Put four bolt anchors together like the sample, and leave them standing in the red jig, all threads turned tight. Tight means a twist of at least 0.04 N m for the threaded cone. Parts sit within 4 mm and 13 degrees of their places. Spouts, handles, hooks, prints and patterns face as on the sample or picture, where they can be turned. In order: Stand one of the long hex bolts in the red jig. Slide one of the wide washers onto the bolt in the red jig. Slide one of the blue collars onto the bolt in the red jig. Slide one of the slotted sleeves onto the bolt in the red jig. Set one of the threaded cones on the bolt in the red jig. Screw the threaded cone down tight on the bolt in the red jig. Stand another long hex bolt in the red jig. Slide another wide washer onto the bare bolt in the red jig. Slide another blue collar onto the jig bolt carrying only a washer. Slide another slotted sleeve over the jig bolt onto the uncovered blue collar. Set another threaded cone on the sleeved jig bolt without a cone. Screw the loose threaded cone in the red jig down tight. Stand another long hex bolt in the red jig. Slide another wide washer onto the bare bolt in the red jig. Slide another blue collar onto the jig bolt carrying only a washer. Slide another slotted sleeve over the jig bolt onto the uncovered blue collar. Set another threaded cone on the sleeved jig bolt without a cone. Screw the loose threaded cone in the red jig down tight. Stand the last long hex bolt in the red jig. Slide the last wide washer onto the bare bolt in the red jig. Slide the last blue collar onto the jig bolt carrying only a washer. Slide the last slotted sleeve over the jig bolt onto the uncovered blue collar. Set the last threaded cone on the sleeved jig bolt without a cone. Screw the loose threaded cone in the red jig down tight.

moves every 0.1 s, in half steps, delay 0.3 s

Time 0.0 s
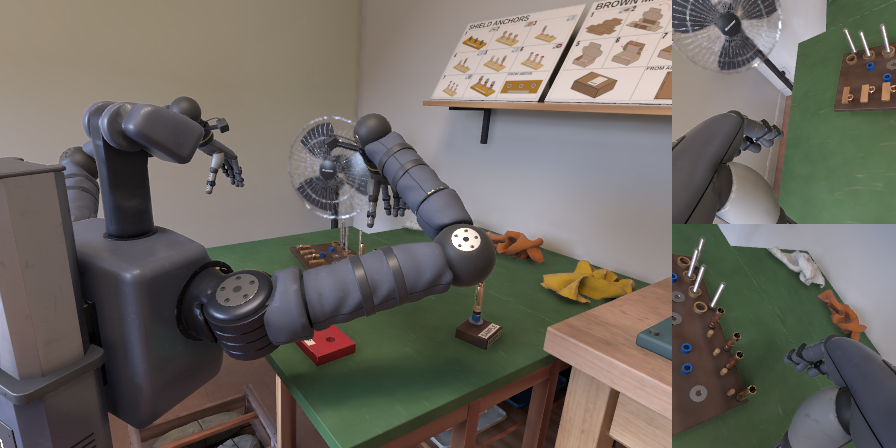C517 R527563482500600500549500587096t515488623i521606624m504606625r487607622l472604602e549554398 L425558530500600500451500413096t515512623i521394624m504394625r487393622l472396602e339543513

hold
R500498500 L500498500
R500492500e500492500 L500492500e500492500
R500482500e500482500 L500482500e500482500
R498474499e500474500 L498474499e500474500
R498468499e500468500 L498468499e500468500
R500460500e500462500 L500460500e500462500
R500452500e499456502 L500452500e503456499
R500448500e499454502 L500448500e503454499
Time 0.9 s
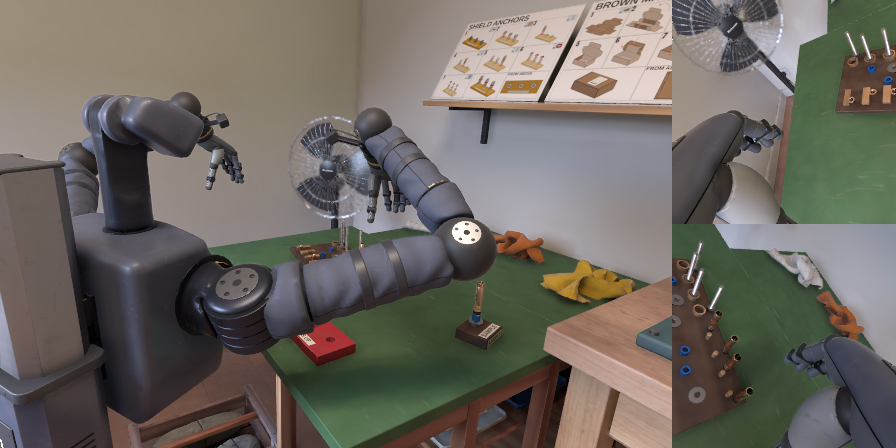C517 R527558482500600500549500587096t515488623i521606624m504606625r487607622l472604602e549549398 L425553530500600500451500413096t515512623i521394624m504394625r487393622l472396602e339538513

R500452500e499456502 L500452500e503456499
R500460500e500460500 L500460500e500460500
R500464500e501462498 L500464500e500460500
R500462500e501460498 L500460500e500460500
R500458500e500460500 L501458498e500458500
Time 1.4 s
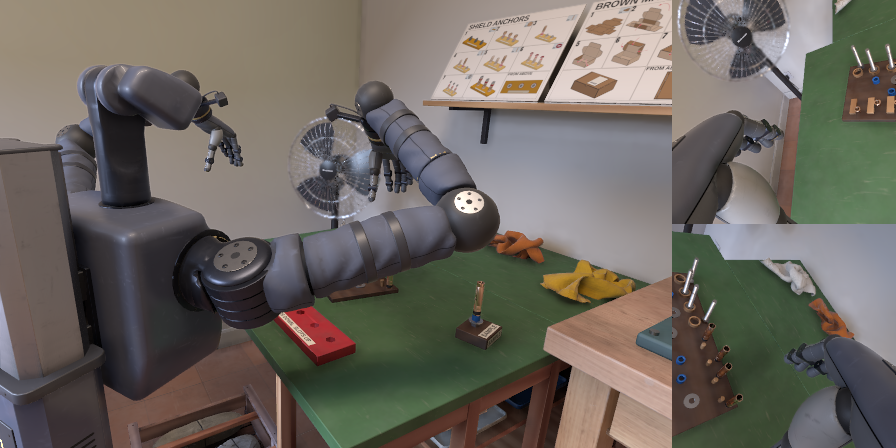C517 R527547482500600500549500587096t515488623i521606624m504606625r487607622l472604602e548539399 L425542530500600500451500413096t515512623i521394624m504394625r487393622l472396602e340529512

R500458500e500460500 L501460498e500460500
R500462500e500460500 L500462500e500460500
R500460500e500460500 L500458500e500460500
R500458500e500460500 L500458500e500460500
R498458499e500460500 L500460500e500460500
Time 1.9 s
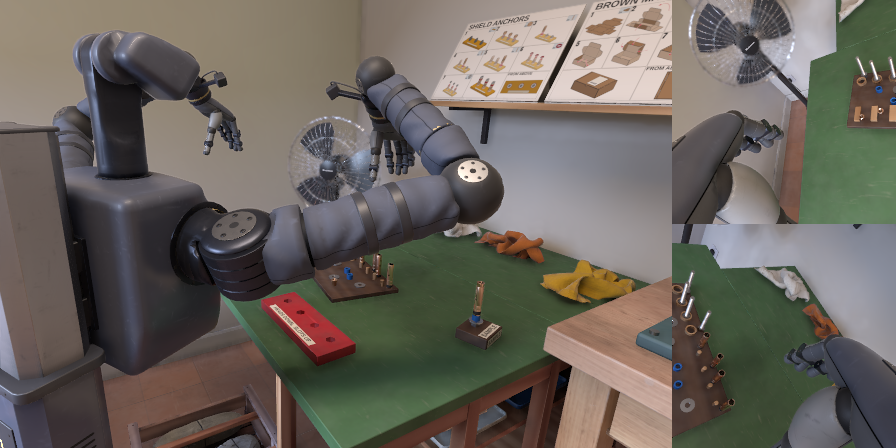C517 R527535482500600500549500587096t515488623i521606624m504606625r487607622l472604602e548526399 L425530530500600500451500413096t515512623i521394624m504394625r487393622l472396602e340516512

R498460499e500460500 L500462500e500460500
R500462500e501460498 L498460499e500460500
R500462500e501460498 L498460499e499460502
R501458498e501458498 L500458500e500458500
R500454500e500458500 L500456500e500456500
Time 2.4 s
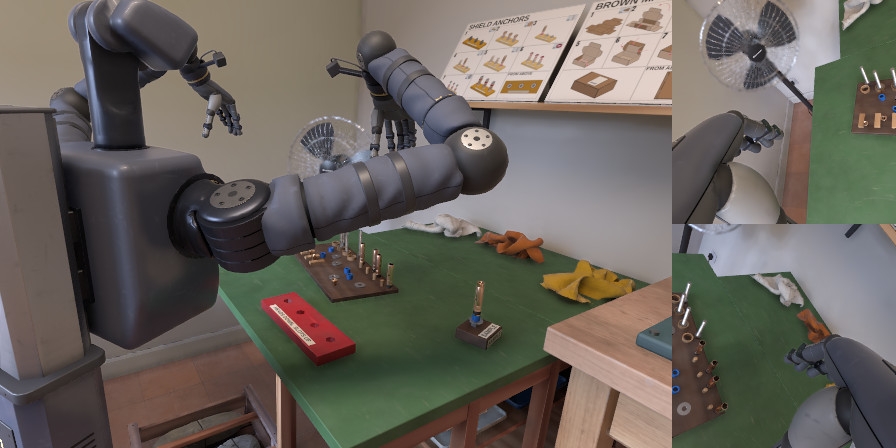C517 R527525482500600500549500587096t515488623i521606624m504606625r487607622l472604602e548518399 L425521530500600500451500413096t515512623i521394624m504394625r487393622l472396602e340507512

R500458500e500458500 L500458500e500456500
R500458500e500456500 L500456500e500456500
R500458500e500458500 L500458500e500458500
R500456500e500458500 L500456500e500458500
R500458500e500458500 L500458500e500458500
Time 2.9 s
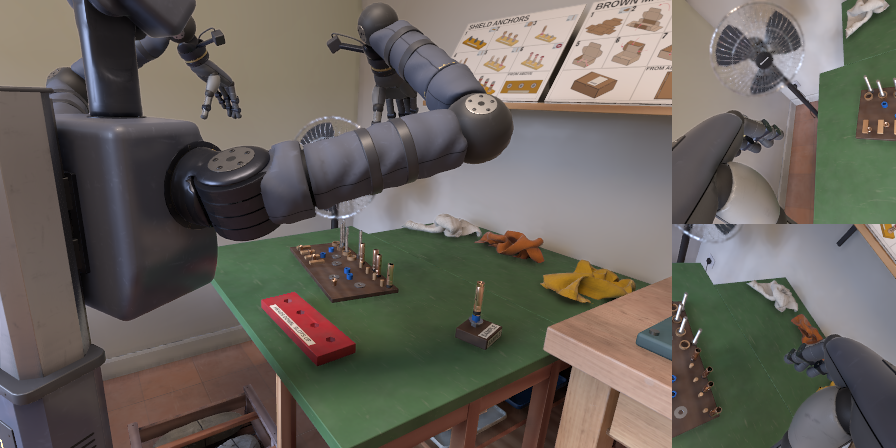C517 R527514482500600500549500587096t515488623i521606624m504606625r487607622l472604602e548507399 L425509530500600500451500413096t515512623i521394624m504394625r487393622l472396602e340496513

R500456500e500458500 L500456500e500458500
R498458499e500460500 L500460500e500460500
R498460499e500460500 L500460500e500460500
R500460500e500460500 L498460499e500460500
R500460500e500460500 L498458499e500460500
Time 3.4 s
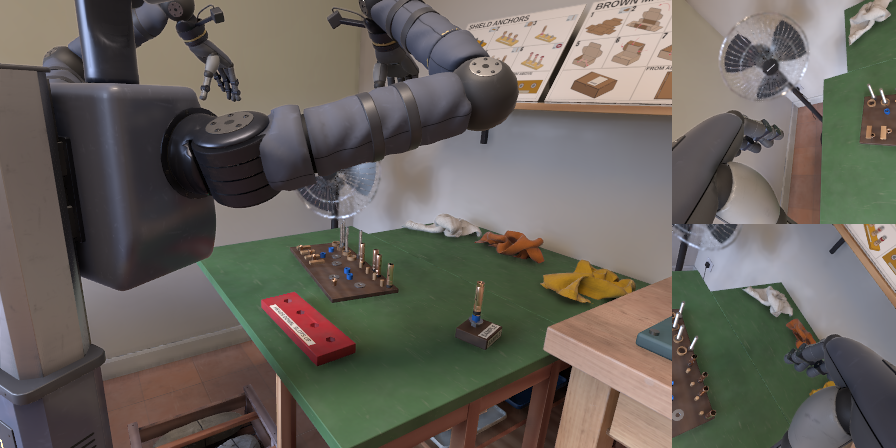C517 R527502482500600500549500587096t515488623i521606624m504606625r487607622l472604602e548493399 L425497530500600500451500413096t515512623i521394624m504394625r487393622l472396602e340482513

R500462500e501460498 L500460500e500460500
R500464500e501460498 L500464500e500460500
R500468500e502462497 L501470498e497462501
R500476500e502470497 L500476500e497470501
R500484500e501482498 L500484500e497482501
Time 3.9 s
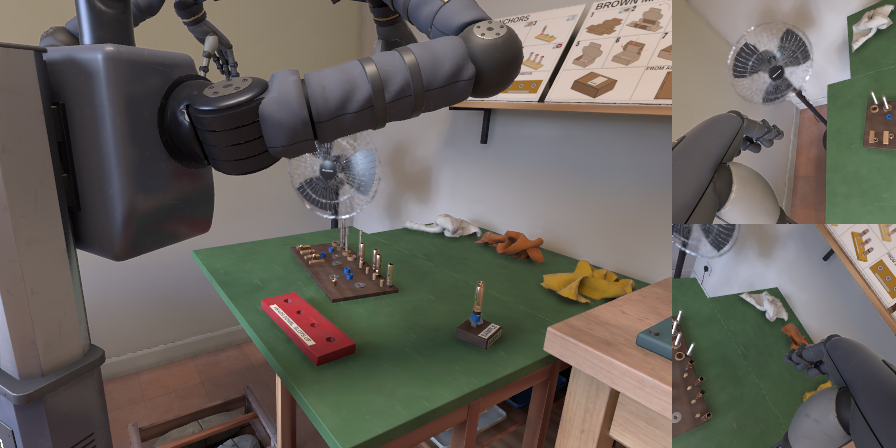C517 R527491482500600500549500587096t515488623i521606624m504606625r487607622l472604602e548482399 L425486530500600500451500413096t515512623i521394624m504394625r487393622l472396602e340472513

hold
hold
hold
hold
hold
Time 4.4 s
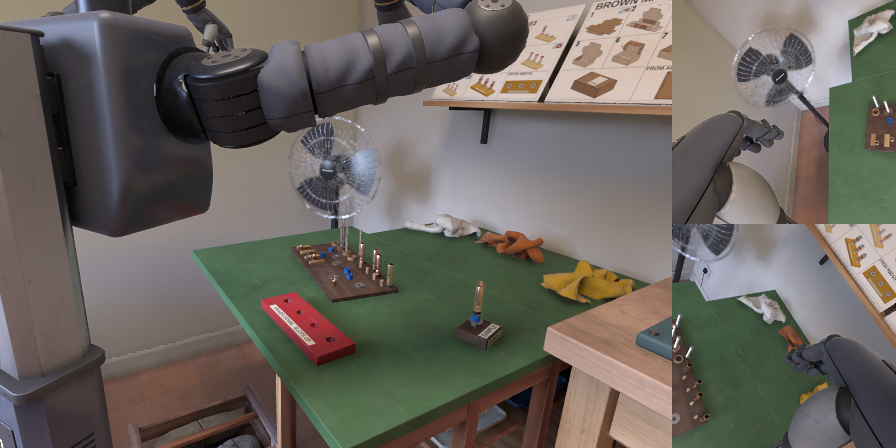C517 R527487482500600500549500587096t515488623i521606624m504606625r487607622l472604602e549478398 L425482530500600500451500413096t515512623i521394624m504394625r487393622l472396602e339467513

B500500498
B498500490
B495500477
R500498496 B492500464
R503498492 B490500453
R503498492 L504496493 B489501443
B487501434
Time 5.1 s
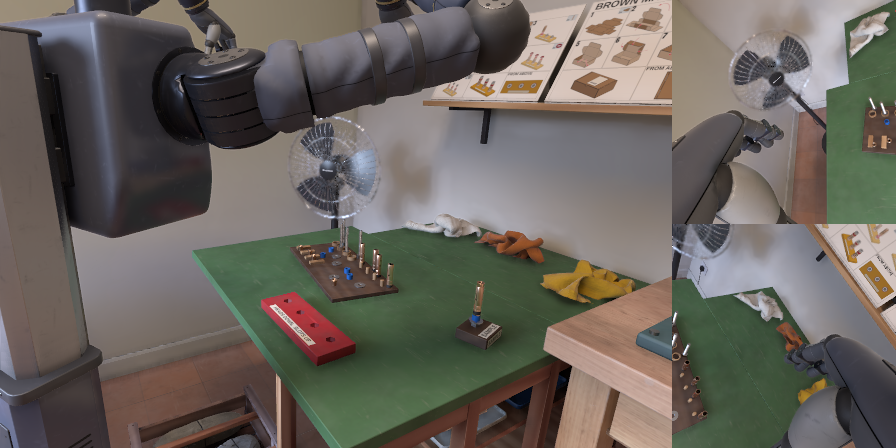C517 R528487478500600500551500586096t515488623i521606624m504606625r487607622l472604602e548478394 L428482530500600500449500414096t515512623i521394624m504394625r487393622l472396602e342467514

R501500498 B485501429
R499500497 B484501425
B484501422
B484501421
B484501423
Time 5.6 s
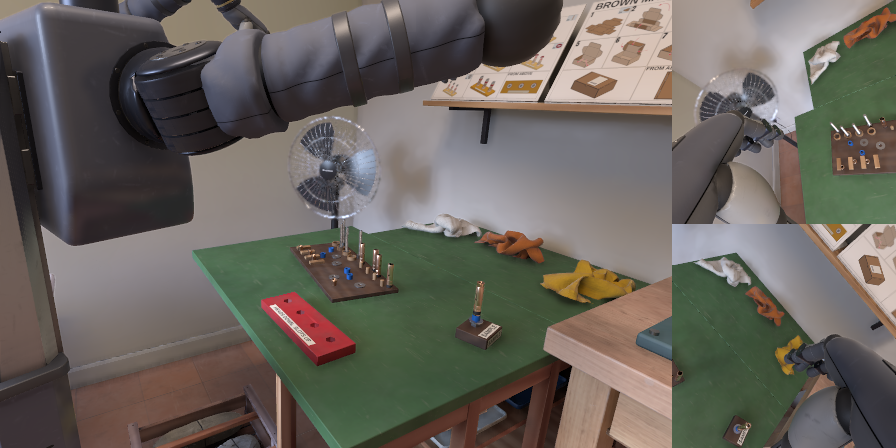C517 R539487445500600500568500573096t515488623i521606624m504606625r487607622l472604602e540478359 L452482517500600500432500427096t515512623i521394624m504394625r487393622l472396602e365467521

B485501427
B486501433
B488501441
B490501450
B492501461
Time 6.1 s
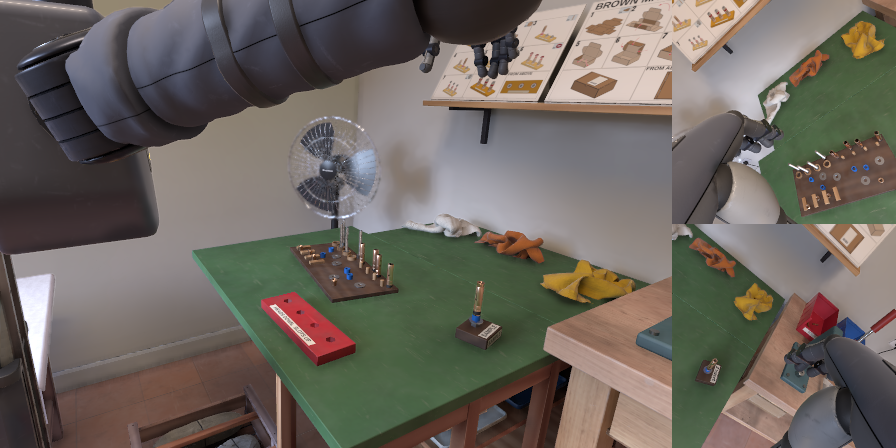C517 R541487396500600500587500549096t515488623i521606624m504606625r487607622l472604602e512478311 L480482492500600500413500451096t515512623i521394624m504394625r487393622l472396602e401467522

R501500506 L500502504 B494500473
B497500486
L498500506
R501500506
hold
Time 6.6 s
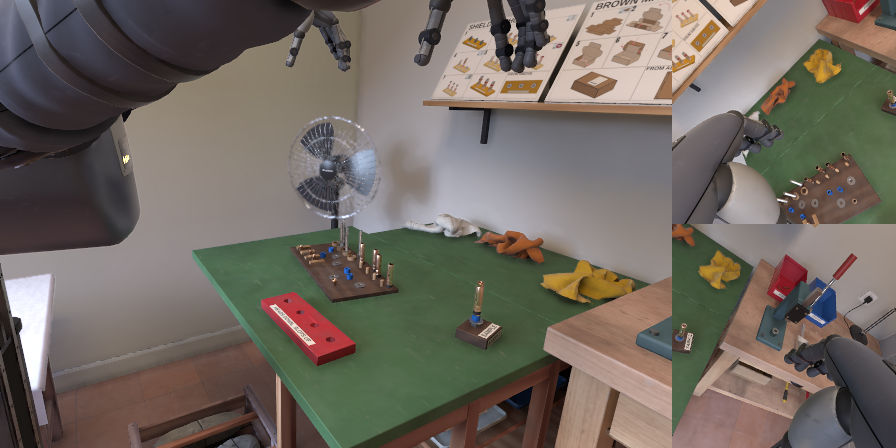C517 R536487373500600500594500535096t515488623i521606624m504606625r487607622l472604602e498478296 L490482476500600500406500465096t515512623i521394624m504394625r487393622l472396602e414467519

hold
hold
hold
Li499500500m500507500r500502500
Li497500500m500533494r500520501l501508504
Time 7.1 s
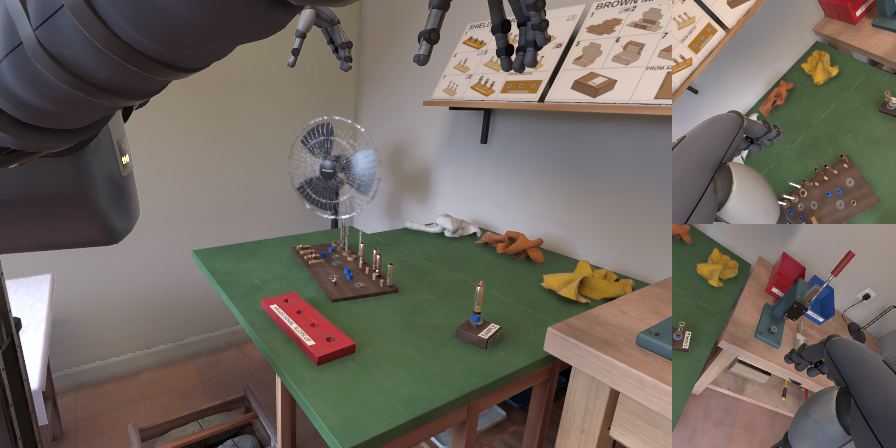C517 R536487374500600500594500535096t515488623i521606624m504606625r487607622l472604602e498478296 L491482477500600500406500465096t515512623i521394624m504394625r487393622l472396602e414467519

Li495500500m501556473r501552487l503537506
Li495500500m502552457r502563458l507561486
Lm502529460r502543447l506555457
Lr502515460l505527453
Lm501502491r501502486
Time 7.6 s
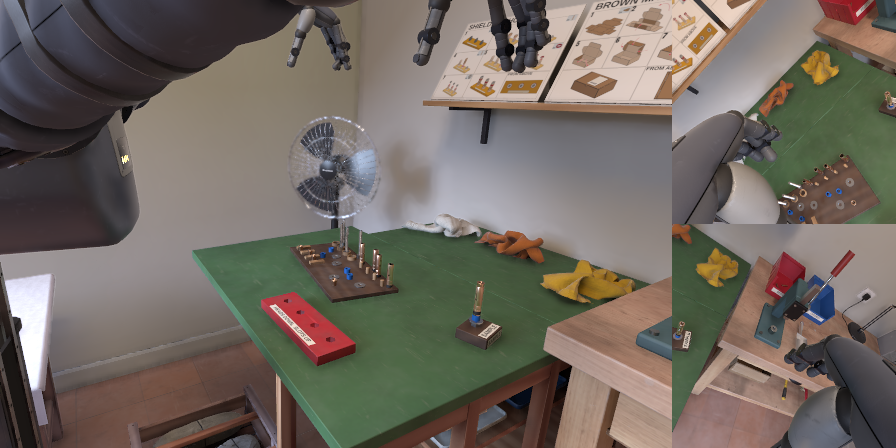C517 R536487374500600500594500535096t515488623i521606624m504606625r487607622l472604602e498478296 L491482477500600500406500465080t515512623i517395624m505440610r488431617l473419609e414467519

Lm500500494r500500498l500499493
Lm500500496r500500498l500500498
Lr500499496l500500498
Ll500500498
hold
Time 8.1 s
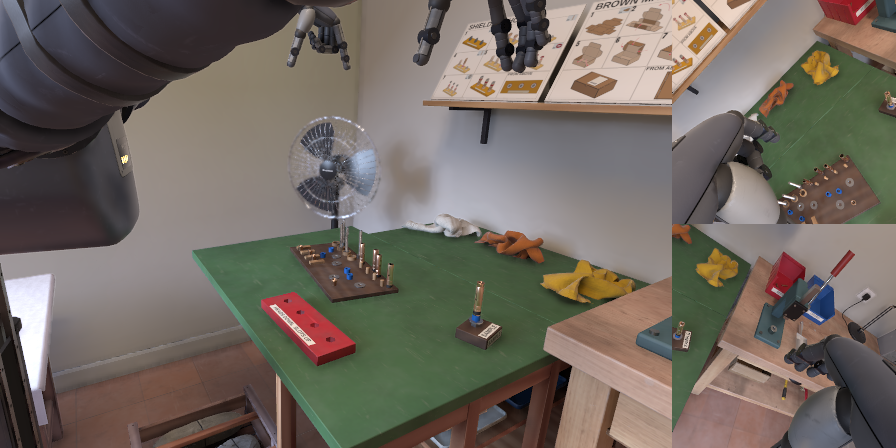C517 R536487374500600500594500535096t515488623i521606624m504606625r487607622l472604602e498478296 L491482477500600500406500465071t515512623i515395624m506457577r490461570l479461561e414467519

hold
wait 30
L501508513500498500500t500492502i500514502
L504518527500496500500t500488501i500517498
L508540548500494500500t500489501i500515496
L509560563501492498500t500490499i500512487
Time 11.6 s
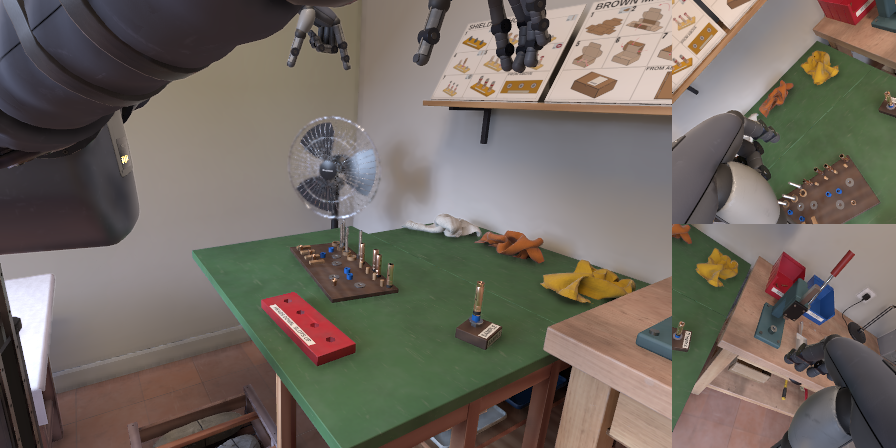C517 R536487374500600500594500535096t515488623i521606624m504606625r487607622l472604602e498478296 L491482477500600500406500465071t515512623i515395624m506457574r490460566l479461560e414467519

L512572574501490498500t500491494i501512485
L511576576501490498500t500488487i501511488
L512578574501488498500t500489483i501510494
L513580572501488498500t500490487i501509499e467538514
L513580572501490498500t501488493i501507500e469534511
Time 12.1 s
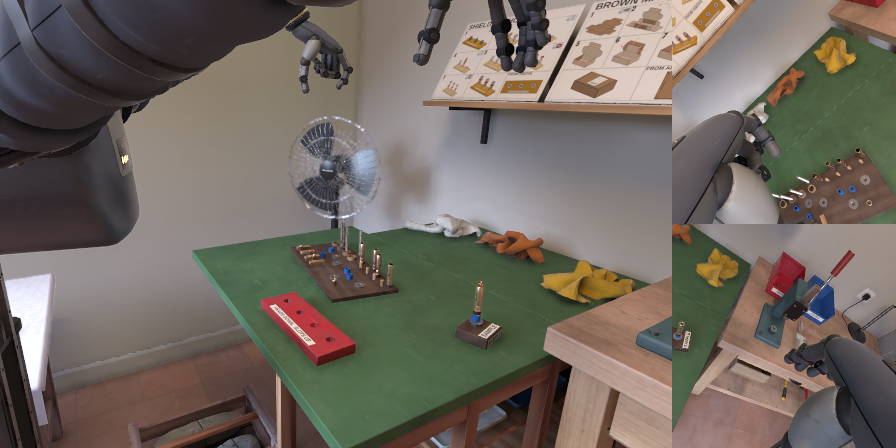C517 R536487374500600500594500535096t515488623i521606624m504606625r487607622l472604602e498478296 L493498494501600500409501458036t516491619i516424609m506457574r490460566l479461560e407479525

L512580574501490498500t501489498i500505500e473532509
L511580576501488498500t501491500i500501500
L512580574501488498500t500498499i501506498m500500499r500500499l500500499
L513580572501488498500t500504500i500503500m500499500r499500500l501500500
L513580572501490498500t500499500m500499500r499500500
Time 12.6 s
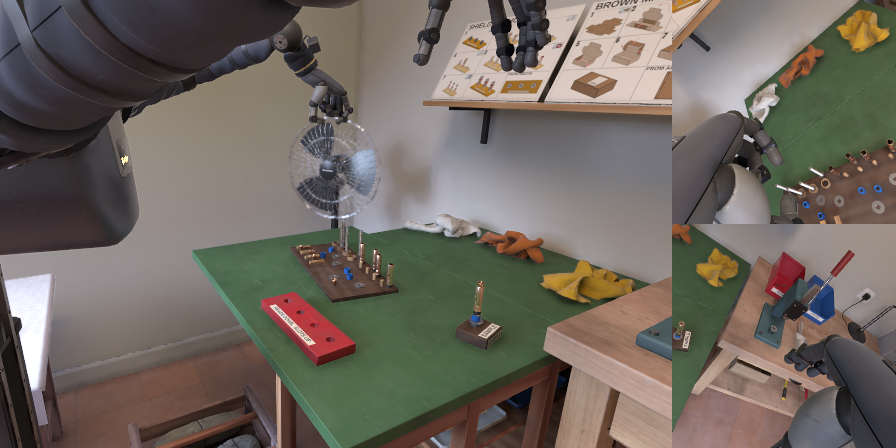C517 R536487374500600500594500535096t515488623i521606624m504606625r487607622l472604602e498478296 L497519514501600501414502449015t517475607i517433608m506457574r490460566l479461560e400488528

L511582571501490498500t501497500m500500501r500500501
L511580571501488498500
L512580574501488498500i500503499r501500500
L513582572501490498500t501491496i502510495m500500497r500500497l500500498e514518500
L511582571501490498500t500498500i500499500m500500499r500500499l499500500e520514499
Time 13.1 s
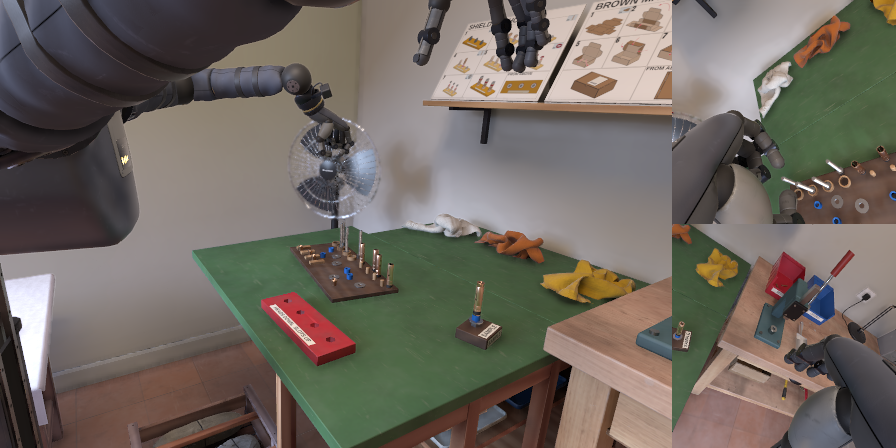C517 R536487374500600500594500535096t515488623i521606624m504606625r487607622l472604602e498478296 L500541533502600502420503440011t517473606i518436608m506456575r490460566l479461560e398495529

L512580570501488498500l500500501
L512582570501488498500i499494503m500500502r500500501l500500501
L512582570501488498500r500500501
L512582570504490498500
L512582570504490498500
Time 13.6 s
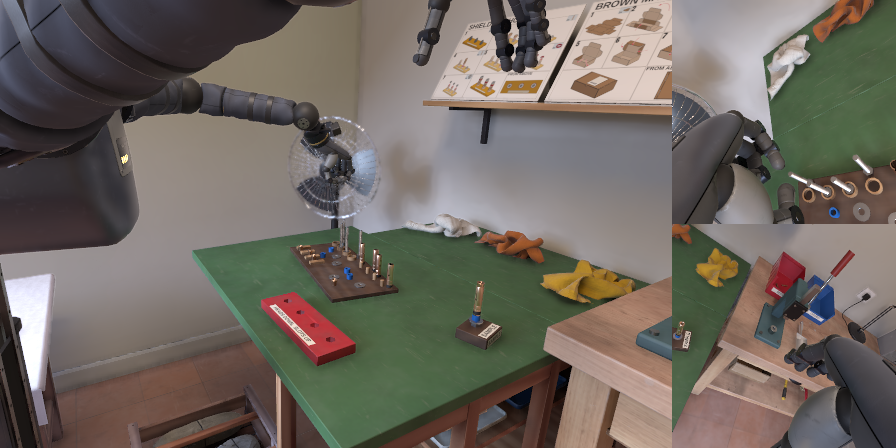C517 R536487374500600500594500535096t515488623i521606624m504606625r487607622l472604602e498478296 L503563553502600502426503433008t518470606i518436608m506457574r490460566l479461560e404501528

L513580565501490498500
L513574558501490498500
L509556541501492498500
L505538525501494498500e534518488
L502516511
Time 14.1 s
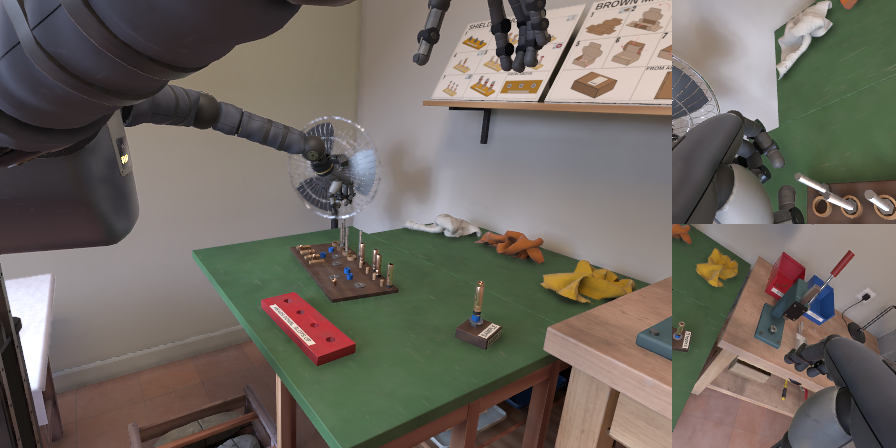C517 R536487374500600500594500535096t515488623i521606624m504606625r487607622l472604602e498478296 L505582569503600503432504427009t517470606i518436608m506457574r490460566l478461560e413508526

L503502502
L500498500
hold
L500504500i500501499
L504518498t500497499i500503498m500500499r500500499l500500499
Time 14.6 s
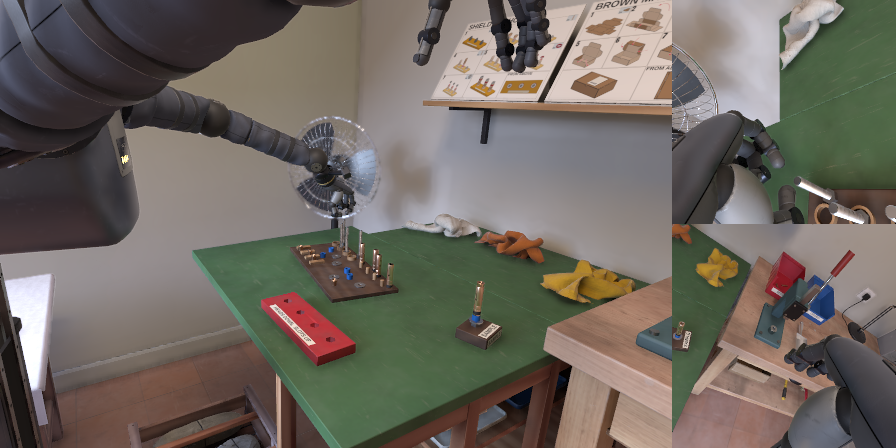C517 R536487374500600500594500535096t515488623i521606624m504606625r487607622l472604602e498478296 L506589574504600504435505424009t517470606i518436608m506457574r490460566l478461560e420513523

L506534494t500499500i500501500m499500500r499500500l501500500
L504534493t500497499i500503499m500500499r500500499l501500499
L501524498t501494498i501506498m500500497r500500497l501500498
L500510500t501491497i502508497
Lt500502501i500498501m500500501r500500501l500500501
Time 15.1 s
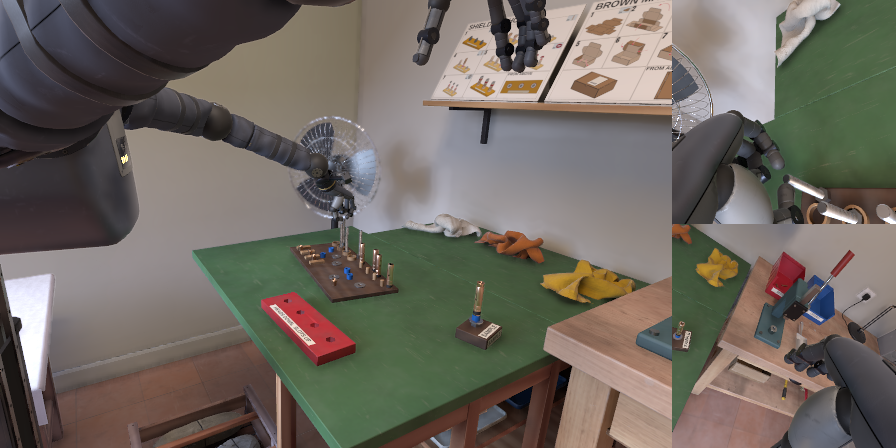C517 R536487374500600500594500535096t515488623i521606624m504606625r487607622l472604602e498478296 L507595573503600504435505424006t517468606i518437607m506457574r490460566l479461559e422516522

hold
L500500500t499507503i498494503
Lt500503501i499498501
Lt500497500i500504500
Lt500495500i501506500
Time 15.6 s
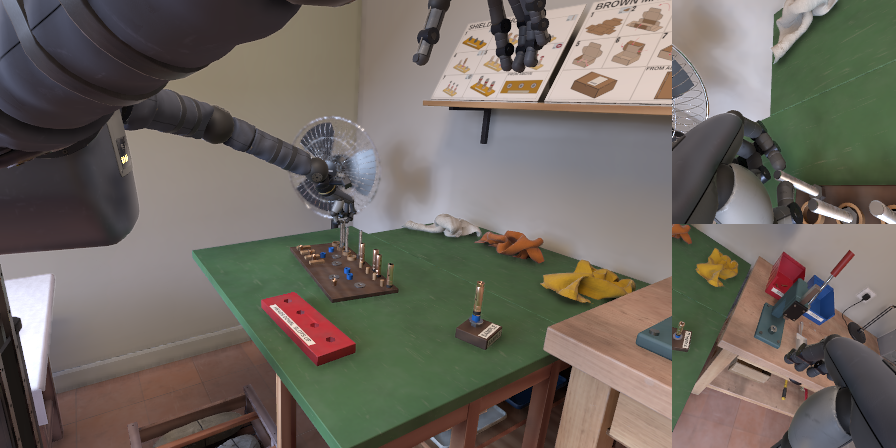C517 R536487374500600500594500535096t515488623i521606624m504606625r487607622l472604602e498478296 L507596573504600504435505424005t518467606i518438607m506457574r490460565l479461559e423517521

hold
Lt500497500i501505500
Li501505500
Lt500503499i500501499
Lt500500498i500502498
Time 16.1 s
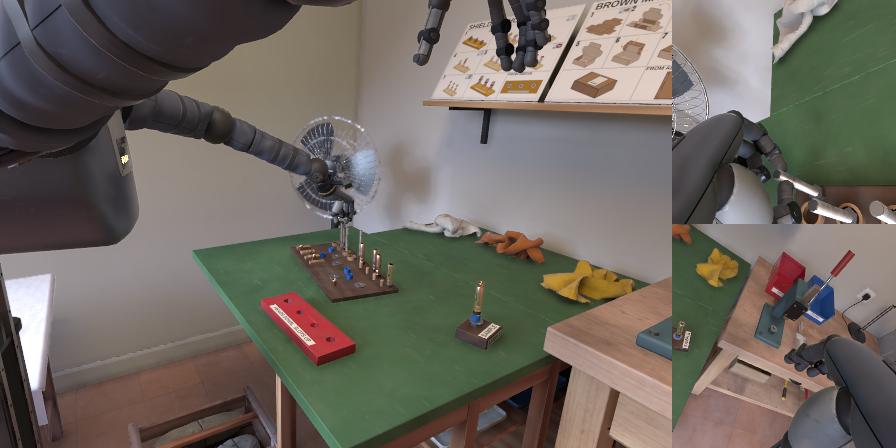C517 R536487374500600500594500535096t515488623i521606624m504606625r487607622l472604602e498478296 L507596573504600504435505424001t518465607i519442608m506457574r490460566l479461560e423517521

Lt501497497i501504497m500500497r500500497l500500498
L500496500t501494497i501506496l501500497
L500484500m500500497r500500497
L500466500t500494498i501507497m500500497r500500497l501499497
L498436499m500500497r500500497
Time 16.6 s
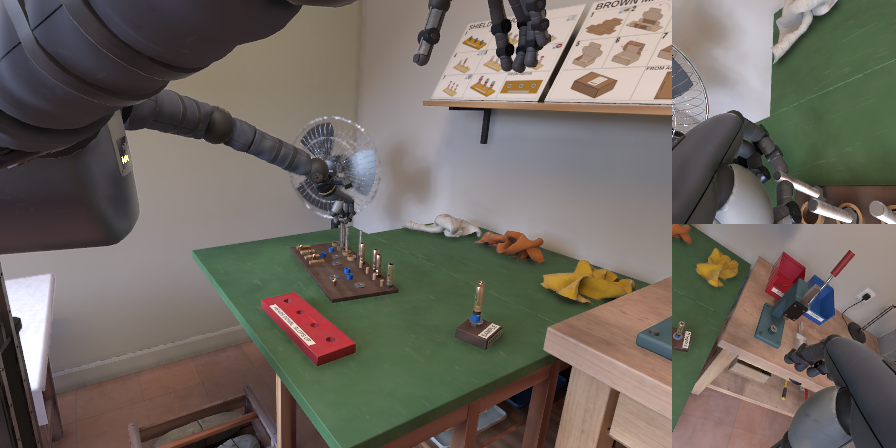C517 R536487374500600500594500535096t515488623i521606624m504606625r487607622l472604602e498478296 L507596573503600504435505424000t518465605i519445607m506457572r490460564l479461559e423517521

L498410496m500500497l500500498
L492402479500498500500m500500497r500500497l500500498
L486410455e452452519
L478432431500498500500m500500497r500499497l500499498e449456517
L470456410499498502500e446474513
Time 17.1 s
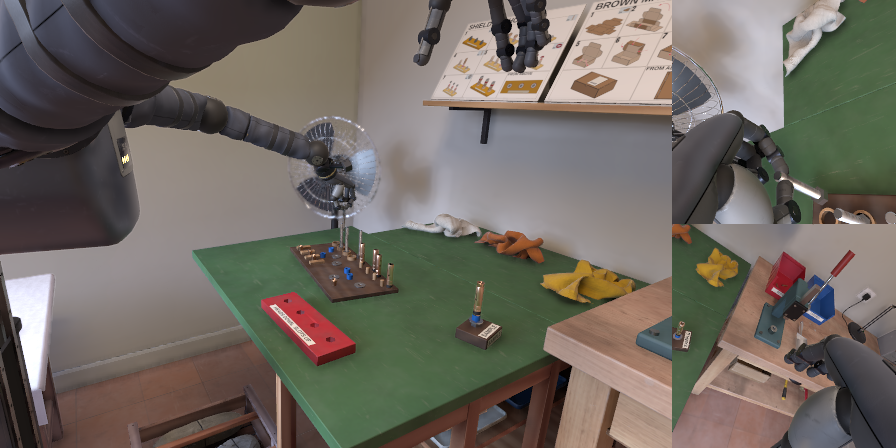C517 R536487374500600500594500535096t515488623i521606624m504606625r487607622l472604602e498478296 L507579572504600504435506424000t517465606i519446608m506457567r490460560l479461554e416508525

L466478397499496502500e451486509
L465494395m500499498r500499499l500499499
L466506393499498502500
L466512393499498502500
L466518393497498501500m500499499r499499499l500499499
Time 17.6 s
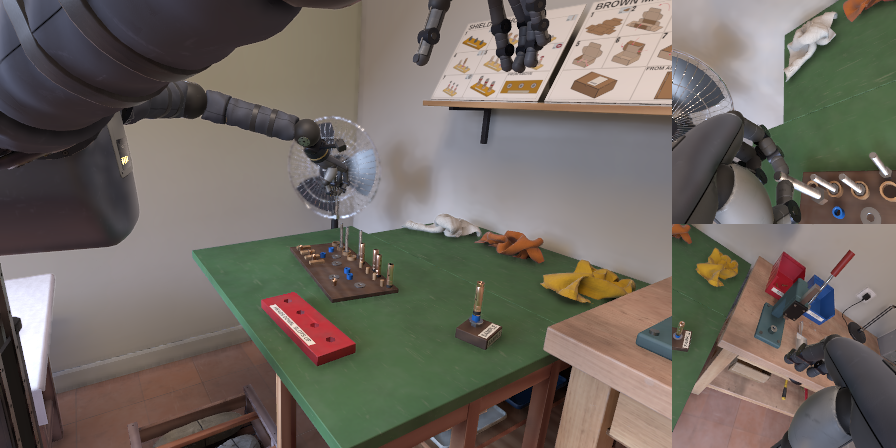C517 R536487374500600500594500535096t515488623i521606624m504606625r487607622l472604602e498478296 L500568551504600505437506422000t517465606i519446608m506456564r490459557l479460552e405502528

L465522395497498501500
L467524396499498502500e510506499
L467526396499496502500e520506499
L468528399e529512495
L468530399499498502500e538516493
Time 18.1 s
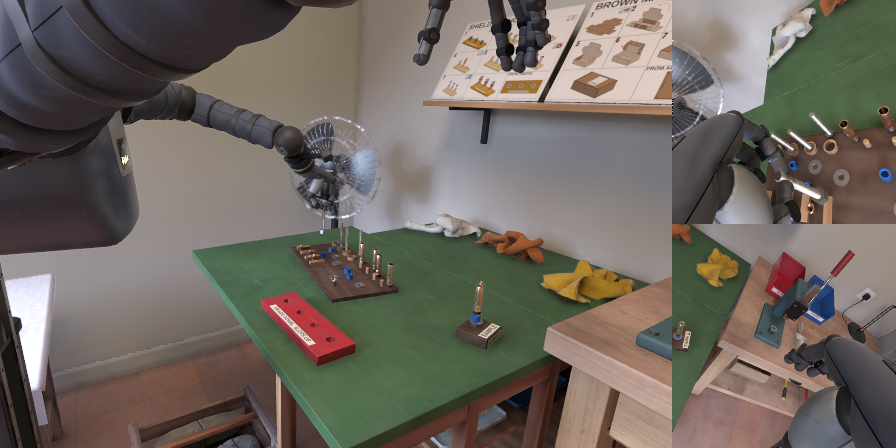C517 R536487374500600500594500535096t515488623i521606624m504606625r487607622l472604602e498478296 L490572521504600504439506421000t517465606i519446608m506455562r490458556l478458551e401504528

L468532399500498500500
L468534399500498500500
L467536400499498502500
L467538403499498502500
L469540407500496500500e568548468
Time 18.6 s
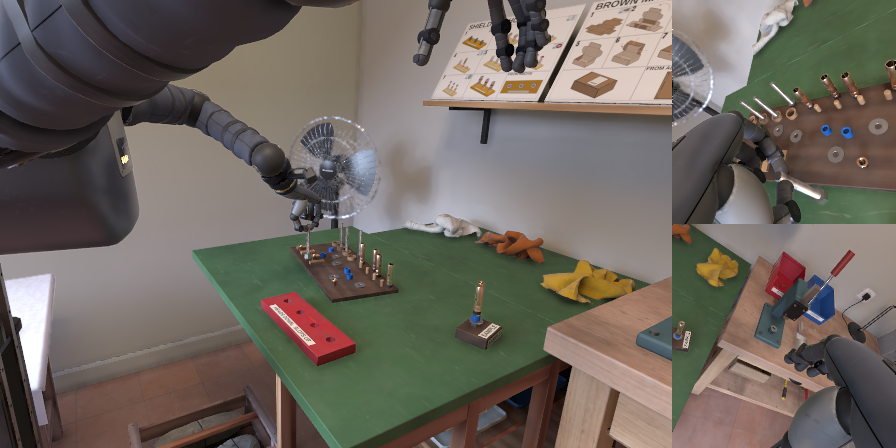C517 R536487374500600500594500535096t515488623i521606624m504606625r487607622l472604602e498478296 L483579496504600505441506420000t517465606i519446608m506455562r490458556l478458551e408507527

L474540414e567548462
L481534438e548538469
L488524464499500502500
L494512484
hold
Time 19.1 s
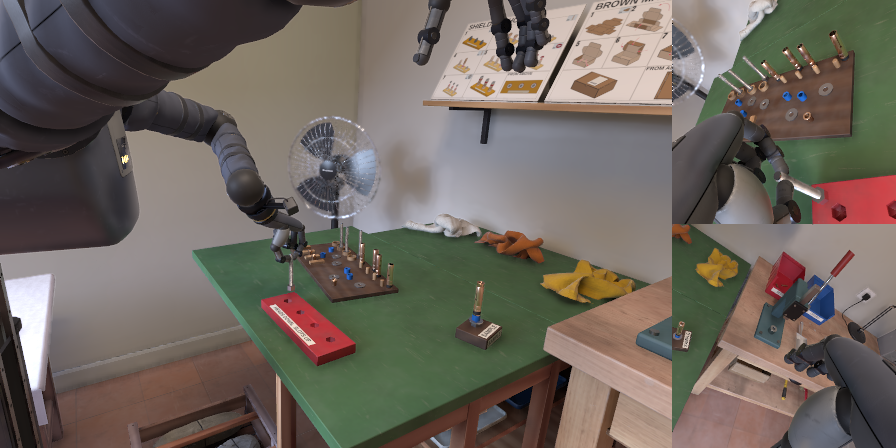C517 R536487374500600500594500535096t515488623i521606624m504606625r487607622l472604602e498478296 L475591471504600505443506418000t517465606i519446608m506455562r490458556l478458551e427521518

hold
hold
L500502500506496499500
L499506502508494498500
hold
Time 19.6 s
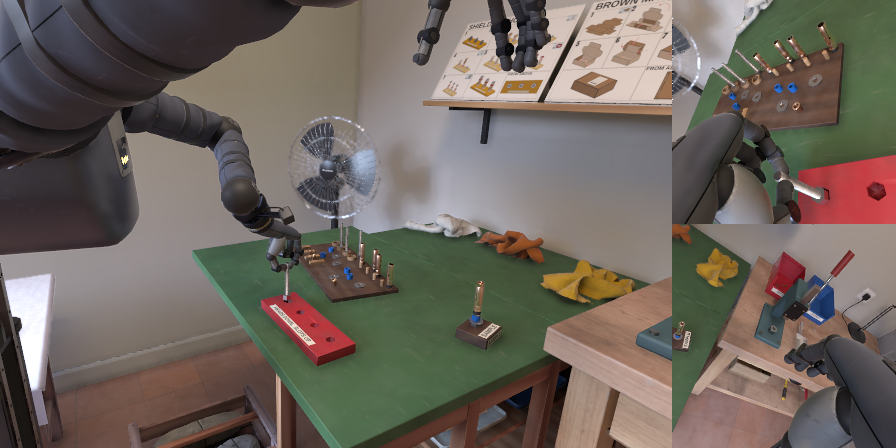C517 R536487374500600500594500535096t515488623i521606624m504606625r487607622l472604602e498478296 L474592469503600504443505418000t517465606i519446608m506455562r490458556l478458551e429523517

L500502500503500499500
L498500499
hold
hold
L500500500
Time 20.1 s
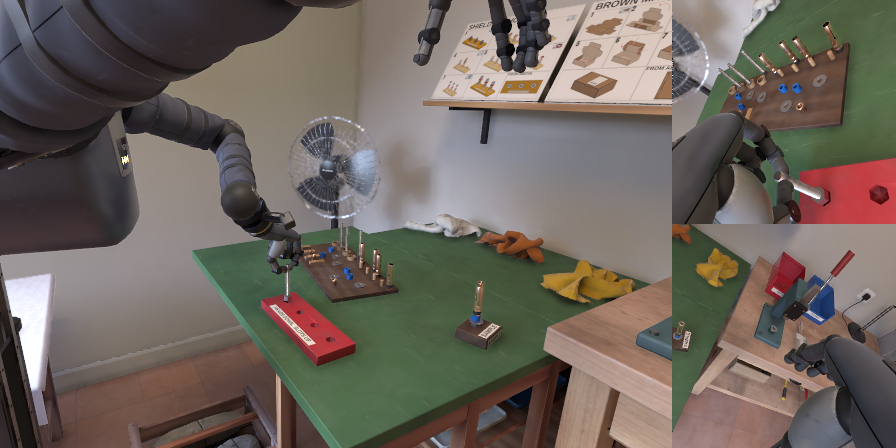C517 R536487374500600500594500535096t515488623i521606624m504606625r487607622l472604602e498478296 L474593469504600509445509417000t517465606i519446608m506455562r490458556l478458551e431524516

L499502502
L497504501
L497508501
L500510500
L500510500
L500500500
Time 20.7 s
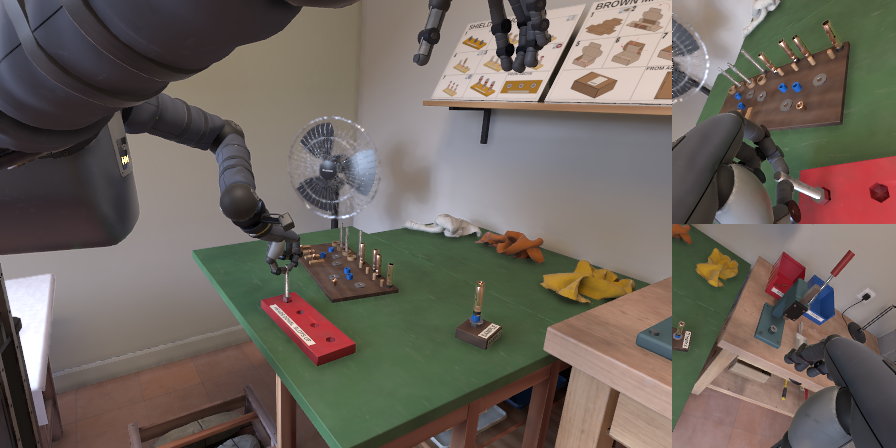C517 R536487374500600500594500535096t515488623i521606624m504606625r487607622l472604602e498478296 L474594469504600508445509417000t517465606i519446608m506455562r490458556l478458551e430525516

hold
hold
hold
Lt502494498r500499500
hold
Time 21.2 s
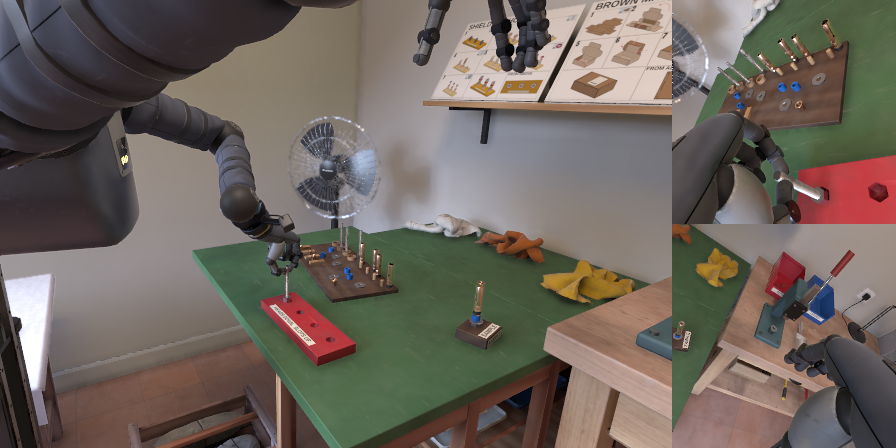C517 R536487374500600500594500535096t515488623i521606624m504606625r487607622l472604602e498478296 L474594469504600508445509417000t517465606i519445608m506455562r490458556l478458551e430525516

L500500500
L500494500
L500488500
L500488500
hold
hold
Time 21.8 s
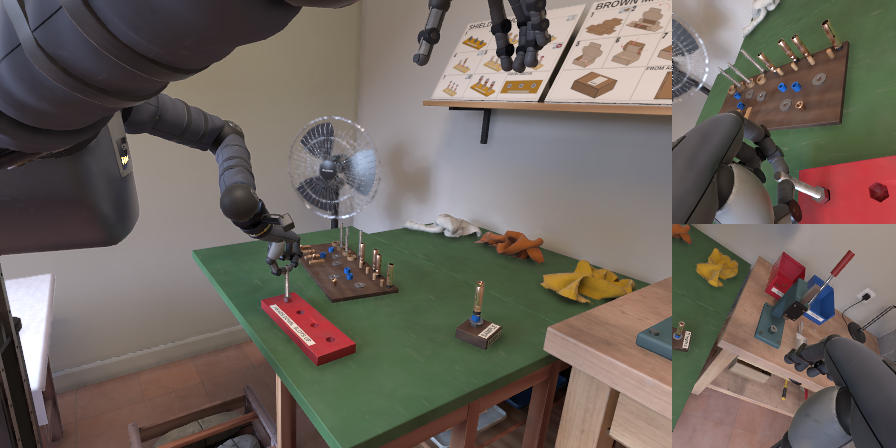C517 R536487374500600500594500535096t515488623i521606624m504606625r487607622l472604602e498478296 L474593469504600508445509417000t518465606i519446608m506455562r490457556l478458551e430525516

hold
L502502501501508503500
L502506501500514504500
L502504501499512502500
hold
hold
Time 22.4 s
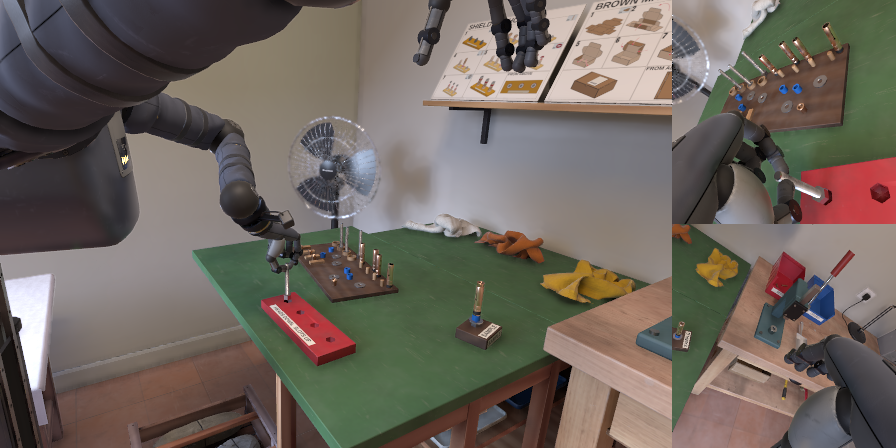C517 R536487374500600500594500535096t515488623i521606624m504606625r487607622l472604602e498478296 L474593469503600509443509418000t518465606i519446608m506455562r490457556l478458551e430524516

hold
L500500500
L501502498
L499504497498500499500
L498506499
L499508502
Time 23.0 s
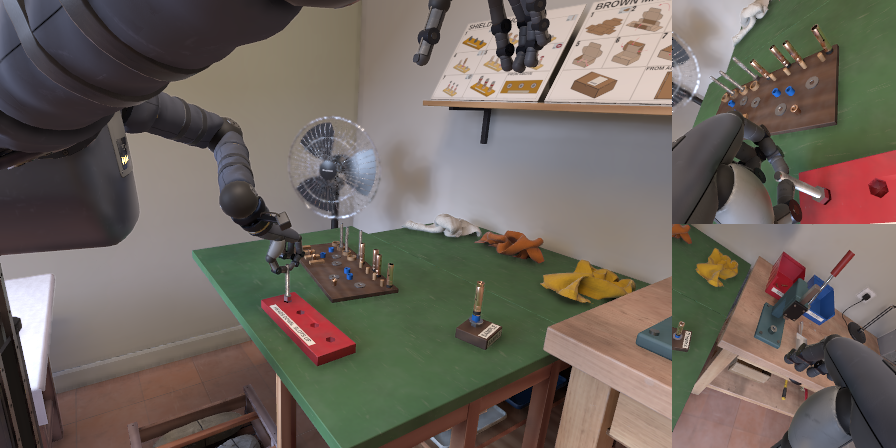C517 R536487374500600500594500535096t515488623i521606624m504606625r487607622l472604602e498478296 L474593469503600508439508421000t518465606i519446608m506455562r490457556l478458551e429523517

L500510500
L500510500
L500510500
L500506500
hold
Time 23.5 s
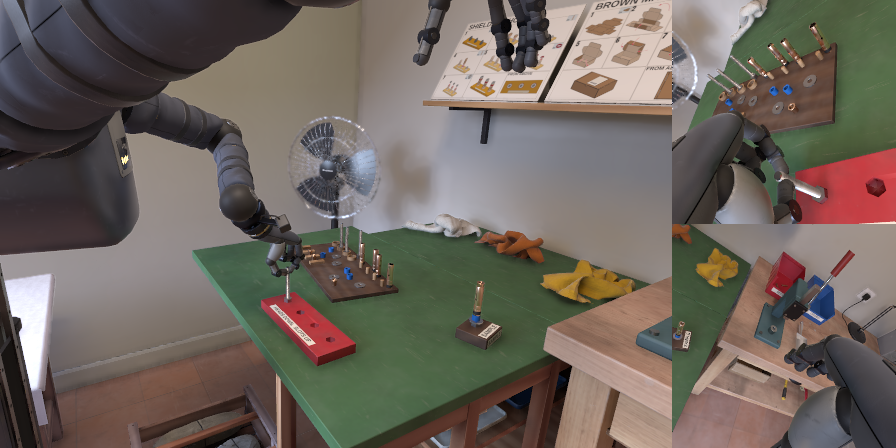C517 R536487374500600500594500535096t515488623i521606624m504606625r487607622l472604602e498478296 L474595469503600507439508421000t518465606i519446608m506455562r490457556l478458551e429524517

hold
Lt500497499i500504498
Lt500500499i500501500
L500498500t500502500i500498500
L500494500t500503501i500497500
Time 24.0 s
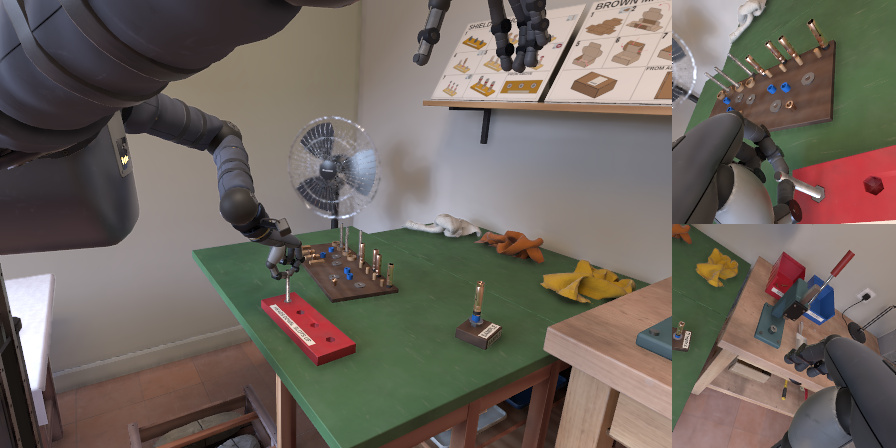C517 R536487374500600500594500535096t515488623i521606624m504606625r487607622l472604602e498478296 L474596469503600507439508421000t518465606i519446608m506455562r490457556l478458551e429525516

L500484500t500504502i500496500
L501472503t500507501i499490500m500501503r500501502l500501501e501482506
L505466518500498500500t499511500i498485500m500501506r500503503l501502505e492472512
L513466535498494499500m500500507r500502506l500501503
L527482562496492500500t499505500m500500506r500501504l501502506
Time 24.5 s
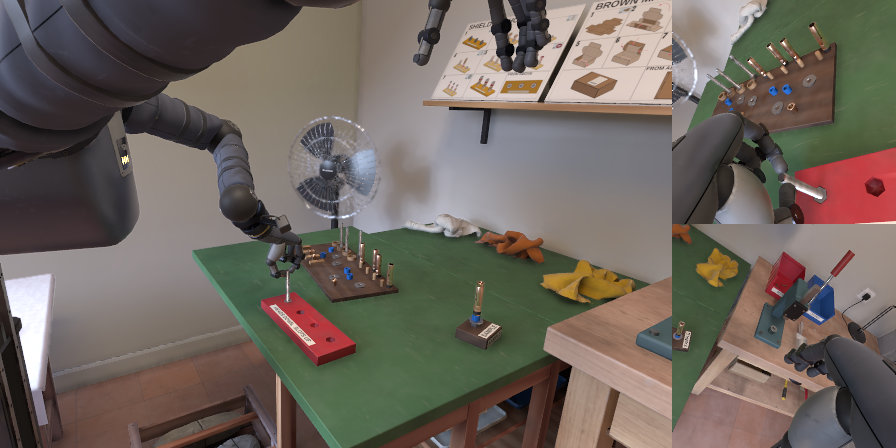C517 R536487374500600500594500535096t515488623i521606624m504606625r487607622l472604602e498478296 L474594469503600507439508421006t518469607i519442608m506455562r490457556l478458551e429525517

L536502585496490500500t499501499m500500505r500500503
L538516596497490498500m500501504r500500502
L540522597497490498500m500501503r500500502l500500502e463484517
L539526594497490498500r500500502e474486512
L541528592497488498500r500500502e480492509
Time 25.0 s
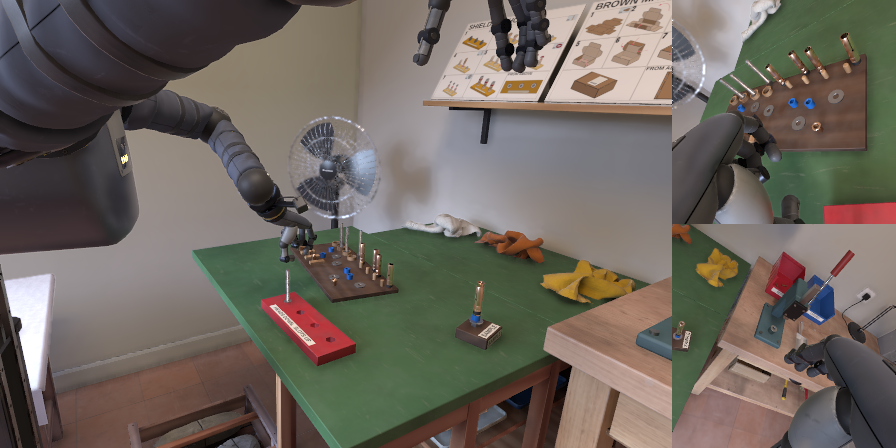C517 R536487374500600500594500535096t515488623i521606624m504606625r487607622l472604602e498478296 L481591486503600505445506417021t517478606i517428608m506456572r490460563l479461558e419517523

L539534591497488498500r500500502e488500504
L539536591497490498500e497504501
L537538590498490496500r500500501e504506498
L538538589498490496500
L535540582497490498500
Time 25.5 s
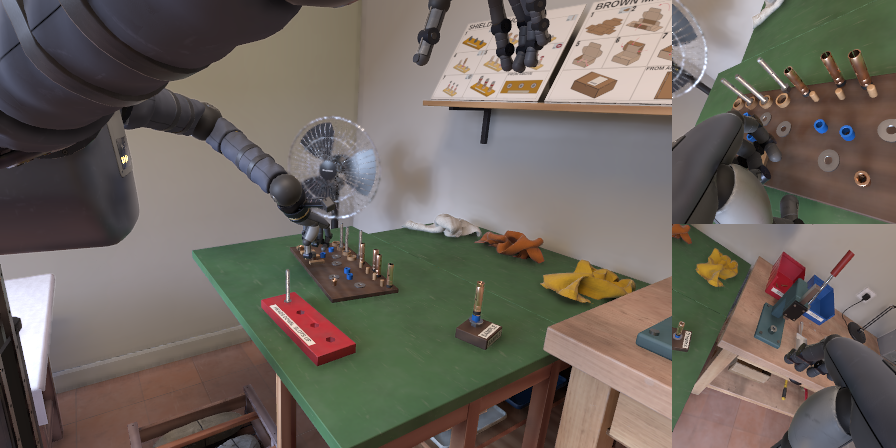C517 R536487374500600500594500535096t515488623i521606624m504606625r487607622l472604602e498478296 L492599511504600501453503412021t517478606i517428608m506457574r490460565l478461559e415515524

L531540574497490498500
L521536552497492498500
L513526532
L506512513501498498500
L501502503
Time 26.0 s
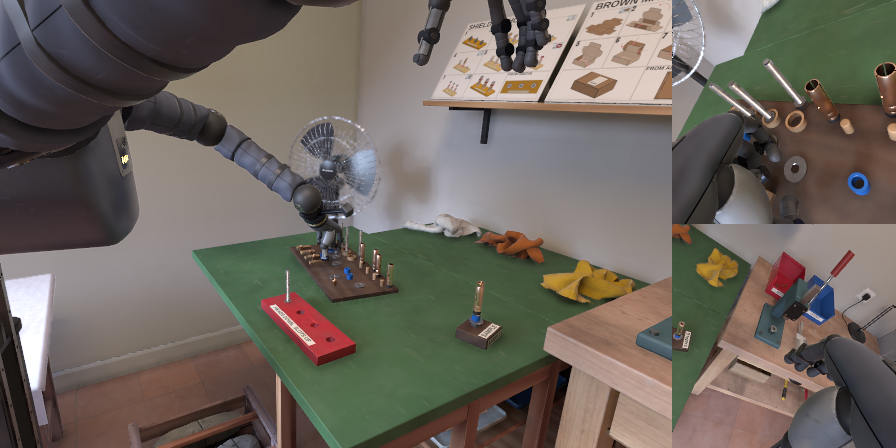C517 R536487374500600500594500535096t515488623i521606624m504606625r487607622l472604602e498478296 L500609531506600498461501408021t517478606i517428608m506457574r490460566l478461559e419519522

hold
hold
L501508498
L503516495
L503516495
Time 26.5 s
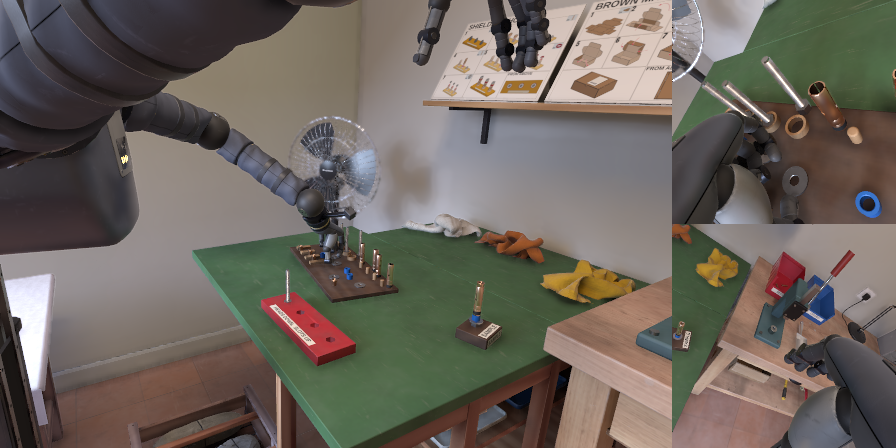C517 R536487374500600500594500535096t515488623i521606624m504606625r487607622l472604602e498478296 L501611533507600499462502408021t517478606i517428608m506457574r490460566l478461559e420521522

L501510498
L500504500
hold
hold
Lt500495501i500505500
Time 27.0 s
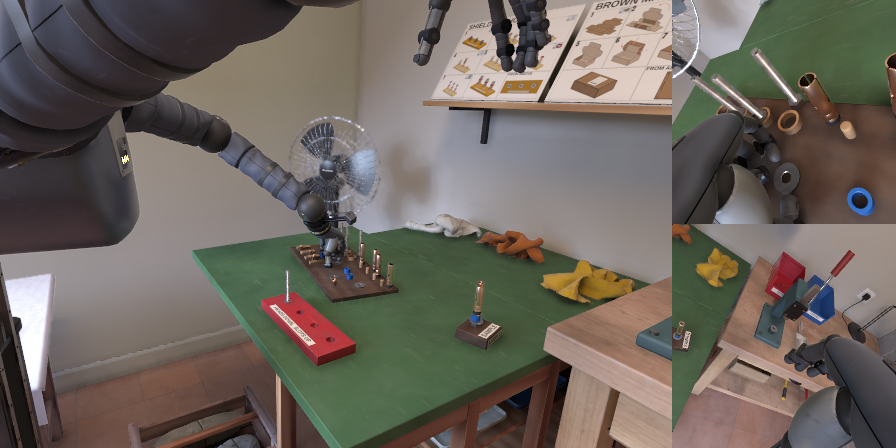C517 R536487374500600500594500535096t515488623i521606624m504606625r487607622l472604602e498478296 L501614532507600499462502408021t517478606i517428608m506457574r490460566l478461559e421522521

hold
Li500505500
Lt501498500i501505500
Li501505500
Lt501498500i501505500
Lt500501500i500501500
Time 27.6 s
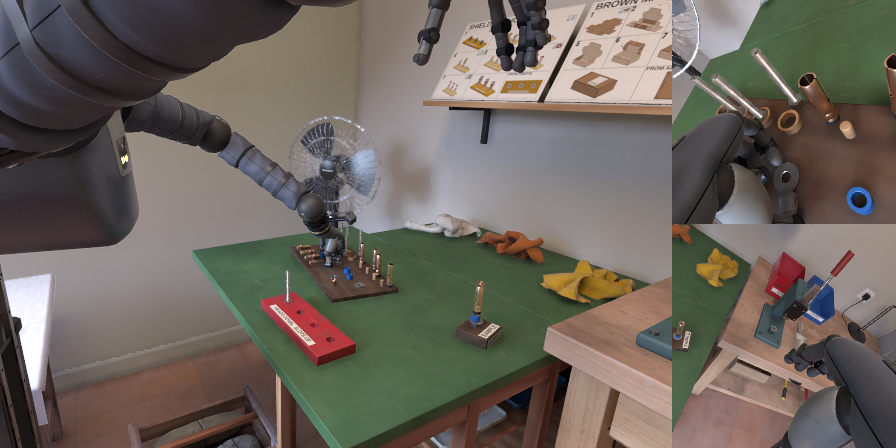C517 R536487374500600500594500535096t515488623i521606624m504606625r487607622l472604602e498478296 L501614532507600499462502408014t517474607i517433608m506457574r490460566l478461559e421522521

Lt500498499i500502499m500500499r500500499
Lt500496498i500504498m500500497r500500497l501500497
hold
L499494497500502500500t500495498i501506498m500500497r500500497
L499480494m500500497r500500497l501499498
L491462477i501507497m500500497l501499498e488476511
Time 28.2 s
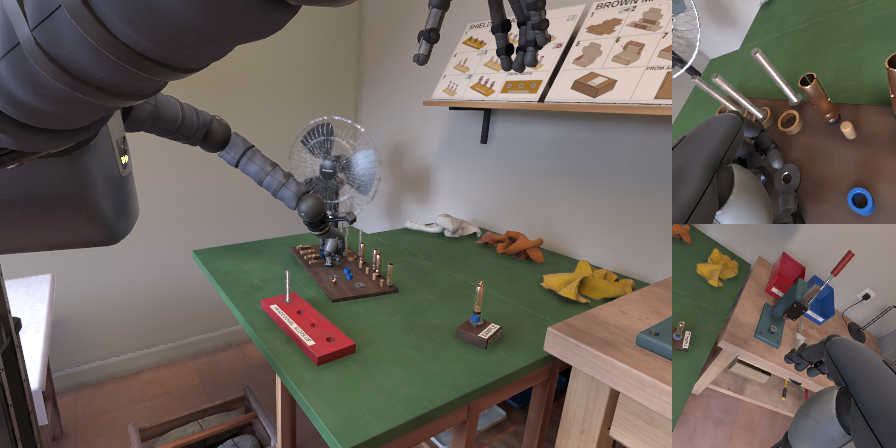C517 R536487374500600500594500535096t515488623i521606624m504606625r487607622l472604602e498478296 L501614532507600499462502408012t517473607i517435608m506457572r490460564l479461558e421522521

L477448450500502500500m500500497r500500497l501499498e479472515
L466446426500504500500m500500497r500499497l500500498e473472516
L461450413500506500500
L458458406m500500497r500499497l500500498
L457462404499504502500
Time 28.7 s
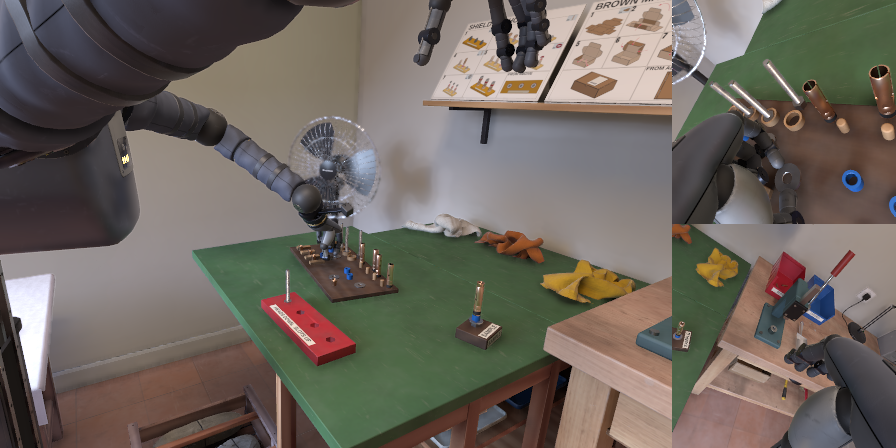C517 R536487374500600500594500535096t515488623i521606624m504606625r487607622l472604602e498478296 L498605525507600499460502408012t517473607i517436609m506457567r490460560l479460554e418518523

L455468403499504502500
L455470403500504500500m500499498r500499499l500499499e509502496
L455474400500506500500e521502492
L456476398
L457482401499504502500m500499500r499499499l500499499
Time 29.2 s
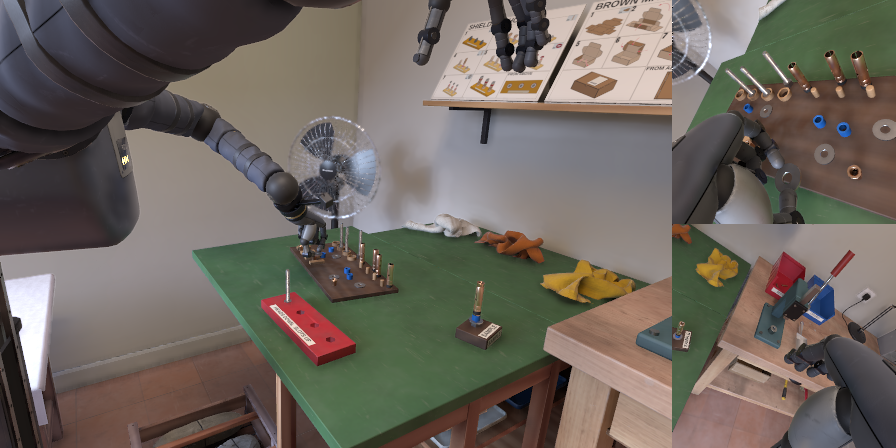C517 R536487374500600500594500535096t515488623i521606624m504606625r487607622l472604602e498478296 L487595500507600499457502410012t517473607i517436609m506457564r490459557l479460552e414516525

L459486405499504502500
L465494421499504502500
L476502444e535518479
L486506470500502500500
hold
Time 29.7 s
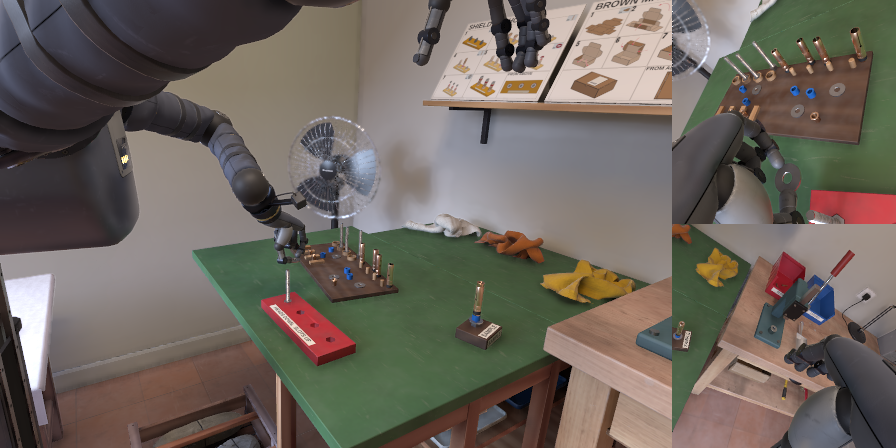C517 R536487374500600500594500535096t515488623i521606624m504606625r487607622l472604602e498478296 L476589474507600498453502412012t517473607i517436609m506455563r490458556l478458551e422519521

hold
L500500500
hold
L501502498501500503500
L501508498
L501512498502500501500
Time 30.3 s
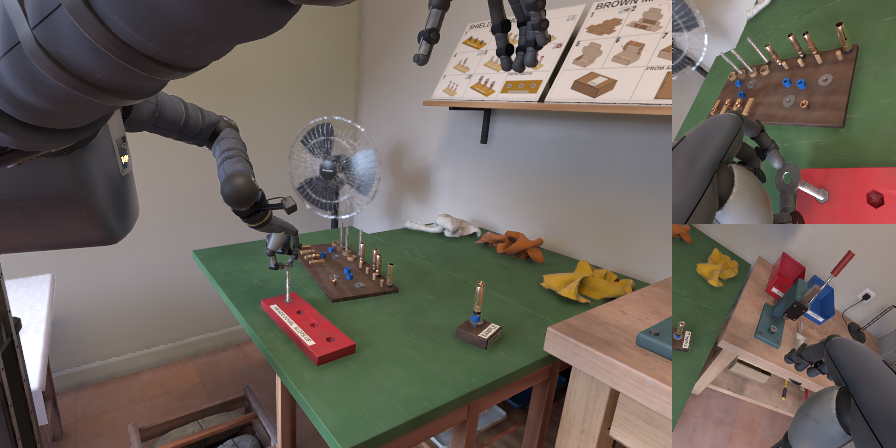C517 R536487374500600500594500535096t515488623i521606624m504606625r487607622l472604602e498478296 L473590469507600498452502412012t517473607i517436609m506455563r490457556l478458551e427522518

L500514500502500501500
L500516500
L500520500
L500526500
L500534500
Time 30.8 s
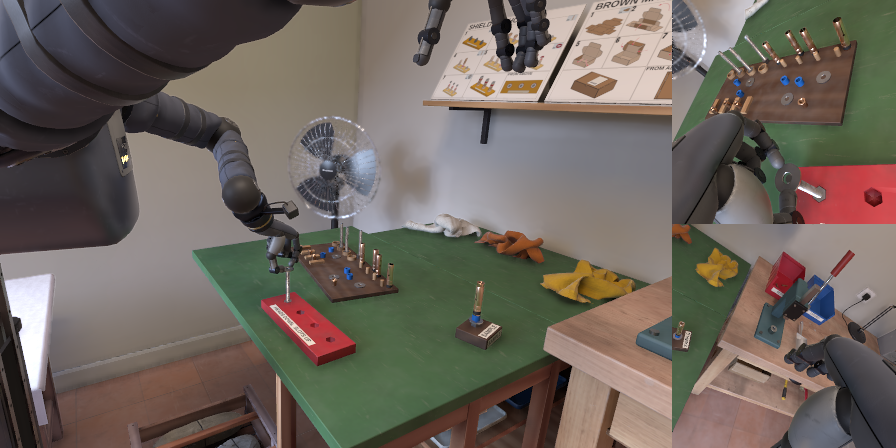C517 R536487374500600500594500535096t515488623i521606624m504606625r487607622l472604602e498478296 L474592468506600499452502412012t517473607i517436609m506455563r490457556l478458551e428524517

L500542500e504516493
L500544500e505516492
L500542500e503518492
L498542499e501520491
L498536499
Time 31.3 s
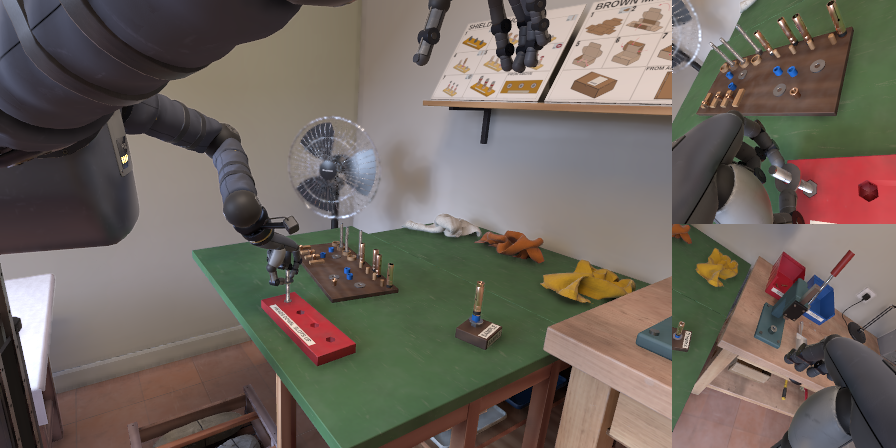C517 R536487374500600500594500535096t515488623i521606624m504606625r487607622l472604602e498478296 L474602468505600499452502412012t517473607i517436609m506455563r490457556l478458551e429528515

L500524500
L500512500
L500504500
hold
hold
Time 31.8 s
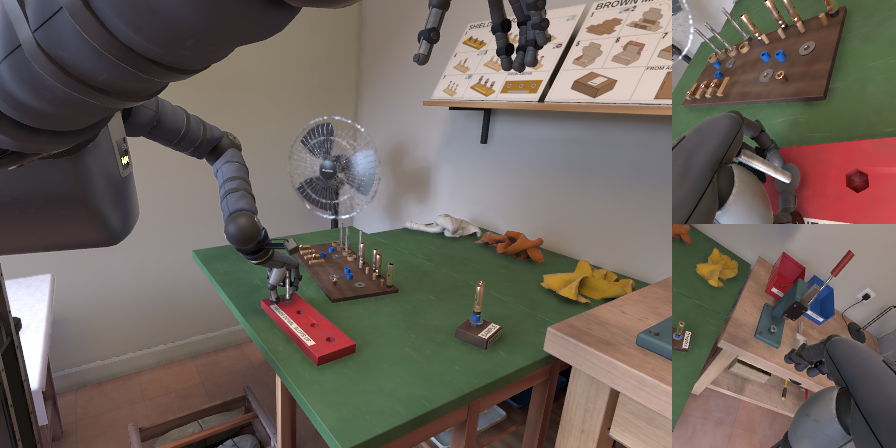C517 R536487374500600500594500535096t515488623i521606624m504606625r487607622l472604602e498478296 L474610468505600499452502412012t517473607i517436609m506455563r490457556l478458551e429532514

Lt500497499i501505498
L500498500t500499499i500502499
L500496500t500501500i500499500
L500494500t500502500i500498500
L500484500t500504500i500496500
L500468500t499505500i499493500m500501504r500502502l500501501
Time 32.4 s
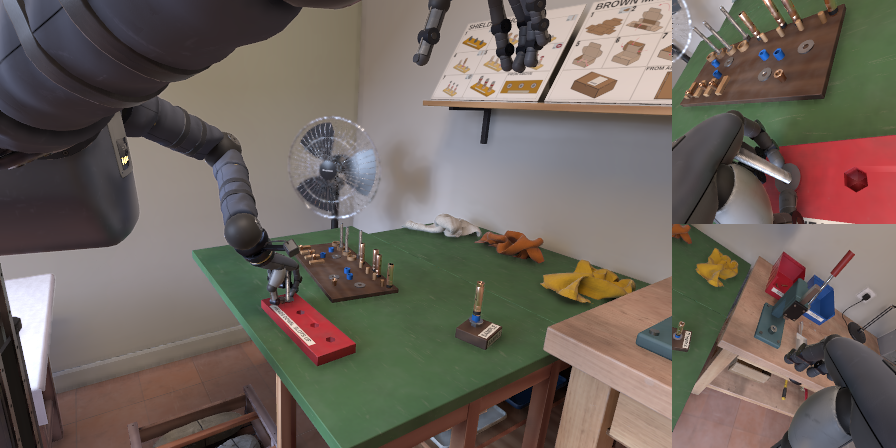C517 R536487374500600500594500535096t515488623i521606624m504606625r487607622l472604602e498478296 L474610468506600499452502412013t517473607i517435609m506455563r490457556l478458551e429532514

L500440500t500503499i499494499m500502507r500502506l501502505e500470512
L499418502m500502507r500501505l500502504e499458516
L502418508500498500500i500499499m500500506r500500504l501502504e496458517
L504434517500496500500m500500505r500500502l501501504
L513458546501492498500r500500502l501501504
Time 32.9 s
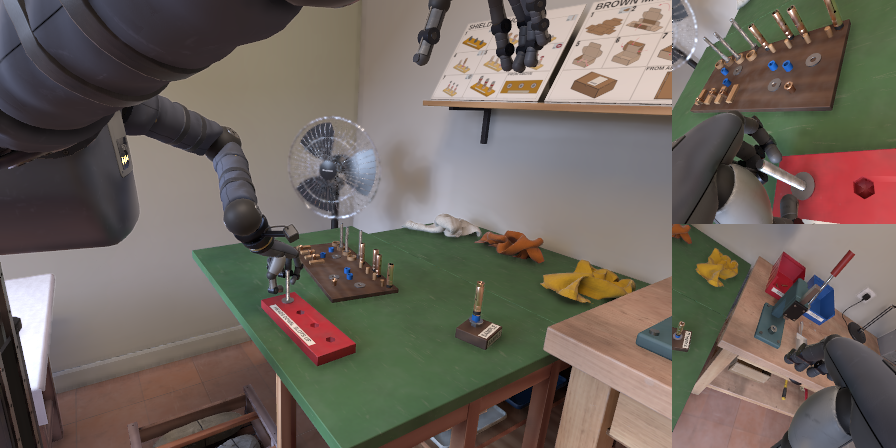C517 R536487374500600500594500535096t515488623i521606624m504606625r487607622l472604602e498478296 L474598468506600499452502412020t517478606i517428608m506457569r490459560l478460554e428526516

L520480577501486498500r500500502l500500503
L526498597500484500500r500500502
L527508603501484498500r500500502e454474523
L527514605501484498500r500500502e460480517
L527516603501482498500e468486513
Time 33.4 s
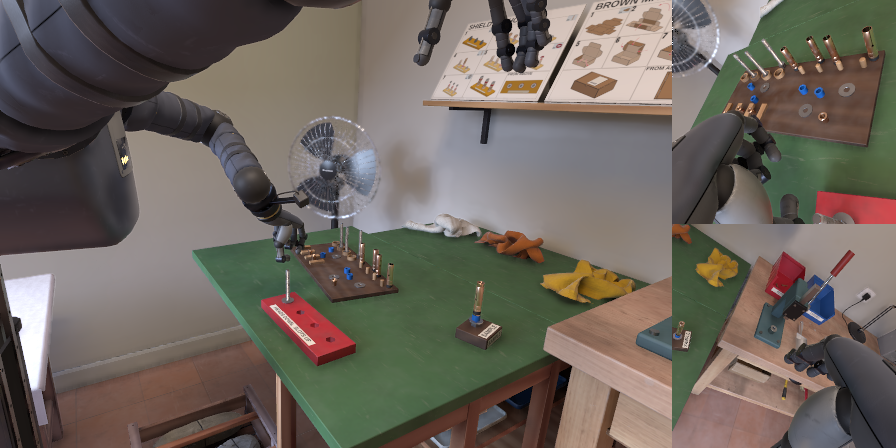C517 R536487374500600500594500535096t515488623i521606624m504606625r487607622l472604602e498478296 L477589480506600500459503409020t517478606i517428607m506457574r490459563l478461559e422519521

L527518603499482497500e476490508
L527522603502484497500
L527524603502484497500
L527524603501484498500
L526526600501482498500
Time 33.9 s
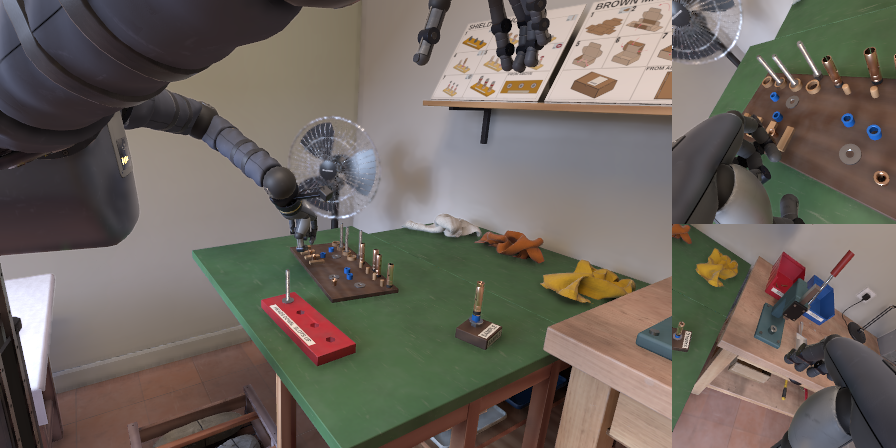C517 R536487374500600500594500535096t515488623i521606624m504606625r487607622l472604602e498478296 L484593508508600501474503404020t517478606i517428607m506457574r490459565l478461559e413515525

L526528600501482498500e515504495
L525530599502484497500e521508492
L527530598502484497500e526516488
L524532592501484498500e536518485
L523532583501484498500
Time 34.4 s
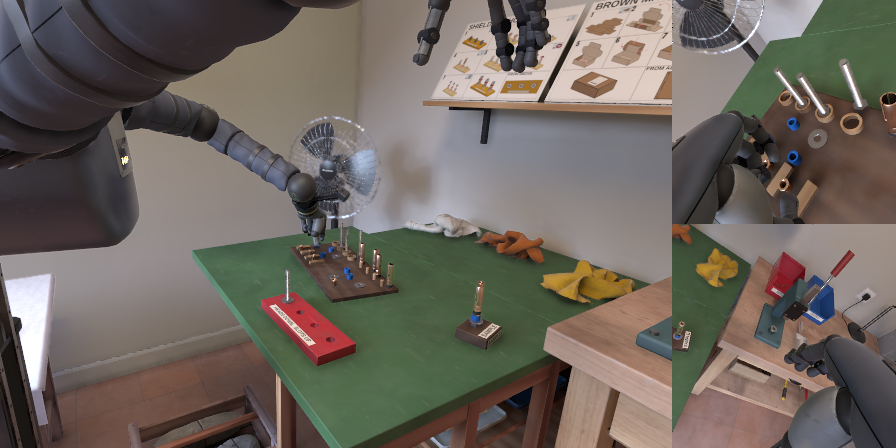C517 R536487374500600500594500535096t515488623i521606624m504606625r487607622l472604602e498478296 L492601538509600503490504401020t517478606i517428607m506457574r490459565l478461559e414516524

L518528561501488498500
L511524535501492498500
L505512515
hold
L499500497
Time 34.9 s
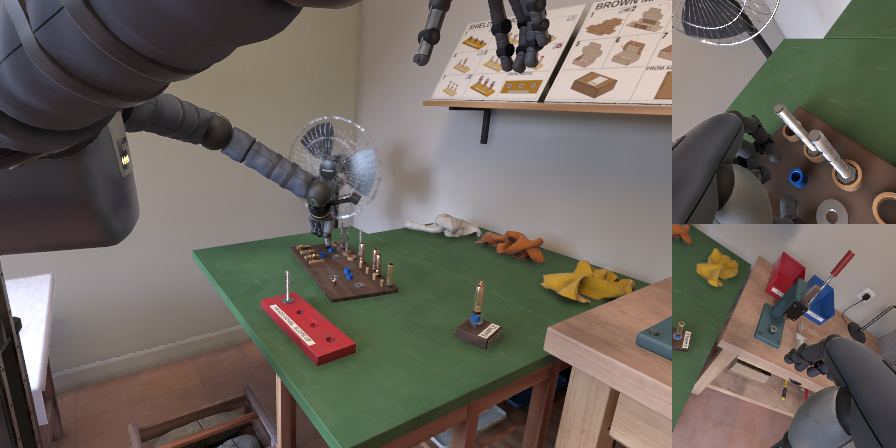C517 R536487374500600500594500535096t515488623i521606624m504606625r487607622l472604602e498478296 L496608557509599505502504400020t517478606i517428607m506457574r490459565l478461559e422521521

hold
hold
hold
L502512497t501495500i501505500
L505524496
L505524496t500496500
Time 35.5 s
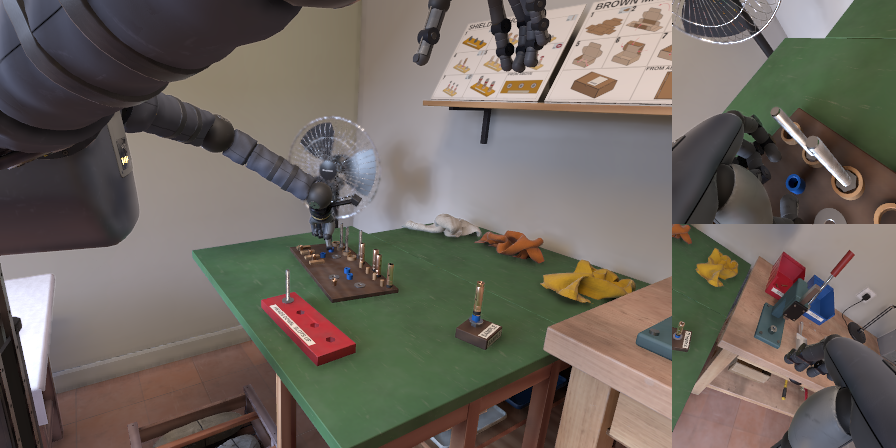C517 R536487374500600500594500535096t515488623i521606624m504606625r487607622l472604602e498478296 L497609558510599505503505400020t517478606i517428607m506457574r490459565l478461559e423522520

L502514501t500498500i500502500
L500508500
Lt500502500i500502500
Lt500499499i501505499m500500497r500500498l501500498
Lt500498499r500500497
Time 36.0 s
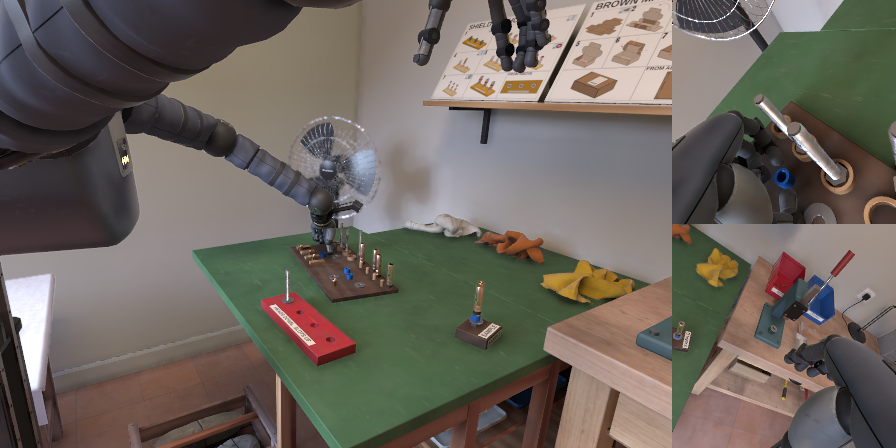C517 R536487374500600500594500535096t515488623i521606624m504606625r487607622l472604602e498478296 L497614557510599505503505400013t517473606i518433607m506457574r490459565l478461559e425525518

Lt500498500i500502500m500500501r500500501l501500501
Lt500496501i500504501l500500502
hold
Lt500496500i500504500
Lt500496500i500505500
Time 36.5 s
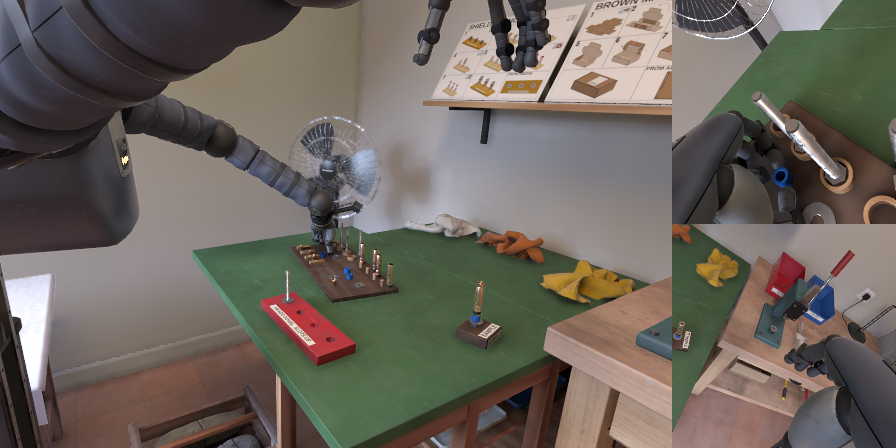C517 R536487374500600500594500535096t515488623i521606624m504606625r487607622l472604602e498478296 L497614557510599505503505400009t517471606i518438607m507457573r490460565l479461559e425525518

Lt500500499i500501499
Lt501498498i501503498m500500498r500500498l500500498
Lt501496497i501505496m500500497r500500497l501500497
L499498497t501495498m500500497
L499486494501502498500t500495498i501507498m500500497r500500497l501499497
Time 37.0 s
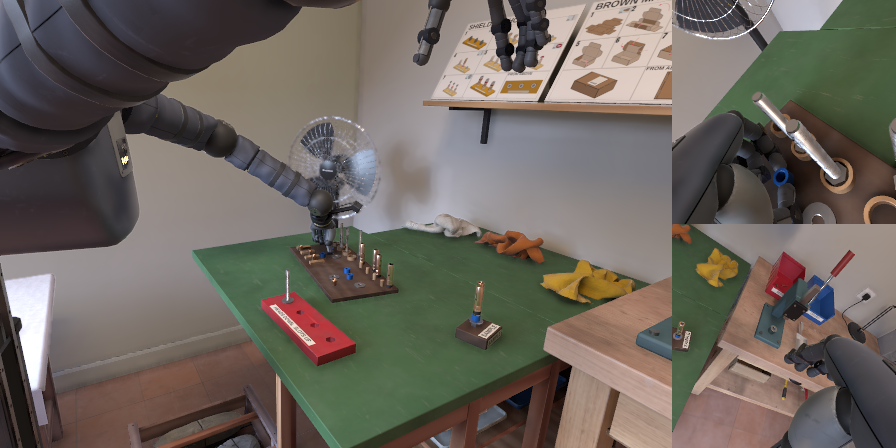C517 R536487374500600500594500535096t515488623i521606624m504606625r487607622l472604602e498478296 L497614557510599505503505400005t517469607i518441608m507457574r490459566l479461560e425525518

L496472488501504498500m500500497r500500497
L489460462500510500500m500500497l501500498
L481454433500514500500m500500497r500500497l500500498
L477454414500516500500e460468522
L473460405499516502500i501507496m500500497r500499497l500500498e468470517
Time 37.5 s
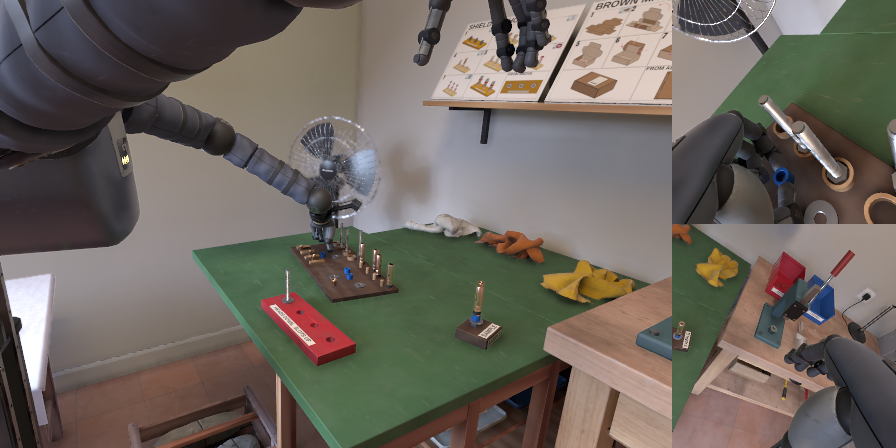C517 R536487374500600500594500535096t515488623i521606624m504606625r487607622l472604602e498478296 L497610555511599506501506400003t518467606i518441608m507457569r490459561l479460555e421522521

L472468399499516502500
L470472398499516502500t500495497m500500497r500499498l500499498
L472474399500518500500
L472476399500518500500
L470480398499516502500m500499499r500499499l500499499e503498499
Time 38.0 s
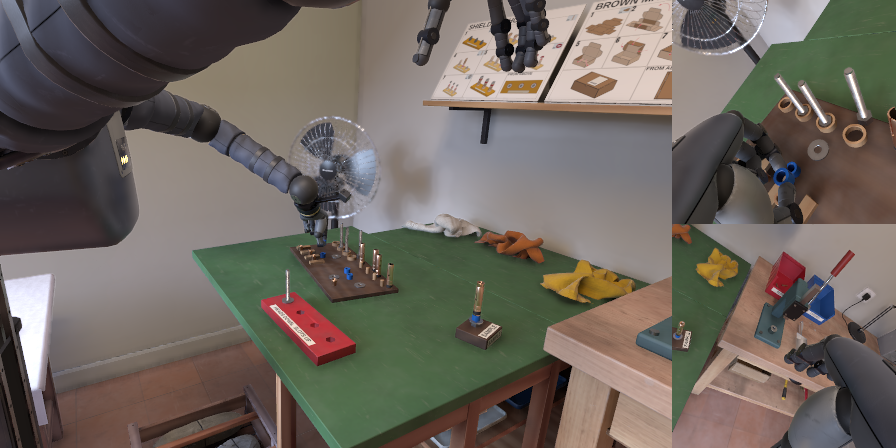C517 R536487374500600500594500535096t515488623i521606624m504606625r487607622l472604602e498478296 L491600534511599504488506401003t518467607i518441608m507457566r490459558l479460553e413516525

L471480396499516502500e511498498
L474482396499518502500e518504495
L471484396499516502500e524510492
L471486396498516499500e531514489
L473486397500516500500
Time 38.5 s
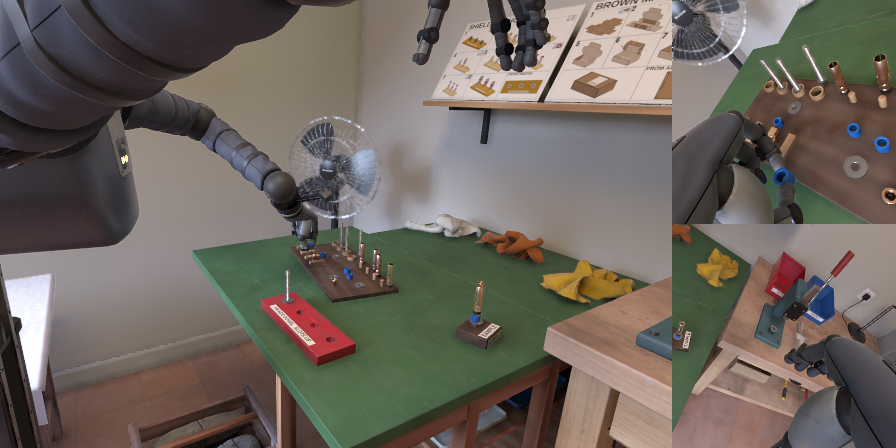C517 R536487374500600500594500535096t515488623i521606624m504606625r487607622l472604602e498478296 L484593506512599503472506404004t518467607i518441608m507456563r490458556l478459551e412515525

L473490402499516502500
L476494408499516502500
L482502432500512500500
L489506457500508500500e527514484
L493506481e513504491
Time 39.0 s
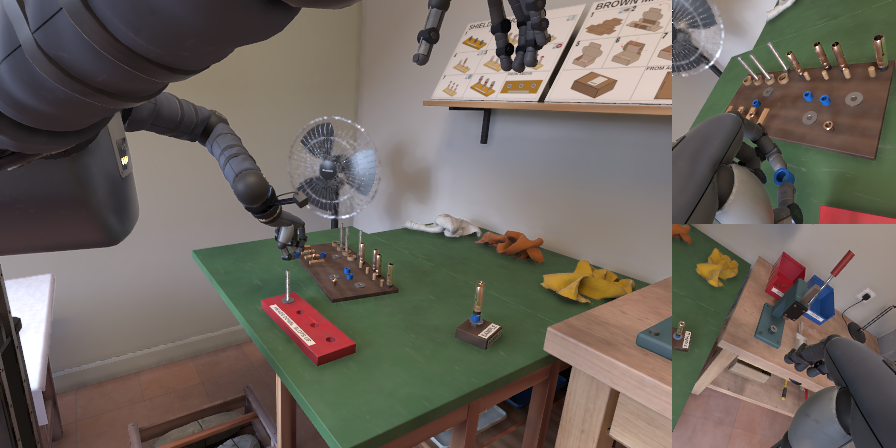C517 R536487374500600500594500535096t515488623i521606624m504606625r487607622l472604602e498478296 L477589479512599501458506409004t518467607i518441608m507456563r490458556l478458551e421520521

hold
hold
hold
L501504498
L504508498499500502500
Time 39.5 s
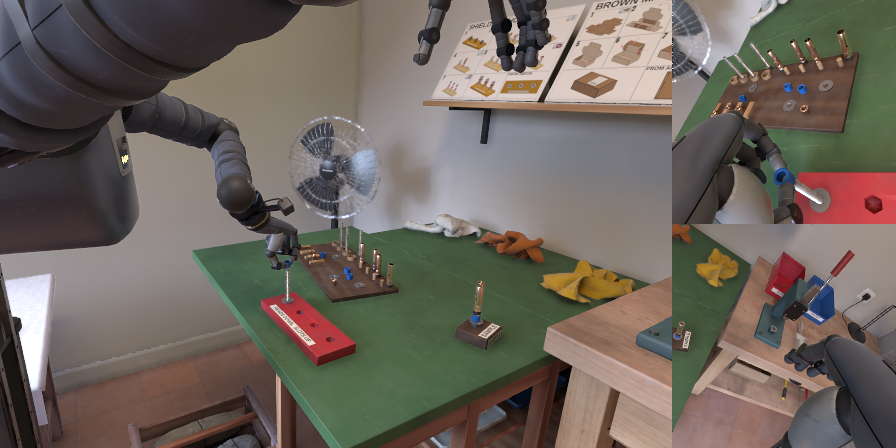C517 R536487374500600500594500535096t515488623i521606624m504606625r487607622l472604602e498478296 L474590469512599500452506412004t518467607i518441608m507456563r490458556l478458551e427524518

L501512498
L500514500
L500518500
L500522500
L500532500
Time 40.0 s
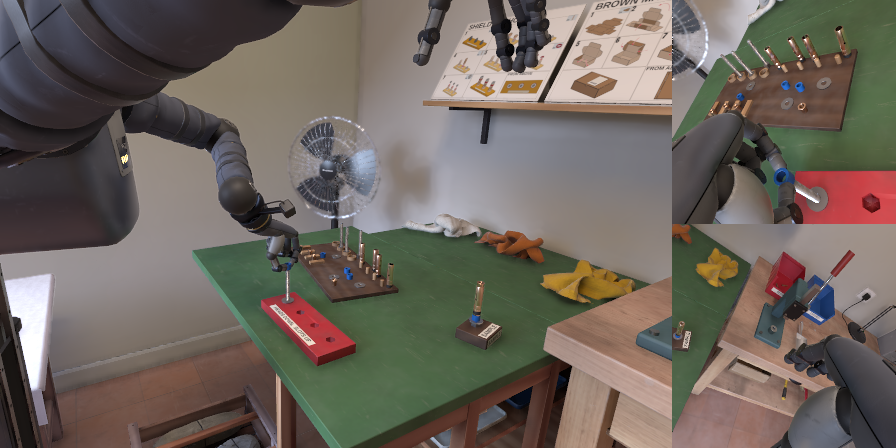C517 R536487374500600500594500535096t515488623i521606624m504606625r487607622l472604602e498478296 L474592468511599499452505412004t518467607i518441608m507456563r490458556l478458551e427524517

L500538500
L500540500e505516492
L500542500e505514492
L500542500e504516490
L500540500
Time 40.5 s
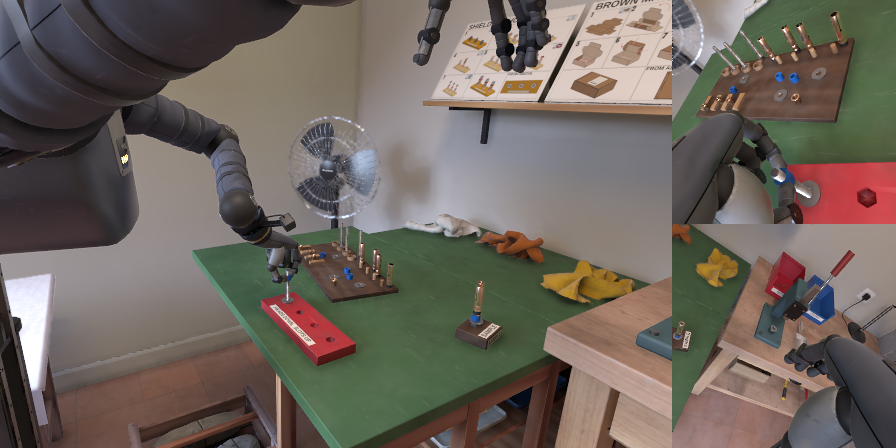C517 R536487374500600500594500535096t515488623i521606624m504606625r487607622l472604602e498478296 L474599468511599499452505412004t518467607i518441608m507456563r490458556l478458551e427528516

L498530499
L500518500
hold
L500502500
hold
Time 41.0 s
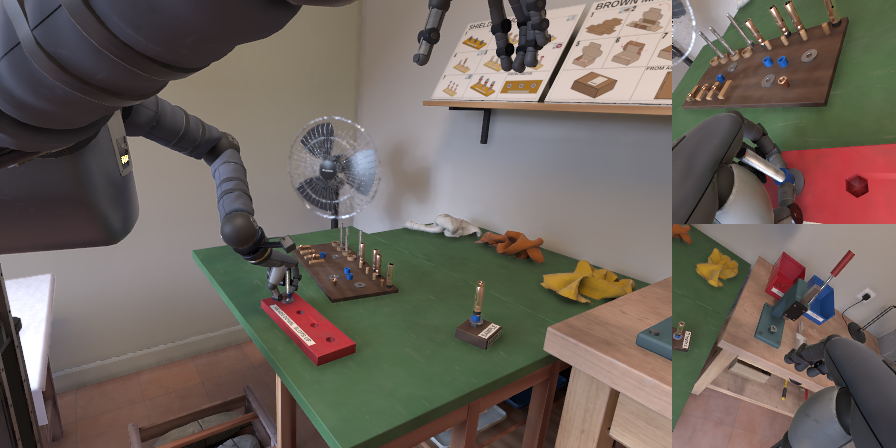C517 R536487374500600500594500535096t515488623i521606624m504606625r487607622l472604602e498478296 L474610468511599500452505412004t518467607i518441608m507456563r490458556l478458551e428533514

hold
L500498500t500498499i501504498
Lt501500500i500501500
L500496500t500502500i500499500
L500494500t500503500i500497500
L500482500t500505501i500496499
L500466500t499506500i499492500m500501503r500501502l500501501
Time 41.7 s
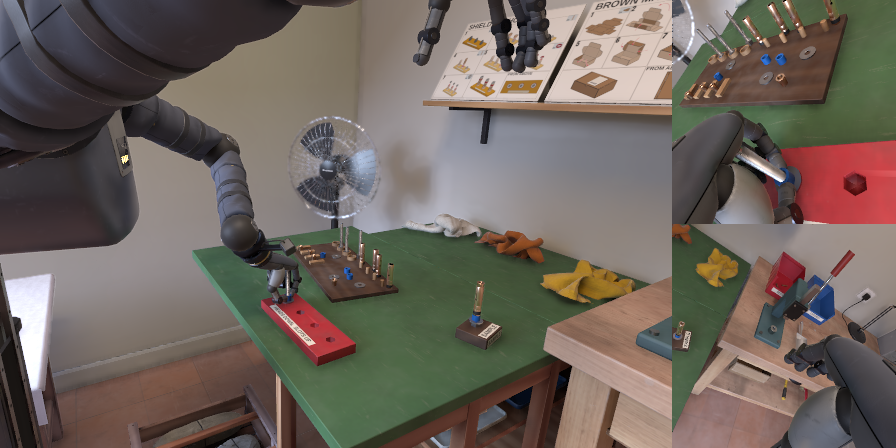C517 R536487374500600500594500535096t515488623i521606624m504606625r487607622l472604602e498478296 L474610468511599499452505412005t518468607i518441609m507456563r490458556l478458551e427533514

L500438500t499503500i499494500m500500506r500501504l501503503e500470514
L499416502t499501499m500500507l501502505e501458517
L507416507m500500506r500501506e498456518
L519432519502500501500m500500505l500500502e495460516
L542454541r500501505l500500502e492458516
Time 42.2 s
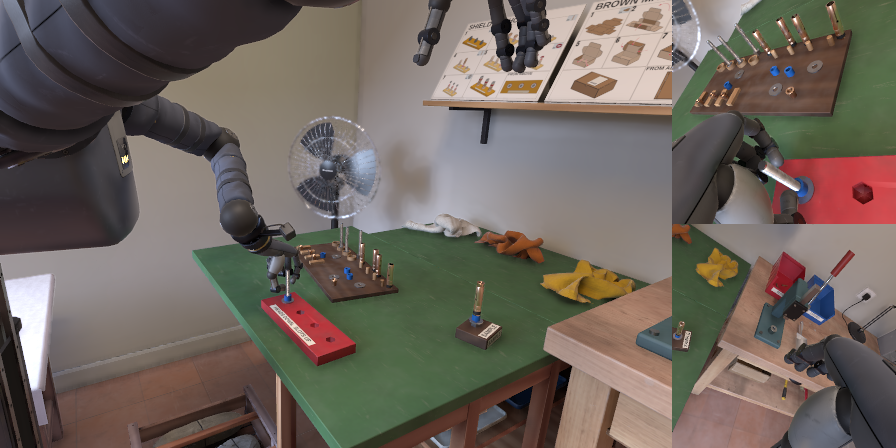C517 R536487374500600500594500535096t515488623i521606624m504606625r487607622l472604602e498478296 L474598468511599499452505412014t517474607i517433608m507456568r490459560l479461554e427527517

L564474563502500504500m500500502r500500502
L578488574r500500502l500500502
L581496578502500504500l500500502
L581502578502500504500m500500501e506480502
L581506578l501500502e515486495
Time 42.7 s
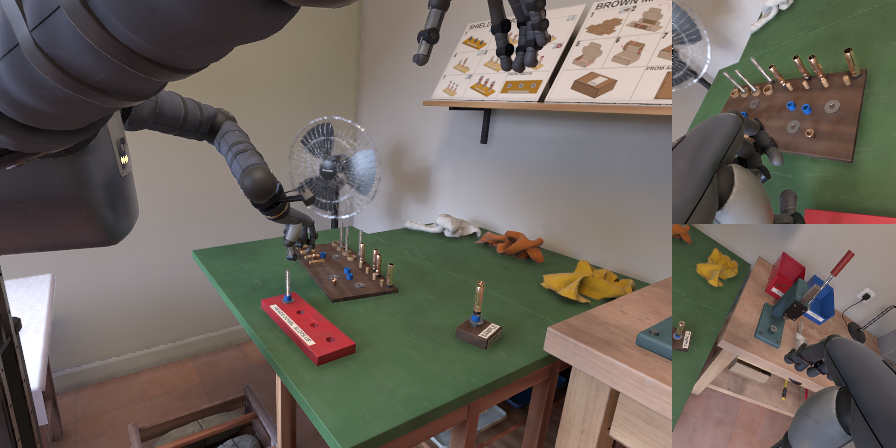C517 R536487374500600500594500535096t515488623i521606624m504606625r487607622l472604602e498478296 L487587481509600501452505412014t517474606i517433608m507456573r490460565l478461557e425517520

L580510575502500501500e520496491
L580514575503500502500e527500487
L579516577503500502500e532504483
L579520577502500504500e535506479
L575524572e541512474
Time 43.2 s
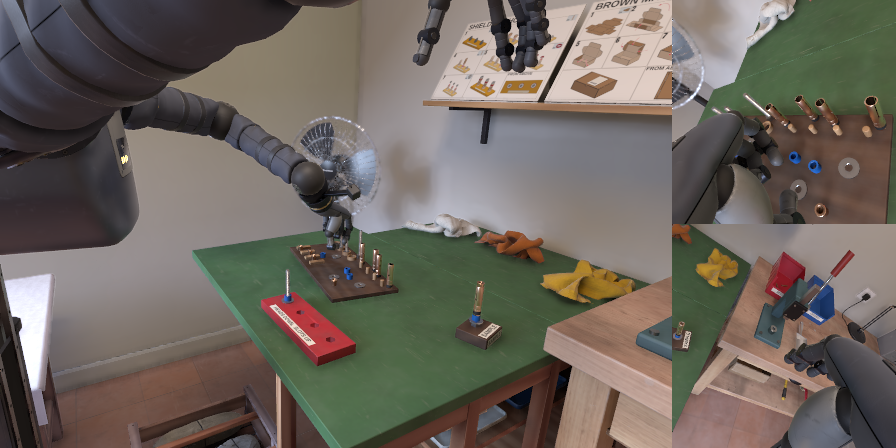C517 R536487374500600500594500535096t515488623i521606624m504606625r487607622l472604602e498478296 L506588499506600502452505412014t517474606i517433608m507457574r490460566l479461560e427514520

L569526566503500502500e544514469
L551524547
L530522527
L512514510
hold
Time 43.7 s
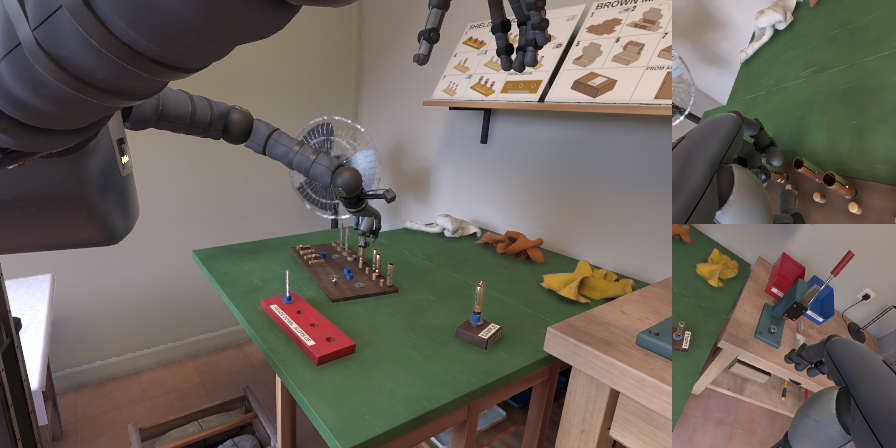C517 R536487374500600500594500535096t515488623i521606624m504606625r487607622l472604602e498478296 L525594519502600504452505412014t517474606i517433608m507457574r490460566l479461560e438516514

hold
hold
L499518497t500499500i500501499
L500534496502500501500t500497499i500503498m500500499r500500499l500500499
L502534497t500498500i500502500m499500500r499500500l499500500
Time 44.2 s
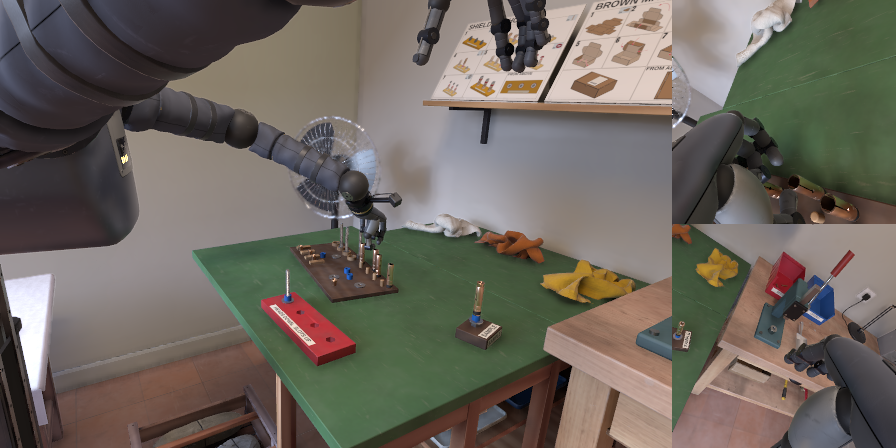C517 R536487374500600500594500535096t515488623i521606624m504606625r487607622l472604602e498478296 L528596521503600504452505412014t517474606i517433608m507457574r490460566l479461560e441518511

L501522498t500498499i500502499l500500499
L500510500t500496499i500504499m500500498r500500498l500500498
Lt500501500i500500501m500500501r501500500l501500500
Lt500501501i500499501m500500501r500500501l500500501
hold
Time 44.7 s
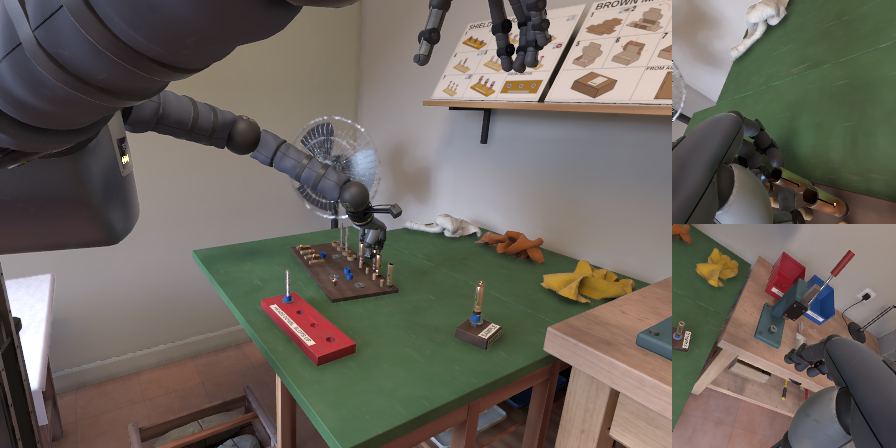C517 R536487374500600500594500535096t515488623i521606624m504606625r487607622l472604602e498478296 L528602520502600505452506412009t517471606i518436607m506457574r490460566l479461559e442522509

Lt500497501i500504500
Lt500495500i500505500
Li500505500
Li501505500
Lt500498500i501505500
Lt500502499i500502499r500500499
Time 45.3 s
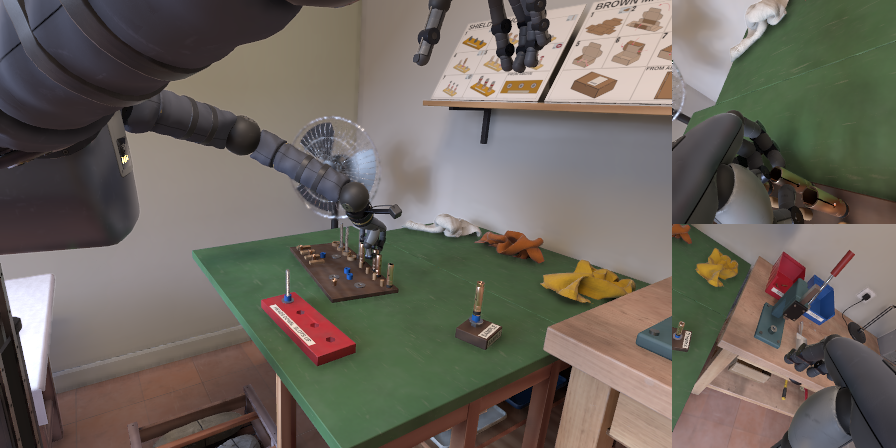C517 R536487374500600500594500535096t515488623i521606624m504606625r487607622l472604602e498478296 L528602520502600505452506412006t517468607i518438608m506457574r490460566l478461560e442522509

Lt501498498i501503497m500500498r500500498l501500498
Lt501495496i501505496m500500497r500500497
L500498500t501494497m500500497r500500497l501500497
L498484499t501494498i501506498m500500497r500500497
L498470496t500494498m500500497r500500497l501500497
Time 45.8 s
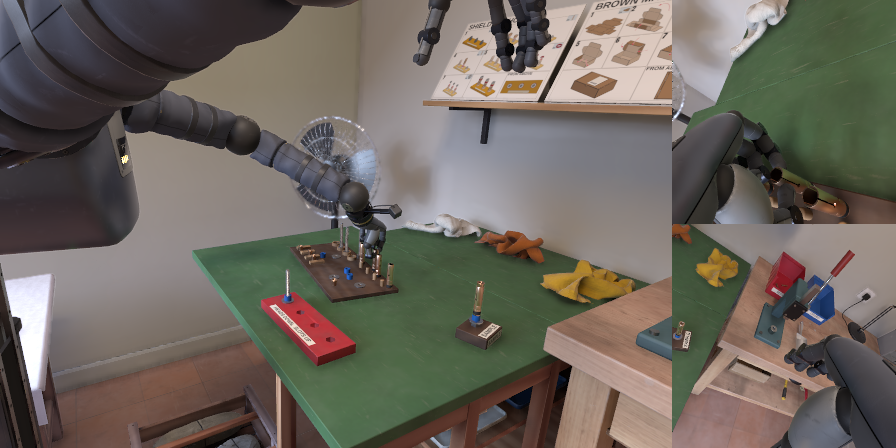C517 R536487374500600500594500535096t515488623i521606624m504606625r487607622l472604602e498478296 L528602520502600505452506412004t518468606i519441607m506457573r490460565l479461559e442522509

L488462490m500500497r500500497
L475462477i501507497m500500497r500500497l500499498e482472521
L453462458499498502500m500500497r500499497l500500498e474472526
L436462440499496502500e468476527
L424466430500496500500m500500497r500499498l500499498e464482527
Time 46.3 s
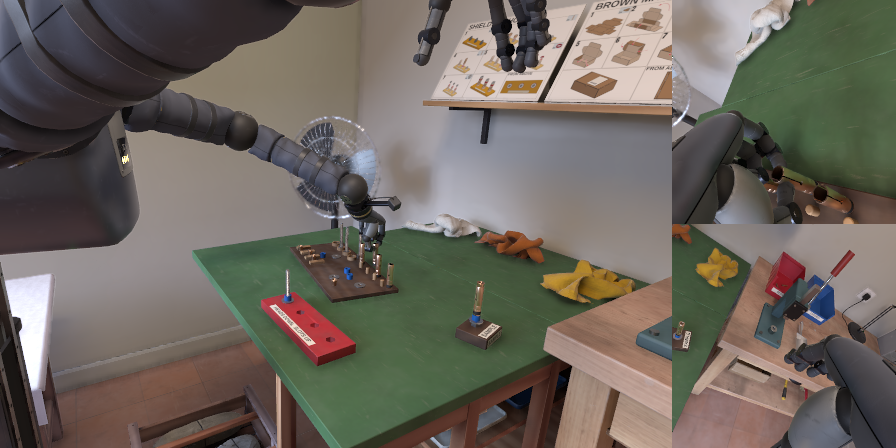C517 R536487374500600500594500535096t515488623i521606624m504606625r487607622l472604602e498478296 L526595518503600505452506412002t517467606i519442608m506457568r490460560l479461555e439518512

L420468428500496500500e470486521
L422470426499496502500
L422472426499494502500t501494497m500499498r500499499l500499499
L422474426
L420476425499496502500e497498501
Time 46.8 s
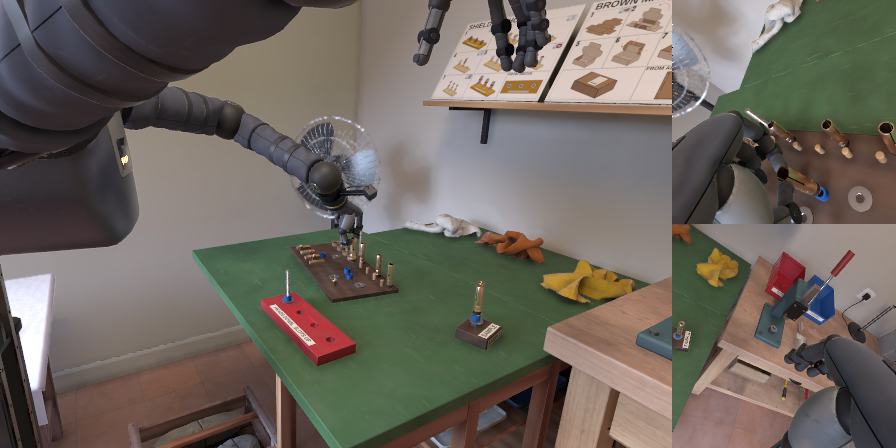C517 R536487374500600500594500535096t515488623i521606624m504606625r487607622l472604602e498478296 L509587502503600505455506411002t517467606i519442608m506457565r490459558l478459552e432513518

L420478425499496502500m500499499r500499499e505500496
L420480425499496502500e510508492
L422484426499496502500e516512489
L427488432499496502500e522518483
L445498448501496503500e528510482
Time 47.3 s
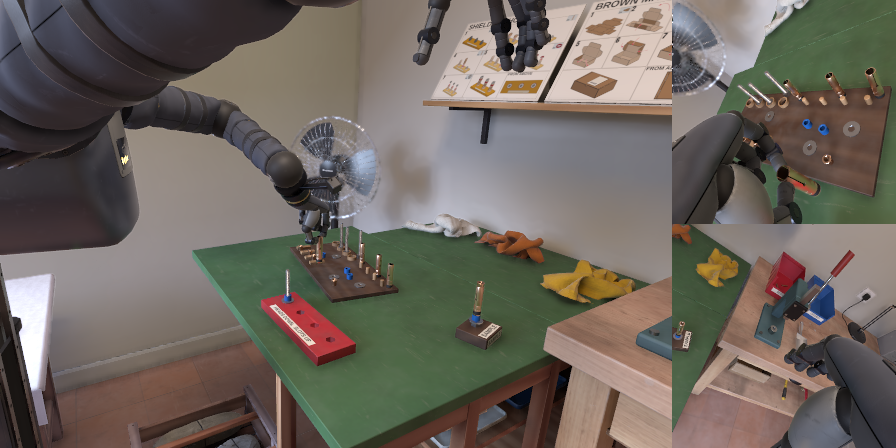C517 R536487374500600500594500535096t515488623i521606624m504606625r487607622l472604602e498478296 L488580482503600505459506409003t518466606i519442608m506455563r490458557l478459551e429513519

L467504467e527494487
L486504484
Lt501496498i500505498r499499499
Lt501498499i500503499m500500501r499499500
Lm500501502r500500501l501500501
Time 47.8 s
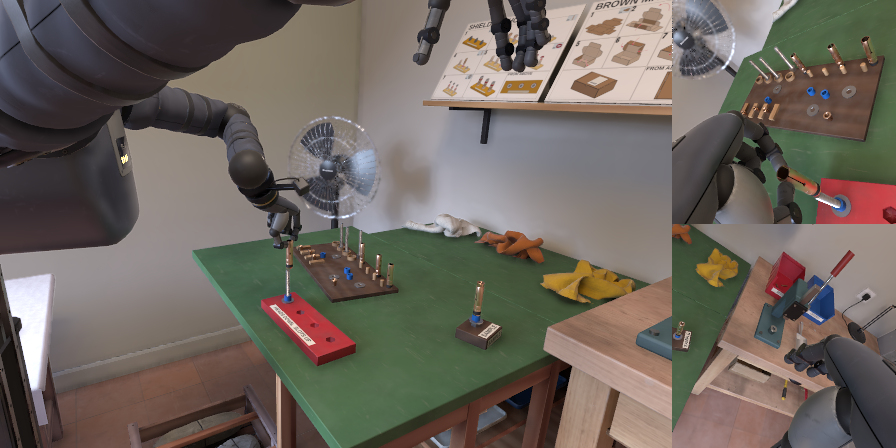C517 R536487374500600500594500535096t515488623i521606624m504606625r487607622l472604602e498478296 L474578469502600505461506408003t518466606i519442608m506455562r490458556l478459551e435515516

Lm500501503r500501502
L496502500501500498500
L493504500
L494508501
L497512501
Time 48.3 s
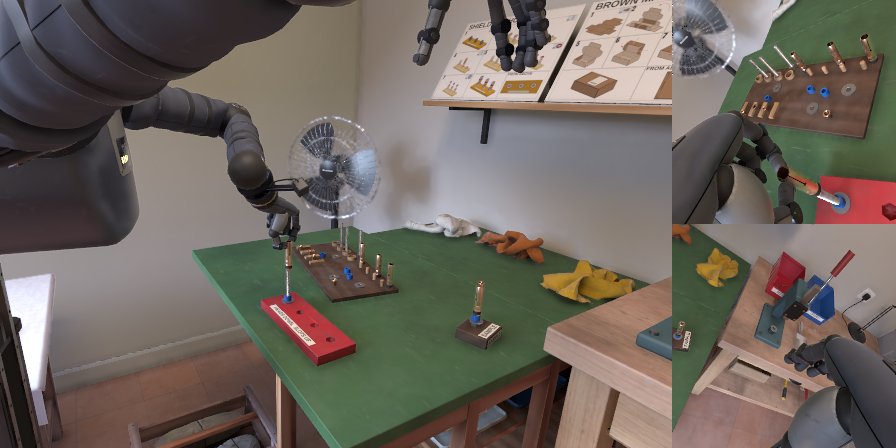C517 R536487374500600500594500535096t515488623i521606624m504606625r487607622l472604602e498478296 L473579469502600505461506408003t518467606i518442608m506456565r490458558l479459552e435515516

L500518500
L501524498
L500534500
L500544500
L500548500499500497500e503520492
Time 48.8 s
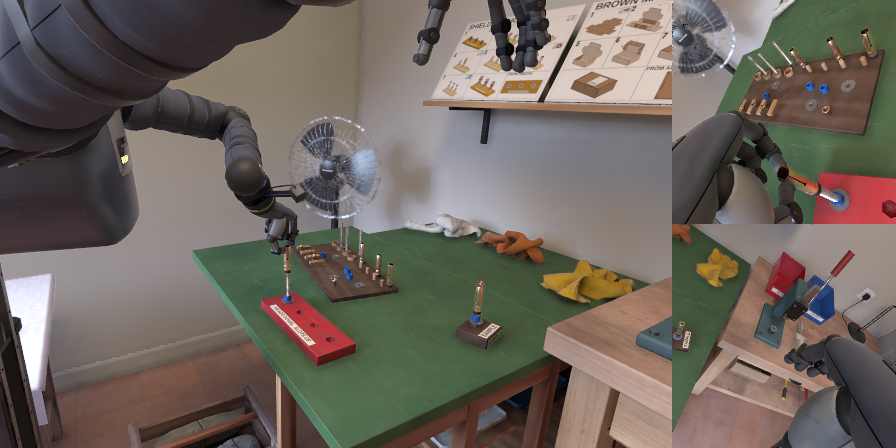C517 R536487374500600500594500535096t515488623i521606624m504606625r487607622l472604602e498478296 L473583469502600506461506408003t518467606i518442608m506456565r490458558l479459552e435517515

L498546499e504516493
L500534500
L500520500
hold
hold
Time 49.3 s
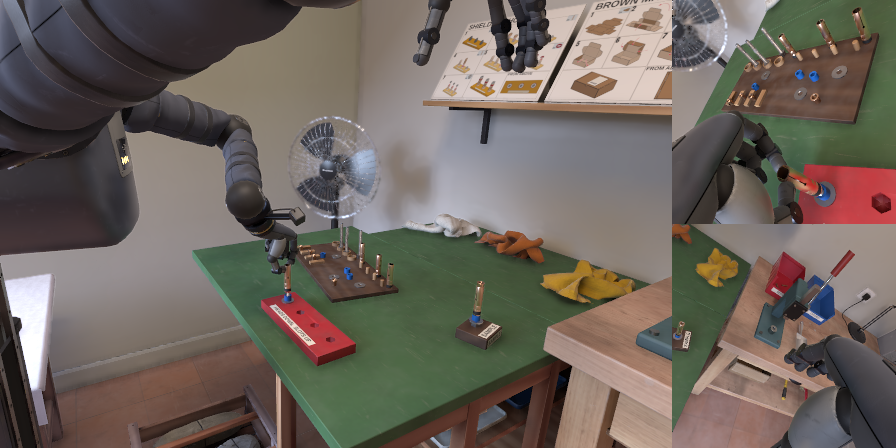C517 R536487374500600500594500535096t515488623i521606624m504606625r487607622l472604602e498478296 L473594469503600506461506408003t518467606i518442608m506456565r490458558l479459552e435522514

hold
hold
hold
hold
hold
Lt500499500i500502499
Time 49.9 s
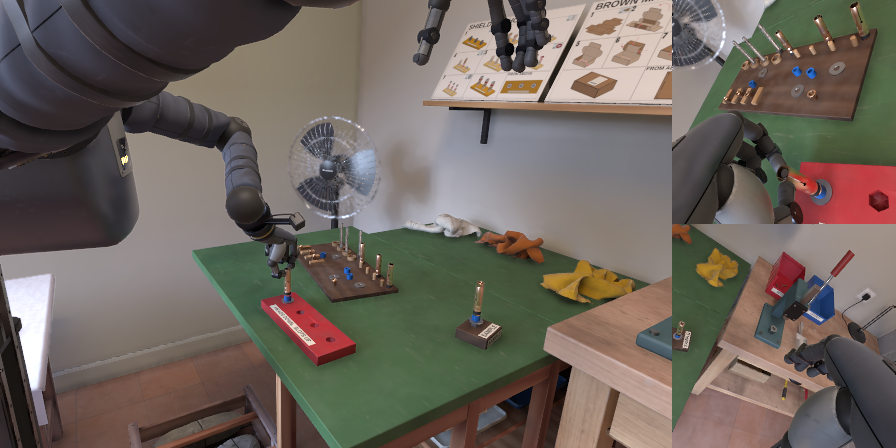C517 R536487374500600500594500535096t515488623i521606624m504606625r487607622l472604602e498478296 L473595469503600505461506408003t518467606i518442608m506456565r490458558l479459552e435523513

L500498500t500499500i500501500
Lt500501500i500499500
L500494500t500503500i500497500
L500482500t500504499i500496499
L501470506500502500500t499507500i499492499m500500502r500501502l500501501
L502468530500508500500t499504500m500501505r500500502l500502503
L506474561500514500500i499496500m500500506r500503504
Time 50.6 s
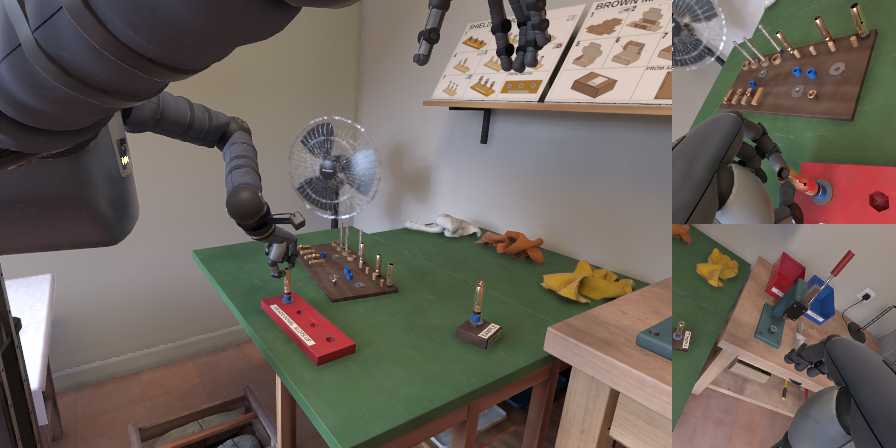C517 R536487374500600500594500535096t515488623i521606624m504606625r487607622l472604602e498478296 L473594469503600505461506408006t518469607i518440608m506456565r490458558l479459552e435522514

L508488591500520500500m500500506r500502504l501502503e416450550
L510502606500524500500m500500504l501501503e403450547
L510514614500524500500r500500502
L512520612500524500500r500500502l500500502
L512522612500524500500m500500501
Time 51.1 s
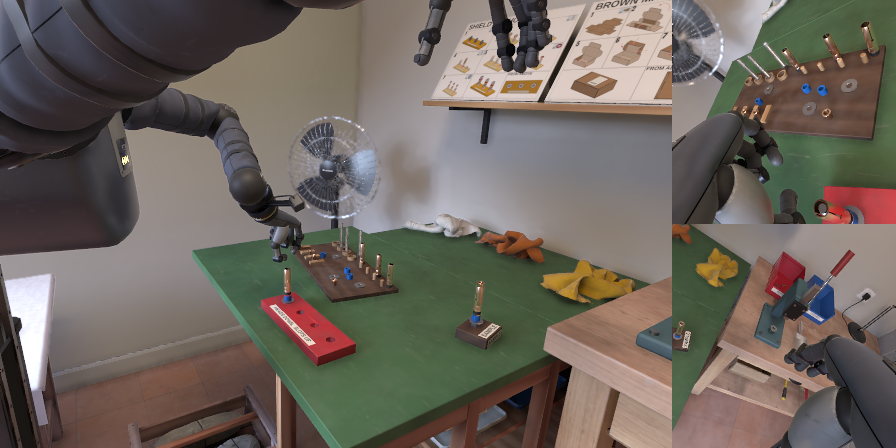C517 R536487374500600500594500535096t515488623i521606624m504606625r487607622l472604602e498478296 L474588483504600505451506413014t517474606i517433608m506456572r490461562l479461556e419511524

L513524610500524500500r500499502l500500501
L513528610500524500500l500499501e446486506
L513532610501524498500e465486503
L513534610501524498500e476496501
L512534607500522500500e486502500
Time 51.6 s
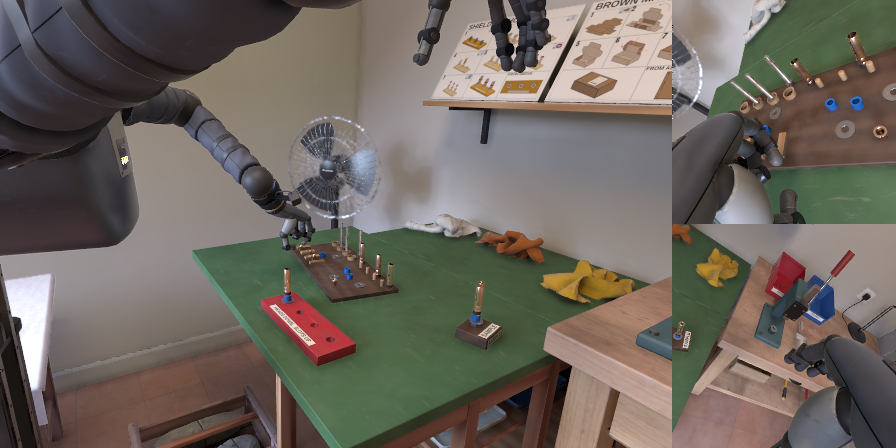C517 R536487374500600500594500535096t515488623i521606624m504606625r487607622l472604602e498478296 L477593510504600504434506425014t517474606i517433608m506457574r490461565l479462558e400507528

L510536604500522500500e503506499
L511538595500522500500e513514499
L509534568501516498500
L506524539499510497500
L504512517
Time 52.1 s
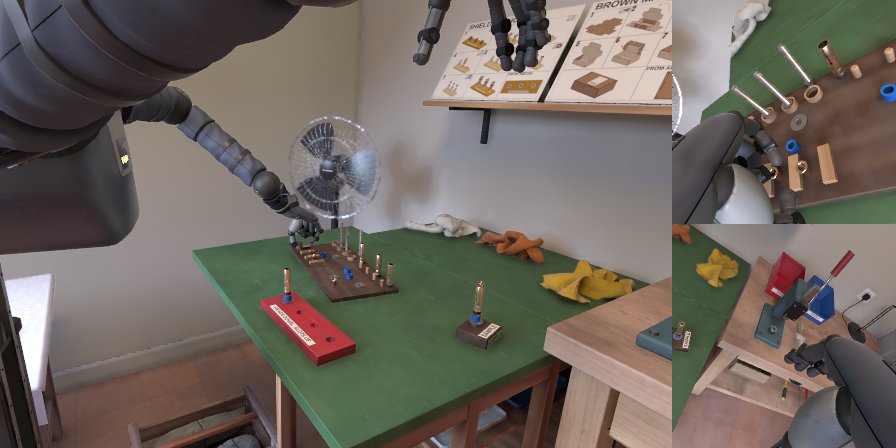C517 R536487374500600500594500535096t515488623i521606624m504606625r487607622l472604602e498478296 L480604542504600503418505442014t517474606i517433608m506457574r490460566l478461559e396507529

hold
hold
hold
L504510498502500501500
L507522497t500497499i500503499m500500499r500500499
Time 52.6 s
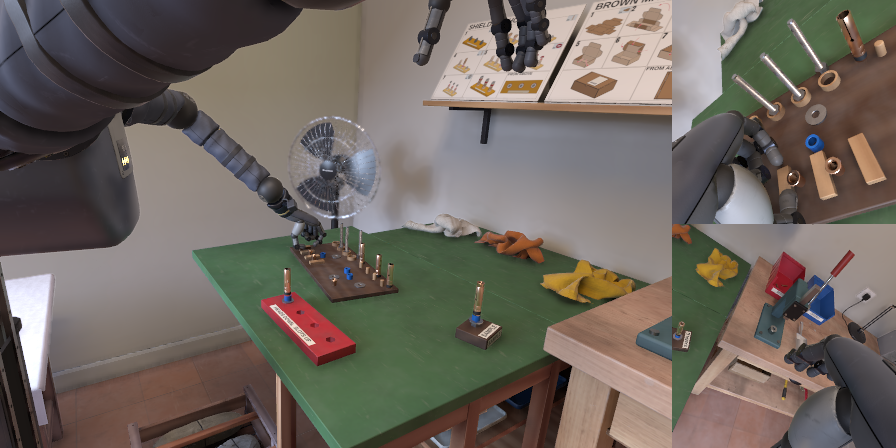C517 R536487374500600500594500535096t515488623i521606624m504606625r487607622l472604602e498478296 L481608549505600503415506448014t517474606i517433608m506457574r490460566l478461559e398509528

L504522498500502500500t500499500i500501500m500500501r500500501
L501514498t500497499i500503499m500500499r500500499
L500506500t500495498i501505498m500500497r500500497l501500498
Lt500499500i500501500m500499500r499500500l501500500
Lt500501501i500499501m500500502r500500501
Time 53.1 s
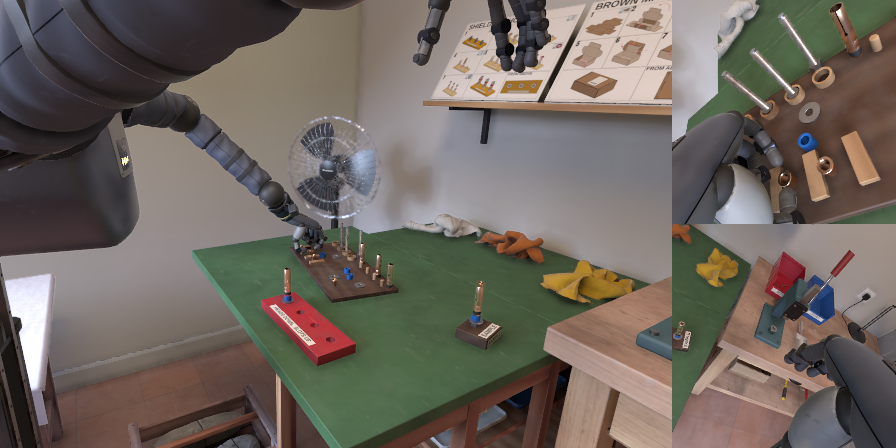C517 R536487374500600500594500535096t515488623i521606624m504606625r487607622l472604602e498478296 L482611549505600503415506448011t517472606i517434607m506457574r490460566l478461559e400511528

Lm500500502
Lt500498501i500504501m500500501l500500501
Lt500496500
Li500505500
Lt500497500i501506500
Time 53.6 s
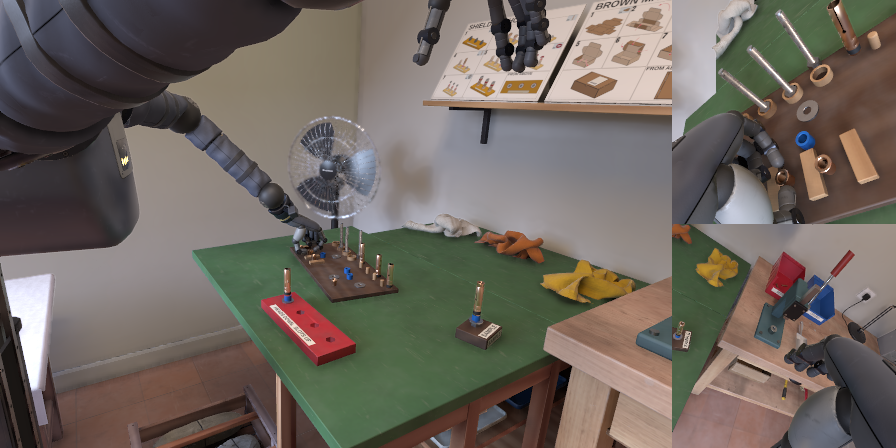C517 R536487374500600500594500535096t515488623i521606624m504606625r487607622l472604602e498478296 L482612549505600503414506449010t517471606i518435608m506457574r490460566l479461559e400511528

Li501506499
Lt500501499i500502498
Lt501498498i501503497m500500498r500500498l500500498
Lt501495497i501504497m500500497r500500497
L498498499m500500497l501500497
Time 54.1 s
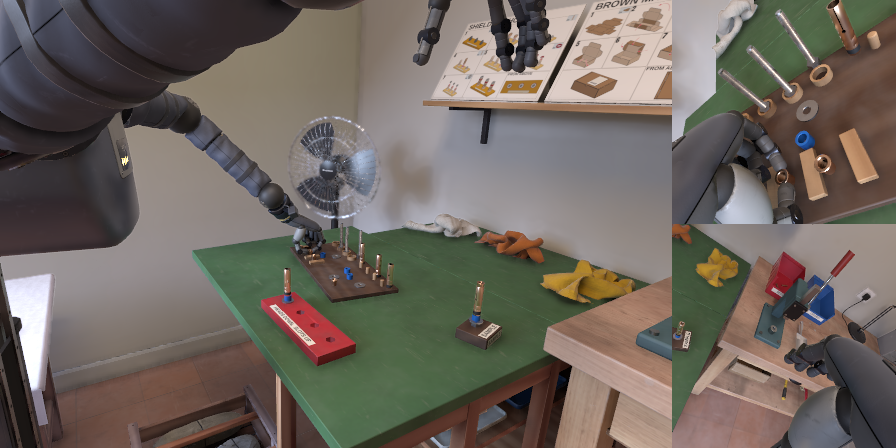C517 R536487374500600500594500535096t515488623i521606624m504606625r487607622l472604602e498478296 L482612549505600503414506448004t517468607i518441609m506457574r490460566l479461560e400511528

L499486494500498500500t500494498i500506498m500500497r500500497
L499470487500494500500i501506498m500500497r500500497l501499497
L496456462500490500500m500500497
L492450431500486500500m500500497r500500497l500500498
L491452411500482500500m500500497l500500498
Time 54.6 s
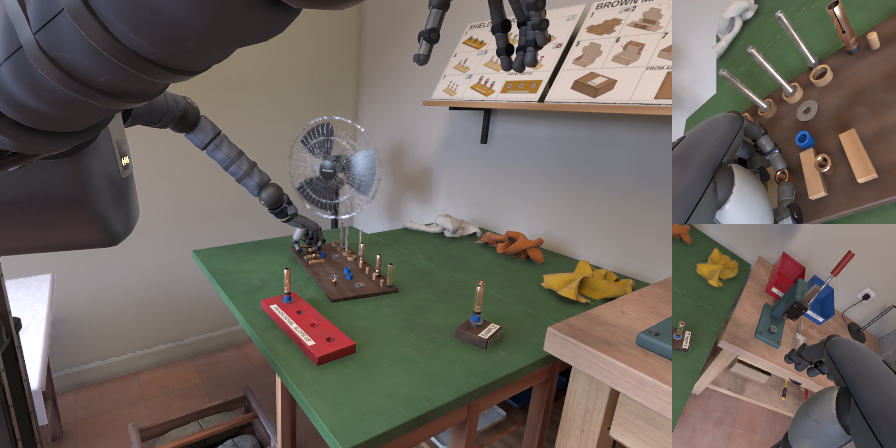C517 R536487374500600500594500535096t515488623i521606624m504606625r487607622l472604602e498478296 L482610548505600503415506448003t518467606i518441608m506456570r490460562l479461557e398510528

L490458401500480500500m500500497r500499497l500500498e494488501
L490466396500482500500e507496500
L490468394500482500500m500500497l500499498e520502499
L488472393499480502500t501493497i501507497m500499498r499499499e533510497
L489474395499480502500e548510495
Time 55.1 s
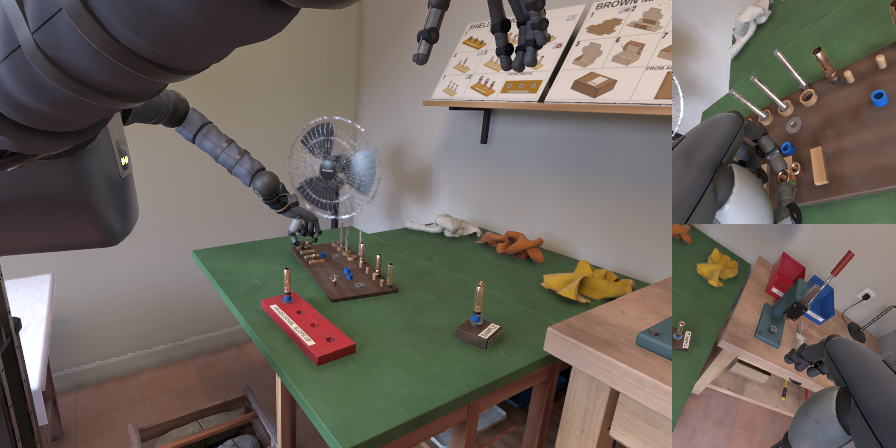C517 R536487374500600500594500535096t515488623i521606624m504606625r487607622l472604602e498478296 L480598528505600504424507435002t517467606i519442608m506456566r490460558l479460553e394507529

L487478394499482502500e563514491
L490478394500482500500m500499499r500499499l500499499
L488482393502482501500
L488484393501480503500
L489488395499482502500e600534459
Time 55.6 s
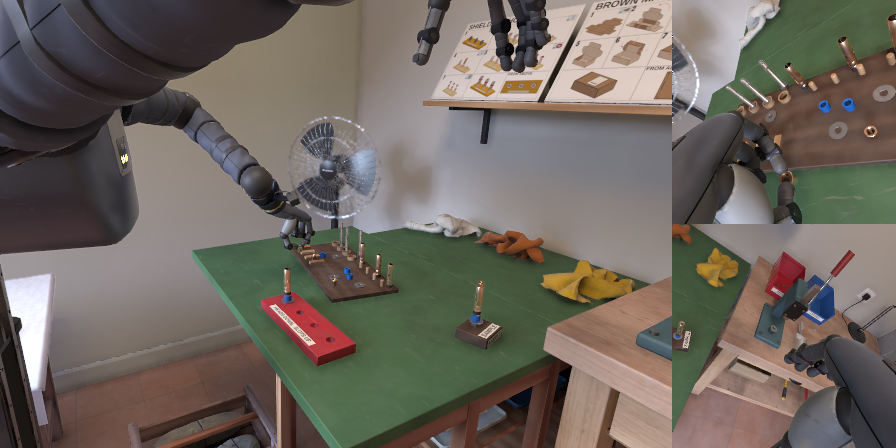C517 R536487374500600500594500535096t515488623i521606624m504606625r487607622l472604602e498478296 L477592502504600504435506424003t517467607i519442608m506456563r490458557l478459552e403509528

L490492404500484500500e596532454
L493500429500486500500
L495506456
L497506482499496502500
hold
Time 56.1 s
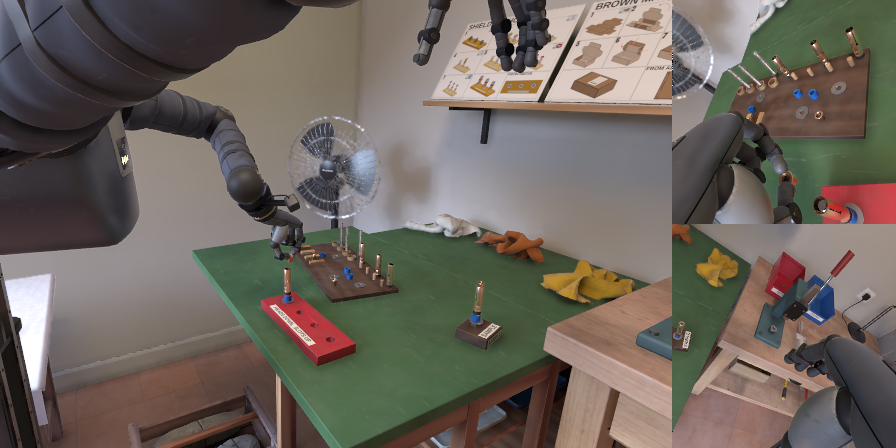C517 R536487374500600500594500535096t515488623i521606624m504606625r487607622l472604602e498478296 L474588474504600505448507415003t518467607i519442608m506455562r490458556l478458551e427518520

hold
hold
L500498500496500502500
L502498501490500505500
L501498503481500511500
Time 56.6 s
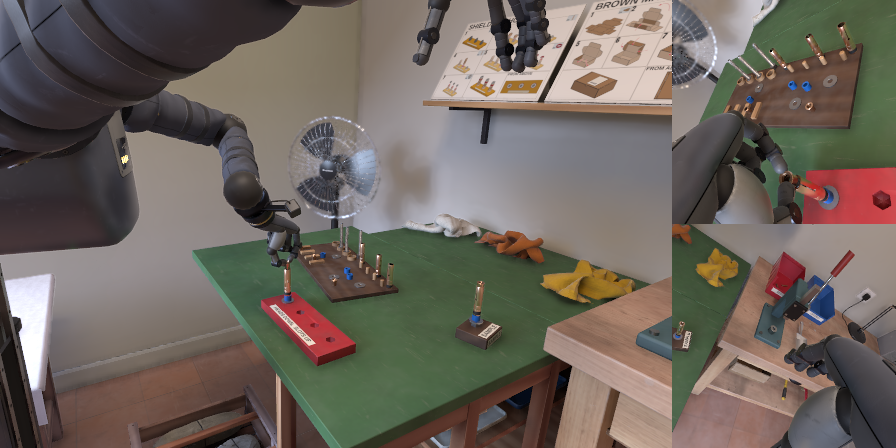C517 R536487374500600500594500535096t515488623i521606624m504606625r487607622l472604602e498478296 L474589469503600505452506412003t518467607i519442608m506455562r490458556l478458551e432521516

L500496504474500514500
L500496504478500512500
L501496503486500507500
L502498501492500505500
Lt502493496i501506498r500499500
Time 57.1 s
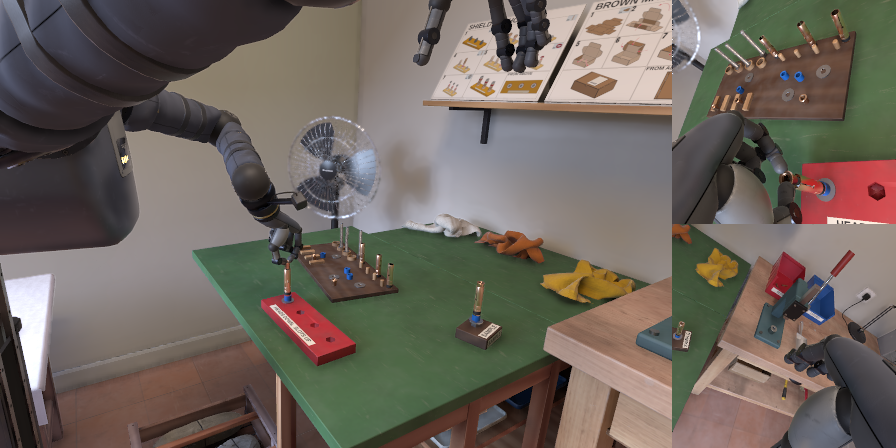C517 R536487374500600500594500535096t515488623i521606624m504606625r487607622l472604602e498478296 L474588469496600493452491413003t518467607i519442608m506455562r490458556l478458551e427519519

hold
hold
L498502499499500494500
L497502498498500492500
L498502499
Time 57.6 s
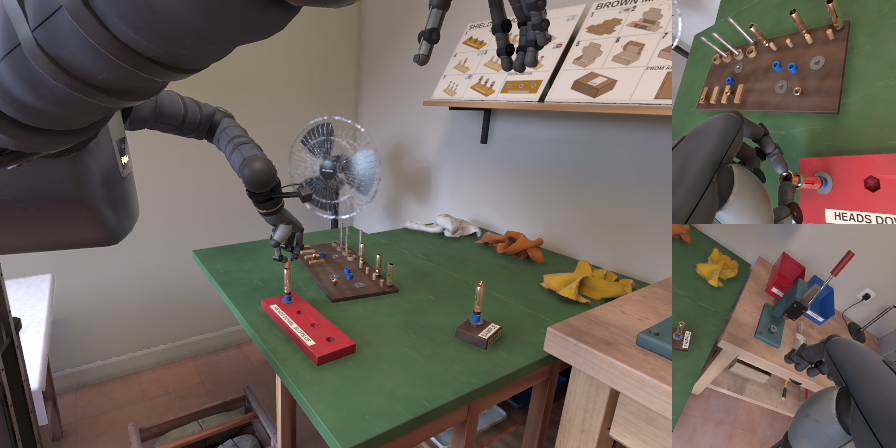C517 R536487374500600500594500535096t515488623i521606624m504606625r487607622l472604602e498478296 L474588469492599485453483413003t518467607i519442609m506455562r490457556l478458551e425517521

hold
hold
hold
hold
L498502499
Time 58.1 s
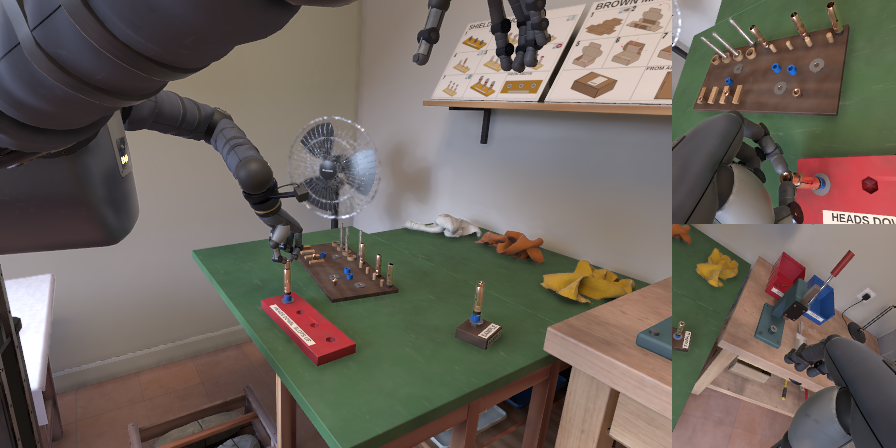C517 R536487374500600500594500535096t515488623i521606624m504606625r487607622l472604602e498478296 L474588468495599485452484414003t519467607i519442609m506455562r490457556l478458551e423518521

L500504500
L500506500
L500506500
L501506498
hold
hold
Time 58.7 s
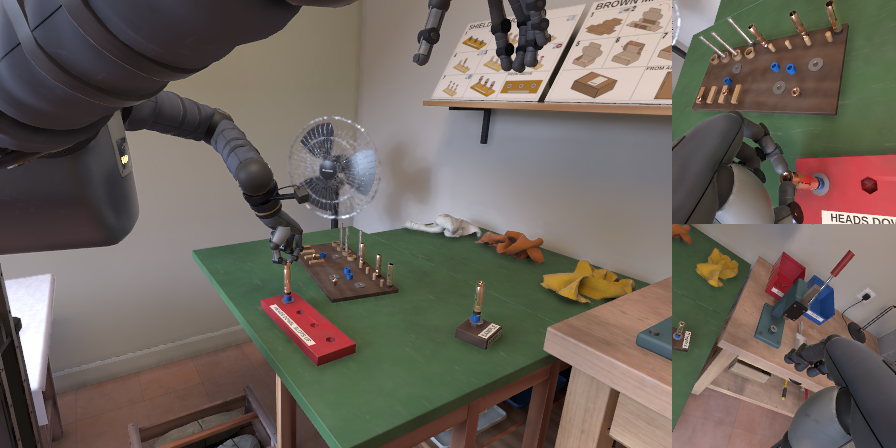C517 R536487374500600500594500535096t515488623i521606624m504606625r487607622l472604602e498478296 L474589468495599485452484414003t519467607i519442609m506455562r490457556l478458551e423518521

hold
Lt500495497i500504498
L499500502501500498500t500498499i500502499
L498502499510500495500t500501500i500499500
L499504497523500491500t500503500i500498500e536510480
L500506496528500489500t500504501i500497500
L500506496527500491500t500506502i500496500
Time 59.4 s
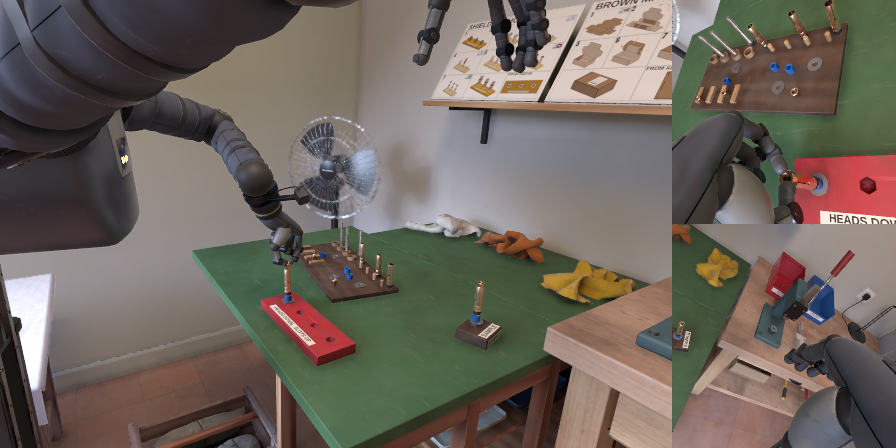C517 R536487374500600500594500535096t515488623i521606624m504606625r487607622l472604602e498478296 L474589468496599485452485414003t519467607i519442609m506455562r490457556l478458551e423519521

L500504496518500495500t499504500i499495499m500501505r500502503l500502504
Lt499500499m500502507r500503504l500501503
Lm500501508r500502506l501502506
Lm500500506
Lt500496500i500505500m500500505r500500506l501501505
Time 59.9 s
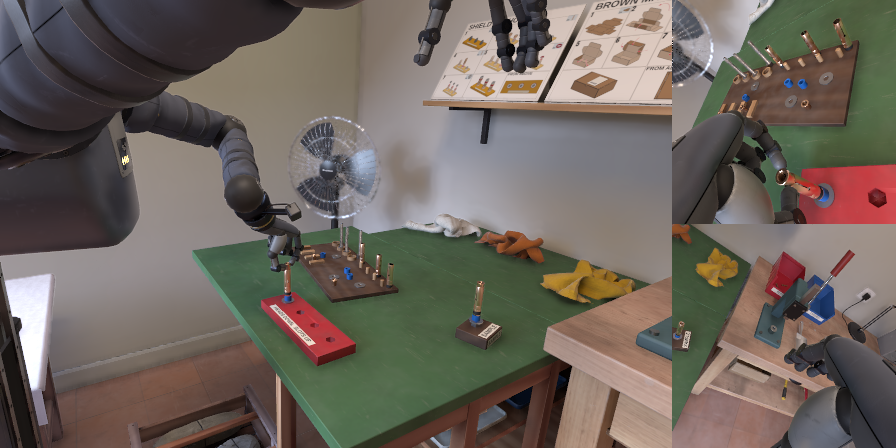C517 R536487374500600500594500535096t515488623i521606624m504606625r487607622l472604602e498478296 L474591468503600505452506413012t518473607i518436608m506456565r490458558l478459552e432522515

L502498501500502500500t500495500
L502498501500506500500i501505500m500500502
L500498500500508500500i501505500
L497500501500514500500t500501499i500502499
L499500502500548500500t501497497i501506496m500500498r500500498l500500499
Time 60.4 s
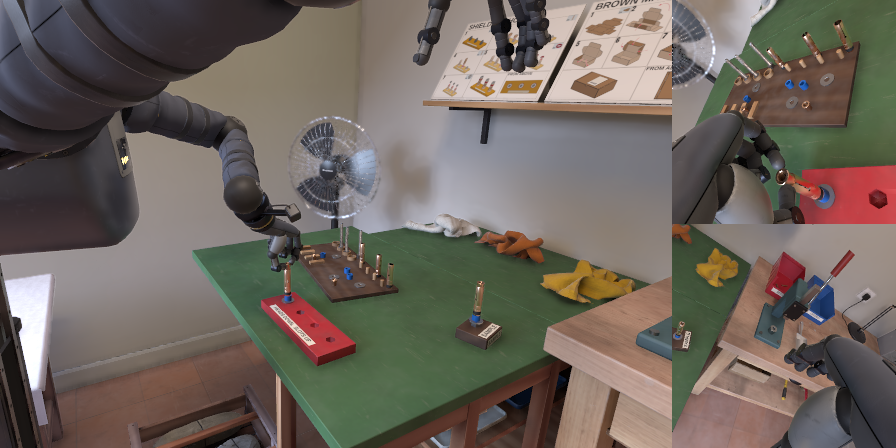C517 R536487374500600500594500535096t515488623i521606624m504606625r487607622l472604602e498478296 L474590468503600505451506413006t518468606i518438608m506457573r490460565l479461559e432522515

L502500501500584500500t501492495i502508494m500500497r500500497l500500497e433450545
L502500501500602500500t501490496i502509495m500500497l501500497
L500500500498608499500t500490496i501510496m500500497r500500497
L500498500498610499500i501510496m500500497r500500497l501499498
L500498500500608500500m500500497l500500498
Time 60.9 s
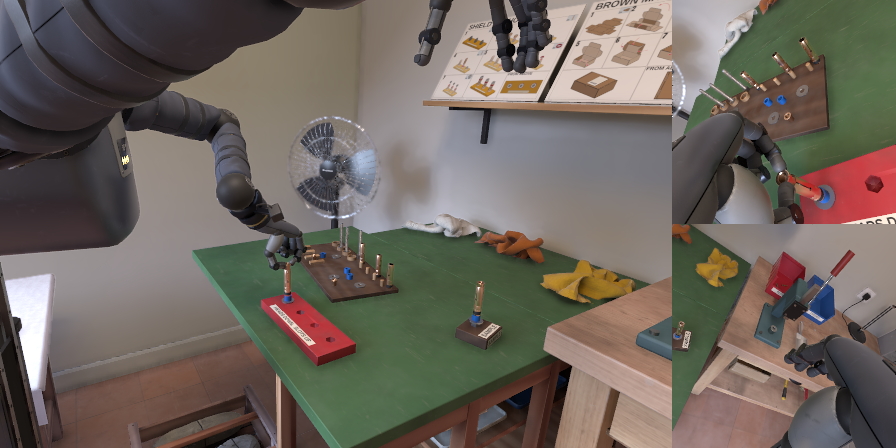C517 R536487374500600500594500535096t515488623i521606624m504606625r487607622l472604602e498478296 L475591468504600504424506435003t518467605i519442607m506456572r490460564l479461558e425517521

L501500498500602500500m500500497r500500497l500500498
L502502497497596501500t501491496m500500497l500500498
L503500499497572498500m500500497r500499497l500499498
L503498502498542499500
L499500502500526500500m500499497r500499498l500499498e523470493
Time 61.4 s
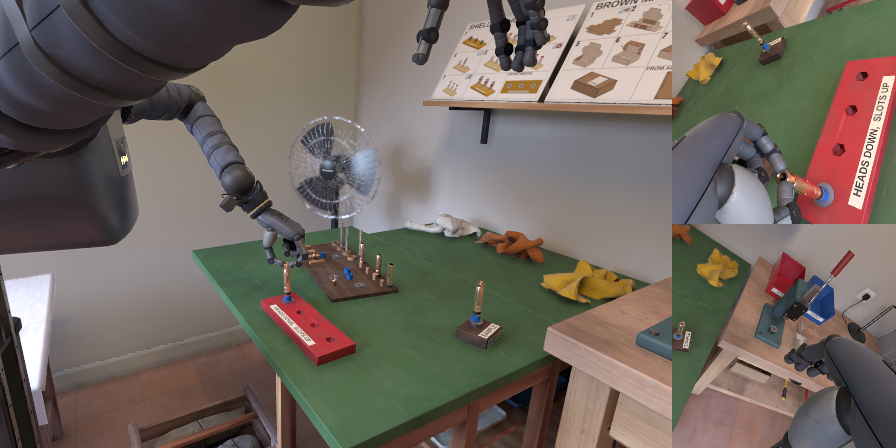C517 R536487374500600500594500535096t515488623i521606624m504606625r487607622l472604602e498478296 L474591468505600499406505534002t517466605i518442608m506456567r490460560l479460554e405499528

L499500502500520500500
L500500500500518500500
L502500501500518500500r499499499l500499499
L500500500500520500500e503504499
L501500498500520500500
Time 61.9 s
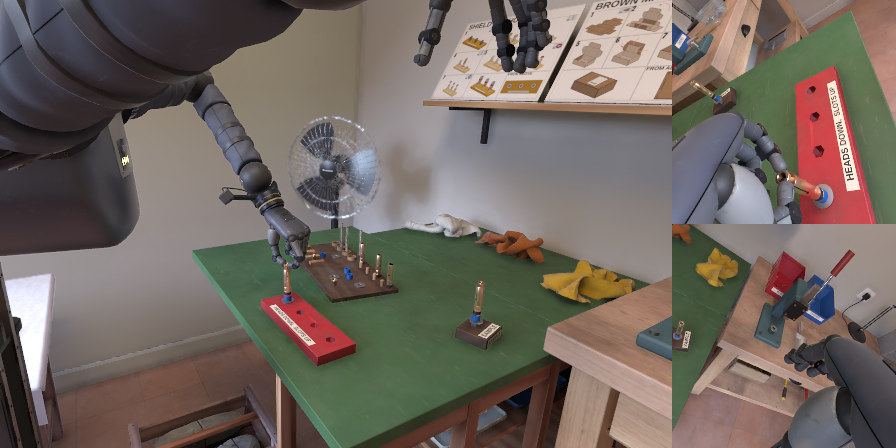C517 R536487374500600500594500535096t515488623i521606624m504606625r487607622l472604602e498478296 L475590468505600496422506562002t518466606i518442608m507455563r490459557l479459552e410492527

L501500498500520500500
L498500499500520500500
L497500501500520500500
L498500499500532500500
L501500498500554500500
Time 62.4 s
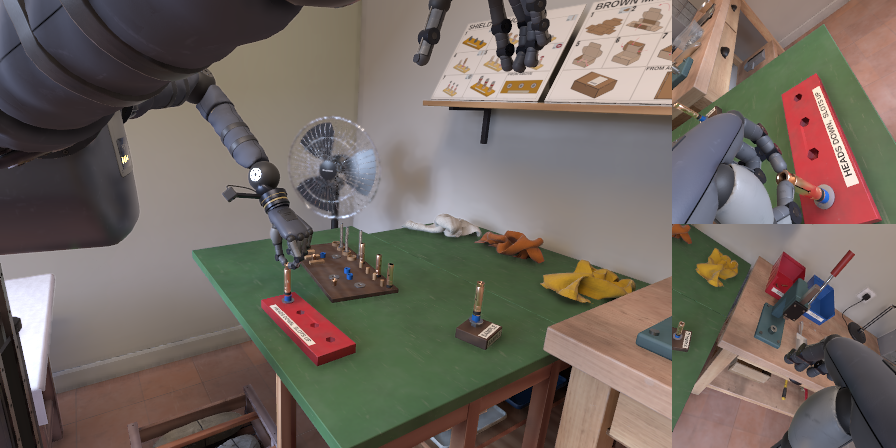C517 R536487374500600500594500535096t515488623i521606624m504606625r487607622l472604602e498478296 L475590468504600496434506575002t518466606i518442608m507455563r490458556l478458551e410494527

L501500498500570500500e530530493
L501500498500584500500
L499500497500598500500
L499500497500606500500e593514467
L499500497500608500500
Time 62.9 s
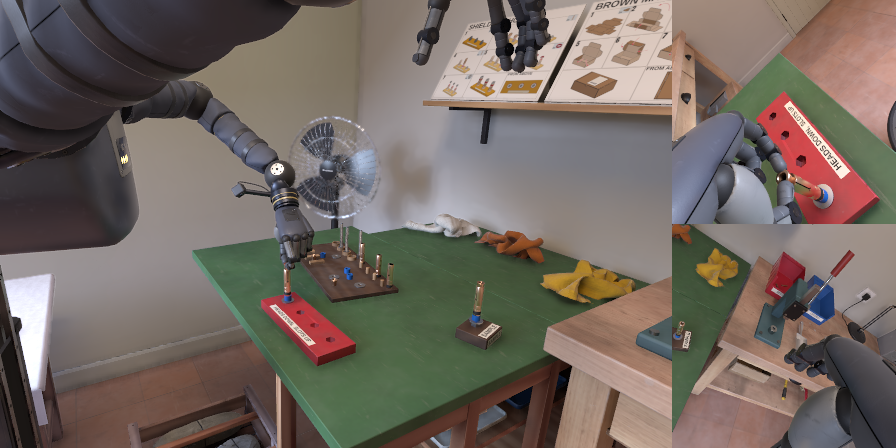C517 R536487374500600500594500535096t515488623i521606624m504606625r487607622l472604602e498478296 L475590468502600494475506597002t518466606i518442608m507455563r490458556l478458551e414504526

L499500497500608500500e594504453
L497502498502608501500e590498448
L497502501503608499500
L497500501503606499500e571494448
L499500502503576499500
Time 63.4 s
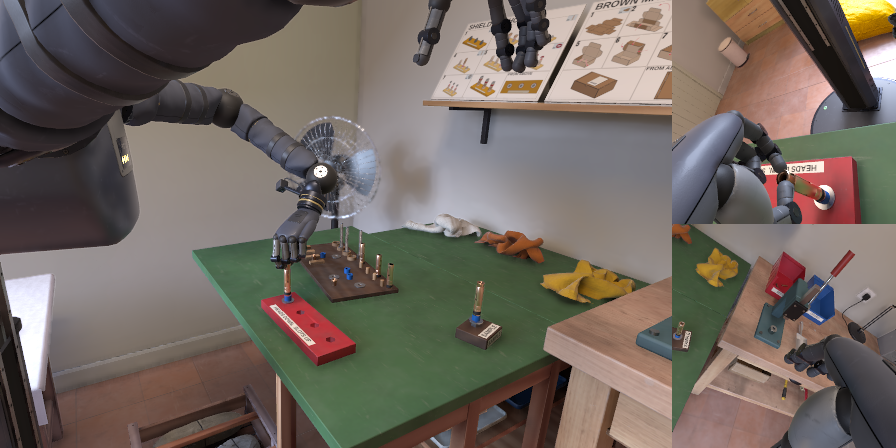C517 R536487374500600500594500535096t515488623i521606624m504606625r487607622l472604602e498478296 L475590467497600494557507582002t518466606i518442608m507455563r490458556l478458551e432506519

L498500503503534499500
hold
hold
hold
hold
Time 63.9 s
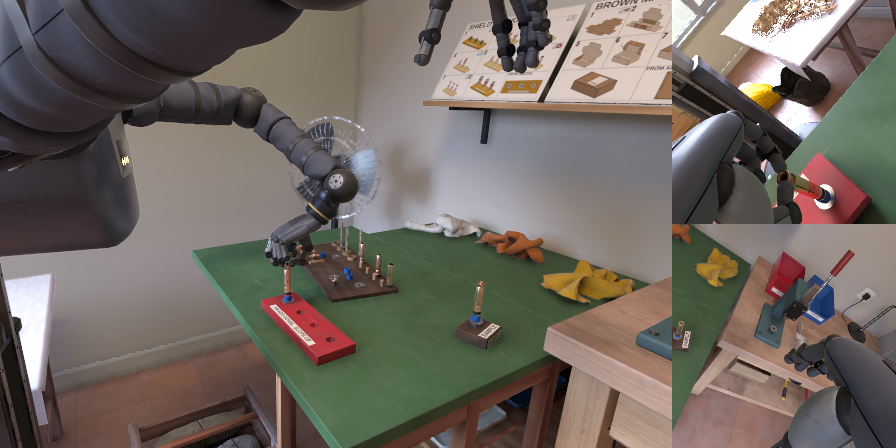C517 R536487373500600500594500535096t515488623i521606624m504606625r487607622l472604602e498478296 L474590467494600498597506523002t518466606i518442608m507455563r490458556l478458551e447506509

L501502498500498500500t501494497i501507496r500499500
L500502500500494500500t500499499i500502499r500499500
L500500500500492500500t500501500i500499500r500501500
L500500500500486500500t500503501i500498500r500501500
L500500500500452500500t500504500i500497500e475502520
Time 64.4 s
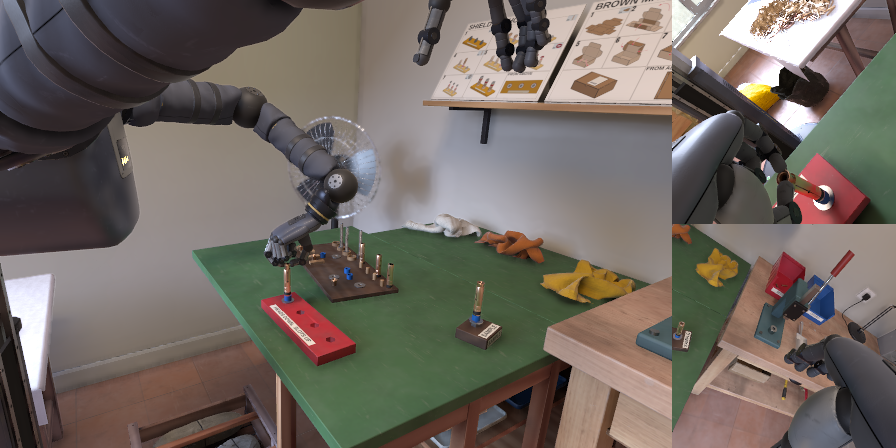C517 R536487374500600500594500535096t515488623i521606624m504606625r487607622l472604602e498478296 L474591467495600498597506523003t518466606i518442608m507455563r490458556l478458551e447506509

L502500501500414500500t500504500
L501500503500392500500i500498500e423502553
L498500503498390499500t500501500i500498500m500501504r500501502l500501501
L501498503498390499500t500499500m500500506r500501506l501502505e403494552
L502500501498388499500t500499500m500500506l500502504
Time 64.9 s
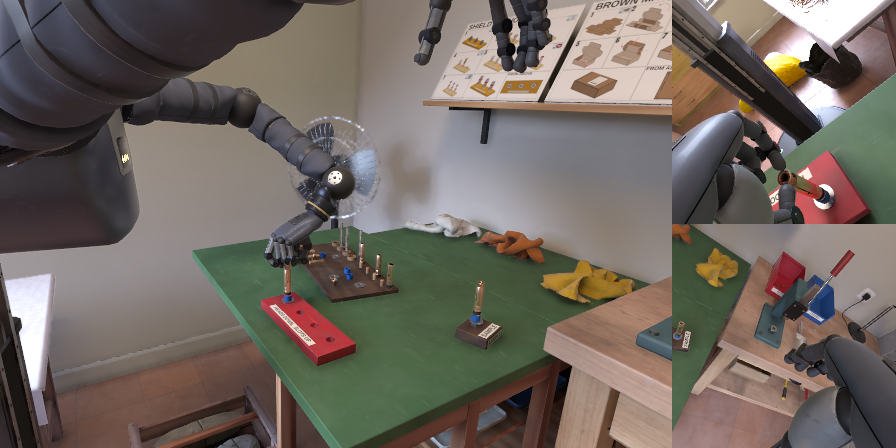C517 R536487374500600500594500535096t515488623i521606624m504606625r487607622l472604602e498478296 L475591467496600497577506564009t518471606i518438608m507455563r490458556l478458551e437506516

L500500500500388500500m500500506l501502504e402486537
L499498502498394499500m500501505r500500502l501502503
L499498502498416499500m500501504r500500502l501501503e439476518
L500498500498440499500r500500502
L500500500500452500500r500500502
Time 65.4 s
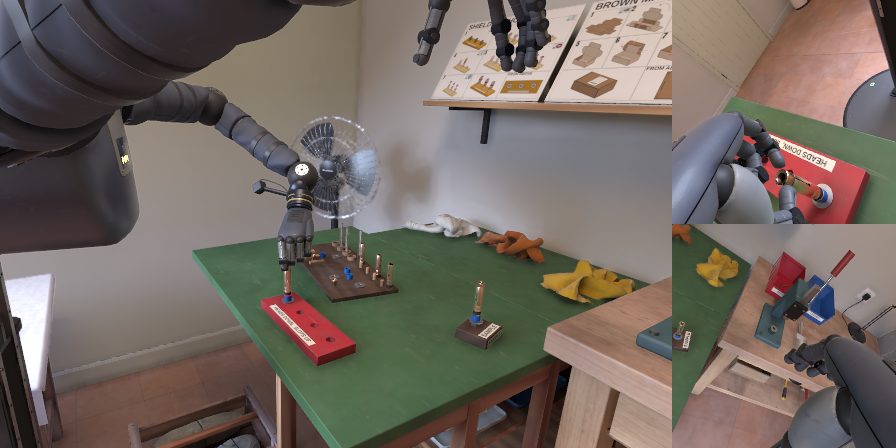C517 R536487374500600500594500535096t515488623i521606624m504606625r487607622l472604602e498478296 L475591467500600495496505600009t518470606i518436608m507456570r490460562l478460555e417505525

L500500500501456498500m500500501r500500502l500500501
L500500500501458498500
L500498500500464500500l500499501
L498498496497474501500
L498500496497478501500
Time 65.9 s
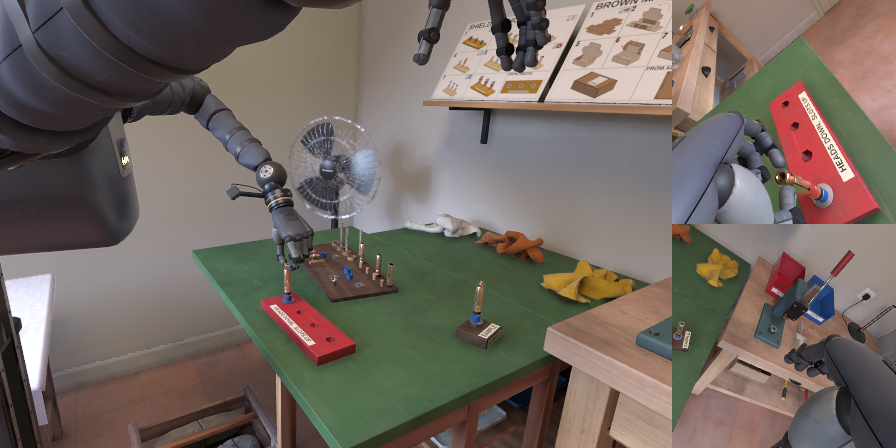C517 R536487374500600500594500535096t515488623i521606624m504606625r487607622l472604602e498478296 L475591468504600496442506581009t518470606i518436608m507457574r490460565l479462558e408498528

L499502502500476500500
L498500506500476500500
L500500504500476500500
L502500501500476500500
L503500499500476500500
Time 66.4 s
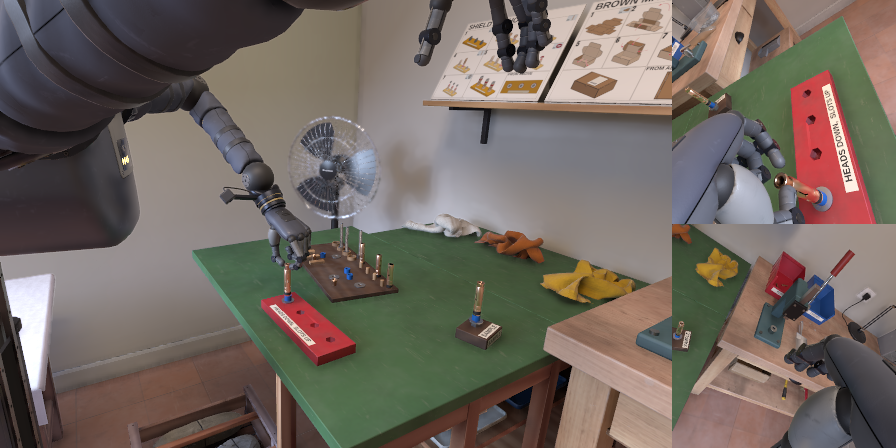C517 R536487374500600500594500535096t515488623i521606624m504606625r487607622l472604602e498478296 L475591467505600496423506563009t518470606i518436608m507457574r490460566l479461559e405499528

L500500500500476500500
L497500501502462501500
L497500501502440501500
L499500502501422498500
L500498500499408497500e537550486
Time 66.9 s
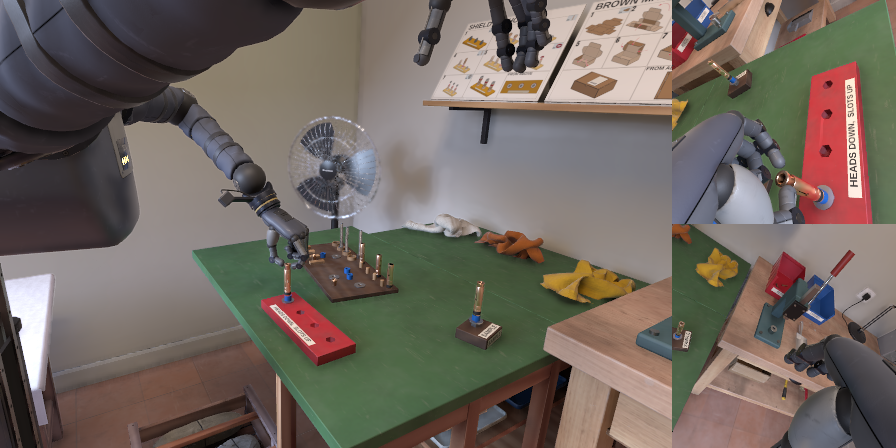C517 R536487374500600500594500535096t515488623i521606624m504606625r487607622l472604602e498478296 L475591468505600497409506542009t518470606i518436608m507457574r490460566l479461559e397509528

L501498498498396499500
L501500498500390500500
L498502499502394501500e600572455
L497500498502430501500
L499500497502472501500
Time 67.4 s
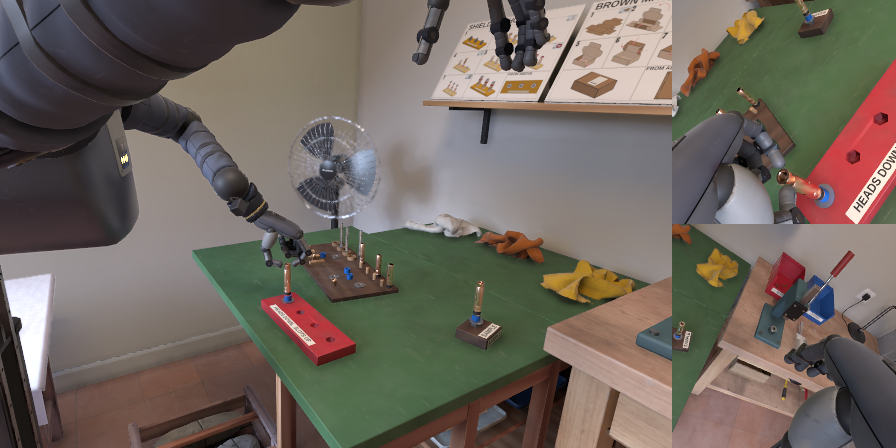C517 R536487374500600500594500535096t515488623i521606624m504606625r487607622l472604602e498478296 L474590468506600501404506474009t518470606i518436608m507457574r490460566l479461559e403520526

hold
hold
L499500502502504501500t500497500i500504499
L500500500502506501500t500495500i500506499
L500498500502508501500i500505500
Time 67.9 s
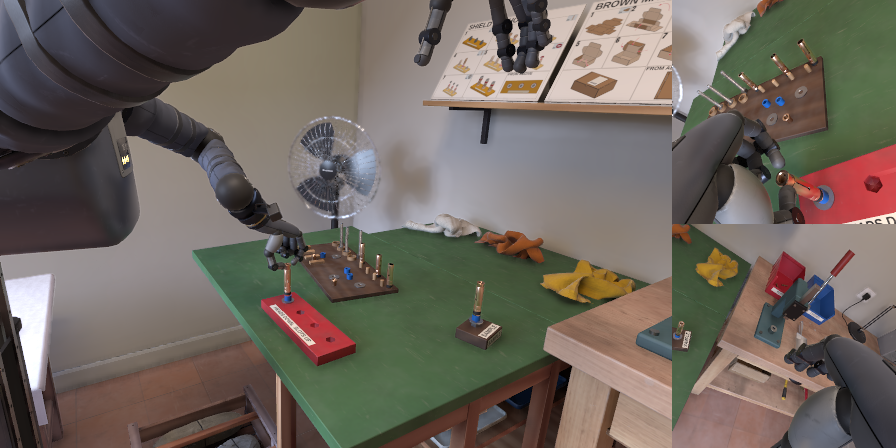C517 R536487374500600500594500535096t515488623i521606624m504606625r487607622l472604602e498478296 L474590468505600504430506429009t518470606i518436608m507457574r490460566l479461559e417530519

L500498500500514500500i501505500
L500500500499550502500t500499498i501503498m500500499
L502502501499588502500t500495496i501507495m500500497r500500497l500500498
L501500503500606500500t501491495i502509494l501500497e410428537
L499500502498608499500m500500497r500500497
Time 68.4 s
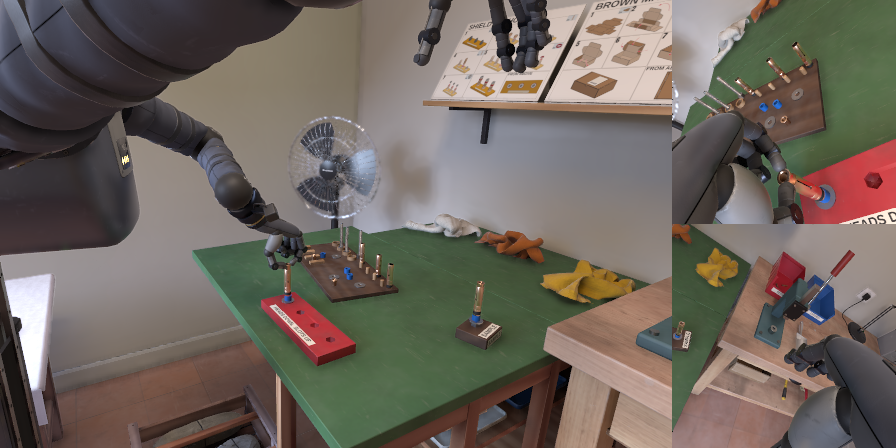C517 R536487374500600500594500535096t515488623i521606624m504606625r487607622l472604602e498478296 L474590468505600504422506437003t518467607i518441609m507457574r490460566l479461559e413527522

L500500500498598499500t501490496i502509496m500500497r500500497l501499498
L501498498498584499500i501510496m500500497r500500497l501500498e477450509
L502498497497574501500m500500497l500500498
L503498499497556501500m500500497r500500497l500500498
L502500501498540499500
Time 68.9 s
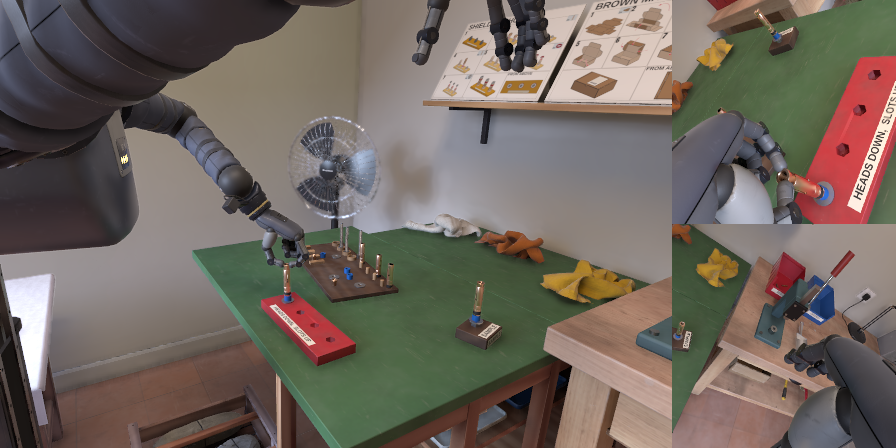C517 R536487374500600500594500535096t515488623i521606624m504606625r487607622l472604602e498478296 L474591468505600500401505515002t518466605i519441607m507457570r490460562l479460556e397514528

L500500500498534499500m500500497r500499497l500499498
L498500499500532500500
L500500500500530500500
L502502501502530501500m500499498r500499499l500499499e529476495
L502502501502534501500
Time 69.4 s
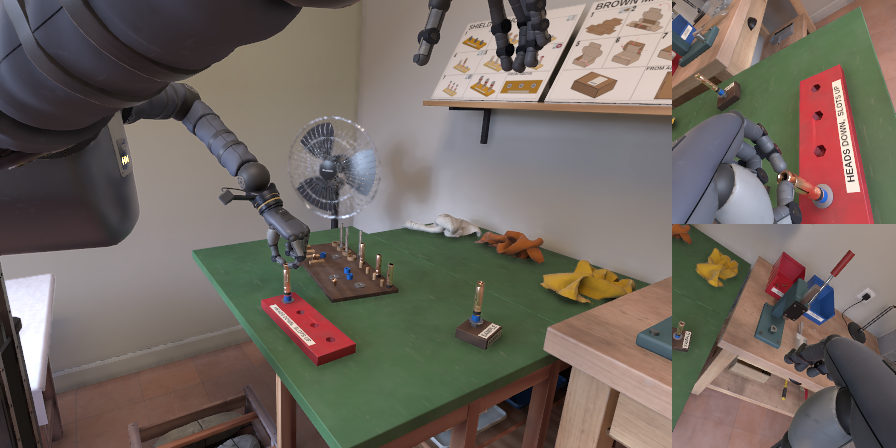C517 R536487374500600500594500535096t515488623i521606624m504606625r487607622l472604602e498478296 L475590468505600496420506559002t518466606i518442608m507457566r490460559l479460553e401502528

Re500500500 L499502497500544500500e494538501
L498500499498556499500m500499499r499499499l500499499e496552500
L498500499498562499500e504552498
L499500497500572500500
L500500496500590500500
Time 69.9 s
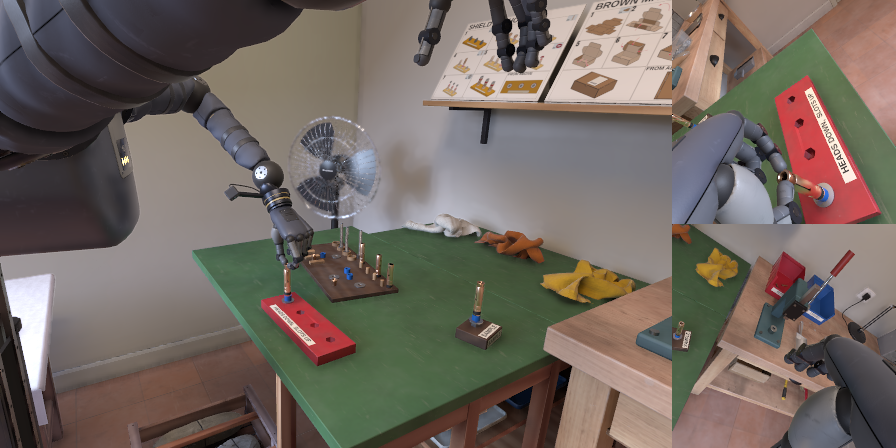C517 R536487374500600500594500535096t515488623i521606624m504606625r487607622l472604602e498478296 L475591468503600496446505584002t518466606i518442608m507456563r490458557l478458552e407503528

L500500496500604500500e586516474
L499502497499610502500
L498502499502612501500e602506456
L498502499502612501500
L497500501502610501500e591496447
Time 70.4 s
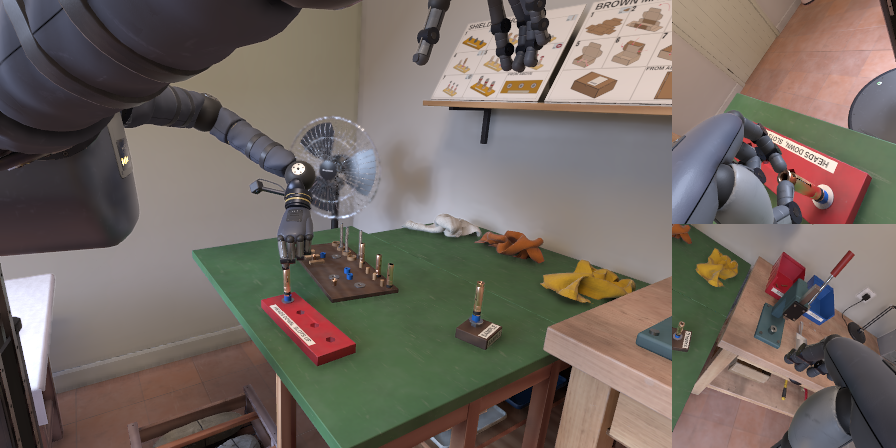C517 R536487374500600500594500535096t515488623i521606624m504606625r487607622l472604602e498478296 L475590467500600494512506599002t518466606i518442608m507455562r490458556l478458551e418510524

L497500501502610501500
L499502502503592499500
L499502502503550499500
hold
hold
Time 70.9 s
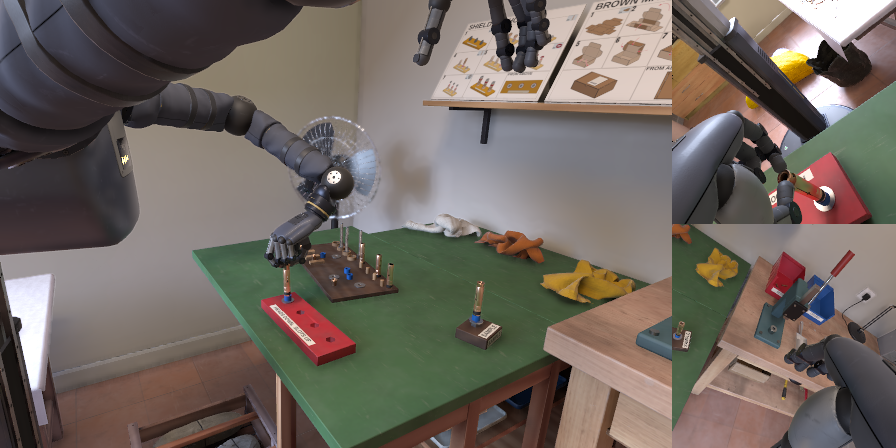C517 R536487374500600500594500535096t515488623i521606624m504606625r487607622l472604602e498478296 L474590467494600497594507534002t518466606i518442608m507455562r490458556l478458551e444510510

hold
hold
L500500500500496500500t502492497i502508496e499494502
L500500500500494500500t501497499i501503499e499494502
L499502502500494500500t500501500i500499500
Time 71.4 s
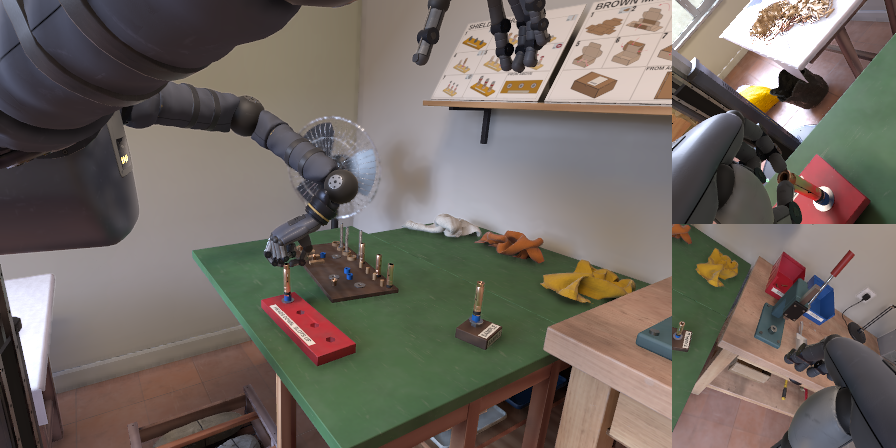C517 R536487374500600500594500535096t515488623i521606624m504606625r487607622l472604602e498478296 L474591467494600499597506522002t518466606i518442608m507455562r490458556l478458551e445510509

L500502500500486500500t499502500i499498500
L502500501500450500500t500504501i499497499
L502500501500412500500t500504501i499497500e443504542
L501500503498394499500t500503500
L501500503499390497500t500501499i500498500m500500501r500500501l500501501e413500551
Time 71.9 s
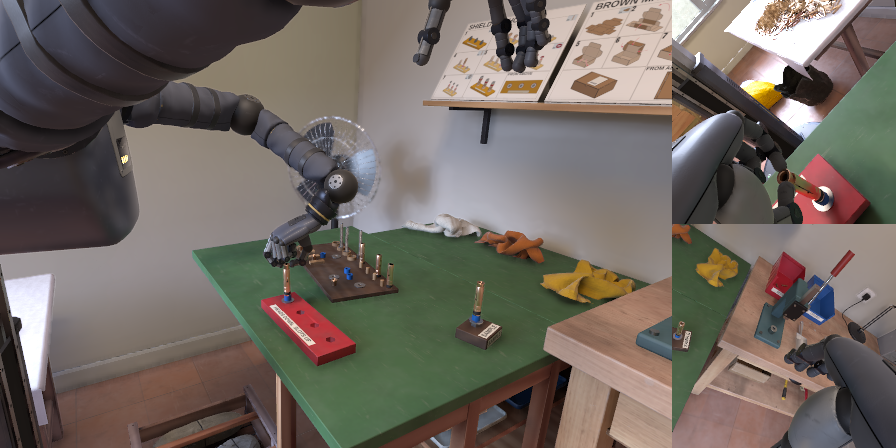C517 R536487374500600500594500535096t515488623i521606624m504606625r487607622l472604602e498478296 L474591467494600498595506532005t517468606i518440608m507455562r490458556l478458551e443510512

L501498503500388500500m500501505r500500503l501502503
L500498500500388500500t500499500m500502507r500501503l501502506e402492542
L500498500499388497500i500499500m500502508r500502507l500501503
L502498501499392497500m500500506l501502503e409482527
L499498502498414499500m500500504r500500504l501502503
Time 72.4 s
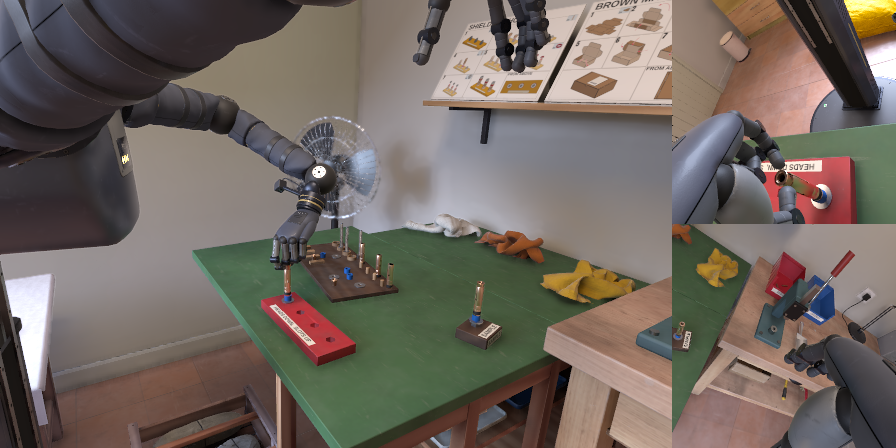C517 R536487374500600500594500535096t515488623i521606624m504606625r487607622l472604602e498478296 L475591468497600495537506593010t518471606i518436608m507455564r490458557l478459552e425510522

L500498500498436499500m500499503r500500502l501501503
L500500500501446498500r500500502
L500500500501448498500e483476504
L498498499500452500500l500500501
L498498499497454501500e476510501
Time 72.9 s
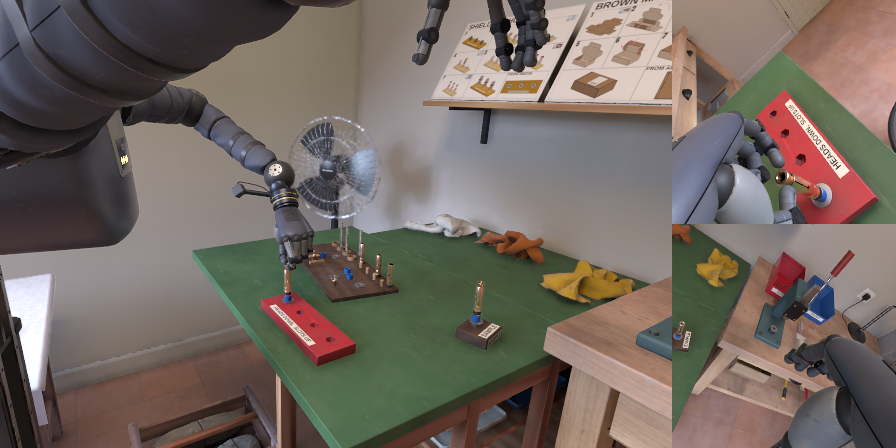C517 R536487374500600500594500535096t515488623i521606624m504606625r487607622l472604602e498478296 L475591468502600495455506589009t518470606i518435608m507457573r490459564l479462558e405507528

L498500499498454499500
L499502502500454500500e461546499
L501500503500454500500
L499502502502444501500e471552493
L500500500503430499500
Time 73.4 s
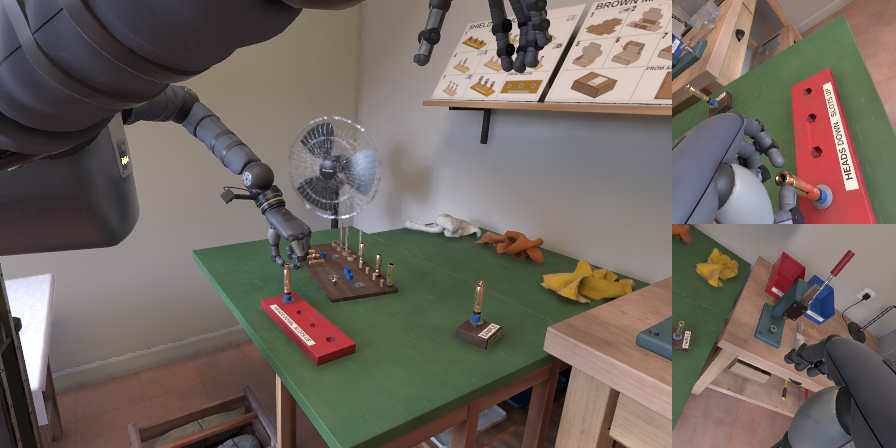C517 R536487374500600500594500535096t515488623i521606624m504606625r487607622l472604602e498478296 L475591468504600496421506561009t518470606i518435608m507456574r490460566l478461559e399506528

L499500502501420498500
L502498501501408498500
L502498501501396498500
L500498500501388498500
L498500499502396501500e589584450
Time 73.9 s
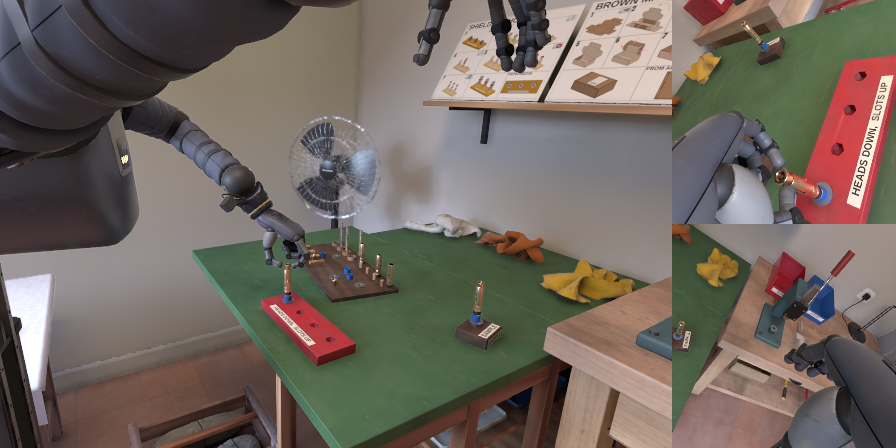C517 R536487374500600500594500535096t515488623i521606624m504606625r487607622l472604602e498478296 L474591468505600500401505510009t518470606i518435608m507456574r490460566l478461559e394519526

L498502496502434501500
hold
L500500500502496501500
hold
L500500500
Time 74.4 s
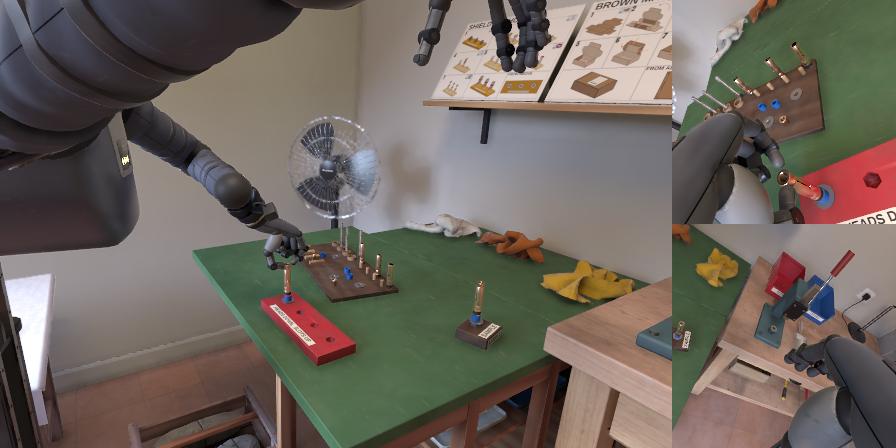C517 R536487374500600500594500535096t515488623i521606624m504606625r487607622l472604602e498478296 L474591468505600504429506430009t518470606i518435608m507456574r490460566l478461559e410539517

Lt500496500i500504500
L500500500500504500500t500495500i500505500
L500500500500506500500i500505500
L500500500500506500500i501505500
L500500500500514500500t500501499i500502499
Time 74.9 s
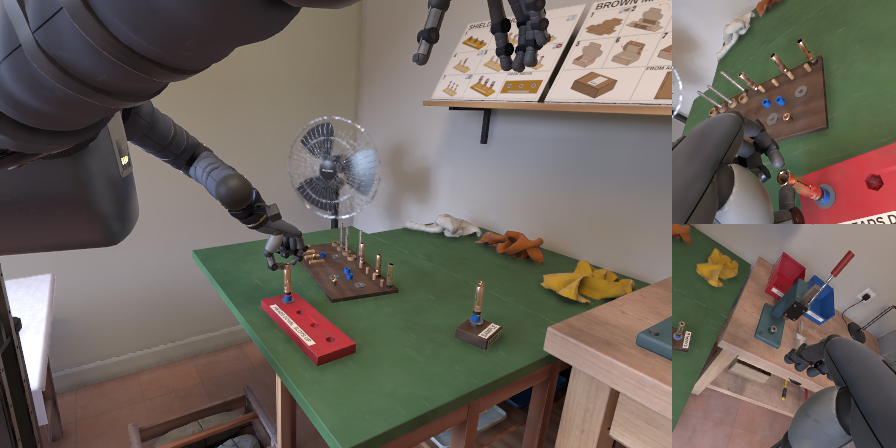C517 R536487374500600500594500535096t515488623i521606624m504606625r487607622l472604602e498478296 L474591468504600504429506430008t518470606i518436608m507456574r490460566l478461559e411539517

L502502501499550502500t500496497i501506496m500500497r500500498l501499498
L502502501499588502500t501491495i502509494r500500497e430426543
L499500502500606500500m500500497l501499497
L497500501500608500500t501490496i502509496m500500497r500500497
L498500499498598499500m500500497r500500497l501500498
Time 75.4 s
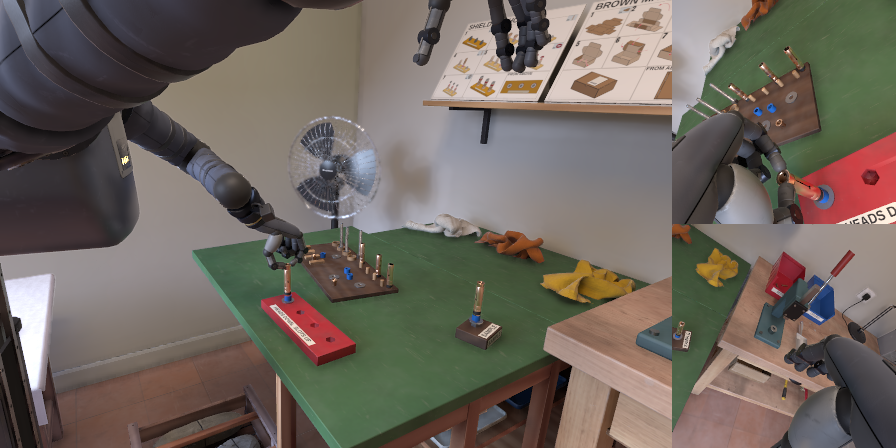C517 R536487374500600500594500535096t515488623i521606624m504606625r487607622l472604602e498478296 L475591468505600503418506444004t517467606i518441608m507456574r490460565l479461559e407535520

L501498498497584501500i501510496m500500497l500500498
L503500499497574501500m500500497r500500497l500500498e505450510
L503500499498564499500
L502500501498556499500m500500497r500499497l500499498
L500500500498552499500
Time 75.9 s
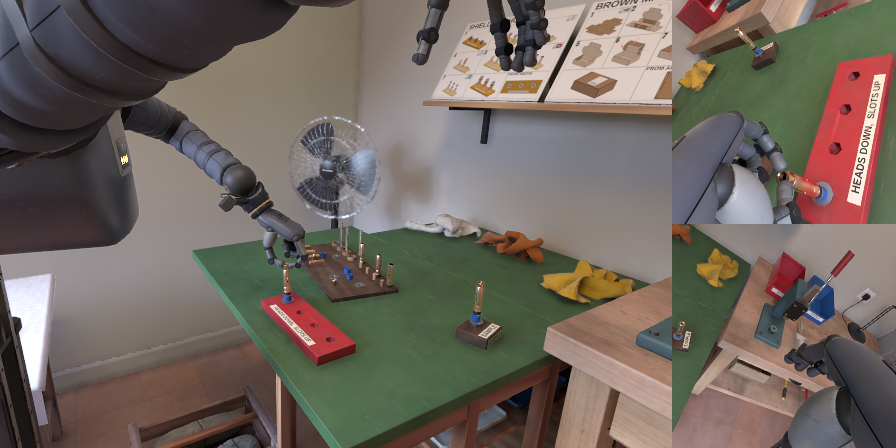C517 R536487374500600500594500535096t515488623i521606624m504606625r487607622l472604602e498478296 L474591468504600499407504535002t517466606i518441607m507456568r490460561l479460555e394514528

L502500501500552500500m500500497r500499498l500499498
L503502499500556500500
L501502498499562502500
L499500497497566501500m500499499r500499499l500499499
L498500496498576499500
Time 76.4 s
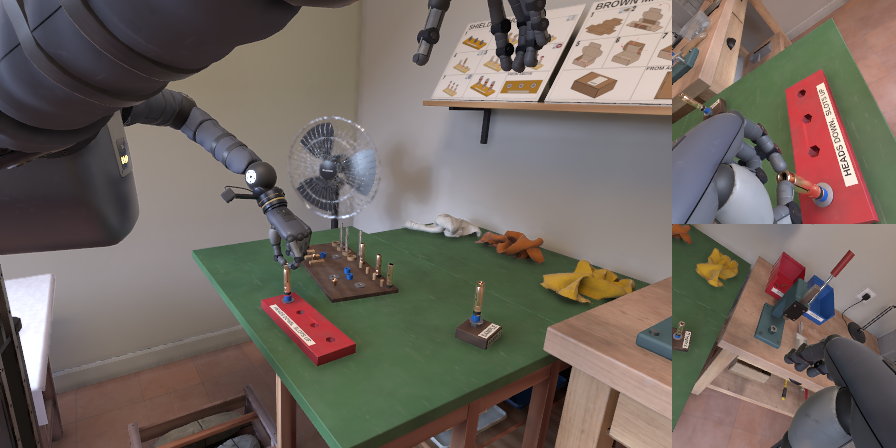C517 R536487374500600500594500535096t515488623i521606624m504606625r487607622l472604602e498478296 L475591468504600496432505573002t517466606i518441608m507456565r490459558l478459552e399509528

L499500497500594500500
L500500496500606500500r499499499
L500500496499610502500
L499502497500612500500e600506459
L498502499500612500500
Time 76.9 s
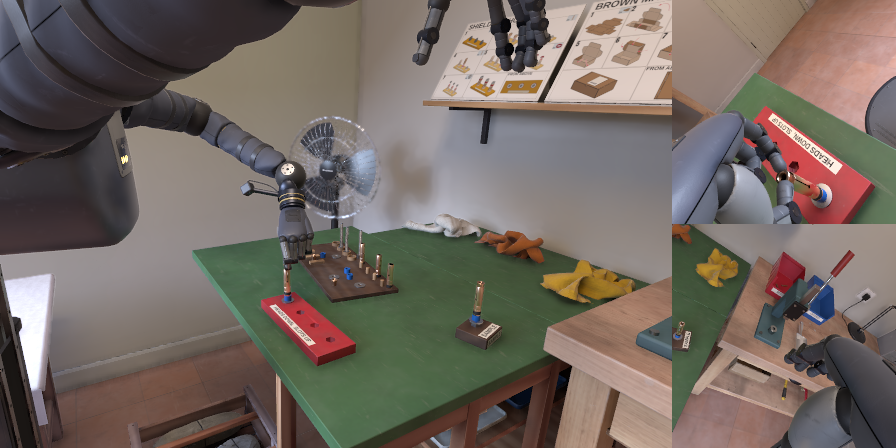C517 R536487374500600500594500535096t515488623i521606624m504606625r487607622l472604602e498478296 L475591468500600494492506600002t517466606i518441608m507455563r490458556l478458551e411513526

L497500501502610501500
L497502501503610499500e579494451
L500502500503592499500
L500500500502550501500
hold
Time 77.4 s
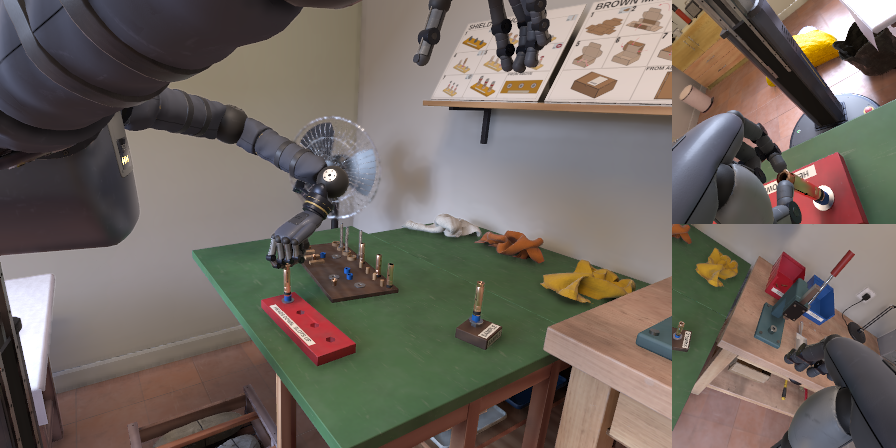C517 R536487374500600500594500535096t515488623i521606624m504606625r487607622l472604602e498478296 L474591467495600495580507560002t517466606i518441608m507455563r489457556l478458551e435516515

hold
hold
hold
hold
L500502500501498498500t501495497i501506497
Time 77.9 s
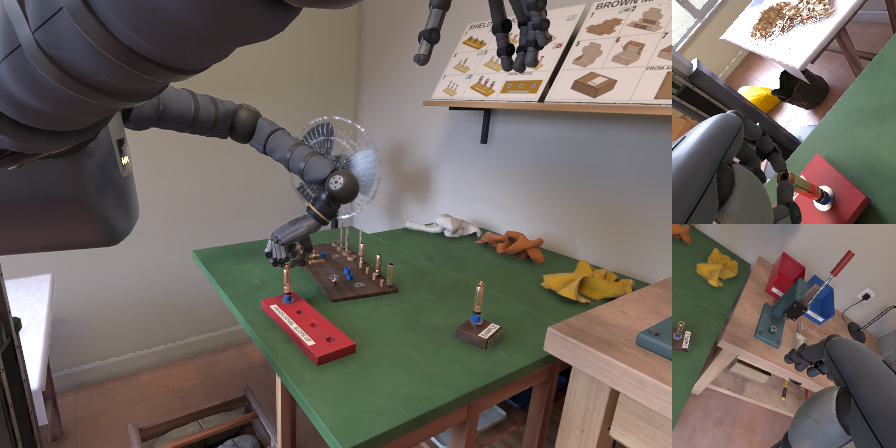C517 R536487374500600500594500535096t515488623i521606624m504606625r487607622l472604602e498478296 L474591467493600498597507522002t517466606i518441608m507455563r489457556l478458551e444515510

L499502502501494498500t500499500i500501500
L499500502500492500500t500501500i500499500
L500500500500486500500t500503500i500497500
L500502500500450500500t500504501i500497499
L502502501500412500500t500504501e445502538
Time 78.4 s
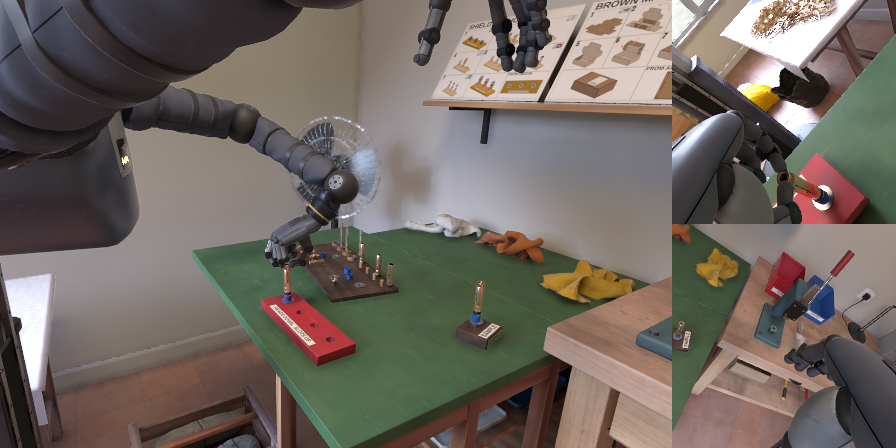C517 R536487374500600500594500535096t515488623i521606624m504606625r487607622l472604602e498478296 L474591467494600499597506525003t517466606i518441608m507455563r489457556l478458551e443515510

L501500503500394500500t500502500i499497500m500500501r500500501
L501498503498390499500t500500499m500501504r500502502l500501501
L499500502498388499500m500502507r500502506l501502505e400494548
L499500502500388500500m500502507r500500505l500501503
L502498501501388498500m499500506r500500504l501502505
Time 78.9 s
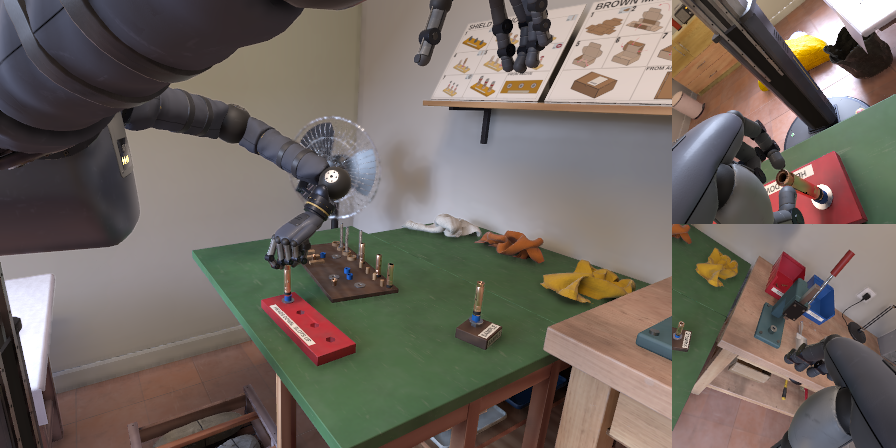C517 R536487374500600500594500535096t515488623i521606624m504606625r487607622l472604602e498478296 L475591467495600496570506571010t517471607i518437608m507455563r489457556l478458551e433516517

L502498501501392498500m499500505l501501504e407480526
L499498502498410499500r500500502
L499498502499430497500m500500502r500500502e453478510
L500500500501440498500r500500502l500500502
L500500500500442500500r500500502
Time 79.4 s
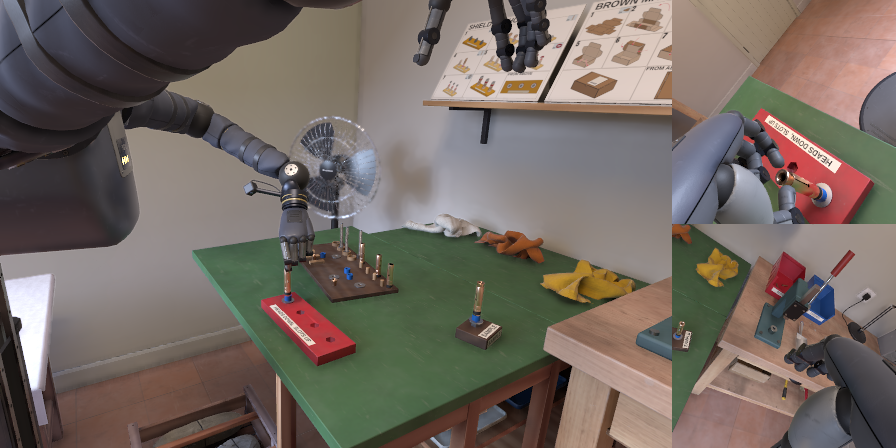C517 R536487374500600500594500535096t515488623i521606624m504606625r487607622l472604602e498478296 L475591468501600495470505595009t517470606i517435608m506457573r490459562l479461557e405512527

L498500499498446499500
L497500498498448499500r500501501e467518500
L498500499500448500500e464538496
L499500502500444500500e464546493
L499500502500434500500e469554489
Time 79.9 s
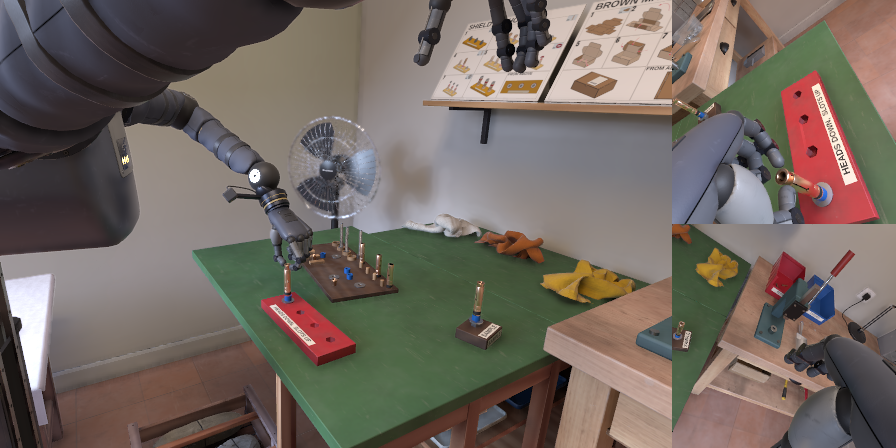C517 R536487374500600500594500535096t515488623i521606624m504606625r487607622l472604602e498478296 L475591468504600496425506566009t517470606i517435608m506457574r490459565l478461560e397510528

L501500503501424498500
L501500503503414499500
L502498501501402498500
L500498500501392498500
L500500500503388499500
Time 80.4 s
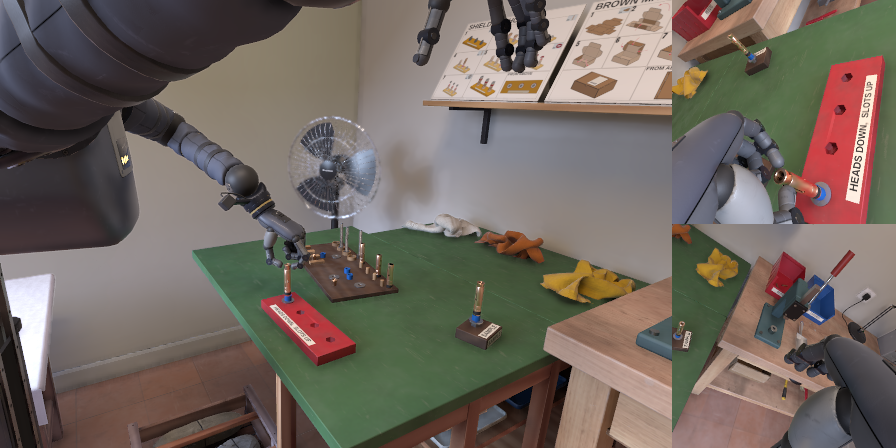C517 R536487374500600500594500535096t515488623i521606624m504606625r487607622l472604602e498478296 L474591468505600499402505521009t517470606i517435608m506457574r490460566l478461560e391521526

L499500497502406501500
L499500497502448501500
hold
L497502501502498501500
hold
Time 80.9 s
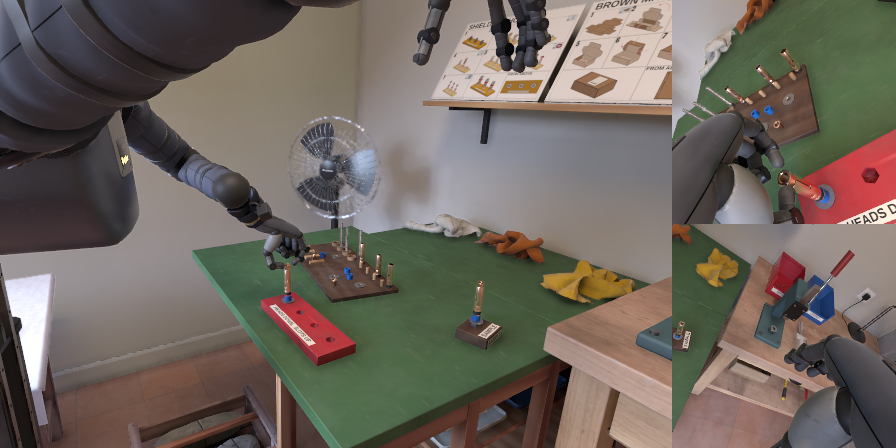C517 R536487374500600500594500535096t515488623i521606624m504606625r487607622l472604602e498478296 L474591469505600503424506435009t517470606i517435608m506457574r490460566l478461560e404543516

hold
L503500499502504501500t500495501i501505500
L503500499502506501500
L500500500500508500500t500496500i501505500
L500500500500514500500t500501500
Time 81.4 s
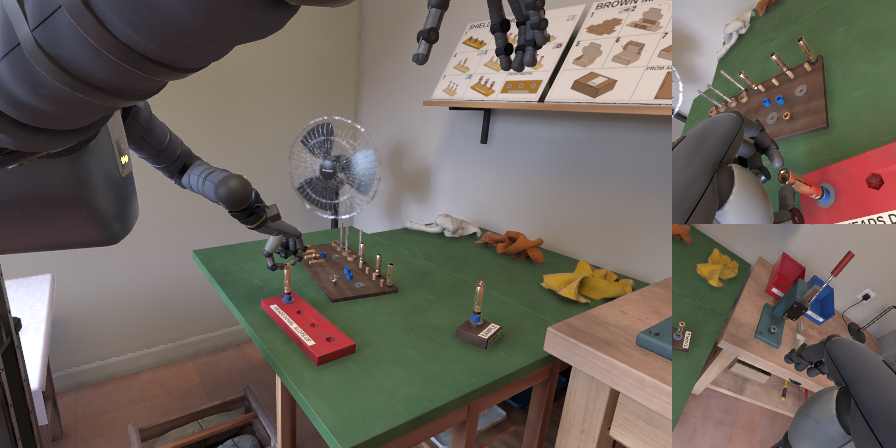C517 R536487374500600500594500535096t515488623i521606624m504606625r487607622l472604602e498478296 L474591469504600504429506430009t517470606i517435608m506457574r490460566l478461560e406545514

L500500500499550502500t500499498i500504498m500500499l501500499e467452533
L502500501499588502500t501495496i501507495m500500497r500500497l501500497
L499502502497606501500t501490494i501510494
L498500499497608501500t501491496i502508496m500500497r500500497
L500498500498594499500t501490496i502509496m500500497r500500497l501500497
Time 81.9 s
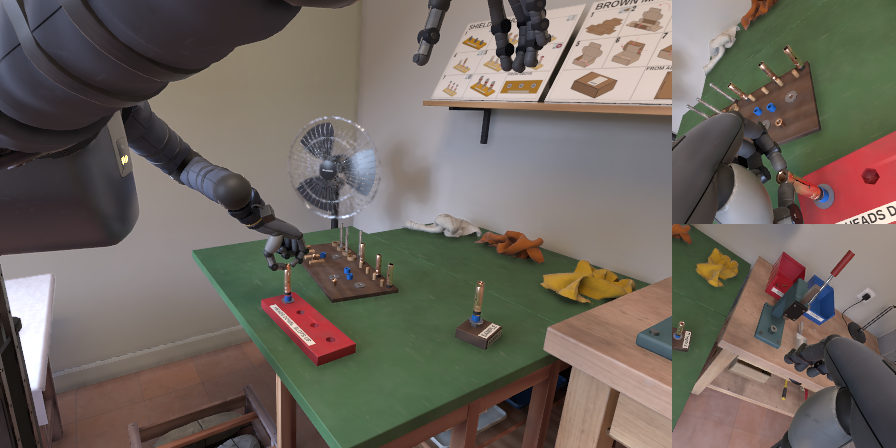C517 R536487374500600500594500535096t515488623i521606624m504606625r487607622l472604602e498478296 L475591468504600504417506444004t517468607i518440608m506457574r490460566l479461560e403540518

L503498499498580499500m500500497e486442517
L503498499498572499500i501510496m500500497r500500497
L503498499498566499500m500500497r500499497l500500498
L500500500497560501500
L502500501497558501500m500500497r500499498l500499498e528478504
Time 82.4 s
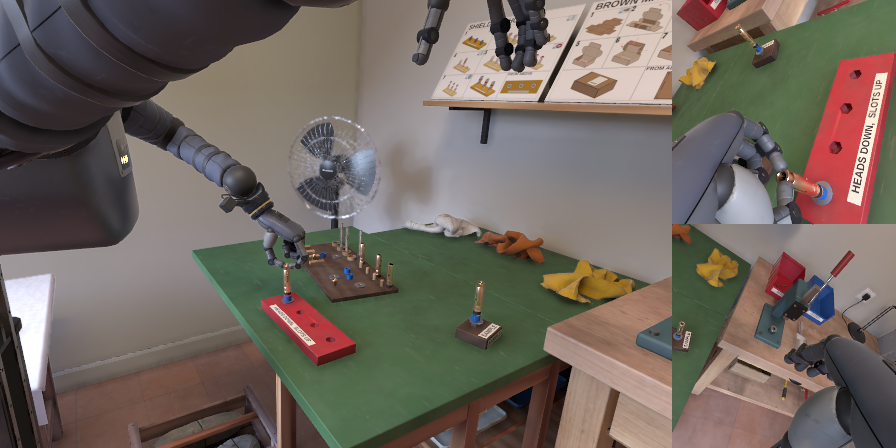C517 R536487374500600500594500535096t515488623i521606624m504606625r487607622l472604602e498478296 L475591468504600499406504534002t517466605i519441607m506457568r490460561l479461555e391518527

L503500499498558499500
L501500498500564500500m500499498r500499498
L499500497500570500500l500499499e545502496
L499498497497574501500
L499500497499586502500m500499499r500499499l500499499
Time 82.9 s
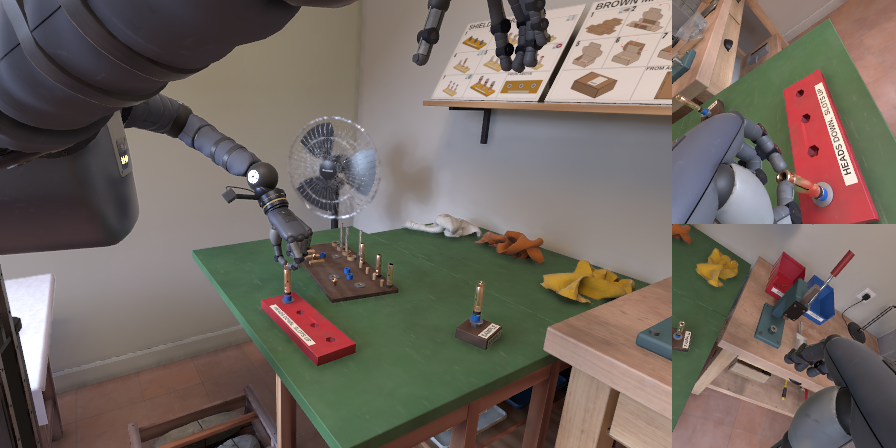C517 R536487374500600500594500535096t515488623i521606624m504606625r487607622l472604602e498478296 L475591468504600496433505574002t517466606i518442608m506457565r490459558l479460553e397514528

L499500494500602500500
L500500496500610500500e598514470
L499500497500610500500
L498500499500610500500
L497500498500612500500e594500453
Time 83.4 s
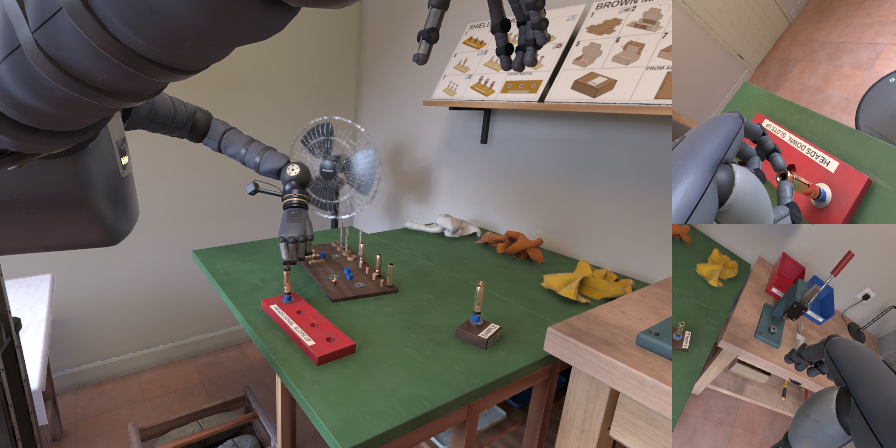C517 R536487374500600500594500535096t515488623i521606624m504606625r487607622l472604602e498478296 L475591467499600494512506599002t517466606i518442608m506455563r490458556l478459551e417518523

L498500499502612501500
L497500501502606501500
L499500502502570501500
L499500502503528499500
L499500502503506499500
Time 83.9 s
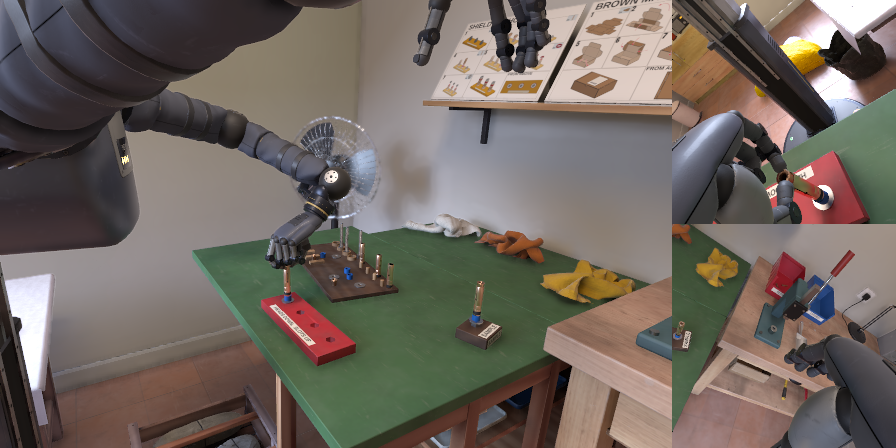C517 R536487374500600500594500535096t515488623i521606624m504606625r487607622l472604602e498478296 L474591467495600496586506551002t517466606i518442608m506455563r490458556l478459551e437519514

hold
Lt501492497i502508496r500499500
L500500500500496500500t500497499i500503499
L500500500500494500500t500501500i500499500r500501500
L500500500500492500500t500502500i499498500r500501500
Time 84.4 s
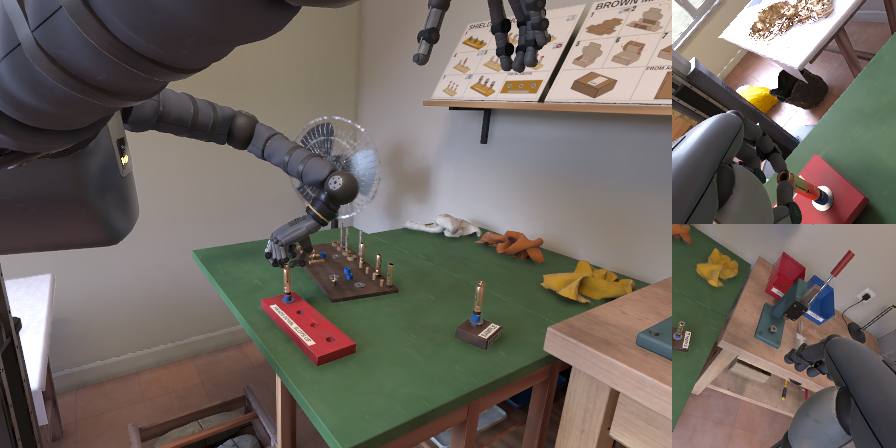C517 R536487374500600500594500535096t515488623i521606624m504606625r487607622l472604602e498478296 L474591467494600499597506522002t517466606i518442608m506455563r490458556l478459551e442519510

L500500500500488500500t500503500i500497499
L500500500500454500500t500504499i500497499e474500519
L500500500500416500500t500503500
L501500503500394500500t500501500i499498500m500500502r500500501l500501501e425498547
L501500503501390498500m500501506r500502503l501502503
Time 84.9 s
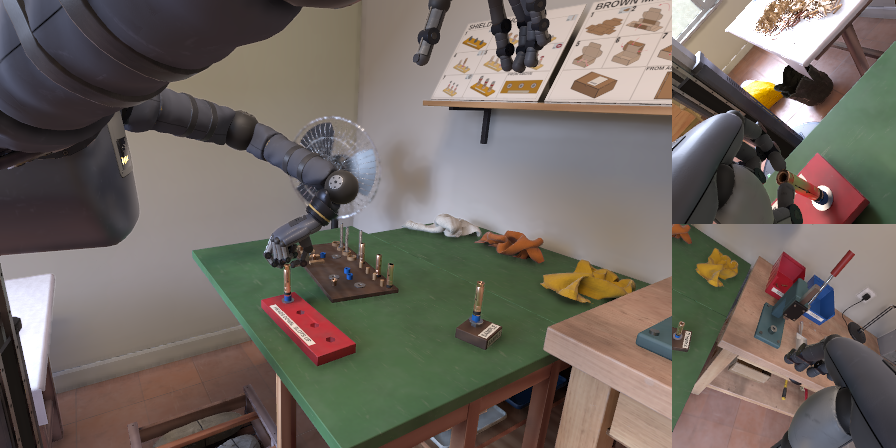C517 R536487374500600500594500535096t515488623i521606624m504606625r487607622l472604602e498478296 L474591467494600499596507528006t517468606i518439608m506455563r490458556l478459551e441519511

L501500503499390497500i500499500m500502507r500501506l500502505
L500500500499388497500m500501507r500501504e398490541
L500500500498388499500m500500506r500500503l500500502
L499500502498390499500r500500502l501500502
L499498502501406498500
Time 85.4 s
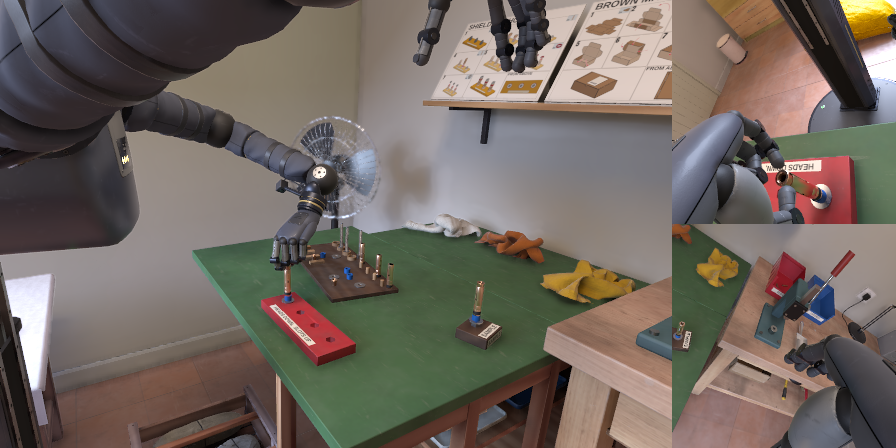C517 R536487374500600500594500535096t515488623i521606624m504606625r487607622l472604602e498478296 L475591467498600495529505595009t517471606i518436607m506457569r491460560l478461555e417518523

L499498502501424498500r500500502e448476512
L500500500499432497500r500500502l500500502
L500500500498436499500
L498498499498440499500r499500502l500500502e464508501
L498500499500442500500e464528496
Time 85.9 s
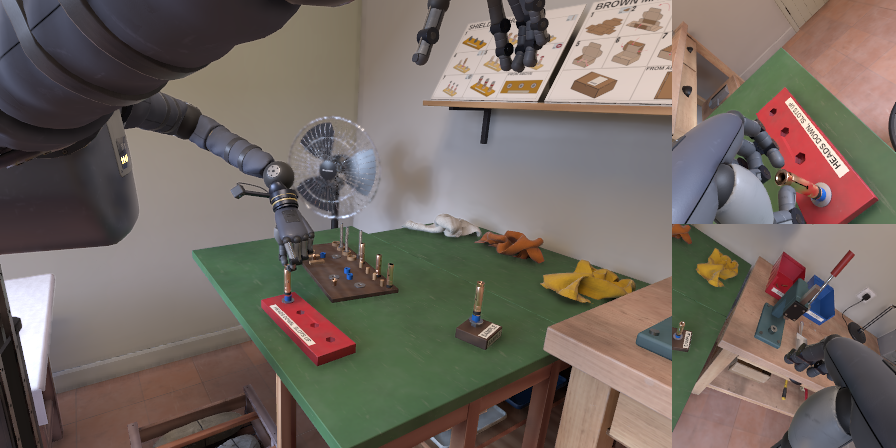C517 R536487374500600500594500535096t515488623i521606624m504606625r487607622l472604602e498478296 L475591468502600496452505588009t517470606i518436608m506456574r491460563l479461557e401514527

L497500501500442500500e465540492
L499500502500434500500e470550488
L499500502500424500500e476562482
L502500501503418499500
L502500501503406499500
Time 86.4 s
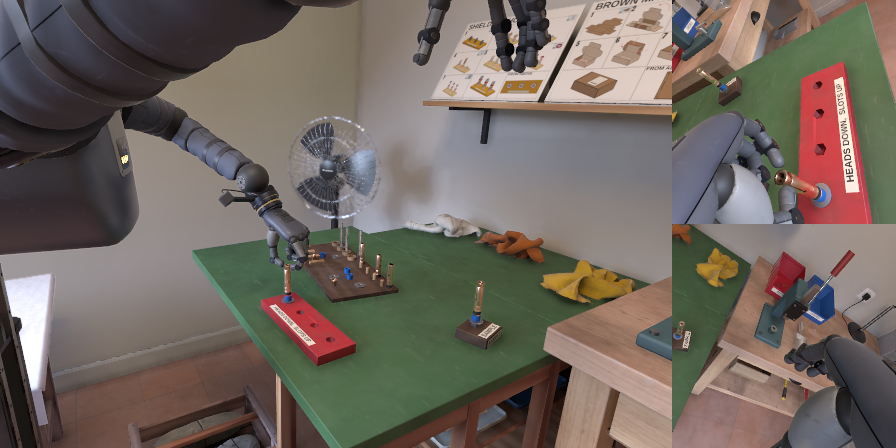C517 R536487374500600500594500535096t515488623i521606624m504606625r487607622l472604602e498478296 L475591468504600497413505550009t517470606i518436608m506456574r490460566l479461560e392517527

L502500501501394498500
L500500500501388498500
L498500499503396499500
L498500499503434502500
L498500499503474502500
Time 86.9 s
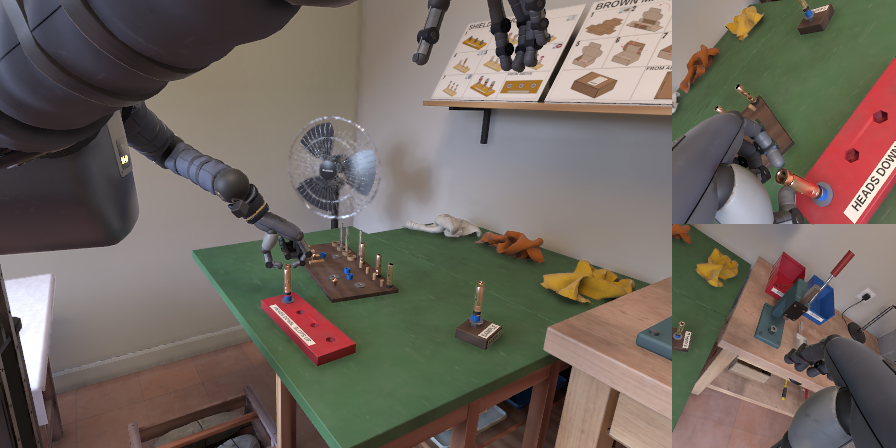C517 R536487374500600500594500535096t515488623i521606624m504606625r487607622l472604602e498478296 L474591469505600501407506463009t517470606i518436608m506456574r490460566l479461560e396542517

hold
hold
L500500500500504500500t500496500i500504500
L501500498499506502500t500495500i500505500
L501500498499508502500
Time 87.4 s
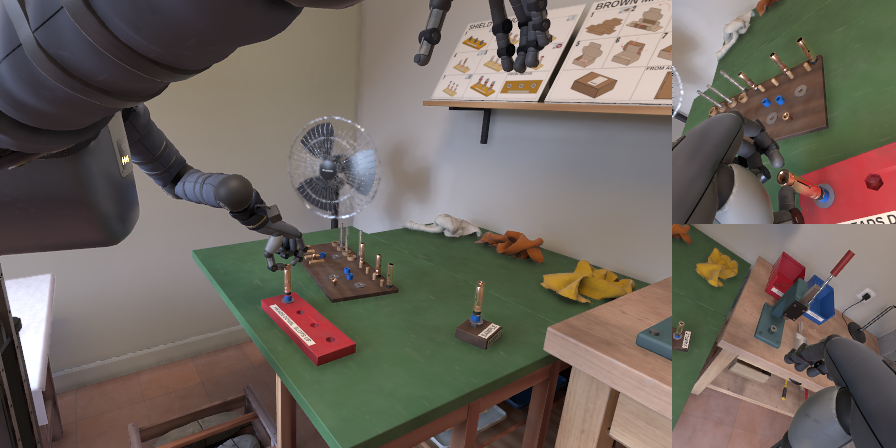C517 R536487374500600500594500535096t515488623i521606624m504606625r487607622l472604602e498478296 L474591469504600505429506429009t517470606i518436608m506456574r490460566l479461560e402551511

L502500501500514500500i500505500
L502502501500550500500t500501499i500502499
L500502500500588500500t501497498i501506497m500500498r500500498l500500498
L499500502500606500500t501492496i502508495m500500497r500500497l501500497
L500500500497610501500t501491496m500500497
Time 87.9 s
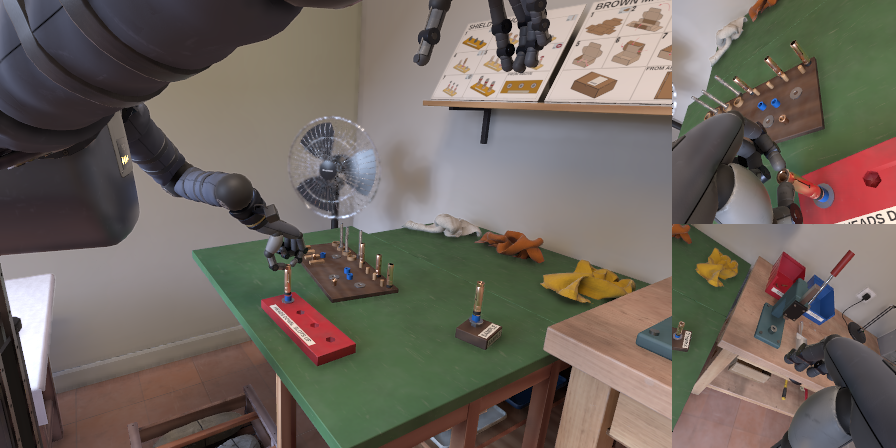C517 R536487374500600500594500535096t515488623i521606624m504606625r487607622l472604602e498478296 L474591468504600504425506434004t517467606i518439608m506456574r490460566l479461560e401549512

L500500500497598501500t501490496i502510496m500500497r500500497l501499497e474414533
L503498499498584499500m500500497r500500497e498428525
L503498499498576499500m500500497l500500498e516436520
L502500501497568501500m500500497r500499497l500500498e525444516
L502500501497562501500m500500497l500500498
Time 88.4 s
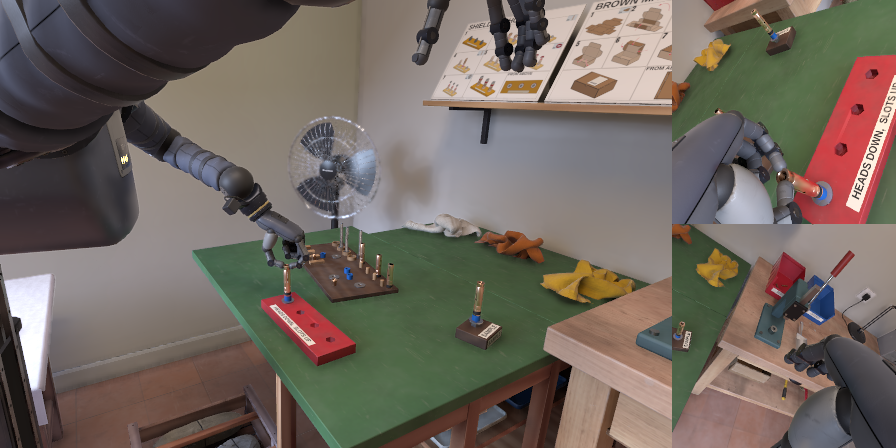C517 R536487374500600500594500535096t515488623i521606624m504606625r487607622l472604602e498478296 L474592468504600500401504515002t518466605i519441607m506456570r490460563l479461557e389527524

L502500501498558499500e533474504
L500500500498560499500m500500497r500499497l500499498
L501500498500566500500
L500500496499572502500
L500500496497580501500i501510494m500499499r500499499l500499499
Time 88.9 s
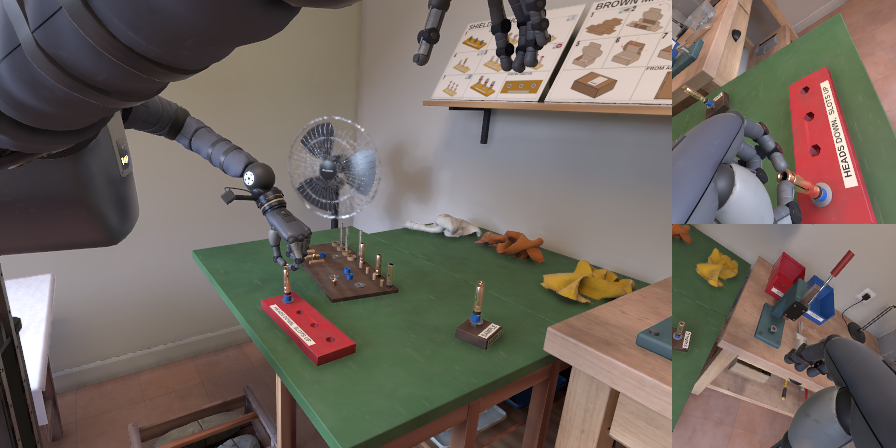C517 R536487374500600500594500535096t515488623i521606624m504606625r487607622l472604602e498478296 L475591468504600496428505569002t518466606i519441608m506456566r490459559l478460553e395515527

L499500497498594499500
L499500497498606499500e593520474
L499500497500612500500
L499500497500612500500e604508460
L499500497502612501500
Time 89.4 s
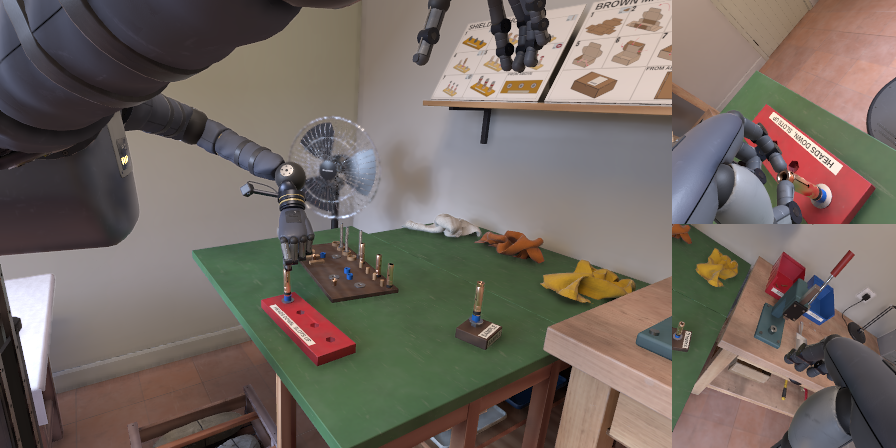C517 R536487374500600500594500535096t515488623i521606624m504606625r487607622l472604602e498478296 L475591468500600494490506599002t518466606i518442607m506456563r490458556l478458551e408519525

L498500499502612501500
L497502501502610501500e581496452
L499502502502594501500
L499500502503554499500
hold
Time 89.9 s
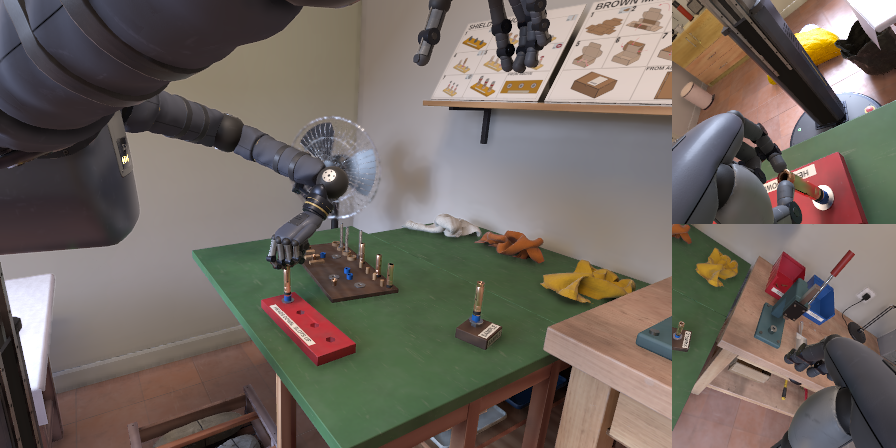C517 R536487374500600500594500535096t515488623i521606624m504606625r487607622l472604602e498478296 L474591467494600496585507553002t518466606i518442607m506455563r490458556l478458551e437521513

hold
hold
L500502500500496500500t501494497i501506497
L501502498500494500500t500499500i500501500
L500500500500492500500t500501500i500499500
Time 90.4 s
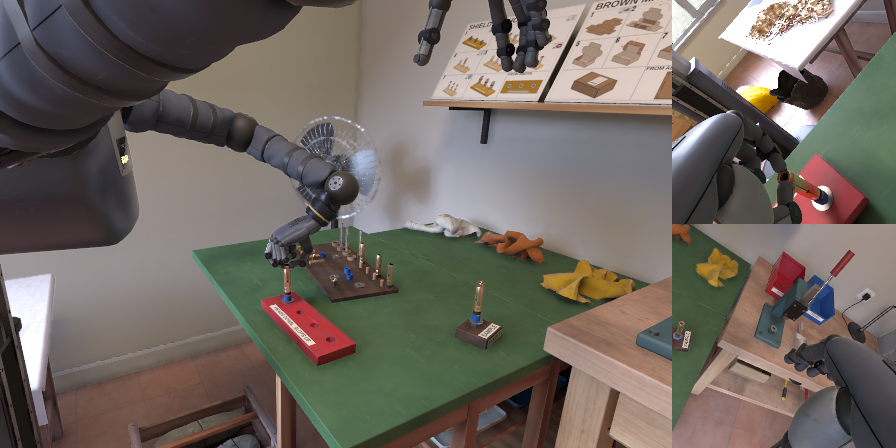C517 R536487374500600500594500535096t515488623i521606624m504606625r487607622l472604602e498478296 L474591467493600499597507522002t518466606i518442607m506455563r490458556l478458551e442520510

L500500500500486500500t500503500i500498500
L500502500500452500500t500504501i500497499
L502502501500412500500t500504501e443504537
L501502503501392498500t500502500
L501500503501390498500t500500499i500498500m500501502r500501502l500500501e412496548
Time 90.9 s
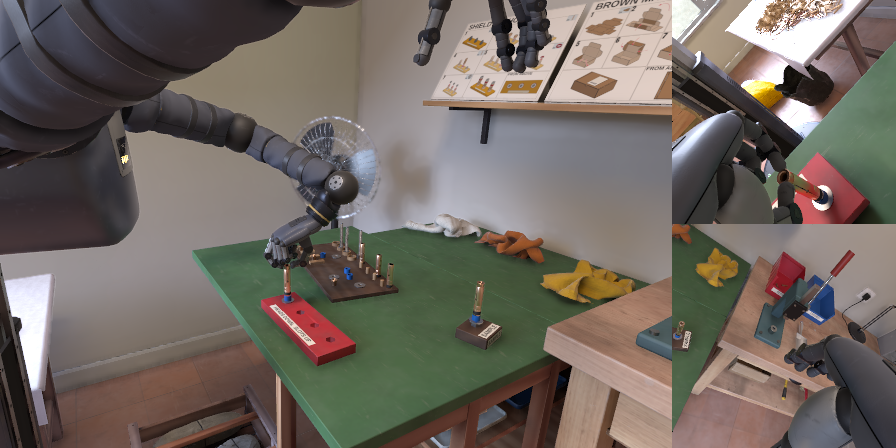C517 R536487374500600500594500535096t515488623i521606624m504606625r487607622l472604602e498478296 L474591467494600498595507532006t518468606i518439608m506455563r490458556l478458551e439521512

L501500503498390499500m500501506r500501504l501502503
L502500501498388499500m500502507l501503504
L499500502501388498500m500501507r500501506l500501504e397482534
L501500503501392498500m500500505r500501505l500500503
L499500502499406497500m500499504r500501505l500500502
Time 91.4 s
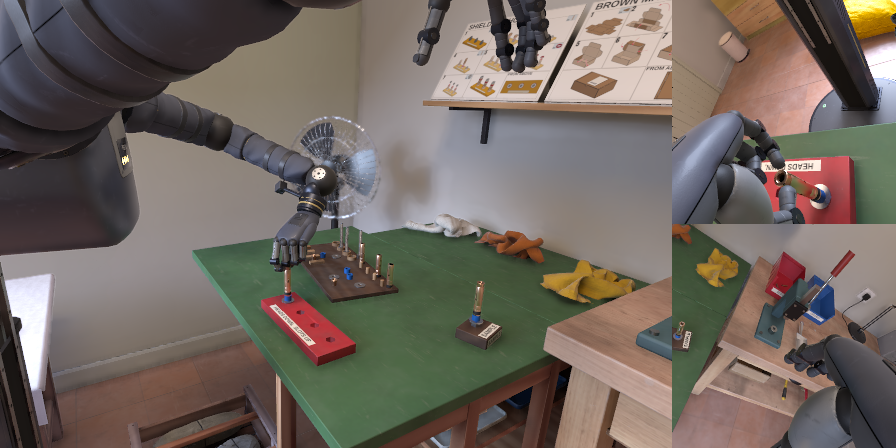C517 R536487374500600500594500535096t515488623i521606624m504606625r487607622l472604602e498478296 L475592467497600495527506596009t518470606i518436607m506457567r490459559l478460553e416521523

L498500499499422497500r500500502l501500502
L500500500499430497500r500500502
L500500500498436499500l500500502
L498500499498440499500e467506500
L498500499500440500500e466528495
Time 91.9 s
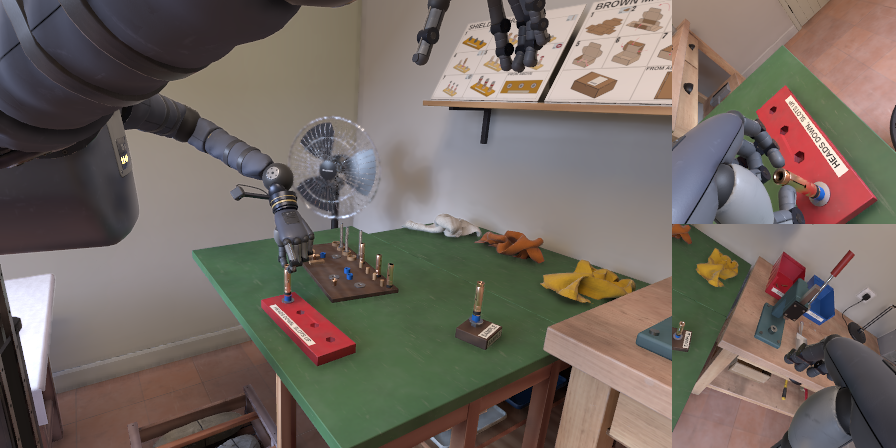C517 R536487374500600500594500535096t515488623i521606624m504606625r487607622l472604602e498478296 L475592468503600496445505584009t518470606i518436607m506457574r490460565l479461558e398516527

L498500499500438500500l501500501e466542490
L499500502500430500500e472552484
L501500503503422499500
L502500501503414499500
L502500501501402498500
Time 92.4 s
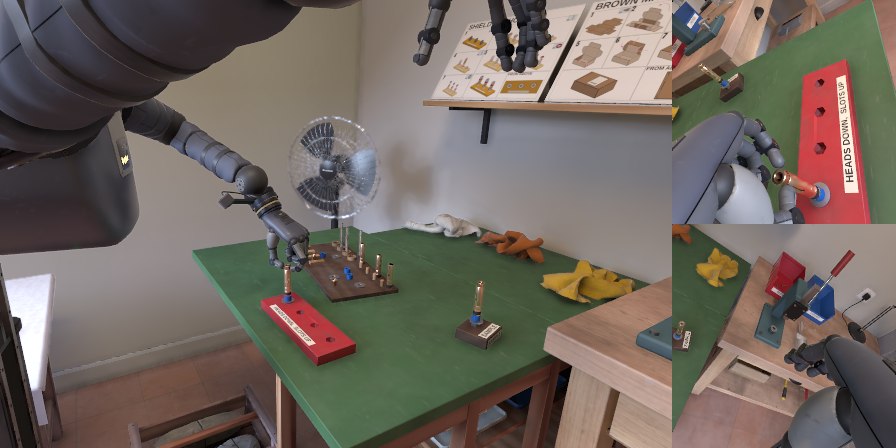C517 R536487374500600500594500535096t515488623i521606624m504606625r487607622l472604602e498478296 L474592468504600497409505541009t518470606i518436607m506456574r490460566l479461559e389523525

L502502501501392498500
L500502500503388499500
L498500499502406501500
L498500499502446501500
hold
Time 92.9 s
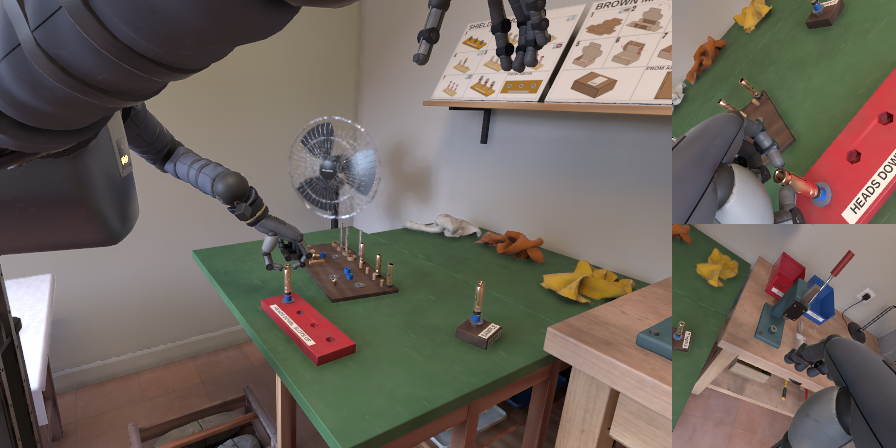C517 R536487374500600500594500535096t515488623i521606624m504606625r487607622l472604602e498478296 L475592468505600501406506467009t518470606i518436607m506456574r490460566l479461560e393539519

hold
hold
L498500499502504501500t500495500i500504500
L500500500502506501500
L500500500500508500500i500504500
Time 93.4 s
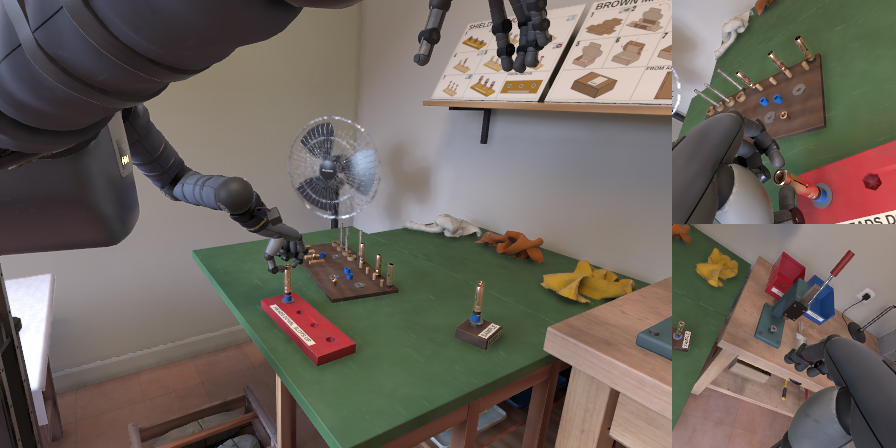C517 R536487374500600500594500535096t515488623i521606624m504606625r487607622l472604602e498478296 L474592469504600504429506430009t518470606i518436607m506456574r490460566l479461560e401552510

L500502500500514500500t500499500i501505500
L500502500499550502500t500501499i500502499e470448540
L502500501499588502500t500496497i501505497m500500498r500500497l500500498
L501500503499606502500t501491495i501508495m500500497
L500500500497610501500m500500497r500500497l500500497
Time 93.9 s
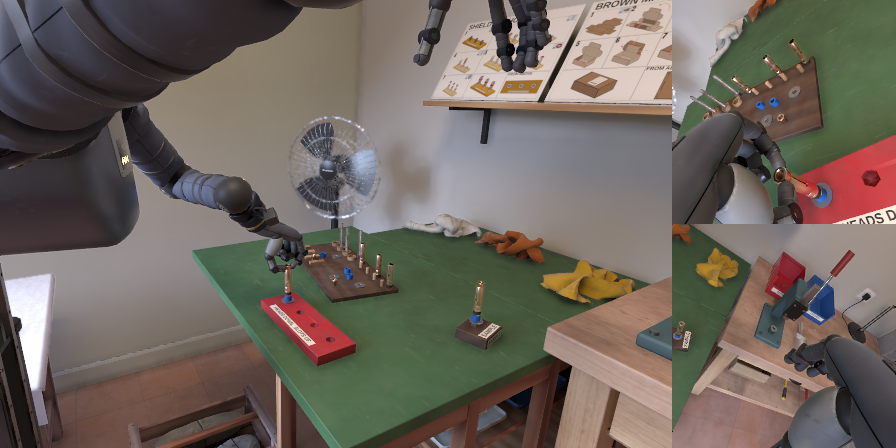C517 R536487374500600500594500535096t515488623i521606624m504606625r487607622l472604602e498478296 L474593468504600504422506438003t518467606i518440608m506456574r490460566l479461560e398547514

L499500497497600501500t501490496i502509496m500500497r500500497l501500497
L501500498498586499500m500500497r500500497e494434525
L501500498497578498500i502510496m500500497r500500497l501500498e516438520
L502500501497568498500m500500497r500500497l500500498e531442515
L501500503498560499500
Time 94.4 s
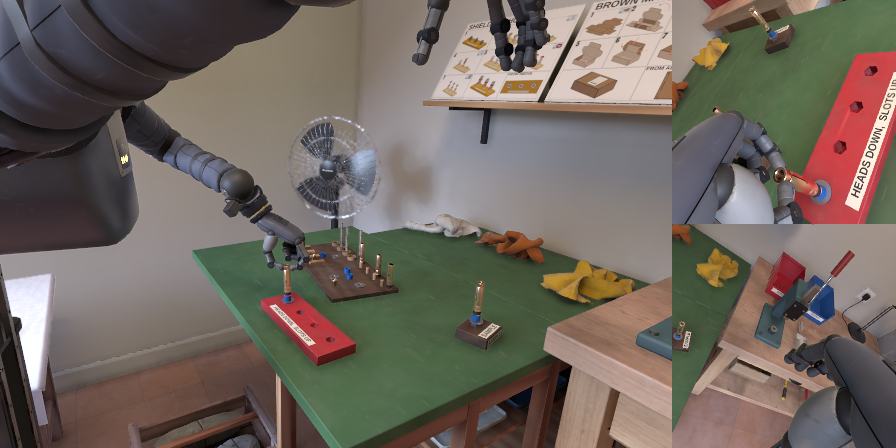C517 R536487374500600500594500535096t515488623i521606624m504606625r487607622l472604602e498478296 L474593468504600500403504524003t518466605i519441607m506456570r490460562l479461556e389525525

L502502501500558500500m500500497r500499497l500500498
L501502498499562502500
L499502497499568502500m500500497l500499498e544498498
L499502497499574502500
L499500497499582502500m500499498r499499499
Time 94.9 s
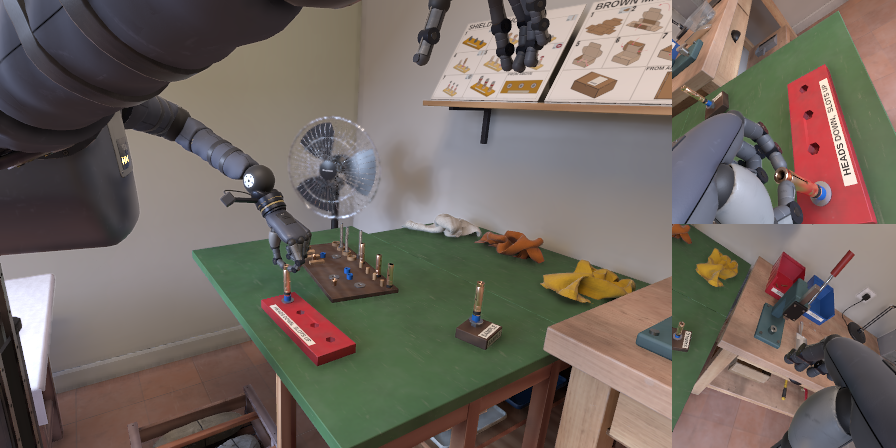C517 R536487374500600500594500535096t515488623i521606624m504606625r487607622l472604602e498478296 L475593468504600497429505570002t518466606i519441608m506456566r491460559l479460553e395516527

L499502497499596502500
L498502496500606500500r499499499l500499499e593518474
L498502496500612500500
L498502499499612502500
L498500499499612502500r500498499e598504454
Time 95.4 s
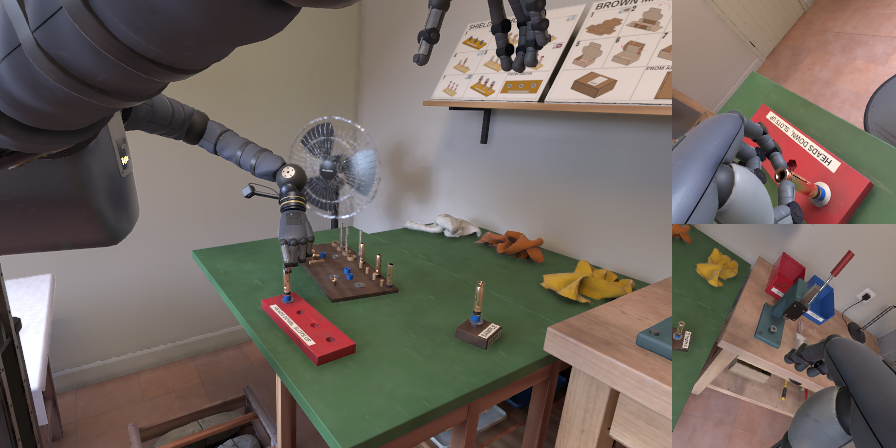C517 R536487374500600500594500535096t515488623i521606624m504606625r487607622l472604602e498478296 L475593468500600495492505600003t518466606i519441608m506456563r490459557l479459552e409519525

L497502498502612501500
L496502500502612501500
L497500501502590501500e558494461
L500500500502548501500
hold
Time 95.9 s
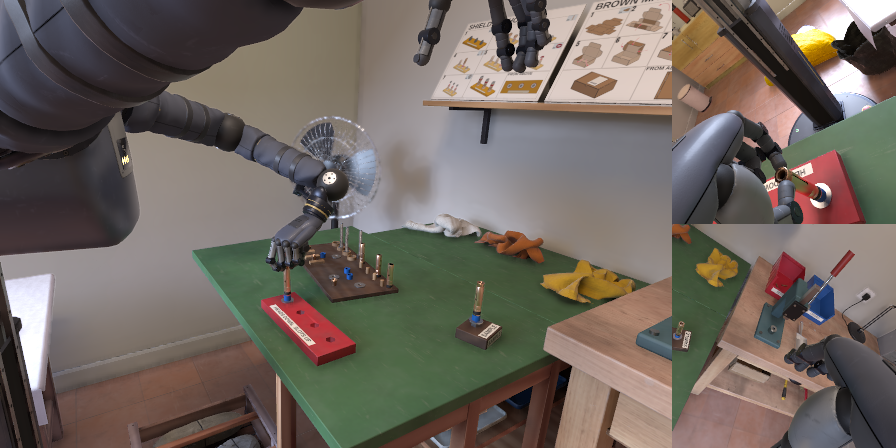C517 R536487374500600500594500535096t515488623i521606624m504606625r487607622l472604602e498478296 L474593467495600497586506551003t519466606i519441608m506455563r490457556l478458551e438521512

hold
hold
hold
L500500500500498500500t500492496i501508495
L500502500500494500500t500497499i501503499
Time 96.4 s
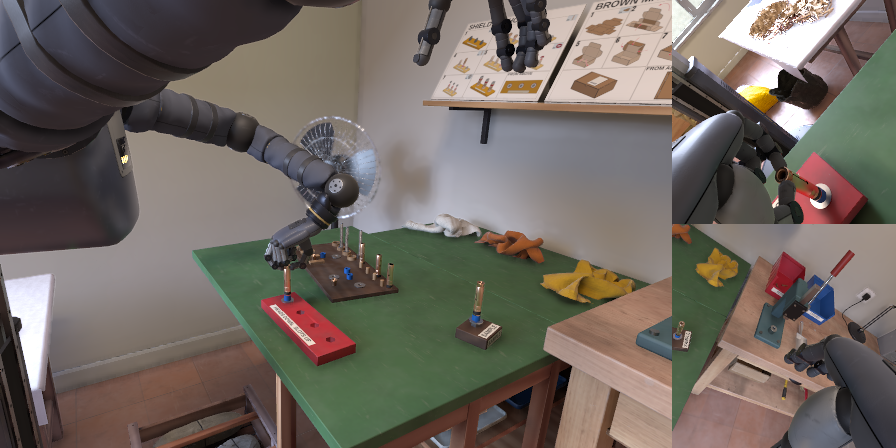C517 R536487374500600500594500535096t515488623i521606624m504606625r487607622l472604602e498478296 L474592467493600499597507522003t519466606i519441608m506455563r490457556l478458551e442520510

L499502502500492500500t500501500i500499500
L499500502500486500500t500502500i500498500
L500500500500452500500t500504500i500497500
L500500500501414498500t500504501i500497500
L501500503499392497500t500502500i500497500m500500501e421498549
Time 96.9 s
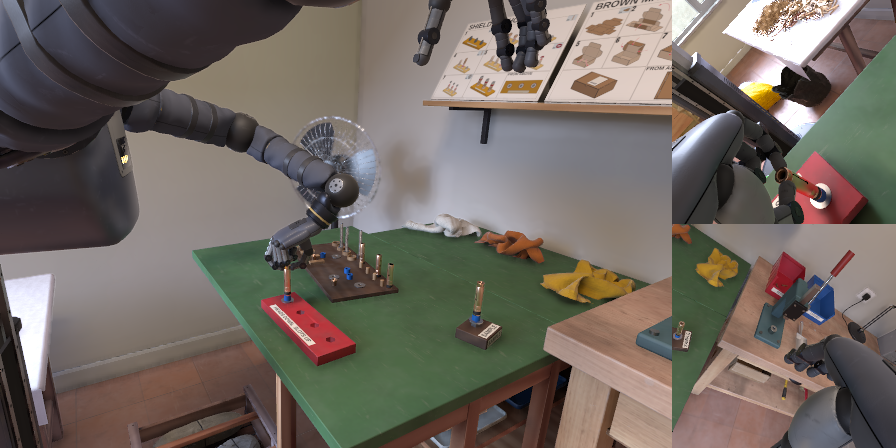C517 R536487374500600500594500535096t515488623i521606624m504606625r487607622l472604602e498478296 L474593467493600499597507525004t519467606i519441608m506455563r490457556l478458551e442520510

L501500503498388499500t499500500i499498500m500501505r500502504l500501504
L501498503498388499500m500502507l500501503
L502498501500390500500m500501507r500502507l501502506
L502498501501390498500t499500500m500500506r500500504l500500503e402480535
L500500500501392498500m500499504r500500502l500500503
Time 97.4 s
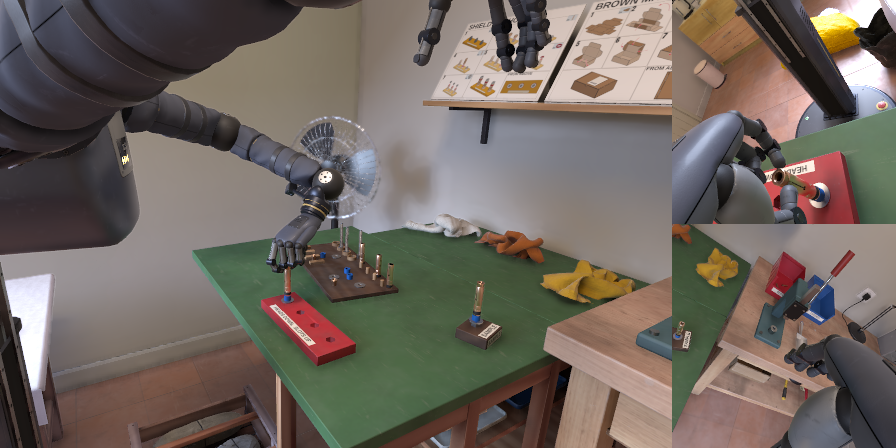C517 R536487374500600500594500535096t515488623i521606624m504606625r487607622l472604602e498478296 L474593467496600495546506589009t519470606i518436608m506456566r490458558l478459553e421521521

L499498502499406497500m500500503r500500502l500500502
L497498501499424497500m500500502r500500502
L500500500499434497500
L500500500498436499500r500500502l501500501
L498498499500438500500e465510499
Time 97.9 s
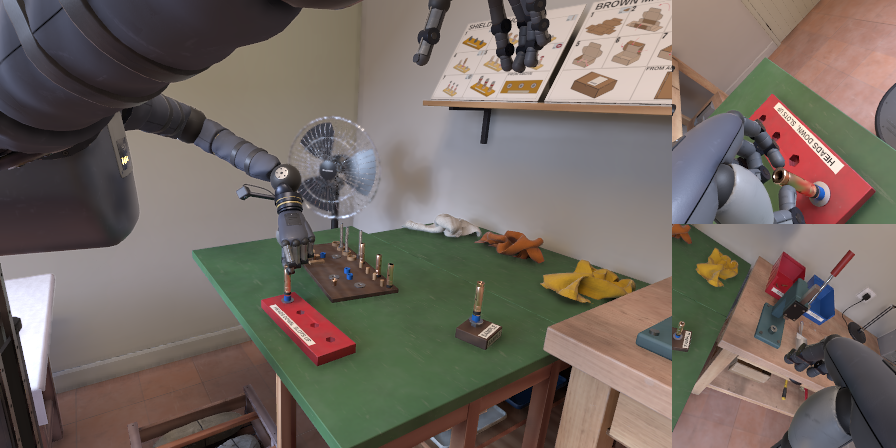C517 R536487374500600500594500535096t515488623i521606624m504606625r487607622l472604602e498478296 L475593468501600495463505593009t518470606i518436608m506457573r490459563l478460557e403517527

L497498498500440500500
L498500499500440500500r500501501l500501501e466540490
L500500500501432498500e468556484
L501502503501422498500
L502500504501414498500
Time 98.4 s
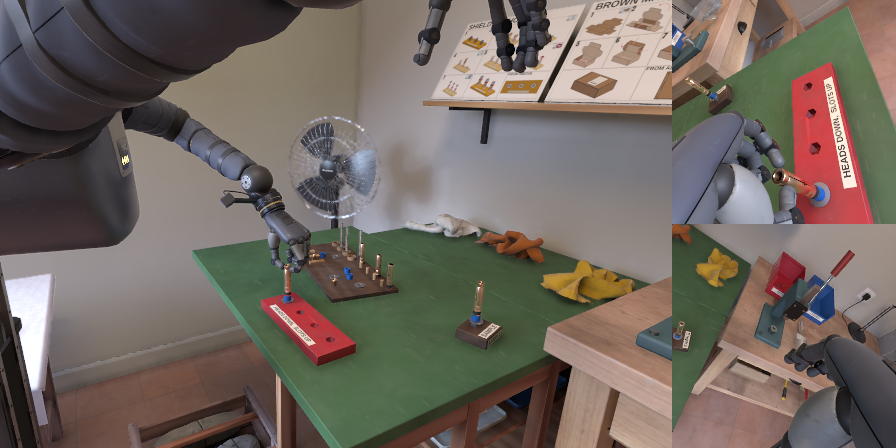C517 R536487374500600500594500535096t515488623i521606624m504606625r487607622l472604602e498478296 L474593468504600497415505553009t518470606i518436608m506457574r490459565l479460559e391519526

L502498501501404498500
L500500500503394499500
L500500500503388499500
L498500499502402501500e568596434
L497500498502442501500
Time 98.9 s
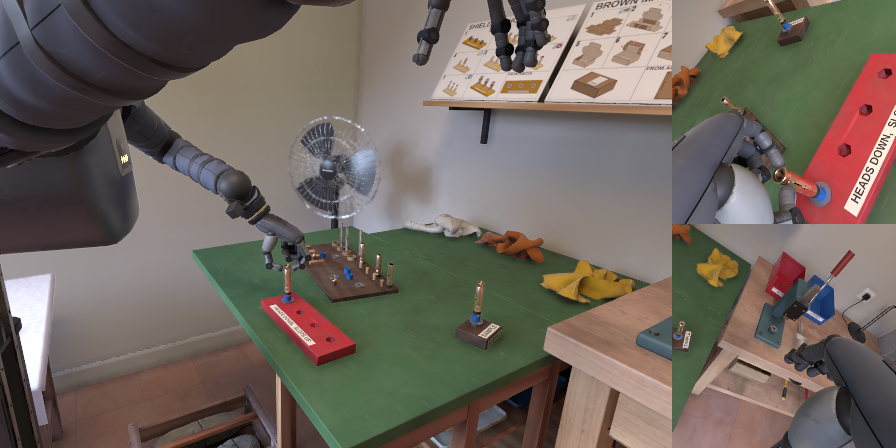C517 R536487374500600500594500535096t515488623i521606624m504606625r487607622l472604602e498478296 L474593468505600500401505488009t518470606i518436608m506457574r490460566l478461560e390533522

hold
hold
hold
hold
L501500498500502500500t500495500i500505500
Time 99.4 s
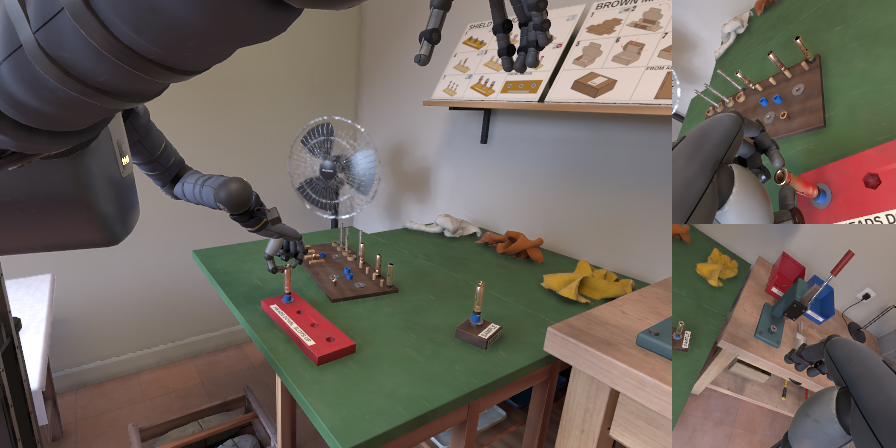C517 R536487374500600500594500535096t515488623i521606624m504606625r487607622l472604602e498478296 L474592469504600504429506430009t518470606i518436608m506457574r490460566l478461560e401551510

L503500499500506500500
L500500500500508500500i501505500
L500500500500514500500t500501500
L502500501500550500500t500499498i501504497m500500499r500500499l501499499
L503500499499588502500t501494496i501507495m500500497r500500497l501500497
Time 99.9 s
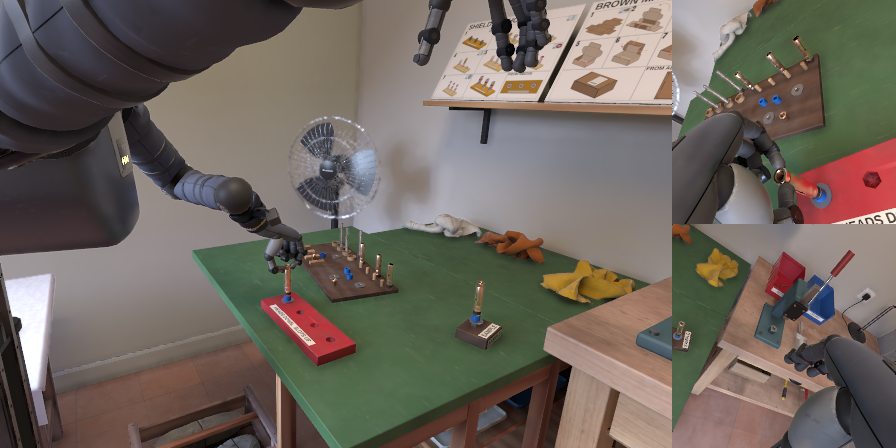C517 R536487374500600500594500535096t515488623i521606624m504606625r487607622l472604602e498478296 L474593468504600504428506431004t517467606i518439608m506457574r490460566l478461560e401551511

L500500500499608502500t501490495i502509494e441392562
L500500500497610501500i502509496m500500497r500500497l501500497
L500500500498596499500t501490496i502510496m500500497r500500497l501500497
L501498498498580499500t500490495m500500497
L501500498497572501500m500500497r500500497l500500498e509452515
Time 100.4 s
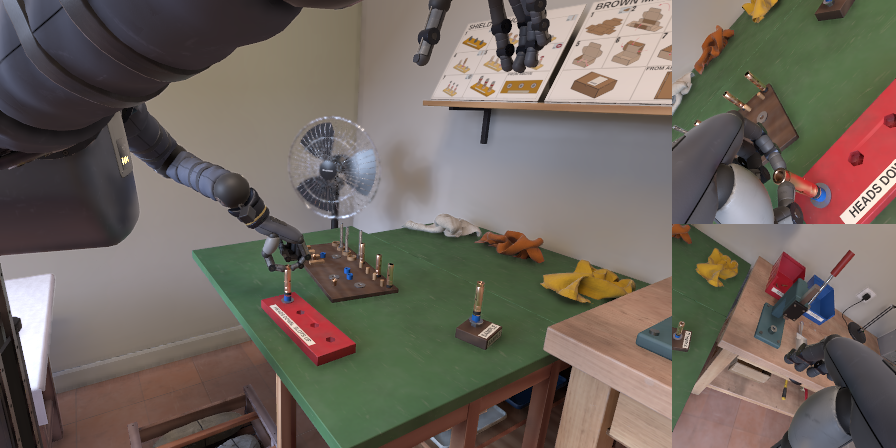C517 R536487374500600500594500535096t515488623i521606624m504606625r487607622l472604602e498478296 L475593468504600502401505490003t518467606i519441607m507457572r490460563l479461557e390531523

L502500501497566501500m500500497r500500497l500500498
L501500503498564499500
L500500500498562499500m500500497r500499498l500499498
L499500497500564500500
L499500497500572500500
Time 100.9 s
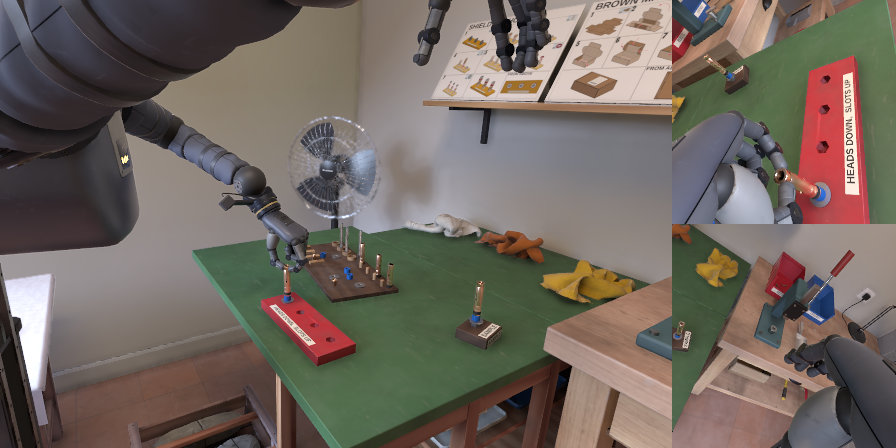C517 R536487374500600500594500535096t515488623i521606624m504606625r487607622l472604602e498478296 L475593468504600498414504551003t518467606i519441608m507457567r490460560l479461554e391521526

L499500497497578501500m500499498r499499499l500499499
L500500496497566501500
L499500497498536499500
L498498499500512500500t501490494m500499499r500499499l500499499
hold
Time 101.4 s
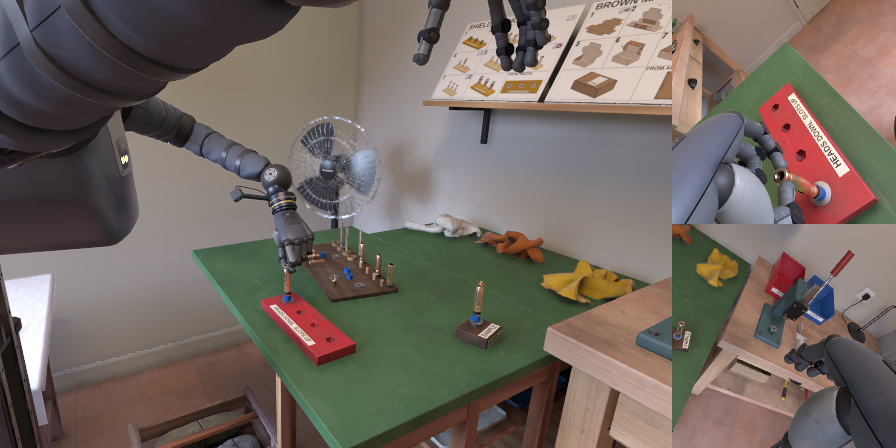C517 R536487374500600500594500535096t515488623i521606624m504606625r487607622l472604602e498478296 L475593468501600495466506594003t518467606i519441608m507456564r490459557l479459552e402522525

hold
hold
hold
L500500500
hold
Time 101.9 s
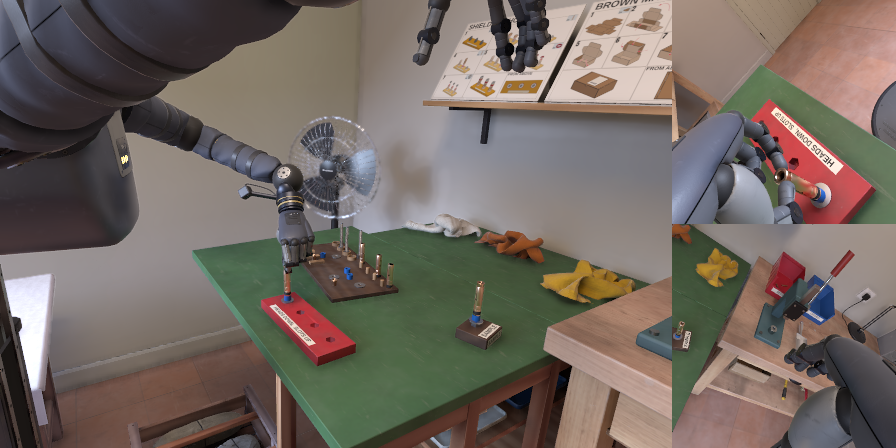C517 R536487374500600500594500535096t515488623i521606624m504606625r487607622l472604602e498478296 L475592468501600494475506597003t518466606i519441608m507455562r490458556l478458551e403522525

Lt500494497i500506497r500499500
L500500500500496500500t500499500i500501500r500499500
L500500500500494500500t500501500i500499500r500501500
L500500500500492500500t500503500i500497500r500501500
L500500500500482500500t500504501i500496500
L499500502500458500500t500504500e474482507
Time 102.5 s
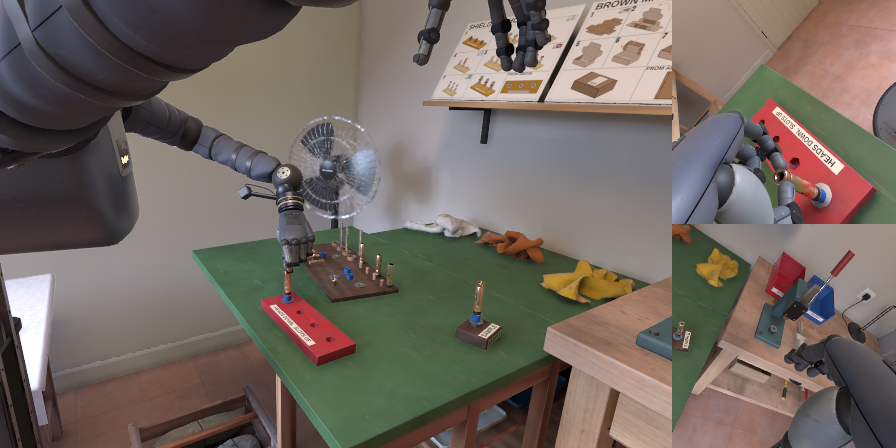C517 R536487374500600500594500535096t515488623i521606624m504606625r487607622l472604602e498478296 L475593468501600494473506596004t518467607i519441608m507455562r490458556l478458551e403522525

L499500502503438499500t500502500i500497500m500500501r500500501l500500501
L499498502501430498500t500500499i499498499m500501505r500500503l501503503
L498498499498432499500m500502507r500501504l501502505
L498498499500436500500m500502508r500501507l500501503e463514498
L498498499500436500500m500500506l500500505e462538490
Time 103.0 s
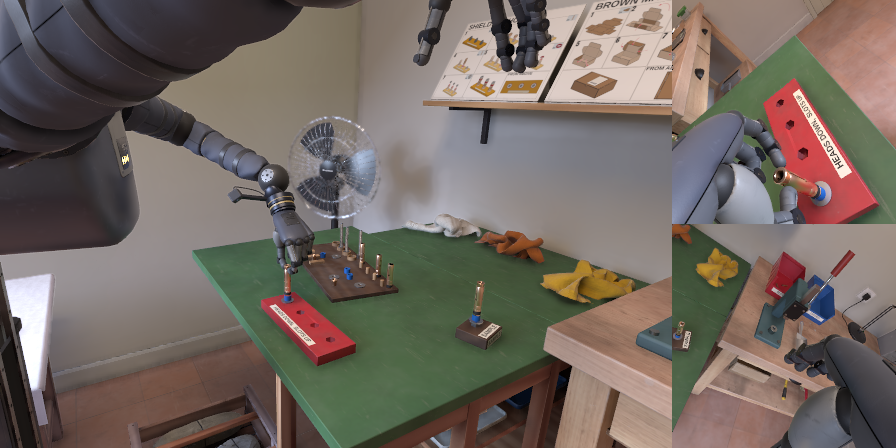C517 R536487374500600500594500535096t515488623i521606624m504606625r487607622l472604602e498478296 L475593468503600496442505582011t518471607i519436608m507455563r490458557l478458551e398519526

L499500502500430500500m500500505r500500504e461554482
L499498502501422498500r500500502l501501504e472564477
L501498503503416499500r500500502l500500502
L501498503501404498500
L502498501501394498500
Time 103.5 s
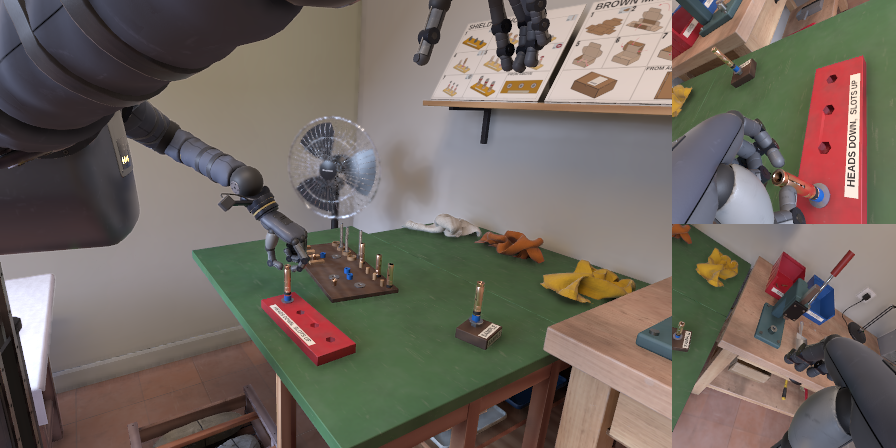C517 R536487374500600500594500535096t515488623i521606624m504606625r487607622l472604602e498478296 L475592468504600498406505533010t518471606i518435607m507457573r490460565l478461558e388525525

L502498501503388499500
L500496500502394501500
L497498498502432501500l501500500
hold
hold
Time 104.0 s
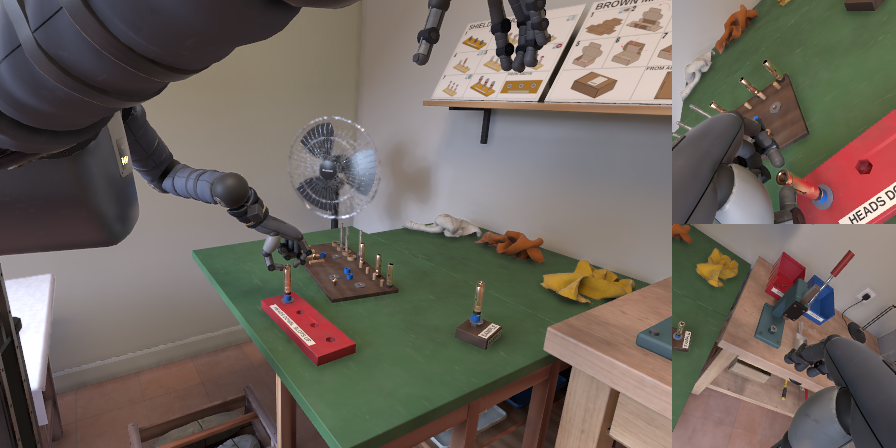C517 R536487374500600500594500535096t515488623i521606624m504606625r487607622l472604602e498478296 L475592469505600503416506446010t518471606i518435607m507457574r490460566l478461559e392548514

L500500500502500501500
hold
hold
Lt499496500i500504500
Lt499495500i500505500
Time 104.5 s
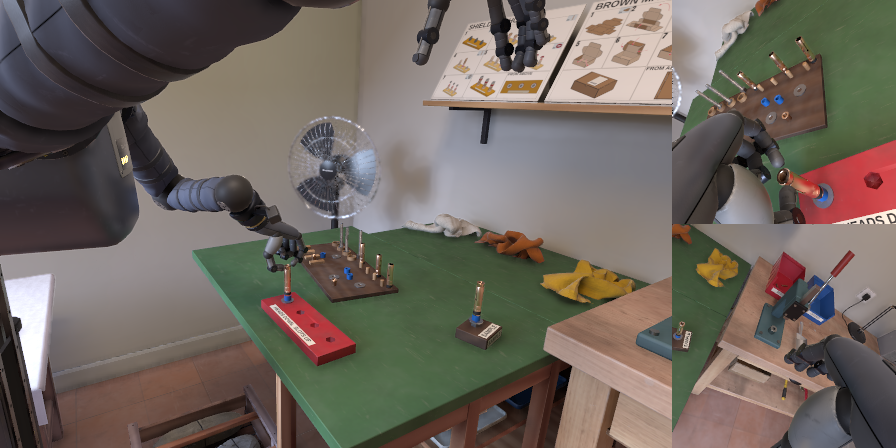C517 R536487374500600500594500535096t515488623i521606624m504606625r487607622l472604602e498478296 L474591468504600504429506430010t518471606i518435607m507457574r490460566l479461559e398557506

hold
Li500505500
Lt500501499i500501499
Lt501498498i501504498m500500498r500500498l500500498
Lt501494496i501507496m500500497r500500497
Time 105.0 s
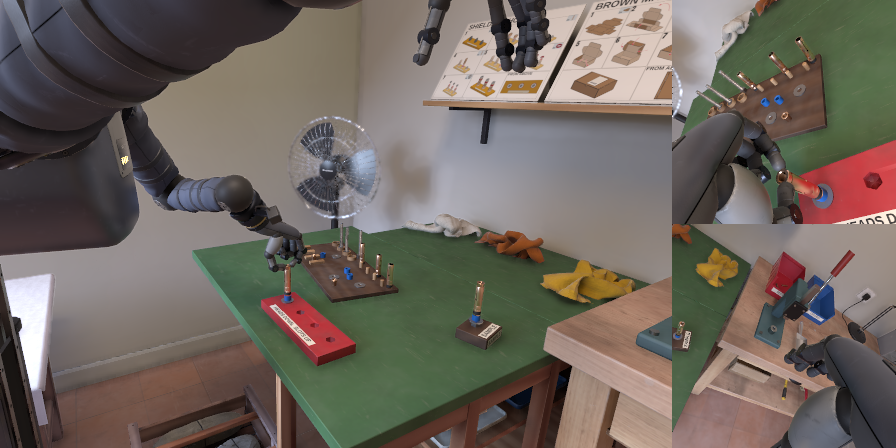C517 R536487374500600500594500535096t515488623i521606624m504606625r487607622l472604602e498478296 L474591468504600505429506430004t517467606i518439608m507457574r490460566l479461559e398557506

Lt501492496m500500497l501500497
Lt501491497i502508497m500500497r500500497
Lm500500497r500500497l501500498
Li502509496m500500497l500500498
L500502500m500500497r500500497l500500498
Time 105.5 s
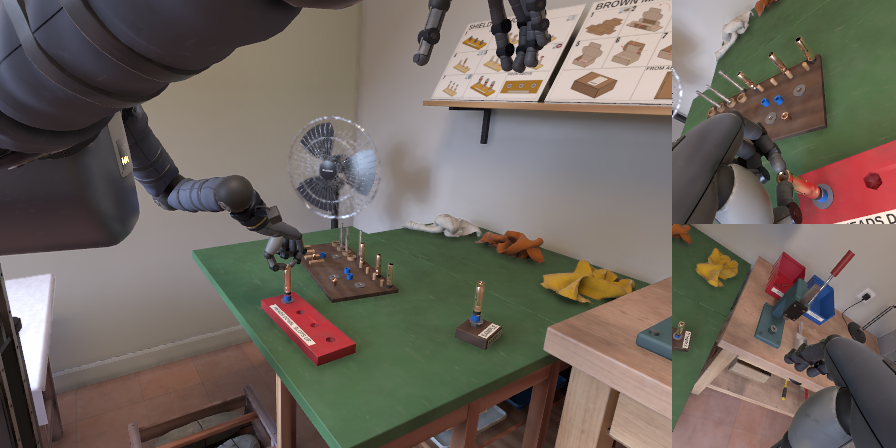C517 R536487374500600500594500535096t515488623i521606624m504606625r487607622l472604602e498478296 L474591468504600505429506430002t518466605i518441607m507457571r490460563l479461557e398557506

Lm500500497l500500498
hold
Lm500500497r500499497l500499498
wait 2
Lm500499499r499499499l500499499
hold
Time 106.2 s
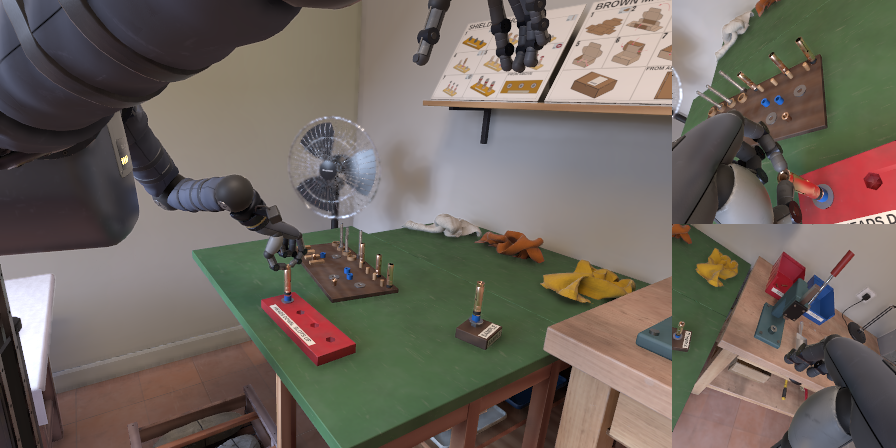C517 R536487374500600500594500535096t515488623i521606624m504606625r487607622l472604602e498478296 L474591468504600505429506430001t518466606i519441608m507457565r491459558l479460553e398557506

hold
Lm500499499r500499499l500499499
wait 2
Lt501495497i501504497m500501502r500501501l500501501
Lt500502500i500496500m500501503r500501503l500501502
Lt500503500i500495500m500501503l501501503
Lt501502500i499496500m500500503r500500503
Lt502501500i498498500l501500502
Lm500500502r500500502
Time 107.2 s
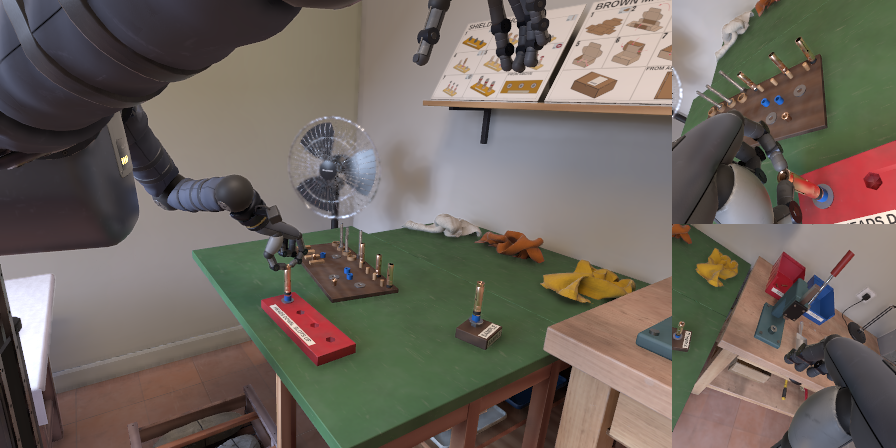C517 R536487374500600500594500535096t515488623i521606624m504606625r487607622l472604602e498478296 L474591468504600505429506430003t518466605i520440607m507456564r490459557l478459552e398557506

Li499501500l500500501
Lt501496499i501505499m500500502
Lt501491497i502511497r500501501l500501501
Lt500487496i502514496
Lt498489496i502512495
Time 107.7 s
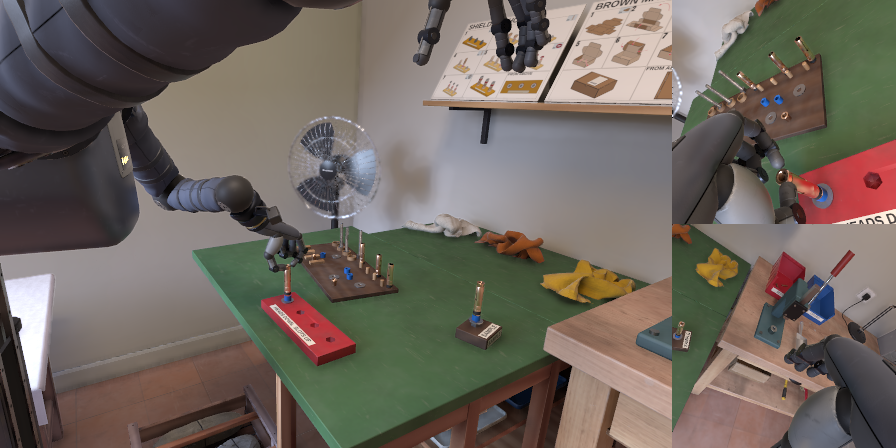C517 R536487374500600500594500535096t515488623i521606624m504606625r487607622l472604602e498478296 L474592468504600505429506430006t520468605i518437607m507456568r490459561l479459555e398557506

Lr500500501
Lt498489495
Li502512494m500500501l501500501
Lt497488494i502512494
hold
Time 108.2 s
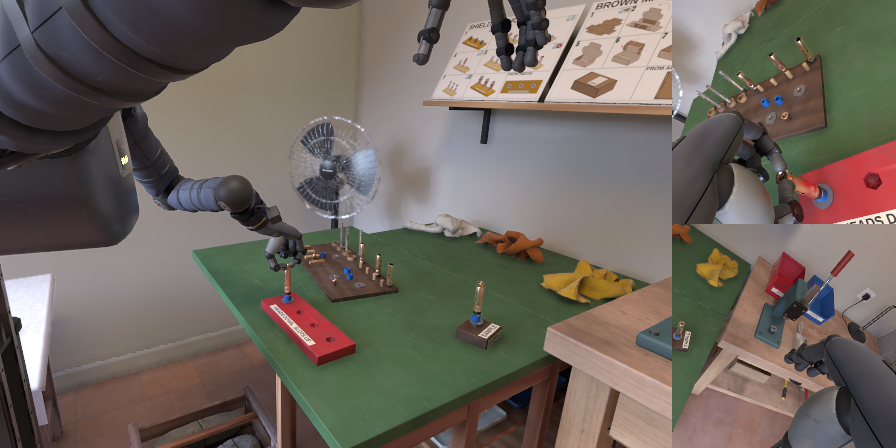C517 R536487374500600500594500535096t515488623i521606624m504606625r487607622l472604602e498478296 L474591468504600505429506430001t519465606i519441608m507456569r490460562l478460556e398557506

Lt498487495
Li500513494
Li500513494
Lt495499500i506503499
Lt493501500i506500499
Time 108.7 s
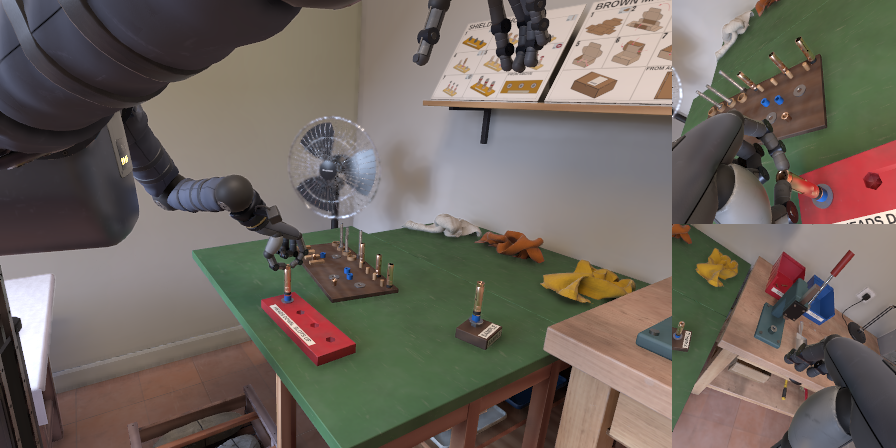C517 R536487374500600500594500535096t515488623i521606624m504606625r487607622l472604602e498478296 L474591468504600505429506430001t515464606i521441609m507456570r490459563l479460556e398557506

Lt494505500i505495500
Lt499504500i501494500
Lt506504500i495495500
Lt511504500i491496500
Lt511503500i491497500
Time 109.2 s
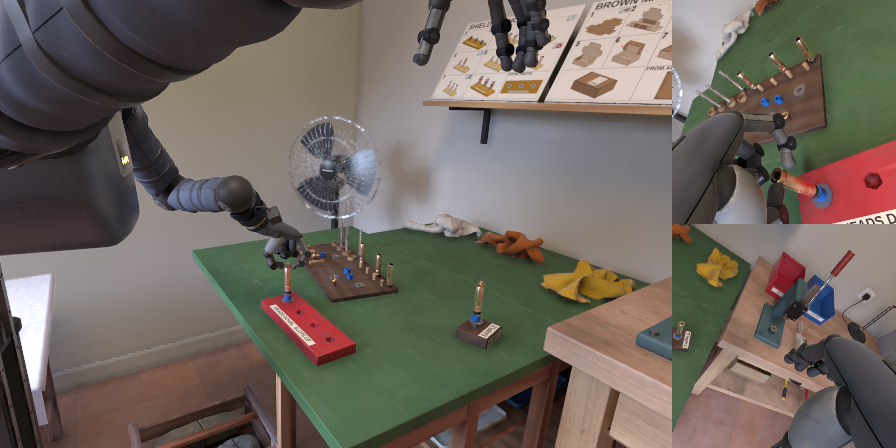C517 R536487374500600500594500535096t515488623i521606624m504606625r487607622l472604602e498478296 L474592468504600505429506430000t508464605i529442608m507456570r490459563l479460556e398557506

Lt507499499i495502499
Lt502493498i498508498
Lt500488496i501513496
Lt498489496i502512495
hold
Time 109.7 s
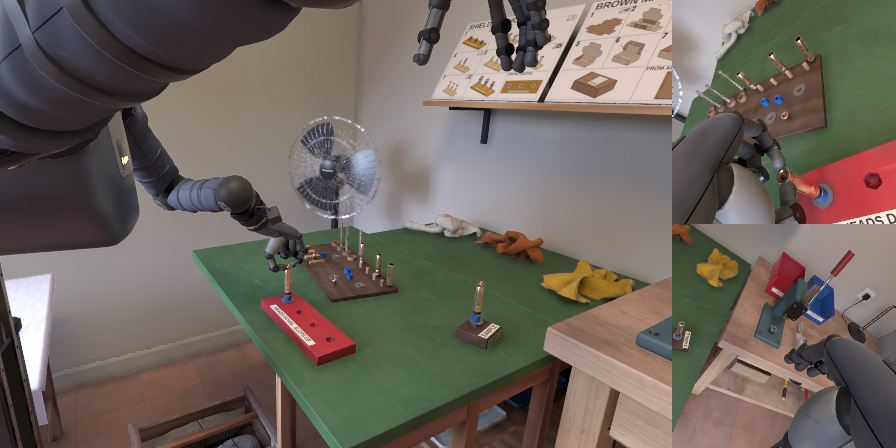C517 R536487374500600500594500535096t515488623i521606624m504606625r487607622l472604602e498478296 L474592468504600505429506430005t520467605i519438607m507456570r490459563l479460556e398557506

Lt498489495i502511494
Lt498489495i502512494
Lt497488495
hold
Lt498487495i501512494
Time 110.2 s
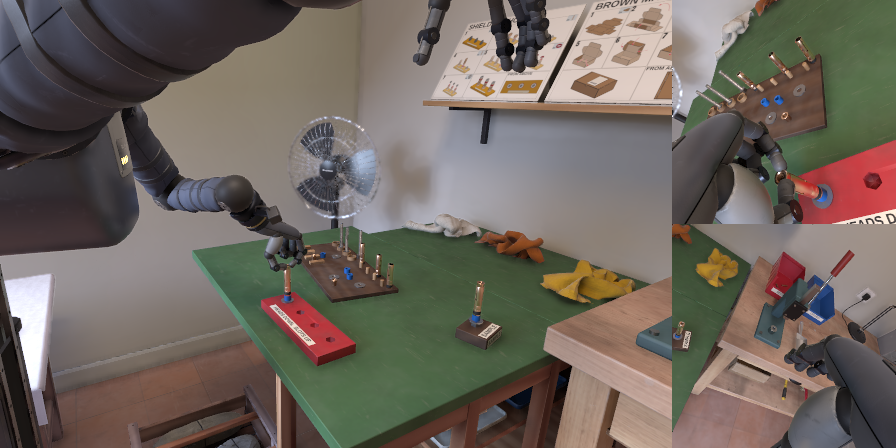C517 R536487374500600500594500535096t515488623i521606624m504606625r487607622l472604602e498478296 L474591468504600505429506430001t519465606i519441608m507456570r490459563l479460556e398557506

hold
Li499511494
Lt501495497i499503499
Lt499500499i502499500
Lt494506501i505493502
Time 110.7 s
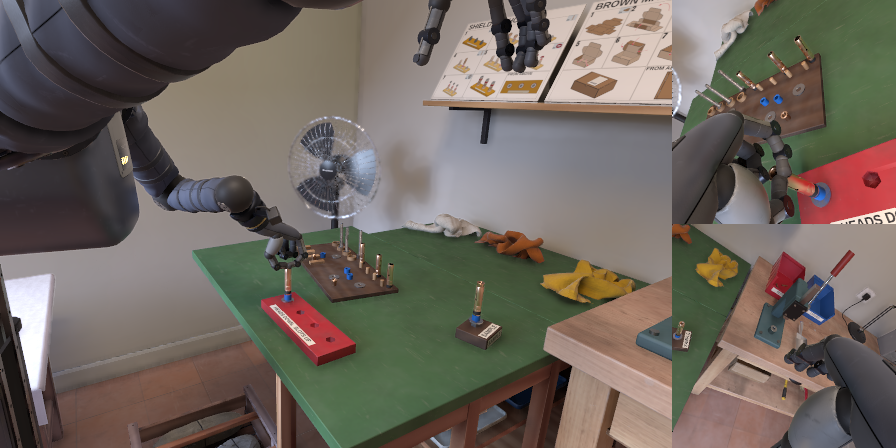C517 R536487374500600500594500535096t515488623i521606624m504606625r487607622l472604602e498478296 L474592468504600505429506430000t514458604i523450605m507456570r490459563l479460556e398557506

Lt492508502i506491503
Lt495507501i504492502
Lt502505500i498494501
Lt508504500i494495500
Lt509503500i492496500
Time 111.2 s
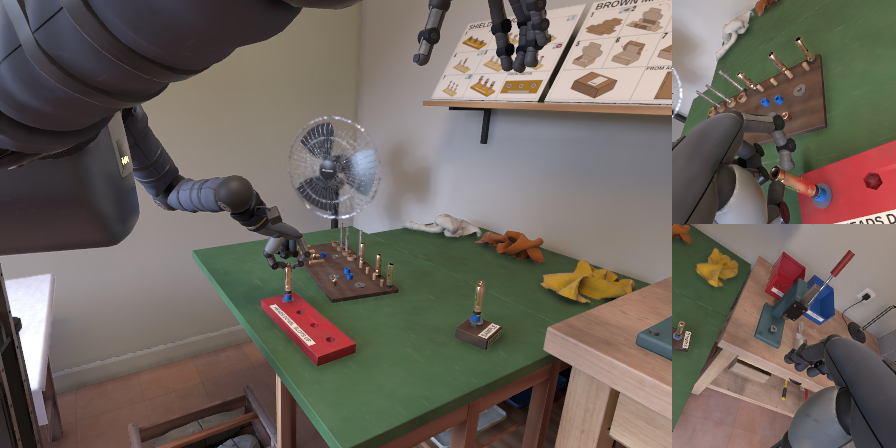C517 R536487374500600500594500535096t515488623i521606624m504606625r487607622l472604602e498478296 L474592468504600505429506430000t508463605i528443607m507456570r490459563l479460556e398557506

Lt499500500i501500500
Lt501502501i498499501m500500503r500500502l500500501
Lt502503501i496499500m500500504l500501503
hold
L502490501t502504501i497497500r500500502l500500502
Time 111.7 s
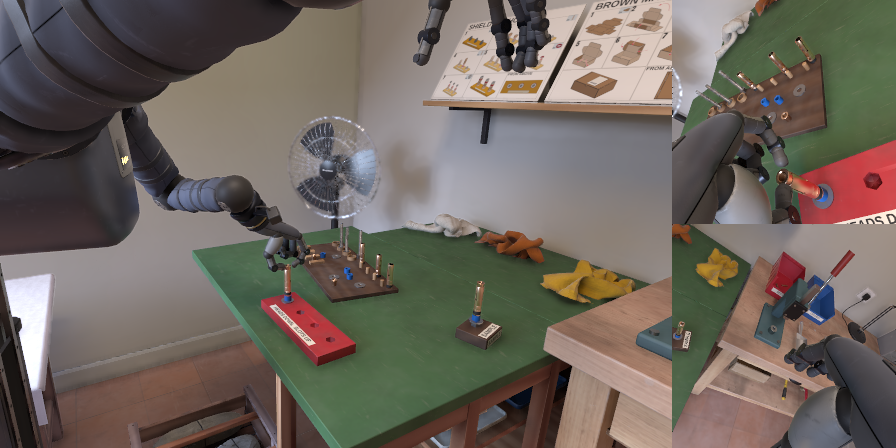C517 R536487374500600500594500535096t515488623i521606624m504606625r487607622l472604602e498478296 L474592468504600505429506430005t514467605i524437608m507456570r490459563l479460556e398557506

L501478503i498497500l500500501
L508468521t500502500
L516466549e499464531
L525470576500498500500e489452540
L529480592e480450539
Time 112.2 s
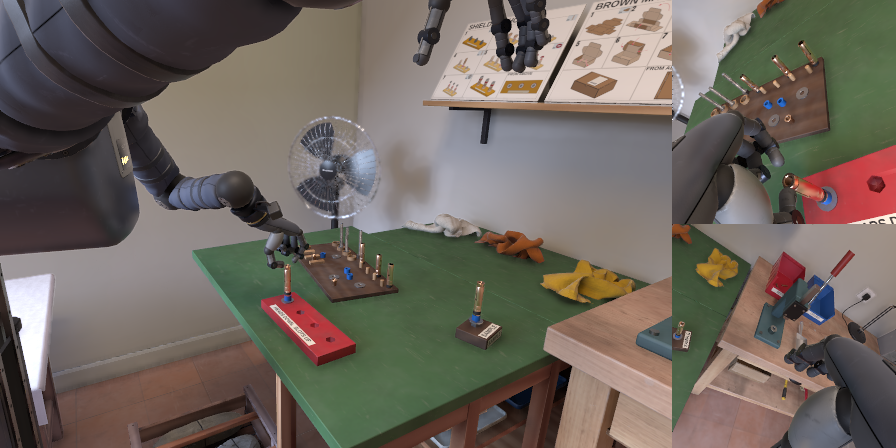C517 R536487374500600500594500535096t515488623i521606624m504606625r487607622l472604602e498478296 L475588470504600505429506430013t517472607i517433608m507456574r490460566l479461560e399556507

L532490599500496500500e477454535
L533494600
L533496600500498500500
L533498600498498499500
L533502600
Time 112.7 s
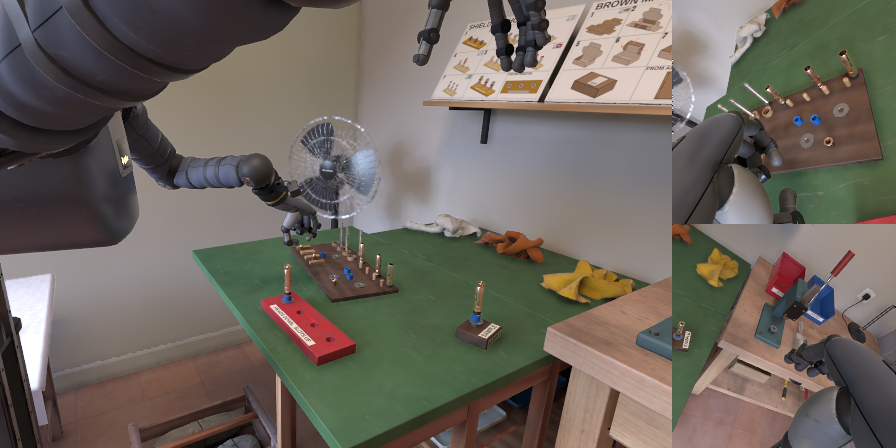C517 R536487374500600500594500535096t515488623i521606624m504606625r487607622l472604602e498478296 L482583494503600505431506428013t517473606i517433608m507456574r490460566l479461560e395544516

L531504600500498500500
L531506600
L533506600501496498500
L533508600501496498500
L533508600
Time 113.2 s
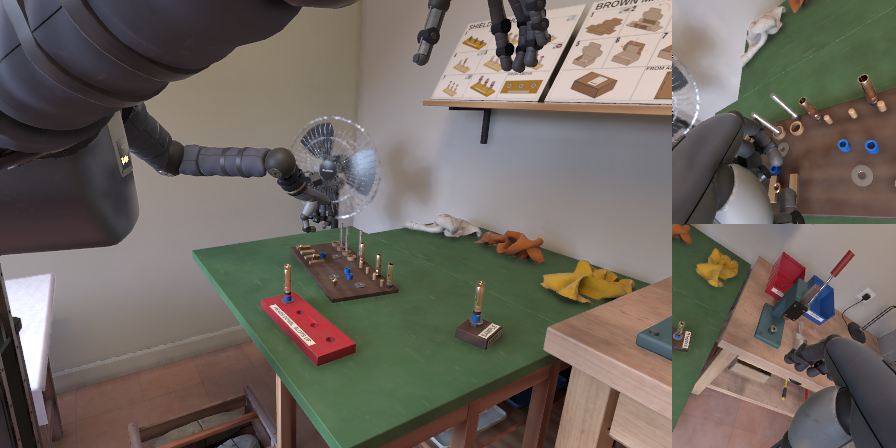C517 R536487374500600500594500535096t515488623i521606624m504606625r487607622l472604602e498478296 L490583518503600504432505427013t517473606i517433608m507456574r490460566l479461560e393538520

L532512599500498500500e531494501
L533514597
L532516594501498498500
L529518588501496498500
L523518567
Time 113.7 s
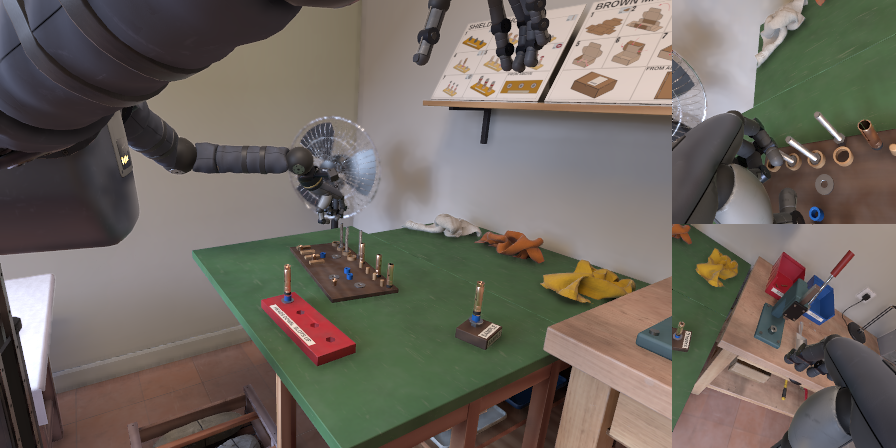C517 R536487374500600500594500535096t515488623i521606624m504606625r487607622l472604602e498478296 L499586545503600503433504426013t517473606i517433608m507456574r490460566l479461560e399537520

L516516541
L509512520
hold
hold
hold
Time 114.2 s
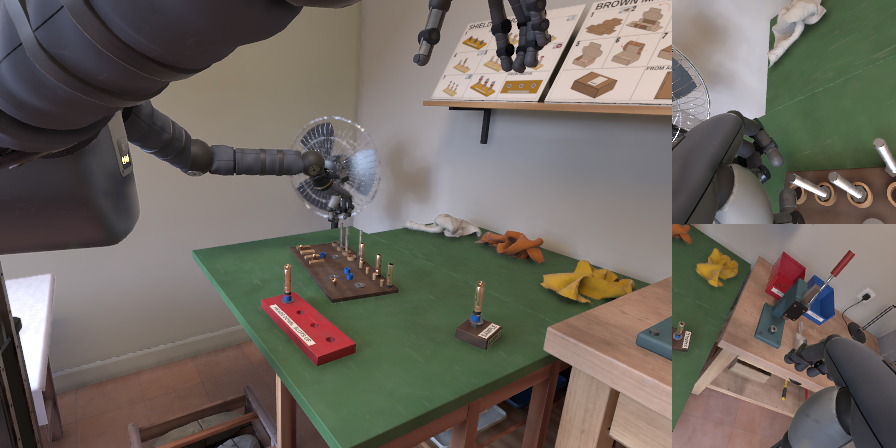C517 R536487374500600500594500535096t515488623i521606624m504606625r487607622l472604602e498478296 L505590563503600503435505424013t517473606i517433608m507456574r490460566l479461560e409537518

L501516498t500498500i500502500
L502530497502500501500t500499500i500501500
L503530495t501495498i501505498m500500499r500500499l500500499
L501518498t500500499i500501500m499500500r499500500l501500500
L500510500t501496498i501505498m500500499r500500499l500500499
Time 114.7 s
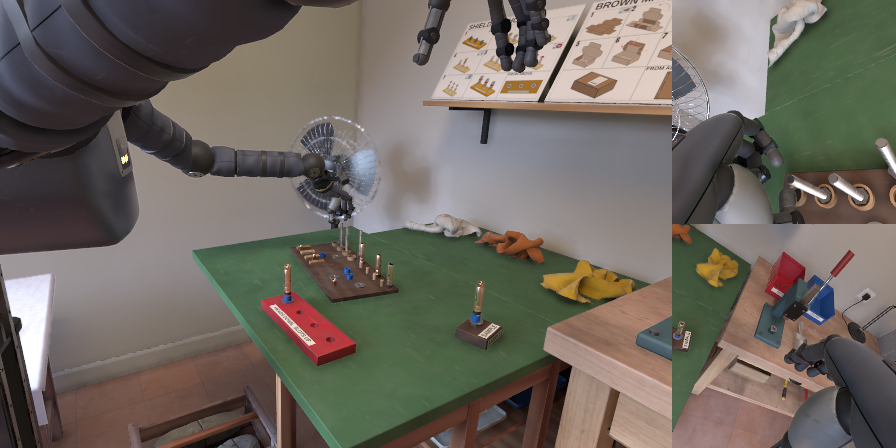C517 R536487374500600500594500535096t515488623i521606624m504606625r487607622l472604602e498478296 L505594563503600504435505425011t517471606i517434608m507456574r490460566l479461560e411539517

Lt500500501i500501501m500500501r500500501l501500500
Lt500499500i500502499r500501500
Lt500495499i501506498m500500498r500500498l500499498
Lt500500501i500501500m499500500r499500500l500500501
Lt500499501i500501501m500500501r500500501l500500501
Lt500498501i500502502
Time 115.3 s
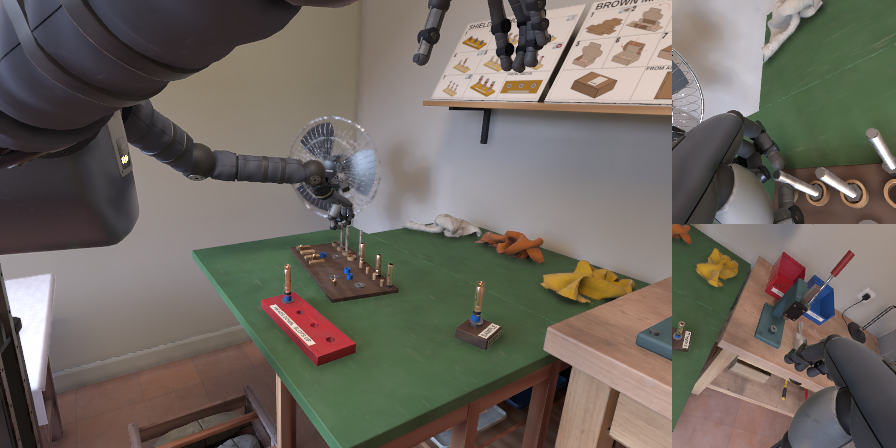C517 R536487374500600500594500535096t515488623i521606624m504606625r487607622l472604602e498478296 L505596563503600504435505425007t518469606i518438607m506456574r490460566l479461559e412540516

Lm500500501
Lt500496500i500504500
Lt500497500i501505500
Lt500501500i500501500
Lt500498498i500503498m500500498r500500498l500500499
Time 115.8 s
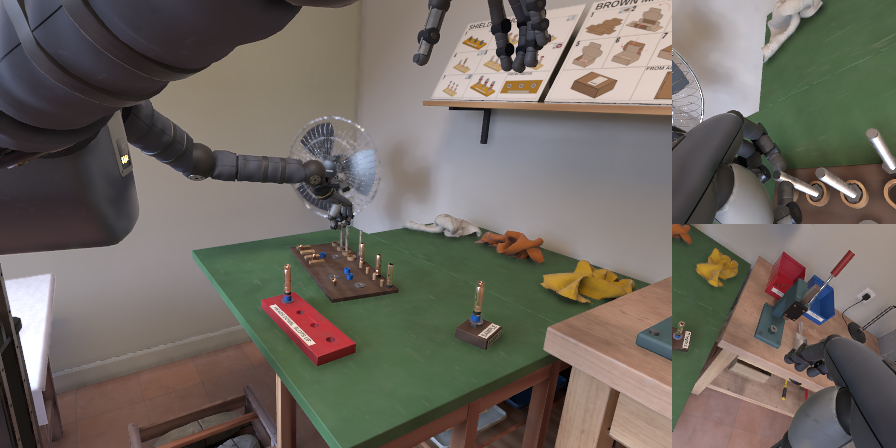C517 R536487374500600500594500535096t515488623i521606624m504606625r487607622l472604602e498478296 L505596563503600504435505425001t518465606i518442608m506456574r490460566l479461560e412540516

Lt501495496i501505496m500500497r500500497l500500497
Lm500500497l501500497
L501496498t501493497i501506497m500500497r500500497
L501484498m500500497r500500497l501499497
L500466500m500500497
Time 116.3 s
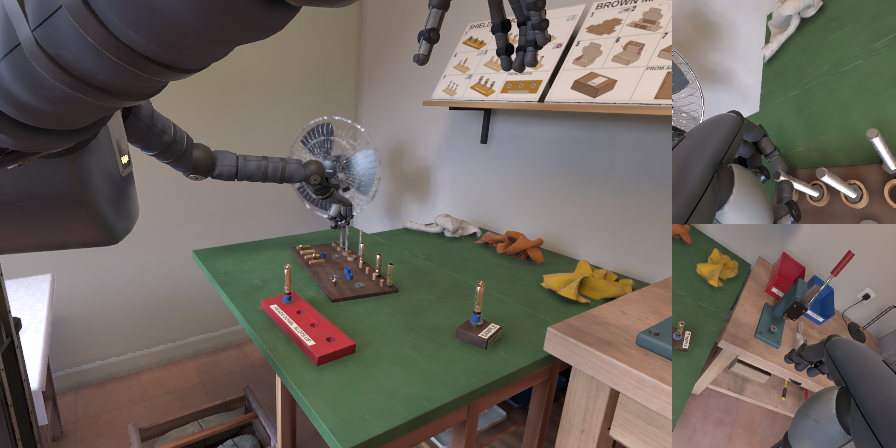C517 R536487374500600500594500535096t515488623i521606624m504606625r487607622l472604602e498478296 L505596563503600504435505424000t518464605i519444607m506456572r490460564l479461558e412540516

L500436500m500500497r500500497
L499412494m500500497r500500497l500500498
L498404477500506500500
L497412453499512502500m500500497r500499498l500500498e478468519
L495432426499514502500e476476515
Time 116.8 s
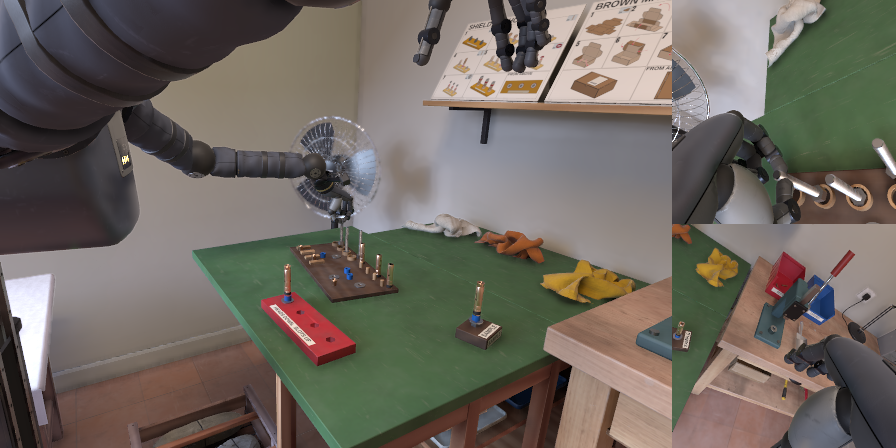C517 R536487374500600500594500535096t515488623i521606624m504606625r487607622l472604602e498478296 L505587563503600504435506425000t518464606i519444607m506456568r490460560l479460554e410536519

L495456407500516500500e475488510
L494478394500516500500m500499498r499499499l500499499
L495490390497516501500
L495498390497516501500
L495504390499514502500r500499499l500499499
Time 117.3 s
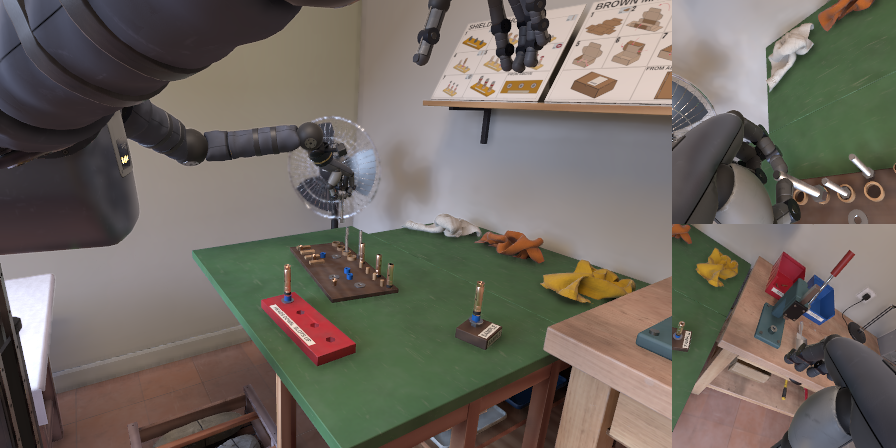C517 R536487374500600500594500535096t515488623i521606624m504606625r487607622l472604602e498478296 L505569545504600505427506432000t518464606i519444607m506456564r490459558l479460552e404531522

L495510390499514502500
L496512391500516500500
L496514391498516499500
L495516392497516501500e519522486
L495520392499516502500e522524483
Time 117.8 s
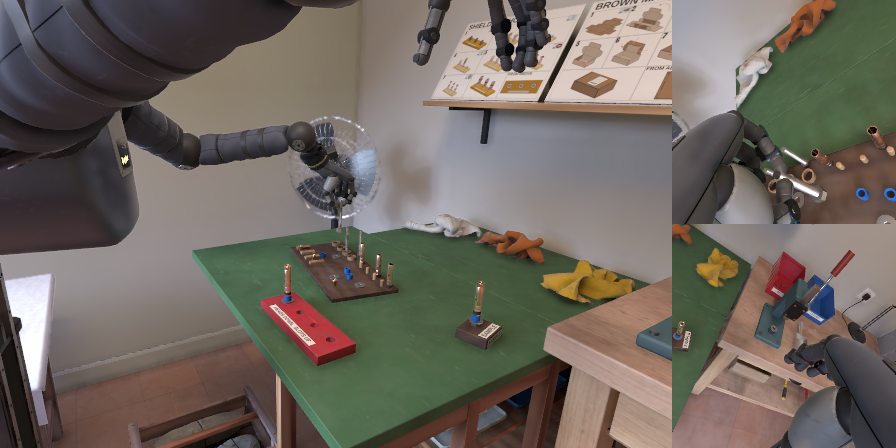C517 R536487374500600500594500535096t515488623i521606624m504606625r487607622l472604602e498478296 L503569519504600504419505442000t518464606i519444607m506455563r490458556l478458551e403534521

L494520394500514500500e527528477
L494522391500514500500e529534473
L495524392499516502500
L494526394499516502500
L494526394500516500500
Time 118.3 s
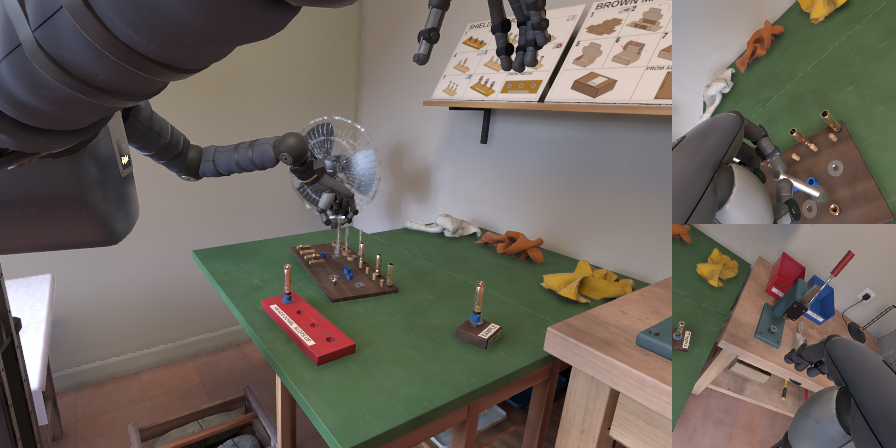C517 R536487374500600500594500535096t515488623i521606624m504606625r487607622l472604602e498478296 L502574490504600503411505454000t518464606i519444607m506455563r490458556l478458551e408541516

L494528394498516499500
L494530394498514499500
L496530395500514500500e536532452
L495532397500514500500e537530450
L496534402500516500500e531530448
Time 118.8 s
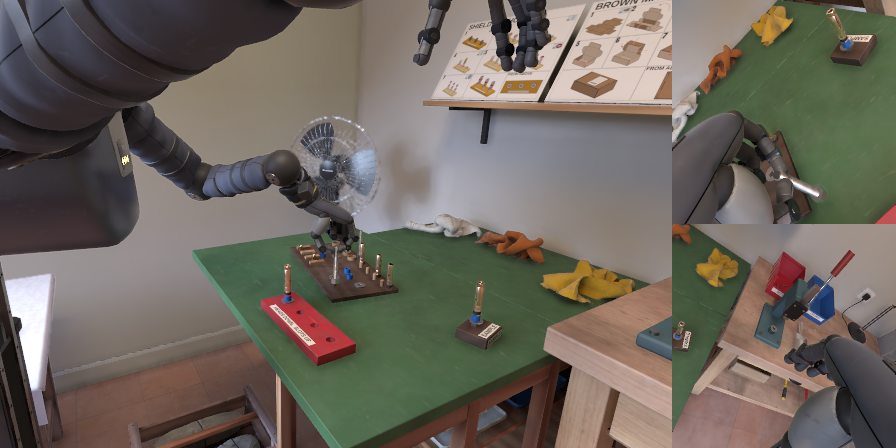C517 R536487374500600500594500535096t515488623i521606624m504606625r487607622l472604602e498478296 L501582459505600502405505468000t518464606i519444607m506455563r490458556l478458551e419554504

L495534411500514500500e523530449
L496528436500510500500e515520462
L497522460498506499500
L499512483498504499500
hold
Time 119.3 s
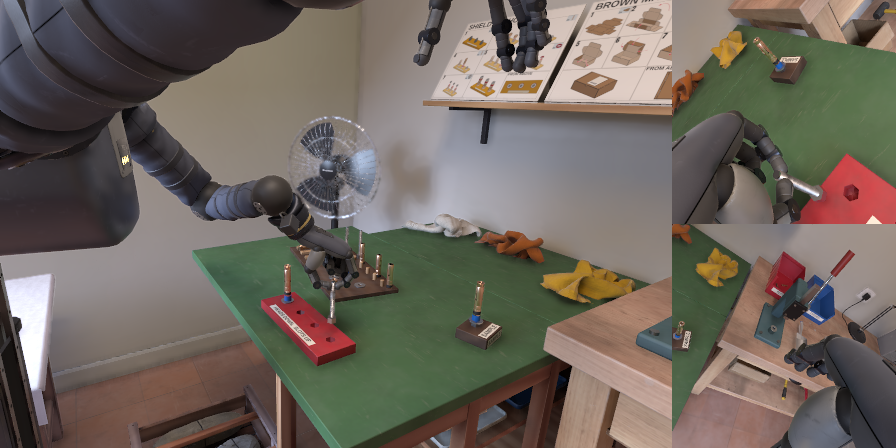C517 R536487374500600500594500535096t515488623i521606624m504606625r487607622l472604602e498478296 L500589435505600502402505480000t518464606i519444607m506455563r490458556l478458551e426560493

hold
hold
L499498497503484499500
L498500496504472498500
L498502496504478498500
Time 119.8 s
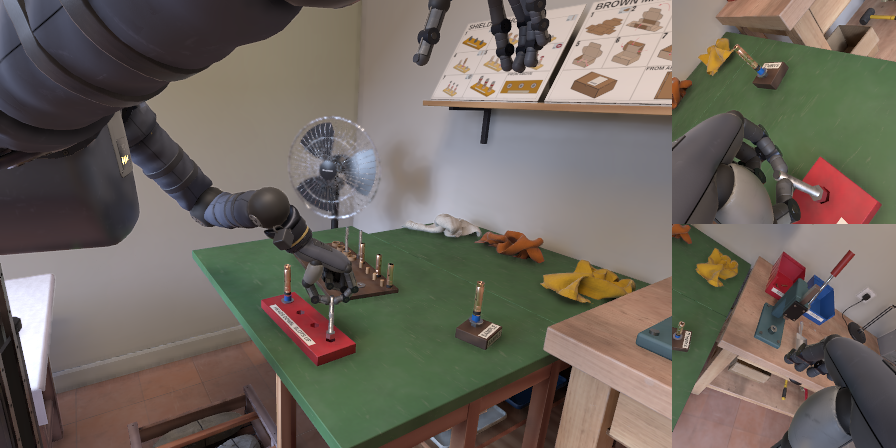C517 R536487374500600500594500535096t515488623i521606624m504606625r487607622l472604602e498478296 L500593430505600501402505483000t518464606i519444607m506455563r490458556l478458551e426562490

L498504499
hold
hold
L500500500
hold
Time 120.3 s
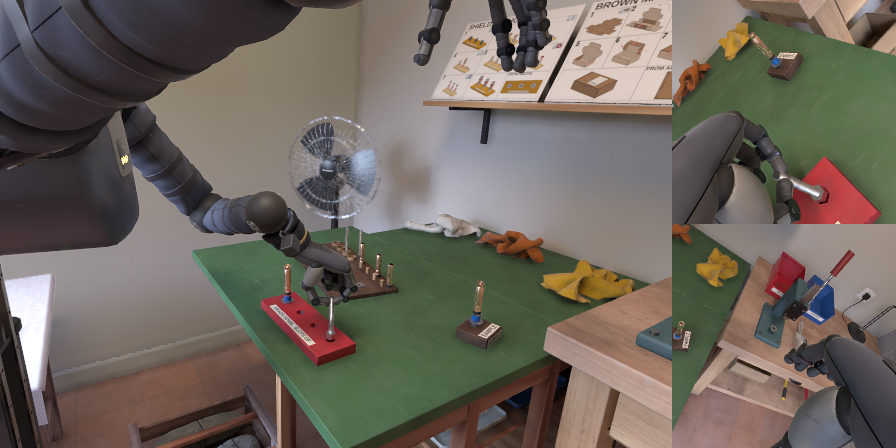C517 R536487374500600500594500535096t515488623i521606624m504606625r487607622l472604602e498478296 L500593429506600504405507469000t518464606i519444607m506455563r490458556l478458551e427564485

hold
L500500500
L500502500500502500500
L500504500
L500508500
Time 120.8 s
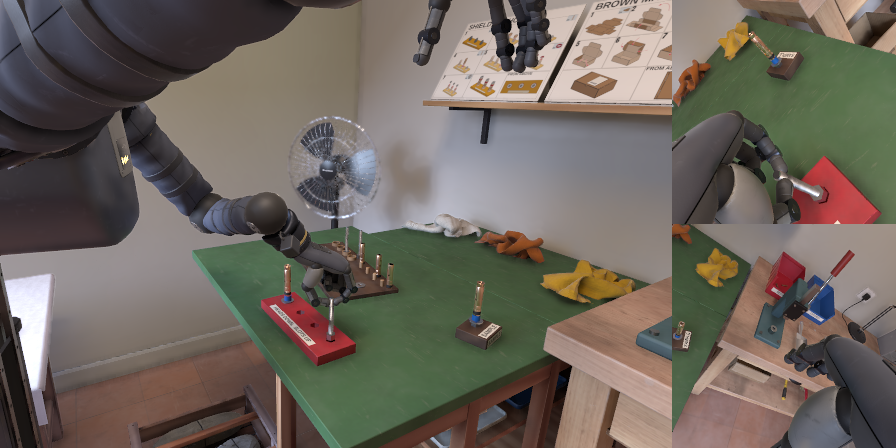C517 R536487374500600500594500535096t515488623i521606624m504606625r487607622l472604602e498478296 L500593429506600504405507469000t518464606i519444607m506455563r490458556l478458551e427564485

L499510502
L499510502
L500510500
L500508500
hold
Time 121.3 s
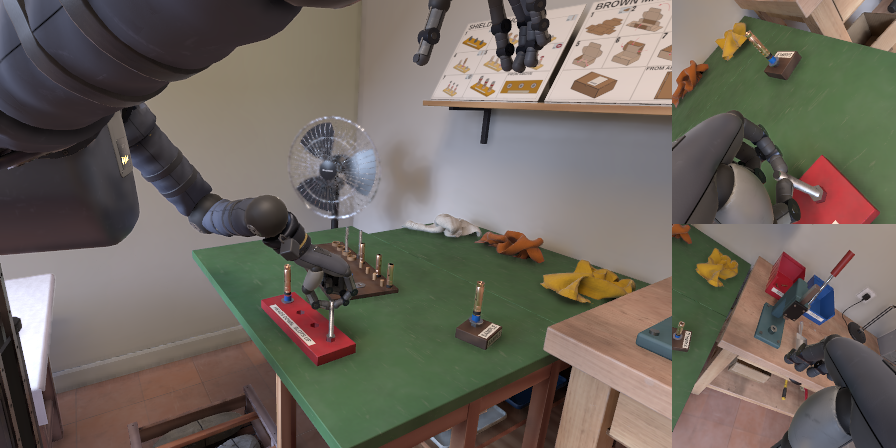C517 R536487374500600500594500535096t515488623i521606624m504606625r487607622l472604602e498478296 L500595429506600504405507470000t518464606i519444607m506455563r490458556l478458551e427565485

hold
L500500500
hold
Lt501496498i501505498r500499500
Lt500499499i500502499
L498498499t500501500i500499500r500501500
Lt500502500i500498500r500501500
L500494500t500503500i499496500
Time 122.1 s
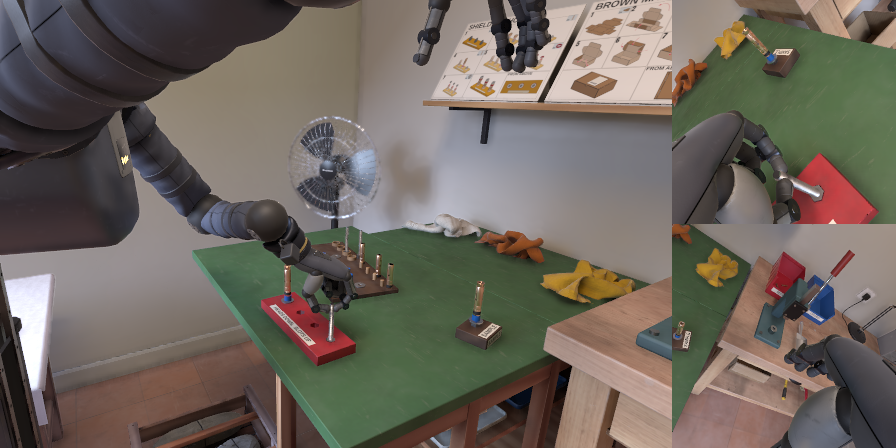C517 R536487374500600500594500535096t515488623i521606624m504606625r487607622l472604602e498478296 L500597429506600504405507470000t518464606i519444608m506455563r490458556l478458551e426565485

L500484500t500504500i499496500
L501474503t499511501i498487500m500501505r500500503l500502504
L503476514t499510500i498488500m500501506r500501504l500501503e507488514
L508482531499500502500t499508501m500500506r500501508l501502506
L514496559497498501500m500500506l501500503
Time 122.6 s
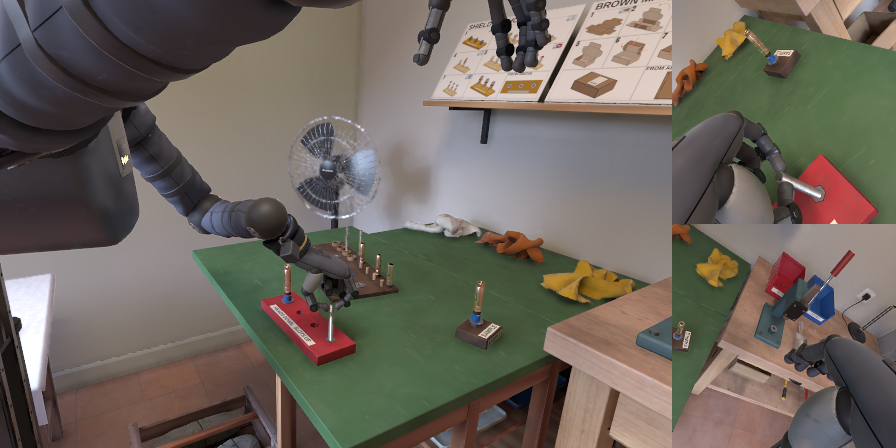C517 R536487374500600500594500535096t515488623i521606624m504606625r487607622l472604602e498478296 L500594429506600504405507470006t517468606i518439608m506455563r490458556l478458551e427565485

L521508582496498500500t500502500i500499500m500500505l500500503
L524518596494498501500t500501500m500500504r500500502l500500502
L525522602m500500502e466470557
L525524602497500501500r500500501e467468552
L526524600496500500500l500500501e469470544
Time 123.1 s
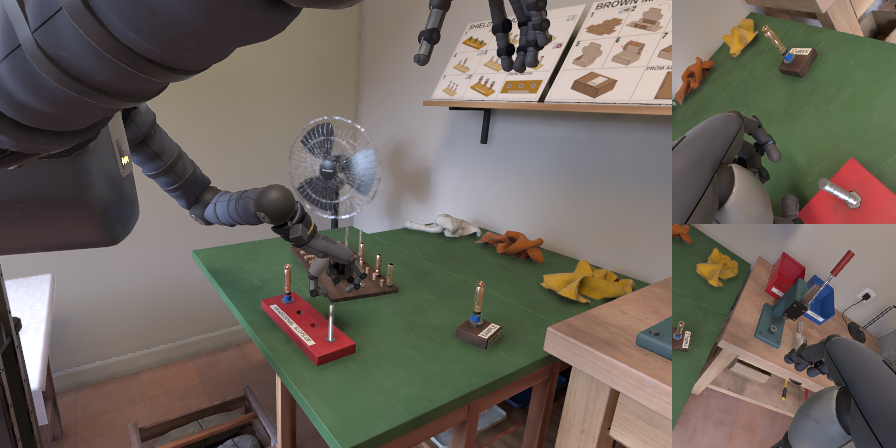C517 R536487374500600500594500535096t515488623i521606624m504606625r487607622l472604602e498478296 L503592441506600502405506469021t516478607i517428608m506456572r490460564l479460557e424561493

L526528600494498501500
L526530600
L525530599496498500500
L523532598496498500500l501501501
L523534593
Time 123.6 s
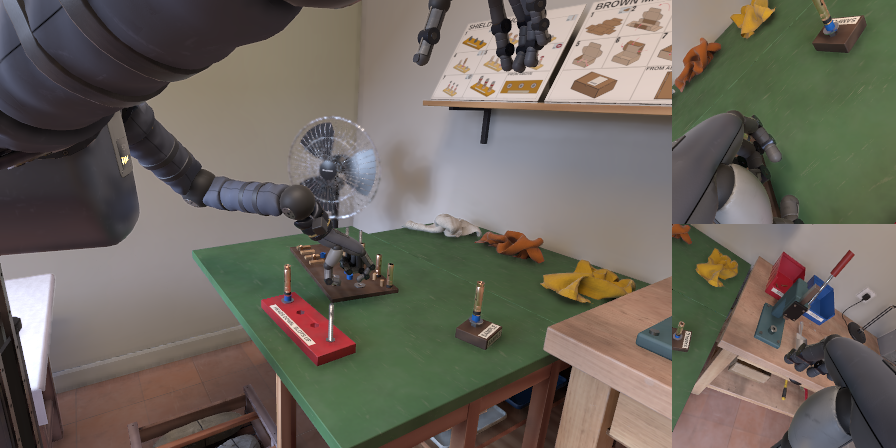C517 R536487374500600500594500535096t515488623i521606624m504606625r487607622l472604602e498478296 L509599467504600498405503468021t517478607i517428608m506456574r490459566l478460559e416553505

L521534582497500501500
L514530559
L508522536498498499500
L503512514
hold
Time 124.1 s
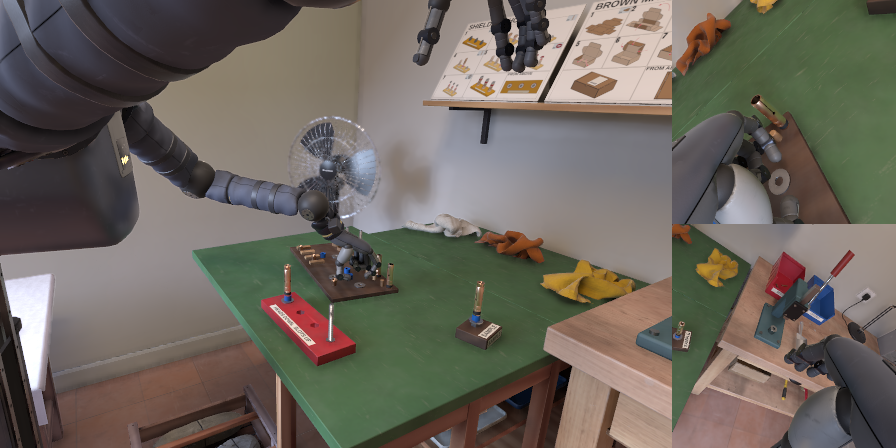C517 R536487374500600500594500535096t515488623i521606624m504606625r487607622l472604602e498478296 L516609494503600494405501467021t517478607i517428608m506456574r490460566l479461560e414549509

hold
hold
L503508499
L504516498
L502516497
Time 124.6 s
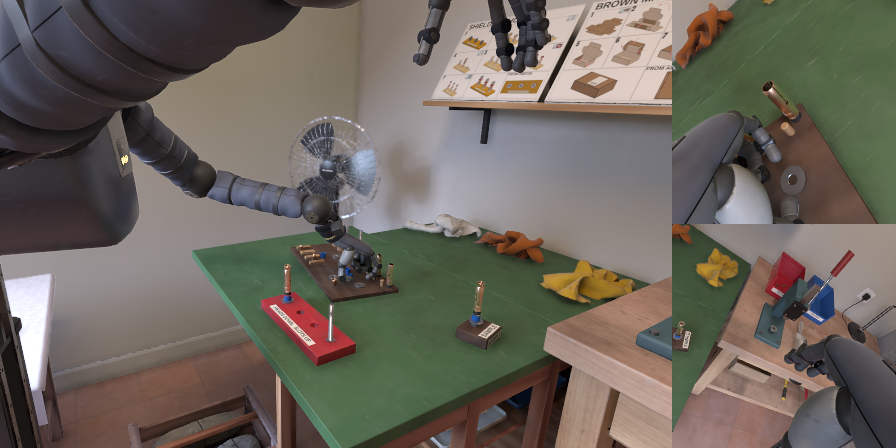C517 R536487374500600500594500535096t515488623i521606624m504606625r487607622l472604602e498478296 L517611497504600494406502467021t517478607i517428608m506456574r490460566l479461560e414549509

L501510498
L500506500
hold
hold
Lt501496500i501504500
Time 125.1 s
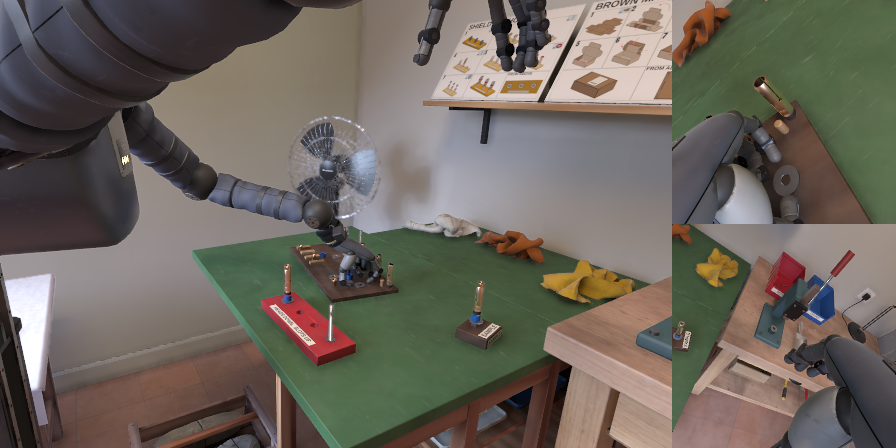C517 R536487374500600500594500535096t515488623i521606624m504606625r487607622l472604602e498478296 L517614497504600494406502467021t517478607i517428608m506456574r490460566l479461560e415550508

Lt501495500i501505500
Li501505500
Lt500497500i500505500
Li500505500
Lt500498500i500505500
Lt500501499i500501499
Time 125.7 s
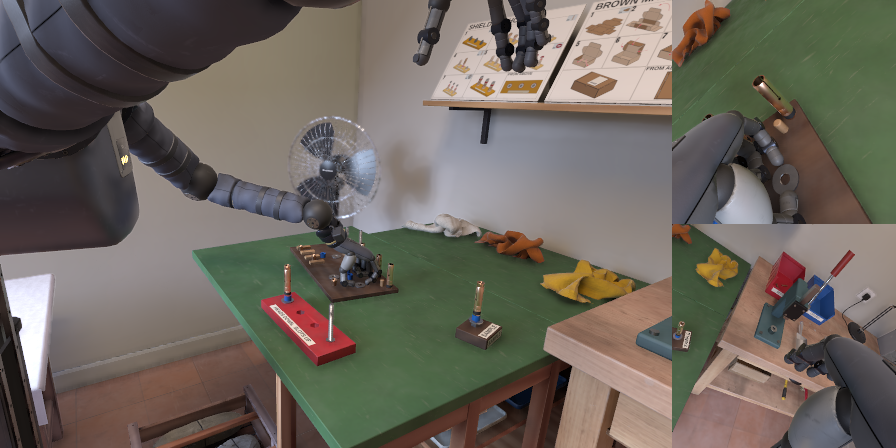C517 R536487374500600500594500535096t515488623i521606624m504606625r487607622l472604602e498478296 L517614496504600494406502467014t517474606i518433608m506456574r490460566l479461560e415551508

Lt500498498i500503498m500500499r500500499l500499499
L500498500t500496498i501504497m500500497r500500497l501500497
L499488494i501504498e500490507
L495476482t500496499i501506498m500500497r500500497l501500497
L488466456m500500497r500500497l500500497
L481460429m500500497
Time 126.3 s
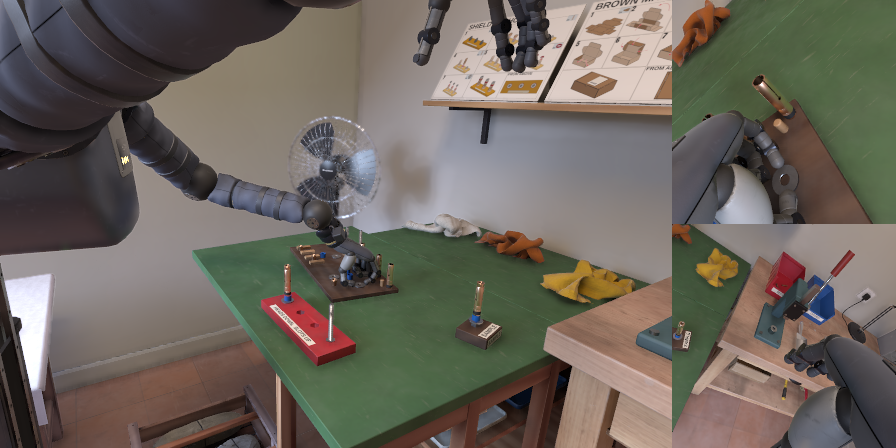C517 R536487374500600500594500535096t515488623i521606624m504606625r487607622l472604602e498478296 L517614496504600494406502467012t517473606i518435608m506456572r490460564l479461558e415550508

L477458409m500500497r500500497l500500498
L473458402m500500497r500500497l500499498
L472462399499502502500
L474464400m500500497r500499498l500499498
L474466400e524518473
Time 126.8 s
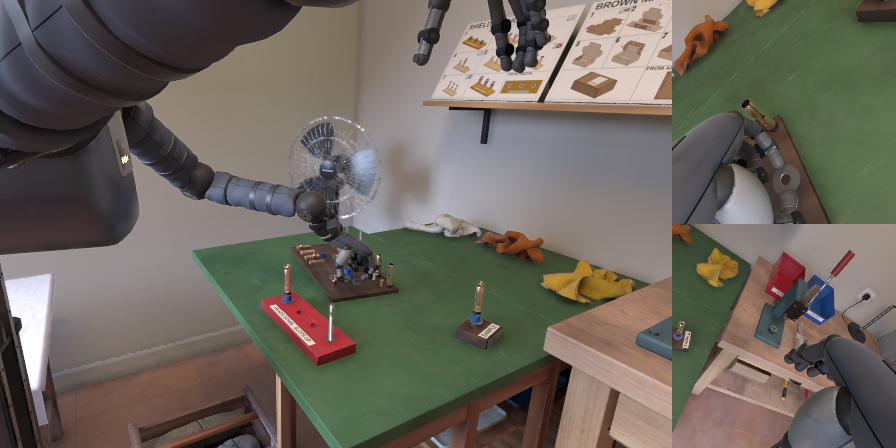C517 R536487374500600500594500535096t515488623i521606624m504606625r487607622l472604602e498478296 L514605483504600494406502467012t517473607i518435608m506456568r490460560l479461555e414551508

L472466399e529520469
L473468397m500499498r499499499l500499499e532522461
L473470397e535526453
L473476402e535526449
L474482410r500499499l500499499e533524448
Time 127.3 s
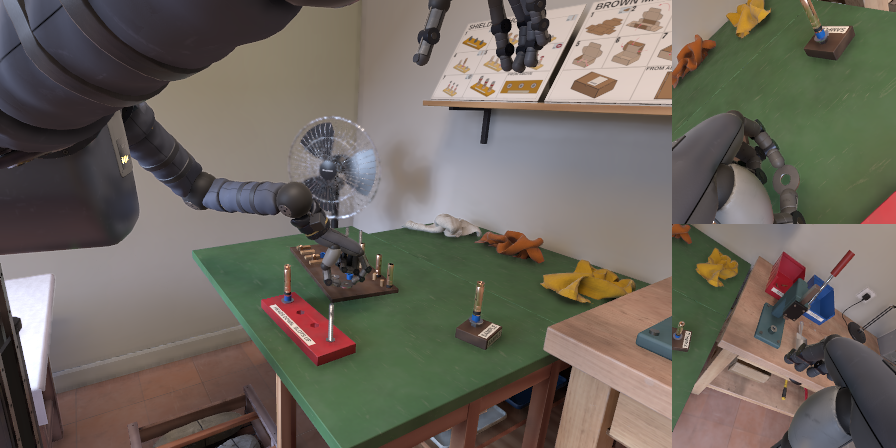C517 R536487374500600500594500535096t515488623i521606624m504606625r487607622l472604602e498478296 L507595456504600494406502467012t517473607i518435608m506456564r490459558l479460552e418556502

L482490432e525518457
L488500456e516512472
L493504481
hold
hold
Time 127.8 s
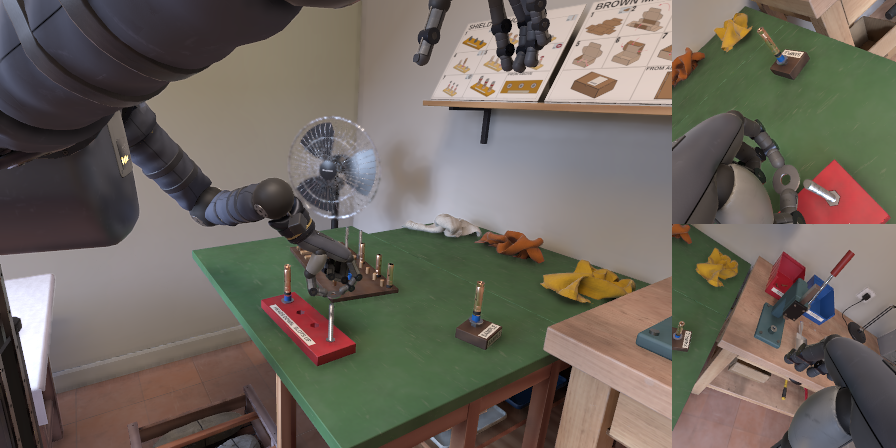C517 R536487374500600500594500535096t515488623i521606624m504606625r487607622l472604602e498478296 L500590431504600494406502467013t518473607i518435608m506455562r490458556l478458551e427563488

L501504498500500496500
L501510498500500493500
L501514498502498494500
L500516500
L500518500
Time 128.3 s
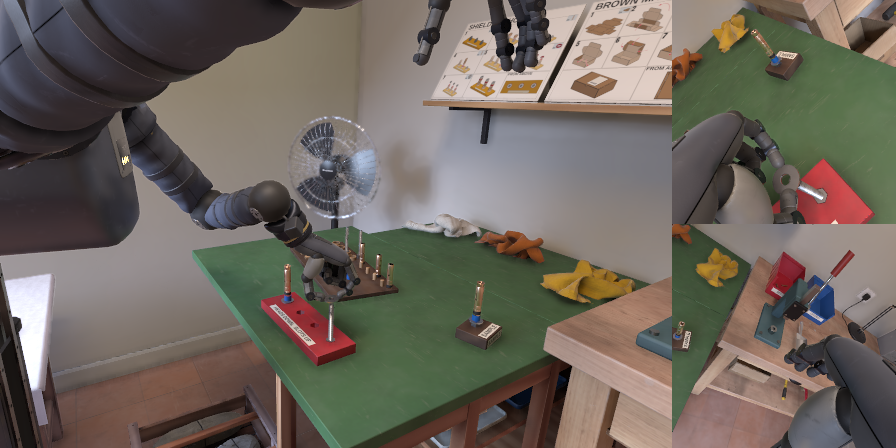C517 R536487374500600500594500535096t515488623i521606624m504606625r487607622l472604602e498478296 L500590429505600494406503467013t518473607i518435608m506455562r490458556l478458551e427563488

L499522502
L500530500
L500538500
L500542500
L499544502
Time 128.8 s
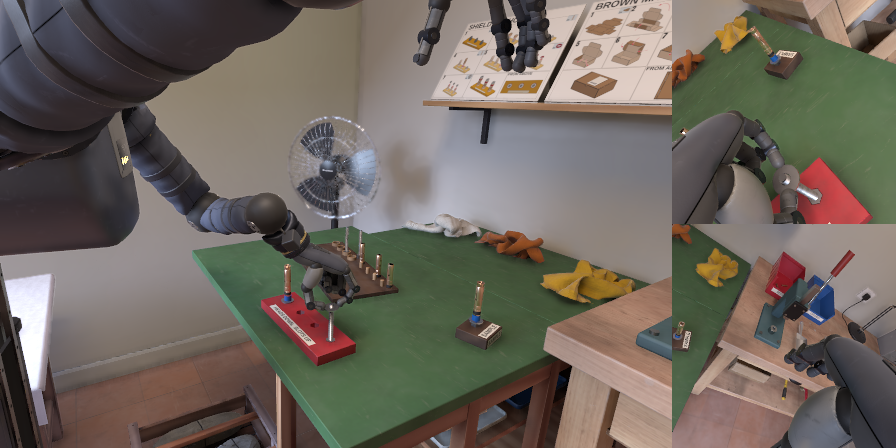C517 R536487374500600500594500535096t515488623i521606624m504606625r487607622l472604602e498478296 L500595429508600495406505467013t518473607i518435608m506455562r490458556l478458551e425565487

L499544502
L500540500e491502499
L500530500
L500518500
L500510500
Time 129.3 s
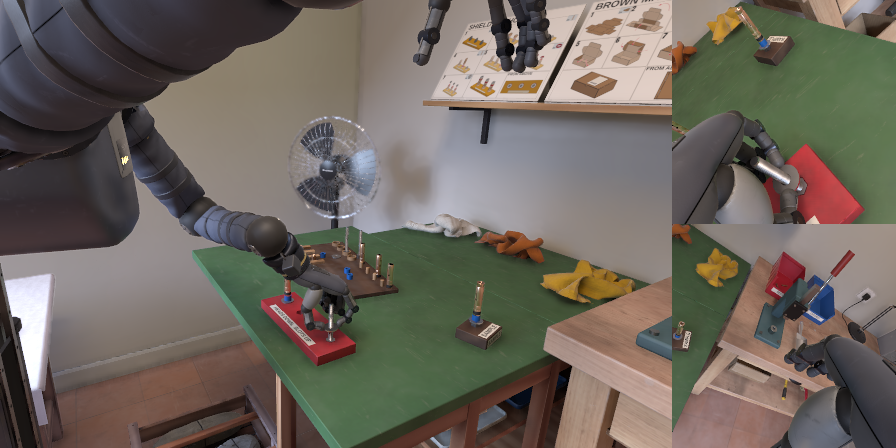C517 R536487374500600500594500535096t515488623i521606624m504606625r487607622l472604602e498478296 L500606429507600495406505467013t518473607i518435608m506455562r490458556l478458551e421567486

L500502500
hold
hold
hold
hold
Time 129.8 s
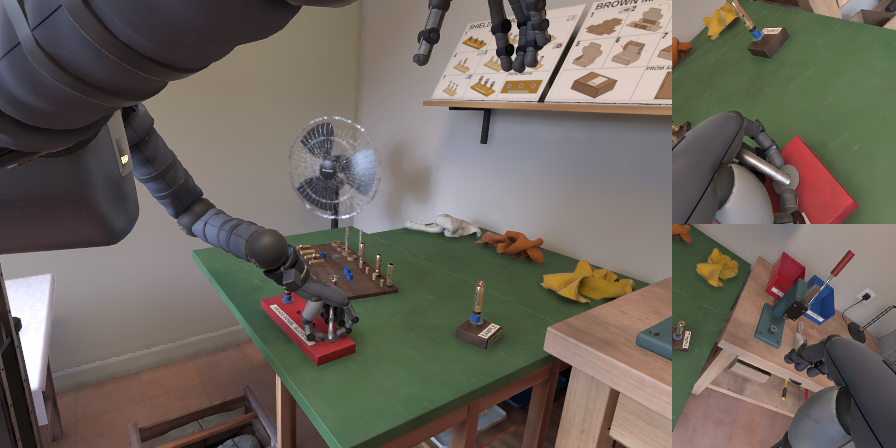C517 R536487374500600500594500535096t515488623i521606624m504606625r487607622l472604602e498478296 L500611429508600495406505466013t518473607i518435608m506455562r490458556l478458551e420567486

Li501504499
L500498500t500499499i500501499
L500496500t500501500i500499500
L500494500t500503500i500498500
L500484500t499504500i499496500
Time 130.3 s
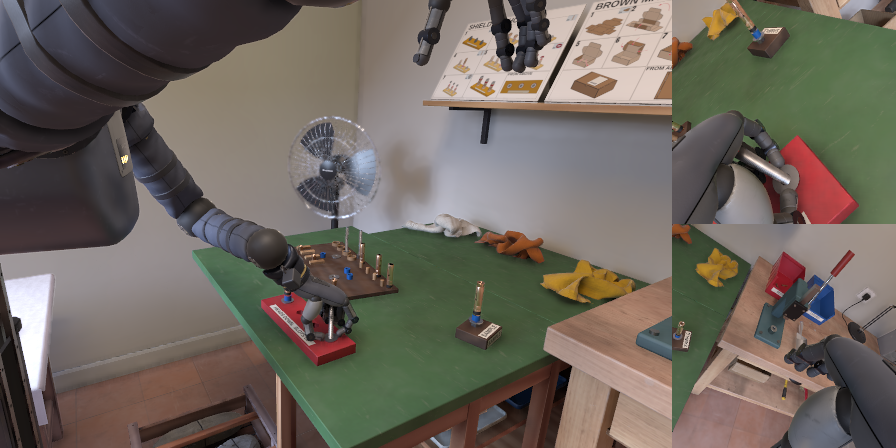C517 R536487374500600500594500535096t515488623i521606624m504606625r487607622l472604602e498478296 L500611429507600495406505466013t518473607i518435608m506455562r490458556l478458551e420567486

L500468500t499505500i499493500m500501504r500502502l500501501
L500442500t499503500m500502507r500502506l501502505
L500422500i500497500m500501509l500502504e524484511
L501426503l501502504
L501444510i500500499m500499505r500500502l500501504
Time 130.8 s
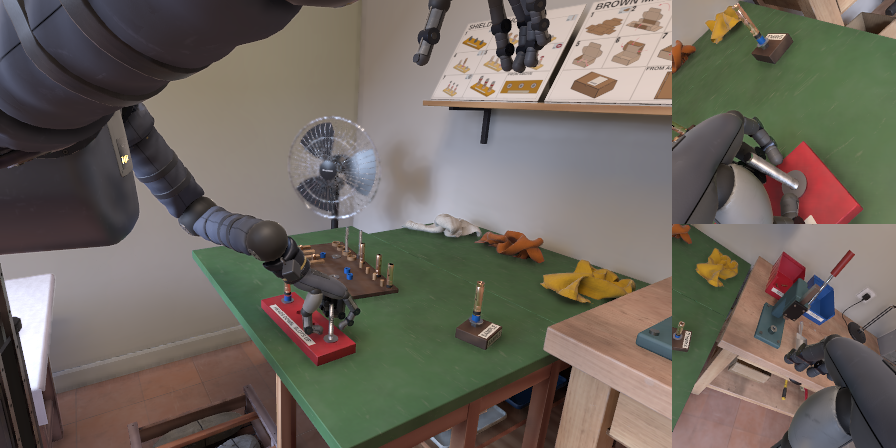C517 R536487374500600500594500535096t515488623i521606624m504606625r487607622l472604602e498478296 L500606429508600495406505467020t517478607i517430608m506456564r490459557l478458551e421567486

L503468533500502500500m500500503r500500502l501501504
L506490561r500500502l500500503
L509504586497504501500t500499499r500500502
L512510600r500500502e457464567
L512514607498502499500r500500502e455460566
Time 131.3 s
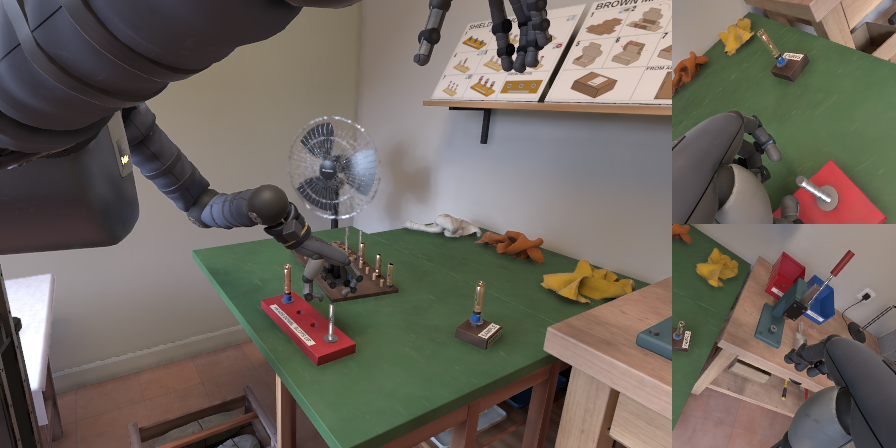C517 R536487374500600500594500535096t515488623i521606624m504606625r487607622l472604602e498478296 L501591436508600495406506467021t516479607i517428607m506457574r490460564l479461559e423562492

L513514606498504499500e455460559
L511516605e456460550
L511518605500504500500
L511520605
L511520605498502499500
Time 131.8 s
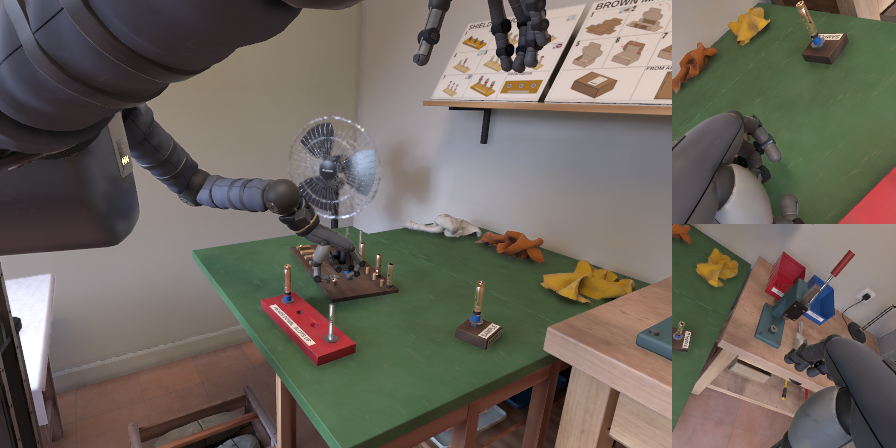C517 R536487374500600500594500535096t515488623i521606624m504606625r487607622l472604602e498478296 L503594461507599493405505470020t517478606i517428607m506457574r490460566l478461559e413554506

L511522605498504499500
L511522605
L510524604500502500500
L511526602500504500500
L511526597e503476514
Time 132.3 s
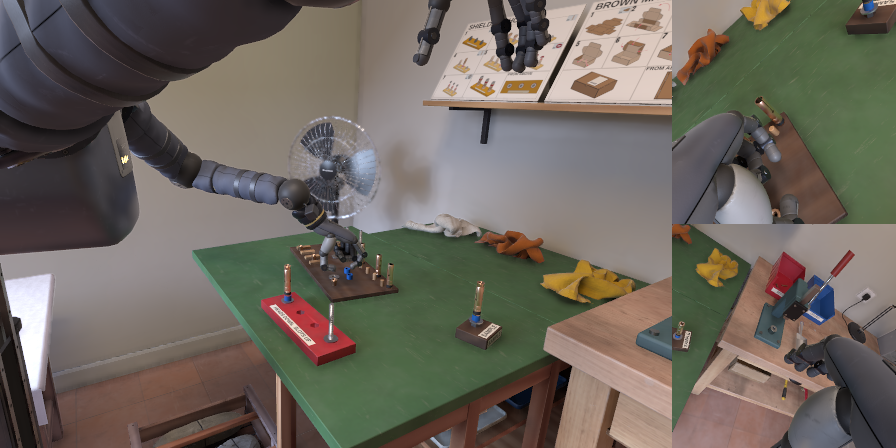C517 R536487374500600500594500535096t515488623i521606624m504606625r487607622l472604602e498478296 L506600491507599492404505474020t517478606i517428607m506457574r490460566l478461559e404543516

L509528589499502497500
L506524565499502497500
L504518538
L502510515
hold
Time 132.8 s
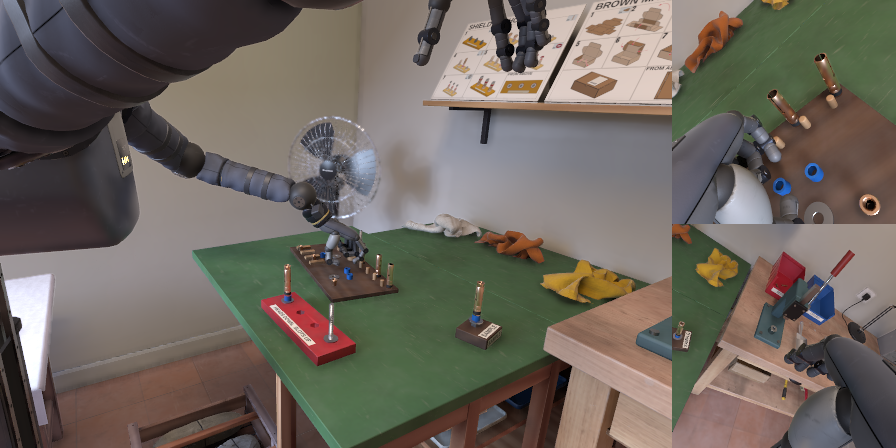C517 R536487374500600500594500535096t515488623i521606624m504606625r487607622l472604602e498478296 L509607514508599491403505476020t517478606i517428607m506457574r490460566l478461559e404539518

hold
hold
L502512497t501496500i501504500
L505524496
L503526495t501496500i501505500
L501516498
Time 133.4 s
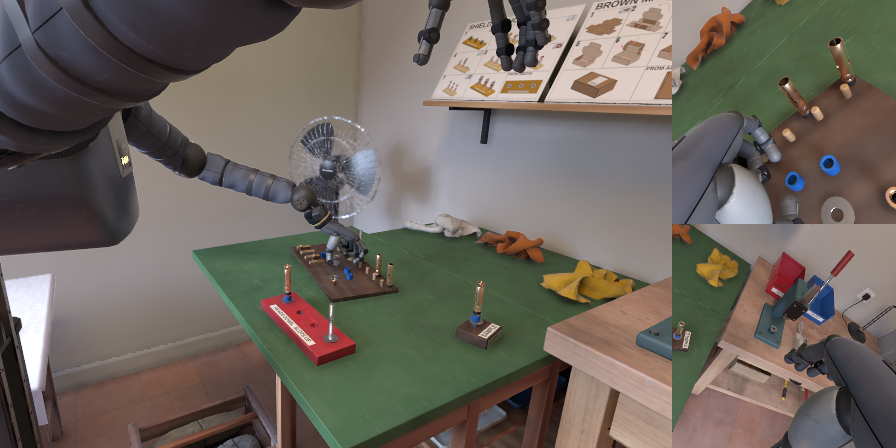C517 R536487374500600500594500535096t515488623i521606624m504606625r487607622l472604602e498478296 L509609517508599491403506476020t517478606i517428607m506457574r490460566l478461559e405539518

L500508500t500498500
Lt499502500
Lt500500499i500503499m500500498r500500498l501500499
Lt500502500i499500500m500499500r500501500l501500500
Lt500498500i500502500m500500499r500500499l501500499
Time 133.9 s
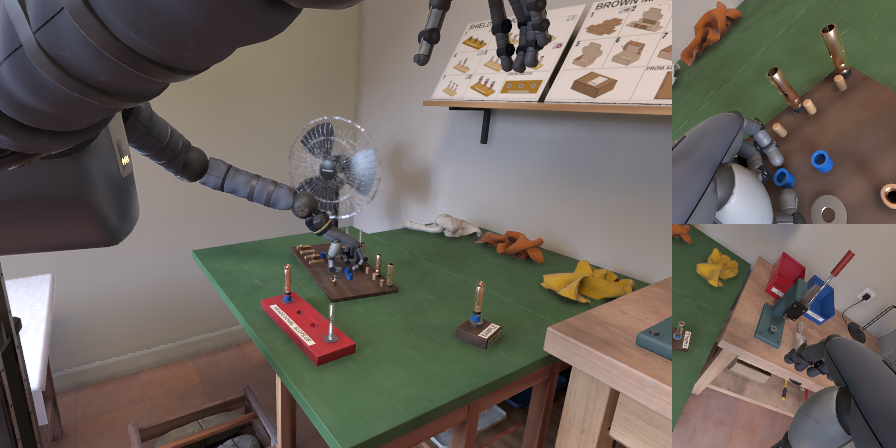C517 R536487374500600500594500535096t515488623i521606624m504606625r487607622l472604602e498478296 L510614517508599491403505476012t517473606i518434607m506457574r490460566l478461559e407541517

Lt500496501i500504501m500500501r500500501l500500501
hold
Lt500496500i500504500
Lt500497500i500505500
Lt500497500i500505500
Lt500497500i500505500
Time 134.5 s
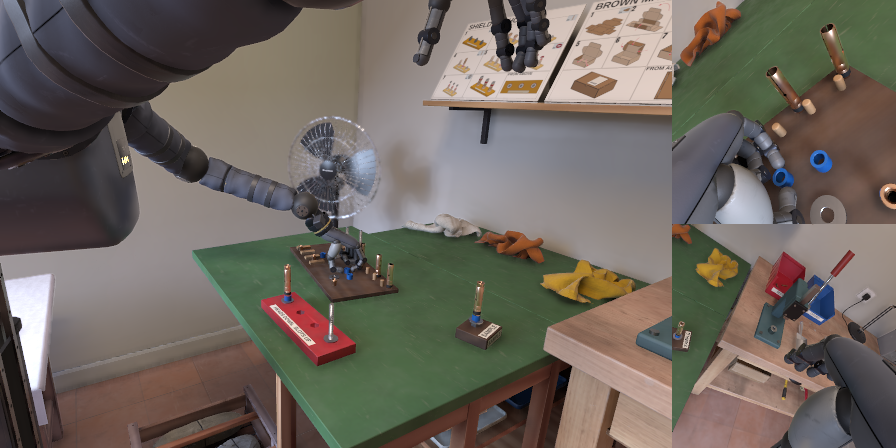C517 R536487374500600500594500535096t515488623i521606624m504606625r487607622l472604602e498478296 L510613517508599491403505476008t517471607i518438608m506457574r490460566l479461559e406541517

Lt500500499i500501499
Lt501497497i501503497m500500498r500500498l500500498
Lt501495497i501505496m500500497r500500497l501500497
L500498500m500500497
L499486497t500495498i501507497m500500497r500500497l501499497
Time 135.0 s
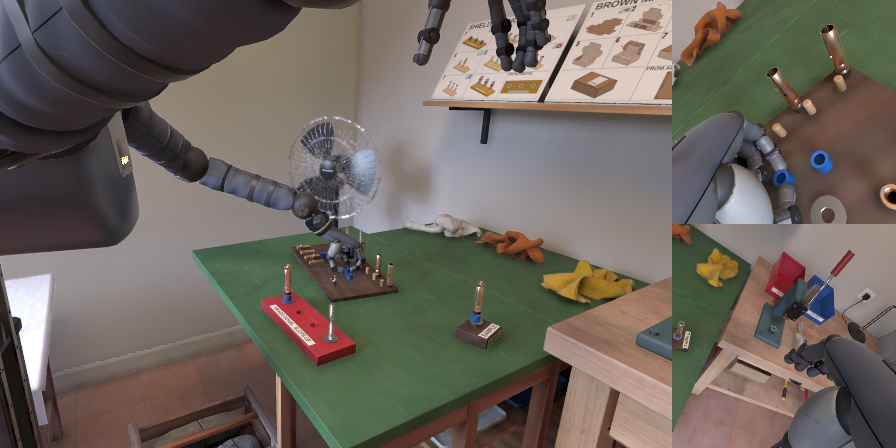C517 R536487374500600500594500535096t515488623i521606624m504606625r487607622l472604602e498478296 L510613517508599491403505476005t517469607i518441608m506457574r490460566l479461560e407541517

L499472487m500500497r500500497
L496460462m500500497l500500498
L492456435m500500497r500500497l500500498
L488456414
L488462404m500500497r500499497l500499498
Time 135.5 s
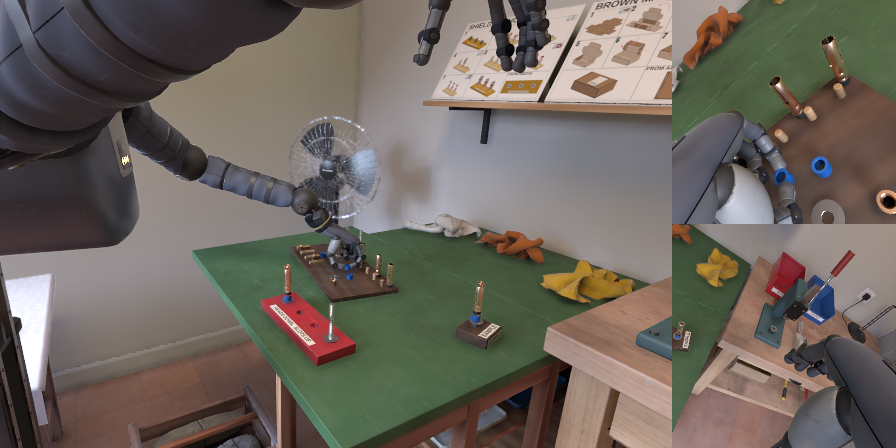C517 R536487374500600500594500535096t515488623i521606624m504606625r487607622l472604602e498478296 L510610515508599491403506476003t518467606i518441608m507457569r490460561l479460555e406540517

L487468401
L488470400
L488474397m500499498r500499498l500499498e519516486
L489476398
L489478398
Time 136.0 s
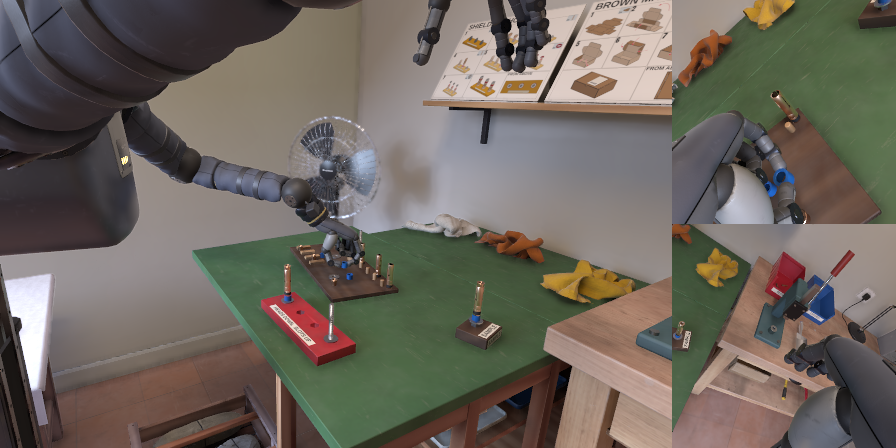C517 R536487374500600500594500535096t515488623i521606624m504606625r487607622l472604602e498478296 L507599491508599491403506476003t518467606i518441608m507456565r490459558l479459553e403542517

L488480397m500499499r499498499
L486480396
L486482396
L488484397
L488488397e548532450
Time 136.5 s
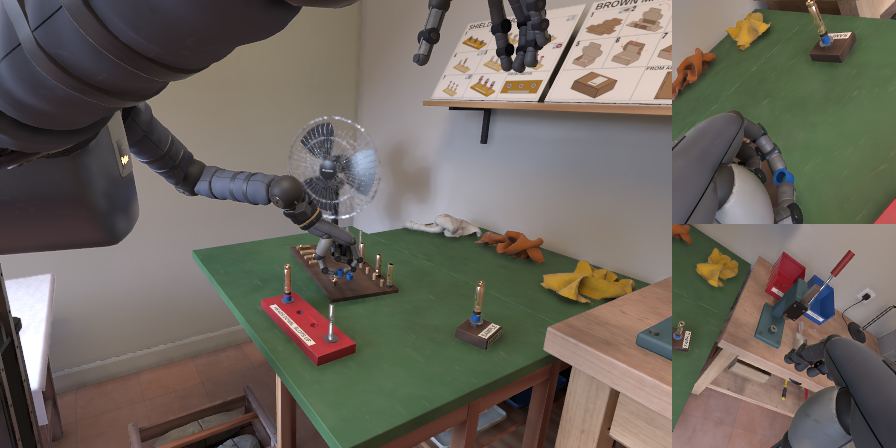C517 R536487374500600500594500535096t515488623i521606624m504606625r487607622l472604602e498478296 L504593464508599491403506476004t518467606i518441608m507455563r490458556l478458551e409549511

L487490401501502503500
L489494410
L493500434
L495506459
L497506482
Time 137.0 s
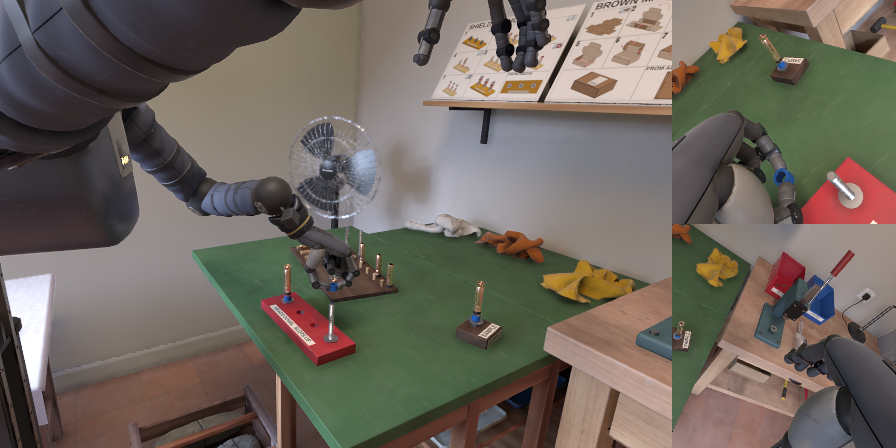C517 R536487374500600500594500535096t515488623i521606624m504606625r487607622l472604602e498478296 L500589435507599491403505477004t518467606i518441608m507455563r490457556l478458551e423559495

hold
hold
hold
L500504500499500497500
L501508498
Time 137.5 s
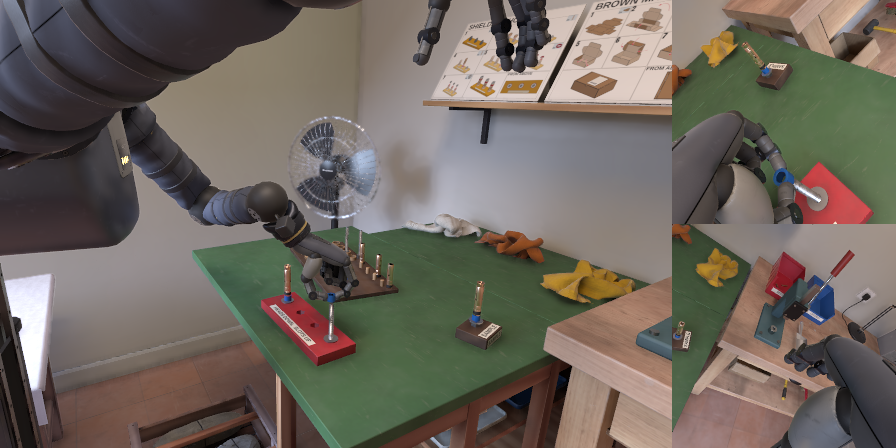C517 R536487374500600500594500535096t515488623i521606624m504606625r487607622l472604602e498478296 L500590429507599491403505477004t518467606i518441608m507455563r490457556l478458551e425562491

L500512500
L500514500
L500518500
L500522500
L500530500
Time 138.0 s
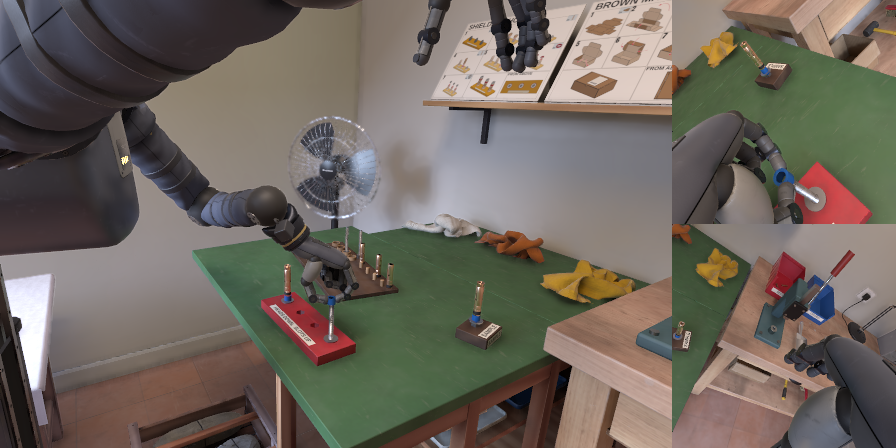C517 R536487374500600500594500535096t515488623i521606624m504606625r487607622l472604602e498478296 L500592429508599491403506477004t518467606i518441608m507455563r490457556l478458551e424562491

L500538500
L500542500e490504496
L500542500e492504497
L499542502e490506496
L499540502e490508494
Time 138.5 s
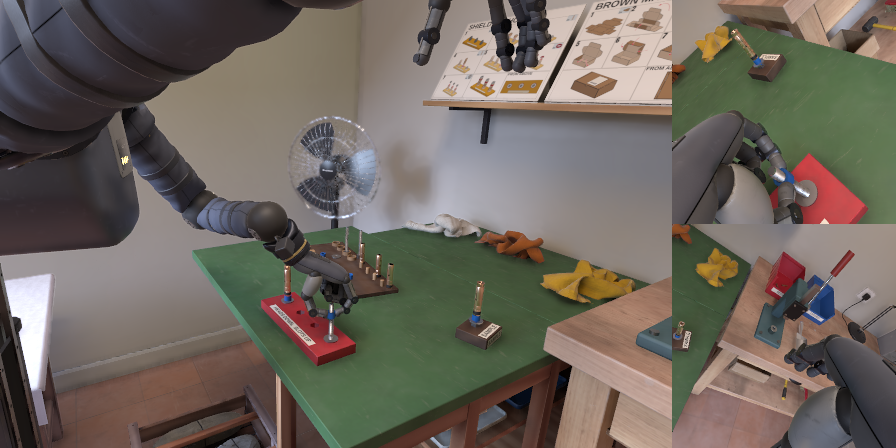C517 R536487374500600500594500535096t515488623i521606624m504606625r487607622l472604602e498478296 L500600429508599491403506477004t518467606i518441608m507455563r490457556l478458551e421564490

L500530500e492506495
L500518500e496504495
L500508500e499502497
Le501500498
hold
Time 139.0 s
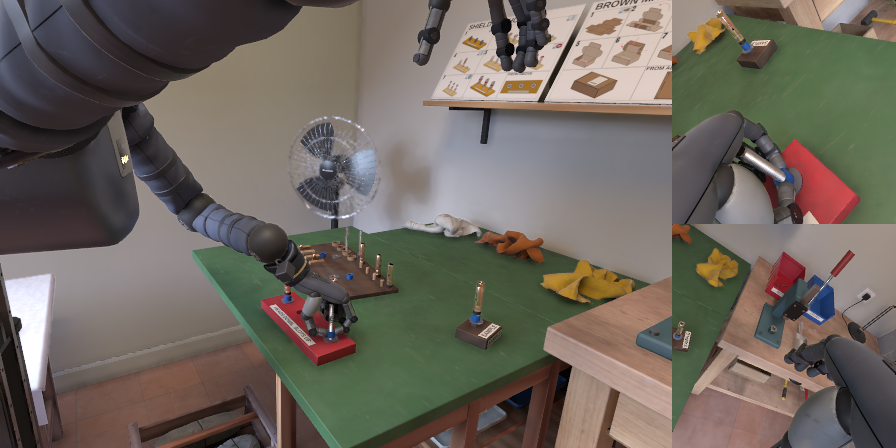C517 R536487374500600500594500535096t515488623i521606624m504606625r487607622l472604602e498478296 L500610429508599491403506477004t518467606i518441608m507455563r490457556l478458551e419565490

hold
Lt500498499i501504498
L498498499t500501500i500501500
L498496499t500502500i500498500
L500494500t500503500i500497500
L499482502t500504500i500496499
L499464502t500506501i499493500m500501503r500501502l500501501
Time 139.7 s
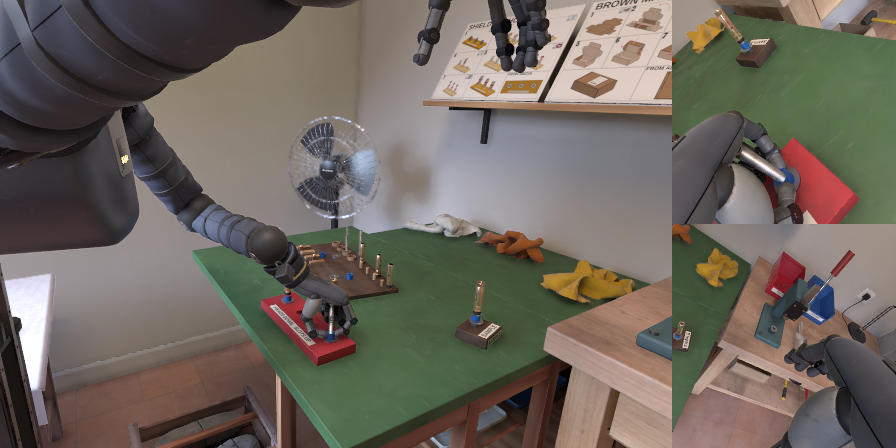C517 R536487374500600500594500535096t515488623i521606624m504606625r487607622l472604602e498478296 L500610429508599491403506477006t518468607i518440608m507455563r490457556l478458551e419565489

L500438500t499503500m500501506r501503503l501503503
L502418501r500502506l501502505e528482508
L504426505i500499500m500500506r500501504e529480511
L510448518502498501500m500500505l500500503
L524470544503498502500m500501505r500500502l500499503
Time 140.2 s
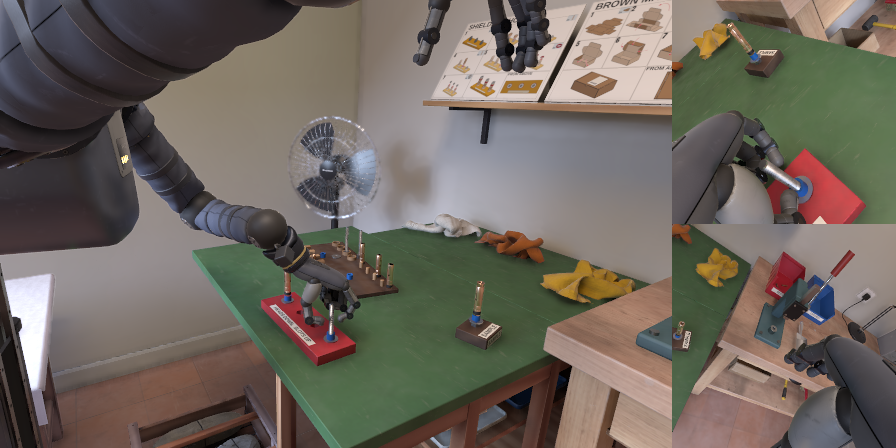C517 R536487374500600500594500535096t515488623i521606624m504606625r487607622l472604602e498478296 L500600429508599491403506477014t517474607i517433608m507456567r490459558l478461553e420564490

L537484571504500500500r500500502
L549492591r500500502l500500502
L553498598503500502500r500500502
L554502601504500500500r500500502l500500501e500462538
L555504599504500500500r500500502l501500501
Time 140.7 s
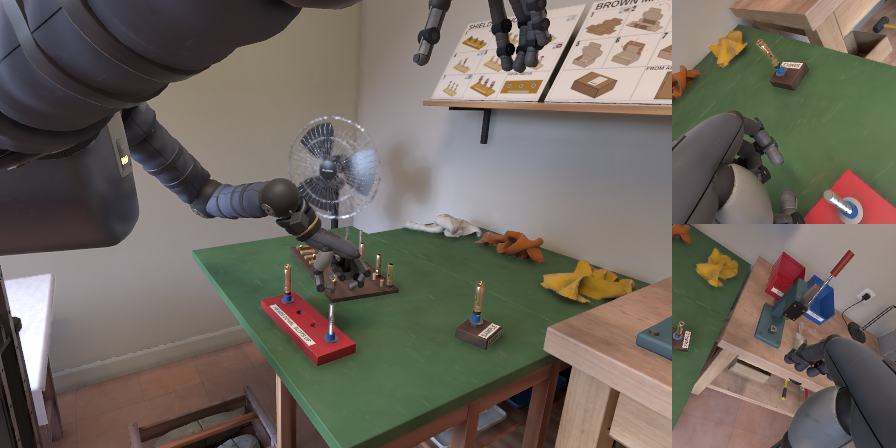C517 R536487374500600500594500535096t515488623i521606624m504606625r487607622l472604602e498478296 L506590440508600494403506476014t517474607i517432608m507457574r490459563l478460558e424558496

L555504599504500500500
L555504599504500500500
L552508600504500500500
L553510598504500500500
L551514594
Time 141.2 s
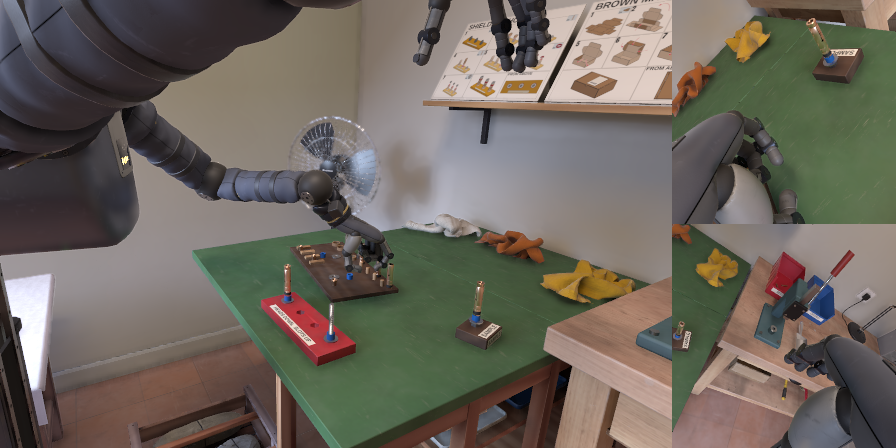C517 R536487374500600500594500535096t515488623i521606624m504606625r487607622l472604602e498478296 L520590467506600497403505477014t517474607i517432608m507457574r490459566l479461559e424550505

L547516587503500499500
L534518565503500499500
L522516540503500499500
L508510517
L502502504
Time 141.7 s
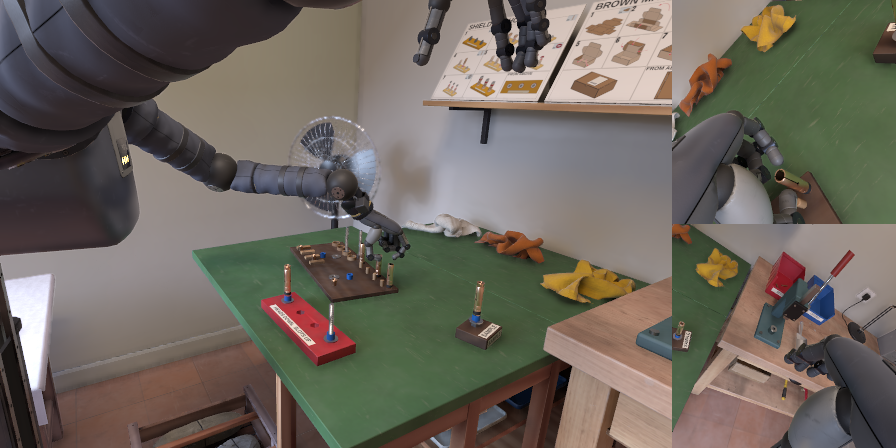C517 R536487374500600500594500535096t515488623i521606624m504606625r487607622l472604602e498478296 L533594492505600500403505477014t517474607i517432608m507457574r490459566l479461559e428544506

hold
hold
L502518497t500499500i500501500
L504534493502498501500t500497499i500503499e506506490
L503534495t500498500i500502500
L501520498t500498499i500502499
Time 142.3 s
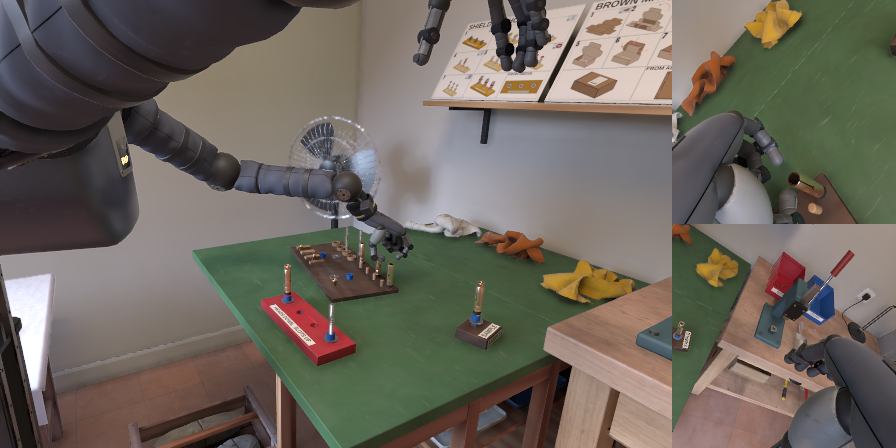C517 R536487374500600500594500535096t515488623i521606624m504606625r487607622l472604602e498478296 L535596496505600501403505477014t517474607i517432608m507457574r490459566l479461559e430544506

L500510500t500501500i500500501
Lt501500500i500499500
L500500500i500499500
hold
Lt500496500i501504500
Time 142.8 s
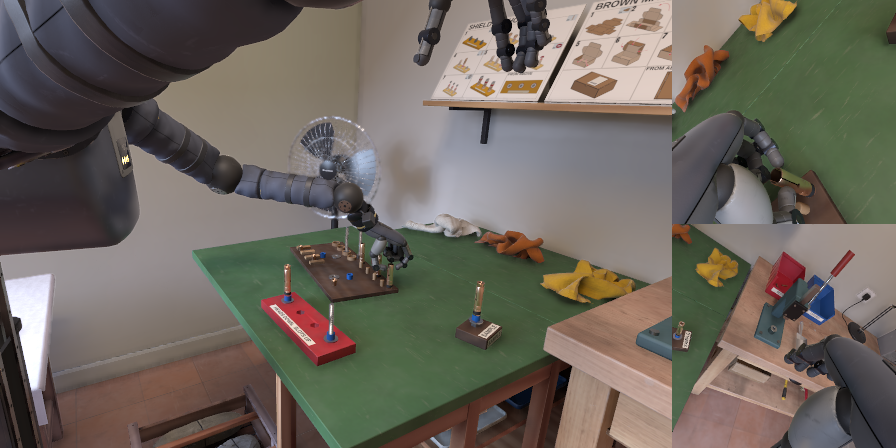C517 R536487374500600500594500535096t515488623i521606624m504606625r487607622l472604602e498478296 L536602495505600502403505476010t517471606i517435608m507457574r490459566l479461559e431545504

Lt500495500
Li500505500
Li500505500
Li500505500
Lt500503500i500501500
Lt500499498i501502498m500500499r500500499l500500499
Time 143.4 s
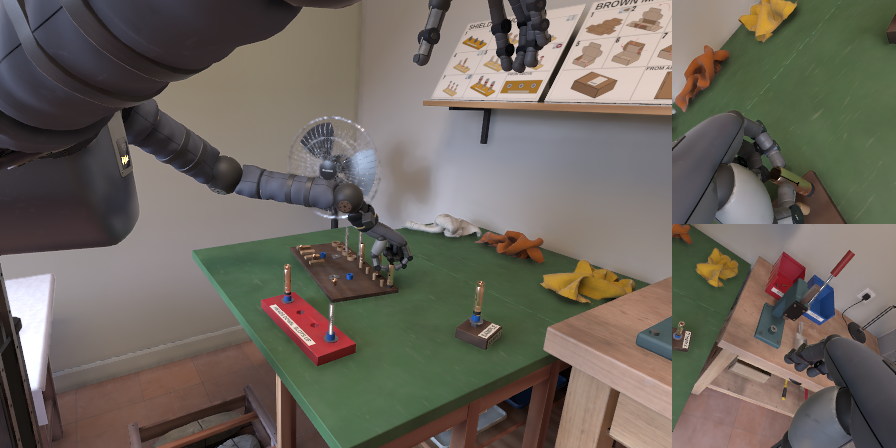C517 R536487374500600500594500535096t515488623i521606624m504606625r487607622l472604602e498478296 L536602495505600502403505476005t518467606i518438608m507457574r490459566l479461559e431545504

Lt500496497i501504497m500500497r500500497l500500497
L499498502t500494497i501505497
L500486500t501494498i501506498m500500497r500500497
L498470496m500500497r500500497l501499498
L493462486i501507497m500500497l501499498
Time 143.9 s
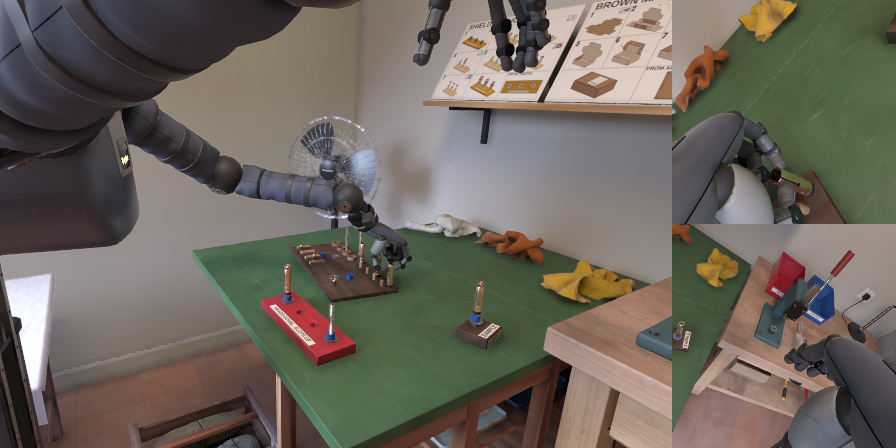C517 R536487374500600500594500535096t515488623i521606624m504606625r487607622l472604602e498478296 L536602495505600502403505476003t518467605i519441607m507457572r490459564l479461558e431545504

L482460472t500493498m500500497r500500497l501499498
L468460446t500493497i501507497m500500497l500500498
L456464424m500500497r500499497l500500498
L450468411
L449468408m500499497r500499498l500499498
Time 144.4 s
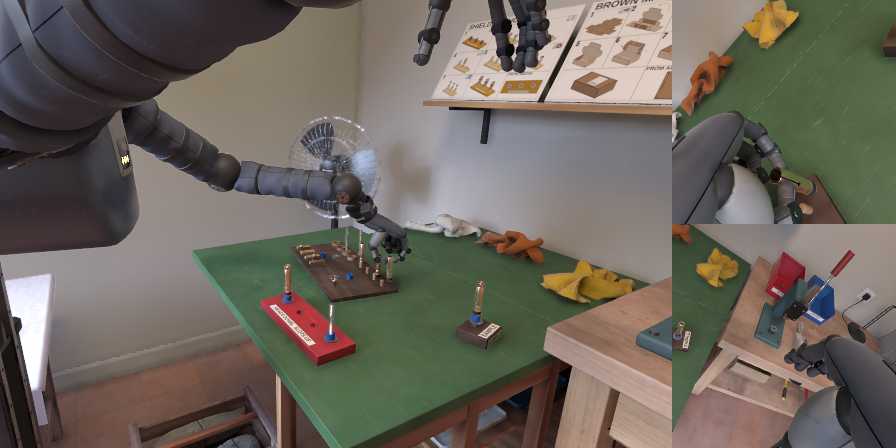C517 R536487374500600500594500535096t515488623i521606624m504606625r487607622l472604602e498478296 L534595492505600502403505476003t518467606i518441608m507457568r490459560l479460555e430544506

L446470406
L446472406e502510489
L446476406m500499499r499499499l500499499e510512485
L449476406
L447478404
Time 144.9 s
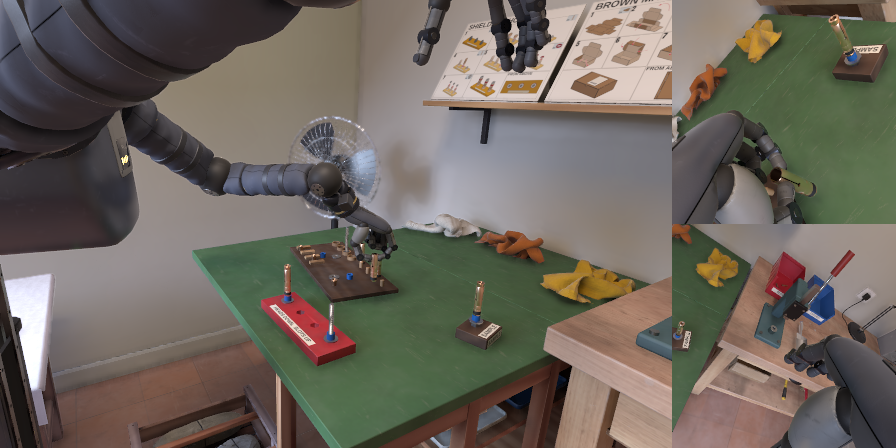C517 R536487374500600500594500535096t515488623i521606624m504606625r487607622l472604602e498478296 L522586469505600502403506476003t518466606i518441608m507456563r490459557l478459552e426547505

L449478406
L449482408
L452488415
L464498437
L477504462500502500500
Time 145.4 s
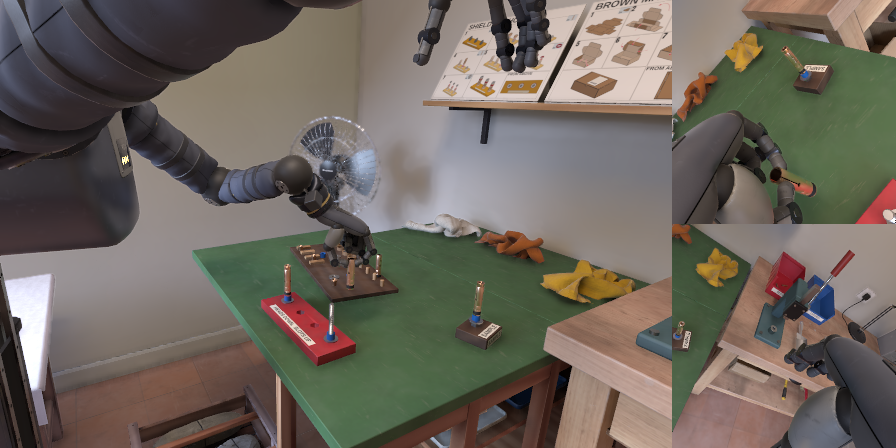C517 R536487374500600500594500535096t515488623i521606624m504606625r487607622l472604602e498478296 L507579442505600502403506476003t518466606i518441608m507455563r490458556l478458551e432554496

L490504482e504500493
hold
hold
hold
L500504500503500499500
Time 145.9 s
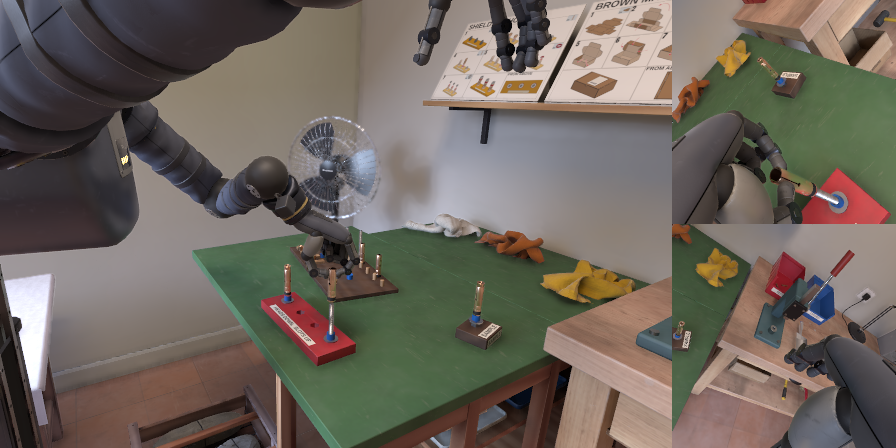C517 R536487374500600500594500535096t515488623i521606624m504606625r487607622l472604602e498478296 L500579429505600502403506477003t518466606i518441608m507455563r490458556l478458551e434556490

L500508500506500499500
L499512497
L498514499502500501500
L500516500
L500522500
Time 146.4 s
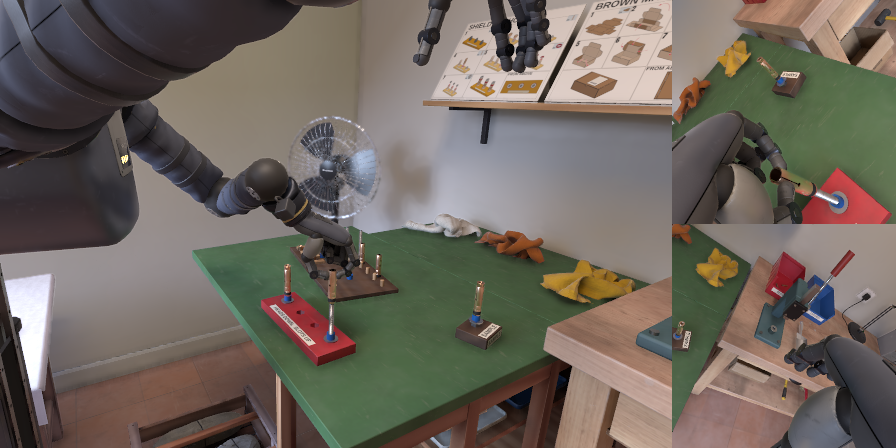C517 R536487374500600500594500535096t515488623i521606624m504606625r487607622l472604602e498478296 L500580430506600504403507477003t518466606i518441608m507455563r490458556l478458551e434556490

L500534500
L499544502
L500548500
L500548500
L500534500e492506502
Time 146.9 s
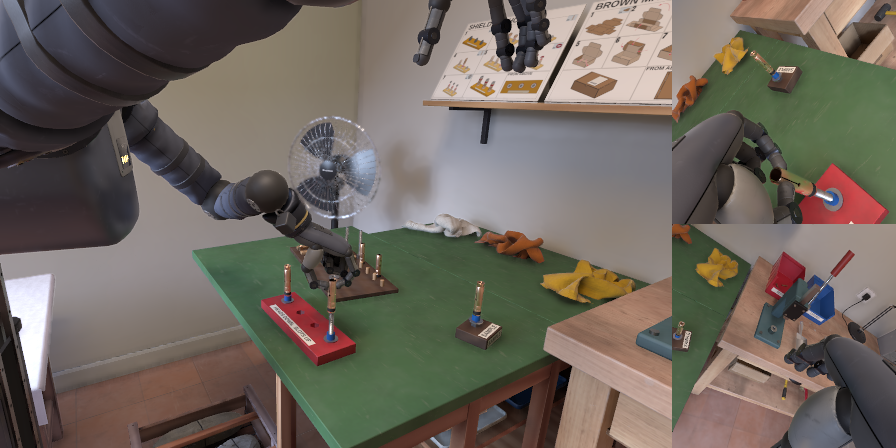C517 R536487374500600500594500535096t515488623i521606624m504606625r487607622l472604602e498478296 L500586429505600504403506477003t518466606i518441608m507455563r490458556l478458551e433558490

L497520501e496502502
L500506500e499500502
hold
L500500500
hold
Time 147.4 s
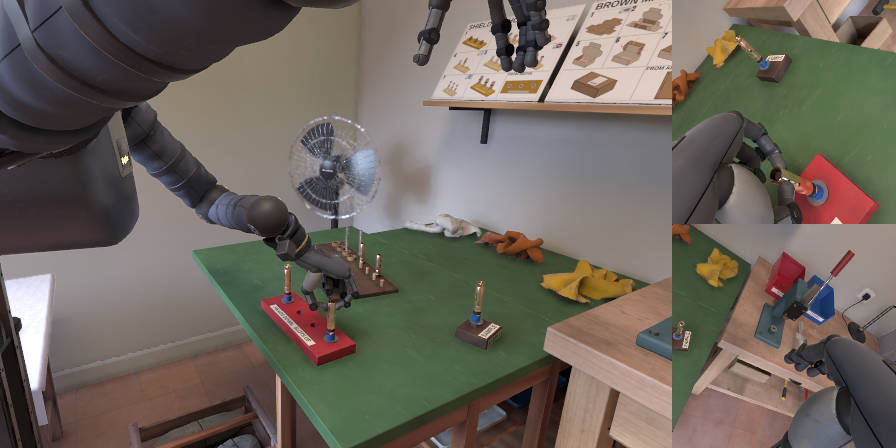C517 R536487374500600500594500535096t515488623i521606624m504606625r487607622l472604602e498478296 L500596429505600504403506477003t518466606i518441608m507455563r490458556l478458551e429560490

Lt501495498i501506497r500499500
Lt500498499i500502499
L500498500t500501500i500499500r500501500
Lt500502500i500498500r500501500
L500494500t500504501i500497500
L500484500t500505500i500496500
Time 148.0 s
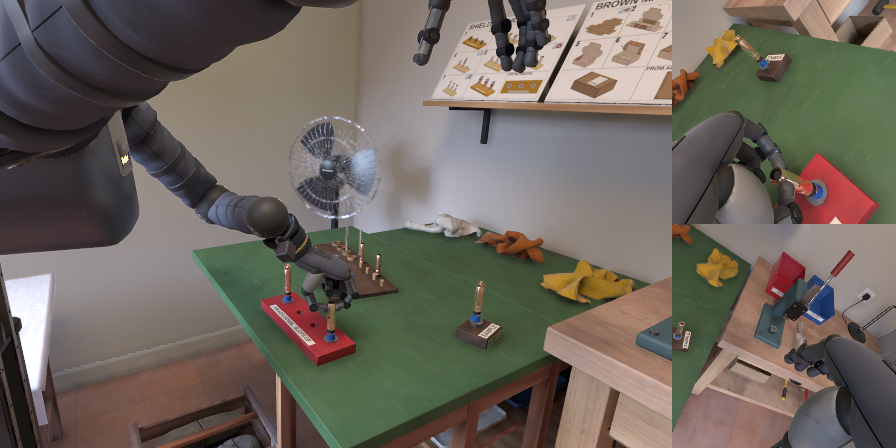C517 R536487374500600500594500535096t515488623i521606624m504606625r487607622l472604602e498478296 L500596429505600504403506477004t518467606i518441608m507455563r490457556l478458551e429560489

L498474503t499506501i499494500m500501505r500500503l500502503
L495472518t499503500m500502507r500501503l500501503
L492480542m500501508r500501507l501502505
L487488572m500500506l500501502
L480496594500502500500m499500505l500500502e443464575
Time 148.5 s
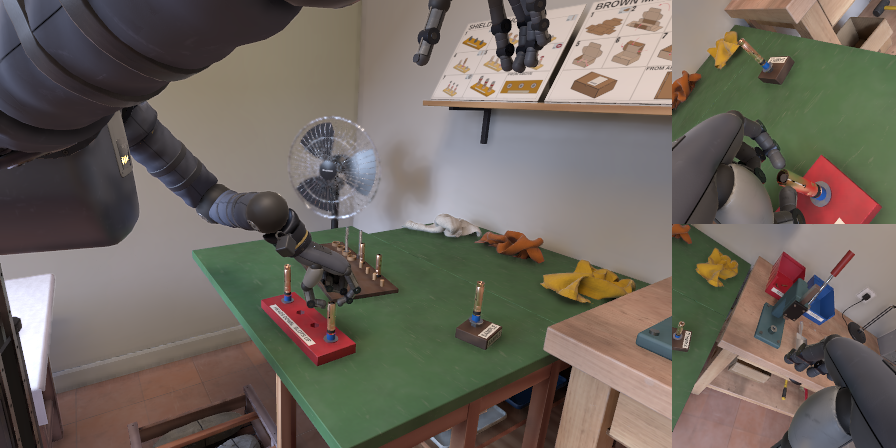C517 R536487374500600500594500535096t515488623i521606624m504606625r487607622l472604602e498478296 L500593430505600504403506477012t518472607i518436608m507455563r490458557l478458551e430560490

L478500605498504499500r500500502l500500502e431454582
L479502607r500500502e425450576
L478504605r500500502
L478506605500502500500l501500502
L478508605
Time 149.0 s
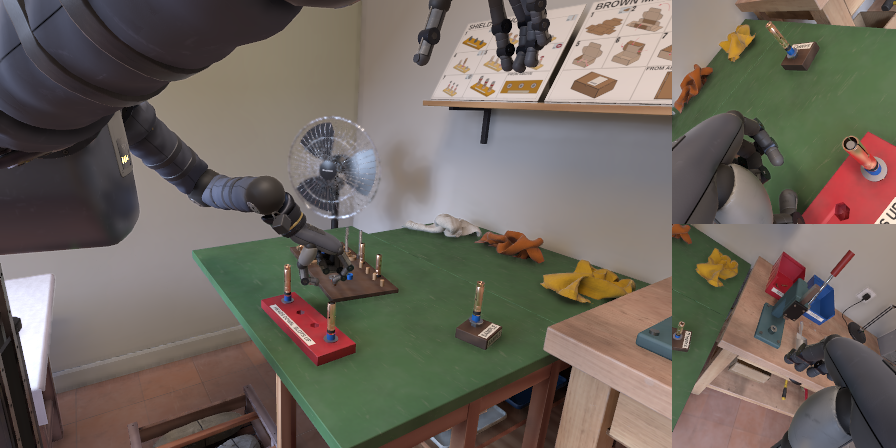C517 R536487374500600500594500535096t515488623i521606624m504606625r487607622l472604602e498478296 L496590449506600504403506479014t517474607i517433608m506457574r490459564l478460556e418552505

L479508607500502500500
L479508607498502499500l500501501
L480508606498504499500
L480510606
L478512605499502502500
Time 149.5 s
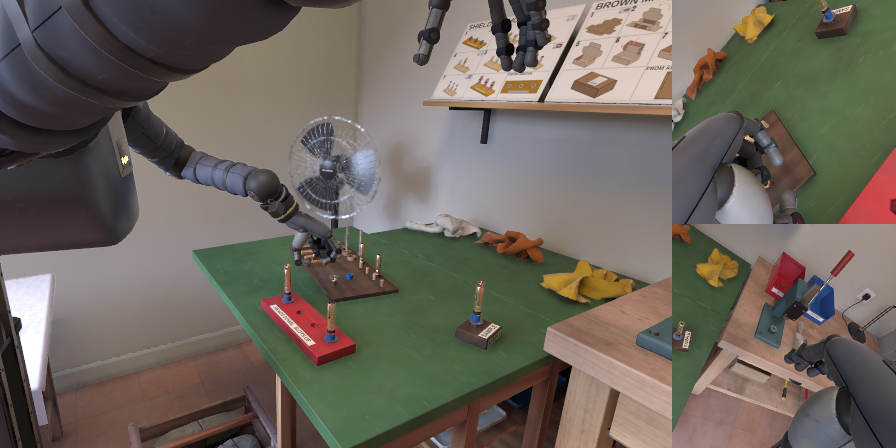C517 R536487374500600500594500535096t515488623i521606624m504606625r487607622l472604602e498478296 L490592477506600503402506480014t517473607i517433608m506457574r490459566l479460559e398538519

L478512605
L480510606500502500500
L480512606
L480514606500502500500
L478518605498502499500
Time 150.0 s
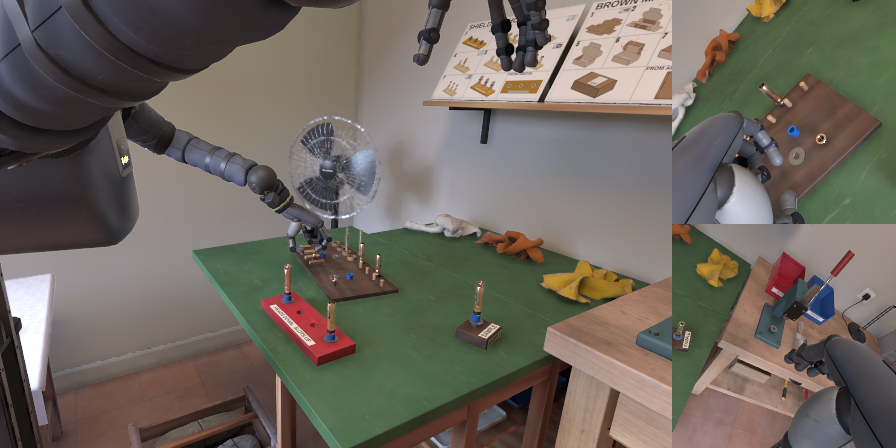C517 R536487374500600500594500535096t515488623i521606624m504606625r487607622l472604602e498478296 L484595508506600502402506483014t517473607i517433608m506457574r490459566l478461560e383522525

L478518605498502499500
L478520605500502500500
L480522601500504500500
L482528595
L483532586e523524498
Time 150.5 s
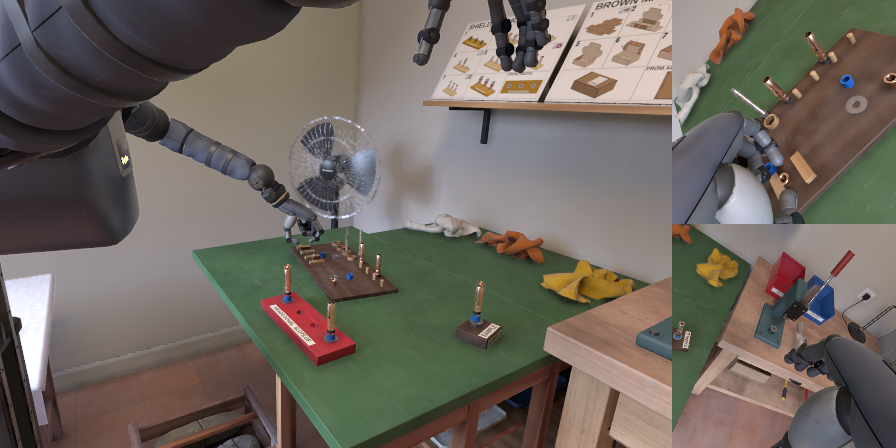C517 R536487374500600500594500535096t515488623i521606624m504606625r487607622l472604602e498478296 L478599533506600501401506484014t517473607i517433608m506457574r490459566l478461560e380517526

L488532559500502500500
L494526532
L496516510
hold
L500500500
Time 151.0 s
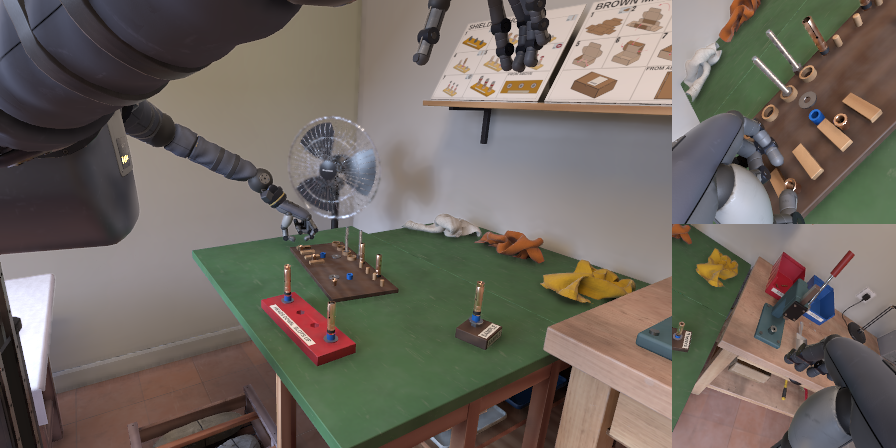C517 R536487374500600500594500535096t515488623i521606624m504606625r487607622l472604602e498478296 L474606557506600500401506486014t517473607i517433608m506457574r490459566l478461560e384521526

hold
hold
L504510498i500501499
L507520497500502500500t501497499i501504498m500500499l501500499
L506522499t500499500i500501500m501500500l501500500
L502514501t500497499i500503499
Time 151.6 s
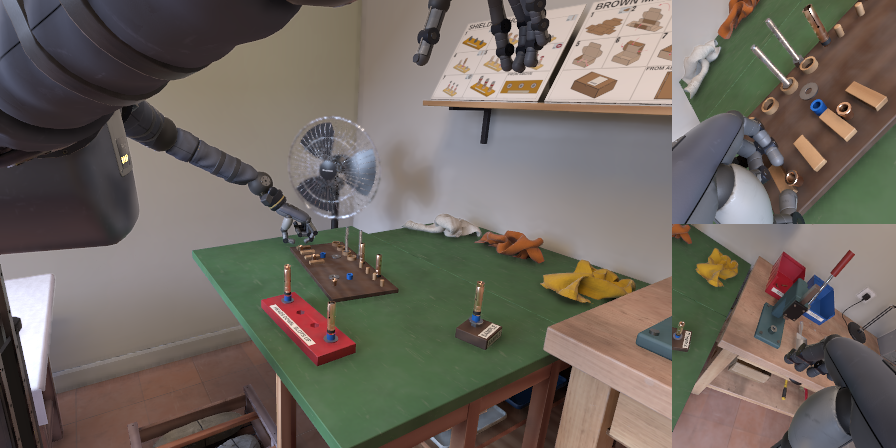C517 R536487374500600500594500535096t515488623i521606624m504606625r487607622l472604602e498478296 L473608558506600501401506487014t517473607i517433608m506457574r490459566l478461560e385523525

L500506500t500499500i500499500m500500501
L500502500t501500500
Lt500501501i500499501
Lt500501500
Lt500496500i500503500
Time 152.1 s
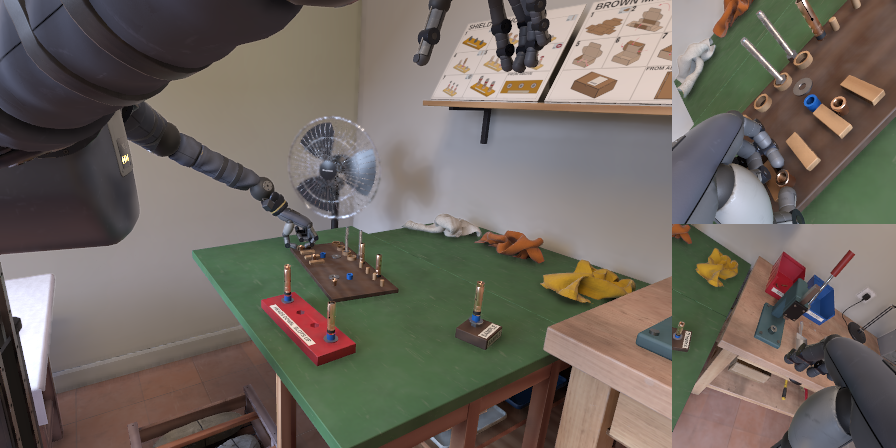C517 R536487374500600500594500535096t515488623i521606624m504606625r487607622l472604602e498478296 L474612558506600500401506488010t517471606i518435607m507457574r490459566l479461559e387526524

Lt500495500i500505500
Li500505500
Li501505500
Li501505500
Lt500502499i500501499
Lt500499498i500503498m500500498r500500499l500500499
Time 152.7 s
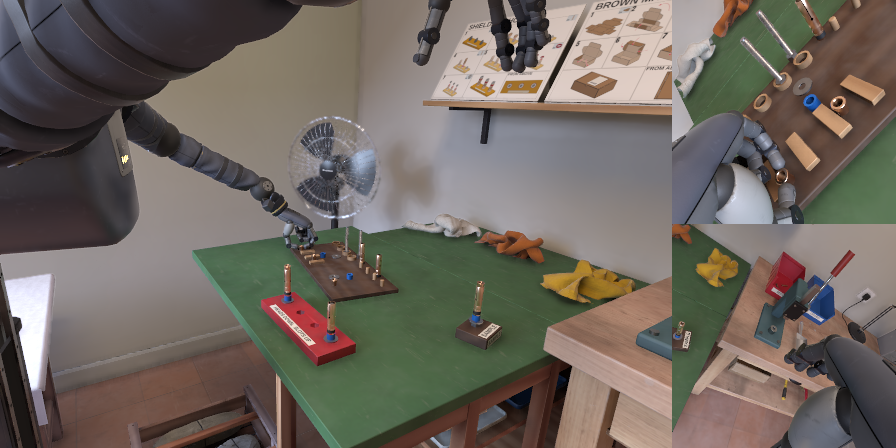C517 R536487374500600500594500535096t515488623i521606624m504606625r487607622l472604602e498478296 L474612558506600501401506488005t518467607i518438608m506457574r490459566l479461559e387526524

Lt501496497i501504497m500500497r500500497l500500497
L500498500m500500497l501500497
L500486493500498500500t501494498i501506498m500500497r500500497
L504472483m500500497r500500497l501499497
L507464459500494500500m500500497
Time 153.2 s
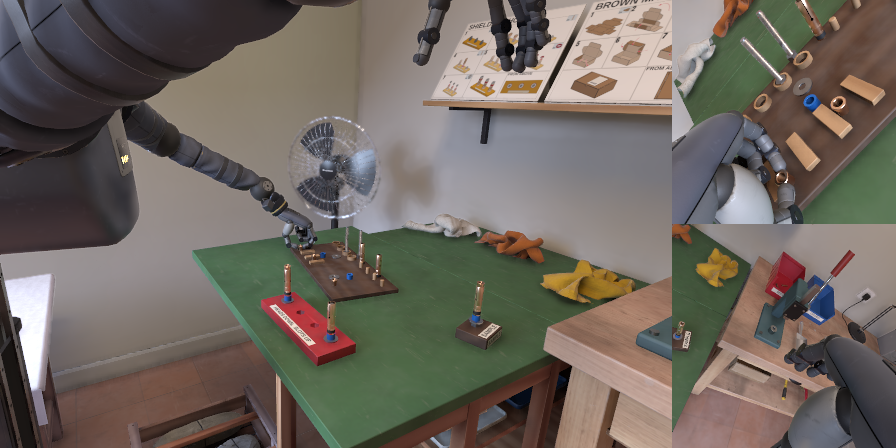C517 R536487374500600500594500535096t515488623i521606624m504606625r487607622l472604602e498478296 L474612558506600501401506488003t518467605i519441607m506457572r490459564l479461558e387526524

L512460437500492500500m500500497r500500497
L515462422500490500500i501506497m500500497r500499497l500500498
L516468415500490500500
L517472411500490500500t500495498m500500497r500499497l500500498
L517472404500488500500
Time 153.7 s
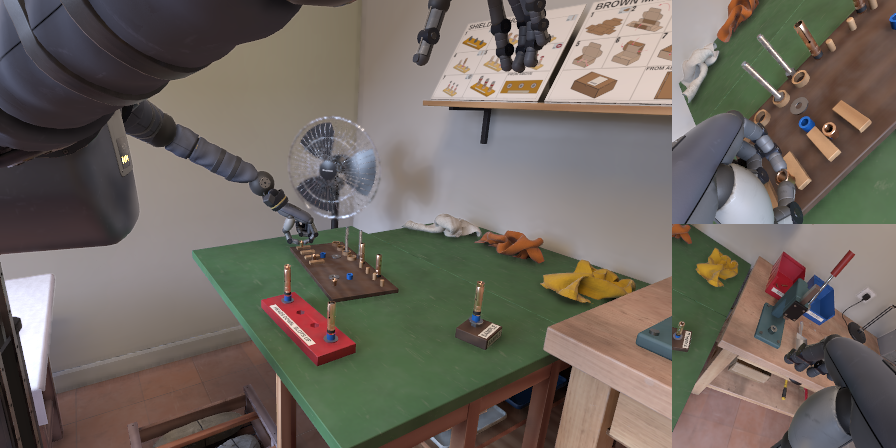C517 R536487374500600500594500535096t515488623i521606624m504606625r487607622l472604602e498478296 L476604548506600501402506483002t518466606i518441608m506457567r490460560l479460554e383517526

L520472399500486500500
L520472394498486499500m500499499r499499499l500499499
L521472393498486499500
L521476393500488500500e534532495
L521478393500488500500e545538493
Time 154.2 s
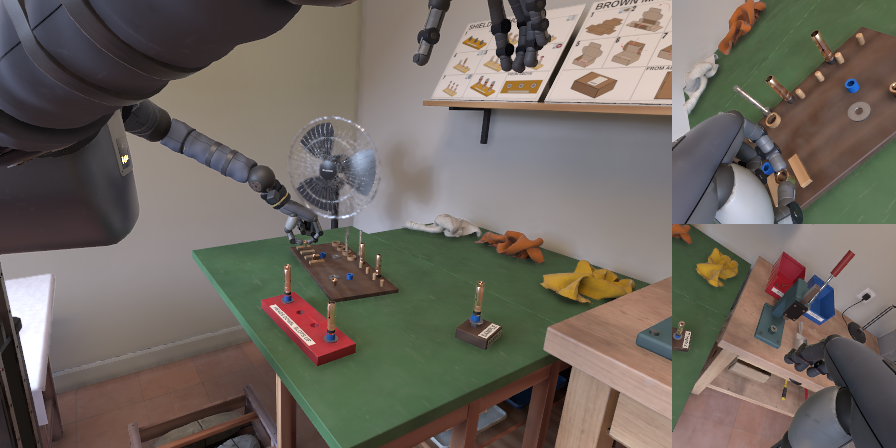C517 R536487374500600500594500535096t515488623i521606624m504606625r487607622l472604602e498478296 L480597525506600502404506474002t518466606i518441608m506457564r490459557l479460552e381517526

L521480393500488500500e552546488
L520482391499488502500
L520482391499488502500
L520482391500488500500
L521484390500488500500m500499499r500499499l500499500
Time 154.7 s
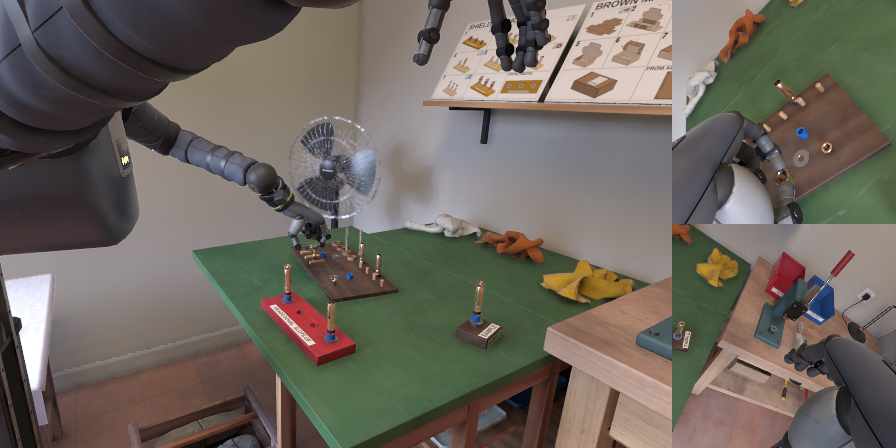C517 R536487374500600500594500535096t515488623i521606624m504606625r487607622l472604602e498478296 L487590494506600503408507462003t518466606i518441608m506456563r490458556l478459551e394530523

L521486390502488501500t500497499i501504498e592560445
L521488390502488501500t500498500i501503499m500500501r500500501l500500501e596554436
L520490391500488500500m500501502e593552424
L520494391499488502500r500501502l501501502e588550414
L520498391500488500500t500498498m500500502r500500502e584542406
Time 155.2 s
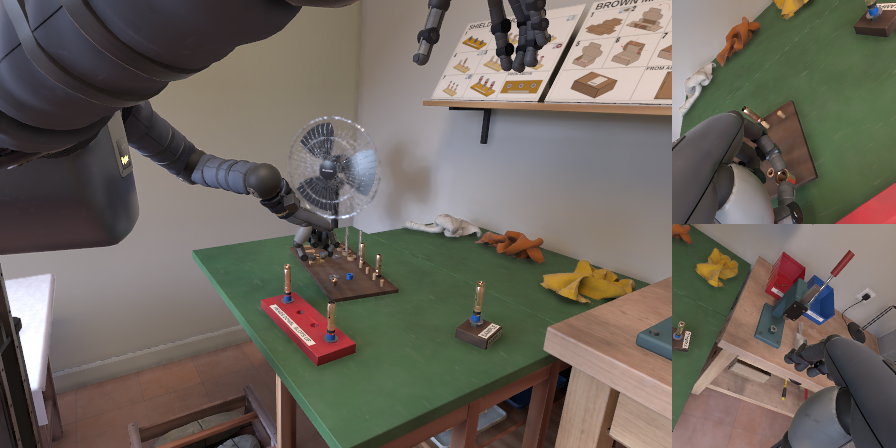C517 R536487374500600500594500535096t515488623i521606624m504606625r487607622l472604602e498478296 L492586468506600503412506453003t518466606i518441608m506455563r490457556l478458551e411544514

L520504394500488500500m500500502e576534404
L517510406500490500500r500500501e559526412
L512516437500492500500i500503498l500500501
L504518467
L500512488500498500500t500498499i500504498
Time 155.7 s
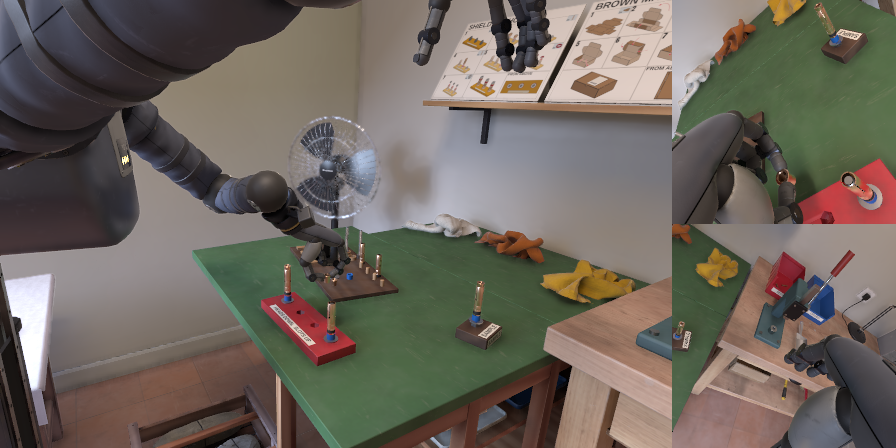C517 R536487374500600500594500535096t515488623i521606624m504606625r487607622l472604602e498478296 L497585439505600503418506443003t518467606i519441608m506456566r490458559l478459553e434556492

Ll501500499
Li501503499l501500500
hold
L500502500
L501504498
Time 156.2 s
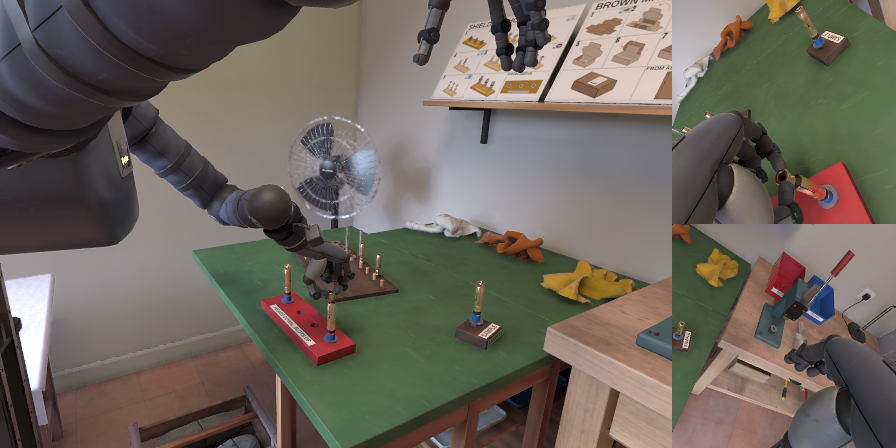C517 R536487374500600500594500535096t515488623i521606624m504606625r487607622l472604602e498478296 L499588430505600504421506440003t518467606i518441608m506456566r490458559l478459554e439558482

L503506499
hold
hold
hold
hold
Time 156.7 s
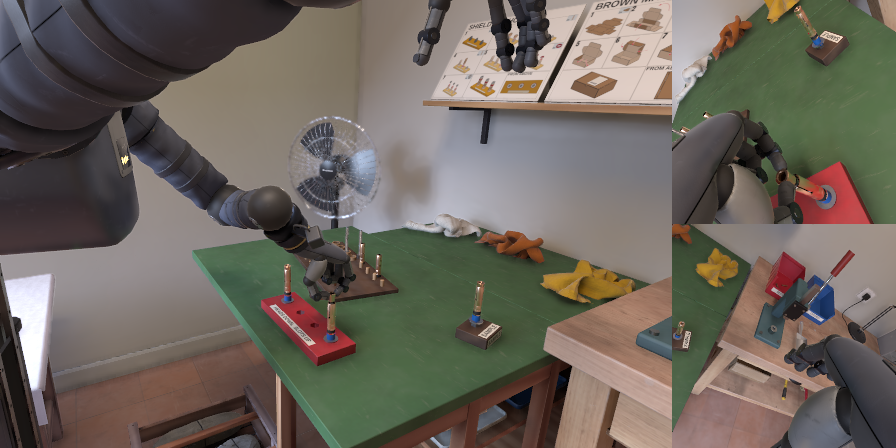C517 R536487374500600500594500535096t515488623i521606624m504606625r487607622l472604602e498478296 L500589429505600504420506440003t518467606i519441608m506456566r490458559l479459554e439559482

L498500499
L498502499499498502500
L500504500
L500506500
L499508502
L499506502
hold
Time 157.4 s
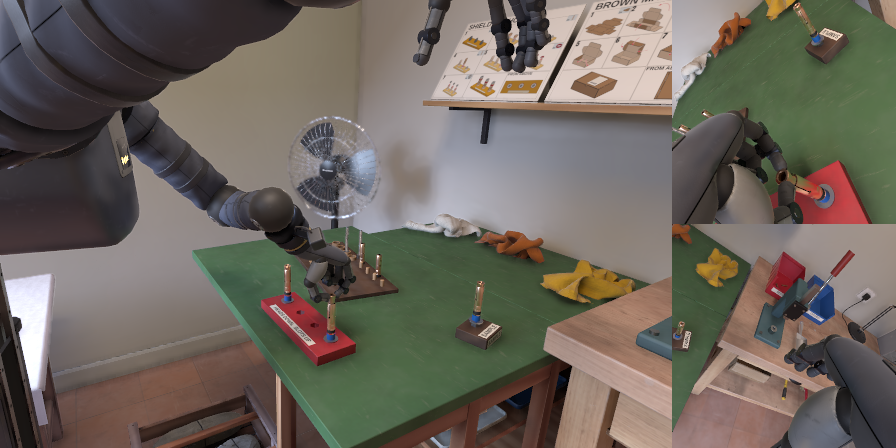C517 R536487374500600500594500535096t515488623i521606624m504606625r487607622l472604602e498478296 L500590429504600503421505439003t518467606i519441608m506456566r490458559l479459554e439559482

hold
L500502500500546500500i500505497
L503502499500592500500t500497499i500506497m500500499r500500499l500500499e472452596
L501502503500610500500t500496499i501506497m500499498r500499498l500499498
L499500502498612499500t500495498i501507497
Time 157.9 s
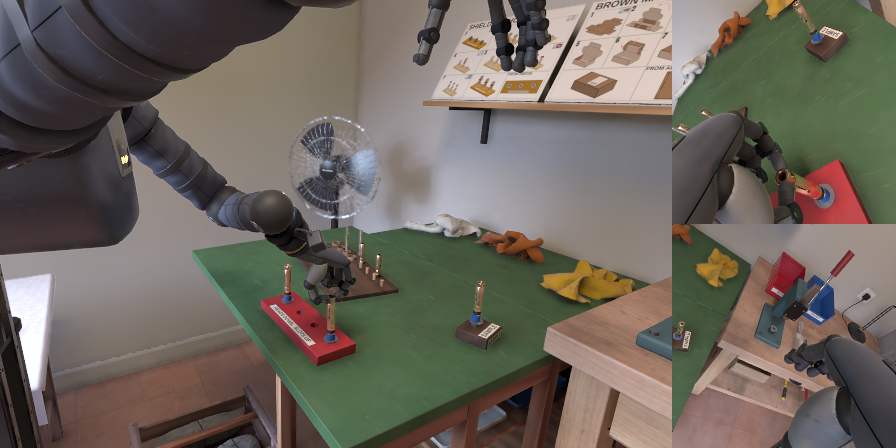C517 R536487374500600500594500535096t515488623i521606624m504606625r487607622l472604602e498478296 L500591429504600503419505442003t518467606i519441608m506456566r490458559l479459554e438559482

L500500500497614501500t500493497m500499498r500499498e477420585
L501502498497612501500t500492497i501508496l500500499
L503500499497596501500t501491496i502509495
L503498499498580499500t501490496i502510495m500500499
L502498501498574499500r500500499
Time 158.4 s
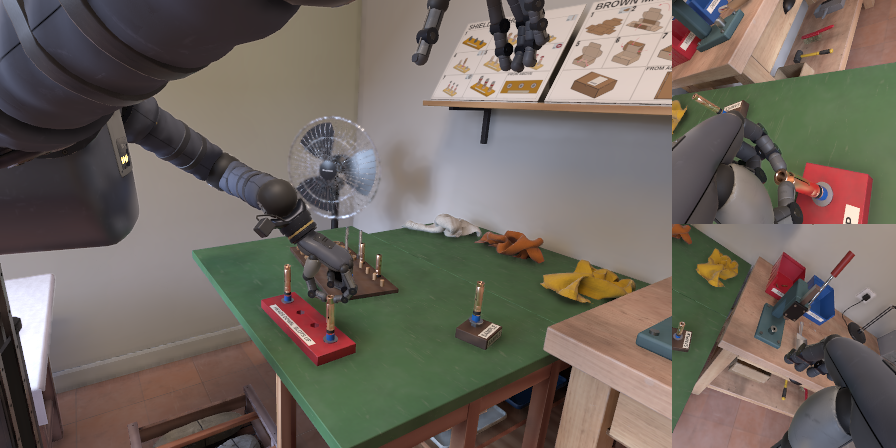C517 R536487374500600500594500535096t515488623i521606624m504606625r487607622l472604602e498478296 L500591429504600498411505546003t518466606i518442607m506455564r490457557l478458552e431539508

L502498501497572501500
L503498499497570501500
L502498497498570499500
L500500496498582499500e532530461
L499500497499598502500
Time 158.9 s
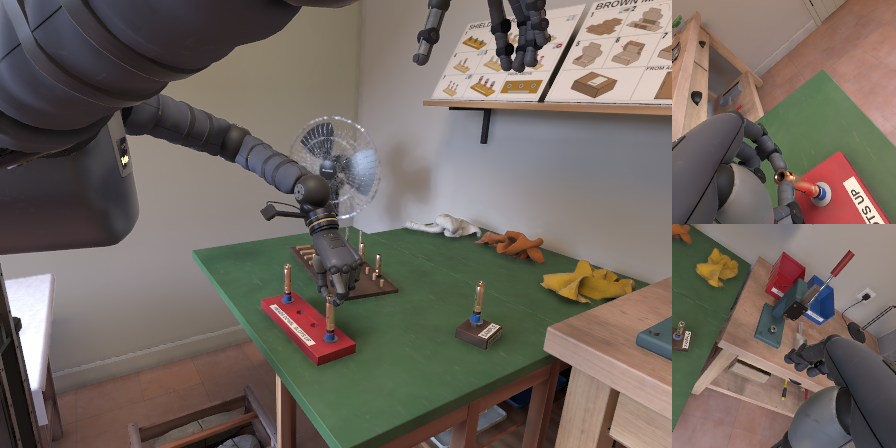C517 R536487374500600500594500535096t515488623i521606624m504606625r487607622l472604602e498478296 L500591429502600495455505589003t518466606i519442607m506455563r490457556l478459551e437527511

L498500496499610502500
L499498497498612499500
L499500497498612499500e574486410
L498500499501612498500e575472405
L497500501503614499500
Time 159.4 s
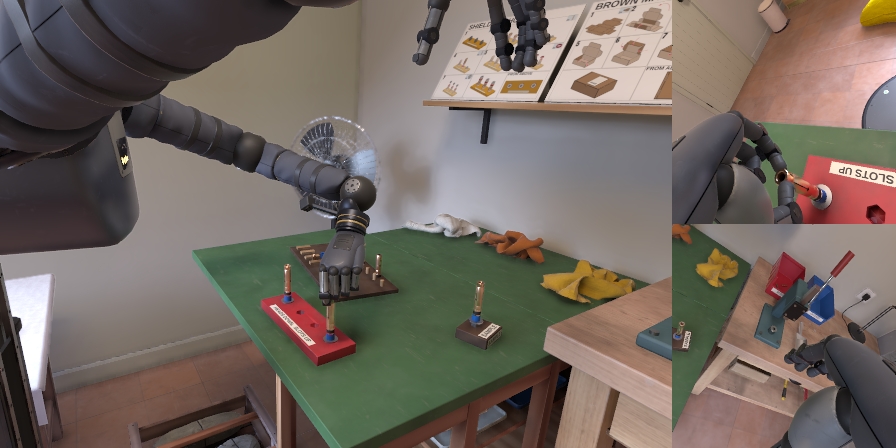C517 R536487374500600500594500535096t515488623i521606624m504606625r487607622l472604602e498478296 L500591428497600494537506593003t518466606i519442607m506455563r490457556l478459551e449531499

L497500501503612499500e551474409
L500498500503580499500
L501498503503536499500
hold
hold
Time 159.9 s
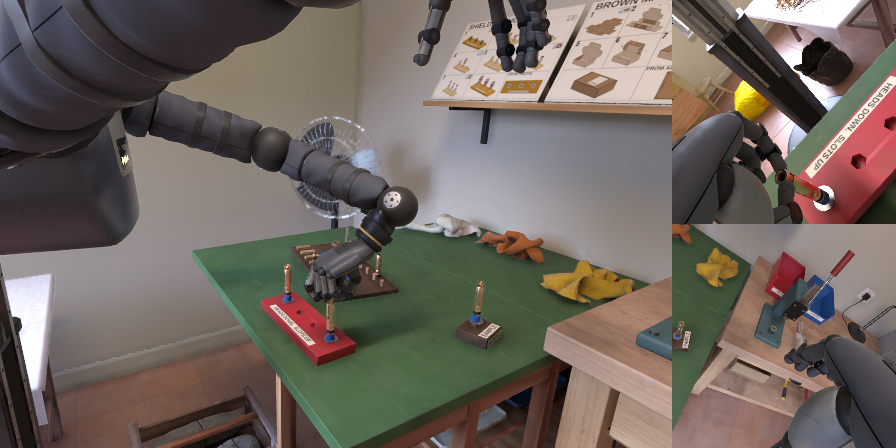C517 R536487374500600500594500535096t515488623i521606624m504606625r487607622l472604602e498478296 L499591428493600498598507520003t518466606i519442607m506455563r490457556l478459551e466526476

hold
hold
L501500498500498500500t500493497i501507497
L500500500500494500500t500498499i500502499
L500500500500492500500t500501500i500499500
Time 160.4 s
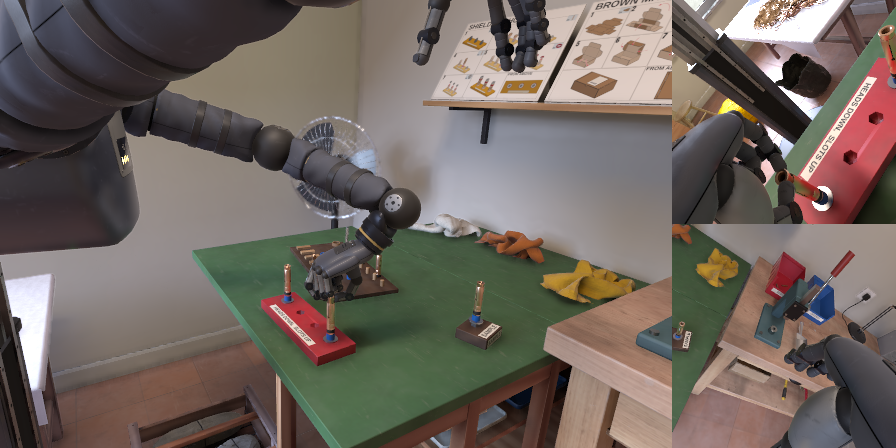C517 R536487374500600500594500535096t515488623i521606624m504606625r487607622l472604602e498478296 L499591428493600499599507512003t518466606i518442608m506455563r490457556l478459551e468524472

L499500502500486500500t500503501i500498500
L500500500500452500500t500504500i500497499
L500500500500414500500t500504501e467512569
L501500503500396500500t500503499
L502498504500392500500t500500499i500498500m500501502r500501501l500501501
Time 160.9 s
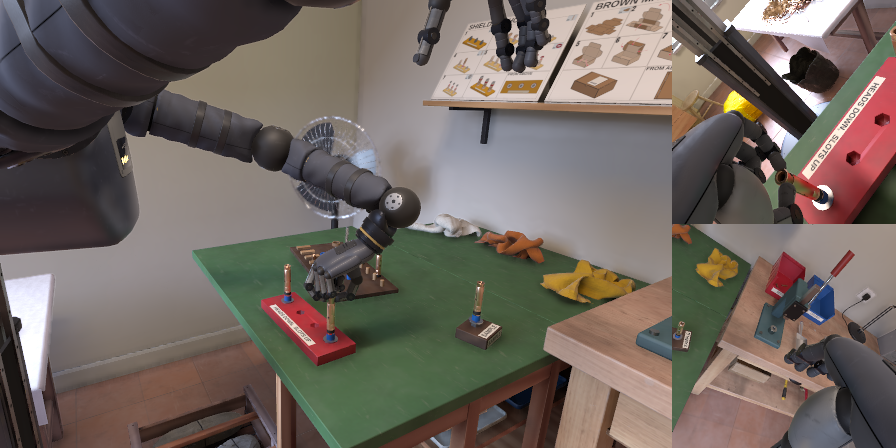C517 R536487374500600500594500535096t515488623i521606624m504606625r487607622l472604602e498478296 L499591428494600499597506522006t518468607i518440608m506455563r490457556l478459551e467525473

L501498503500390500500t500499499m500501505r500503503l501502503e430512595
L502498501498390499500t500499500m500500506r500502506l501502505
L500500500498394499500m500500506r500501504
L499500502500398500500m500500506r500500503e436488566
L501500503500408500500m500501505r500500502l500500502
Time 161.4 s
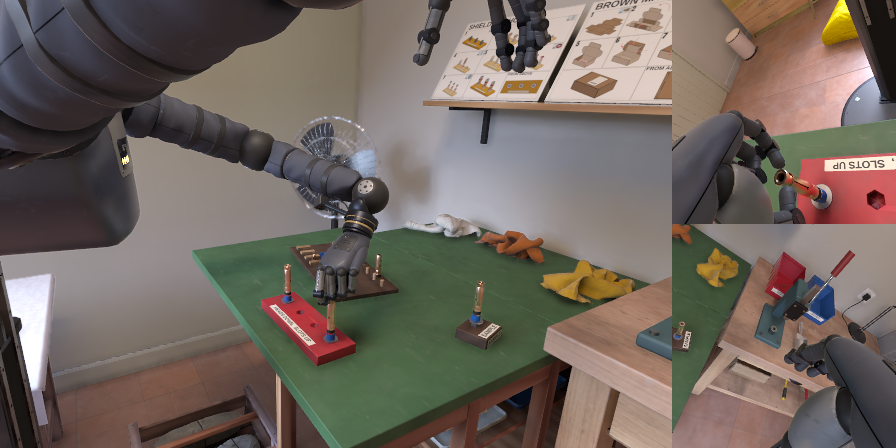C517 R536487374500600500594500535096t515488623i521606624m504606625r487607622l472604602e498478296 L500591428497600495539506592009t518471606i518436607m506456566r490459558l478460553e454529494

L501498503499420497500r500500502
L498498499498428499500r500500502l500500502e463506524
L497498498498428499500r500500502e454550509
L497500498500424500500r500500502l501500502e446588492
L499500502500420500500r500500502e446606473
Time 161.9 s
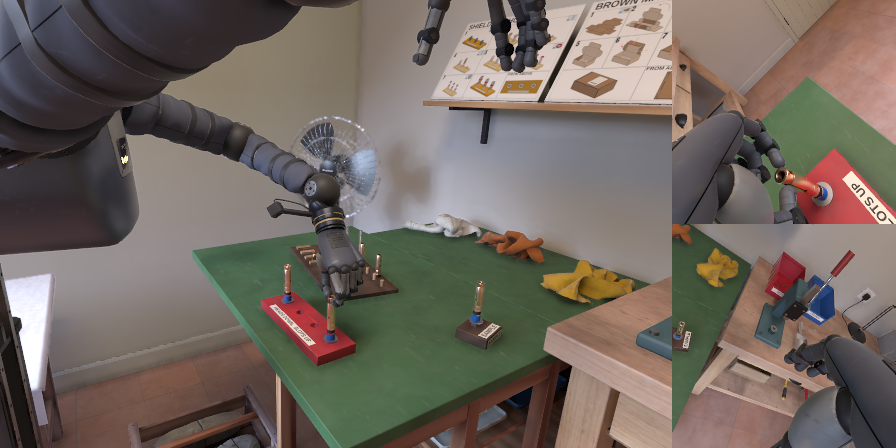C517 R536487374500600500594500535096t515488623i521606624m504606625r487607622l472604602e498478296 L500591429502600495452505588009t518471606i518436607m506457574r490460563l478461557e438526511

L501500503501408498500
L502500504503396499500
L502498501501390498500
L500500500501390498500
L500500500502390501500
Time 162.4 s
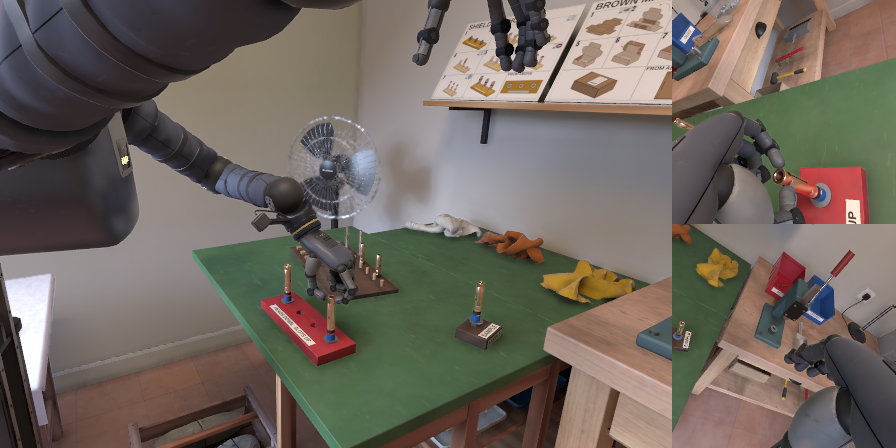C517 R536487374500600500594500535096t515488623i521606624m504606625r487607622l472604602e498478296 L500591429505600497407506537009t518471606i518436607m506457574r490460566l479461559e427546506

L498500499503398502500
L497500498503434502500
hold
hold
hold
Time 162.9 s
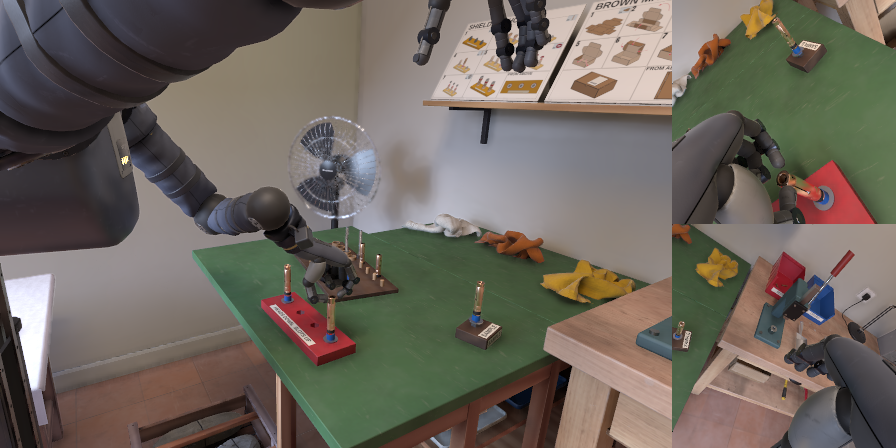C517 R536487374500600500594500535096t515488623i521606624m504606625r487607622l472604602e498478296 L500590429506600502415506447009t518471606i518436607m506457574r490460566l479461559e431564482

L499502502500502500500t500496500i500504500e503494507
L500502500500506500500t500495500
L500500500502508501500i500505500
L500500500502514501500i500505500
L502500501500548500500t500500499i500502499
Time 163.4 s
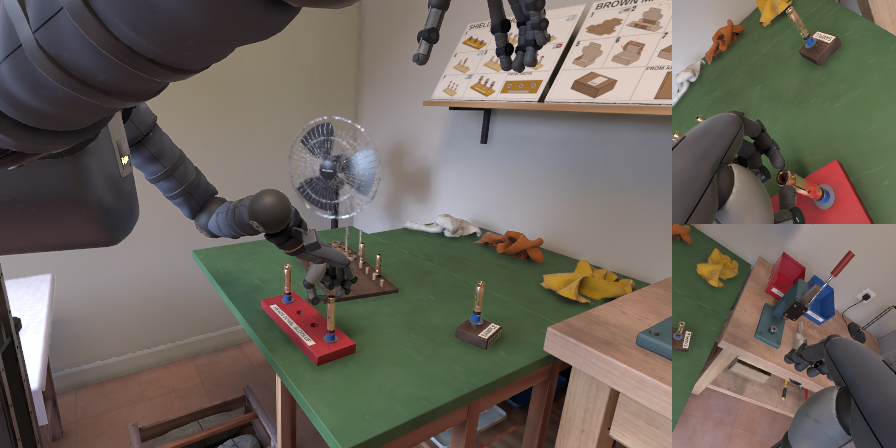C517 R536487374500600500594500535096t515488623i521606624m504606625r487607622l472604602e498478296 L500591429505600503417506445005t518468606i518439608m506457574r490460566l479461559e433565479

L502500501500586500500t500496497i501505497m500500498r500500498l500500498
L501500503499604502500t501491495i502508495m500500497r500500497e471440605
L500500500497608501500m500500497l501500497
L501500498497608501500t501490496i502510496m500500497r500500497
L499500497497606501500m500500497r500500497l501499497
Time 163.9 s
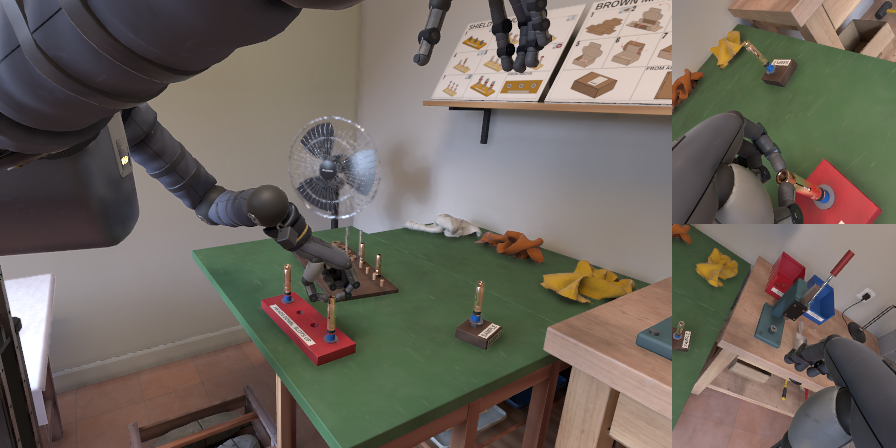C517 R536487374500600500594500535096t515488623i521606624m504606625r487607622l472604602e498478296 L500591429505600502401506485003t518467606i518441607m506457573r490460565l479461559e430561489

L501498498497596501500m500500497
L502498501497586501500i501510495m500500497r500500497l500500498
L502500501497582501500m500500497l500500498e540442511
L502500501497582501500t501490495m500500497r500499497l500500498
L503500499498582499500
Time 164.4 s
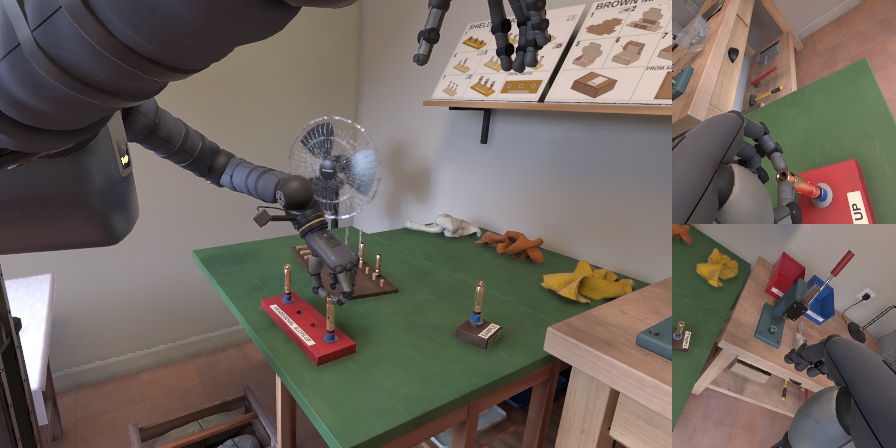C517 R536487374500600500594500535096t515488623i521606624m504606625r487607622l472604602e498478296 L500591429504600497429505570002t518466606i519442608m506456568r490460560l479460555e429542508

L500500496497590501500m500499498l500499498
L499500497499600502500
L499498497500608500500m500499498r499499499e576492430
L499498497498610499500
L499500497500610500500
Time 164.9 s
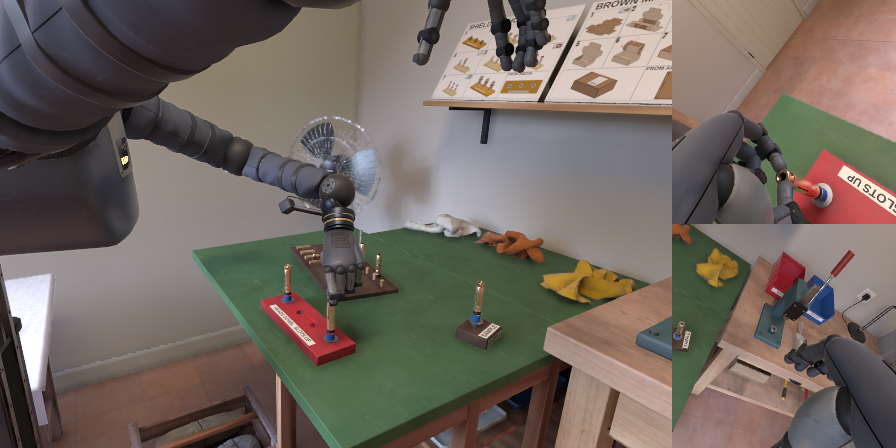C517 R536487374500600500594500535096t515488623i521606624m504606625r487607622l472604602e498478296 L500591429499600494508506599002t518466606i518442607m506456564r491459557l479459552e444534502

L498500496500608500500r500499499l500499500e574468410
L497500498501608498500
L499500502503608499500
L499500502502582501500
L499498502502540501500
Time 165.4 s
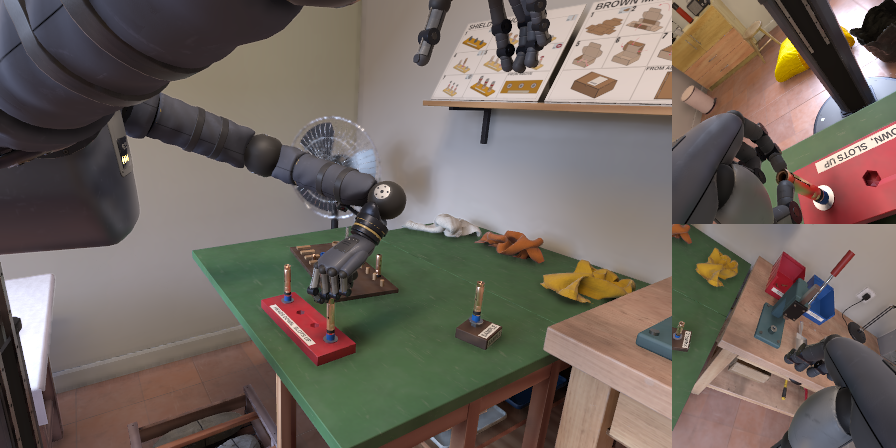C517 R536487374500600500594500535096t515488623i521606624m504606625r487607622l472604602e498478296 L500591428495600496583507556002t518466606i518442608m506455563r490458556l478459551e460530484

L499500502
hold
Lt501491496
L500500500501498498500t501496498i501505498
L500500500501496498500t500501500i500500501
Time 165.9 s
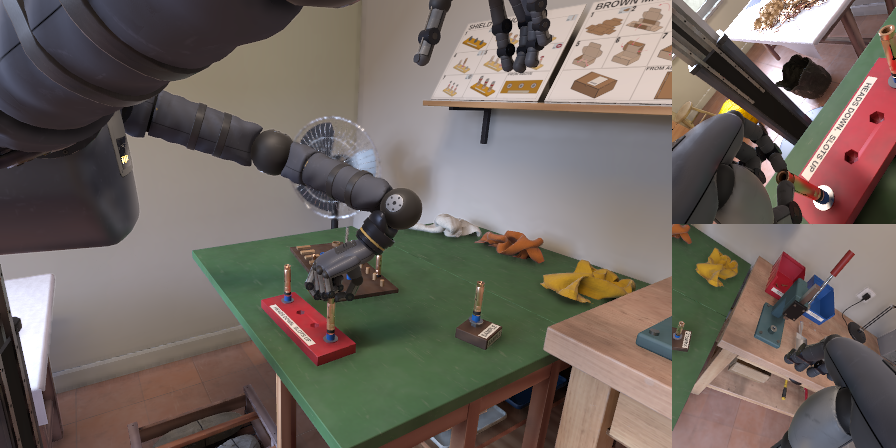C517 R536487374500600500594500535096t515488623i521606624m504606625r487607622l472604602e498478296 L499591428493600499599507512002t518466606i518442608m506455562r490458556l478458551e467527471

L500500500500494500500t500502500i500498500e497494508
L500500500500492500500t500503500i500497499
L500500500500466500500t500504501i500497499
L502500501500426500500
L501500503500400500500t500501500i499498500m500500501r500500501e454518582
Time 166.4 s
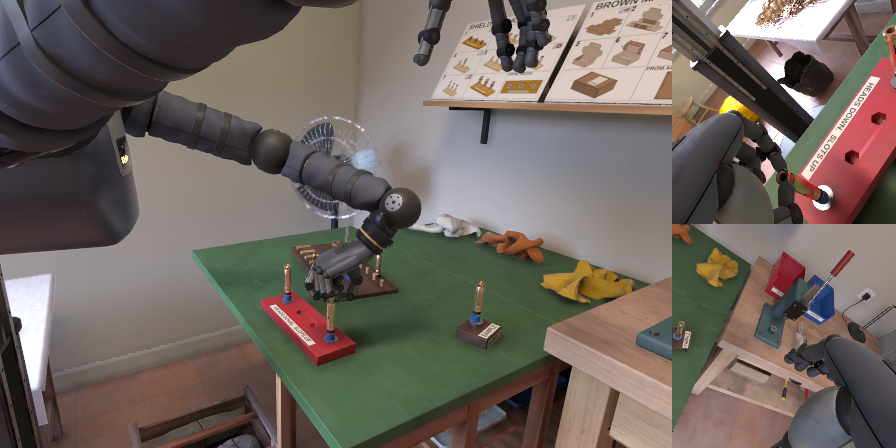C517 R536487374500600500594500535096t515488623i521606624m504606625r487607622l472604602e498478296 L499591428493600499599507515005t518468606i518440608m506455562r490458556l478458551e467526472

L501500503500392500500i499498500m500501505r500502503l500500503
L501500503498392499500m500502507r500502506l500501504
L501500503498392499500m500502508r500501504l501502506e425514592
L502498501500390500500m500500506
L500498500501390498500m500499504r500500502l500501502
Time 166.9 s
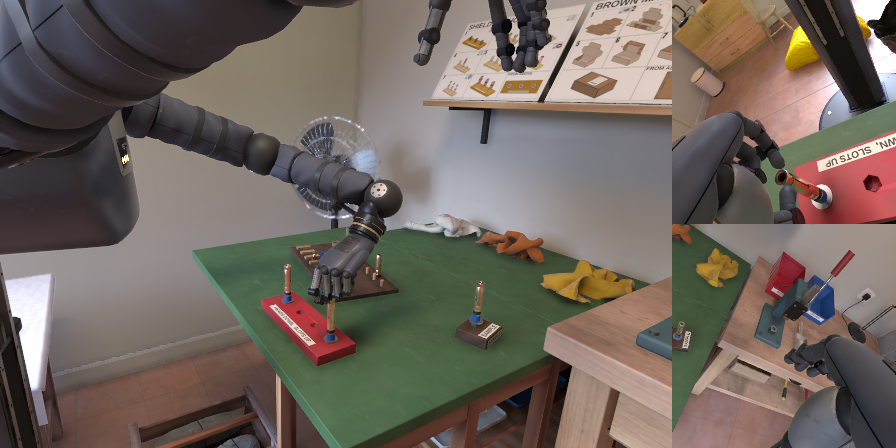C517 R536487374500600500594500535096t515488623i521606624m504606625r487607622l472604602e498478296 L500591428496600496555506584009t518471606i518436608m506456567r490459559l478459553e455531491

L499500502499398497500m500499503l500500502
L497500501498410499500r500500502
L498500499498418499500r500500502e450524523
L498500496498418499500r500500502e441568500
L498500499498414499500r500500502l500501501e437600476
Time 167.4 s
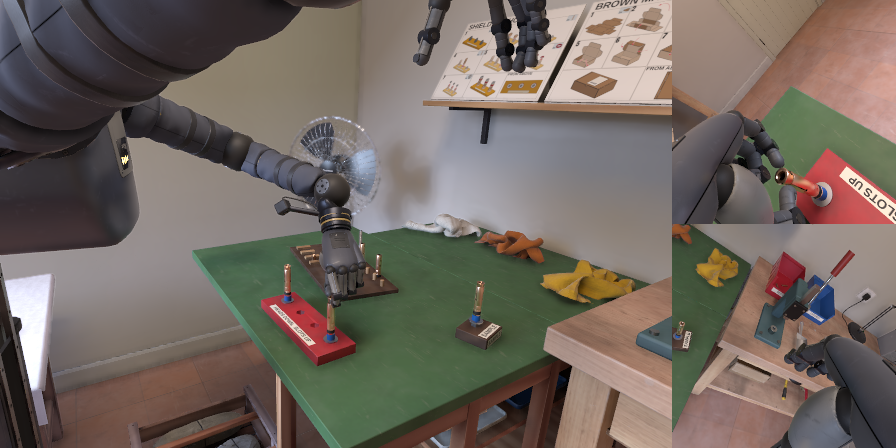C517 R536487374500600500594500535096t515488623i521606624m504606625r487607622l472604602e498478296 L500591429501600495465505594009t518470606i518435608m506457574r490459563l478460558e438531509

L498500503501408498500e448600459
L500500504503400499500
L502498501501392498500
L502498501501390498500
L500500500502390501500
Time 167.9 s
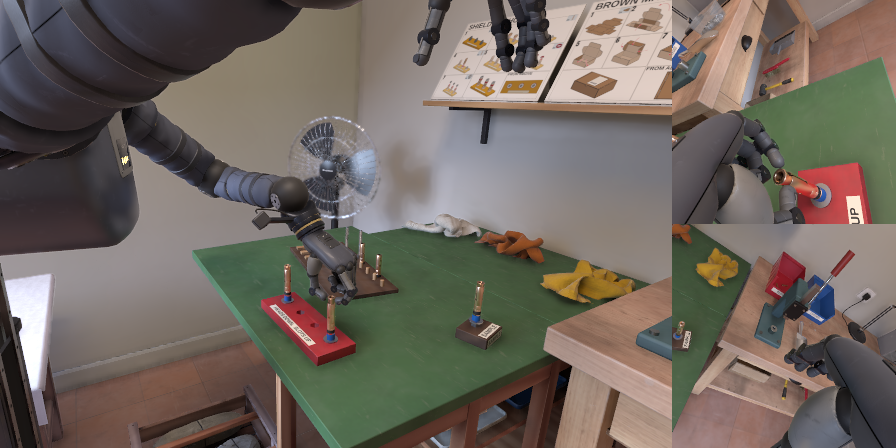C517 R536487374500600500594500535096t515488623i521606624m504606625r487607622l472604602e498478296 L500591429505600498408505539009t518470606i518435608m506457574r490459566l478461560e424552502

L498502499502390501500e531554385
L496500500502410501500
L496500500503452502500
L497502501503484502500
hold
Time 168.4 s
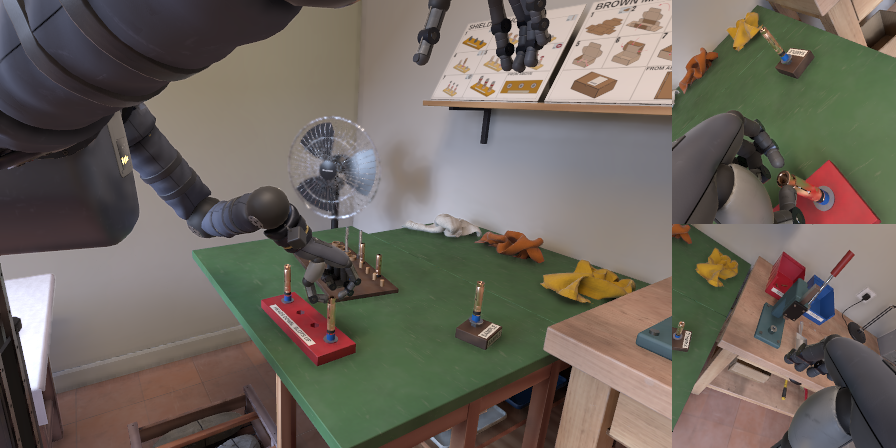C517 R536487374500600500594500535096t515488623i521606624m504606625r487607622l472604602e498478296 L500591429506600502411506454009t518470606i518435608m506457574r490459566l478461560e427566482

hold
hold
L499500497500504500500t499497500i500503500
L500500496500506500500t500495500i501505500
L501500498500508500500
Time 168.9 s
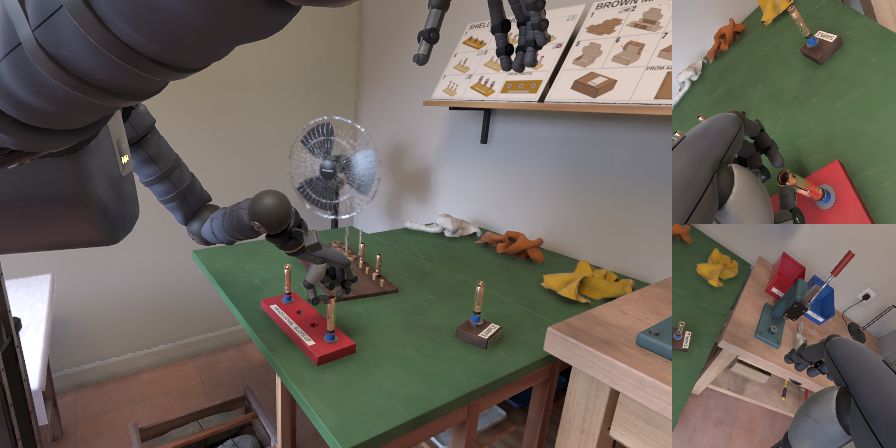C517 R536487374500600500594500535096t515488623i521606624m504606625r487607622l472604602e498478296 L500591430505600504418506443009t518470606i518435608m506457574r490459566l478461560e429568475

L499500502500514500500t500497500i501505500
L501500503500548500500t500501499i500502499
L502500501499586502500t500497498i500505497m500500498r500500498l501499498e478460593
L502500501499606502500t501492496i501508495m500500497r500500497
L502500501497610501500t501491495i502509495m500500497l501499497
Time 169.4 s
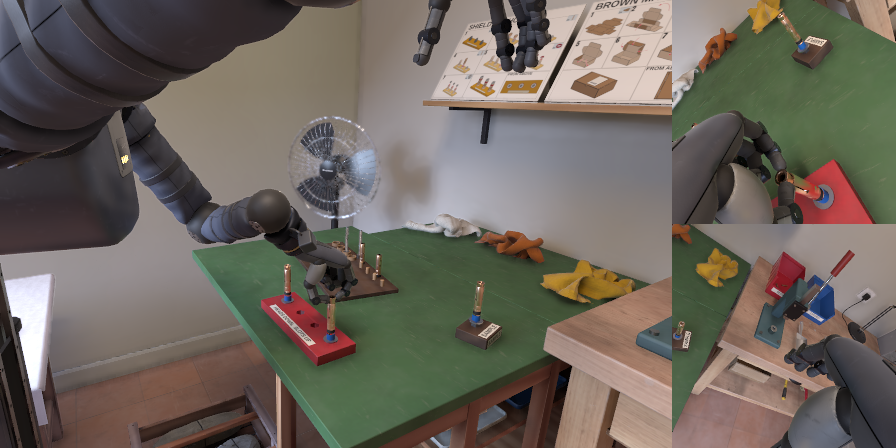C517 R536487374500600500594500535096t515488623i521606624m504606625r487607622l472604602e498478296 L500591429505600503409506458004t518467607i518440608m506456574r490459566l478461560e428567480

L500500500498610499500t501490496i502510496m500500497r500500497
L501500498498608499500m500500497r500500497l500500498
L501498498497600501500m500500497l500500498
L502498501497592501500m500500497r500500497l500500498
L502500501497588501500m500500497l500499498
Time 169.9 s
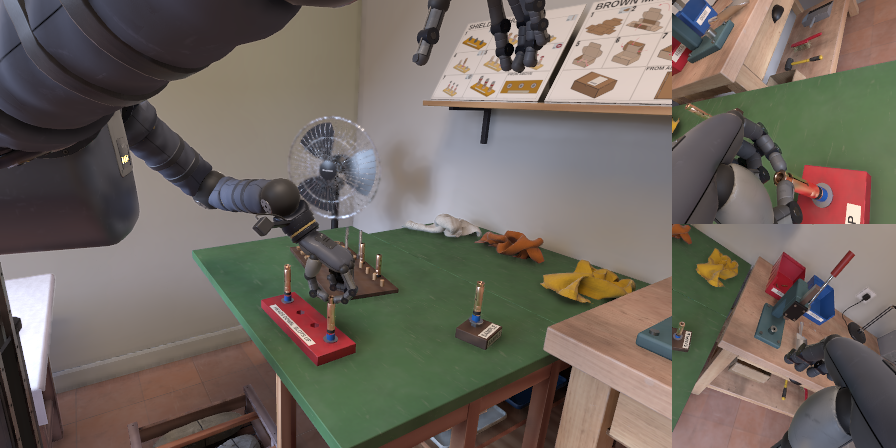C517 R536487374500600500594500535096t515488623i521606624m504606625r487607622l472604602e498478296 L500591429505600499410505544001t518466605i519442607m506456570r490459562l479460556e424554500

L503500499497586501500
L501500498497588501500i501510495m500500497r500499498l500499498
L502500497499596502500
L500500496500604500500
L499500497500610500500t501491495m500499498r499499498l500499498
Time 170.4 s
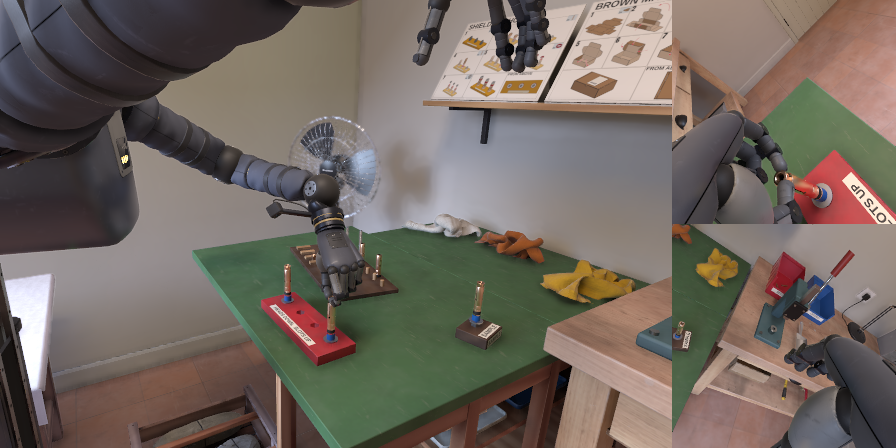C517 R536487374500600500594500535096t515488623i521606624m504606625r487607622l472604602e498478296 L500591429501600495479505598001t518465606i519442608m506456566r490459558l478459553e436539505

L499500497499610502500
L499500497499610502500
L498500499502610501500e572466410
L497498498503610499500
L498498499503602499500e549456427
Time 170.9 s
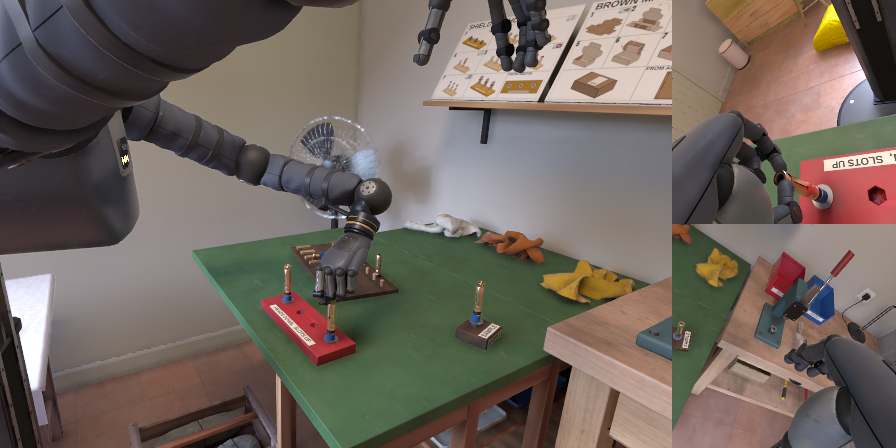C517 R536487374500600500594500535096t515488623i521606624m504606625r487607622l472604602e498478296 L500591428496600495562507578002t518466606i518442608m506455563r490458556l478458551e452537491

L499498502502564501500
L501498503502524501500
L499500502t500492496i502508495r500499500
Lt500496498i501505497
Lt500498499i501503498
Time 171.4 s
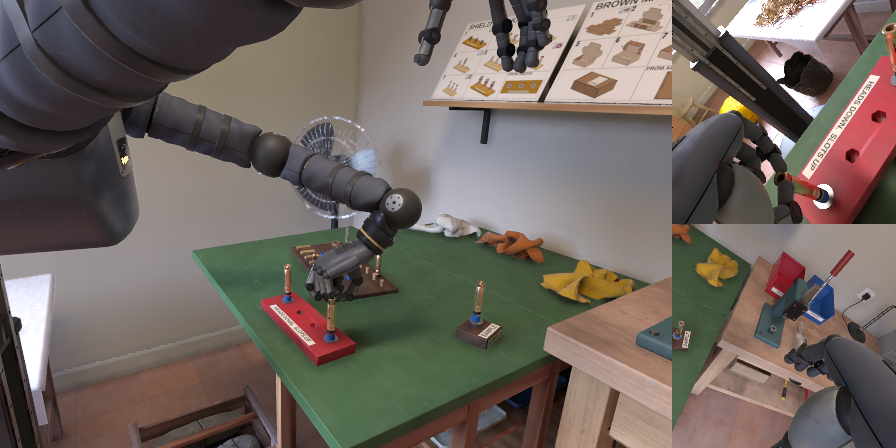C517 R536487373500600500594500535096t515488623i521606624m504606625r487607622l472604602e498478296 L499591428493600499599507512002t518466606i518442608m506455563r490458556l478458551e467528471

L498500499500498500500t500499500i500501500
L500500500500494500500t500501500i499500500r500501500
L500500500500492500500t500502500i499499500
L500500500501486498500t500503499i500498499
L500500500501452498500t500504501i500497499e485506535
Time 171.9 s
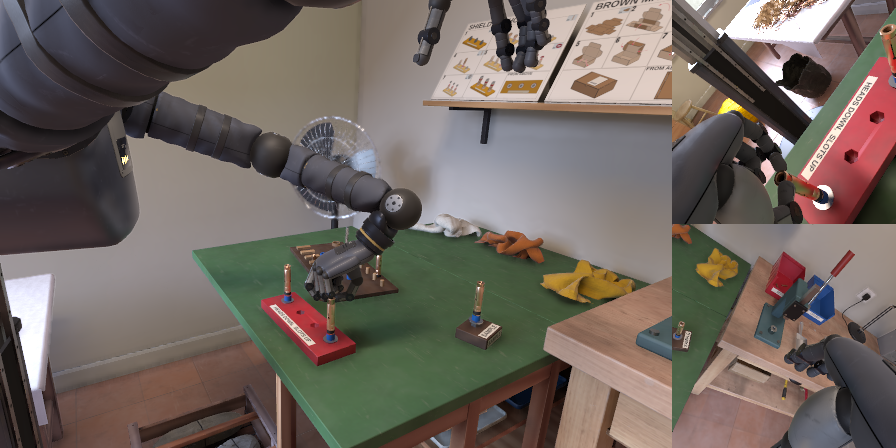C517 R536487374500600500594500535096t515488623i521606624m504606625r487607622l472604602e498478296 L499591428493600499599507513003t518466606i518441608m506455563r490457556l478458551e467528471

L502500501500414500500t500503500i500497500
L502500504500396500500t500501500i500497500m500501503r500501502l500501501
L500500504500392500500m500501507r500501506l501503503e435522594
L501500503498390499500m500501509r500501505l500501504
L502498501498390499500t499500500l500501503
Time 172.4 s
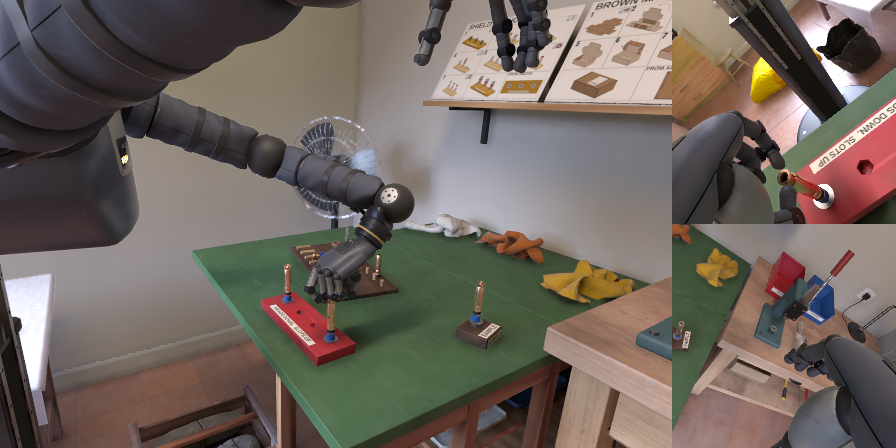C517 R536487373500600500594500535096t515488623i521606624m504606625r487607622l472604602e498478296 L500591428495600497584506554010t518471606i518437608m506455563r490458556l478458551e463530479

L500500500498390499500m500500505r500500502l501501506e423506579
L499500502500392500500r500500502
L498500503498400499500r500500502
L497498501499408497500r500500502e441520533
L497500498498412499500r500500502e436560507
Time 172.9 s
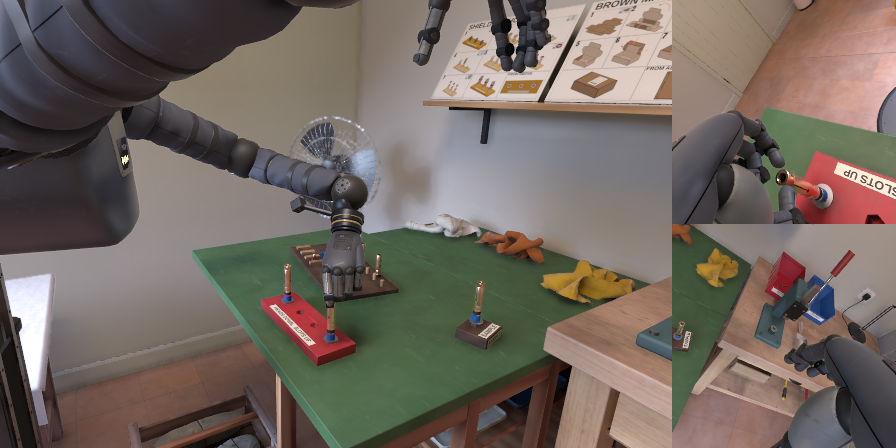C517 R536487374500600500594500535096t515488623i521606624m504606625r487607622l472604602e498478296 L500591428499600495491505599009t517471606i518436608m506457573r490460562l479461558e441534504

L498500499498412499500r500500502e437584483
L501500503500408500500r500500502
L502498501503400499500
L500498500501394498500
L500500500501390498500
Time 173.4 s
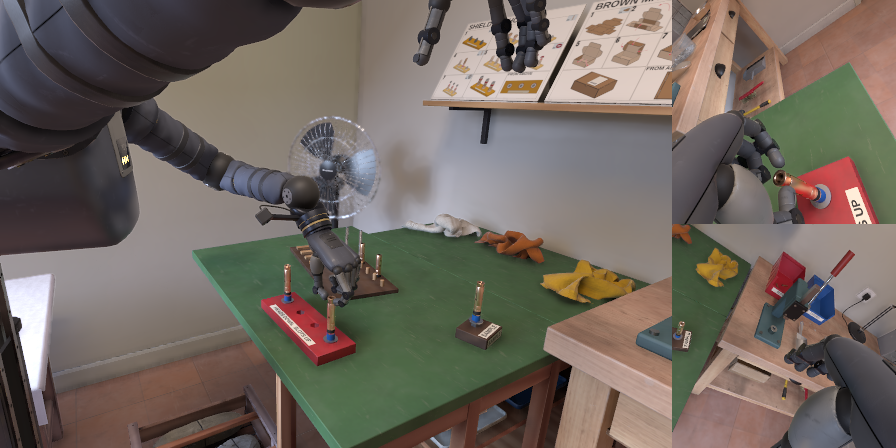C517 R536487374500600500594500535096t515488623i521606624m504606625r487607622l472604602e498478296 L500591429504600496426506567009t517471606i518436608m506457574r490460565l479461559e428544507

L499500502503390499500
L498500499502390501500
L498502499502400501500
L497502498503438502500
hold
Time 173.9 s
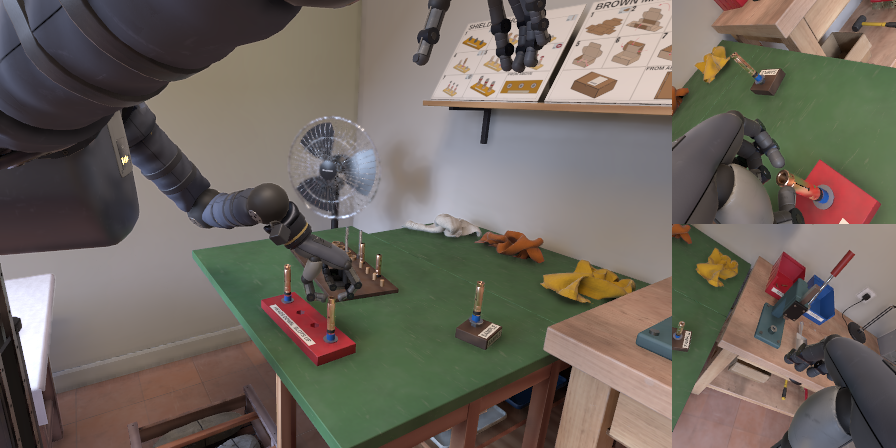C517 R536487374500600500594500535096t515488623i521606624m504606625r487607622l472604602e498478296 L500591429506600501406506468009t517471606i518436608m506457574r490460566l479461559e426566483

L499500502502496501500
hold
hold
L499500497502504501500t500495500i500505500
L499500497502506501500
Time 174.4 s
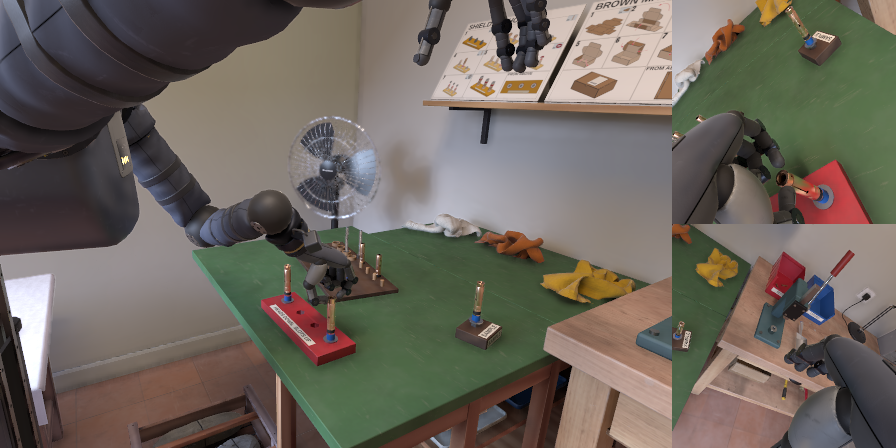C517 R536487374500600500594500535096t515488623i521606624m504606625r487607622l472604602e498478296 L500591429505600503418506443009t517471606i518436608m506457574r490460566l479461559e429569474

L500500500500508500500i500505500
L499500502500514500500t500500501
L501500503500548500500t501500499i501503498r500500499e487480558
L502502501500586500500t501496497i501506496m500500497r500500497l500500498
L501502503499604502500t501491495i502509495
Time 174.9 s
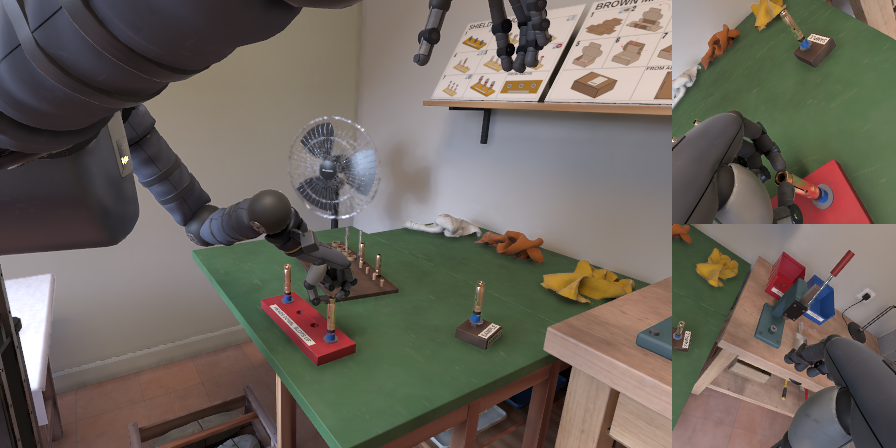C517 R536487374500600500594500535096t515488623i521606624m504606625r487607622l472604602e498478296 L500591429505600504414506449004t517467607i518440608m507457574r490460566l479461559e428569476

L500500500497610501500m500500497r500500497l501500497e482432602
L501500498497610501500t501490496i502509496m500500497r500500497
L500500500497608501500m500500497l501499497
L500500500497600501500i501510496m500500497r500500497
L502500501497592501500t500491496m500500497l500500498
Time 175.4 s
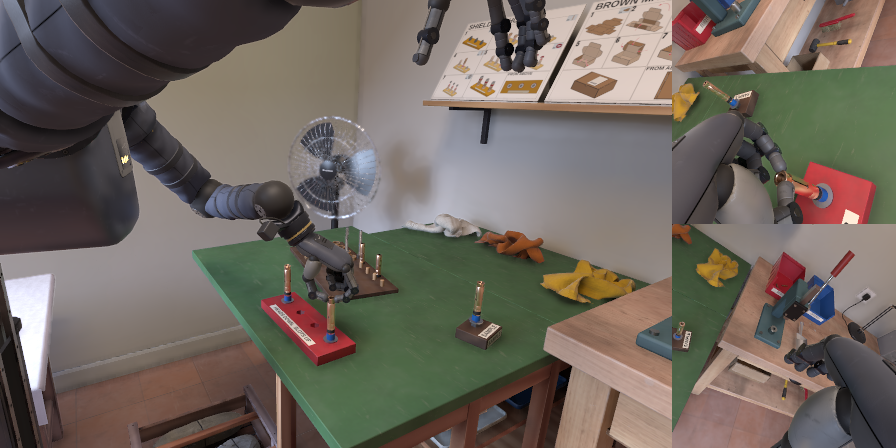C517 R536487374500600500594500535096t515488623i521606624m504606625r487607622l472604602e498478296 L500591429505600500403505525002t518466605i519441607m507457571r490460563l479461557e424558496

L502500501497588501500m500500497r500499497l500500498
L503500499497588501500
L501500498499592502500m500500497r500499498l500499498
L499500497499600502500
L499500497499606502500m500499498r499499498
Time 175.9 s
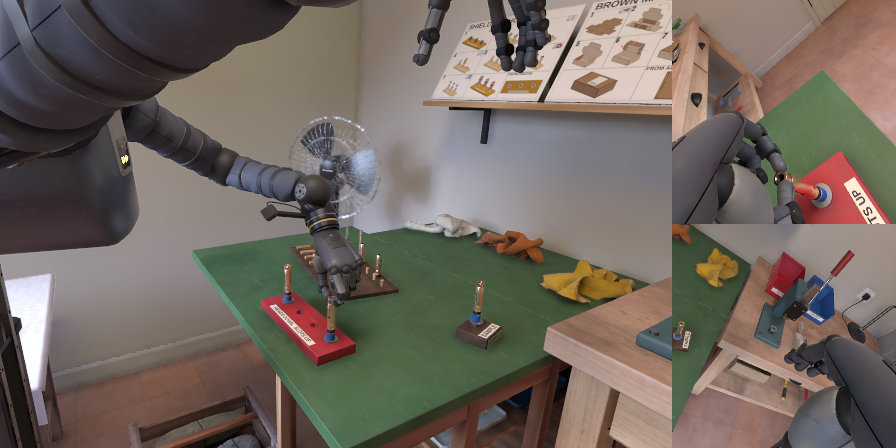C517 R536487374500600500594500535096t515488623i521606624m504606625r487607622l472604602e498478296 L500591429502600495464505593001t518466606i518442608m507457565r490459558l479460553e434540506

L499500497499610502500
L499500497500610500500m500499499l500499499
L499500497500608500500
L498500499502608501500
L497500498502610501500e564456415
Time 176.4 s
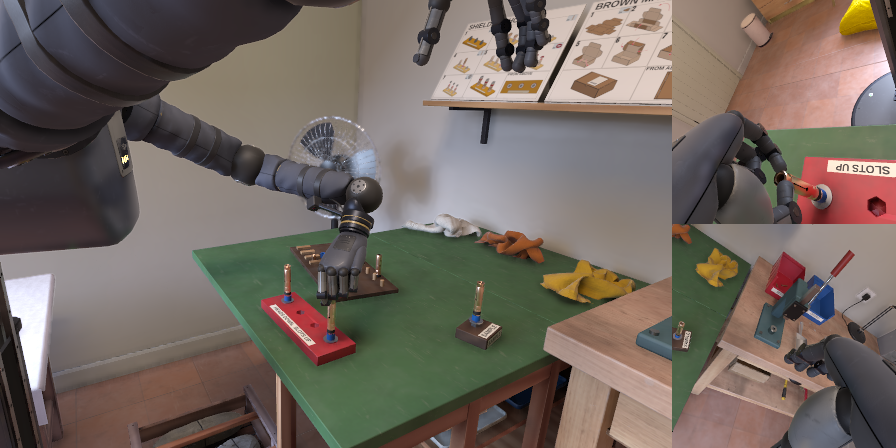C517 R536487374500600500594500535096t515488623i521606624m504606625r487607622l472604602e498478296 L500591428497600495547506588002t518466606i518442608m507456563r490458556l479460552e449537494

L498498499502600501500e556444427
L500498500502560501500
L499498502502522501500
L498500503
hold
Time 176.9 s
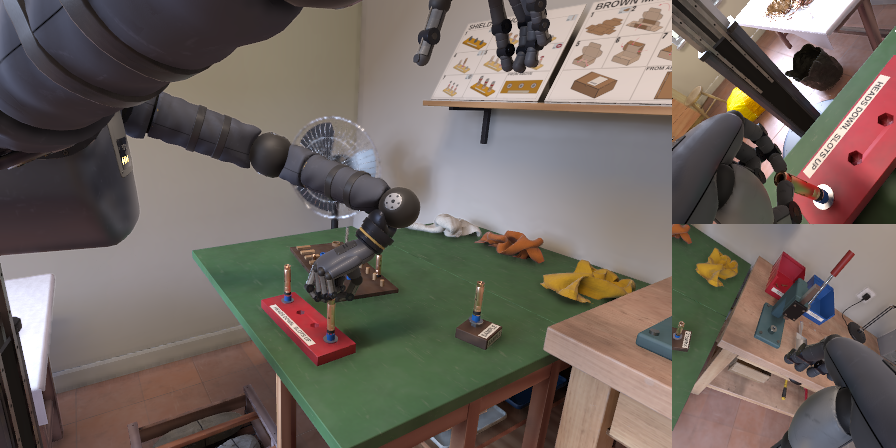C517 R536487374500600500594500535096t515488623i521606624m504606625r487607622l472604602e498478296 L499591428494600499599507515002t518466606i518442608m507455562r490458556l478459551e466528473

L500500500
hold
hold
Lr500499500
L499500502500498500500t501496498i501505497
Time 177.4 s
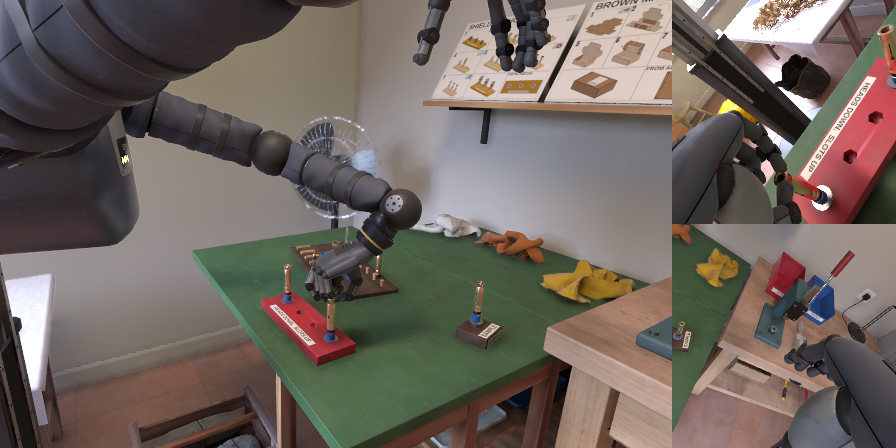C517 R536487374500600500594500535096t515488623i521606624m504606625r487607622l472604602e498478296 L499591428493600499599507511002t517466606i518442608m507455562r490458556l478459551e467527471

L500500500501494498500t500501500i500500501r500501500
L500500500501492498500t500502500i500498500r500501500
L500500500500486500500t500503501i500497500
L500500500498452499500t500504500i500496499
L502500501498414499500e466514568
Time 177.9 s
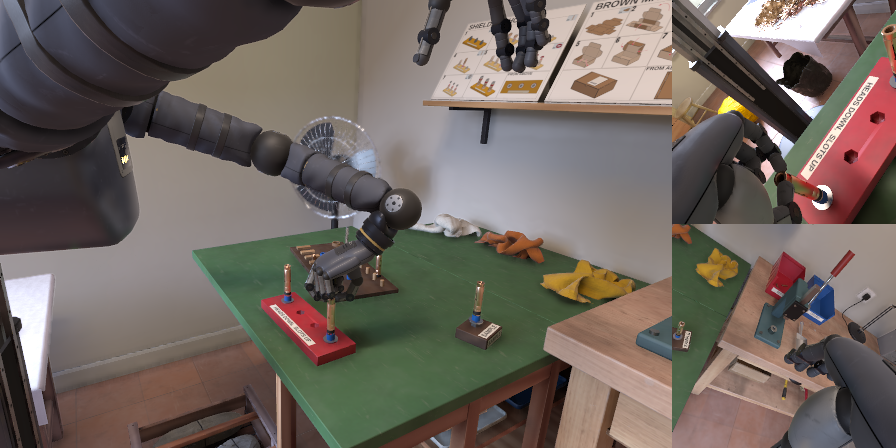C517 R536487374500600500594500535096t515488623i521606624m504606625r487607622l472604602e498478296 L499591428494600500599506514003t518467606i518441609m507455562r490458556l478459551e467527472

L502500504500396500500i499497500m500500502r500500501l500501501
L501500503500392500500t500499500m500501505r500502503l501502502
L499500502500390500500t500499500m500502507r500501506l501502505e428520594
L501498503498390499500m500501507r500501504
L502498501498390499500m500500506r500500503
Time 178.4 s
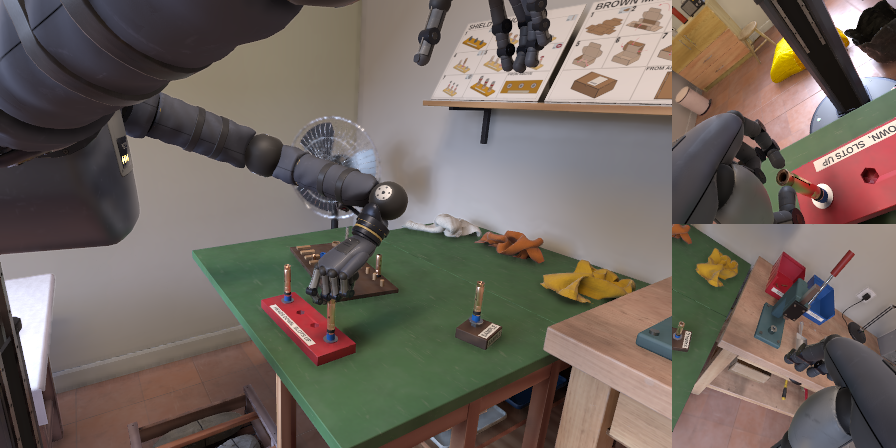C517 R536487374500600500594500535096t515488623i521606624m504606625r487607622l472604602e498478296 L500591428495600497572506569010t517471606i518436608m507455563r490459557l478459552e460530483

L501500503498392499500m500499505r500500502l500500502e427496570
L499500502499400497500r500500502
L497498501499410497500r500500502l500500502e447510535
L497498498498416499500r500500502e441552510
L498498499498416499500r500500502l500500502e439582487
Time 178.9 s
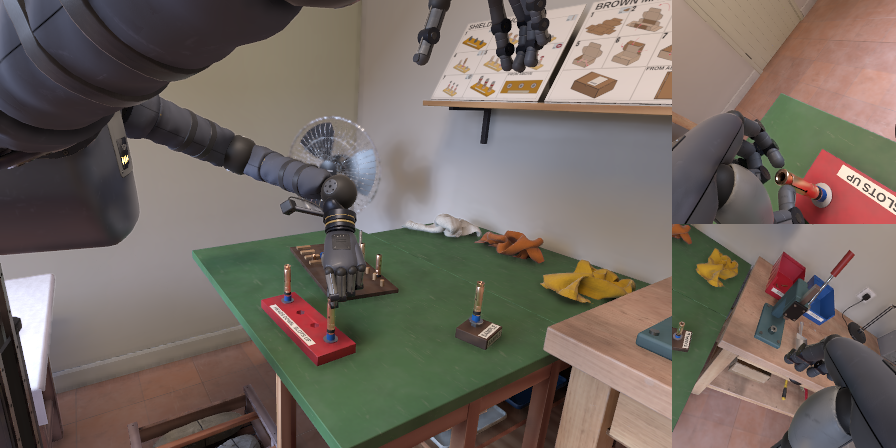C517 R536487374500600500594500535096t515488623i521606624m504606625r487607622l472604602e498478296 L500592429500600495482505598009t517470606i517435608m507457573r490460563l479461557e441533505

L499500502500412500500r500500502
L501500503500404500500
L502500501501396498500
L500500500503392499500
L498500499503390499500l501500500
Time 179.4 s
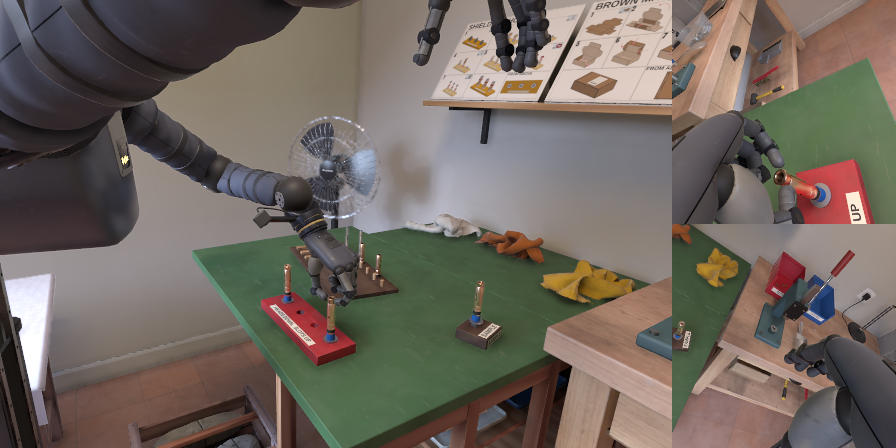C517 R536487374500600500594500535096t515488623i521606624m504606625r487607622l472604602e498478296 L500591429504600497417505556009t517470606i517435608m507456574r490460566l478461559e427545507

L498500499503390499500
L498500499503394499500
L497500498502430501500
L497500498502472501500
hold
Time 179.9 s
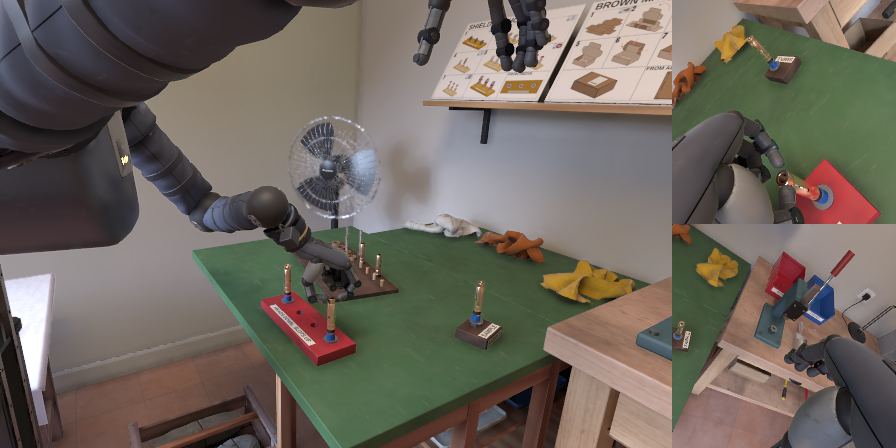C517 R536487374500600500594500535096t515488623i521606624m504606625r487607622l472604602e498478296 L500591429506600501408506462009t517470606i517435608m507456574r490460566l479461559e427564486

hold
L499502502502500501500
Lt500497501i500504500
L501500498502502501500t500495501i501505500
L500500500500506500500t500496500i501505500
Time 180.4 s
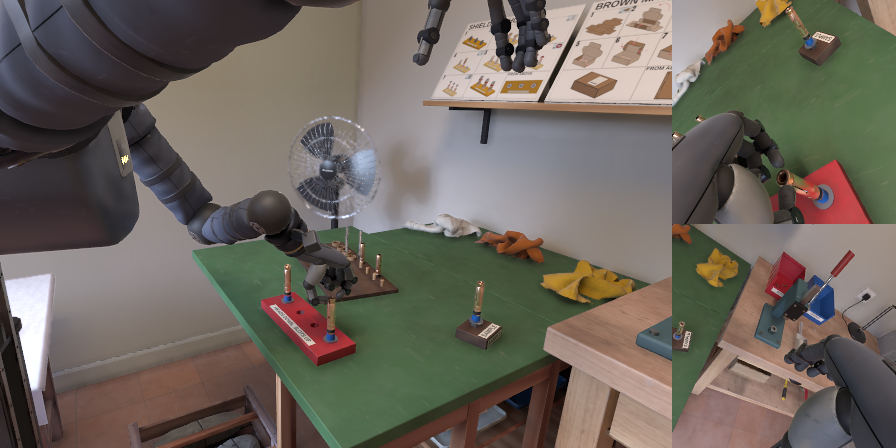C517 R536487374500600500594500535096t515488623i521606624m504606625r487607622l472604602e498478296 L500591429505600503418506443009t517470606i517435608m507456574r490460566l479461559e430568476

L500500500500508500500i501505500
L499500502499512502500t500500498i500503498
L502500501499544502500t501495497i501507496m500500497r500500497l500500498e491480551
L503500499500582500500t501490495i502509494
L502500501500604500500m500500497r500500497l501500497
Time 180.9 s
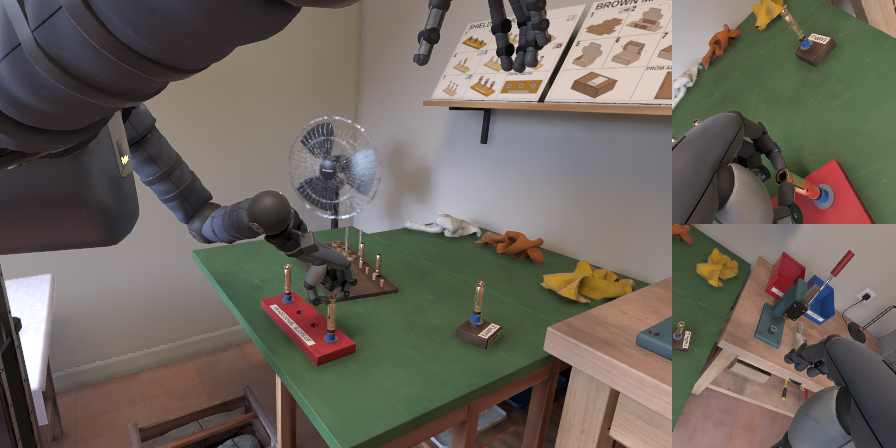C517 R536487374500600500594500535096t515488623i521606624m504606625r487607622l472604602e498478296 L500591429505600504415506447004t517467607i518440609m507456574r490460566l479461559e429568476

L499500502497610501500t501489495i502510495m500500497r500500497l501499497e481430604
L500500500497610501500m500500497r500500497
L501500498497608501500t501490496i501510496m500500497r500500497l500500498
L501498498497602501500m500500497r500500497l500500498
L501498498497592501500
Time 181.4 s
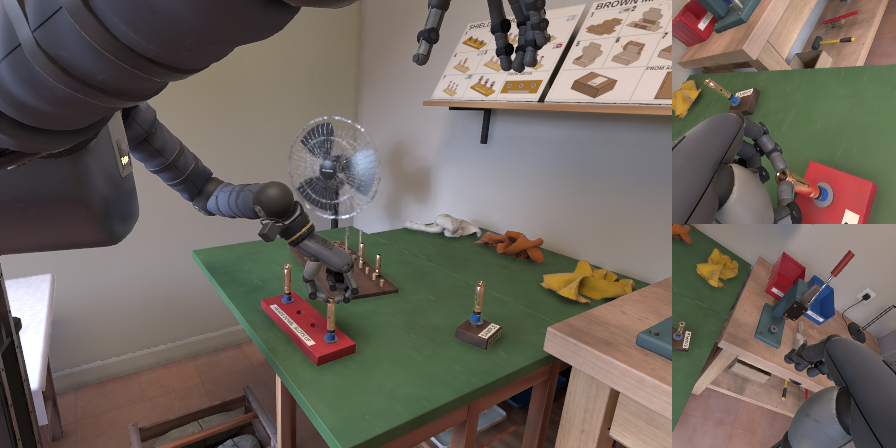C517 R536487374500600500594500535096t515488623i521606624m504606625r487607622l472604602e498478296 L500592429505600500403505523002t518466606i519441607m507456570r490460562l479460556e425557496

L502500501497588501500i502510495m500500497r500499497l500499498
L503500499497586501500
L501500498497588501500m500500497l500499498
L499500497499596502500
L499500497499604502500m500499498r499499499l500499499
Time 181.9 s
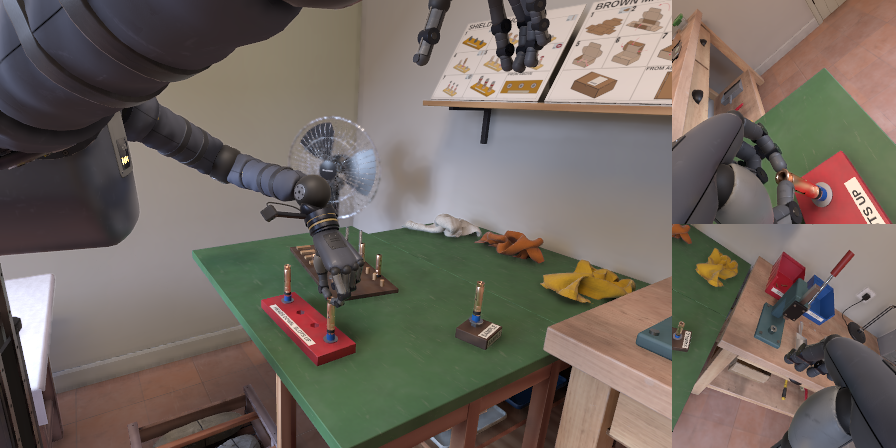C517 R536487374500600500594500535096t515488623i521606624m504606625r487607622l472604602e498478296 L500591429502600496455505589002t518466606i519441608m507456565r490460558l479460553e432539508

L498500496499608502500
L498500496500610500500
L499500497500610500500r500498499
L498500499500608500500
L498500499500608500500e559466415
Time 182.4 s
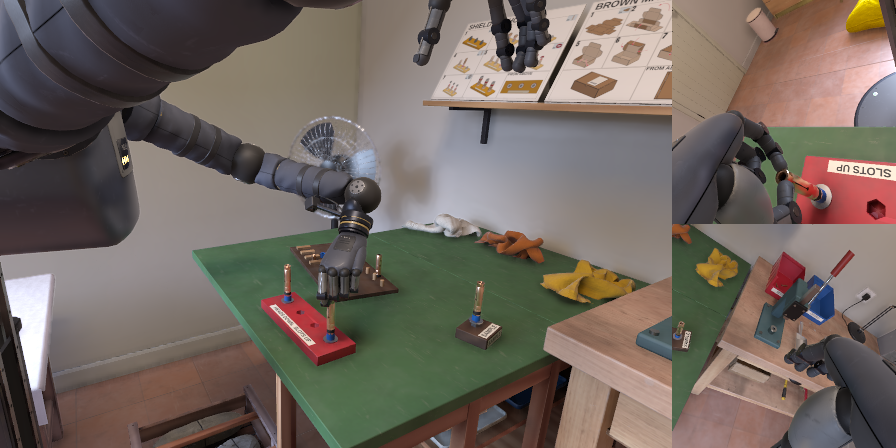C517 R536487374500600500594500535096t515488623i521606624m504606625r487607622l472604602e498478296 L500592428496600495552506585002t518466606i519441608m507455562r490459556l478458551e453536491

L497500501500604500500e553452425
L499498502503570499500
L499498502503528499500
L499500502
hold
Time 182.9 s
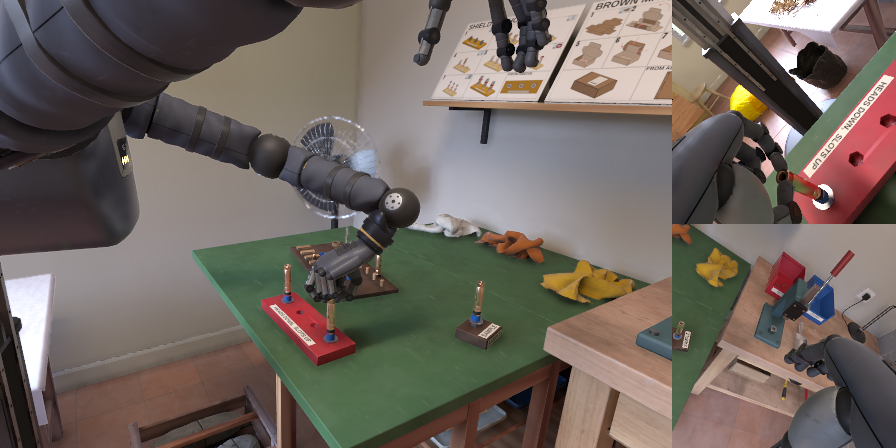C517 R536487374500600500594500535096t515488623i521606624m504606625r487607622l472604602e498478296 L499591428493600499599507514002t518466606i519441608m507455562r490457556l478458551e467527472

Lt501492496i501508496
L500500500500498500500t500497499i500503499
L500500500500494500500t500501500i500499500
L500500500500492500500t500502500i500498500
L500500500500488500500t500503500i500497499
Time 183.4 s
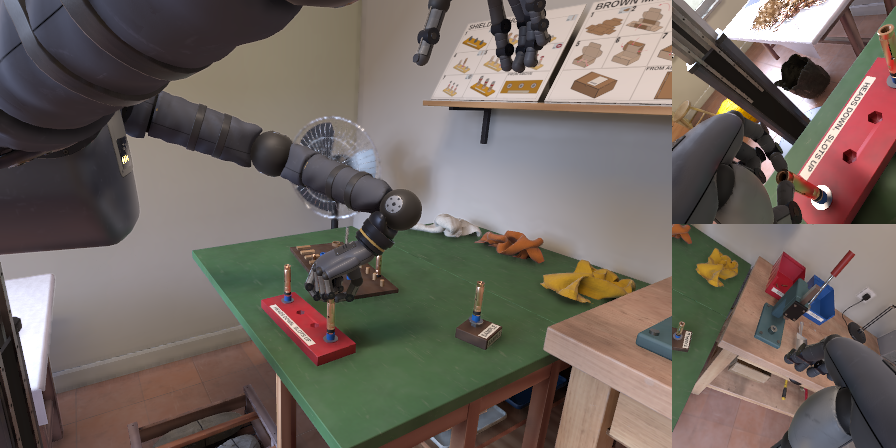C517 R536487374500600500594500535096t515488623i521606624m504606625r487607622l472604602e498478296 L499591428493600500599507512003t518466606i519441608m507455562r490457556l478458551e467527471

L500500500500456500500t500504501i500497499
L502502501501418498500t500503500e468514565
L501502503501396498500i500498500m500500501
L501500503498392499500t500500499i499499500m500501505r500501502l500501501
L501500503498390499500m500502507r500502506l501502505e429520592
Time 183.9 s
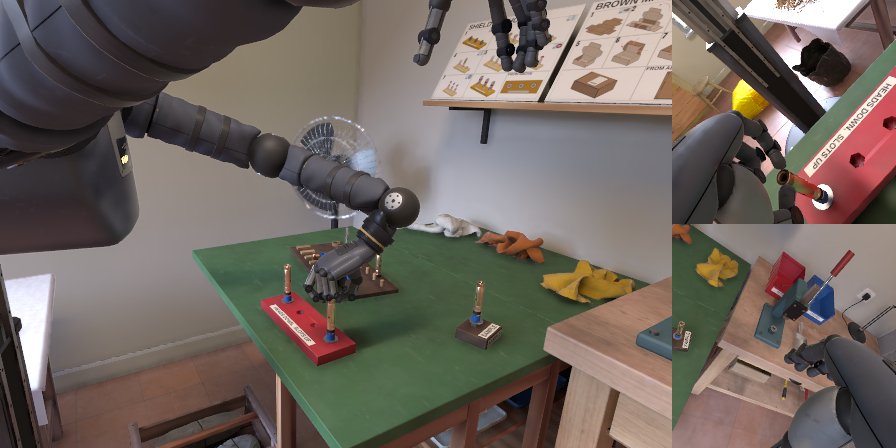C517 R536487373500600500594500535096t515488623i521606624m504606625r487607622l472604602e498478296 L500592428494600498590506544009t517471607i519437607m507455562r490457556l478458551e463529478

L501500503500390500500m500502508r500502505l500502504
L500500500500390500500m500500506r500502504l501502504
L500500500499392497500m500499505r500502503l501502503e426500571
L499500502499400497500r500501503l501501503
L497500501499408497500e443512537
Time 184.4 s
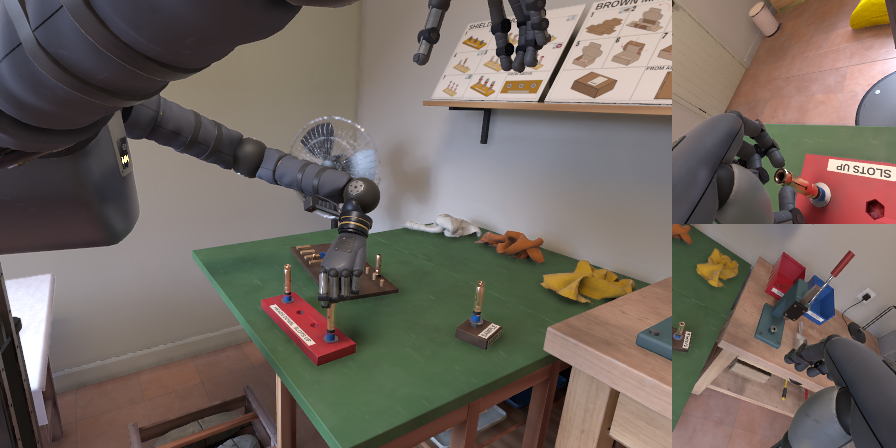C517 R536487374500600500594500535096t515488623i521606624m504606625r487607622l472604602e498478296 L500592428498600496512505599009t518471606i518436607m507457571r490459561l478461555e445534500

L497500498498412499500r500500502e439552511
L498500499498414499500r500500502l500499501e437582488
L499502502501412498500
L499502502501404498500r500499501l500499501
L502500501501396498500
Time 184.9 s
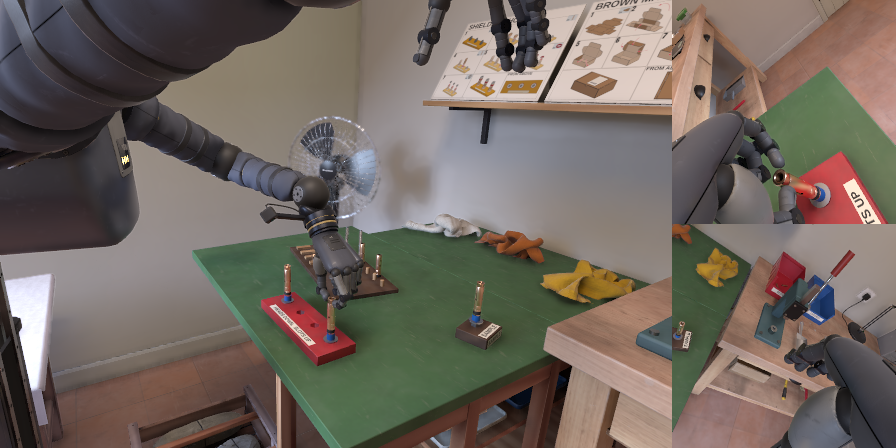C517 R536487374500600500594500535096t515488623i521606624m504606625r487607622l472604602e498478296 L500592429503600496433505574009t518471606i518436607m507456574r490461565l479462558e429542507

L500500500501392498500
L500500500503390499500
L498500499503390499500
L497502498503394499500
L497502498502430501500
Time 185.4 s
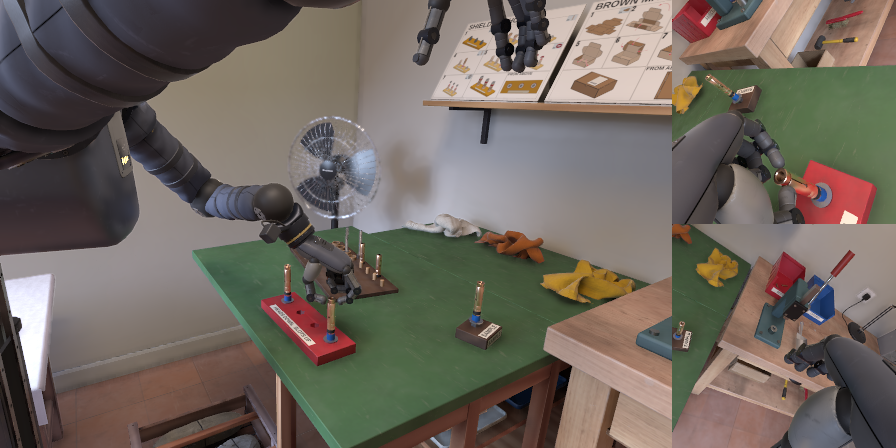C517 R536487374500600500594500535096t515488623i521606624m504606625r487607622l472604602e498478296 L500592429506600499400506501009t518471606i518436607m507456574r490460566l479461559e424558496

L497500498503472502500
hold
hold
L500502500500504500500t500497500i500503500
L501502498500506500500t500495500i500505500
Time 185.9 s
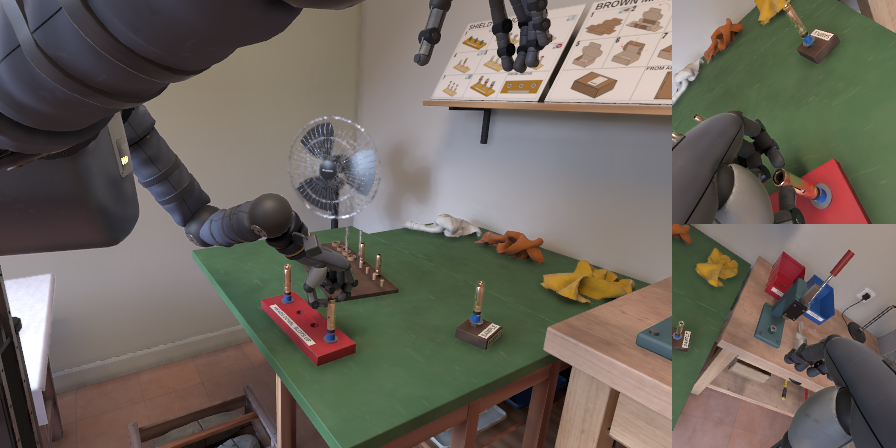C517 R536487374500600500594500535096t515488623i521606624m504606625r487607622l472604602e498478296 L500592429505600504418506443009t518471606i518436608m507456574r490460566l479461559e429569474

L500500500500506500500
L500500500500514500500i501505500
L502500501500550500500t500502500i500501500e487478558
L502500501499586502500t501499498i501504498m499500499r500500499l500500499
L501502503499604502500t501493496i501507496m500500497r500500497l500500497
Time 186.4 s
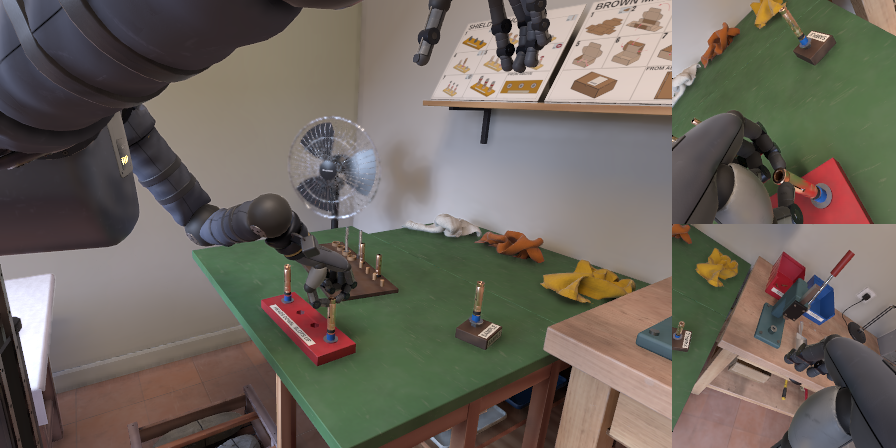C517 R536487374500600500594500535096t515488623i521606624m504606625r487607622l472604602e498478296 L500593429505600504414506449004t518467606i518440608m507456574r490460566l479461559e428569476

L500500500497608501500t501490495i502509495l501500497e484432603
L498500499497610501500m500500497r500500497
L501500498497610501500t500489495i502511495m500500497r500500497l501499498
L501500498497600501500m500500497l501499498
L502500501497592501500m500500497r500500497l500500498
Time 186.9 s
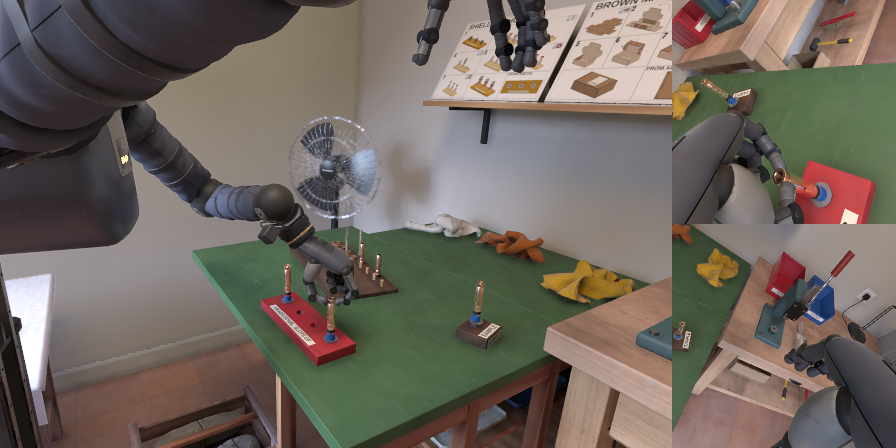C517 R536487374500600500594500535096t515488623i521606624m504606625r487607622l472604602e498478296 L500593429505600499406505534003t519467606i519441607m507456571r490460563l479461557e425554501

L502502501497588501500m500500497r500500497l500500498
L503502499497586501500
L501500498499588502500m500500497r500499497l500499498
L499502497499596502500
L499502497499604502500
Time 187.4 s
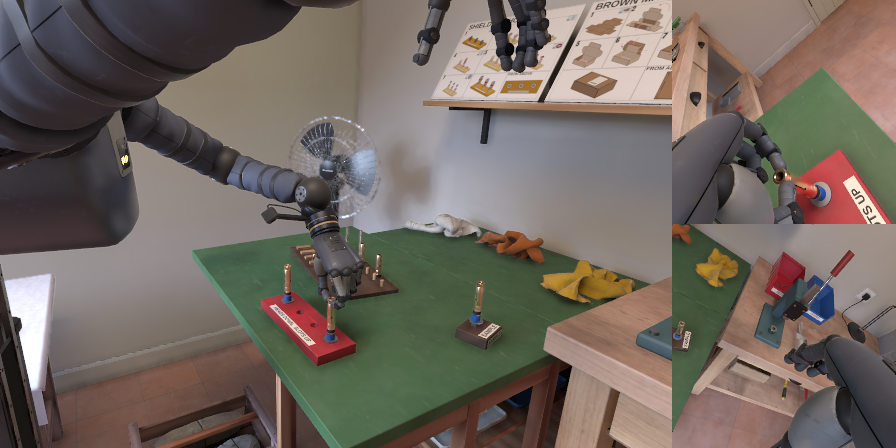C517 R536487374500600500594500535096t515488623i521606624m504606625r487607622l472604602e498478296 L500593429502600495457505590003t519467606i518441608m507456567r490460559l479460554e432540507

L499502497497610501500i502511494m500499498r499499499l500499499
L498502499500610500500
L498502499500610500500
L498502499502610501500r500498499
L498502499502610501500e556468412
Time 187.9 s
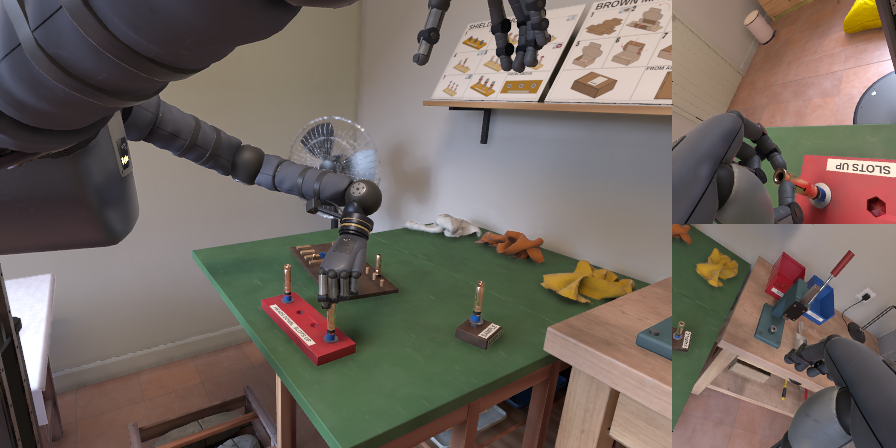C517 R536487374500600500594500535096t515488623i521606624m504606625r487607622l472604602e498478296 L500593428497600495554506584003t519467606i518441608m507455563r490458556l478458551e453536490

L497500501502602501500e550456425
L499500502502564501500
L500500500503524499500
L499500502501504498500
hold
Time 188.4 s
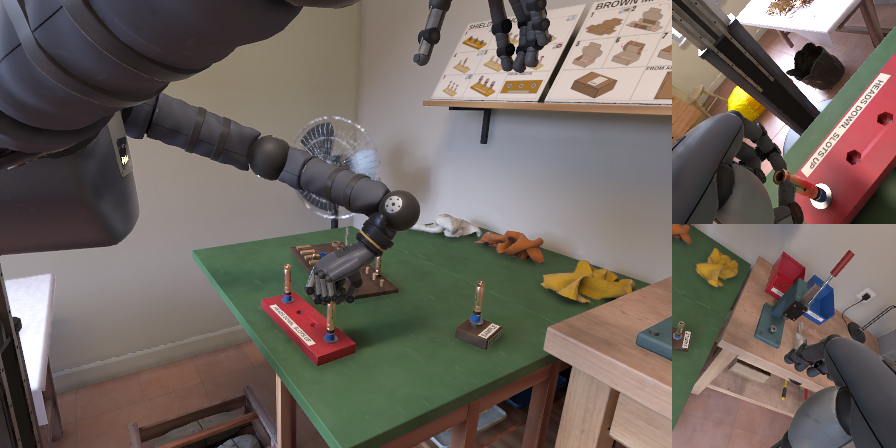C517 R536487374500600500594500535096t515488623i521606624m504606625r487607622l472604602e498478296 L499593428493600499598507516004t519467606i518441608m507455563r490457556l478458551e465530473

hold
hold
L500500500500498500500t500492496i502509495
L500500500500494500500t500497499i501503499
L500500500500492500500t500501500i500499500
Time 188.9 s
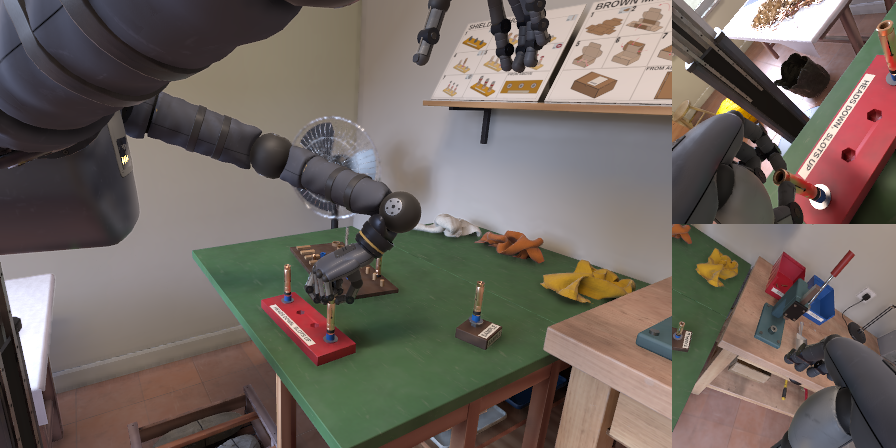C517 R536487374500600500594500535096t515488623i521606624m504606625r487607622l472604602e498478296 L499593428494600500599506512004t518467606i518441608m507455563r490457556l478458551e467528471

L500500500500486500500t500503500i499498500e499496509
L500502500500452500500t500504501i499496500
L502500501501416498500t500504501
L501500503500396500500t500501500i500496500m500501503r500502502l500501502e449522586
L501500503498390499500m500501506r500501504l501502503
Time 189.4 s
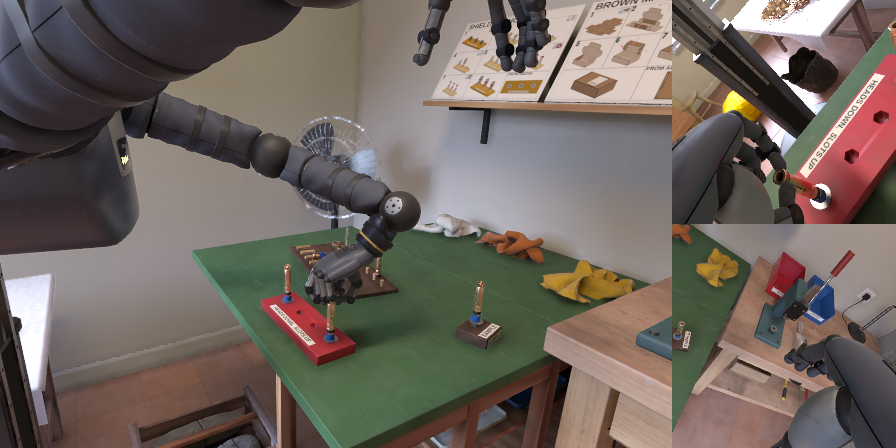C517 R536487374500600500594500535096t515488623i521606624m504606625r487607622l472604602e498478296 L499593428494600499597506522006t518469606i518440608m507455563r490457556l478458551e466528472

L501500503498390499500t499499499i500499499r500502507l501503504
L501500503500390500500m500500506l501501505e422514588
L501500503500390500500m500500506r500500504
L499500502498392499500r500500502l500500503
L499500502499400497500r500500502
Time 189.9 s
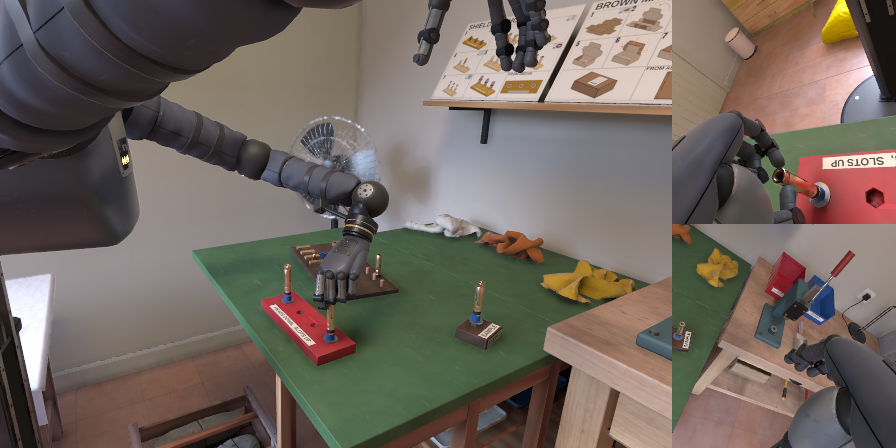C517 R536487374500600500594500535096t515488623i521606624m504606625r487607622l472604602e498478296 L500593428497600495539506592010t518470606i518435608m507456568r490459561l479461555e453534493

L497498501499410497500l500500502e443514533
L497498498498414499500r500500502e440552509
L498500499498414499500r500501501e438580486
L500500500500410500500r500501501
L500500500503404499500
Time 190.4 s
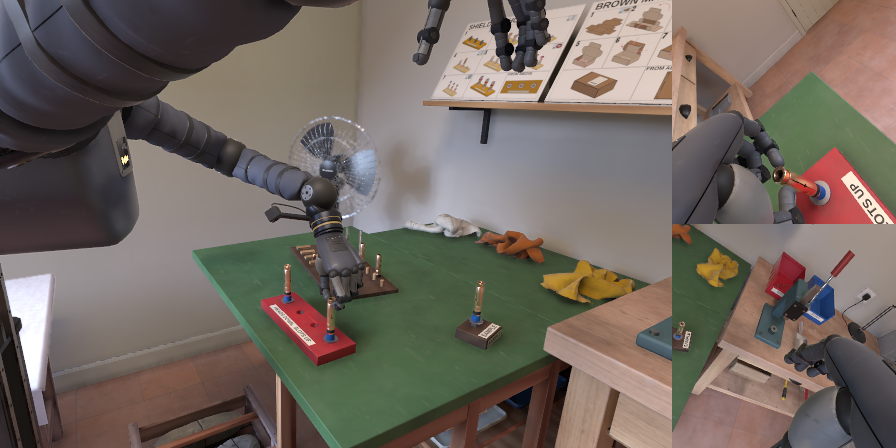C517 R536487374500600500594500535096t515488623i521606624m504606625r487607622l472604602e498478296 L500593429503600496445505583009t517470606i518436607m507456574r490459565l478461559e432539508

L500500500501396498500
L499500502501390498500
L499500502503388499500
L498500499503390499500
L497500498502398501500
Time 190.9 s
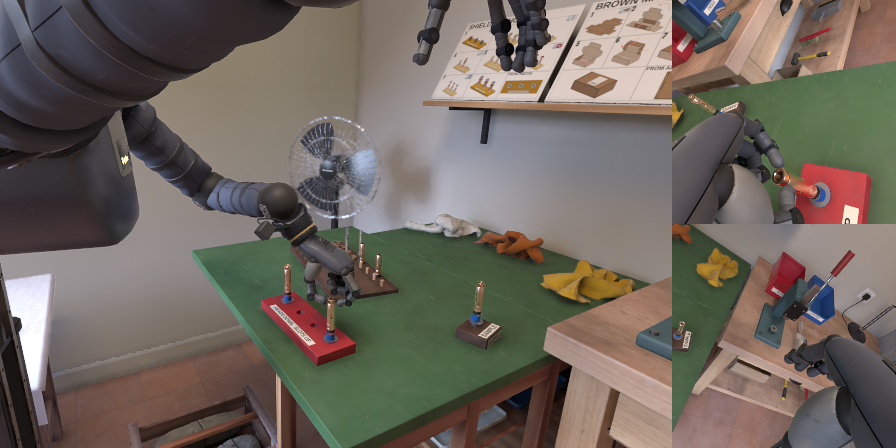C517 R536487374500600500594500535096t515488623i521606624m504606625r487607622l472604602e498478296 L500593429506600499401506509009t517470606i518436607m507456574r490460566l479461560e424559495

L497500498502434501500
L497502498503474502500
hold
hold
L499496502
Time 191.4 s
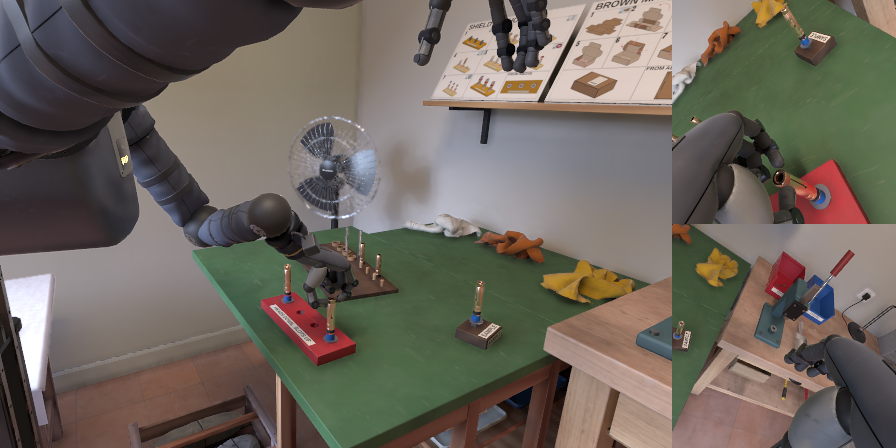C517 R536487373500600500594500535096t515488623i521606624m504606625r487607622l472604602e498478296 L500592429506600503418506444009t517470606i518436607m507456574r490460566l479461560e428569475

L500492500
hold
hold
hold
Lt500496500i500504500
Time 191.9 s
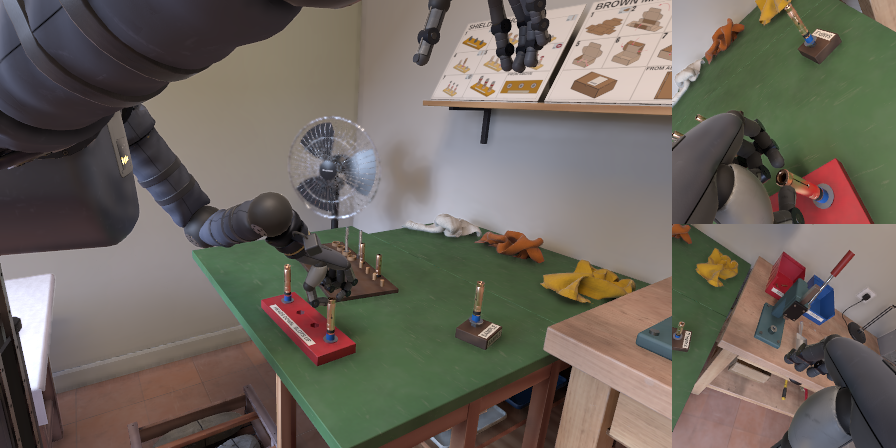C517 R536487374500600500594500535096t515488623i521606624m504606625r487607622l472604602e498478296 L500592430505600504418506443009t517470606i518436607m507456574r490460566l479461560e428569474

Lt500495500i500505500
hold
Lt500500501i500505500
Lt500500499i500503499r500500499l500500499
Lt501496497i501505497m500500497r500500497l500500497
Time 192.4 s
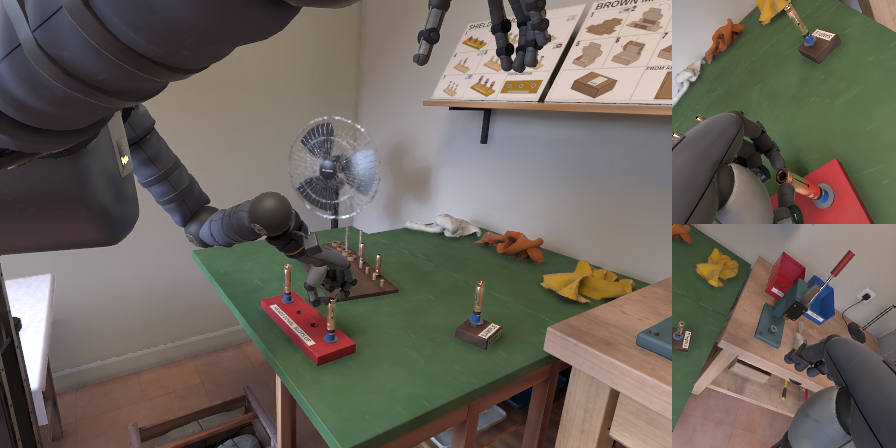C517 R536487374500600500594500535096t515488623i521606624m504606625r487607622l472604602e498478296 L500592430505600504418506443004t517467606i518439608m507456574r490460566l479461560e429569474

Lt501491495i501507495l501500497
Lm500500497r500500497
Lt501492497i501507497m500500497r500500497l501499498
Lt500496499i500504499m500500497l501499498
Lt500497499i500503499m500500497r500500497l500500498
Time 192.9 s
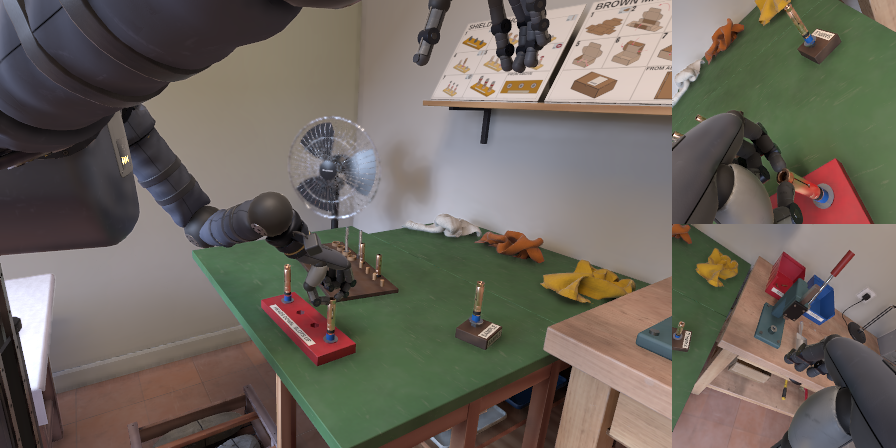C517 R536487374500600500594500535096t515488623i521606624m504606625r487607622l472604602e498478296 L500592430504600504418506443003t518467605i518441607m507456571r490460563l479461557e429569474

Lm500500497r500500497l500500498
Lm500500497l500500498
Lm500500497r500499498l500499498
hold
hold
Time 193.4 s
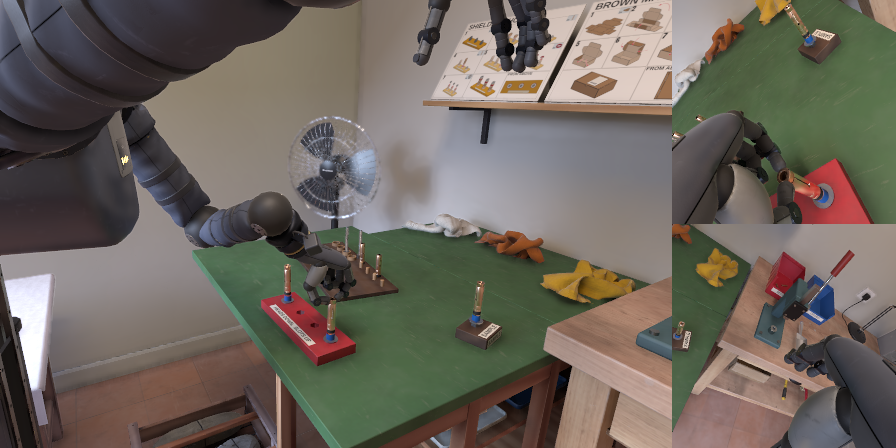C517 R536487374500600500594500535096t515488623i521606624m504606625r487607622l472604602e498478296 L500592430504600504418506443003t518466606i518441608m507456566r490460559l479460554e429569474

Lm500499499r499499499l500499499
hold
hold
Li501504498r500499499
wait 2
Lt501494497m500500501r500501501l500500501
Lt501502500i500496500m500500502r500501502l500500502
Li500495500m500500503r500501503l500501502
Li499496500m500500503r500500503l501501502
hold
Lt501501500m500500502r500500502l501500502
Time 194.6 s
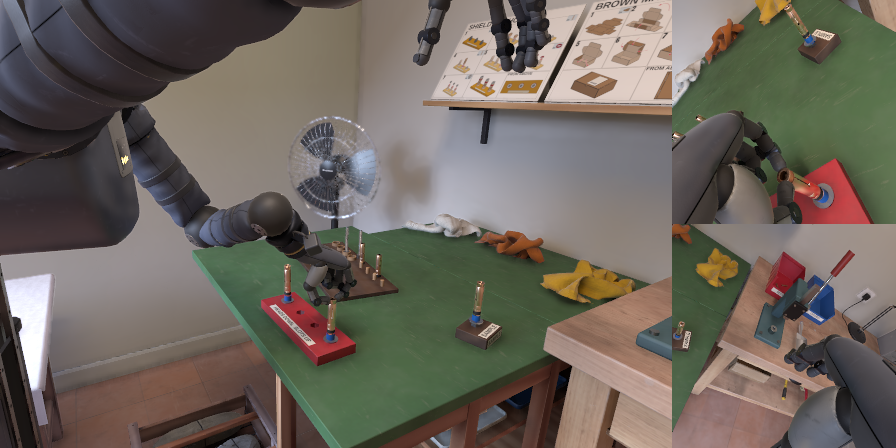C517 R536487374500600500594500535096t515488623i521606624m504606625r487607622l472604602e498478296 L500592430504600504418506443004t518466606i518440608m507455564r490459558l478458552e429569474

Lt501500500i500501500
Lt501496499i501505499m500500502
Lt500491497i502511497r500500501l500500501
Lt500488495i502513495
Lt498489496i502512495
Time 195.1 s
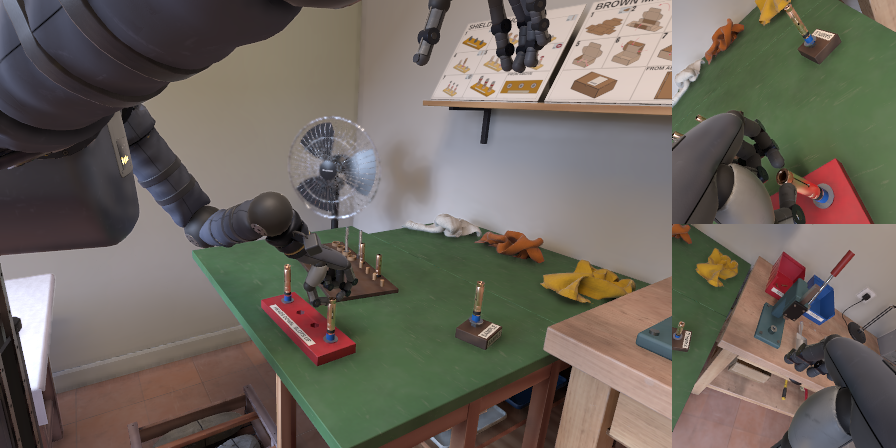C517 R536487374500600500594500535096t515488623i521606624m504606625r487607622l472604602e498478296 L500592430504600504418506443008t519469606i518436608m507455568r490459561l479459555e429569474

Lt498490496m500500501r500500501
Lt498490496
Lt499489495
Li503511495
Lt500488495
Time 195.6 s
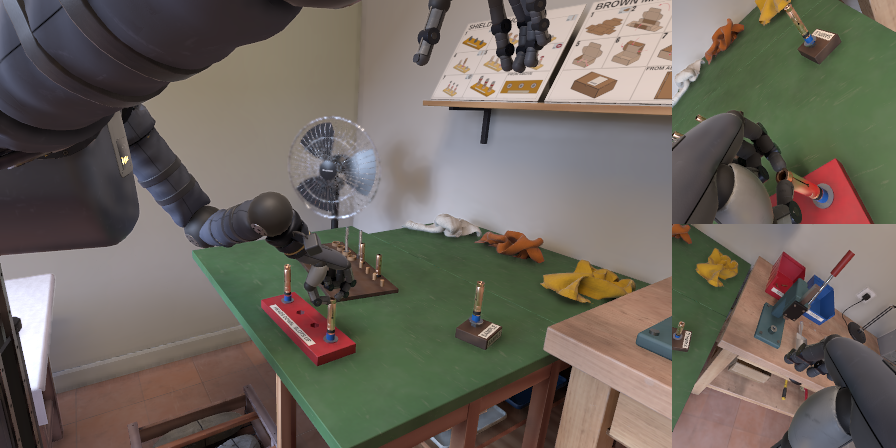C517 R536487374500600500594500535096t515488623i521606624m504606625r487607622l472604602e498478296 L500592430504600504418506443002t517465606i518441607m507455569r490459562l478459556e429569474

Lt500488495i502512495
Lt501487495l500500501
Li498511494
Lt498500500i503500500
Lt496503500i505498500
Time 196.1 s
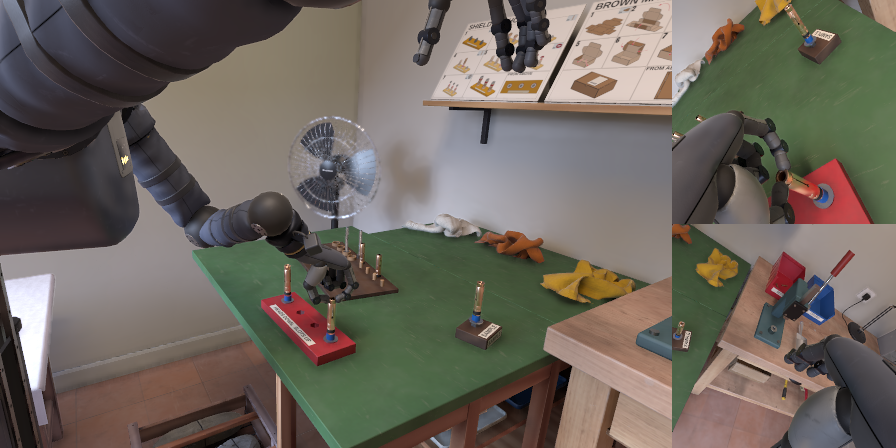C517 R536487374500600500594500535096t515488623i521606624m504606625r487607622l472604602e498478296 L500592430505600504418506443000t512464606i523442608m507455570r490459563l478459556e429569474

Li504497500
Lt500503499i500496499
Lt506503499i495495499
Lt510503500i490496500
Lt510502500i491497500
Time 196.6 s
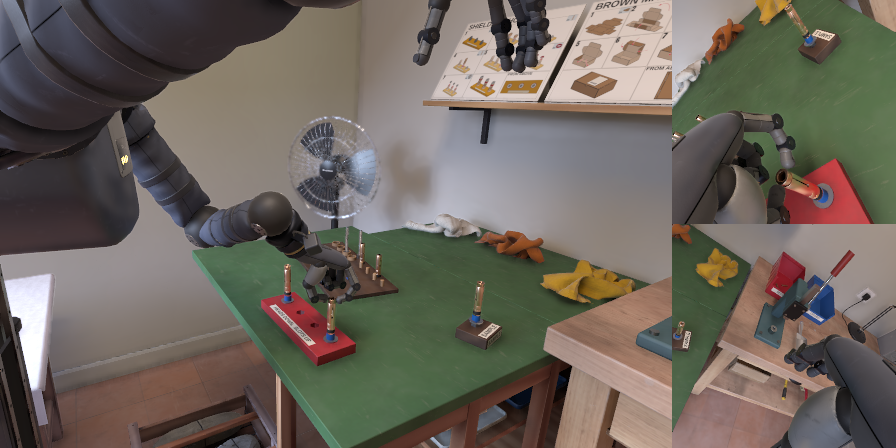C517 R536487374500600500594500535096t515488623i521606624m504606625r487607622l472604602e498478296 L500592430505600504418506443002t507465606i529441608m507455570r490459563l478459557e429569474

Lt507499500i495502500
Lt503493498i499508498
Lt501488496i502513496
Lt498489496i502512495
hold
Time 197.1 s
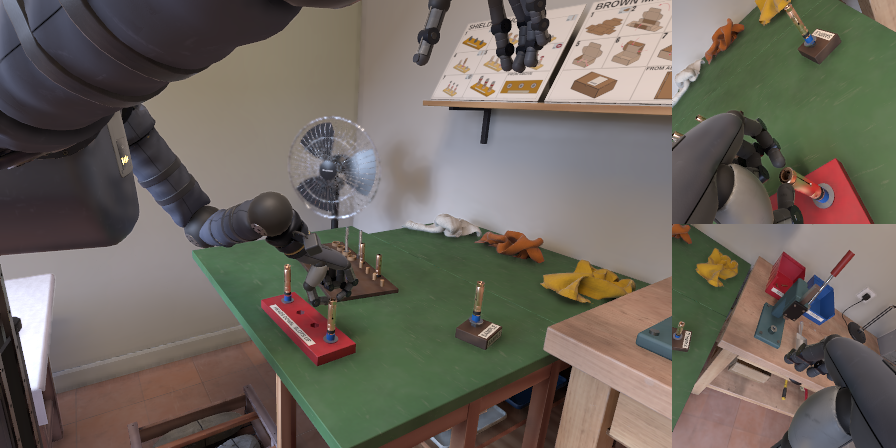C517 R536487374500600500594500535096t515488623i521606624m504606625r487607622l472604602e498478296 L500592430504600504418506443008t518468606i518436607m507455570r490459563l478459557e428569474

hold
Lt498491495i502510495
Lt498491495
Lt498490495i502510495
Lt499492497
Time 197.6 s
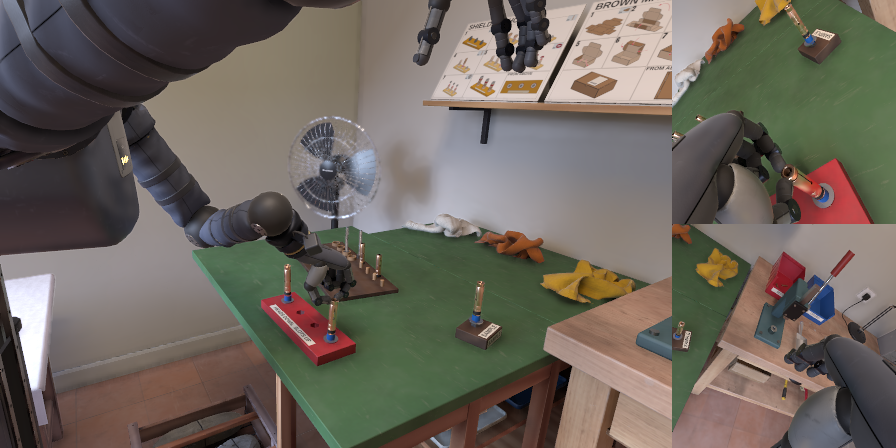C517 R536487374500600500594500535096t515488623i521606624m504606625r487607622l472604602e498478296 L500592430504600504418506443000t518463605i519442607m507455570r490459563l478459557e428569474

Li501506497
Lt500495499
Lt495507503i504496502
Lt494509503i505494502
Lt493510502i506492502
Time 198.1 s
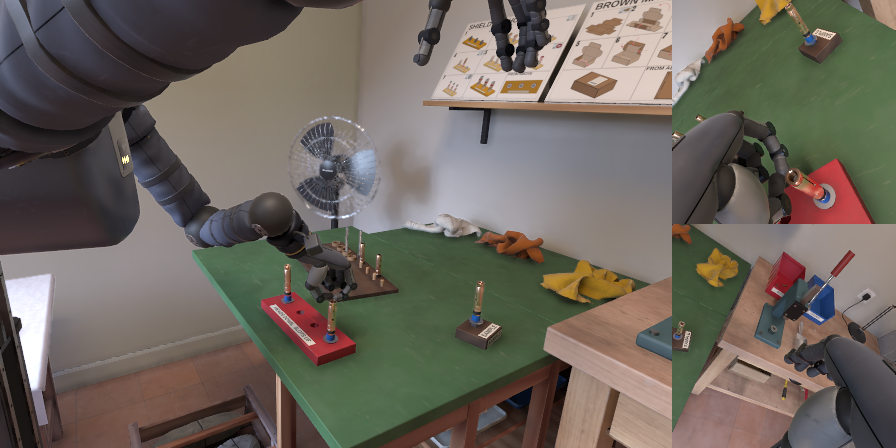C517 R536487374500600500594500535096t515488623i521606624m504606625r487607622l472604602e498478296 L500592430504600504418506443000t513456603i522448605m507455570r490459563l478459557e428569474

Lt497506501i503494501
Lt503504500i497495500
Lt509504500i492495500
Lt511503500i490497500
Lt508501500i493500500
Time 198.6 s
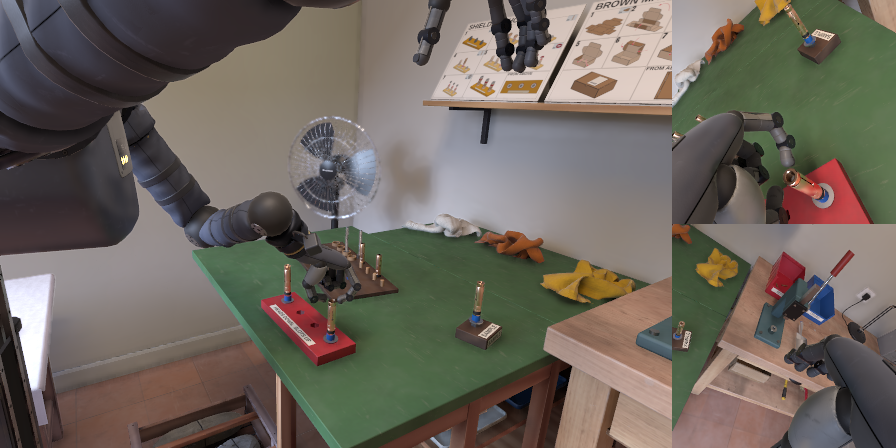C517 R536487374500600500594500535096t515488623i521606624m504606625r487607622l472604602e498478296 L500592429504600504418506443003t507465606i528440607m507455570r490459563l478459557e429569474

Lt505496499i498506499
Lt502490497i501511497
Lt501488495i502513495
Lt498490496
Lt498490496
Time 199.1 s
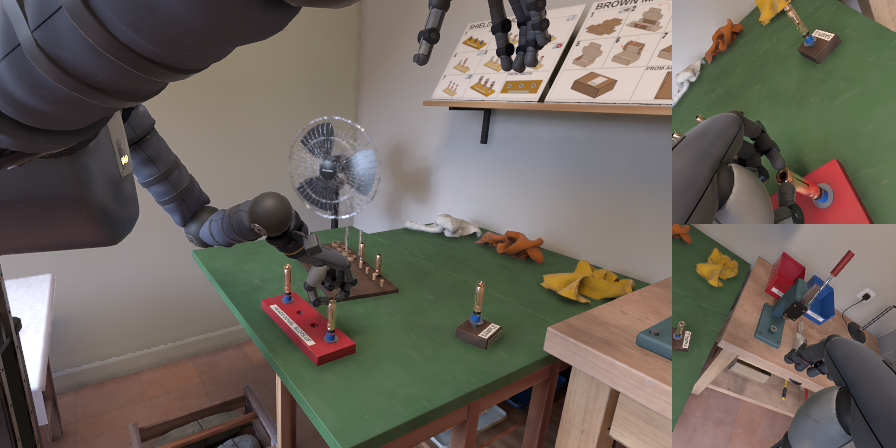C517 R536487374500600500594500535096t515488623i521606624m504606625r487607622l472604602e498478296 L500592430504600504418506443003t519466605i518440607m507455570r490459563l478459557e429569474

Li502511495
Lt499489495
Lt499489495i503511494
Lt499488495
Lt499488495i503512494
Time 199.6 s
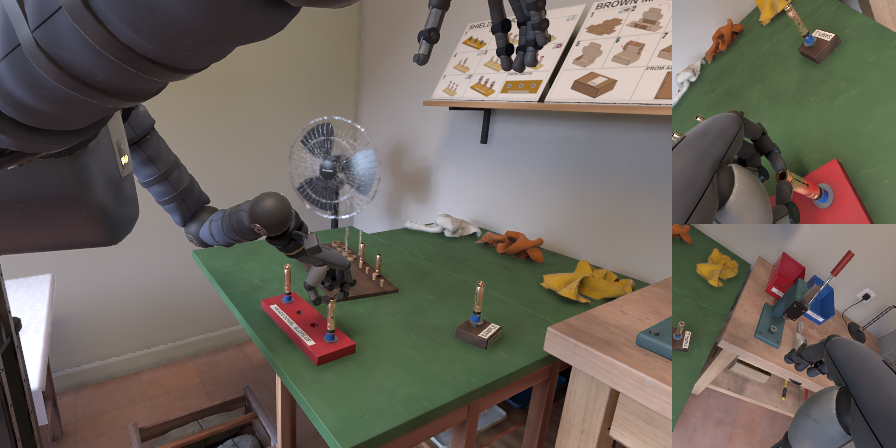C517 R536487374500600500594500535096t515488623i521606624m504606625r487607622l472604602e498478296 L500592430505600504418506443002t516465606i518441608m507455570r490459563l478459557e429569474

L500500500
Lt500488495i499512494
Lt501493497i498507496
Lt498502501i502497501
Lt495508502i505490504
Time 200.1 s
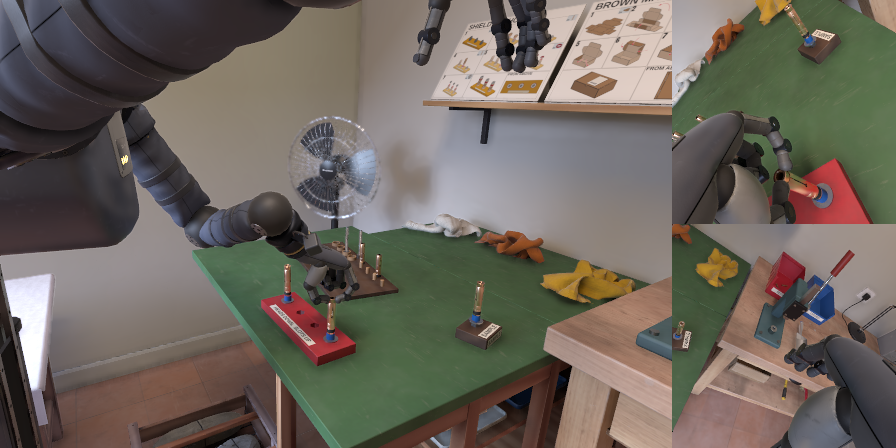C517 R536487374500600500594500535096t515488623i521606624m504606625r487607622l472604602e498478296 L500592429504600504418506443000t512460604i524447605m507455570r490459563l478459557e429569474

Li504490503
Lt500506501i500492502
Lt506504500i495495500
Lt509503500i492497500
Lt499500500i501500500
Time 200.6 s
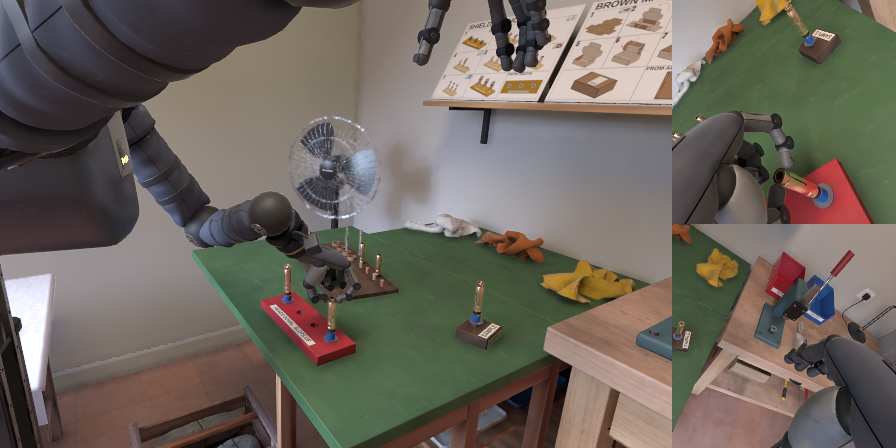C517 R536487374500600500594500535096t515488623i521606624m504606625r487607622l472604602e498478296 L500592430505600504418506443002t508465606i527440608m507455570r490459563l478459557e429569474

Lt500501500i499499500m500501502r500500501
Lt503503500i497499500m499501504r500500502l501501502
Ll501502502
Li496499500r500500502
Lm500500501r500501501
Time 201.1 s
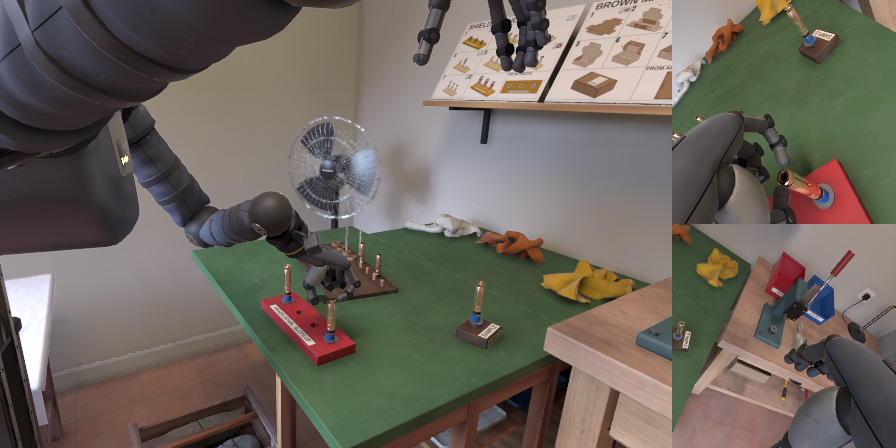C517 R536487374500600500594500535096t515488623i521606624m504606625r487607622l472604602e498478296 L500592430505600504418506443007t513468606i523436608m507456571r490459563l478459557e429569474

hold
L500496500t499502501i499498500
L499484502
L502476515
L506478542t500501500e500486533
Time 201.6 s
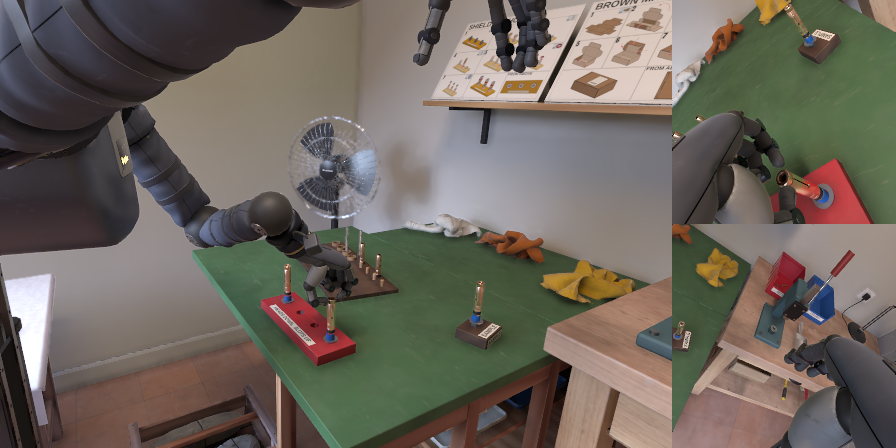C517 R536487374500600500594500535096t515488623i521606624m504606625r487607622l472604602e498478296 L500591430504600504418506443010t518471606i518435608m506456574r490460566l479461559e429569474

L511486571e488482552
L515492595500498500500e476478563
L518494606e470476569
L520494610498498499500e467474567
L520496610e466472561
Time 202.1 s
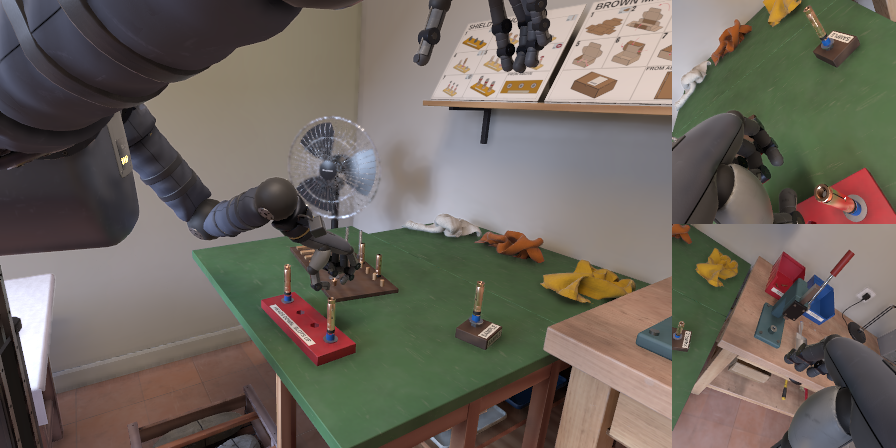C517 R536487374500600500594500535096t515488623i521606624m504606625r487607622l472604602e498478296 L502587443504600504418506443013t517473607i517433608m506456574r490460566l479461559e427566483

L517498611e465470558
L517498611e468470553
L517500611500498500500e470470547
L520500610e474470540
L520500610e476470537
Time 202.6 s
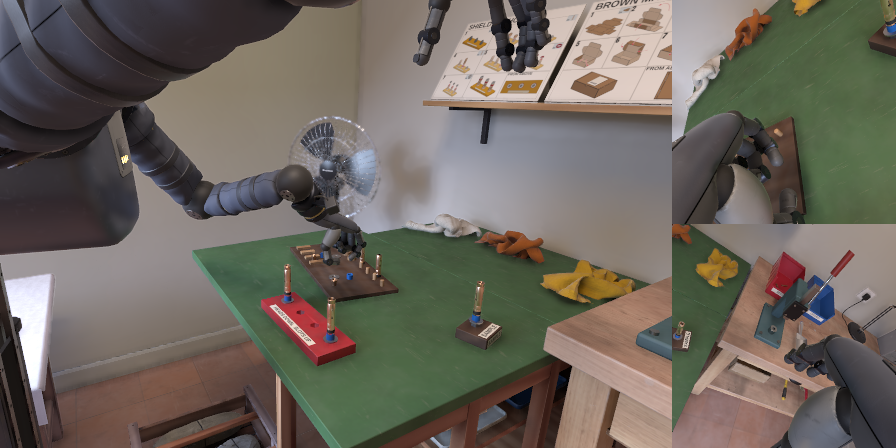C517 R536487374500600500594500535096t515488623i521606624m504606625r487607622l472604602e498478296 L507586472504600503419506442013t517473607i517433608m506456574r490460566l479461559e418558500

L518500609e481470533
L518502609500498500500e484472528
L518504609e489474524
L517504611
L517504611501498498500
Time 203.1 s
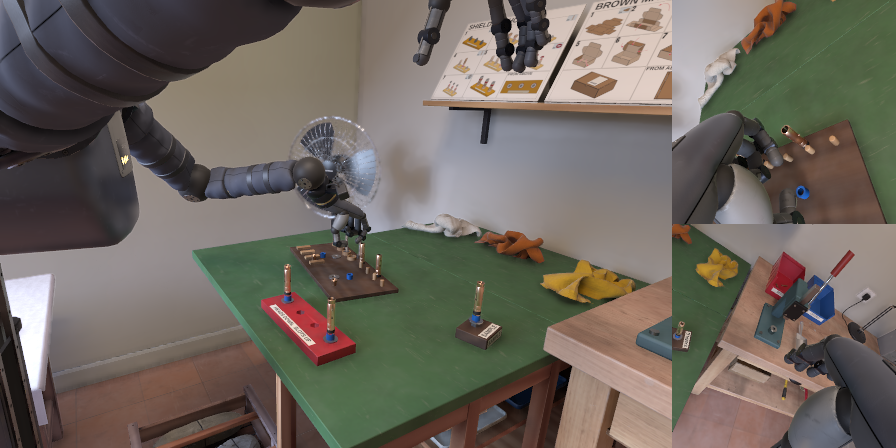C517 R536487374500600500594500535096t515488623i521606624m504606625r487607622l472604602e498478296 L511586502504600503419505441013t517473607i517433608m506456574r490460566l479461559e412550509

L520504610
L519508607500498500500
L517510603
L514510590
L509512563501498498500
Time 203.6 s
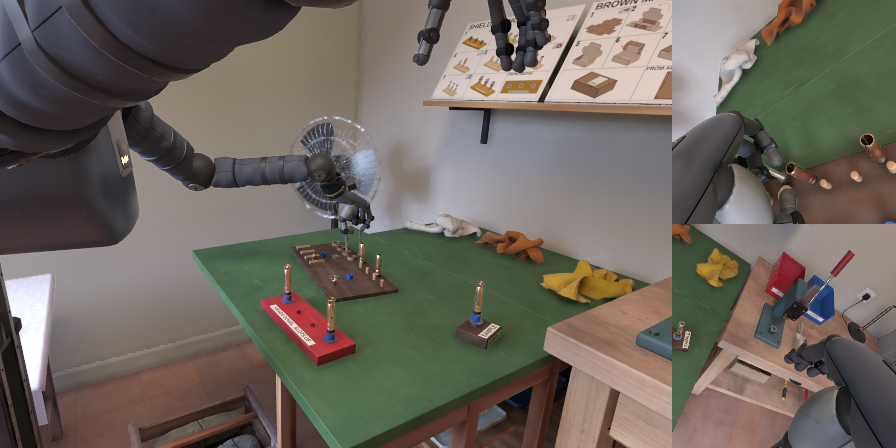C517 R536487374500600500594500535096t515488623i521606624m504606625r487607622l472604602e498478296 L516588531504600503420505440013t517473607i517433608m506456574r490460566l479461559e414544513

L506512535
L504506512
hold
hold
hold
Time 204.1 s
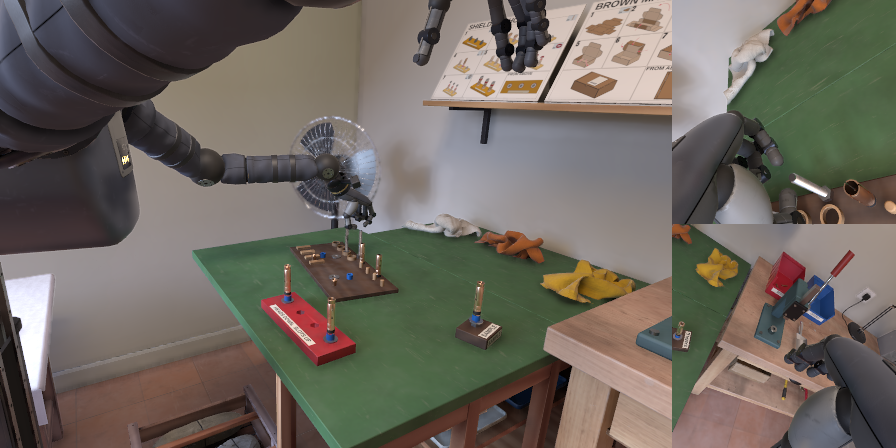C517 R536487374500600500594500535096t515488623i521606624m504606625r487607622l472604602e498478296 L518591546504600503421505439013t517473607i517433608m506456574r490460566l479461559e418542513

L501516498t500498500i500501500
L505530496t501496499i501503499m500500499
L505530496t500497500i500503500m501500500
L503520499t500498499i500503499m500500499
L500510500t501494498i501506498m500500497r500499498l500499498
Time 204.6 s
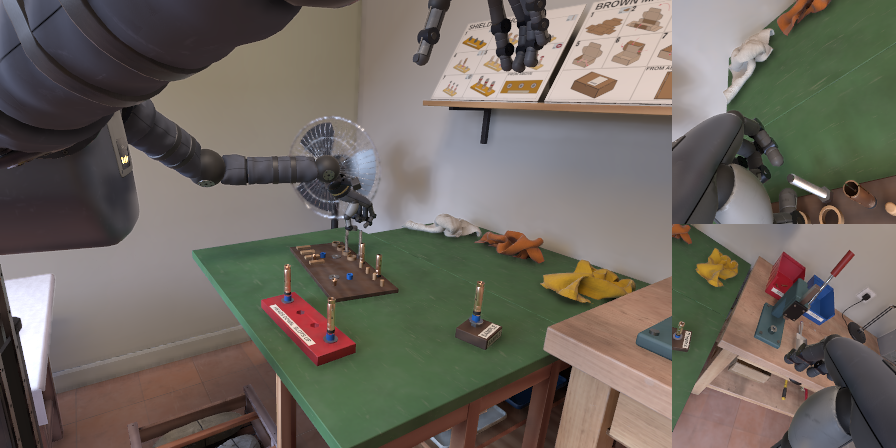C517 R536487374500600500594500535096t515488623i521606624m504606625r487607622l472604602e498478296 L519594546504600503421505439011t517471606i517434608m506456574r490460566l479461559e419543512

Lt500501500i500501500m499500500r500500501l500500501
Lt500498499i500504499m500500499r500500499l500500499
Lt500502501i500499501m500500502r500500501l500500501
Lt500499500i500502500m500500501
Lt500497501i500504501m500500502
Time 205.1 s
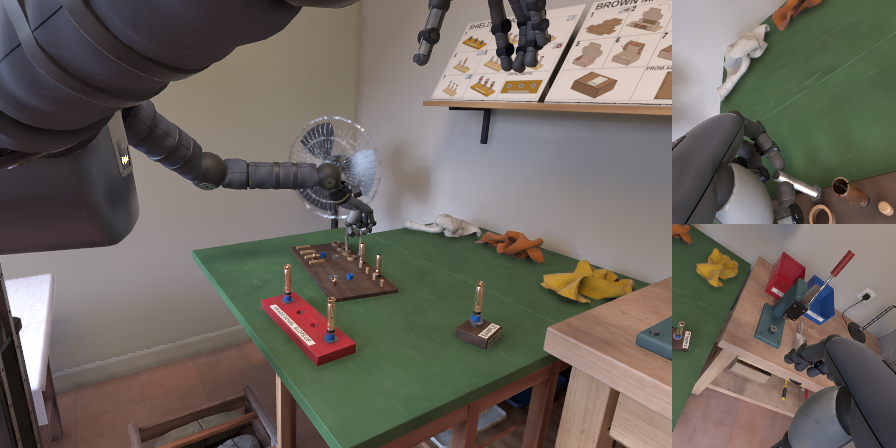C517 R536487374500600500594500535096t515488623i521606624m504606625r487607622l472604602e498478296 L519596545504600503421505439005t518468605i518438607m506457572r490460565l479461559e420544511

Lt500496501i500504501
Lt500496501i501504501
Lt500497500i501505500
Lt500503500i500501500
Lt500500498i500502498m500500499
Lt501496497i501504497m500500497r500500497l500500498
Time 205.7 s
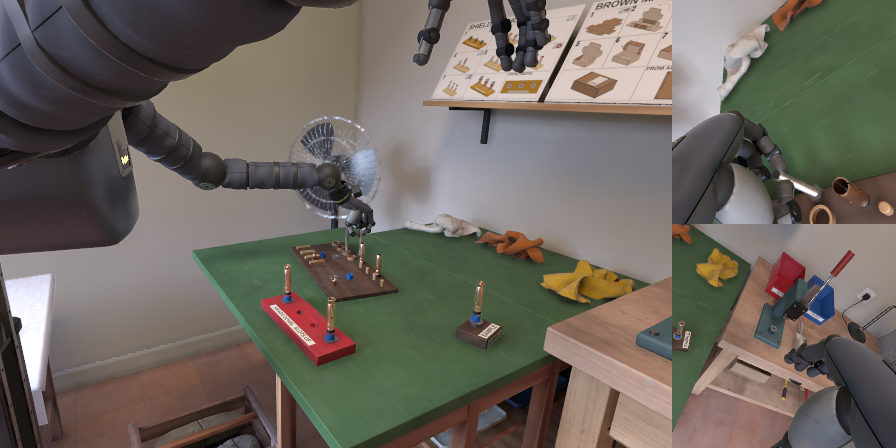C517 R536487374500600500594500535096t515488623i521606624m504606625r487607622l472604602e498478296 L519596546504600503421505439000t518464607i519443609m506457574r490460566l479461559e419544511

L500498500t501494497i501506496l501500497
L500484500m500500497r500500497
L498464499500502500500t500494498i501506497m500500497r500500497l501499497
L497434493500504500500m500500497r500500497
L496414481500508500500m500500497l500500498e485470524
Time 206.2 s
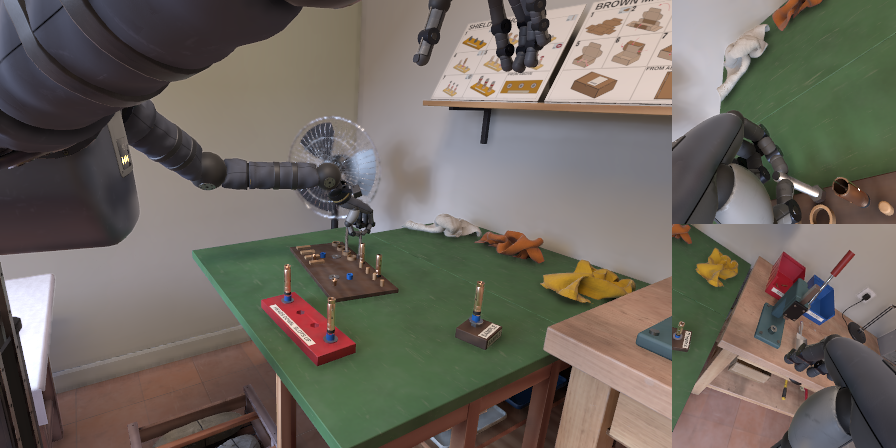C517 R536487374500600500594500535096t515488623i521606624m504606625r487607622l472604602e498478296 L519595546504600503421505439000t518465606i519445607m506457571r490460563l479461557e419544511

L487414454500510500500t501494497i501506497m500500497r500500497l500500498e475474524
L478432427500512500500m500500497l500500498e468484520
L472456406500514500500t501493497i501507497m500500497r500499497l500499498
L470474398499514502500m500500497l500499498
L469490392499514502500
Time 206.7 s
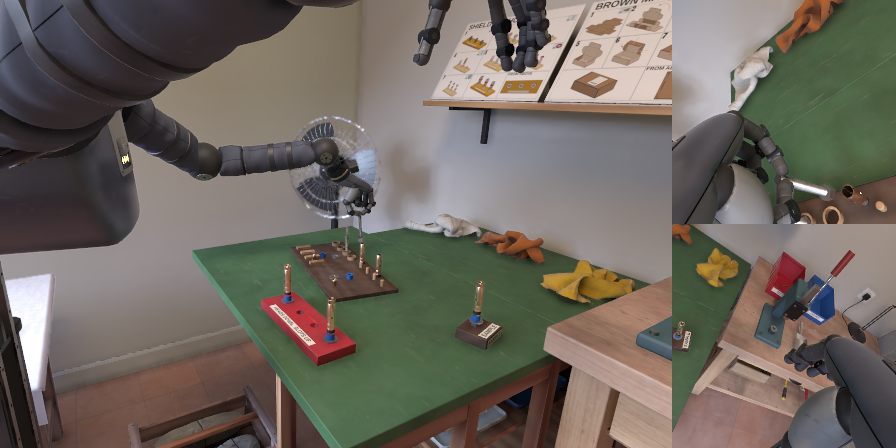C517 R536487374500600500594500535096t515488623i521606624m504606625r487607622l472604602e498478296 L517578539505600503417506444000t518464606i519445608m506456567r490460559l479460554e416539515

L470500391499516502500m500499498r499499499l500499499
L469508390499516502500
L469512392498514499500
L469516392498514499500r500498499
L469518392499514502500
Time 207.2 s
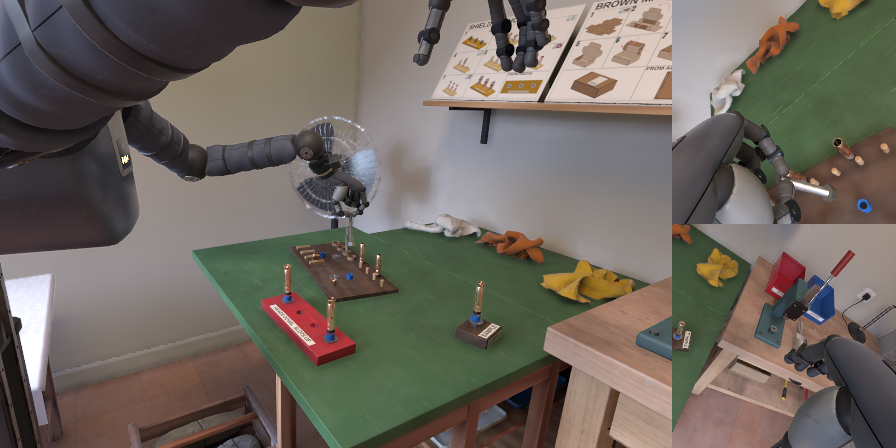C517 R536487374500600500594500535096t515488623i521606624m504606625r487607622l472604602e498478296 L510573511505600503410506456000t518465607i519445608m506456563r490459557l478459551e408540517

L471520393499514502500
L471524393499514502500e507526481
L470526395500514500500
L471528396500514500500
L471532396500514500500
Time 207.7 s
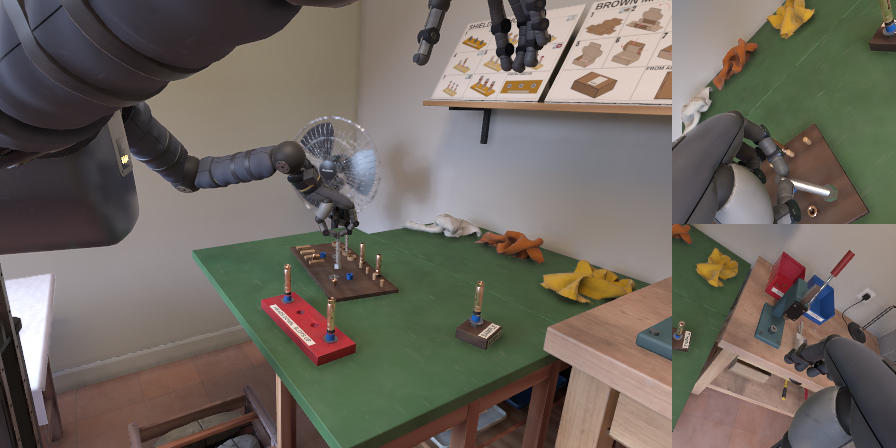C517 R536487374500600500594500535096t515488623i521606624m504606625r487607622l472604602e498478296 L501579480505600502405505469000t518465607i519445608m506455563r490457556l478458551e407548512

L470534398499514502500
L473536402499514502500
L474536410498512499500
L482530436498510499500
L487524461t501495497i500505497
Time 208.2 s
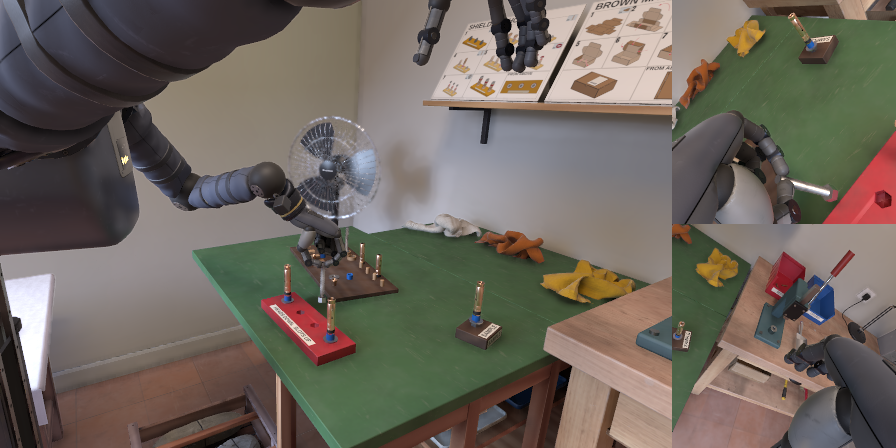C517 R536487374500600500594500535096t515488623i521606624m504606625r487607622l472604602e498478296 L494586455505600501402505480000t518465607i519445608m506455563r490457556l478458551e409556504

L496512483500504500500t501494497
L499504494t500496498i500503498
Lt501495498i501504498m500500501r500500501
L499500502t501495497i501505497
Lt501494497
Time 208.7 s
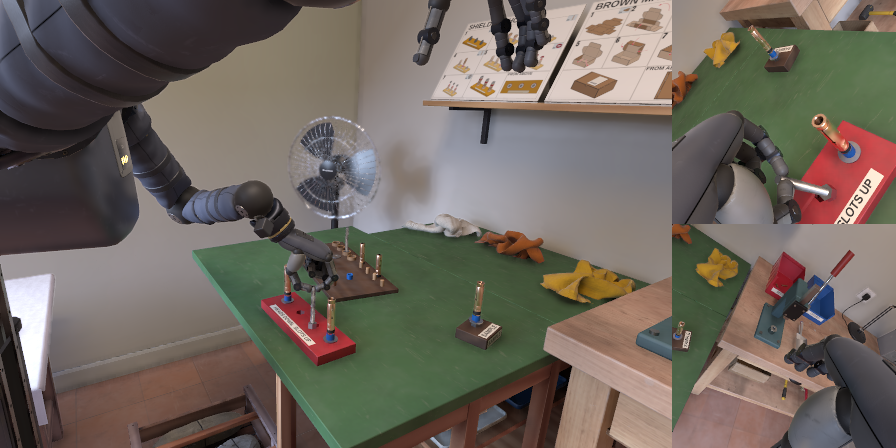C517 R536487374500600500594500535096t515488623i521606624m504606625r487607622l472604602e498478296 L491592442506600501401506486000t518465607i519445608m506455563r490457556l478458551e410563497

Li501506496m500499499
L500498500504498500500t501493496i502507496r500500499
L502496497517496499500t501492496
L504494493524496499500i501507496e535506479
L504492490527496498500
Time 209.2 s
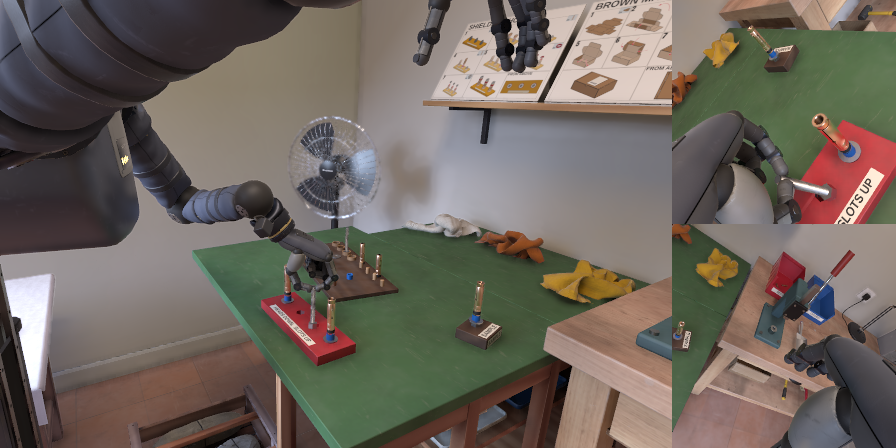C517 R536487374500600500594500535096t515488623i521606624m504606625r487607622l472604602e498478296 L491592443505600502401506486000t518465606i519445608m506455563r490457556l478458551e410563497

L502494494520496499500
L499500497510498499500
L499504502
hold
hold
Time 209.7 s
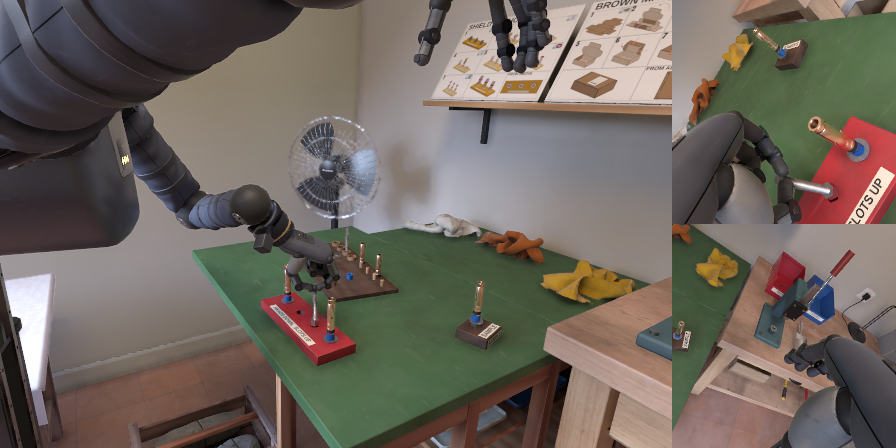C517 R536487374500600500594500535096t515488623i521606624m504606625r487607622l472604602e498478296 L492591442506598520402509484000t518465607i519445608m506455562r490457556l478458551e417564492

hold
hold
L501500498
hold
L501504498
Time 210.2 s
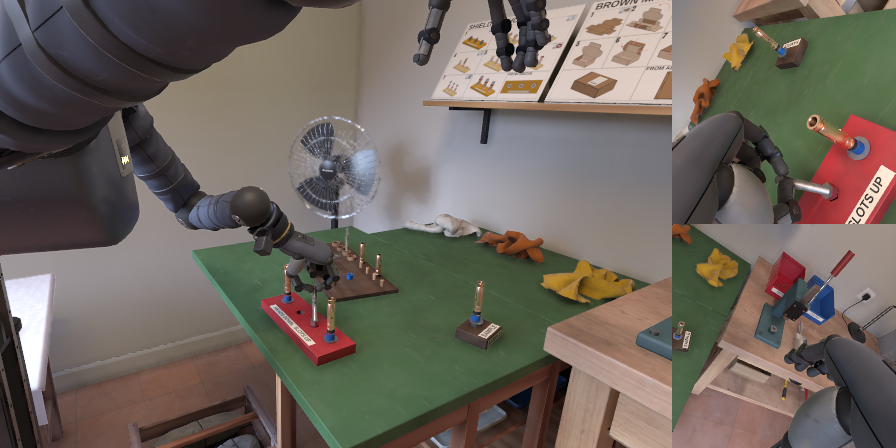C517 R536487374500600500594500535096t515488623i521606624m504606625r487607622l472604602e498478296 L492592442506598520402509484000t518465607i519445608m506455562r490457556l478458551e417565492

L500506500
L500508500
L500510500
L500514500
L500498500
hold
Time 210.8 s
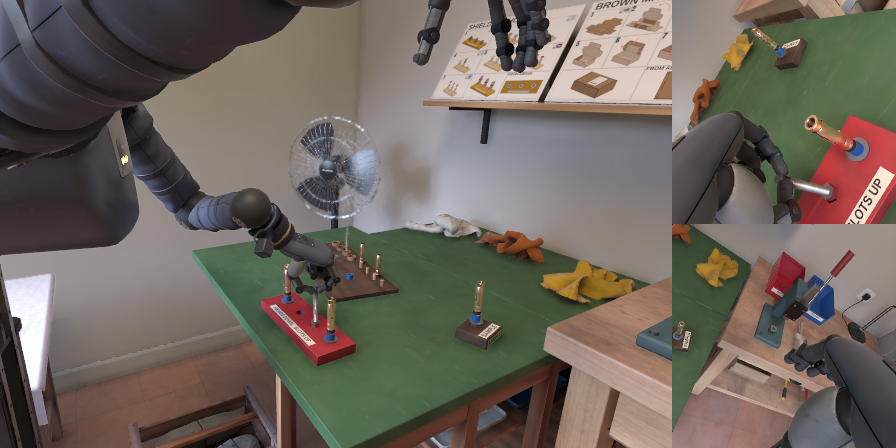C517 R536487374500600500594500535096t515488623i521606624m504606625r487607622l472604602e498478296 L492593442506598520402510484000t518464606i519445608m506455562r490457556l478458551e417565492

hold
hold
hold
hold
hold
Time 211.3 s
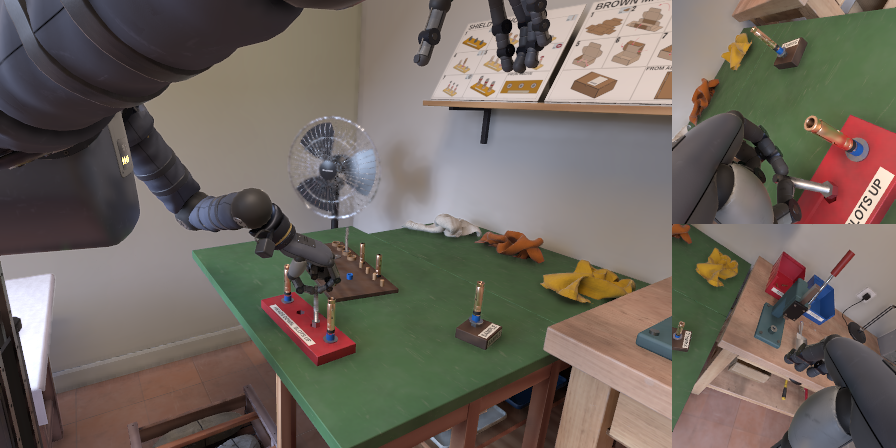C517 R536487374500600500594500535096t515488623i521606624m504606625r487607622l472604602e498478296 L492593442506598520402509484000t518464606i519445608m506455562r490457556l478458551e417565491

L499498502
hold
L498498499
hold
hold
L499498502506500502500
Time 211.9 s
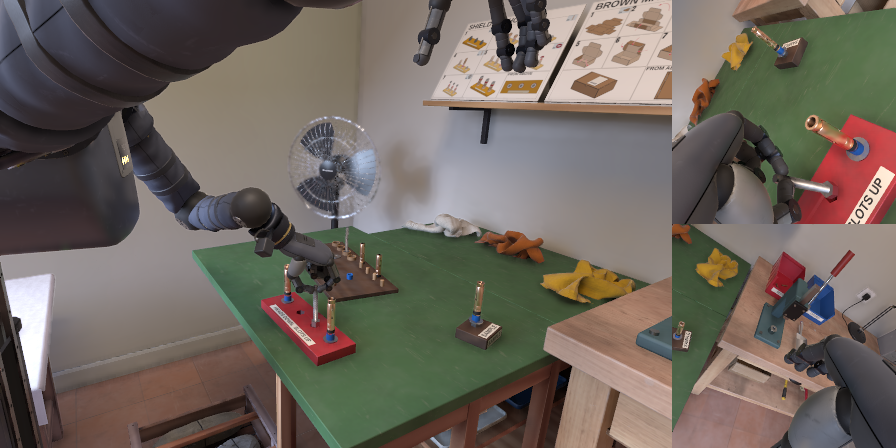C517 R536487374500600500594500535096t515488623i521606624m504606625r487607622l472604602e498478296 L492592442506598520402509484000t518464606i519445608m506455562r490457556l478458551e417565492

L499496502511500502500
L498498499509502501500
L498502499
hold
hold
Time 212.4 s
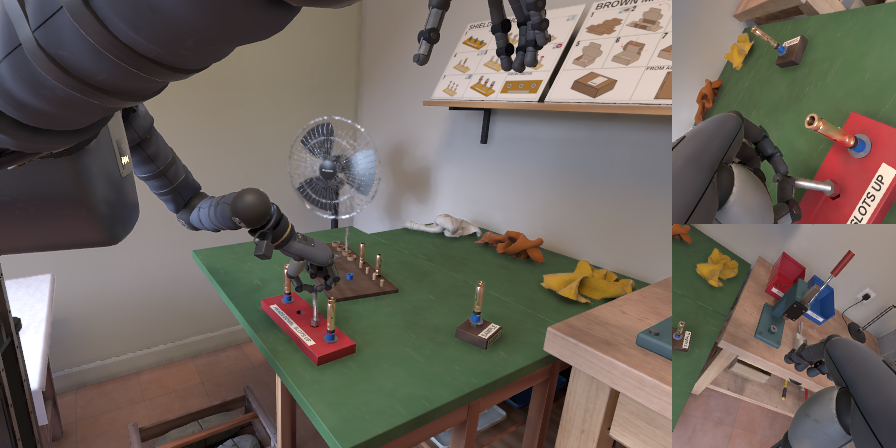C517 R536487374500600500594500535096t515488623i521606624m504606625r487607622l472604602e498478296 L492592442505597525402509485000t518464606i519445608m506455562r490457556l478458551e418565491

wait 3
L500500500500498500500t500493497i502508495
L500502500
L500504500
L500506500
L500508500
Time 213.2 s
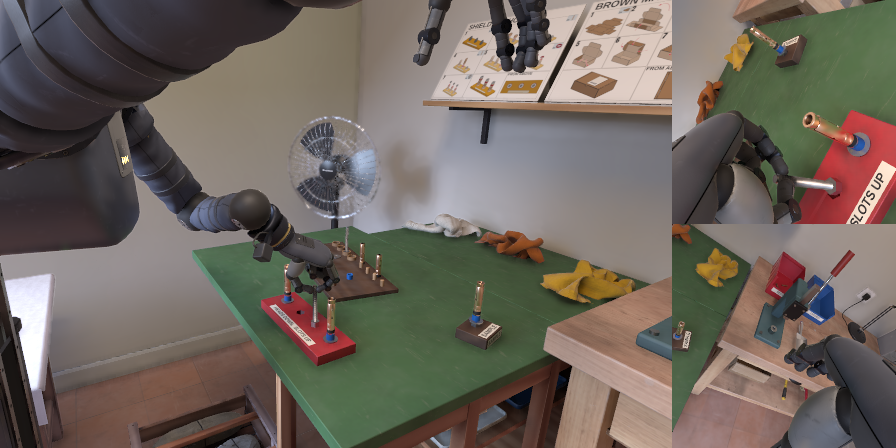C517 R536487374500600500594500535096t515488623i521606624m504606625r487607622l472604602e498478296 L492592442505597525402509485000t518464606i519445608m506455562r490457556l478458551e418565490

L500512500
L500514500
L500498500
hold
hold
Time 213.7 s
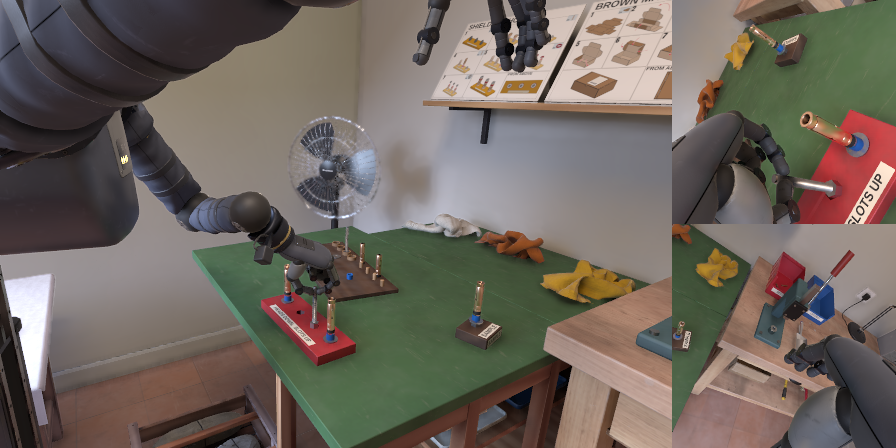C517 R536487374500600500594500535096t515488623i521606624m504606625r487607622l472604602e498478296 L492594442505597525402510485000t517464606i520445608m506455562r490457556l478458551e418565490

hold
hold
hold
L499496502
L500492500
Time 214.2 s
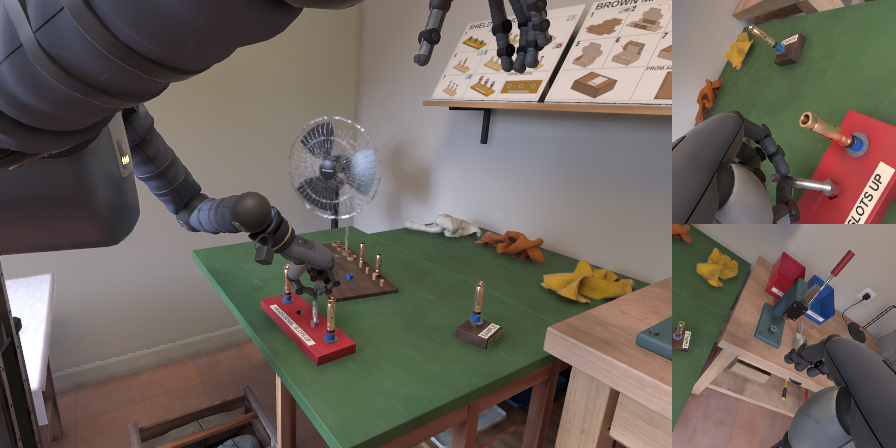C517 R536487374500600500594500535096t515488623i521606624m504606625r487607622l472604602e498478296 L492593442505597525402509485000t517464606i520445608m506455562r490457556l478458551e418565490

hold
hold
hold
L499500502511490502500
L500500500518480502500
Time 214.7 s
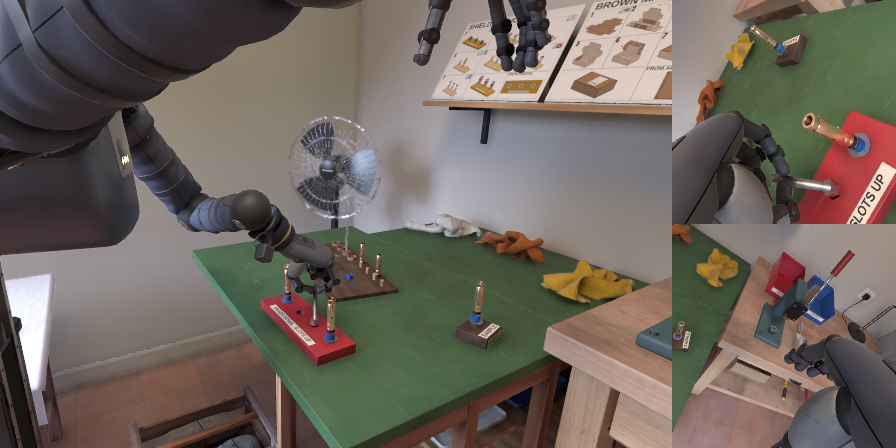C517 R536487374500600500594500535096t515488623i521606624m504606625r487607622l472604602e498478296 L492592442505597525402509485000t517464606i520445608m506455562r490457556l478458551e418565490

L501502498514484500500
L501504498
Lt502493496
hold
hold
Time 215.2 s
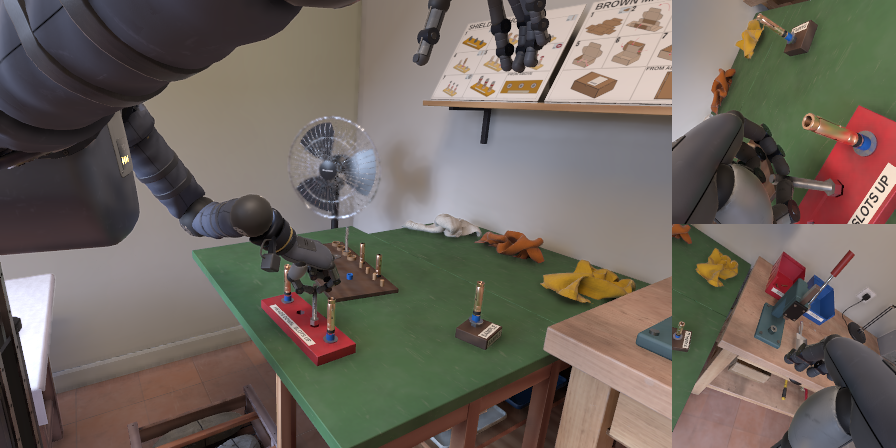C517 R536487374500600500594500535096t515488623i521606624m504606625r487607622l472604602e498478296 L492593442502594534403510476000t517464606i520445608m506455562r490457556l478458551e422567485

hold
hold
L498500499
L498502499497500501500
L500506500
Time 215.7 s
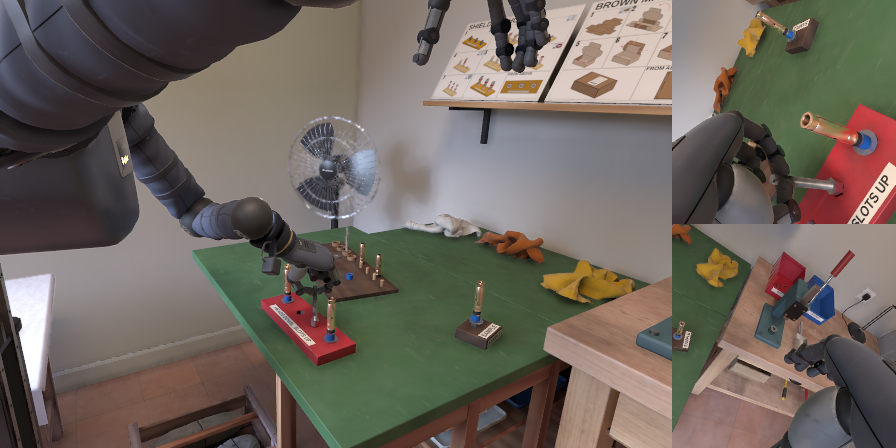C517 R536487374500600500594500535096t515488623i521606624m504606625r487607622l472604602e498478296 L492593443502594534403510476000t518464606i520445608m506455562r490457556l478458551e422567485

L500508500
L500510500
L498512499
L497514501
L499516502
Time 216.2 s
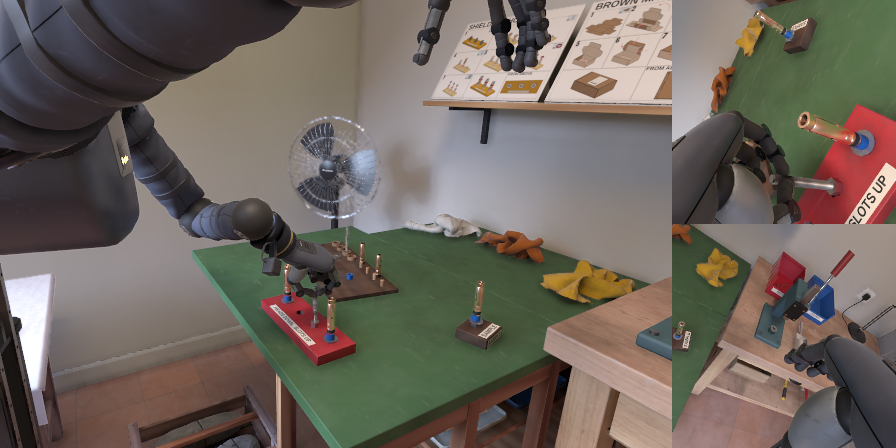C517 R536487374500600500594500535096t515488623i521606624m504606625r487607622l472604602e498478296 L492594442501594533403510476000t518464606i520445608m506455562r490457556l478458551e421567485

L500498500
L500494500
hold
hold
hold
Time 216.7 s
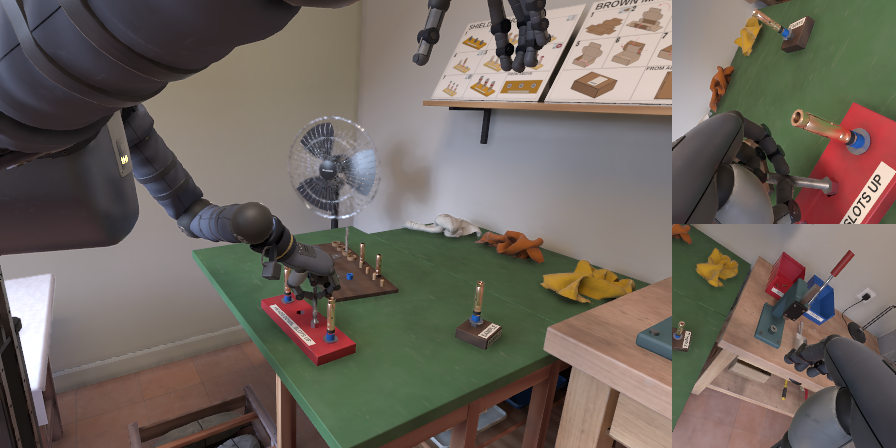C517 R536487374500600500594500535096t515488623i521606624m504606625r487607622l472604602e498478296 L492595442501594533403510476000t518464606i520445608m506455562r490457556l478458551e421568485

Lt502493498
hold
L499504502501500498500
L499508502
L497508501
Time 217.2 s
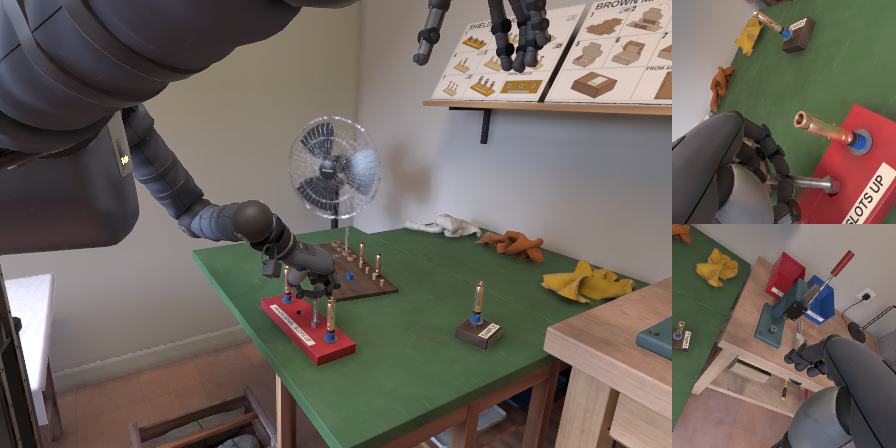C517 R536487374500600500594500535096t515488623i521606624m504606625r487607622l472604602e498478296 L492595442501594533403510476000t518464606i520445608m506455562r490457556l478458551e421568485

L497508501
hold
L500500500
hold
hold
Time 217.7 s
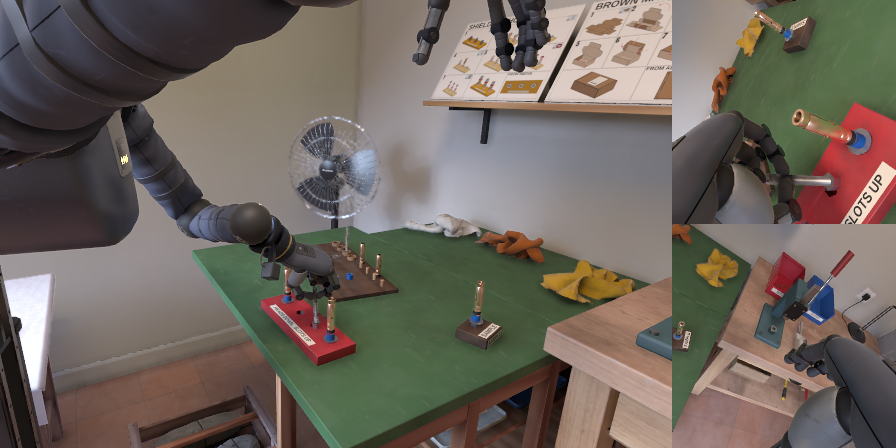C517 R536487374500600500594500535096t515488623i521606624m504606625r487607622l472604602e498478296 L492595442502594534404511476000t518464606i520445608m506455562r490457556l478458551e420568485

hold
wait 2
L499490502
L499480502
L500482500
hold
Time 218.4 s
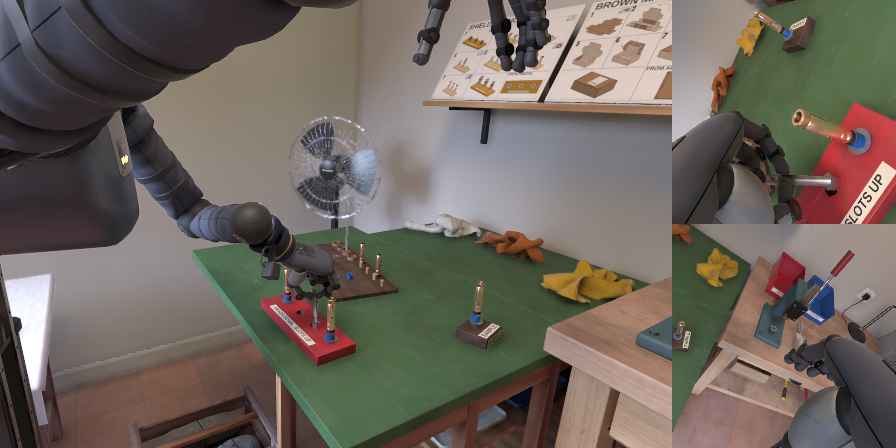C517 R536487374500600500594500535096t515488623i521606624m504606625r487607622l472604602e498478296 L491595442502594534403511476000t519464607i520445608m506455562r490457556l478458551e420568485

hold
hold
L502504501507500504500t501492496i500507496
L502506501513502506500
L502508501515504507500
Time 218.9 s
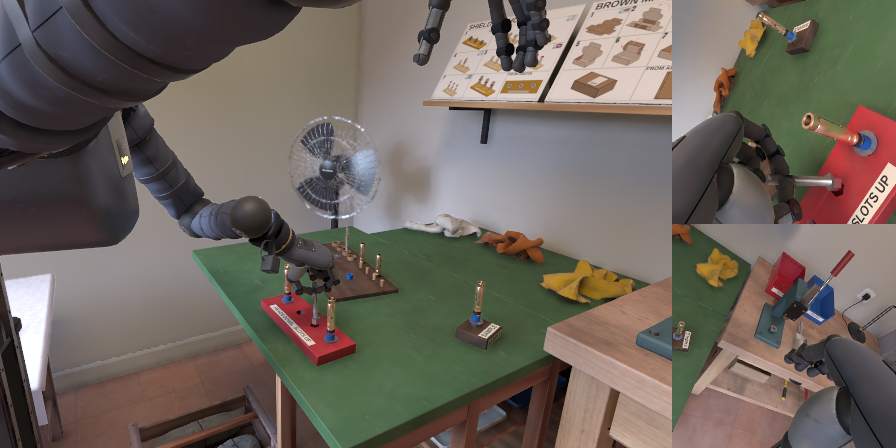C517 R536487374500600500594500535096t515488623i521606624m504606625r487607622l472604602e498478296 L491593442502594534404511476000t519464607i520445608m506455562r490457556l478458551e421567485

L500508500513502509500
L500504500508500505500
hold
hold
L499502502495516504500
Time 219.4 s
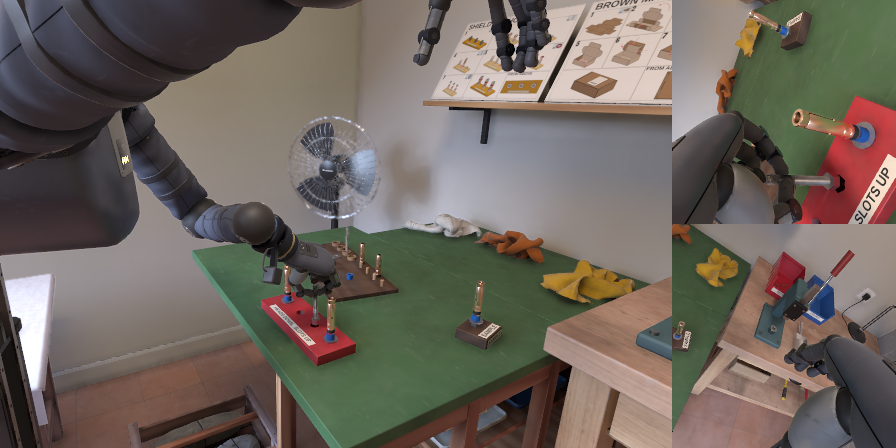C517 R536487374500600500594500535096t515488623i521606624m504606625r487607622l472604602e498478296 L492594443498590543403508478000t519464607i519445608m506455562r490457556l478458551e424567483

L501502503490528508500
L501500503491520506500
hold
L500500500
hold
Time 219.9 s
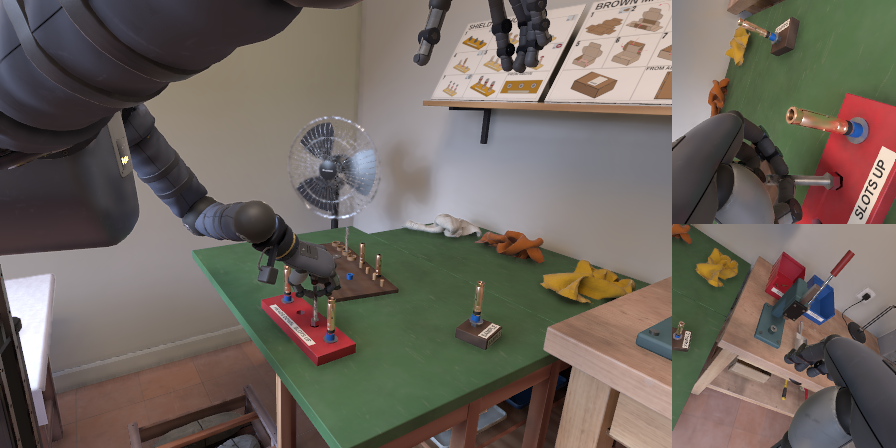C517 R536487374500600500594500535096t515488623i521606624m504606625r487607622l472604602e498478296 L492595443499591540401503490000t519464607i519445608m506455562r490457556l478458551e422565487

hold
L500500500
L501502498
L501504498
L501506498
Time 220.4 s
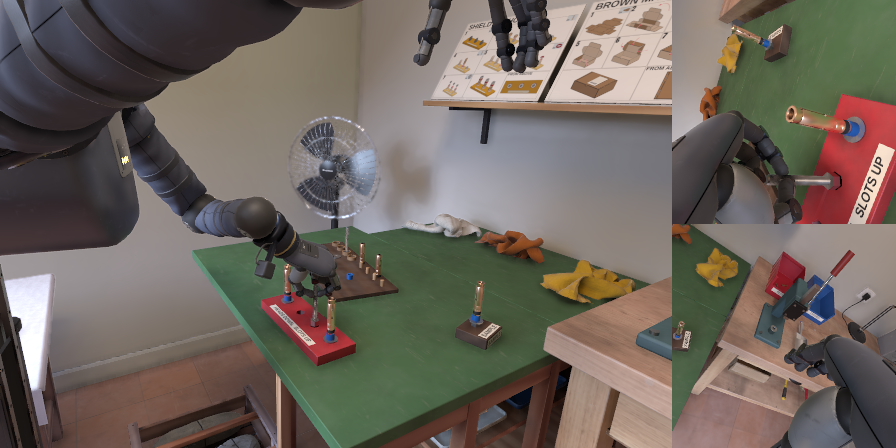C517 R536487374500600500594500535096t515488623i521606624m504606625r487607622l472604602e498478296 L492595443499592540400503491000t519464607i519445608m506455562r490457556l478458551e422565487

L500504500
hold
hold
L500502500
L500506500
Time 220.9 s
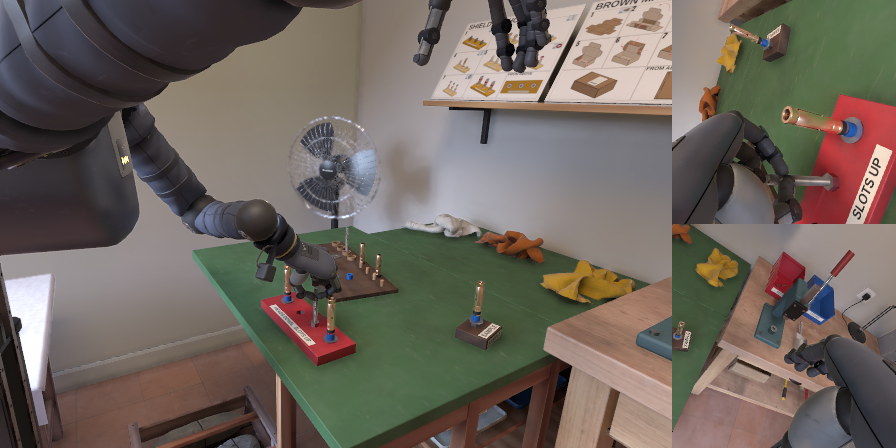C517 R536487374500600500594500535096t515488623i521606624m504606625r487607622l472604602e498478296 L492596443499592540400502491000t519464607i519445608m506455562r490457556l478458551e422566487

L498508499
L498508499
hold
L500502500
hold
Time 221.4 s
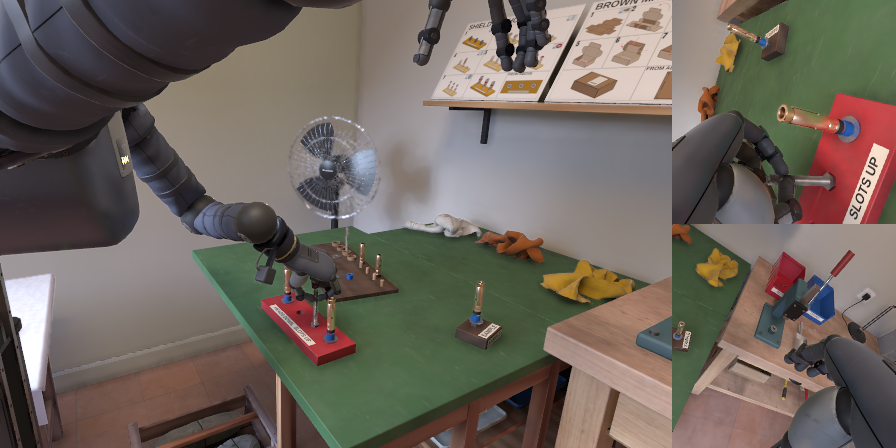C517 R536487374500600500594500535096t515488623i521606624m504606625r487607622l472604602e498478296 L492597443499592540400503491000t519464607i519445608m506455562r490457556l478458551e422566487

hold
Lt500494497i501505497
L499498502t500498499i500502499
L500496500t500501500i500499500
L500494500t500503500i500498500
L500484500t500504500i499496500
L501474503t500505501i499495500
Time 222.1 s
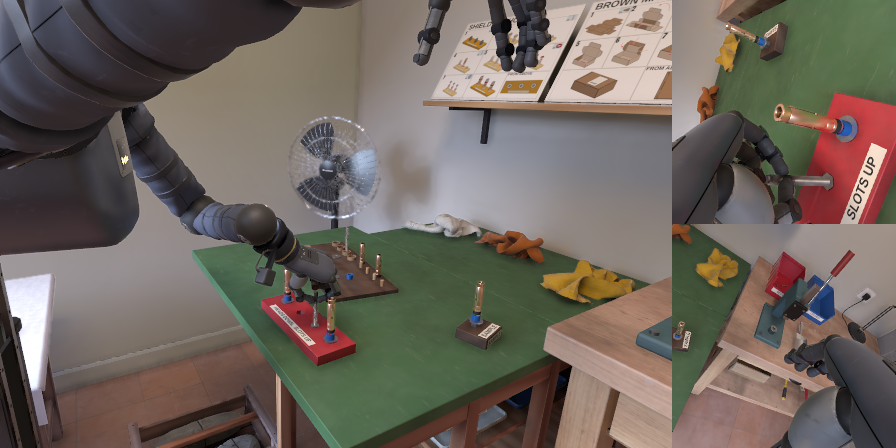C517 R536487374500600500594500535096t515488623i521606624m504606625r487607622l472604602e498478296 L492598443499592539400503491000t519464607i519445608m506455562r490457556l478458551e421566487

L502470508498500499500t499510501i498487500m500501505r500502504l501502502e510488511
L501472520496498500500t498510500i498487499m500501506r500501503l501503503
L506486546491492499500t498508500i499490499m500500506r500502507l500502506
L509504575485488498500t499503499m500500506r500500504l500500504
L511516595482488495500m500501505r500500504l500500503
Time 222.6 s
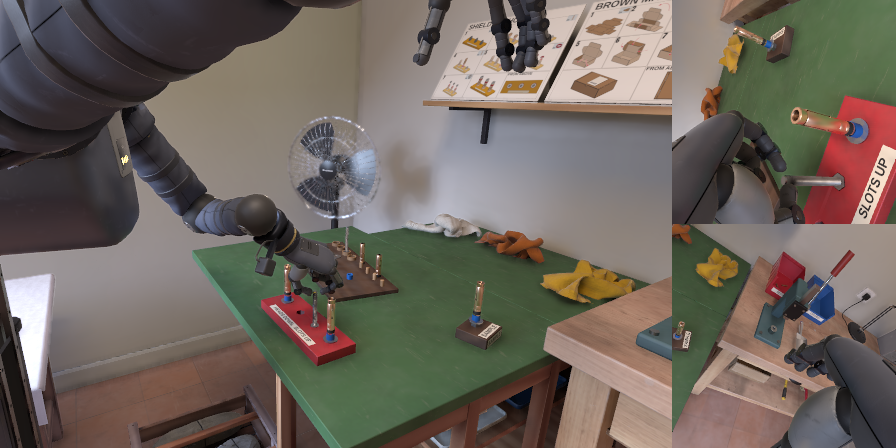C517 R536487374500600500594500535096t515488623i521606624m504606625r487607622l472604602e498478296 L492593444499592539400503491009t519471608i518438609m506455563r490457557l478459551e423565488

L511520605480486494500m500501504r500500502l501500502
L513524606480486494500m500501503r500500502l500500502e443468556
L512528603480486494500l500500502e447466549
L512528603482486495500r500500502e451468543
L512530603480484494500r500501501e457470534
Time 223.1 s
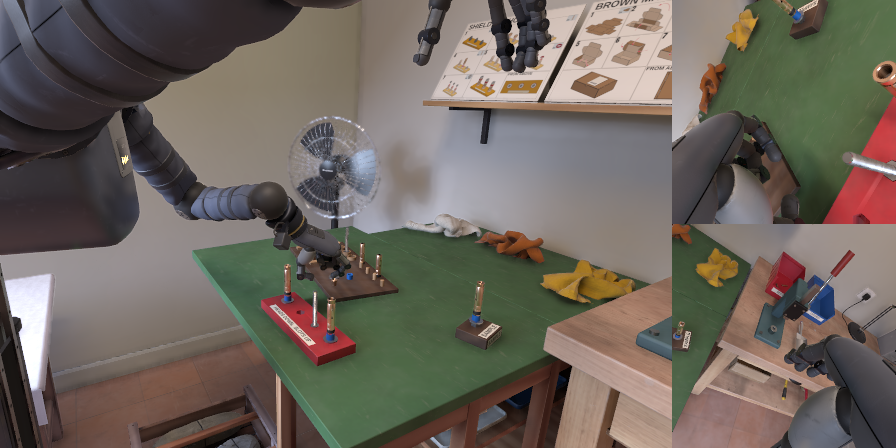C517 R536487374500600500594500535096t515488623i521606624m504606625r487607622l472604602e498478296 L494594463499596526402504481021t517478607i517428608m506456573r490459563l479461557e412560500

L512532603480484494500
L511534602480486494500r500501501
L510536596482486495500
L511536587484486495500
L509530560489490495500
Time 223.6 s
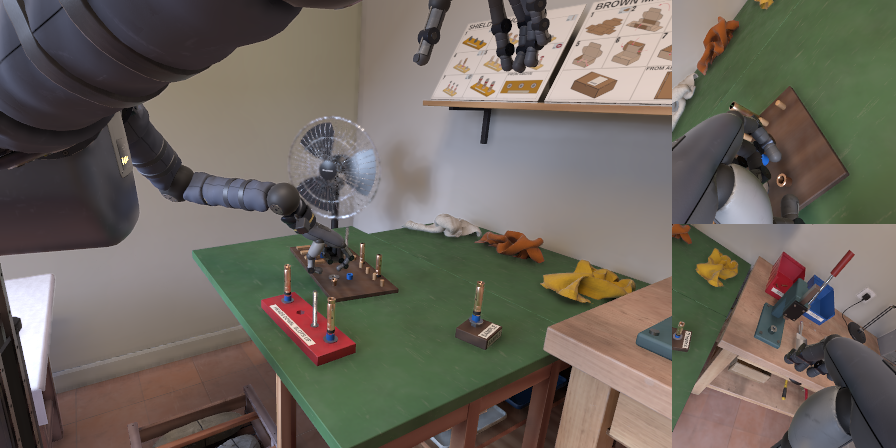C517 R536487374500600500594500535096t515488623i521606624m504606625r487607622l472604602e498478296 L498602490501600508406503467020t517478607i517428608m506457574r490459566l478461559e400552510

L503522535492494497500
L500512514
hold
hold
hold
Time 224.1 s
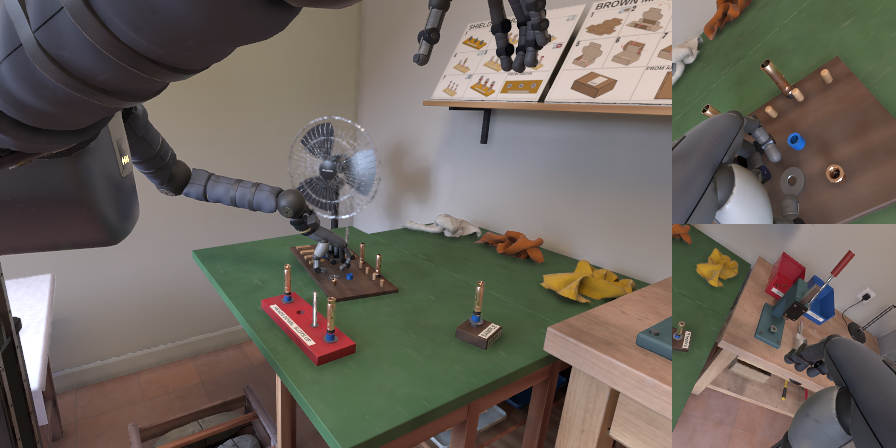C517 R536487374500600500594500535096t515488623i521606624m504606625r487607622l472604602e498478296 L500610508504600495409502458020t517478607i517428608m506457574r490460566l478461559e397549512

hold
L502510497
L506518494
L503516495
L501510498
hold
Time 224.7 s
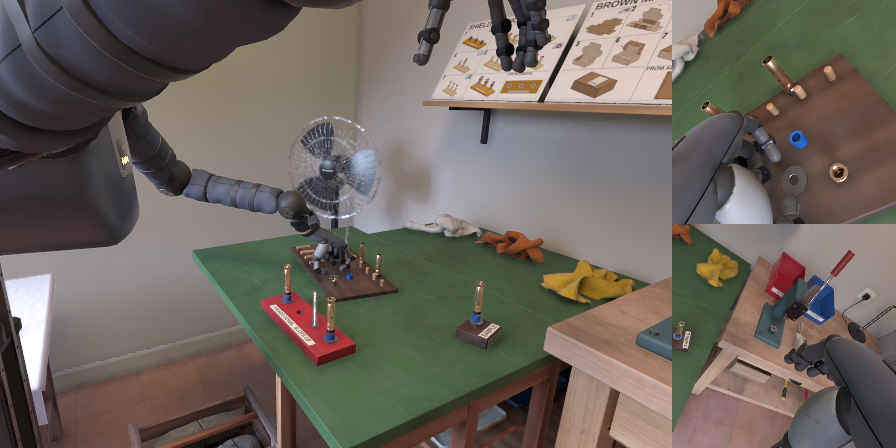C517 R536487374500600500594500535096t515488623i521606624m504606625r487607622l472604602e498478296 L500612508504600495410502457020t517478607i517428608m506457574r490460566l478461559e397550512

hold
hold
L500502500
hold
hold
L499502502t500496500i500504500
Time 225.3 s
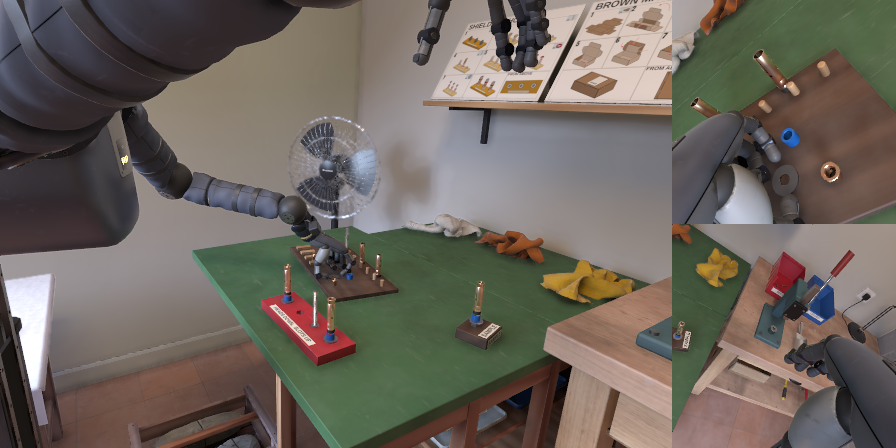C517 R536487374500600500594500535096t515488623i521606624m504606625r487607622l472604602e498478296 L501614508504600495410502457020t517478606i517428608m506457574r490460566l478461559e398551511

Lt500495500i500505500
Li501505500
L500502500i501505500
Li501505500
Lt500498500i500505500
Lt500501500i500501500
Lt500498499i500502499m500500498r500500498l501500499
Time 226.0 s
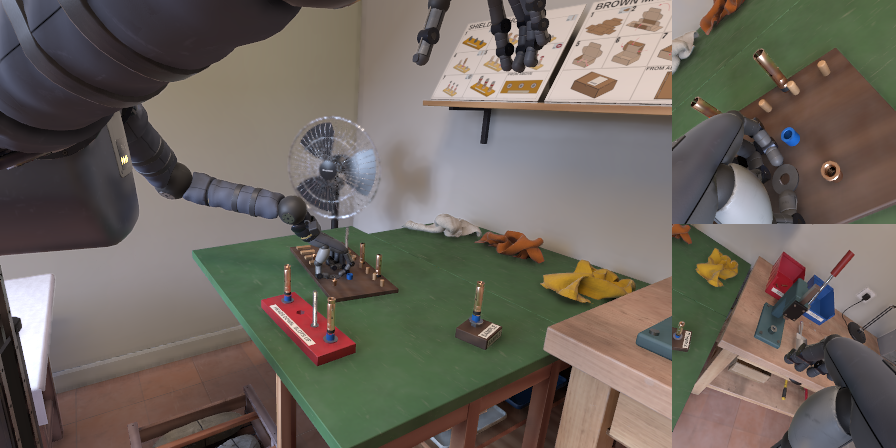C517 R536487374500600500594500535096t515488623i521606624m504606625r487607622l472604602e498478296 L501614508504600495410502457013t517474606i518434608m506457574r490460566l478461559e398551511

L500500500i501503498m500500497r500500497l501500497
L499488497t501496499i501504499m500500497
L498474489i501505498m500500497r500500497
L495456463t501495498i501506498m500500497r500500497l500500498
L491446437m500500497l500500498
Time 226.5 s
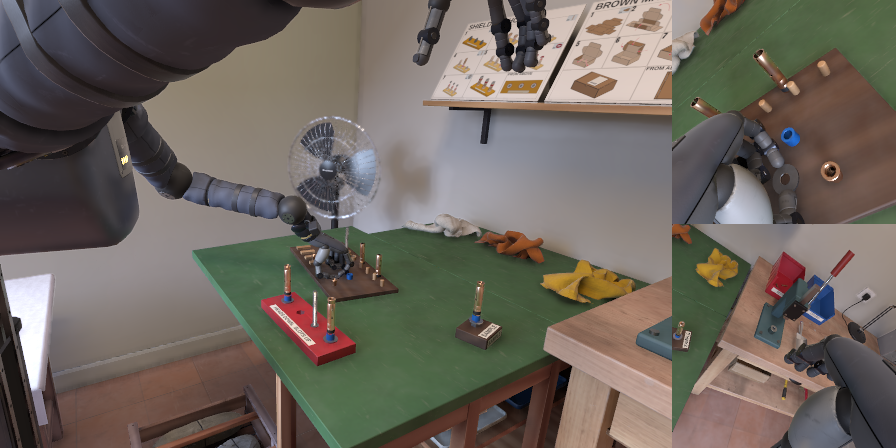C517 R536487374500600500594500535096t515488623i521606624m504606625r487607622l472604602e498478296 L501613508504600495410501457012t517473607i518435608m506457572r490460564l479461557e398551511

L487446416m500500497r500500497l501499498
L487452406t500496498m500500497r500500497l501499498e508510491
L485460400e516516486
L486464399m500500497r500499497l500500498e521522478
L485468398e526530471
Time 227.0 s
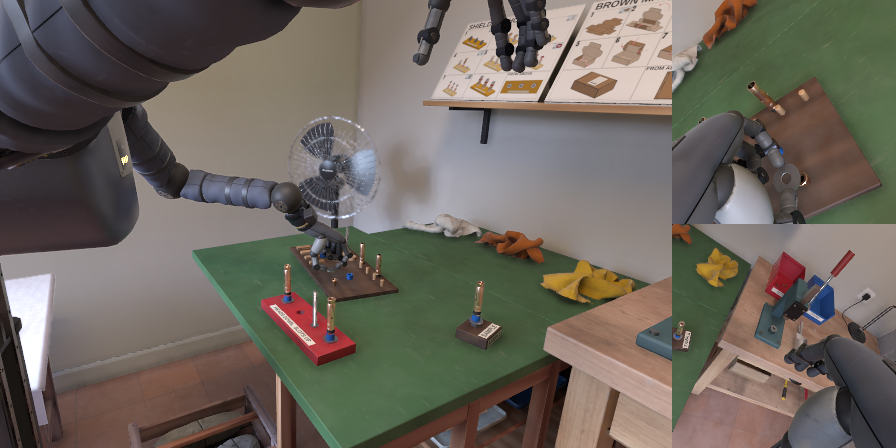C517 R536487374500600500594500535096t515488623i521606624m504606625r487607622l472604602e498478296 L498602494505600495410502457012t518473607i518435608m506457568r491460560l479460554e397551511

L485470398e532532466
L484474395m500499498r499499499l500499499
L484476395
L486482399
L486488408m500499499r500498499l500499499
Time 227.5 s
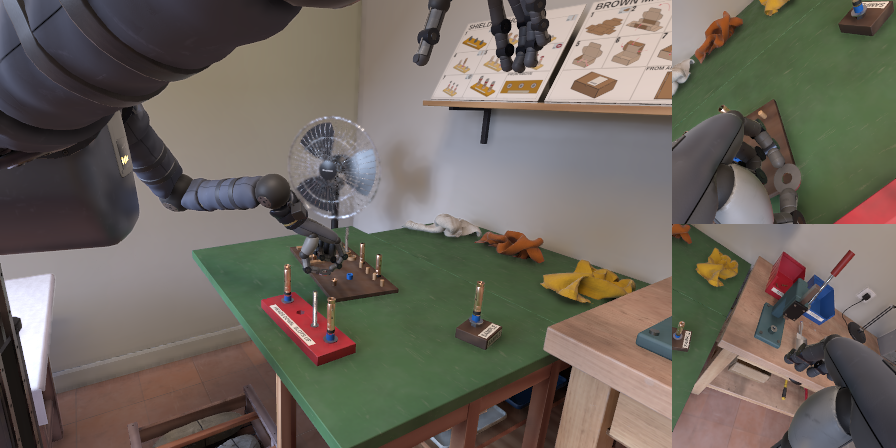C517 R536487374500600500594500535096t515488623i521606624m504606625r487607622l472604602e498478296 L494592464505600495410502457012t518473607i518435608m506456564r491459557l479460552e405559503

L489496431t499497498i500505498m500499500r500498500l500499500
L494504458t499498498m500500502r500499501l500500501
L497506482i500504499m500501503r500501502l500501502
Li501504498m500501504r500501503l501501502
L500500500t500499499l501501502
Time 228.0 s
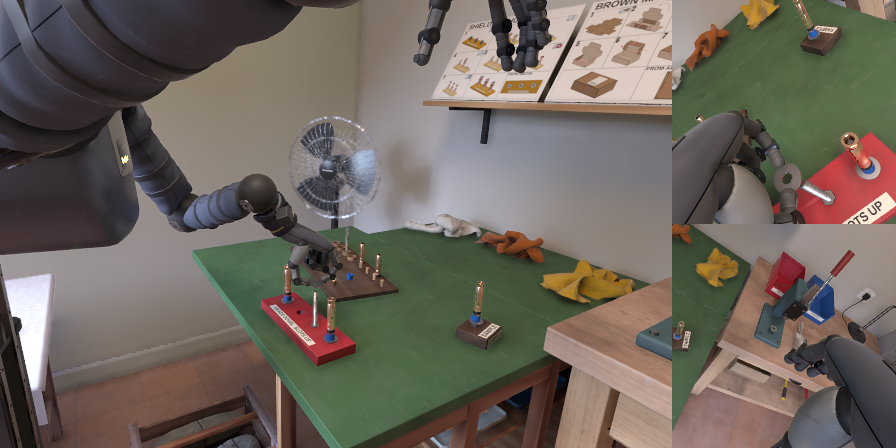C517 R536487374500600500594500535096t515488623i521606624m504606625r487607622l472604602e498478296 L491589444505600495410502457012t517473607i518435608m506455563r490457556l478458551e412566492

Lm500500502
L500500500498500499500
L499504502499500494500
L499510502499500490500
L497514501501500491500e485498509
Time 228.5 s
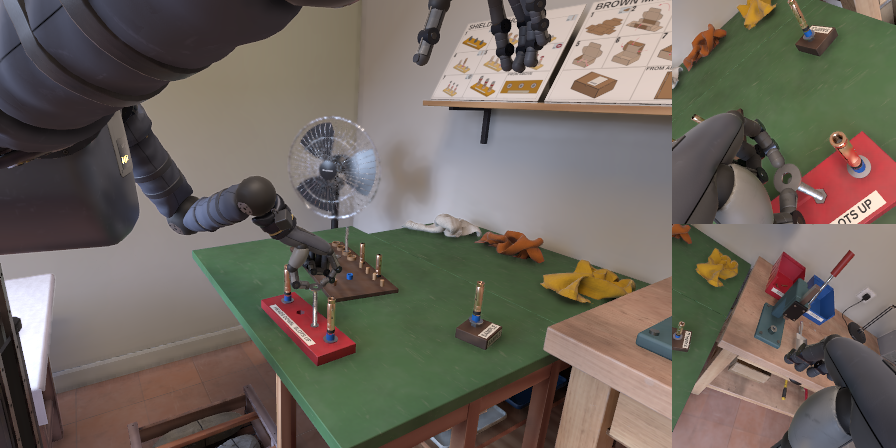C517 R536487374500600500594500535096t515488623i521606624m504606625r487607622l472604602e498478296 L491590442504600495410502457012t517473607i518435608m506456567r490458560l479460554e413567490

L497514501
L500518500
L500524500
L500532500
L500538500
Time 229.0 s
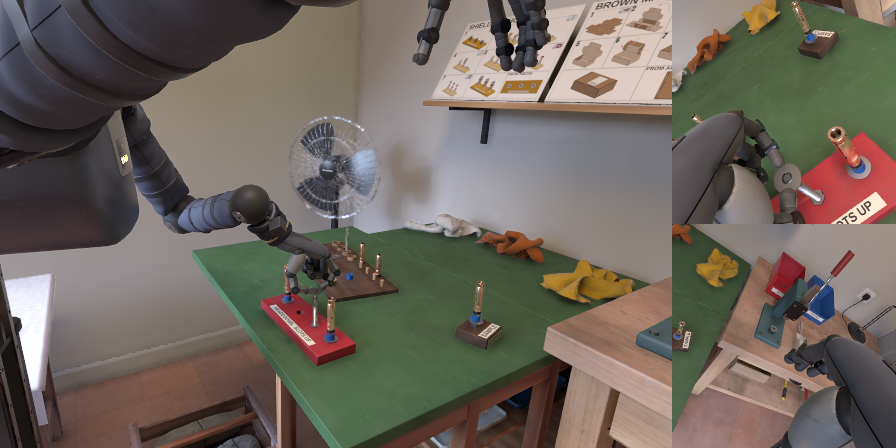C517 R536487374500600500594500535096t515488623i521606624m504606625r487607622l472604602e498478296 L491594443510599495410507457012t517473607i518435608m506456567r490458560l479460554e409567491

L500542500
L500542500
L500542500
L500540500
L498532499
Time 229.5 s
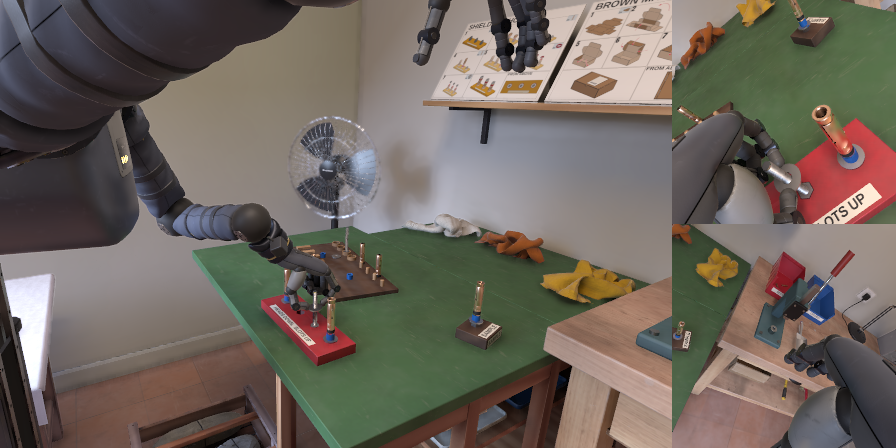C517 R536487374500600500594500535096t515488623i521606624m504606625r487607622l472604602e498478296 L491603442510599495410506457012t517473607i518435608m506456567r490458560l479460554e406568490

L500520500
hold
hold
hold
Li500502499
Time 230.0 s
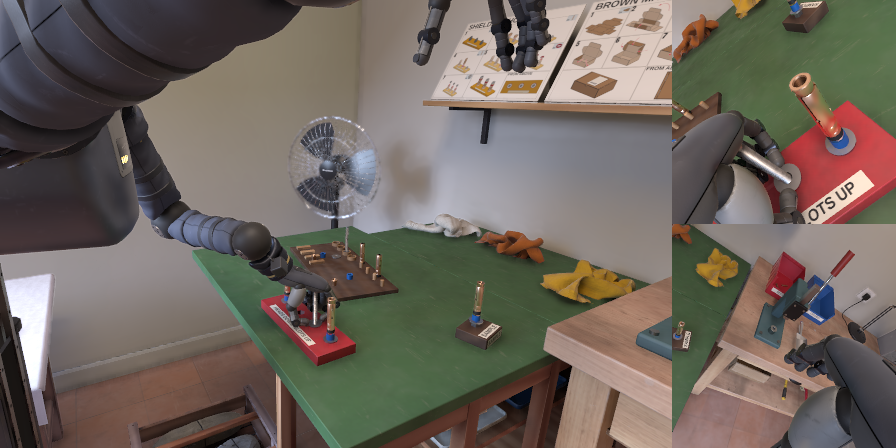C517 R536487374500600500594500535096t515488623i521606624m504606625r487607622l472604602e498478296 L491611443510599495410506457012t517473607i518435608m506456567r490458560l479460554e404570489

L500498500t500501500i500501500
Lt500502500i500498500
L500494500t500503500i500497500
L500482500t499505500i499493500m500500501r500500501l500500501e507494507
L500466500m500500504r500500502l500501502e512492510
L500438500t499502500m500501505l500502503
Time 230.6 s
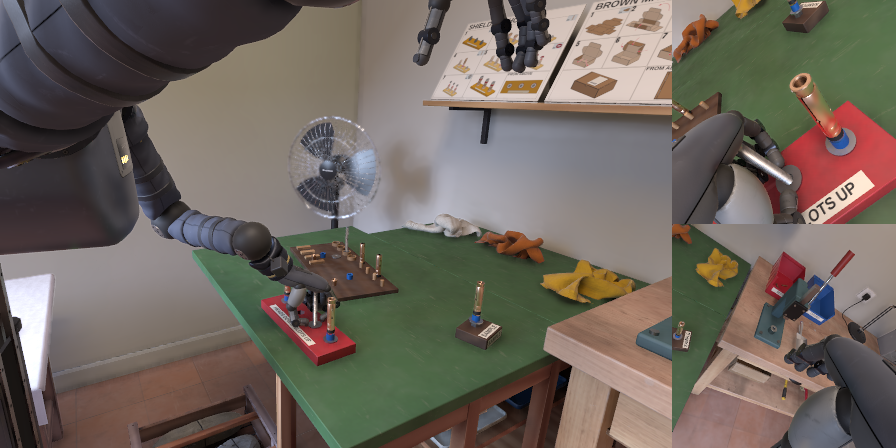C517 R536487374500600500594500535096t515488623i521606624m504606625r487607622l472604602e498478296 L491610442510599495410506457015t517475607i518434608m506456567r490458560l479460554e404570489

L499420502m500500505r500500502
L500424504m500500503r500500502l501501502
L502446511l501500502
L513470539m500500501r500500502
L522488569e493470545
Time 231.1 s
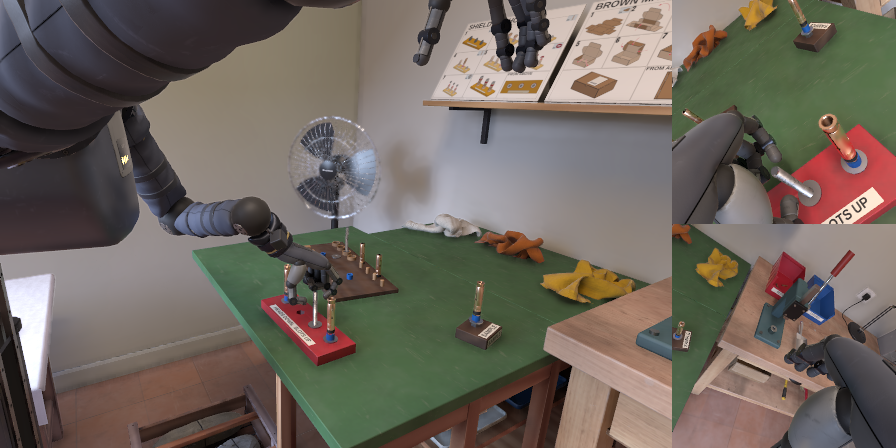C517 R536487374500600500594500535096t515488623i521606624m504606625r487607622l472604602e498478296 L491596443510599495410507457021t516478607i517428608m506456573r490458562l479462557e407568491

L529502592l500499501e482462555
L531510603497500501500r500501501e475460553
L532514606e474462548
L532516606r500501501e479464541
L531520603e483468534
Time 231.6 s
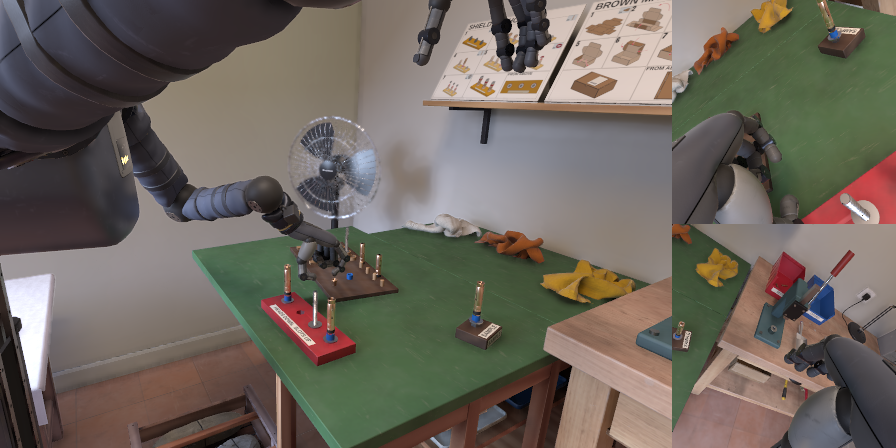C517 R536487374500600500594500535096t515488623i521606624m504606625r487607622l472604602e498478296 L497592461509599494410506457021t516478607i517428608m506456574r490459565l479461559e406560501

L531524603
L531528603r500500501
L530532602
L528540594498500499500
L525546583
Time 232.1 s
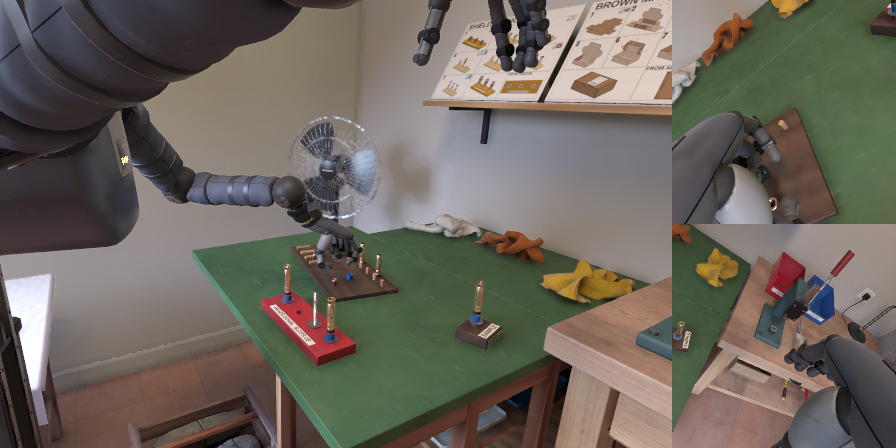C517 R536487374500600500594500535096t515488623i521606624m504606625r487607622l472604602e498478296 L505597489509599493410505457021t516478607i517428608m506456574r490460566l479461559e402552510

L518542554
L507534526
L502518508
L499506502
hold
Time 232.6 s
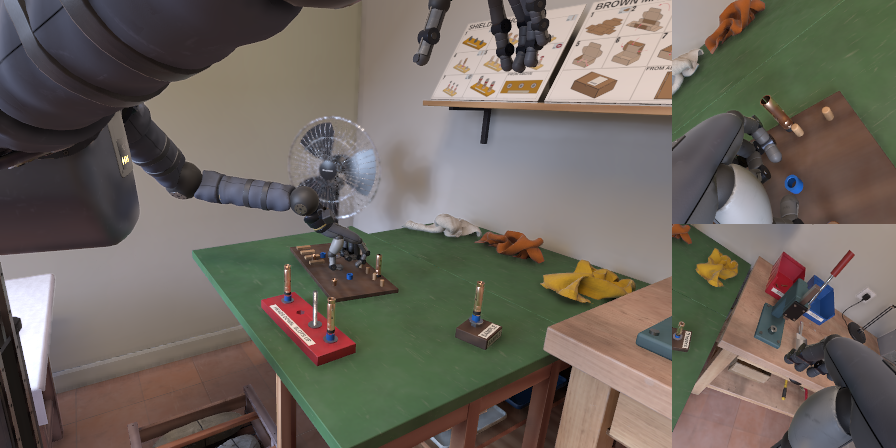C517 R536487374500600500594500535096t515488623i521606624m504606625r487607622l472604602e498478296 L511608507509599492410505457021t516478607i517428608m506456574r490460566l479461559e404551510

hold
L502512497t501496500i501505500
L505524496t501495500
L502524497i501505500
L500516500
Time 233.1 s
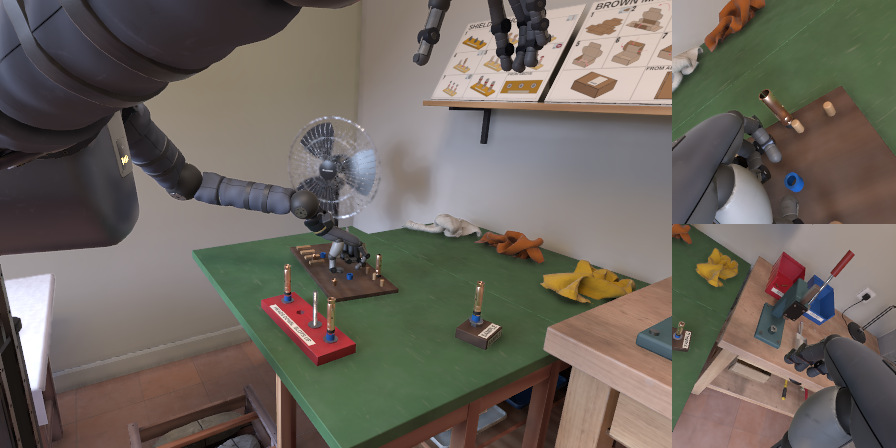C517 R536487374500600500594500535096t515488623i521606624m504606625r487607622l472604602e498478296 L511609507510599493410506457020t516478607i517428608m506456574r490460566l479461559e404551510

L500508500t500498500
Lt500502499i500502499r500500499
Lt500499498i500504498m500500498r500500497l500500498
Lt500499500i499500500m500500501r499500500l500501500
Lt500497501i500503501m500500501r500500501l500500501
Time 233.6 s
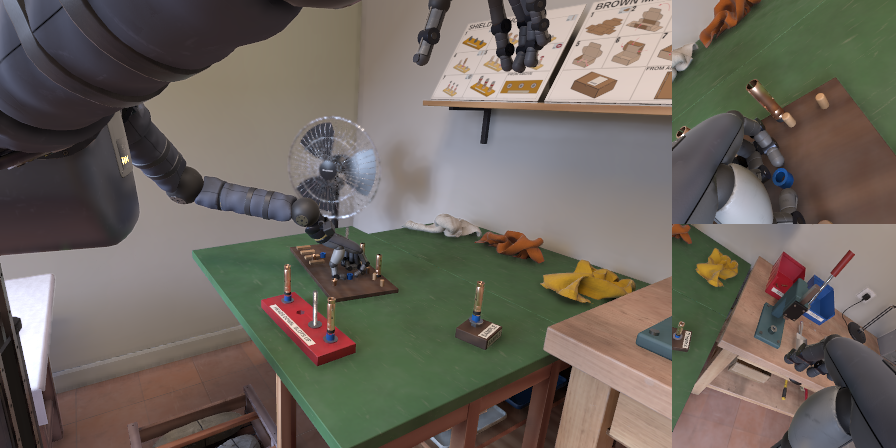C517 R536487374500600500594500535096t515488623i521606624m504606625r487607622l472604602e498478296 L511614507509599493410505457012t517473607i518434608m506456574r490460566l479461559e405553508

Lt500496501i500504501m500500501l500500501
Lt501496500
Lt501496500i501506500
Lt500497500i501505500
Lt500501499i500501499
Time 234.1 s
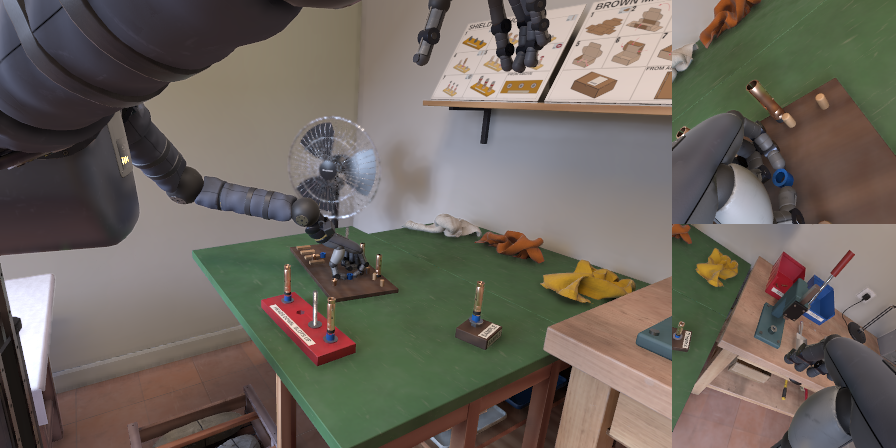C517 R536487374500600500594500535096t515488623i521606624m504606625r487607622l472604602e498478296 L511613507509599493410505457007t517470607i518439608m506457574r490460566l479461560e405553508

Lt500499498i500502498m500500499r500500499l500500499
Lt501496497i501504496m500500497r500500497l501500497
L500498500t501494497i501505497
L498486496t500494498i501506497m500500497r500500497
L496470488m500500497r500500497l500500498
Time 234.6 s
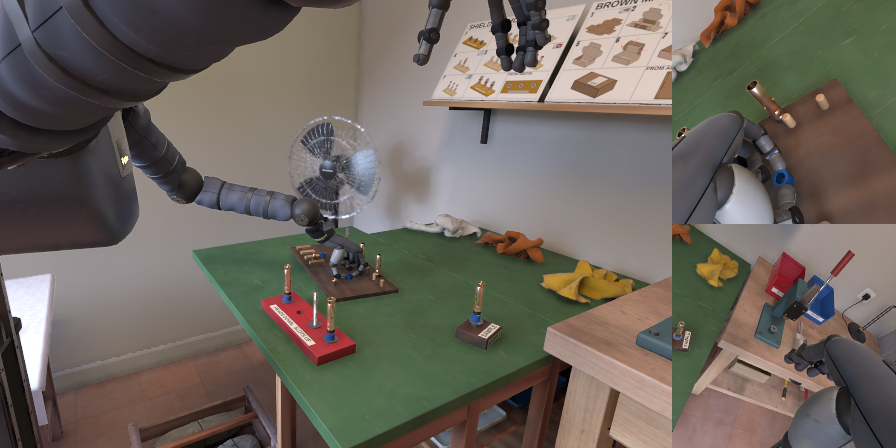C517 R536487374500600500594500535096t515488623i521606624m504606625r487607622l472604602e498478296 L511613507509599493410505457005t518469606i518441608m506456574r490460566l479461559e405553508

L489456465m500500497l500500498
L479448439i501507497m500500497r500500497l500500498e488494507
L474448419m500500497r500500497l501499498e489500502
L471454408e494508494
L470462402m500500497r499499497l500499498e501516487
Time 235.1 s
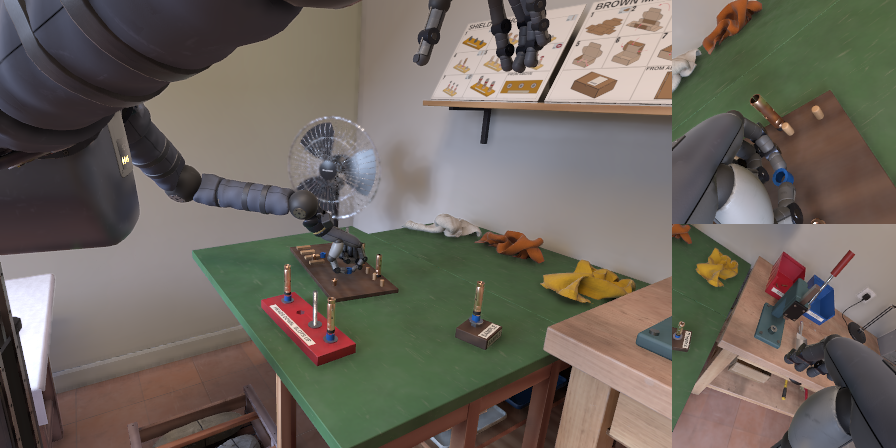C517 R536487374500600500594500535096t515488623i521606624m504606625r487607622l472604602e498478296 L510606501510599493410506457003t518467606i518441608m507456569r491460561l479461555e404552509

L469466400e507520481
L469470400
L469472400m500499498r500499499l500499499
L468476399
L468478399
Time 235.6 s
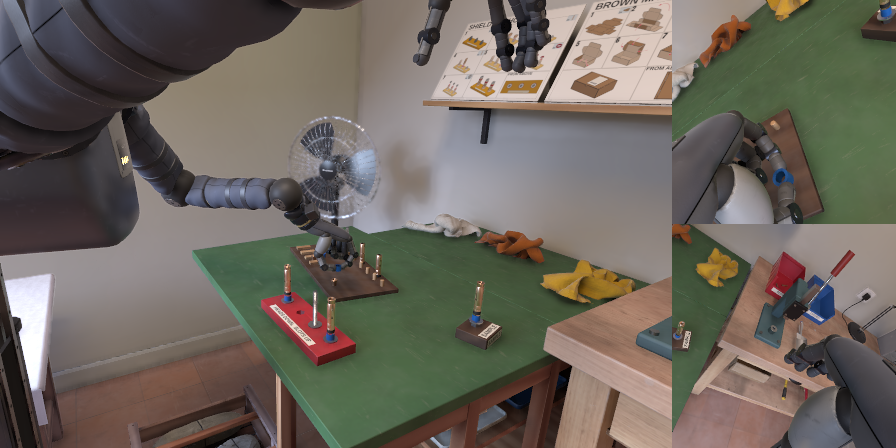C517 R536487374500600500594500535096t515488623i521606624m504606625r487607622l472604602e498478296 L502595477510599493410506457003t518467606i518441608m507456565r490459557l479459552e403555507

L470484402r500499499
L472490411e529528452
L479498432e521520464
L486504458
L493506481
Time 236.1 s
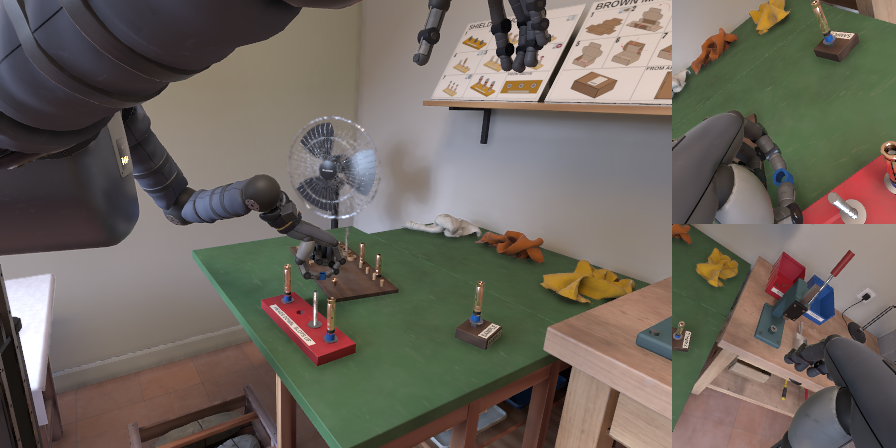C517 R536487374500600500594500535096t515488623i521606624m504606625r487607622l472604602e498478296 L494590450510599493410506457004t518467606i518441608m507455563r490458556l478458552e408564497

hold
hold
hold
L503504499499500502500
L501510498
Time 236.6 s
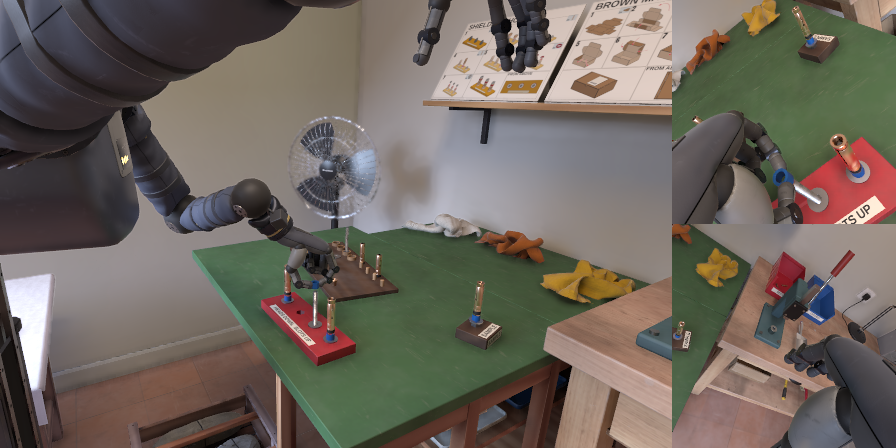C517 R536487374500600500594500535096t515488623i521606624m504606625r487607622l472604602e498478296 L491590442510599493410505457004t518467606i518441608m507455563r490458556l478458551e410567491

L501512498
L500514500
L500518500
L500524500
L499532502
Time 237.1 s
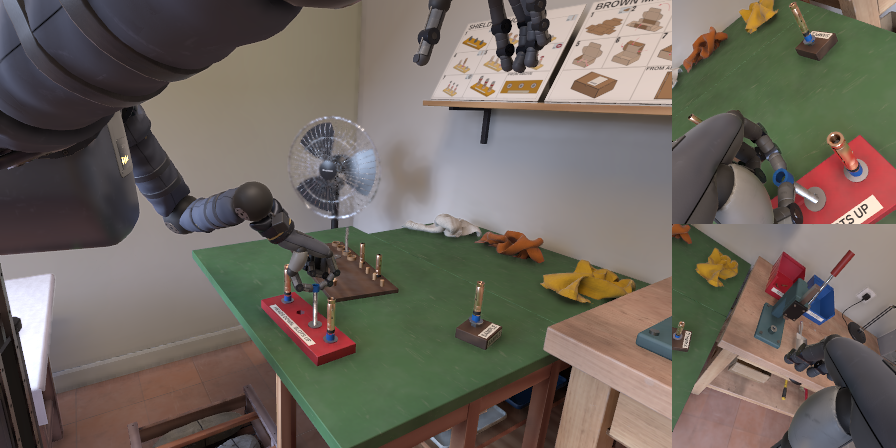C517 R536487374500600500594500535096t515488623i521606624m504606625r487607622l472604602e498478296 L492592442509599492410505457004t518467606i518441608m507455563r490458556l478458551e410567491

L499538502
L500540500
L498542499
L498542499e491502499
L500540500
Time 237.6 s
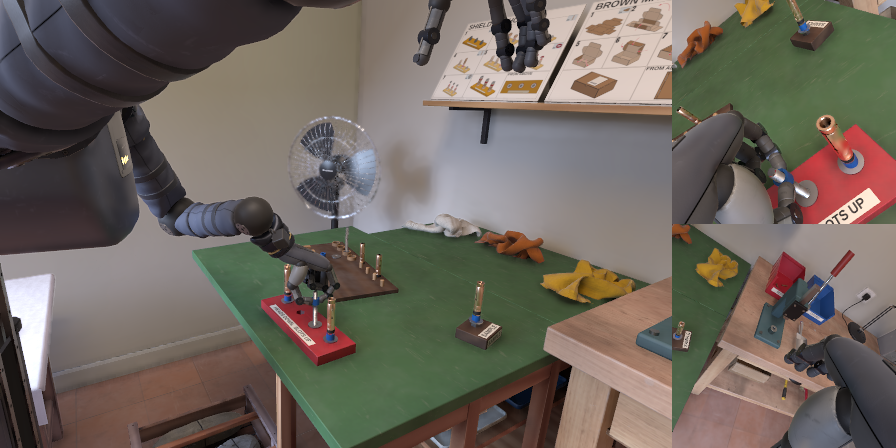C517 R536487374500600500594500535096t515488623i521606624m504606625r487607622l472604602e498478296 L492601442509599492410505457004t518467606i518441608m507455563r490458556l478458551e407569490

L502530501
L500518500
L498508499
hold
L500500500
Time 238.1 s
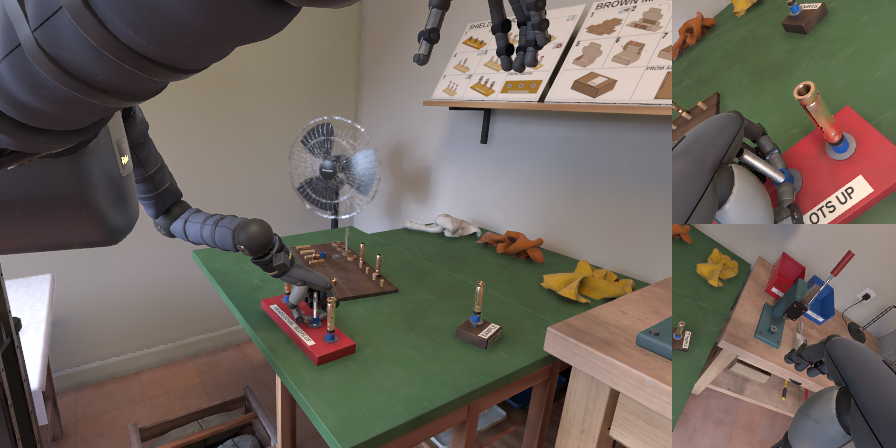C517 R536487374500600500594500535096t515488623i521606624m504606625r487607622l472604602e498478296 L492610442509599492410505457004t518467606i518441608m507455563r490458556l478458551e405569489

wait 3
L500498500t500498499i501504499
Lt500499500i500501500
L500496500t500502500i500498500
L500494500t500504501i499497500
L500484500t500504500i500496499
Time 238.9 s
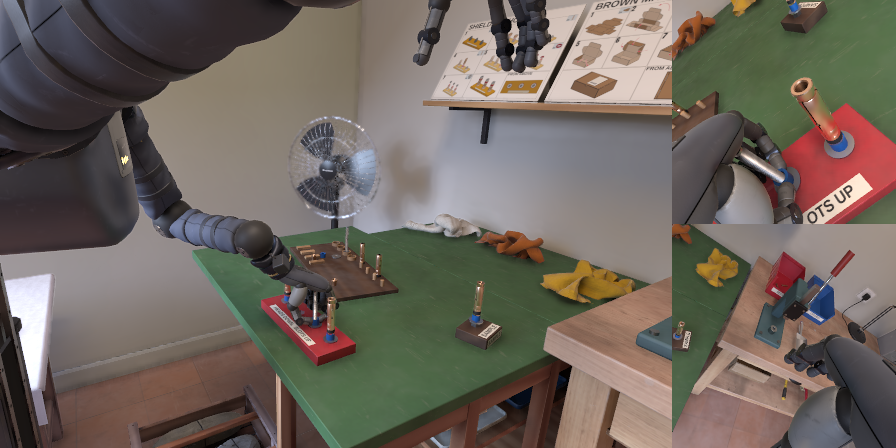C517 R536487374500600500594500535096t515488623i521606624m504606625r487607622l472604602e498478296 L492610442509599492410505457004t518467607i518441609m507455563r490458556l478458551e404570489

L500468500t499506500i499493499m500501503r500501502l500501502
L500442500t499503499m500500506r500503503l500502504
L499422502m500500506r500501506l500501503e525488509
L502426504i500499500m500500506r500501504l501502503e530488509
L507444512m500501505r500500503l501502503e525488509
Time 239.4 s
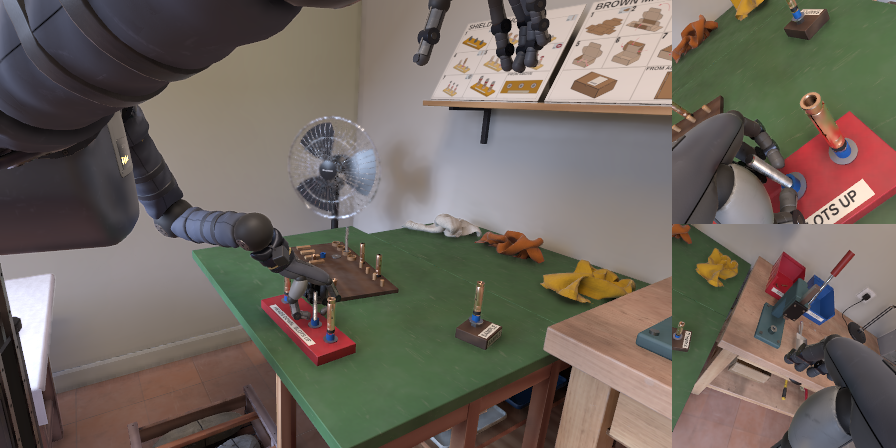C517 R536487374500600500594500535096t515488623i521606624m504606625r487607622l472604602e498478296 L492605442509599492410505457013t517473607i517435608m507456564r490458557l478459552e405569490

L519462533502500501500m500501504r500500502e520482517
L533474559503500502500m500500503r500500502l500500502
L545484581503500502500r500500502
L551490592503500502500r500500502l500500501
L553492596r500500502l500500501
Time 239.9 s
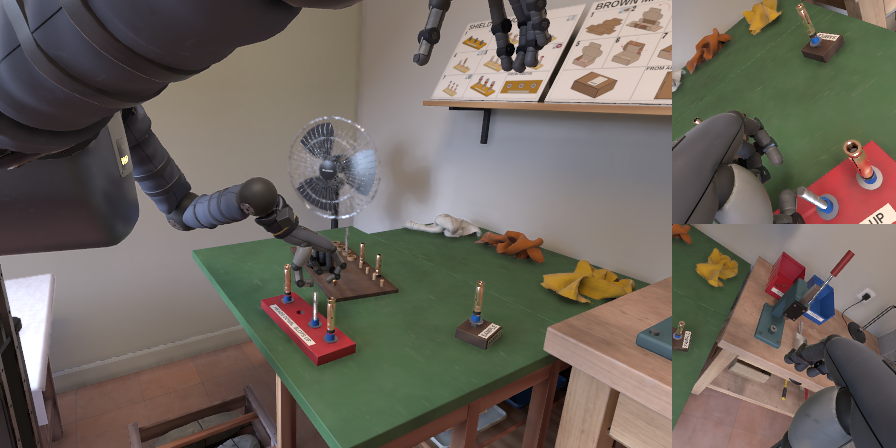C517 R536487374500600500594500535096t515488623i521606624m504606625r487607622l472604602e498478296 L495590447509599493410505457014t517474606i517432607m507457573r490460563l479462557e411566493

L552494593504498500500
L552496593504498500500l500499501
L551500594504500500500e514468526
L551502594504500500500e517468522
L551504594504500500500
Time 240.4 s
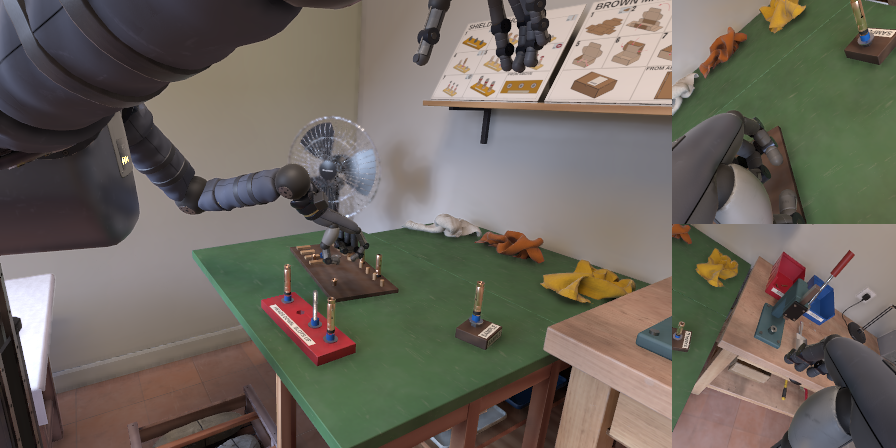C517 R536487374500600500594500535096t515488623i521606624m504606625r487607622l472604602e498478296 L508587471507600496410504457014t517474606i517432607m507456574r490460566l478462559e413558502

L552508593504500500500
L552512590504500500500
L549520586504500500500
L543528577
L529530552503500499500
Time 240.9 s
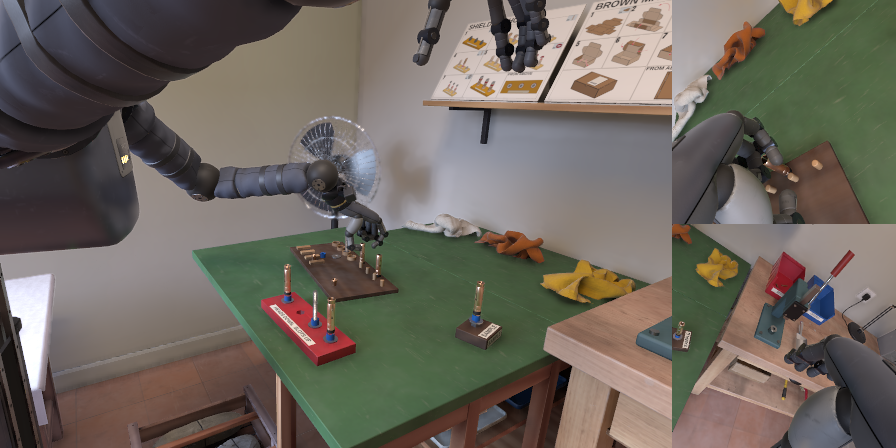C517 R536487374500600500594500535096t515488623i521606624m504606625r487607622l472604602e498478296 L522589497505600500410505457014t517474606i517432607m507456574r490460566l478461559e418551506

L514528526503500499500
L505516508
hold
hold
hold
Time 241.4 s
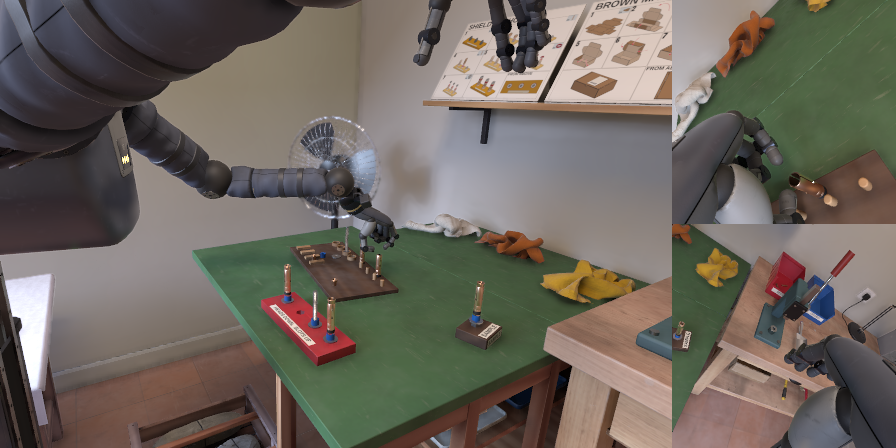C517 R536487374500600500594500535096t515488623i521606624m504606625r487607622l472604602e498478296 L529596511504600502410505457014t517474606i517432607m507456574r490460566l478461559e424548505

L502520497t501499500
L505536496t500497499i500502499m500500499
L502534497t500498500i500502500m499500500
L501522498i500502500
L500512500t501497499i501504499m500500498r500499498l501500498
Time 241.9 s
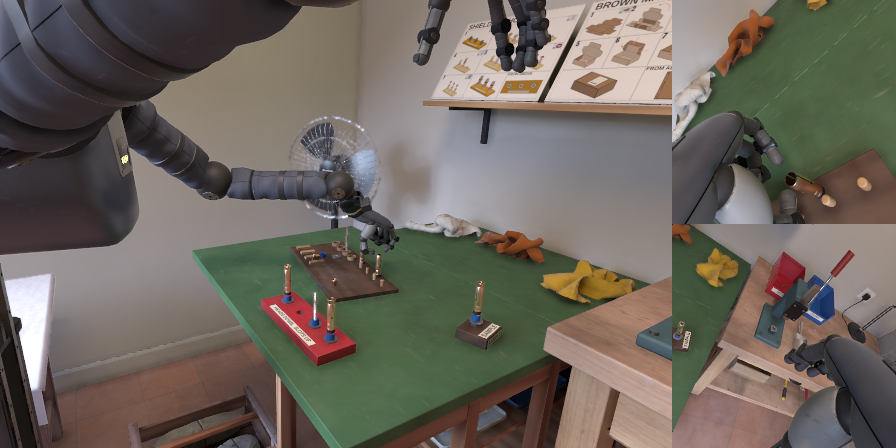C517 R536487374500600500594500535096t515488623i521606624m504606625r487607622l472604602e498478296 L530598511504600502410505457014t517473606i517432607m507456574r490460566l478461559e425549505

Lt500501500i500501500m500500501r499500500l501500500
Lt500498499i500503499m500500499r500500499l501500499
Lt500501501i500499501m500500501r500500501l500500501
Lt500497501i500503501m500500501r500500501
Lt500496501i500504501
Li500505500
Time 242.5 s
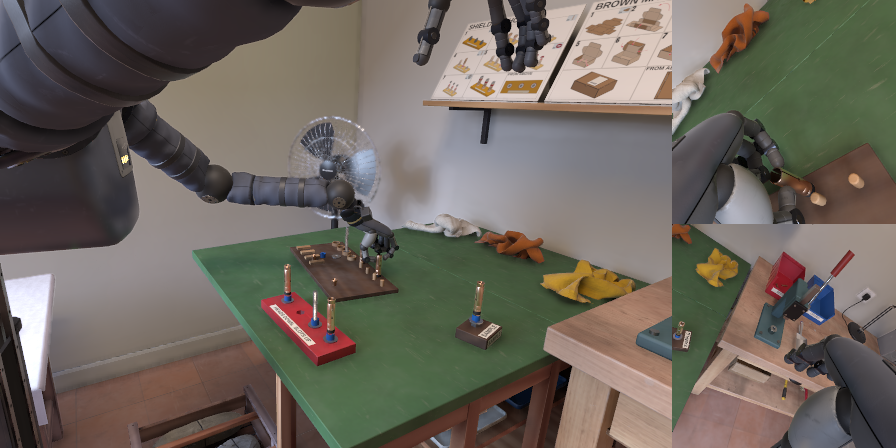C517 R536487374500600500594500535096t515488623i521606624m504606625r487607622l472604602e498478296 L530602511505600502410505457009t517470605i518436607m506457573r490460565l479461559e425551503

Lt500497500i501505500
Lt500502500i500501500
Lt501499498i501503498m500500499r500500499
Lt501496497i501505497m500500497r500500497l500500497
Lt501493497i501506497l501500497
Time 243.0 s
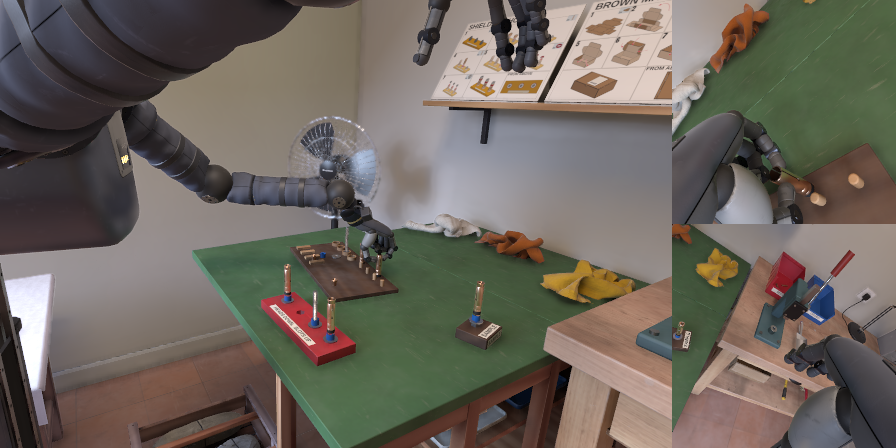C517 R536487374500600500594500535096t515488623i521606624m504606625r487607622l472604602e498478296 L530602511505600502410505457004t517467607i518440608m506457574r490460566l479461559e425551503

L498496499t500495498m500500497r500500497
L498484499t501493498i501506498m500500497r500500497l501499498
L498470499m500500497l501499498
L493462486t501493497i501507497m500500497r500500497l500500498
L481460467m500500497r500500497l500500498
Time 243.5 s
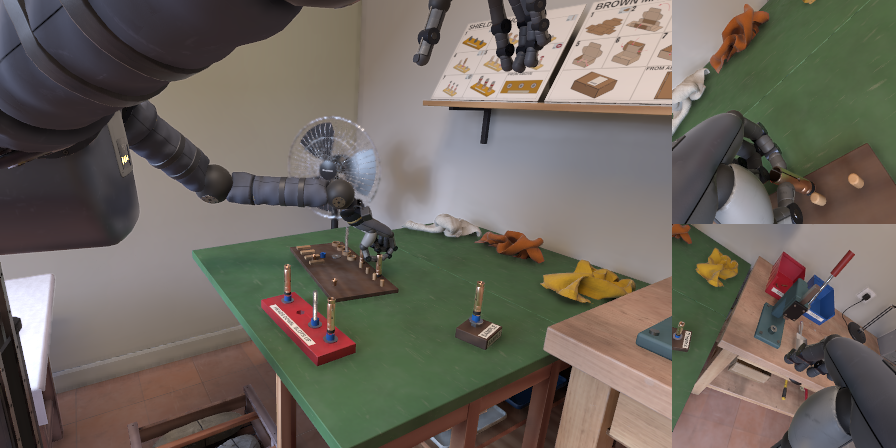C517 R536487374500600500594500535096t515488623i521606624m504606625r487607622l472604602e498478296 L530602511505600502410505457003t518467606i518441607m506457571r490460563l479461557e425551503

L465462440e475500513
L452464419m500500497r500499497l500499498
L445466408
L443470404
L445472403m500499498r500499499l500499499
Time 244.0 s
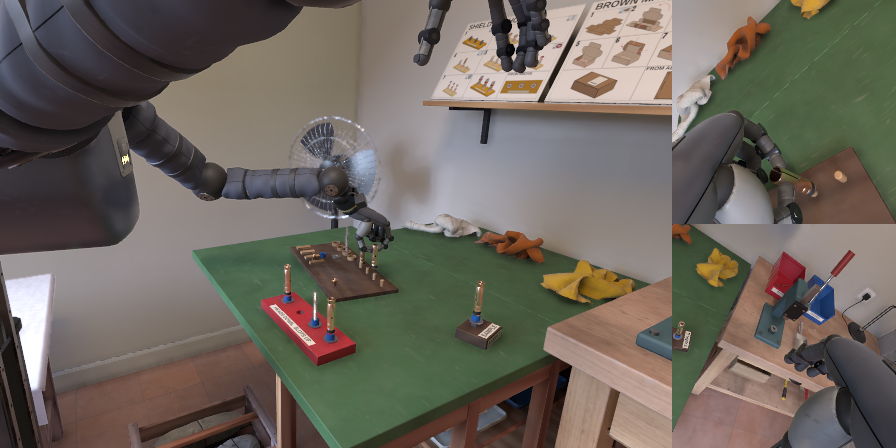C517 R536487374500600500594500535096t515488623i521606624m504606625r487607622l472604602e498478296 L524591499505600503410506457003t518467606i518441608m506457566r490460558l479460553e420550506

L445474403
L444476402
L442476401m500499499r499499499e506518480
L443478400
L444478402
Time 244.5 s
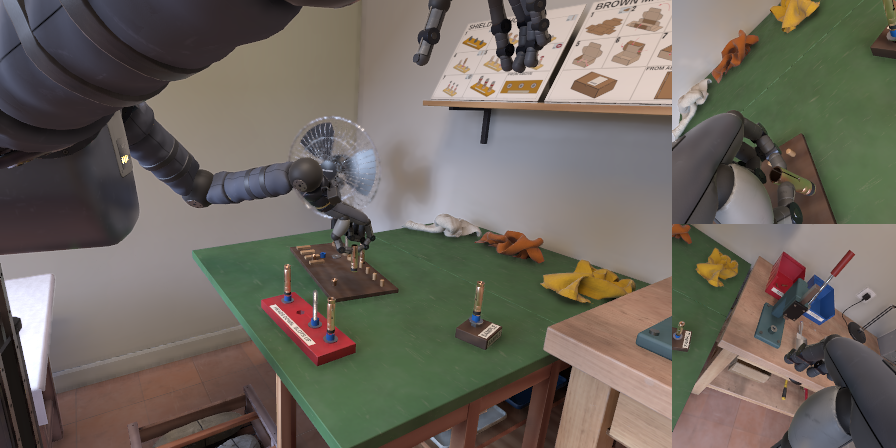C517 R536487374500600500594500535096t515488623i521606624m504606625r487607622l472604602e498478296 L510584476505600503410506457003t518467606i518441608m506456563r490459557l478458552e416554504

L445484403
L450488411
L462496433
L476502459
L489506481
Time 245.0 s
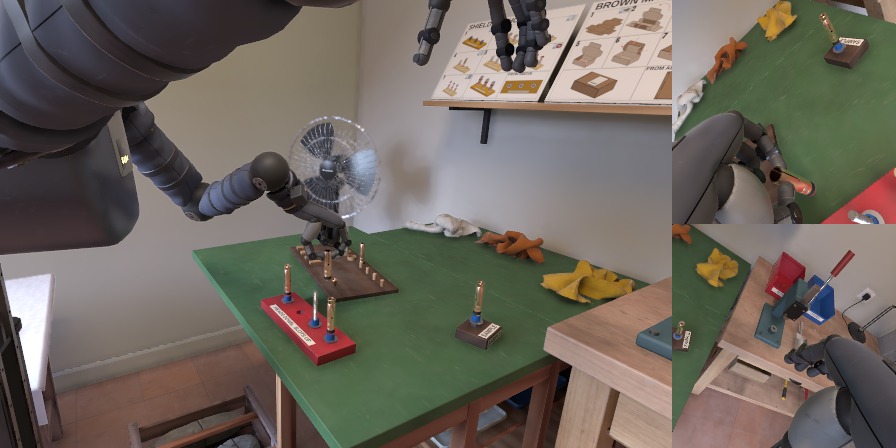C517 R536487374500600500594500535096t515488623i521606624m504606625r487607622l472604602e498478296 L496579450505600502410506457003t518467606i518441608m506455562r490458556l478458551e419561496

hold
hold
hold
L499504497501500503500
L499508497
L499512497
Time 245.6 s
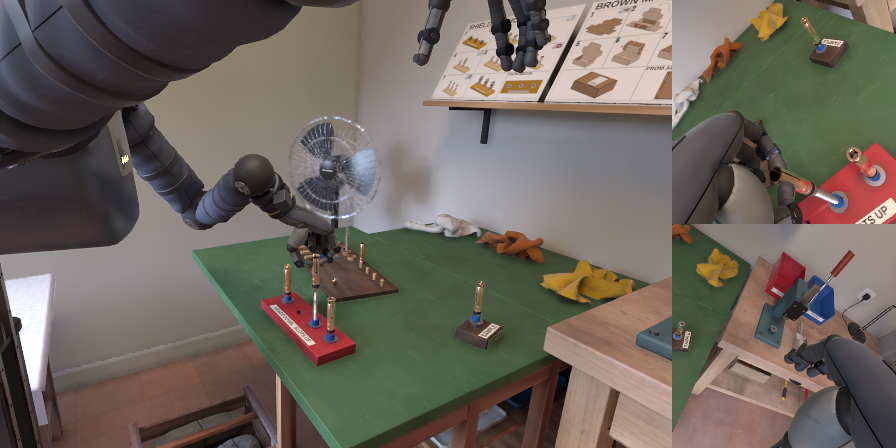C517 R536487374500600500594500535096t515488623i521606624m504606625r487607622l472604602e498478296 L491579443505600502410505457003t518467606i518441608m506455562r490458556l478458551e421564490

L500516500
L500518500
L500522500e493500507
L500532500
L500542500
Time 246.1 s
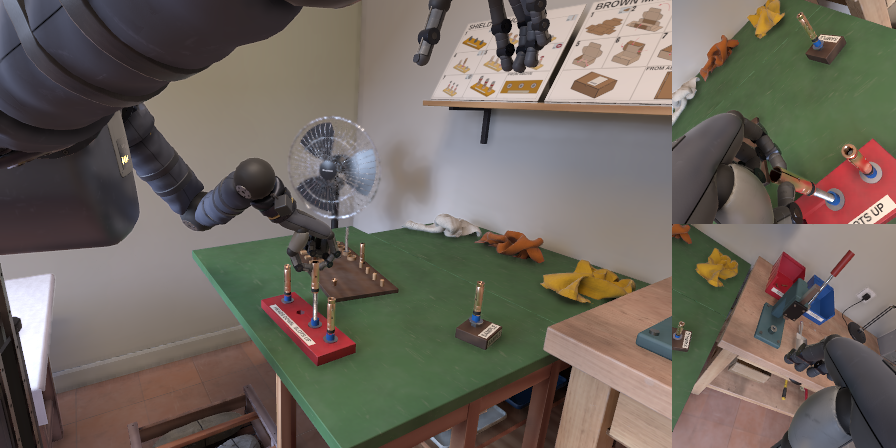C517 R536487374500600500594500535096t515488623i521606624m504606625r487607622l472604602e498478296 L491582442503600503410504457003t518467606i518441608m506455562r490458556l478458551e421565489

L499550502
L499548502
L499534502
L498520499
hold
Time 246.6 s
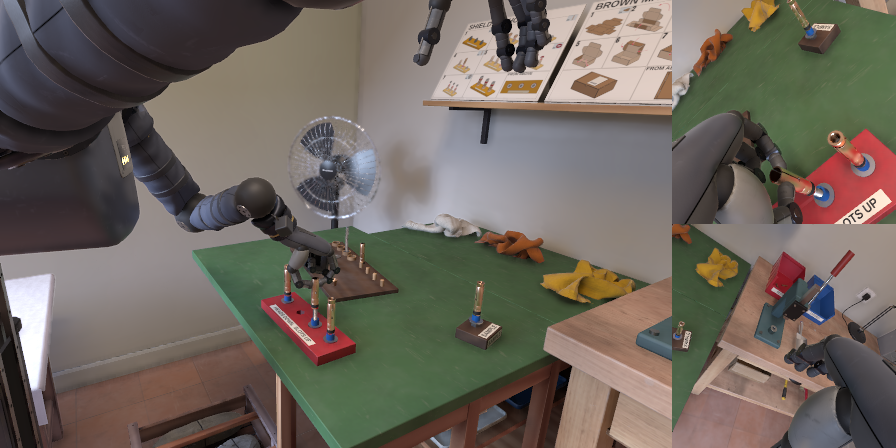C517 R536487374500600500594500535096t515488623i521606624m504606625r487607622l472604602e498478296 L491591442503600503410504457003t518467606i518441608m506455562r490458556l478458551e417566490

hold
L500500500
hold
Lt500495498i501505498r500499500
L500498500t500498499i500502499
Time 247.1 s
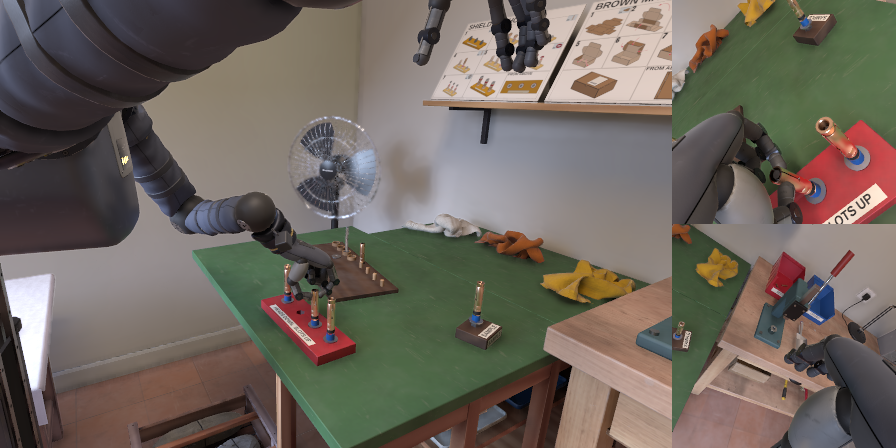C517 R536487374500600500594500535096t515488623i521606624m504606625r487607622l472604602e498478296 L491596442504600503410504457003t518467606i518441608m506455562r490458556l478458551e414567490

Lt500501500i500499500r500501500
L500496500t500503500i500498500r500501500
L500494500t500504501i499497500
L500486500t500505500i499496500
L500476500t500505500i499494499m500501505r500500503l500501501
L502474511t500503499m500502507r500501504l501503503
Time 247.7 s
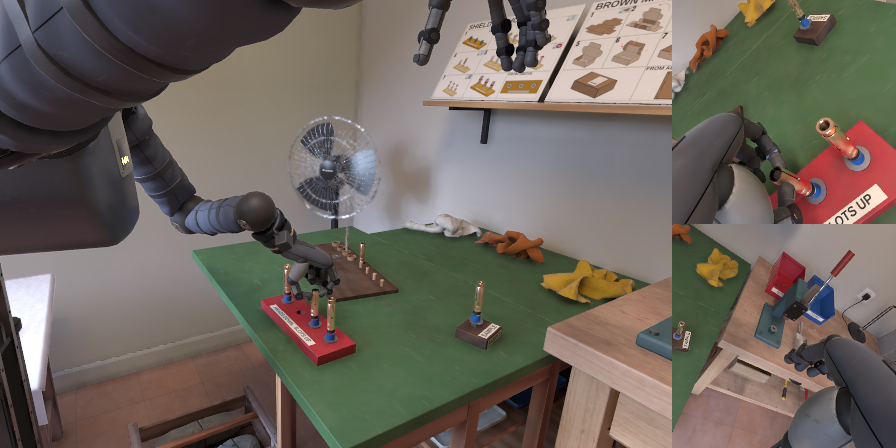C517 R536487374500600500594500535096t515488623i521606624m504606625r487607622l472604602e498478296 L491596442503600503410504457006t518468606i518440608m506455562r490458556l478458551e414567490

L504478527500498500500t500501500i500497500m500501508r500501507l501502505
L509492553500494500500m500500506l500501503e489480531
L513508577500492500500m500500505r500500504l500500502e477476543
L514520592500490500500l500500502e466474545
L517524596500490500500r500500502e464474541
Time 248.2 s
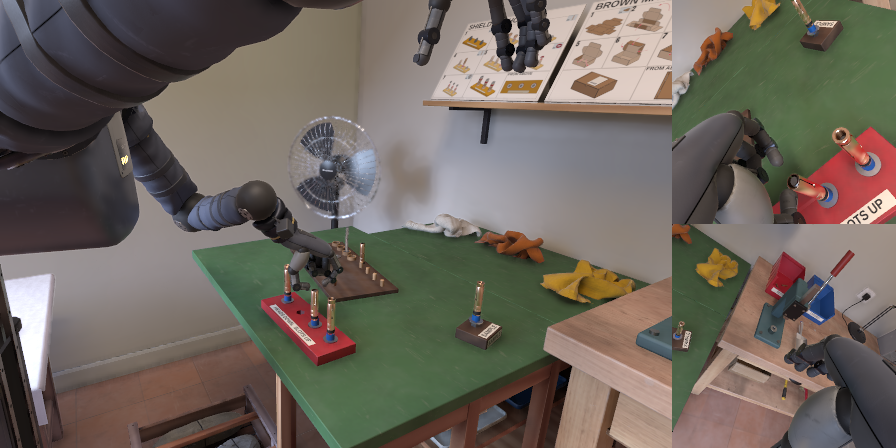C517 R536487374500600500594500535096t515488623i521606624m504606625r487607622l472604602e498478296 L492591445504600503410504457014t518474606i517433607m506457569r490459560l479461554e415566491

L517526599501490498500r500500502e466474538
L516530598501490498500l501500502e468478534
L515532595499488497500e473480528
L516534593499488497500
L516536591501490498500
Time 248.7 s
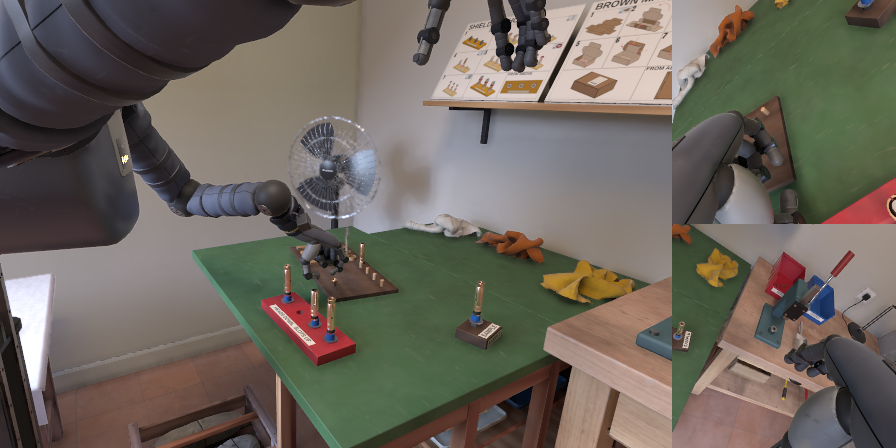C517 R536487374500600500594500535096t515488623i521606624m504606625r487607622l472604602e498478296 L496595468503600503414505449014t518474607i518433608m506457574r490460565l478461558e408559502

L513536580501492498500
L509530556501494498500
L504522531501496498500
L501512513
L501504503500498500500
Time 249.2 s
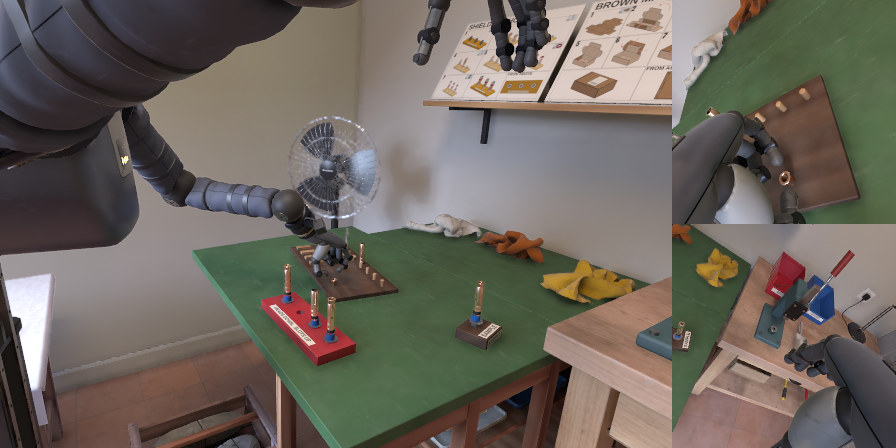C517 R536487374500600500594500535096t515488623i521606624m504606625r487607622l472604602e498478296 L500605492504600503419506441014t518474607i518433608m506457574r490459566l479461559e402555507

hold
hold
L501510498t500499500i500501500
L504522498t500497499i500503499r500500499
L502522497t500499500i500501500r500501500
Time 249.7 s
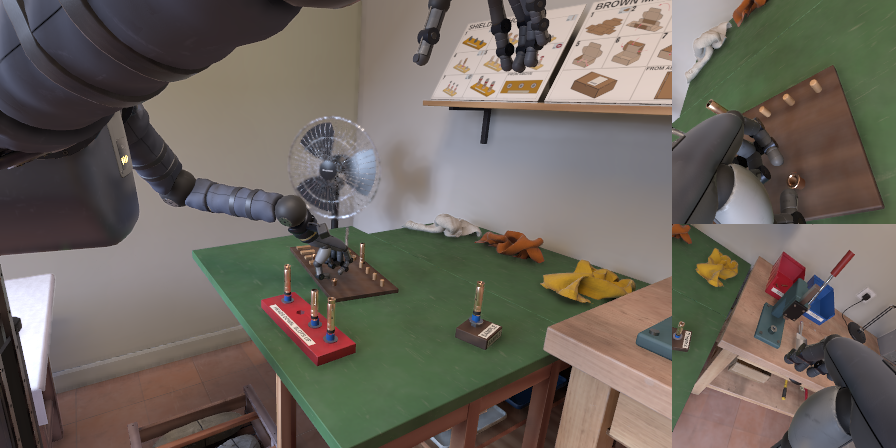C517 R536487374500600500594500535096t515488623i521606624m504606625r487607622l472604602e498478296 L500608497505600504421506439014t518474607i518433608m506457574r490459566l479461559e402555507

L501514498t500497499i500503499r500500499
Lt499500500i500500501r500500501
Li500499500
L500500500t500501500i500499500
hold
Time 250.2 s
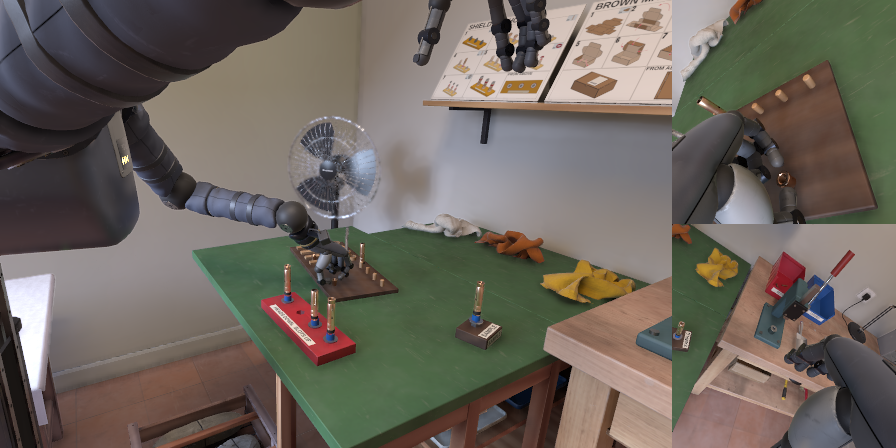C517 R536487374500600500594500535096t515488623i521606624m504606625r487607622l472604602e498478296 L501612496505600504421506439011t518472606i518435608m506457574r490460566l479461559e402556506

Lt500496500i500504500
Li500505500
Lr500500499
Lt501498500i501505500
Lt501498500i501505500
Lt500499500i500503500
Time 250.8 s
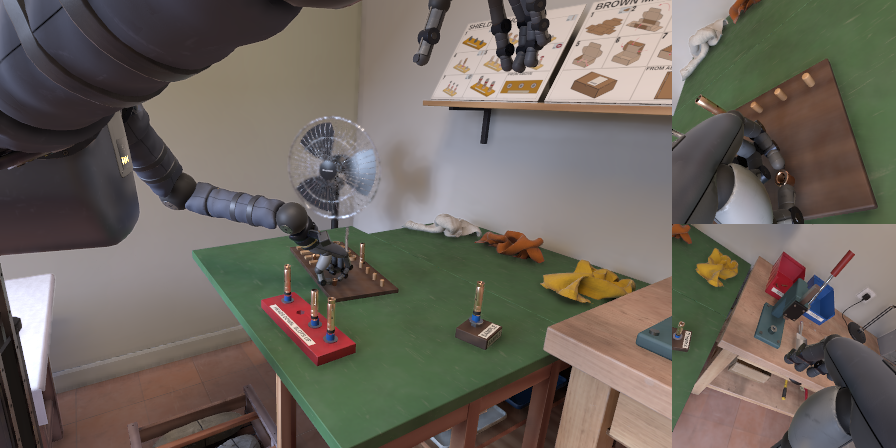C517 R536487374500600500594500535096t515488623i521606624m504606625r487607622l472604602e498478296 L501612496505600504421506439006t517469606i518438608m506457574r490460567l479461559e402556506

Lt500500499i500501499
Lt500497498i500503497m500500498r500500498l500500498
L498498499t501495497i501505496m500500497r500500497
L499488494i501504498m500500497l501500497
L498476485t500495498i501506498m500500497r500500497
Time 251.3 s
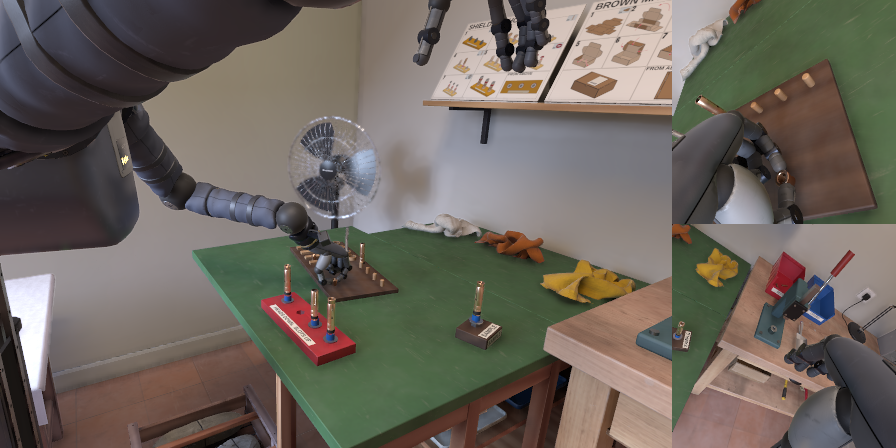C517 R536487374500600500594500535096t515488623i521606624m504606625r487607622l472604602e498478296 L501612496505600504421506439004t517468606i518441608m506457574r490460566l479461559e402556506

L493464460500498500500m500500497r500500497l501499498
L487456432500496500500m500500497l500500498e514508490
L483452415500494500500m500500497r500500497l500500498e521514482
L483452408500494500500t501495498m500500497l500500498
L482456405502494501500
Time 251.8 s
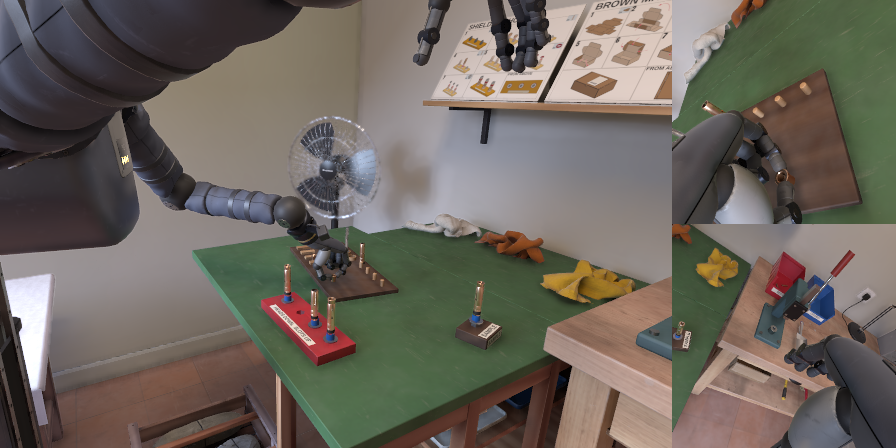C517 R536487374500600500594500535096t515488623i521606624m504606625r487607622l472604602e498478296 L499605488505600504422506438002t517466606i518441608m506457568r490460561l479460555e403557505

L482458403m500500497r500499497l500499498
L482460403499496502500
L482462403499494502500e546524446
L482468405500494500500m500499499r500499499l500499499e548522443
L483474411500496500500
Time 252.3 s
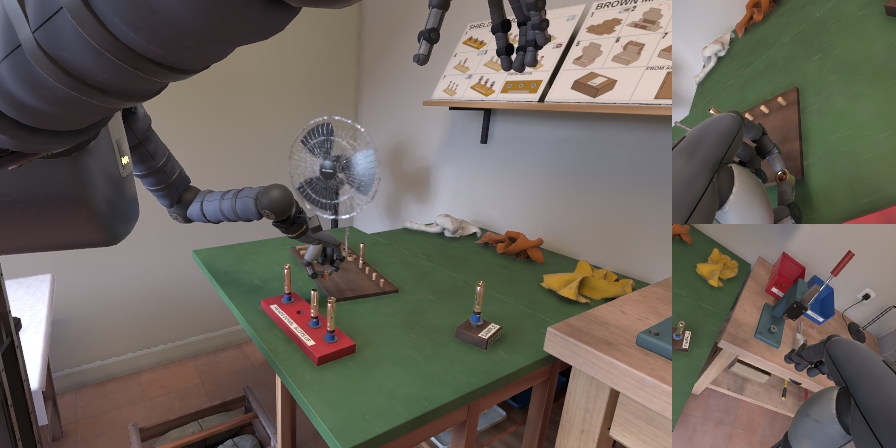C517 R536487374500600500594500535096t515488623i521606624m504606625r487607622l472604602e498478296 L495593463505600504425506435002t518466606i518441608m506456564r490459557l478460552e412564495

L487488435
L493498460500498500500m500499499r499499499
L496504483
hold
L499500502499500502500
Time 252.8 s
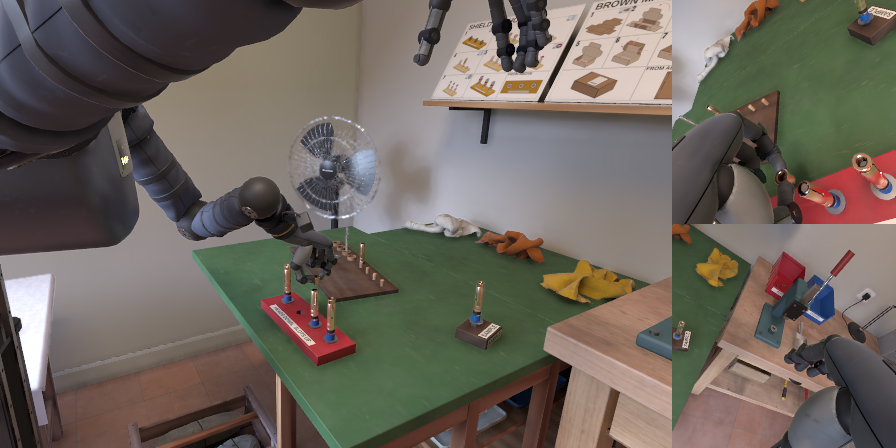C517 R536487374500600500594500535096t515488623i521606624m504606625r487607622l472604602e498478296 L491588444505600504427507432003t518466606i518441608m506456563r490458557l478459551e420569483

L500500500
hold
hold
L499504497
L499508497
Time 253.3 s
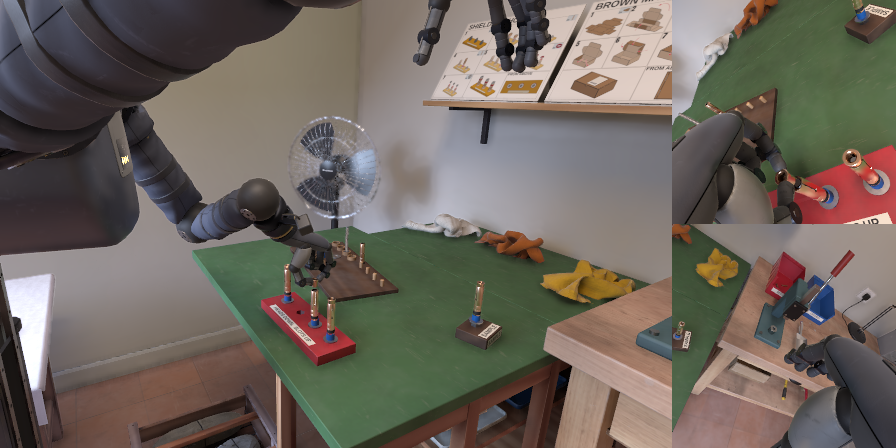C517 R536487374500600500594500535096t515488623i521606624m504606625r487607622l472604602e498478296 L491588443504600504427506432003t518466606i518441608m506455562r490458556l478459551e421569481

L499506497
hold
hold
L500500500501500498500
hold
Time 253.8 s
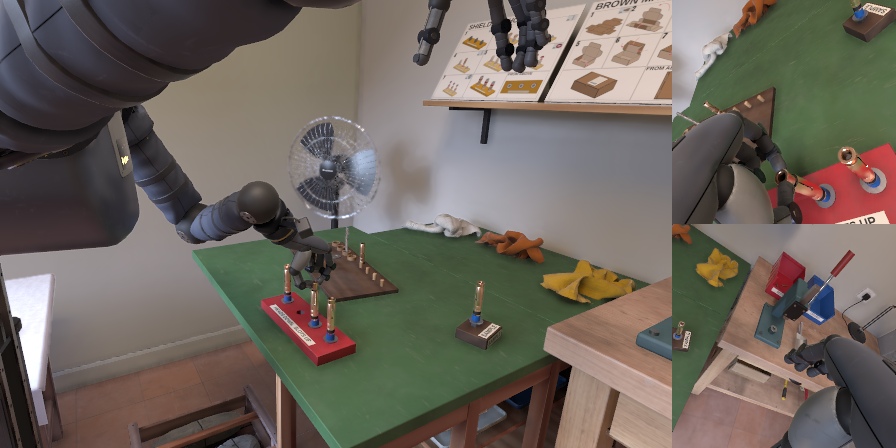C517 R536487374500600500594500535096t515488623i521606624m504606625r487607622l472604602e498478296 L491589442504600504427506432003t518466606i518441608m506455562r490458556l478459551e421570481

L500502500
L500504500
L499506502
L501508503
hold
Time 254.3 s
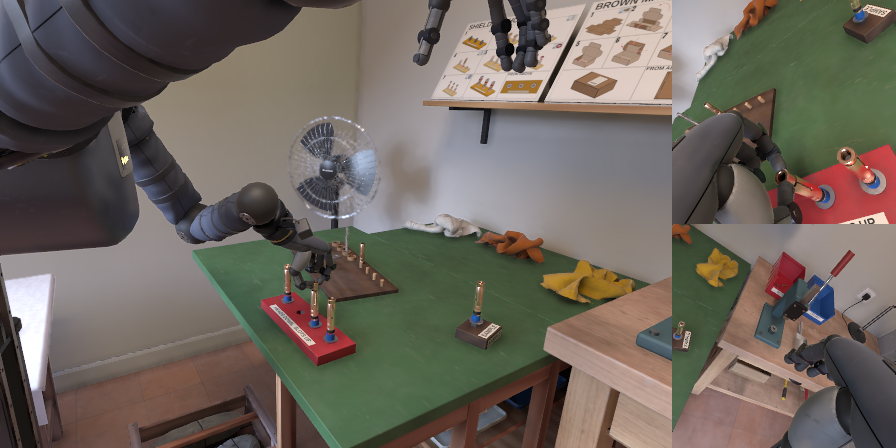C517 R536487374500600500594500535096t515488623i521606624m504606625r487607622l472604602e498478296 L491590442505600505427507432003t518466606i518441608m506455562r490458556l478459551e421570481

hold
hold
L502500501500542500500t501492496i502509495m500500501r500499500
L502500501500586500500t501491495i502510494e465456596
L501500503500604500500t501490495i502511494
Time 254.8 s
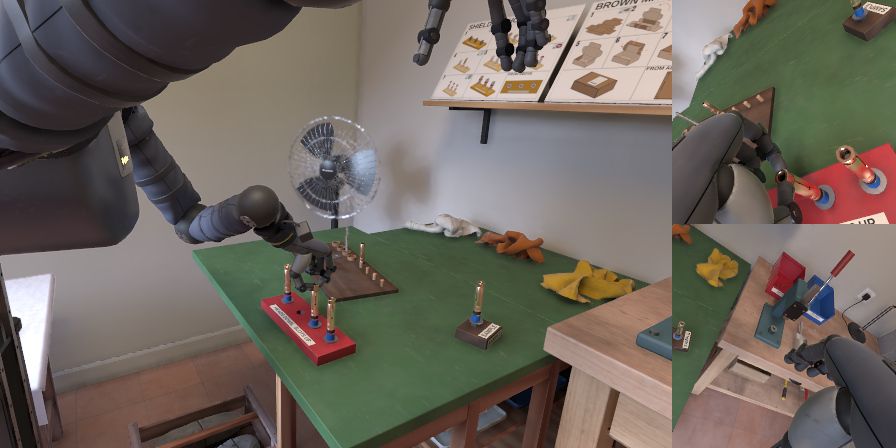C517 R536487374500600500594500535096t515488623i521606624m504606625r487607622l472604602e498478296 L491591442505600505427507432003t518466606i518441608m506455562r490458556l478459551e420570481

L499500502500606500500i502511495
L501500498499606502500e475416595
L502500497499604502500
L501500498497598501500
L500500500497592501500
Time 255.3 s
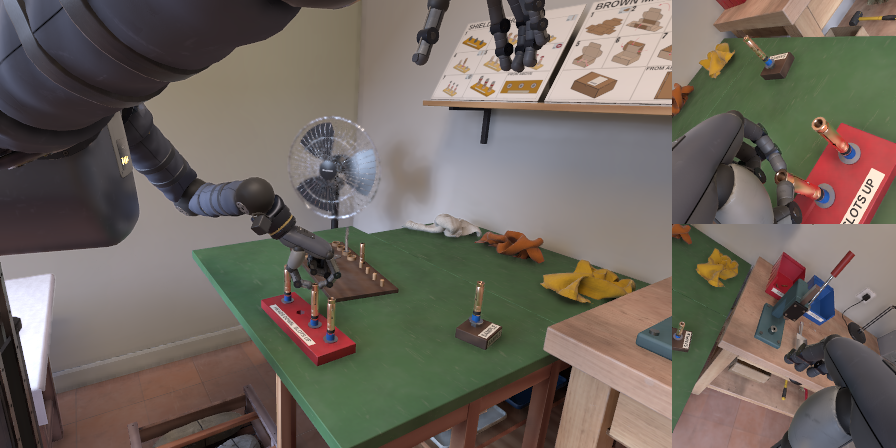C517 R536487374500600500594500535096t515488623i521606624m504606625r487607622l472604602e498478296 L492591442506600501401506512002t518466605i519442607m506455563r490457556l478459551e412554506

L502500501497588501500e534432532
L502500501498586499500
L502500501498586499500
L501500498499590502500
L502500497499594502500
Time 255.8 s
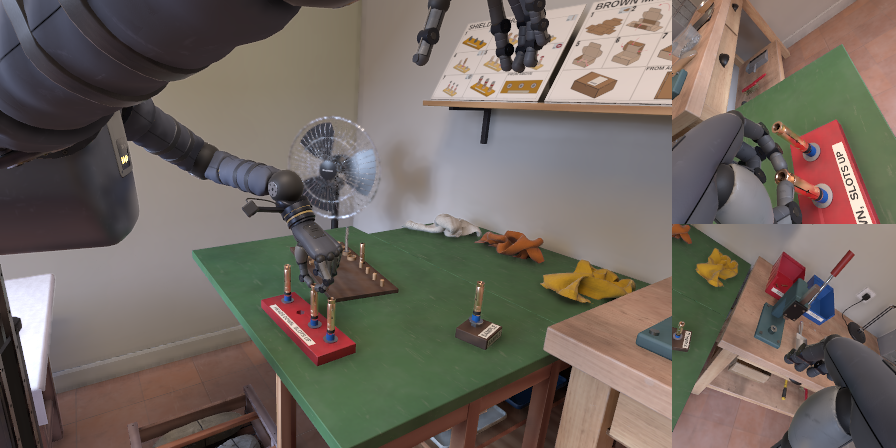C517 R536487374500600500594500535096t515488623i521606624m504606625r487607622l472604602e498478296 L492591442504600496442505581002t518466605i519442608m506455563r490457556l478459551e418536516

L500500496500598500500
L499500497500602500500
L498500499500606500500
L499500497500606500500e586482436
L499500497502606501500e585470433
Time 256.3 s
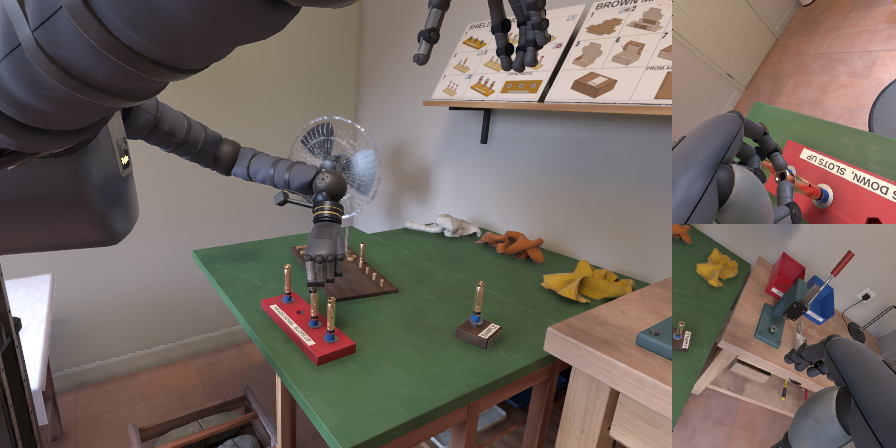C517 R536487374500600500594500535096t515488623i521606624m504606625r487607622l472604602e498478296 L492591441499600495525505597002t518466606i519442608m506455563r490457556l478459551e436535507

L498500499503604499500
L497500501503604499500e564474434
L497500501503600499500e561454442
L499500502502568501500
Le517478485
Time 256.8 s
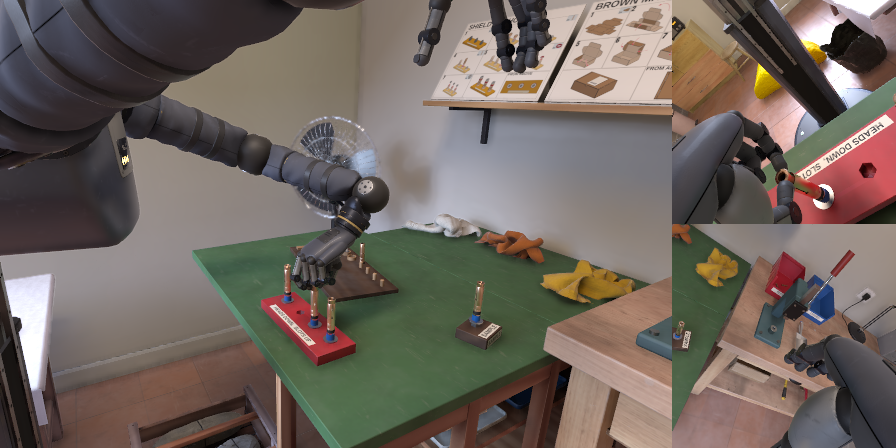C517 R536487374500600500594500535096t515488623i521606624m504606625r487607622l472604602e498478296 L491591441495600497593506535002t518466606i519442608m506455563r490457556l478459551e456530491

hold
hold
hold
L501500498501498498500t501492496i501509495
L501500498501494498500t500497499i500504498
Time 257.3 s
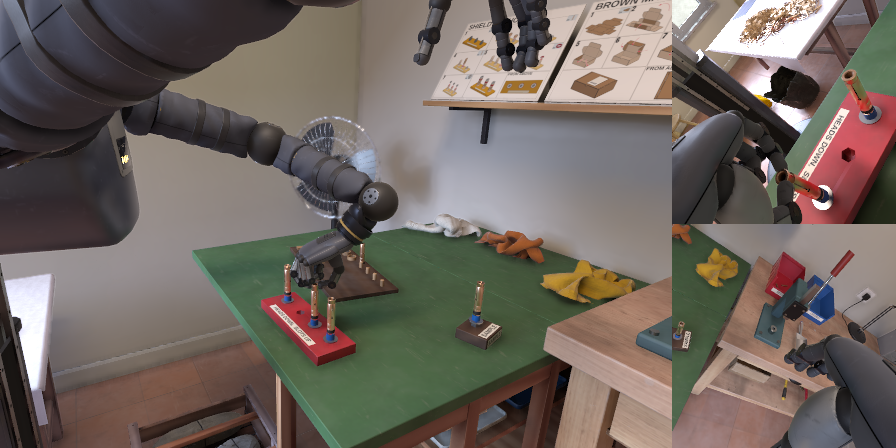C517 R536487374500600500594500535096t515488623i521606624m504606625r487607622l472604602e498478296 L491591441494600500600506506002t518466606i519442608m506455563r490457556l478459551e461524486

L500500500500492500500t500501500i500499500
L499500502500486500500t500502500i500498500
L500500500498452499500t500504501i500497500
L500500500498412499500t500504501i500497500
L501500503500392500500t500503500e442514572
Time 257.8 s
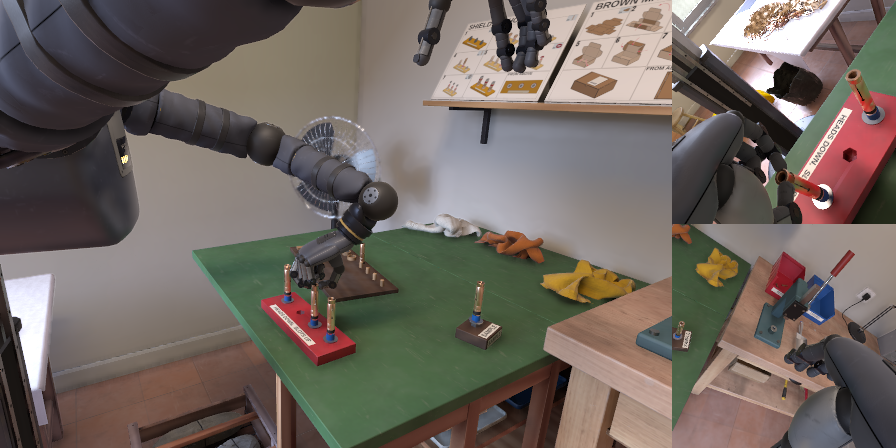C517 R536487374500600500594500535096t515488623i521606624m504606625r487607622l472604602e498478296 L491591441494600500599506512005t518467606i519440608m506455563r490457556l478459551e461524487

L501500503500390500500t500500499i500497500m500501504r500502503l500501501
L502498501498390499500m500500506r500503504l501502505
L502498501498388499500i499499500m500500506r500502506e412506574
L501498503498388499500m500500506
L499500502498390499500m500501505l500500502e416488560
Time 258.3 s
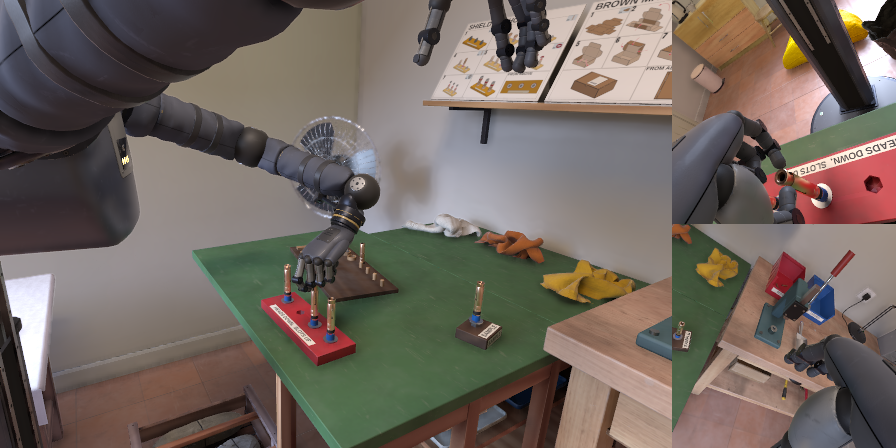C517 R536487374500600500594500535096t515488623i521606624m504606625r487607622l472604602e498478296 L492591441497600496552505586010t518470606i519436608m506456567r490459558l478460553e445528504

L499500502498402499500m500501504r500500502l500500502
L499498502499416497500r500500502
L498498499499424497500r500500502l500500502e454504520
L499498497498426499500r500500502e448540507
L498500499498424499500r500500502e443572492
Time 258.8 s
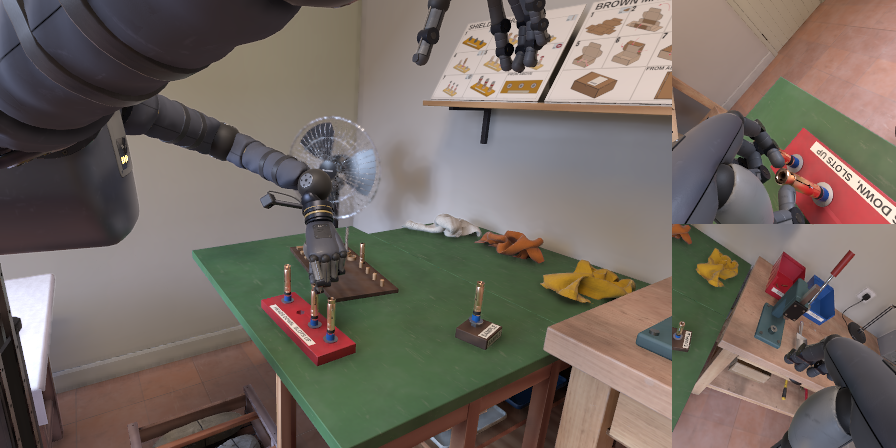C517 R536487374500600500594500535096t515488623i521606624m504606625r487607622l472604602e498478296 L492591442502600496463505593009t518470606i518435608m506456574r490460564l478461558e426526517

L499500502498420499500l501500501e443592473
L499500502501408498500
L501500503501398498500
L502498501501392498500
L502498501501388498500
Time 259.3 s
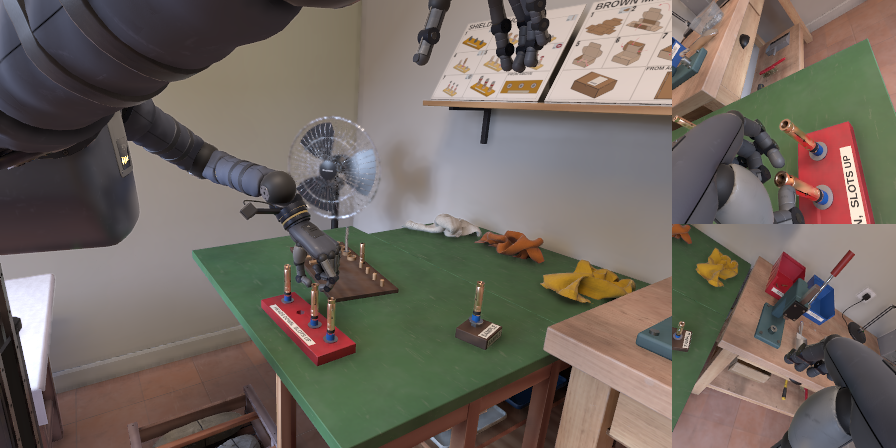C517 R536487374500600500594500535096t515488623i521606624m504606625r487607622l472604602e498478296 L491591442505600498411505544009t518470606i518435608m506456574r490460566l479461559e413543514

L500500500501388498500
L498500499500398500500
L497500498502438501500
L497500498503476502500
hold
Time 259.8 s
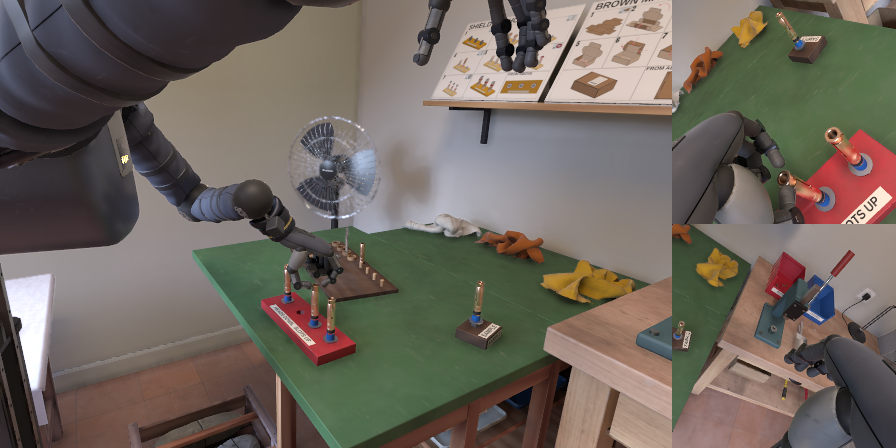C517 R536487374500600500594500535096t515488623i521606624m504606625r487607622l472604602e498478296 L492590442507600502413507451009t518470606i518435608m506456574r490460566l479461559e418565491

hold
L500500500502504501500t500495501i501506500
L500500500499506502500
L502502501499508502500i501506499
L502502501500516500500t500502500i500501499
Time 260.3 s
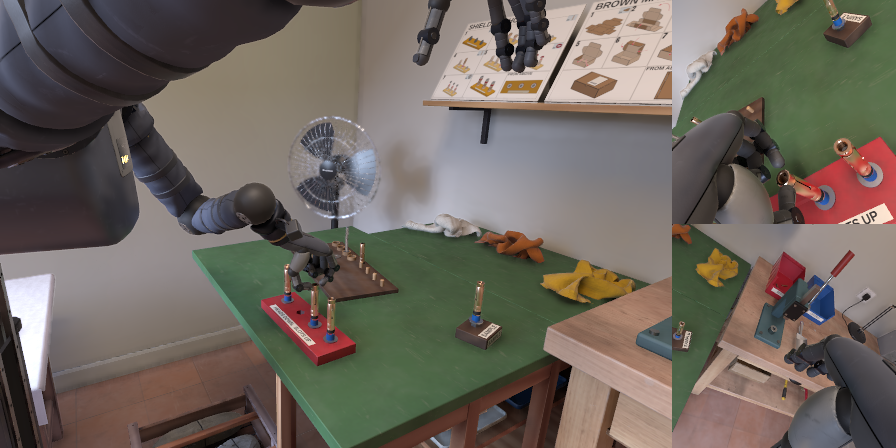C517 R536487374500600500594500535096t515488623i521606624m504606625r487607622l472604602e498478296 L491590442506600504418507443008t518469606i518436608m506456574r490460566l479461559e420566487

L502502501500550500500t500498497i500505497m500500499r500500499l500500499e482470555
L500502500500588500500t501493495i501508495m500500497r500500497l500500497
L501500503500606500500t501490495i502510495
L500498500499610502500m500500497r500500497e475412591
L501500498499606502500t501490497i502510496m500500497r500500497l501499498
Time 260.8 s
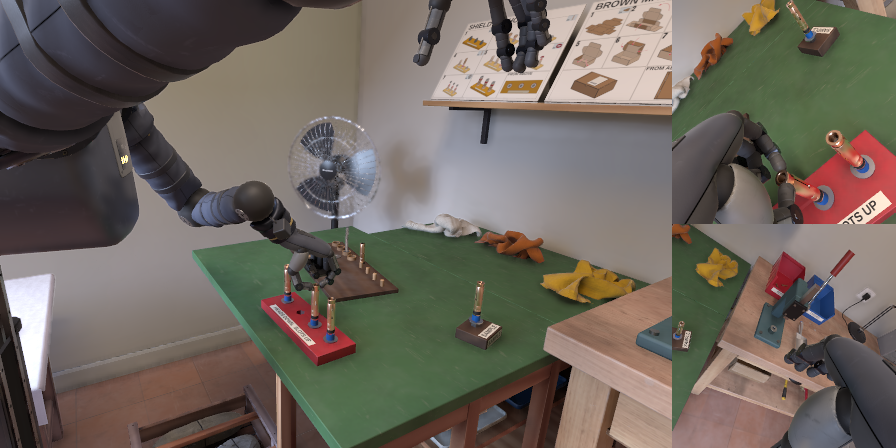C517 R536487373500600500594500535096t515488623i521606624m504606625r487607622l472604602e498478296 L492591442506600502403506475003t518467605i518441607m506456573r490460565l479461558e416560498

L501498498497600501500t501490496m500500497l501499498
L501498498497594501500m500500497r500500497l501499498e525420542
L502500501497586501500m500500497r500500497l500500498
L503500502498582499500
L503500499498584499500m500500497r500499497l500500498
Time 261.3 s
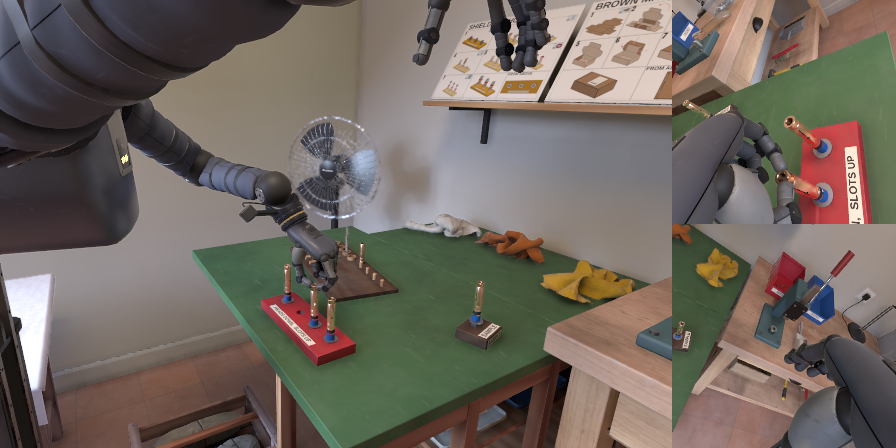C517 R536487374500600500594500535096t515488623i521606624m504606625r487607622l472604602e498478296 L492591442504600498423505564002t517466606i519442608m506456568r490460561l479460555e416539516

L501498498497586501500
L499500497499590502500
L499500497500600500500m500499498r500499499l500499499
L500500496500608500500
L499498497499612502500
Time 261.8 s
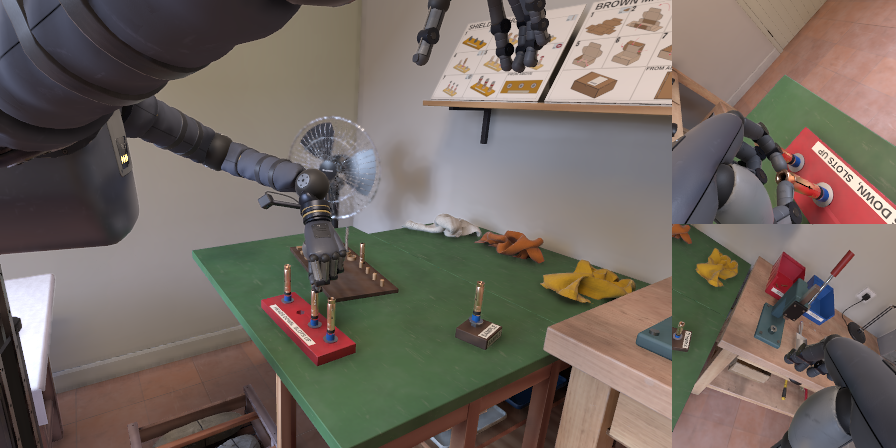C517 R536487374500600500594500535096t515488623i521606624m504606625r487607622l472604602e498478296 L492591442501600495489505599002t517466606i519442608m506456564r490459557l479460552e428533513

L499500497500612500500r499499499l500499499e592480431
L498500499502610501500
L498500499503610499500e575472427
L497500498503612499500e569460430
L497500501503592499500e555450447
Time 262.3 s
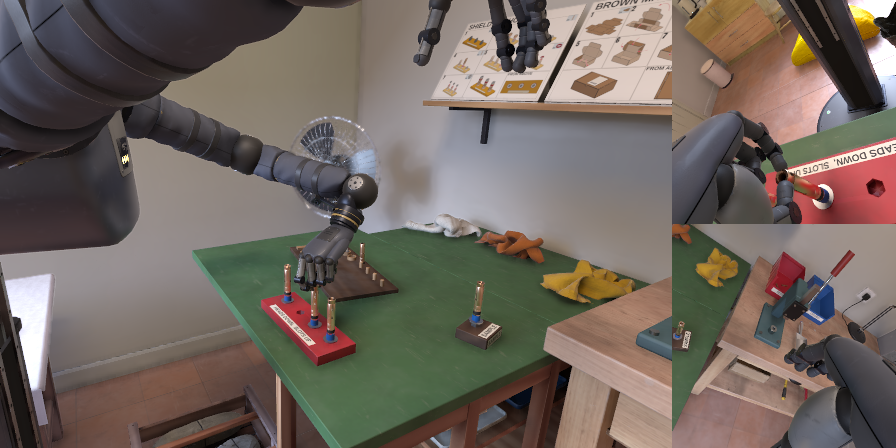C517 R536487374500600500594500535096t515488623i521606624m504606625r487607622l472604602e498478296 L491591441495600496578506563002t517466606i519442608m506455563r490458556l478458551e451531497

L499498502502548501500
hold
L501500503500502500500
hold
hold
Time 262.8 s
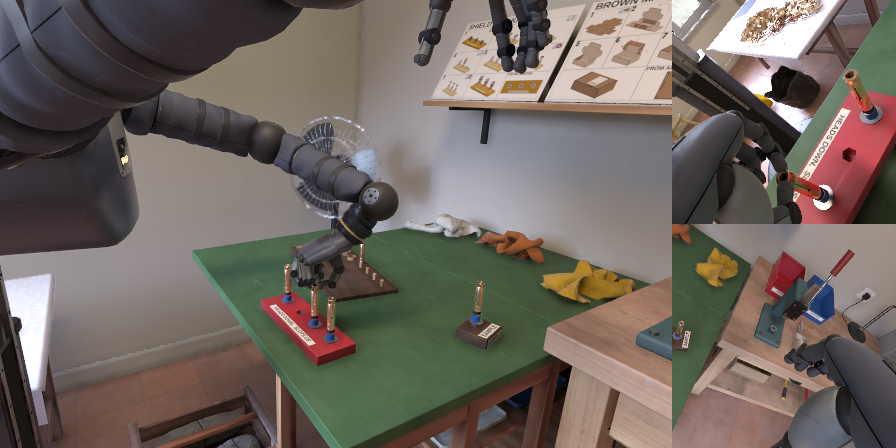C517 R536487373500600500594500535096t515488623i521606624m504606625r487607622l472604602e498478296 L491591441493600500600507506002t517466606i519442608m506455563r489458556l478458551e462523486

hold
L498500499500496500500t501495498i501506497
L500500500500494500500t500499500i500501500
L500500500500492500500t500501500i500499500
L500500500501486498500t500503500i500498500
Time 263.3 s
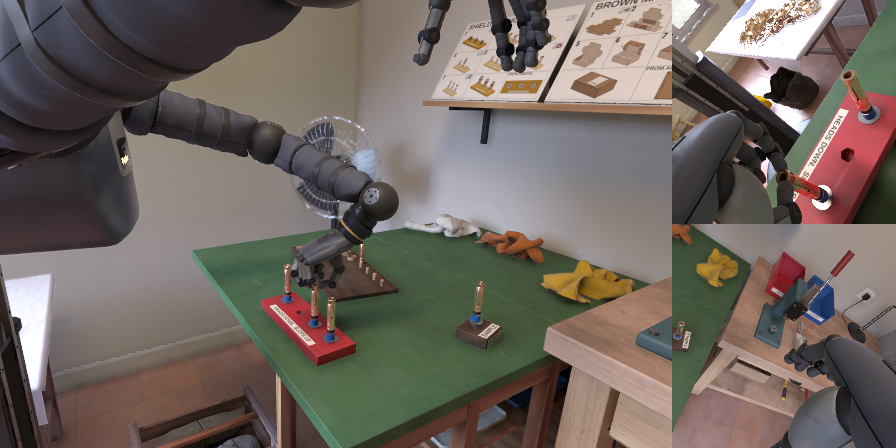C517 R536487374500600500594500535096t515488623i521606624m504606625r487607622l472604602e498478296 L491591441494600500600506506002t517466606i519442608m506455563r489458556l478458551e462523486

L500500500501452498500t500504499i500497499
L502500501500412500500t500504500i500497500e459510557
L501500503498392499500t500502500i499496500m500500501r500500501l500500501
L500500504498390499500m500501505r500500503l500502504
L501500503498390499500t500499500m500501506r500501504l501503504e422506578
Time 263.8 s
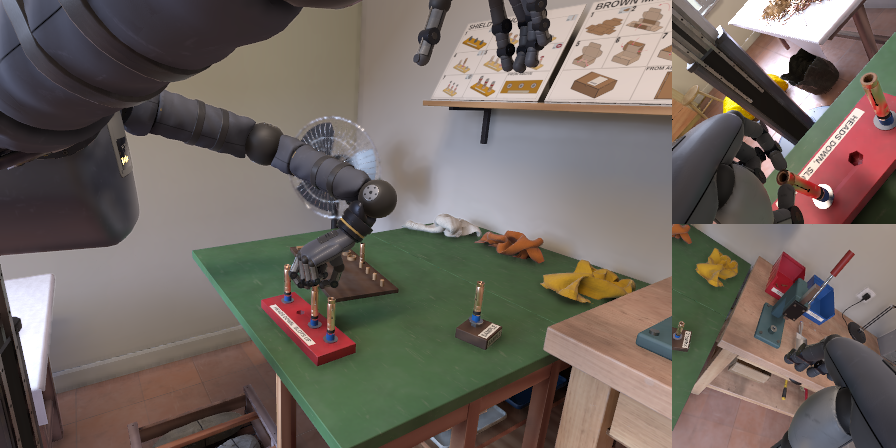C517 R536487373500600500594500535096t515488623i521606624m504606625r487607622l472604602e498478296 L491591441494600499595506532008t517470606i519438608m506455563r489458556l478458551e460524489

L502500501500388500500i499500499m500500506r500502507l501501503
L502498501500388500500m500500506l501502503
L499500502498392499500m500500505r500500504l501501503e416490560
L499500502499404497500r500500502l501501503
L499500502499416497500m500500502r500500502
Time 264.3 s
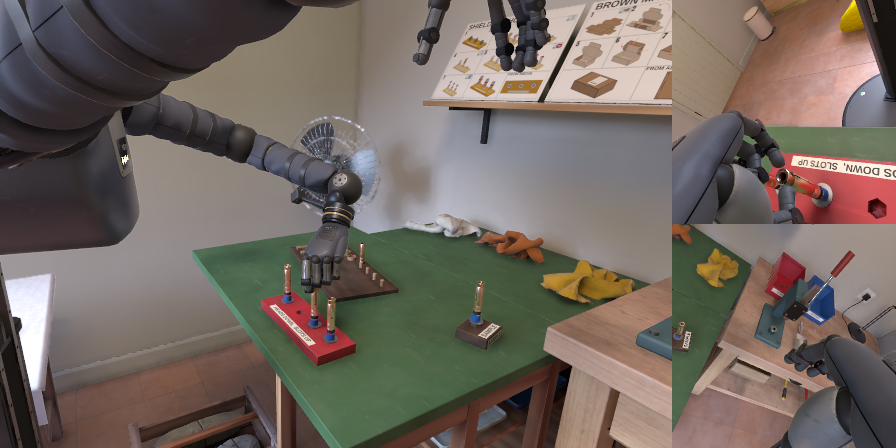C517 R536487374500600500594500535096t515488623i521606624m504606625r487607622l472604602e498478296 L492591441498600496523505597009t517470606i518435608m506456569r490459562l478460555e441526508

L500498500498424499500l500500502e454500523
L498498499498428499500e451534509
L497500498498428499500e447564497
L497500501500424500500e445586482
L501500503501414498500e455594466
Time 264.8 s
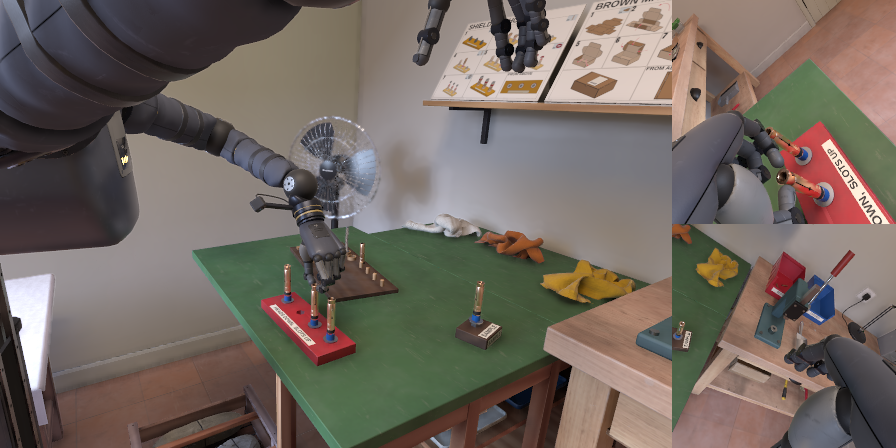C517 R536487374500600500594500535096t515488623i521606624m504606625r487607622l472604602e498478296 L492591442503600496441505580009t517470606i518435608m507456574r490460566l478461559e423527519

L501500503501404498500
L501500503501396498500
L502500501501390498500
L500500500503388499500
L498500499502392501500e549574394
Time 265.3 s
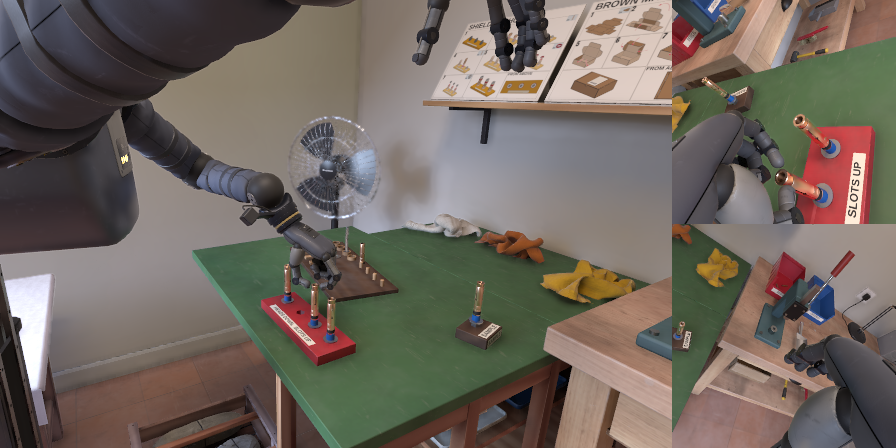C517 R536487374500600500594500535096t515488623i521606624m504606625r487607622l472604602e498478296 L492591442506600498403506523009t517470606i518435608m507456574r490460566l478461559e414545513

L497500498502424501500
hold
hold
L500502500502500501500
L500500500
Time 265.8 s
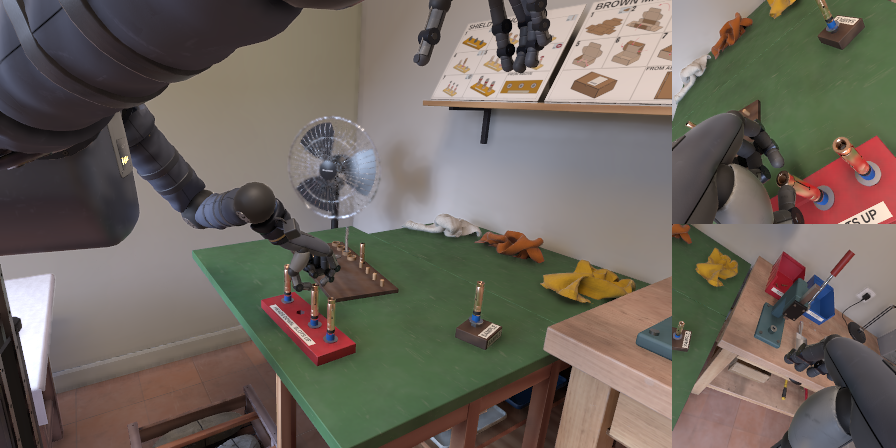C517 R536487373500600500594500535096t515488623i521606624m504606625r487607622l472604602e498478296 L491591442506600503418506442009t517470606i518435608m507456574r490460566l478461559e421564490

Lt500498500i500502500
L501500498500502500500t500495500i500505500
L500500500500506500500
L499500502500508500500i500505500
L500500500500510500500t500502500i500501500
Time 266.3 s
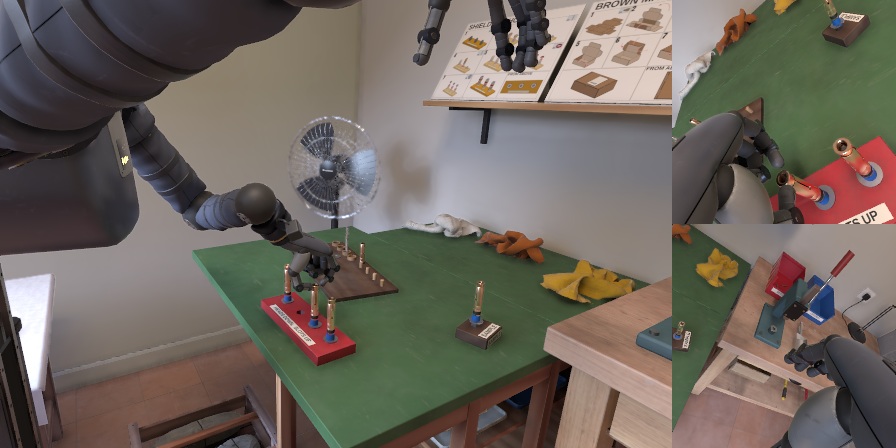C517 R536487374500600500594500535096t515488623i521606624m504606625r487607622l472604602e498478296 L491591442505600504418506442008t517469606i518436608m507456574r490460566l478461559e422564490

L500500500500540500500t501498498i501505497m500500499r500500499l501499499
L503502499501582503500t501493496i502508495m500500497r500500497l501500497e469446582
L502502501499604502500t501490495i502509495
L499500502497610501500t501490496i502509496m500500497r500500497l501500497
L498498499497606501500m500500497r500500497l501499497e483414575
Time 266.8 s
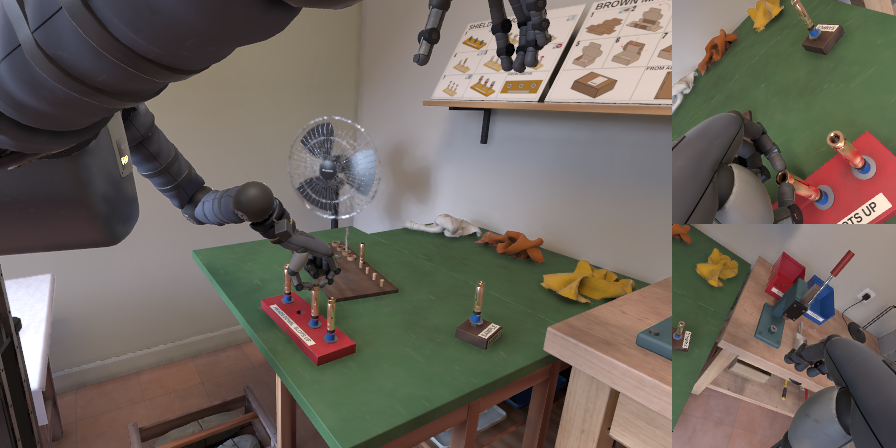C517 R536487373500600500594500535096t515488623i521606624m504606625r487607622l472604602e498478296 L492591442506600503407506463004t518467606i518440607m507456573r490460565l479461559e420562494

L501498498498600499500i501509496m500500497
L503500499498592499500m500500497r500500497l500500498e521418542
L502500501497584501500m500500497r500499497l500500498
L502500501497580501500
L502500501497580501500m500500497r500499497l500499498
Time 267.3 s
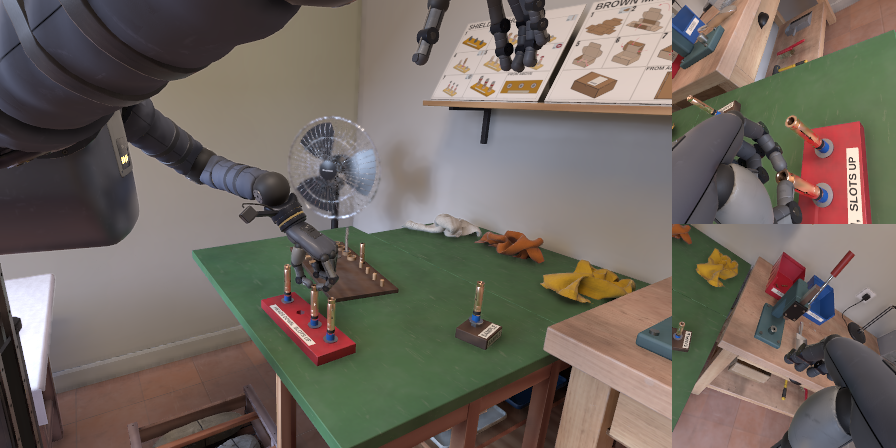C517 R536487374500600500594500535096t515488623i521606624m504606625r487607622l472604602e498478296 L492591442505600498416505553002t518466605i519441607m507456568r490460561l479460554e415542514

L501500498499580502500
L500500496500584500500
L500498496498594499500m500499498r500499499l500499499
L499498497499604502500
L499500497499610502500
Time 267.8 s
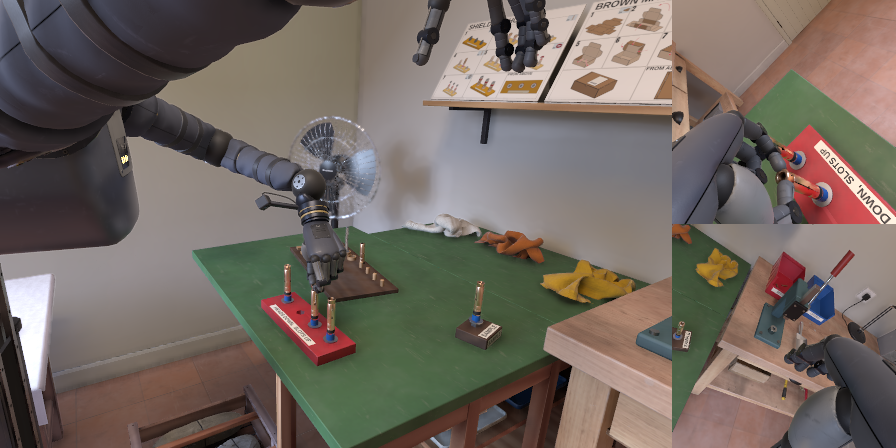C517 R536487374500600500594500535096t515488623i521606624m504606625r487607622l472604602e498478296 L492591442501600495481505598002t518466606i518441607m507456564r490459557l478460551e428531515

L499500497500612500500e590492430
L498500499500610500500e589478428
L498500499502610501500
L497500501502612501500e569476425
L497500501503606499500e562460433
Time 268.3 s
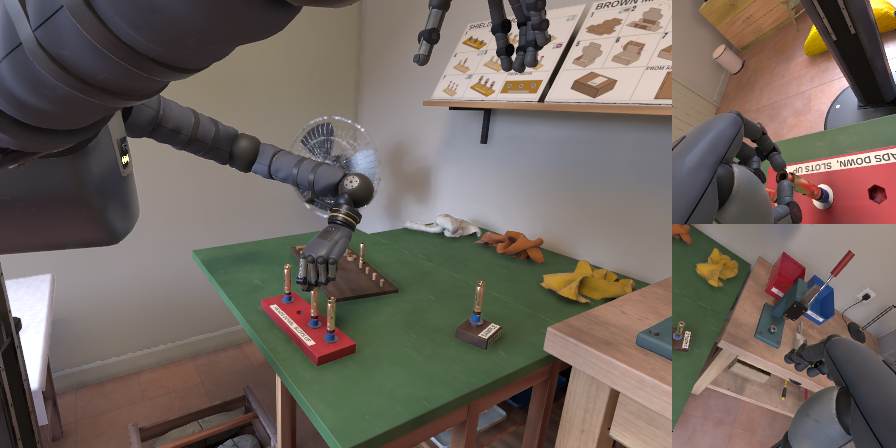C517 R536487374500600500594500535096t515488623i521606624m504606625r487607622l472604602e498478296 L491591441496600495571506570002t518466606i518441607m507455563r490458556l478459551e449530499

L499500502503570499500
L500500500503528499500
L499500502500506500500
hold
hold
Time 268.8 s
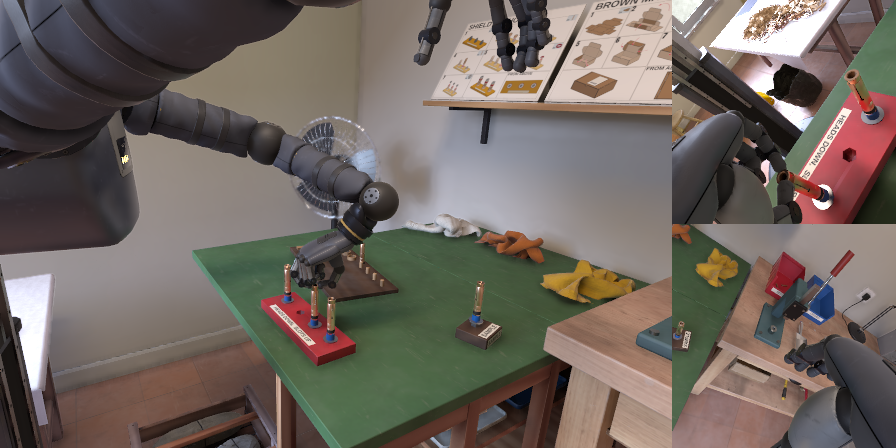C517 R536487373500600500594500535096t515488623i521606624m504606625r487607622l472604602e498478296 L491591441493600500600507507002t518466606i518441607m507455563r490458556l478459551e461524486

hold
L500500500500496500500t500492496i501508496r500499499
L500502500500494500500t500497499i500503499r500499500e501494503
L500500500500494500500t500501500i500499500r500501500
L500500500500486500500t501502500i500498500r500501500
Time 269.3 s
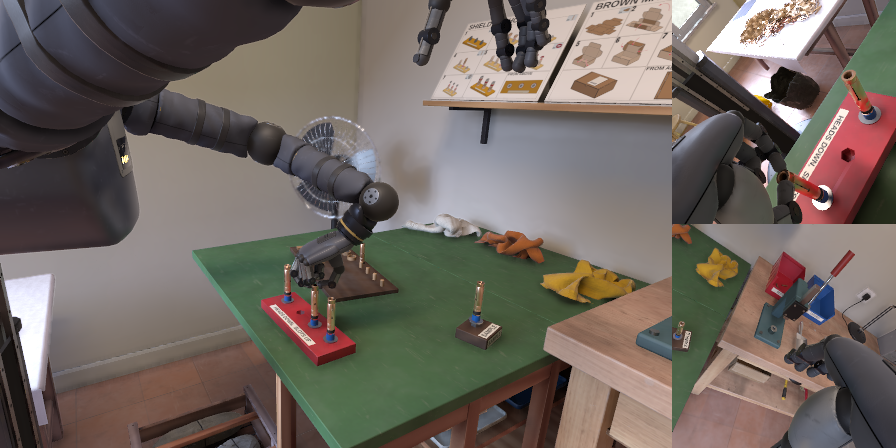C517 R536487374500600500594500535096t515488623i521606624m504606625r487607622l472604602e498478296 L491591441493600500600507507002t518466606i518441607m507455563r490458556l478459551e462524486

L500500500500450500500t501504501i500497499
L500502500501412498500t500503500
L501500503501394498500e441512574
L501500503498390499500i500498501m500501504r500501502l500501501
L501498503498388499500m500502507r500501506l501502505e420506580
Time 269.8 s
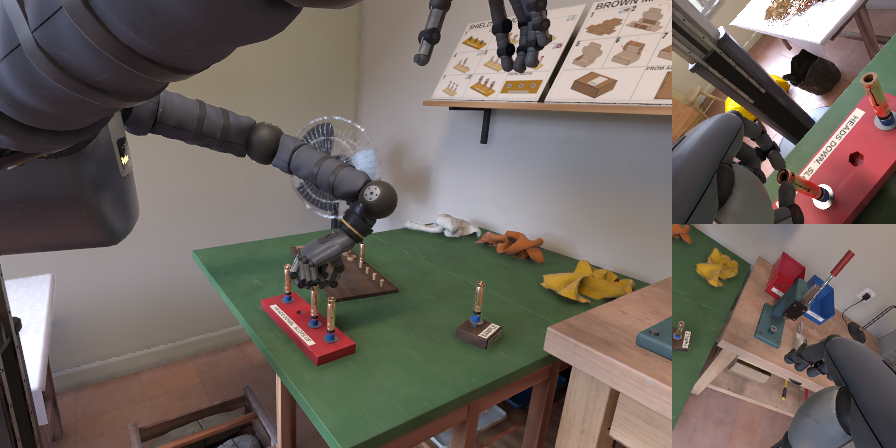C517 R536487373500600500594500535096t515488623i521606624m504606625r487607622l472604602e498478296 L491591441494600499594506532007t518469606i518438607m507455563r490458556l478459551e460524489

L501500503498388499500m500502508r500501505l500501504
L502498501498388499500m500500506l500501503
L499500502498392499500m500499505r499499504l500499503e419488560
L499500502498404499500
L499498502499420497500l500499503
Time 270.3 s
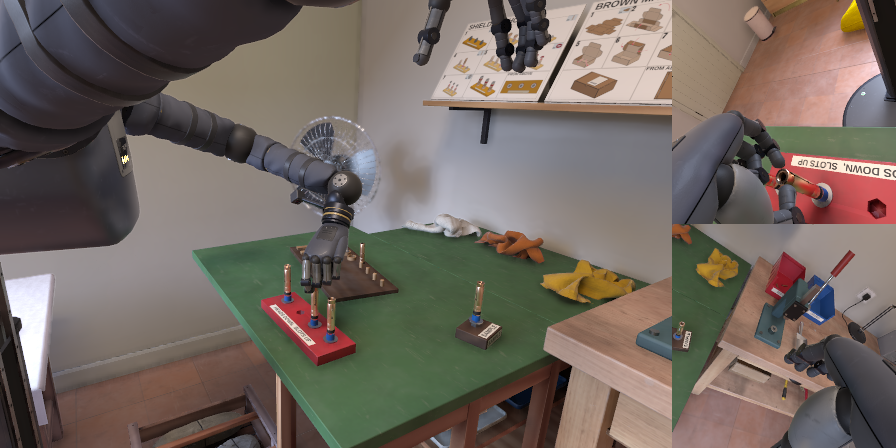C517 R536487374500600500594500535096t515488623i521606624m504606625r487607622l472604602e498478296 L492591441498600495523505597008t518470606i518436608m507458570r490460561l478460555e441526508

L500498500501428498500r500500502l500500502e461496520
L499500497500428500500e456528510
L497500498497428501500r500501501e447562497
L497500501498426499500l501501501e444586483
L500500504501416498500e454596468
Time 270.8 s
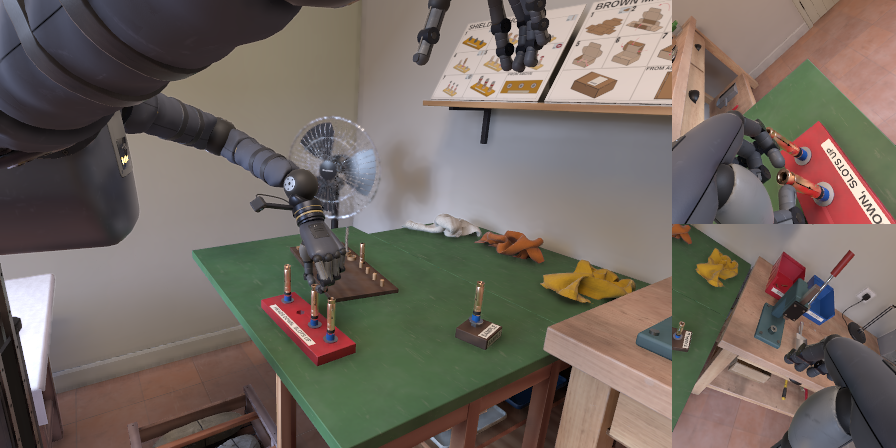C517 R536487374500600500594500535096t515488623i521606624m504606625r487607622l472604602e498478296 L492591442503600496442505581009t518470606i518436608m507456574r490459565l478460559e423526519

L501500503503404499500
L502500501503396499500
L502500501501390498500
L500500500501388498500
L498500499503390499500e546574394
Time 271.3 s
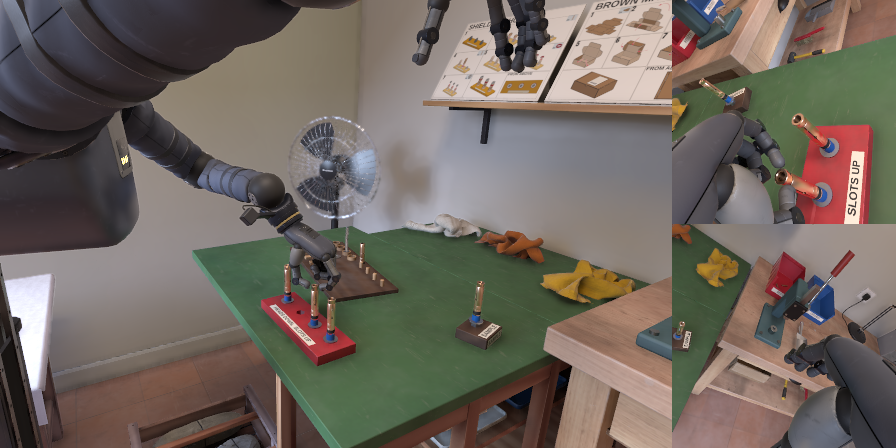C517 R536487374500600500594500535096t515488623i521606624m504606625r487607622l472604602e498478296 L491591442505600499403505524009t518470606i518436608m507456574r490460566l479461560e414544513

L497500498502420501500
L498500496502464501500
hold
hold
L499500502502504501500t500495500i500505500
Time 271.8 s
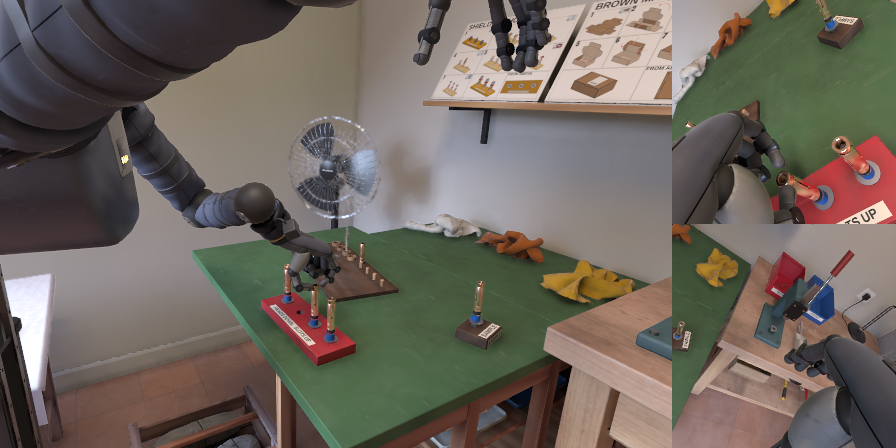C517 R536487374500600500594500535096t515488623i521606624m504606625r487607622l472604602e498478296 L491591442505600502418506443009t518470606i518436608m507456574r490460566l479461560e421563491

L500500500502506501500
L500500500502508501500i500505500
L500500500502514501500t500502500i500501499
L502500501500548500500t500498498i501504497m500500499r500500499l500500499
L502502501499588502500t501493496i502508495m500500497r500500497l500500497e464440589
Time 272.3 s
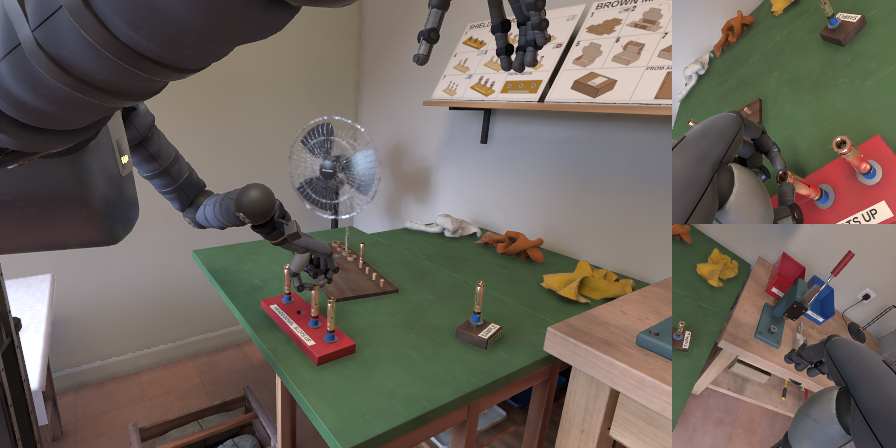C517 R536487374500600500594500535096t515488623i521606624m504606625r487607622l472604602e498478296 L491591442505600504417506444004t518467606i518439608m507456574r490460566l479461560e422564490

L501502503499608502500t501490495i502510495l501500497
L500498500497610501500m500500497r500500497
L499498497497604501500t500490496i501509496m500500497r500500497l501499498
L501498498497598501500m500500497l501500498
L501500498497590501500t501491496m500500497r500500497l500500498e525418539
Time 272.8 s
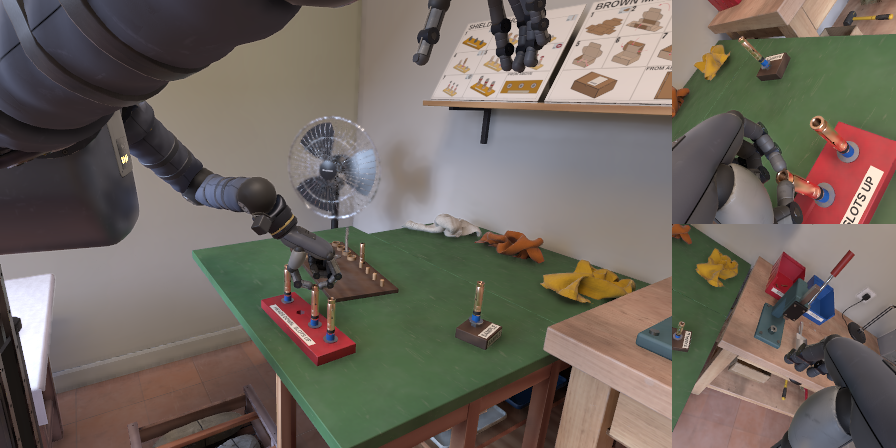C517 R536487374500600500594500535096t515488623i521606624m504606625r487607622l472604602e498478296 L492591442505600501401505515002t518466605i519441607m507456571r490460563l479461557e415549509

L502500501497582501500m500500497r500499497l500500498
L503500502497576501500
L503500499497578501500m500500497r500499497l500499498
L501498498499580502500
L499498497499584502500
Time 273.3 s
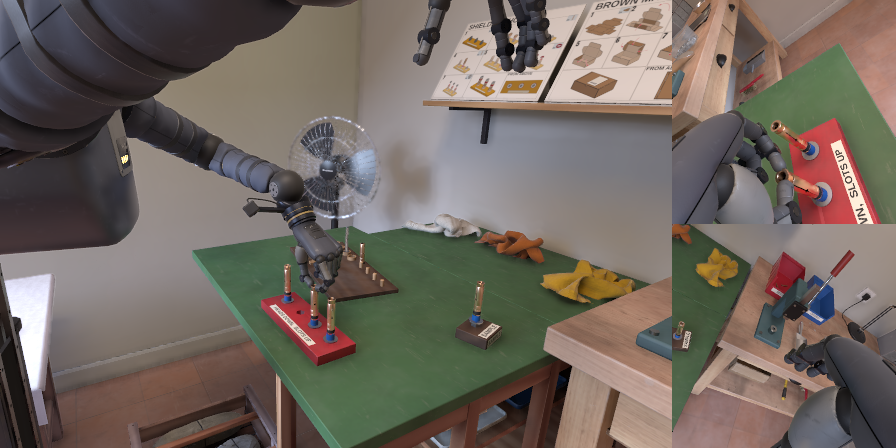C517 R536487374500600500594500535096t515488623i521606624m504606625r487607622l472604602e498478296 L492591442503600497437504577002t518465605i518441607m507456567r490459559l479460554e419533517

L500500496497594501500m500499498r500499499l500499499
L500500496497606501500
L499500497500610500500
L499498497500612500500r500499499e590490430
L497500498500612500500e590476427
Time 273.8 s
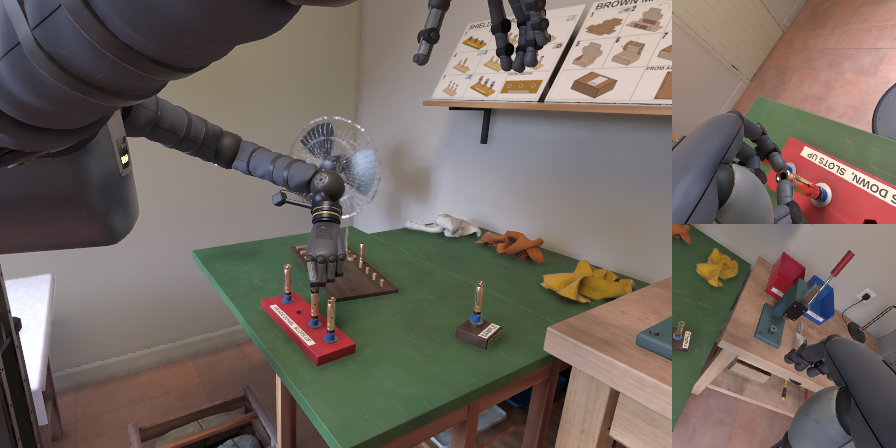C517 R536487374500600500594500535096t515488623i521606624m504606625r487607622l472604602e498478296 L492591441498600495520506598002t518465605i518441607m507455563r490458557l478459552e436532509

L498500499502612501500
L497500501502610501500e566476426
L497500501502604501500e556470434
L499500502502566501500
hold
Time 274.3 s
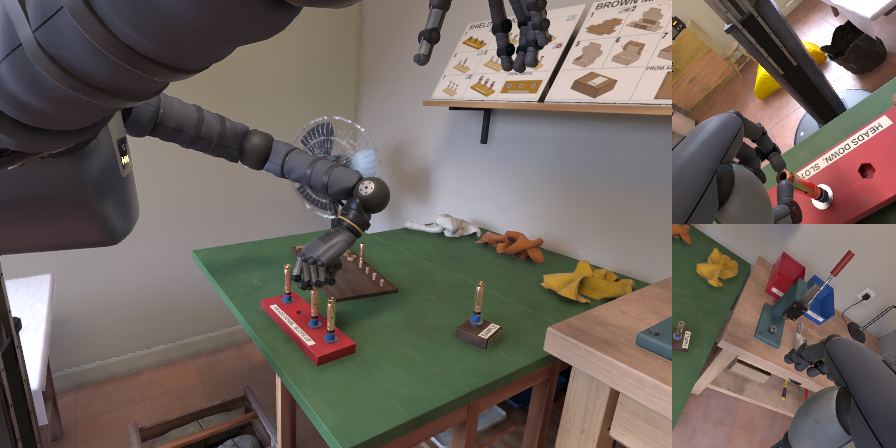C517 R536487374500600500594500535096t515488623i521606624m504606625r487607622l472604602e498478296 L491591441494600497590506544002t518465606i518441607m507455563r490457556l478459551e454528494

L499500502501504498500
hold
hold
hold
L500500500500496500500t500493497i501507497
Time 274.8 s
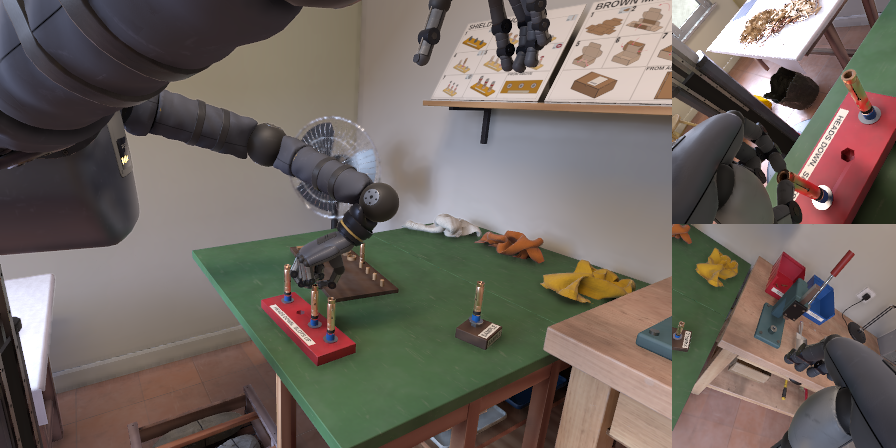C517 R536487374500600500594500535096t515488623i521606624m504606625r487607622l472604602e498478296 L491591441494600500600506505002t518465606i518441607m507455563r490457556l478459551e462524486

L500500500500494500500t500498499i500503499
L500500500500492500500t500501500i500499500
L500502500500486500500t501502501i500498500
L500502500500452500500t501503500i500497499
L500502500500414500500t500504501e456510557
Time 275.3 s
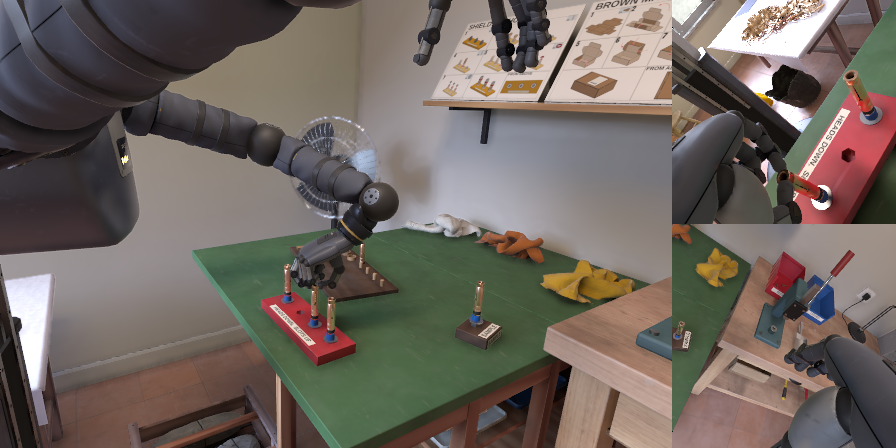C517 R536487374500600500594500535096t515488623i521606624m504606625r487607622l472604602e498478296 L491591441494600500599506508003t518466606i518441608m507455563r490457556l478459551e461524486

L501502503498392499500i500498500
L502500504499388497500t500501499
L501500503501388498500t500500499m500501505r500500503l500501501e422508578
L502500501498390499500i500499500m500501506r500501504l501502506
L502500501498390499500m500500506r500502507
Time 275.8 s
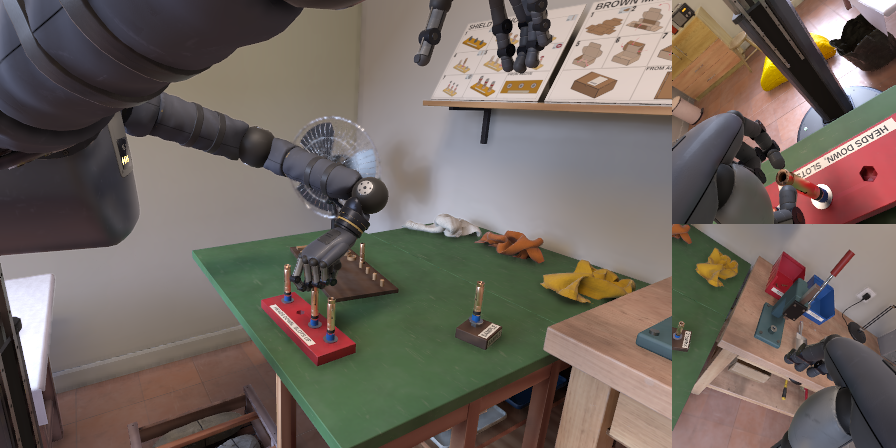C517 R536487374500600500594500535096t515488623i521606624m504606625r487607622l472604602e498478296 L492592441496600497567505574009t518470607i518437607m507455563r490457556l478459551e449528500

L499500502499390497500m499500506r500501504l500501503e416490560
L499500502499402497500m499500506r500499503l500500502
L499500502499416497500r500500502l500500502
L498500499498422499500m500500502e455500521
L498500499498424499500e450536508
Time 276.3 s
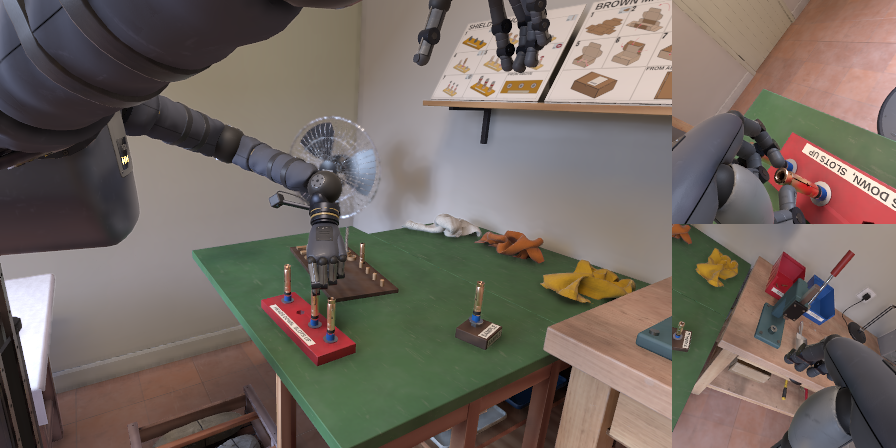C517 R536487374500600500594500535096t515488623i521606624m504606625r487607622l472604602e498478296 L492592442501600496477504597009t518470606i518436607m506456572r490459563l478461557e429527516

L498500499498424499500r500501502l501500501e443570492
L497502501501422498500e443594473
L499500502503412499500e457596460
L501502503501400498500
L503500502501394498500
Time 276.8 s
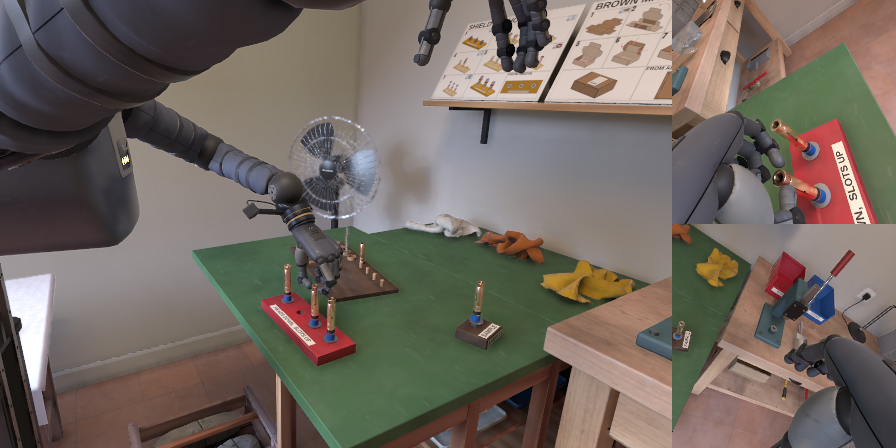C517 R536487374500600500594500535096t515488623i521606624m504606625r487607622l472604602e498478296 L492592442504600496424505565009t518470606i518436607m506456574r490460565l479461559e419533518

L502500501501390498500
L500502500503388499500
L496502500503396499500e544568395
L497500498502432501500
L498500499
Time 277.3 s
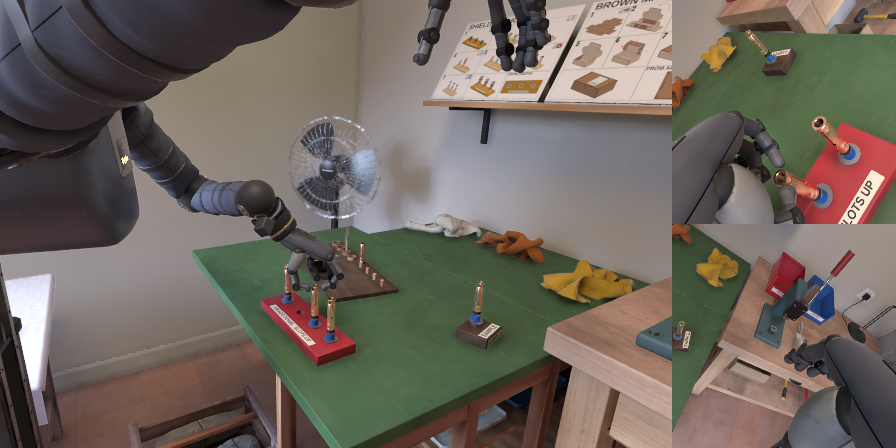C517 R536487374500600500594500535096t515488623i521606624m504606625r487607622l472604602e498478296 L492592443506600502405506469009t518470606i518436607m506456574r490460566l479461559e416561497

hold
hold
L498500499502500501500
hold
L501500498500502500500t499495500i500505500
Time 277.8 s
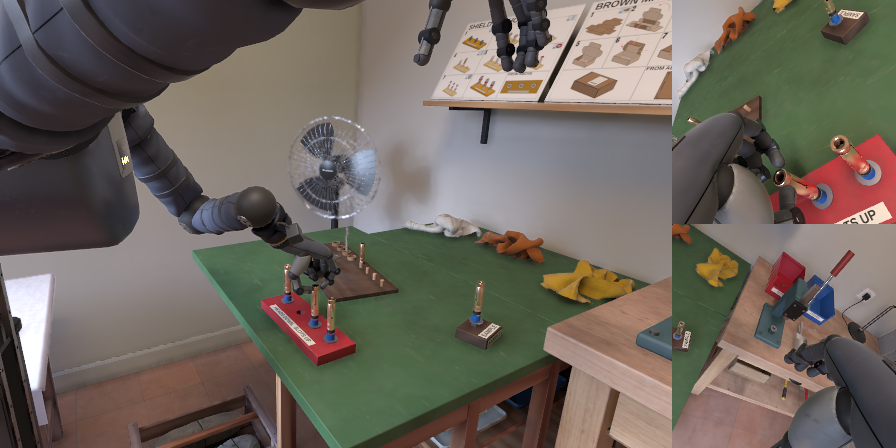C517 R536487374500600500594500535096t515488623i521606624m504606625r487607622l472604602e498478296 L491592443505600504419506442009t518470606i518436607m506456574r490460566l479461559e420566488

L500502500500504500500
L500502500500506500500
L500500500500508500500t500500501
L500500500500530500500t501500499i501503498r500500499
L502502501500570500500t501497497i501506497m500500497r500500497l500500497
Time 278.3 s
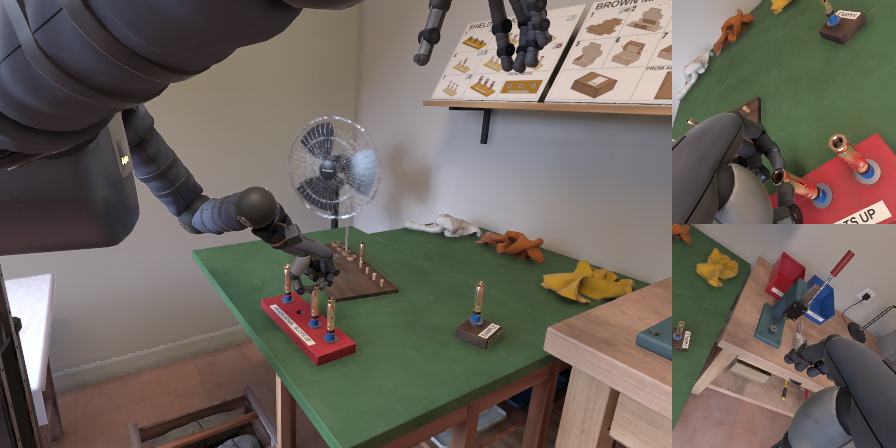C517 R536487374500600500594500535096t515488623i521606624m504606625r487607622l472604602e498478296 L491592442505600504418506444004t517467606i518439608m506456574r490460566l479461559e420566488

L502502501499600502500t501494496i501507496e465430599
L501500503499610502500t500493497i501507497m500500497r500500497
L500500500499608502500t500492496i501508496m500500497r500500497l501500498
L501500498497604501500t500491496m500500497l501499498
L501500498497598501500t500490495i502510496m500500497r500500497l501499498e520414551
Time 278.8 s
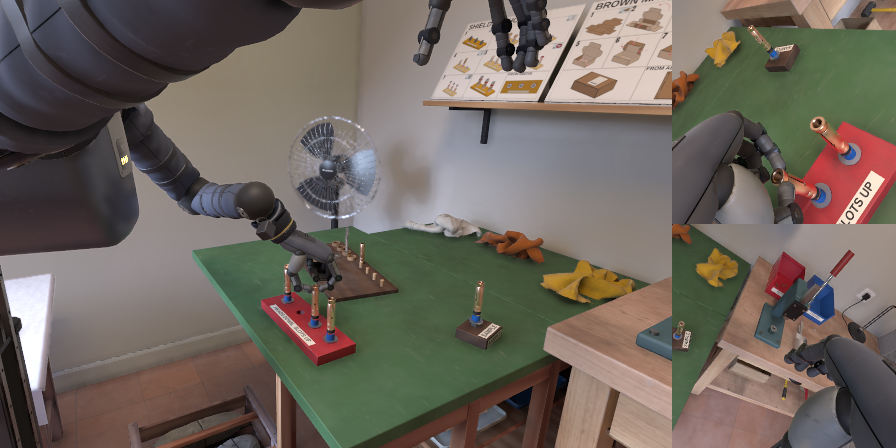C517 R536487374500600500594500535096t515488623i521606624m504606625r487607622l472604602e498478296 L492593442505600502400505495003t518467606i518441607m506456571r490460563l479461557e415558501

L502500501497588501500m500500497r500500497l500500498
L503500502497580501500
L502500501497580501500m500500497r499499497l500500498
L503500499499582502500
L502500497499586502500
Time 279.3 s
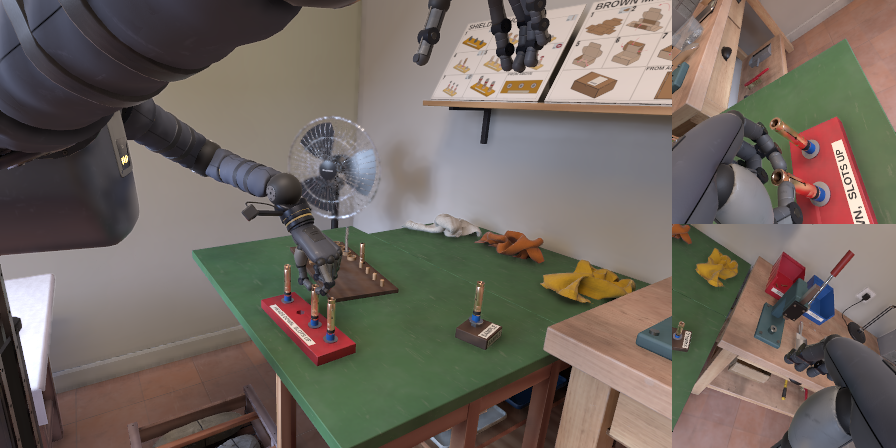C517 R536487374500600500594500535096t515488623i521606624m504606625r487607622l472604602e498478296 L492593442503600497438504578003t518467606i519441607m506456566r491460559l479460554e419535517

L500500496499596502500m500499498r500499499l500499499
L499500497499604502500
L499500497499610502500
L499500497499612502500r500498499l500499499e592490431
L499500497499612502500e592476426
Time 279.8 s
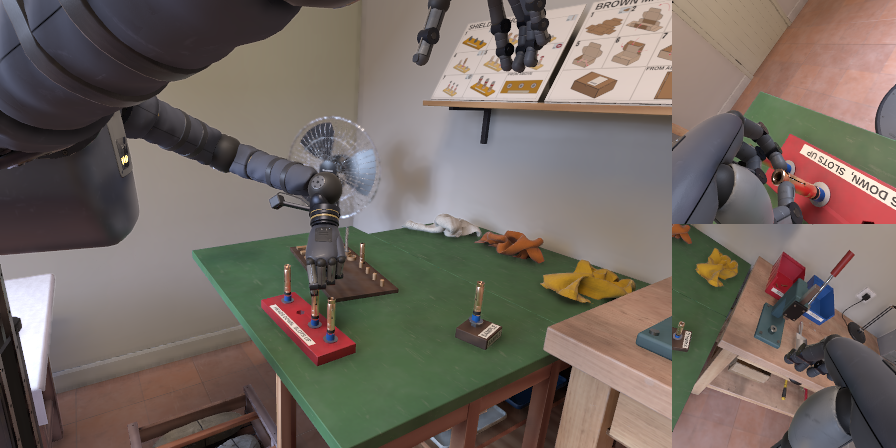C517 R536487374500600500594500535096t515488623i521606624m504606625r487607622l472604602e498478296 L492593441499600495516505599003t518467606i519441608m506455563r490459557l478459552e435534509

L498500499501612503500
L498500499502612501500e570478424
L498500499502608501500e563462431
L498500499502574501500
L500500500503532499500e520480480
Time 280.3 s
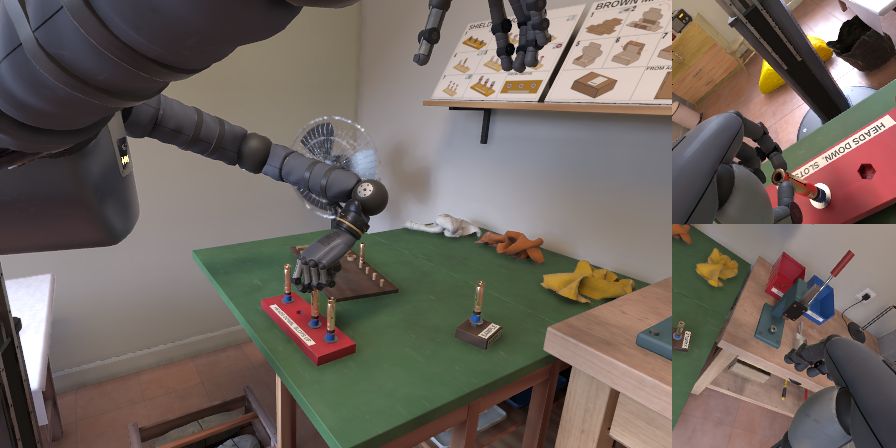C517 R536487374500600500594500535096t515488623i521606624m504606625r487607622l472604602e498478296 L491593441494600497588507547003t518467606i519441608m506455563r490457556l478458551e453530495

hold
hold
hold
hold
L500500500500498500500t501491495i501508496
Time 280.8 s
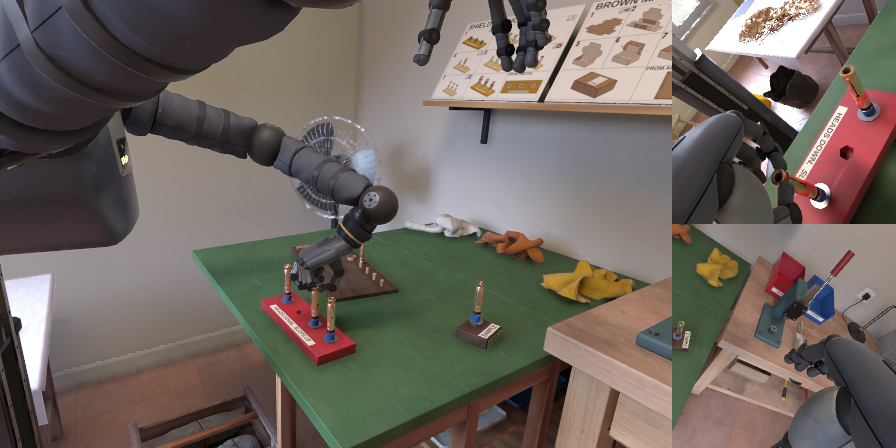C517 R536487374500600500594500535096t515488623i521606624m504606625r487607622l472604602e498478296 L491592441494600500600506506003t518467606i519441608m506455563r490457556l478458551e462524485

L500500500500494500500t500496498i500504498
L499500502500492500500t500501500i500499500
L499500502500486500500t500502500i500498500
L500500500500452500500t500504501i500497500
L501500498500412500500t500504500i500497500e461512553
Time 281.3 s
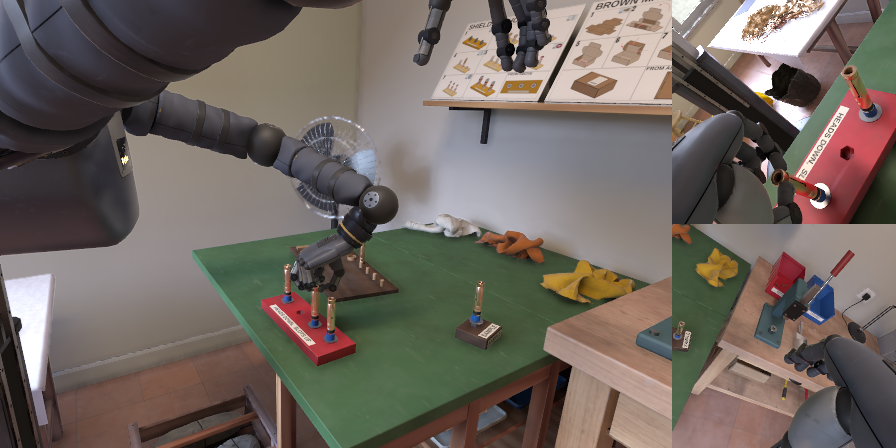C517 R536487374500600500594500535096t515488623i521606624m504606625r487607622l472604602e498478296 L491592441494600500599506509003t518467606i518441608m506455563r490457556l478458551e461525486

L501500503500394500500t500502500i500497500m500500502r500501501l500501501
L502500504500390500500i499498500m500501506r500501502
L501500503500388500500r500502506l501502505e419512579
L499500502499388497500i499499500m500500506r500501504l501501504
L501498503499388497500m500500506l501501506e411494572
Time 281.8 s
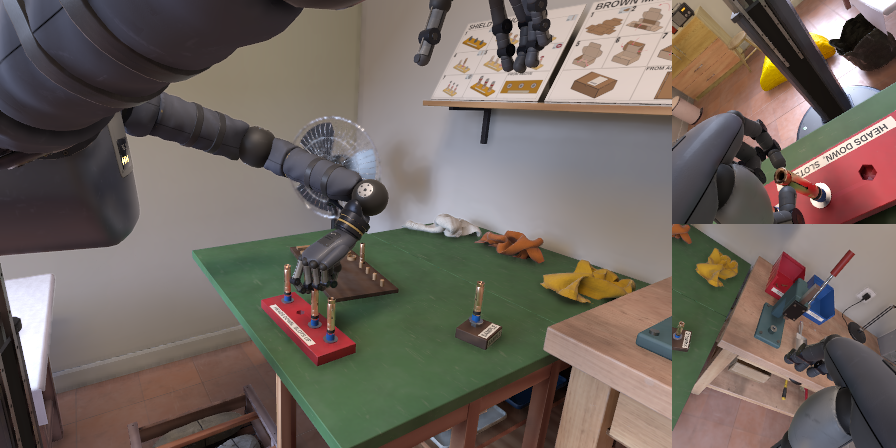C517 R536487374500600500594500535096t515488623i521606624m504606625r487607622l472604602e498478296 L491593441495600497575506566010t517471606i519437608m506455564r490458556l478459551e454527495

L501500503499390497500r500502503
L501500503499404497500m500500502r500502503l500501504
L497500501498418499500m500500501r500501503l500500502
L498498499498426499500m500500501r500500502l500500501e457498522
L497500498500426500500e453530510
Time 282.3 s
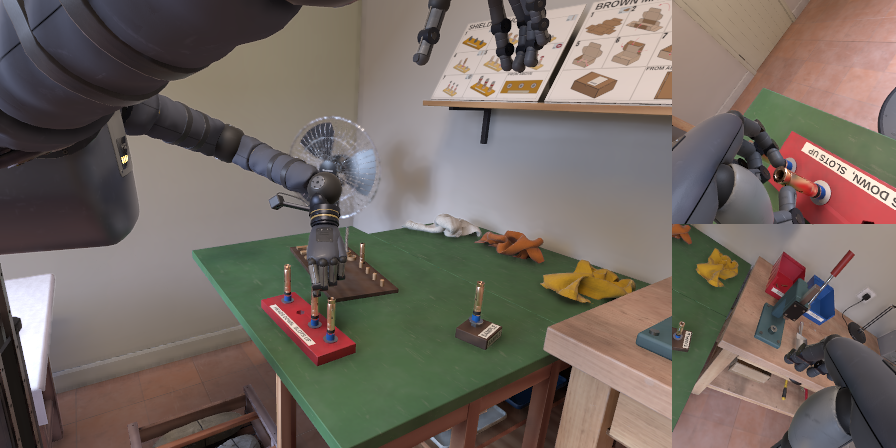C517 R536487374500600500594500535096t515488623i521606624m504606625r487607622l472604602e498478296 L492593442501600496477504597010t517471606i517435608m506456573r490461563l479461558e429527515

L497500498500424500500r500499501e445566493
L500500500501422498500r500499501e441592477
L501500503501412498500e453596463
L500500504501402498500
L501498503501394498500
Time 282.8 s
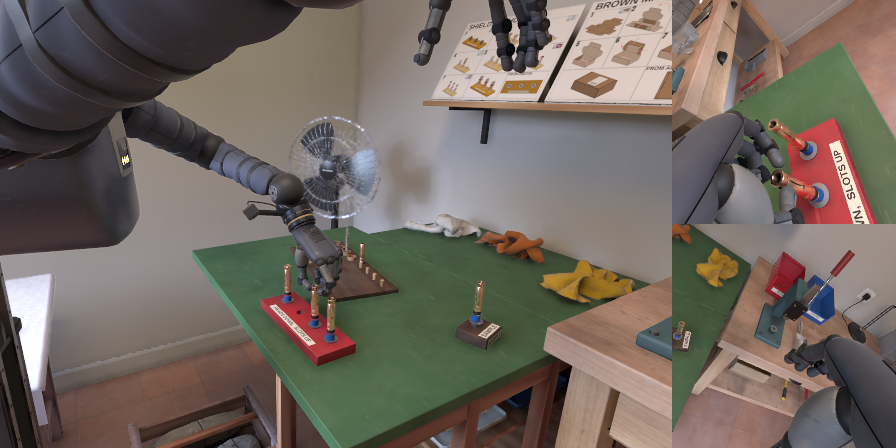C517 R536487374500600500594500535096t515488623i521606624m504606625r487607622l472604602e498478296 L492593442504600497421505561010t517471606i517435608m506457574r490460565l479461559e416538516

L502500501503390499500
L500500500503388499500
L498500499503392499500
L497500498503428499500e533542426
hold
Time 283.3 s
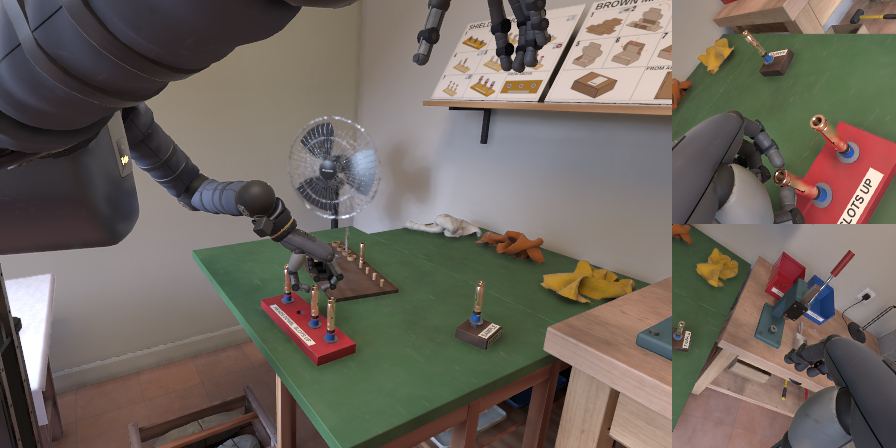C517 R536487374500600500594500535096t515488623i521606624m504606625r487607622l472604602e498478296 L492592443505600501402506481010t517471606i517435608m506457574r490460566l479461559e414556503

hold
L497502501501500503500
hold
Lt500497500i500504500
L500500500500502500500t500495500i501505500
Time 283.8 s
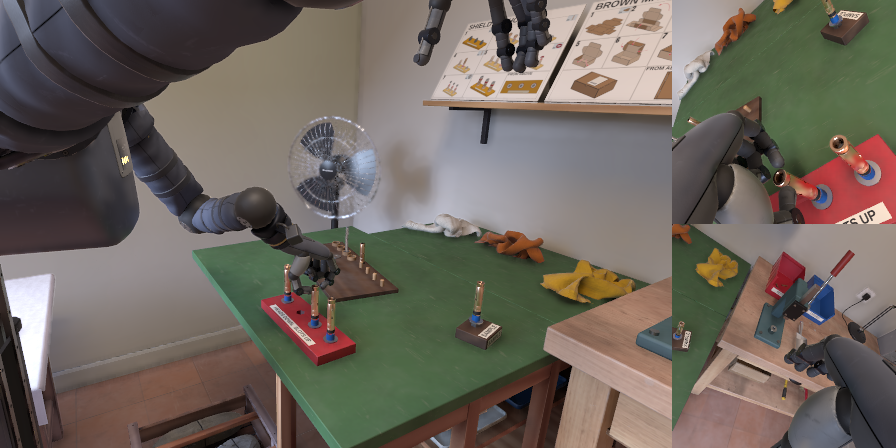C517 R536487374500600500594500535096t515488623i521606624m504606625r487607622l472604602e498478296 L491592443505600504418507443010t517471606i517435608m506457574r490460566l479461559e420566488

L500500500500506500500i501505500
L499500502500508500500i501505500
L499500502500512500500t500502499i500502499
L502502501500544500500t501498498i501505497m500500499r500500499l500500499
L503502499499584502500t501493496i501508495m500500497r500500497l501500497
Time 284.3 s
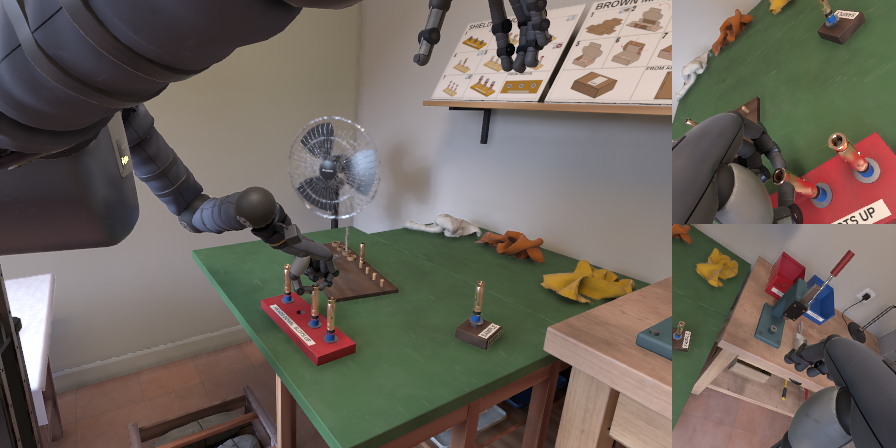C517 R536487374500600500594500535096t515488623i521606624m504606625r487607622l472604602e498478296 L491592442505600504417506445003t517467607i518440608m506456574r490460566l479461559e420565489

L502500501499606502500t501490495i502509495e466422602
L499500502497610501500t501489495i502510495m500500497r500500497
L500500500497606501500t500489495m500500497r500500497l500500498
L501500498497602501500m500500497l500500498
L501500498497594501500m500500497r499500497l500500498e528418542
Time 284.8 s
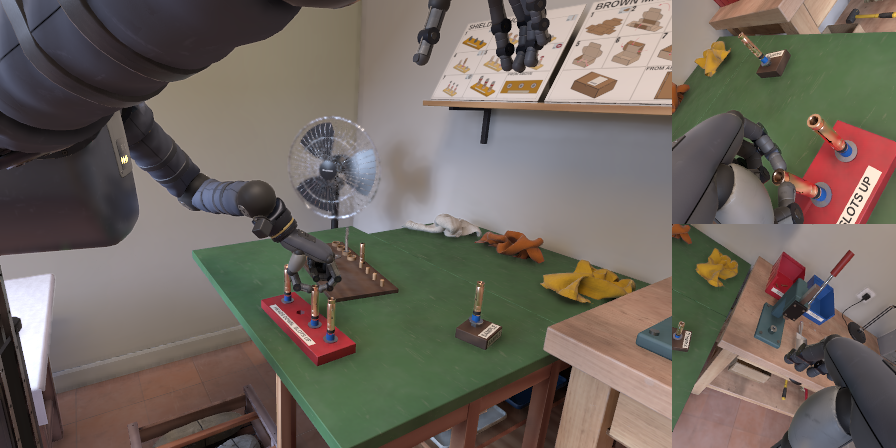C517 R536487374500600500594500535096t515488623i521606624m504606625r487607622l472604602e498478296 L492593442505600501400505503003t518467606i519441607m506456571r491460563l479461557e414556503

L502500501497584501500m500500497r499500497l501499498
L502502501497580501500
L502502501497580501500m500500497r500499498l500499498
L501500498497584501500
L499500497499588502500
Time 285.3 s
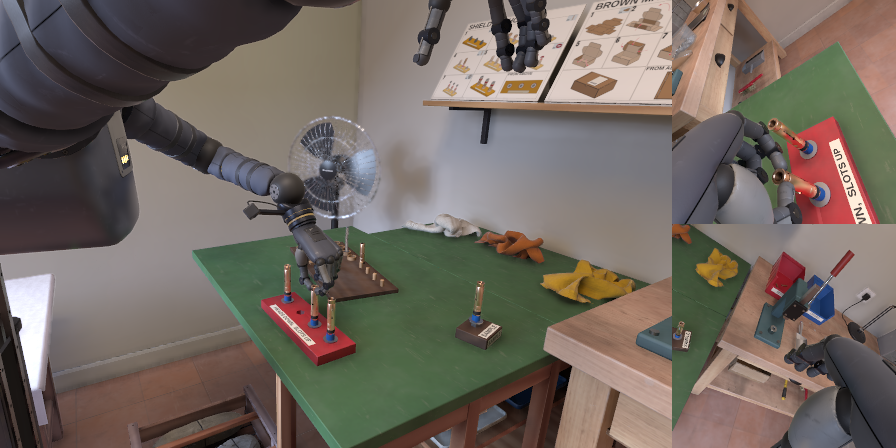C517 R536487374500600500594500535096t515488623i521606624m504606625r487607622l472604602e498478296 L492593442503600496443504582003t518467606i519441608m506456566r490460559l479460554e420533517

L500500496500598500500m500499498r500499499l500499499
L499500497498608499500
L499500497497612501500
L499500497499612502500t502490495r500499499l500500499e591488428
L499500497502610501500e590472427
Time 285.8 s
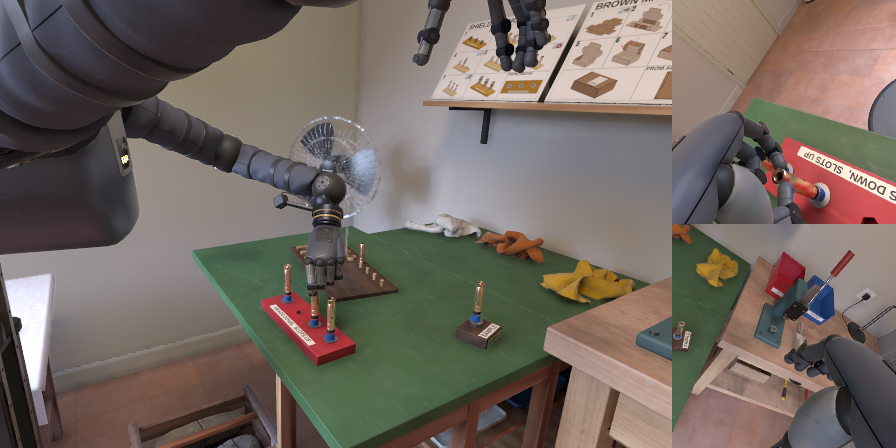C517 R536487374500600500594500535096t515488623i521606624m504606625r487607622l472604602e498478296 L492593441499600495524505597003t517467606i519441608m506455563r490459557l478459552e436533508

L498500499502610501500
L497502501502612501500e566474426
L498500499502598501500e556462438
L499500502503558499500
L499500502
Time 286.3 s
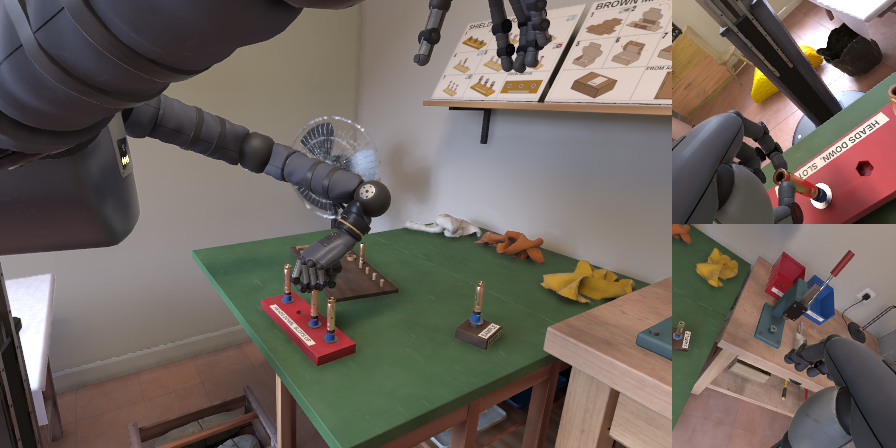C517 R536487374500600500594500535096t515488623i521606624m504606625r487607622l472604602e498478296 L491593441494600497591507541003t518467606i519441608m506455563r490458556l478459551e454530493

hold
hold
L500500500500500500500
hold
hold
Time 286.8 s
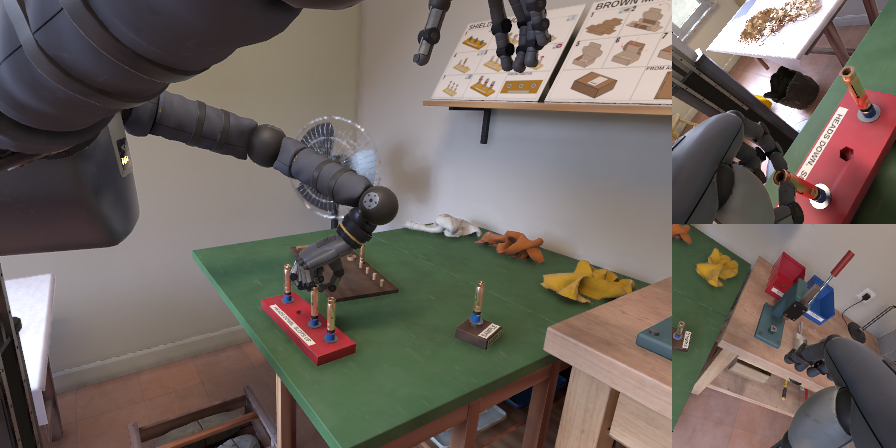C517 R536487374500600500594500535096t515488623i521606624m504606625r487607622l472604602e498478296 L491593441493600500600507506003t519467606i519441608m506455563r490458556l478459551e462525485

hold
L500500500500498500500t500492496i501508496
L500500500500494500500t500498499i500502499
L500500500500492500500t500501500i500499500
L500500500500486500500t500503500i500498500
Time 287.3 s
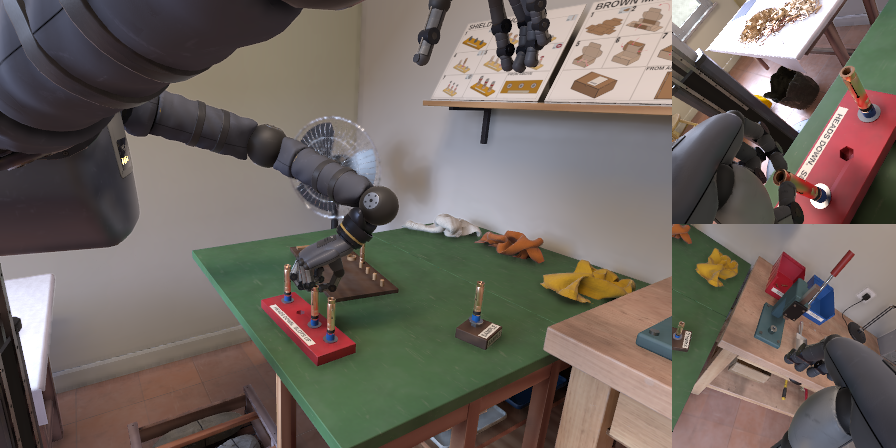C517 R536487374500600500594500535096t515488623i521606624m504606625r487607622l472604602e498478296 L491593441493600500600507507003t519467606i519441608m506455563r490458556l478459551e462525485

L500500500501452498500t500504501i500496500e482502529
L500500500501416498500t500504501
L501500503500398500500t499501500i499497500m500501503r500501502l500501501
L501498503498394499500m500501507r500501504l500501503e434508577
L501498503499392497500m500501509l501503504
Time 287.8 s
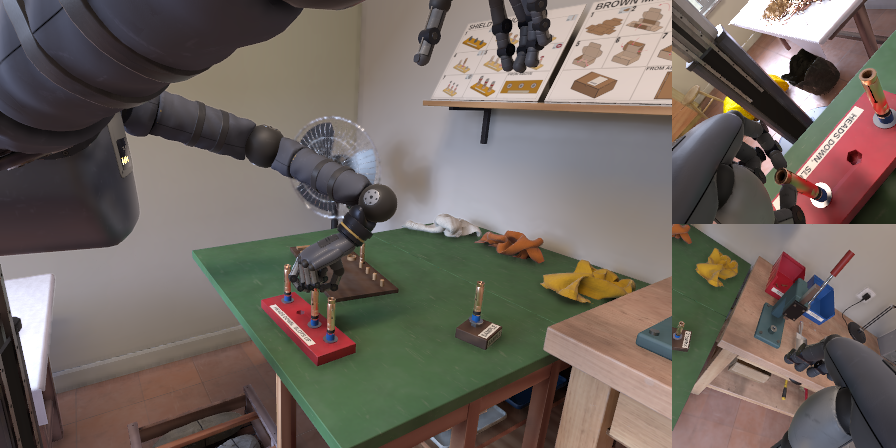C517 R536487373500600500594500535096t515488623i521606624m504606625r487607622l472604602e498478296 L491593441494600499591506540009t519471607i519437608m506455563r490458556l478459551e457526491

L501498503500392500500r500501506l501501505
L501498503500394500500m500500505
L501498503499396497500r500501504l501500503e418490561
L499498502499406497500l500500502
L499498502499416497500r500500502l500500502
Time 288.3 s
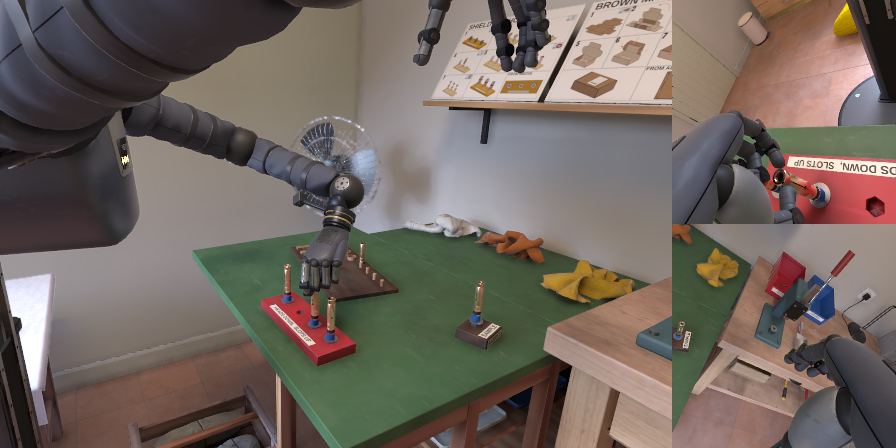C517 R536487374500600500594500535096t515488623i521606624m504606625r487607622l472604602e498478296 L492593441498600496518505598009t518471607i518436608m506457572r490460563l479461556e438528510

L500498500498422499500
L498498499498426499500e454520513
L497500498500428500500e446558499
L498500499500424500500e443588482
L499500502501414498500e449596468
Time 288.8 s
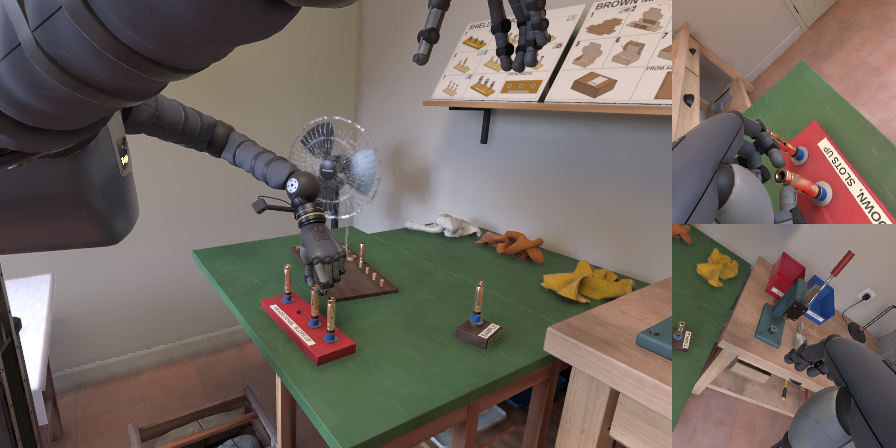C517 R536487374500600500594500535096t515488623i521606624m504606625r487607622l472604602e498478296 L492592442502600496450505587009t518471607i518436608m506457574r490460565l478461559e426525518

L500500504501404498500
L501498503501396498500
L502498501503394499500
L500498500503392499500
L498498499503402499500
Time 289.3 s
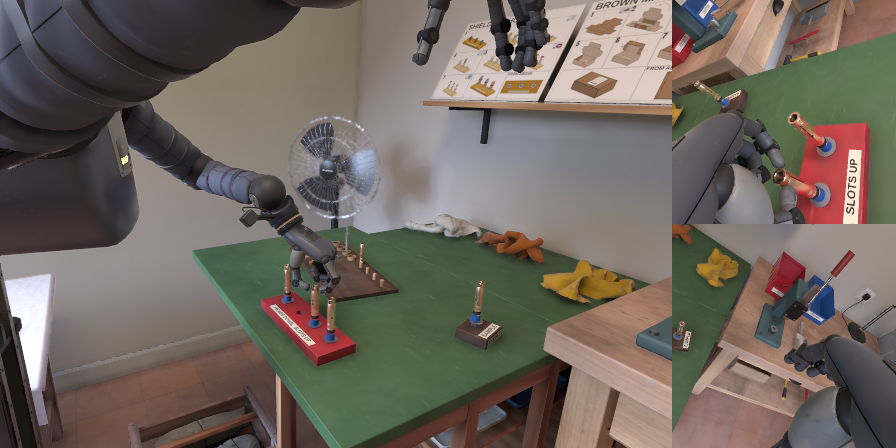C517 R536487374500600500594500535096t515488623i521606624m504606625r487607622l472604602e498478296 L491592442505600498404505527009t518471607i518436608m506457574r490460566l478461559e413545513

L498500499503440499500
L498500499502478501500
hold
L499502502502500501500
hold
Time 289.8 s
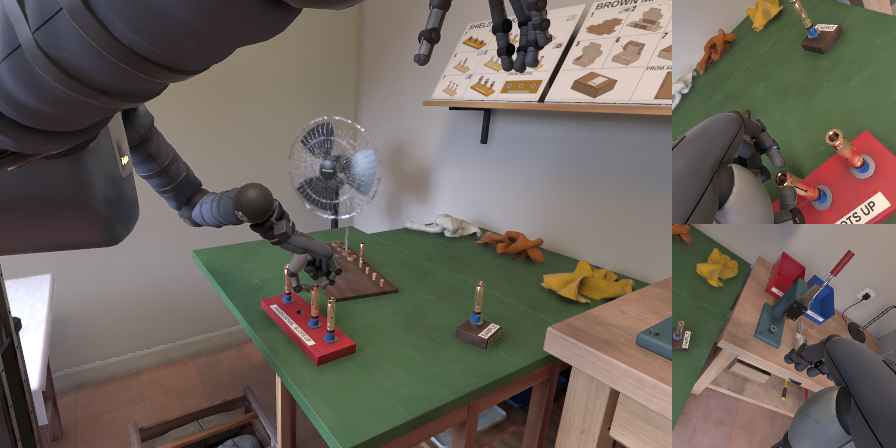C517 R536487373500600500594500535096t515488623i521606624m504606625r487607622l472604602e498478296 L491591442506600503411506454009t518471607i518436608m506457574r490460566l478461559e418564493

hold
Lt500495500i500505500
hold
Li500505500
Lt500502499i500501499
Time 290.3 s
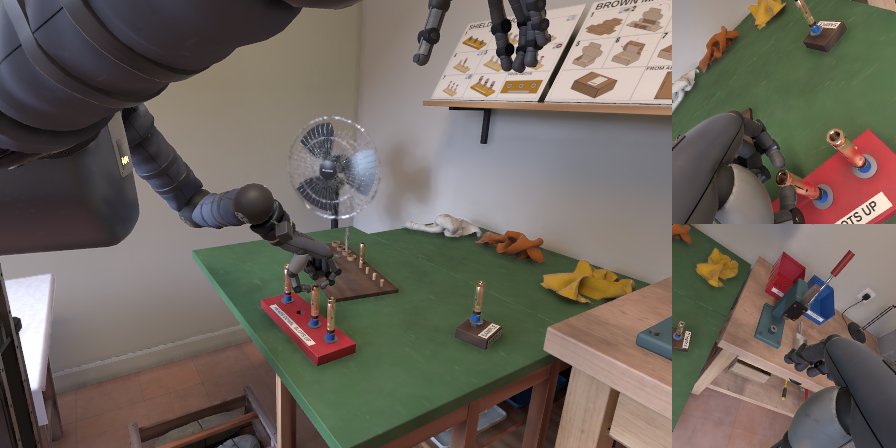C517 R536487374500600500594500535096t515488623i521606624m504606625r487607622l472604602e498478296 L491592442505600503411506454008t518470607i518437608m506457574r490460566l478461559e419564492

Lt500498498i501504498m500500499
Lt500494496i501507496m500500497r500500497l501500497
Lt501491496i502508496
Lm500500497
Lt501491497i502509496m500500497r500500497l501500498
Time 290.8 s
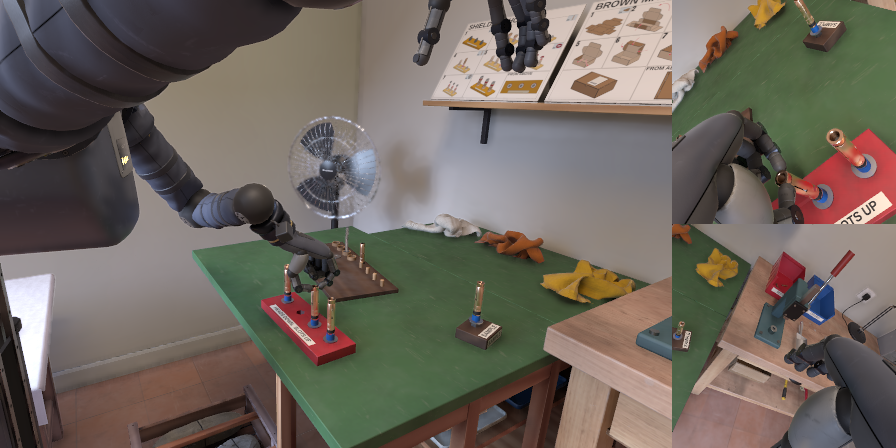C517 R536487374500600500594500535096t515488623i521606624m504606625r487607622l472604602e498478296 L491592442505600503411506454004t518468606i518441608m506457573r490460566l479461559e419564492

Lm500500497l500500498
Lm500500497r500500497l500500498
Lm500500497r499500497l500500498
hold
Lt501491496m500500497r500499497l500499498
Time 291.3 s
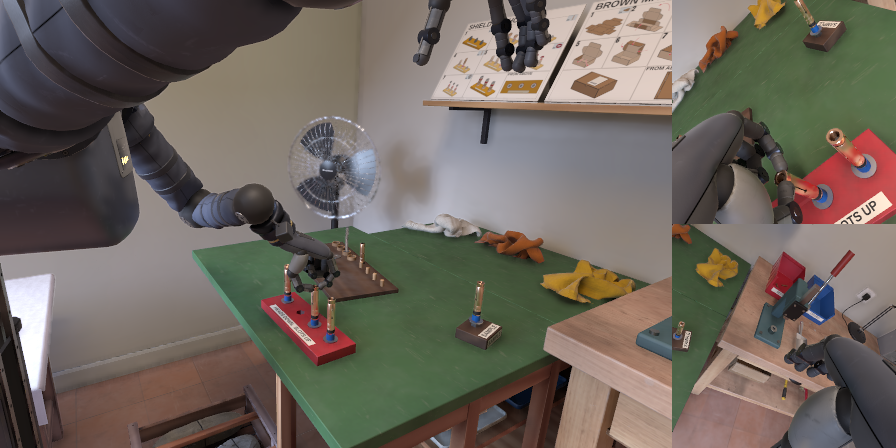C517 R536487374500600500594500535096t515488623i521606624m504606625r487607622l472604602e498478296 L491592442505600503411506454002t518466606i520442608m506457568r491460561l479461555e419564492

hold
hold
Lm500499498r499499499l500499499
hold
hold
Lm500499500r500498499l500499499
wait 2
Li501508496m500500501r500501501l500500501
Lt500499499i500498499m500501502r500501502l500501502
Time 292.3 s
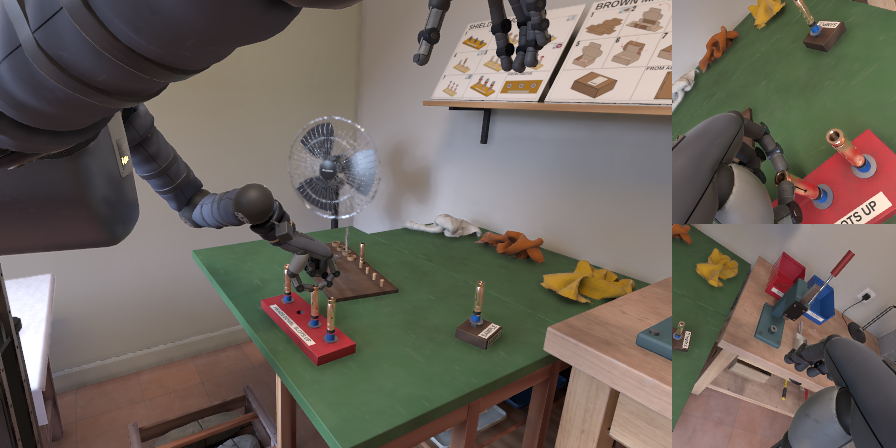C517 R536487374500600500594500535096t515488623i521606624m504606625r487607622l472604602e498478296 L491592442505600503411506454002t518466606i520442608m506455563r490458556l478458551e419564492

Lt500503500i500495500r500501503
Lt501503500m500500502l501501502
Lt502502500i499498500m500500502r500501502
Li498499500m500500502l501500502
Lt502500500m500500502r500500502
Lt501498499i500503499m500500502
Lt500493498i501509498l500500501
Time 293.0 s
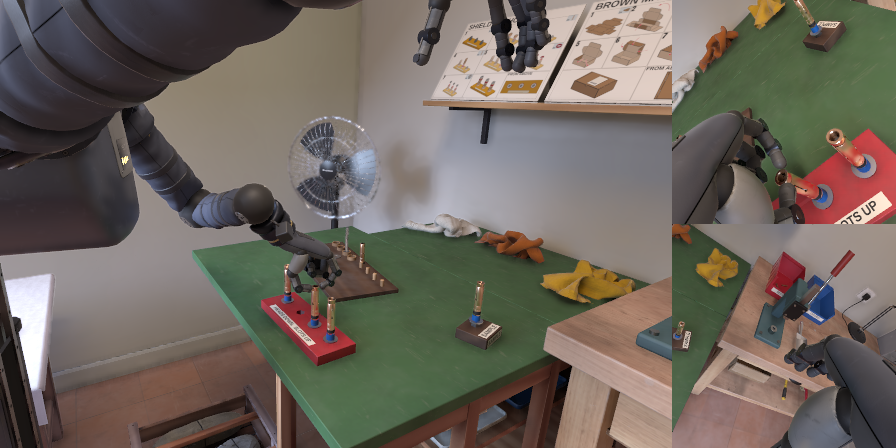C517 R536487374500600500594500535096t515488623i521606624m504606625r487607622l472604602e498478296 L491592442505600503411506454007t519469606i519437608m506455566r490458559l478459553e419564492

Lt500488496i502513496
Lt498488496i502513495m500500501
Lt498489496r500501501
hold
Lt498489495
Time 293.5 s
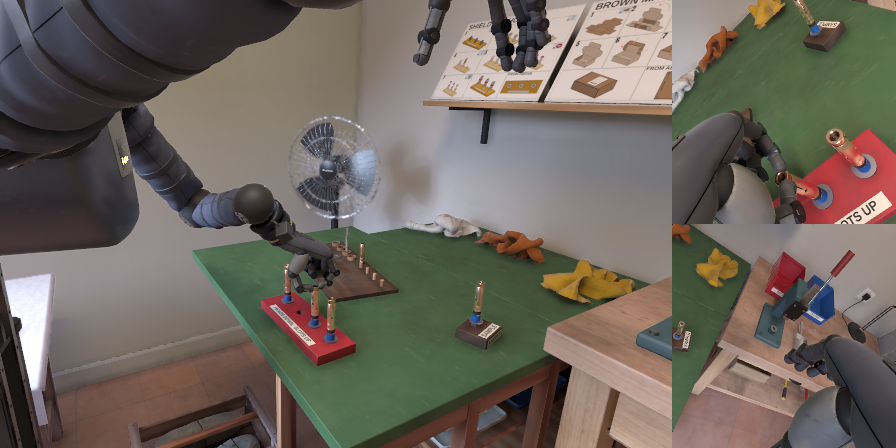C517 R536487374500600500594500535096t515488623i521606624m504606625r487607622l472604602e498478296 L491592442505600503411506454002t520466606i518441607m506456568r490458561l478459555e419564492

Li503512494
Lt498488494m500500501l500500501
hold
Lt499487495i499512494
hold
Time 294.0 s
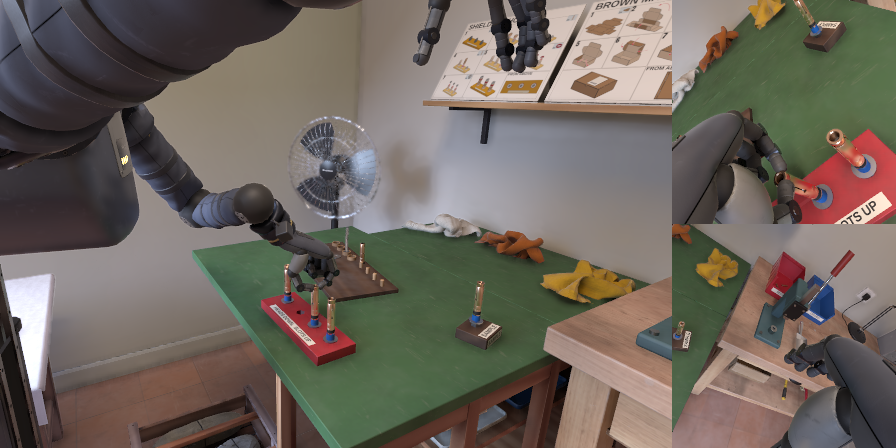C517 R536487374500600500594500535096t515488623i521606624m504606625r487607622l472604602e498478296 L491592442505600503411506454001t518465607i519441608m506456569r490459562l478459555e419564492

Lt496499500i503502499
Lt495502500i505500499
Lt495503500i506499499
Lt497502500i502497500
Lt503503499i497496500
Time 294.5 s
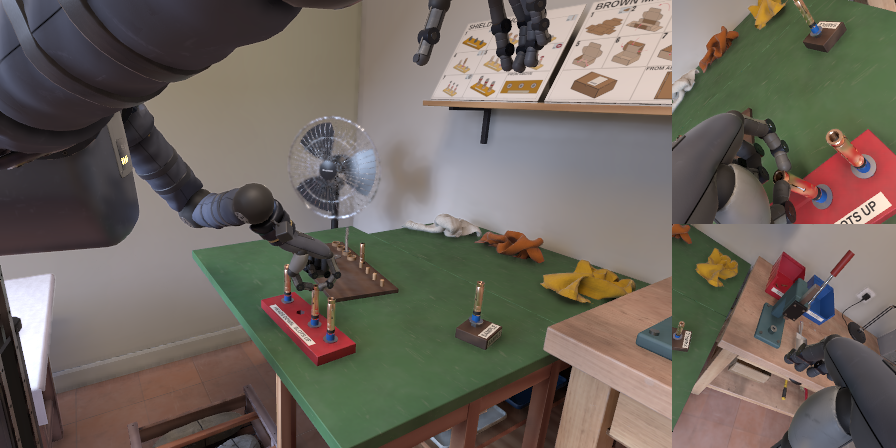C517 R536487374500600500594500535096t515488623i521606624m504606625r487607622l472604602e498478296 L491592442505600503411506454000t513463607i523442609m506456570r490459562l478459556e419564492

Lt508503499i492496500
Lt511503500i490497500
Lt508500500i493500500
Lt504495499i498506498
Lt501490497i501512496
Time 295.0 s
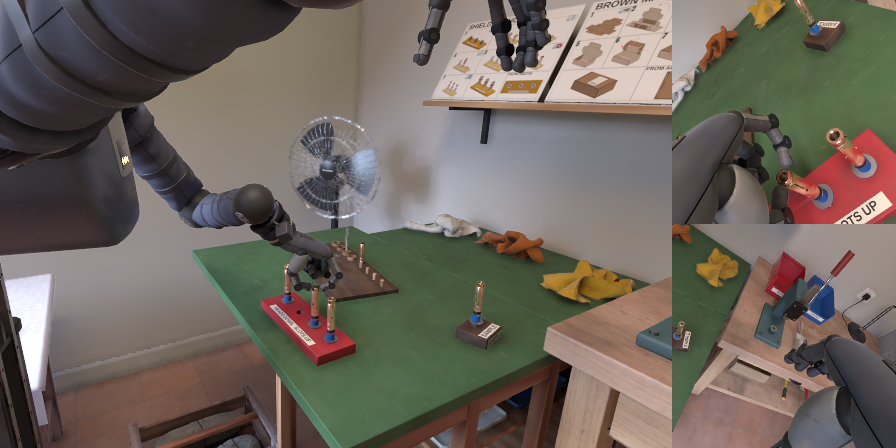C517 R536487374500600500594500535096t515488623i521606624m504606625r487607622l472604602e498478296 L491592442505600503411506454005t513467606i525439608m506456570r490459562l478459556e419564492

Lt500487496i502513495
Lt498489496i502512495
Lt498489495
hold
Lt498489494
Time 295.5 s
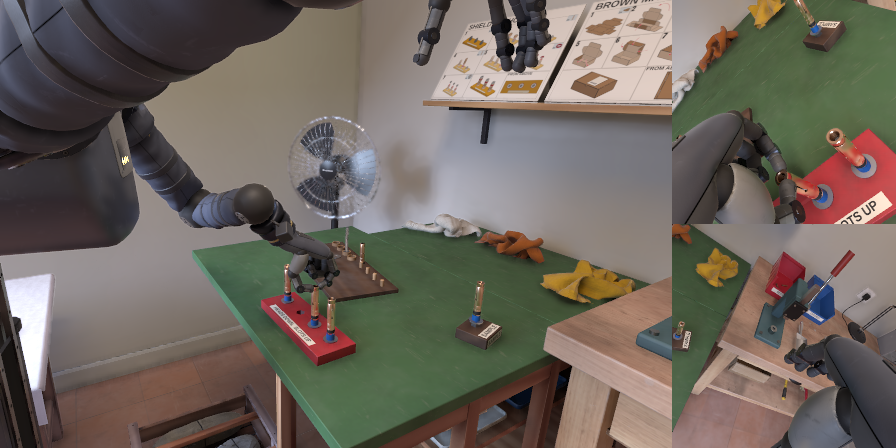C517 R536487374500600500594500535096t515488623i521606624m504606625r487607622l472604602e498478296 L491592442505600503411506454002t520466606i518441608m507456570r490459562l478459556e419564492

Lt498488494i503512493
Li503512494
Lt498487495
Li500512494
hold
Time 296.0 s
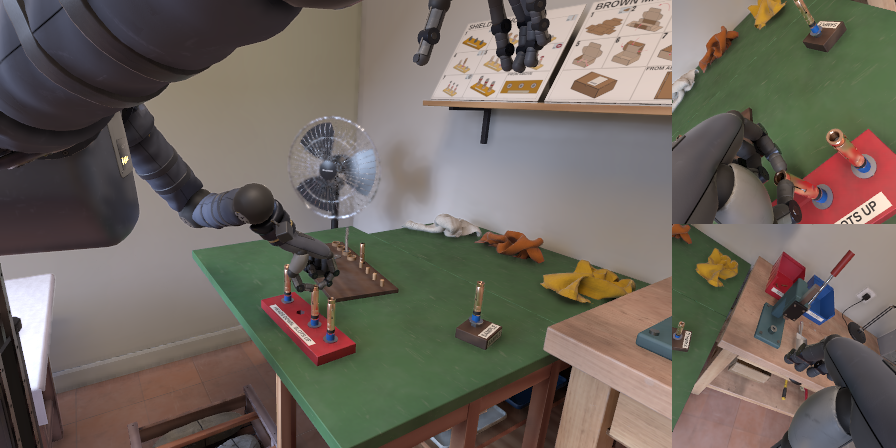C517 R536487374500600500594500535096t515488623i521606624m504606625r487607622l472604602e498478296 L491592442505600503411506454001t517465606i520441608m507456570r490459562l478459556e419564492

Lt496505501i505495502
Lt494508502i506491503
Li505490503
Lt500505500i500493501
Lt507504500i494495500
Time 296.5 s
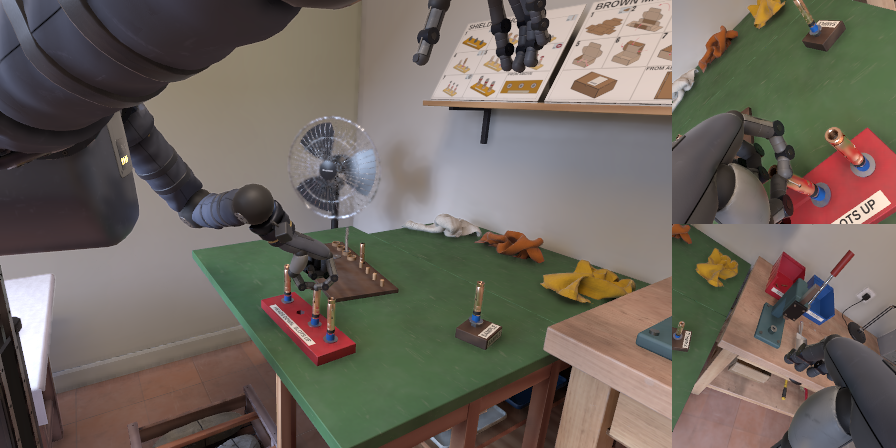C517 R536487374500600500594500535096t515488623i521606624m504606625r487607622l472604602e498478296 L491592442505600503411506454000t513460605i525448606m507456570r490459562l478459556e419564492

Lt510503500i490497500
Lt510502500
Lt505498499i496503499
Lt502492497i500509497
Lt500488496i502513496
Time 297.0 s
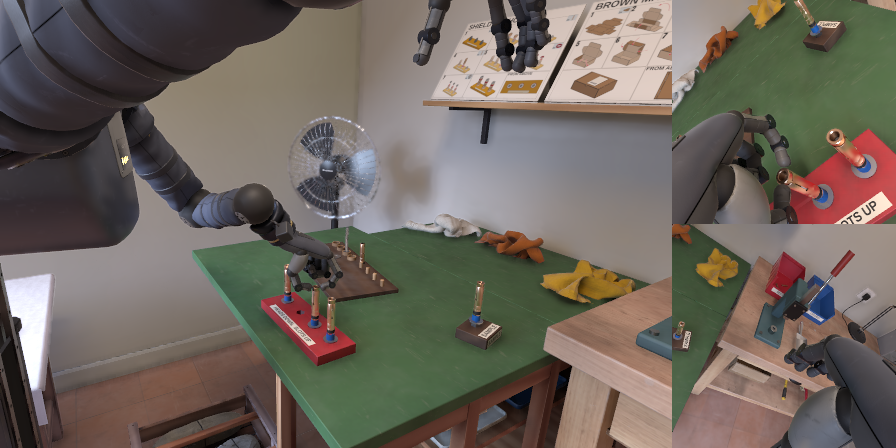C517 R536487374500600500594500535096t515488623i521606624m504606625r487607622l472604602e498478296 L491592442505600503411506454006t517468606i521438608m507456570r490459562l478459556e419564492

Lt498489496i502512495
hold
Lt498489495i502511494
Lt498489495
Lt498488495i502512494
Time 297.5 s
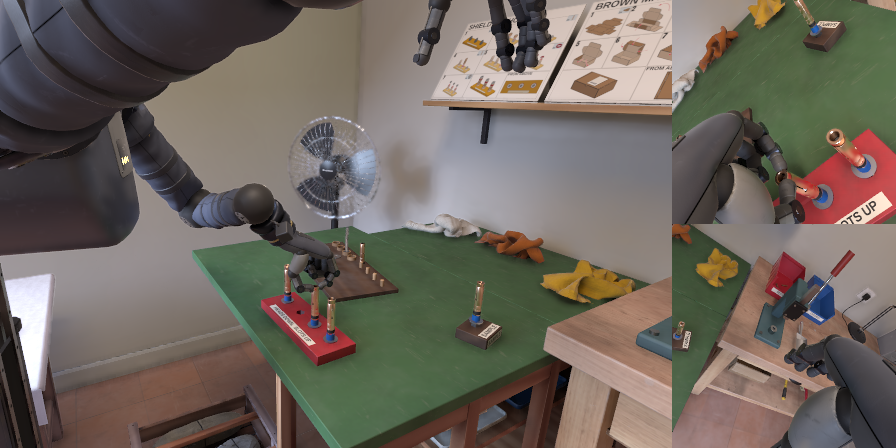C517 R536487374500600500594500535096t515488623i521606624m504606625r487607622l472604602e498478296 L491592442505600503411506454002t519466606i519442608m507456570r490459562l478459556e419564492

hold
Lt499488495
Lt500489495i498510495
Lt499493497
Lt495505502i504495503
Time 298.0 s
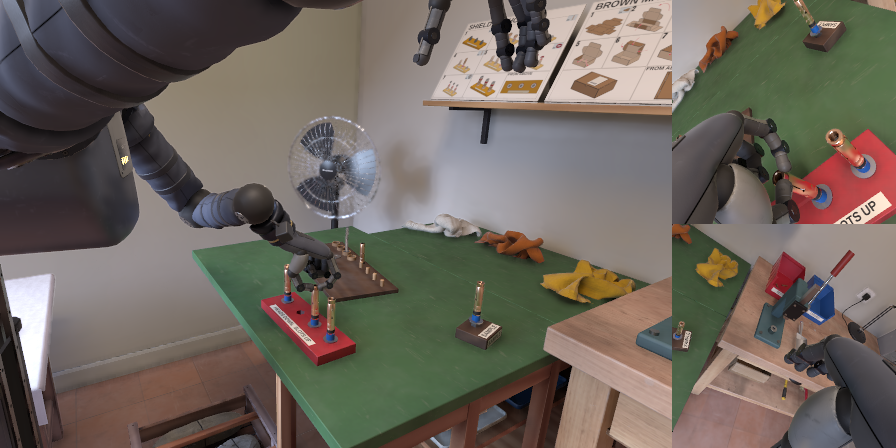C517 R536487374500600500594500535096t515488623i521606624m504606625r487607622l472604602e498478296 L491592442505600503411506454000t516460605i523448605m507456570r490459562l478459556e419564492

Lt493508502i505491503
Li506490503
Lt498505501i501493501
Lt505503500i496495500
Lt509503500i491496500
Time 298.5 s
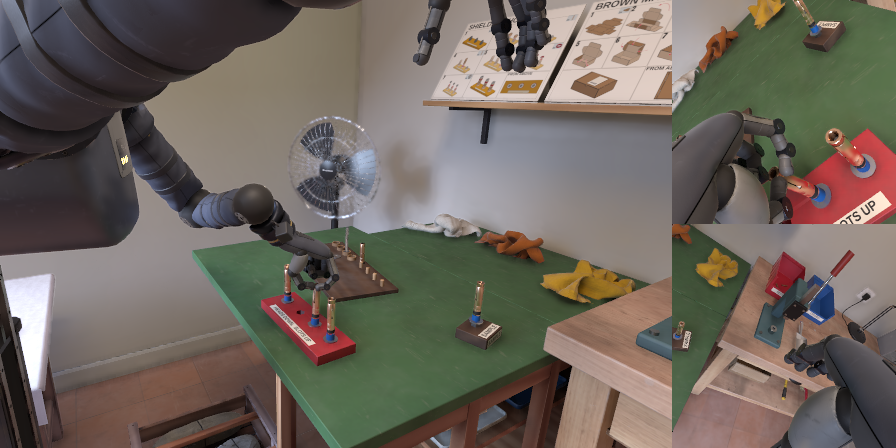C517 R536487374500600500594500535096t515488623i521606624m504606625r487607622l472604602e498478296 L491592442505600503411506454000t512461606i526446607m507456570r490459562l478459556e419564492

Lt511503500i491498500
Lt507500499i494501499
Lt503495498i498507498
Lt500489496i501512496
Lt500487496i502513496
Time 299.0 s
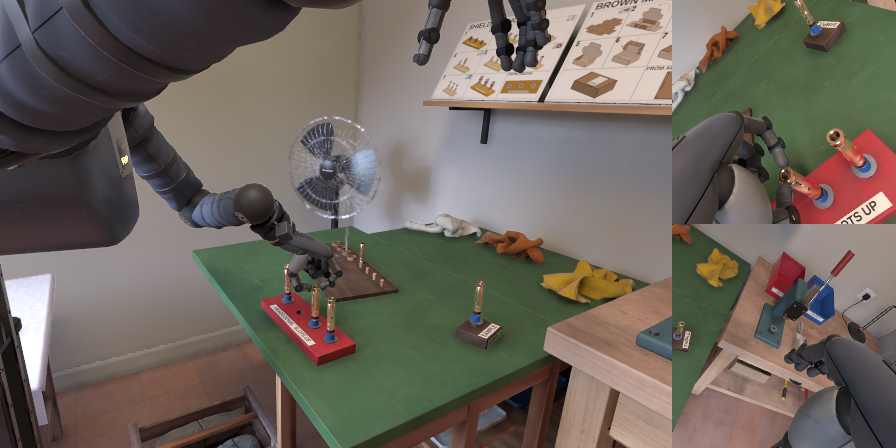C517 R536487374500600500594500535096t515488623i521606624m504606625r487607622l472604602e498478296 L491592442505600503411506454007t519468606i519437608m507456570r490459562l478459556e419564492

Lt498489496i502512495
hold
hold
Lt499489495
Li503512494
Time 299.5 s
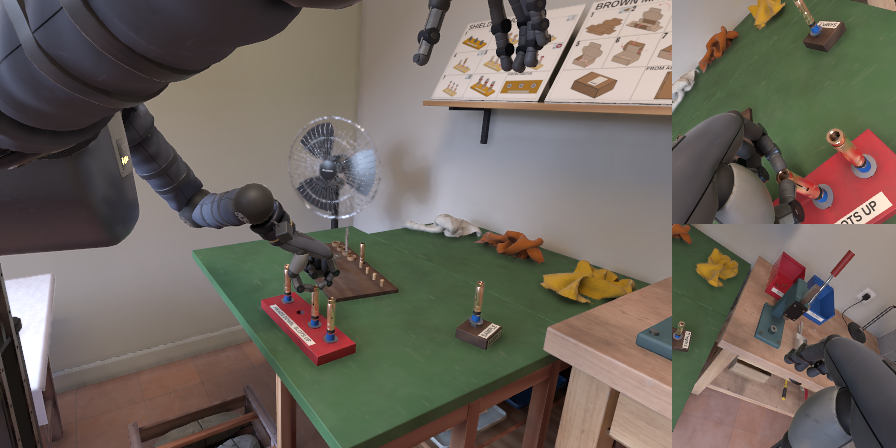C517 R536487374500600500594500535096t515488623i521606624m504606625r487607622l472604602e498478296 L491592442505600503411506454002t519465606i518441608m507456570r490459562l478459556e419564492

hold
Lt500488494
hold
hold
Lt498501499i500499499
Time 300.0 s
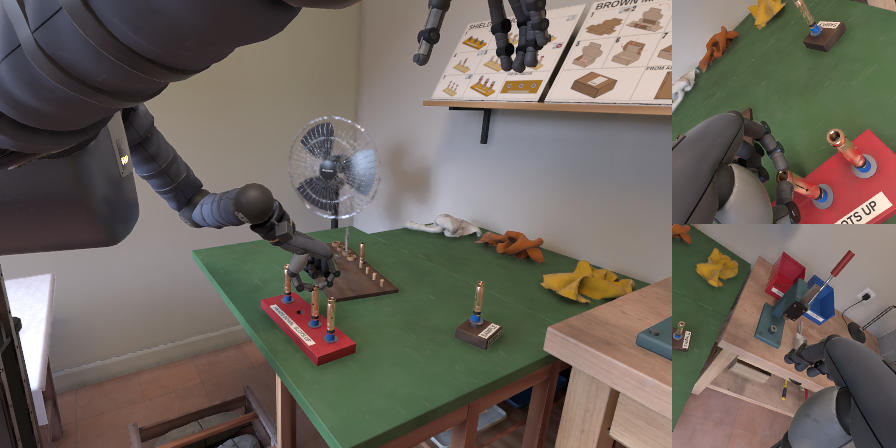C517 R536487374500600500594500535096t515488623i521606624m504606625r487607622l472604602e498478296 L491592442505600503411506454001t517465607i521441608m507456570r490459562l478459556e419564492

Lt498503499i501496499
hold
Lt501502500i499497500
Lt504501500i496499500
Lt506501500i495499500
Lt504500500i496501500
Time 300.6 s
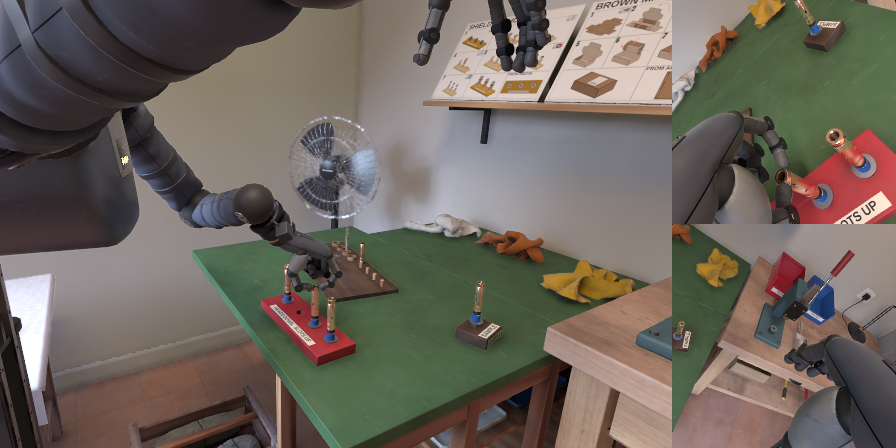C517 R536487374500600500594500535096t515488623i521606624m504606625r487607622l472604602e498478296 L491592442505600503411506454005t515467606i523438608m507456570r490459562l478459556e419564492

Lt502496499i499505499
Lt500491498i501511497
Lt500487496i502514495
Lt498489496i502512495
hold
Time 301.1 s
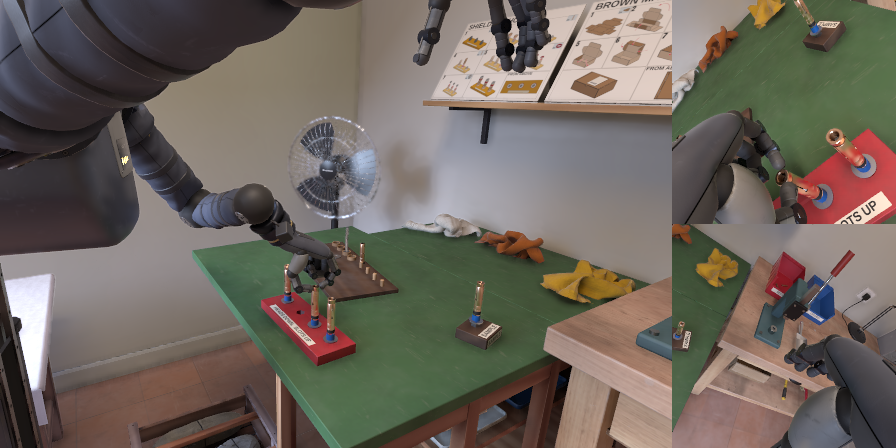C517 R536487374500600500594500535096t515488623i521606624m504606625r487607622l472604602e498478296 L491592442505600503411506454006t520468606i518438608m507456570r490459562l478459556e419564492

hold
hold
Lt499490495
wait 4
Lt501491495i502509495
Lt501497498i501503498
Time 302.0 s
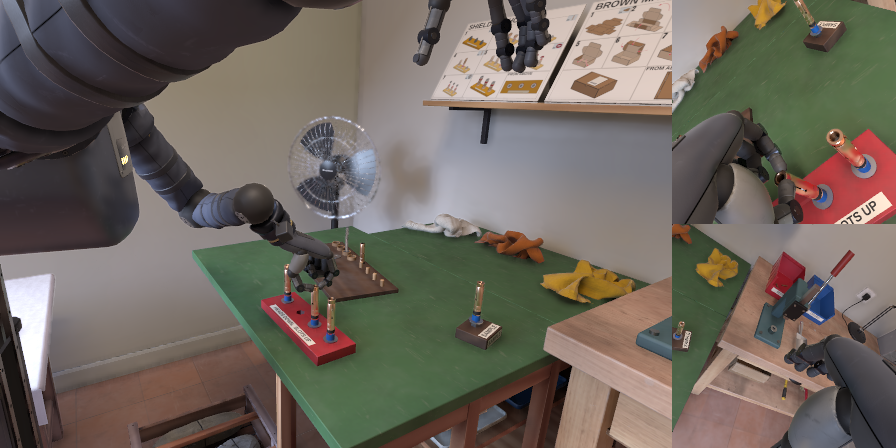C517 R536487374500600500594500535096t515488623i521606624m504606625r487607622l472604602e498478296 L491592442505600503411506454001t519465606i518441608m507456570r490459562l478459556e419564492

Lt501502499i500497499
Lt500503500i500496500
hold
Li501498500
Lt499501500
Lt499500500
Lt499501500i499500500m500500501r500500501
Lt498501500i498499500m500501504r500500502l501501503
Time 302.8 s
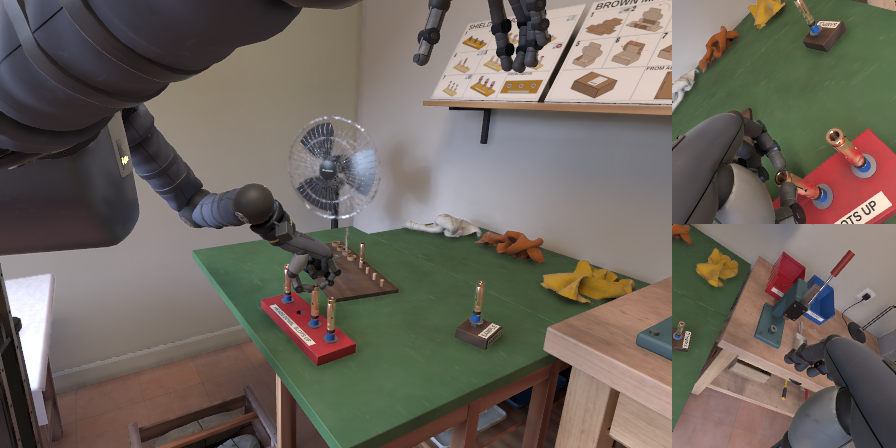C517 R536487374500600500594500535096t515488623i521606624m504606625r487607622l472604602e498478296 L491592442505600503411506454007t519469606i519437608m507456570r490459562l478459556e419564492

Lm500501505r500499503
Lt499501500r500500502l501501503
Lt500502500i500498500r500500502
L500498500i500499500
hold
L500498500
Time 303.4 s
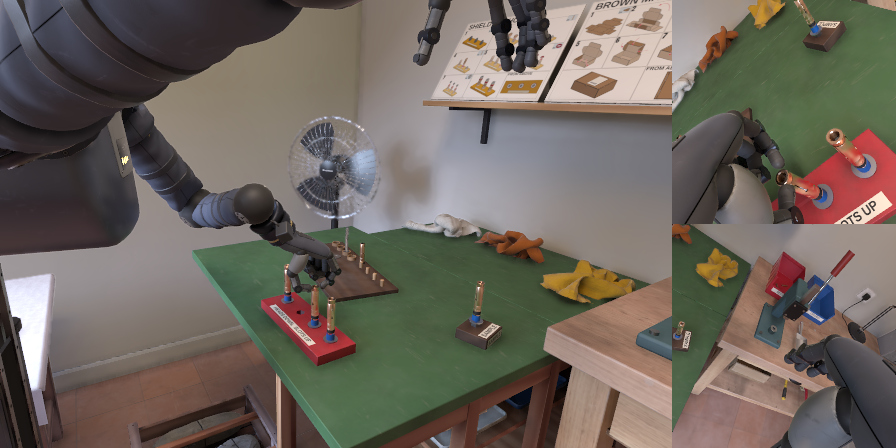C517 R536487374500600500594500535096t515488623i521606624m504606625r487607622l472604602e498478296 L491592442505600503411506454009t517470606i518436608m507457575r490459565l479461559e419564492

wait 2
Li500501500
Lt500495500i500505500
hold
Li501505500
Lt500498500i501505500
Lt500501500i500502499m500500499
Lt501498498i501505497m500500497r500500498l500500498
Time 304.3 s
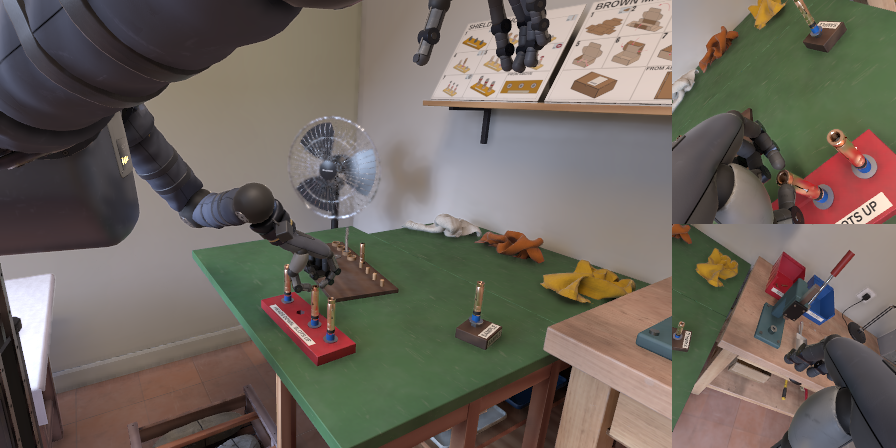C517 R536487374500600500594500535096t515488623i521606624m504606625r487607622l472604602e498478296 L491591442505600503411506454005t518468606i518438608m507457575r490459566l479461560e419564492

Lt501493496i501507495r500500497
Lt501492496m500500497l501500497
Lt501491496i502508496m500500497r500500497
Lm500500497r500500497l501499498
Lm500500497l500500498
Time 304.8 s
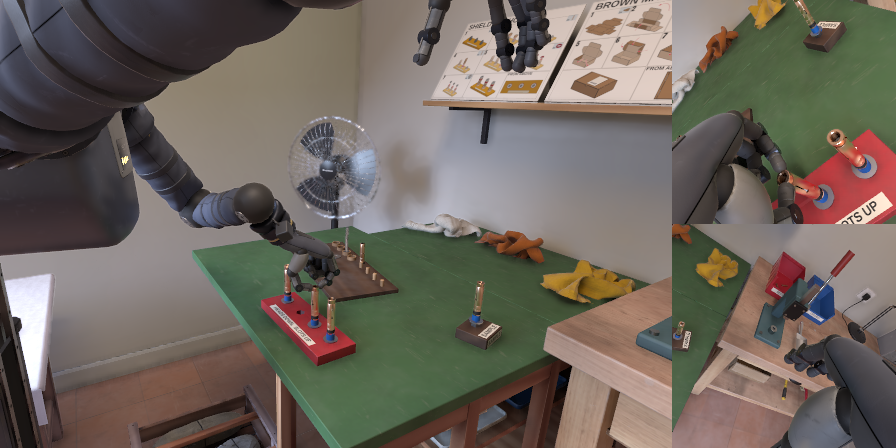C517 R536487374500600500594500535096t515488623i521606624m504606625r487607622l472604602e498478296 L491591442505600503411506454003t518467606i518441607m507457572r490459564l479461558e419564492

Lt500492497m500500497r500500497l500500498
Li500509496m500500497l500500498
hold
Lm500500497r500499498l500499498
hold
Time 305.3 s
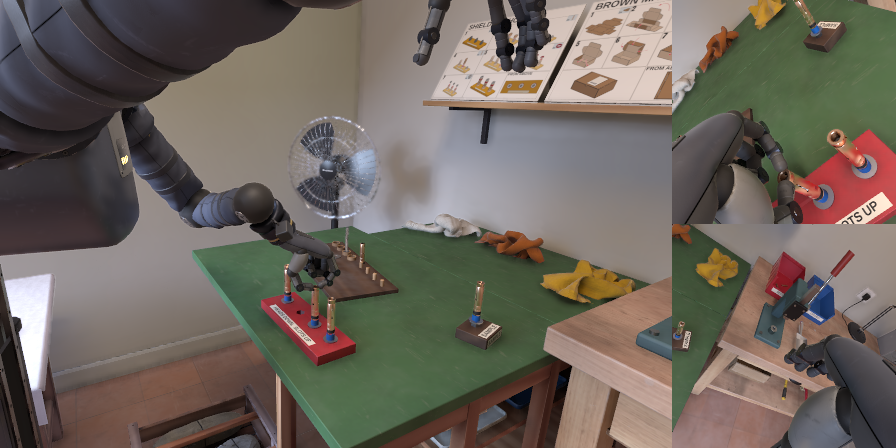C517 R536487374500600500594500535096t515488623i521606624m504606625r487607622l472604602e498478296 L491591442505600503411506454002t518466605i520441607m507457568r490460560l479460555e419564492

hold
Lt501492496m500499499r499499498l500499498
hold
hold
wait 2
Li502508496m500500501r500500501l500500501
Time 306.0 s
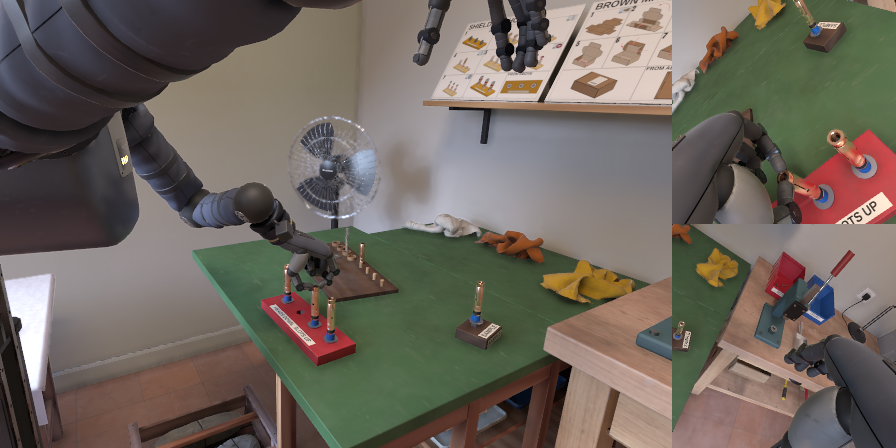C517 R536487374500600500594500535096t515488623i521606624m504606625r487607622l472604602e498478296 L491591442505600503411506454002t518466606i518441608m507456563r490458556l478458551e419564492

Lt500499499i500498499m500500502
Lt500502500i500495500m500500503r500501502l500501502
Lr500501502
Lt501502500i499498500m500500502r500501503l501501502
Lm500500502
Lr500500502l501500502
Lt501498499i501503499m500500502
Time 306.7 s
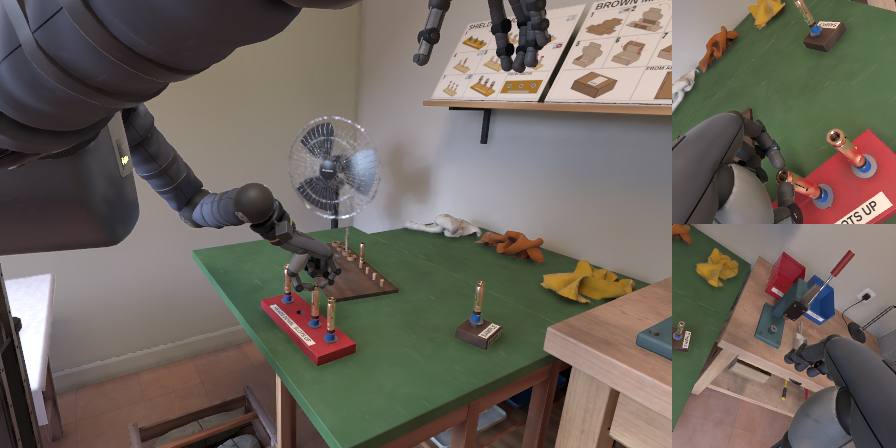C517 R536487374500600500594500535096t515488623i521606624m504606625r487607622l472604602e498478296 L491591442505600503411506454006t518468605i518437608m507456566r490459558l478459553e419564492

Lt500494498i501509498r500500501
Lt500489496i502513496r500500501
Lt498489496i502513495m500500501
hold
hold
Lt499489495l500500501
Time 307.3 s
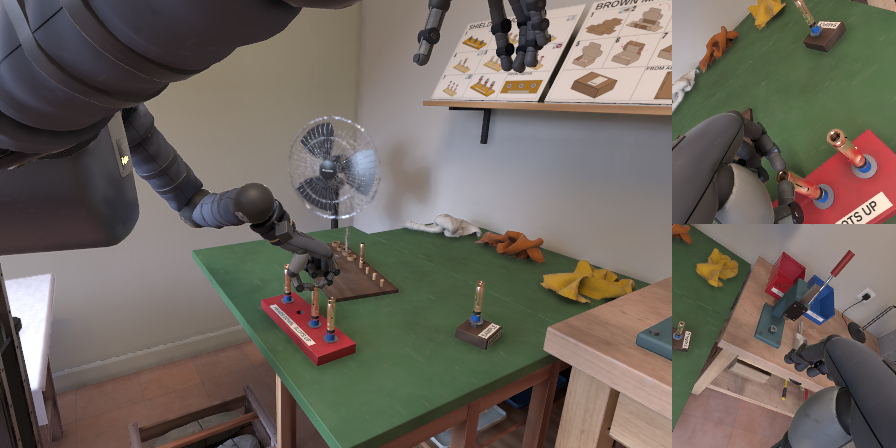C517 R536487374500600500594500535096t515488623i521606624m504606625r487607622l472604602e498478296 L491591442505600503411506454002t518466605i518441607m507456569r490459561l479459555e419564492

Lt499488495i503512494r500500501
Lt498488495m500500501
Lt499487495
Lt498487495i500513494
hold
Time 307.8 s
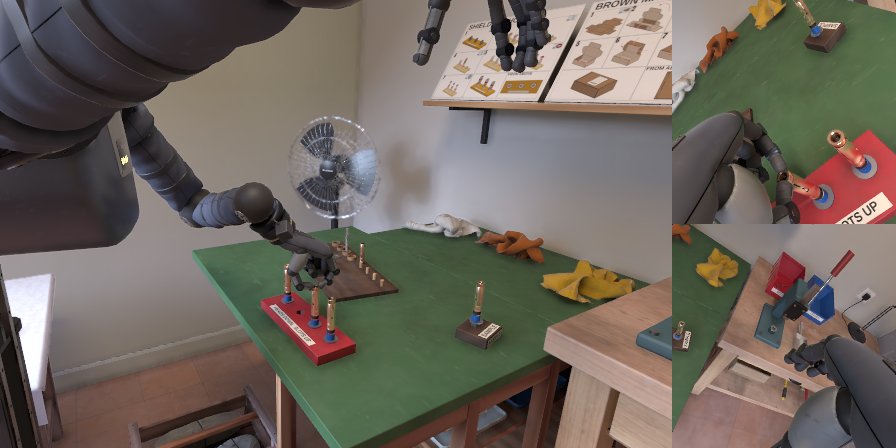C517 R536487374500600500594500535096t515488623i521606624m504606625r487607622l472604602e498478296 L491591442505600503411506454002t516465606i519441608m507456570r490459561l478459556e419564492

Lt500489496i499511495
Lt499494497i500507496
Lt495500499i503500498
Lt493503500i504496499
Lt496505501i502493501
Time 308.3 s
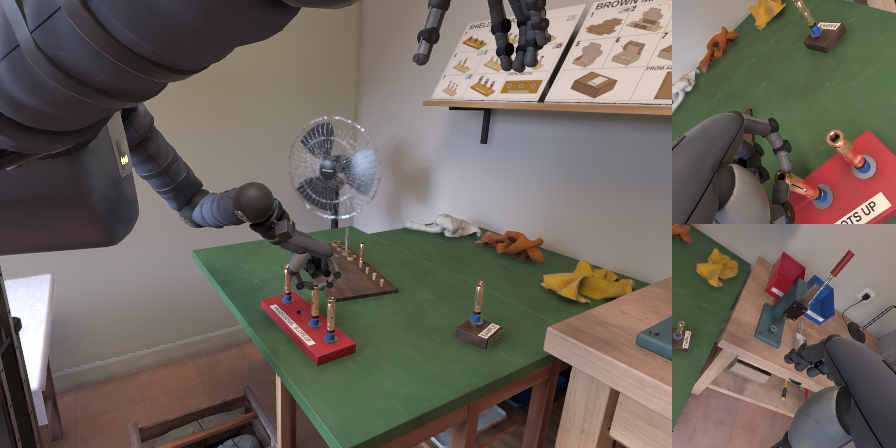C517 R536487374500600500594500535096t515488623i521606624m504606625r487607622l472604602e498478296 L491591442505600503411506454000t513463606i525443609m507456570r490459562l478459556e419564492

Lt503505501i498494501
Lt508504500i493495501
Lt509503500i491497500
Lt499500500i501500500
Lt502502501i499499500m500500503r500500502l500500501
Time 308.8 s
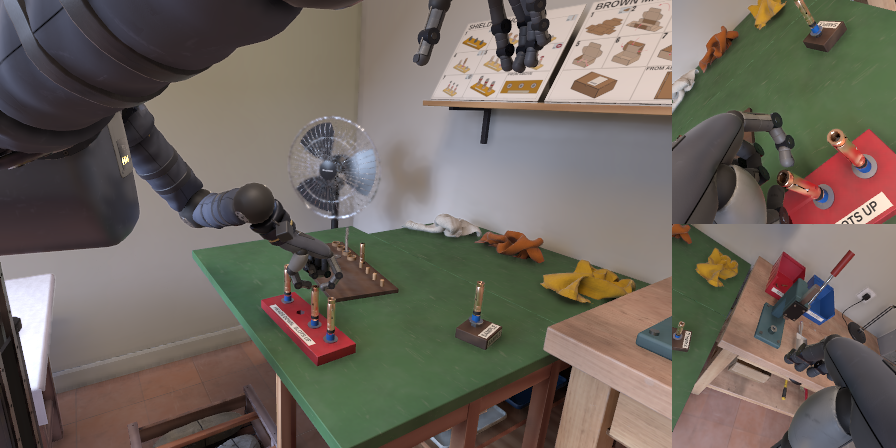C517 R536487374500600500594500535096t515488623i521606624m504606625r487607622l472604602e498478296 L491591442505600503411506454004t510466606i526439608m507456570r490459562l478459556e419564492

Lt502502501i497499500m500501504l500500502
Lt504503501i495499500r500500502
L500500500500496500500t502503500i497498500r500500502
L500500500500490500500t501502500i499499500r500500502l500501501e506500494
L500500500500490500500
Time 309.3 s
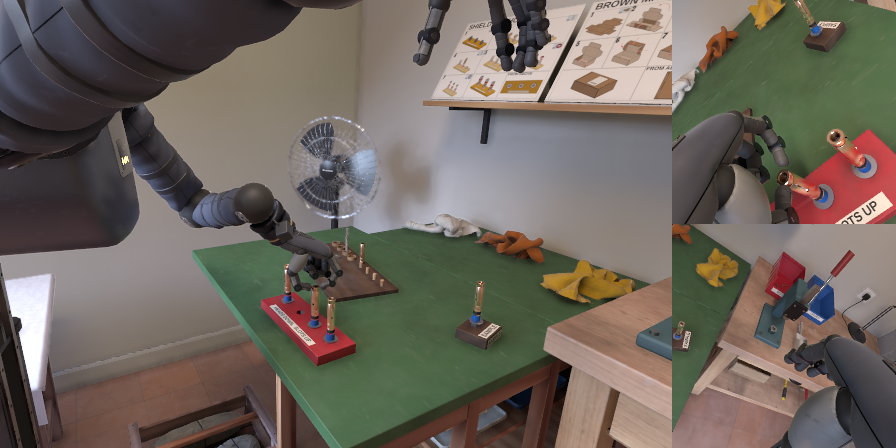C517 R536487374500600500594500535096t515488623i521606624m504606625r487607622l472604602e498478296 L491591442505600503411506454007t515469606i521436608m507456573r490459563l478459557e419564492

hold
Ll501501501
hold
Lt500498500i500502500
L500500500498502499500t500495500i500505500
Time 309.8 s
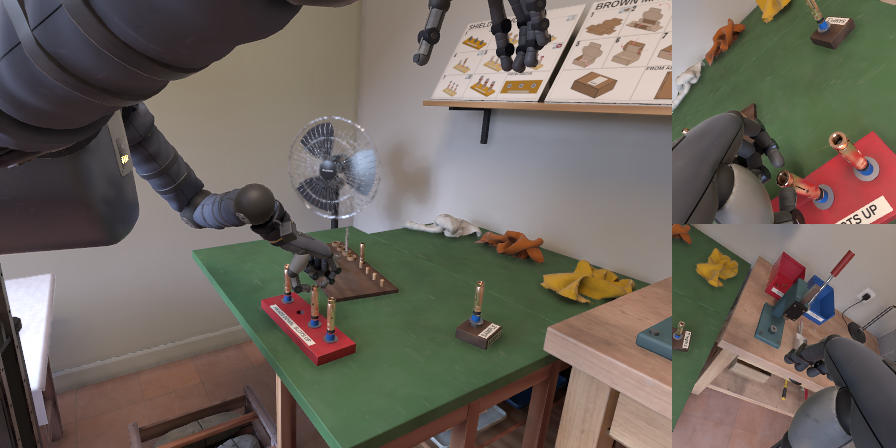C517 R536487374500600500594500535096t515488623i521606624m504606625r487607622l472604602e498478296 L491591443505600504414506449010t518471606i518435608m507457574r490459566l479461559e420564491

L500500500498506499500
L500500500500508500500i501505500
L500500500500508500500t500499500i501505500
L500500500500506500500t500497497i501506497m500500499l500500499
L500500500500508500500t501488493i502512492m500500497r500500497l500500498
L500500500500538500500t503480488i504518487l501500497
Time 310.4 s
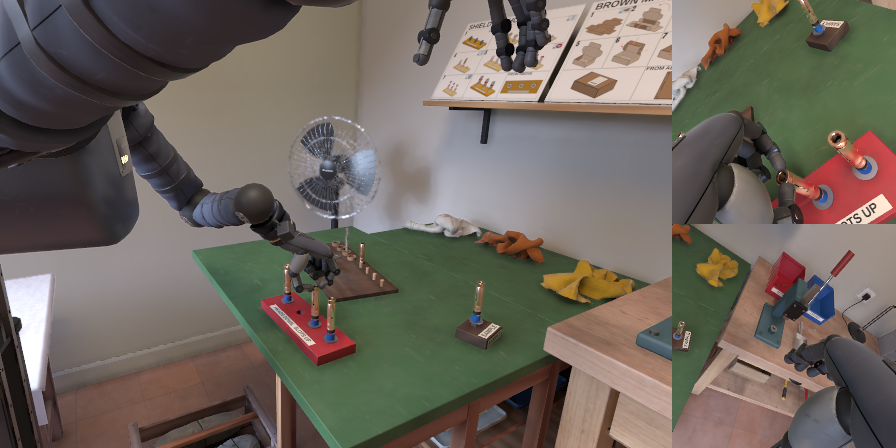C517 R536487374500600500594500535096t515488623i521606624m504606625r487607622l472604602e498478296 L491591442505600503412506453004t518467607i518440608m507457574r490459566l479461560e419563492

L502500501500578500500t503480488m500500497r500500497
L501498503500570500500t503479488i505520487m500500497r500500497l501499497
L499498502498534499500m500500497r500500497
Lm500500497l500500498
Lm500500497r500500497l500500498
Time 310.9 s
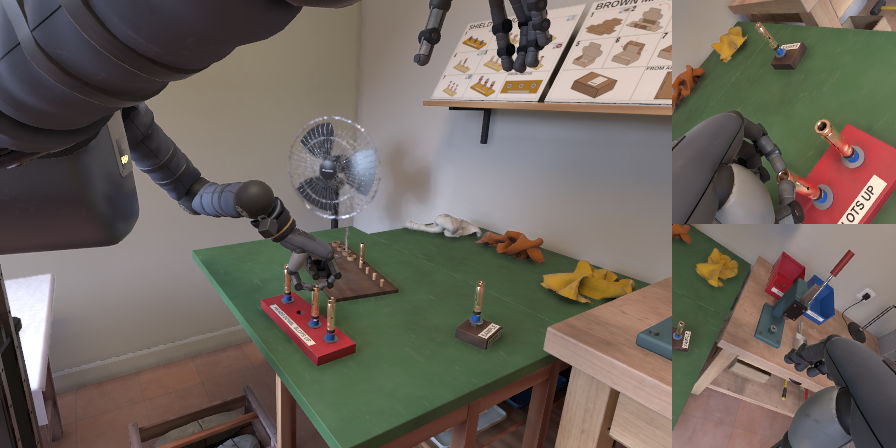C517 R536487374500600500594500535096t515488623i521606624m504606625r487607622l472604602e498478296 L492592443506600502401506488001t520466605i518442607m507457571r490460563l479461557e415558500

Lt499481489i504519488
Lt499491495i502509495m500500499r500500499
L500498500t500501500i500501500m500500502r500500502l500500501
L500498500500502500500t500502500i500498500r500500502
L501498498t500503500i500497499
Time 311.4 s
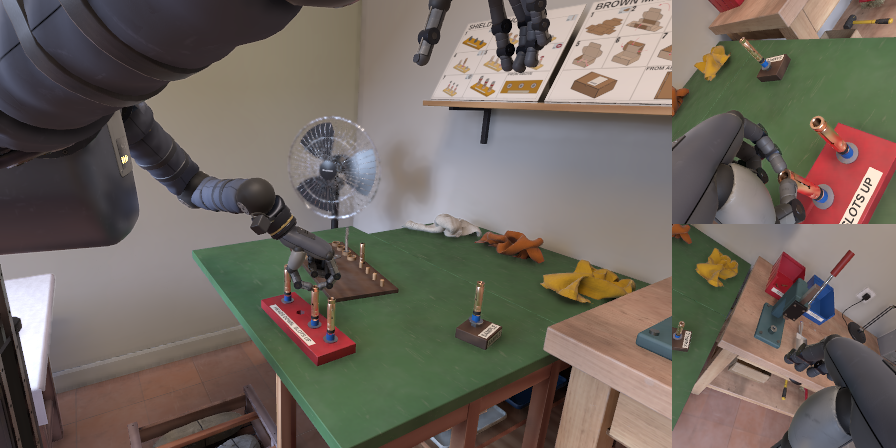C517 R536487374500600500594500535096t515488623i521606624m504606625r487607622l472604602e498478296 L492591442506600500400506495001t521466606i518442608m507457566r490460559l479460553e414555504

L500492500t500504500i500497499
L501484503t498507500i499493499m500500502r500500502l500500502e509490508
L504480524500496500500t497504500i499494500m500500504l500500503
L506484549499492502500m500500504r500500502
L511488576500488500500m499500503r500500502
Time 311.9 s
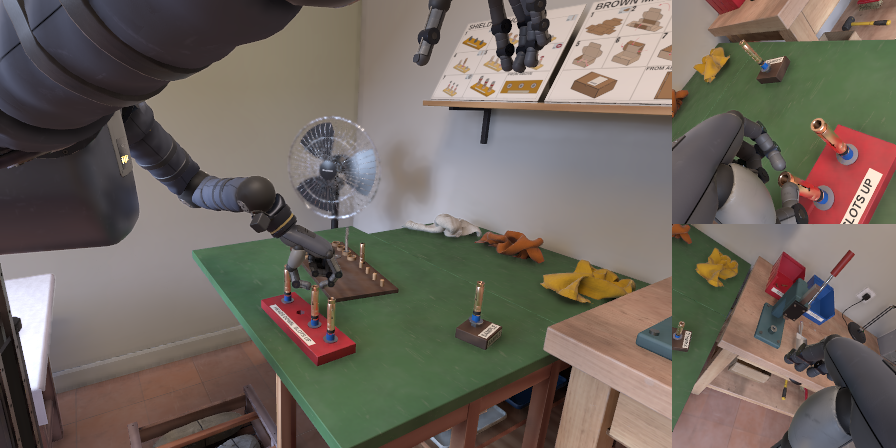C517 R536487374500600500594500535096t515488623i521606624m504606625r487607622l472604602e498478296 L492590442506600500400506496007t521470606i518438607m507457569r490460561l479460554e414555504

L515492595500484500500t499499500m499500502r500500502l500500502
L517494603500482500500r500500502
L518494606500484500500t499500500r500500502
L516496605500484500500l501500501e469460530
L518498606500484500500e473462528
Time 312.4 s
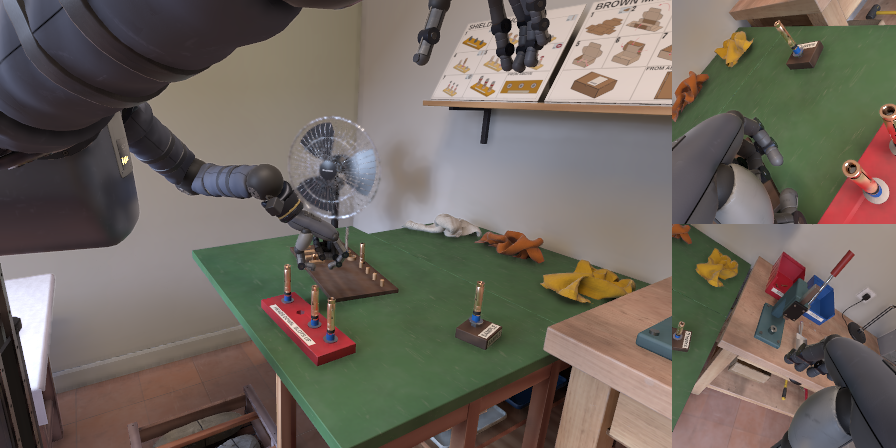C517 R536487374500600500594500535096t515488623i521606624m504606625r487607622l472604602e498478296 L495586463506600501401506484013t518473606i517433607m506457574r490460564l478460558e408546513

L516500605500484500500e477468521
L518500606500482500500e482472517
L519500605500482500500
L517500603500484500500
L516502605502484501500
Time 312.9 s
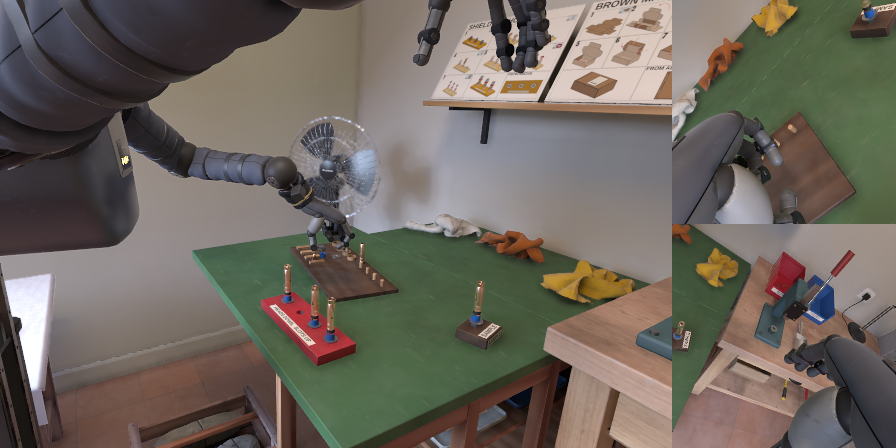C517 R536487374500600500594500535096t515488623i521606624m504606625r487607622l472604602e498478296 L499586488505600501404505471013t517473606i517433607m506457574r490460566l479460559e402539519

L518502606502484501500
L518502606501484498500
L517504603501484498500
L517506603500482500500
L517506603500482500500
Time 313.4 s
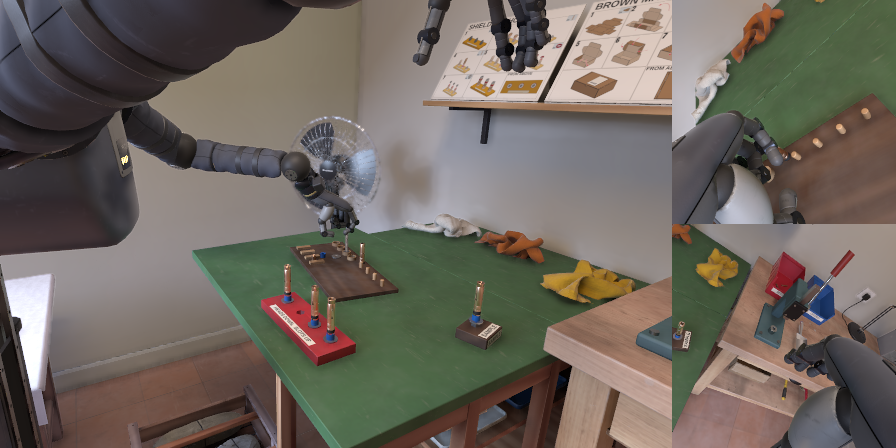C517 R536487374500600500594500535096t515488623i521606624m504606625r487607622l472604602e498478296 L503586516504600502410505457013t517473606i517433607m506457574r490460566l479460559e400534521

L516508601500484500500
L515510595503486499500
L512512574503488499500e529498495
L508512548501492498500
L504508524500496500500
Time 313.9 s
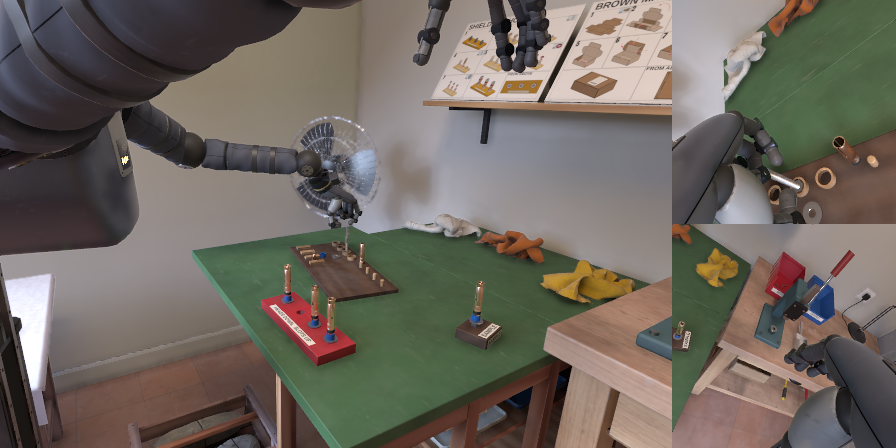C517 R536487374500600500594500535096t515488623i521606624m504606625r487607622l472604602e498478296 L508589546504600502418505443013t517473606i517433607m506457574r490460566l479460559e406533521

hold
L500500500
hold
Lt500499500i500501500
L501512498
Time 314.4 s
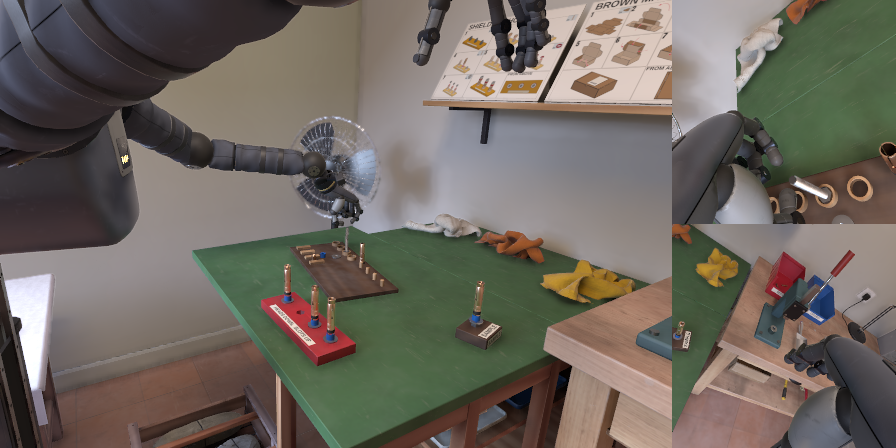C517 R536487374500600500594500535096t515488623i521606624m504606625r487607622l472604602e498478296 L509590553504600502420505440013t517473606i517433607m506457574r490460566l479460559e409533520

L502526497503498499500t501492498i501507498m500499499r500500499l500500499
L503530495t500496500i500504500m500499501r499500500l500501500
L504522498t500494498i501506498m500500499r500500499l500500499
L500512500t500504501i500499501m500500501r499500500l500500501
Lt500501500i500503500
L500500500t501493497i502509496m500500498r500500498l500500498
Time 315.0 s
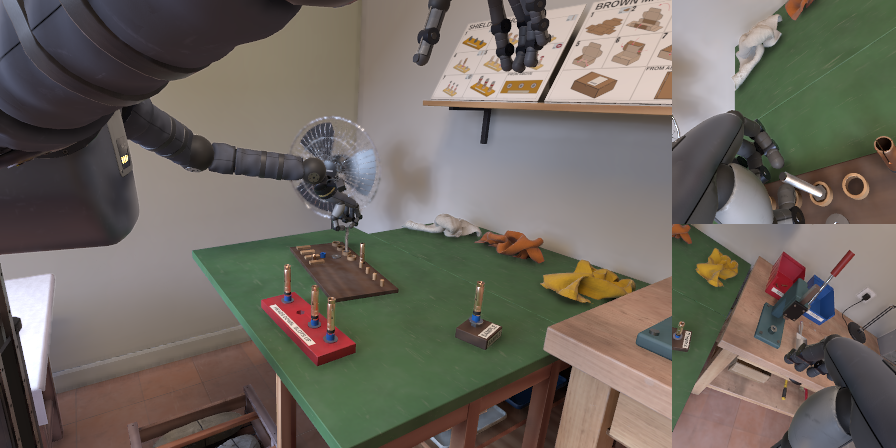C517 R536487374500600500594500535096t515488623i521606624m504606625r487607622l472604602e498478296 L509595553504600504421505439006t518468605i518437607m506456573r490460565l479461559e410535519

Lt500500501i500500501m500500501r500500501l500501500
Lt500501501i500500501l500500501
Lt500503502
Lt500498499i500503499m500500499r500500499l501500499
Lt500500501i500500501m500500499r500500499l501500500
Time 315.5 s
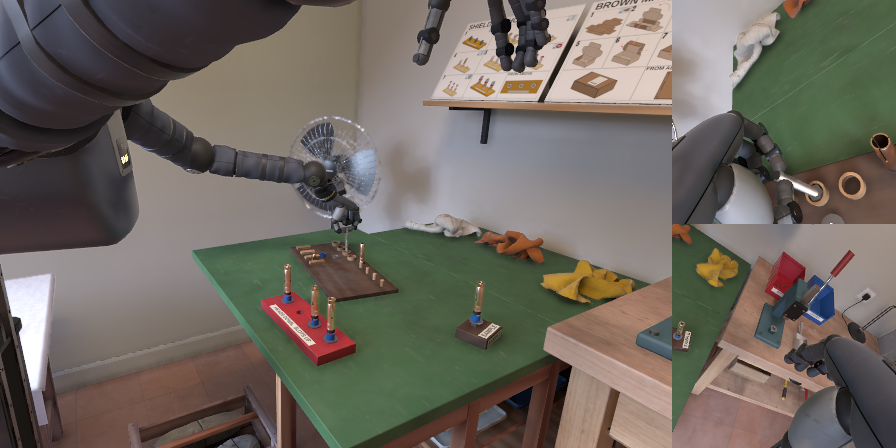C517 R536487374500600500594500535096t515488623i521606624m504606625r487607622l472604602e498478296 L509597553504600504421506439000t518465604i519443605m506457572r490460564l479461558e410536519

Lt500496501i500504501m500499500r501500500
Lt499496501i500504501m500500501r500500501
Li500505500
Lt500501499i500501499
Lt501499498i501503498m500500499r500500499l500500499
Lt501495496i501506496m500500497r500500497l500500497
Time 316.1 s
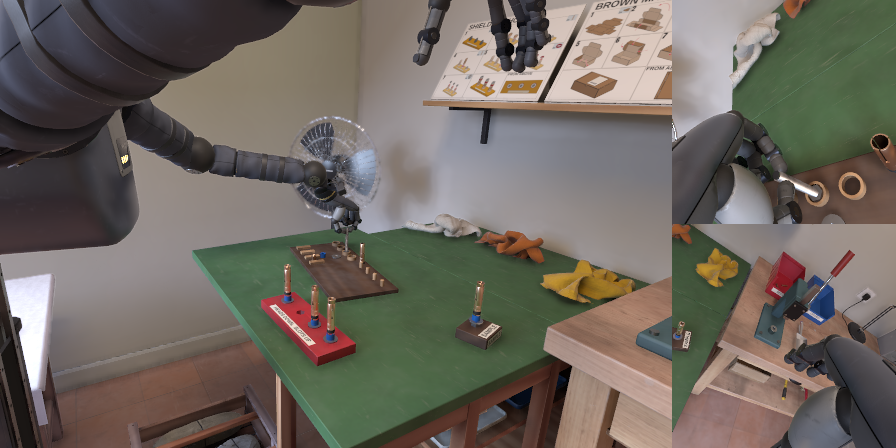C517 R536487374500600500594500535096t515488623i521606624m504606625r487607622l472604602e498478296 L509596552504600504421506439000t517464607i518443609m506457574r490460566l479461560e410536519

Lt501493496
L498490499t501494497m500500497r500500497
L499478497t501493498i501506497m500500497r500500497l501499497
L494472480500502500500m500500497
L487474454500506500500i501507497m500500497r500500497
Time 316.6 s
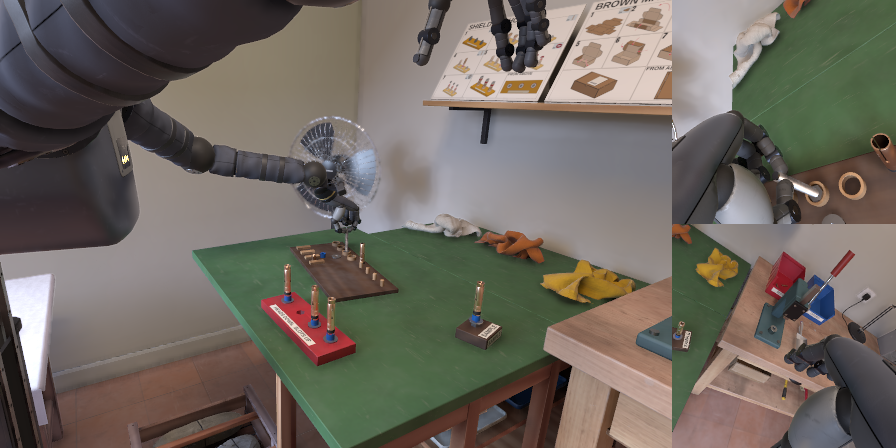C517 R536487374500600500594500535096t515488623i521606624m504606625r487607622l472604602e498478296 L509597553504600504421506439000t518464606i519445608m506457572r490460564l479461557e410536519

L478480427500510500500m500500497r500499497l500500498
L473482409500510500500
L470484398499512502500m500500497r500499497l500500498
L470486395499512502500e470492507
L470488395500512500500e475494505
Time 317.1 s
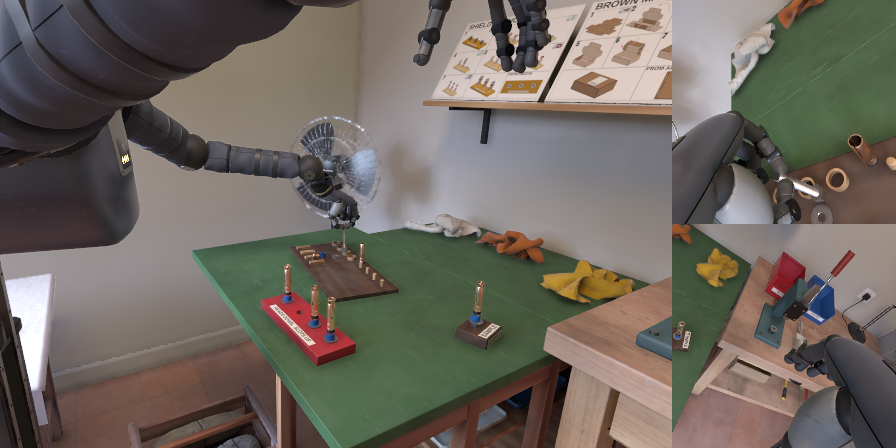C517 R536487374500600500594500535096t515488623i521606624m504606625r487607622l472604602e498478296 L506590541505600504418506443000t518464606i519445608m506457567r490460559l479460554e402534521

L470492395498512499500t500494496m500499498r500499499l500499499e482500503
L473492395497512501500e488504500
L470494395499512502500
L470494395499512502500t501493497m500499499r499499499l500499499
L470496395499512502500
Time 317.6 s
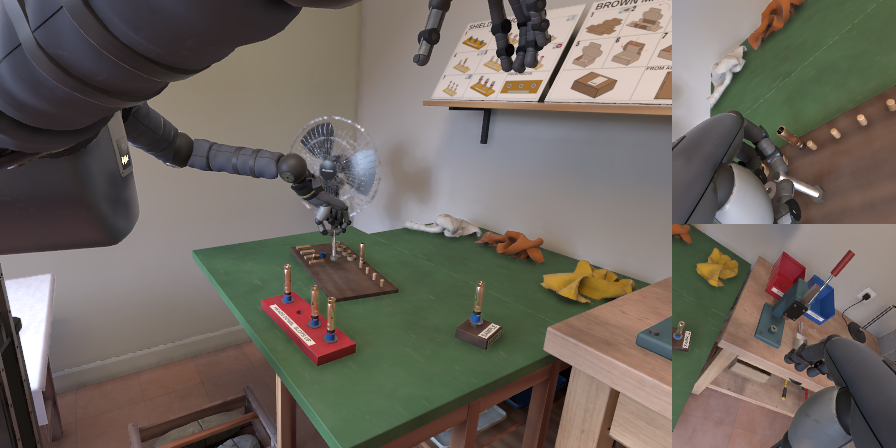C517 R536487374500600500594500535096t515488623i521606624m504606625r487607622l472604602e498478296 L499587513505600503412506452000t518464606i519445608m506456563r490459557l478459552e396533522

L473498395500512500500
L473502395500512500500
L471504396499512502500
L470506398499512502500
L471512401500512500500e524540473
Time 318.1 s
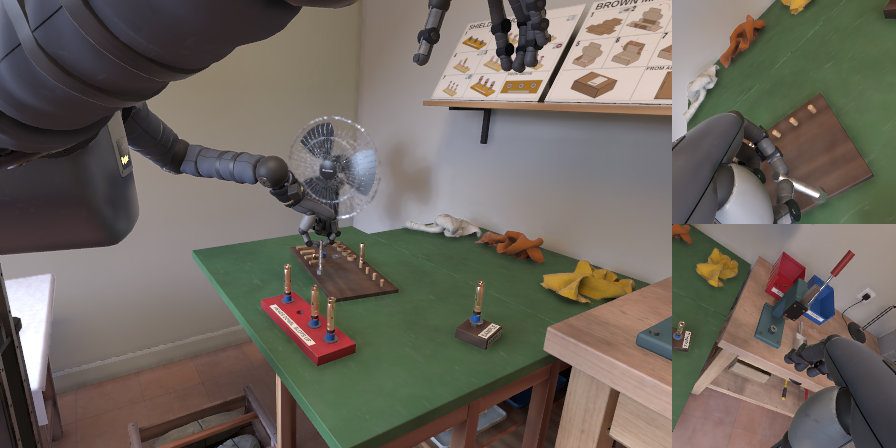C517 R536487374500600500594500535096t515488623i521606624m504606625r487607622l472604602e498478296 L492586488505600503408506461000t518464606i519445608m506455562r490458556l478458551e397538520

L472518406500512500500e524540470
L480524430500508500500e516534472
L488526459499506502500
L495520482
hold
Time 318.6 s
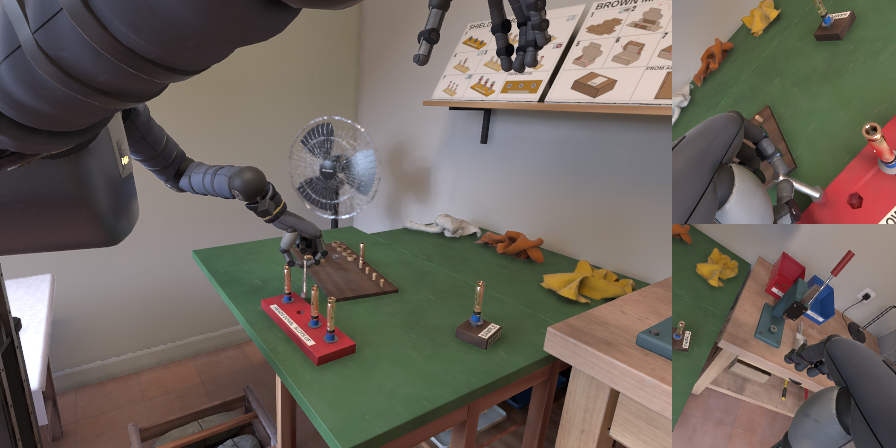C517 R536487374500600500594500535096t515488623i521606624m504606625r487607622l472604602e498478296 L484589461505600502404506471000t518464606i519445608m506455562r490458556l478458551e403548513

hold
hold
L501502498502498497500
L502504497505496496500
L502504497504496498500
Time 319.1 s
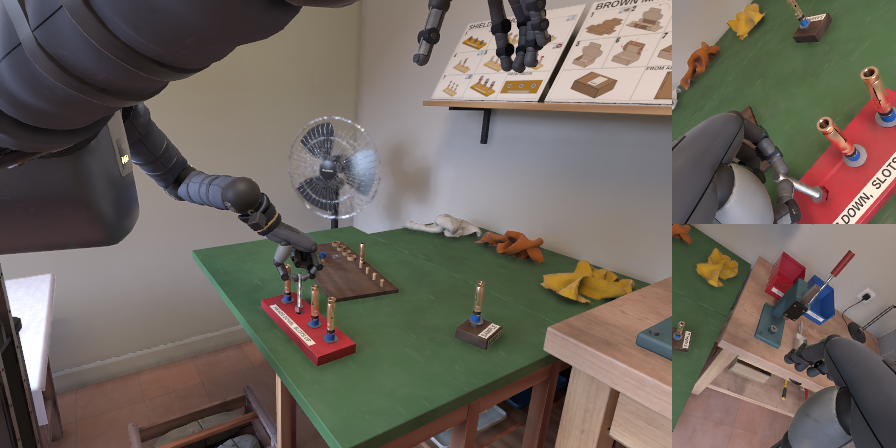C517 R536487374500600500594500535096t515488623i521606624m504606625r487607622l472604602e498478296 L483593456505600502404505474000t518464606i519445608m506455562r490458556l478458551e403552510

hold
hold
hold
hold
hold
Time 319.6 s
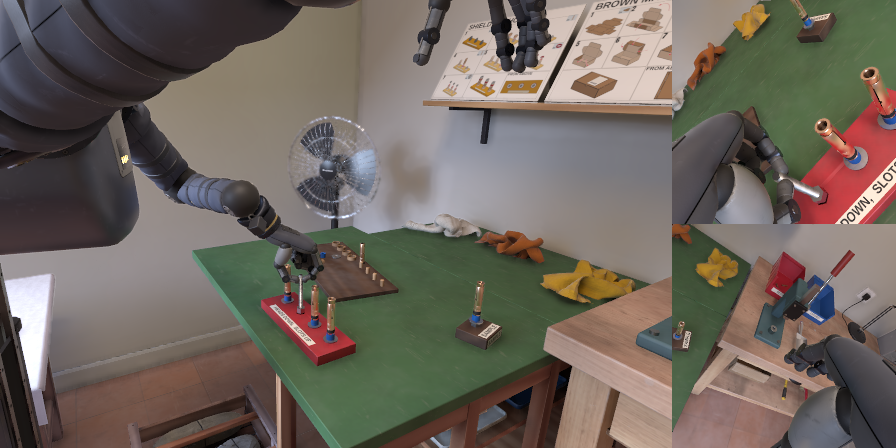C517 R536487374500600500594500535096t515488623i521606624m504606625r487607622l472604602e498478296 L483594455506600504404507472000t518464606i519445608m506455562r490458556l478458551e404553508

L499502502
L499504502
L497506501
L498508499
L500510500
L500510500
L500506500
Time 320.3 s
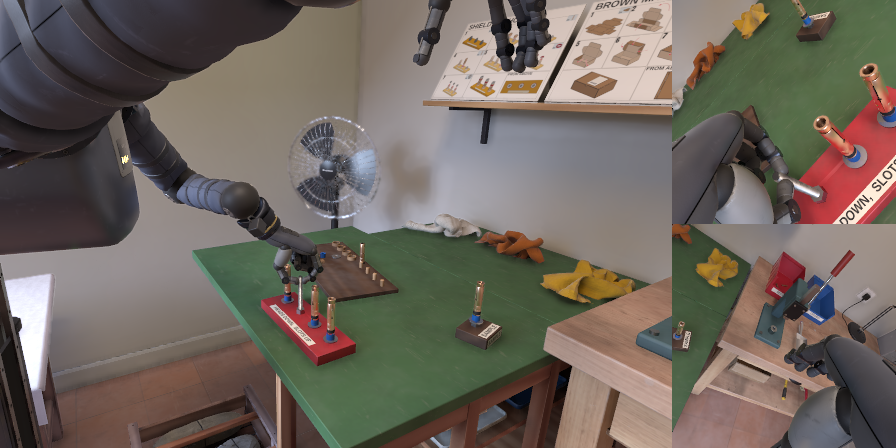C517 R536487374500600500594500535096t515488623i521606624m504606625r487607622l472604602e498478296 L483595455507600504404507472000t518464606i519445608m506455562r490458556l478458551e403553508

L500502500
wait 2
Lt501497499i501504498
L500498500t500501500i500501500
L500496500t500502500i500498500
L500492500t500503500i500497500
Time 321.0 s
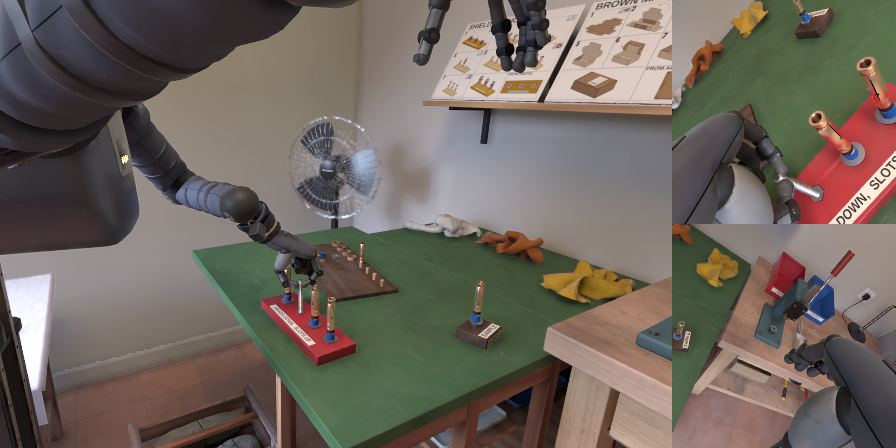C517 R536487374500600500594500535096t515488623i521606624m504606625r487607622l472604602e498478296 L483596455506600504404507472000t518464606i519445608m506455562r490458556l478458551e403554508

L500482500t500503499i500496499
L501468503500498500500t500507500i499491499m500501503r500501502l500501501
L503454521500486500500t499511500i498485499m500501506r500502506l501503503
L508448543498474499500t499509501i498488500r500501505l500501504
L514462571498466499500t499505500m500500506l501501503e500478519
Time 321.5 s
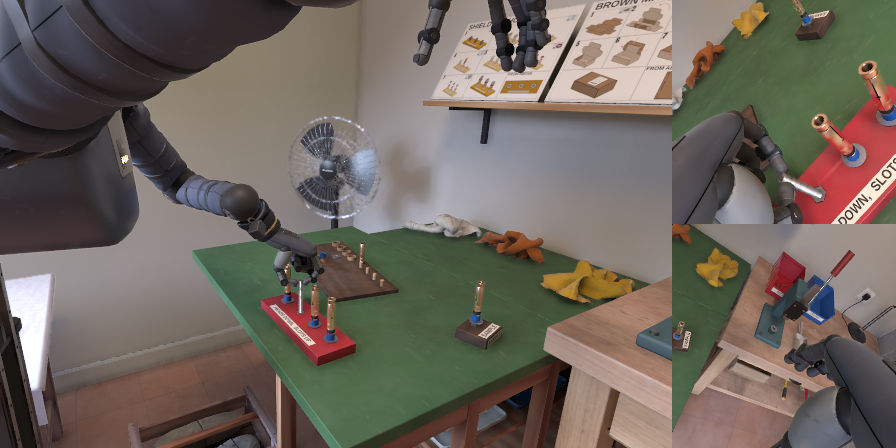C517 R536487374500600500594500535096t515488623i521606624m504606625r487607622l472604602e498478296 L483594455507600504404507472004t518468606i519442608m506455562r490458556l478458551e403553508

L517482592498462499500m500500506r500500502l501501505e490474522
L520500603496460500500m500500505r500500502e483476520
L520512603496462500500m500500503r500500502l500500504e481484514
L520520603498462499500m500500502r500500502l500500502e486488510
L521522601498462499500r500500502
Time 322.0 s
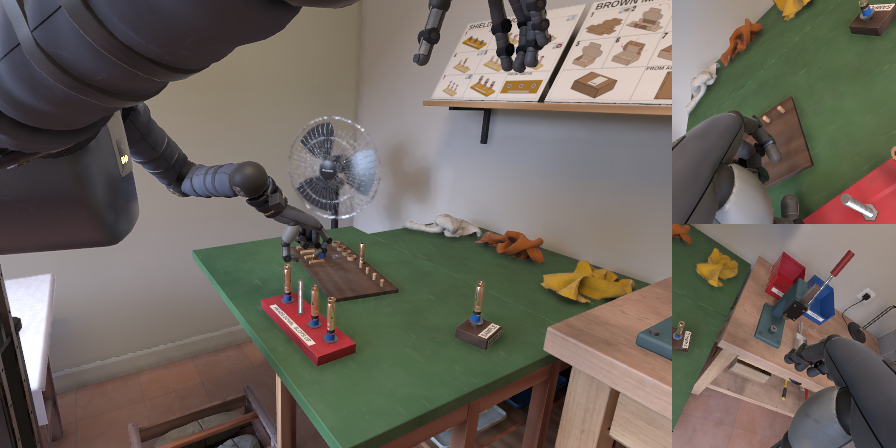C517 R536487374500600500594500535096t515488623i521606624m504606625r487607622l472604602e498478296 L486585469507600504414508450021t517478607i517428608m506456571r490459561l478461555e404549512

L522524599497460498500r500500502
L520528598497460498500r500500502
L520530598499462497500
L518532597499462497500
L518534597498462499500e520504494
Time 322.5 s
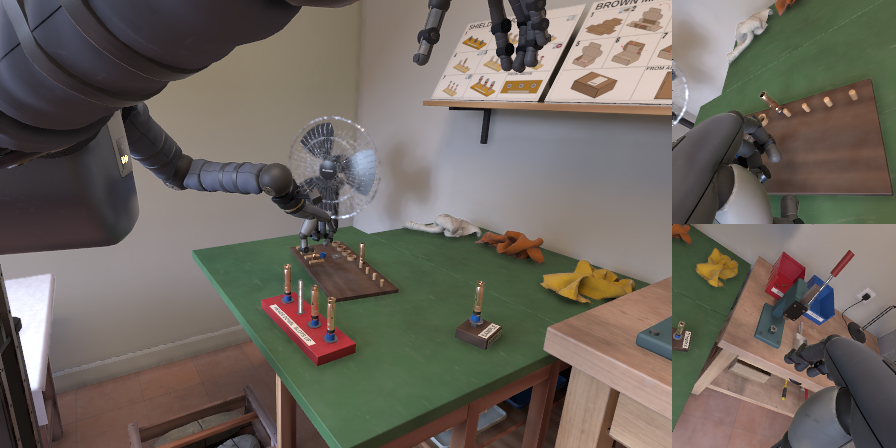C517 R536487374500600500594500535096t515488623i521606624m504606625r487607622l472604602e498478296 L491590497506600503437506423021t517478606i517428608m506456574r490459565l478461559e400546514

L518536597497462498500e529504492
L520536596497462498500e534508488
L518538595498460499500e541510484
L519540588498462499500
L518540580499466497500
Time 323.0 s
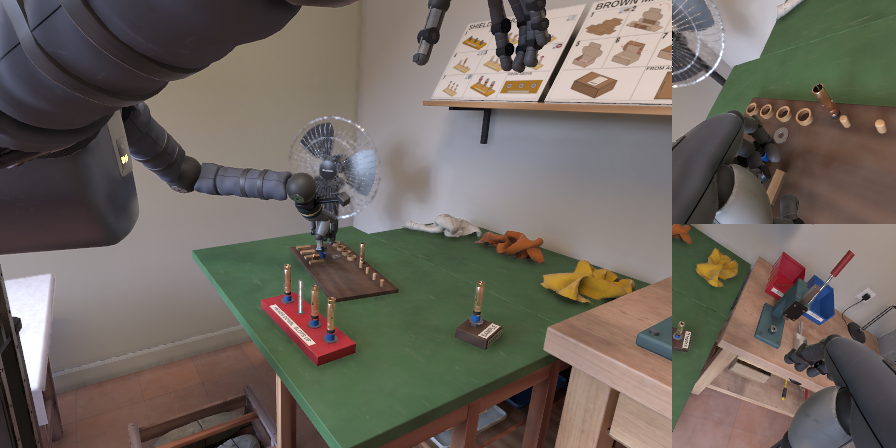C517 R536487374500600500594500535096t515488623i521606624m504606625r487607622l472604602e498478296 L496599523506600502468504405021t517478606i517428608m506456574r490459566l479461559e405547513

L511534557501474498500
L506524532500484500500
L503512514
L500504504501498498500
hold
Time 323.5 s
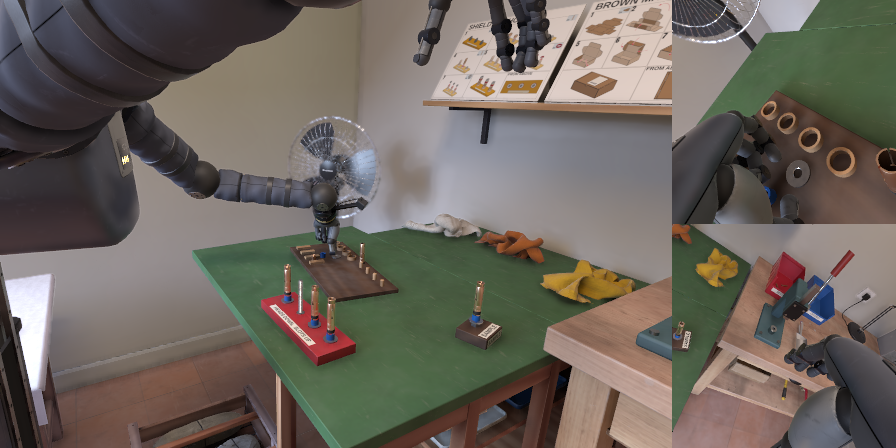C517 R536487374500600500594500535096t515488623i521606624m504606625r487607622l472604602e498478296 L500609545507600502499502400021t517478606i517428608m506456574r490459566l479461559e416550508

hold
L504508498
L508516495
L507516497
L503512499
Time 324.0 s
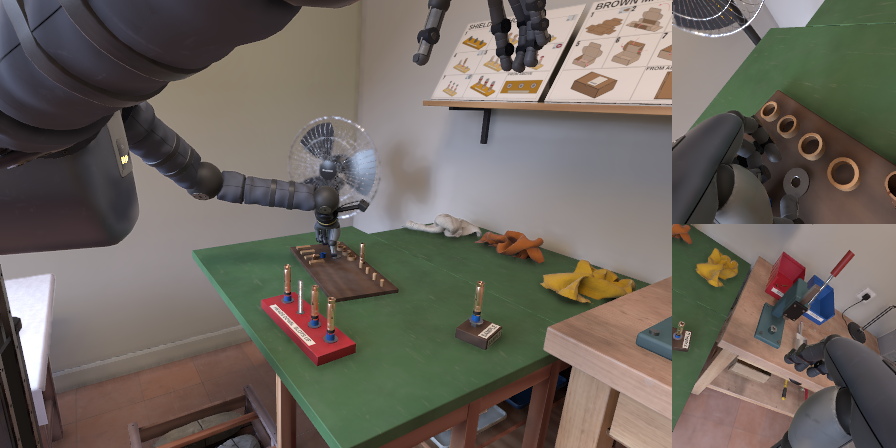C517 R536487374500600500594500535096t515488623i521606624m504606625r487607622l472604602e498478296 L500611547507600502502502400021t517478606i517428608m506456574r490459566l479461559e418550507

hold
hold
hold
hold
L500502500
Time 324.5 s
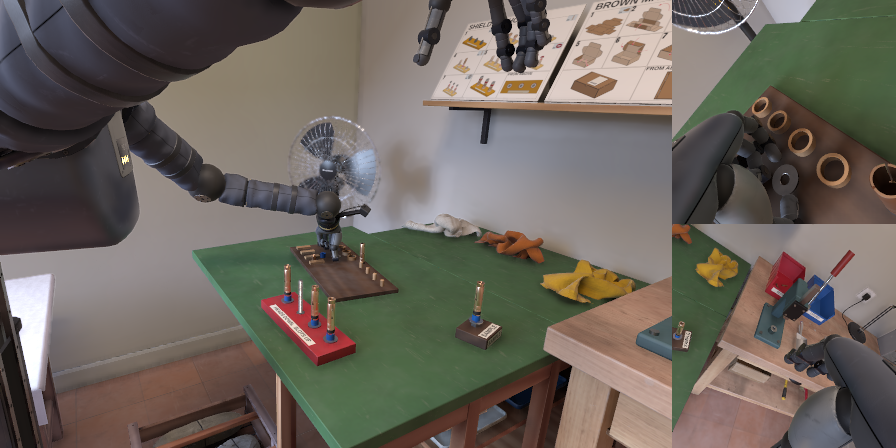C517 R536487374500600500594500535096t515488623i521606624m504606625r487607622l472604602e498478296 L501614546507600502502502400021t517478606i517428608m506456574r490459566l479461559e420551506

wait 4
Lt501495500i501505500
hold
Li501505500
Li500505500
Li500505500
Lt500498500i500505500
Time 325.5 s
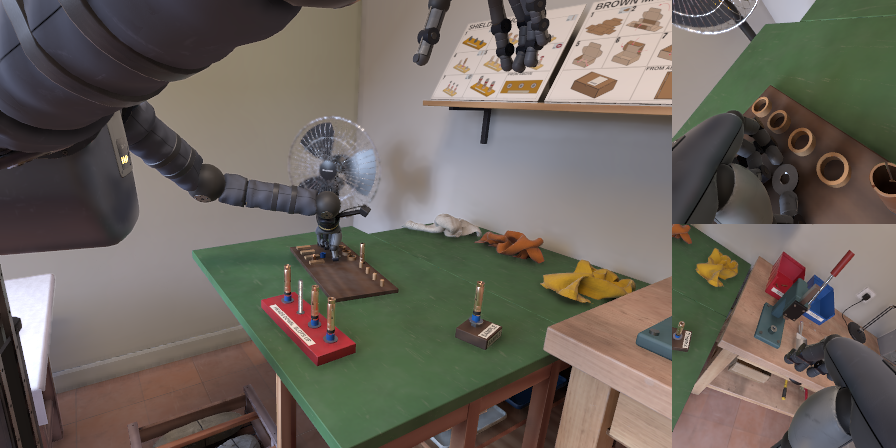C517 R536487374500600500594500535096t515488623i521606624m504606625r487607622l472604602e498478296 L501614546507600502502502400015t517474606i517432608m506456574r490459566l479461559e420551505

Lt499501500i500501499
Lt500498499i501503498m500500498r500500498l500499499
Lt500497498i501504497m500500497r500500497l501500497
Li501504498m500500497l501499497
L499494497t500496499i501506498m500500497r500500497
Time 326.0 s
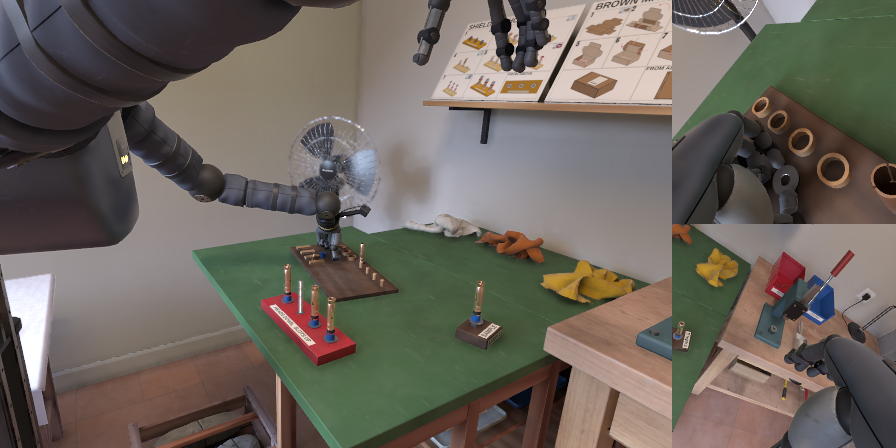C517 R536487374500600500594500535096t515488623i521606624m504606625r487607622l472604602e498478296 L501614546507600502502502400013t517474606i517436608m506456574r490459566l479461559e420551506

L499480494m500500497r500500497l501499498
L495466475m500500497l500500498
L488456445m500500497r500500497l500500498
L481454419e476502508
L479456406m500500497r500499497l500499498e481504504
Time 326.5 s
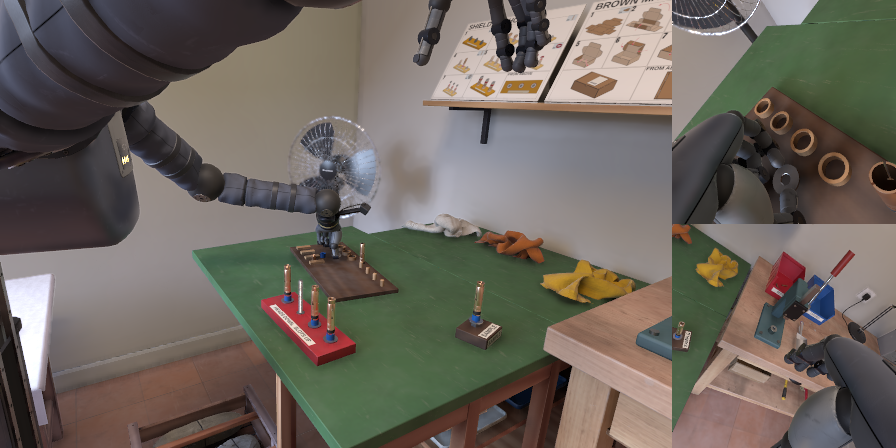C517 R536487374500600500594500535096t515488623i521606624m504606625r487607622l472604602e498478296 L501611545507600502502502400012t518473607i518435608m506456569r490459561l479460556e419551506

L476464399499500502500e488510497
L479468396m500500497r500499498l500499498e495514490
L477472395e500518486
L478474393m500499498r500499498l500499498e506520480
L479478396e511522476
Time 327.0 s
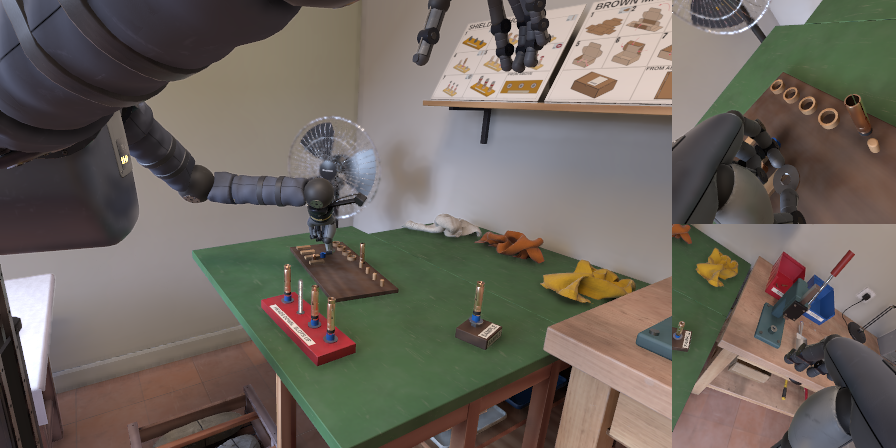C517 R536487374500600500594500535096t515488623i521606624m504606625r487607622l472604602e498478296 L496600519507600502502502400012t518473607i518435608m506456565r490459558l478459552e413553507

L480478402e516518475
L486480408e533478507
L486486425e552430541
L487490446e554416546
L485492453e553426529
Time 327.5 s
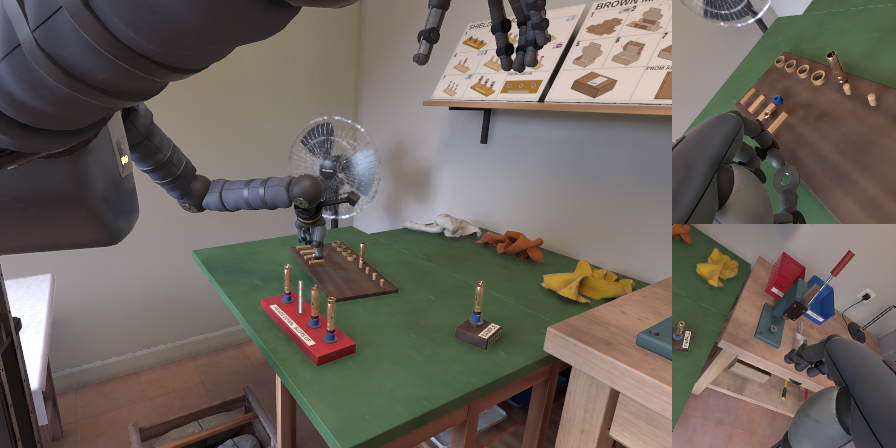C517 R536487374500600500594500535096t515488623i521606624m504606625r487607622l472604602e498478296 L491594495508600502502502400013t518473607i518435608m506455563r490458556l478458551e414557502

L486490444e558434513
L483488423e577426499
L479488406e593424481
L478488401e593438462
L480492409e582452453
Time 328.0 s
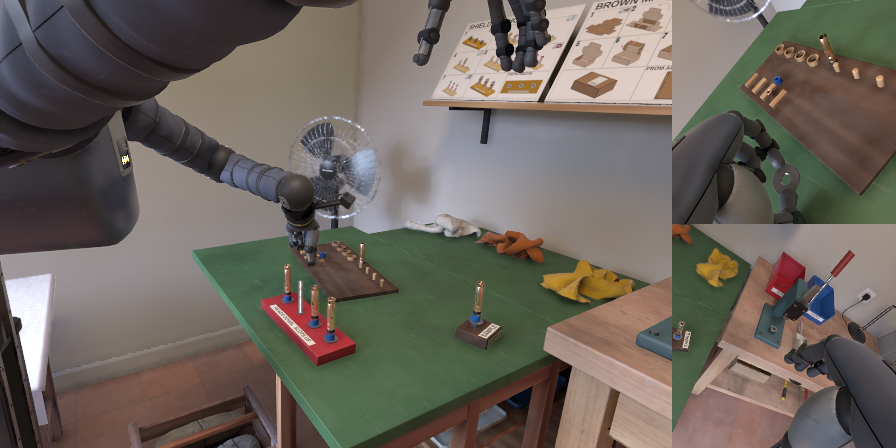C517 R536487374500600500594500535096t515488623i521606624m504606625r487607622l472604602e498478296 L487591476508600502502502400013t518473607i518435608m506455563r490458556l478458551e432535510

L487500432e560470458
L491506459e533492471
L496504481
hold
L500500500
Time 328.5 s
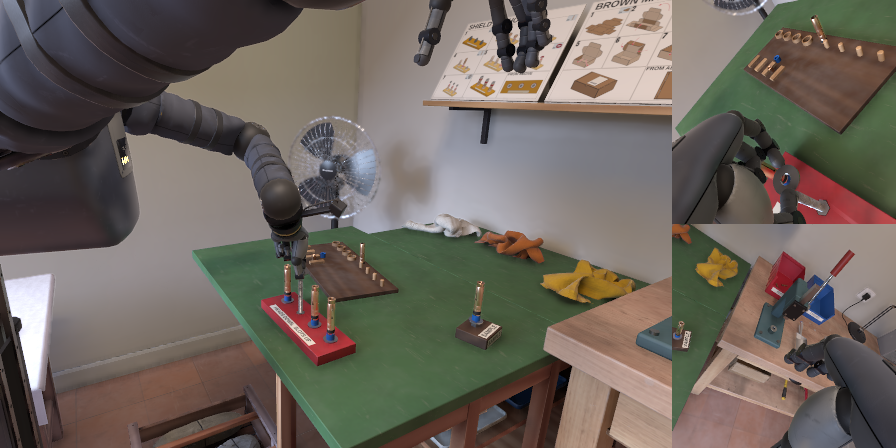C517 R536487373500600500594500535096t515488623i521606624m504606625r487607622l472604602e498478296 L483590457507600502502502400013t518473607i518435608m506455563r490458556l478458551e449525502

hold
L500502500
L501506498497500501500
L501510498496500500500
L501512498
L498516499t500496497r500499500
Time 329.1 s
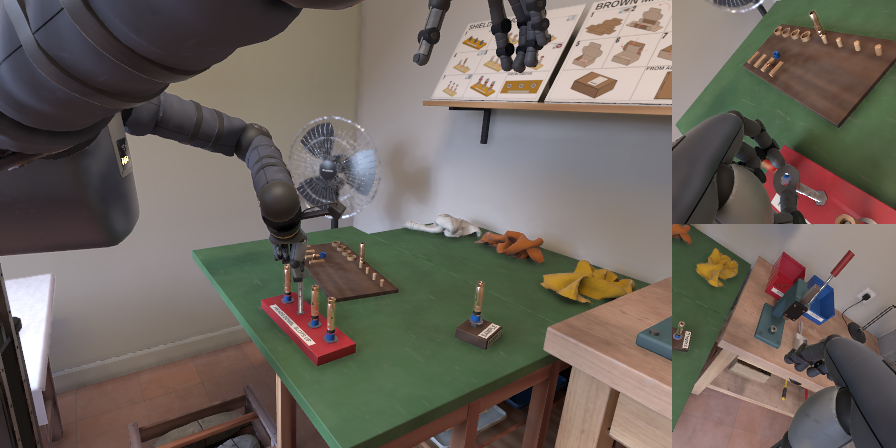C517 R536487374500600500594500535096t515488623i521606624m504606625r487607622l472604602e498478296 L482590455507600502502502400013t518473607i518435608m506455563r490458556l478458551e450526500

L498520499
L500524500
L500530500
L500538500
L500542500
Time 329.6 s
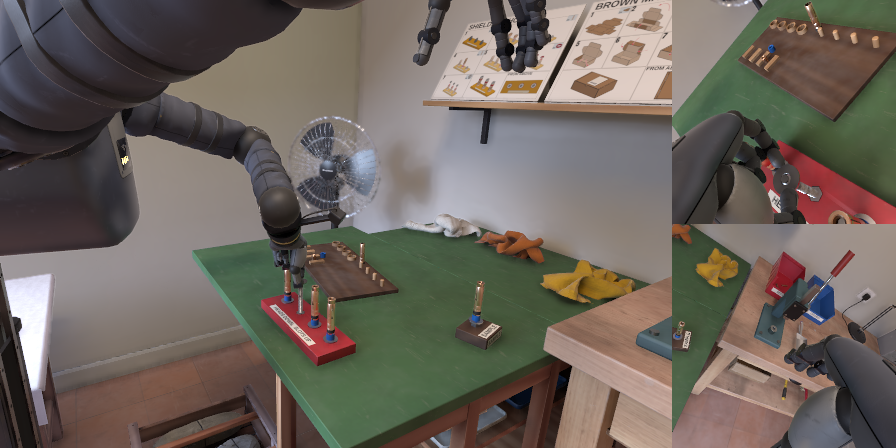C517 R536487374500600500594500535096t515488623i521606624m504606625r487607622l472604602e498478296 L482594455507600500502500400013t518473607i518435608m506455563r490457556l478458551e450528500

L500544500e499514490
L498544499
L499540502
L500528500
L500516500
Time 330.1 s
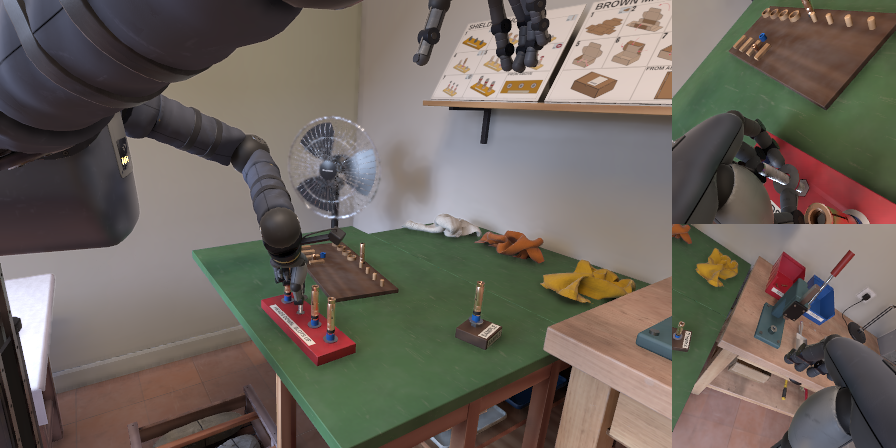C517 R536487374500600500594500535096t515488623i521606624m504606625r487607622l472604602e498478296 L483605455507600500502500400012t518473607i518435608m506455563r490457556l478458551e449533497

L500508500
hold
hold
Lt499496498i500505498
L500498500t499498499i500503499
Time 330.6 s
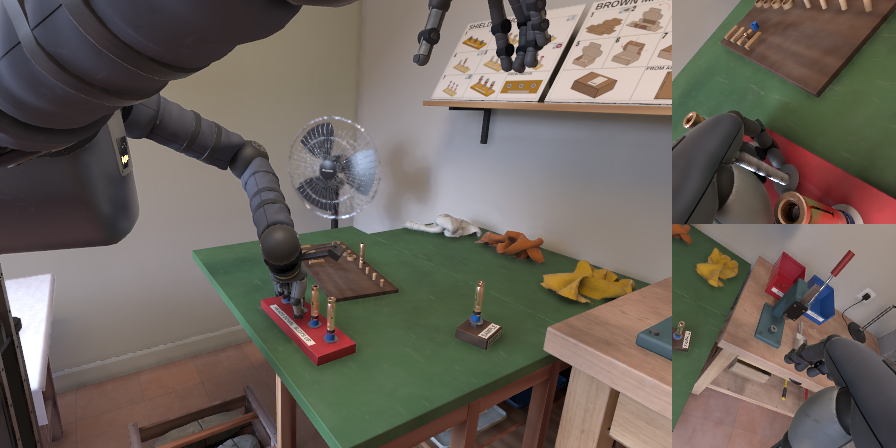C517 R536487374500600500594500535096t515488623i521606624m504606625r487607622l472604602e498478296 L483611455507600500502500400012t518473607i518435608m506455563r490457556l478458551e449535496

L500496500t500501500i501500500
Lt500502500i500498500
L499494502t500504501i500497500
L499484502t500506500i499493499m500501503r500501502l500501501
L500468500t499504499m500501506r500503503l501502505
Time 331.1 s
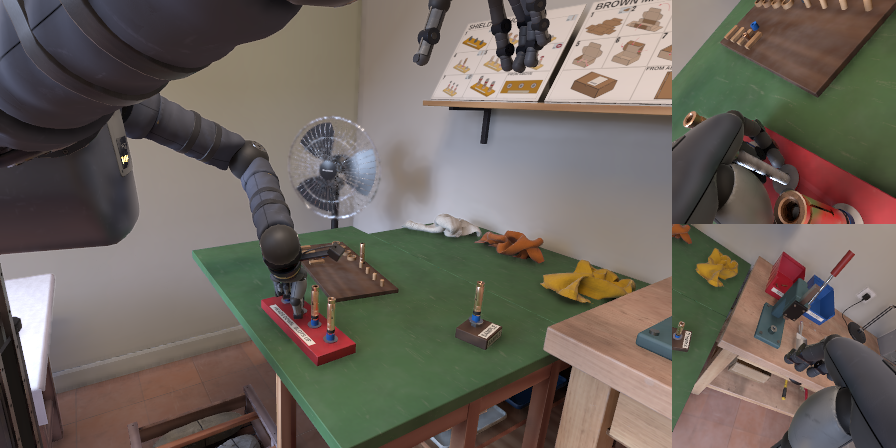C517 R536487374500600500594500535096t515488623i521606624m504606625r487607622l472604602e498478296 L483611455507600500502500400013t518473607i518435609m506455563r490457556l478458551e449535496

L501442498r500502506l500501504e507472512
L500420500t499500500m500500506r500501504l501502504e509460515
L501418506500498500500m500500505l500501504e505460518
L502432515500496500500m500500504r500500502l501501504e497466519
L504458545502492501500m500500503e481470533
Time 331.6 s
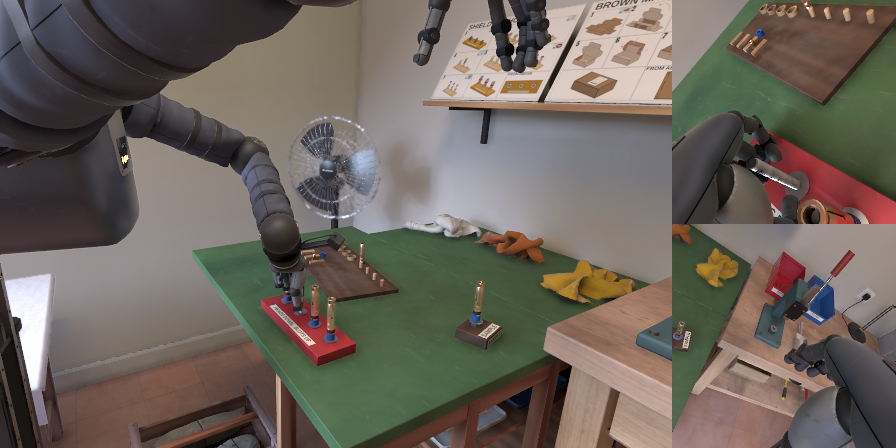C517 R536487374500600500594500535096t515488623i521606624m504606625r487607622l472604602e498478296 L482604455507600500502500400021t517479606i517428608m506456568r490460559l478460554e449532498

L507480578503490499500r500500502e464472546
L508496598503488499500r500500502l500500501e452474552
L510506604503486499500e450478549
L510514606501486498500r500500502e450484541
L511516605501486498500e453484536
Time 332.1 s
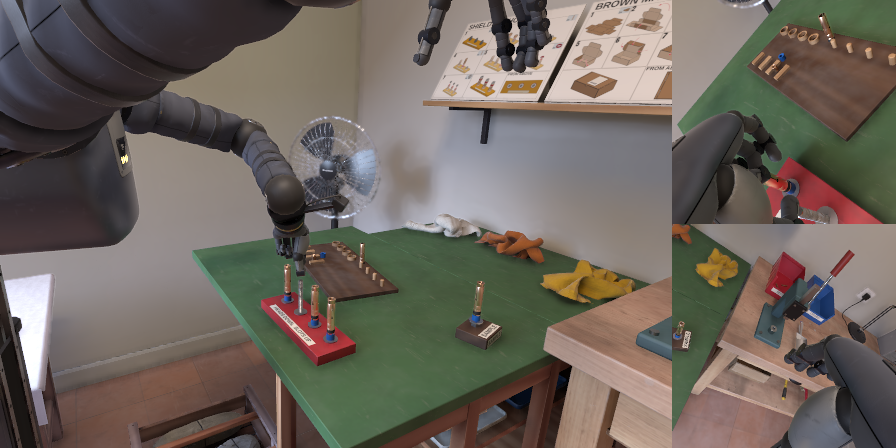C517 R536487374500600500594500535096t515488623i521606624m504606625r487607622l472604602e498478296 L483589464508600501507501400021t517478607i517428608m506456574r490459563l479461559e446523506

L510520604503486499500
L510520604503486499500
L510524604503486499500
L510524604503488499500
L508526602503488499500e482496510
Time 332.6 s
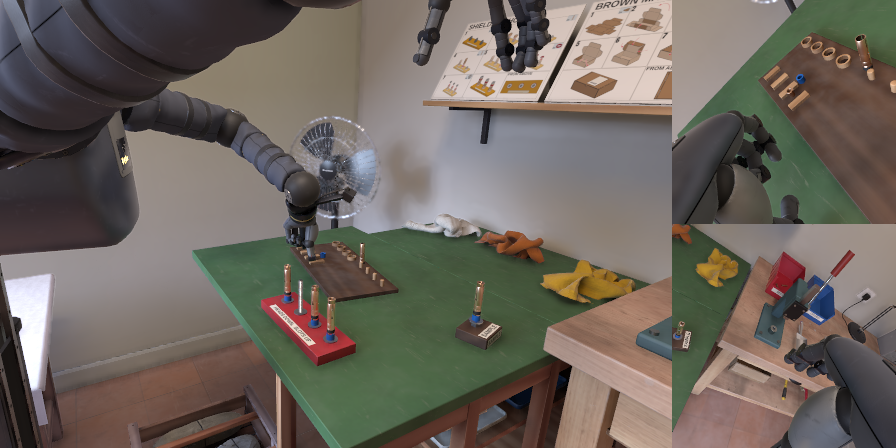C517 R536487374500600500594500535096t515488623i521606624m504606625r487607622l472604602e498478296 L486592492508600504520502402021t517478607i517428608m506456574r490460566l479461559e433518516

L508526602503486499500e488494507
L510528599503486499500
L510532599503486499500
L510532596503488499500
L509532586502488497500
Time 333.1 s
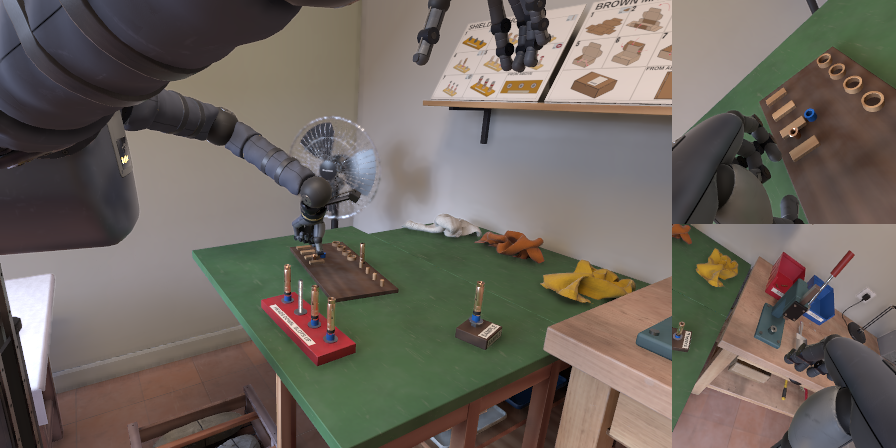C517 R536487374500600500594500535096t515488623i521606624m504606625r487607622l472604602e498478296 L488599520507600506532504405021t517478607i517428608m506456574r490460566l479461559e426517520

L506528561502490497500
L505522534
L501512513502498501500
hold
hold
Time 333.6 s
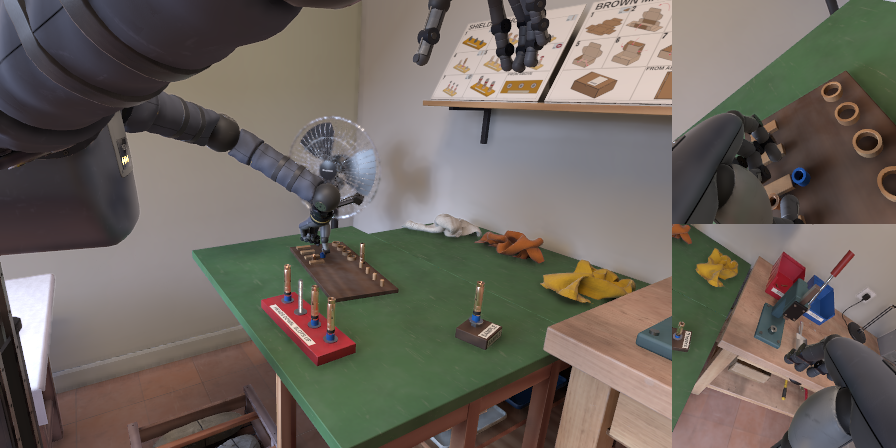C517 R536487374500600500594500535096t515488623i521606624m504606625r487607622l472604602e498478296 L490607543507599509543505410021t517478607i517428608m506456574r490460566l479461559e427522518

L500500500
L500502500t500496500i500504500
L504512498t500495500i500505500
L508522495499500497500i500505500
L505524496i500503500
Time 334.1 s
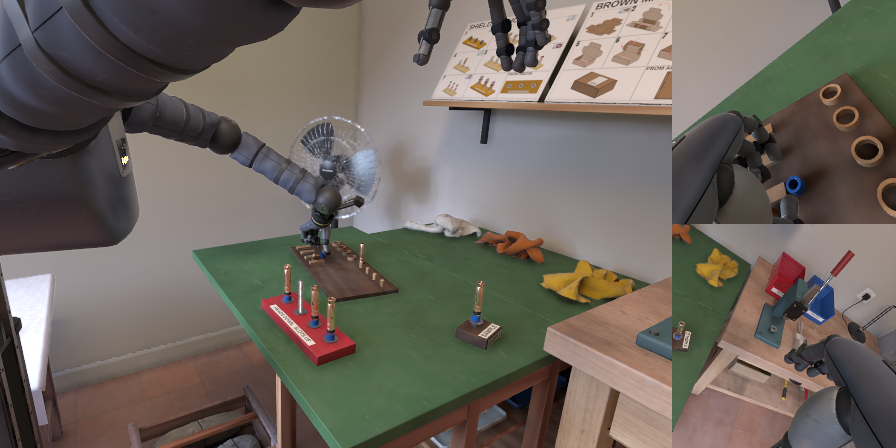C517 R536487374500600500594500535096t515488623i521606624m504606625r487607622l472604602e498478296 L490609545507599509543506410021t517478607i517428608m506456574r490460566l479461559e428523517

L501516498
Le507498497
L500502500t500500499i500503499m500500499
Lt501499500i500501500m499500500
Lt500500499i500502499m500500499
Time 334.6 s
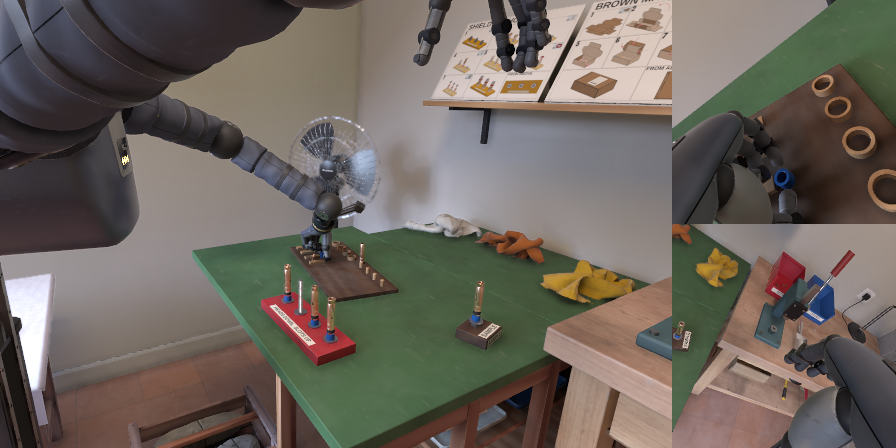C517 R536487374500600500594500535096t515488623i521606624m504606625r487607622l472604602e498478296 L491613545508599509543505410013t517473607i517433608m506456574r490460566l479461559e430525516

Lt501497500i501503500m500500501
Lt500496500i500504500
Li500504501
Lt500497500i500504500
Lt500497500i500505500
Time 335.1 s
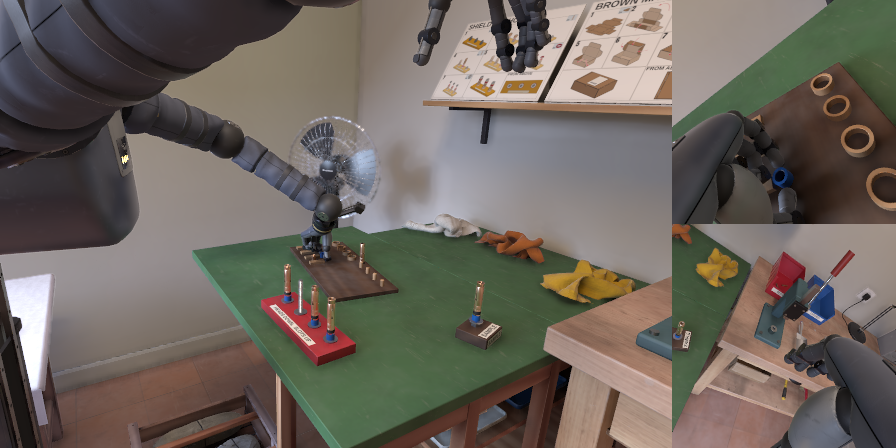C517 R536487374500600500594500535096t515488623i521606624m504606625r487607622l472604602e498478296 L492614545508599509543505410010t517472606i518436607m506456574r490460566l479461559e430525516

Li500505500
Lt500500499i500501499
Lt501498498i501503498m500500498r500500498l500500498
Lt501495497i501505496m500500497r500500497l501500497
hold
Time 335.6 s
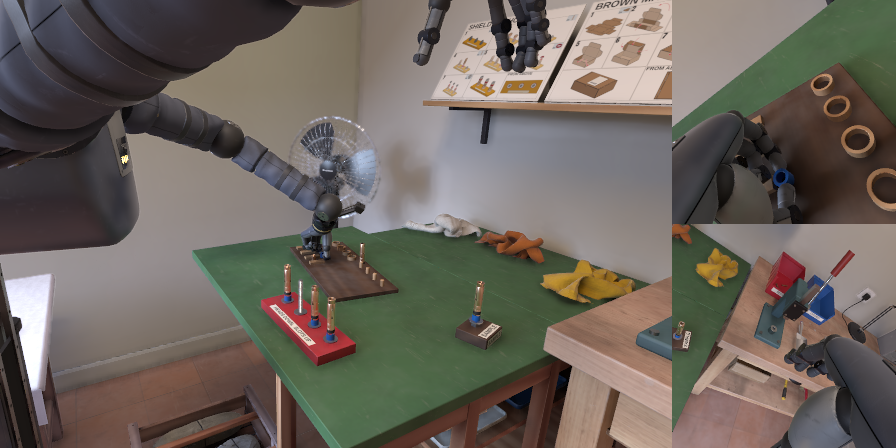C517 R536487374500600500594500535096t515488623i521606624m504606625r487607622l472604602e498478296 L492613545508599509543505410004t517468607i518441609m506457574r490460566l479461559e430525516

L498498499t500494498i501507497m500500497r500500497l501499497
L499486494500502500500m500500497r500500497
L499472487500504500500m500500497l500500498
L496460462500508500500m500500497r499500497l500500498
L493456434500512500500
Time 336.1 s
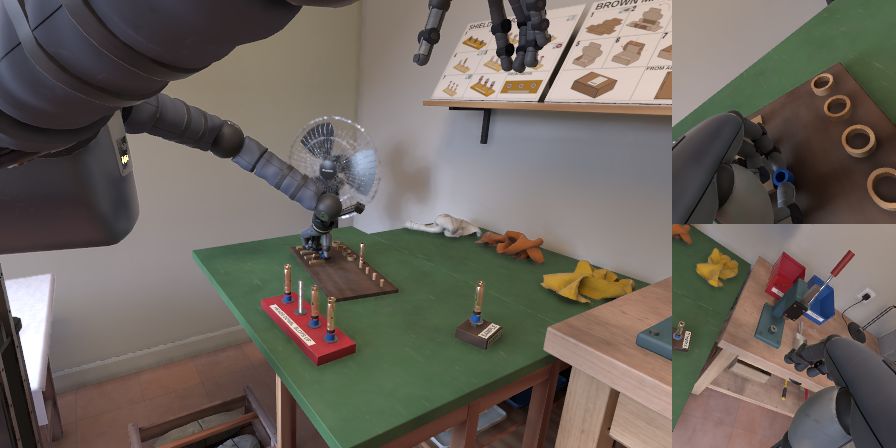C517 R536487374500600500594500535096t515488623i521606624m504606625r487607622l472604602e498478296 L491613544508599509543505410003t518467606i518441608m506456571r491460562l479460556e430525516

L491456414500516500500m500500497r500499497l500499498
L488460404499518502500e494476510
L488466400499518502500m500500497r500499498l500499498
L489470398500516500500
L490474396500516500500
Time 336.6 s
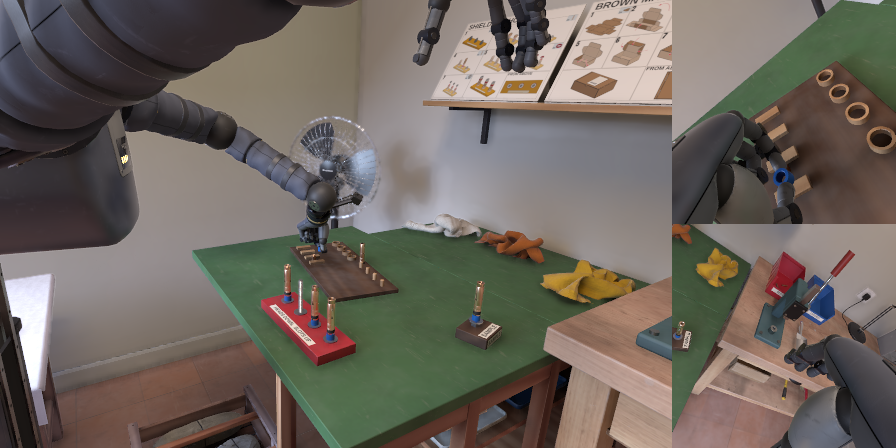C517 R536487374500600500594500535096t515488623i521606624m504606625r487607622l472604602e498478296 L490603529509599508534505406003t517467606i518441608m506456566r490459558l479460553e426520519

L488476397499516502500m500499498r500499499l500499499
L489480395499516502500e529502485
L489480395500518500500e537502479
L490480396500518500500e542504475
L489482395499516502500e543514470
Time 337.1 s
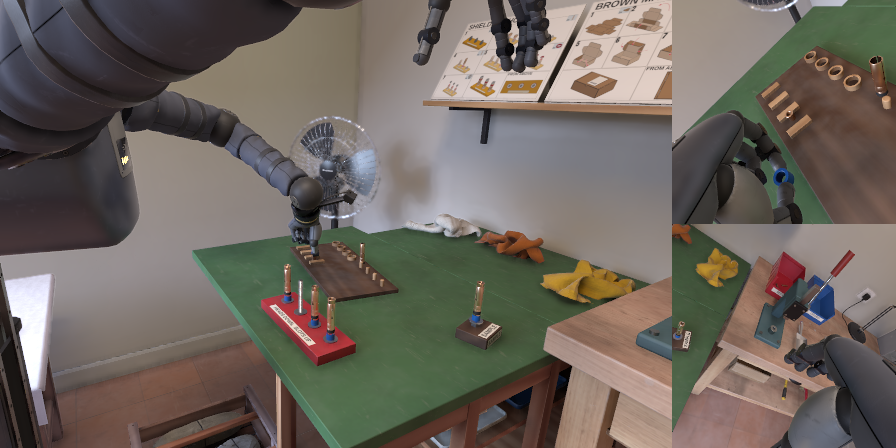C517 R536487374500600500594500535096t515488623i521606624m504606625r487607622l472604602e498478296 L487595502510599507519505402004t517467606i518441608m506456563r490458556l478459551e428518519

L489484395499516502500e548518462
L489488395500516500500e551518457
L488492400500516500500e552518452
L490494408500516500500e547518452
L493500434500512500500
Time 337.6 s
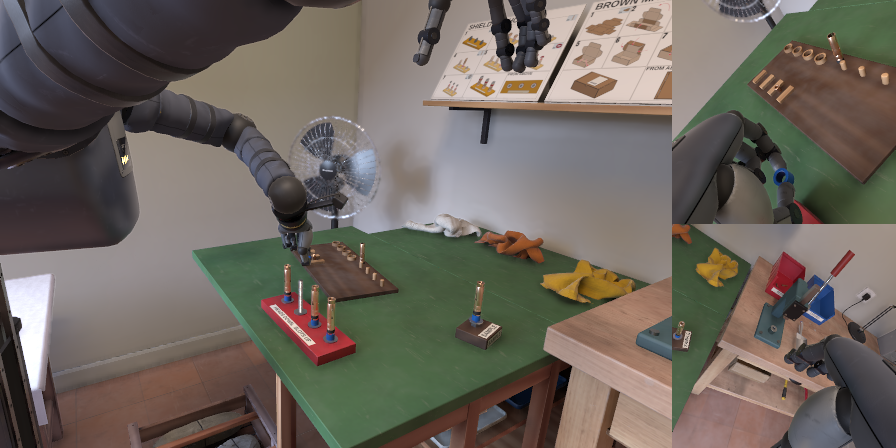C517 R536487374500600500594500535096t515488623i521606624m504606625r487607622l472604602e498478296 L484590474511599506503505400004t517467606i518441608m506455562r490458556l478458551e439521512

L494506458499508502500
L497506482
hold
L500500500
hold
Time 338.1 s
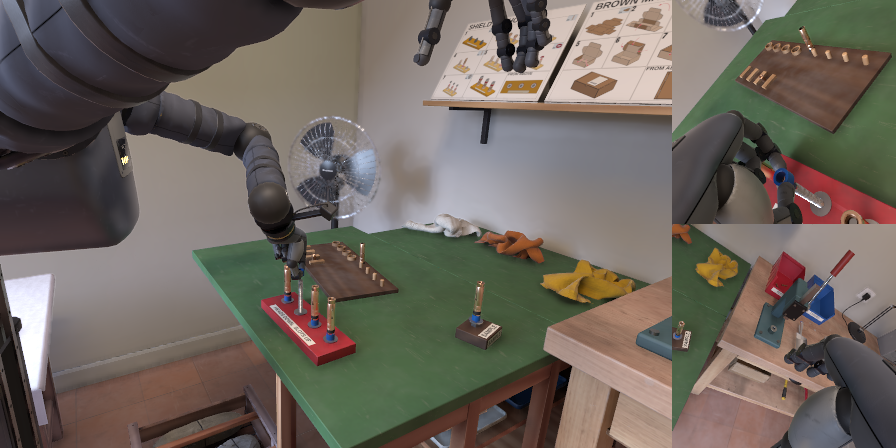C517 R536487374500600500594500535096t515488623i521606624m504606625r487607622l472604602e498478296 L482590456511599505492505400004t517467606i518441608m506455562r490458556l478458551e450525501

hold
L501504498497500501500
L501508498
L501512498497500501500
L501514498
L500518500
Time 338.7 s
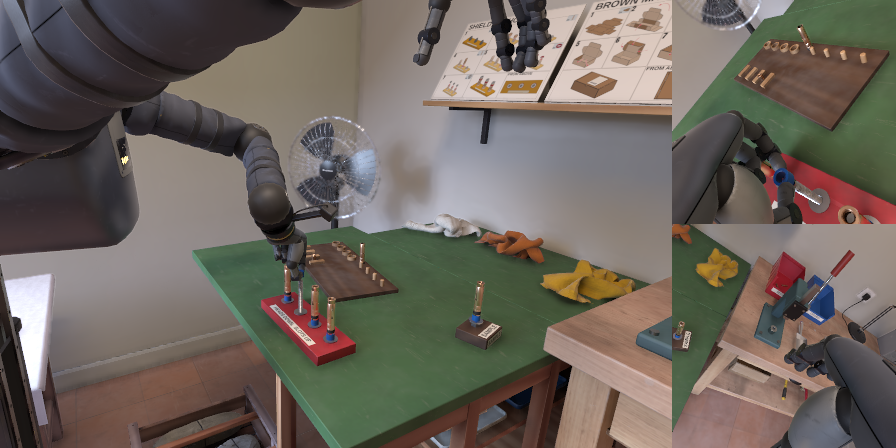C517 R536487374500600500594500535096t515488623i521606624m504606625r487607622l472604602e498478296 L483591455510599503492504400004t517467606i518441608m506455562r490458556l478458551e450526500

L500524500
L500532500
L500538500
L500542500e500514493
L500542500
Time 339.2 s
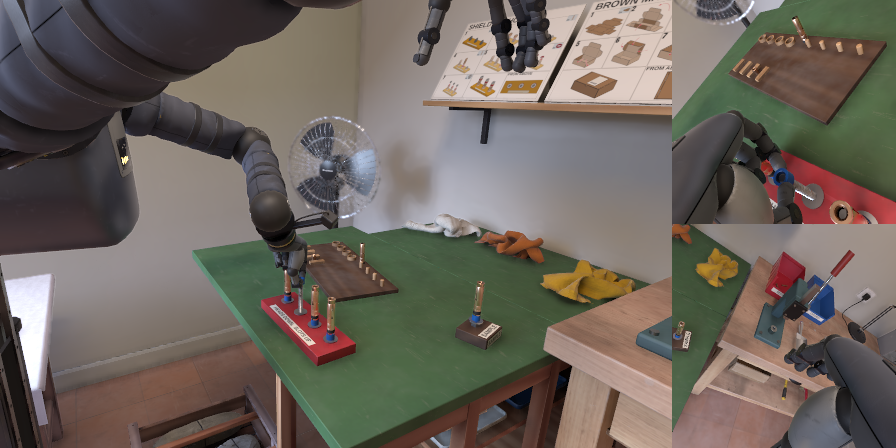C517 R536487374500600500594500535096t515488623i521606624m504606625r487607622l472604602e498478296 L483595455510599502492503400004t517467606i518441608m506455562r490458556l478458551e449528500

L500540500
L497540501
L500530500
L500518500
L500508500
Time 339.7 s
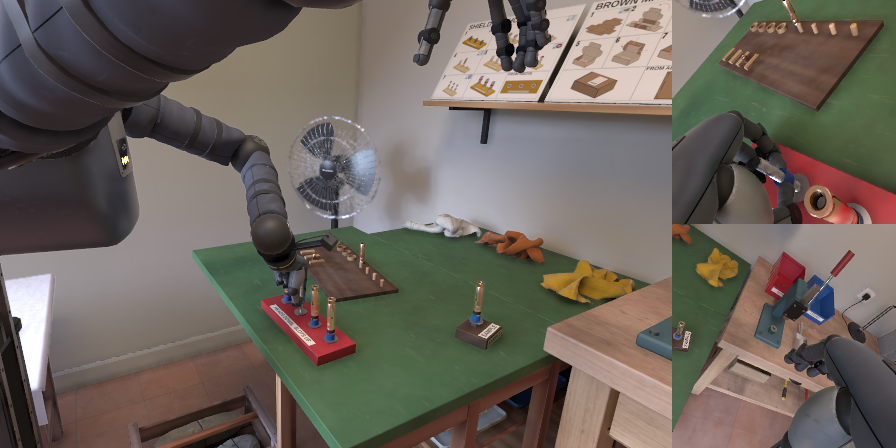C517 R536487374500600500594500535096t515488623i521606624m504606625r487607622l472604602e498478296 L483606455510599503492503400004t517467606i518441608m506455562r490458556l478458551e449533498

hold
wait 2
L500498500t501497499i501503499
L500496500t500500499i500501500
Lt500502500i500499500
L500494500t500503500i500497500
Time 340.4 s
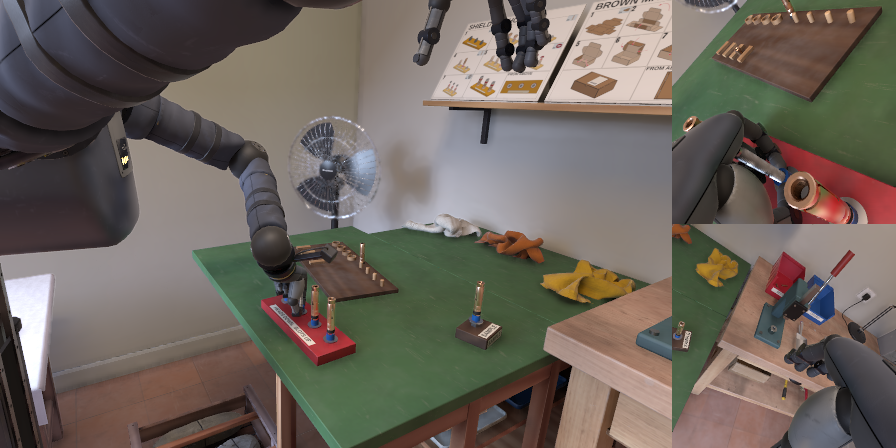C517 R536487374500600500594500535096t515488623i521606624m504606625r487607622l472604602e498478296 L483610455510599502492503400004t517467606i518441608m506455562r490458556l478458551e448535497

L500482500t500504500i500496499
L500466500t500506500i499493499m500501503r500501502l500501501e505480508
L498438499t500503500m500501507r500502506l501503503e507468512
L499418502m500502507r500500505l500501504e506460516
L504418509500502500500m500501507r500501503l500501503e502456523
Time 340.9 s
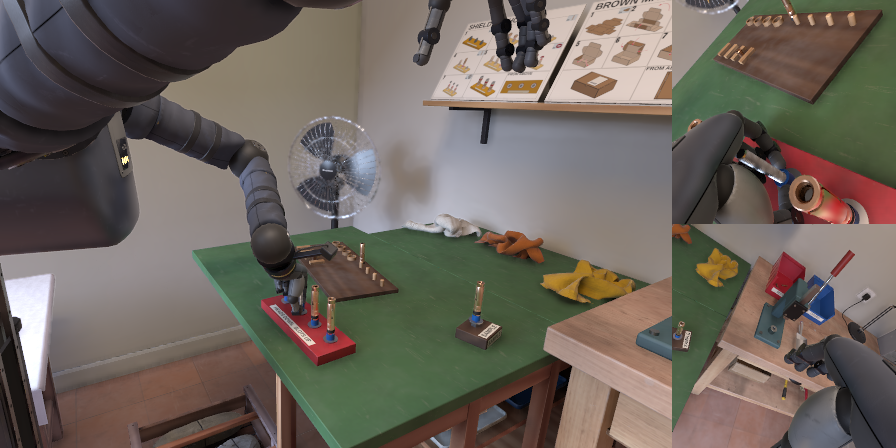C517 R536487374500600500594500535096t515488623i521606624m504606625r487607622l472604602e498478296 L483607455510599502492503400009t518471606i518437608m506455562r490458556l478458551e449533498

L511432524502508501500m500500505r500500502l500500506
L525454554501514503500m500499504r500500502
L538472581502518504500r500500502
L547488597502522504500r500500502
L548496600502522504500r500500502e453454548
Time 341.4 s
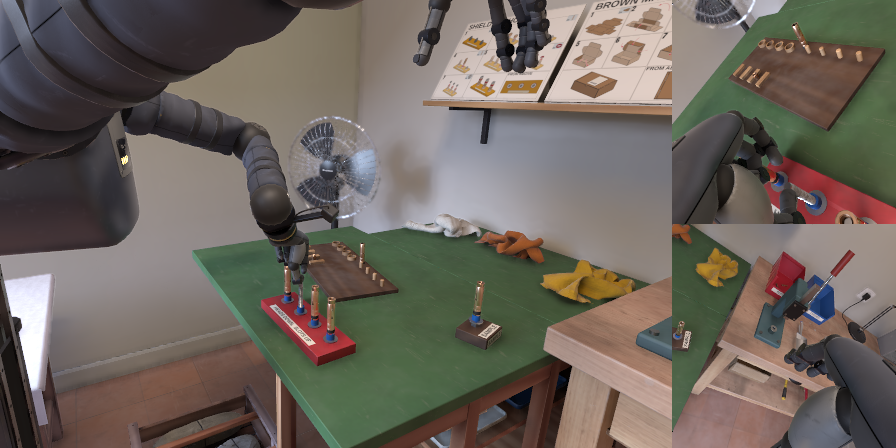C517 R536487374500600500594500535096t515488623i521606624m504606625r487607622l472604602e498478296 L484590457510599502490504401013t518473606i517432607m506457572r490460561l478460556e449524502

L548500600502522501500r500500502e451460543
L548502600502522501500e454470535
L548506600503522502500r500500501
L548508600503522502500
L548512600503522502500
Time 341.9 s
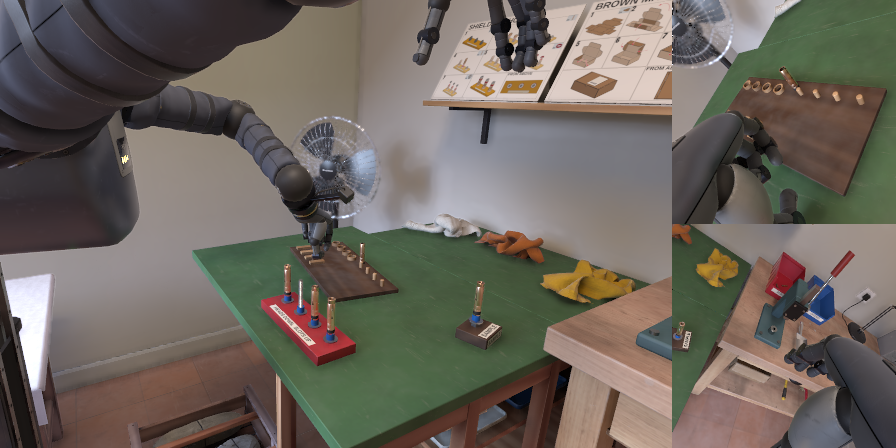C517 R536487374500600500594500535096t515488623i521606624m504606625r487607622l472604602e498478296 L496586484507600502469504405014t518473606i517432607m506456574r490459565l478460559e435511517

L548514600502524501500
L546516598502524501500e488492507
L546518598502522501500
L547520594503520502500
L542522584503520502500
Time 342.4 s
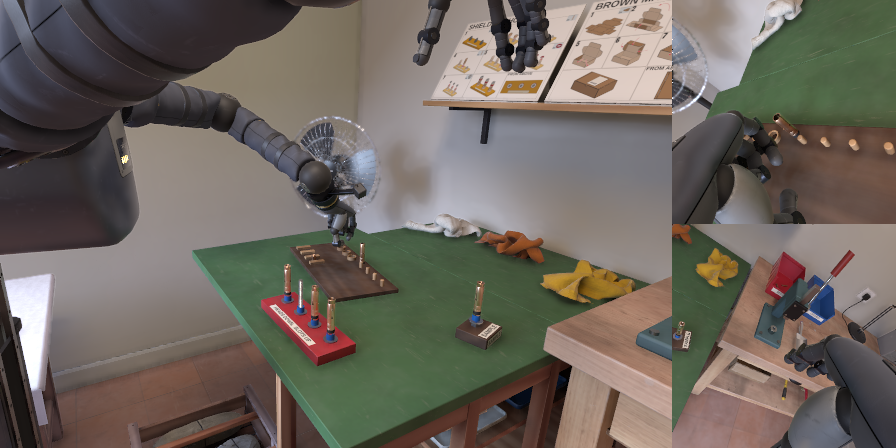C517 R536487374500600500594500535096t515488623i521606624m504606625r487607622l472604602e498478296 L508589508505600503452505413014t518473606i517432607m506456574r490459566l478460559e428509521

L531522560502516501500
L520520536500510500500
L509512515
hold
hold
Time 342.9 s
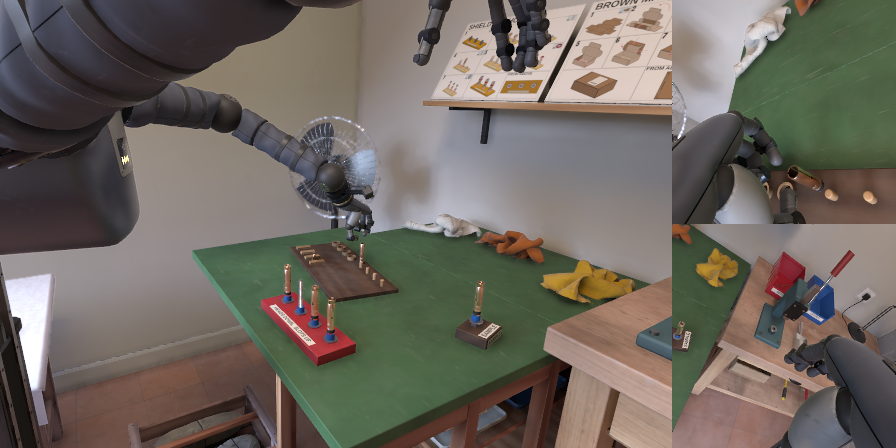C517 R536487374500600500594500535096t515488623i521606624m504606625r487607622l472604602e498478296 L518594531503600504436505423014t518473606i517432607m506456574r490459566l478460559e429510520

hold
hold
L502520497t500499500i500501500
L504536493t500496499i501503499m500500498r500500499l501500499
L503534495t500499500i500501500m500500501r499500500l501501500
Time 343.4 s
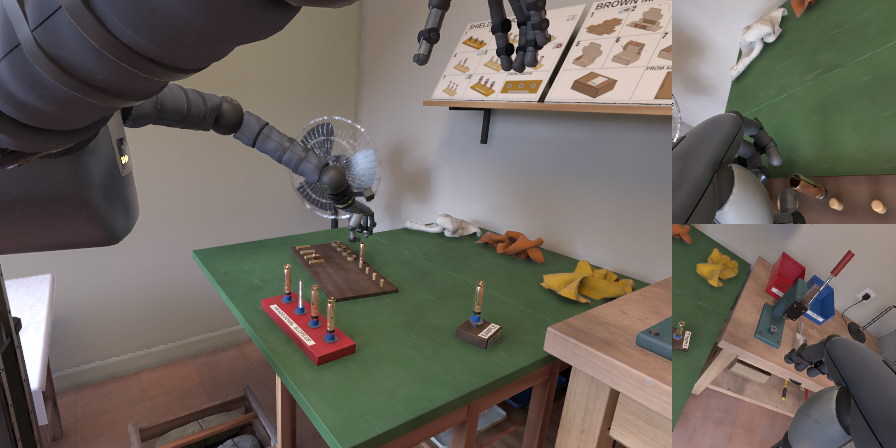C517 R536487374500600500594500535096t515488623i521606624m504606625r487607622l472604602e498478296 L520595533504600504435505424014t518473606i517432607m506456574r490459566l478460559e430511519

L503522499t500497499i500503499m500500499r500500499l500500499
L500510500t500502501i500499501m500500501r500500501l500500501
Lt500499500i500502500l501500500
L500500500t500501501i500500501l500500501
hold
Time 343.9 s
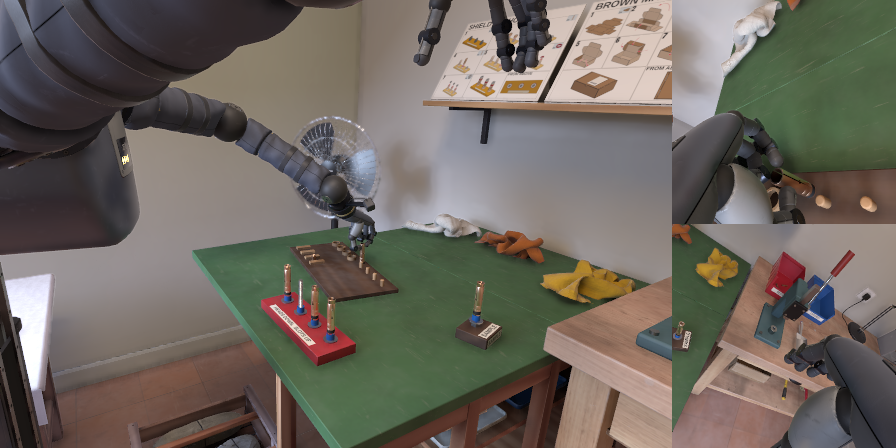C517 R536487374500600500594500535096t515488623i521606624m504606625r487607622l472604602e498478296 L520602533504600504435505424010t518471606i518435607m506457573r490460565l479461559e432515518

Lt500501500
Lt500496500i500504500
Lt500495500i501505500
Li501505500
Li501505500
Lt500502499i500501499
Lt500500498i500503498m500500499r500500499l501500499
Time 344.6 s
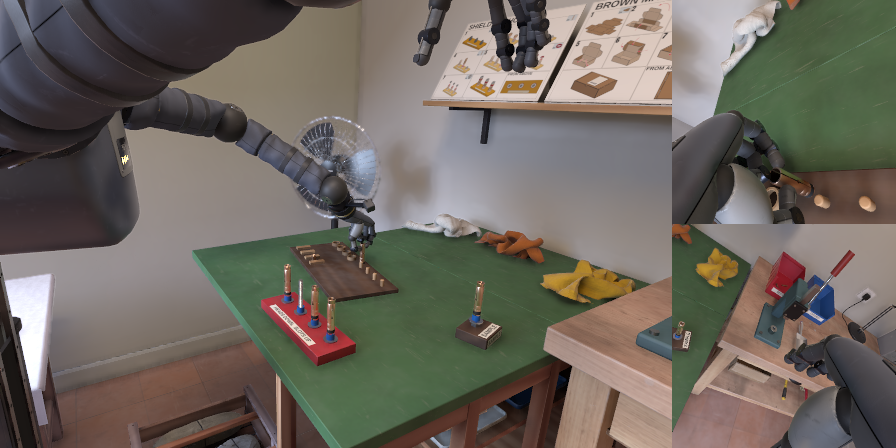C517 R536487374500600500594500535096t515488623i521606624m504606625r487607622l472604602e498478296 L520602533504600504435505424005t518468607i518438608m506457574r490459566l478461560e432515517

Lt501496497i501504497m500500497r500500497l501500497
Lt501494497i501505497
L498496499i501504498m500500497r500500497
L498484499t500494498i500506498m500500497r500500497l500500498e501484503
L499468497500502500500t500495498m500500497l501500498
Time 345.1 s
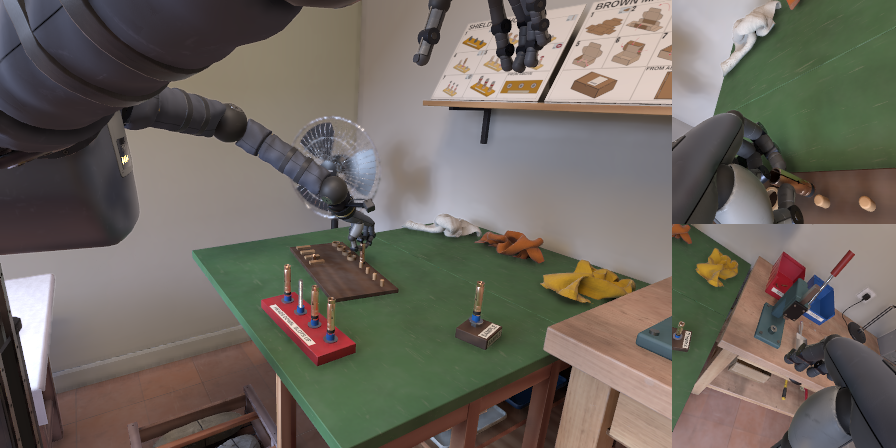C517 R536487374500600500594500535096t515488623i521606624m504606625r487607622l472604602e498478296 L520602533504600504435505424004t518468606i518441607m507456573r490460565l479461559e432515517

L492452483500512500500t500498499i500503499m500500497r500500497l501500498
L480444464500522500500i500503499m500500497r500500497l500500498
L468446439500530500500r499499498
L459456419500536500500m500499498l500499499
L456466410500540500500t500497498i501504498r499499499l500499499e454472520
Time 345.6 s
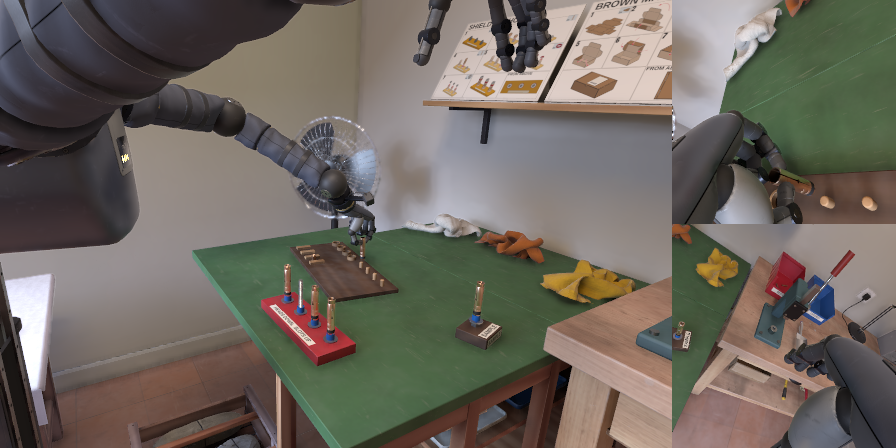C517 R536487374500600500594500535096t515488623i521606624m504606625r487607622l472604602e498478296 L520597531504600504432505427003t518467606i518441607m507456568r491460561l479461555e430511519

L455470407500540500500i501505498m500499498r500499498
L453476406499540502500t500496498l500499498
L453478406499540502500t500495497i501506497m500500498r500499498
L453482406499540502500t501494497i501507497
L454482404499540502500r500499499
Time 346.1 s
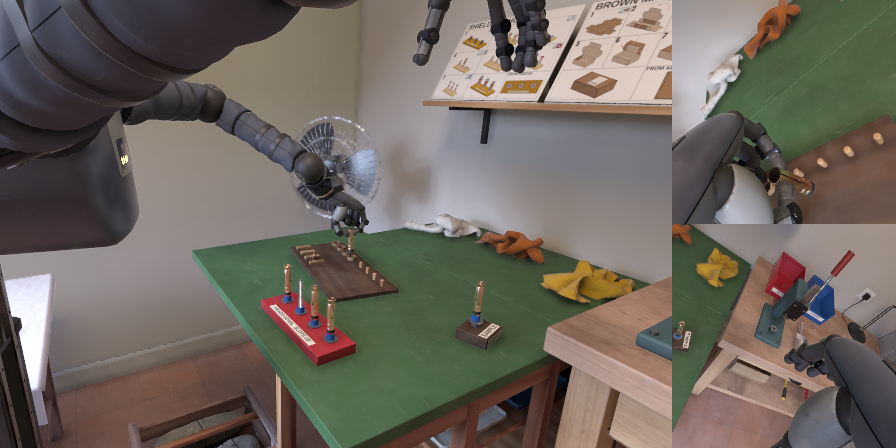C517 R536487374500600500594500535096t515488623i521606624m504606625r487607622l472604602e498478296 L508584508506600503411506455003t518467606i518441608m507455564r490459558l478459553e416503526

L453484403499538502500r500499499e488490504
L453486403500538500500e493490503
L454488404500540500500e499494502
L453492406499540502500t500495497i501505497l500499499e508496498
L454494409497538501500t500498498i501503498e515496495
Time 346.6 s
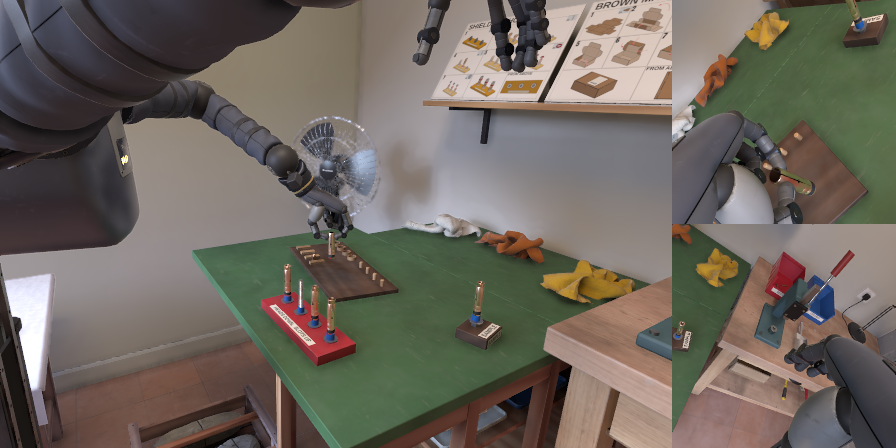C517 R536487374500600500594500535096t515488623i521606624m504606625r487607622l472604602e498478296 L496580482505600501401505490003t518467606i518441608m507455563r490457556l478459551e411501527

L458498416497534501500t500498499r500500501l501500500e518502495
L469504437500526500500m500500502l501501501
L482508462500516500500t500499499i500503499r500501502l501501502
L492506483500508500500m500500502
L496502495499504502500
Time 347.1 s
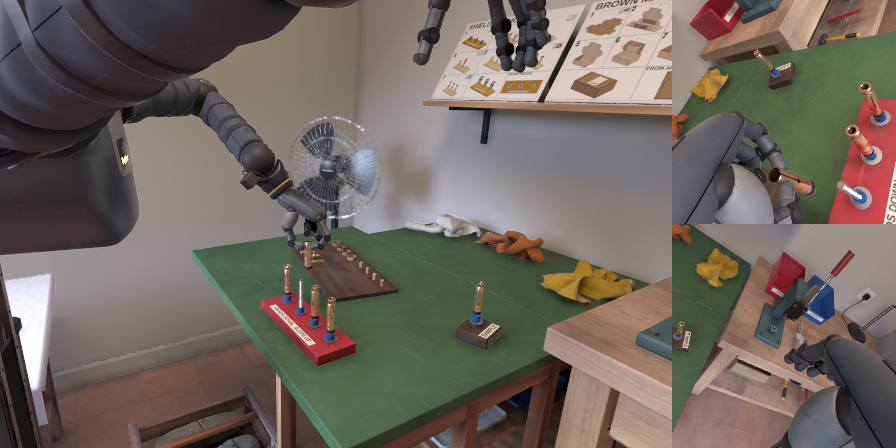C517 R536487374500600500594500535096t515488623i521606624m504606625r487607622l472604602e498478296 L486578460505600499402506521003t518467606i519441607m507455563r490457556l478458551e414501526

L500500500
hold
hold
L501504498503498499500
L501510498506498499500
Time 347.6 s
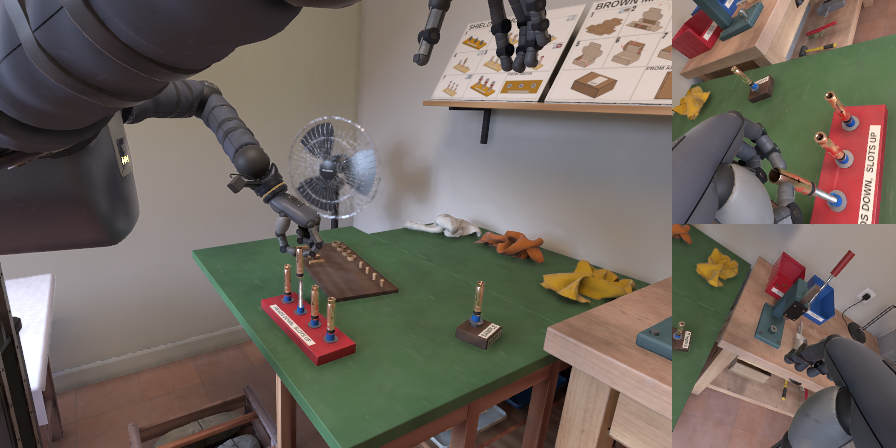C517 R536487374500600500594500535096t515488623i521606624m504606625r487607622l472604602e498478296 L483579455505600499404505529004t518467606i518441608m507455565r490458558l479459553e416502526

L501512498506500499500
L501514498
L500518500
L499524502
L499534502
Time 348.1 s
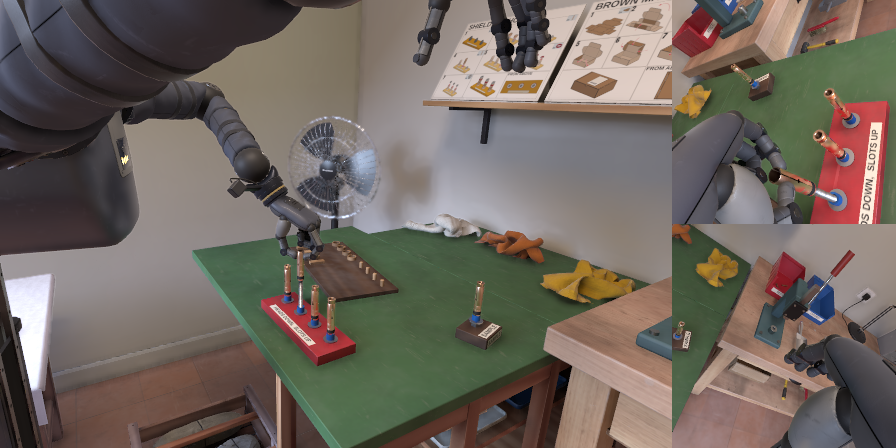C517 R536487374500600500594500535096t515488623i521606624m504606625r487607622l472604602e498478296 L483581455505600502404505529004t518467606i518441608m507455565r490458558l479459553e417503525

L500544500
L500548500e513526491
L500546500
L500532500
L500518500
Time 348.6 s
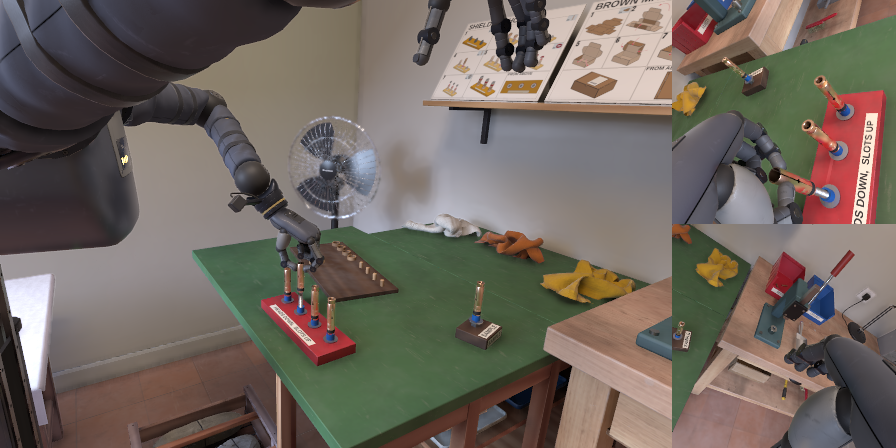C517 R536487374500600500594500535096t515488623i521606624m504606625r487607622l472604602e498478296 L483590455505600502404505529004t518467606i518441608m507455565r490458558l479459553e419510524

L500508500
hold
hold
hold
L500498500m500500501r500500501
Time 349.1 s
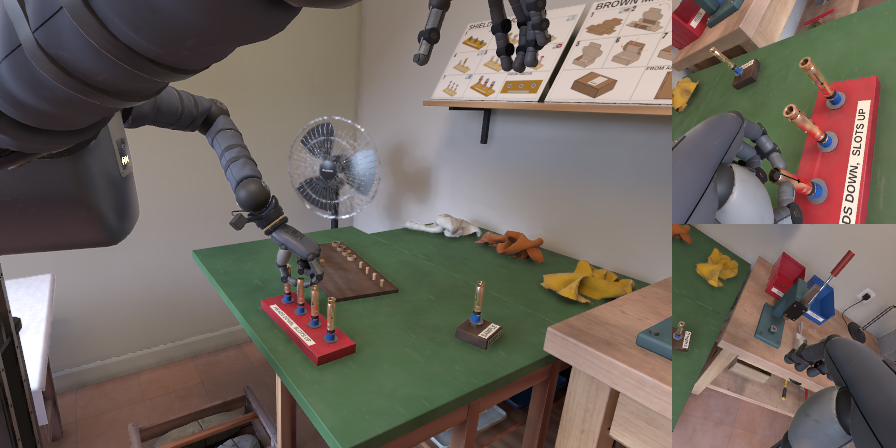C517 R536487374500600500594500535096t515488623i521606624m504606625r487607622l472604602e498478296 L483596455506600502404505529004t518467606i518441608m507455565r490458558l479459553e420513523

Lt500499500i500501500m500500501r500500501
L500496500t500501500i500499500m500500499r500500499
L500494500t500502500i500498500m500500499r500500499
L500484500t500504500i500497499
L501472503500498500500t500505500i500496500
L499462521500494500500t500505500i499494500m500501504r500500503l500501502
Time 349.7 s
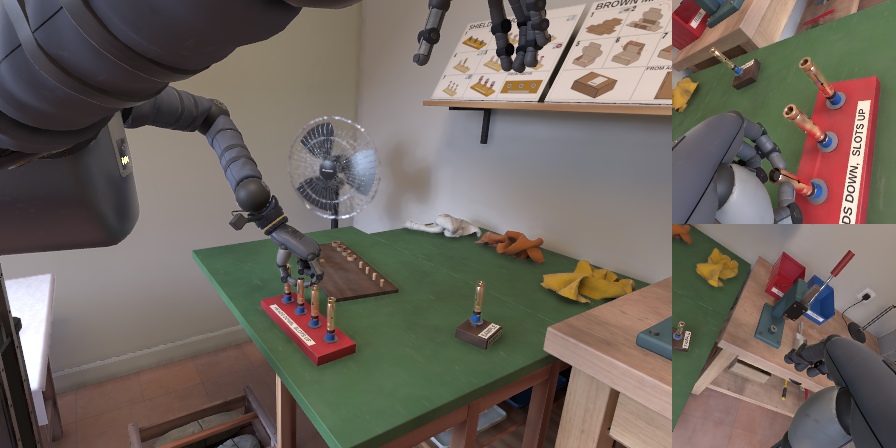C517 R536487374500600500594500535096t515488623i521606624m504606625r487607622l472604602e498478296 L483596455506600502404505529004t518467606i518440608m507455566r490458558l479459553e420512523

L499460542500488500500m500500506r500500504l500500503
L500474574500480500500m500500506r500501503l500501503
L501488595498476499500m500500505r500500502l500500503e438476515
L502500608498476499500t499500500m500501504r500500502
L504508609498476499500r499500503l500500502
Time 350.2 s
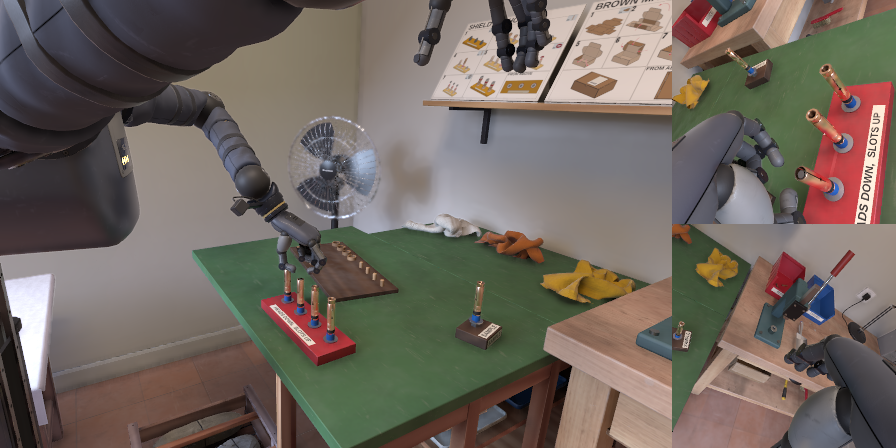C517 R536487374500600500594500535096t515488623i521606624m504606625r487607622l472604602e498478296 L484588461506600502403505523014t518474606i517433608m507456569r490458561l478459555e412507526

L502514608500474500500
L502516608500474500500r500500502l500500501
L500518607500474500500r500500502
L501522605498474499500l501501501
L501526605498476499500r500501501e486500500
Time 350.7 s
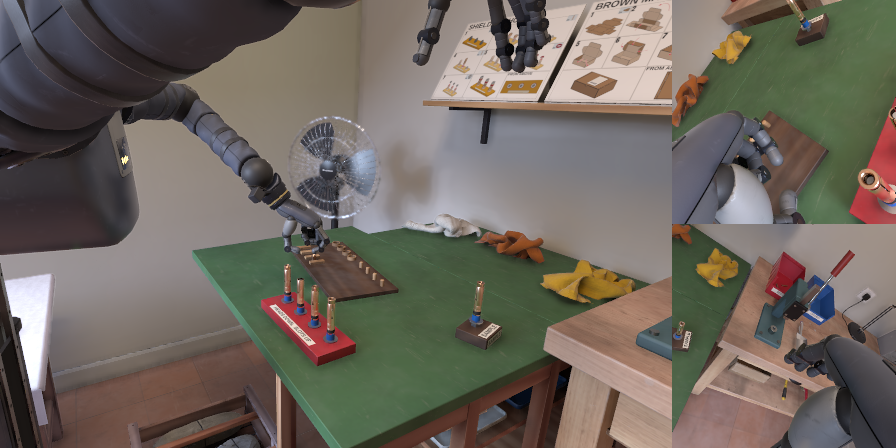C517 R536487374500600500594500535096t515488623i521606624m504606625r487607622l472604602e498478296 L484589487506600502400506502014t517474606i517433608m507457574r490459564l478460558e399504529

L504528605500476500500e497496501
L502530604500474500500l500500501
L502536601498474499500
L502542594498476499500
L502546582501478498500
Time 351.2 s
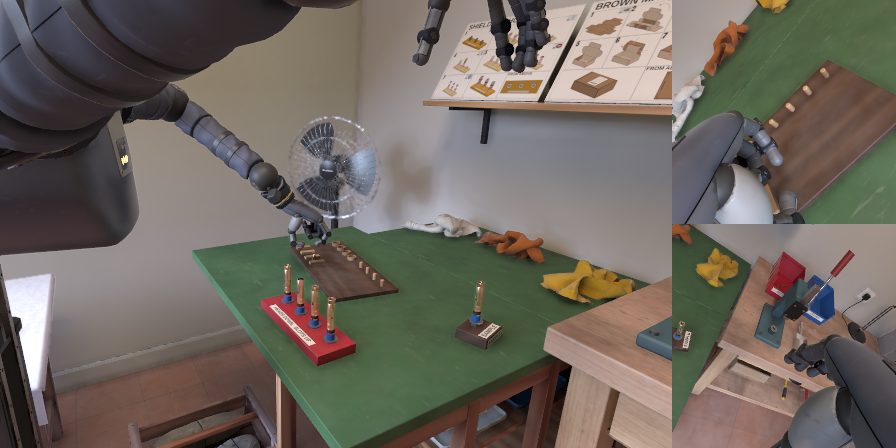C517 R536487374500600500594500535096t515488623i521606624m504606625r487607622l472604602e498478296 L484595518505600502403506477014t517474606i517433608m507457574r490460566l479461559e393504529

L500542555501484498500
L499532528500488500500
L502516508
hold
hold
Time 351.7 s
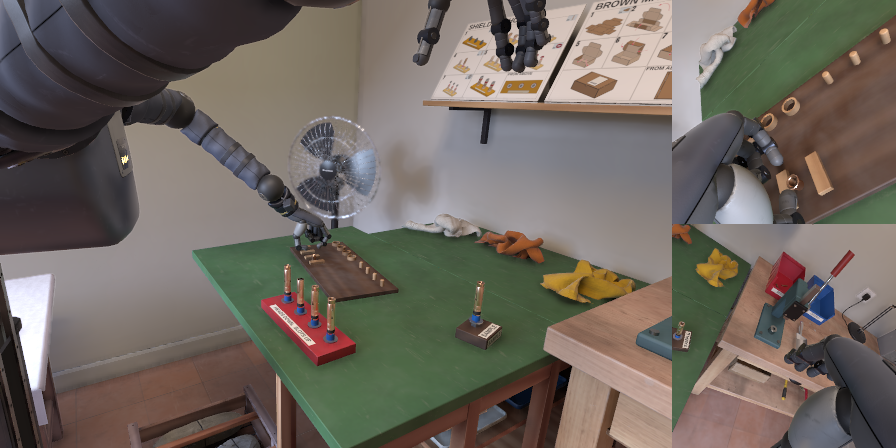C517 R536487374500600500594500535096t515488623i521606624m504606625r487607622l472604602e498478296 L484606538506600502409506459014t517474606i517433608m507457574r490460566l478461560e397509528

hold
L503510499t500499500
L506520499t500497499i500503499m500500499l501500499
L504522498502502501500t500498500i500502500m499500500l501500500
L502514501t500498500i500503499l500500499
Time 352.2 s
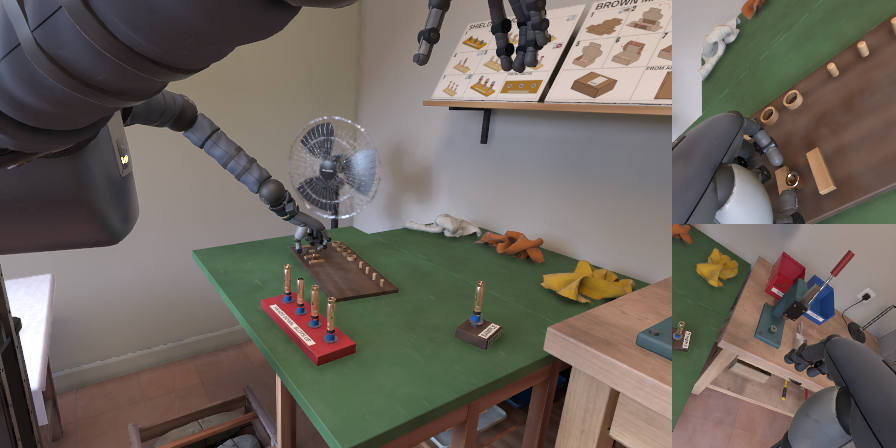C517 R536487374500600500594500535096t515488623i521606624m504606625r487607622l472604602e498478296 L485608539506600502410506457014t517474606i517433608m507457574r490460566l478461560e398510528

L500506500i500500501l500501500
hold
hold
Lt500501500i500500499
Lt501497500i501505499l500499500
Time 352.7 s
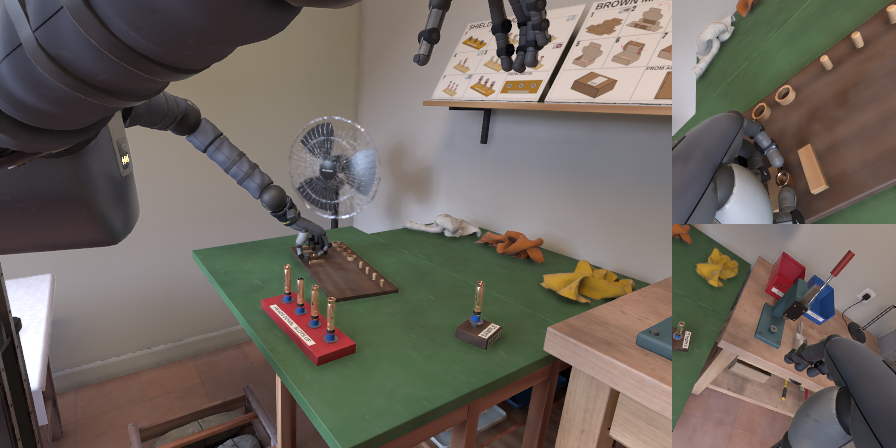C517 R536487374500600500594500535096t515488623i521606624m504606625r487607622l472604602e498478296 L485612539505600503410506458010t517471606i517435608m506457574r490460566l479461559e400513528

Lt501496500
Li500505500
Lt500497500i500505500
L500500500i500505500
Lt500502500i500501500
Lt500500499i500502498m501499499r500500499l501500499
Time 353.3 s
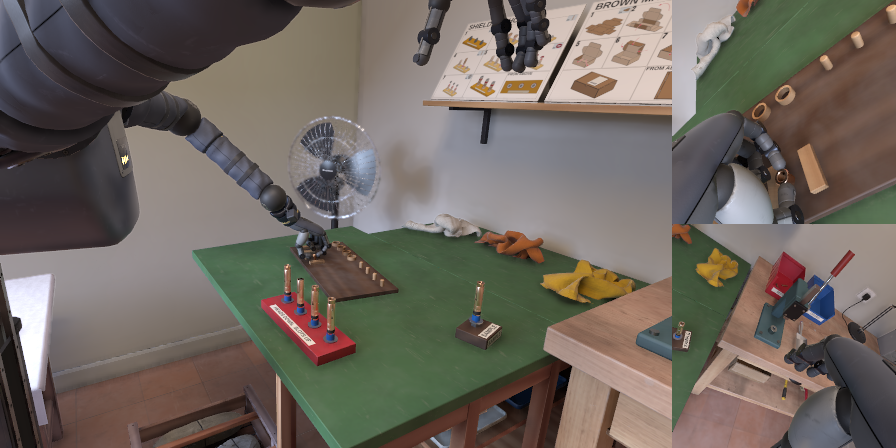C517 R536487374500600500594500535096t515488623i521606624m504606625r487607622l472604602e498478296 L485612539505600503410506458004t518467606i518439608m506457574r490460566l478461559e400513528

Lt501497498i501504497m501500497r500500497l501500497
L500498500t501495497i501505497
L499484494500498500500t500494498i501506498m500500497r500500497
L498468485500496500500m500500497r500500497l500500498e491484504
L499454457501492498500m500500497l501500498e481478504
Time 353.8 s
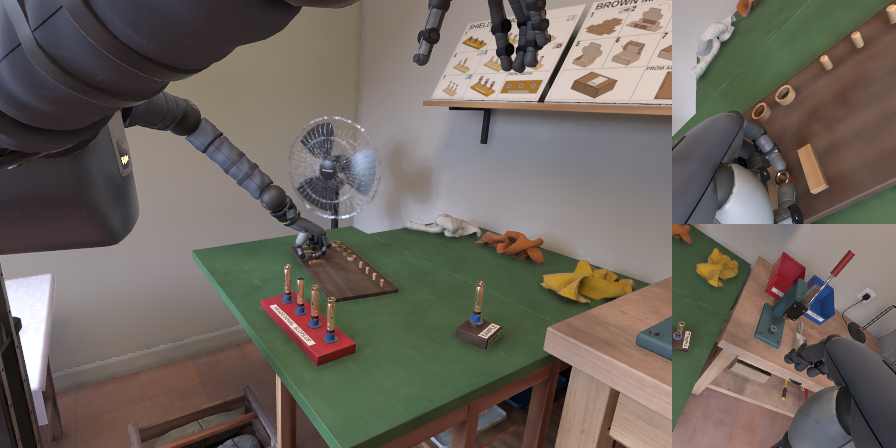C517 R536487374500600500594500535096t515488623i521606624m504606625r487607622l472604602e498478296 L485612539505600503410506458003t518467606i518441607m507457571r490460564l479461557e400513528

L496446429500488500500t501494498m500500497r500500497l501499498e479484503
L495446407500486500500m500500497r500500497l500499498e489486502
L496450398500484500500
L495458392500484500500m500500497r500499497l500500498
L496462391500486500500
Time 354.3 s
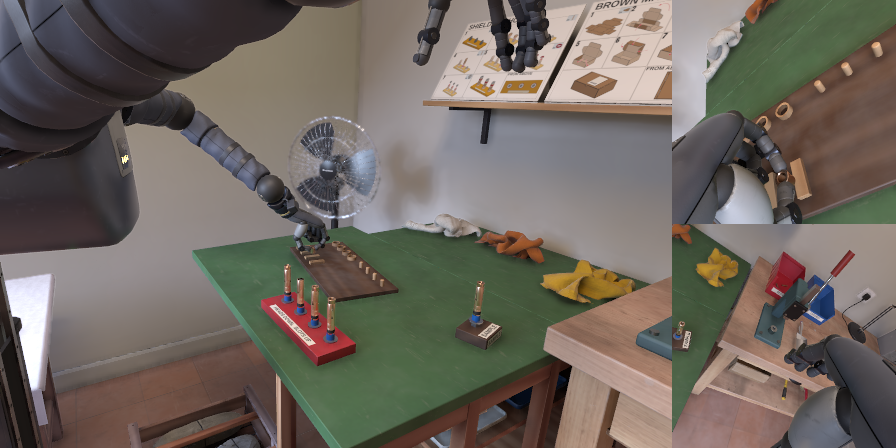C517 R536487374500600500594500535096t515488623i521606624m504606625r487607622l472604602e498478296 L485600525506600504414507450002t518467606i518441608m507457567r490460560l479460554e396508528

L496466391499486502500m500499498l500499498
L495468390499484502500e563510491
L494472387499484502500m500499499r500499499e576516485
L496476388500486500500e589520476
L496480388500486500500e598526465
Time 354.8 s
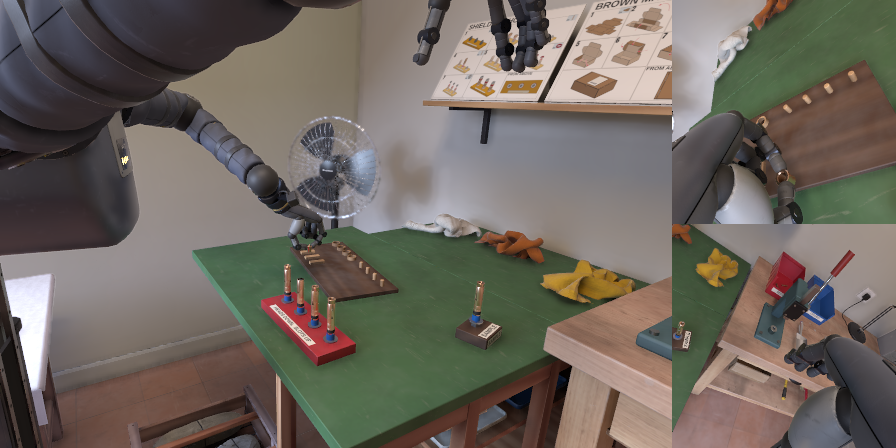C517 R536487374500600500594500535096t515488623i521606624m504606625r487607622l472604602e498478296 L484591499505600504421507440003t518467606i518441608m507456564r490459557l478459552e402510528

L496484388500484500500r499498499e606532454
L495494390499484502500e606538442
L496502398501486503500
L497512427502490501500
L497520460500494500500
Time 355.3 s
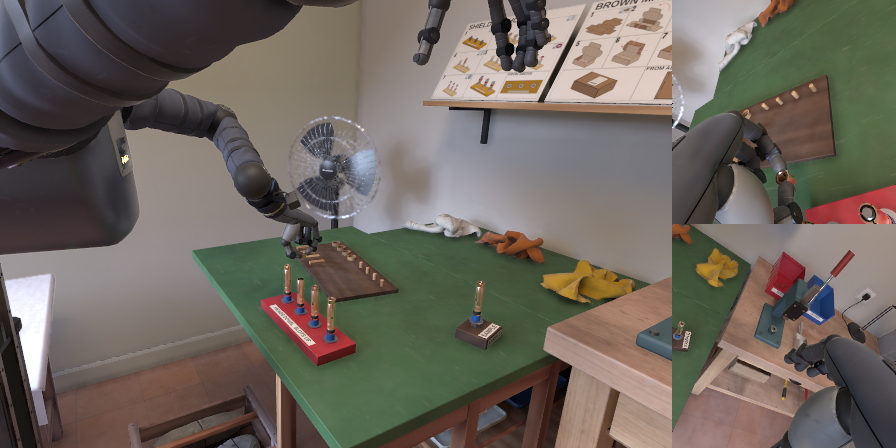C517 R536487374500600500594500535096t515488623i521606624m504606625r487607622l472604602e498478296 L483585466505600504431506428003t518467606i518441608m507455563r490457556l478458551e431518517

L499516487
L498506499
hold
hold
L502504497
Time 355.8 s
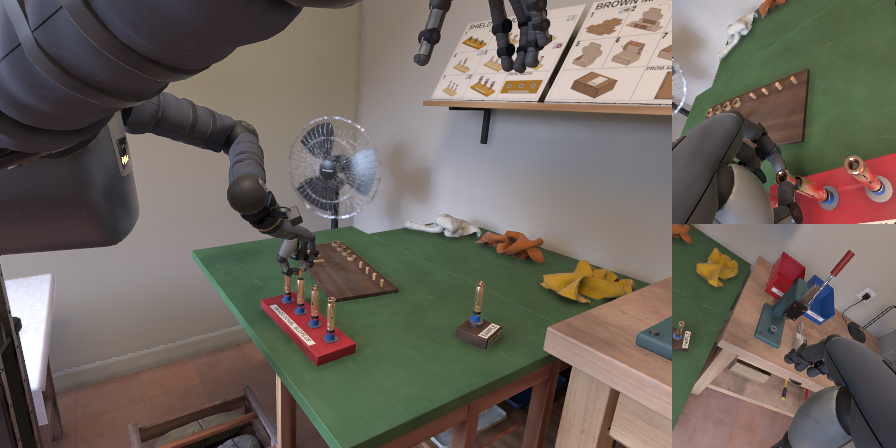C517 R536487374500600500594500535096t515488623i521606624m504606625r487607622l472604602e498478296 L482588456504600505435507424003t518467606i518441608m507455563r490457556l478458551e440525509

L503506495
hold
L500502500
hold
L500500500
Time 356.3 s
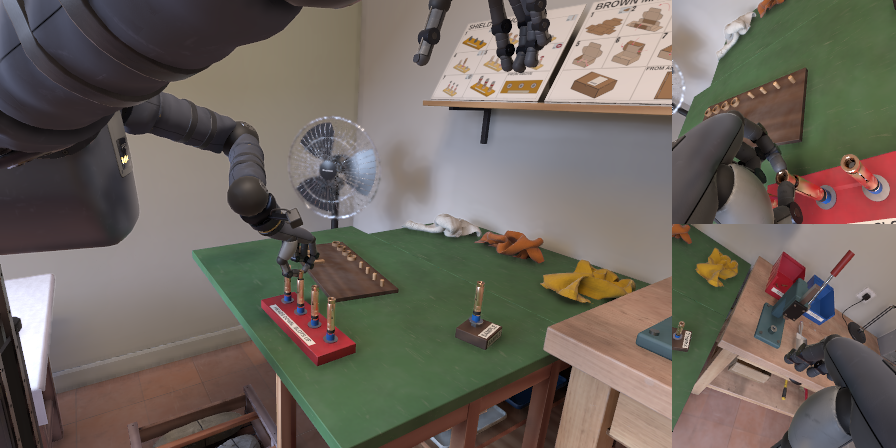C517 R536487374500600500594500535096t515488623i521606624m504606625r487607622l472604602e498478296 L483589455504600505435506424003t518467606i518441608m507455563r490457556l478458551e441525509

hold
L500500500
L500502500
L500504500
L500504500
L499504502
L499506502
hold
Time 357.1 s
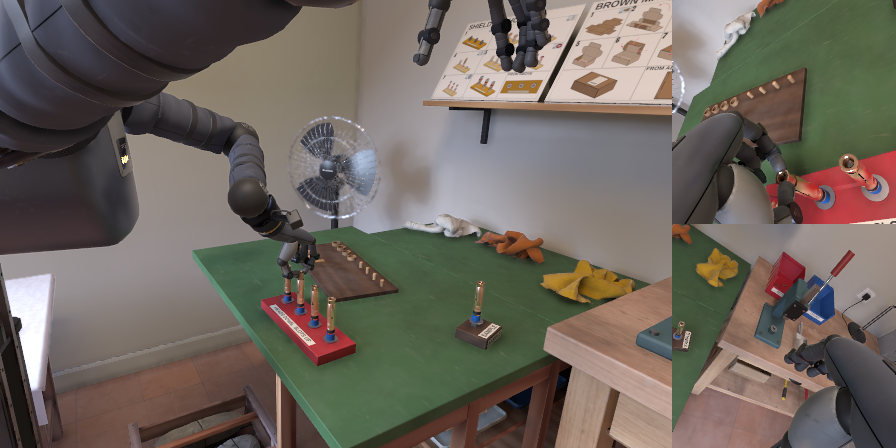C517 R536487374500600500594500535096t515488623i521606624m504606625r487607622l472604602e498478296 L483590455504600505435506424003t518467606i518441608m507455563r490457556l478458551e441526509

hold
hold
Lt501492496i502509496e493512500
Lt501490495i502510495e478536500
Lt501489495i502511495e465556499
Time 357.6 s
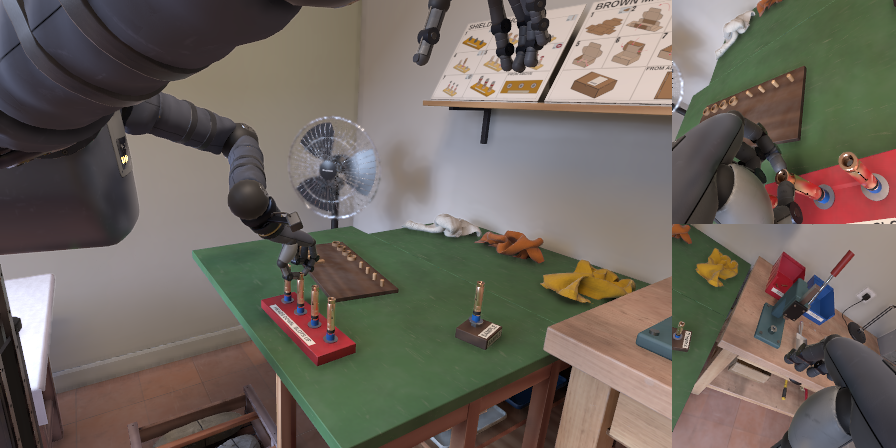C517 R536487374500600500594500535096t515488623i521606624m504606625r487607622l472604602e498478296 L483591455504600505435506424003t518466606i518441608m507455563r490457556l478458551e441526509

Le458562495
Le459562490
Le458560487
Le459560483
Le459558479
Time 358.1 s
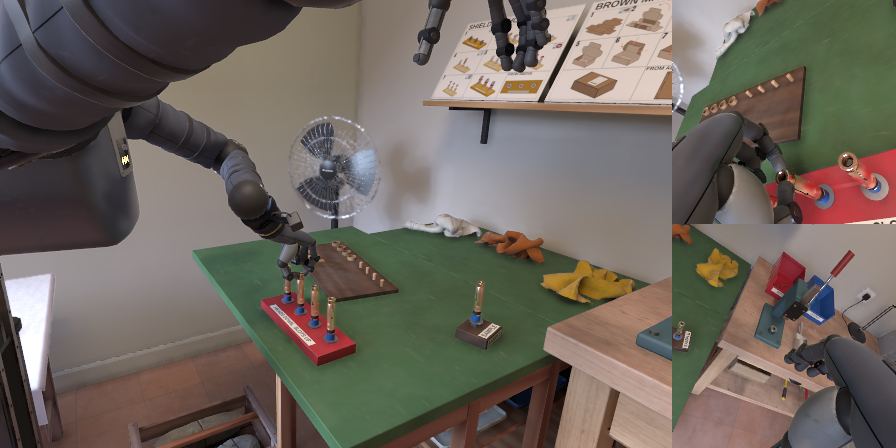C517 R536487374500600500594500535096t515488623i521606624m504606625r487607622l472604602e498478296 L483591455504600505435506424002t518466606i519442608m507455563r490457556l478458551e432539508

Le460556474
Le461554472
L500502500500530500500e455516507
L502502501500574500500
L501502503500600500500
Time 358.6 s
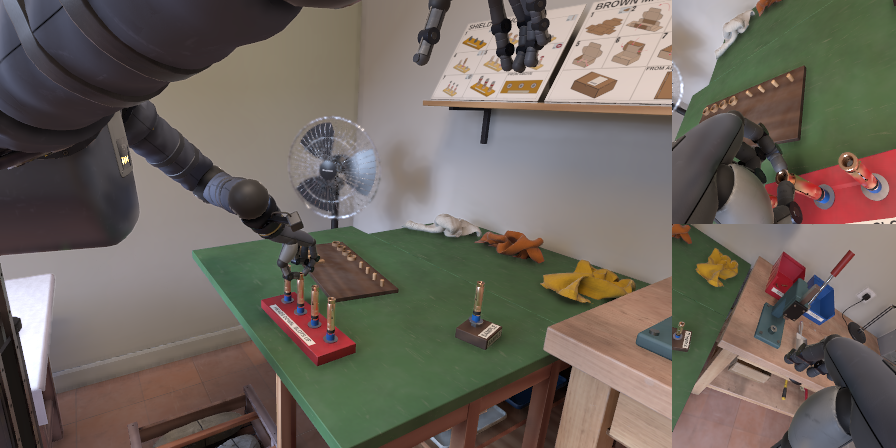C517 R536487374500600500594500535096t515488623i521606624m504606625r487607622l472604602e498478296 L483591455504600505435506424002t518466606i519442608m507455563r490457556l478458551e421554502

L499502502500608500500
L500500500497610501500
L499502497497608501500e462406556
L501502498497596501500
L500500500497582501500
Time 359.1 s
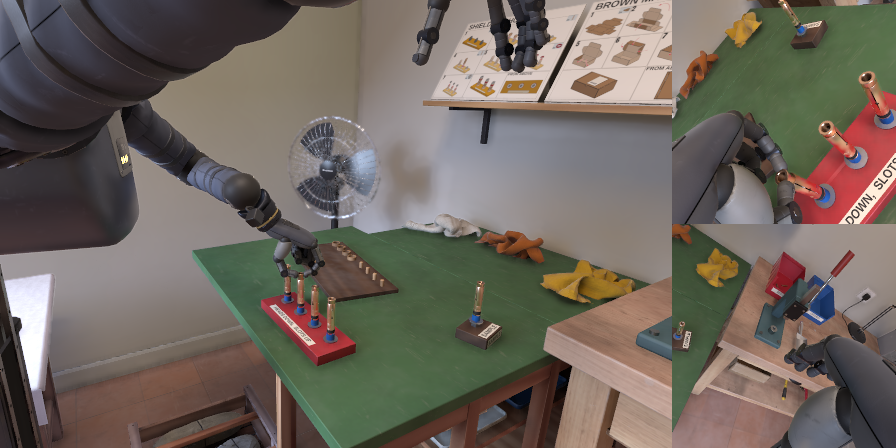C517 R536487374500600500594500535096t515488623i521606624m504606625r487607622l472604602e498478296 L483591455506600502401506488002t518466606i519442608m507455563r490457556l478458551e409543515

L500500500497574501500
L502500501497568501500e531446511
L502500501497564501500
L502500501500560500500e539468499
L501502498500562500500
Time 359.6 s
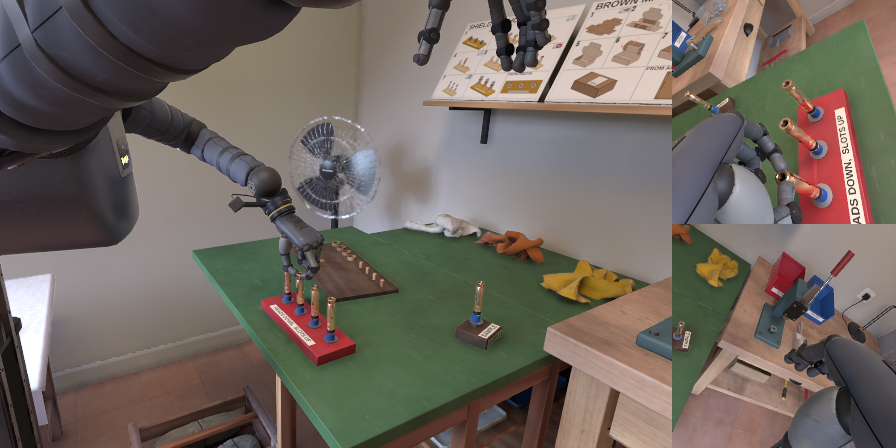C517 R536487374500600500594500535096t515488623i521606624m504606625r487607622l472604602e498478296 L483591455504600497426505567002t518466606i519442608m507455563r490457556l478458551e408521525

L501502498500572500500e544500488
L499500497497580501500
L499500497497588501500
L499500497500598500500e581514462
L499500497500606500500
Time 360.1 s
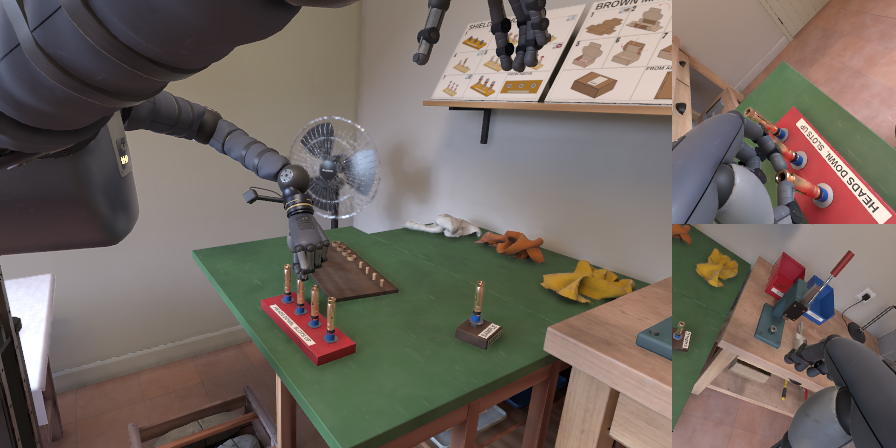C517 R536487374500600500594500535096t515488623i521606624m504606625r487607622l472604602e498478296 L483591455502600495471505596002t518466606i519442608m507455563r490457556l478458551e416517524

L499500497500608500500
L498500499500608500500e591500439
L498500499503608499500
L497500501503608499500
L497502501503610499500e565488439
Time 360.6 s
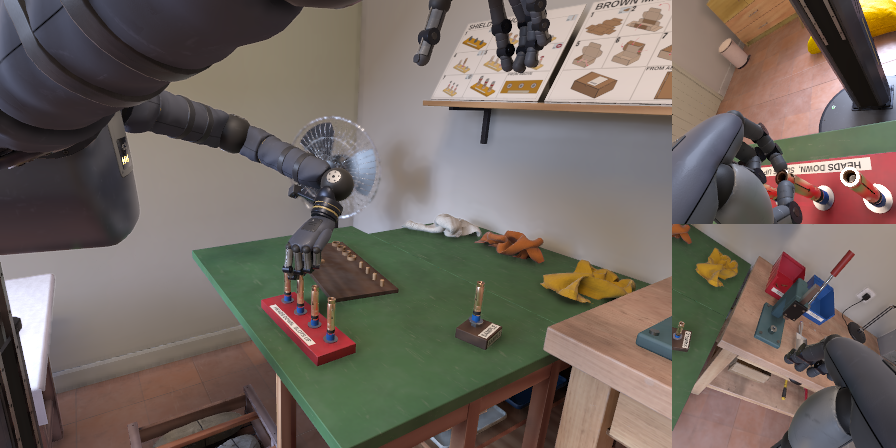C517 R536487374500600500594500535096t515488623i521606624m504606625r487607622l472604602e498478296 L483591454496600494566507575002t518466606i519442608m507455563r490457556l478458551e441521511

L499500502503586499500
L500500500503542499500
hold
L499500502500502500500
hold
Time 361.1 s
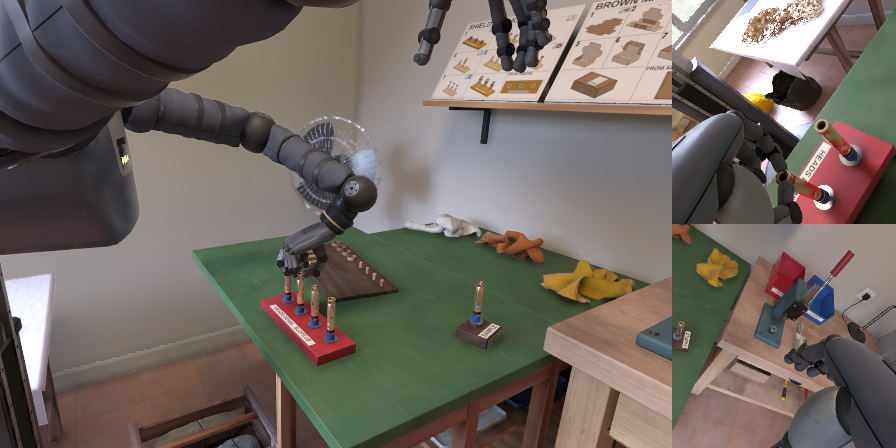C517 R536487373500600500594500535096t515488623i521606624m504606625r487607622l472604602e498478296 L482591454494600500600506507002t518466606i519442608m507455563r490457556l478458551e454519498

hold
hold
L500500500500496500500t501495498i501506497
L500500500500494500500t500500499i500501500
L500500500500492500500t500502500i500499500
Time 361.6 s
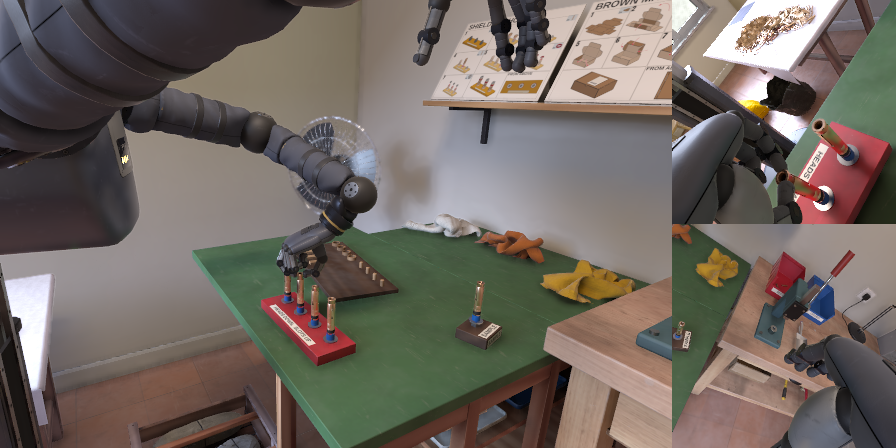C517 R536487374500600500594500535096t515488623i521606624m504606625r487607622l472604602e498478296 L482591454493600500600507506002t518466606i519442608m507455563r490457556l478458551e454519498

L500500500500486500500t500503500i500497500
L500502500501450498500t500504500i500496499
L502502501501412498500t500504501e453506548
L501500503500390500500t500502500
L501498503498386499500t500499500i499498500m500501503r500502502l500501501e419502567
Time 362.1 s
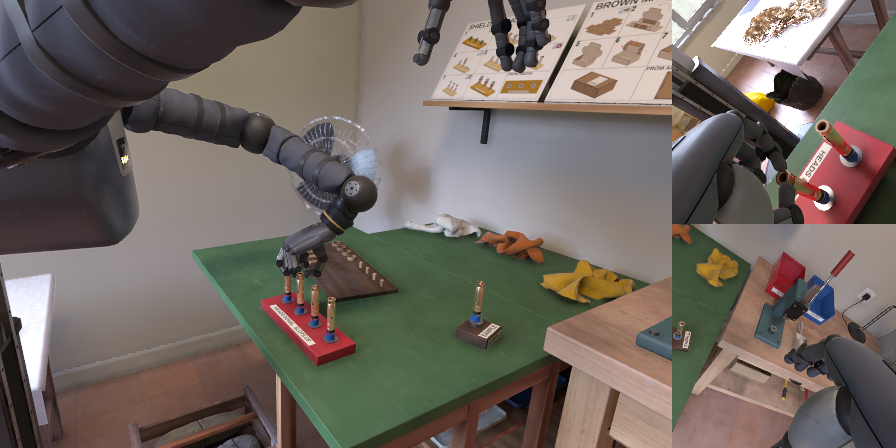C517 R536487374500600500594500535096t515488623i521606624m504606625r487607622l472604602e498478296 L483591454494600499597506524007t518469606i519439608m507455563r490457556l478458551e452520501

L501498503498386499500m500500506r500501504l501503503
L502498501498388499500m500500506r500502507l501502505
L502500501500388500500m500500506e403490555
L501498503500390500500m500500505l500500502
L499498502498404499500t499500500m500500504r500500502l500500502
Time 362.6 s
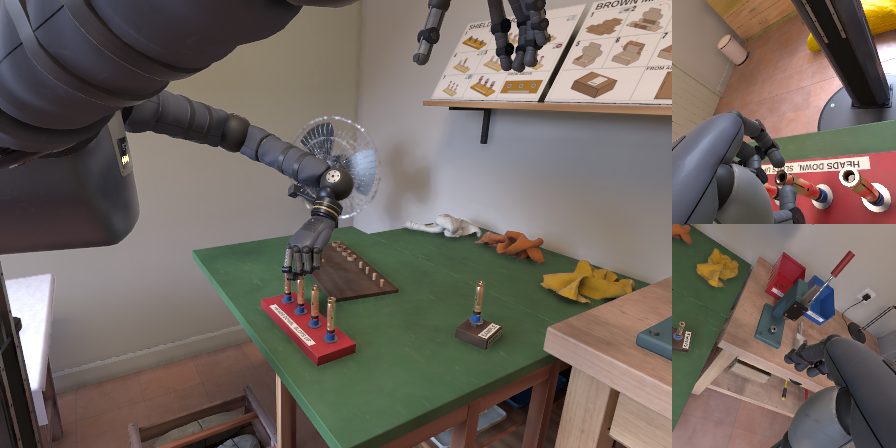C517 R536487374500600500594500535096t515488623i521606624m504606625r487607622l472604602e498478296 L483591454498600495531506595009t518470606i518435608m507456568r490459560l479461554e431521516

L497500501499422497500r500500502e447478523
L500498500499432497500m499500502r500500502
L500498500498436499500r500500502l501500502e465496511
L498500499500436500500e461522506
L498500499500438500500e458544499
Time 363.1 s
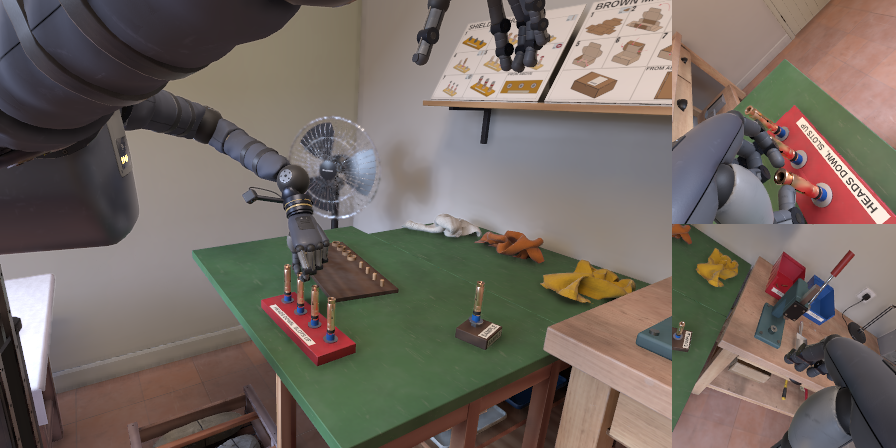C517 R536487374500600500594500535096t515488623i521606624m504606625r487607622l472604602e498478296 L483591455502600495457505590009t517470606i518435608m507456573r490459564l478461557e416517524

L500498500500436500500l500500501e456564491
L499500502500426500500e460578481
L501500503501414498500
L502500501501404498500
L502498501501394498500
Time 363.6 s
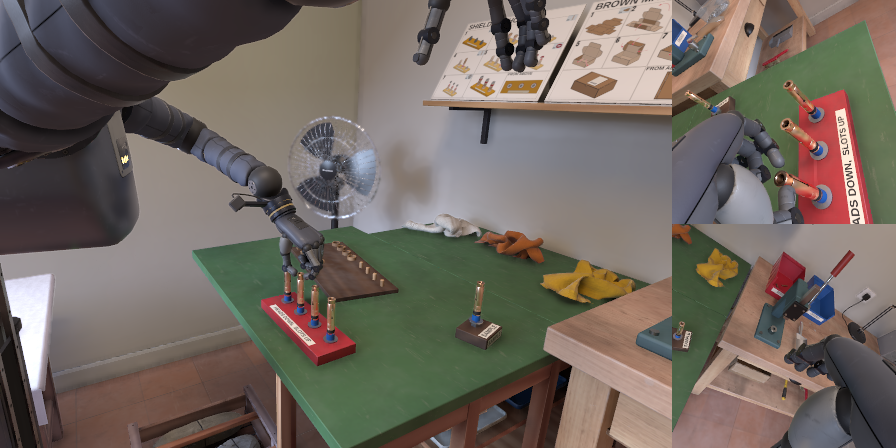C517 R536487374500600500594500535096t515488623i521606624m504606625r487607622l472604602e498478296 L483591455504600497414505551009t517470606i518435608m506456574r490459566l479461559e406524524

L500500500503388499500
L500500500503386499500
L498500499502412501500e557570425
L497500498502456501500
hold
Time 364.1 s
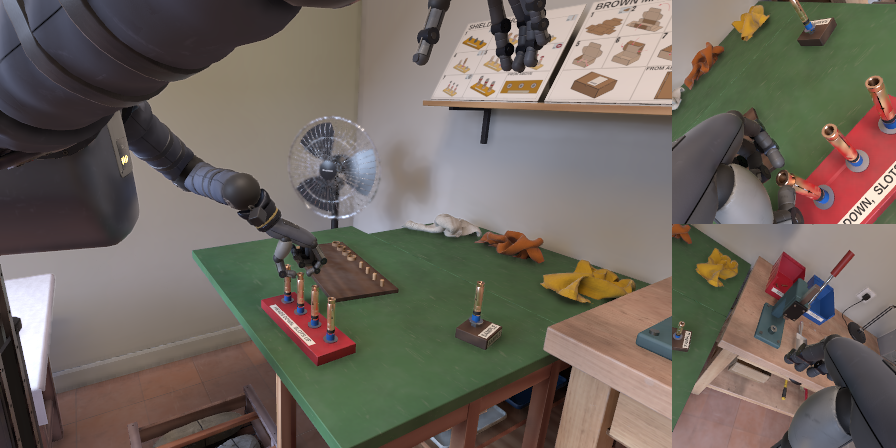C517 R536487374500600500594500535096t515488623i521606624m504606625r487607622l472604602e498478296 L483591455506600502408506462009t517470606i518435608m506456574r490459566l478461560e407546513

L500500500502498501500
L500500500
hold
L500500500502502501500t500495500i500505500
L500500500502506501500
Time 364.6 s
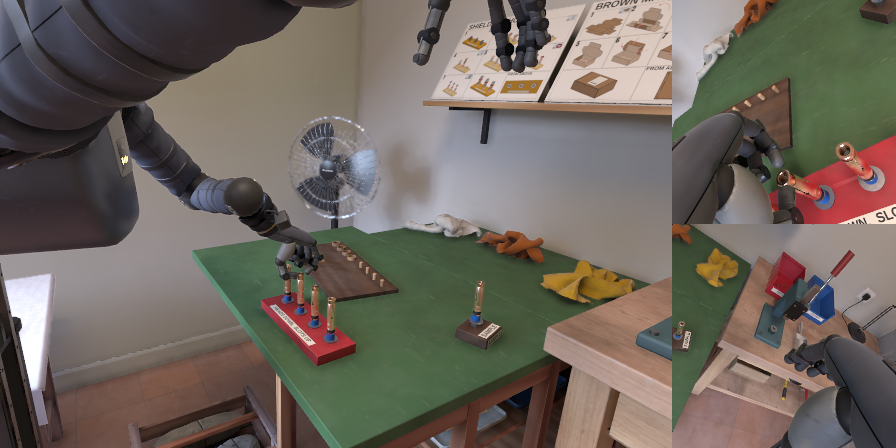C517 R536487374500600500594500535096t515488623i521606624m504606625r487607622l472604602e498478296 L483590455505600504423506436009t517470606i518435608m506456574r490459566l478461560e415556503

L500500500500508500500i500505500
L499500502500508500500t500501500
L502500501499530502500t501500498i501504497m500500499l500500499
L503502499499570502500t501495496i502508495m500500497r500500497l501500497
L502502501500602500500t501490495i502510494e442412579
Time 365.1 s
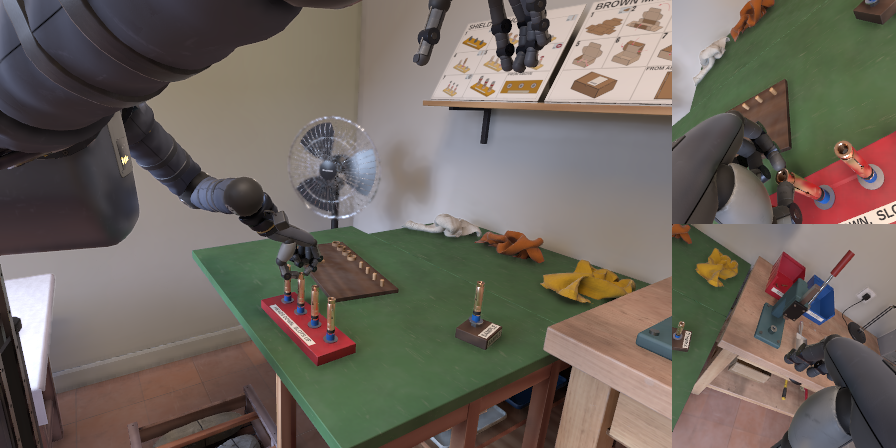C517 R536487374500600500594500535096t515488623i521606624m504606625r487607622l472604602e498478296 L483590455505600504421506439004t517466607i518439609m506456574r490459566l478461560e415555504

L499500502498612499500i501508496m500500497r500500497
L500498500497608501500t501490496i502509496m500500497r500500497l501499497
L501498498497598501500m500500497
L501498498497590501500m500500497r500500497e509426530
L501498498496580500500m501500497r500499497l500500498e531422522
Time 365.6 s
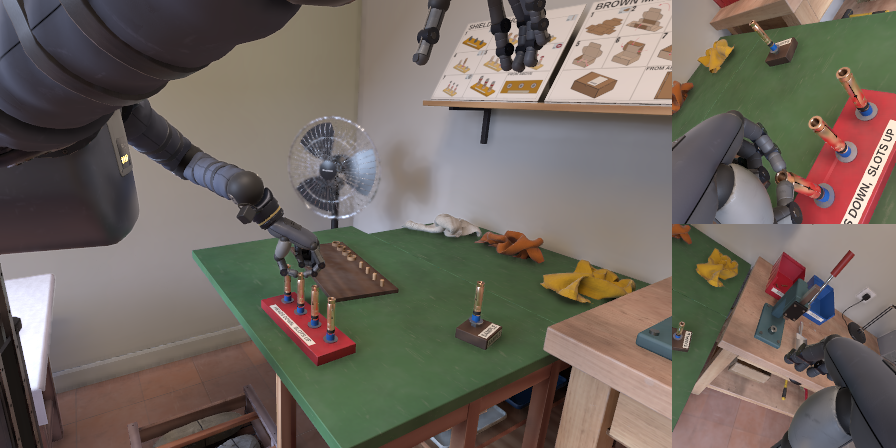C517 R536487374500600500594500535096t515488623i521606624m504606625r487607622l472604602e498478296 L483591455505600500402505518002t518466605i519441607m506456570r490459562l479461556e403536520

L503498499497568498500e545424515
L503500502498562499500m500500497r500499497l500500498
L503500502500564500500
L501500498499568502500e541490491
L499500497499572502500i500510495m500499498r500499499l500499499
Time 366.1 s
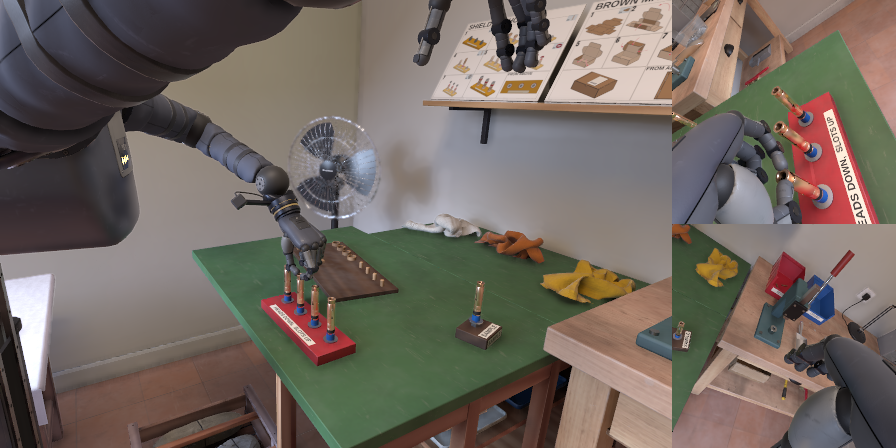C517 R536487374500600500594500535096t515488623i521606624m504606625r487607622l472604602e498478296 L484591455503600496437505577001t518465605i520441607m507456566r490458558l479460553e411518525

L499498497498578499500
L500500496498592499500e570516469
L500500496500606500500
L499500497500614500500
L499500497499614502500e596504438
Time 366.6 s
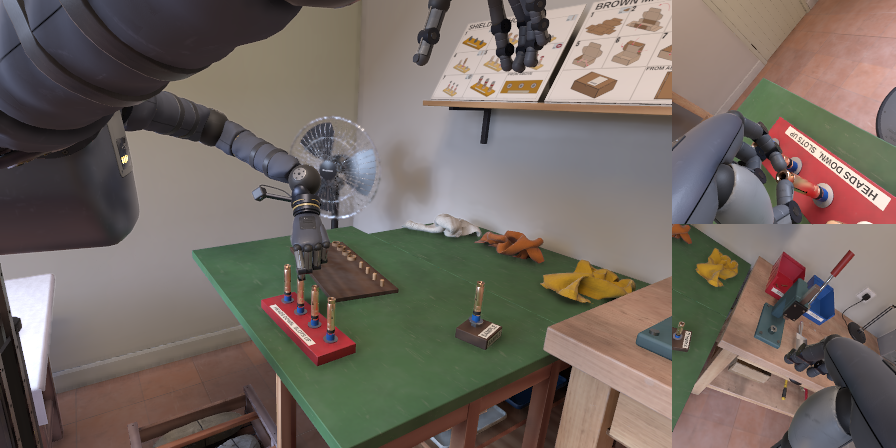C517 R536487374500600500594500535096t515488623i521606624m504606625r487607622l472604602e498478296 L483591455500600494501506600002t518465605i519441607m506455563r490458557l478459551e424519520

L498500496502614501500
L497500498503614499500
L497500501502614501500e574488433
L499500502502600501500
L499500502503558499500
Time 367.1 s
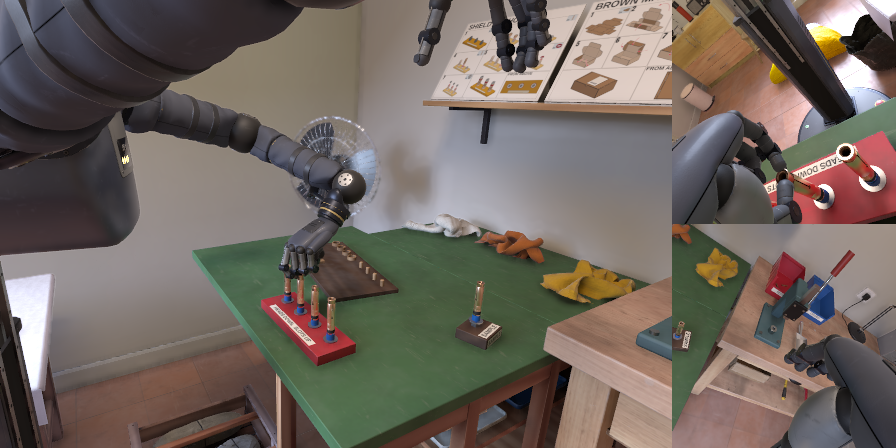C517 R536487374500600500594500535096t515488623i521606624m504606625r487607622l472604602e498478296 L483591454495600496581506559002t518465605i518441607m506455563r490458557l478459551e443520509

L499500502
hold
L499500502500500500500
L500500500
hold
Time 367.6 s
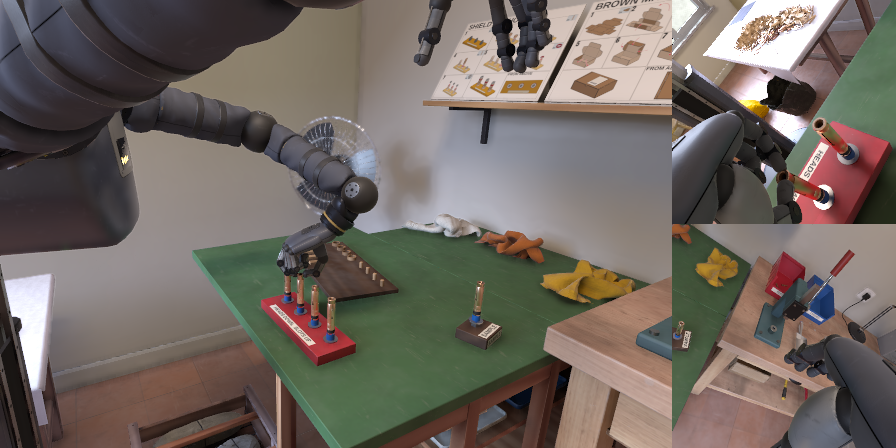C517 R536487374500600500594500535096t515488623i521606624m504606625r487607622l472604602e498478296 L483591454493600500600507506002t518465605i518441607m506455563r490458557l478459551e455518498

Lt501494497i501507497l500499500
L500500500500496500500t500499499i500502499l500499500
L500500500500494500500t500501500i500499500l500501500
L500500500500492500500t500503501i500498500l500501500
L500500500500480500500t500504500i500497499
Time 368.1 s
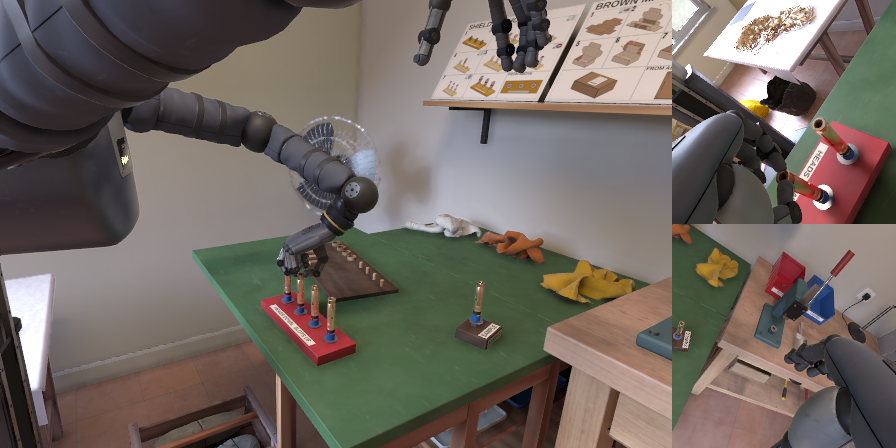C517 R536487374500600500594500535096t515488623i521606624m504606625r487607622l472604602e498478296 L483591454493600500600507507002t518466605i518441608m506455563r490457556l478458551e455519498

L500500500501442498500
L502500501501406498500i500498500e448506552
L501500503500390500500m500501505r500501504l501500502
L501500503498388499500t500500501i500499501m500500506l501501505e419502567
L499500502498386499500m500500506l500500504
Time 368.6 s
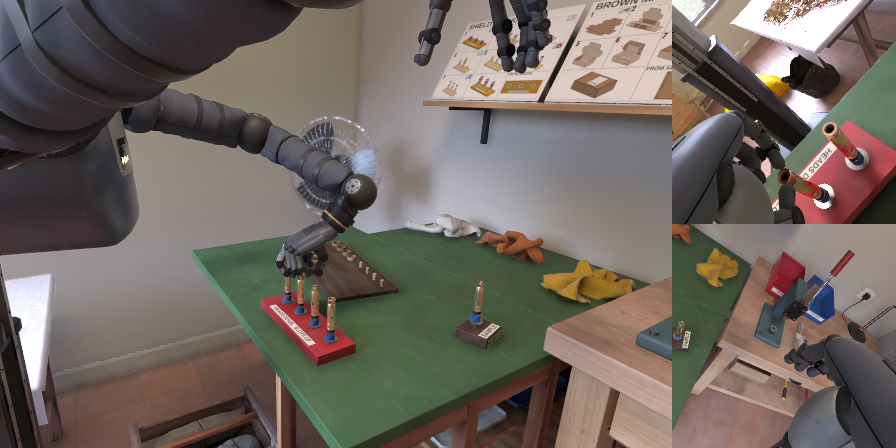C517 R536487373500600500594500535096t515488623i521606624m504606625r487607622l472604602e498478296 L483591454494600499593506536008t518470606i518437607m506455563r490457556l478459551e452520501

L502498501500386500500m500500506r500503504l500501503
L501498503500386500500m500501505r500502504l500500502e404488553
L499500502499392497500
L499500502499410497500m500500502r500500502l501500502e435474532
L498500499498428499500t499501500r500500502
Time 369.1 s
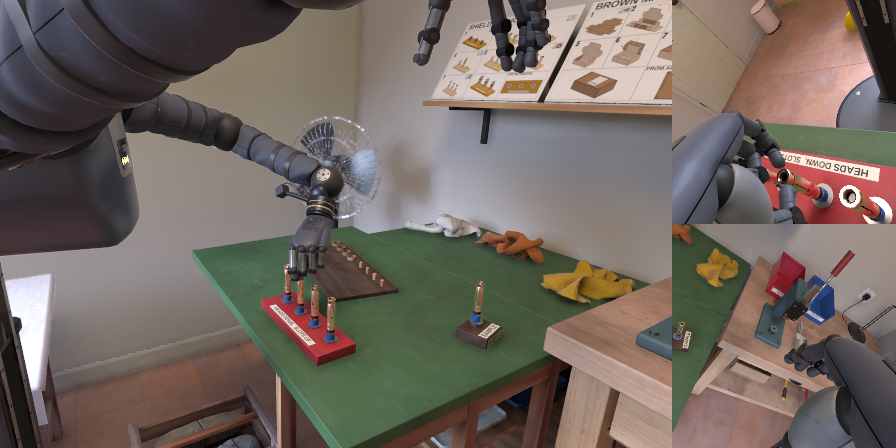C517 R536487374500600500594500535096t515488623i521606624m504606625r487607622l472604602e498478296 L484591454498600495517505598009t518470607i518436608m506456571r490460562l478460556e431520517

L500498500498436499500l500500502e471470515
L498498499500438500500r500499501e469490511
L498498499500440500500l500500501e463520505
L498500499500440500500e457548501
L499500502500438500500e457562494
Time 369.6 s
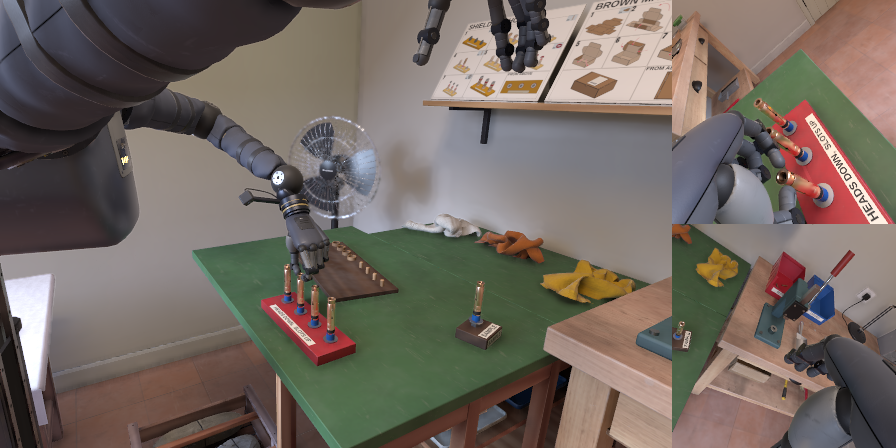C517 R536487374500600500594500535096t515488623i521606624m504606625r487607622l472604602e498478296 L484591455503600495446505584009t517471606i518436608m506456574r490461566l479461559e415514525

L499502502501428498500
L501500503501418498500
L502500501501406498500
L502500501501396498500
L500498500503388499500
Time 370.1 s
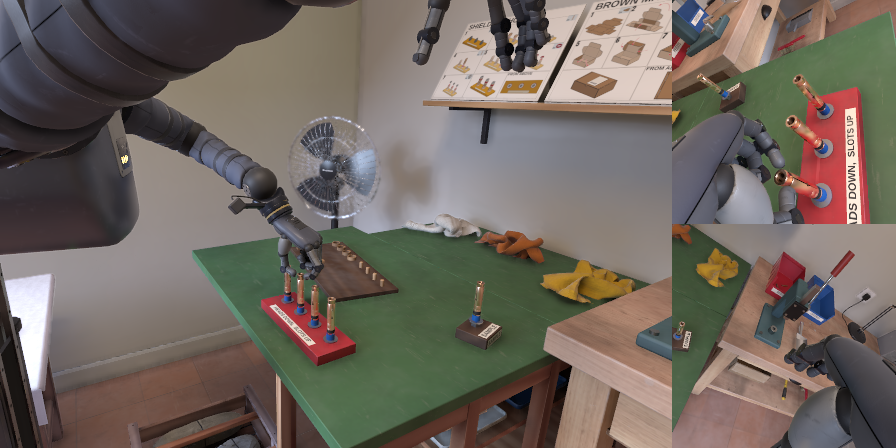C517 R536487374500600500594500535096t515488623i521606624m504606625r487607622l472604602e498478296 L483591455505600498408505539009t517471607i518436608m506456574r490460566l479461559e405525524

L498498499503386499500
L498500499503408499500
L498502499502450501500
L498502499
hold
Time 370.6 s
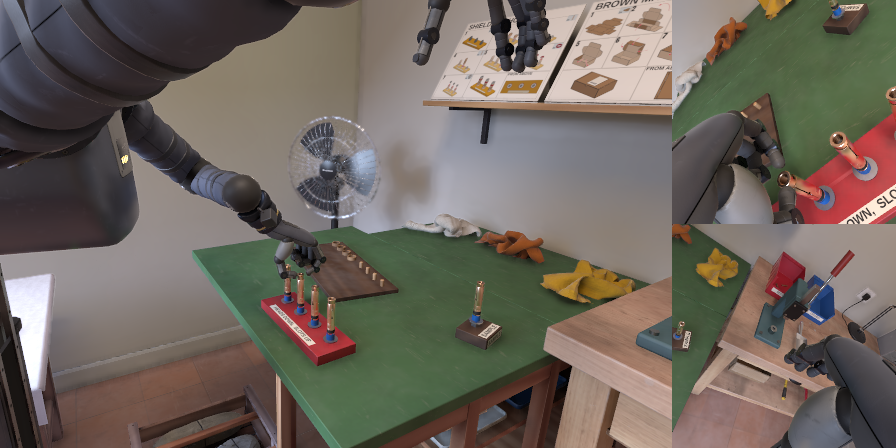C517 R536487374500600500594500535096t515488623i521606624m504606625r487607622l472604602e498478296 L483591455506600502415506447009t517471607i518436608m506456574r490460566l479461559e413547511

hold
L500500500502504501500t500495500i500505500
L499500497502506501500
L499500497500508500500i500505500
L500500500500514500500t501500500i500501500
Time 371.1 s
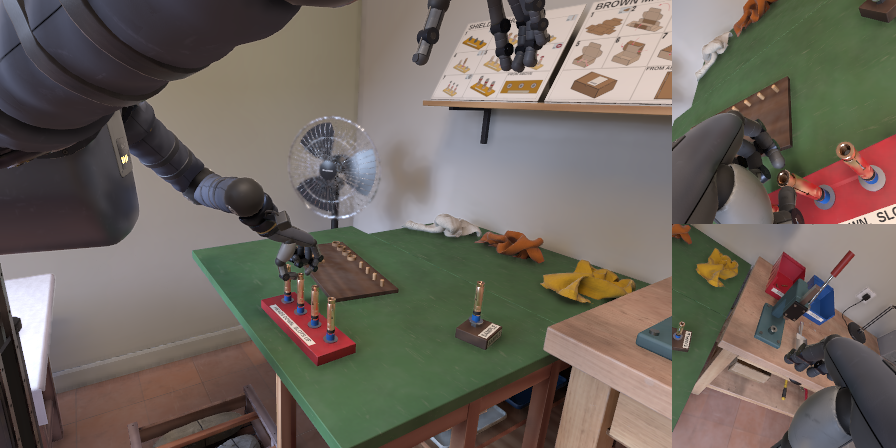C517 R536487374500600500594500535096t515488623i521606624m504606625r487607622l472604602e498478296 L483591456504600504423506437008t517470607i518437608m506456574r490460566l479461559e417553505

L501500503500550500500t501498498i501504497m500500499r500500499e472456544
L502502501500590500500t501494496i502508495m500500497r500500497l500500497
L500500500499610502500t500491495i502510494l501500497
L498500499499612502500m500500497r500500497
L500500500497602501500t501490496i502510496m500500497r500500497l501499498e474416545
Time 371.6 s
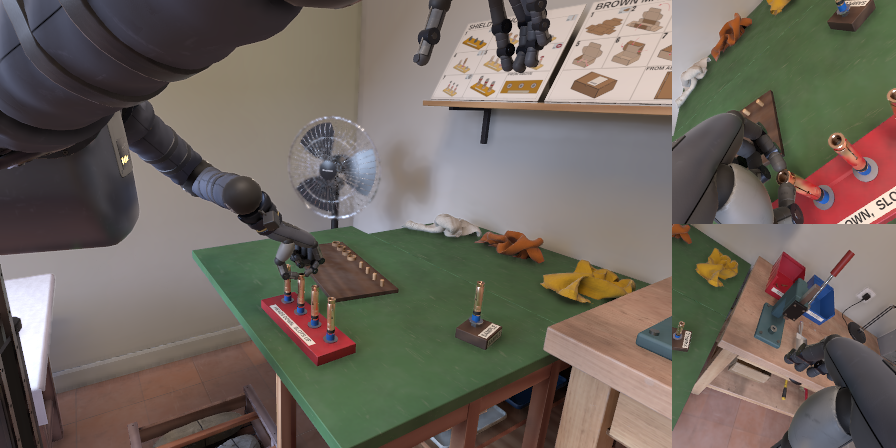C517 R536487374500600500594500535096t515488623i521606624m504606625r487607622l472604602e498478296 L483591455505600503409506460004t518467606i518441608m506456573r490460565l479461559e414549509

L501498498496590500500i502510496m500500497l500500498
L503498499496582500500m500500497r500500497l500500498e519426522
L503498499498572499500m500500497r500500497l500500498e535426515
L502498501498562499500e546432506
L502500501499558502500m500500497r499499498l500499498
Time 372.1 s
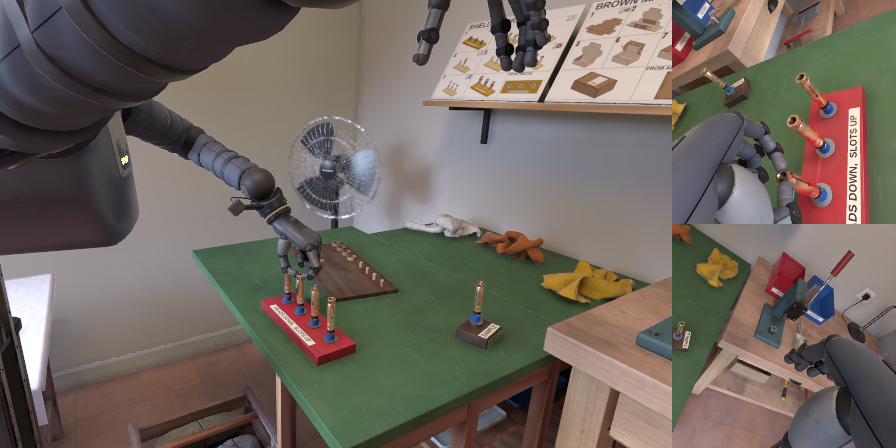C517 R536487374500600500594500535096t515488623i521606624m504606625r487607622l472604602e498478296 L483591455504600498413505548002t517466606i520442607m506456568r491460561l479460555e405528523

L502500501500560500500
L501500498500566500500
L499500497499570502500t501490495m500499498r500499499l500499499
L499498497499578502500
L498498496497594501500
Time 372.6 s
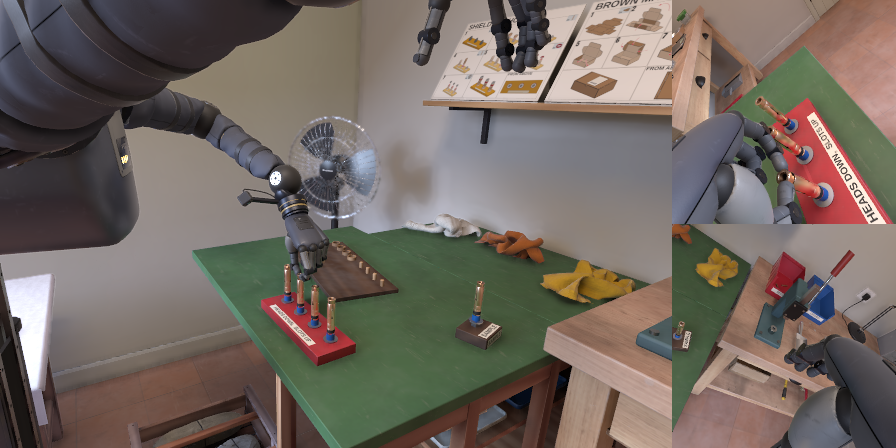C517 R536487374500600500594500535096t515488623i521606624m504606625r487607622l472604602e498478296 L484591455503600496453505588002t518466606i520442608m506456564r490459558l479459552e415514525

L500500496498608499500r500499499l500500499e588516455
L500500496500614500500
L499498497502614501500e596500438
L497500498502612501500
L497500501500614500500e581490433
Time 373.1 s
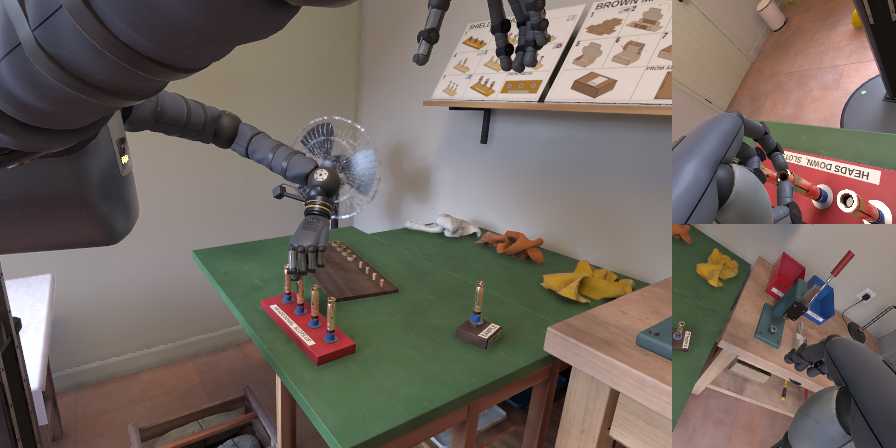C517 R536487374500600500594500535096t515488623i521606624m504606625r487607622l472604602e498478296 L483591454498600494534506594002t517466606i520442608m506455563r490458557l478458551e430519518

L497500501500614500500
L499498502503596499500
L499500502503554499500
L501500503503518499500
hold
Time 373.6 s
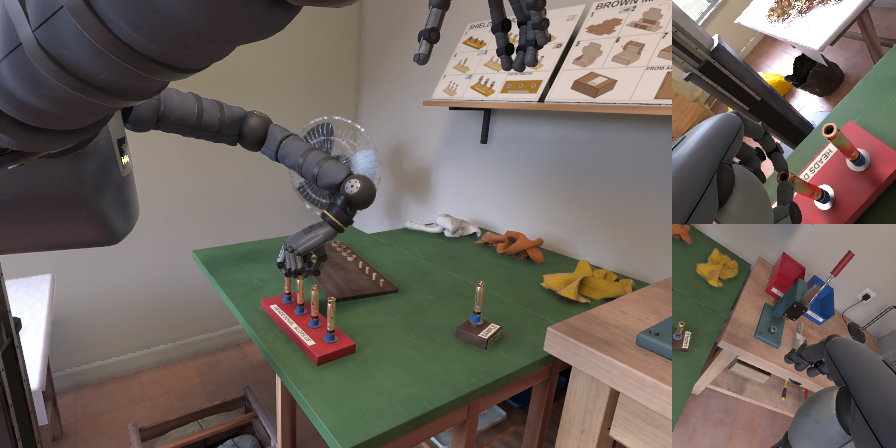C517 R536487374500600500594500535096t515488623i521606624m504606625r487607622l472604602e498478296 L482591454493600498598507520002t517466606i520442608m506455563r490458556l478458551e452518501

hold
hold
hold
L500500500500496500500t502492496i501509495r500499500
L500500500500494500500t501497498i500504498
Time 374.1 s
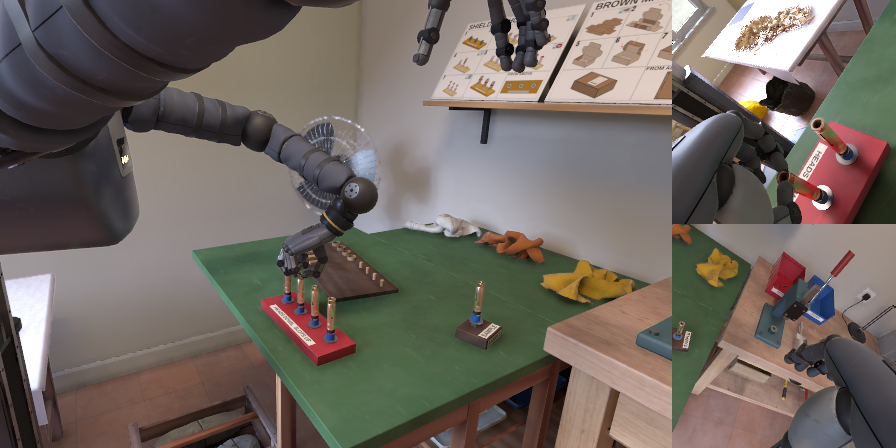C517 R536487374500600500594500535096t515488623i521606624m504606625r487607622l472604602e498478296 L483591454493600500600507505002t517466606i520442608m506455563r490458556l478458551e455518498

L500500500500494500500t500501500i500499500r500501500
L500498500500486500500t500502500i500498500r500501500
L500500500500450500500t499504501i500497500e476500527
L500500500501410498500t500504500i500497499
L501500503501390498500e433504564
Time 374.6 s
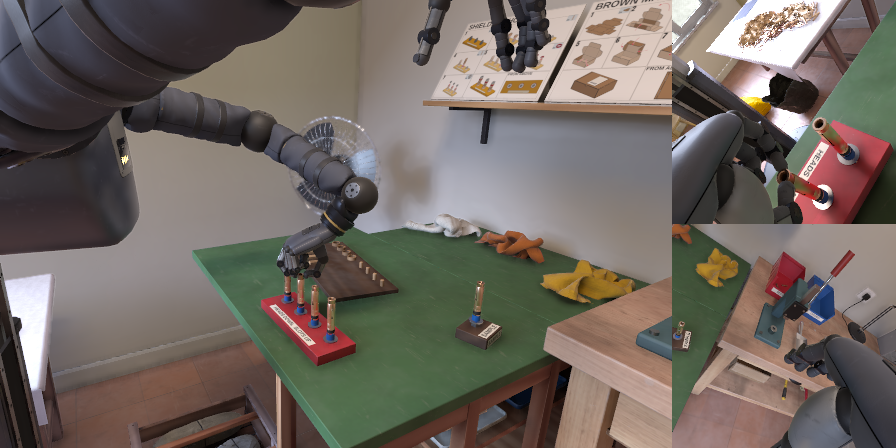C517 R536487374500600500594500535096t515488623i521606624m504606625r487607622l472604602e498478296 L483591454493600500599507510004t518467606i519440608m506455563r490458556l478458551e455518498

L501500503498388499500t500500499i499497500m500501504r500500503l500501503
L502498501498388499500t500499500m500501506r500501504
L500498500500386500500i499499500m500500507r500503505l501502506e405496563
L500500500500386500500i499500500m500500506r500501506
L501500503499390497500m500500505l500500503e410480547
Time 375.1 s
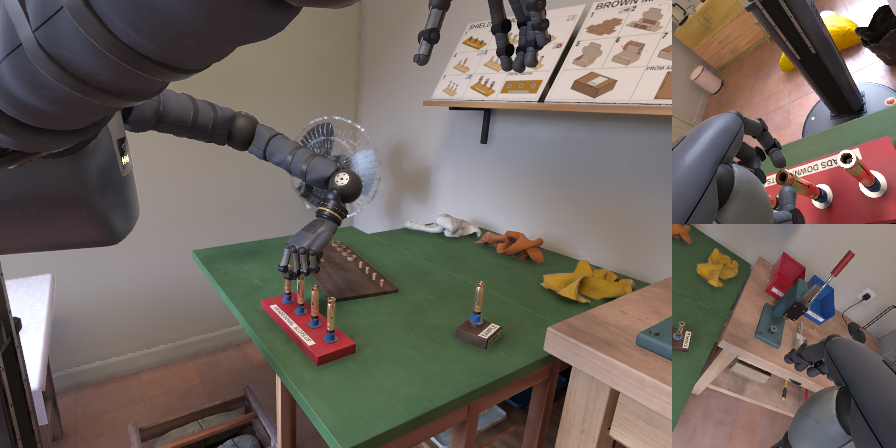C517 R536487374500600500594500535096t515488623i521606624m504606625r487607622l472604602e498478296 L483591454496600496559506581009t518471606i519436608m506456565r490458558l478459552e442519510

L499498502499408497500m500500504r500499503l500500502
L499498502499426497500r500500502l500500502e454468523
L500500500498436499500
L500500500498440499500
L497500498500442500500e467512507
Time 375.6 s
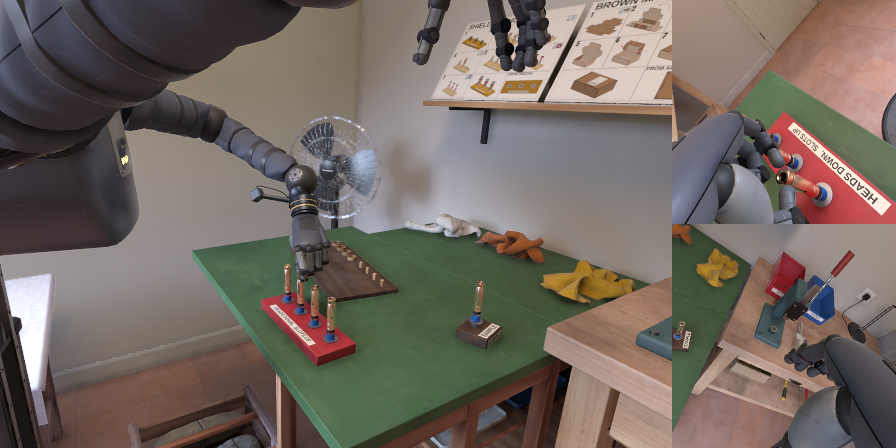C517 R536487374500600500594500535096t515488623i521606624m504606625r487607622l472604602e498478296 L484591455501600495470505595009t518470606i518436608m506456573r490460565l478460558e420516523

L497498498500442500500e460538503
L497500501500442500500e456558498
L499500502501436498500e456570491
L501502503501426498500
L502500501501416498500
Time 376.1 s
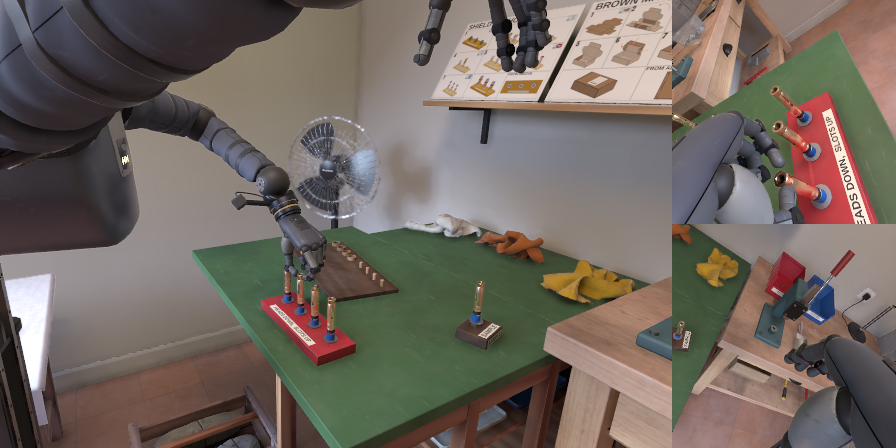C517 R536487374500600500594500535096t515488623i521606624m504606625r487607622l472604602e498478296 L483591455503600496425505566009t518470606i518436608m506456574r490460566l478461559e411516525

L502498501501404498500
L502498501501392498500
L500500500501388498500e560592432
L498500499503390499500e577580424
L498500499502424501500
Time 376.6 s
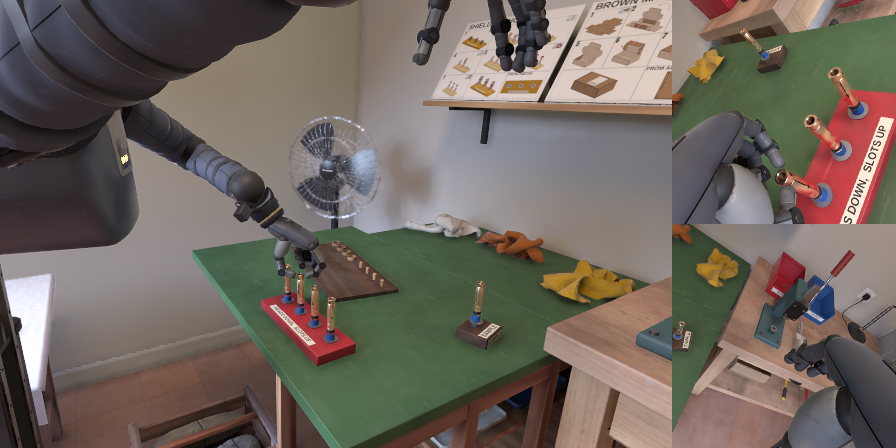C517 R536487374500600500594500535096t515488623i521606624m504606625r487607622l472604602e498478296 L483591455506600500401506487009t518470606i518436608m506456574r490460566l478461559e408539518

L499500497502466501500
hold
hold
L500500500502504501500t500498500i500503500
L500500500502508501500t500495500i500505500
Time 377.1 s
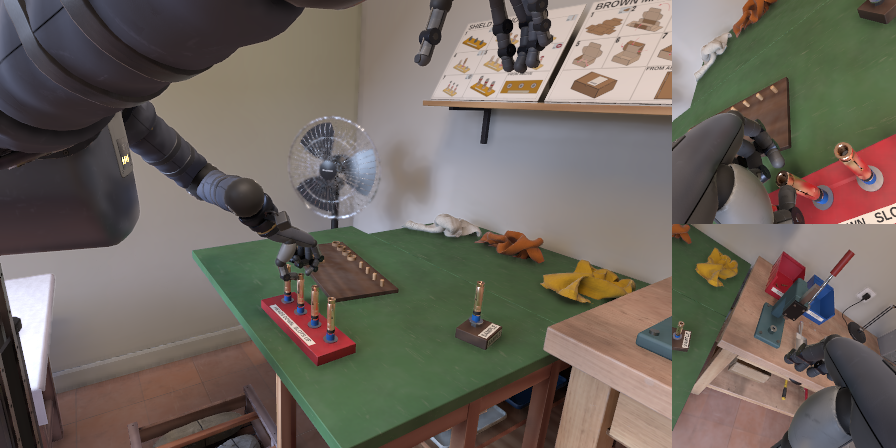C517 R536487374500600500594500535096t515488623i521606624m504606625r487607622l472604602e498478296 L483591455505600503423506436009t518470606i518436608m506456574r490460566l478461559e418550507

L500500500502508501500
L500500500500514500500i501505500
L502500501499550502500t500501499i500502499e473456542
L502502501499590502500t500497497i501506496m500500498r500500498l501500499
L499502502499610502500t501492495i502509494m500500497r500500497l501500497
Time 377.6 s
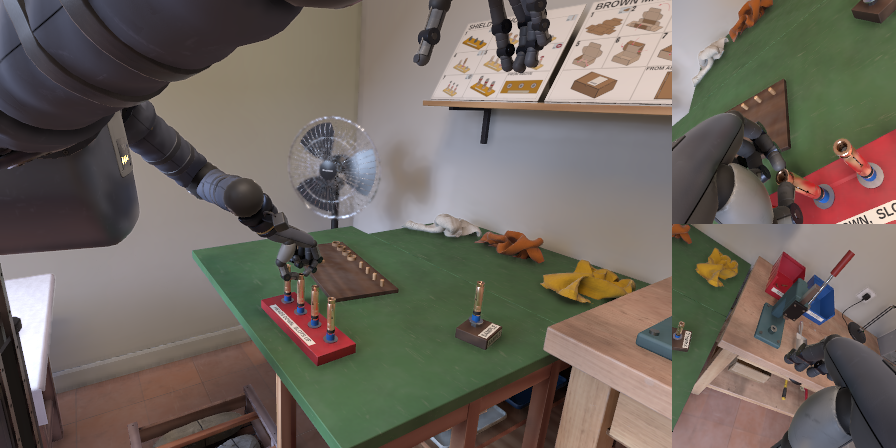C517 R536487374500600500594500535096t515488623i521606624m504606625r487607622l472604602e498478296 L483591455505600504420506440004t518467607i518439608m506456574r490460566l478461559e418550507

L498500499497612501500t501490495m500500497e449410558
L501498498497600501500t501490496i501509496m500500497r500500497
L501498498497586501500i501509496m500500497r500500497l500500498
L501498498497578501500m500500497l500500498e511436519
L503498499497570498500m500500497r500500497l500499498
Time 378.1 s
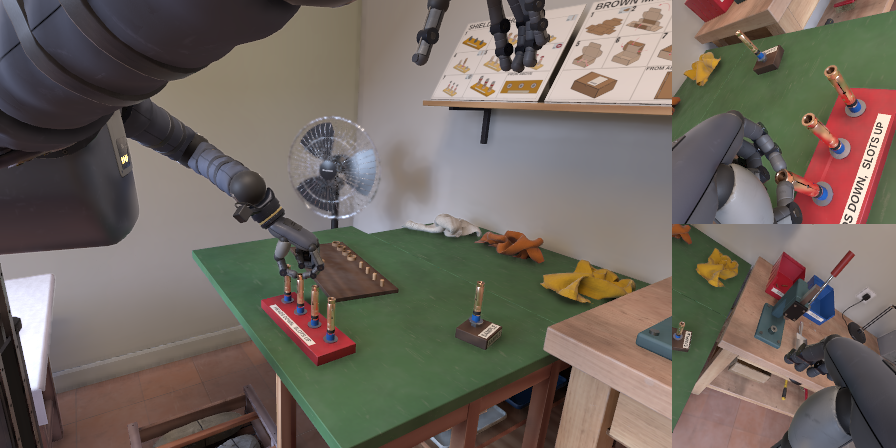C517 R536487374500600500594500535096t515488623i521606624m504606625r487607622l472604602e498478296 L483591455504600500404504527002t518466605i518441607m507456571r490460562l479461556e406529522

L503498502498562499500
L502500501500558500500m500500497r500499497l500499498
L501500498500560500500
L499500497499566502500m500500497l500499498e539490492
L499498497497570501500m500499498r499499499
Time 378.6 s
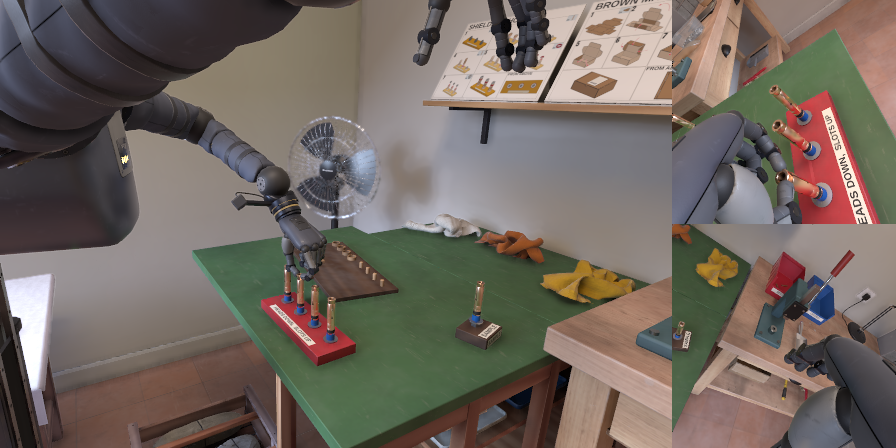C517 R536487374500600500594500535096t515488623i521606624m504606625r487607622l472604602e498478296 L483591455503600497433505574002t518466606i518441607m507456567r491460559l479460554e410518525

L499498497497576501500
L499500497499590502500e567516469
L499498497499604502500m500500499r500499499
L500498496500612500500
L499500494500614500500e593504441
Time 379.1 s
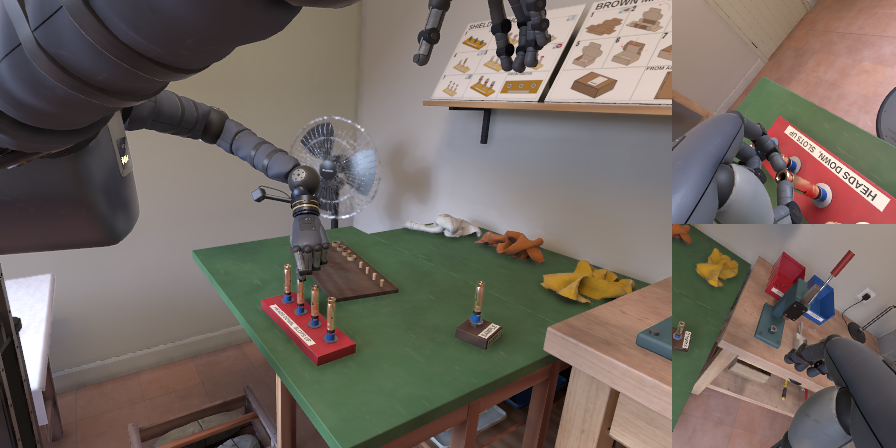C517 R536487374500600500594500535096t515488623i521606624m504606625r487607622l472604602e498478296 L483591455500600495491505599002t518466606i518441607m507455563r490459557l478459552e421517522

L497500498500614500500
L497498501502614501500e584492432
L497500501502614501500
L499500502502602501500e558486442
L499500502502562501500
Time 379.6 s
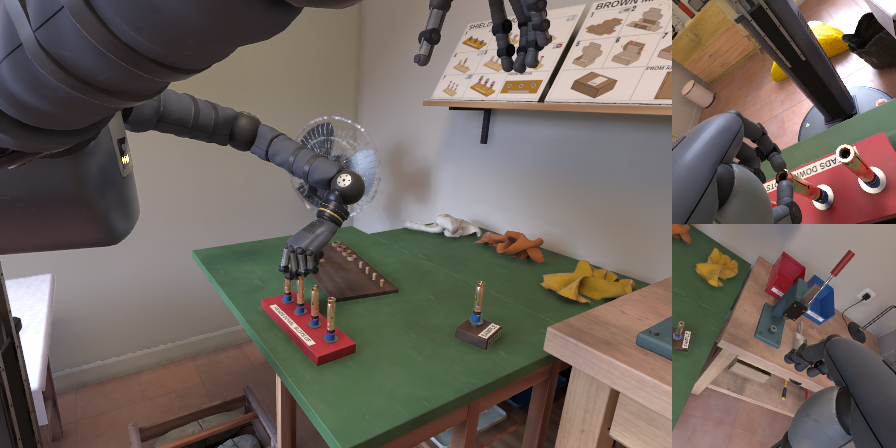C517 R536487374500600500594500535096t515488623i521606624m504606625r487607622l472604602e498478296 L483591454495600496580506560002t518466606i518441607m507455562r490458556l478459551e443519509

L500498500503524499500
L499500502
hold
L499500502500498500500t501493497i501507497r500499500
L500500500500496500500t500498499i500502499r500499500
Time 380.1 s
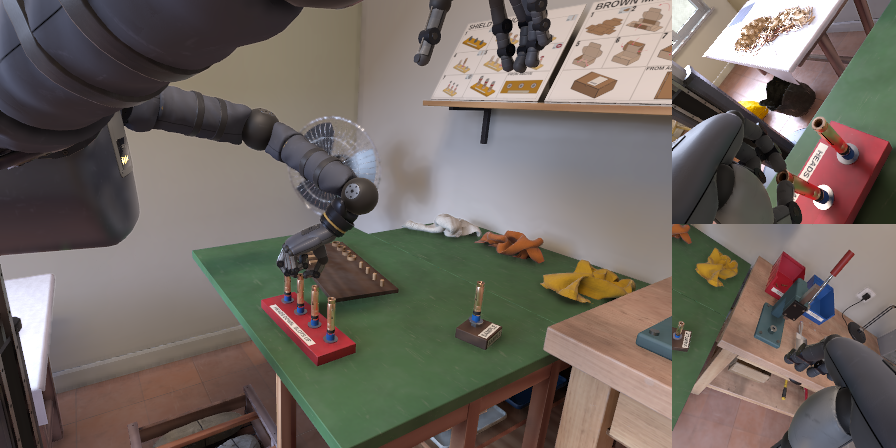C517 R536487374500600500594500535096t515488623i521606624m504606625r487607622l472604602e498478296 L482591454493600500600507505002t518466606i518441607m507455562r490458556l478459551e455517498

L500500500500494500500t500501500i500499500r500501500
L500500500500492500500t500503501i500498500r500501500
L500500500500482500500t500504500i500497499
L500500500501446498500
L500502500501410498500e452508550
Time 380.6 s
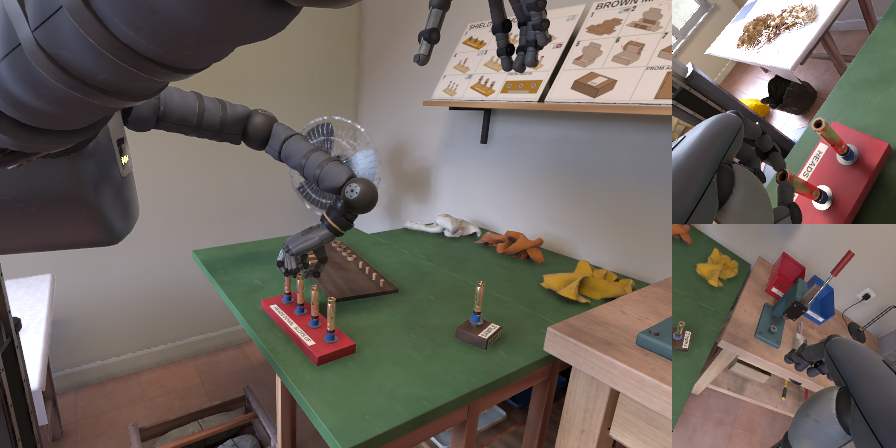C517 R536487374500600500594500535096t515488623i521606624m504606625r487607622l472604602e498478296 L483591454493600500599507508004t518467606i518440608m507455562r490458556l478459551e455517498

L502502501500390500500i500498500m500501505r500501502l500501503
L501500503498386499500m500502507r500501506e422504566
L501500503499386497500m500502508
L502500501501388498500m500500506l501502503
L500500500500388500500m500499505r500500502l501502503e406490554
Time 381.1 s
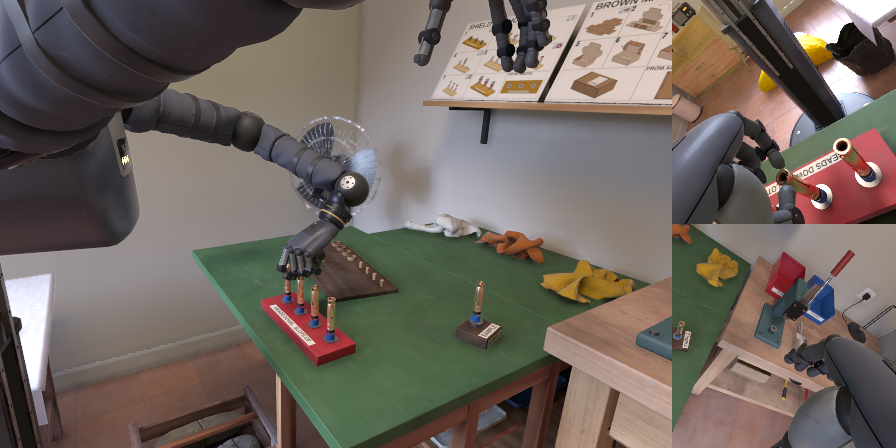C517 R536487374500600500594500535096t515488623i521606624m504606625r487607622l472604602e498478296 L483592454494600497573506569009t518470606i518436607m507456565r490459558l478459553e446519507

L499500502499392497500r500500502l501501503
L499500502499408497500r500500502e433474533
L500500500499428497500r500500502l500500502
L502500501499438497500r500500502e474470514
L500500500500440500500e476482511
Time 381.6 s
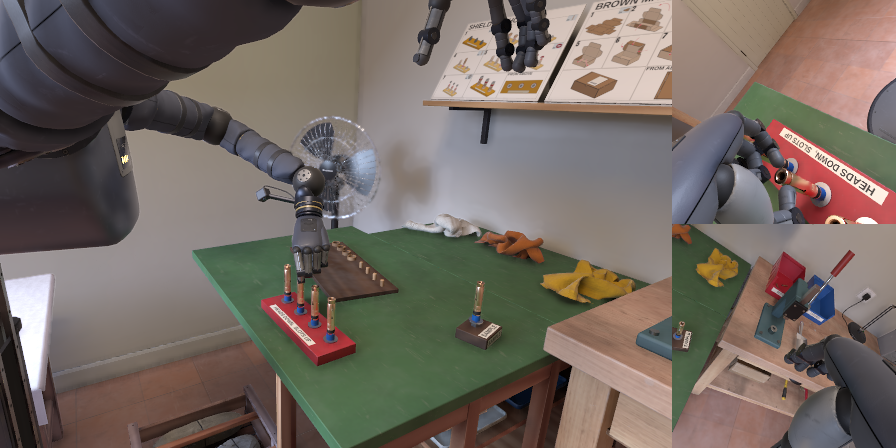C517 R536487374500600500594500535096t515488623i521606624m504606625r487607622l472604602e498478296 L483592455500600495475504597009t518470606i518436607m507456574r490460564l479461557e420516523

L497500498500442500500l500500501e467512507
L497500498498444499500e457540504
L497500501498444499500e454558497
L499502502501438498500e456570491
L501502503503426499500
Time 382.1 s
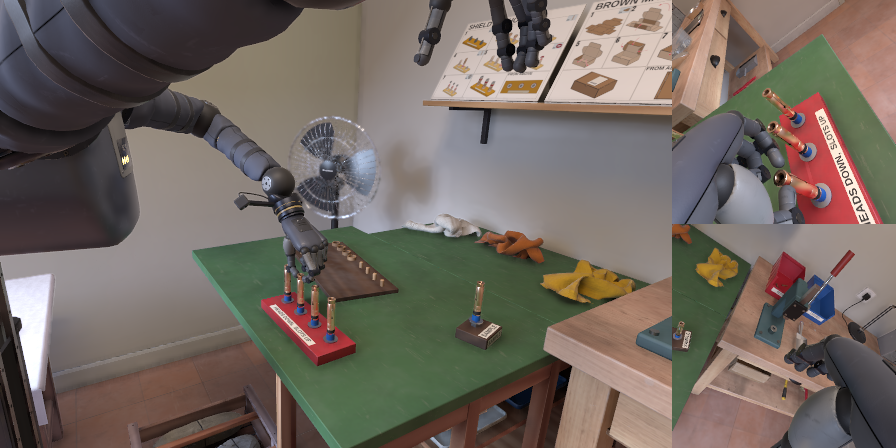C517 R536487374500600500594500535096t515488623i521606624m504606625r487607622l472604602e498478296 L483592455503600496432505573009t518470606i518436607m507456574r490460566l479461559e414514525

L502500501503416499500
L502500501501404498500
L502500501501392498500
L500500500501386498500
L498500499503390499500e568590420
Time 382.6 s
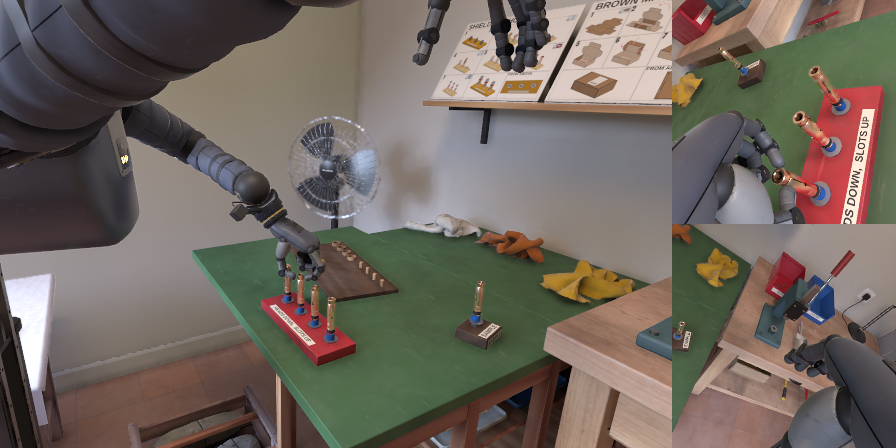C517 R536487374500600500594500535096t515488623i521606624m504606625r487607622l472604602e498478296 L483592455505600500402505517009t518470606i518436607m507456574r490460566l479461559e405530522

L497502498503424499500
L499500497504468500500
hold
L499500502502500501500
Lt500498501i500502501
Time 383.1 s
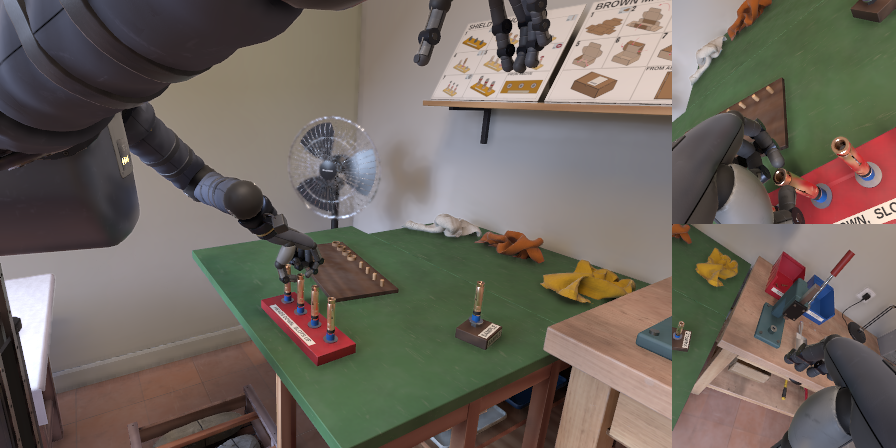C517 R536487374500600500594500535096t515488623i521606624m504606625r487607622l472604602e498478296 L483592455505600504422506437009t518470606i518436607m507456574r490460566l479461559e416551507

L501502498499502502500t500495501i500504501
L501502498499506502500i500504500
L500500500500508500500i500505500
L499500502500510500500t500499500i501505500
L500500500500542500500t500500498i501503498
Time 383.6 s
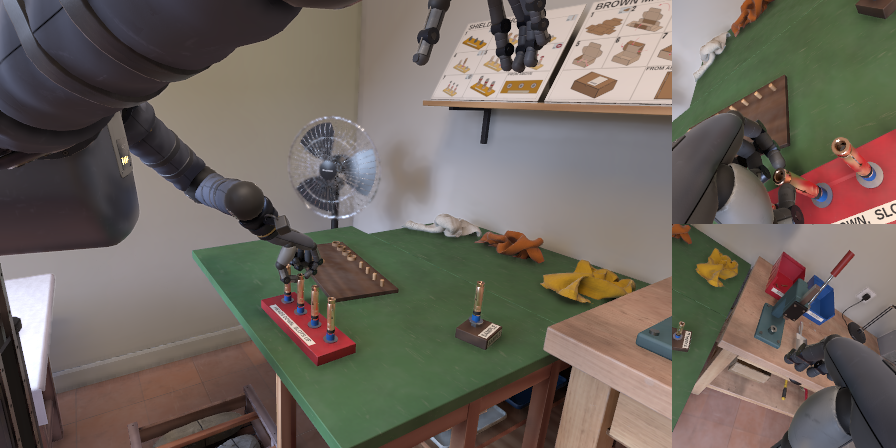C517 R536487374500600500594500535096t515488623i521606624m504606625r487607622l472604602e498478296 L483592455504600504422506438005t518467607i518438608m507456574r490460566l479461559e417552506

L502502501500584500500t500495496i501506496m500500497r500500497l501499498e451430566
L502502501499606502500t501490494i502508494
L500500500497612501500m500500497l501500497
L498500499497602501500t501489495i502510495m500500497r500500497l500500497
L500500500497588501500m500500497e491428532
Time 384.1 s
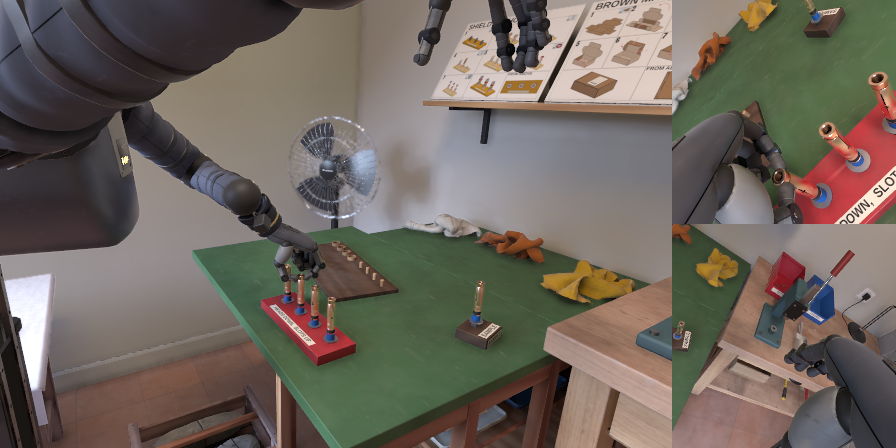C517 R536487374500600500594500535096t515488623i521606624m504606625r487607622l472604602e498478296 L483593455505600503403505476003t518467606i518441607m507456572r490459564l479461558e412545513

L501500498497580501500m500500497r500500497l500500498
L501500498497572501500m500500497r500500497l500499498e526438514
L502500501497566501500
L502500501498562499500m500500497r500499497l500499498
L502500501498562499500
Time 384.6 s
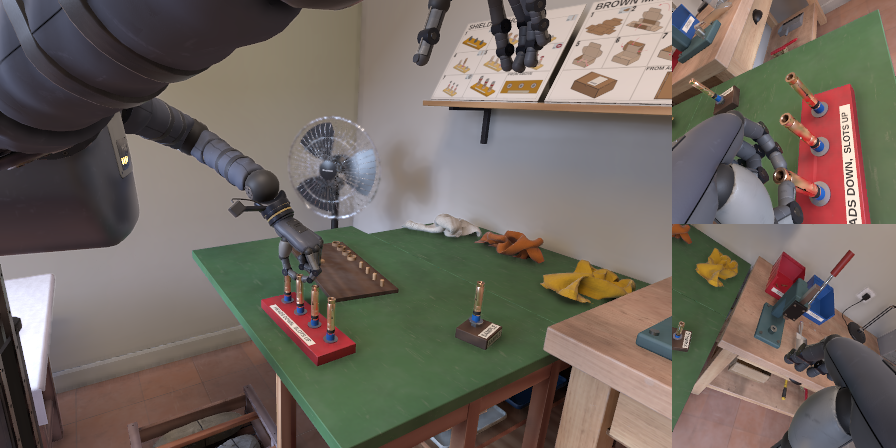C517 R536487374500600500594500535096t515488623i521606624m504606625r487607622l472604602e498478296 L483593455504600498417504556003t519466606i519441607m507456568r490460560l479461555e406525524

L501500498500566500500e540494490
L499500497499572502500m500499498r499499499l500499498
L499500497497578501500
L498500496497592501500e567516469
L498500496500604500500r500499499
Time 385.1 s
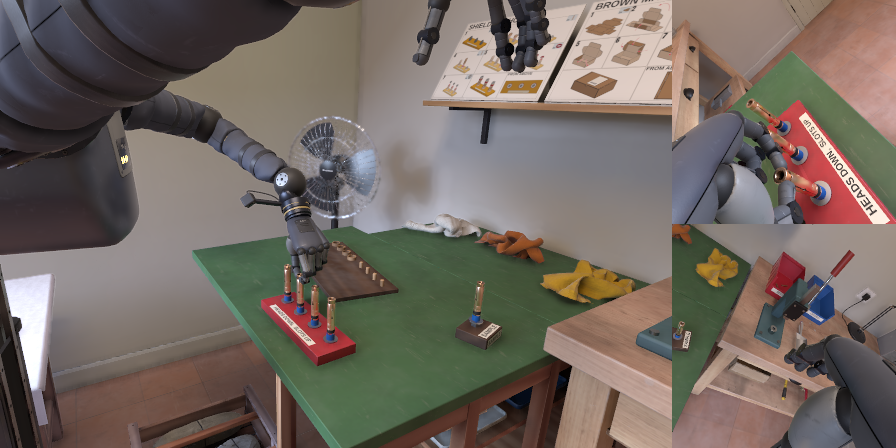C517 R536487374500600500594500535096t515488623i521606624m504606625r487607622l472604602e498478296 L484593455502600496462505592003t519466606i519441608m507456564r491459557l479459552e416516524

L499500497500612500500
L499500497500614500500e594506439
L499500497500614500500
L497500498500614500500e584492432
L496500500502612501500
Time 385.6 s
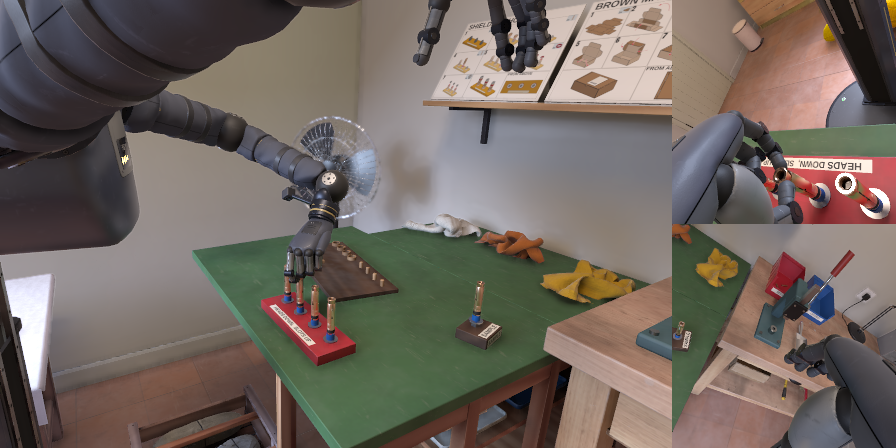C517 R536487374500600500594500535096t515488623i521606624m504606625r487607622l472604602e498478296 L483593454497600495549506587003t519466606i519441608m507455563r490457556l478459551e434521515

L497500501502602501500
L499500502502564501500
hold
hold
hold
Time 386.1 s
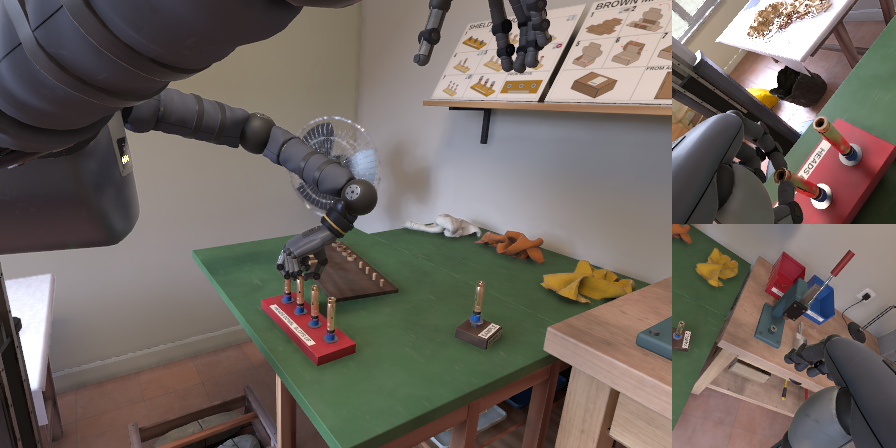C517 R536487374500600500594500535096t515488623i521606624m504606625r487607622l472604602e498478296 L483593454493600499600507507003t519466606i519441608m507455563r490457556l478459551e455519498

hold
L500500500500498500500t500493497i501508496
L500500500500494500500t500498499i500502499e502494501
L500500500500492500500t500501500i500499500
L500500500501486498500t500503500i500498500
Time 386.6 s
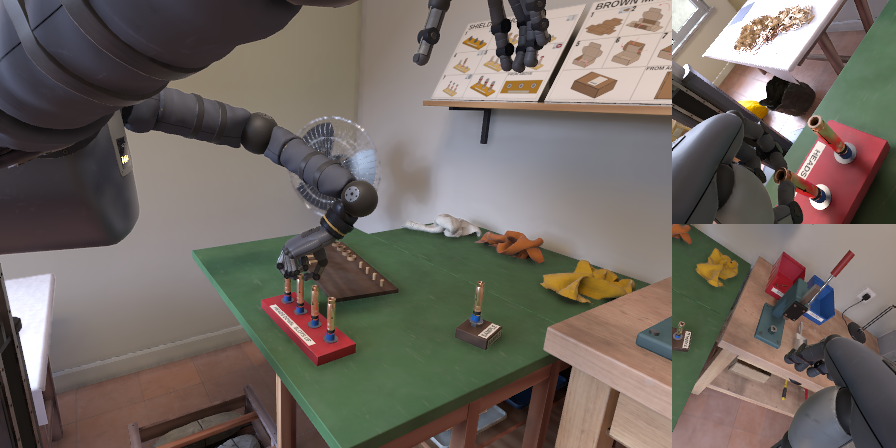C517 R536487374500600500594500535096t515488623i521606624m504606625r487607622l472604602e498478296 L482593454493600500600507506003t518466606i519441608m507455563r490457556l478459551e455519497

L500500500501450498500t500504501i500496500
L500500500500412500500t500504501
L501500503500392500500t500501500i499497500m500500502r500501501l500501501e434508562
L501500503499386497500m500501505r500503503
L501500503499386497500m500502507r500502506l500501504e412498567
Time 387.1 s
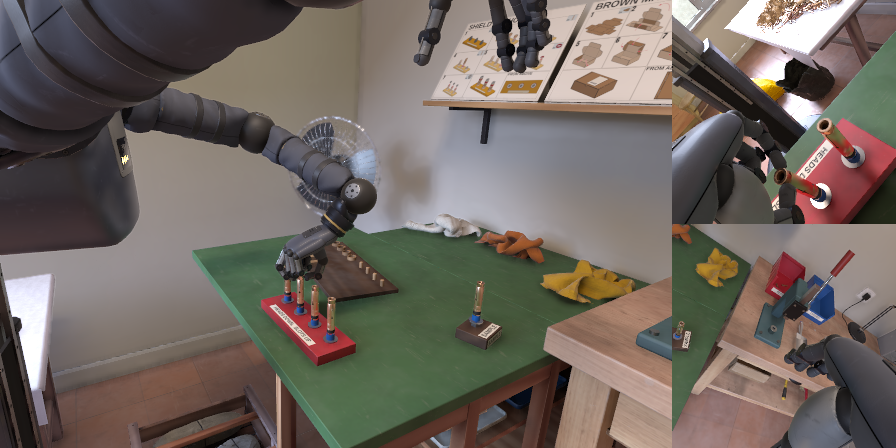C517 R536487373500600500594500535096t515488623i521606624m504606625r487607622l472604602e498478296 L483593454494600498591506541009t518470607i519437608m507455563r490457556l478459551e450520503

L502500501498386499500t499500500m500501507l501501504
L502498501500386500500m500500506r500500503l501501506
L499500502500390500500r500500502e410482547
L499498502499408497500r500500502l500501504
L499498502499426497500m499500501r500500502l500500502e457470522
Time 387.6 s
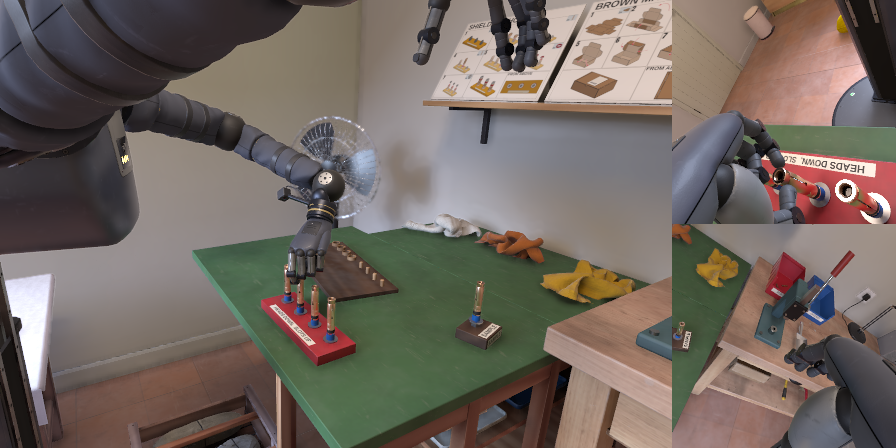C517 R536487374500600500594500535096t515488623i521606624m504606625r487607622l472604602e498478296 L483593454498600495521505598009t518470606i518436608m507457571r490460561l478460555e432520516

L500500500499436497500r500500502
L500500500500440500500m500500501r500500502
L498498499500442500500r500500502e467510507
L498498499498444499500e458540502
L497500501498442499500e456558495
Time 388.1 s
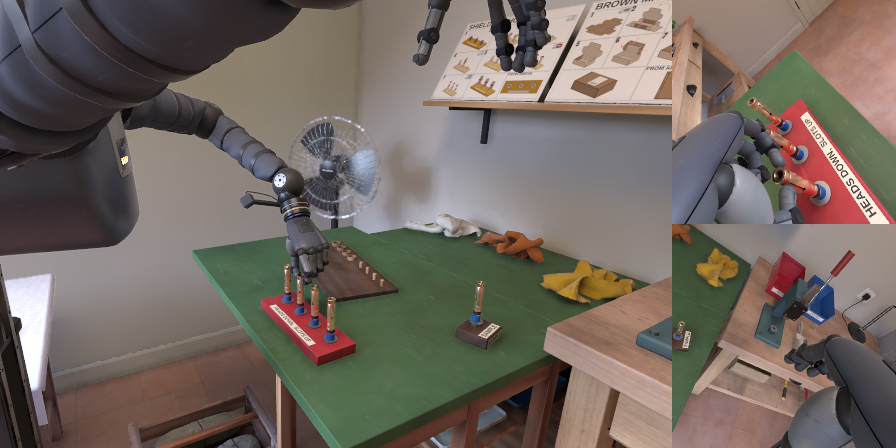C517 R536487374500600500594500535096t515488623i521606624m504606625r487607622l472604602e498478296 L484593455503600496445505583009t517470607i518436608m506456574r490460565l478461559e415513525

L499502502500436500500e457570489
L501502503503424499500
L501500503503416499500
L502498501501404498500
L500500500501394498500
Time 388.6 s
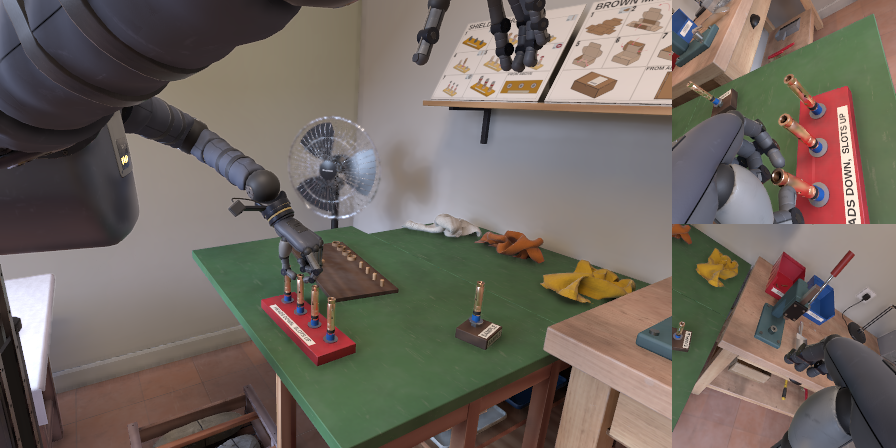C517 R536487374500600500594500535096t515488623i521606624m504606625r487607622l472604602e498478296 L483593455504600497412505546009t517470607i518436608m506456574r490460566l479461559e406524524

L500500500501388498500
L500498500503390499500e567590417
L499500497503424499500
L499500497503466502500
hold
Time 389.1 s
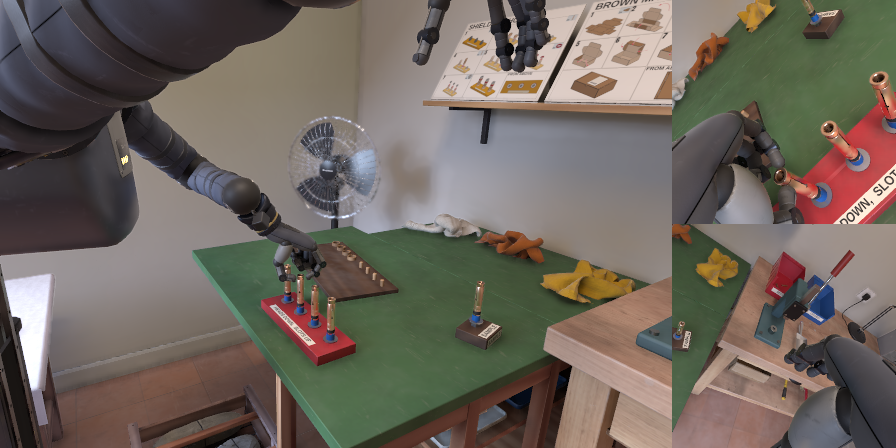C517 R536487374500600500594500535096t515488623i521606624m504606625r487607622l472604602e498478296 L483593456505600502410506457009t517470607i518436608m506456574r490460566l479461559e410545513

L497500501502500501500
hold
Lt500497500i500503500
L501500498500504500500t500495500i500505500
L501500498500506500500i500505500
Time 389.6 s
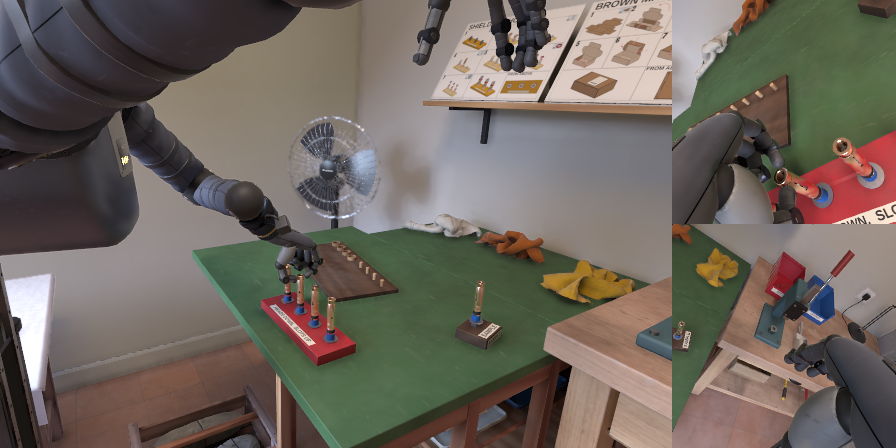C517 R536487374500600500594500535096t515488623i521606624m504606625r487607622l472604602e498478296 L483592456504600504423506437009t517470607i518436608m506456574r490460566l479461559e416553505

L500500500500506500500t500497500i500505500
L500500500500510500500t500502499i500501499
L500500500500542500500t501498498i501505497m500500498r500500498l500500499
L502502501500582500500t501493496i502508495m500500497r500500497l501500497e452430567
L502500501500606500500t501490495i502509495m500500497
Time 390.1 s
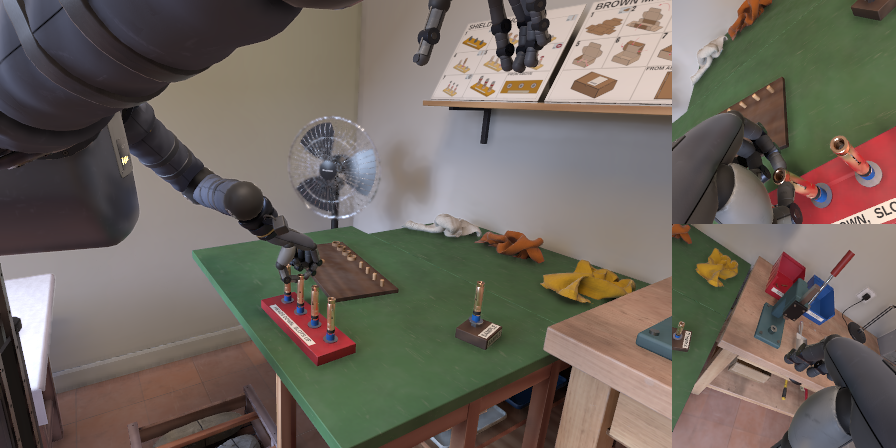C517 R536487374500600500594500535096t515488623i521606624m504606625r487607622l472604602e498478296 L483592455505600504420506440003t517467607i518440609m507456574r490460566l479461559e416553506

L500500500497614501500m500500497r500500497
L500500500497604501500t501489495i502511495m500500497r500500497l501500498
L500500500497588501500m500500497l500500498
L501500498497580501500m500500497r500500497l500500498e514432523
L501500498498570499500m500500497l500500498e532430516
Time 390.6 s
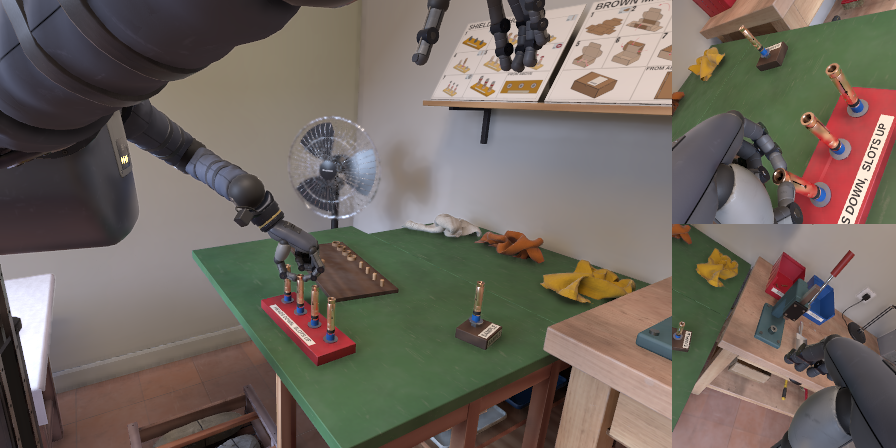C517 R536487374500600500594500535096t515488623i521606624m504606625r487607622l472604602e498478296 L483593455505600500403505524003t518467606i519441607m507456570r490460562l479461556e405532521

L502500501498562499500m500500497r500499497l500499498e544432509
L502502501499558502500e548442502
L502502501500556500500m500500497l500499498
L500502500500560500500m500499498r500499498
L498502499499566502500
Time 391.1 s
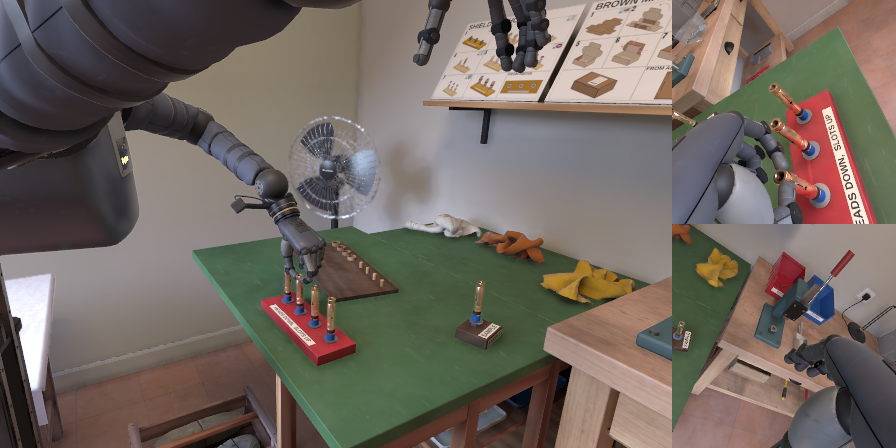C517 R536487374500600500594500535096t515488623i521606624m504606625r487607622l472604602e498478296 L483593455504600496432505573003t518467606i520442608m507456566r490460558l479460553e410518525

L499500497499570502500
L499500497499580502500m500499499r499498499l500499499e554518475
L499500497500598500500
L499500494498610499500e587512453
L498502496499614502500
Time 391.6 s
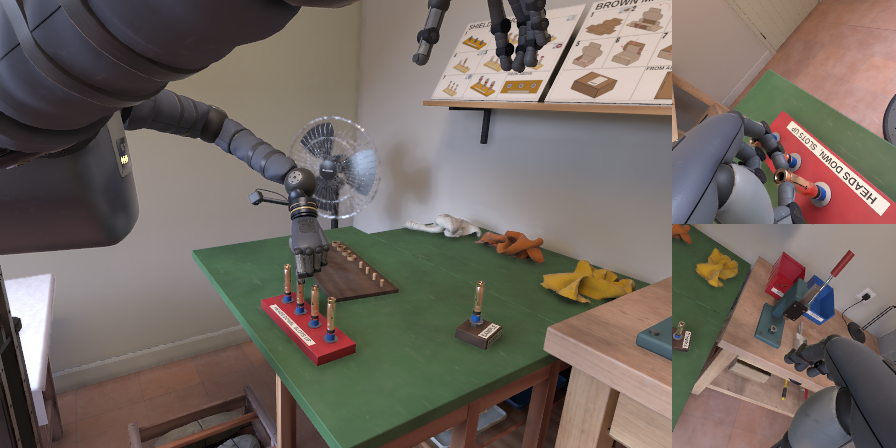C517 R536487374500600500594500535096t515488623i521606624m504606625r487607622l472604602e498478296 L483593455500600495491505599003t518467607i520442608m507455563r490458556l478459551e423517521

L498500499502614501500e593502436
L498500499500614500500
L498500499500614500500e576492433
L497502501502612501500
L497500501503584499500
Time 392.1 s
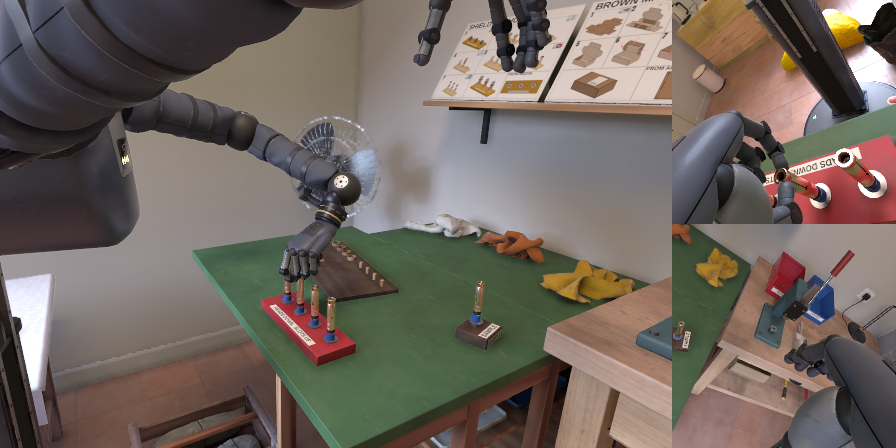C517 R536487374500600500594500535096t515488623i521606624m504606625r487607622l472604602e498478296 L483593454496600496573506568003t518467607i520442608m507455562r490457556l478458551e442519510

L498500499503540499500
hold
hold
L499500502500500500500
L500500500
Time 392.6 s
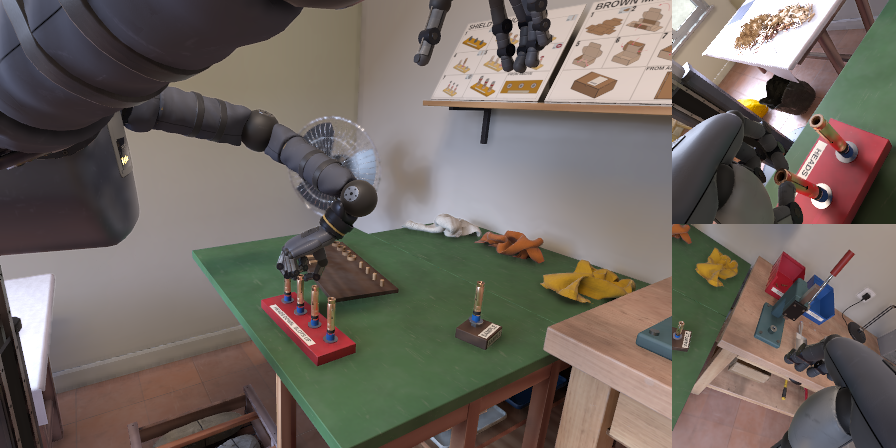C517 R536487374500600500594500535096t515488623i521606624m504606625r487607622l472604602e498478296 L482593454494600500600506506003t518467607i520442608m507455562r490457556l478458551e455518497

hold
hold
Lt502489494
L500500500500498500500t501495498i500505498
L500500500500494500500t500501500i500500501
L500502500500494500500t500502500i500498500
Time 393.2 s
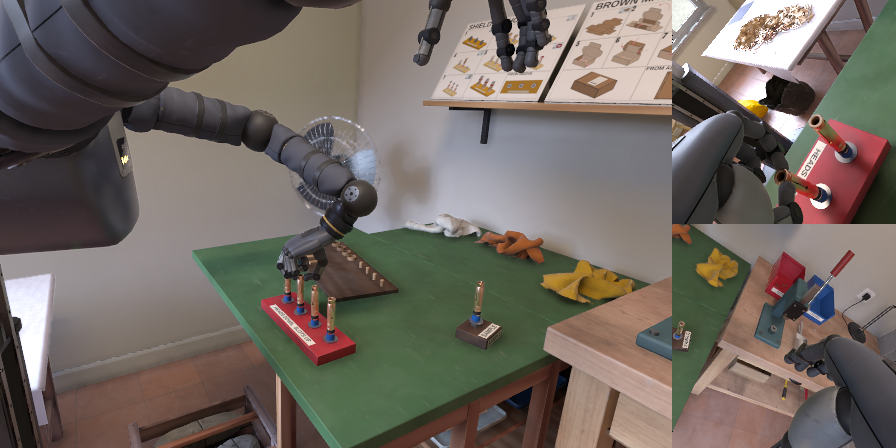C517 R536487374500600500594500535096t515488623i521606624m504606625r487607622l472604602e498478296 L482593454493600500600507506003t518467607i520442608m507455562r490457556l478458551e455518497

L500502500500486500500t499503500i500497500e496496507
L500500500500450500500t499504500i500496499
L502498501501412498500i500496500m500500501
L501498503500394500500t500501500i499497500m500501505r500501502l500501501e434506562
L501498503498390499500i498498500m500501506r500502506l501502505
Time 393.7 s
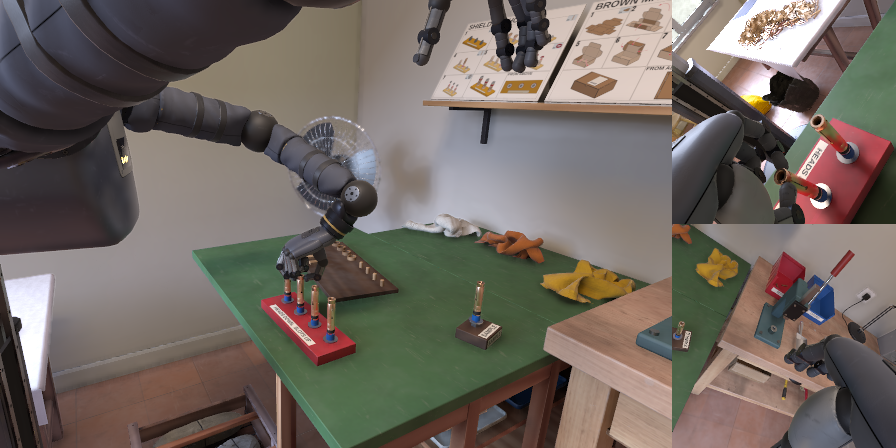C517 R536487374500600500594500535096t515488623i521606624m504606625r487607622l472604602e498478296 L483593454494600499599506512006t519469607i520440608m507455562r490457556l478458551e455518498

L501498503498390499500m500500506r500502505l500501504e415496567
L501498503500390500500m500500506r500503505l501501506
L502498501500388500500m500501505r500502503
L500498500499392497500m500501504r500501503l501501504e410486547
L499498502499408497500l500500502
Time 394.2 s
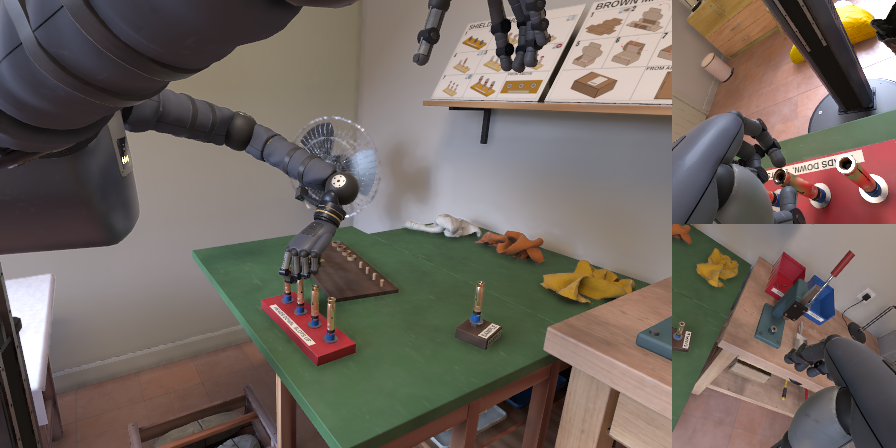C517 R536487374500600500594500535096t515488623i521606624m504606625r487607622l472604602e498478296 L483593454497600495552506585010t518471607i518436608m507455568r490459560l478460554e438519513

L499498502499424497500r500500502e453466525
L500498500501432498500i499500500r500499501l500500501
L500498500500438500500r500499501
L498498499498444499500r500499501e474500507
L498498499498448499500e463530505
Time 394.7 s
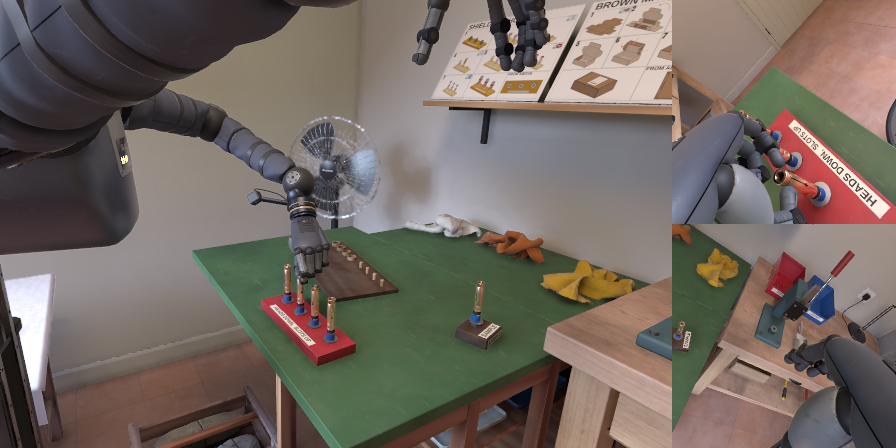C517 R536487374500600500594500535096t515488623i521606624m504606625r487607622l472604602e498478296 L483592455502600496461505592010t518471607i518435608m507456574r490461565l478461559e418512524

L498500499498448499500e457554501
L499500502500442500500e454570494
L499500502502430501500
L501500503501420498500
L502498501501408498500
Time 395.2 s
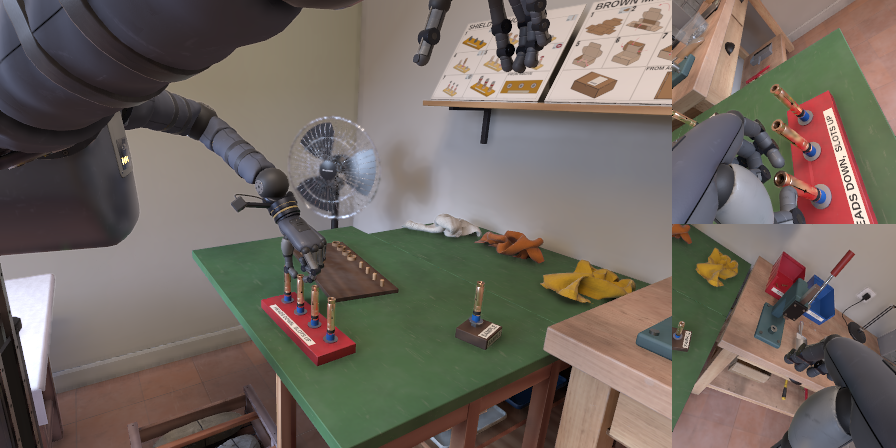C517 R536487374500600500594500535096t515488623i521606624m504606625r487607622l472604602e498478296 L483592454504600496421506561010t518471607i517436608m507456574r490460566l478461560e408521525

L502498501501398498500
L500498500501390498500
L498500499503390499500
L498500499503420499500
L499500497502464501500
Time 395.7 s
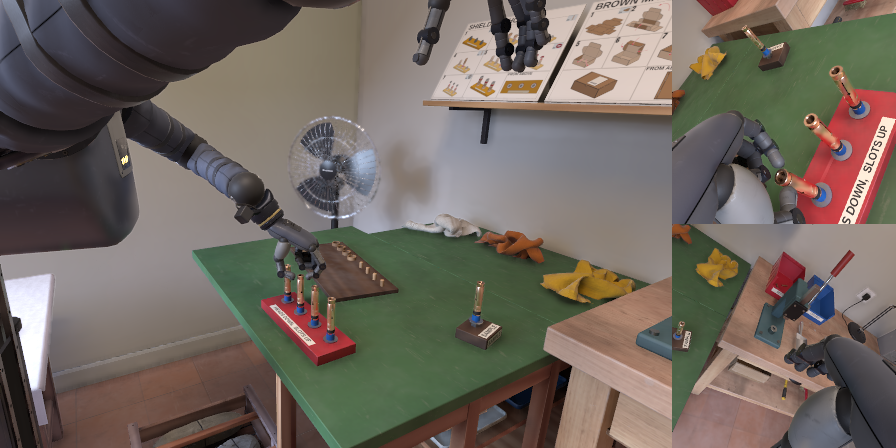C517 R536487374500600500594500535096t515488623i521606624m504606625r487607622l472604602e498478296 L483592455505600500400505495010t518471607i517435608m507456574r490460566l478461560e408536519

hold
hold
Lt499498500i500502500
Lt500495500i501505500
Li501505500
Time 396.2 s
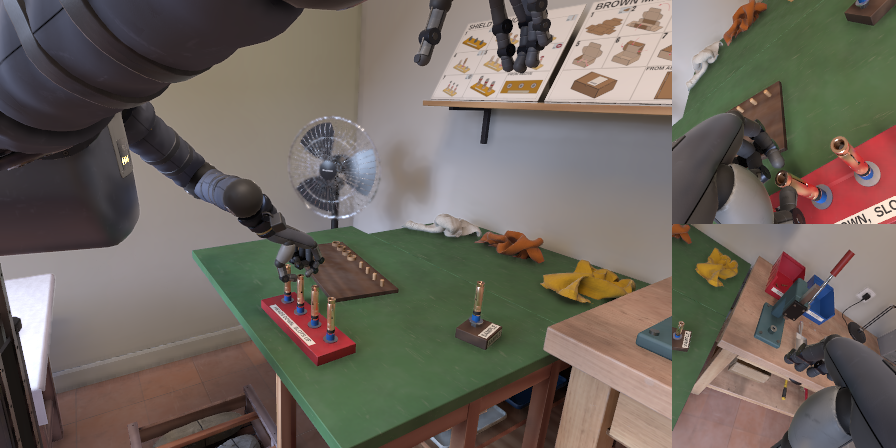C517 R536487374500600500594500535096t515488623i521606624m504606625r487607622l472604602e498478296 L483592455505600503419506442010t518471607i517435608m507456574r490460566l478461560e416550508

Lt500496500i501506500
Lt500502499i500501499
Lt500499498i500504498m500500499r500500499l501500499
Lt501495496i501506496m500500497r500500497l501500497
Lt501491496i502508496
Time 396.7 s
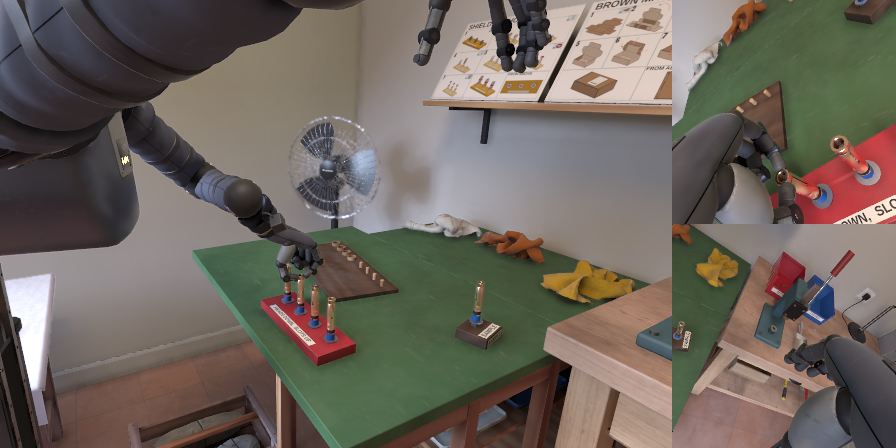C517 R536487374500600500594500535096t515488623i521606624m504606625r487607622l472604602e498478296 L483592455505600504418506443004t518467607i518440609m507456574r490460566l478461560e417550508

Lm500500497r500500497
Lt500491497i501509496m500500497r500500497l501500497
Li501509496m500500497
Lm500500497r500500497
Lt501491496m500500497r500499497l500500498
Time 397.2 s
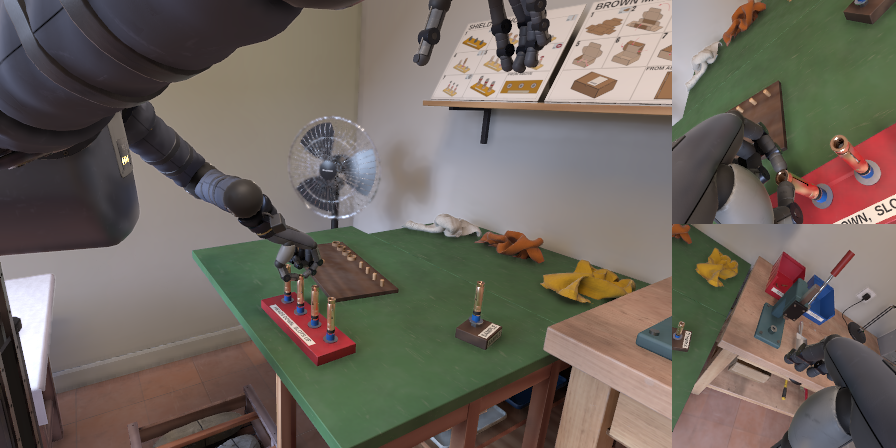C517 R536487374500600500594500535096t515488623i521606624m504606625r487607622l472604602e498478296 L483592455505600504418506443002t518467606i519442607m507456570r490460563l479461557e417550508

hold
Lm500500497r500499497l500500498
hold
hold
Lm500499498r499499499l500499499
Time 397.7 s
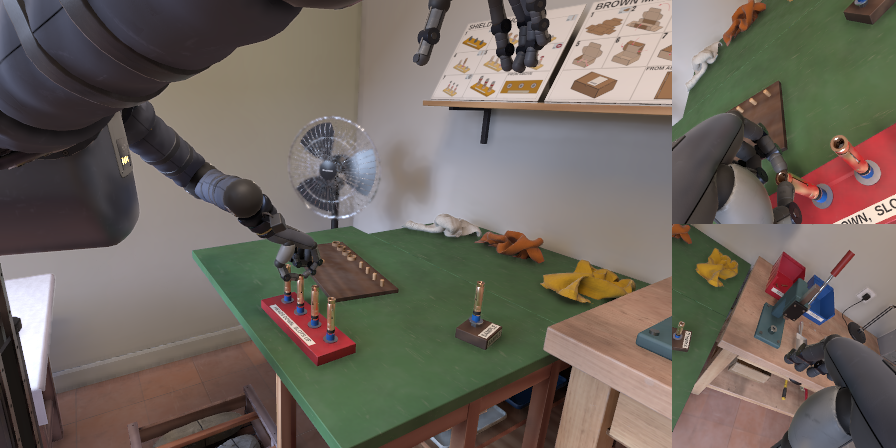C517 R536487374500600500594500535096t515488623i521606624m504606625r487607622l472604602e498478296 L483592455505600504418506443002t517466606i519442608m507456565r490459558l479461553e417550508

hold
hold
Lr500498499l500499499
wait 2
Lt501492496i501507496m500500501r500501501l500500501
Lt500500499i500498499m500500502r500501502l500501502
Lt500502500i500495500m500500503r500501503
Ll501501502
Lt501502500m500500502r500501502l501500502
Li499499500m500500502
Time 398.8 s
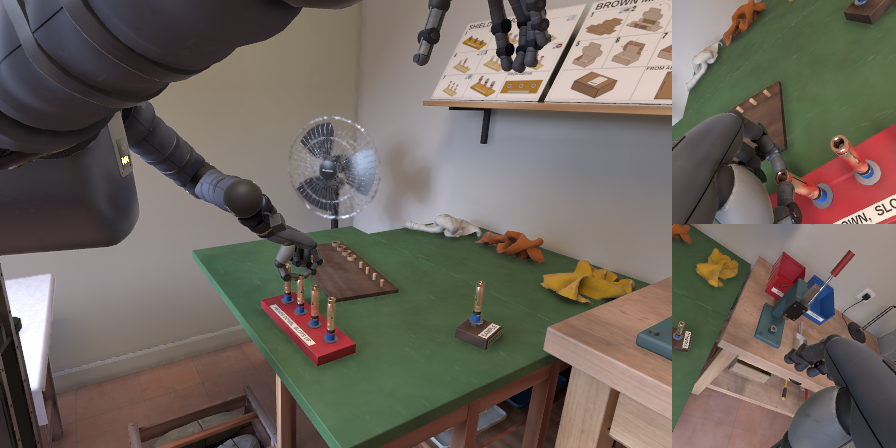C517 R536487374500600500594500535096t515488623i521606624m504606625r487607622l472604602e498478296 L483592455505600504418506443004t517467606i518440608m507455564r490458557l478459552e417550508

Li499500500r500500502l500500502
Lt501497499i500504499m500500502
Lt501492498i502509498
Lt501488496i502513495
Lt498489496i502513495
Lr500501501l501500501
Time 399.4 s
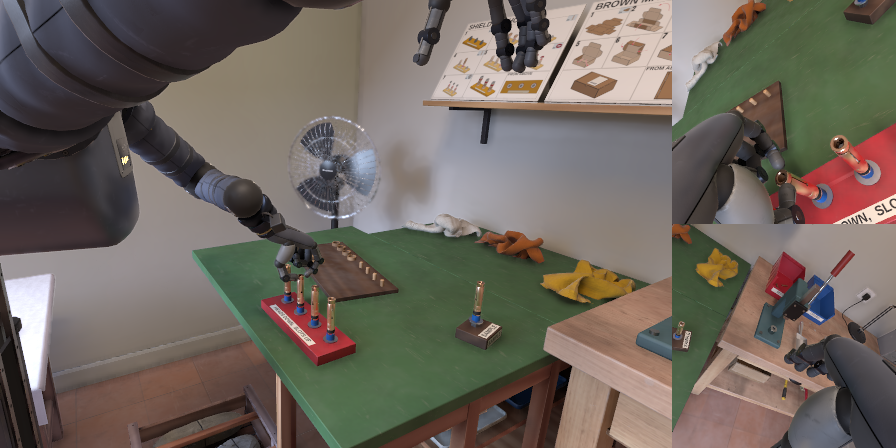C517 R536487374500600500594500535096t515488623i521606624m504606625r487607622l472604602e498478296 L483592455505600504418506443007t518468606i518438608m507455567r490459561l478460555e417550508

Lt498489496m500500501
Lt499489495
Lt499488495i503512494
hold
Lt499487495i502513494
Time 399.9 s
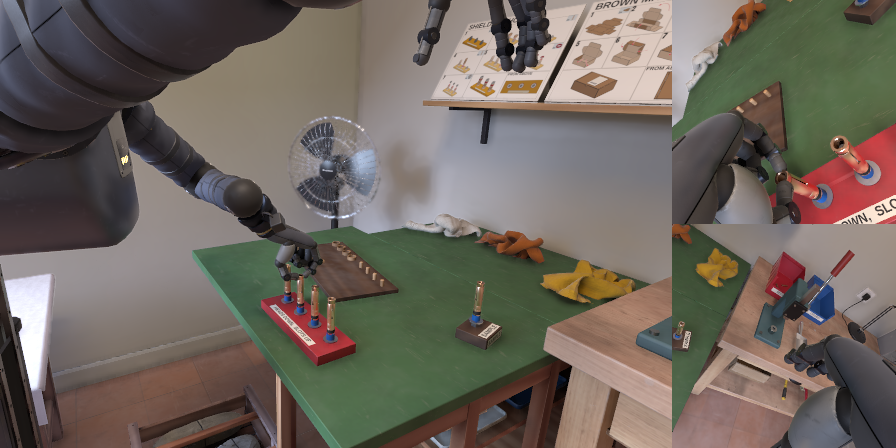C517 R536487374500600500594500535096t515488623i521606624m504606625r487607622l472604602e498478296 L483592455505600504418506443002t517465606i518441608m507455568r490459562l479460556e417550508

hold
hold
Lt503490496i499510494
Lt500495498i501506497
Lt495501499i504500498
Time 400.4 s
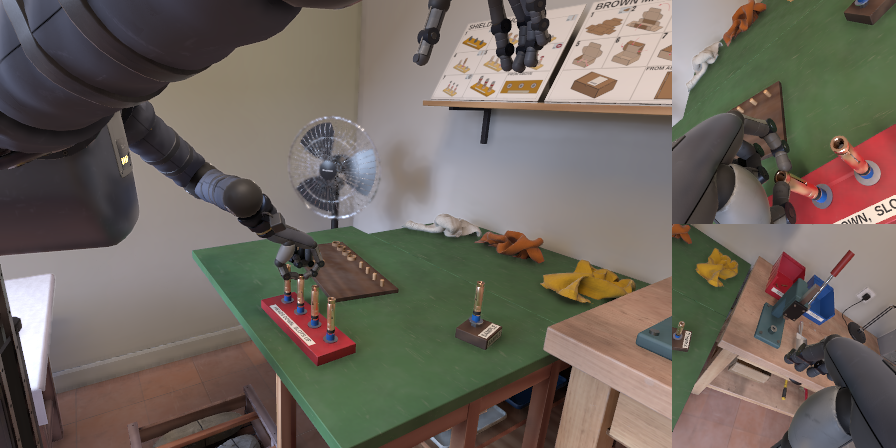C517 R536487374500600500594500535096t515488623i521606624m504606625r487607622l472604602e498478296 L483591455505600504418506443000t513464606i523443609m507455569r490459562l479460556e417550508

Lt493504500i504496500
Lt497505501i502494501
Lt503504501i497494501
Lt508503500i493495500
Lt509503500i492497500
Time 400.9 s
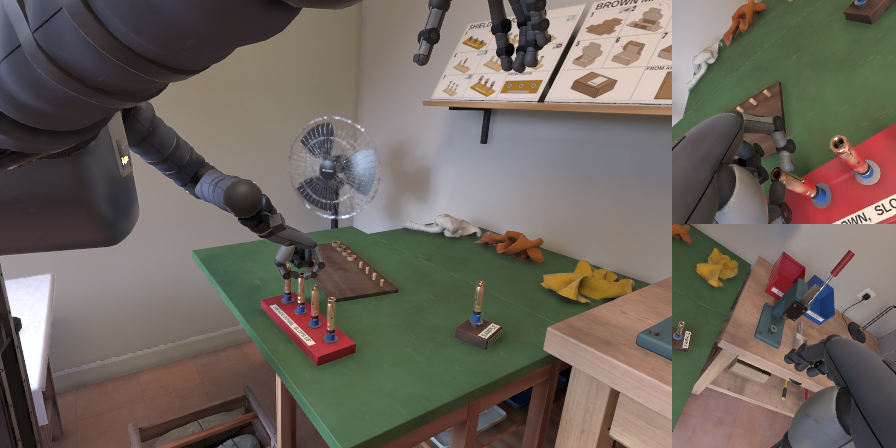C517 R536487374500600500594500535096t515488623i521606624m504606625r487607622l472604602e498478296 L483592455505600504418506443000t509463605i527444607m507455569r490459562l479460556e417550508

Lt499500500i501500500
Lt502502500i498499500m500501504r500500502l500500501
Lt502502500i497498500m499501505r500501503l500500502
Lr500501503
Li498499500m500500502r500500502l500500502
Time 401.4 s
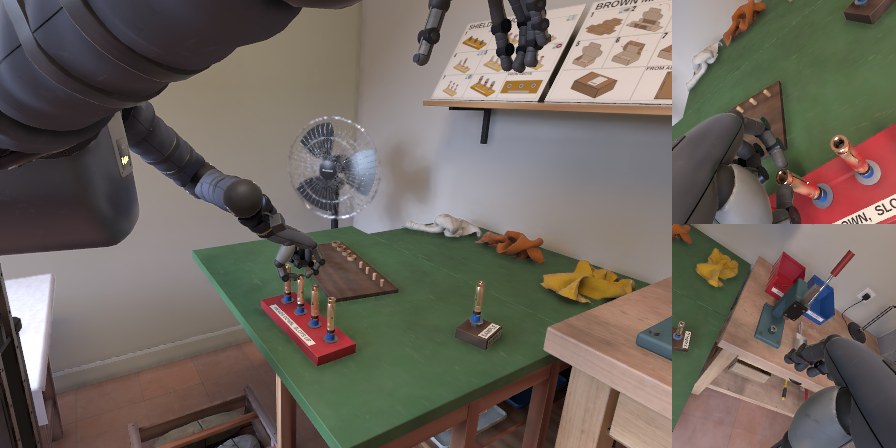C517 R536487374500600500594500535096t515488623i521606624m504606625r487607622l472604602e498478296 L483592455505600504418506443006t514468606i523438608m507455569r490459562l479460556e417550508

Lt501502500i499499500
L500498500500496500500i499499500r500500501
L500498500500490500500l500501501
L500500500500490500500
hold
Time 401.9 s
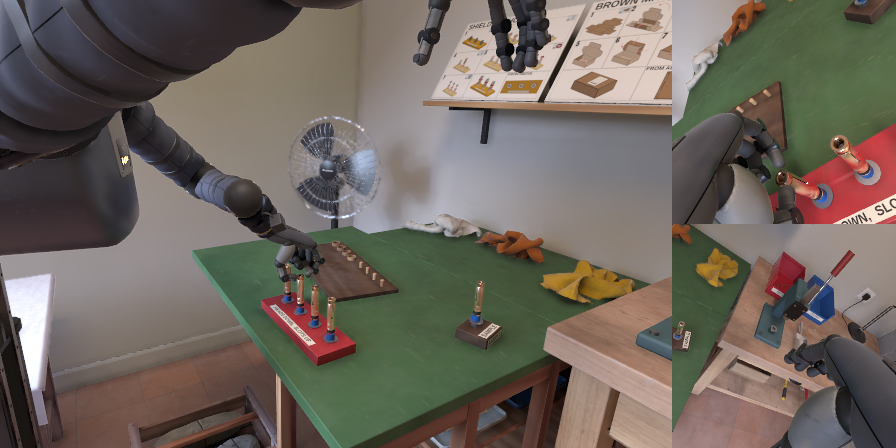C517 R536487374500600500594500535096t515488623i521606624m504606625r487607622l472604602e498478296 L483592455505600504418506443009t517470606i519435608m506456574r490460565l478460559e417550508

hold
Ll501500500
Lt500498500i500503500
L500500500500502500500t500495500i501505500
L500500500501506498500
L499500502501508498500i501505500
L499498502500508500500i500505500
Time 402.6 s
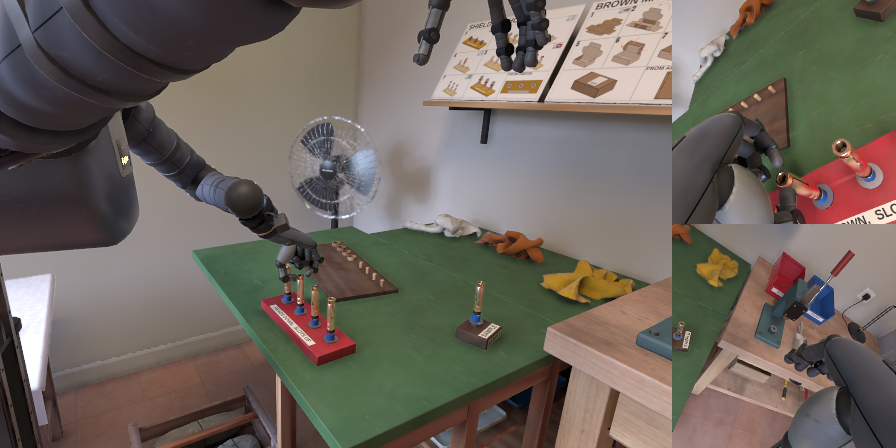C517 R536487374500600500594500535096t515488623i521606624m504606625r487607622l472604602e498478296 L483592455504600504422506438011t518471606i518435608m506456574r490460566l479461560e418551506

L500498500500506500500t500501499i500502498
L502500501500510500500t500493496i501508495m500500498r500499498l500500498
L502502501500542500500t502485491i503514490m500500497r500500497l500500497e476462537
L502500501500578500500t502481489i503517489m500500497l501500497
L499498502498568499500t502481489i504518488m500500497r500500497l501500497
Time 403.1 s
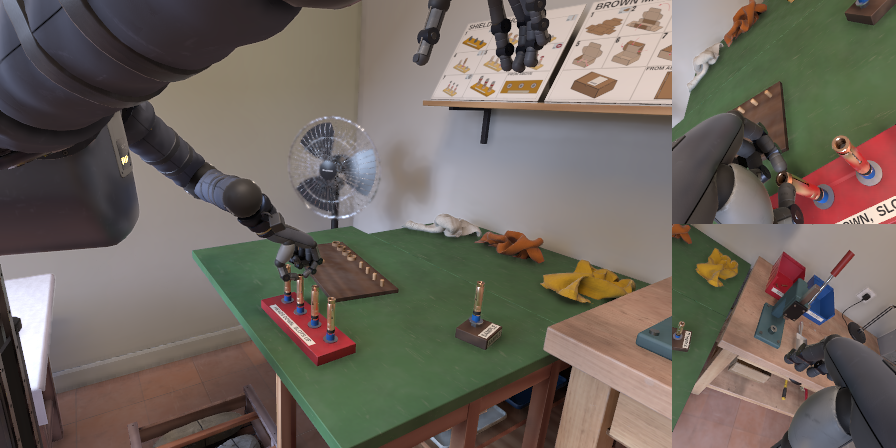C517 R536487374500600500594500535096t515488623i521606624m504606625r487607622l472604602e498478296 L483591455505600504418507443004t518468607i518441608m507456574r490460566l479461560e416550508

L497496501498532499500t500482490m500500497r500500497
Lt500479488i503520487m500500497r500500497l500500498
Lm500500497r500500497l500500498
hold
Li504521485m500500497r500499497l500499498
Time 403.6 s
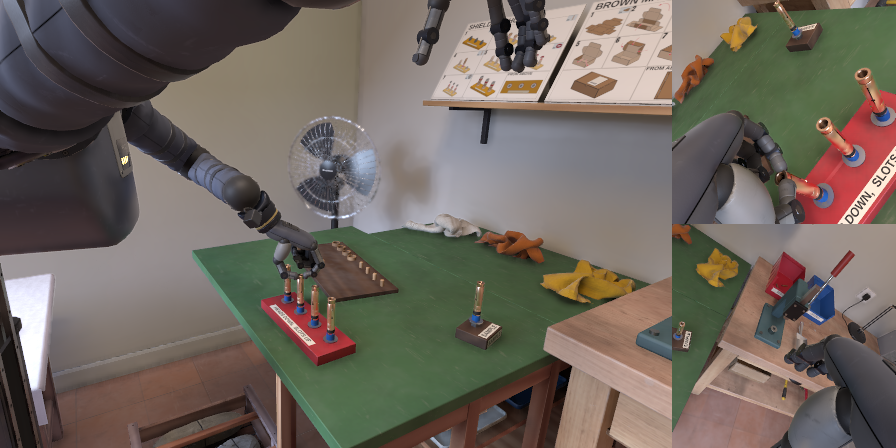C517 R536487374500600500594500535096t515488623i521606624m504606625r487607622l472604602e498478296 L483592456506600501402506482001t520466605i519442607m507456569r490460561l479461556e409540517

hold
Lt499487493i502514492r500500499l500500499
Lt500498499i500503499m500500501r500501501l500501501
L501498498t500501500i499499500m500500502
L500496500t500503500i498497500r500500501
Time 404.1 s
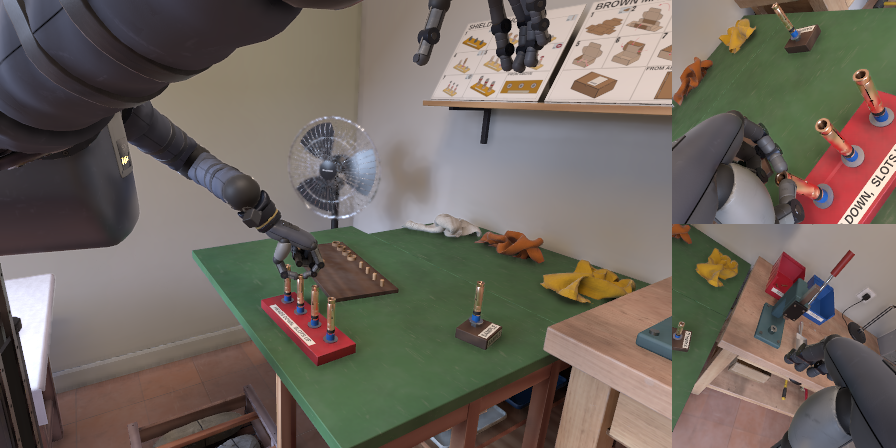C517 R536487374500600500594500535096t515488623i521606624m504606625r487607622l472604602e498478296 L483591455506600501402506482001t520465606i519442608m507456565r491460558l479460553e409540517

L500494500t500504501i499496500
L501484503t499506500i499493499m500500501r500500502l500500501
L500470512499498502500t497513500i498486499m500500504r500500503l500500503
L497454531498492503500t495512500i498486499m500500505r499500503
L495440552500488504500t497510501m500500505r499499503l501500503
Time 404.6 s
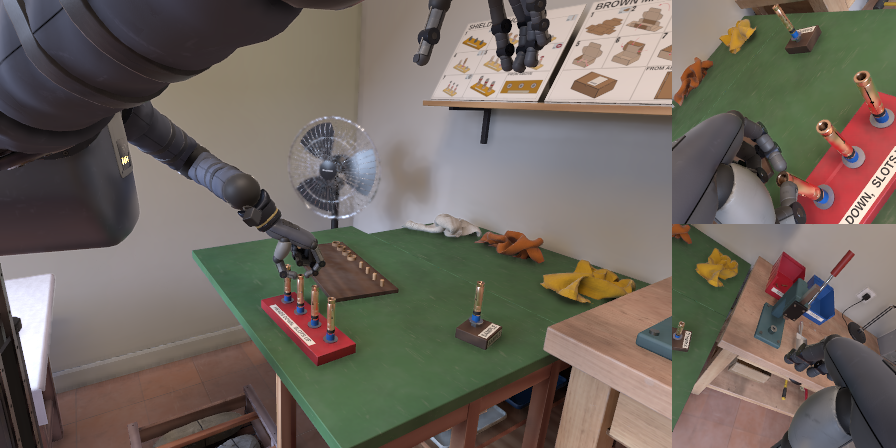C517 R536487374500600500594500535096t515488623i521606624m504606625r487607622l472604602e498478296 L483591455506600501402507482006t520468606i518439609m507456567r491460559l479461554e409539517

L493432567500486504500t499504500m500500504r500499504l500499503
L493432574500484504500l500500502e466436531
L493438574498484506500r500500502l500500502
L496450566500488504500
L496470547498492503500
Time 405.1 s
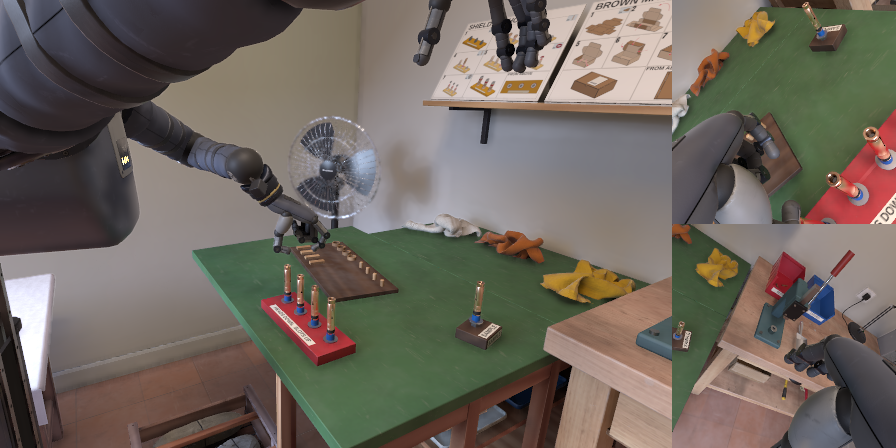C517 R536487374500600500594500535096t515488623i521606624m504606625r487607622l472604602e498478296 L482576467503600501404503473028t516483607i516423608m507456573r490460564l479461558e403527524

L499486528499494502500
L500496512
hold
hold
hold
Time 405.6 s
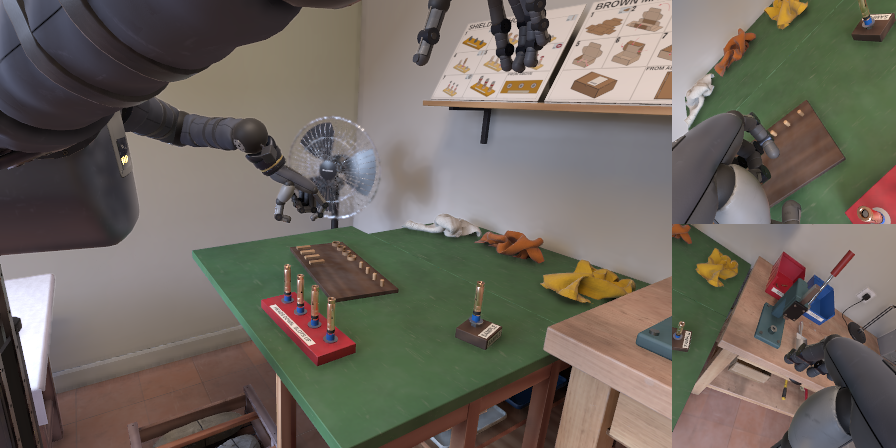C517 R536487374500600500594500535096t515488623i521606624m504606625r487607622l472604602e498478296 L481567480500600500406500465028t517483607i516423607m507456574r490460566l478461560e397520526

hold
hold
hold
hold
hold
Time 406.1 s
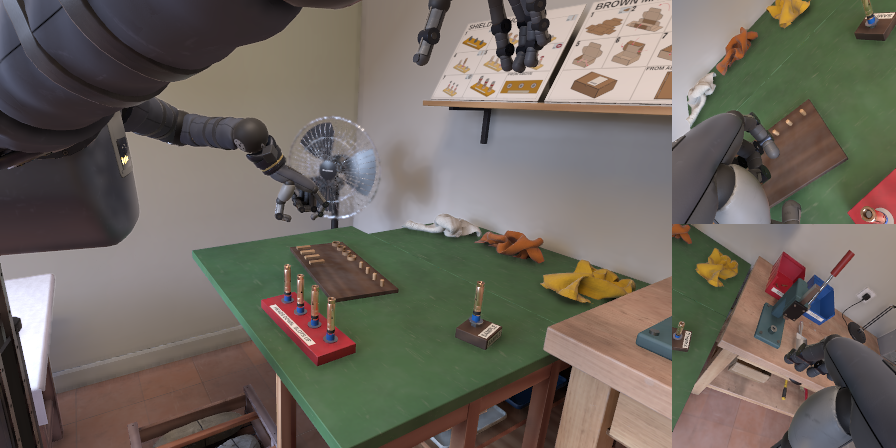C517 R536487374500600500594500535096t515488623i521606624m504606625r487607622l472604602e498478296 L481567480500600500406500465028t517483607i516423607m507456574r490460566l478461560e397520526

hold
hold
hold
hold
hold
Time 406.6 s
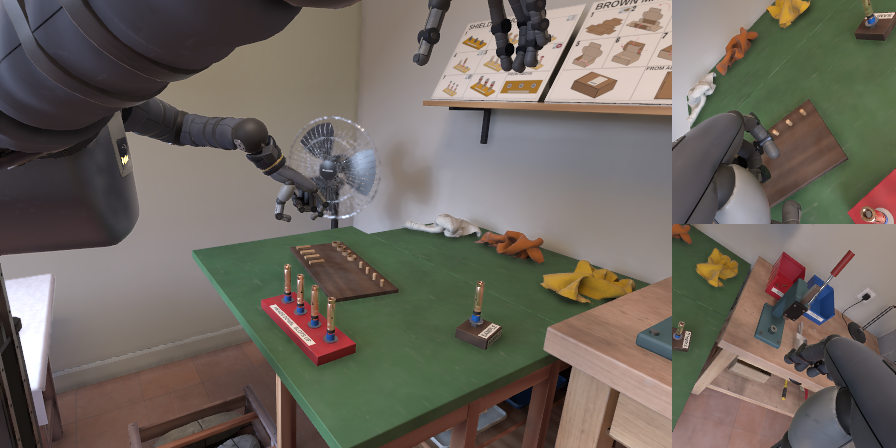C517 R536487374500600500594500535096t515488623i521606624m504606625r487607622l472604602e498478296 L481567480500600500406500465028t517483607i516423607m507456574r490460566l478461560e397520526

done
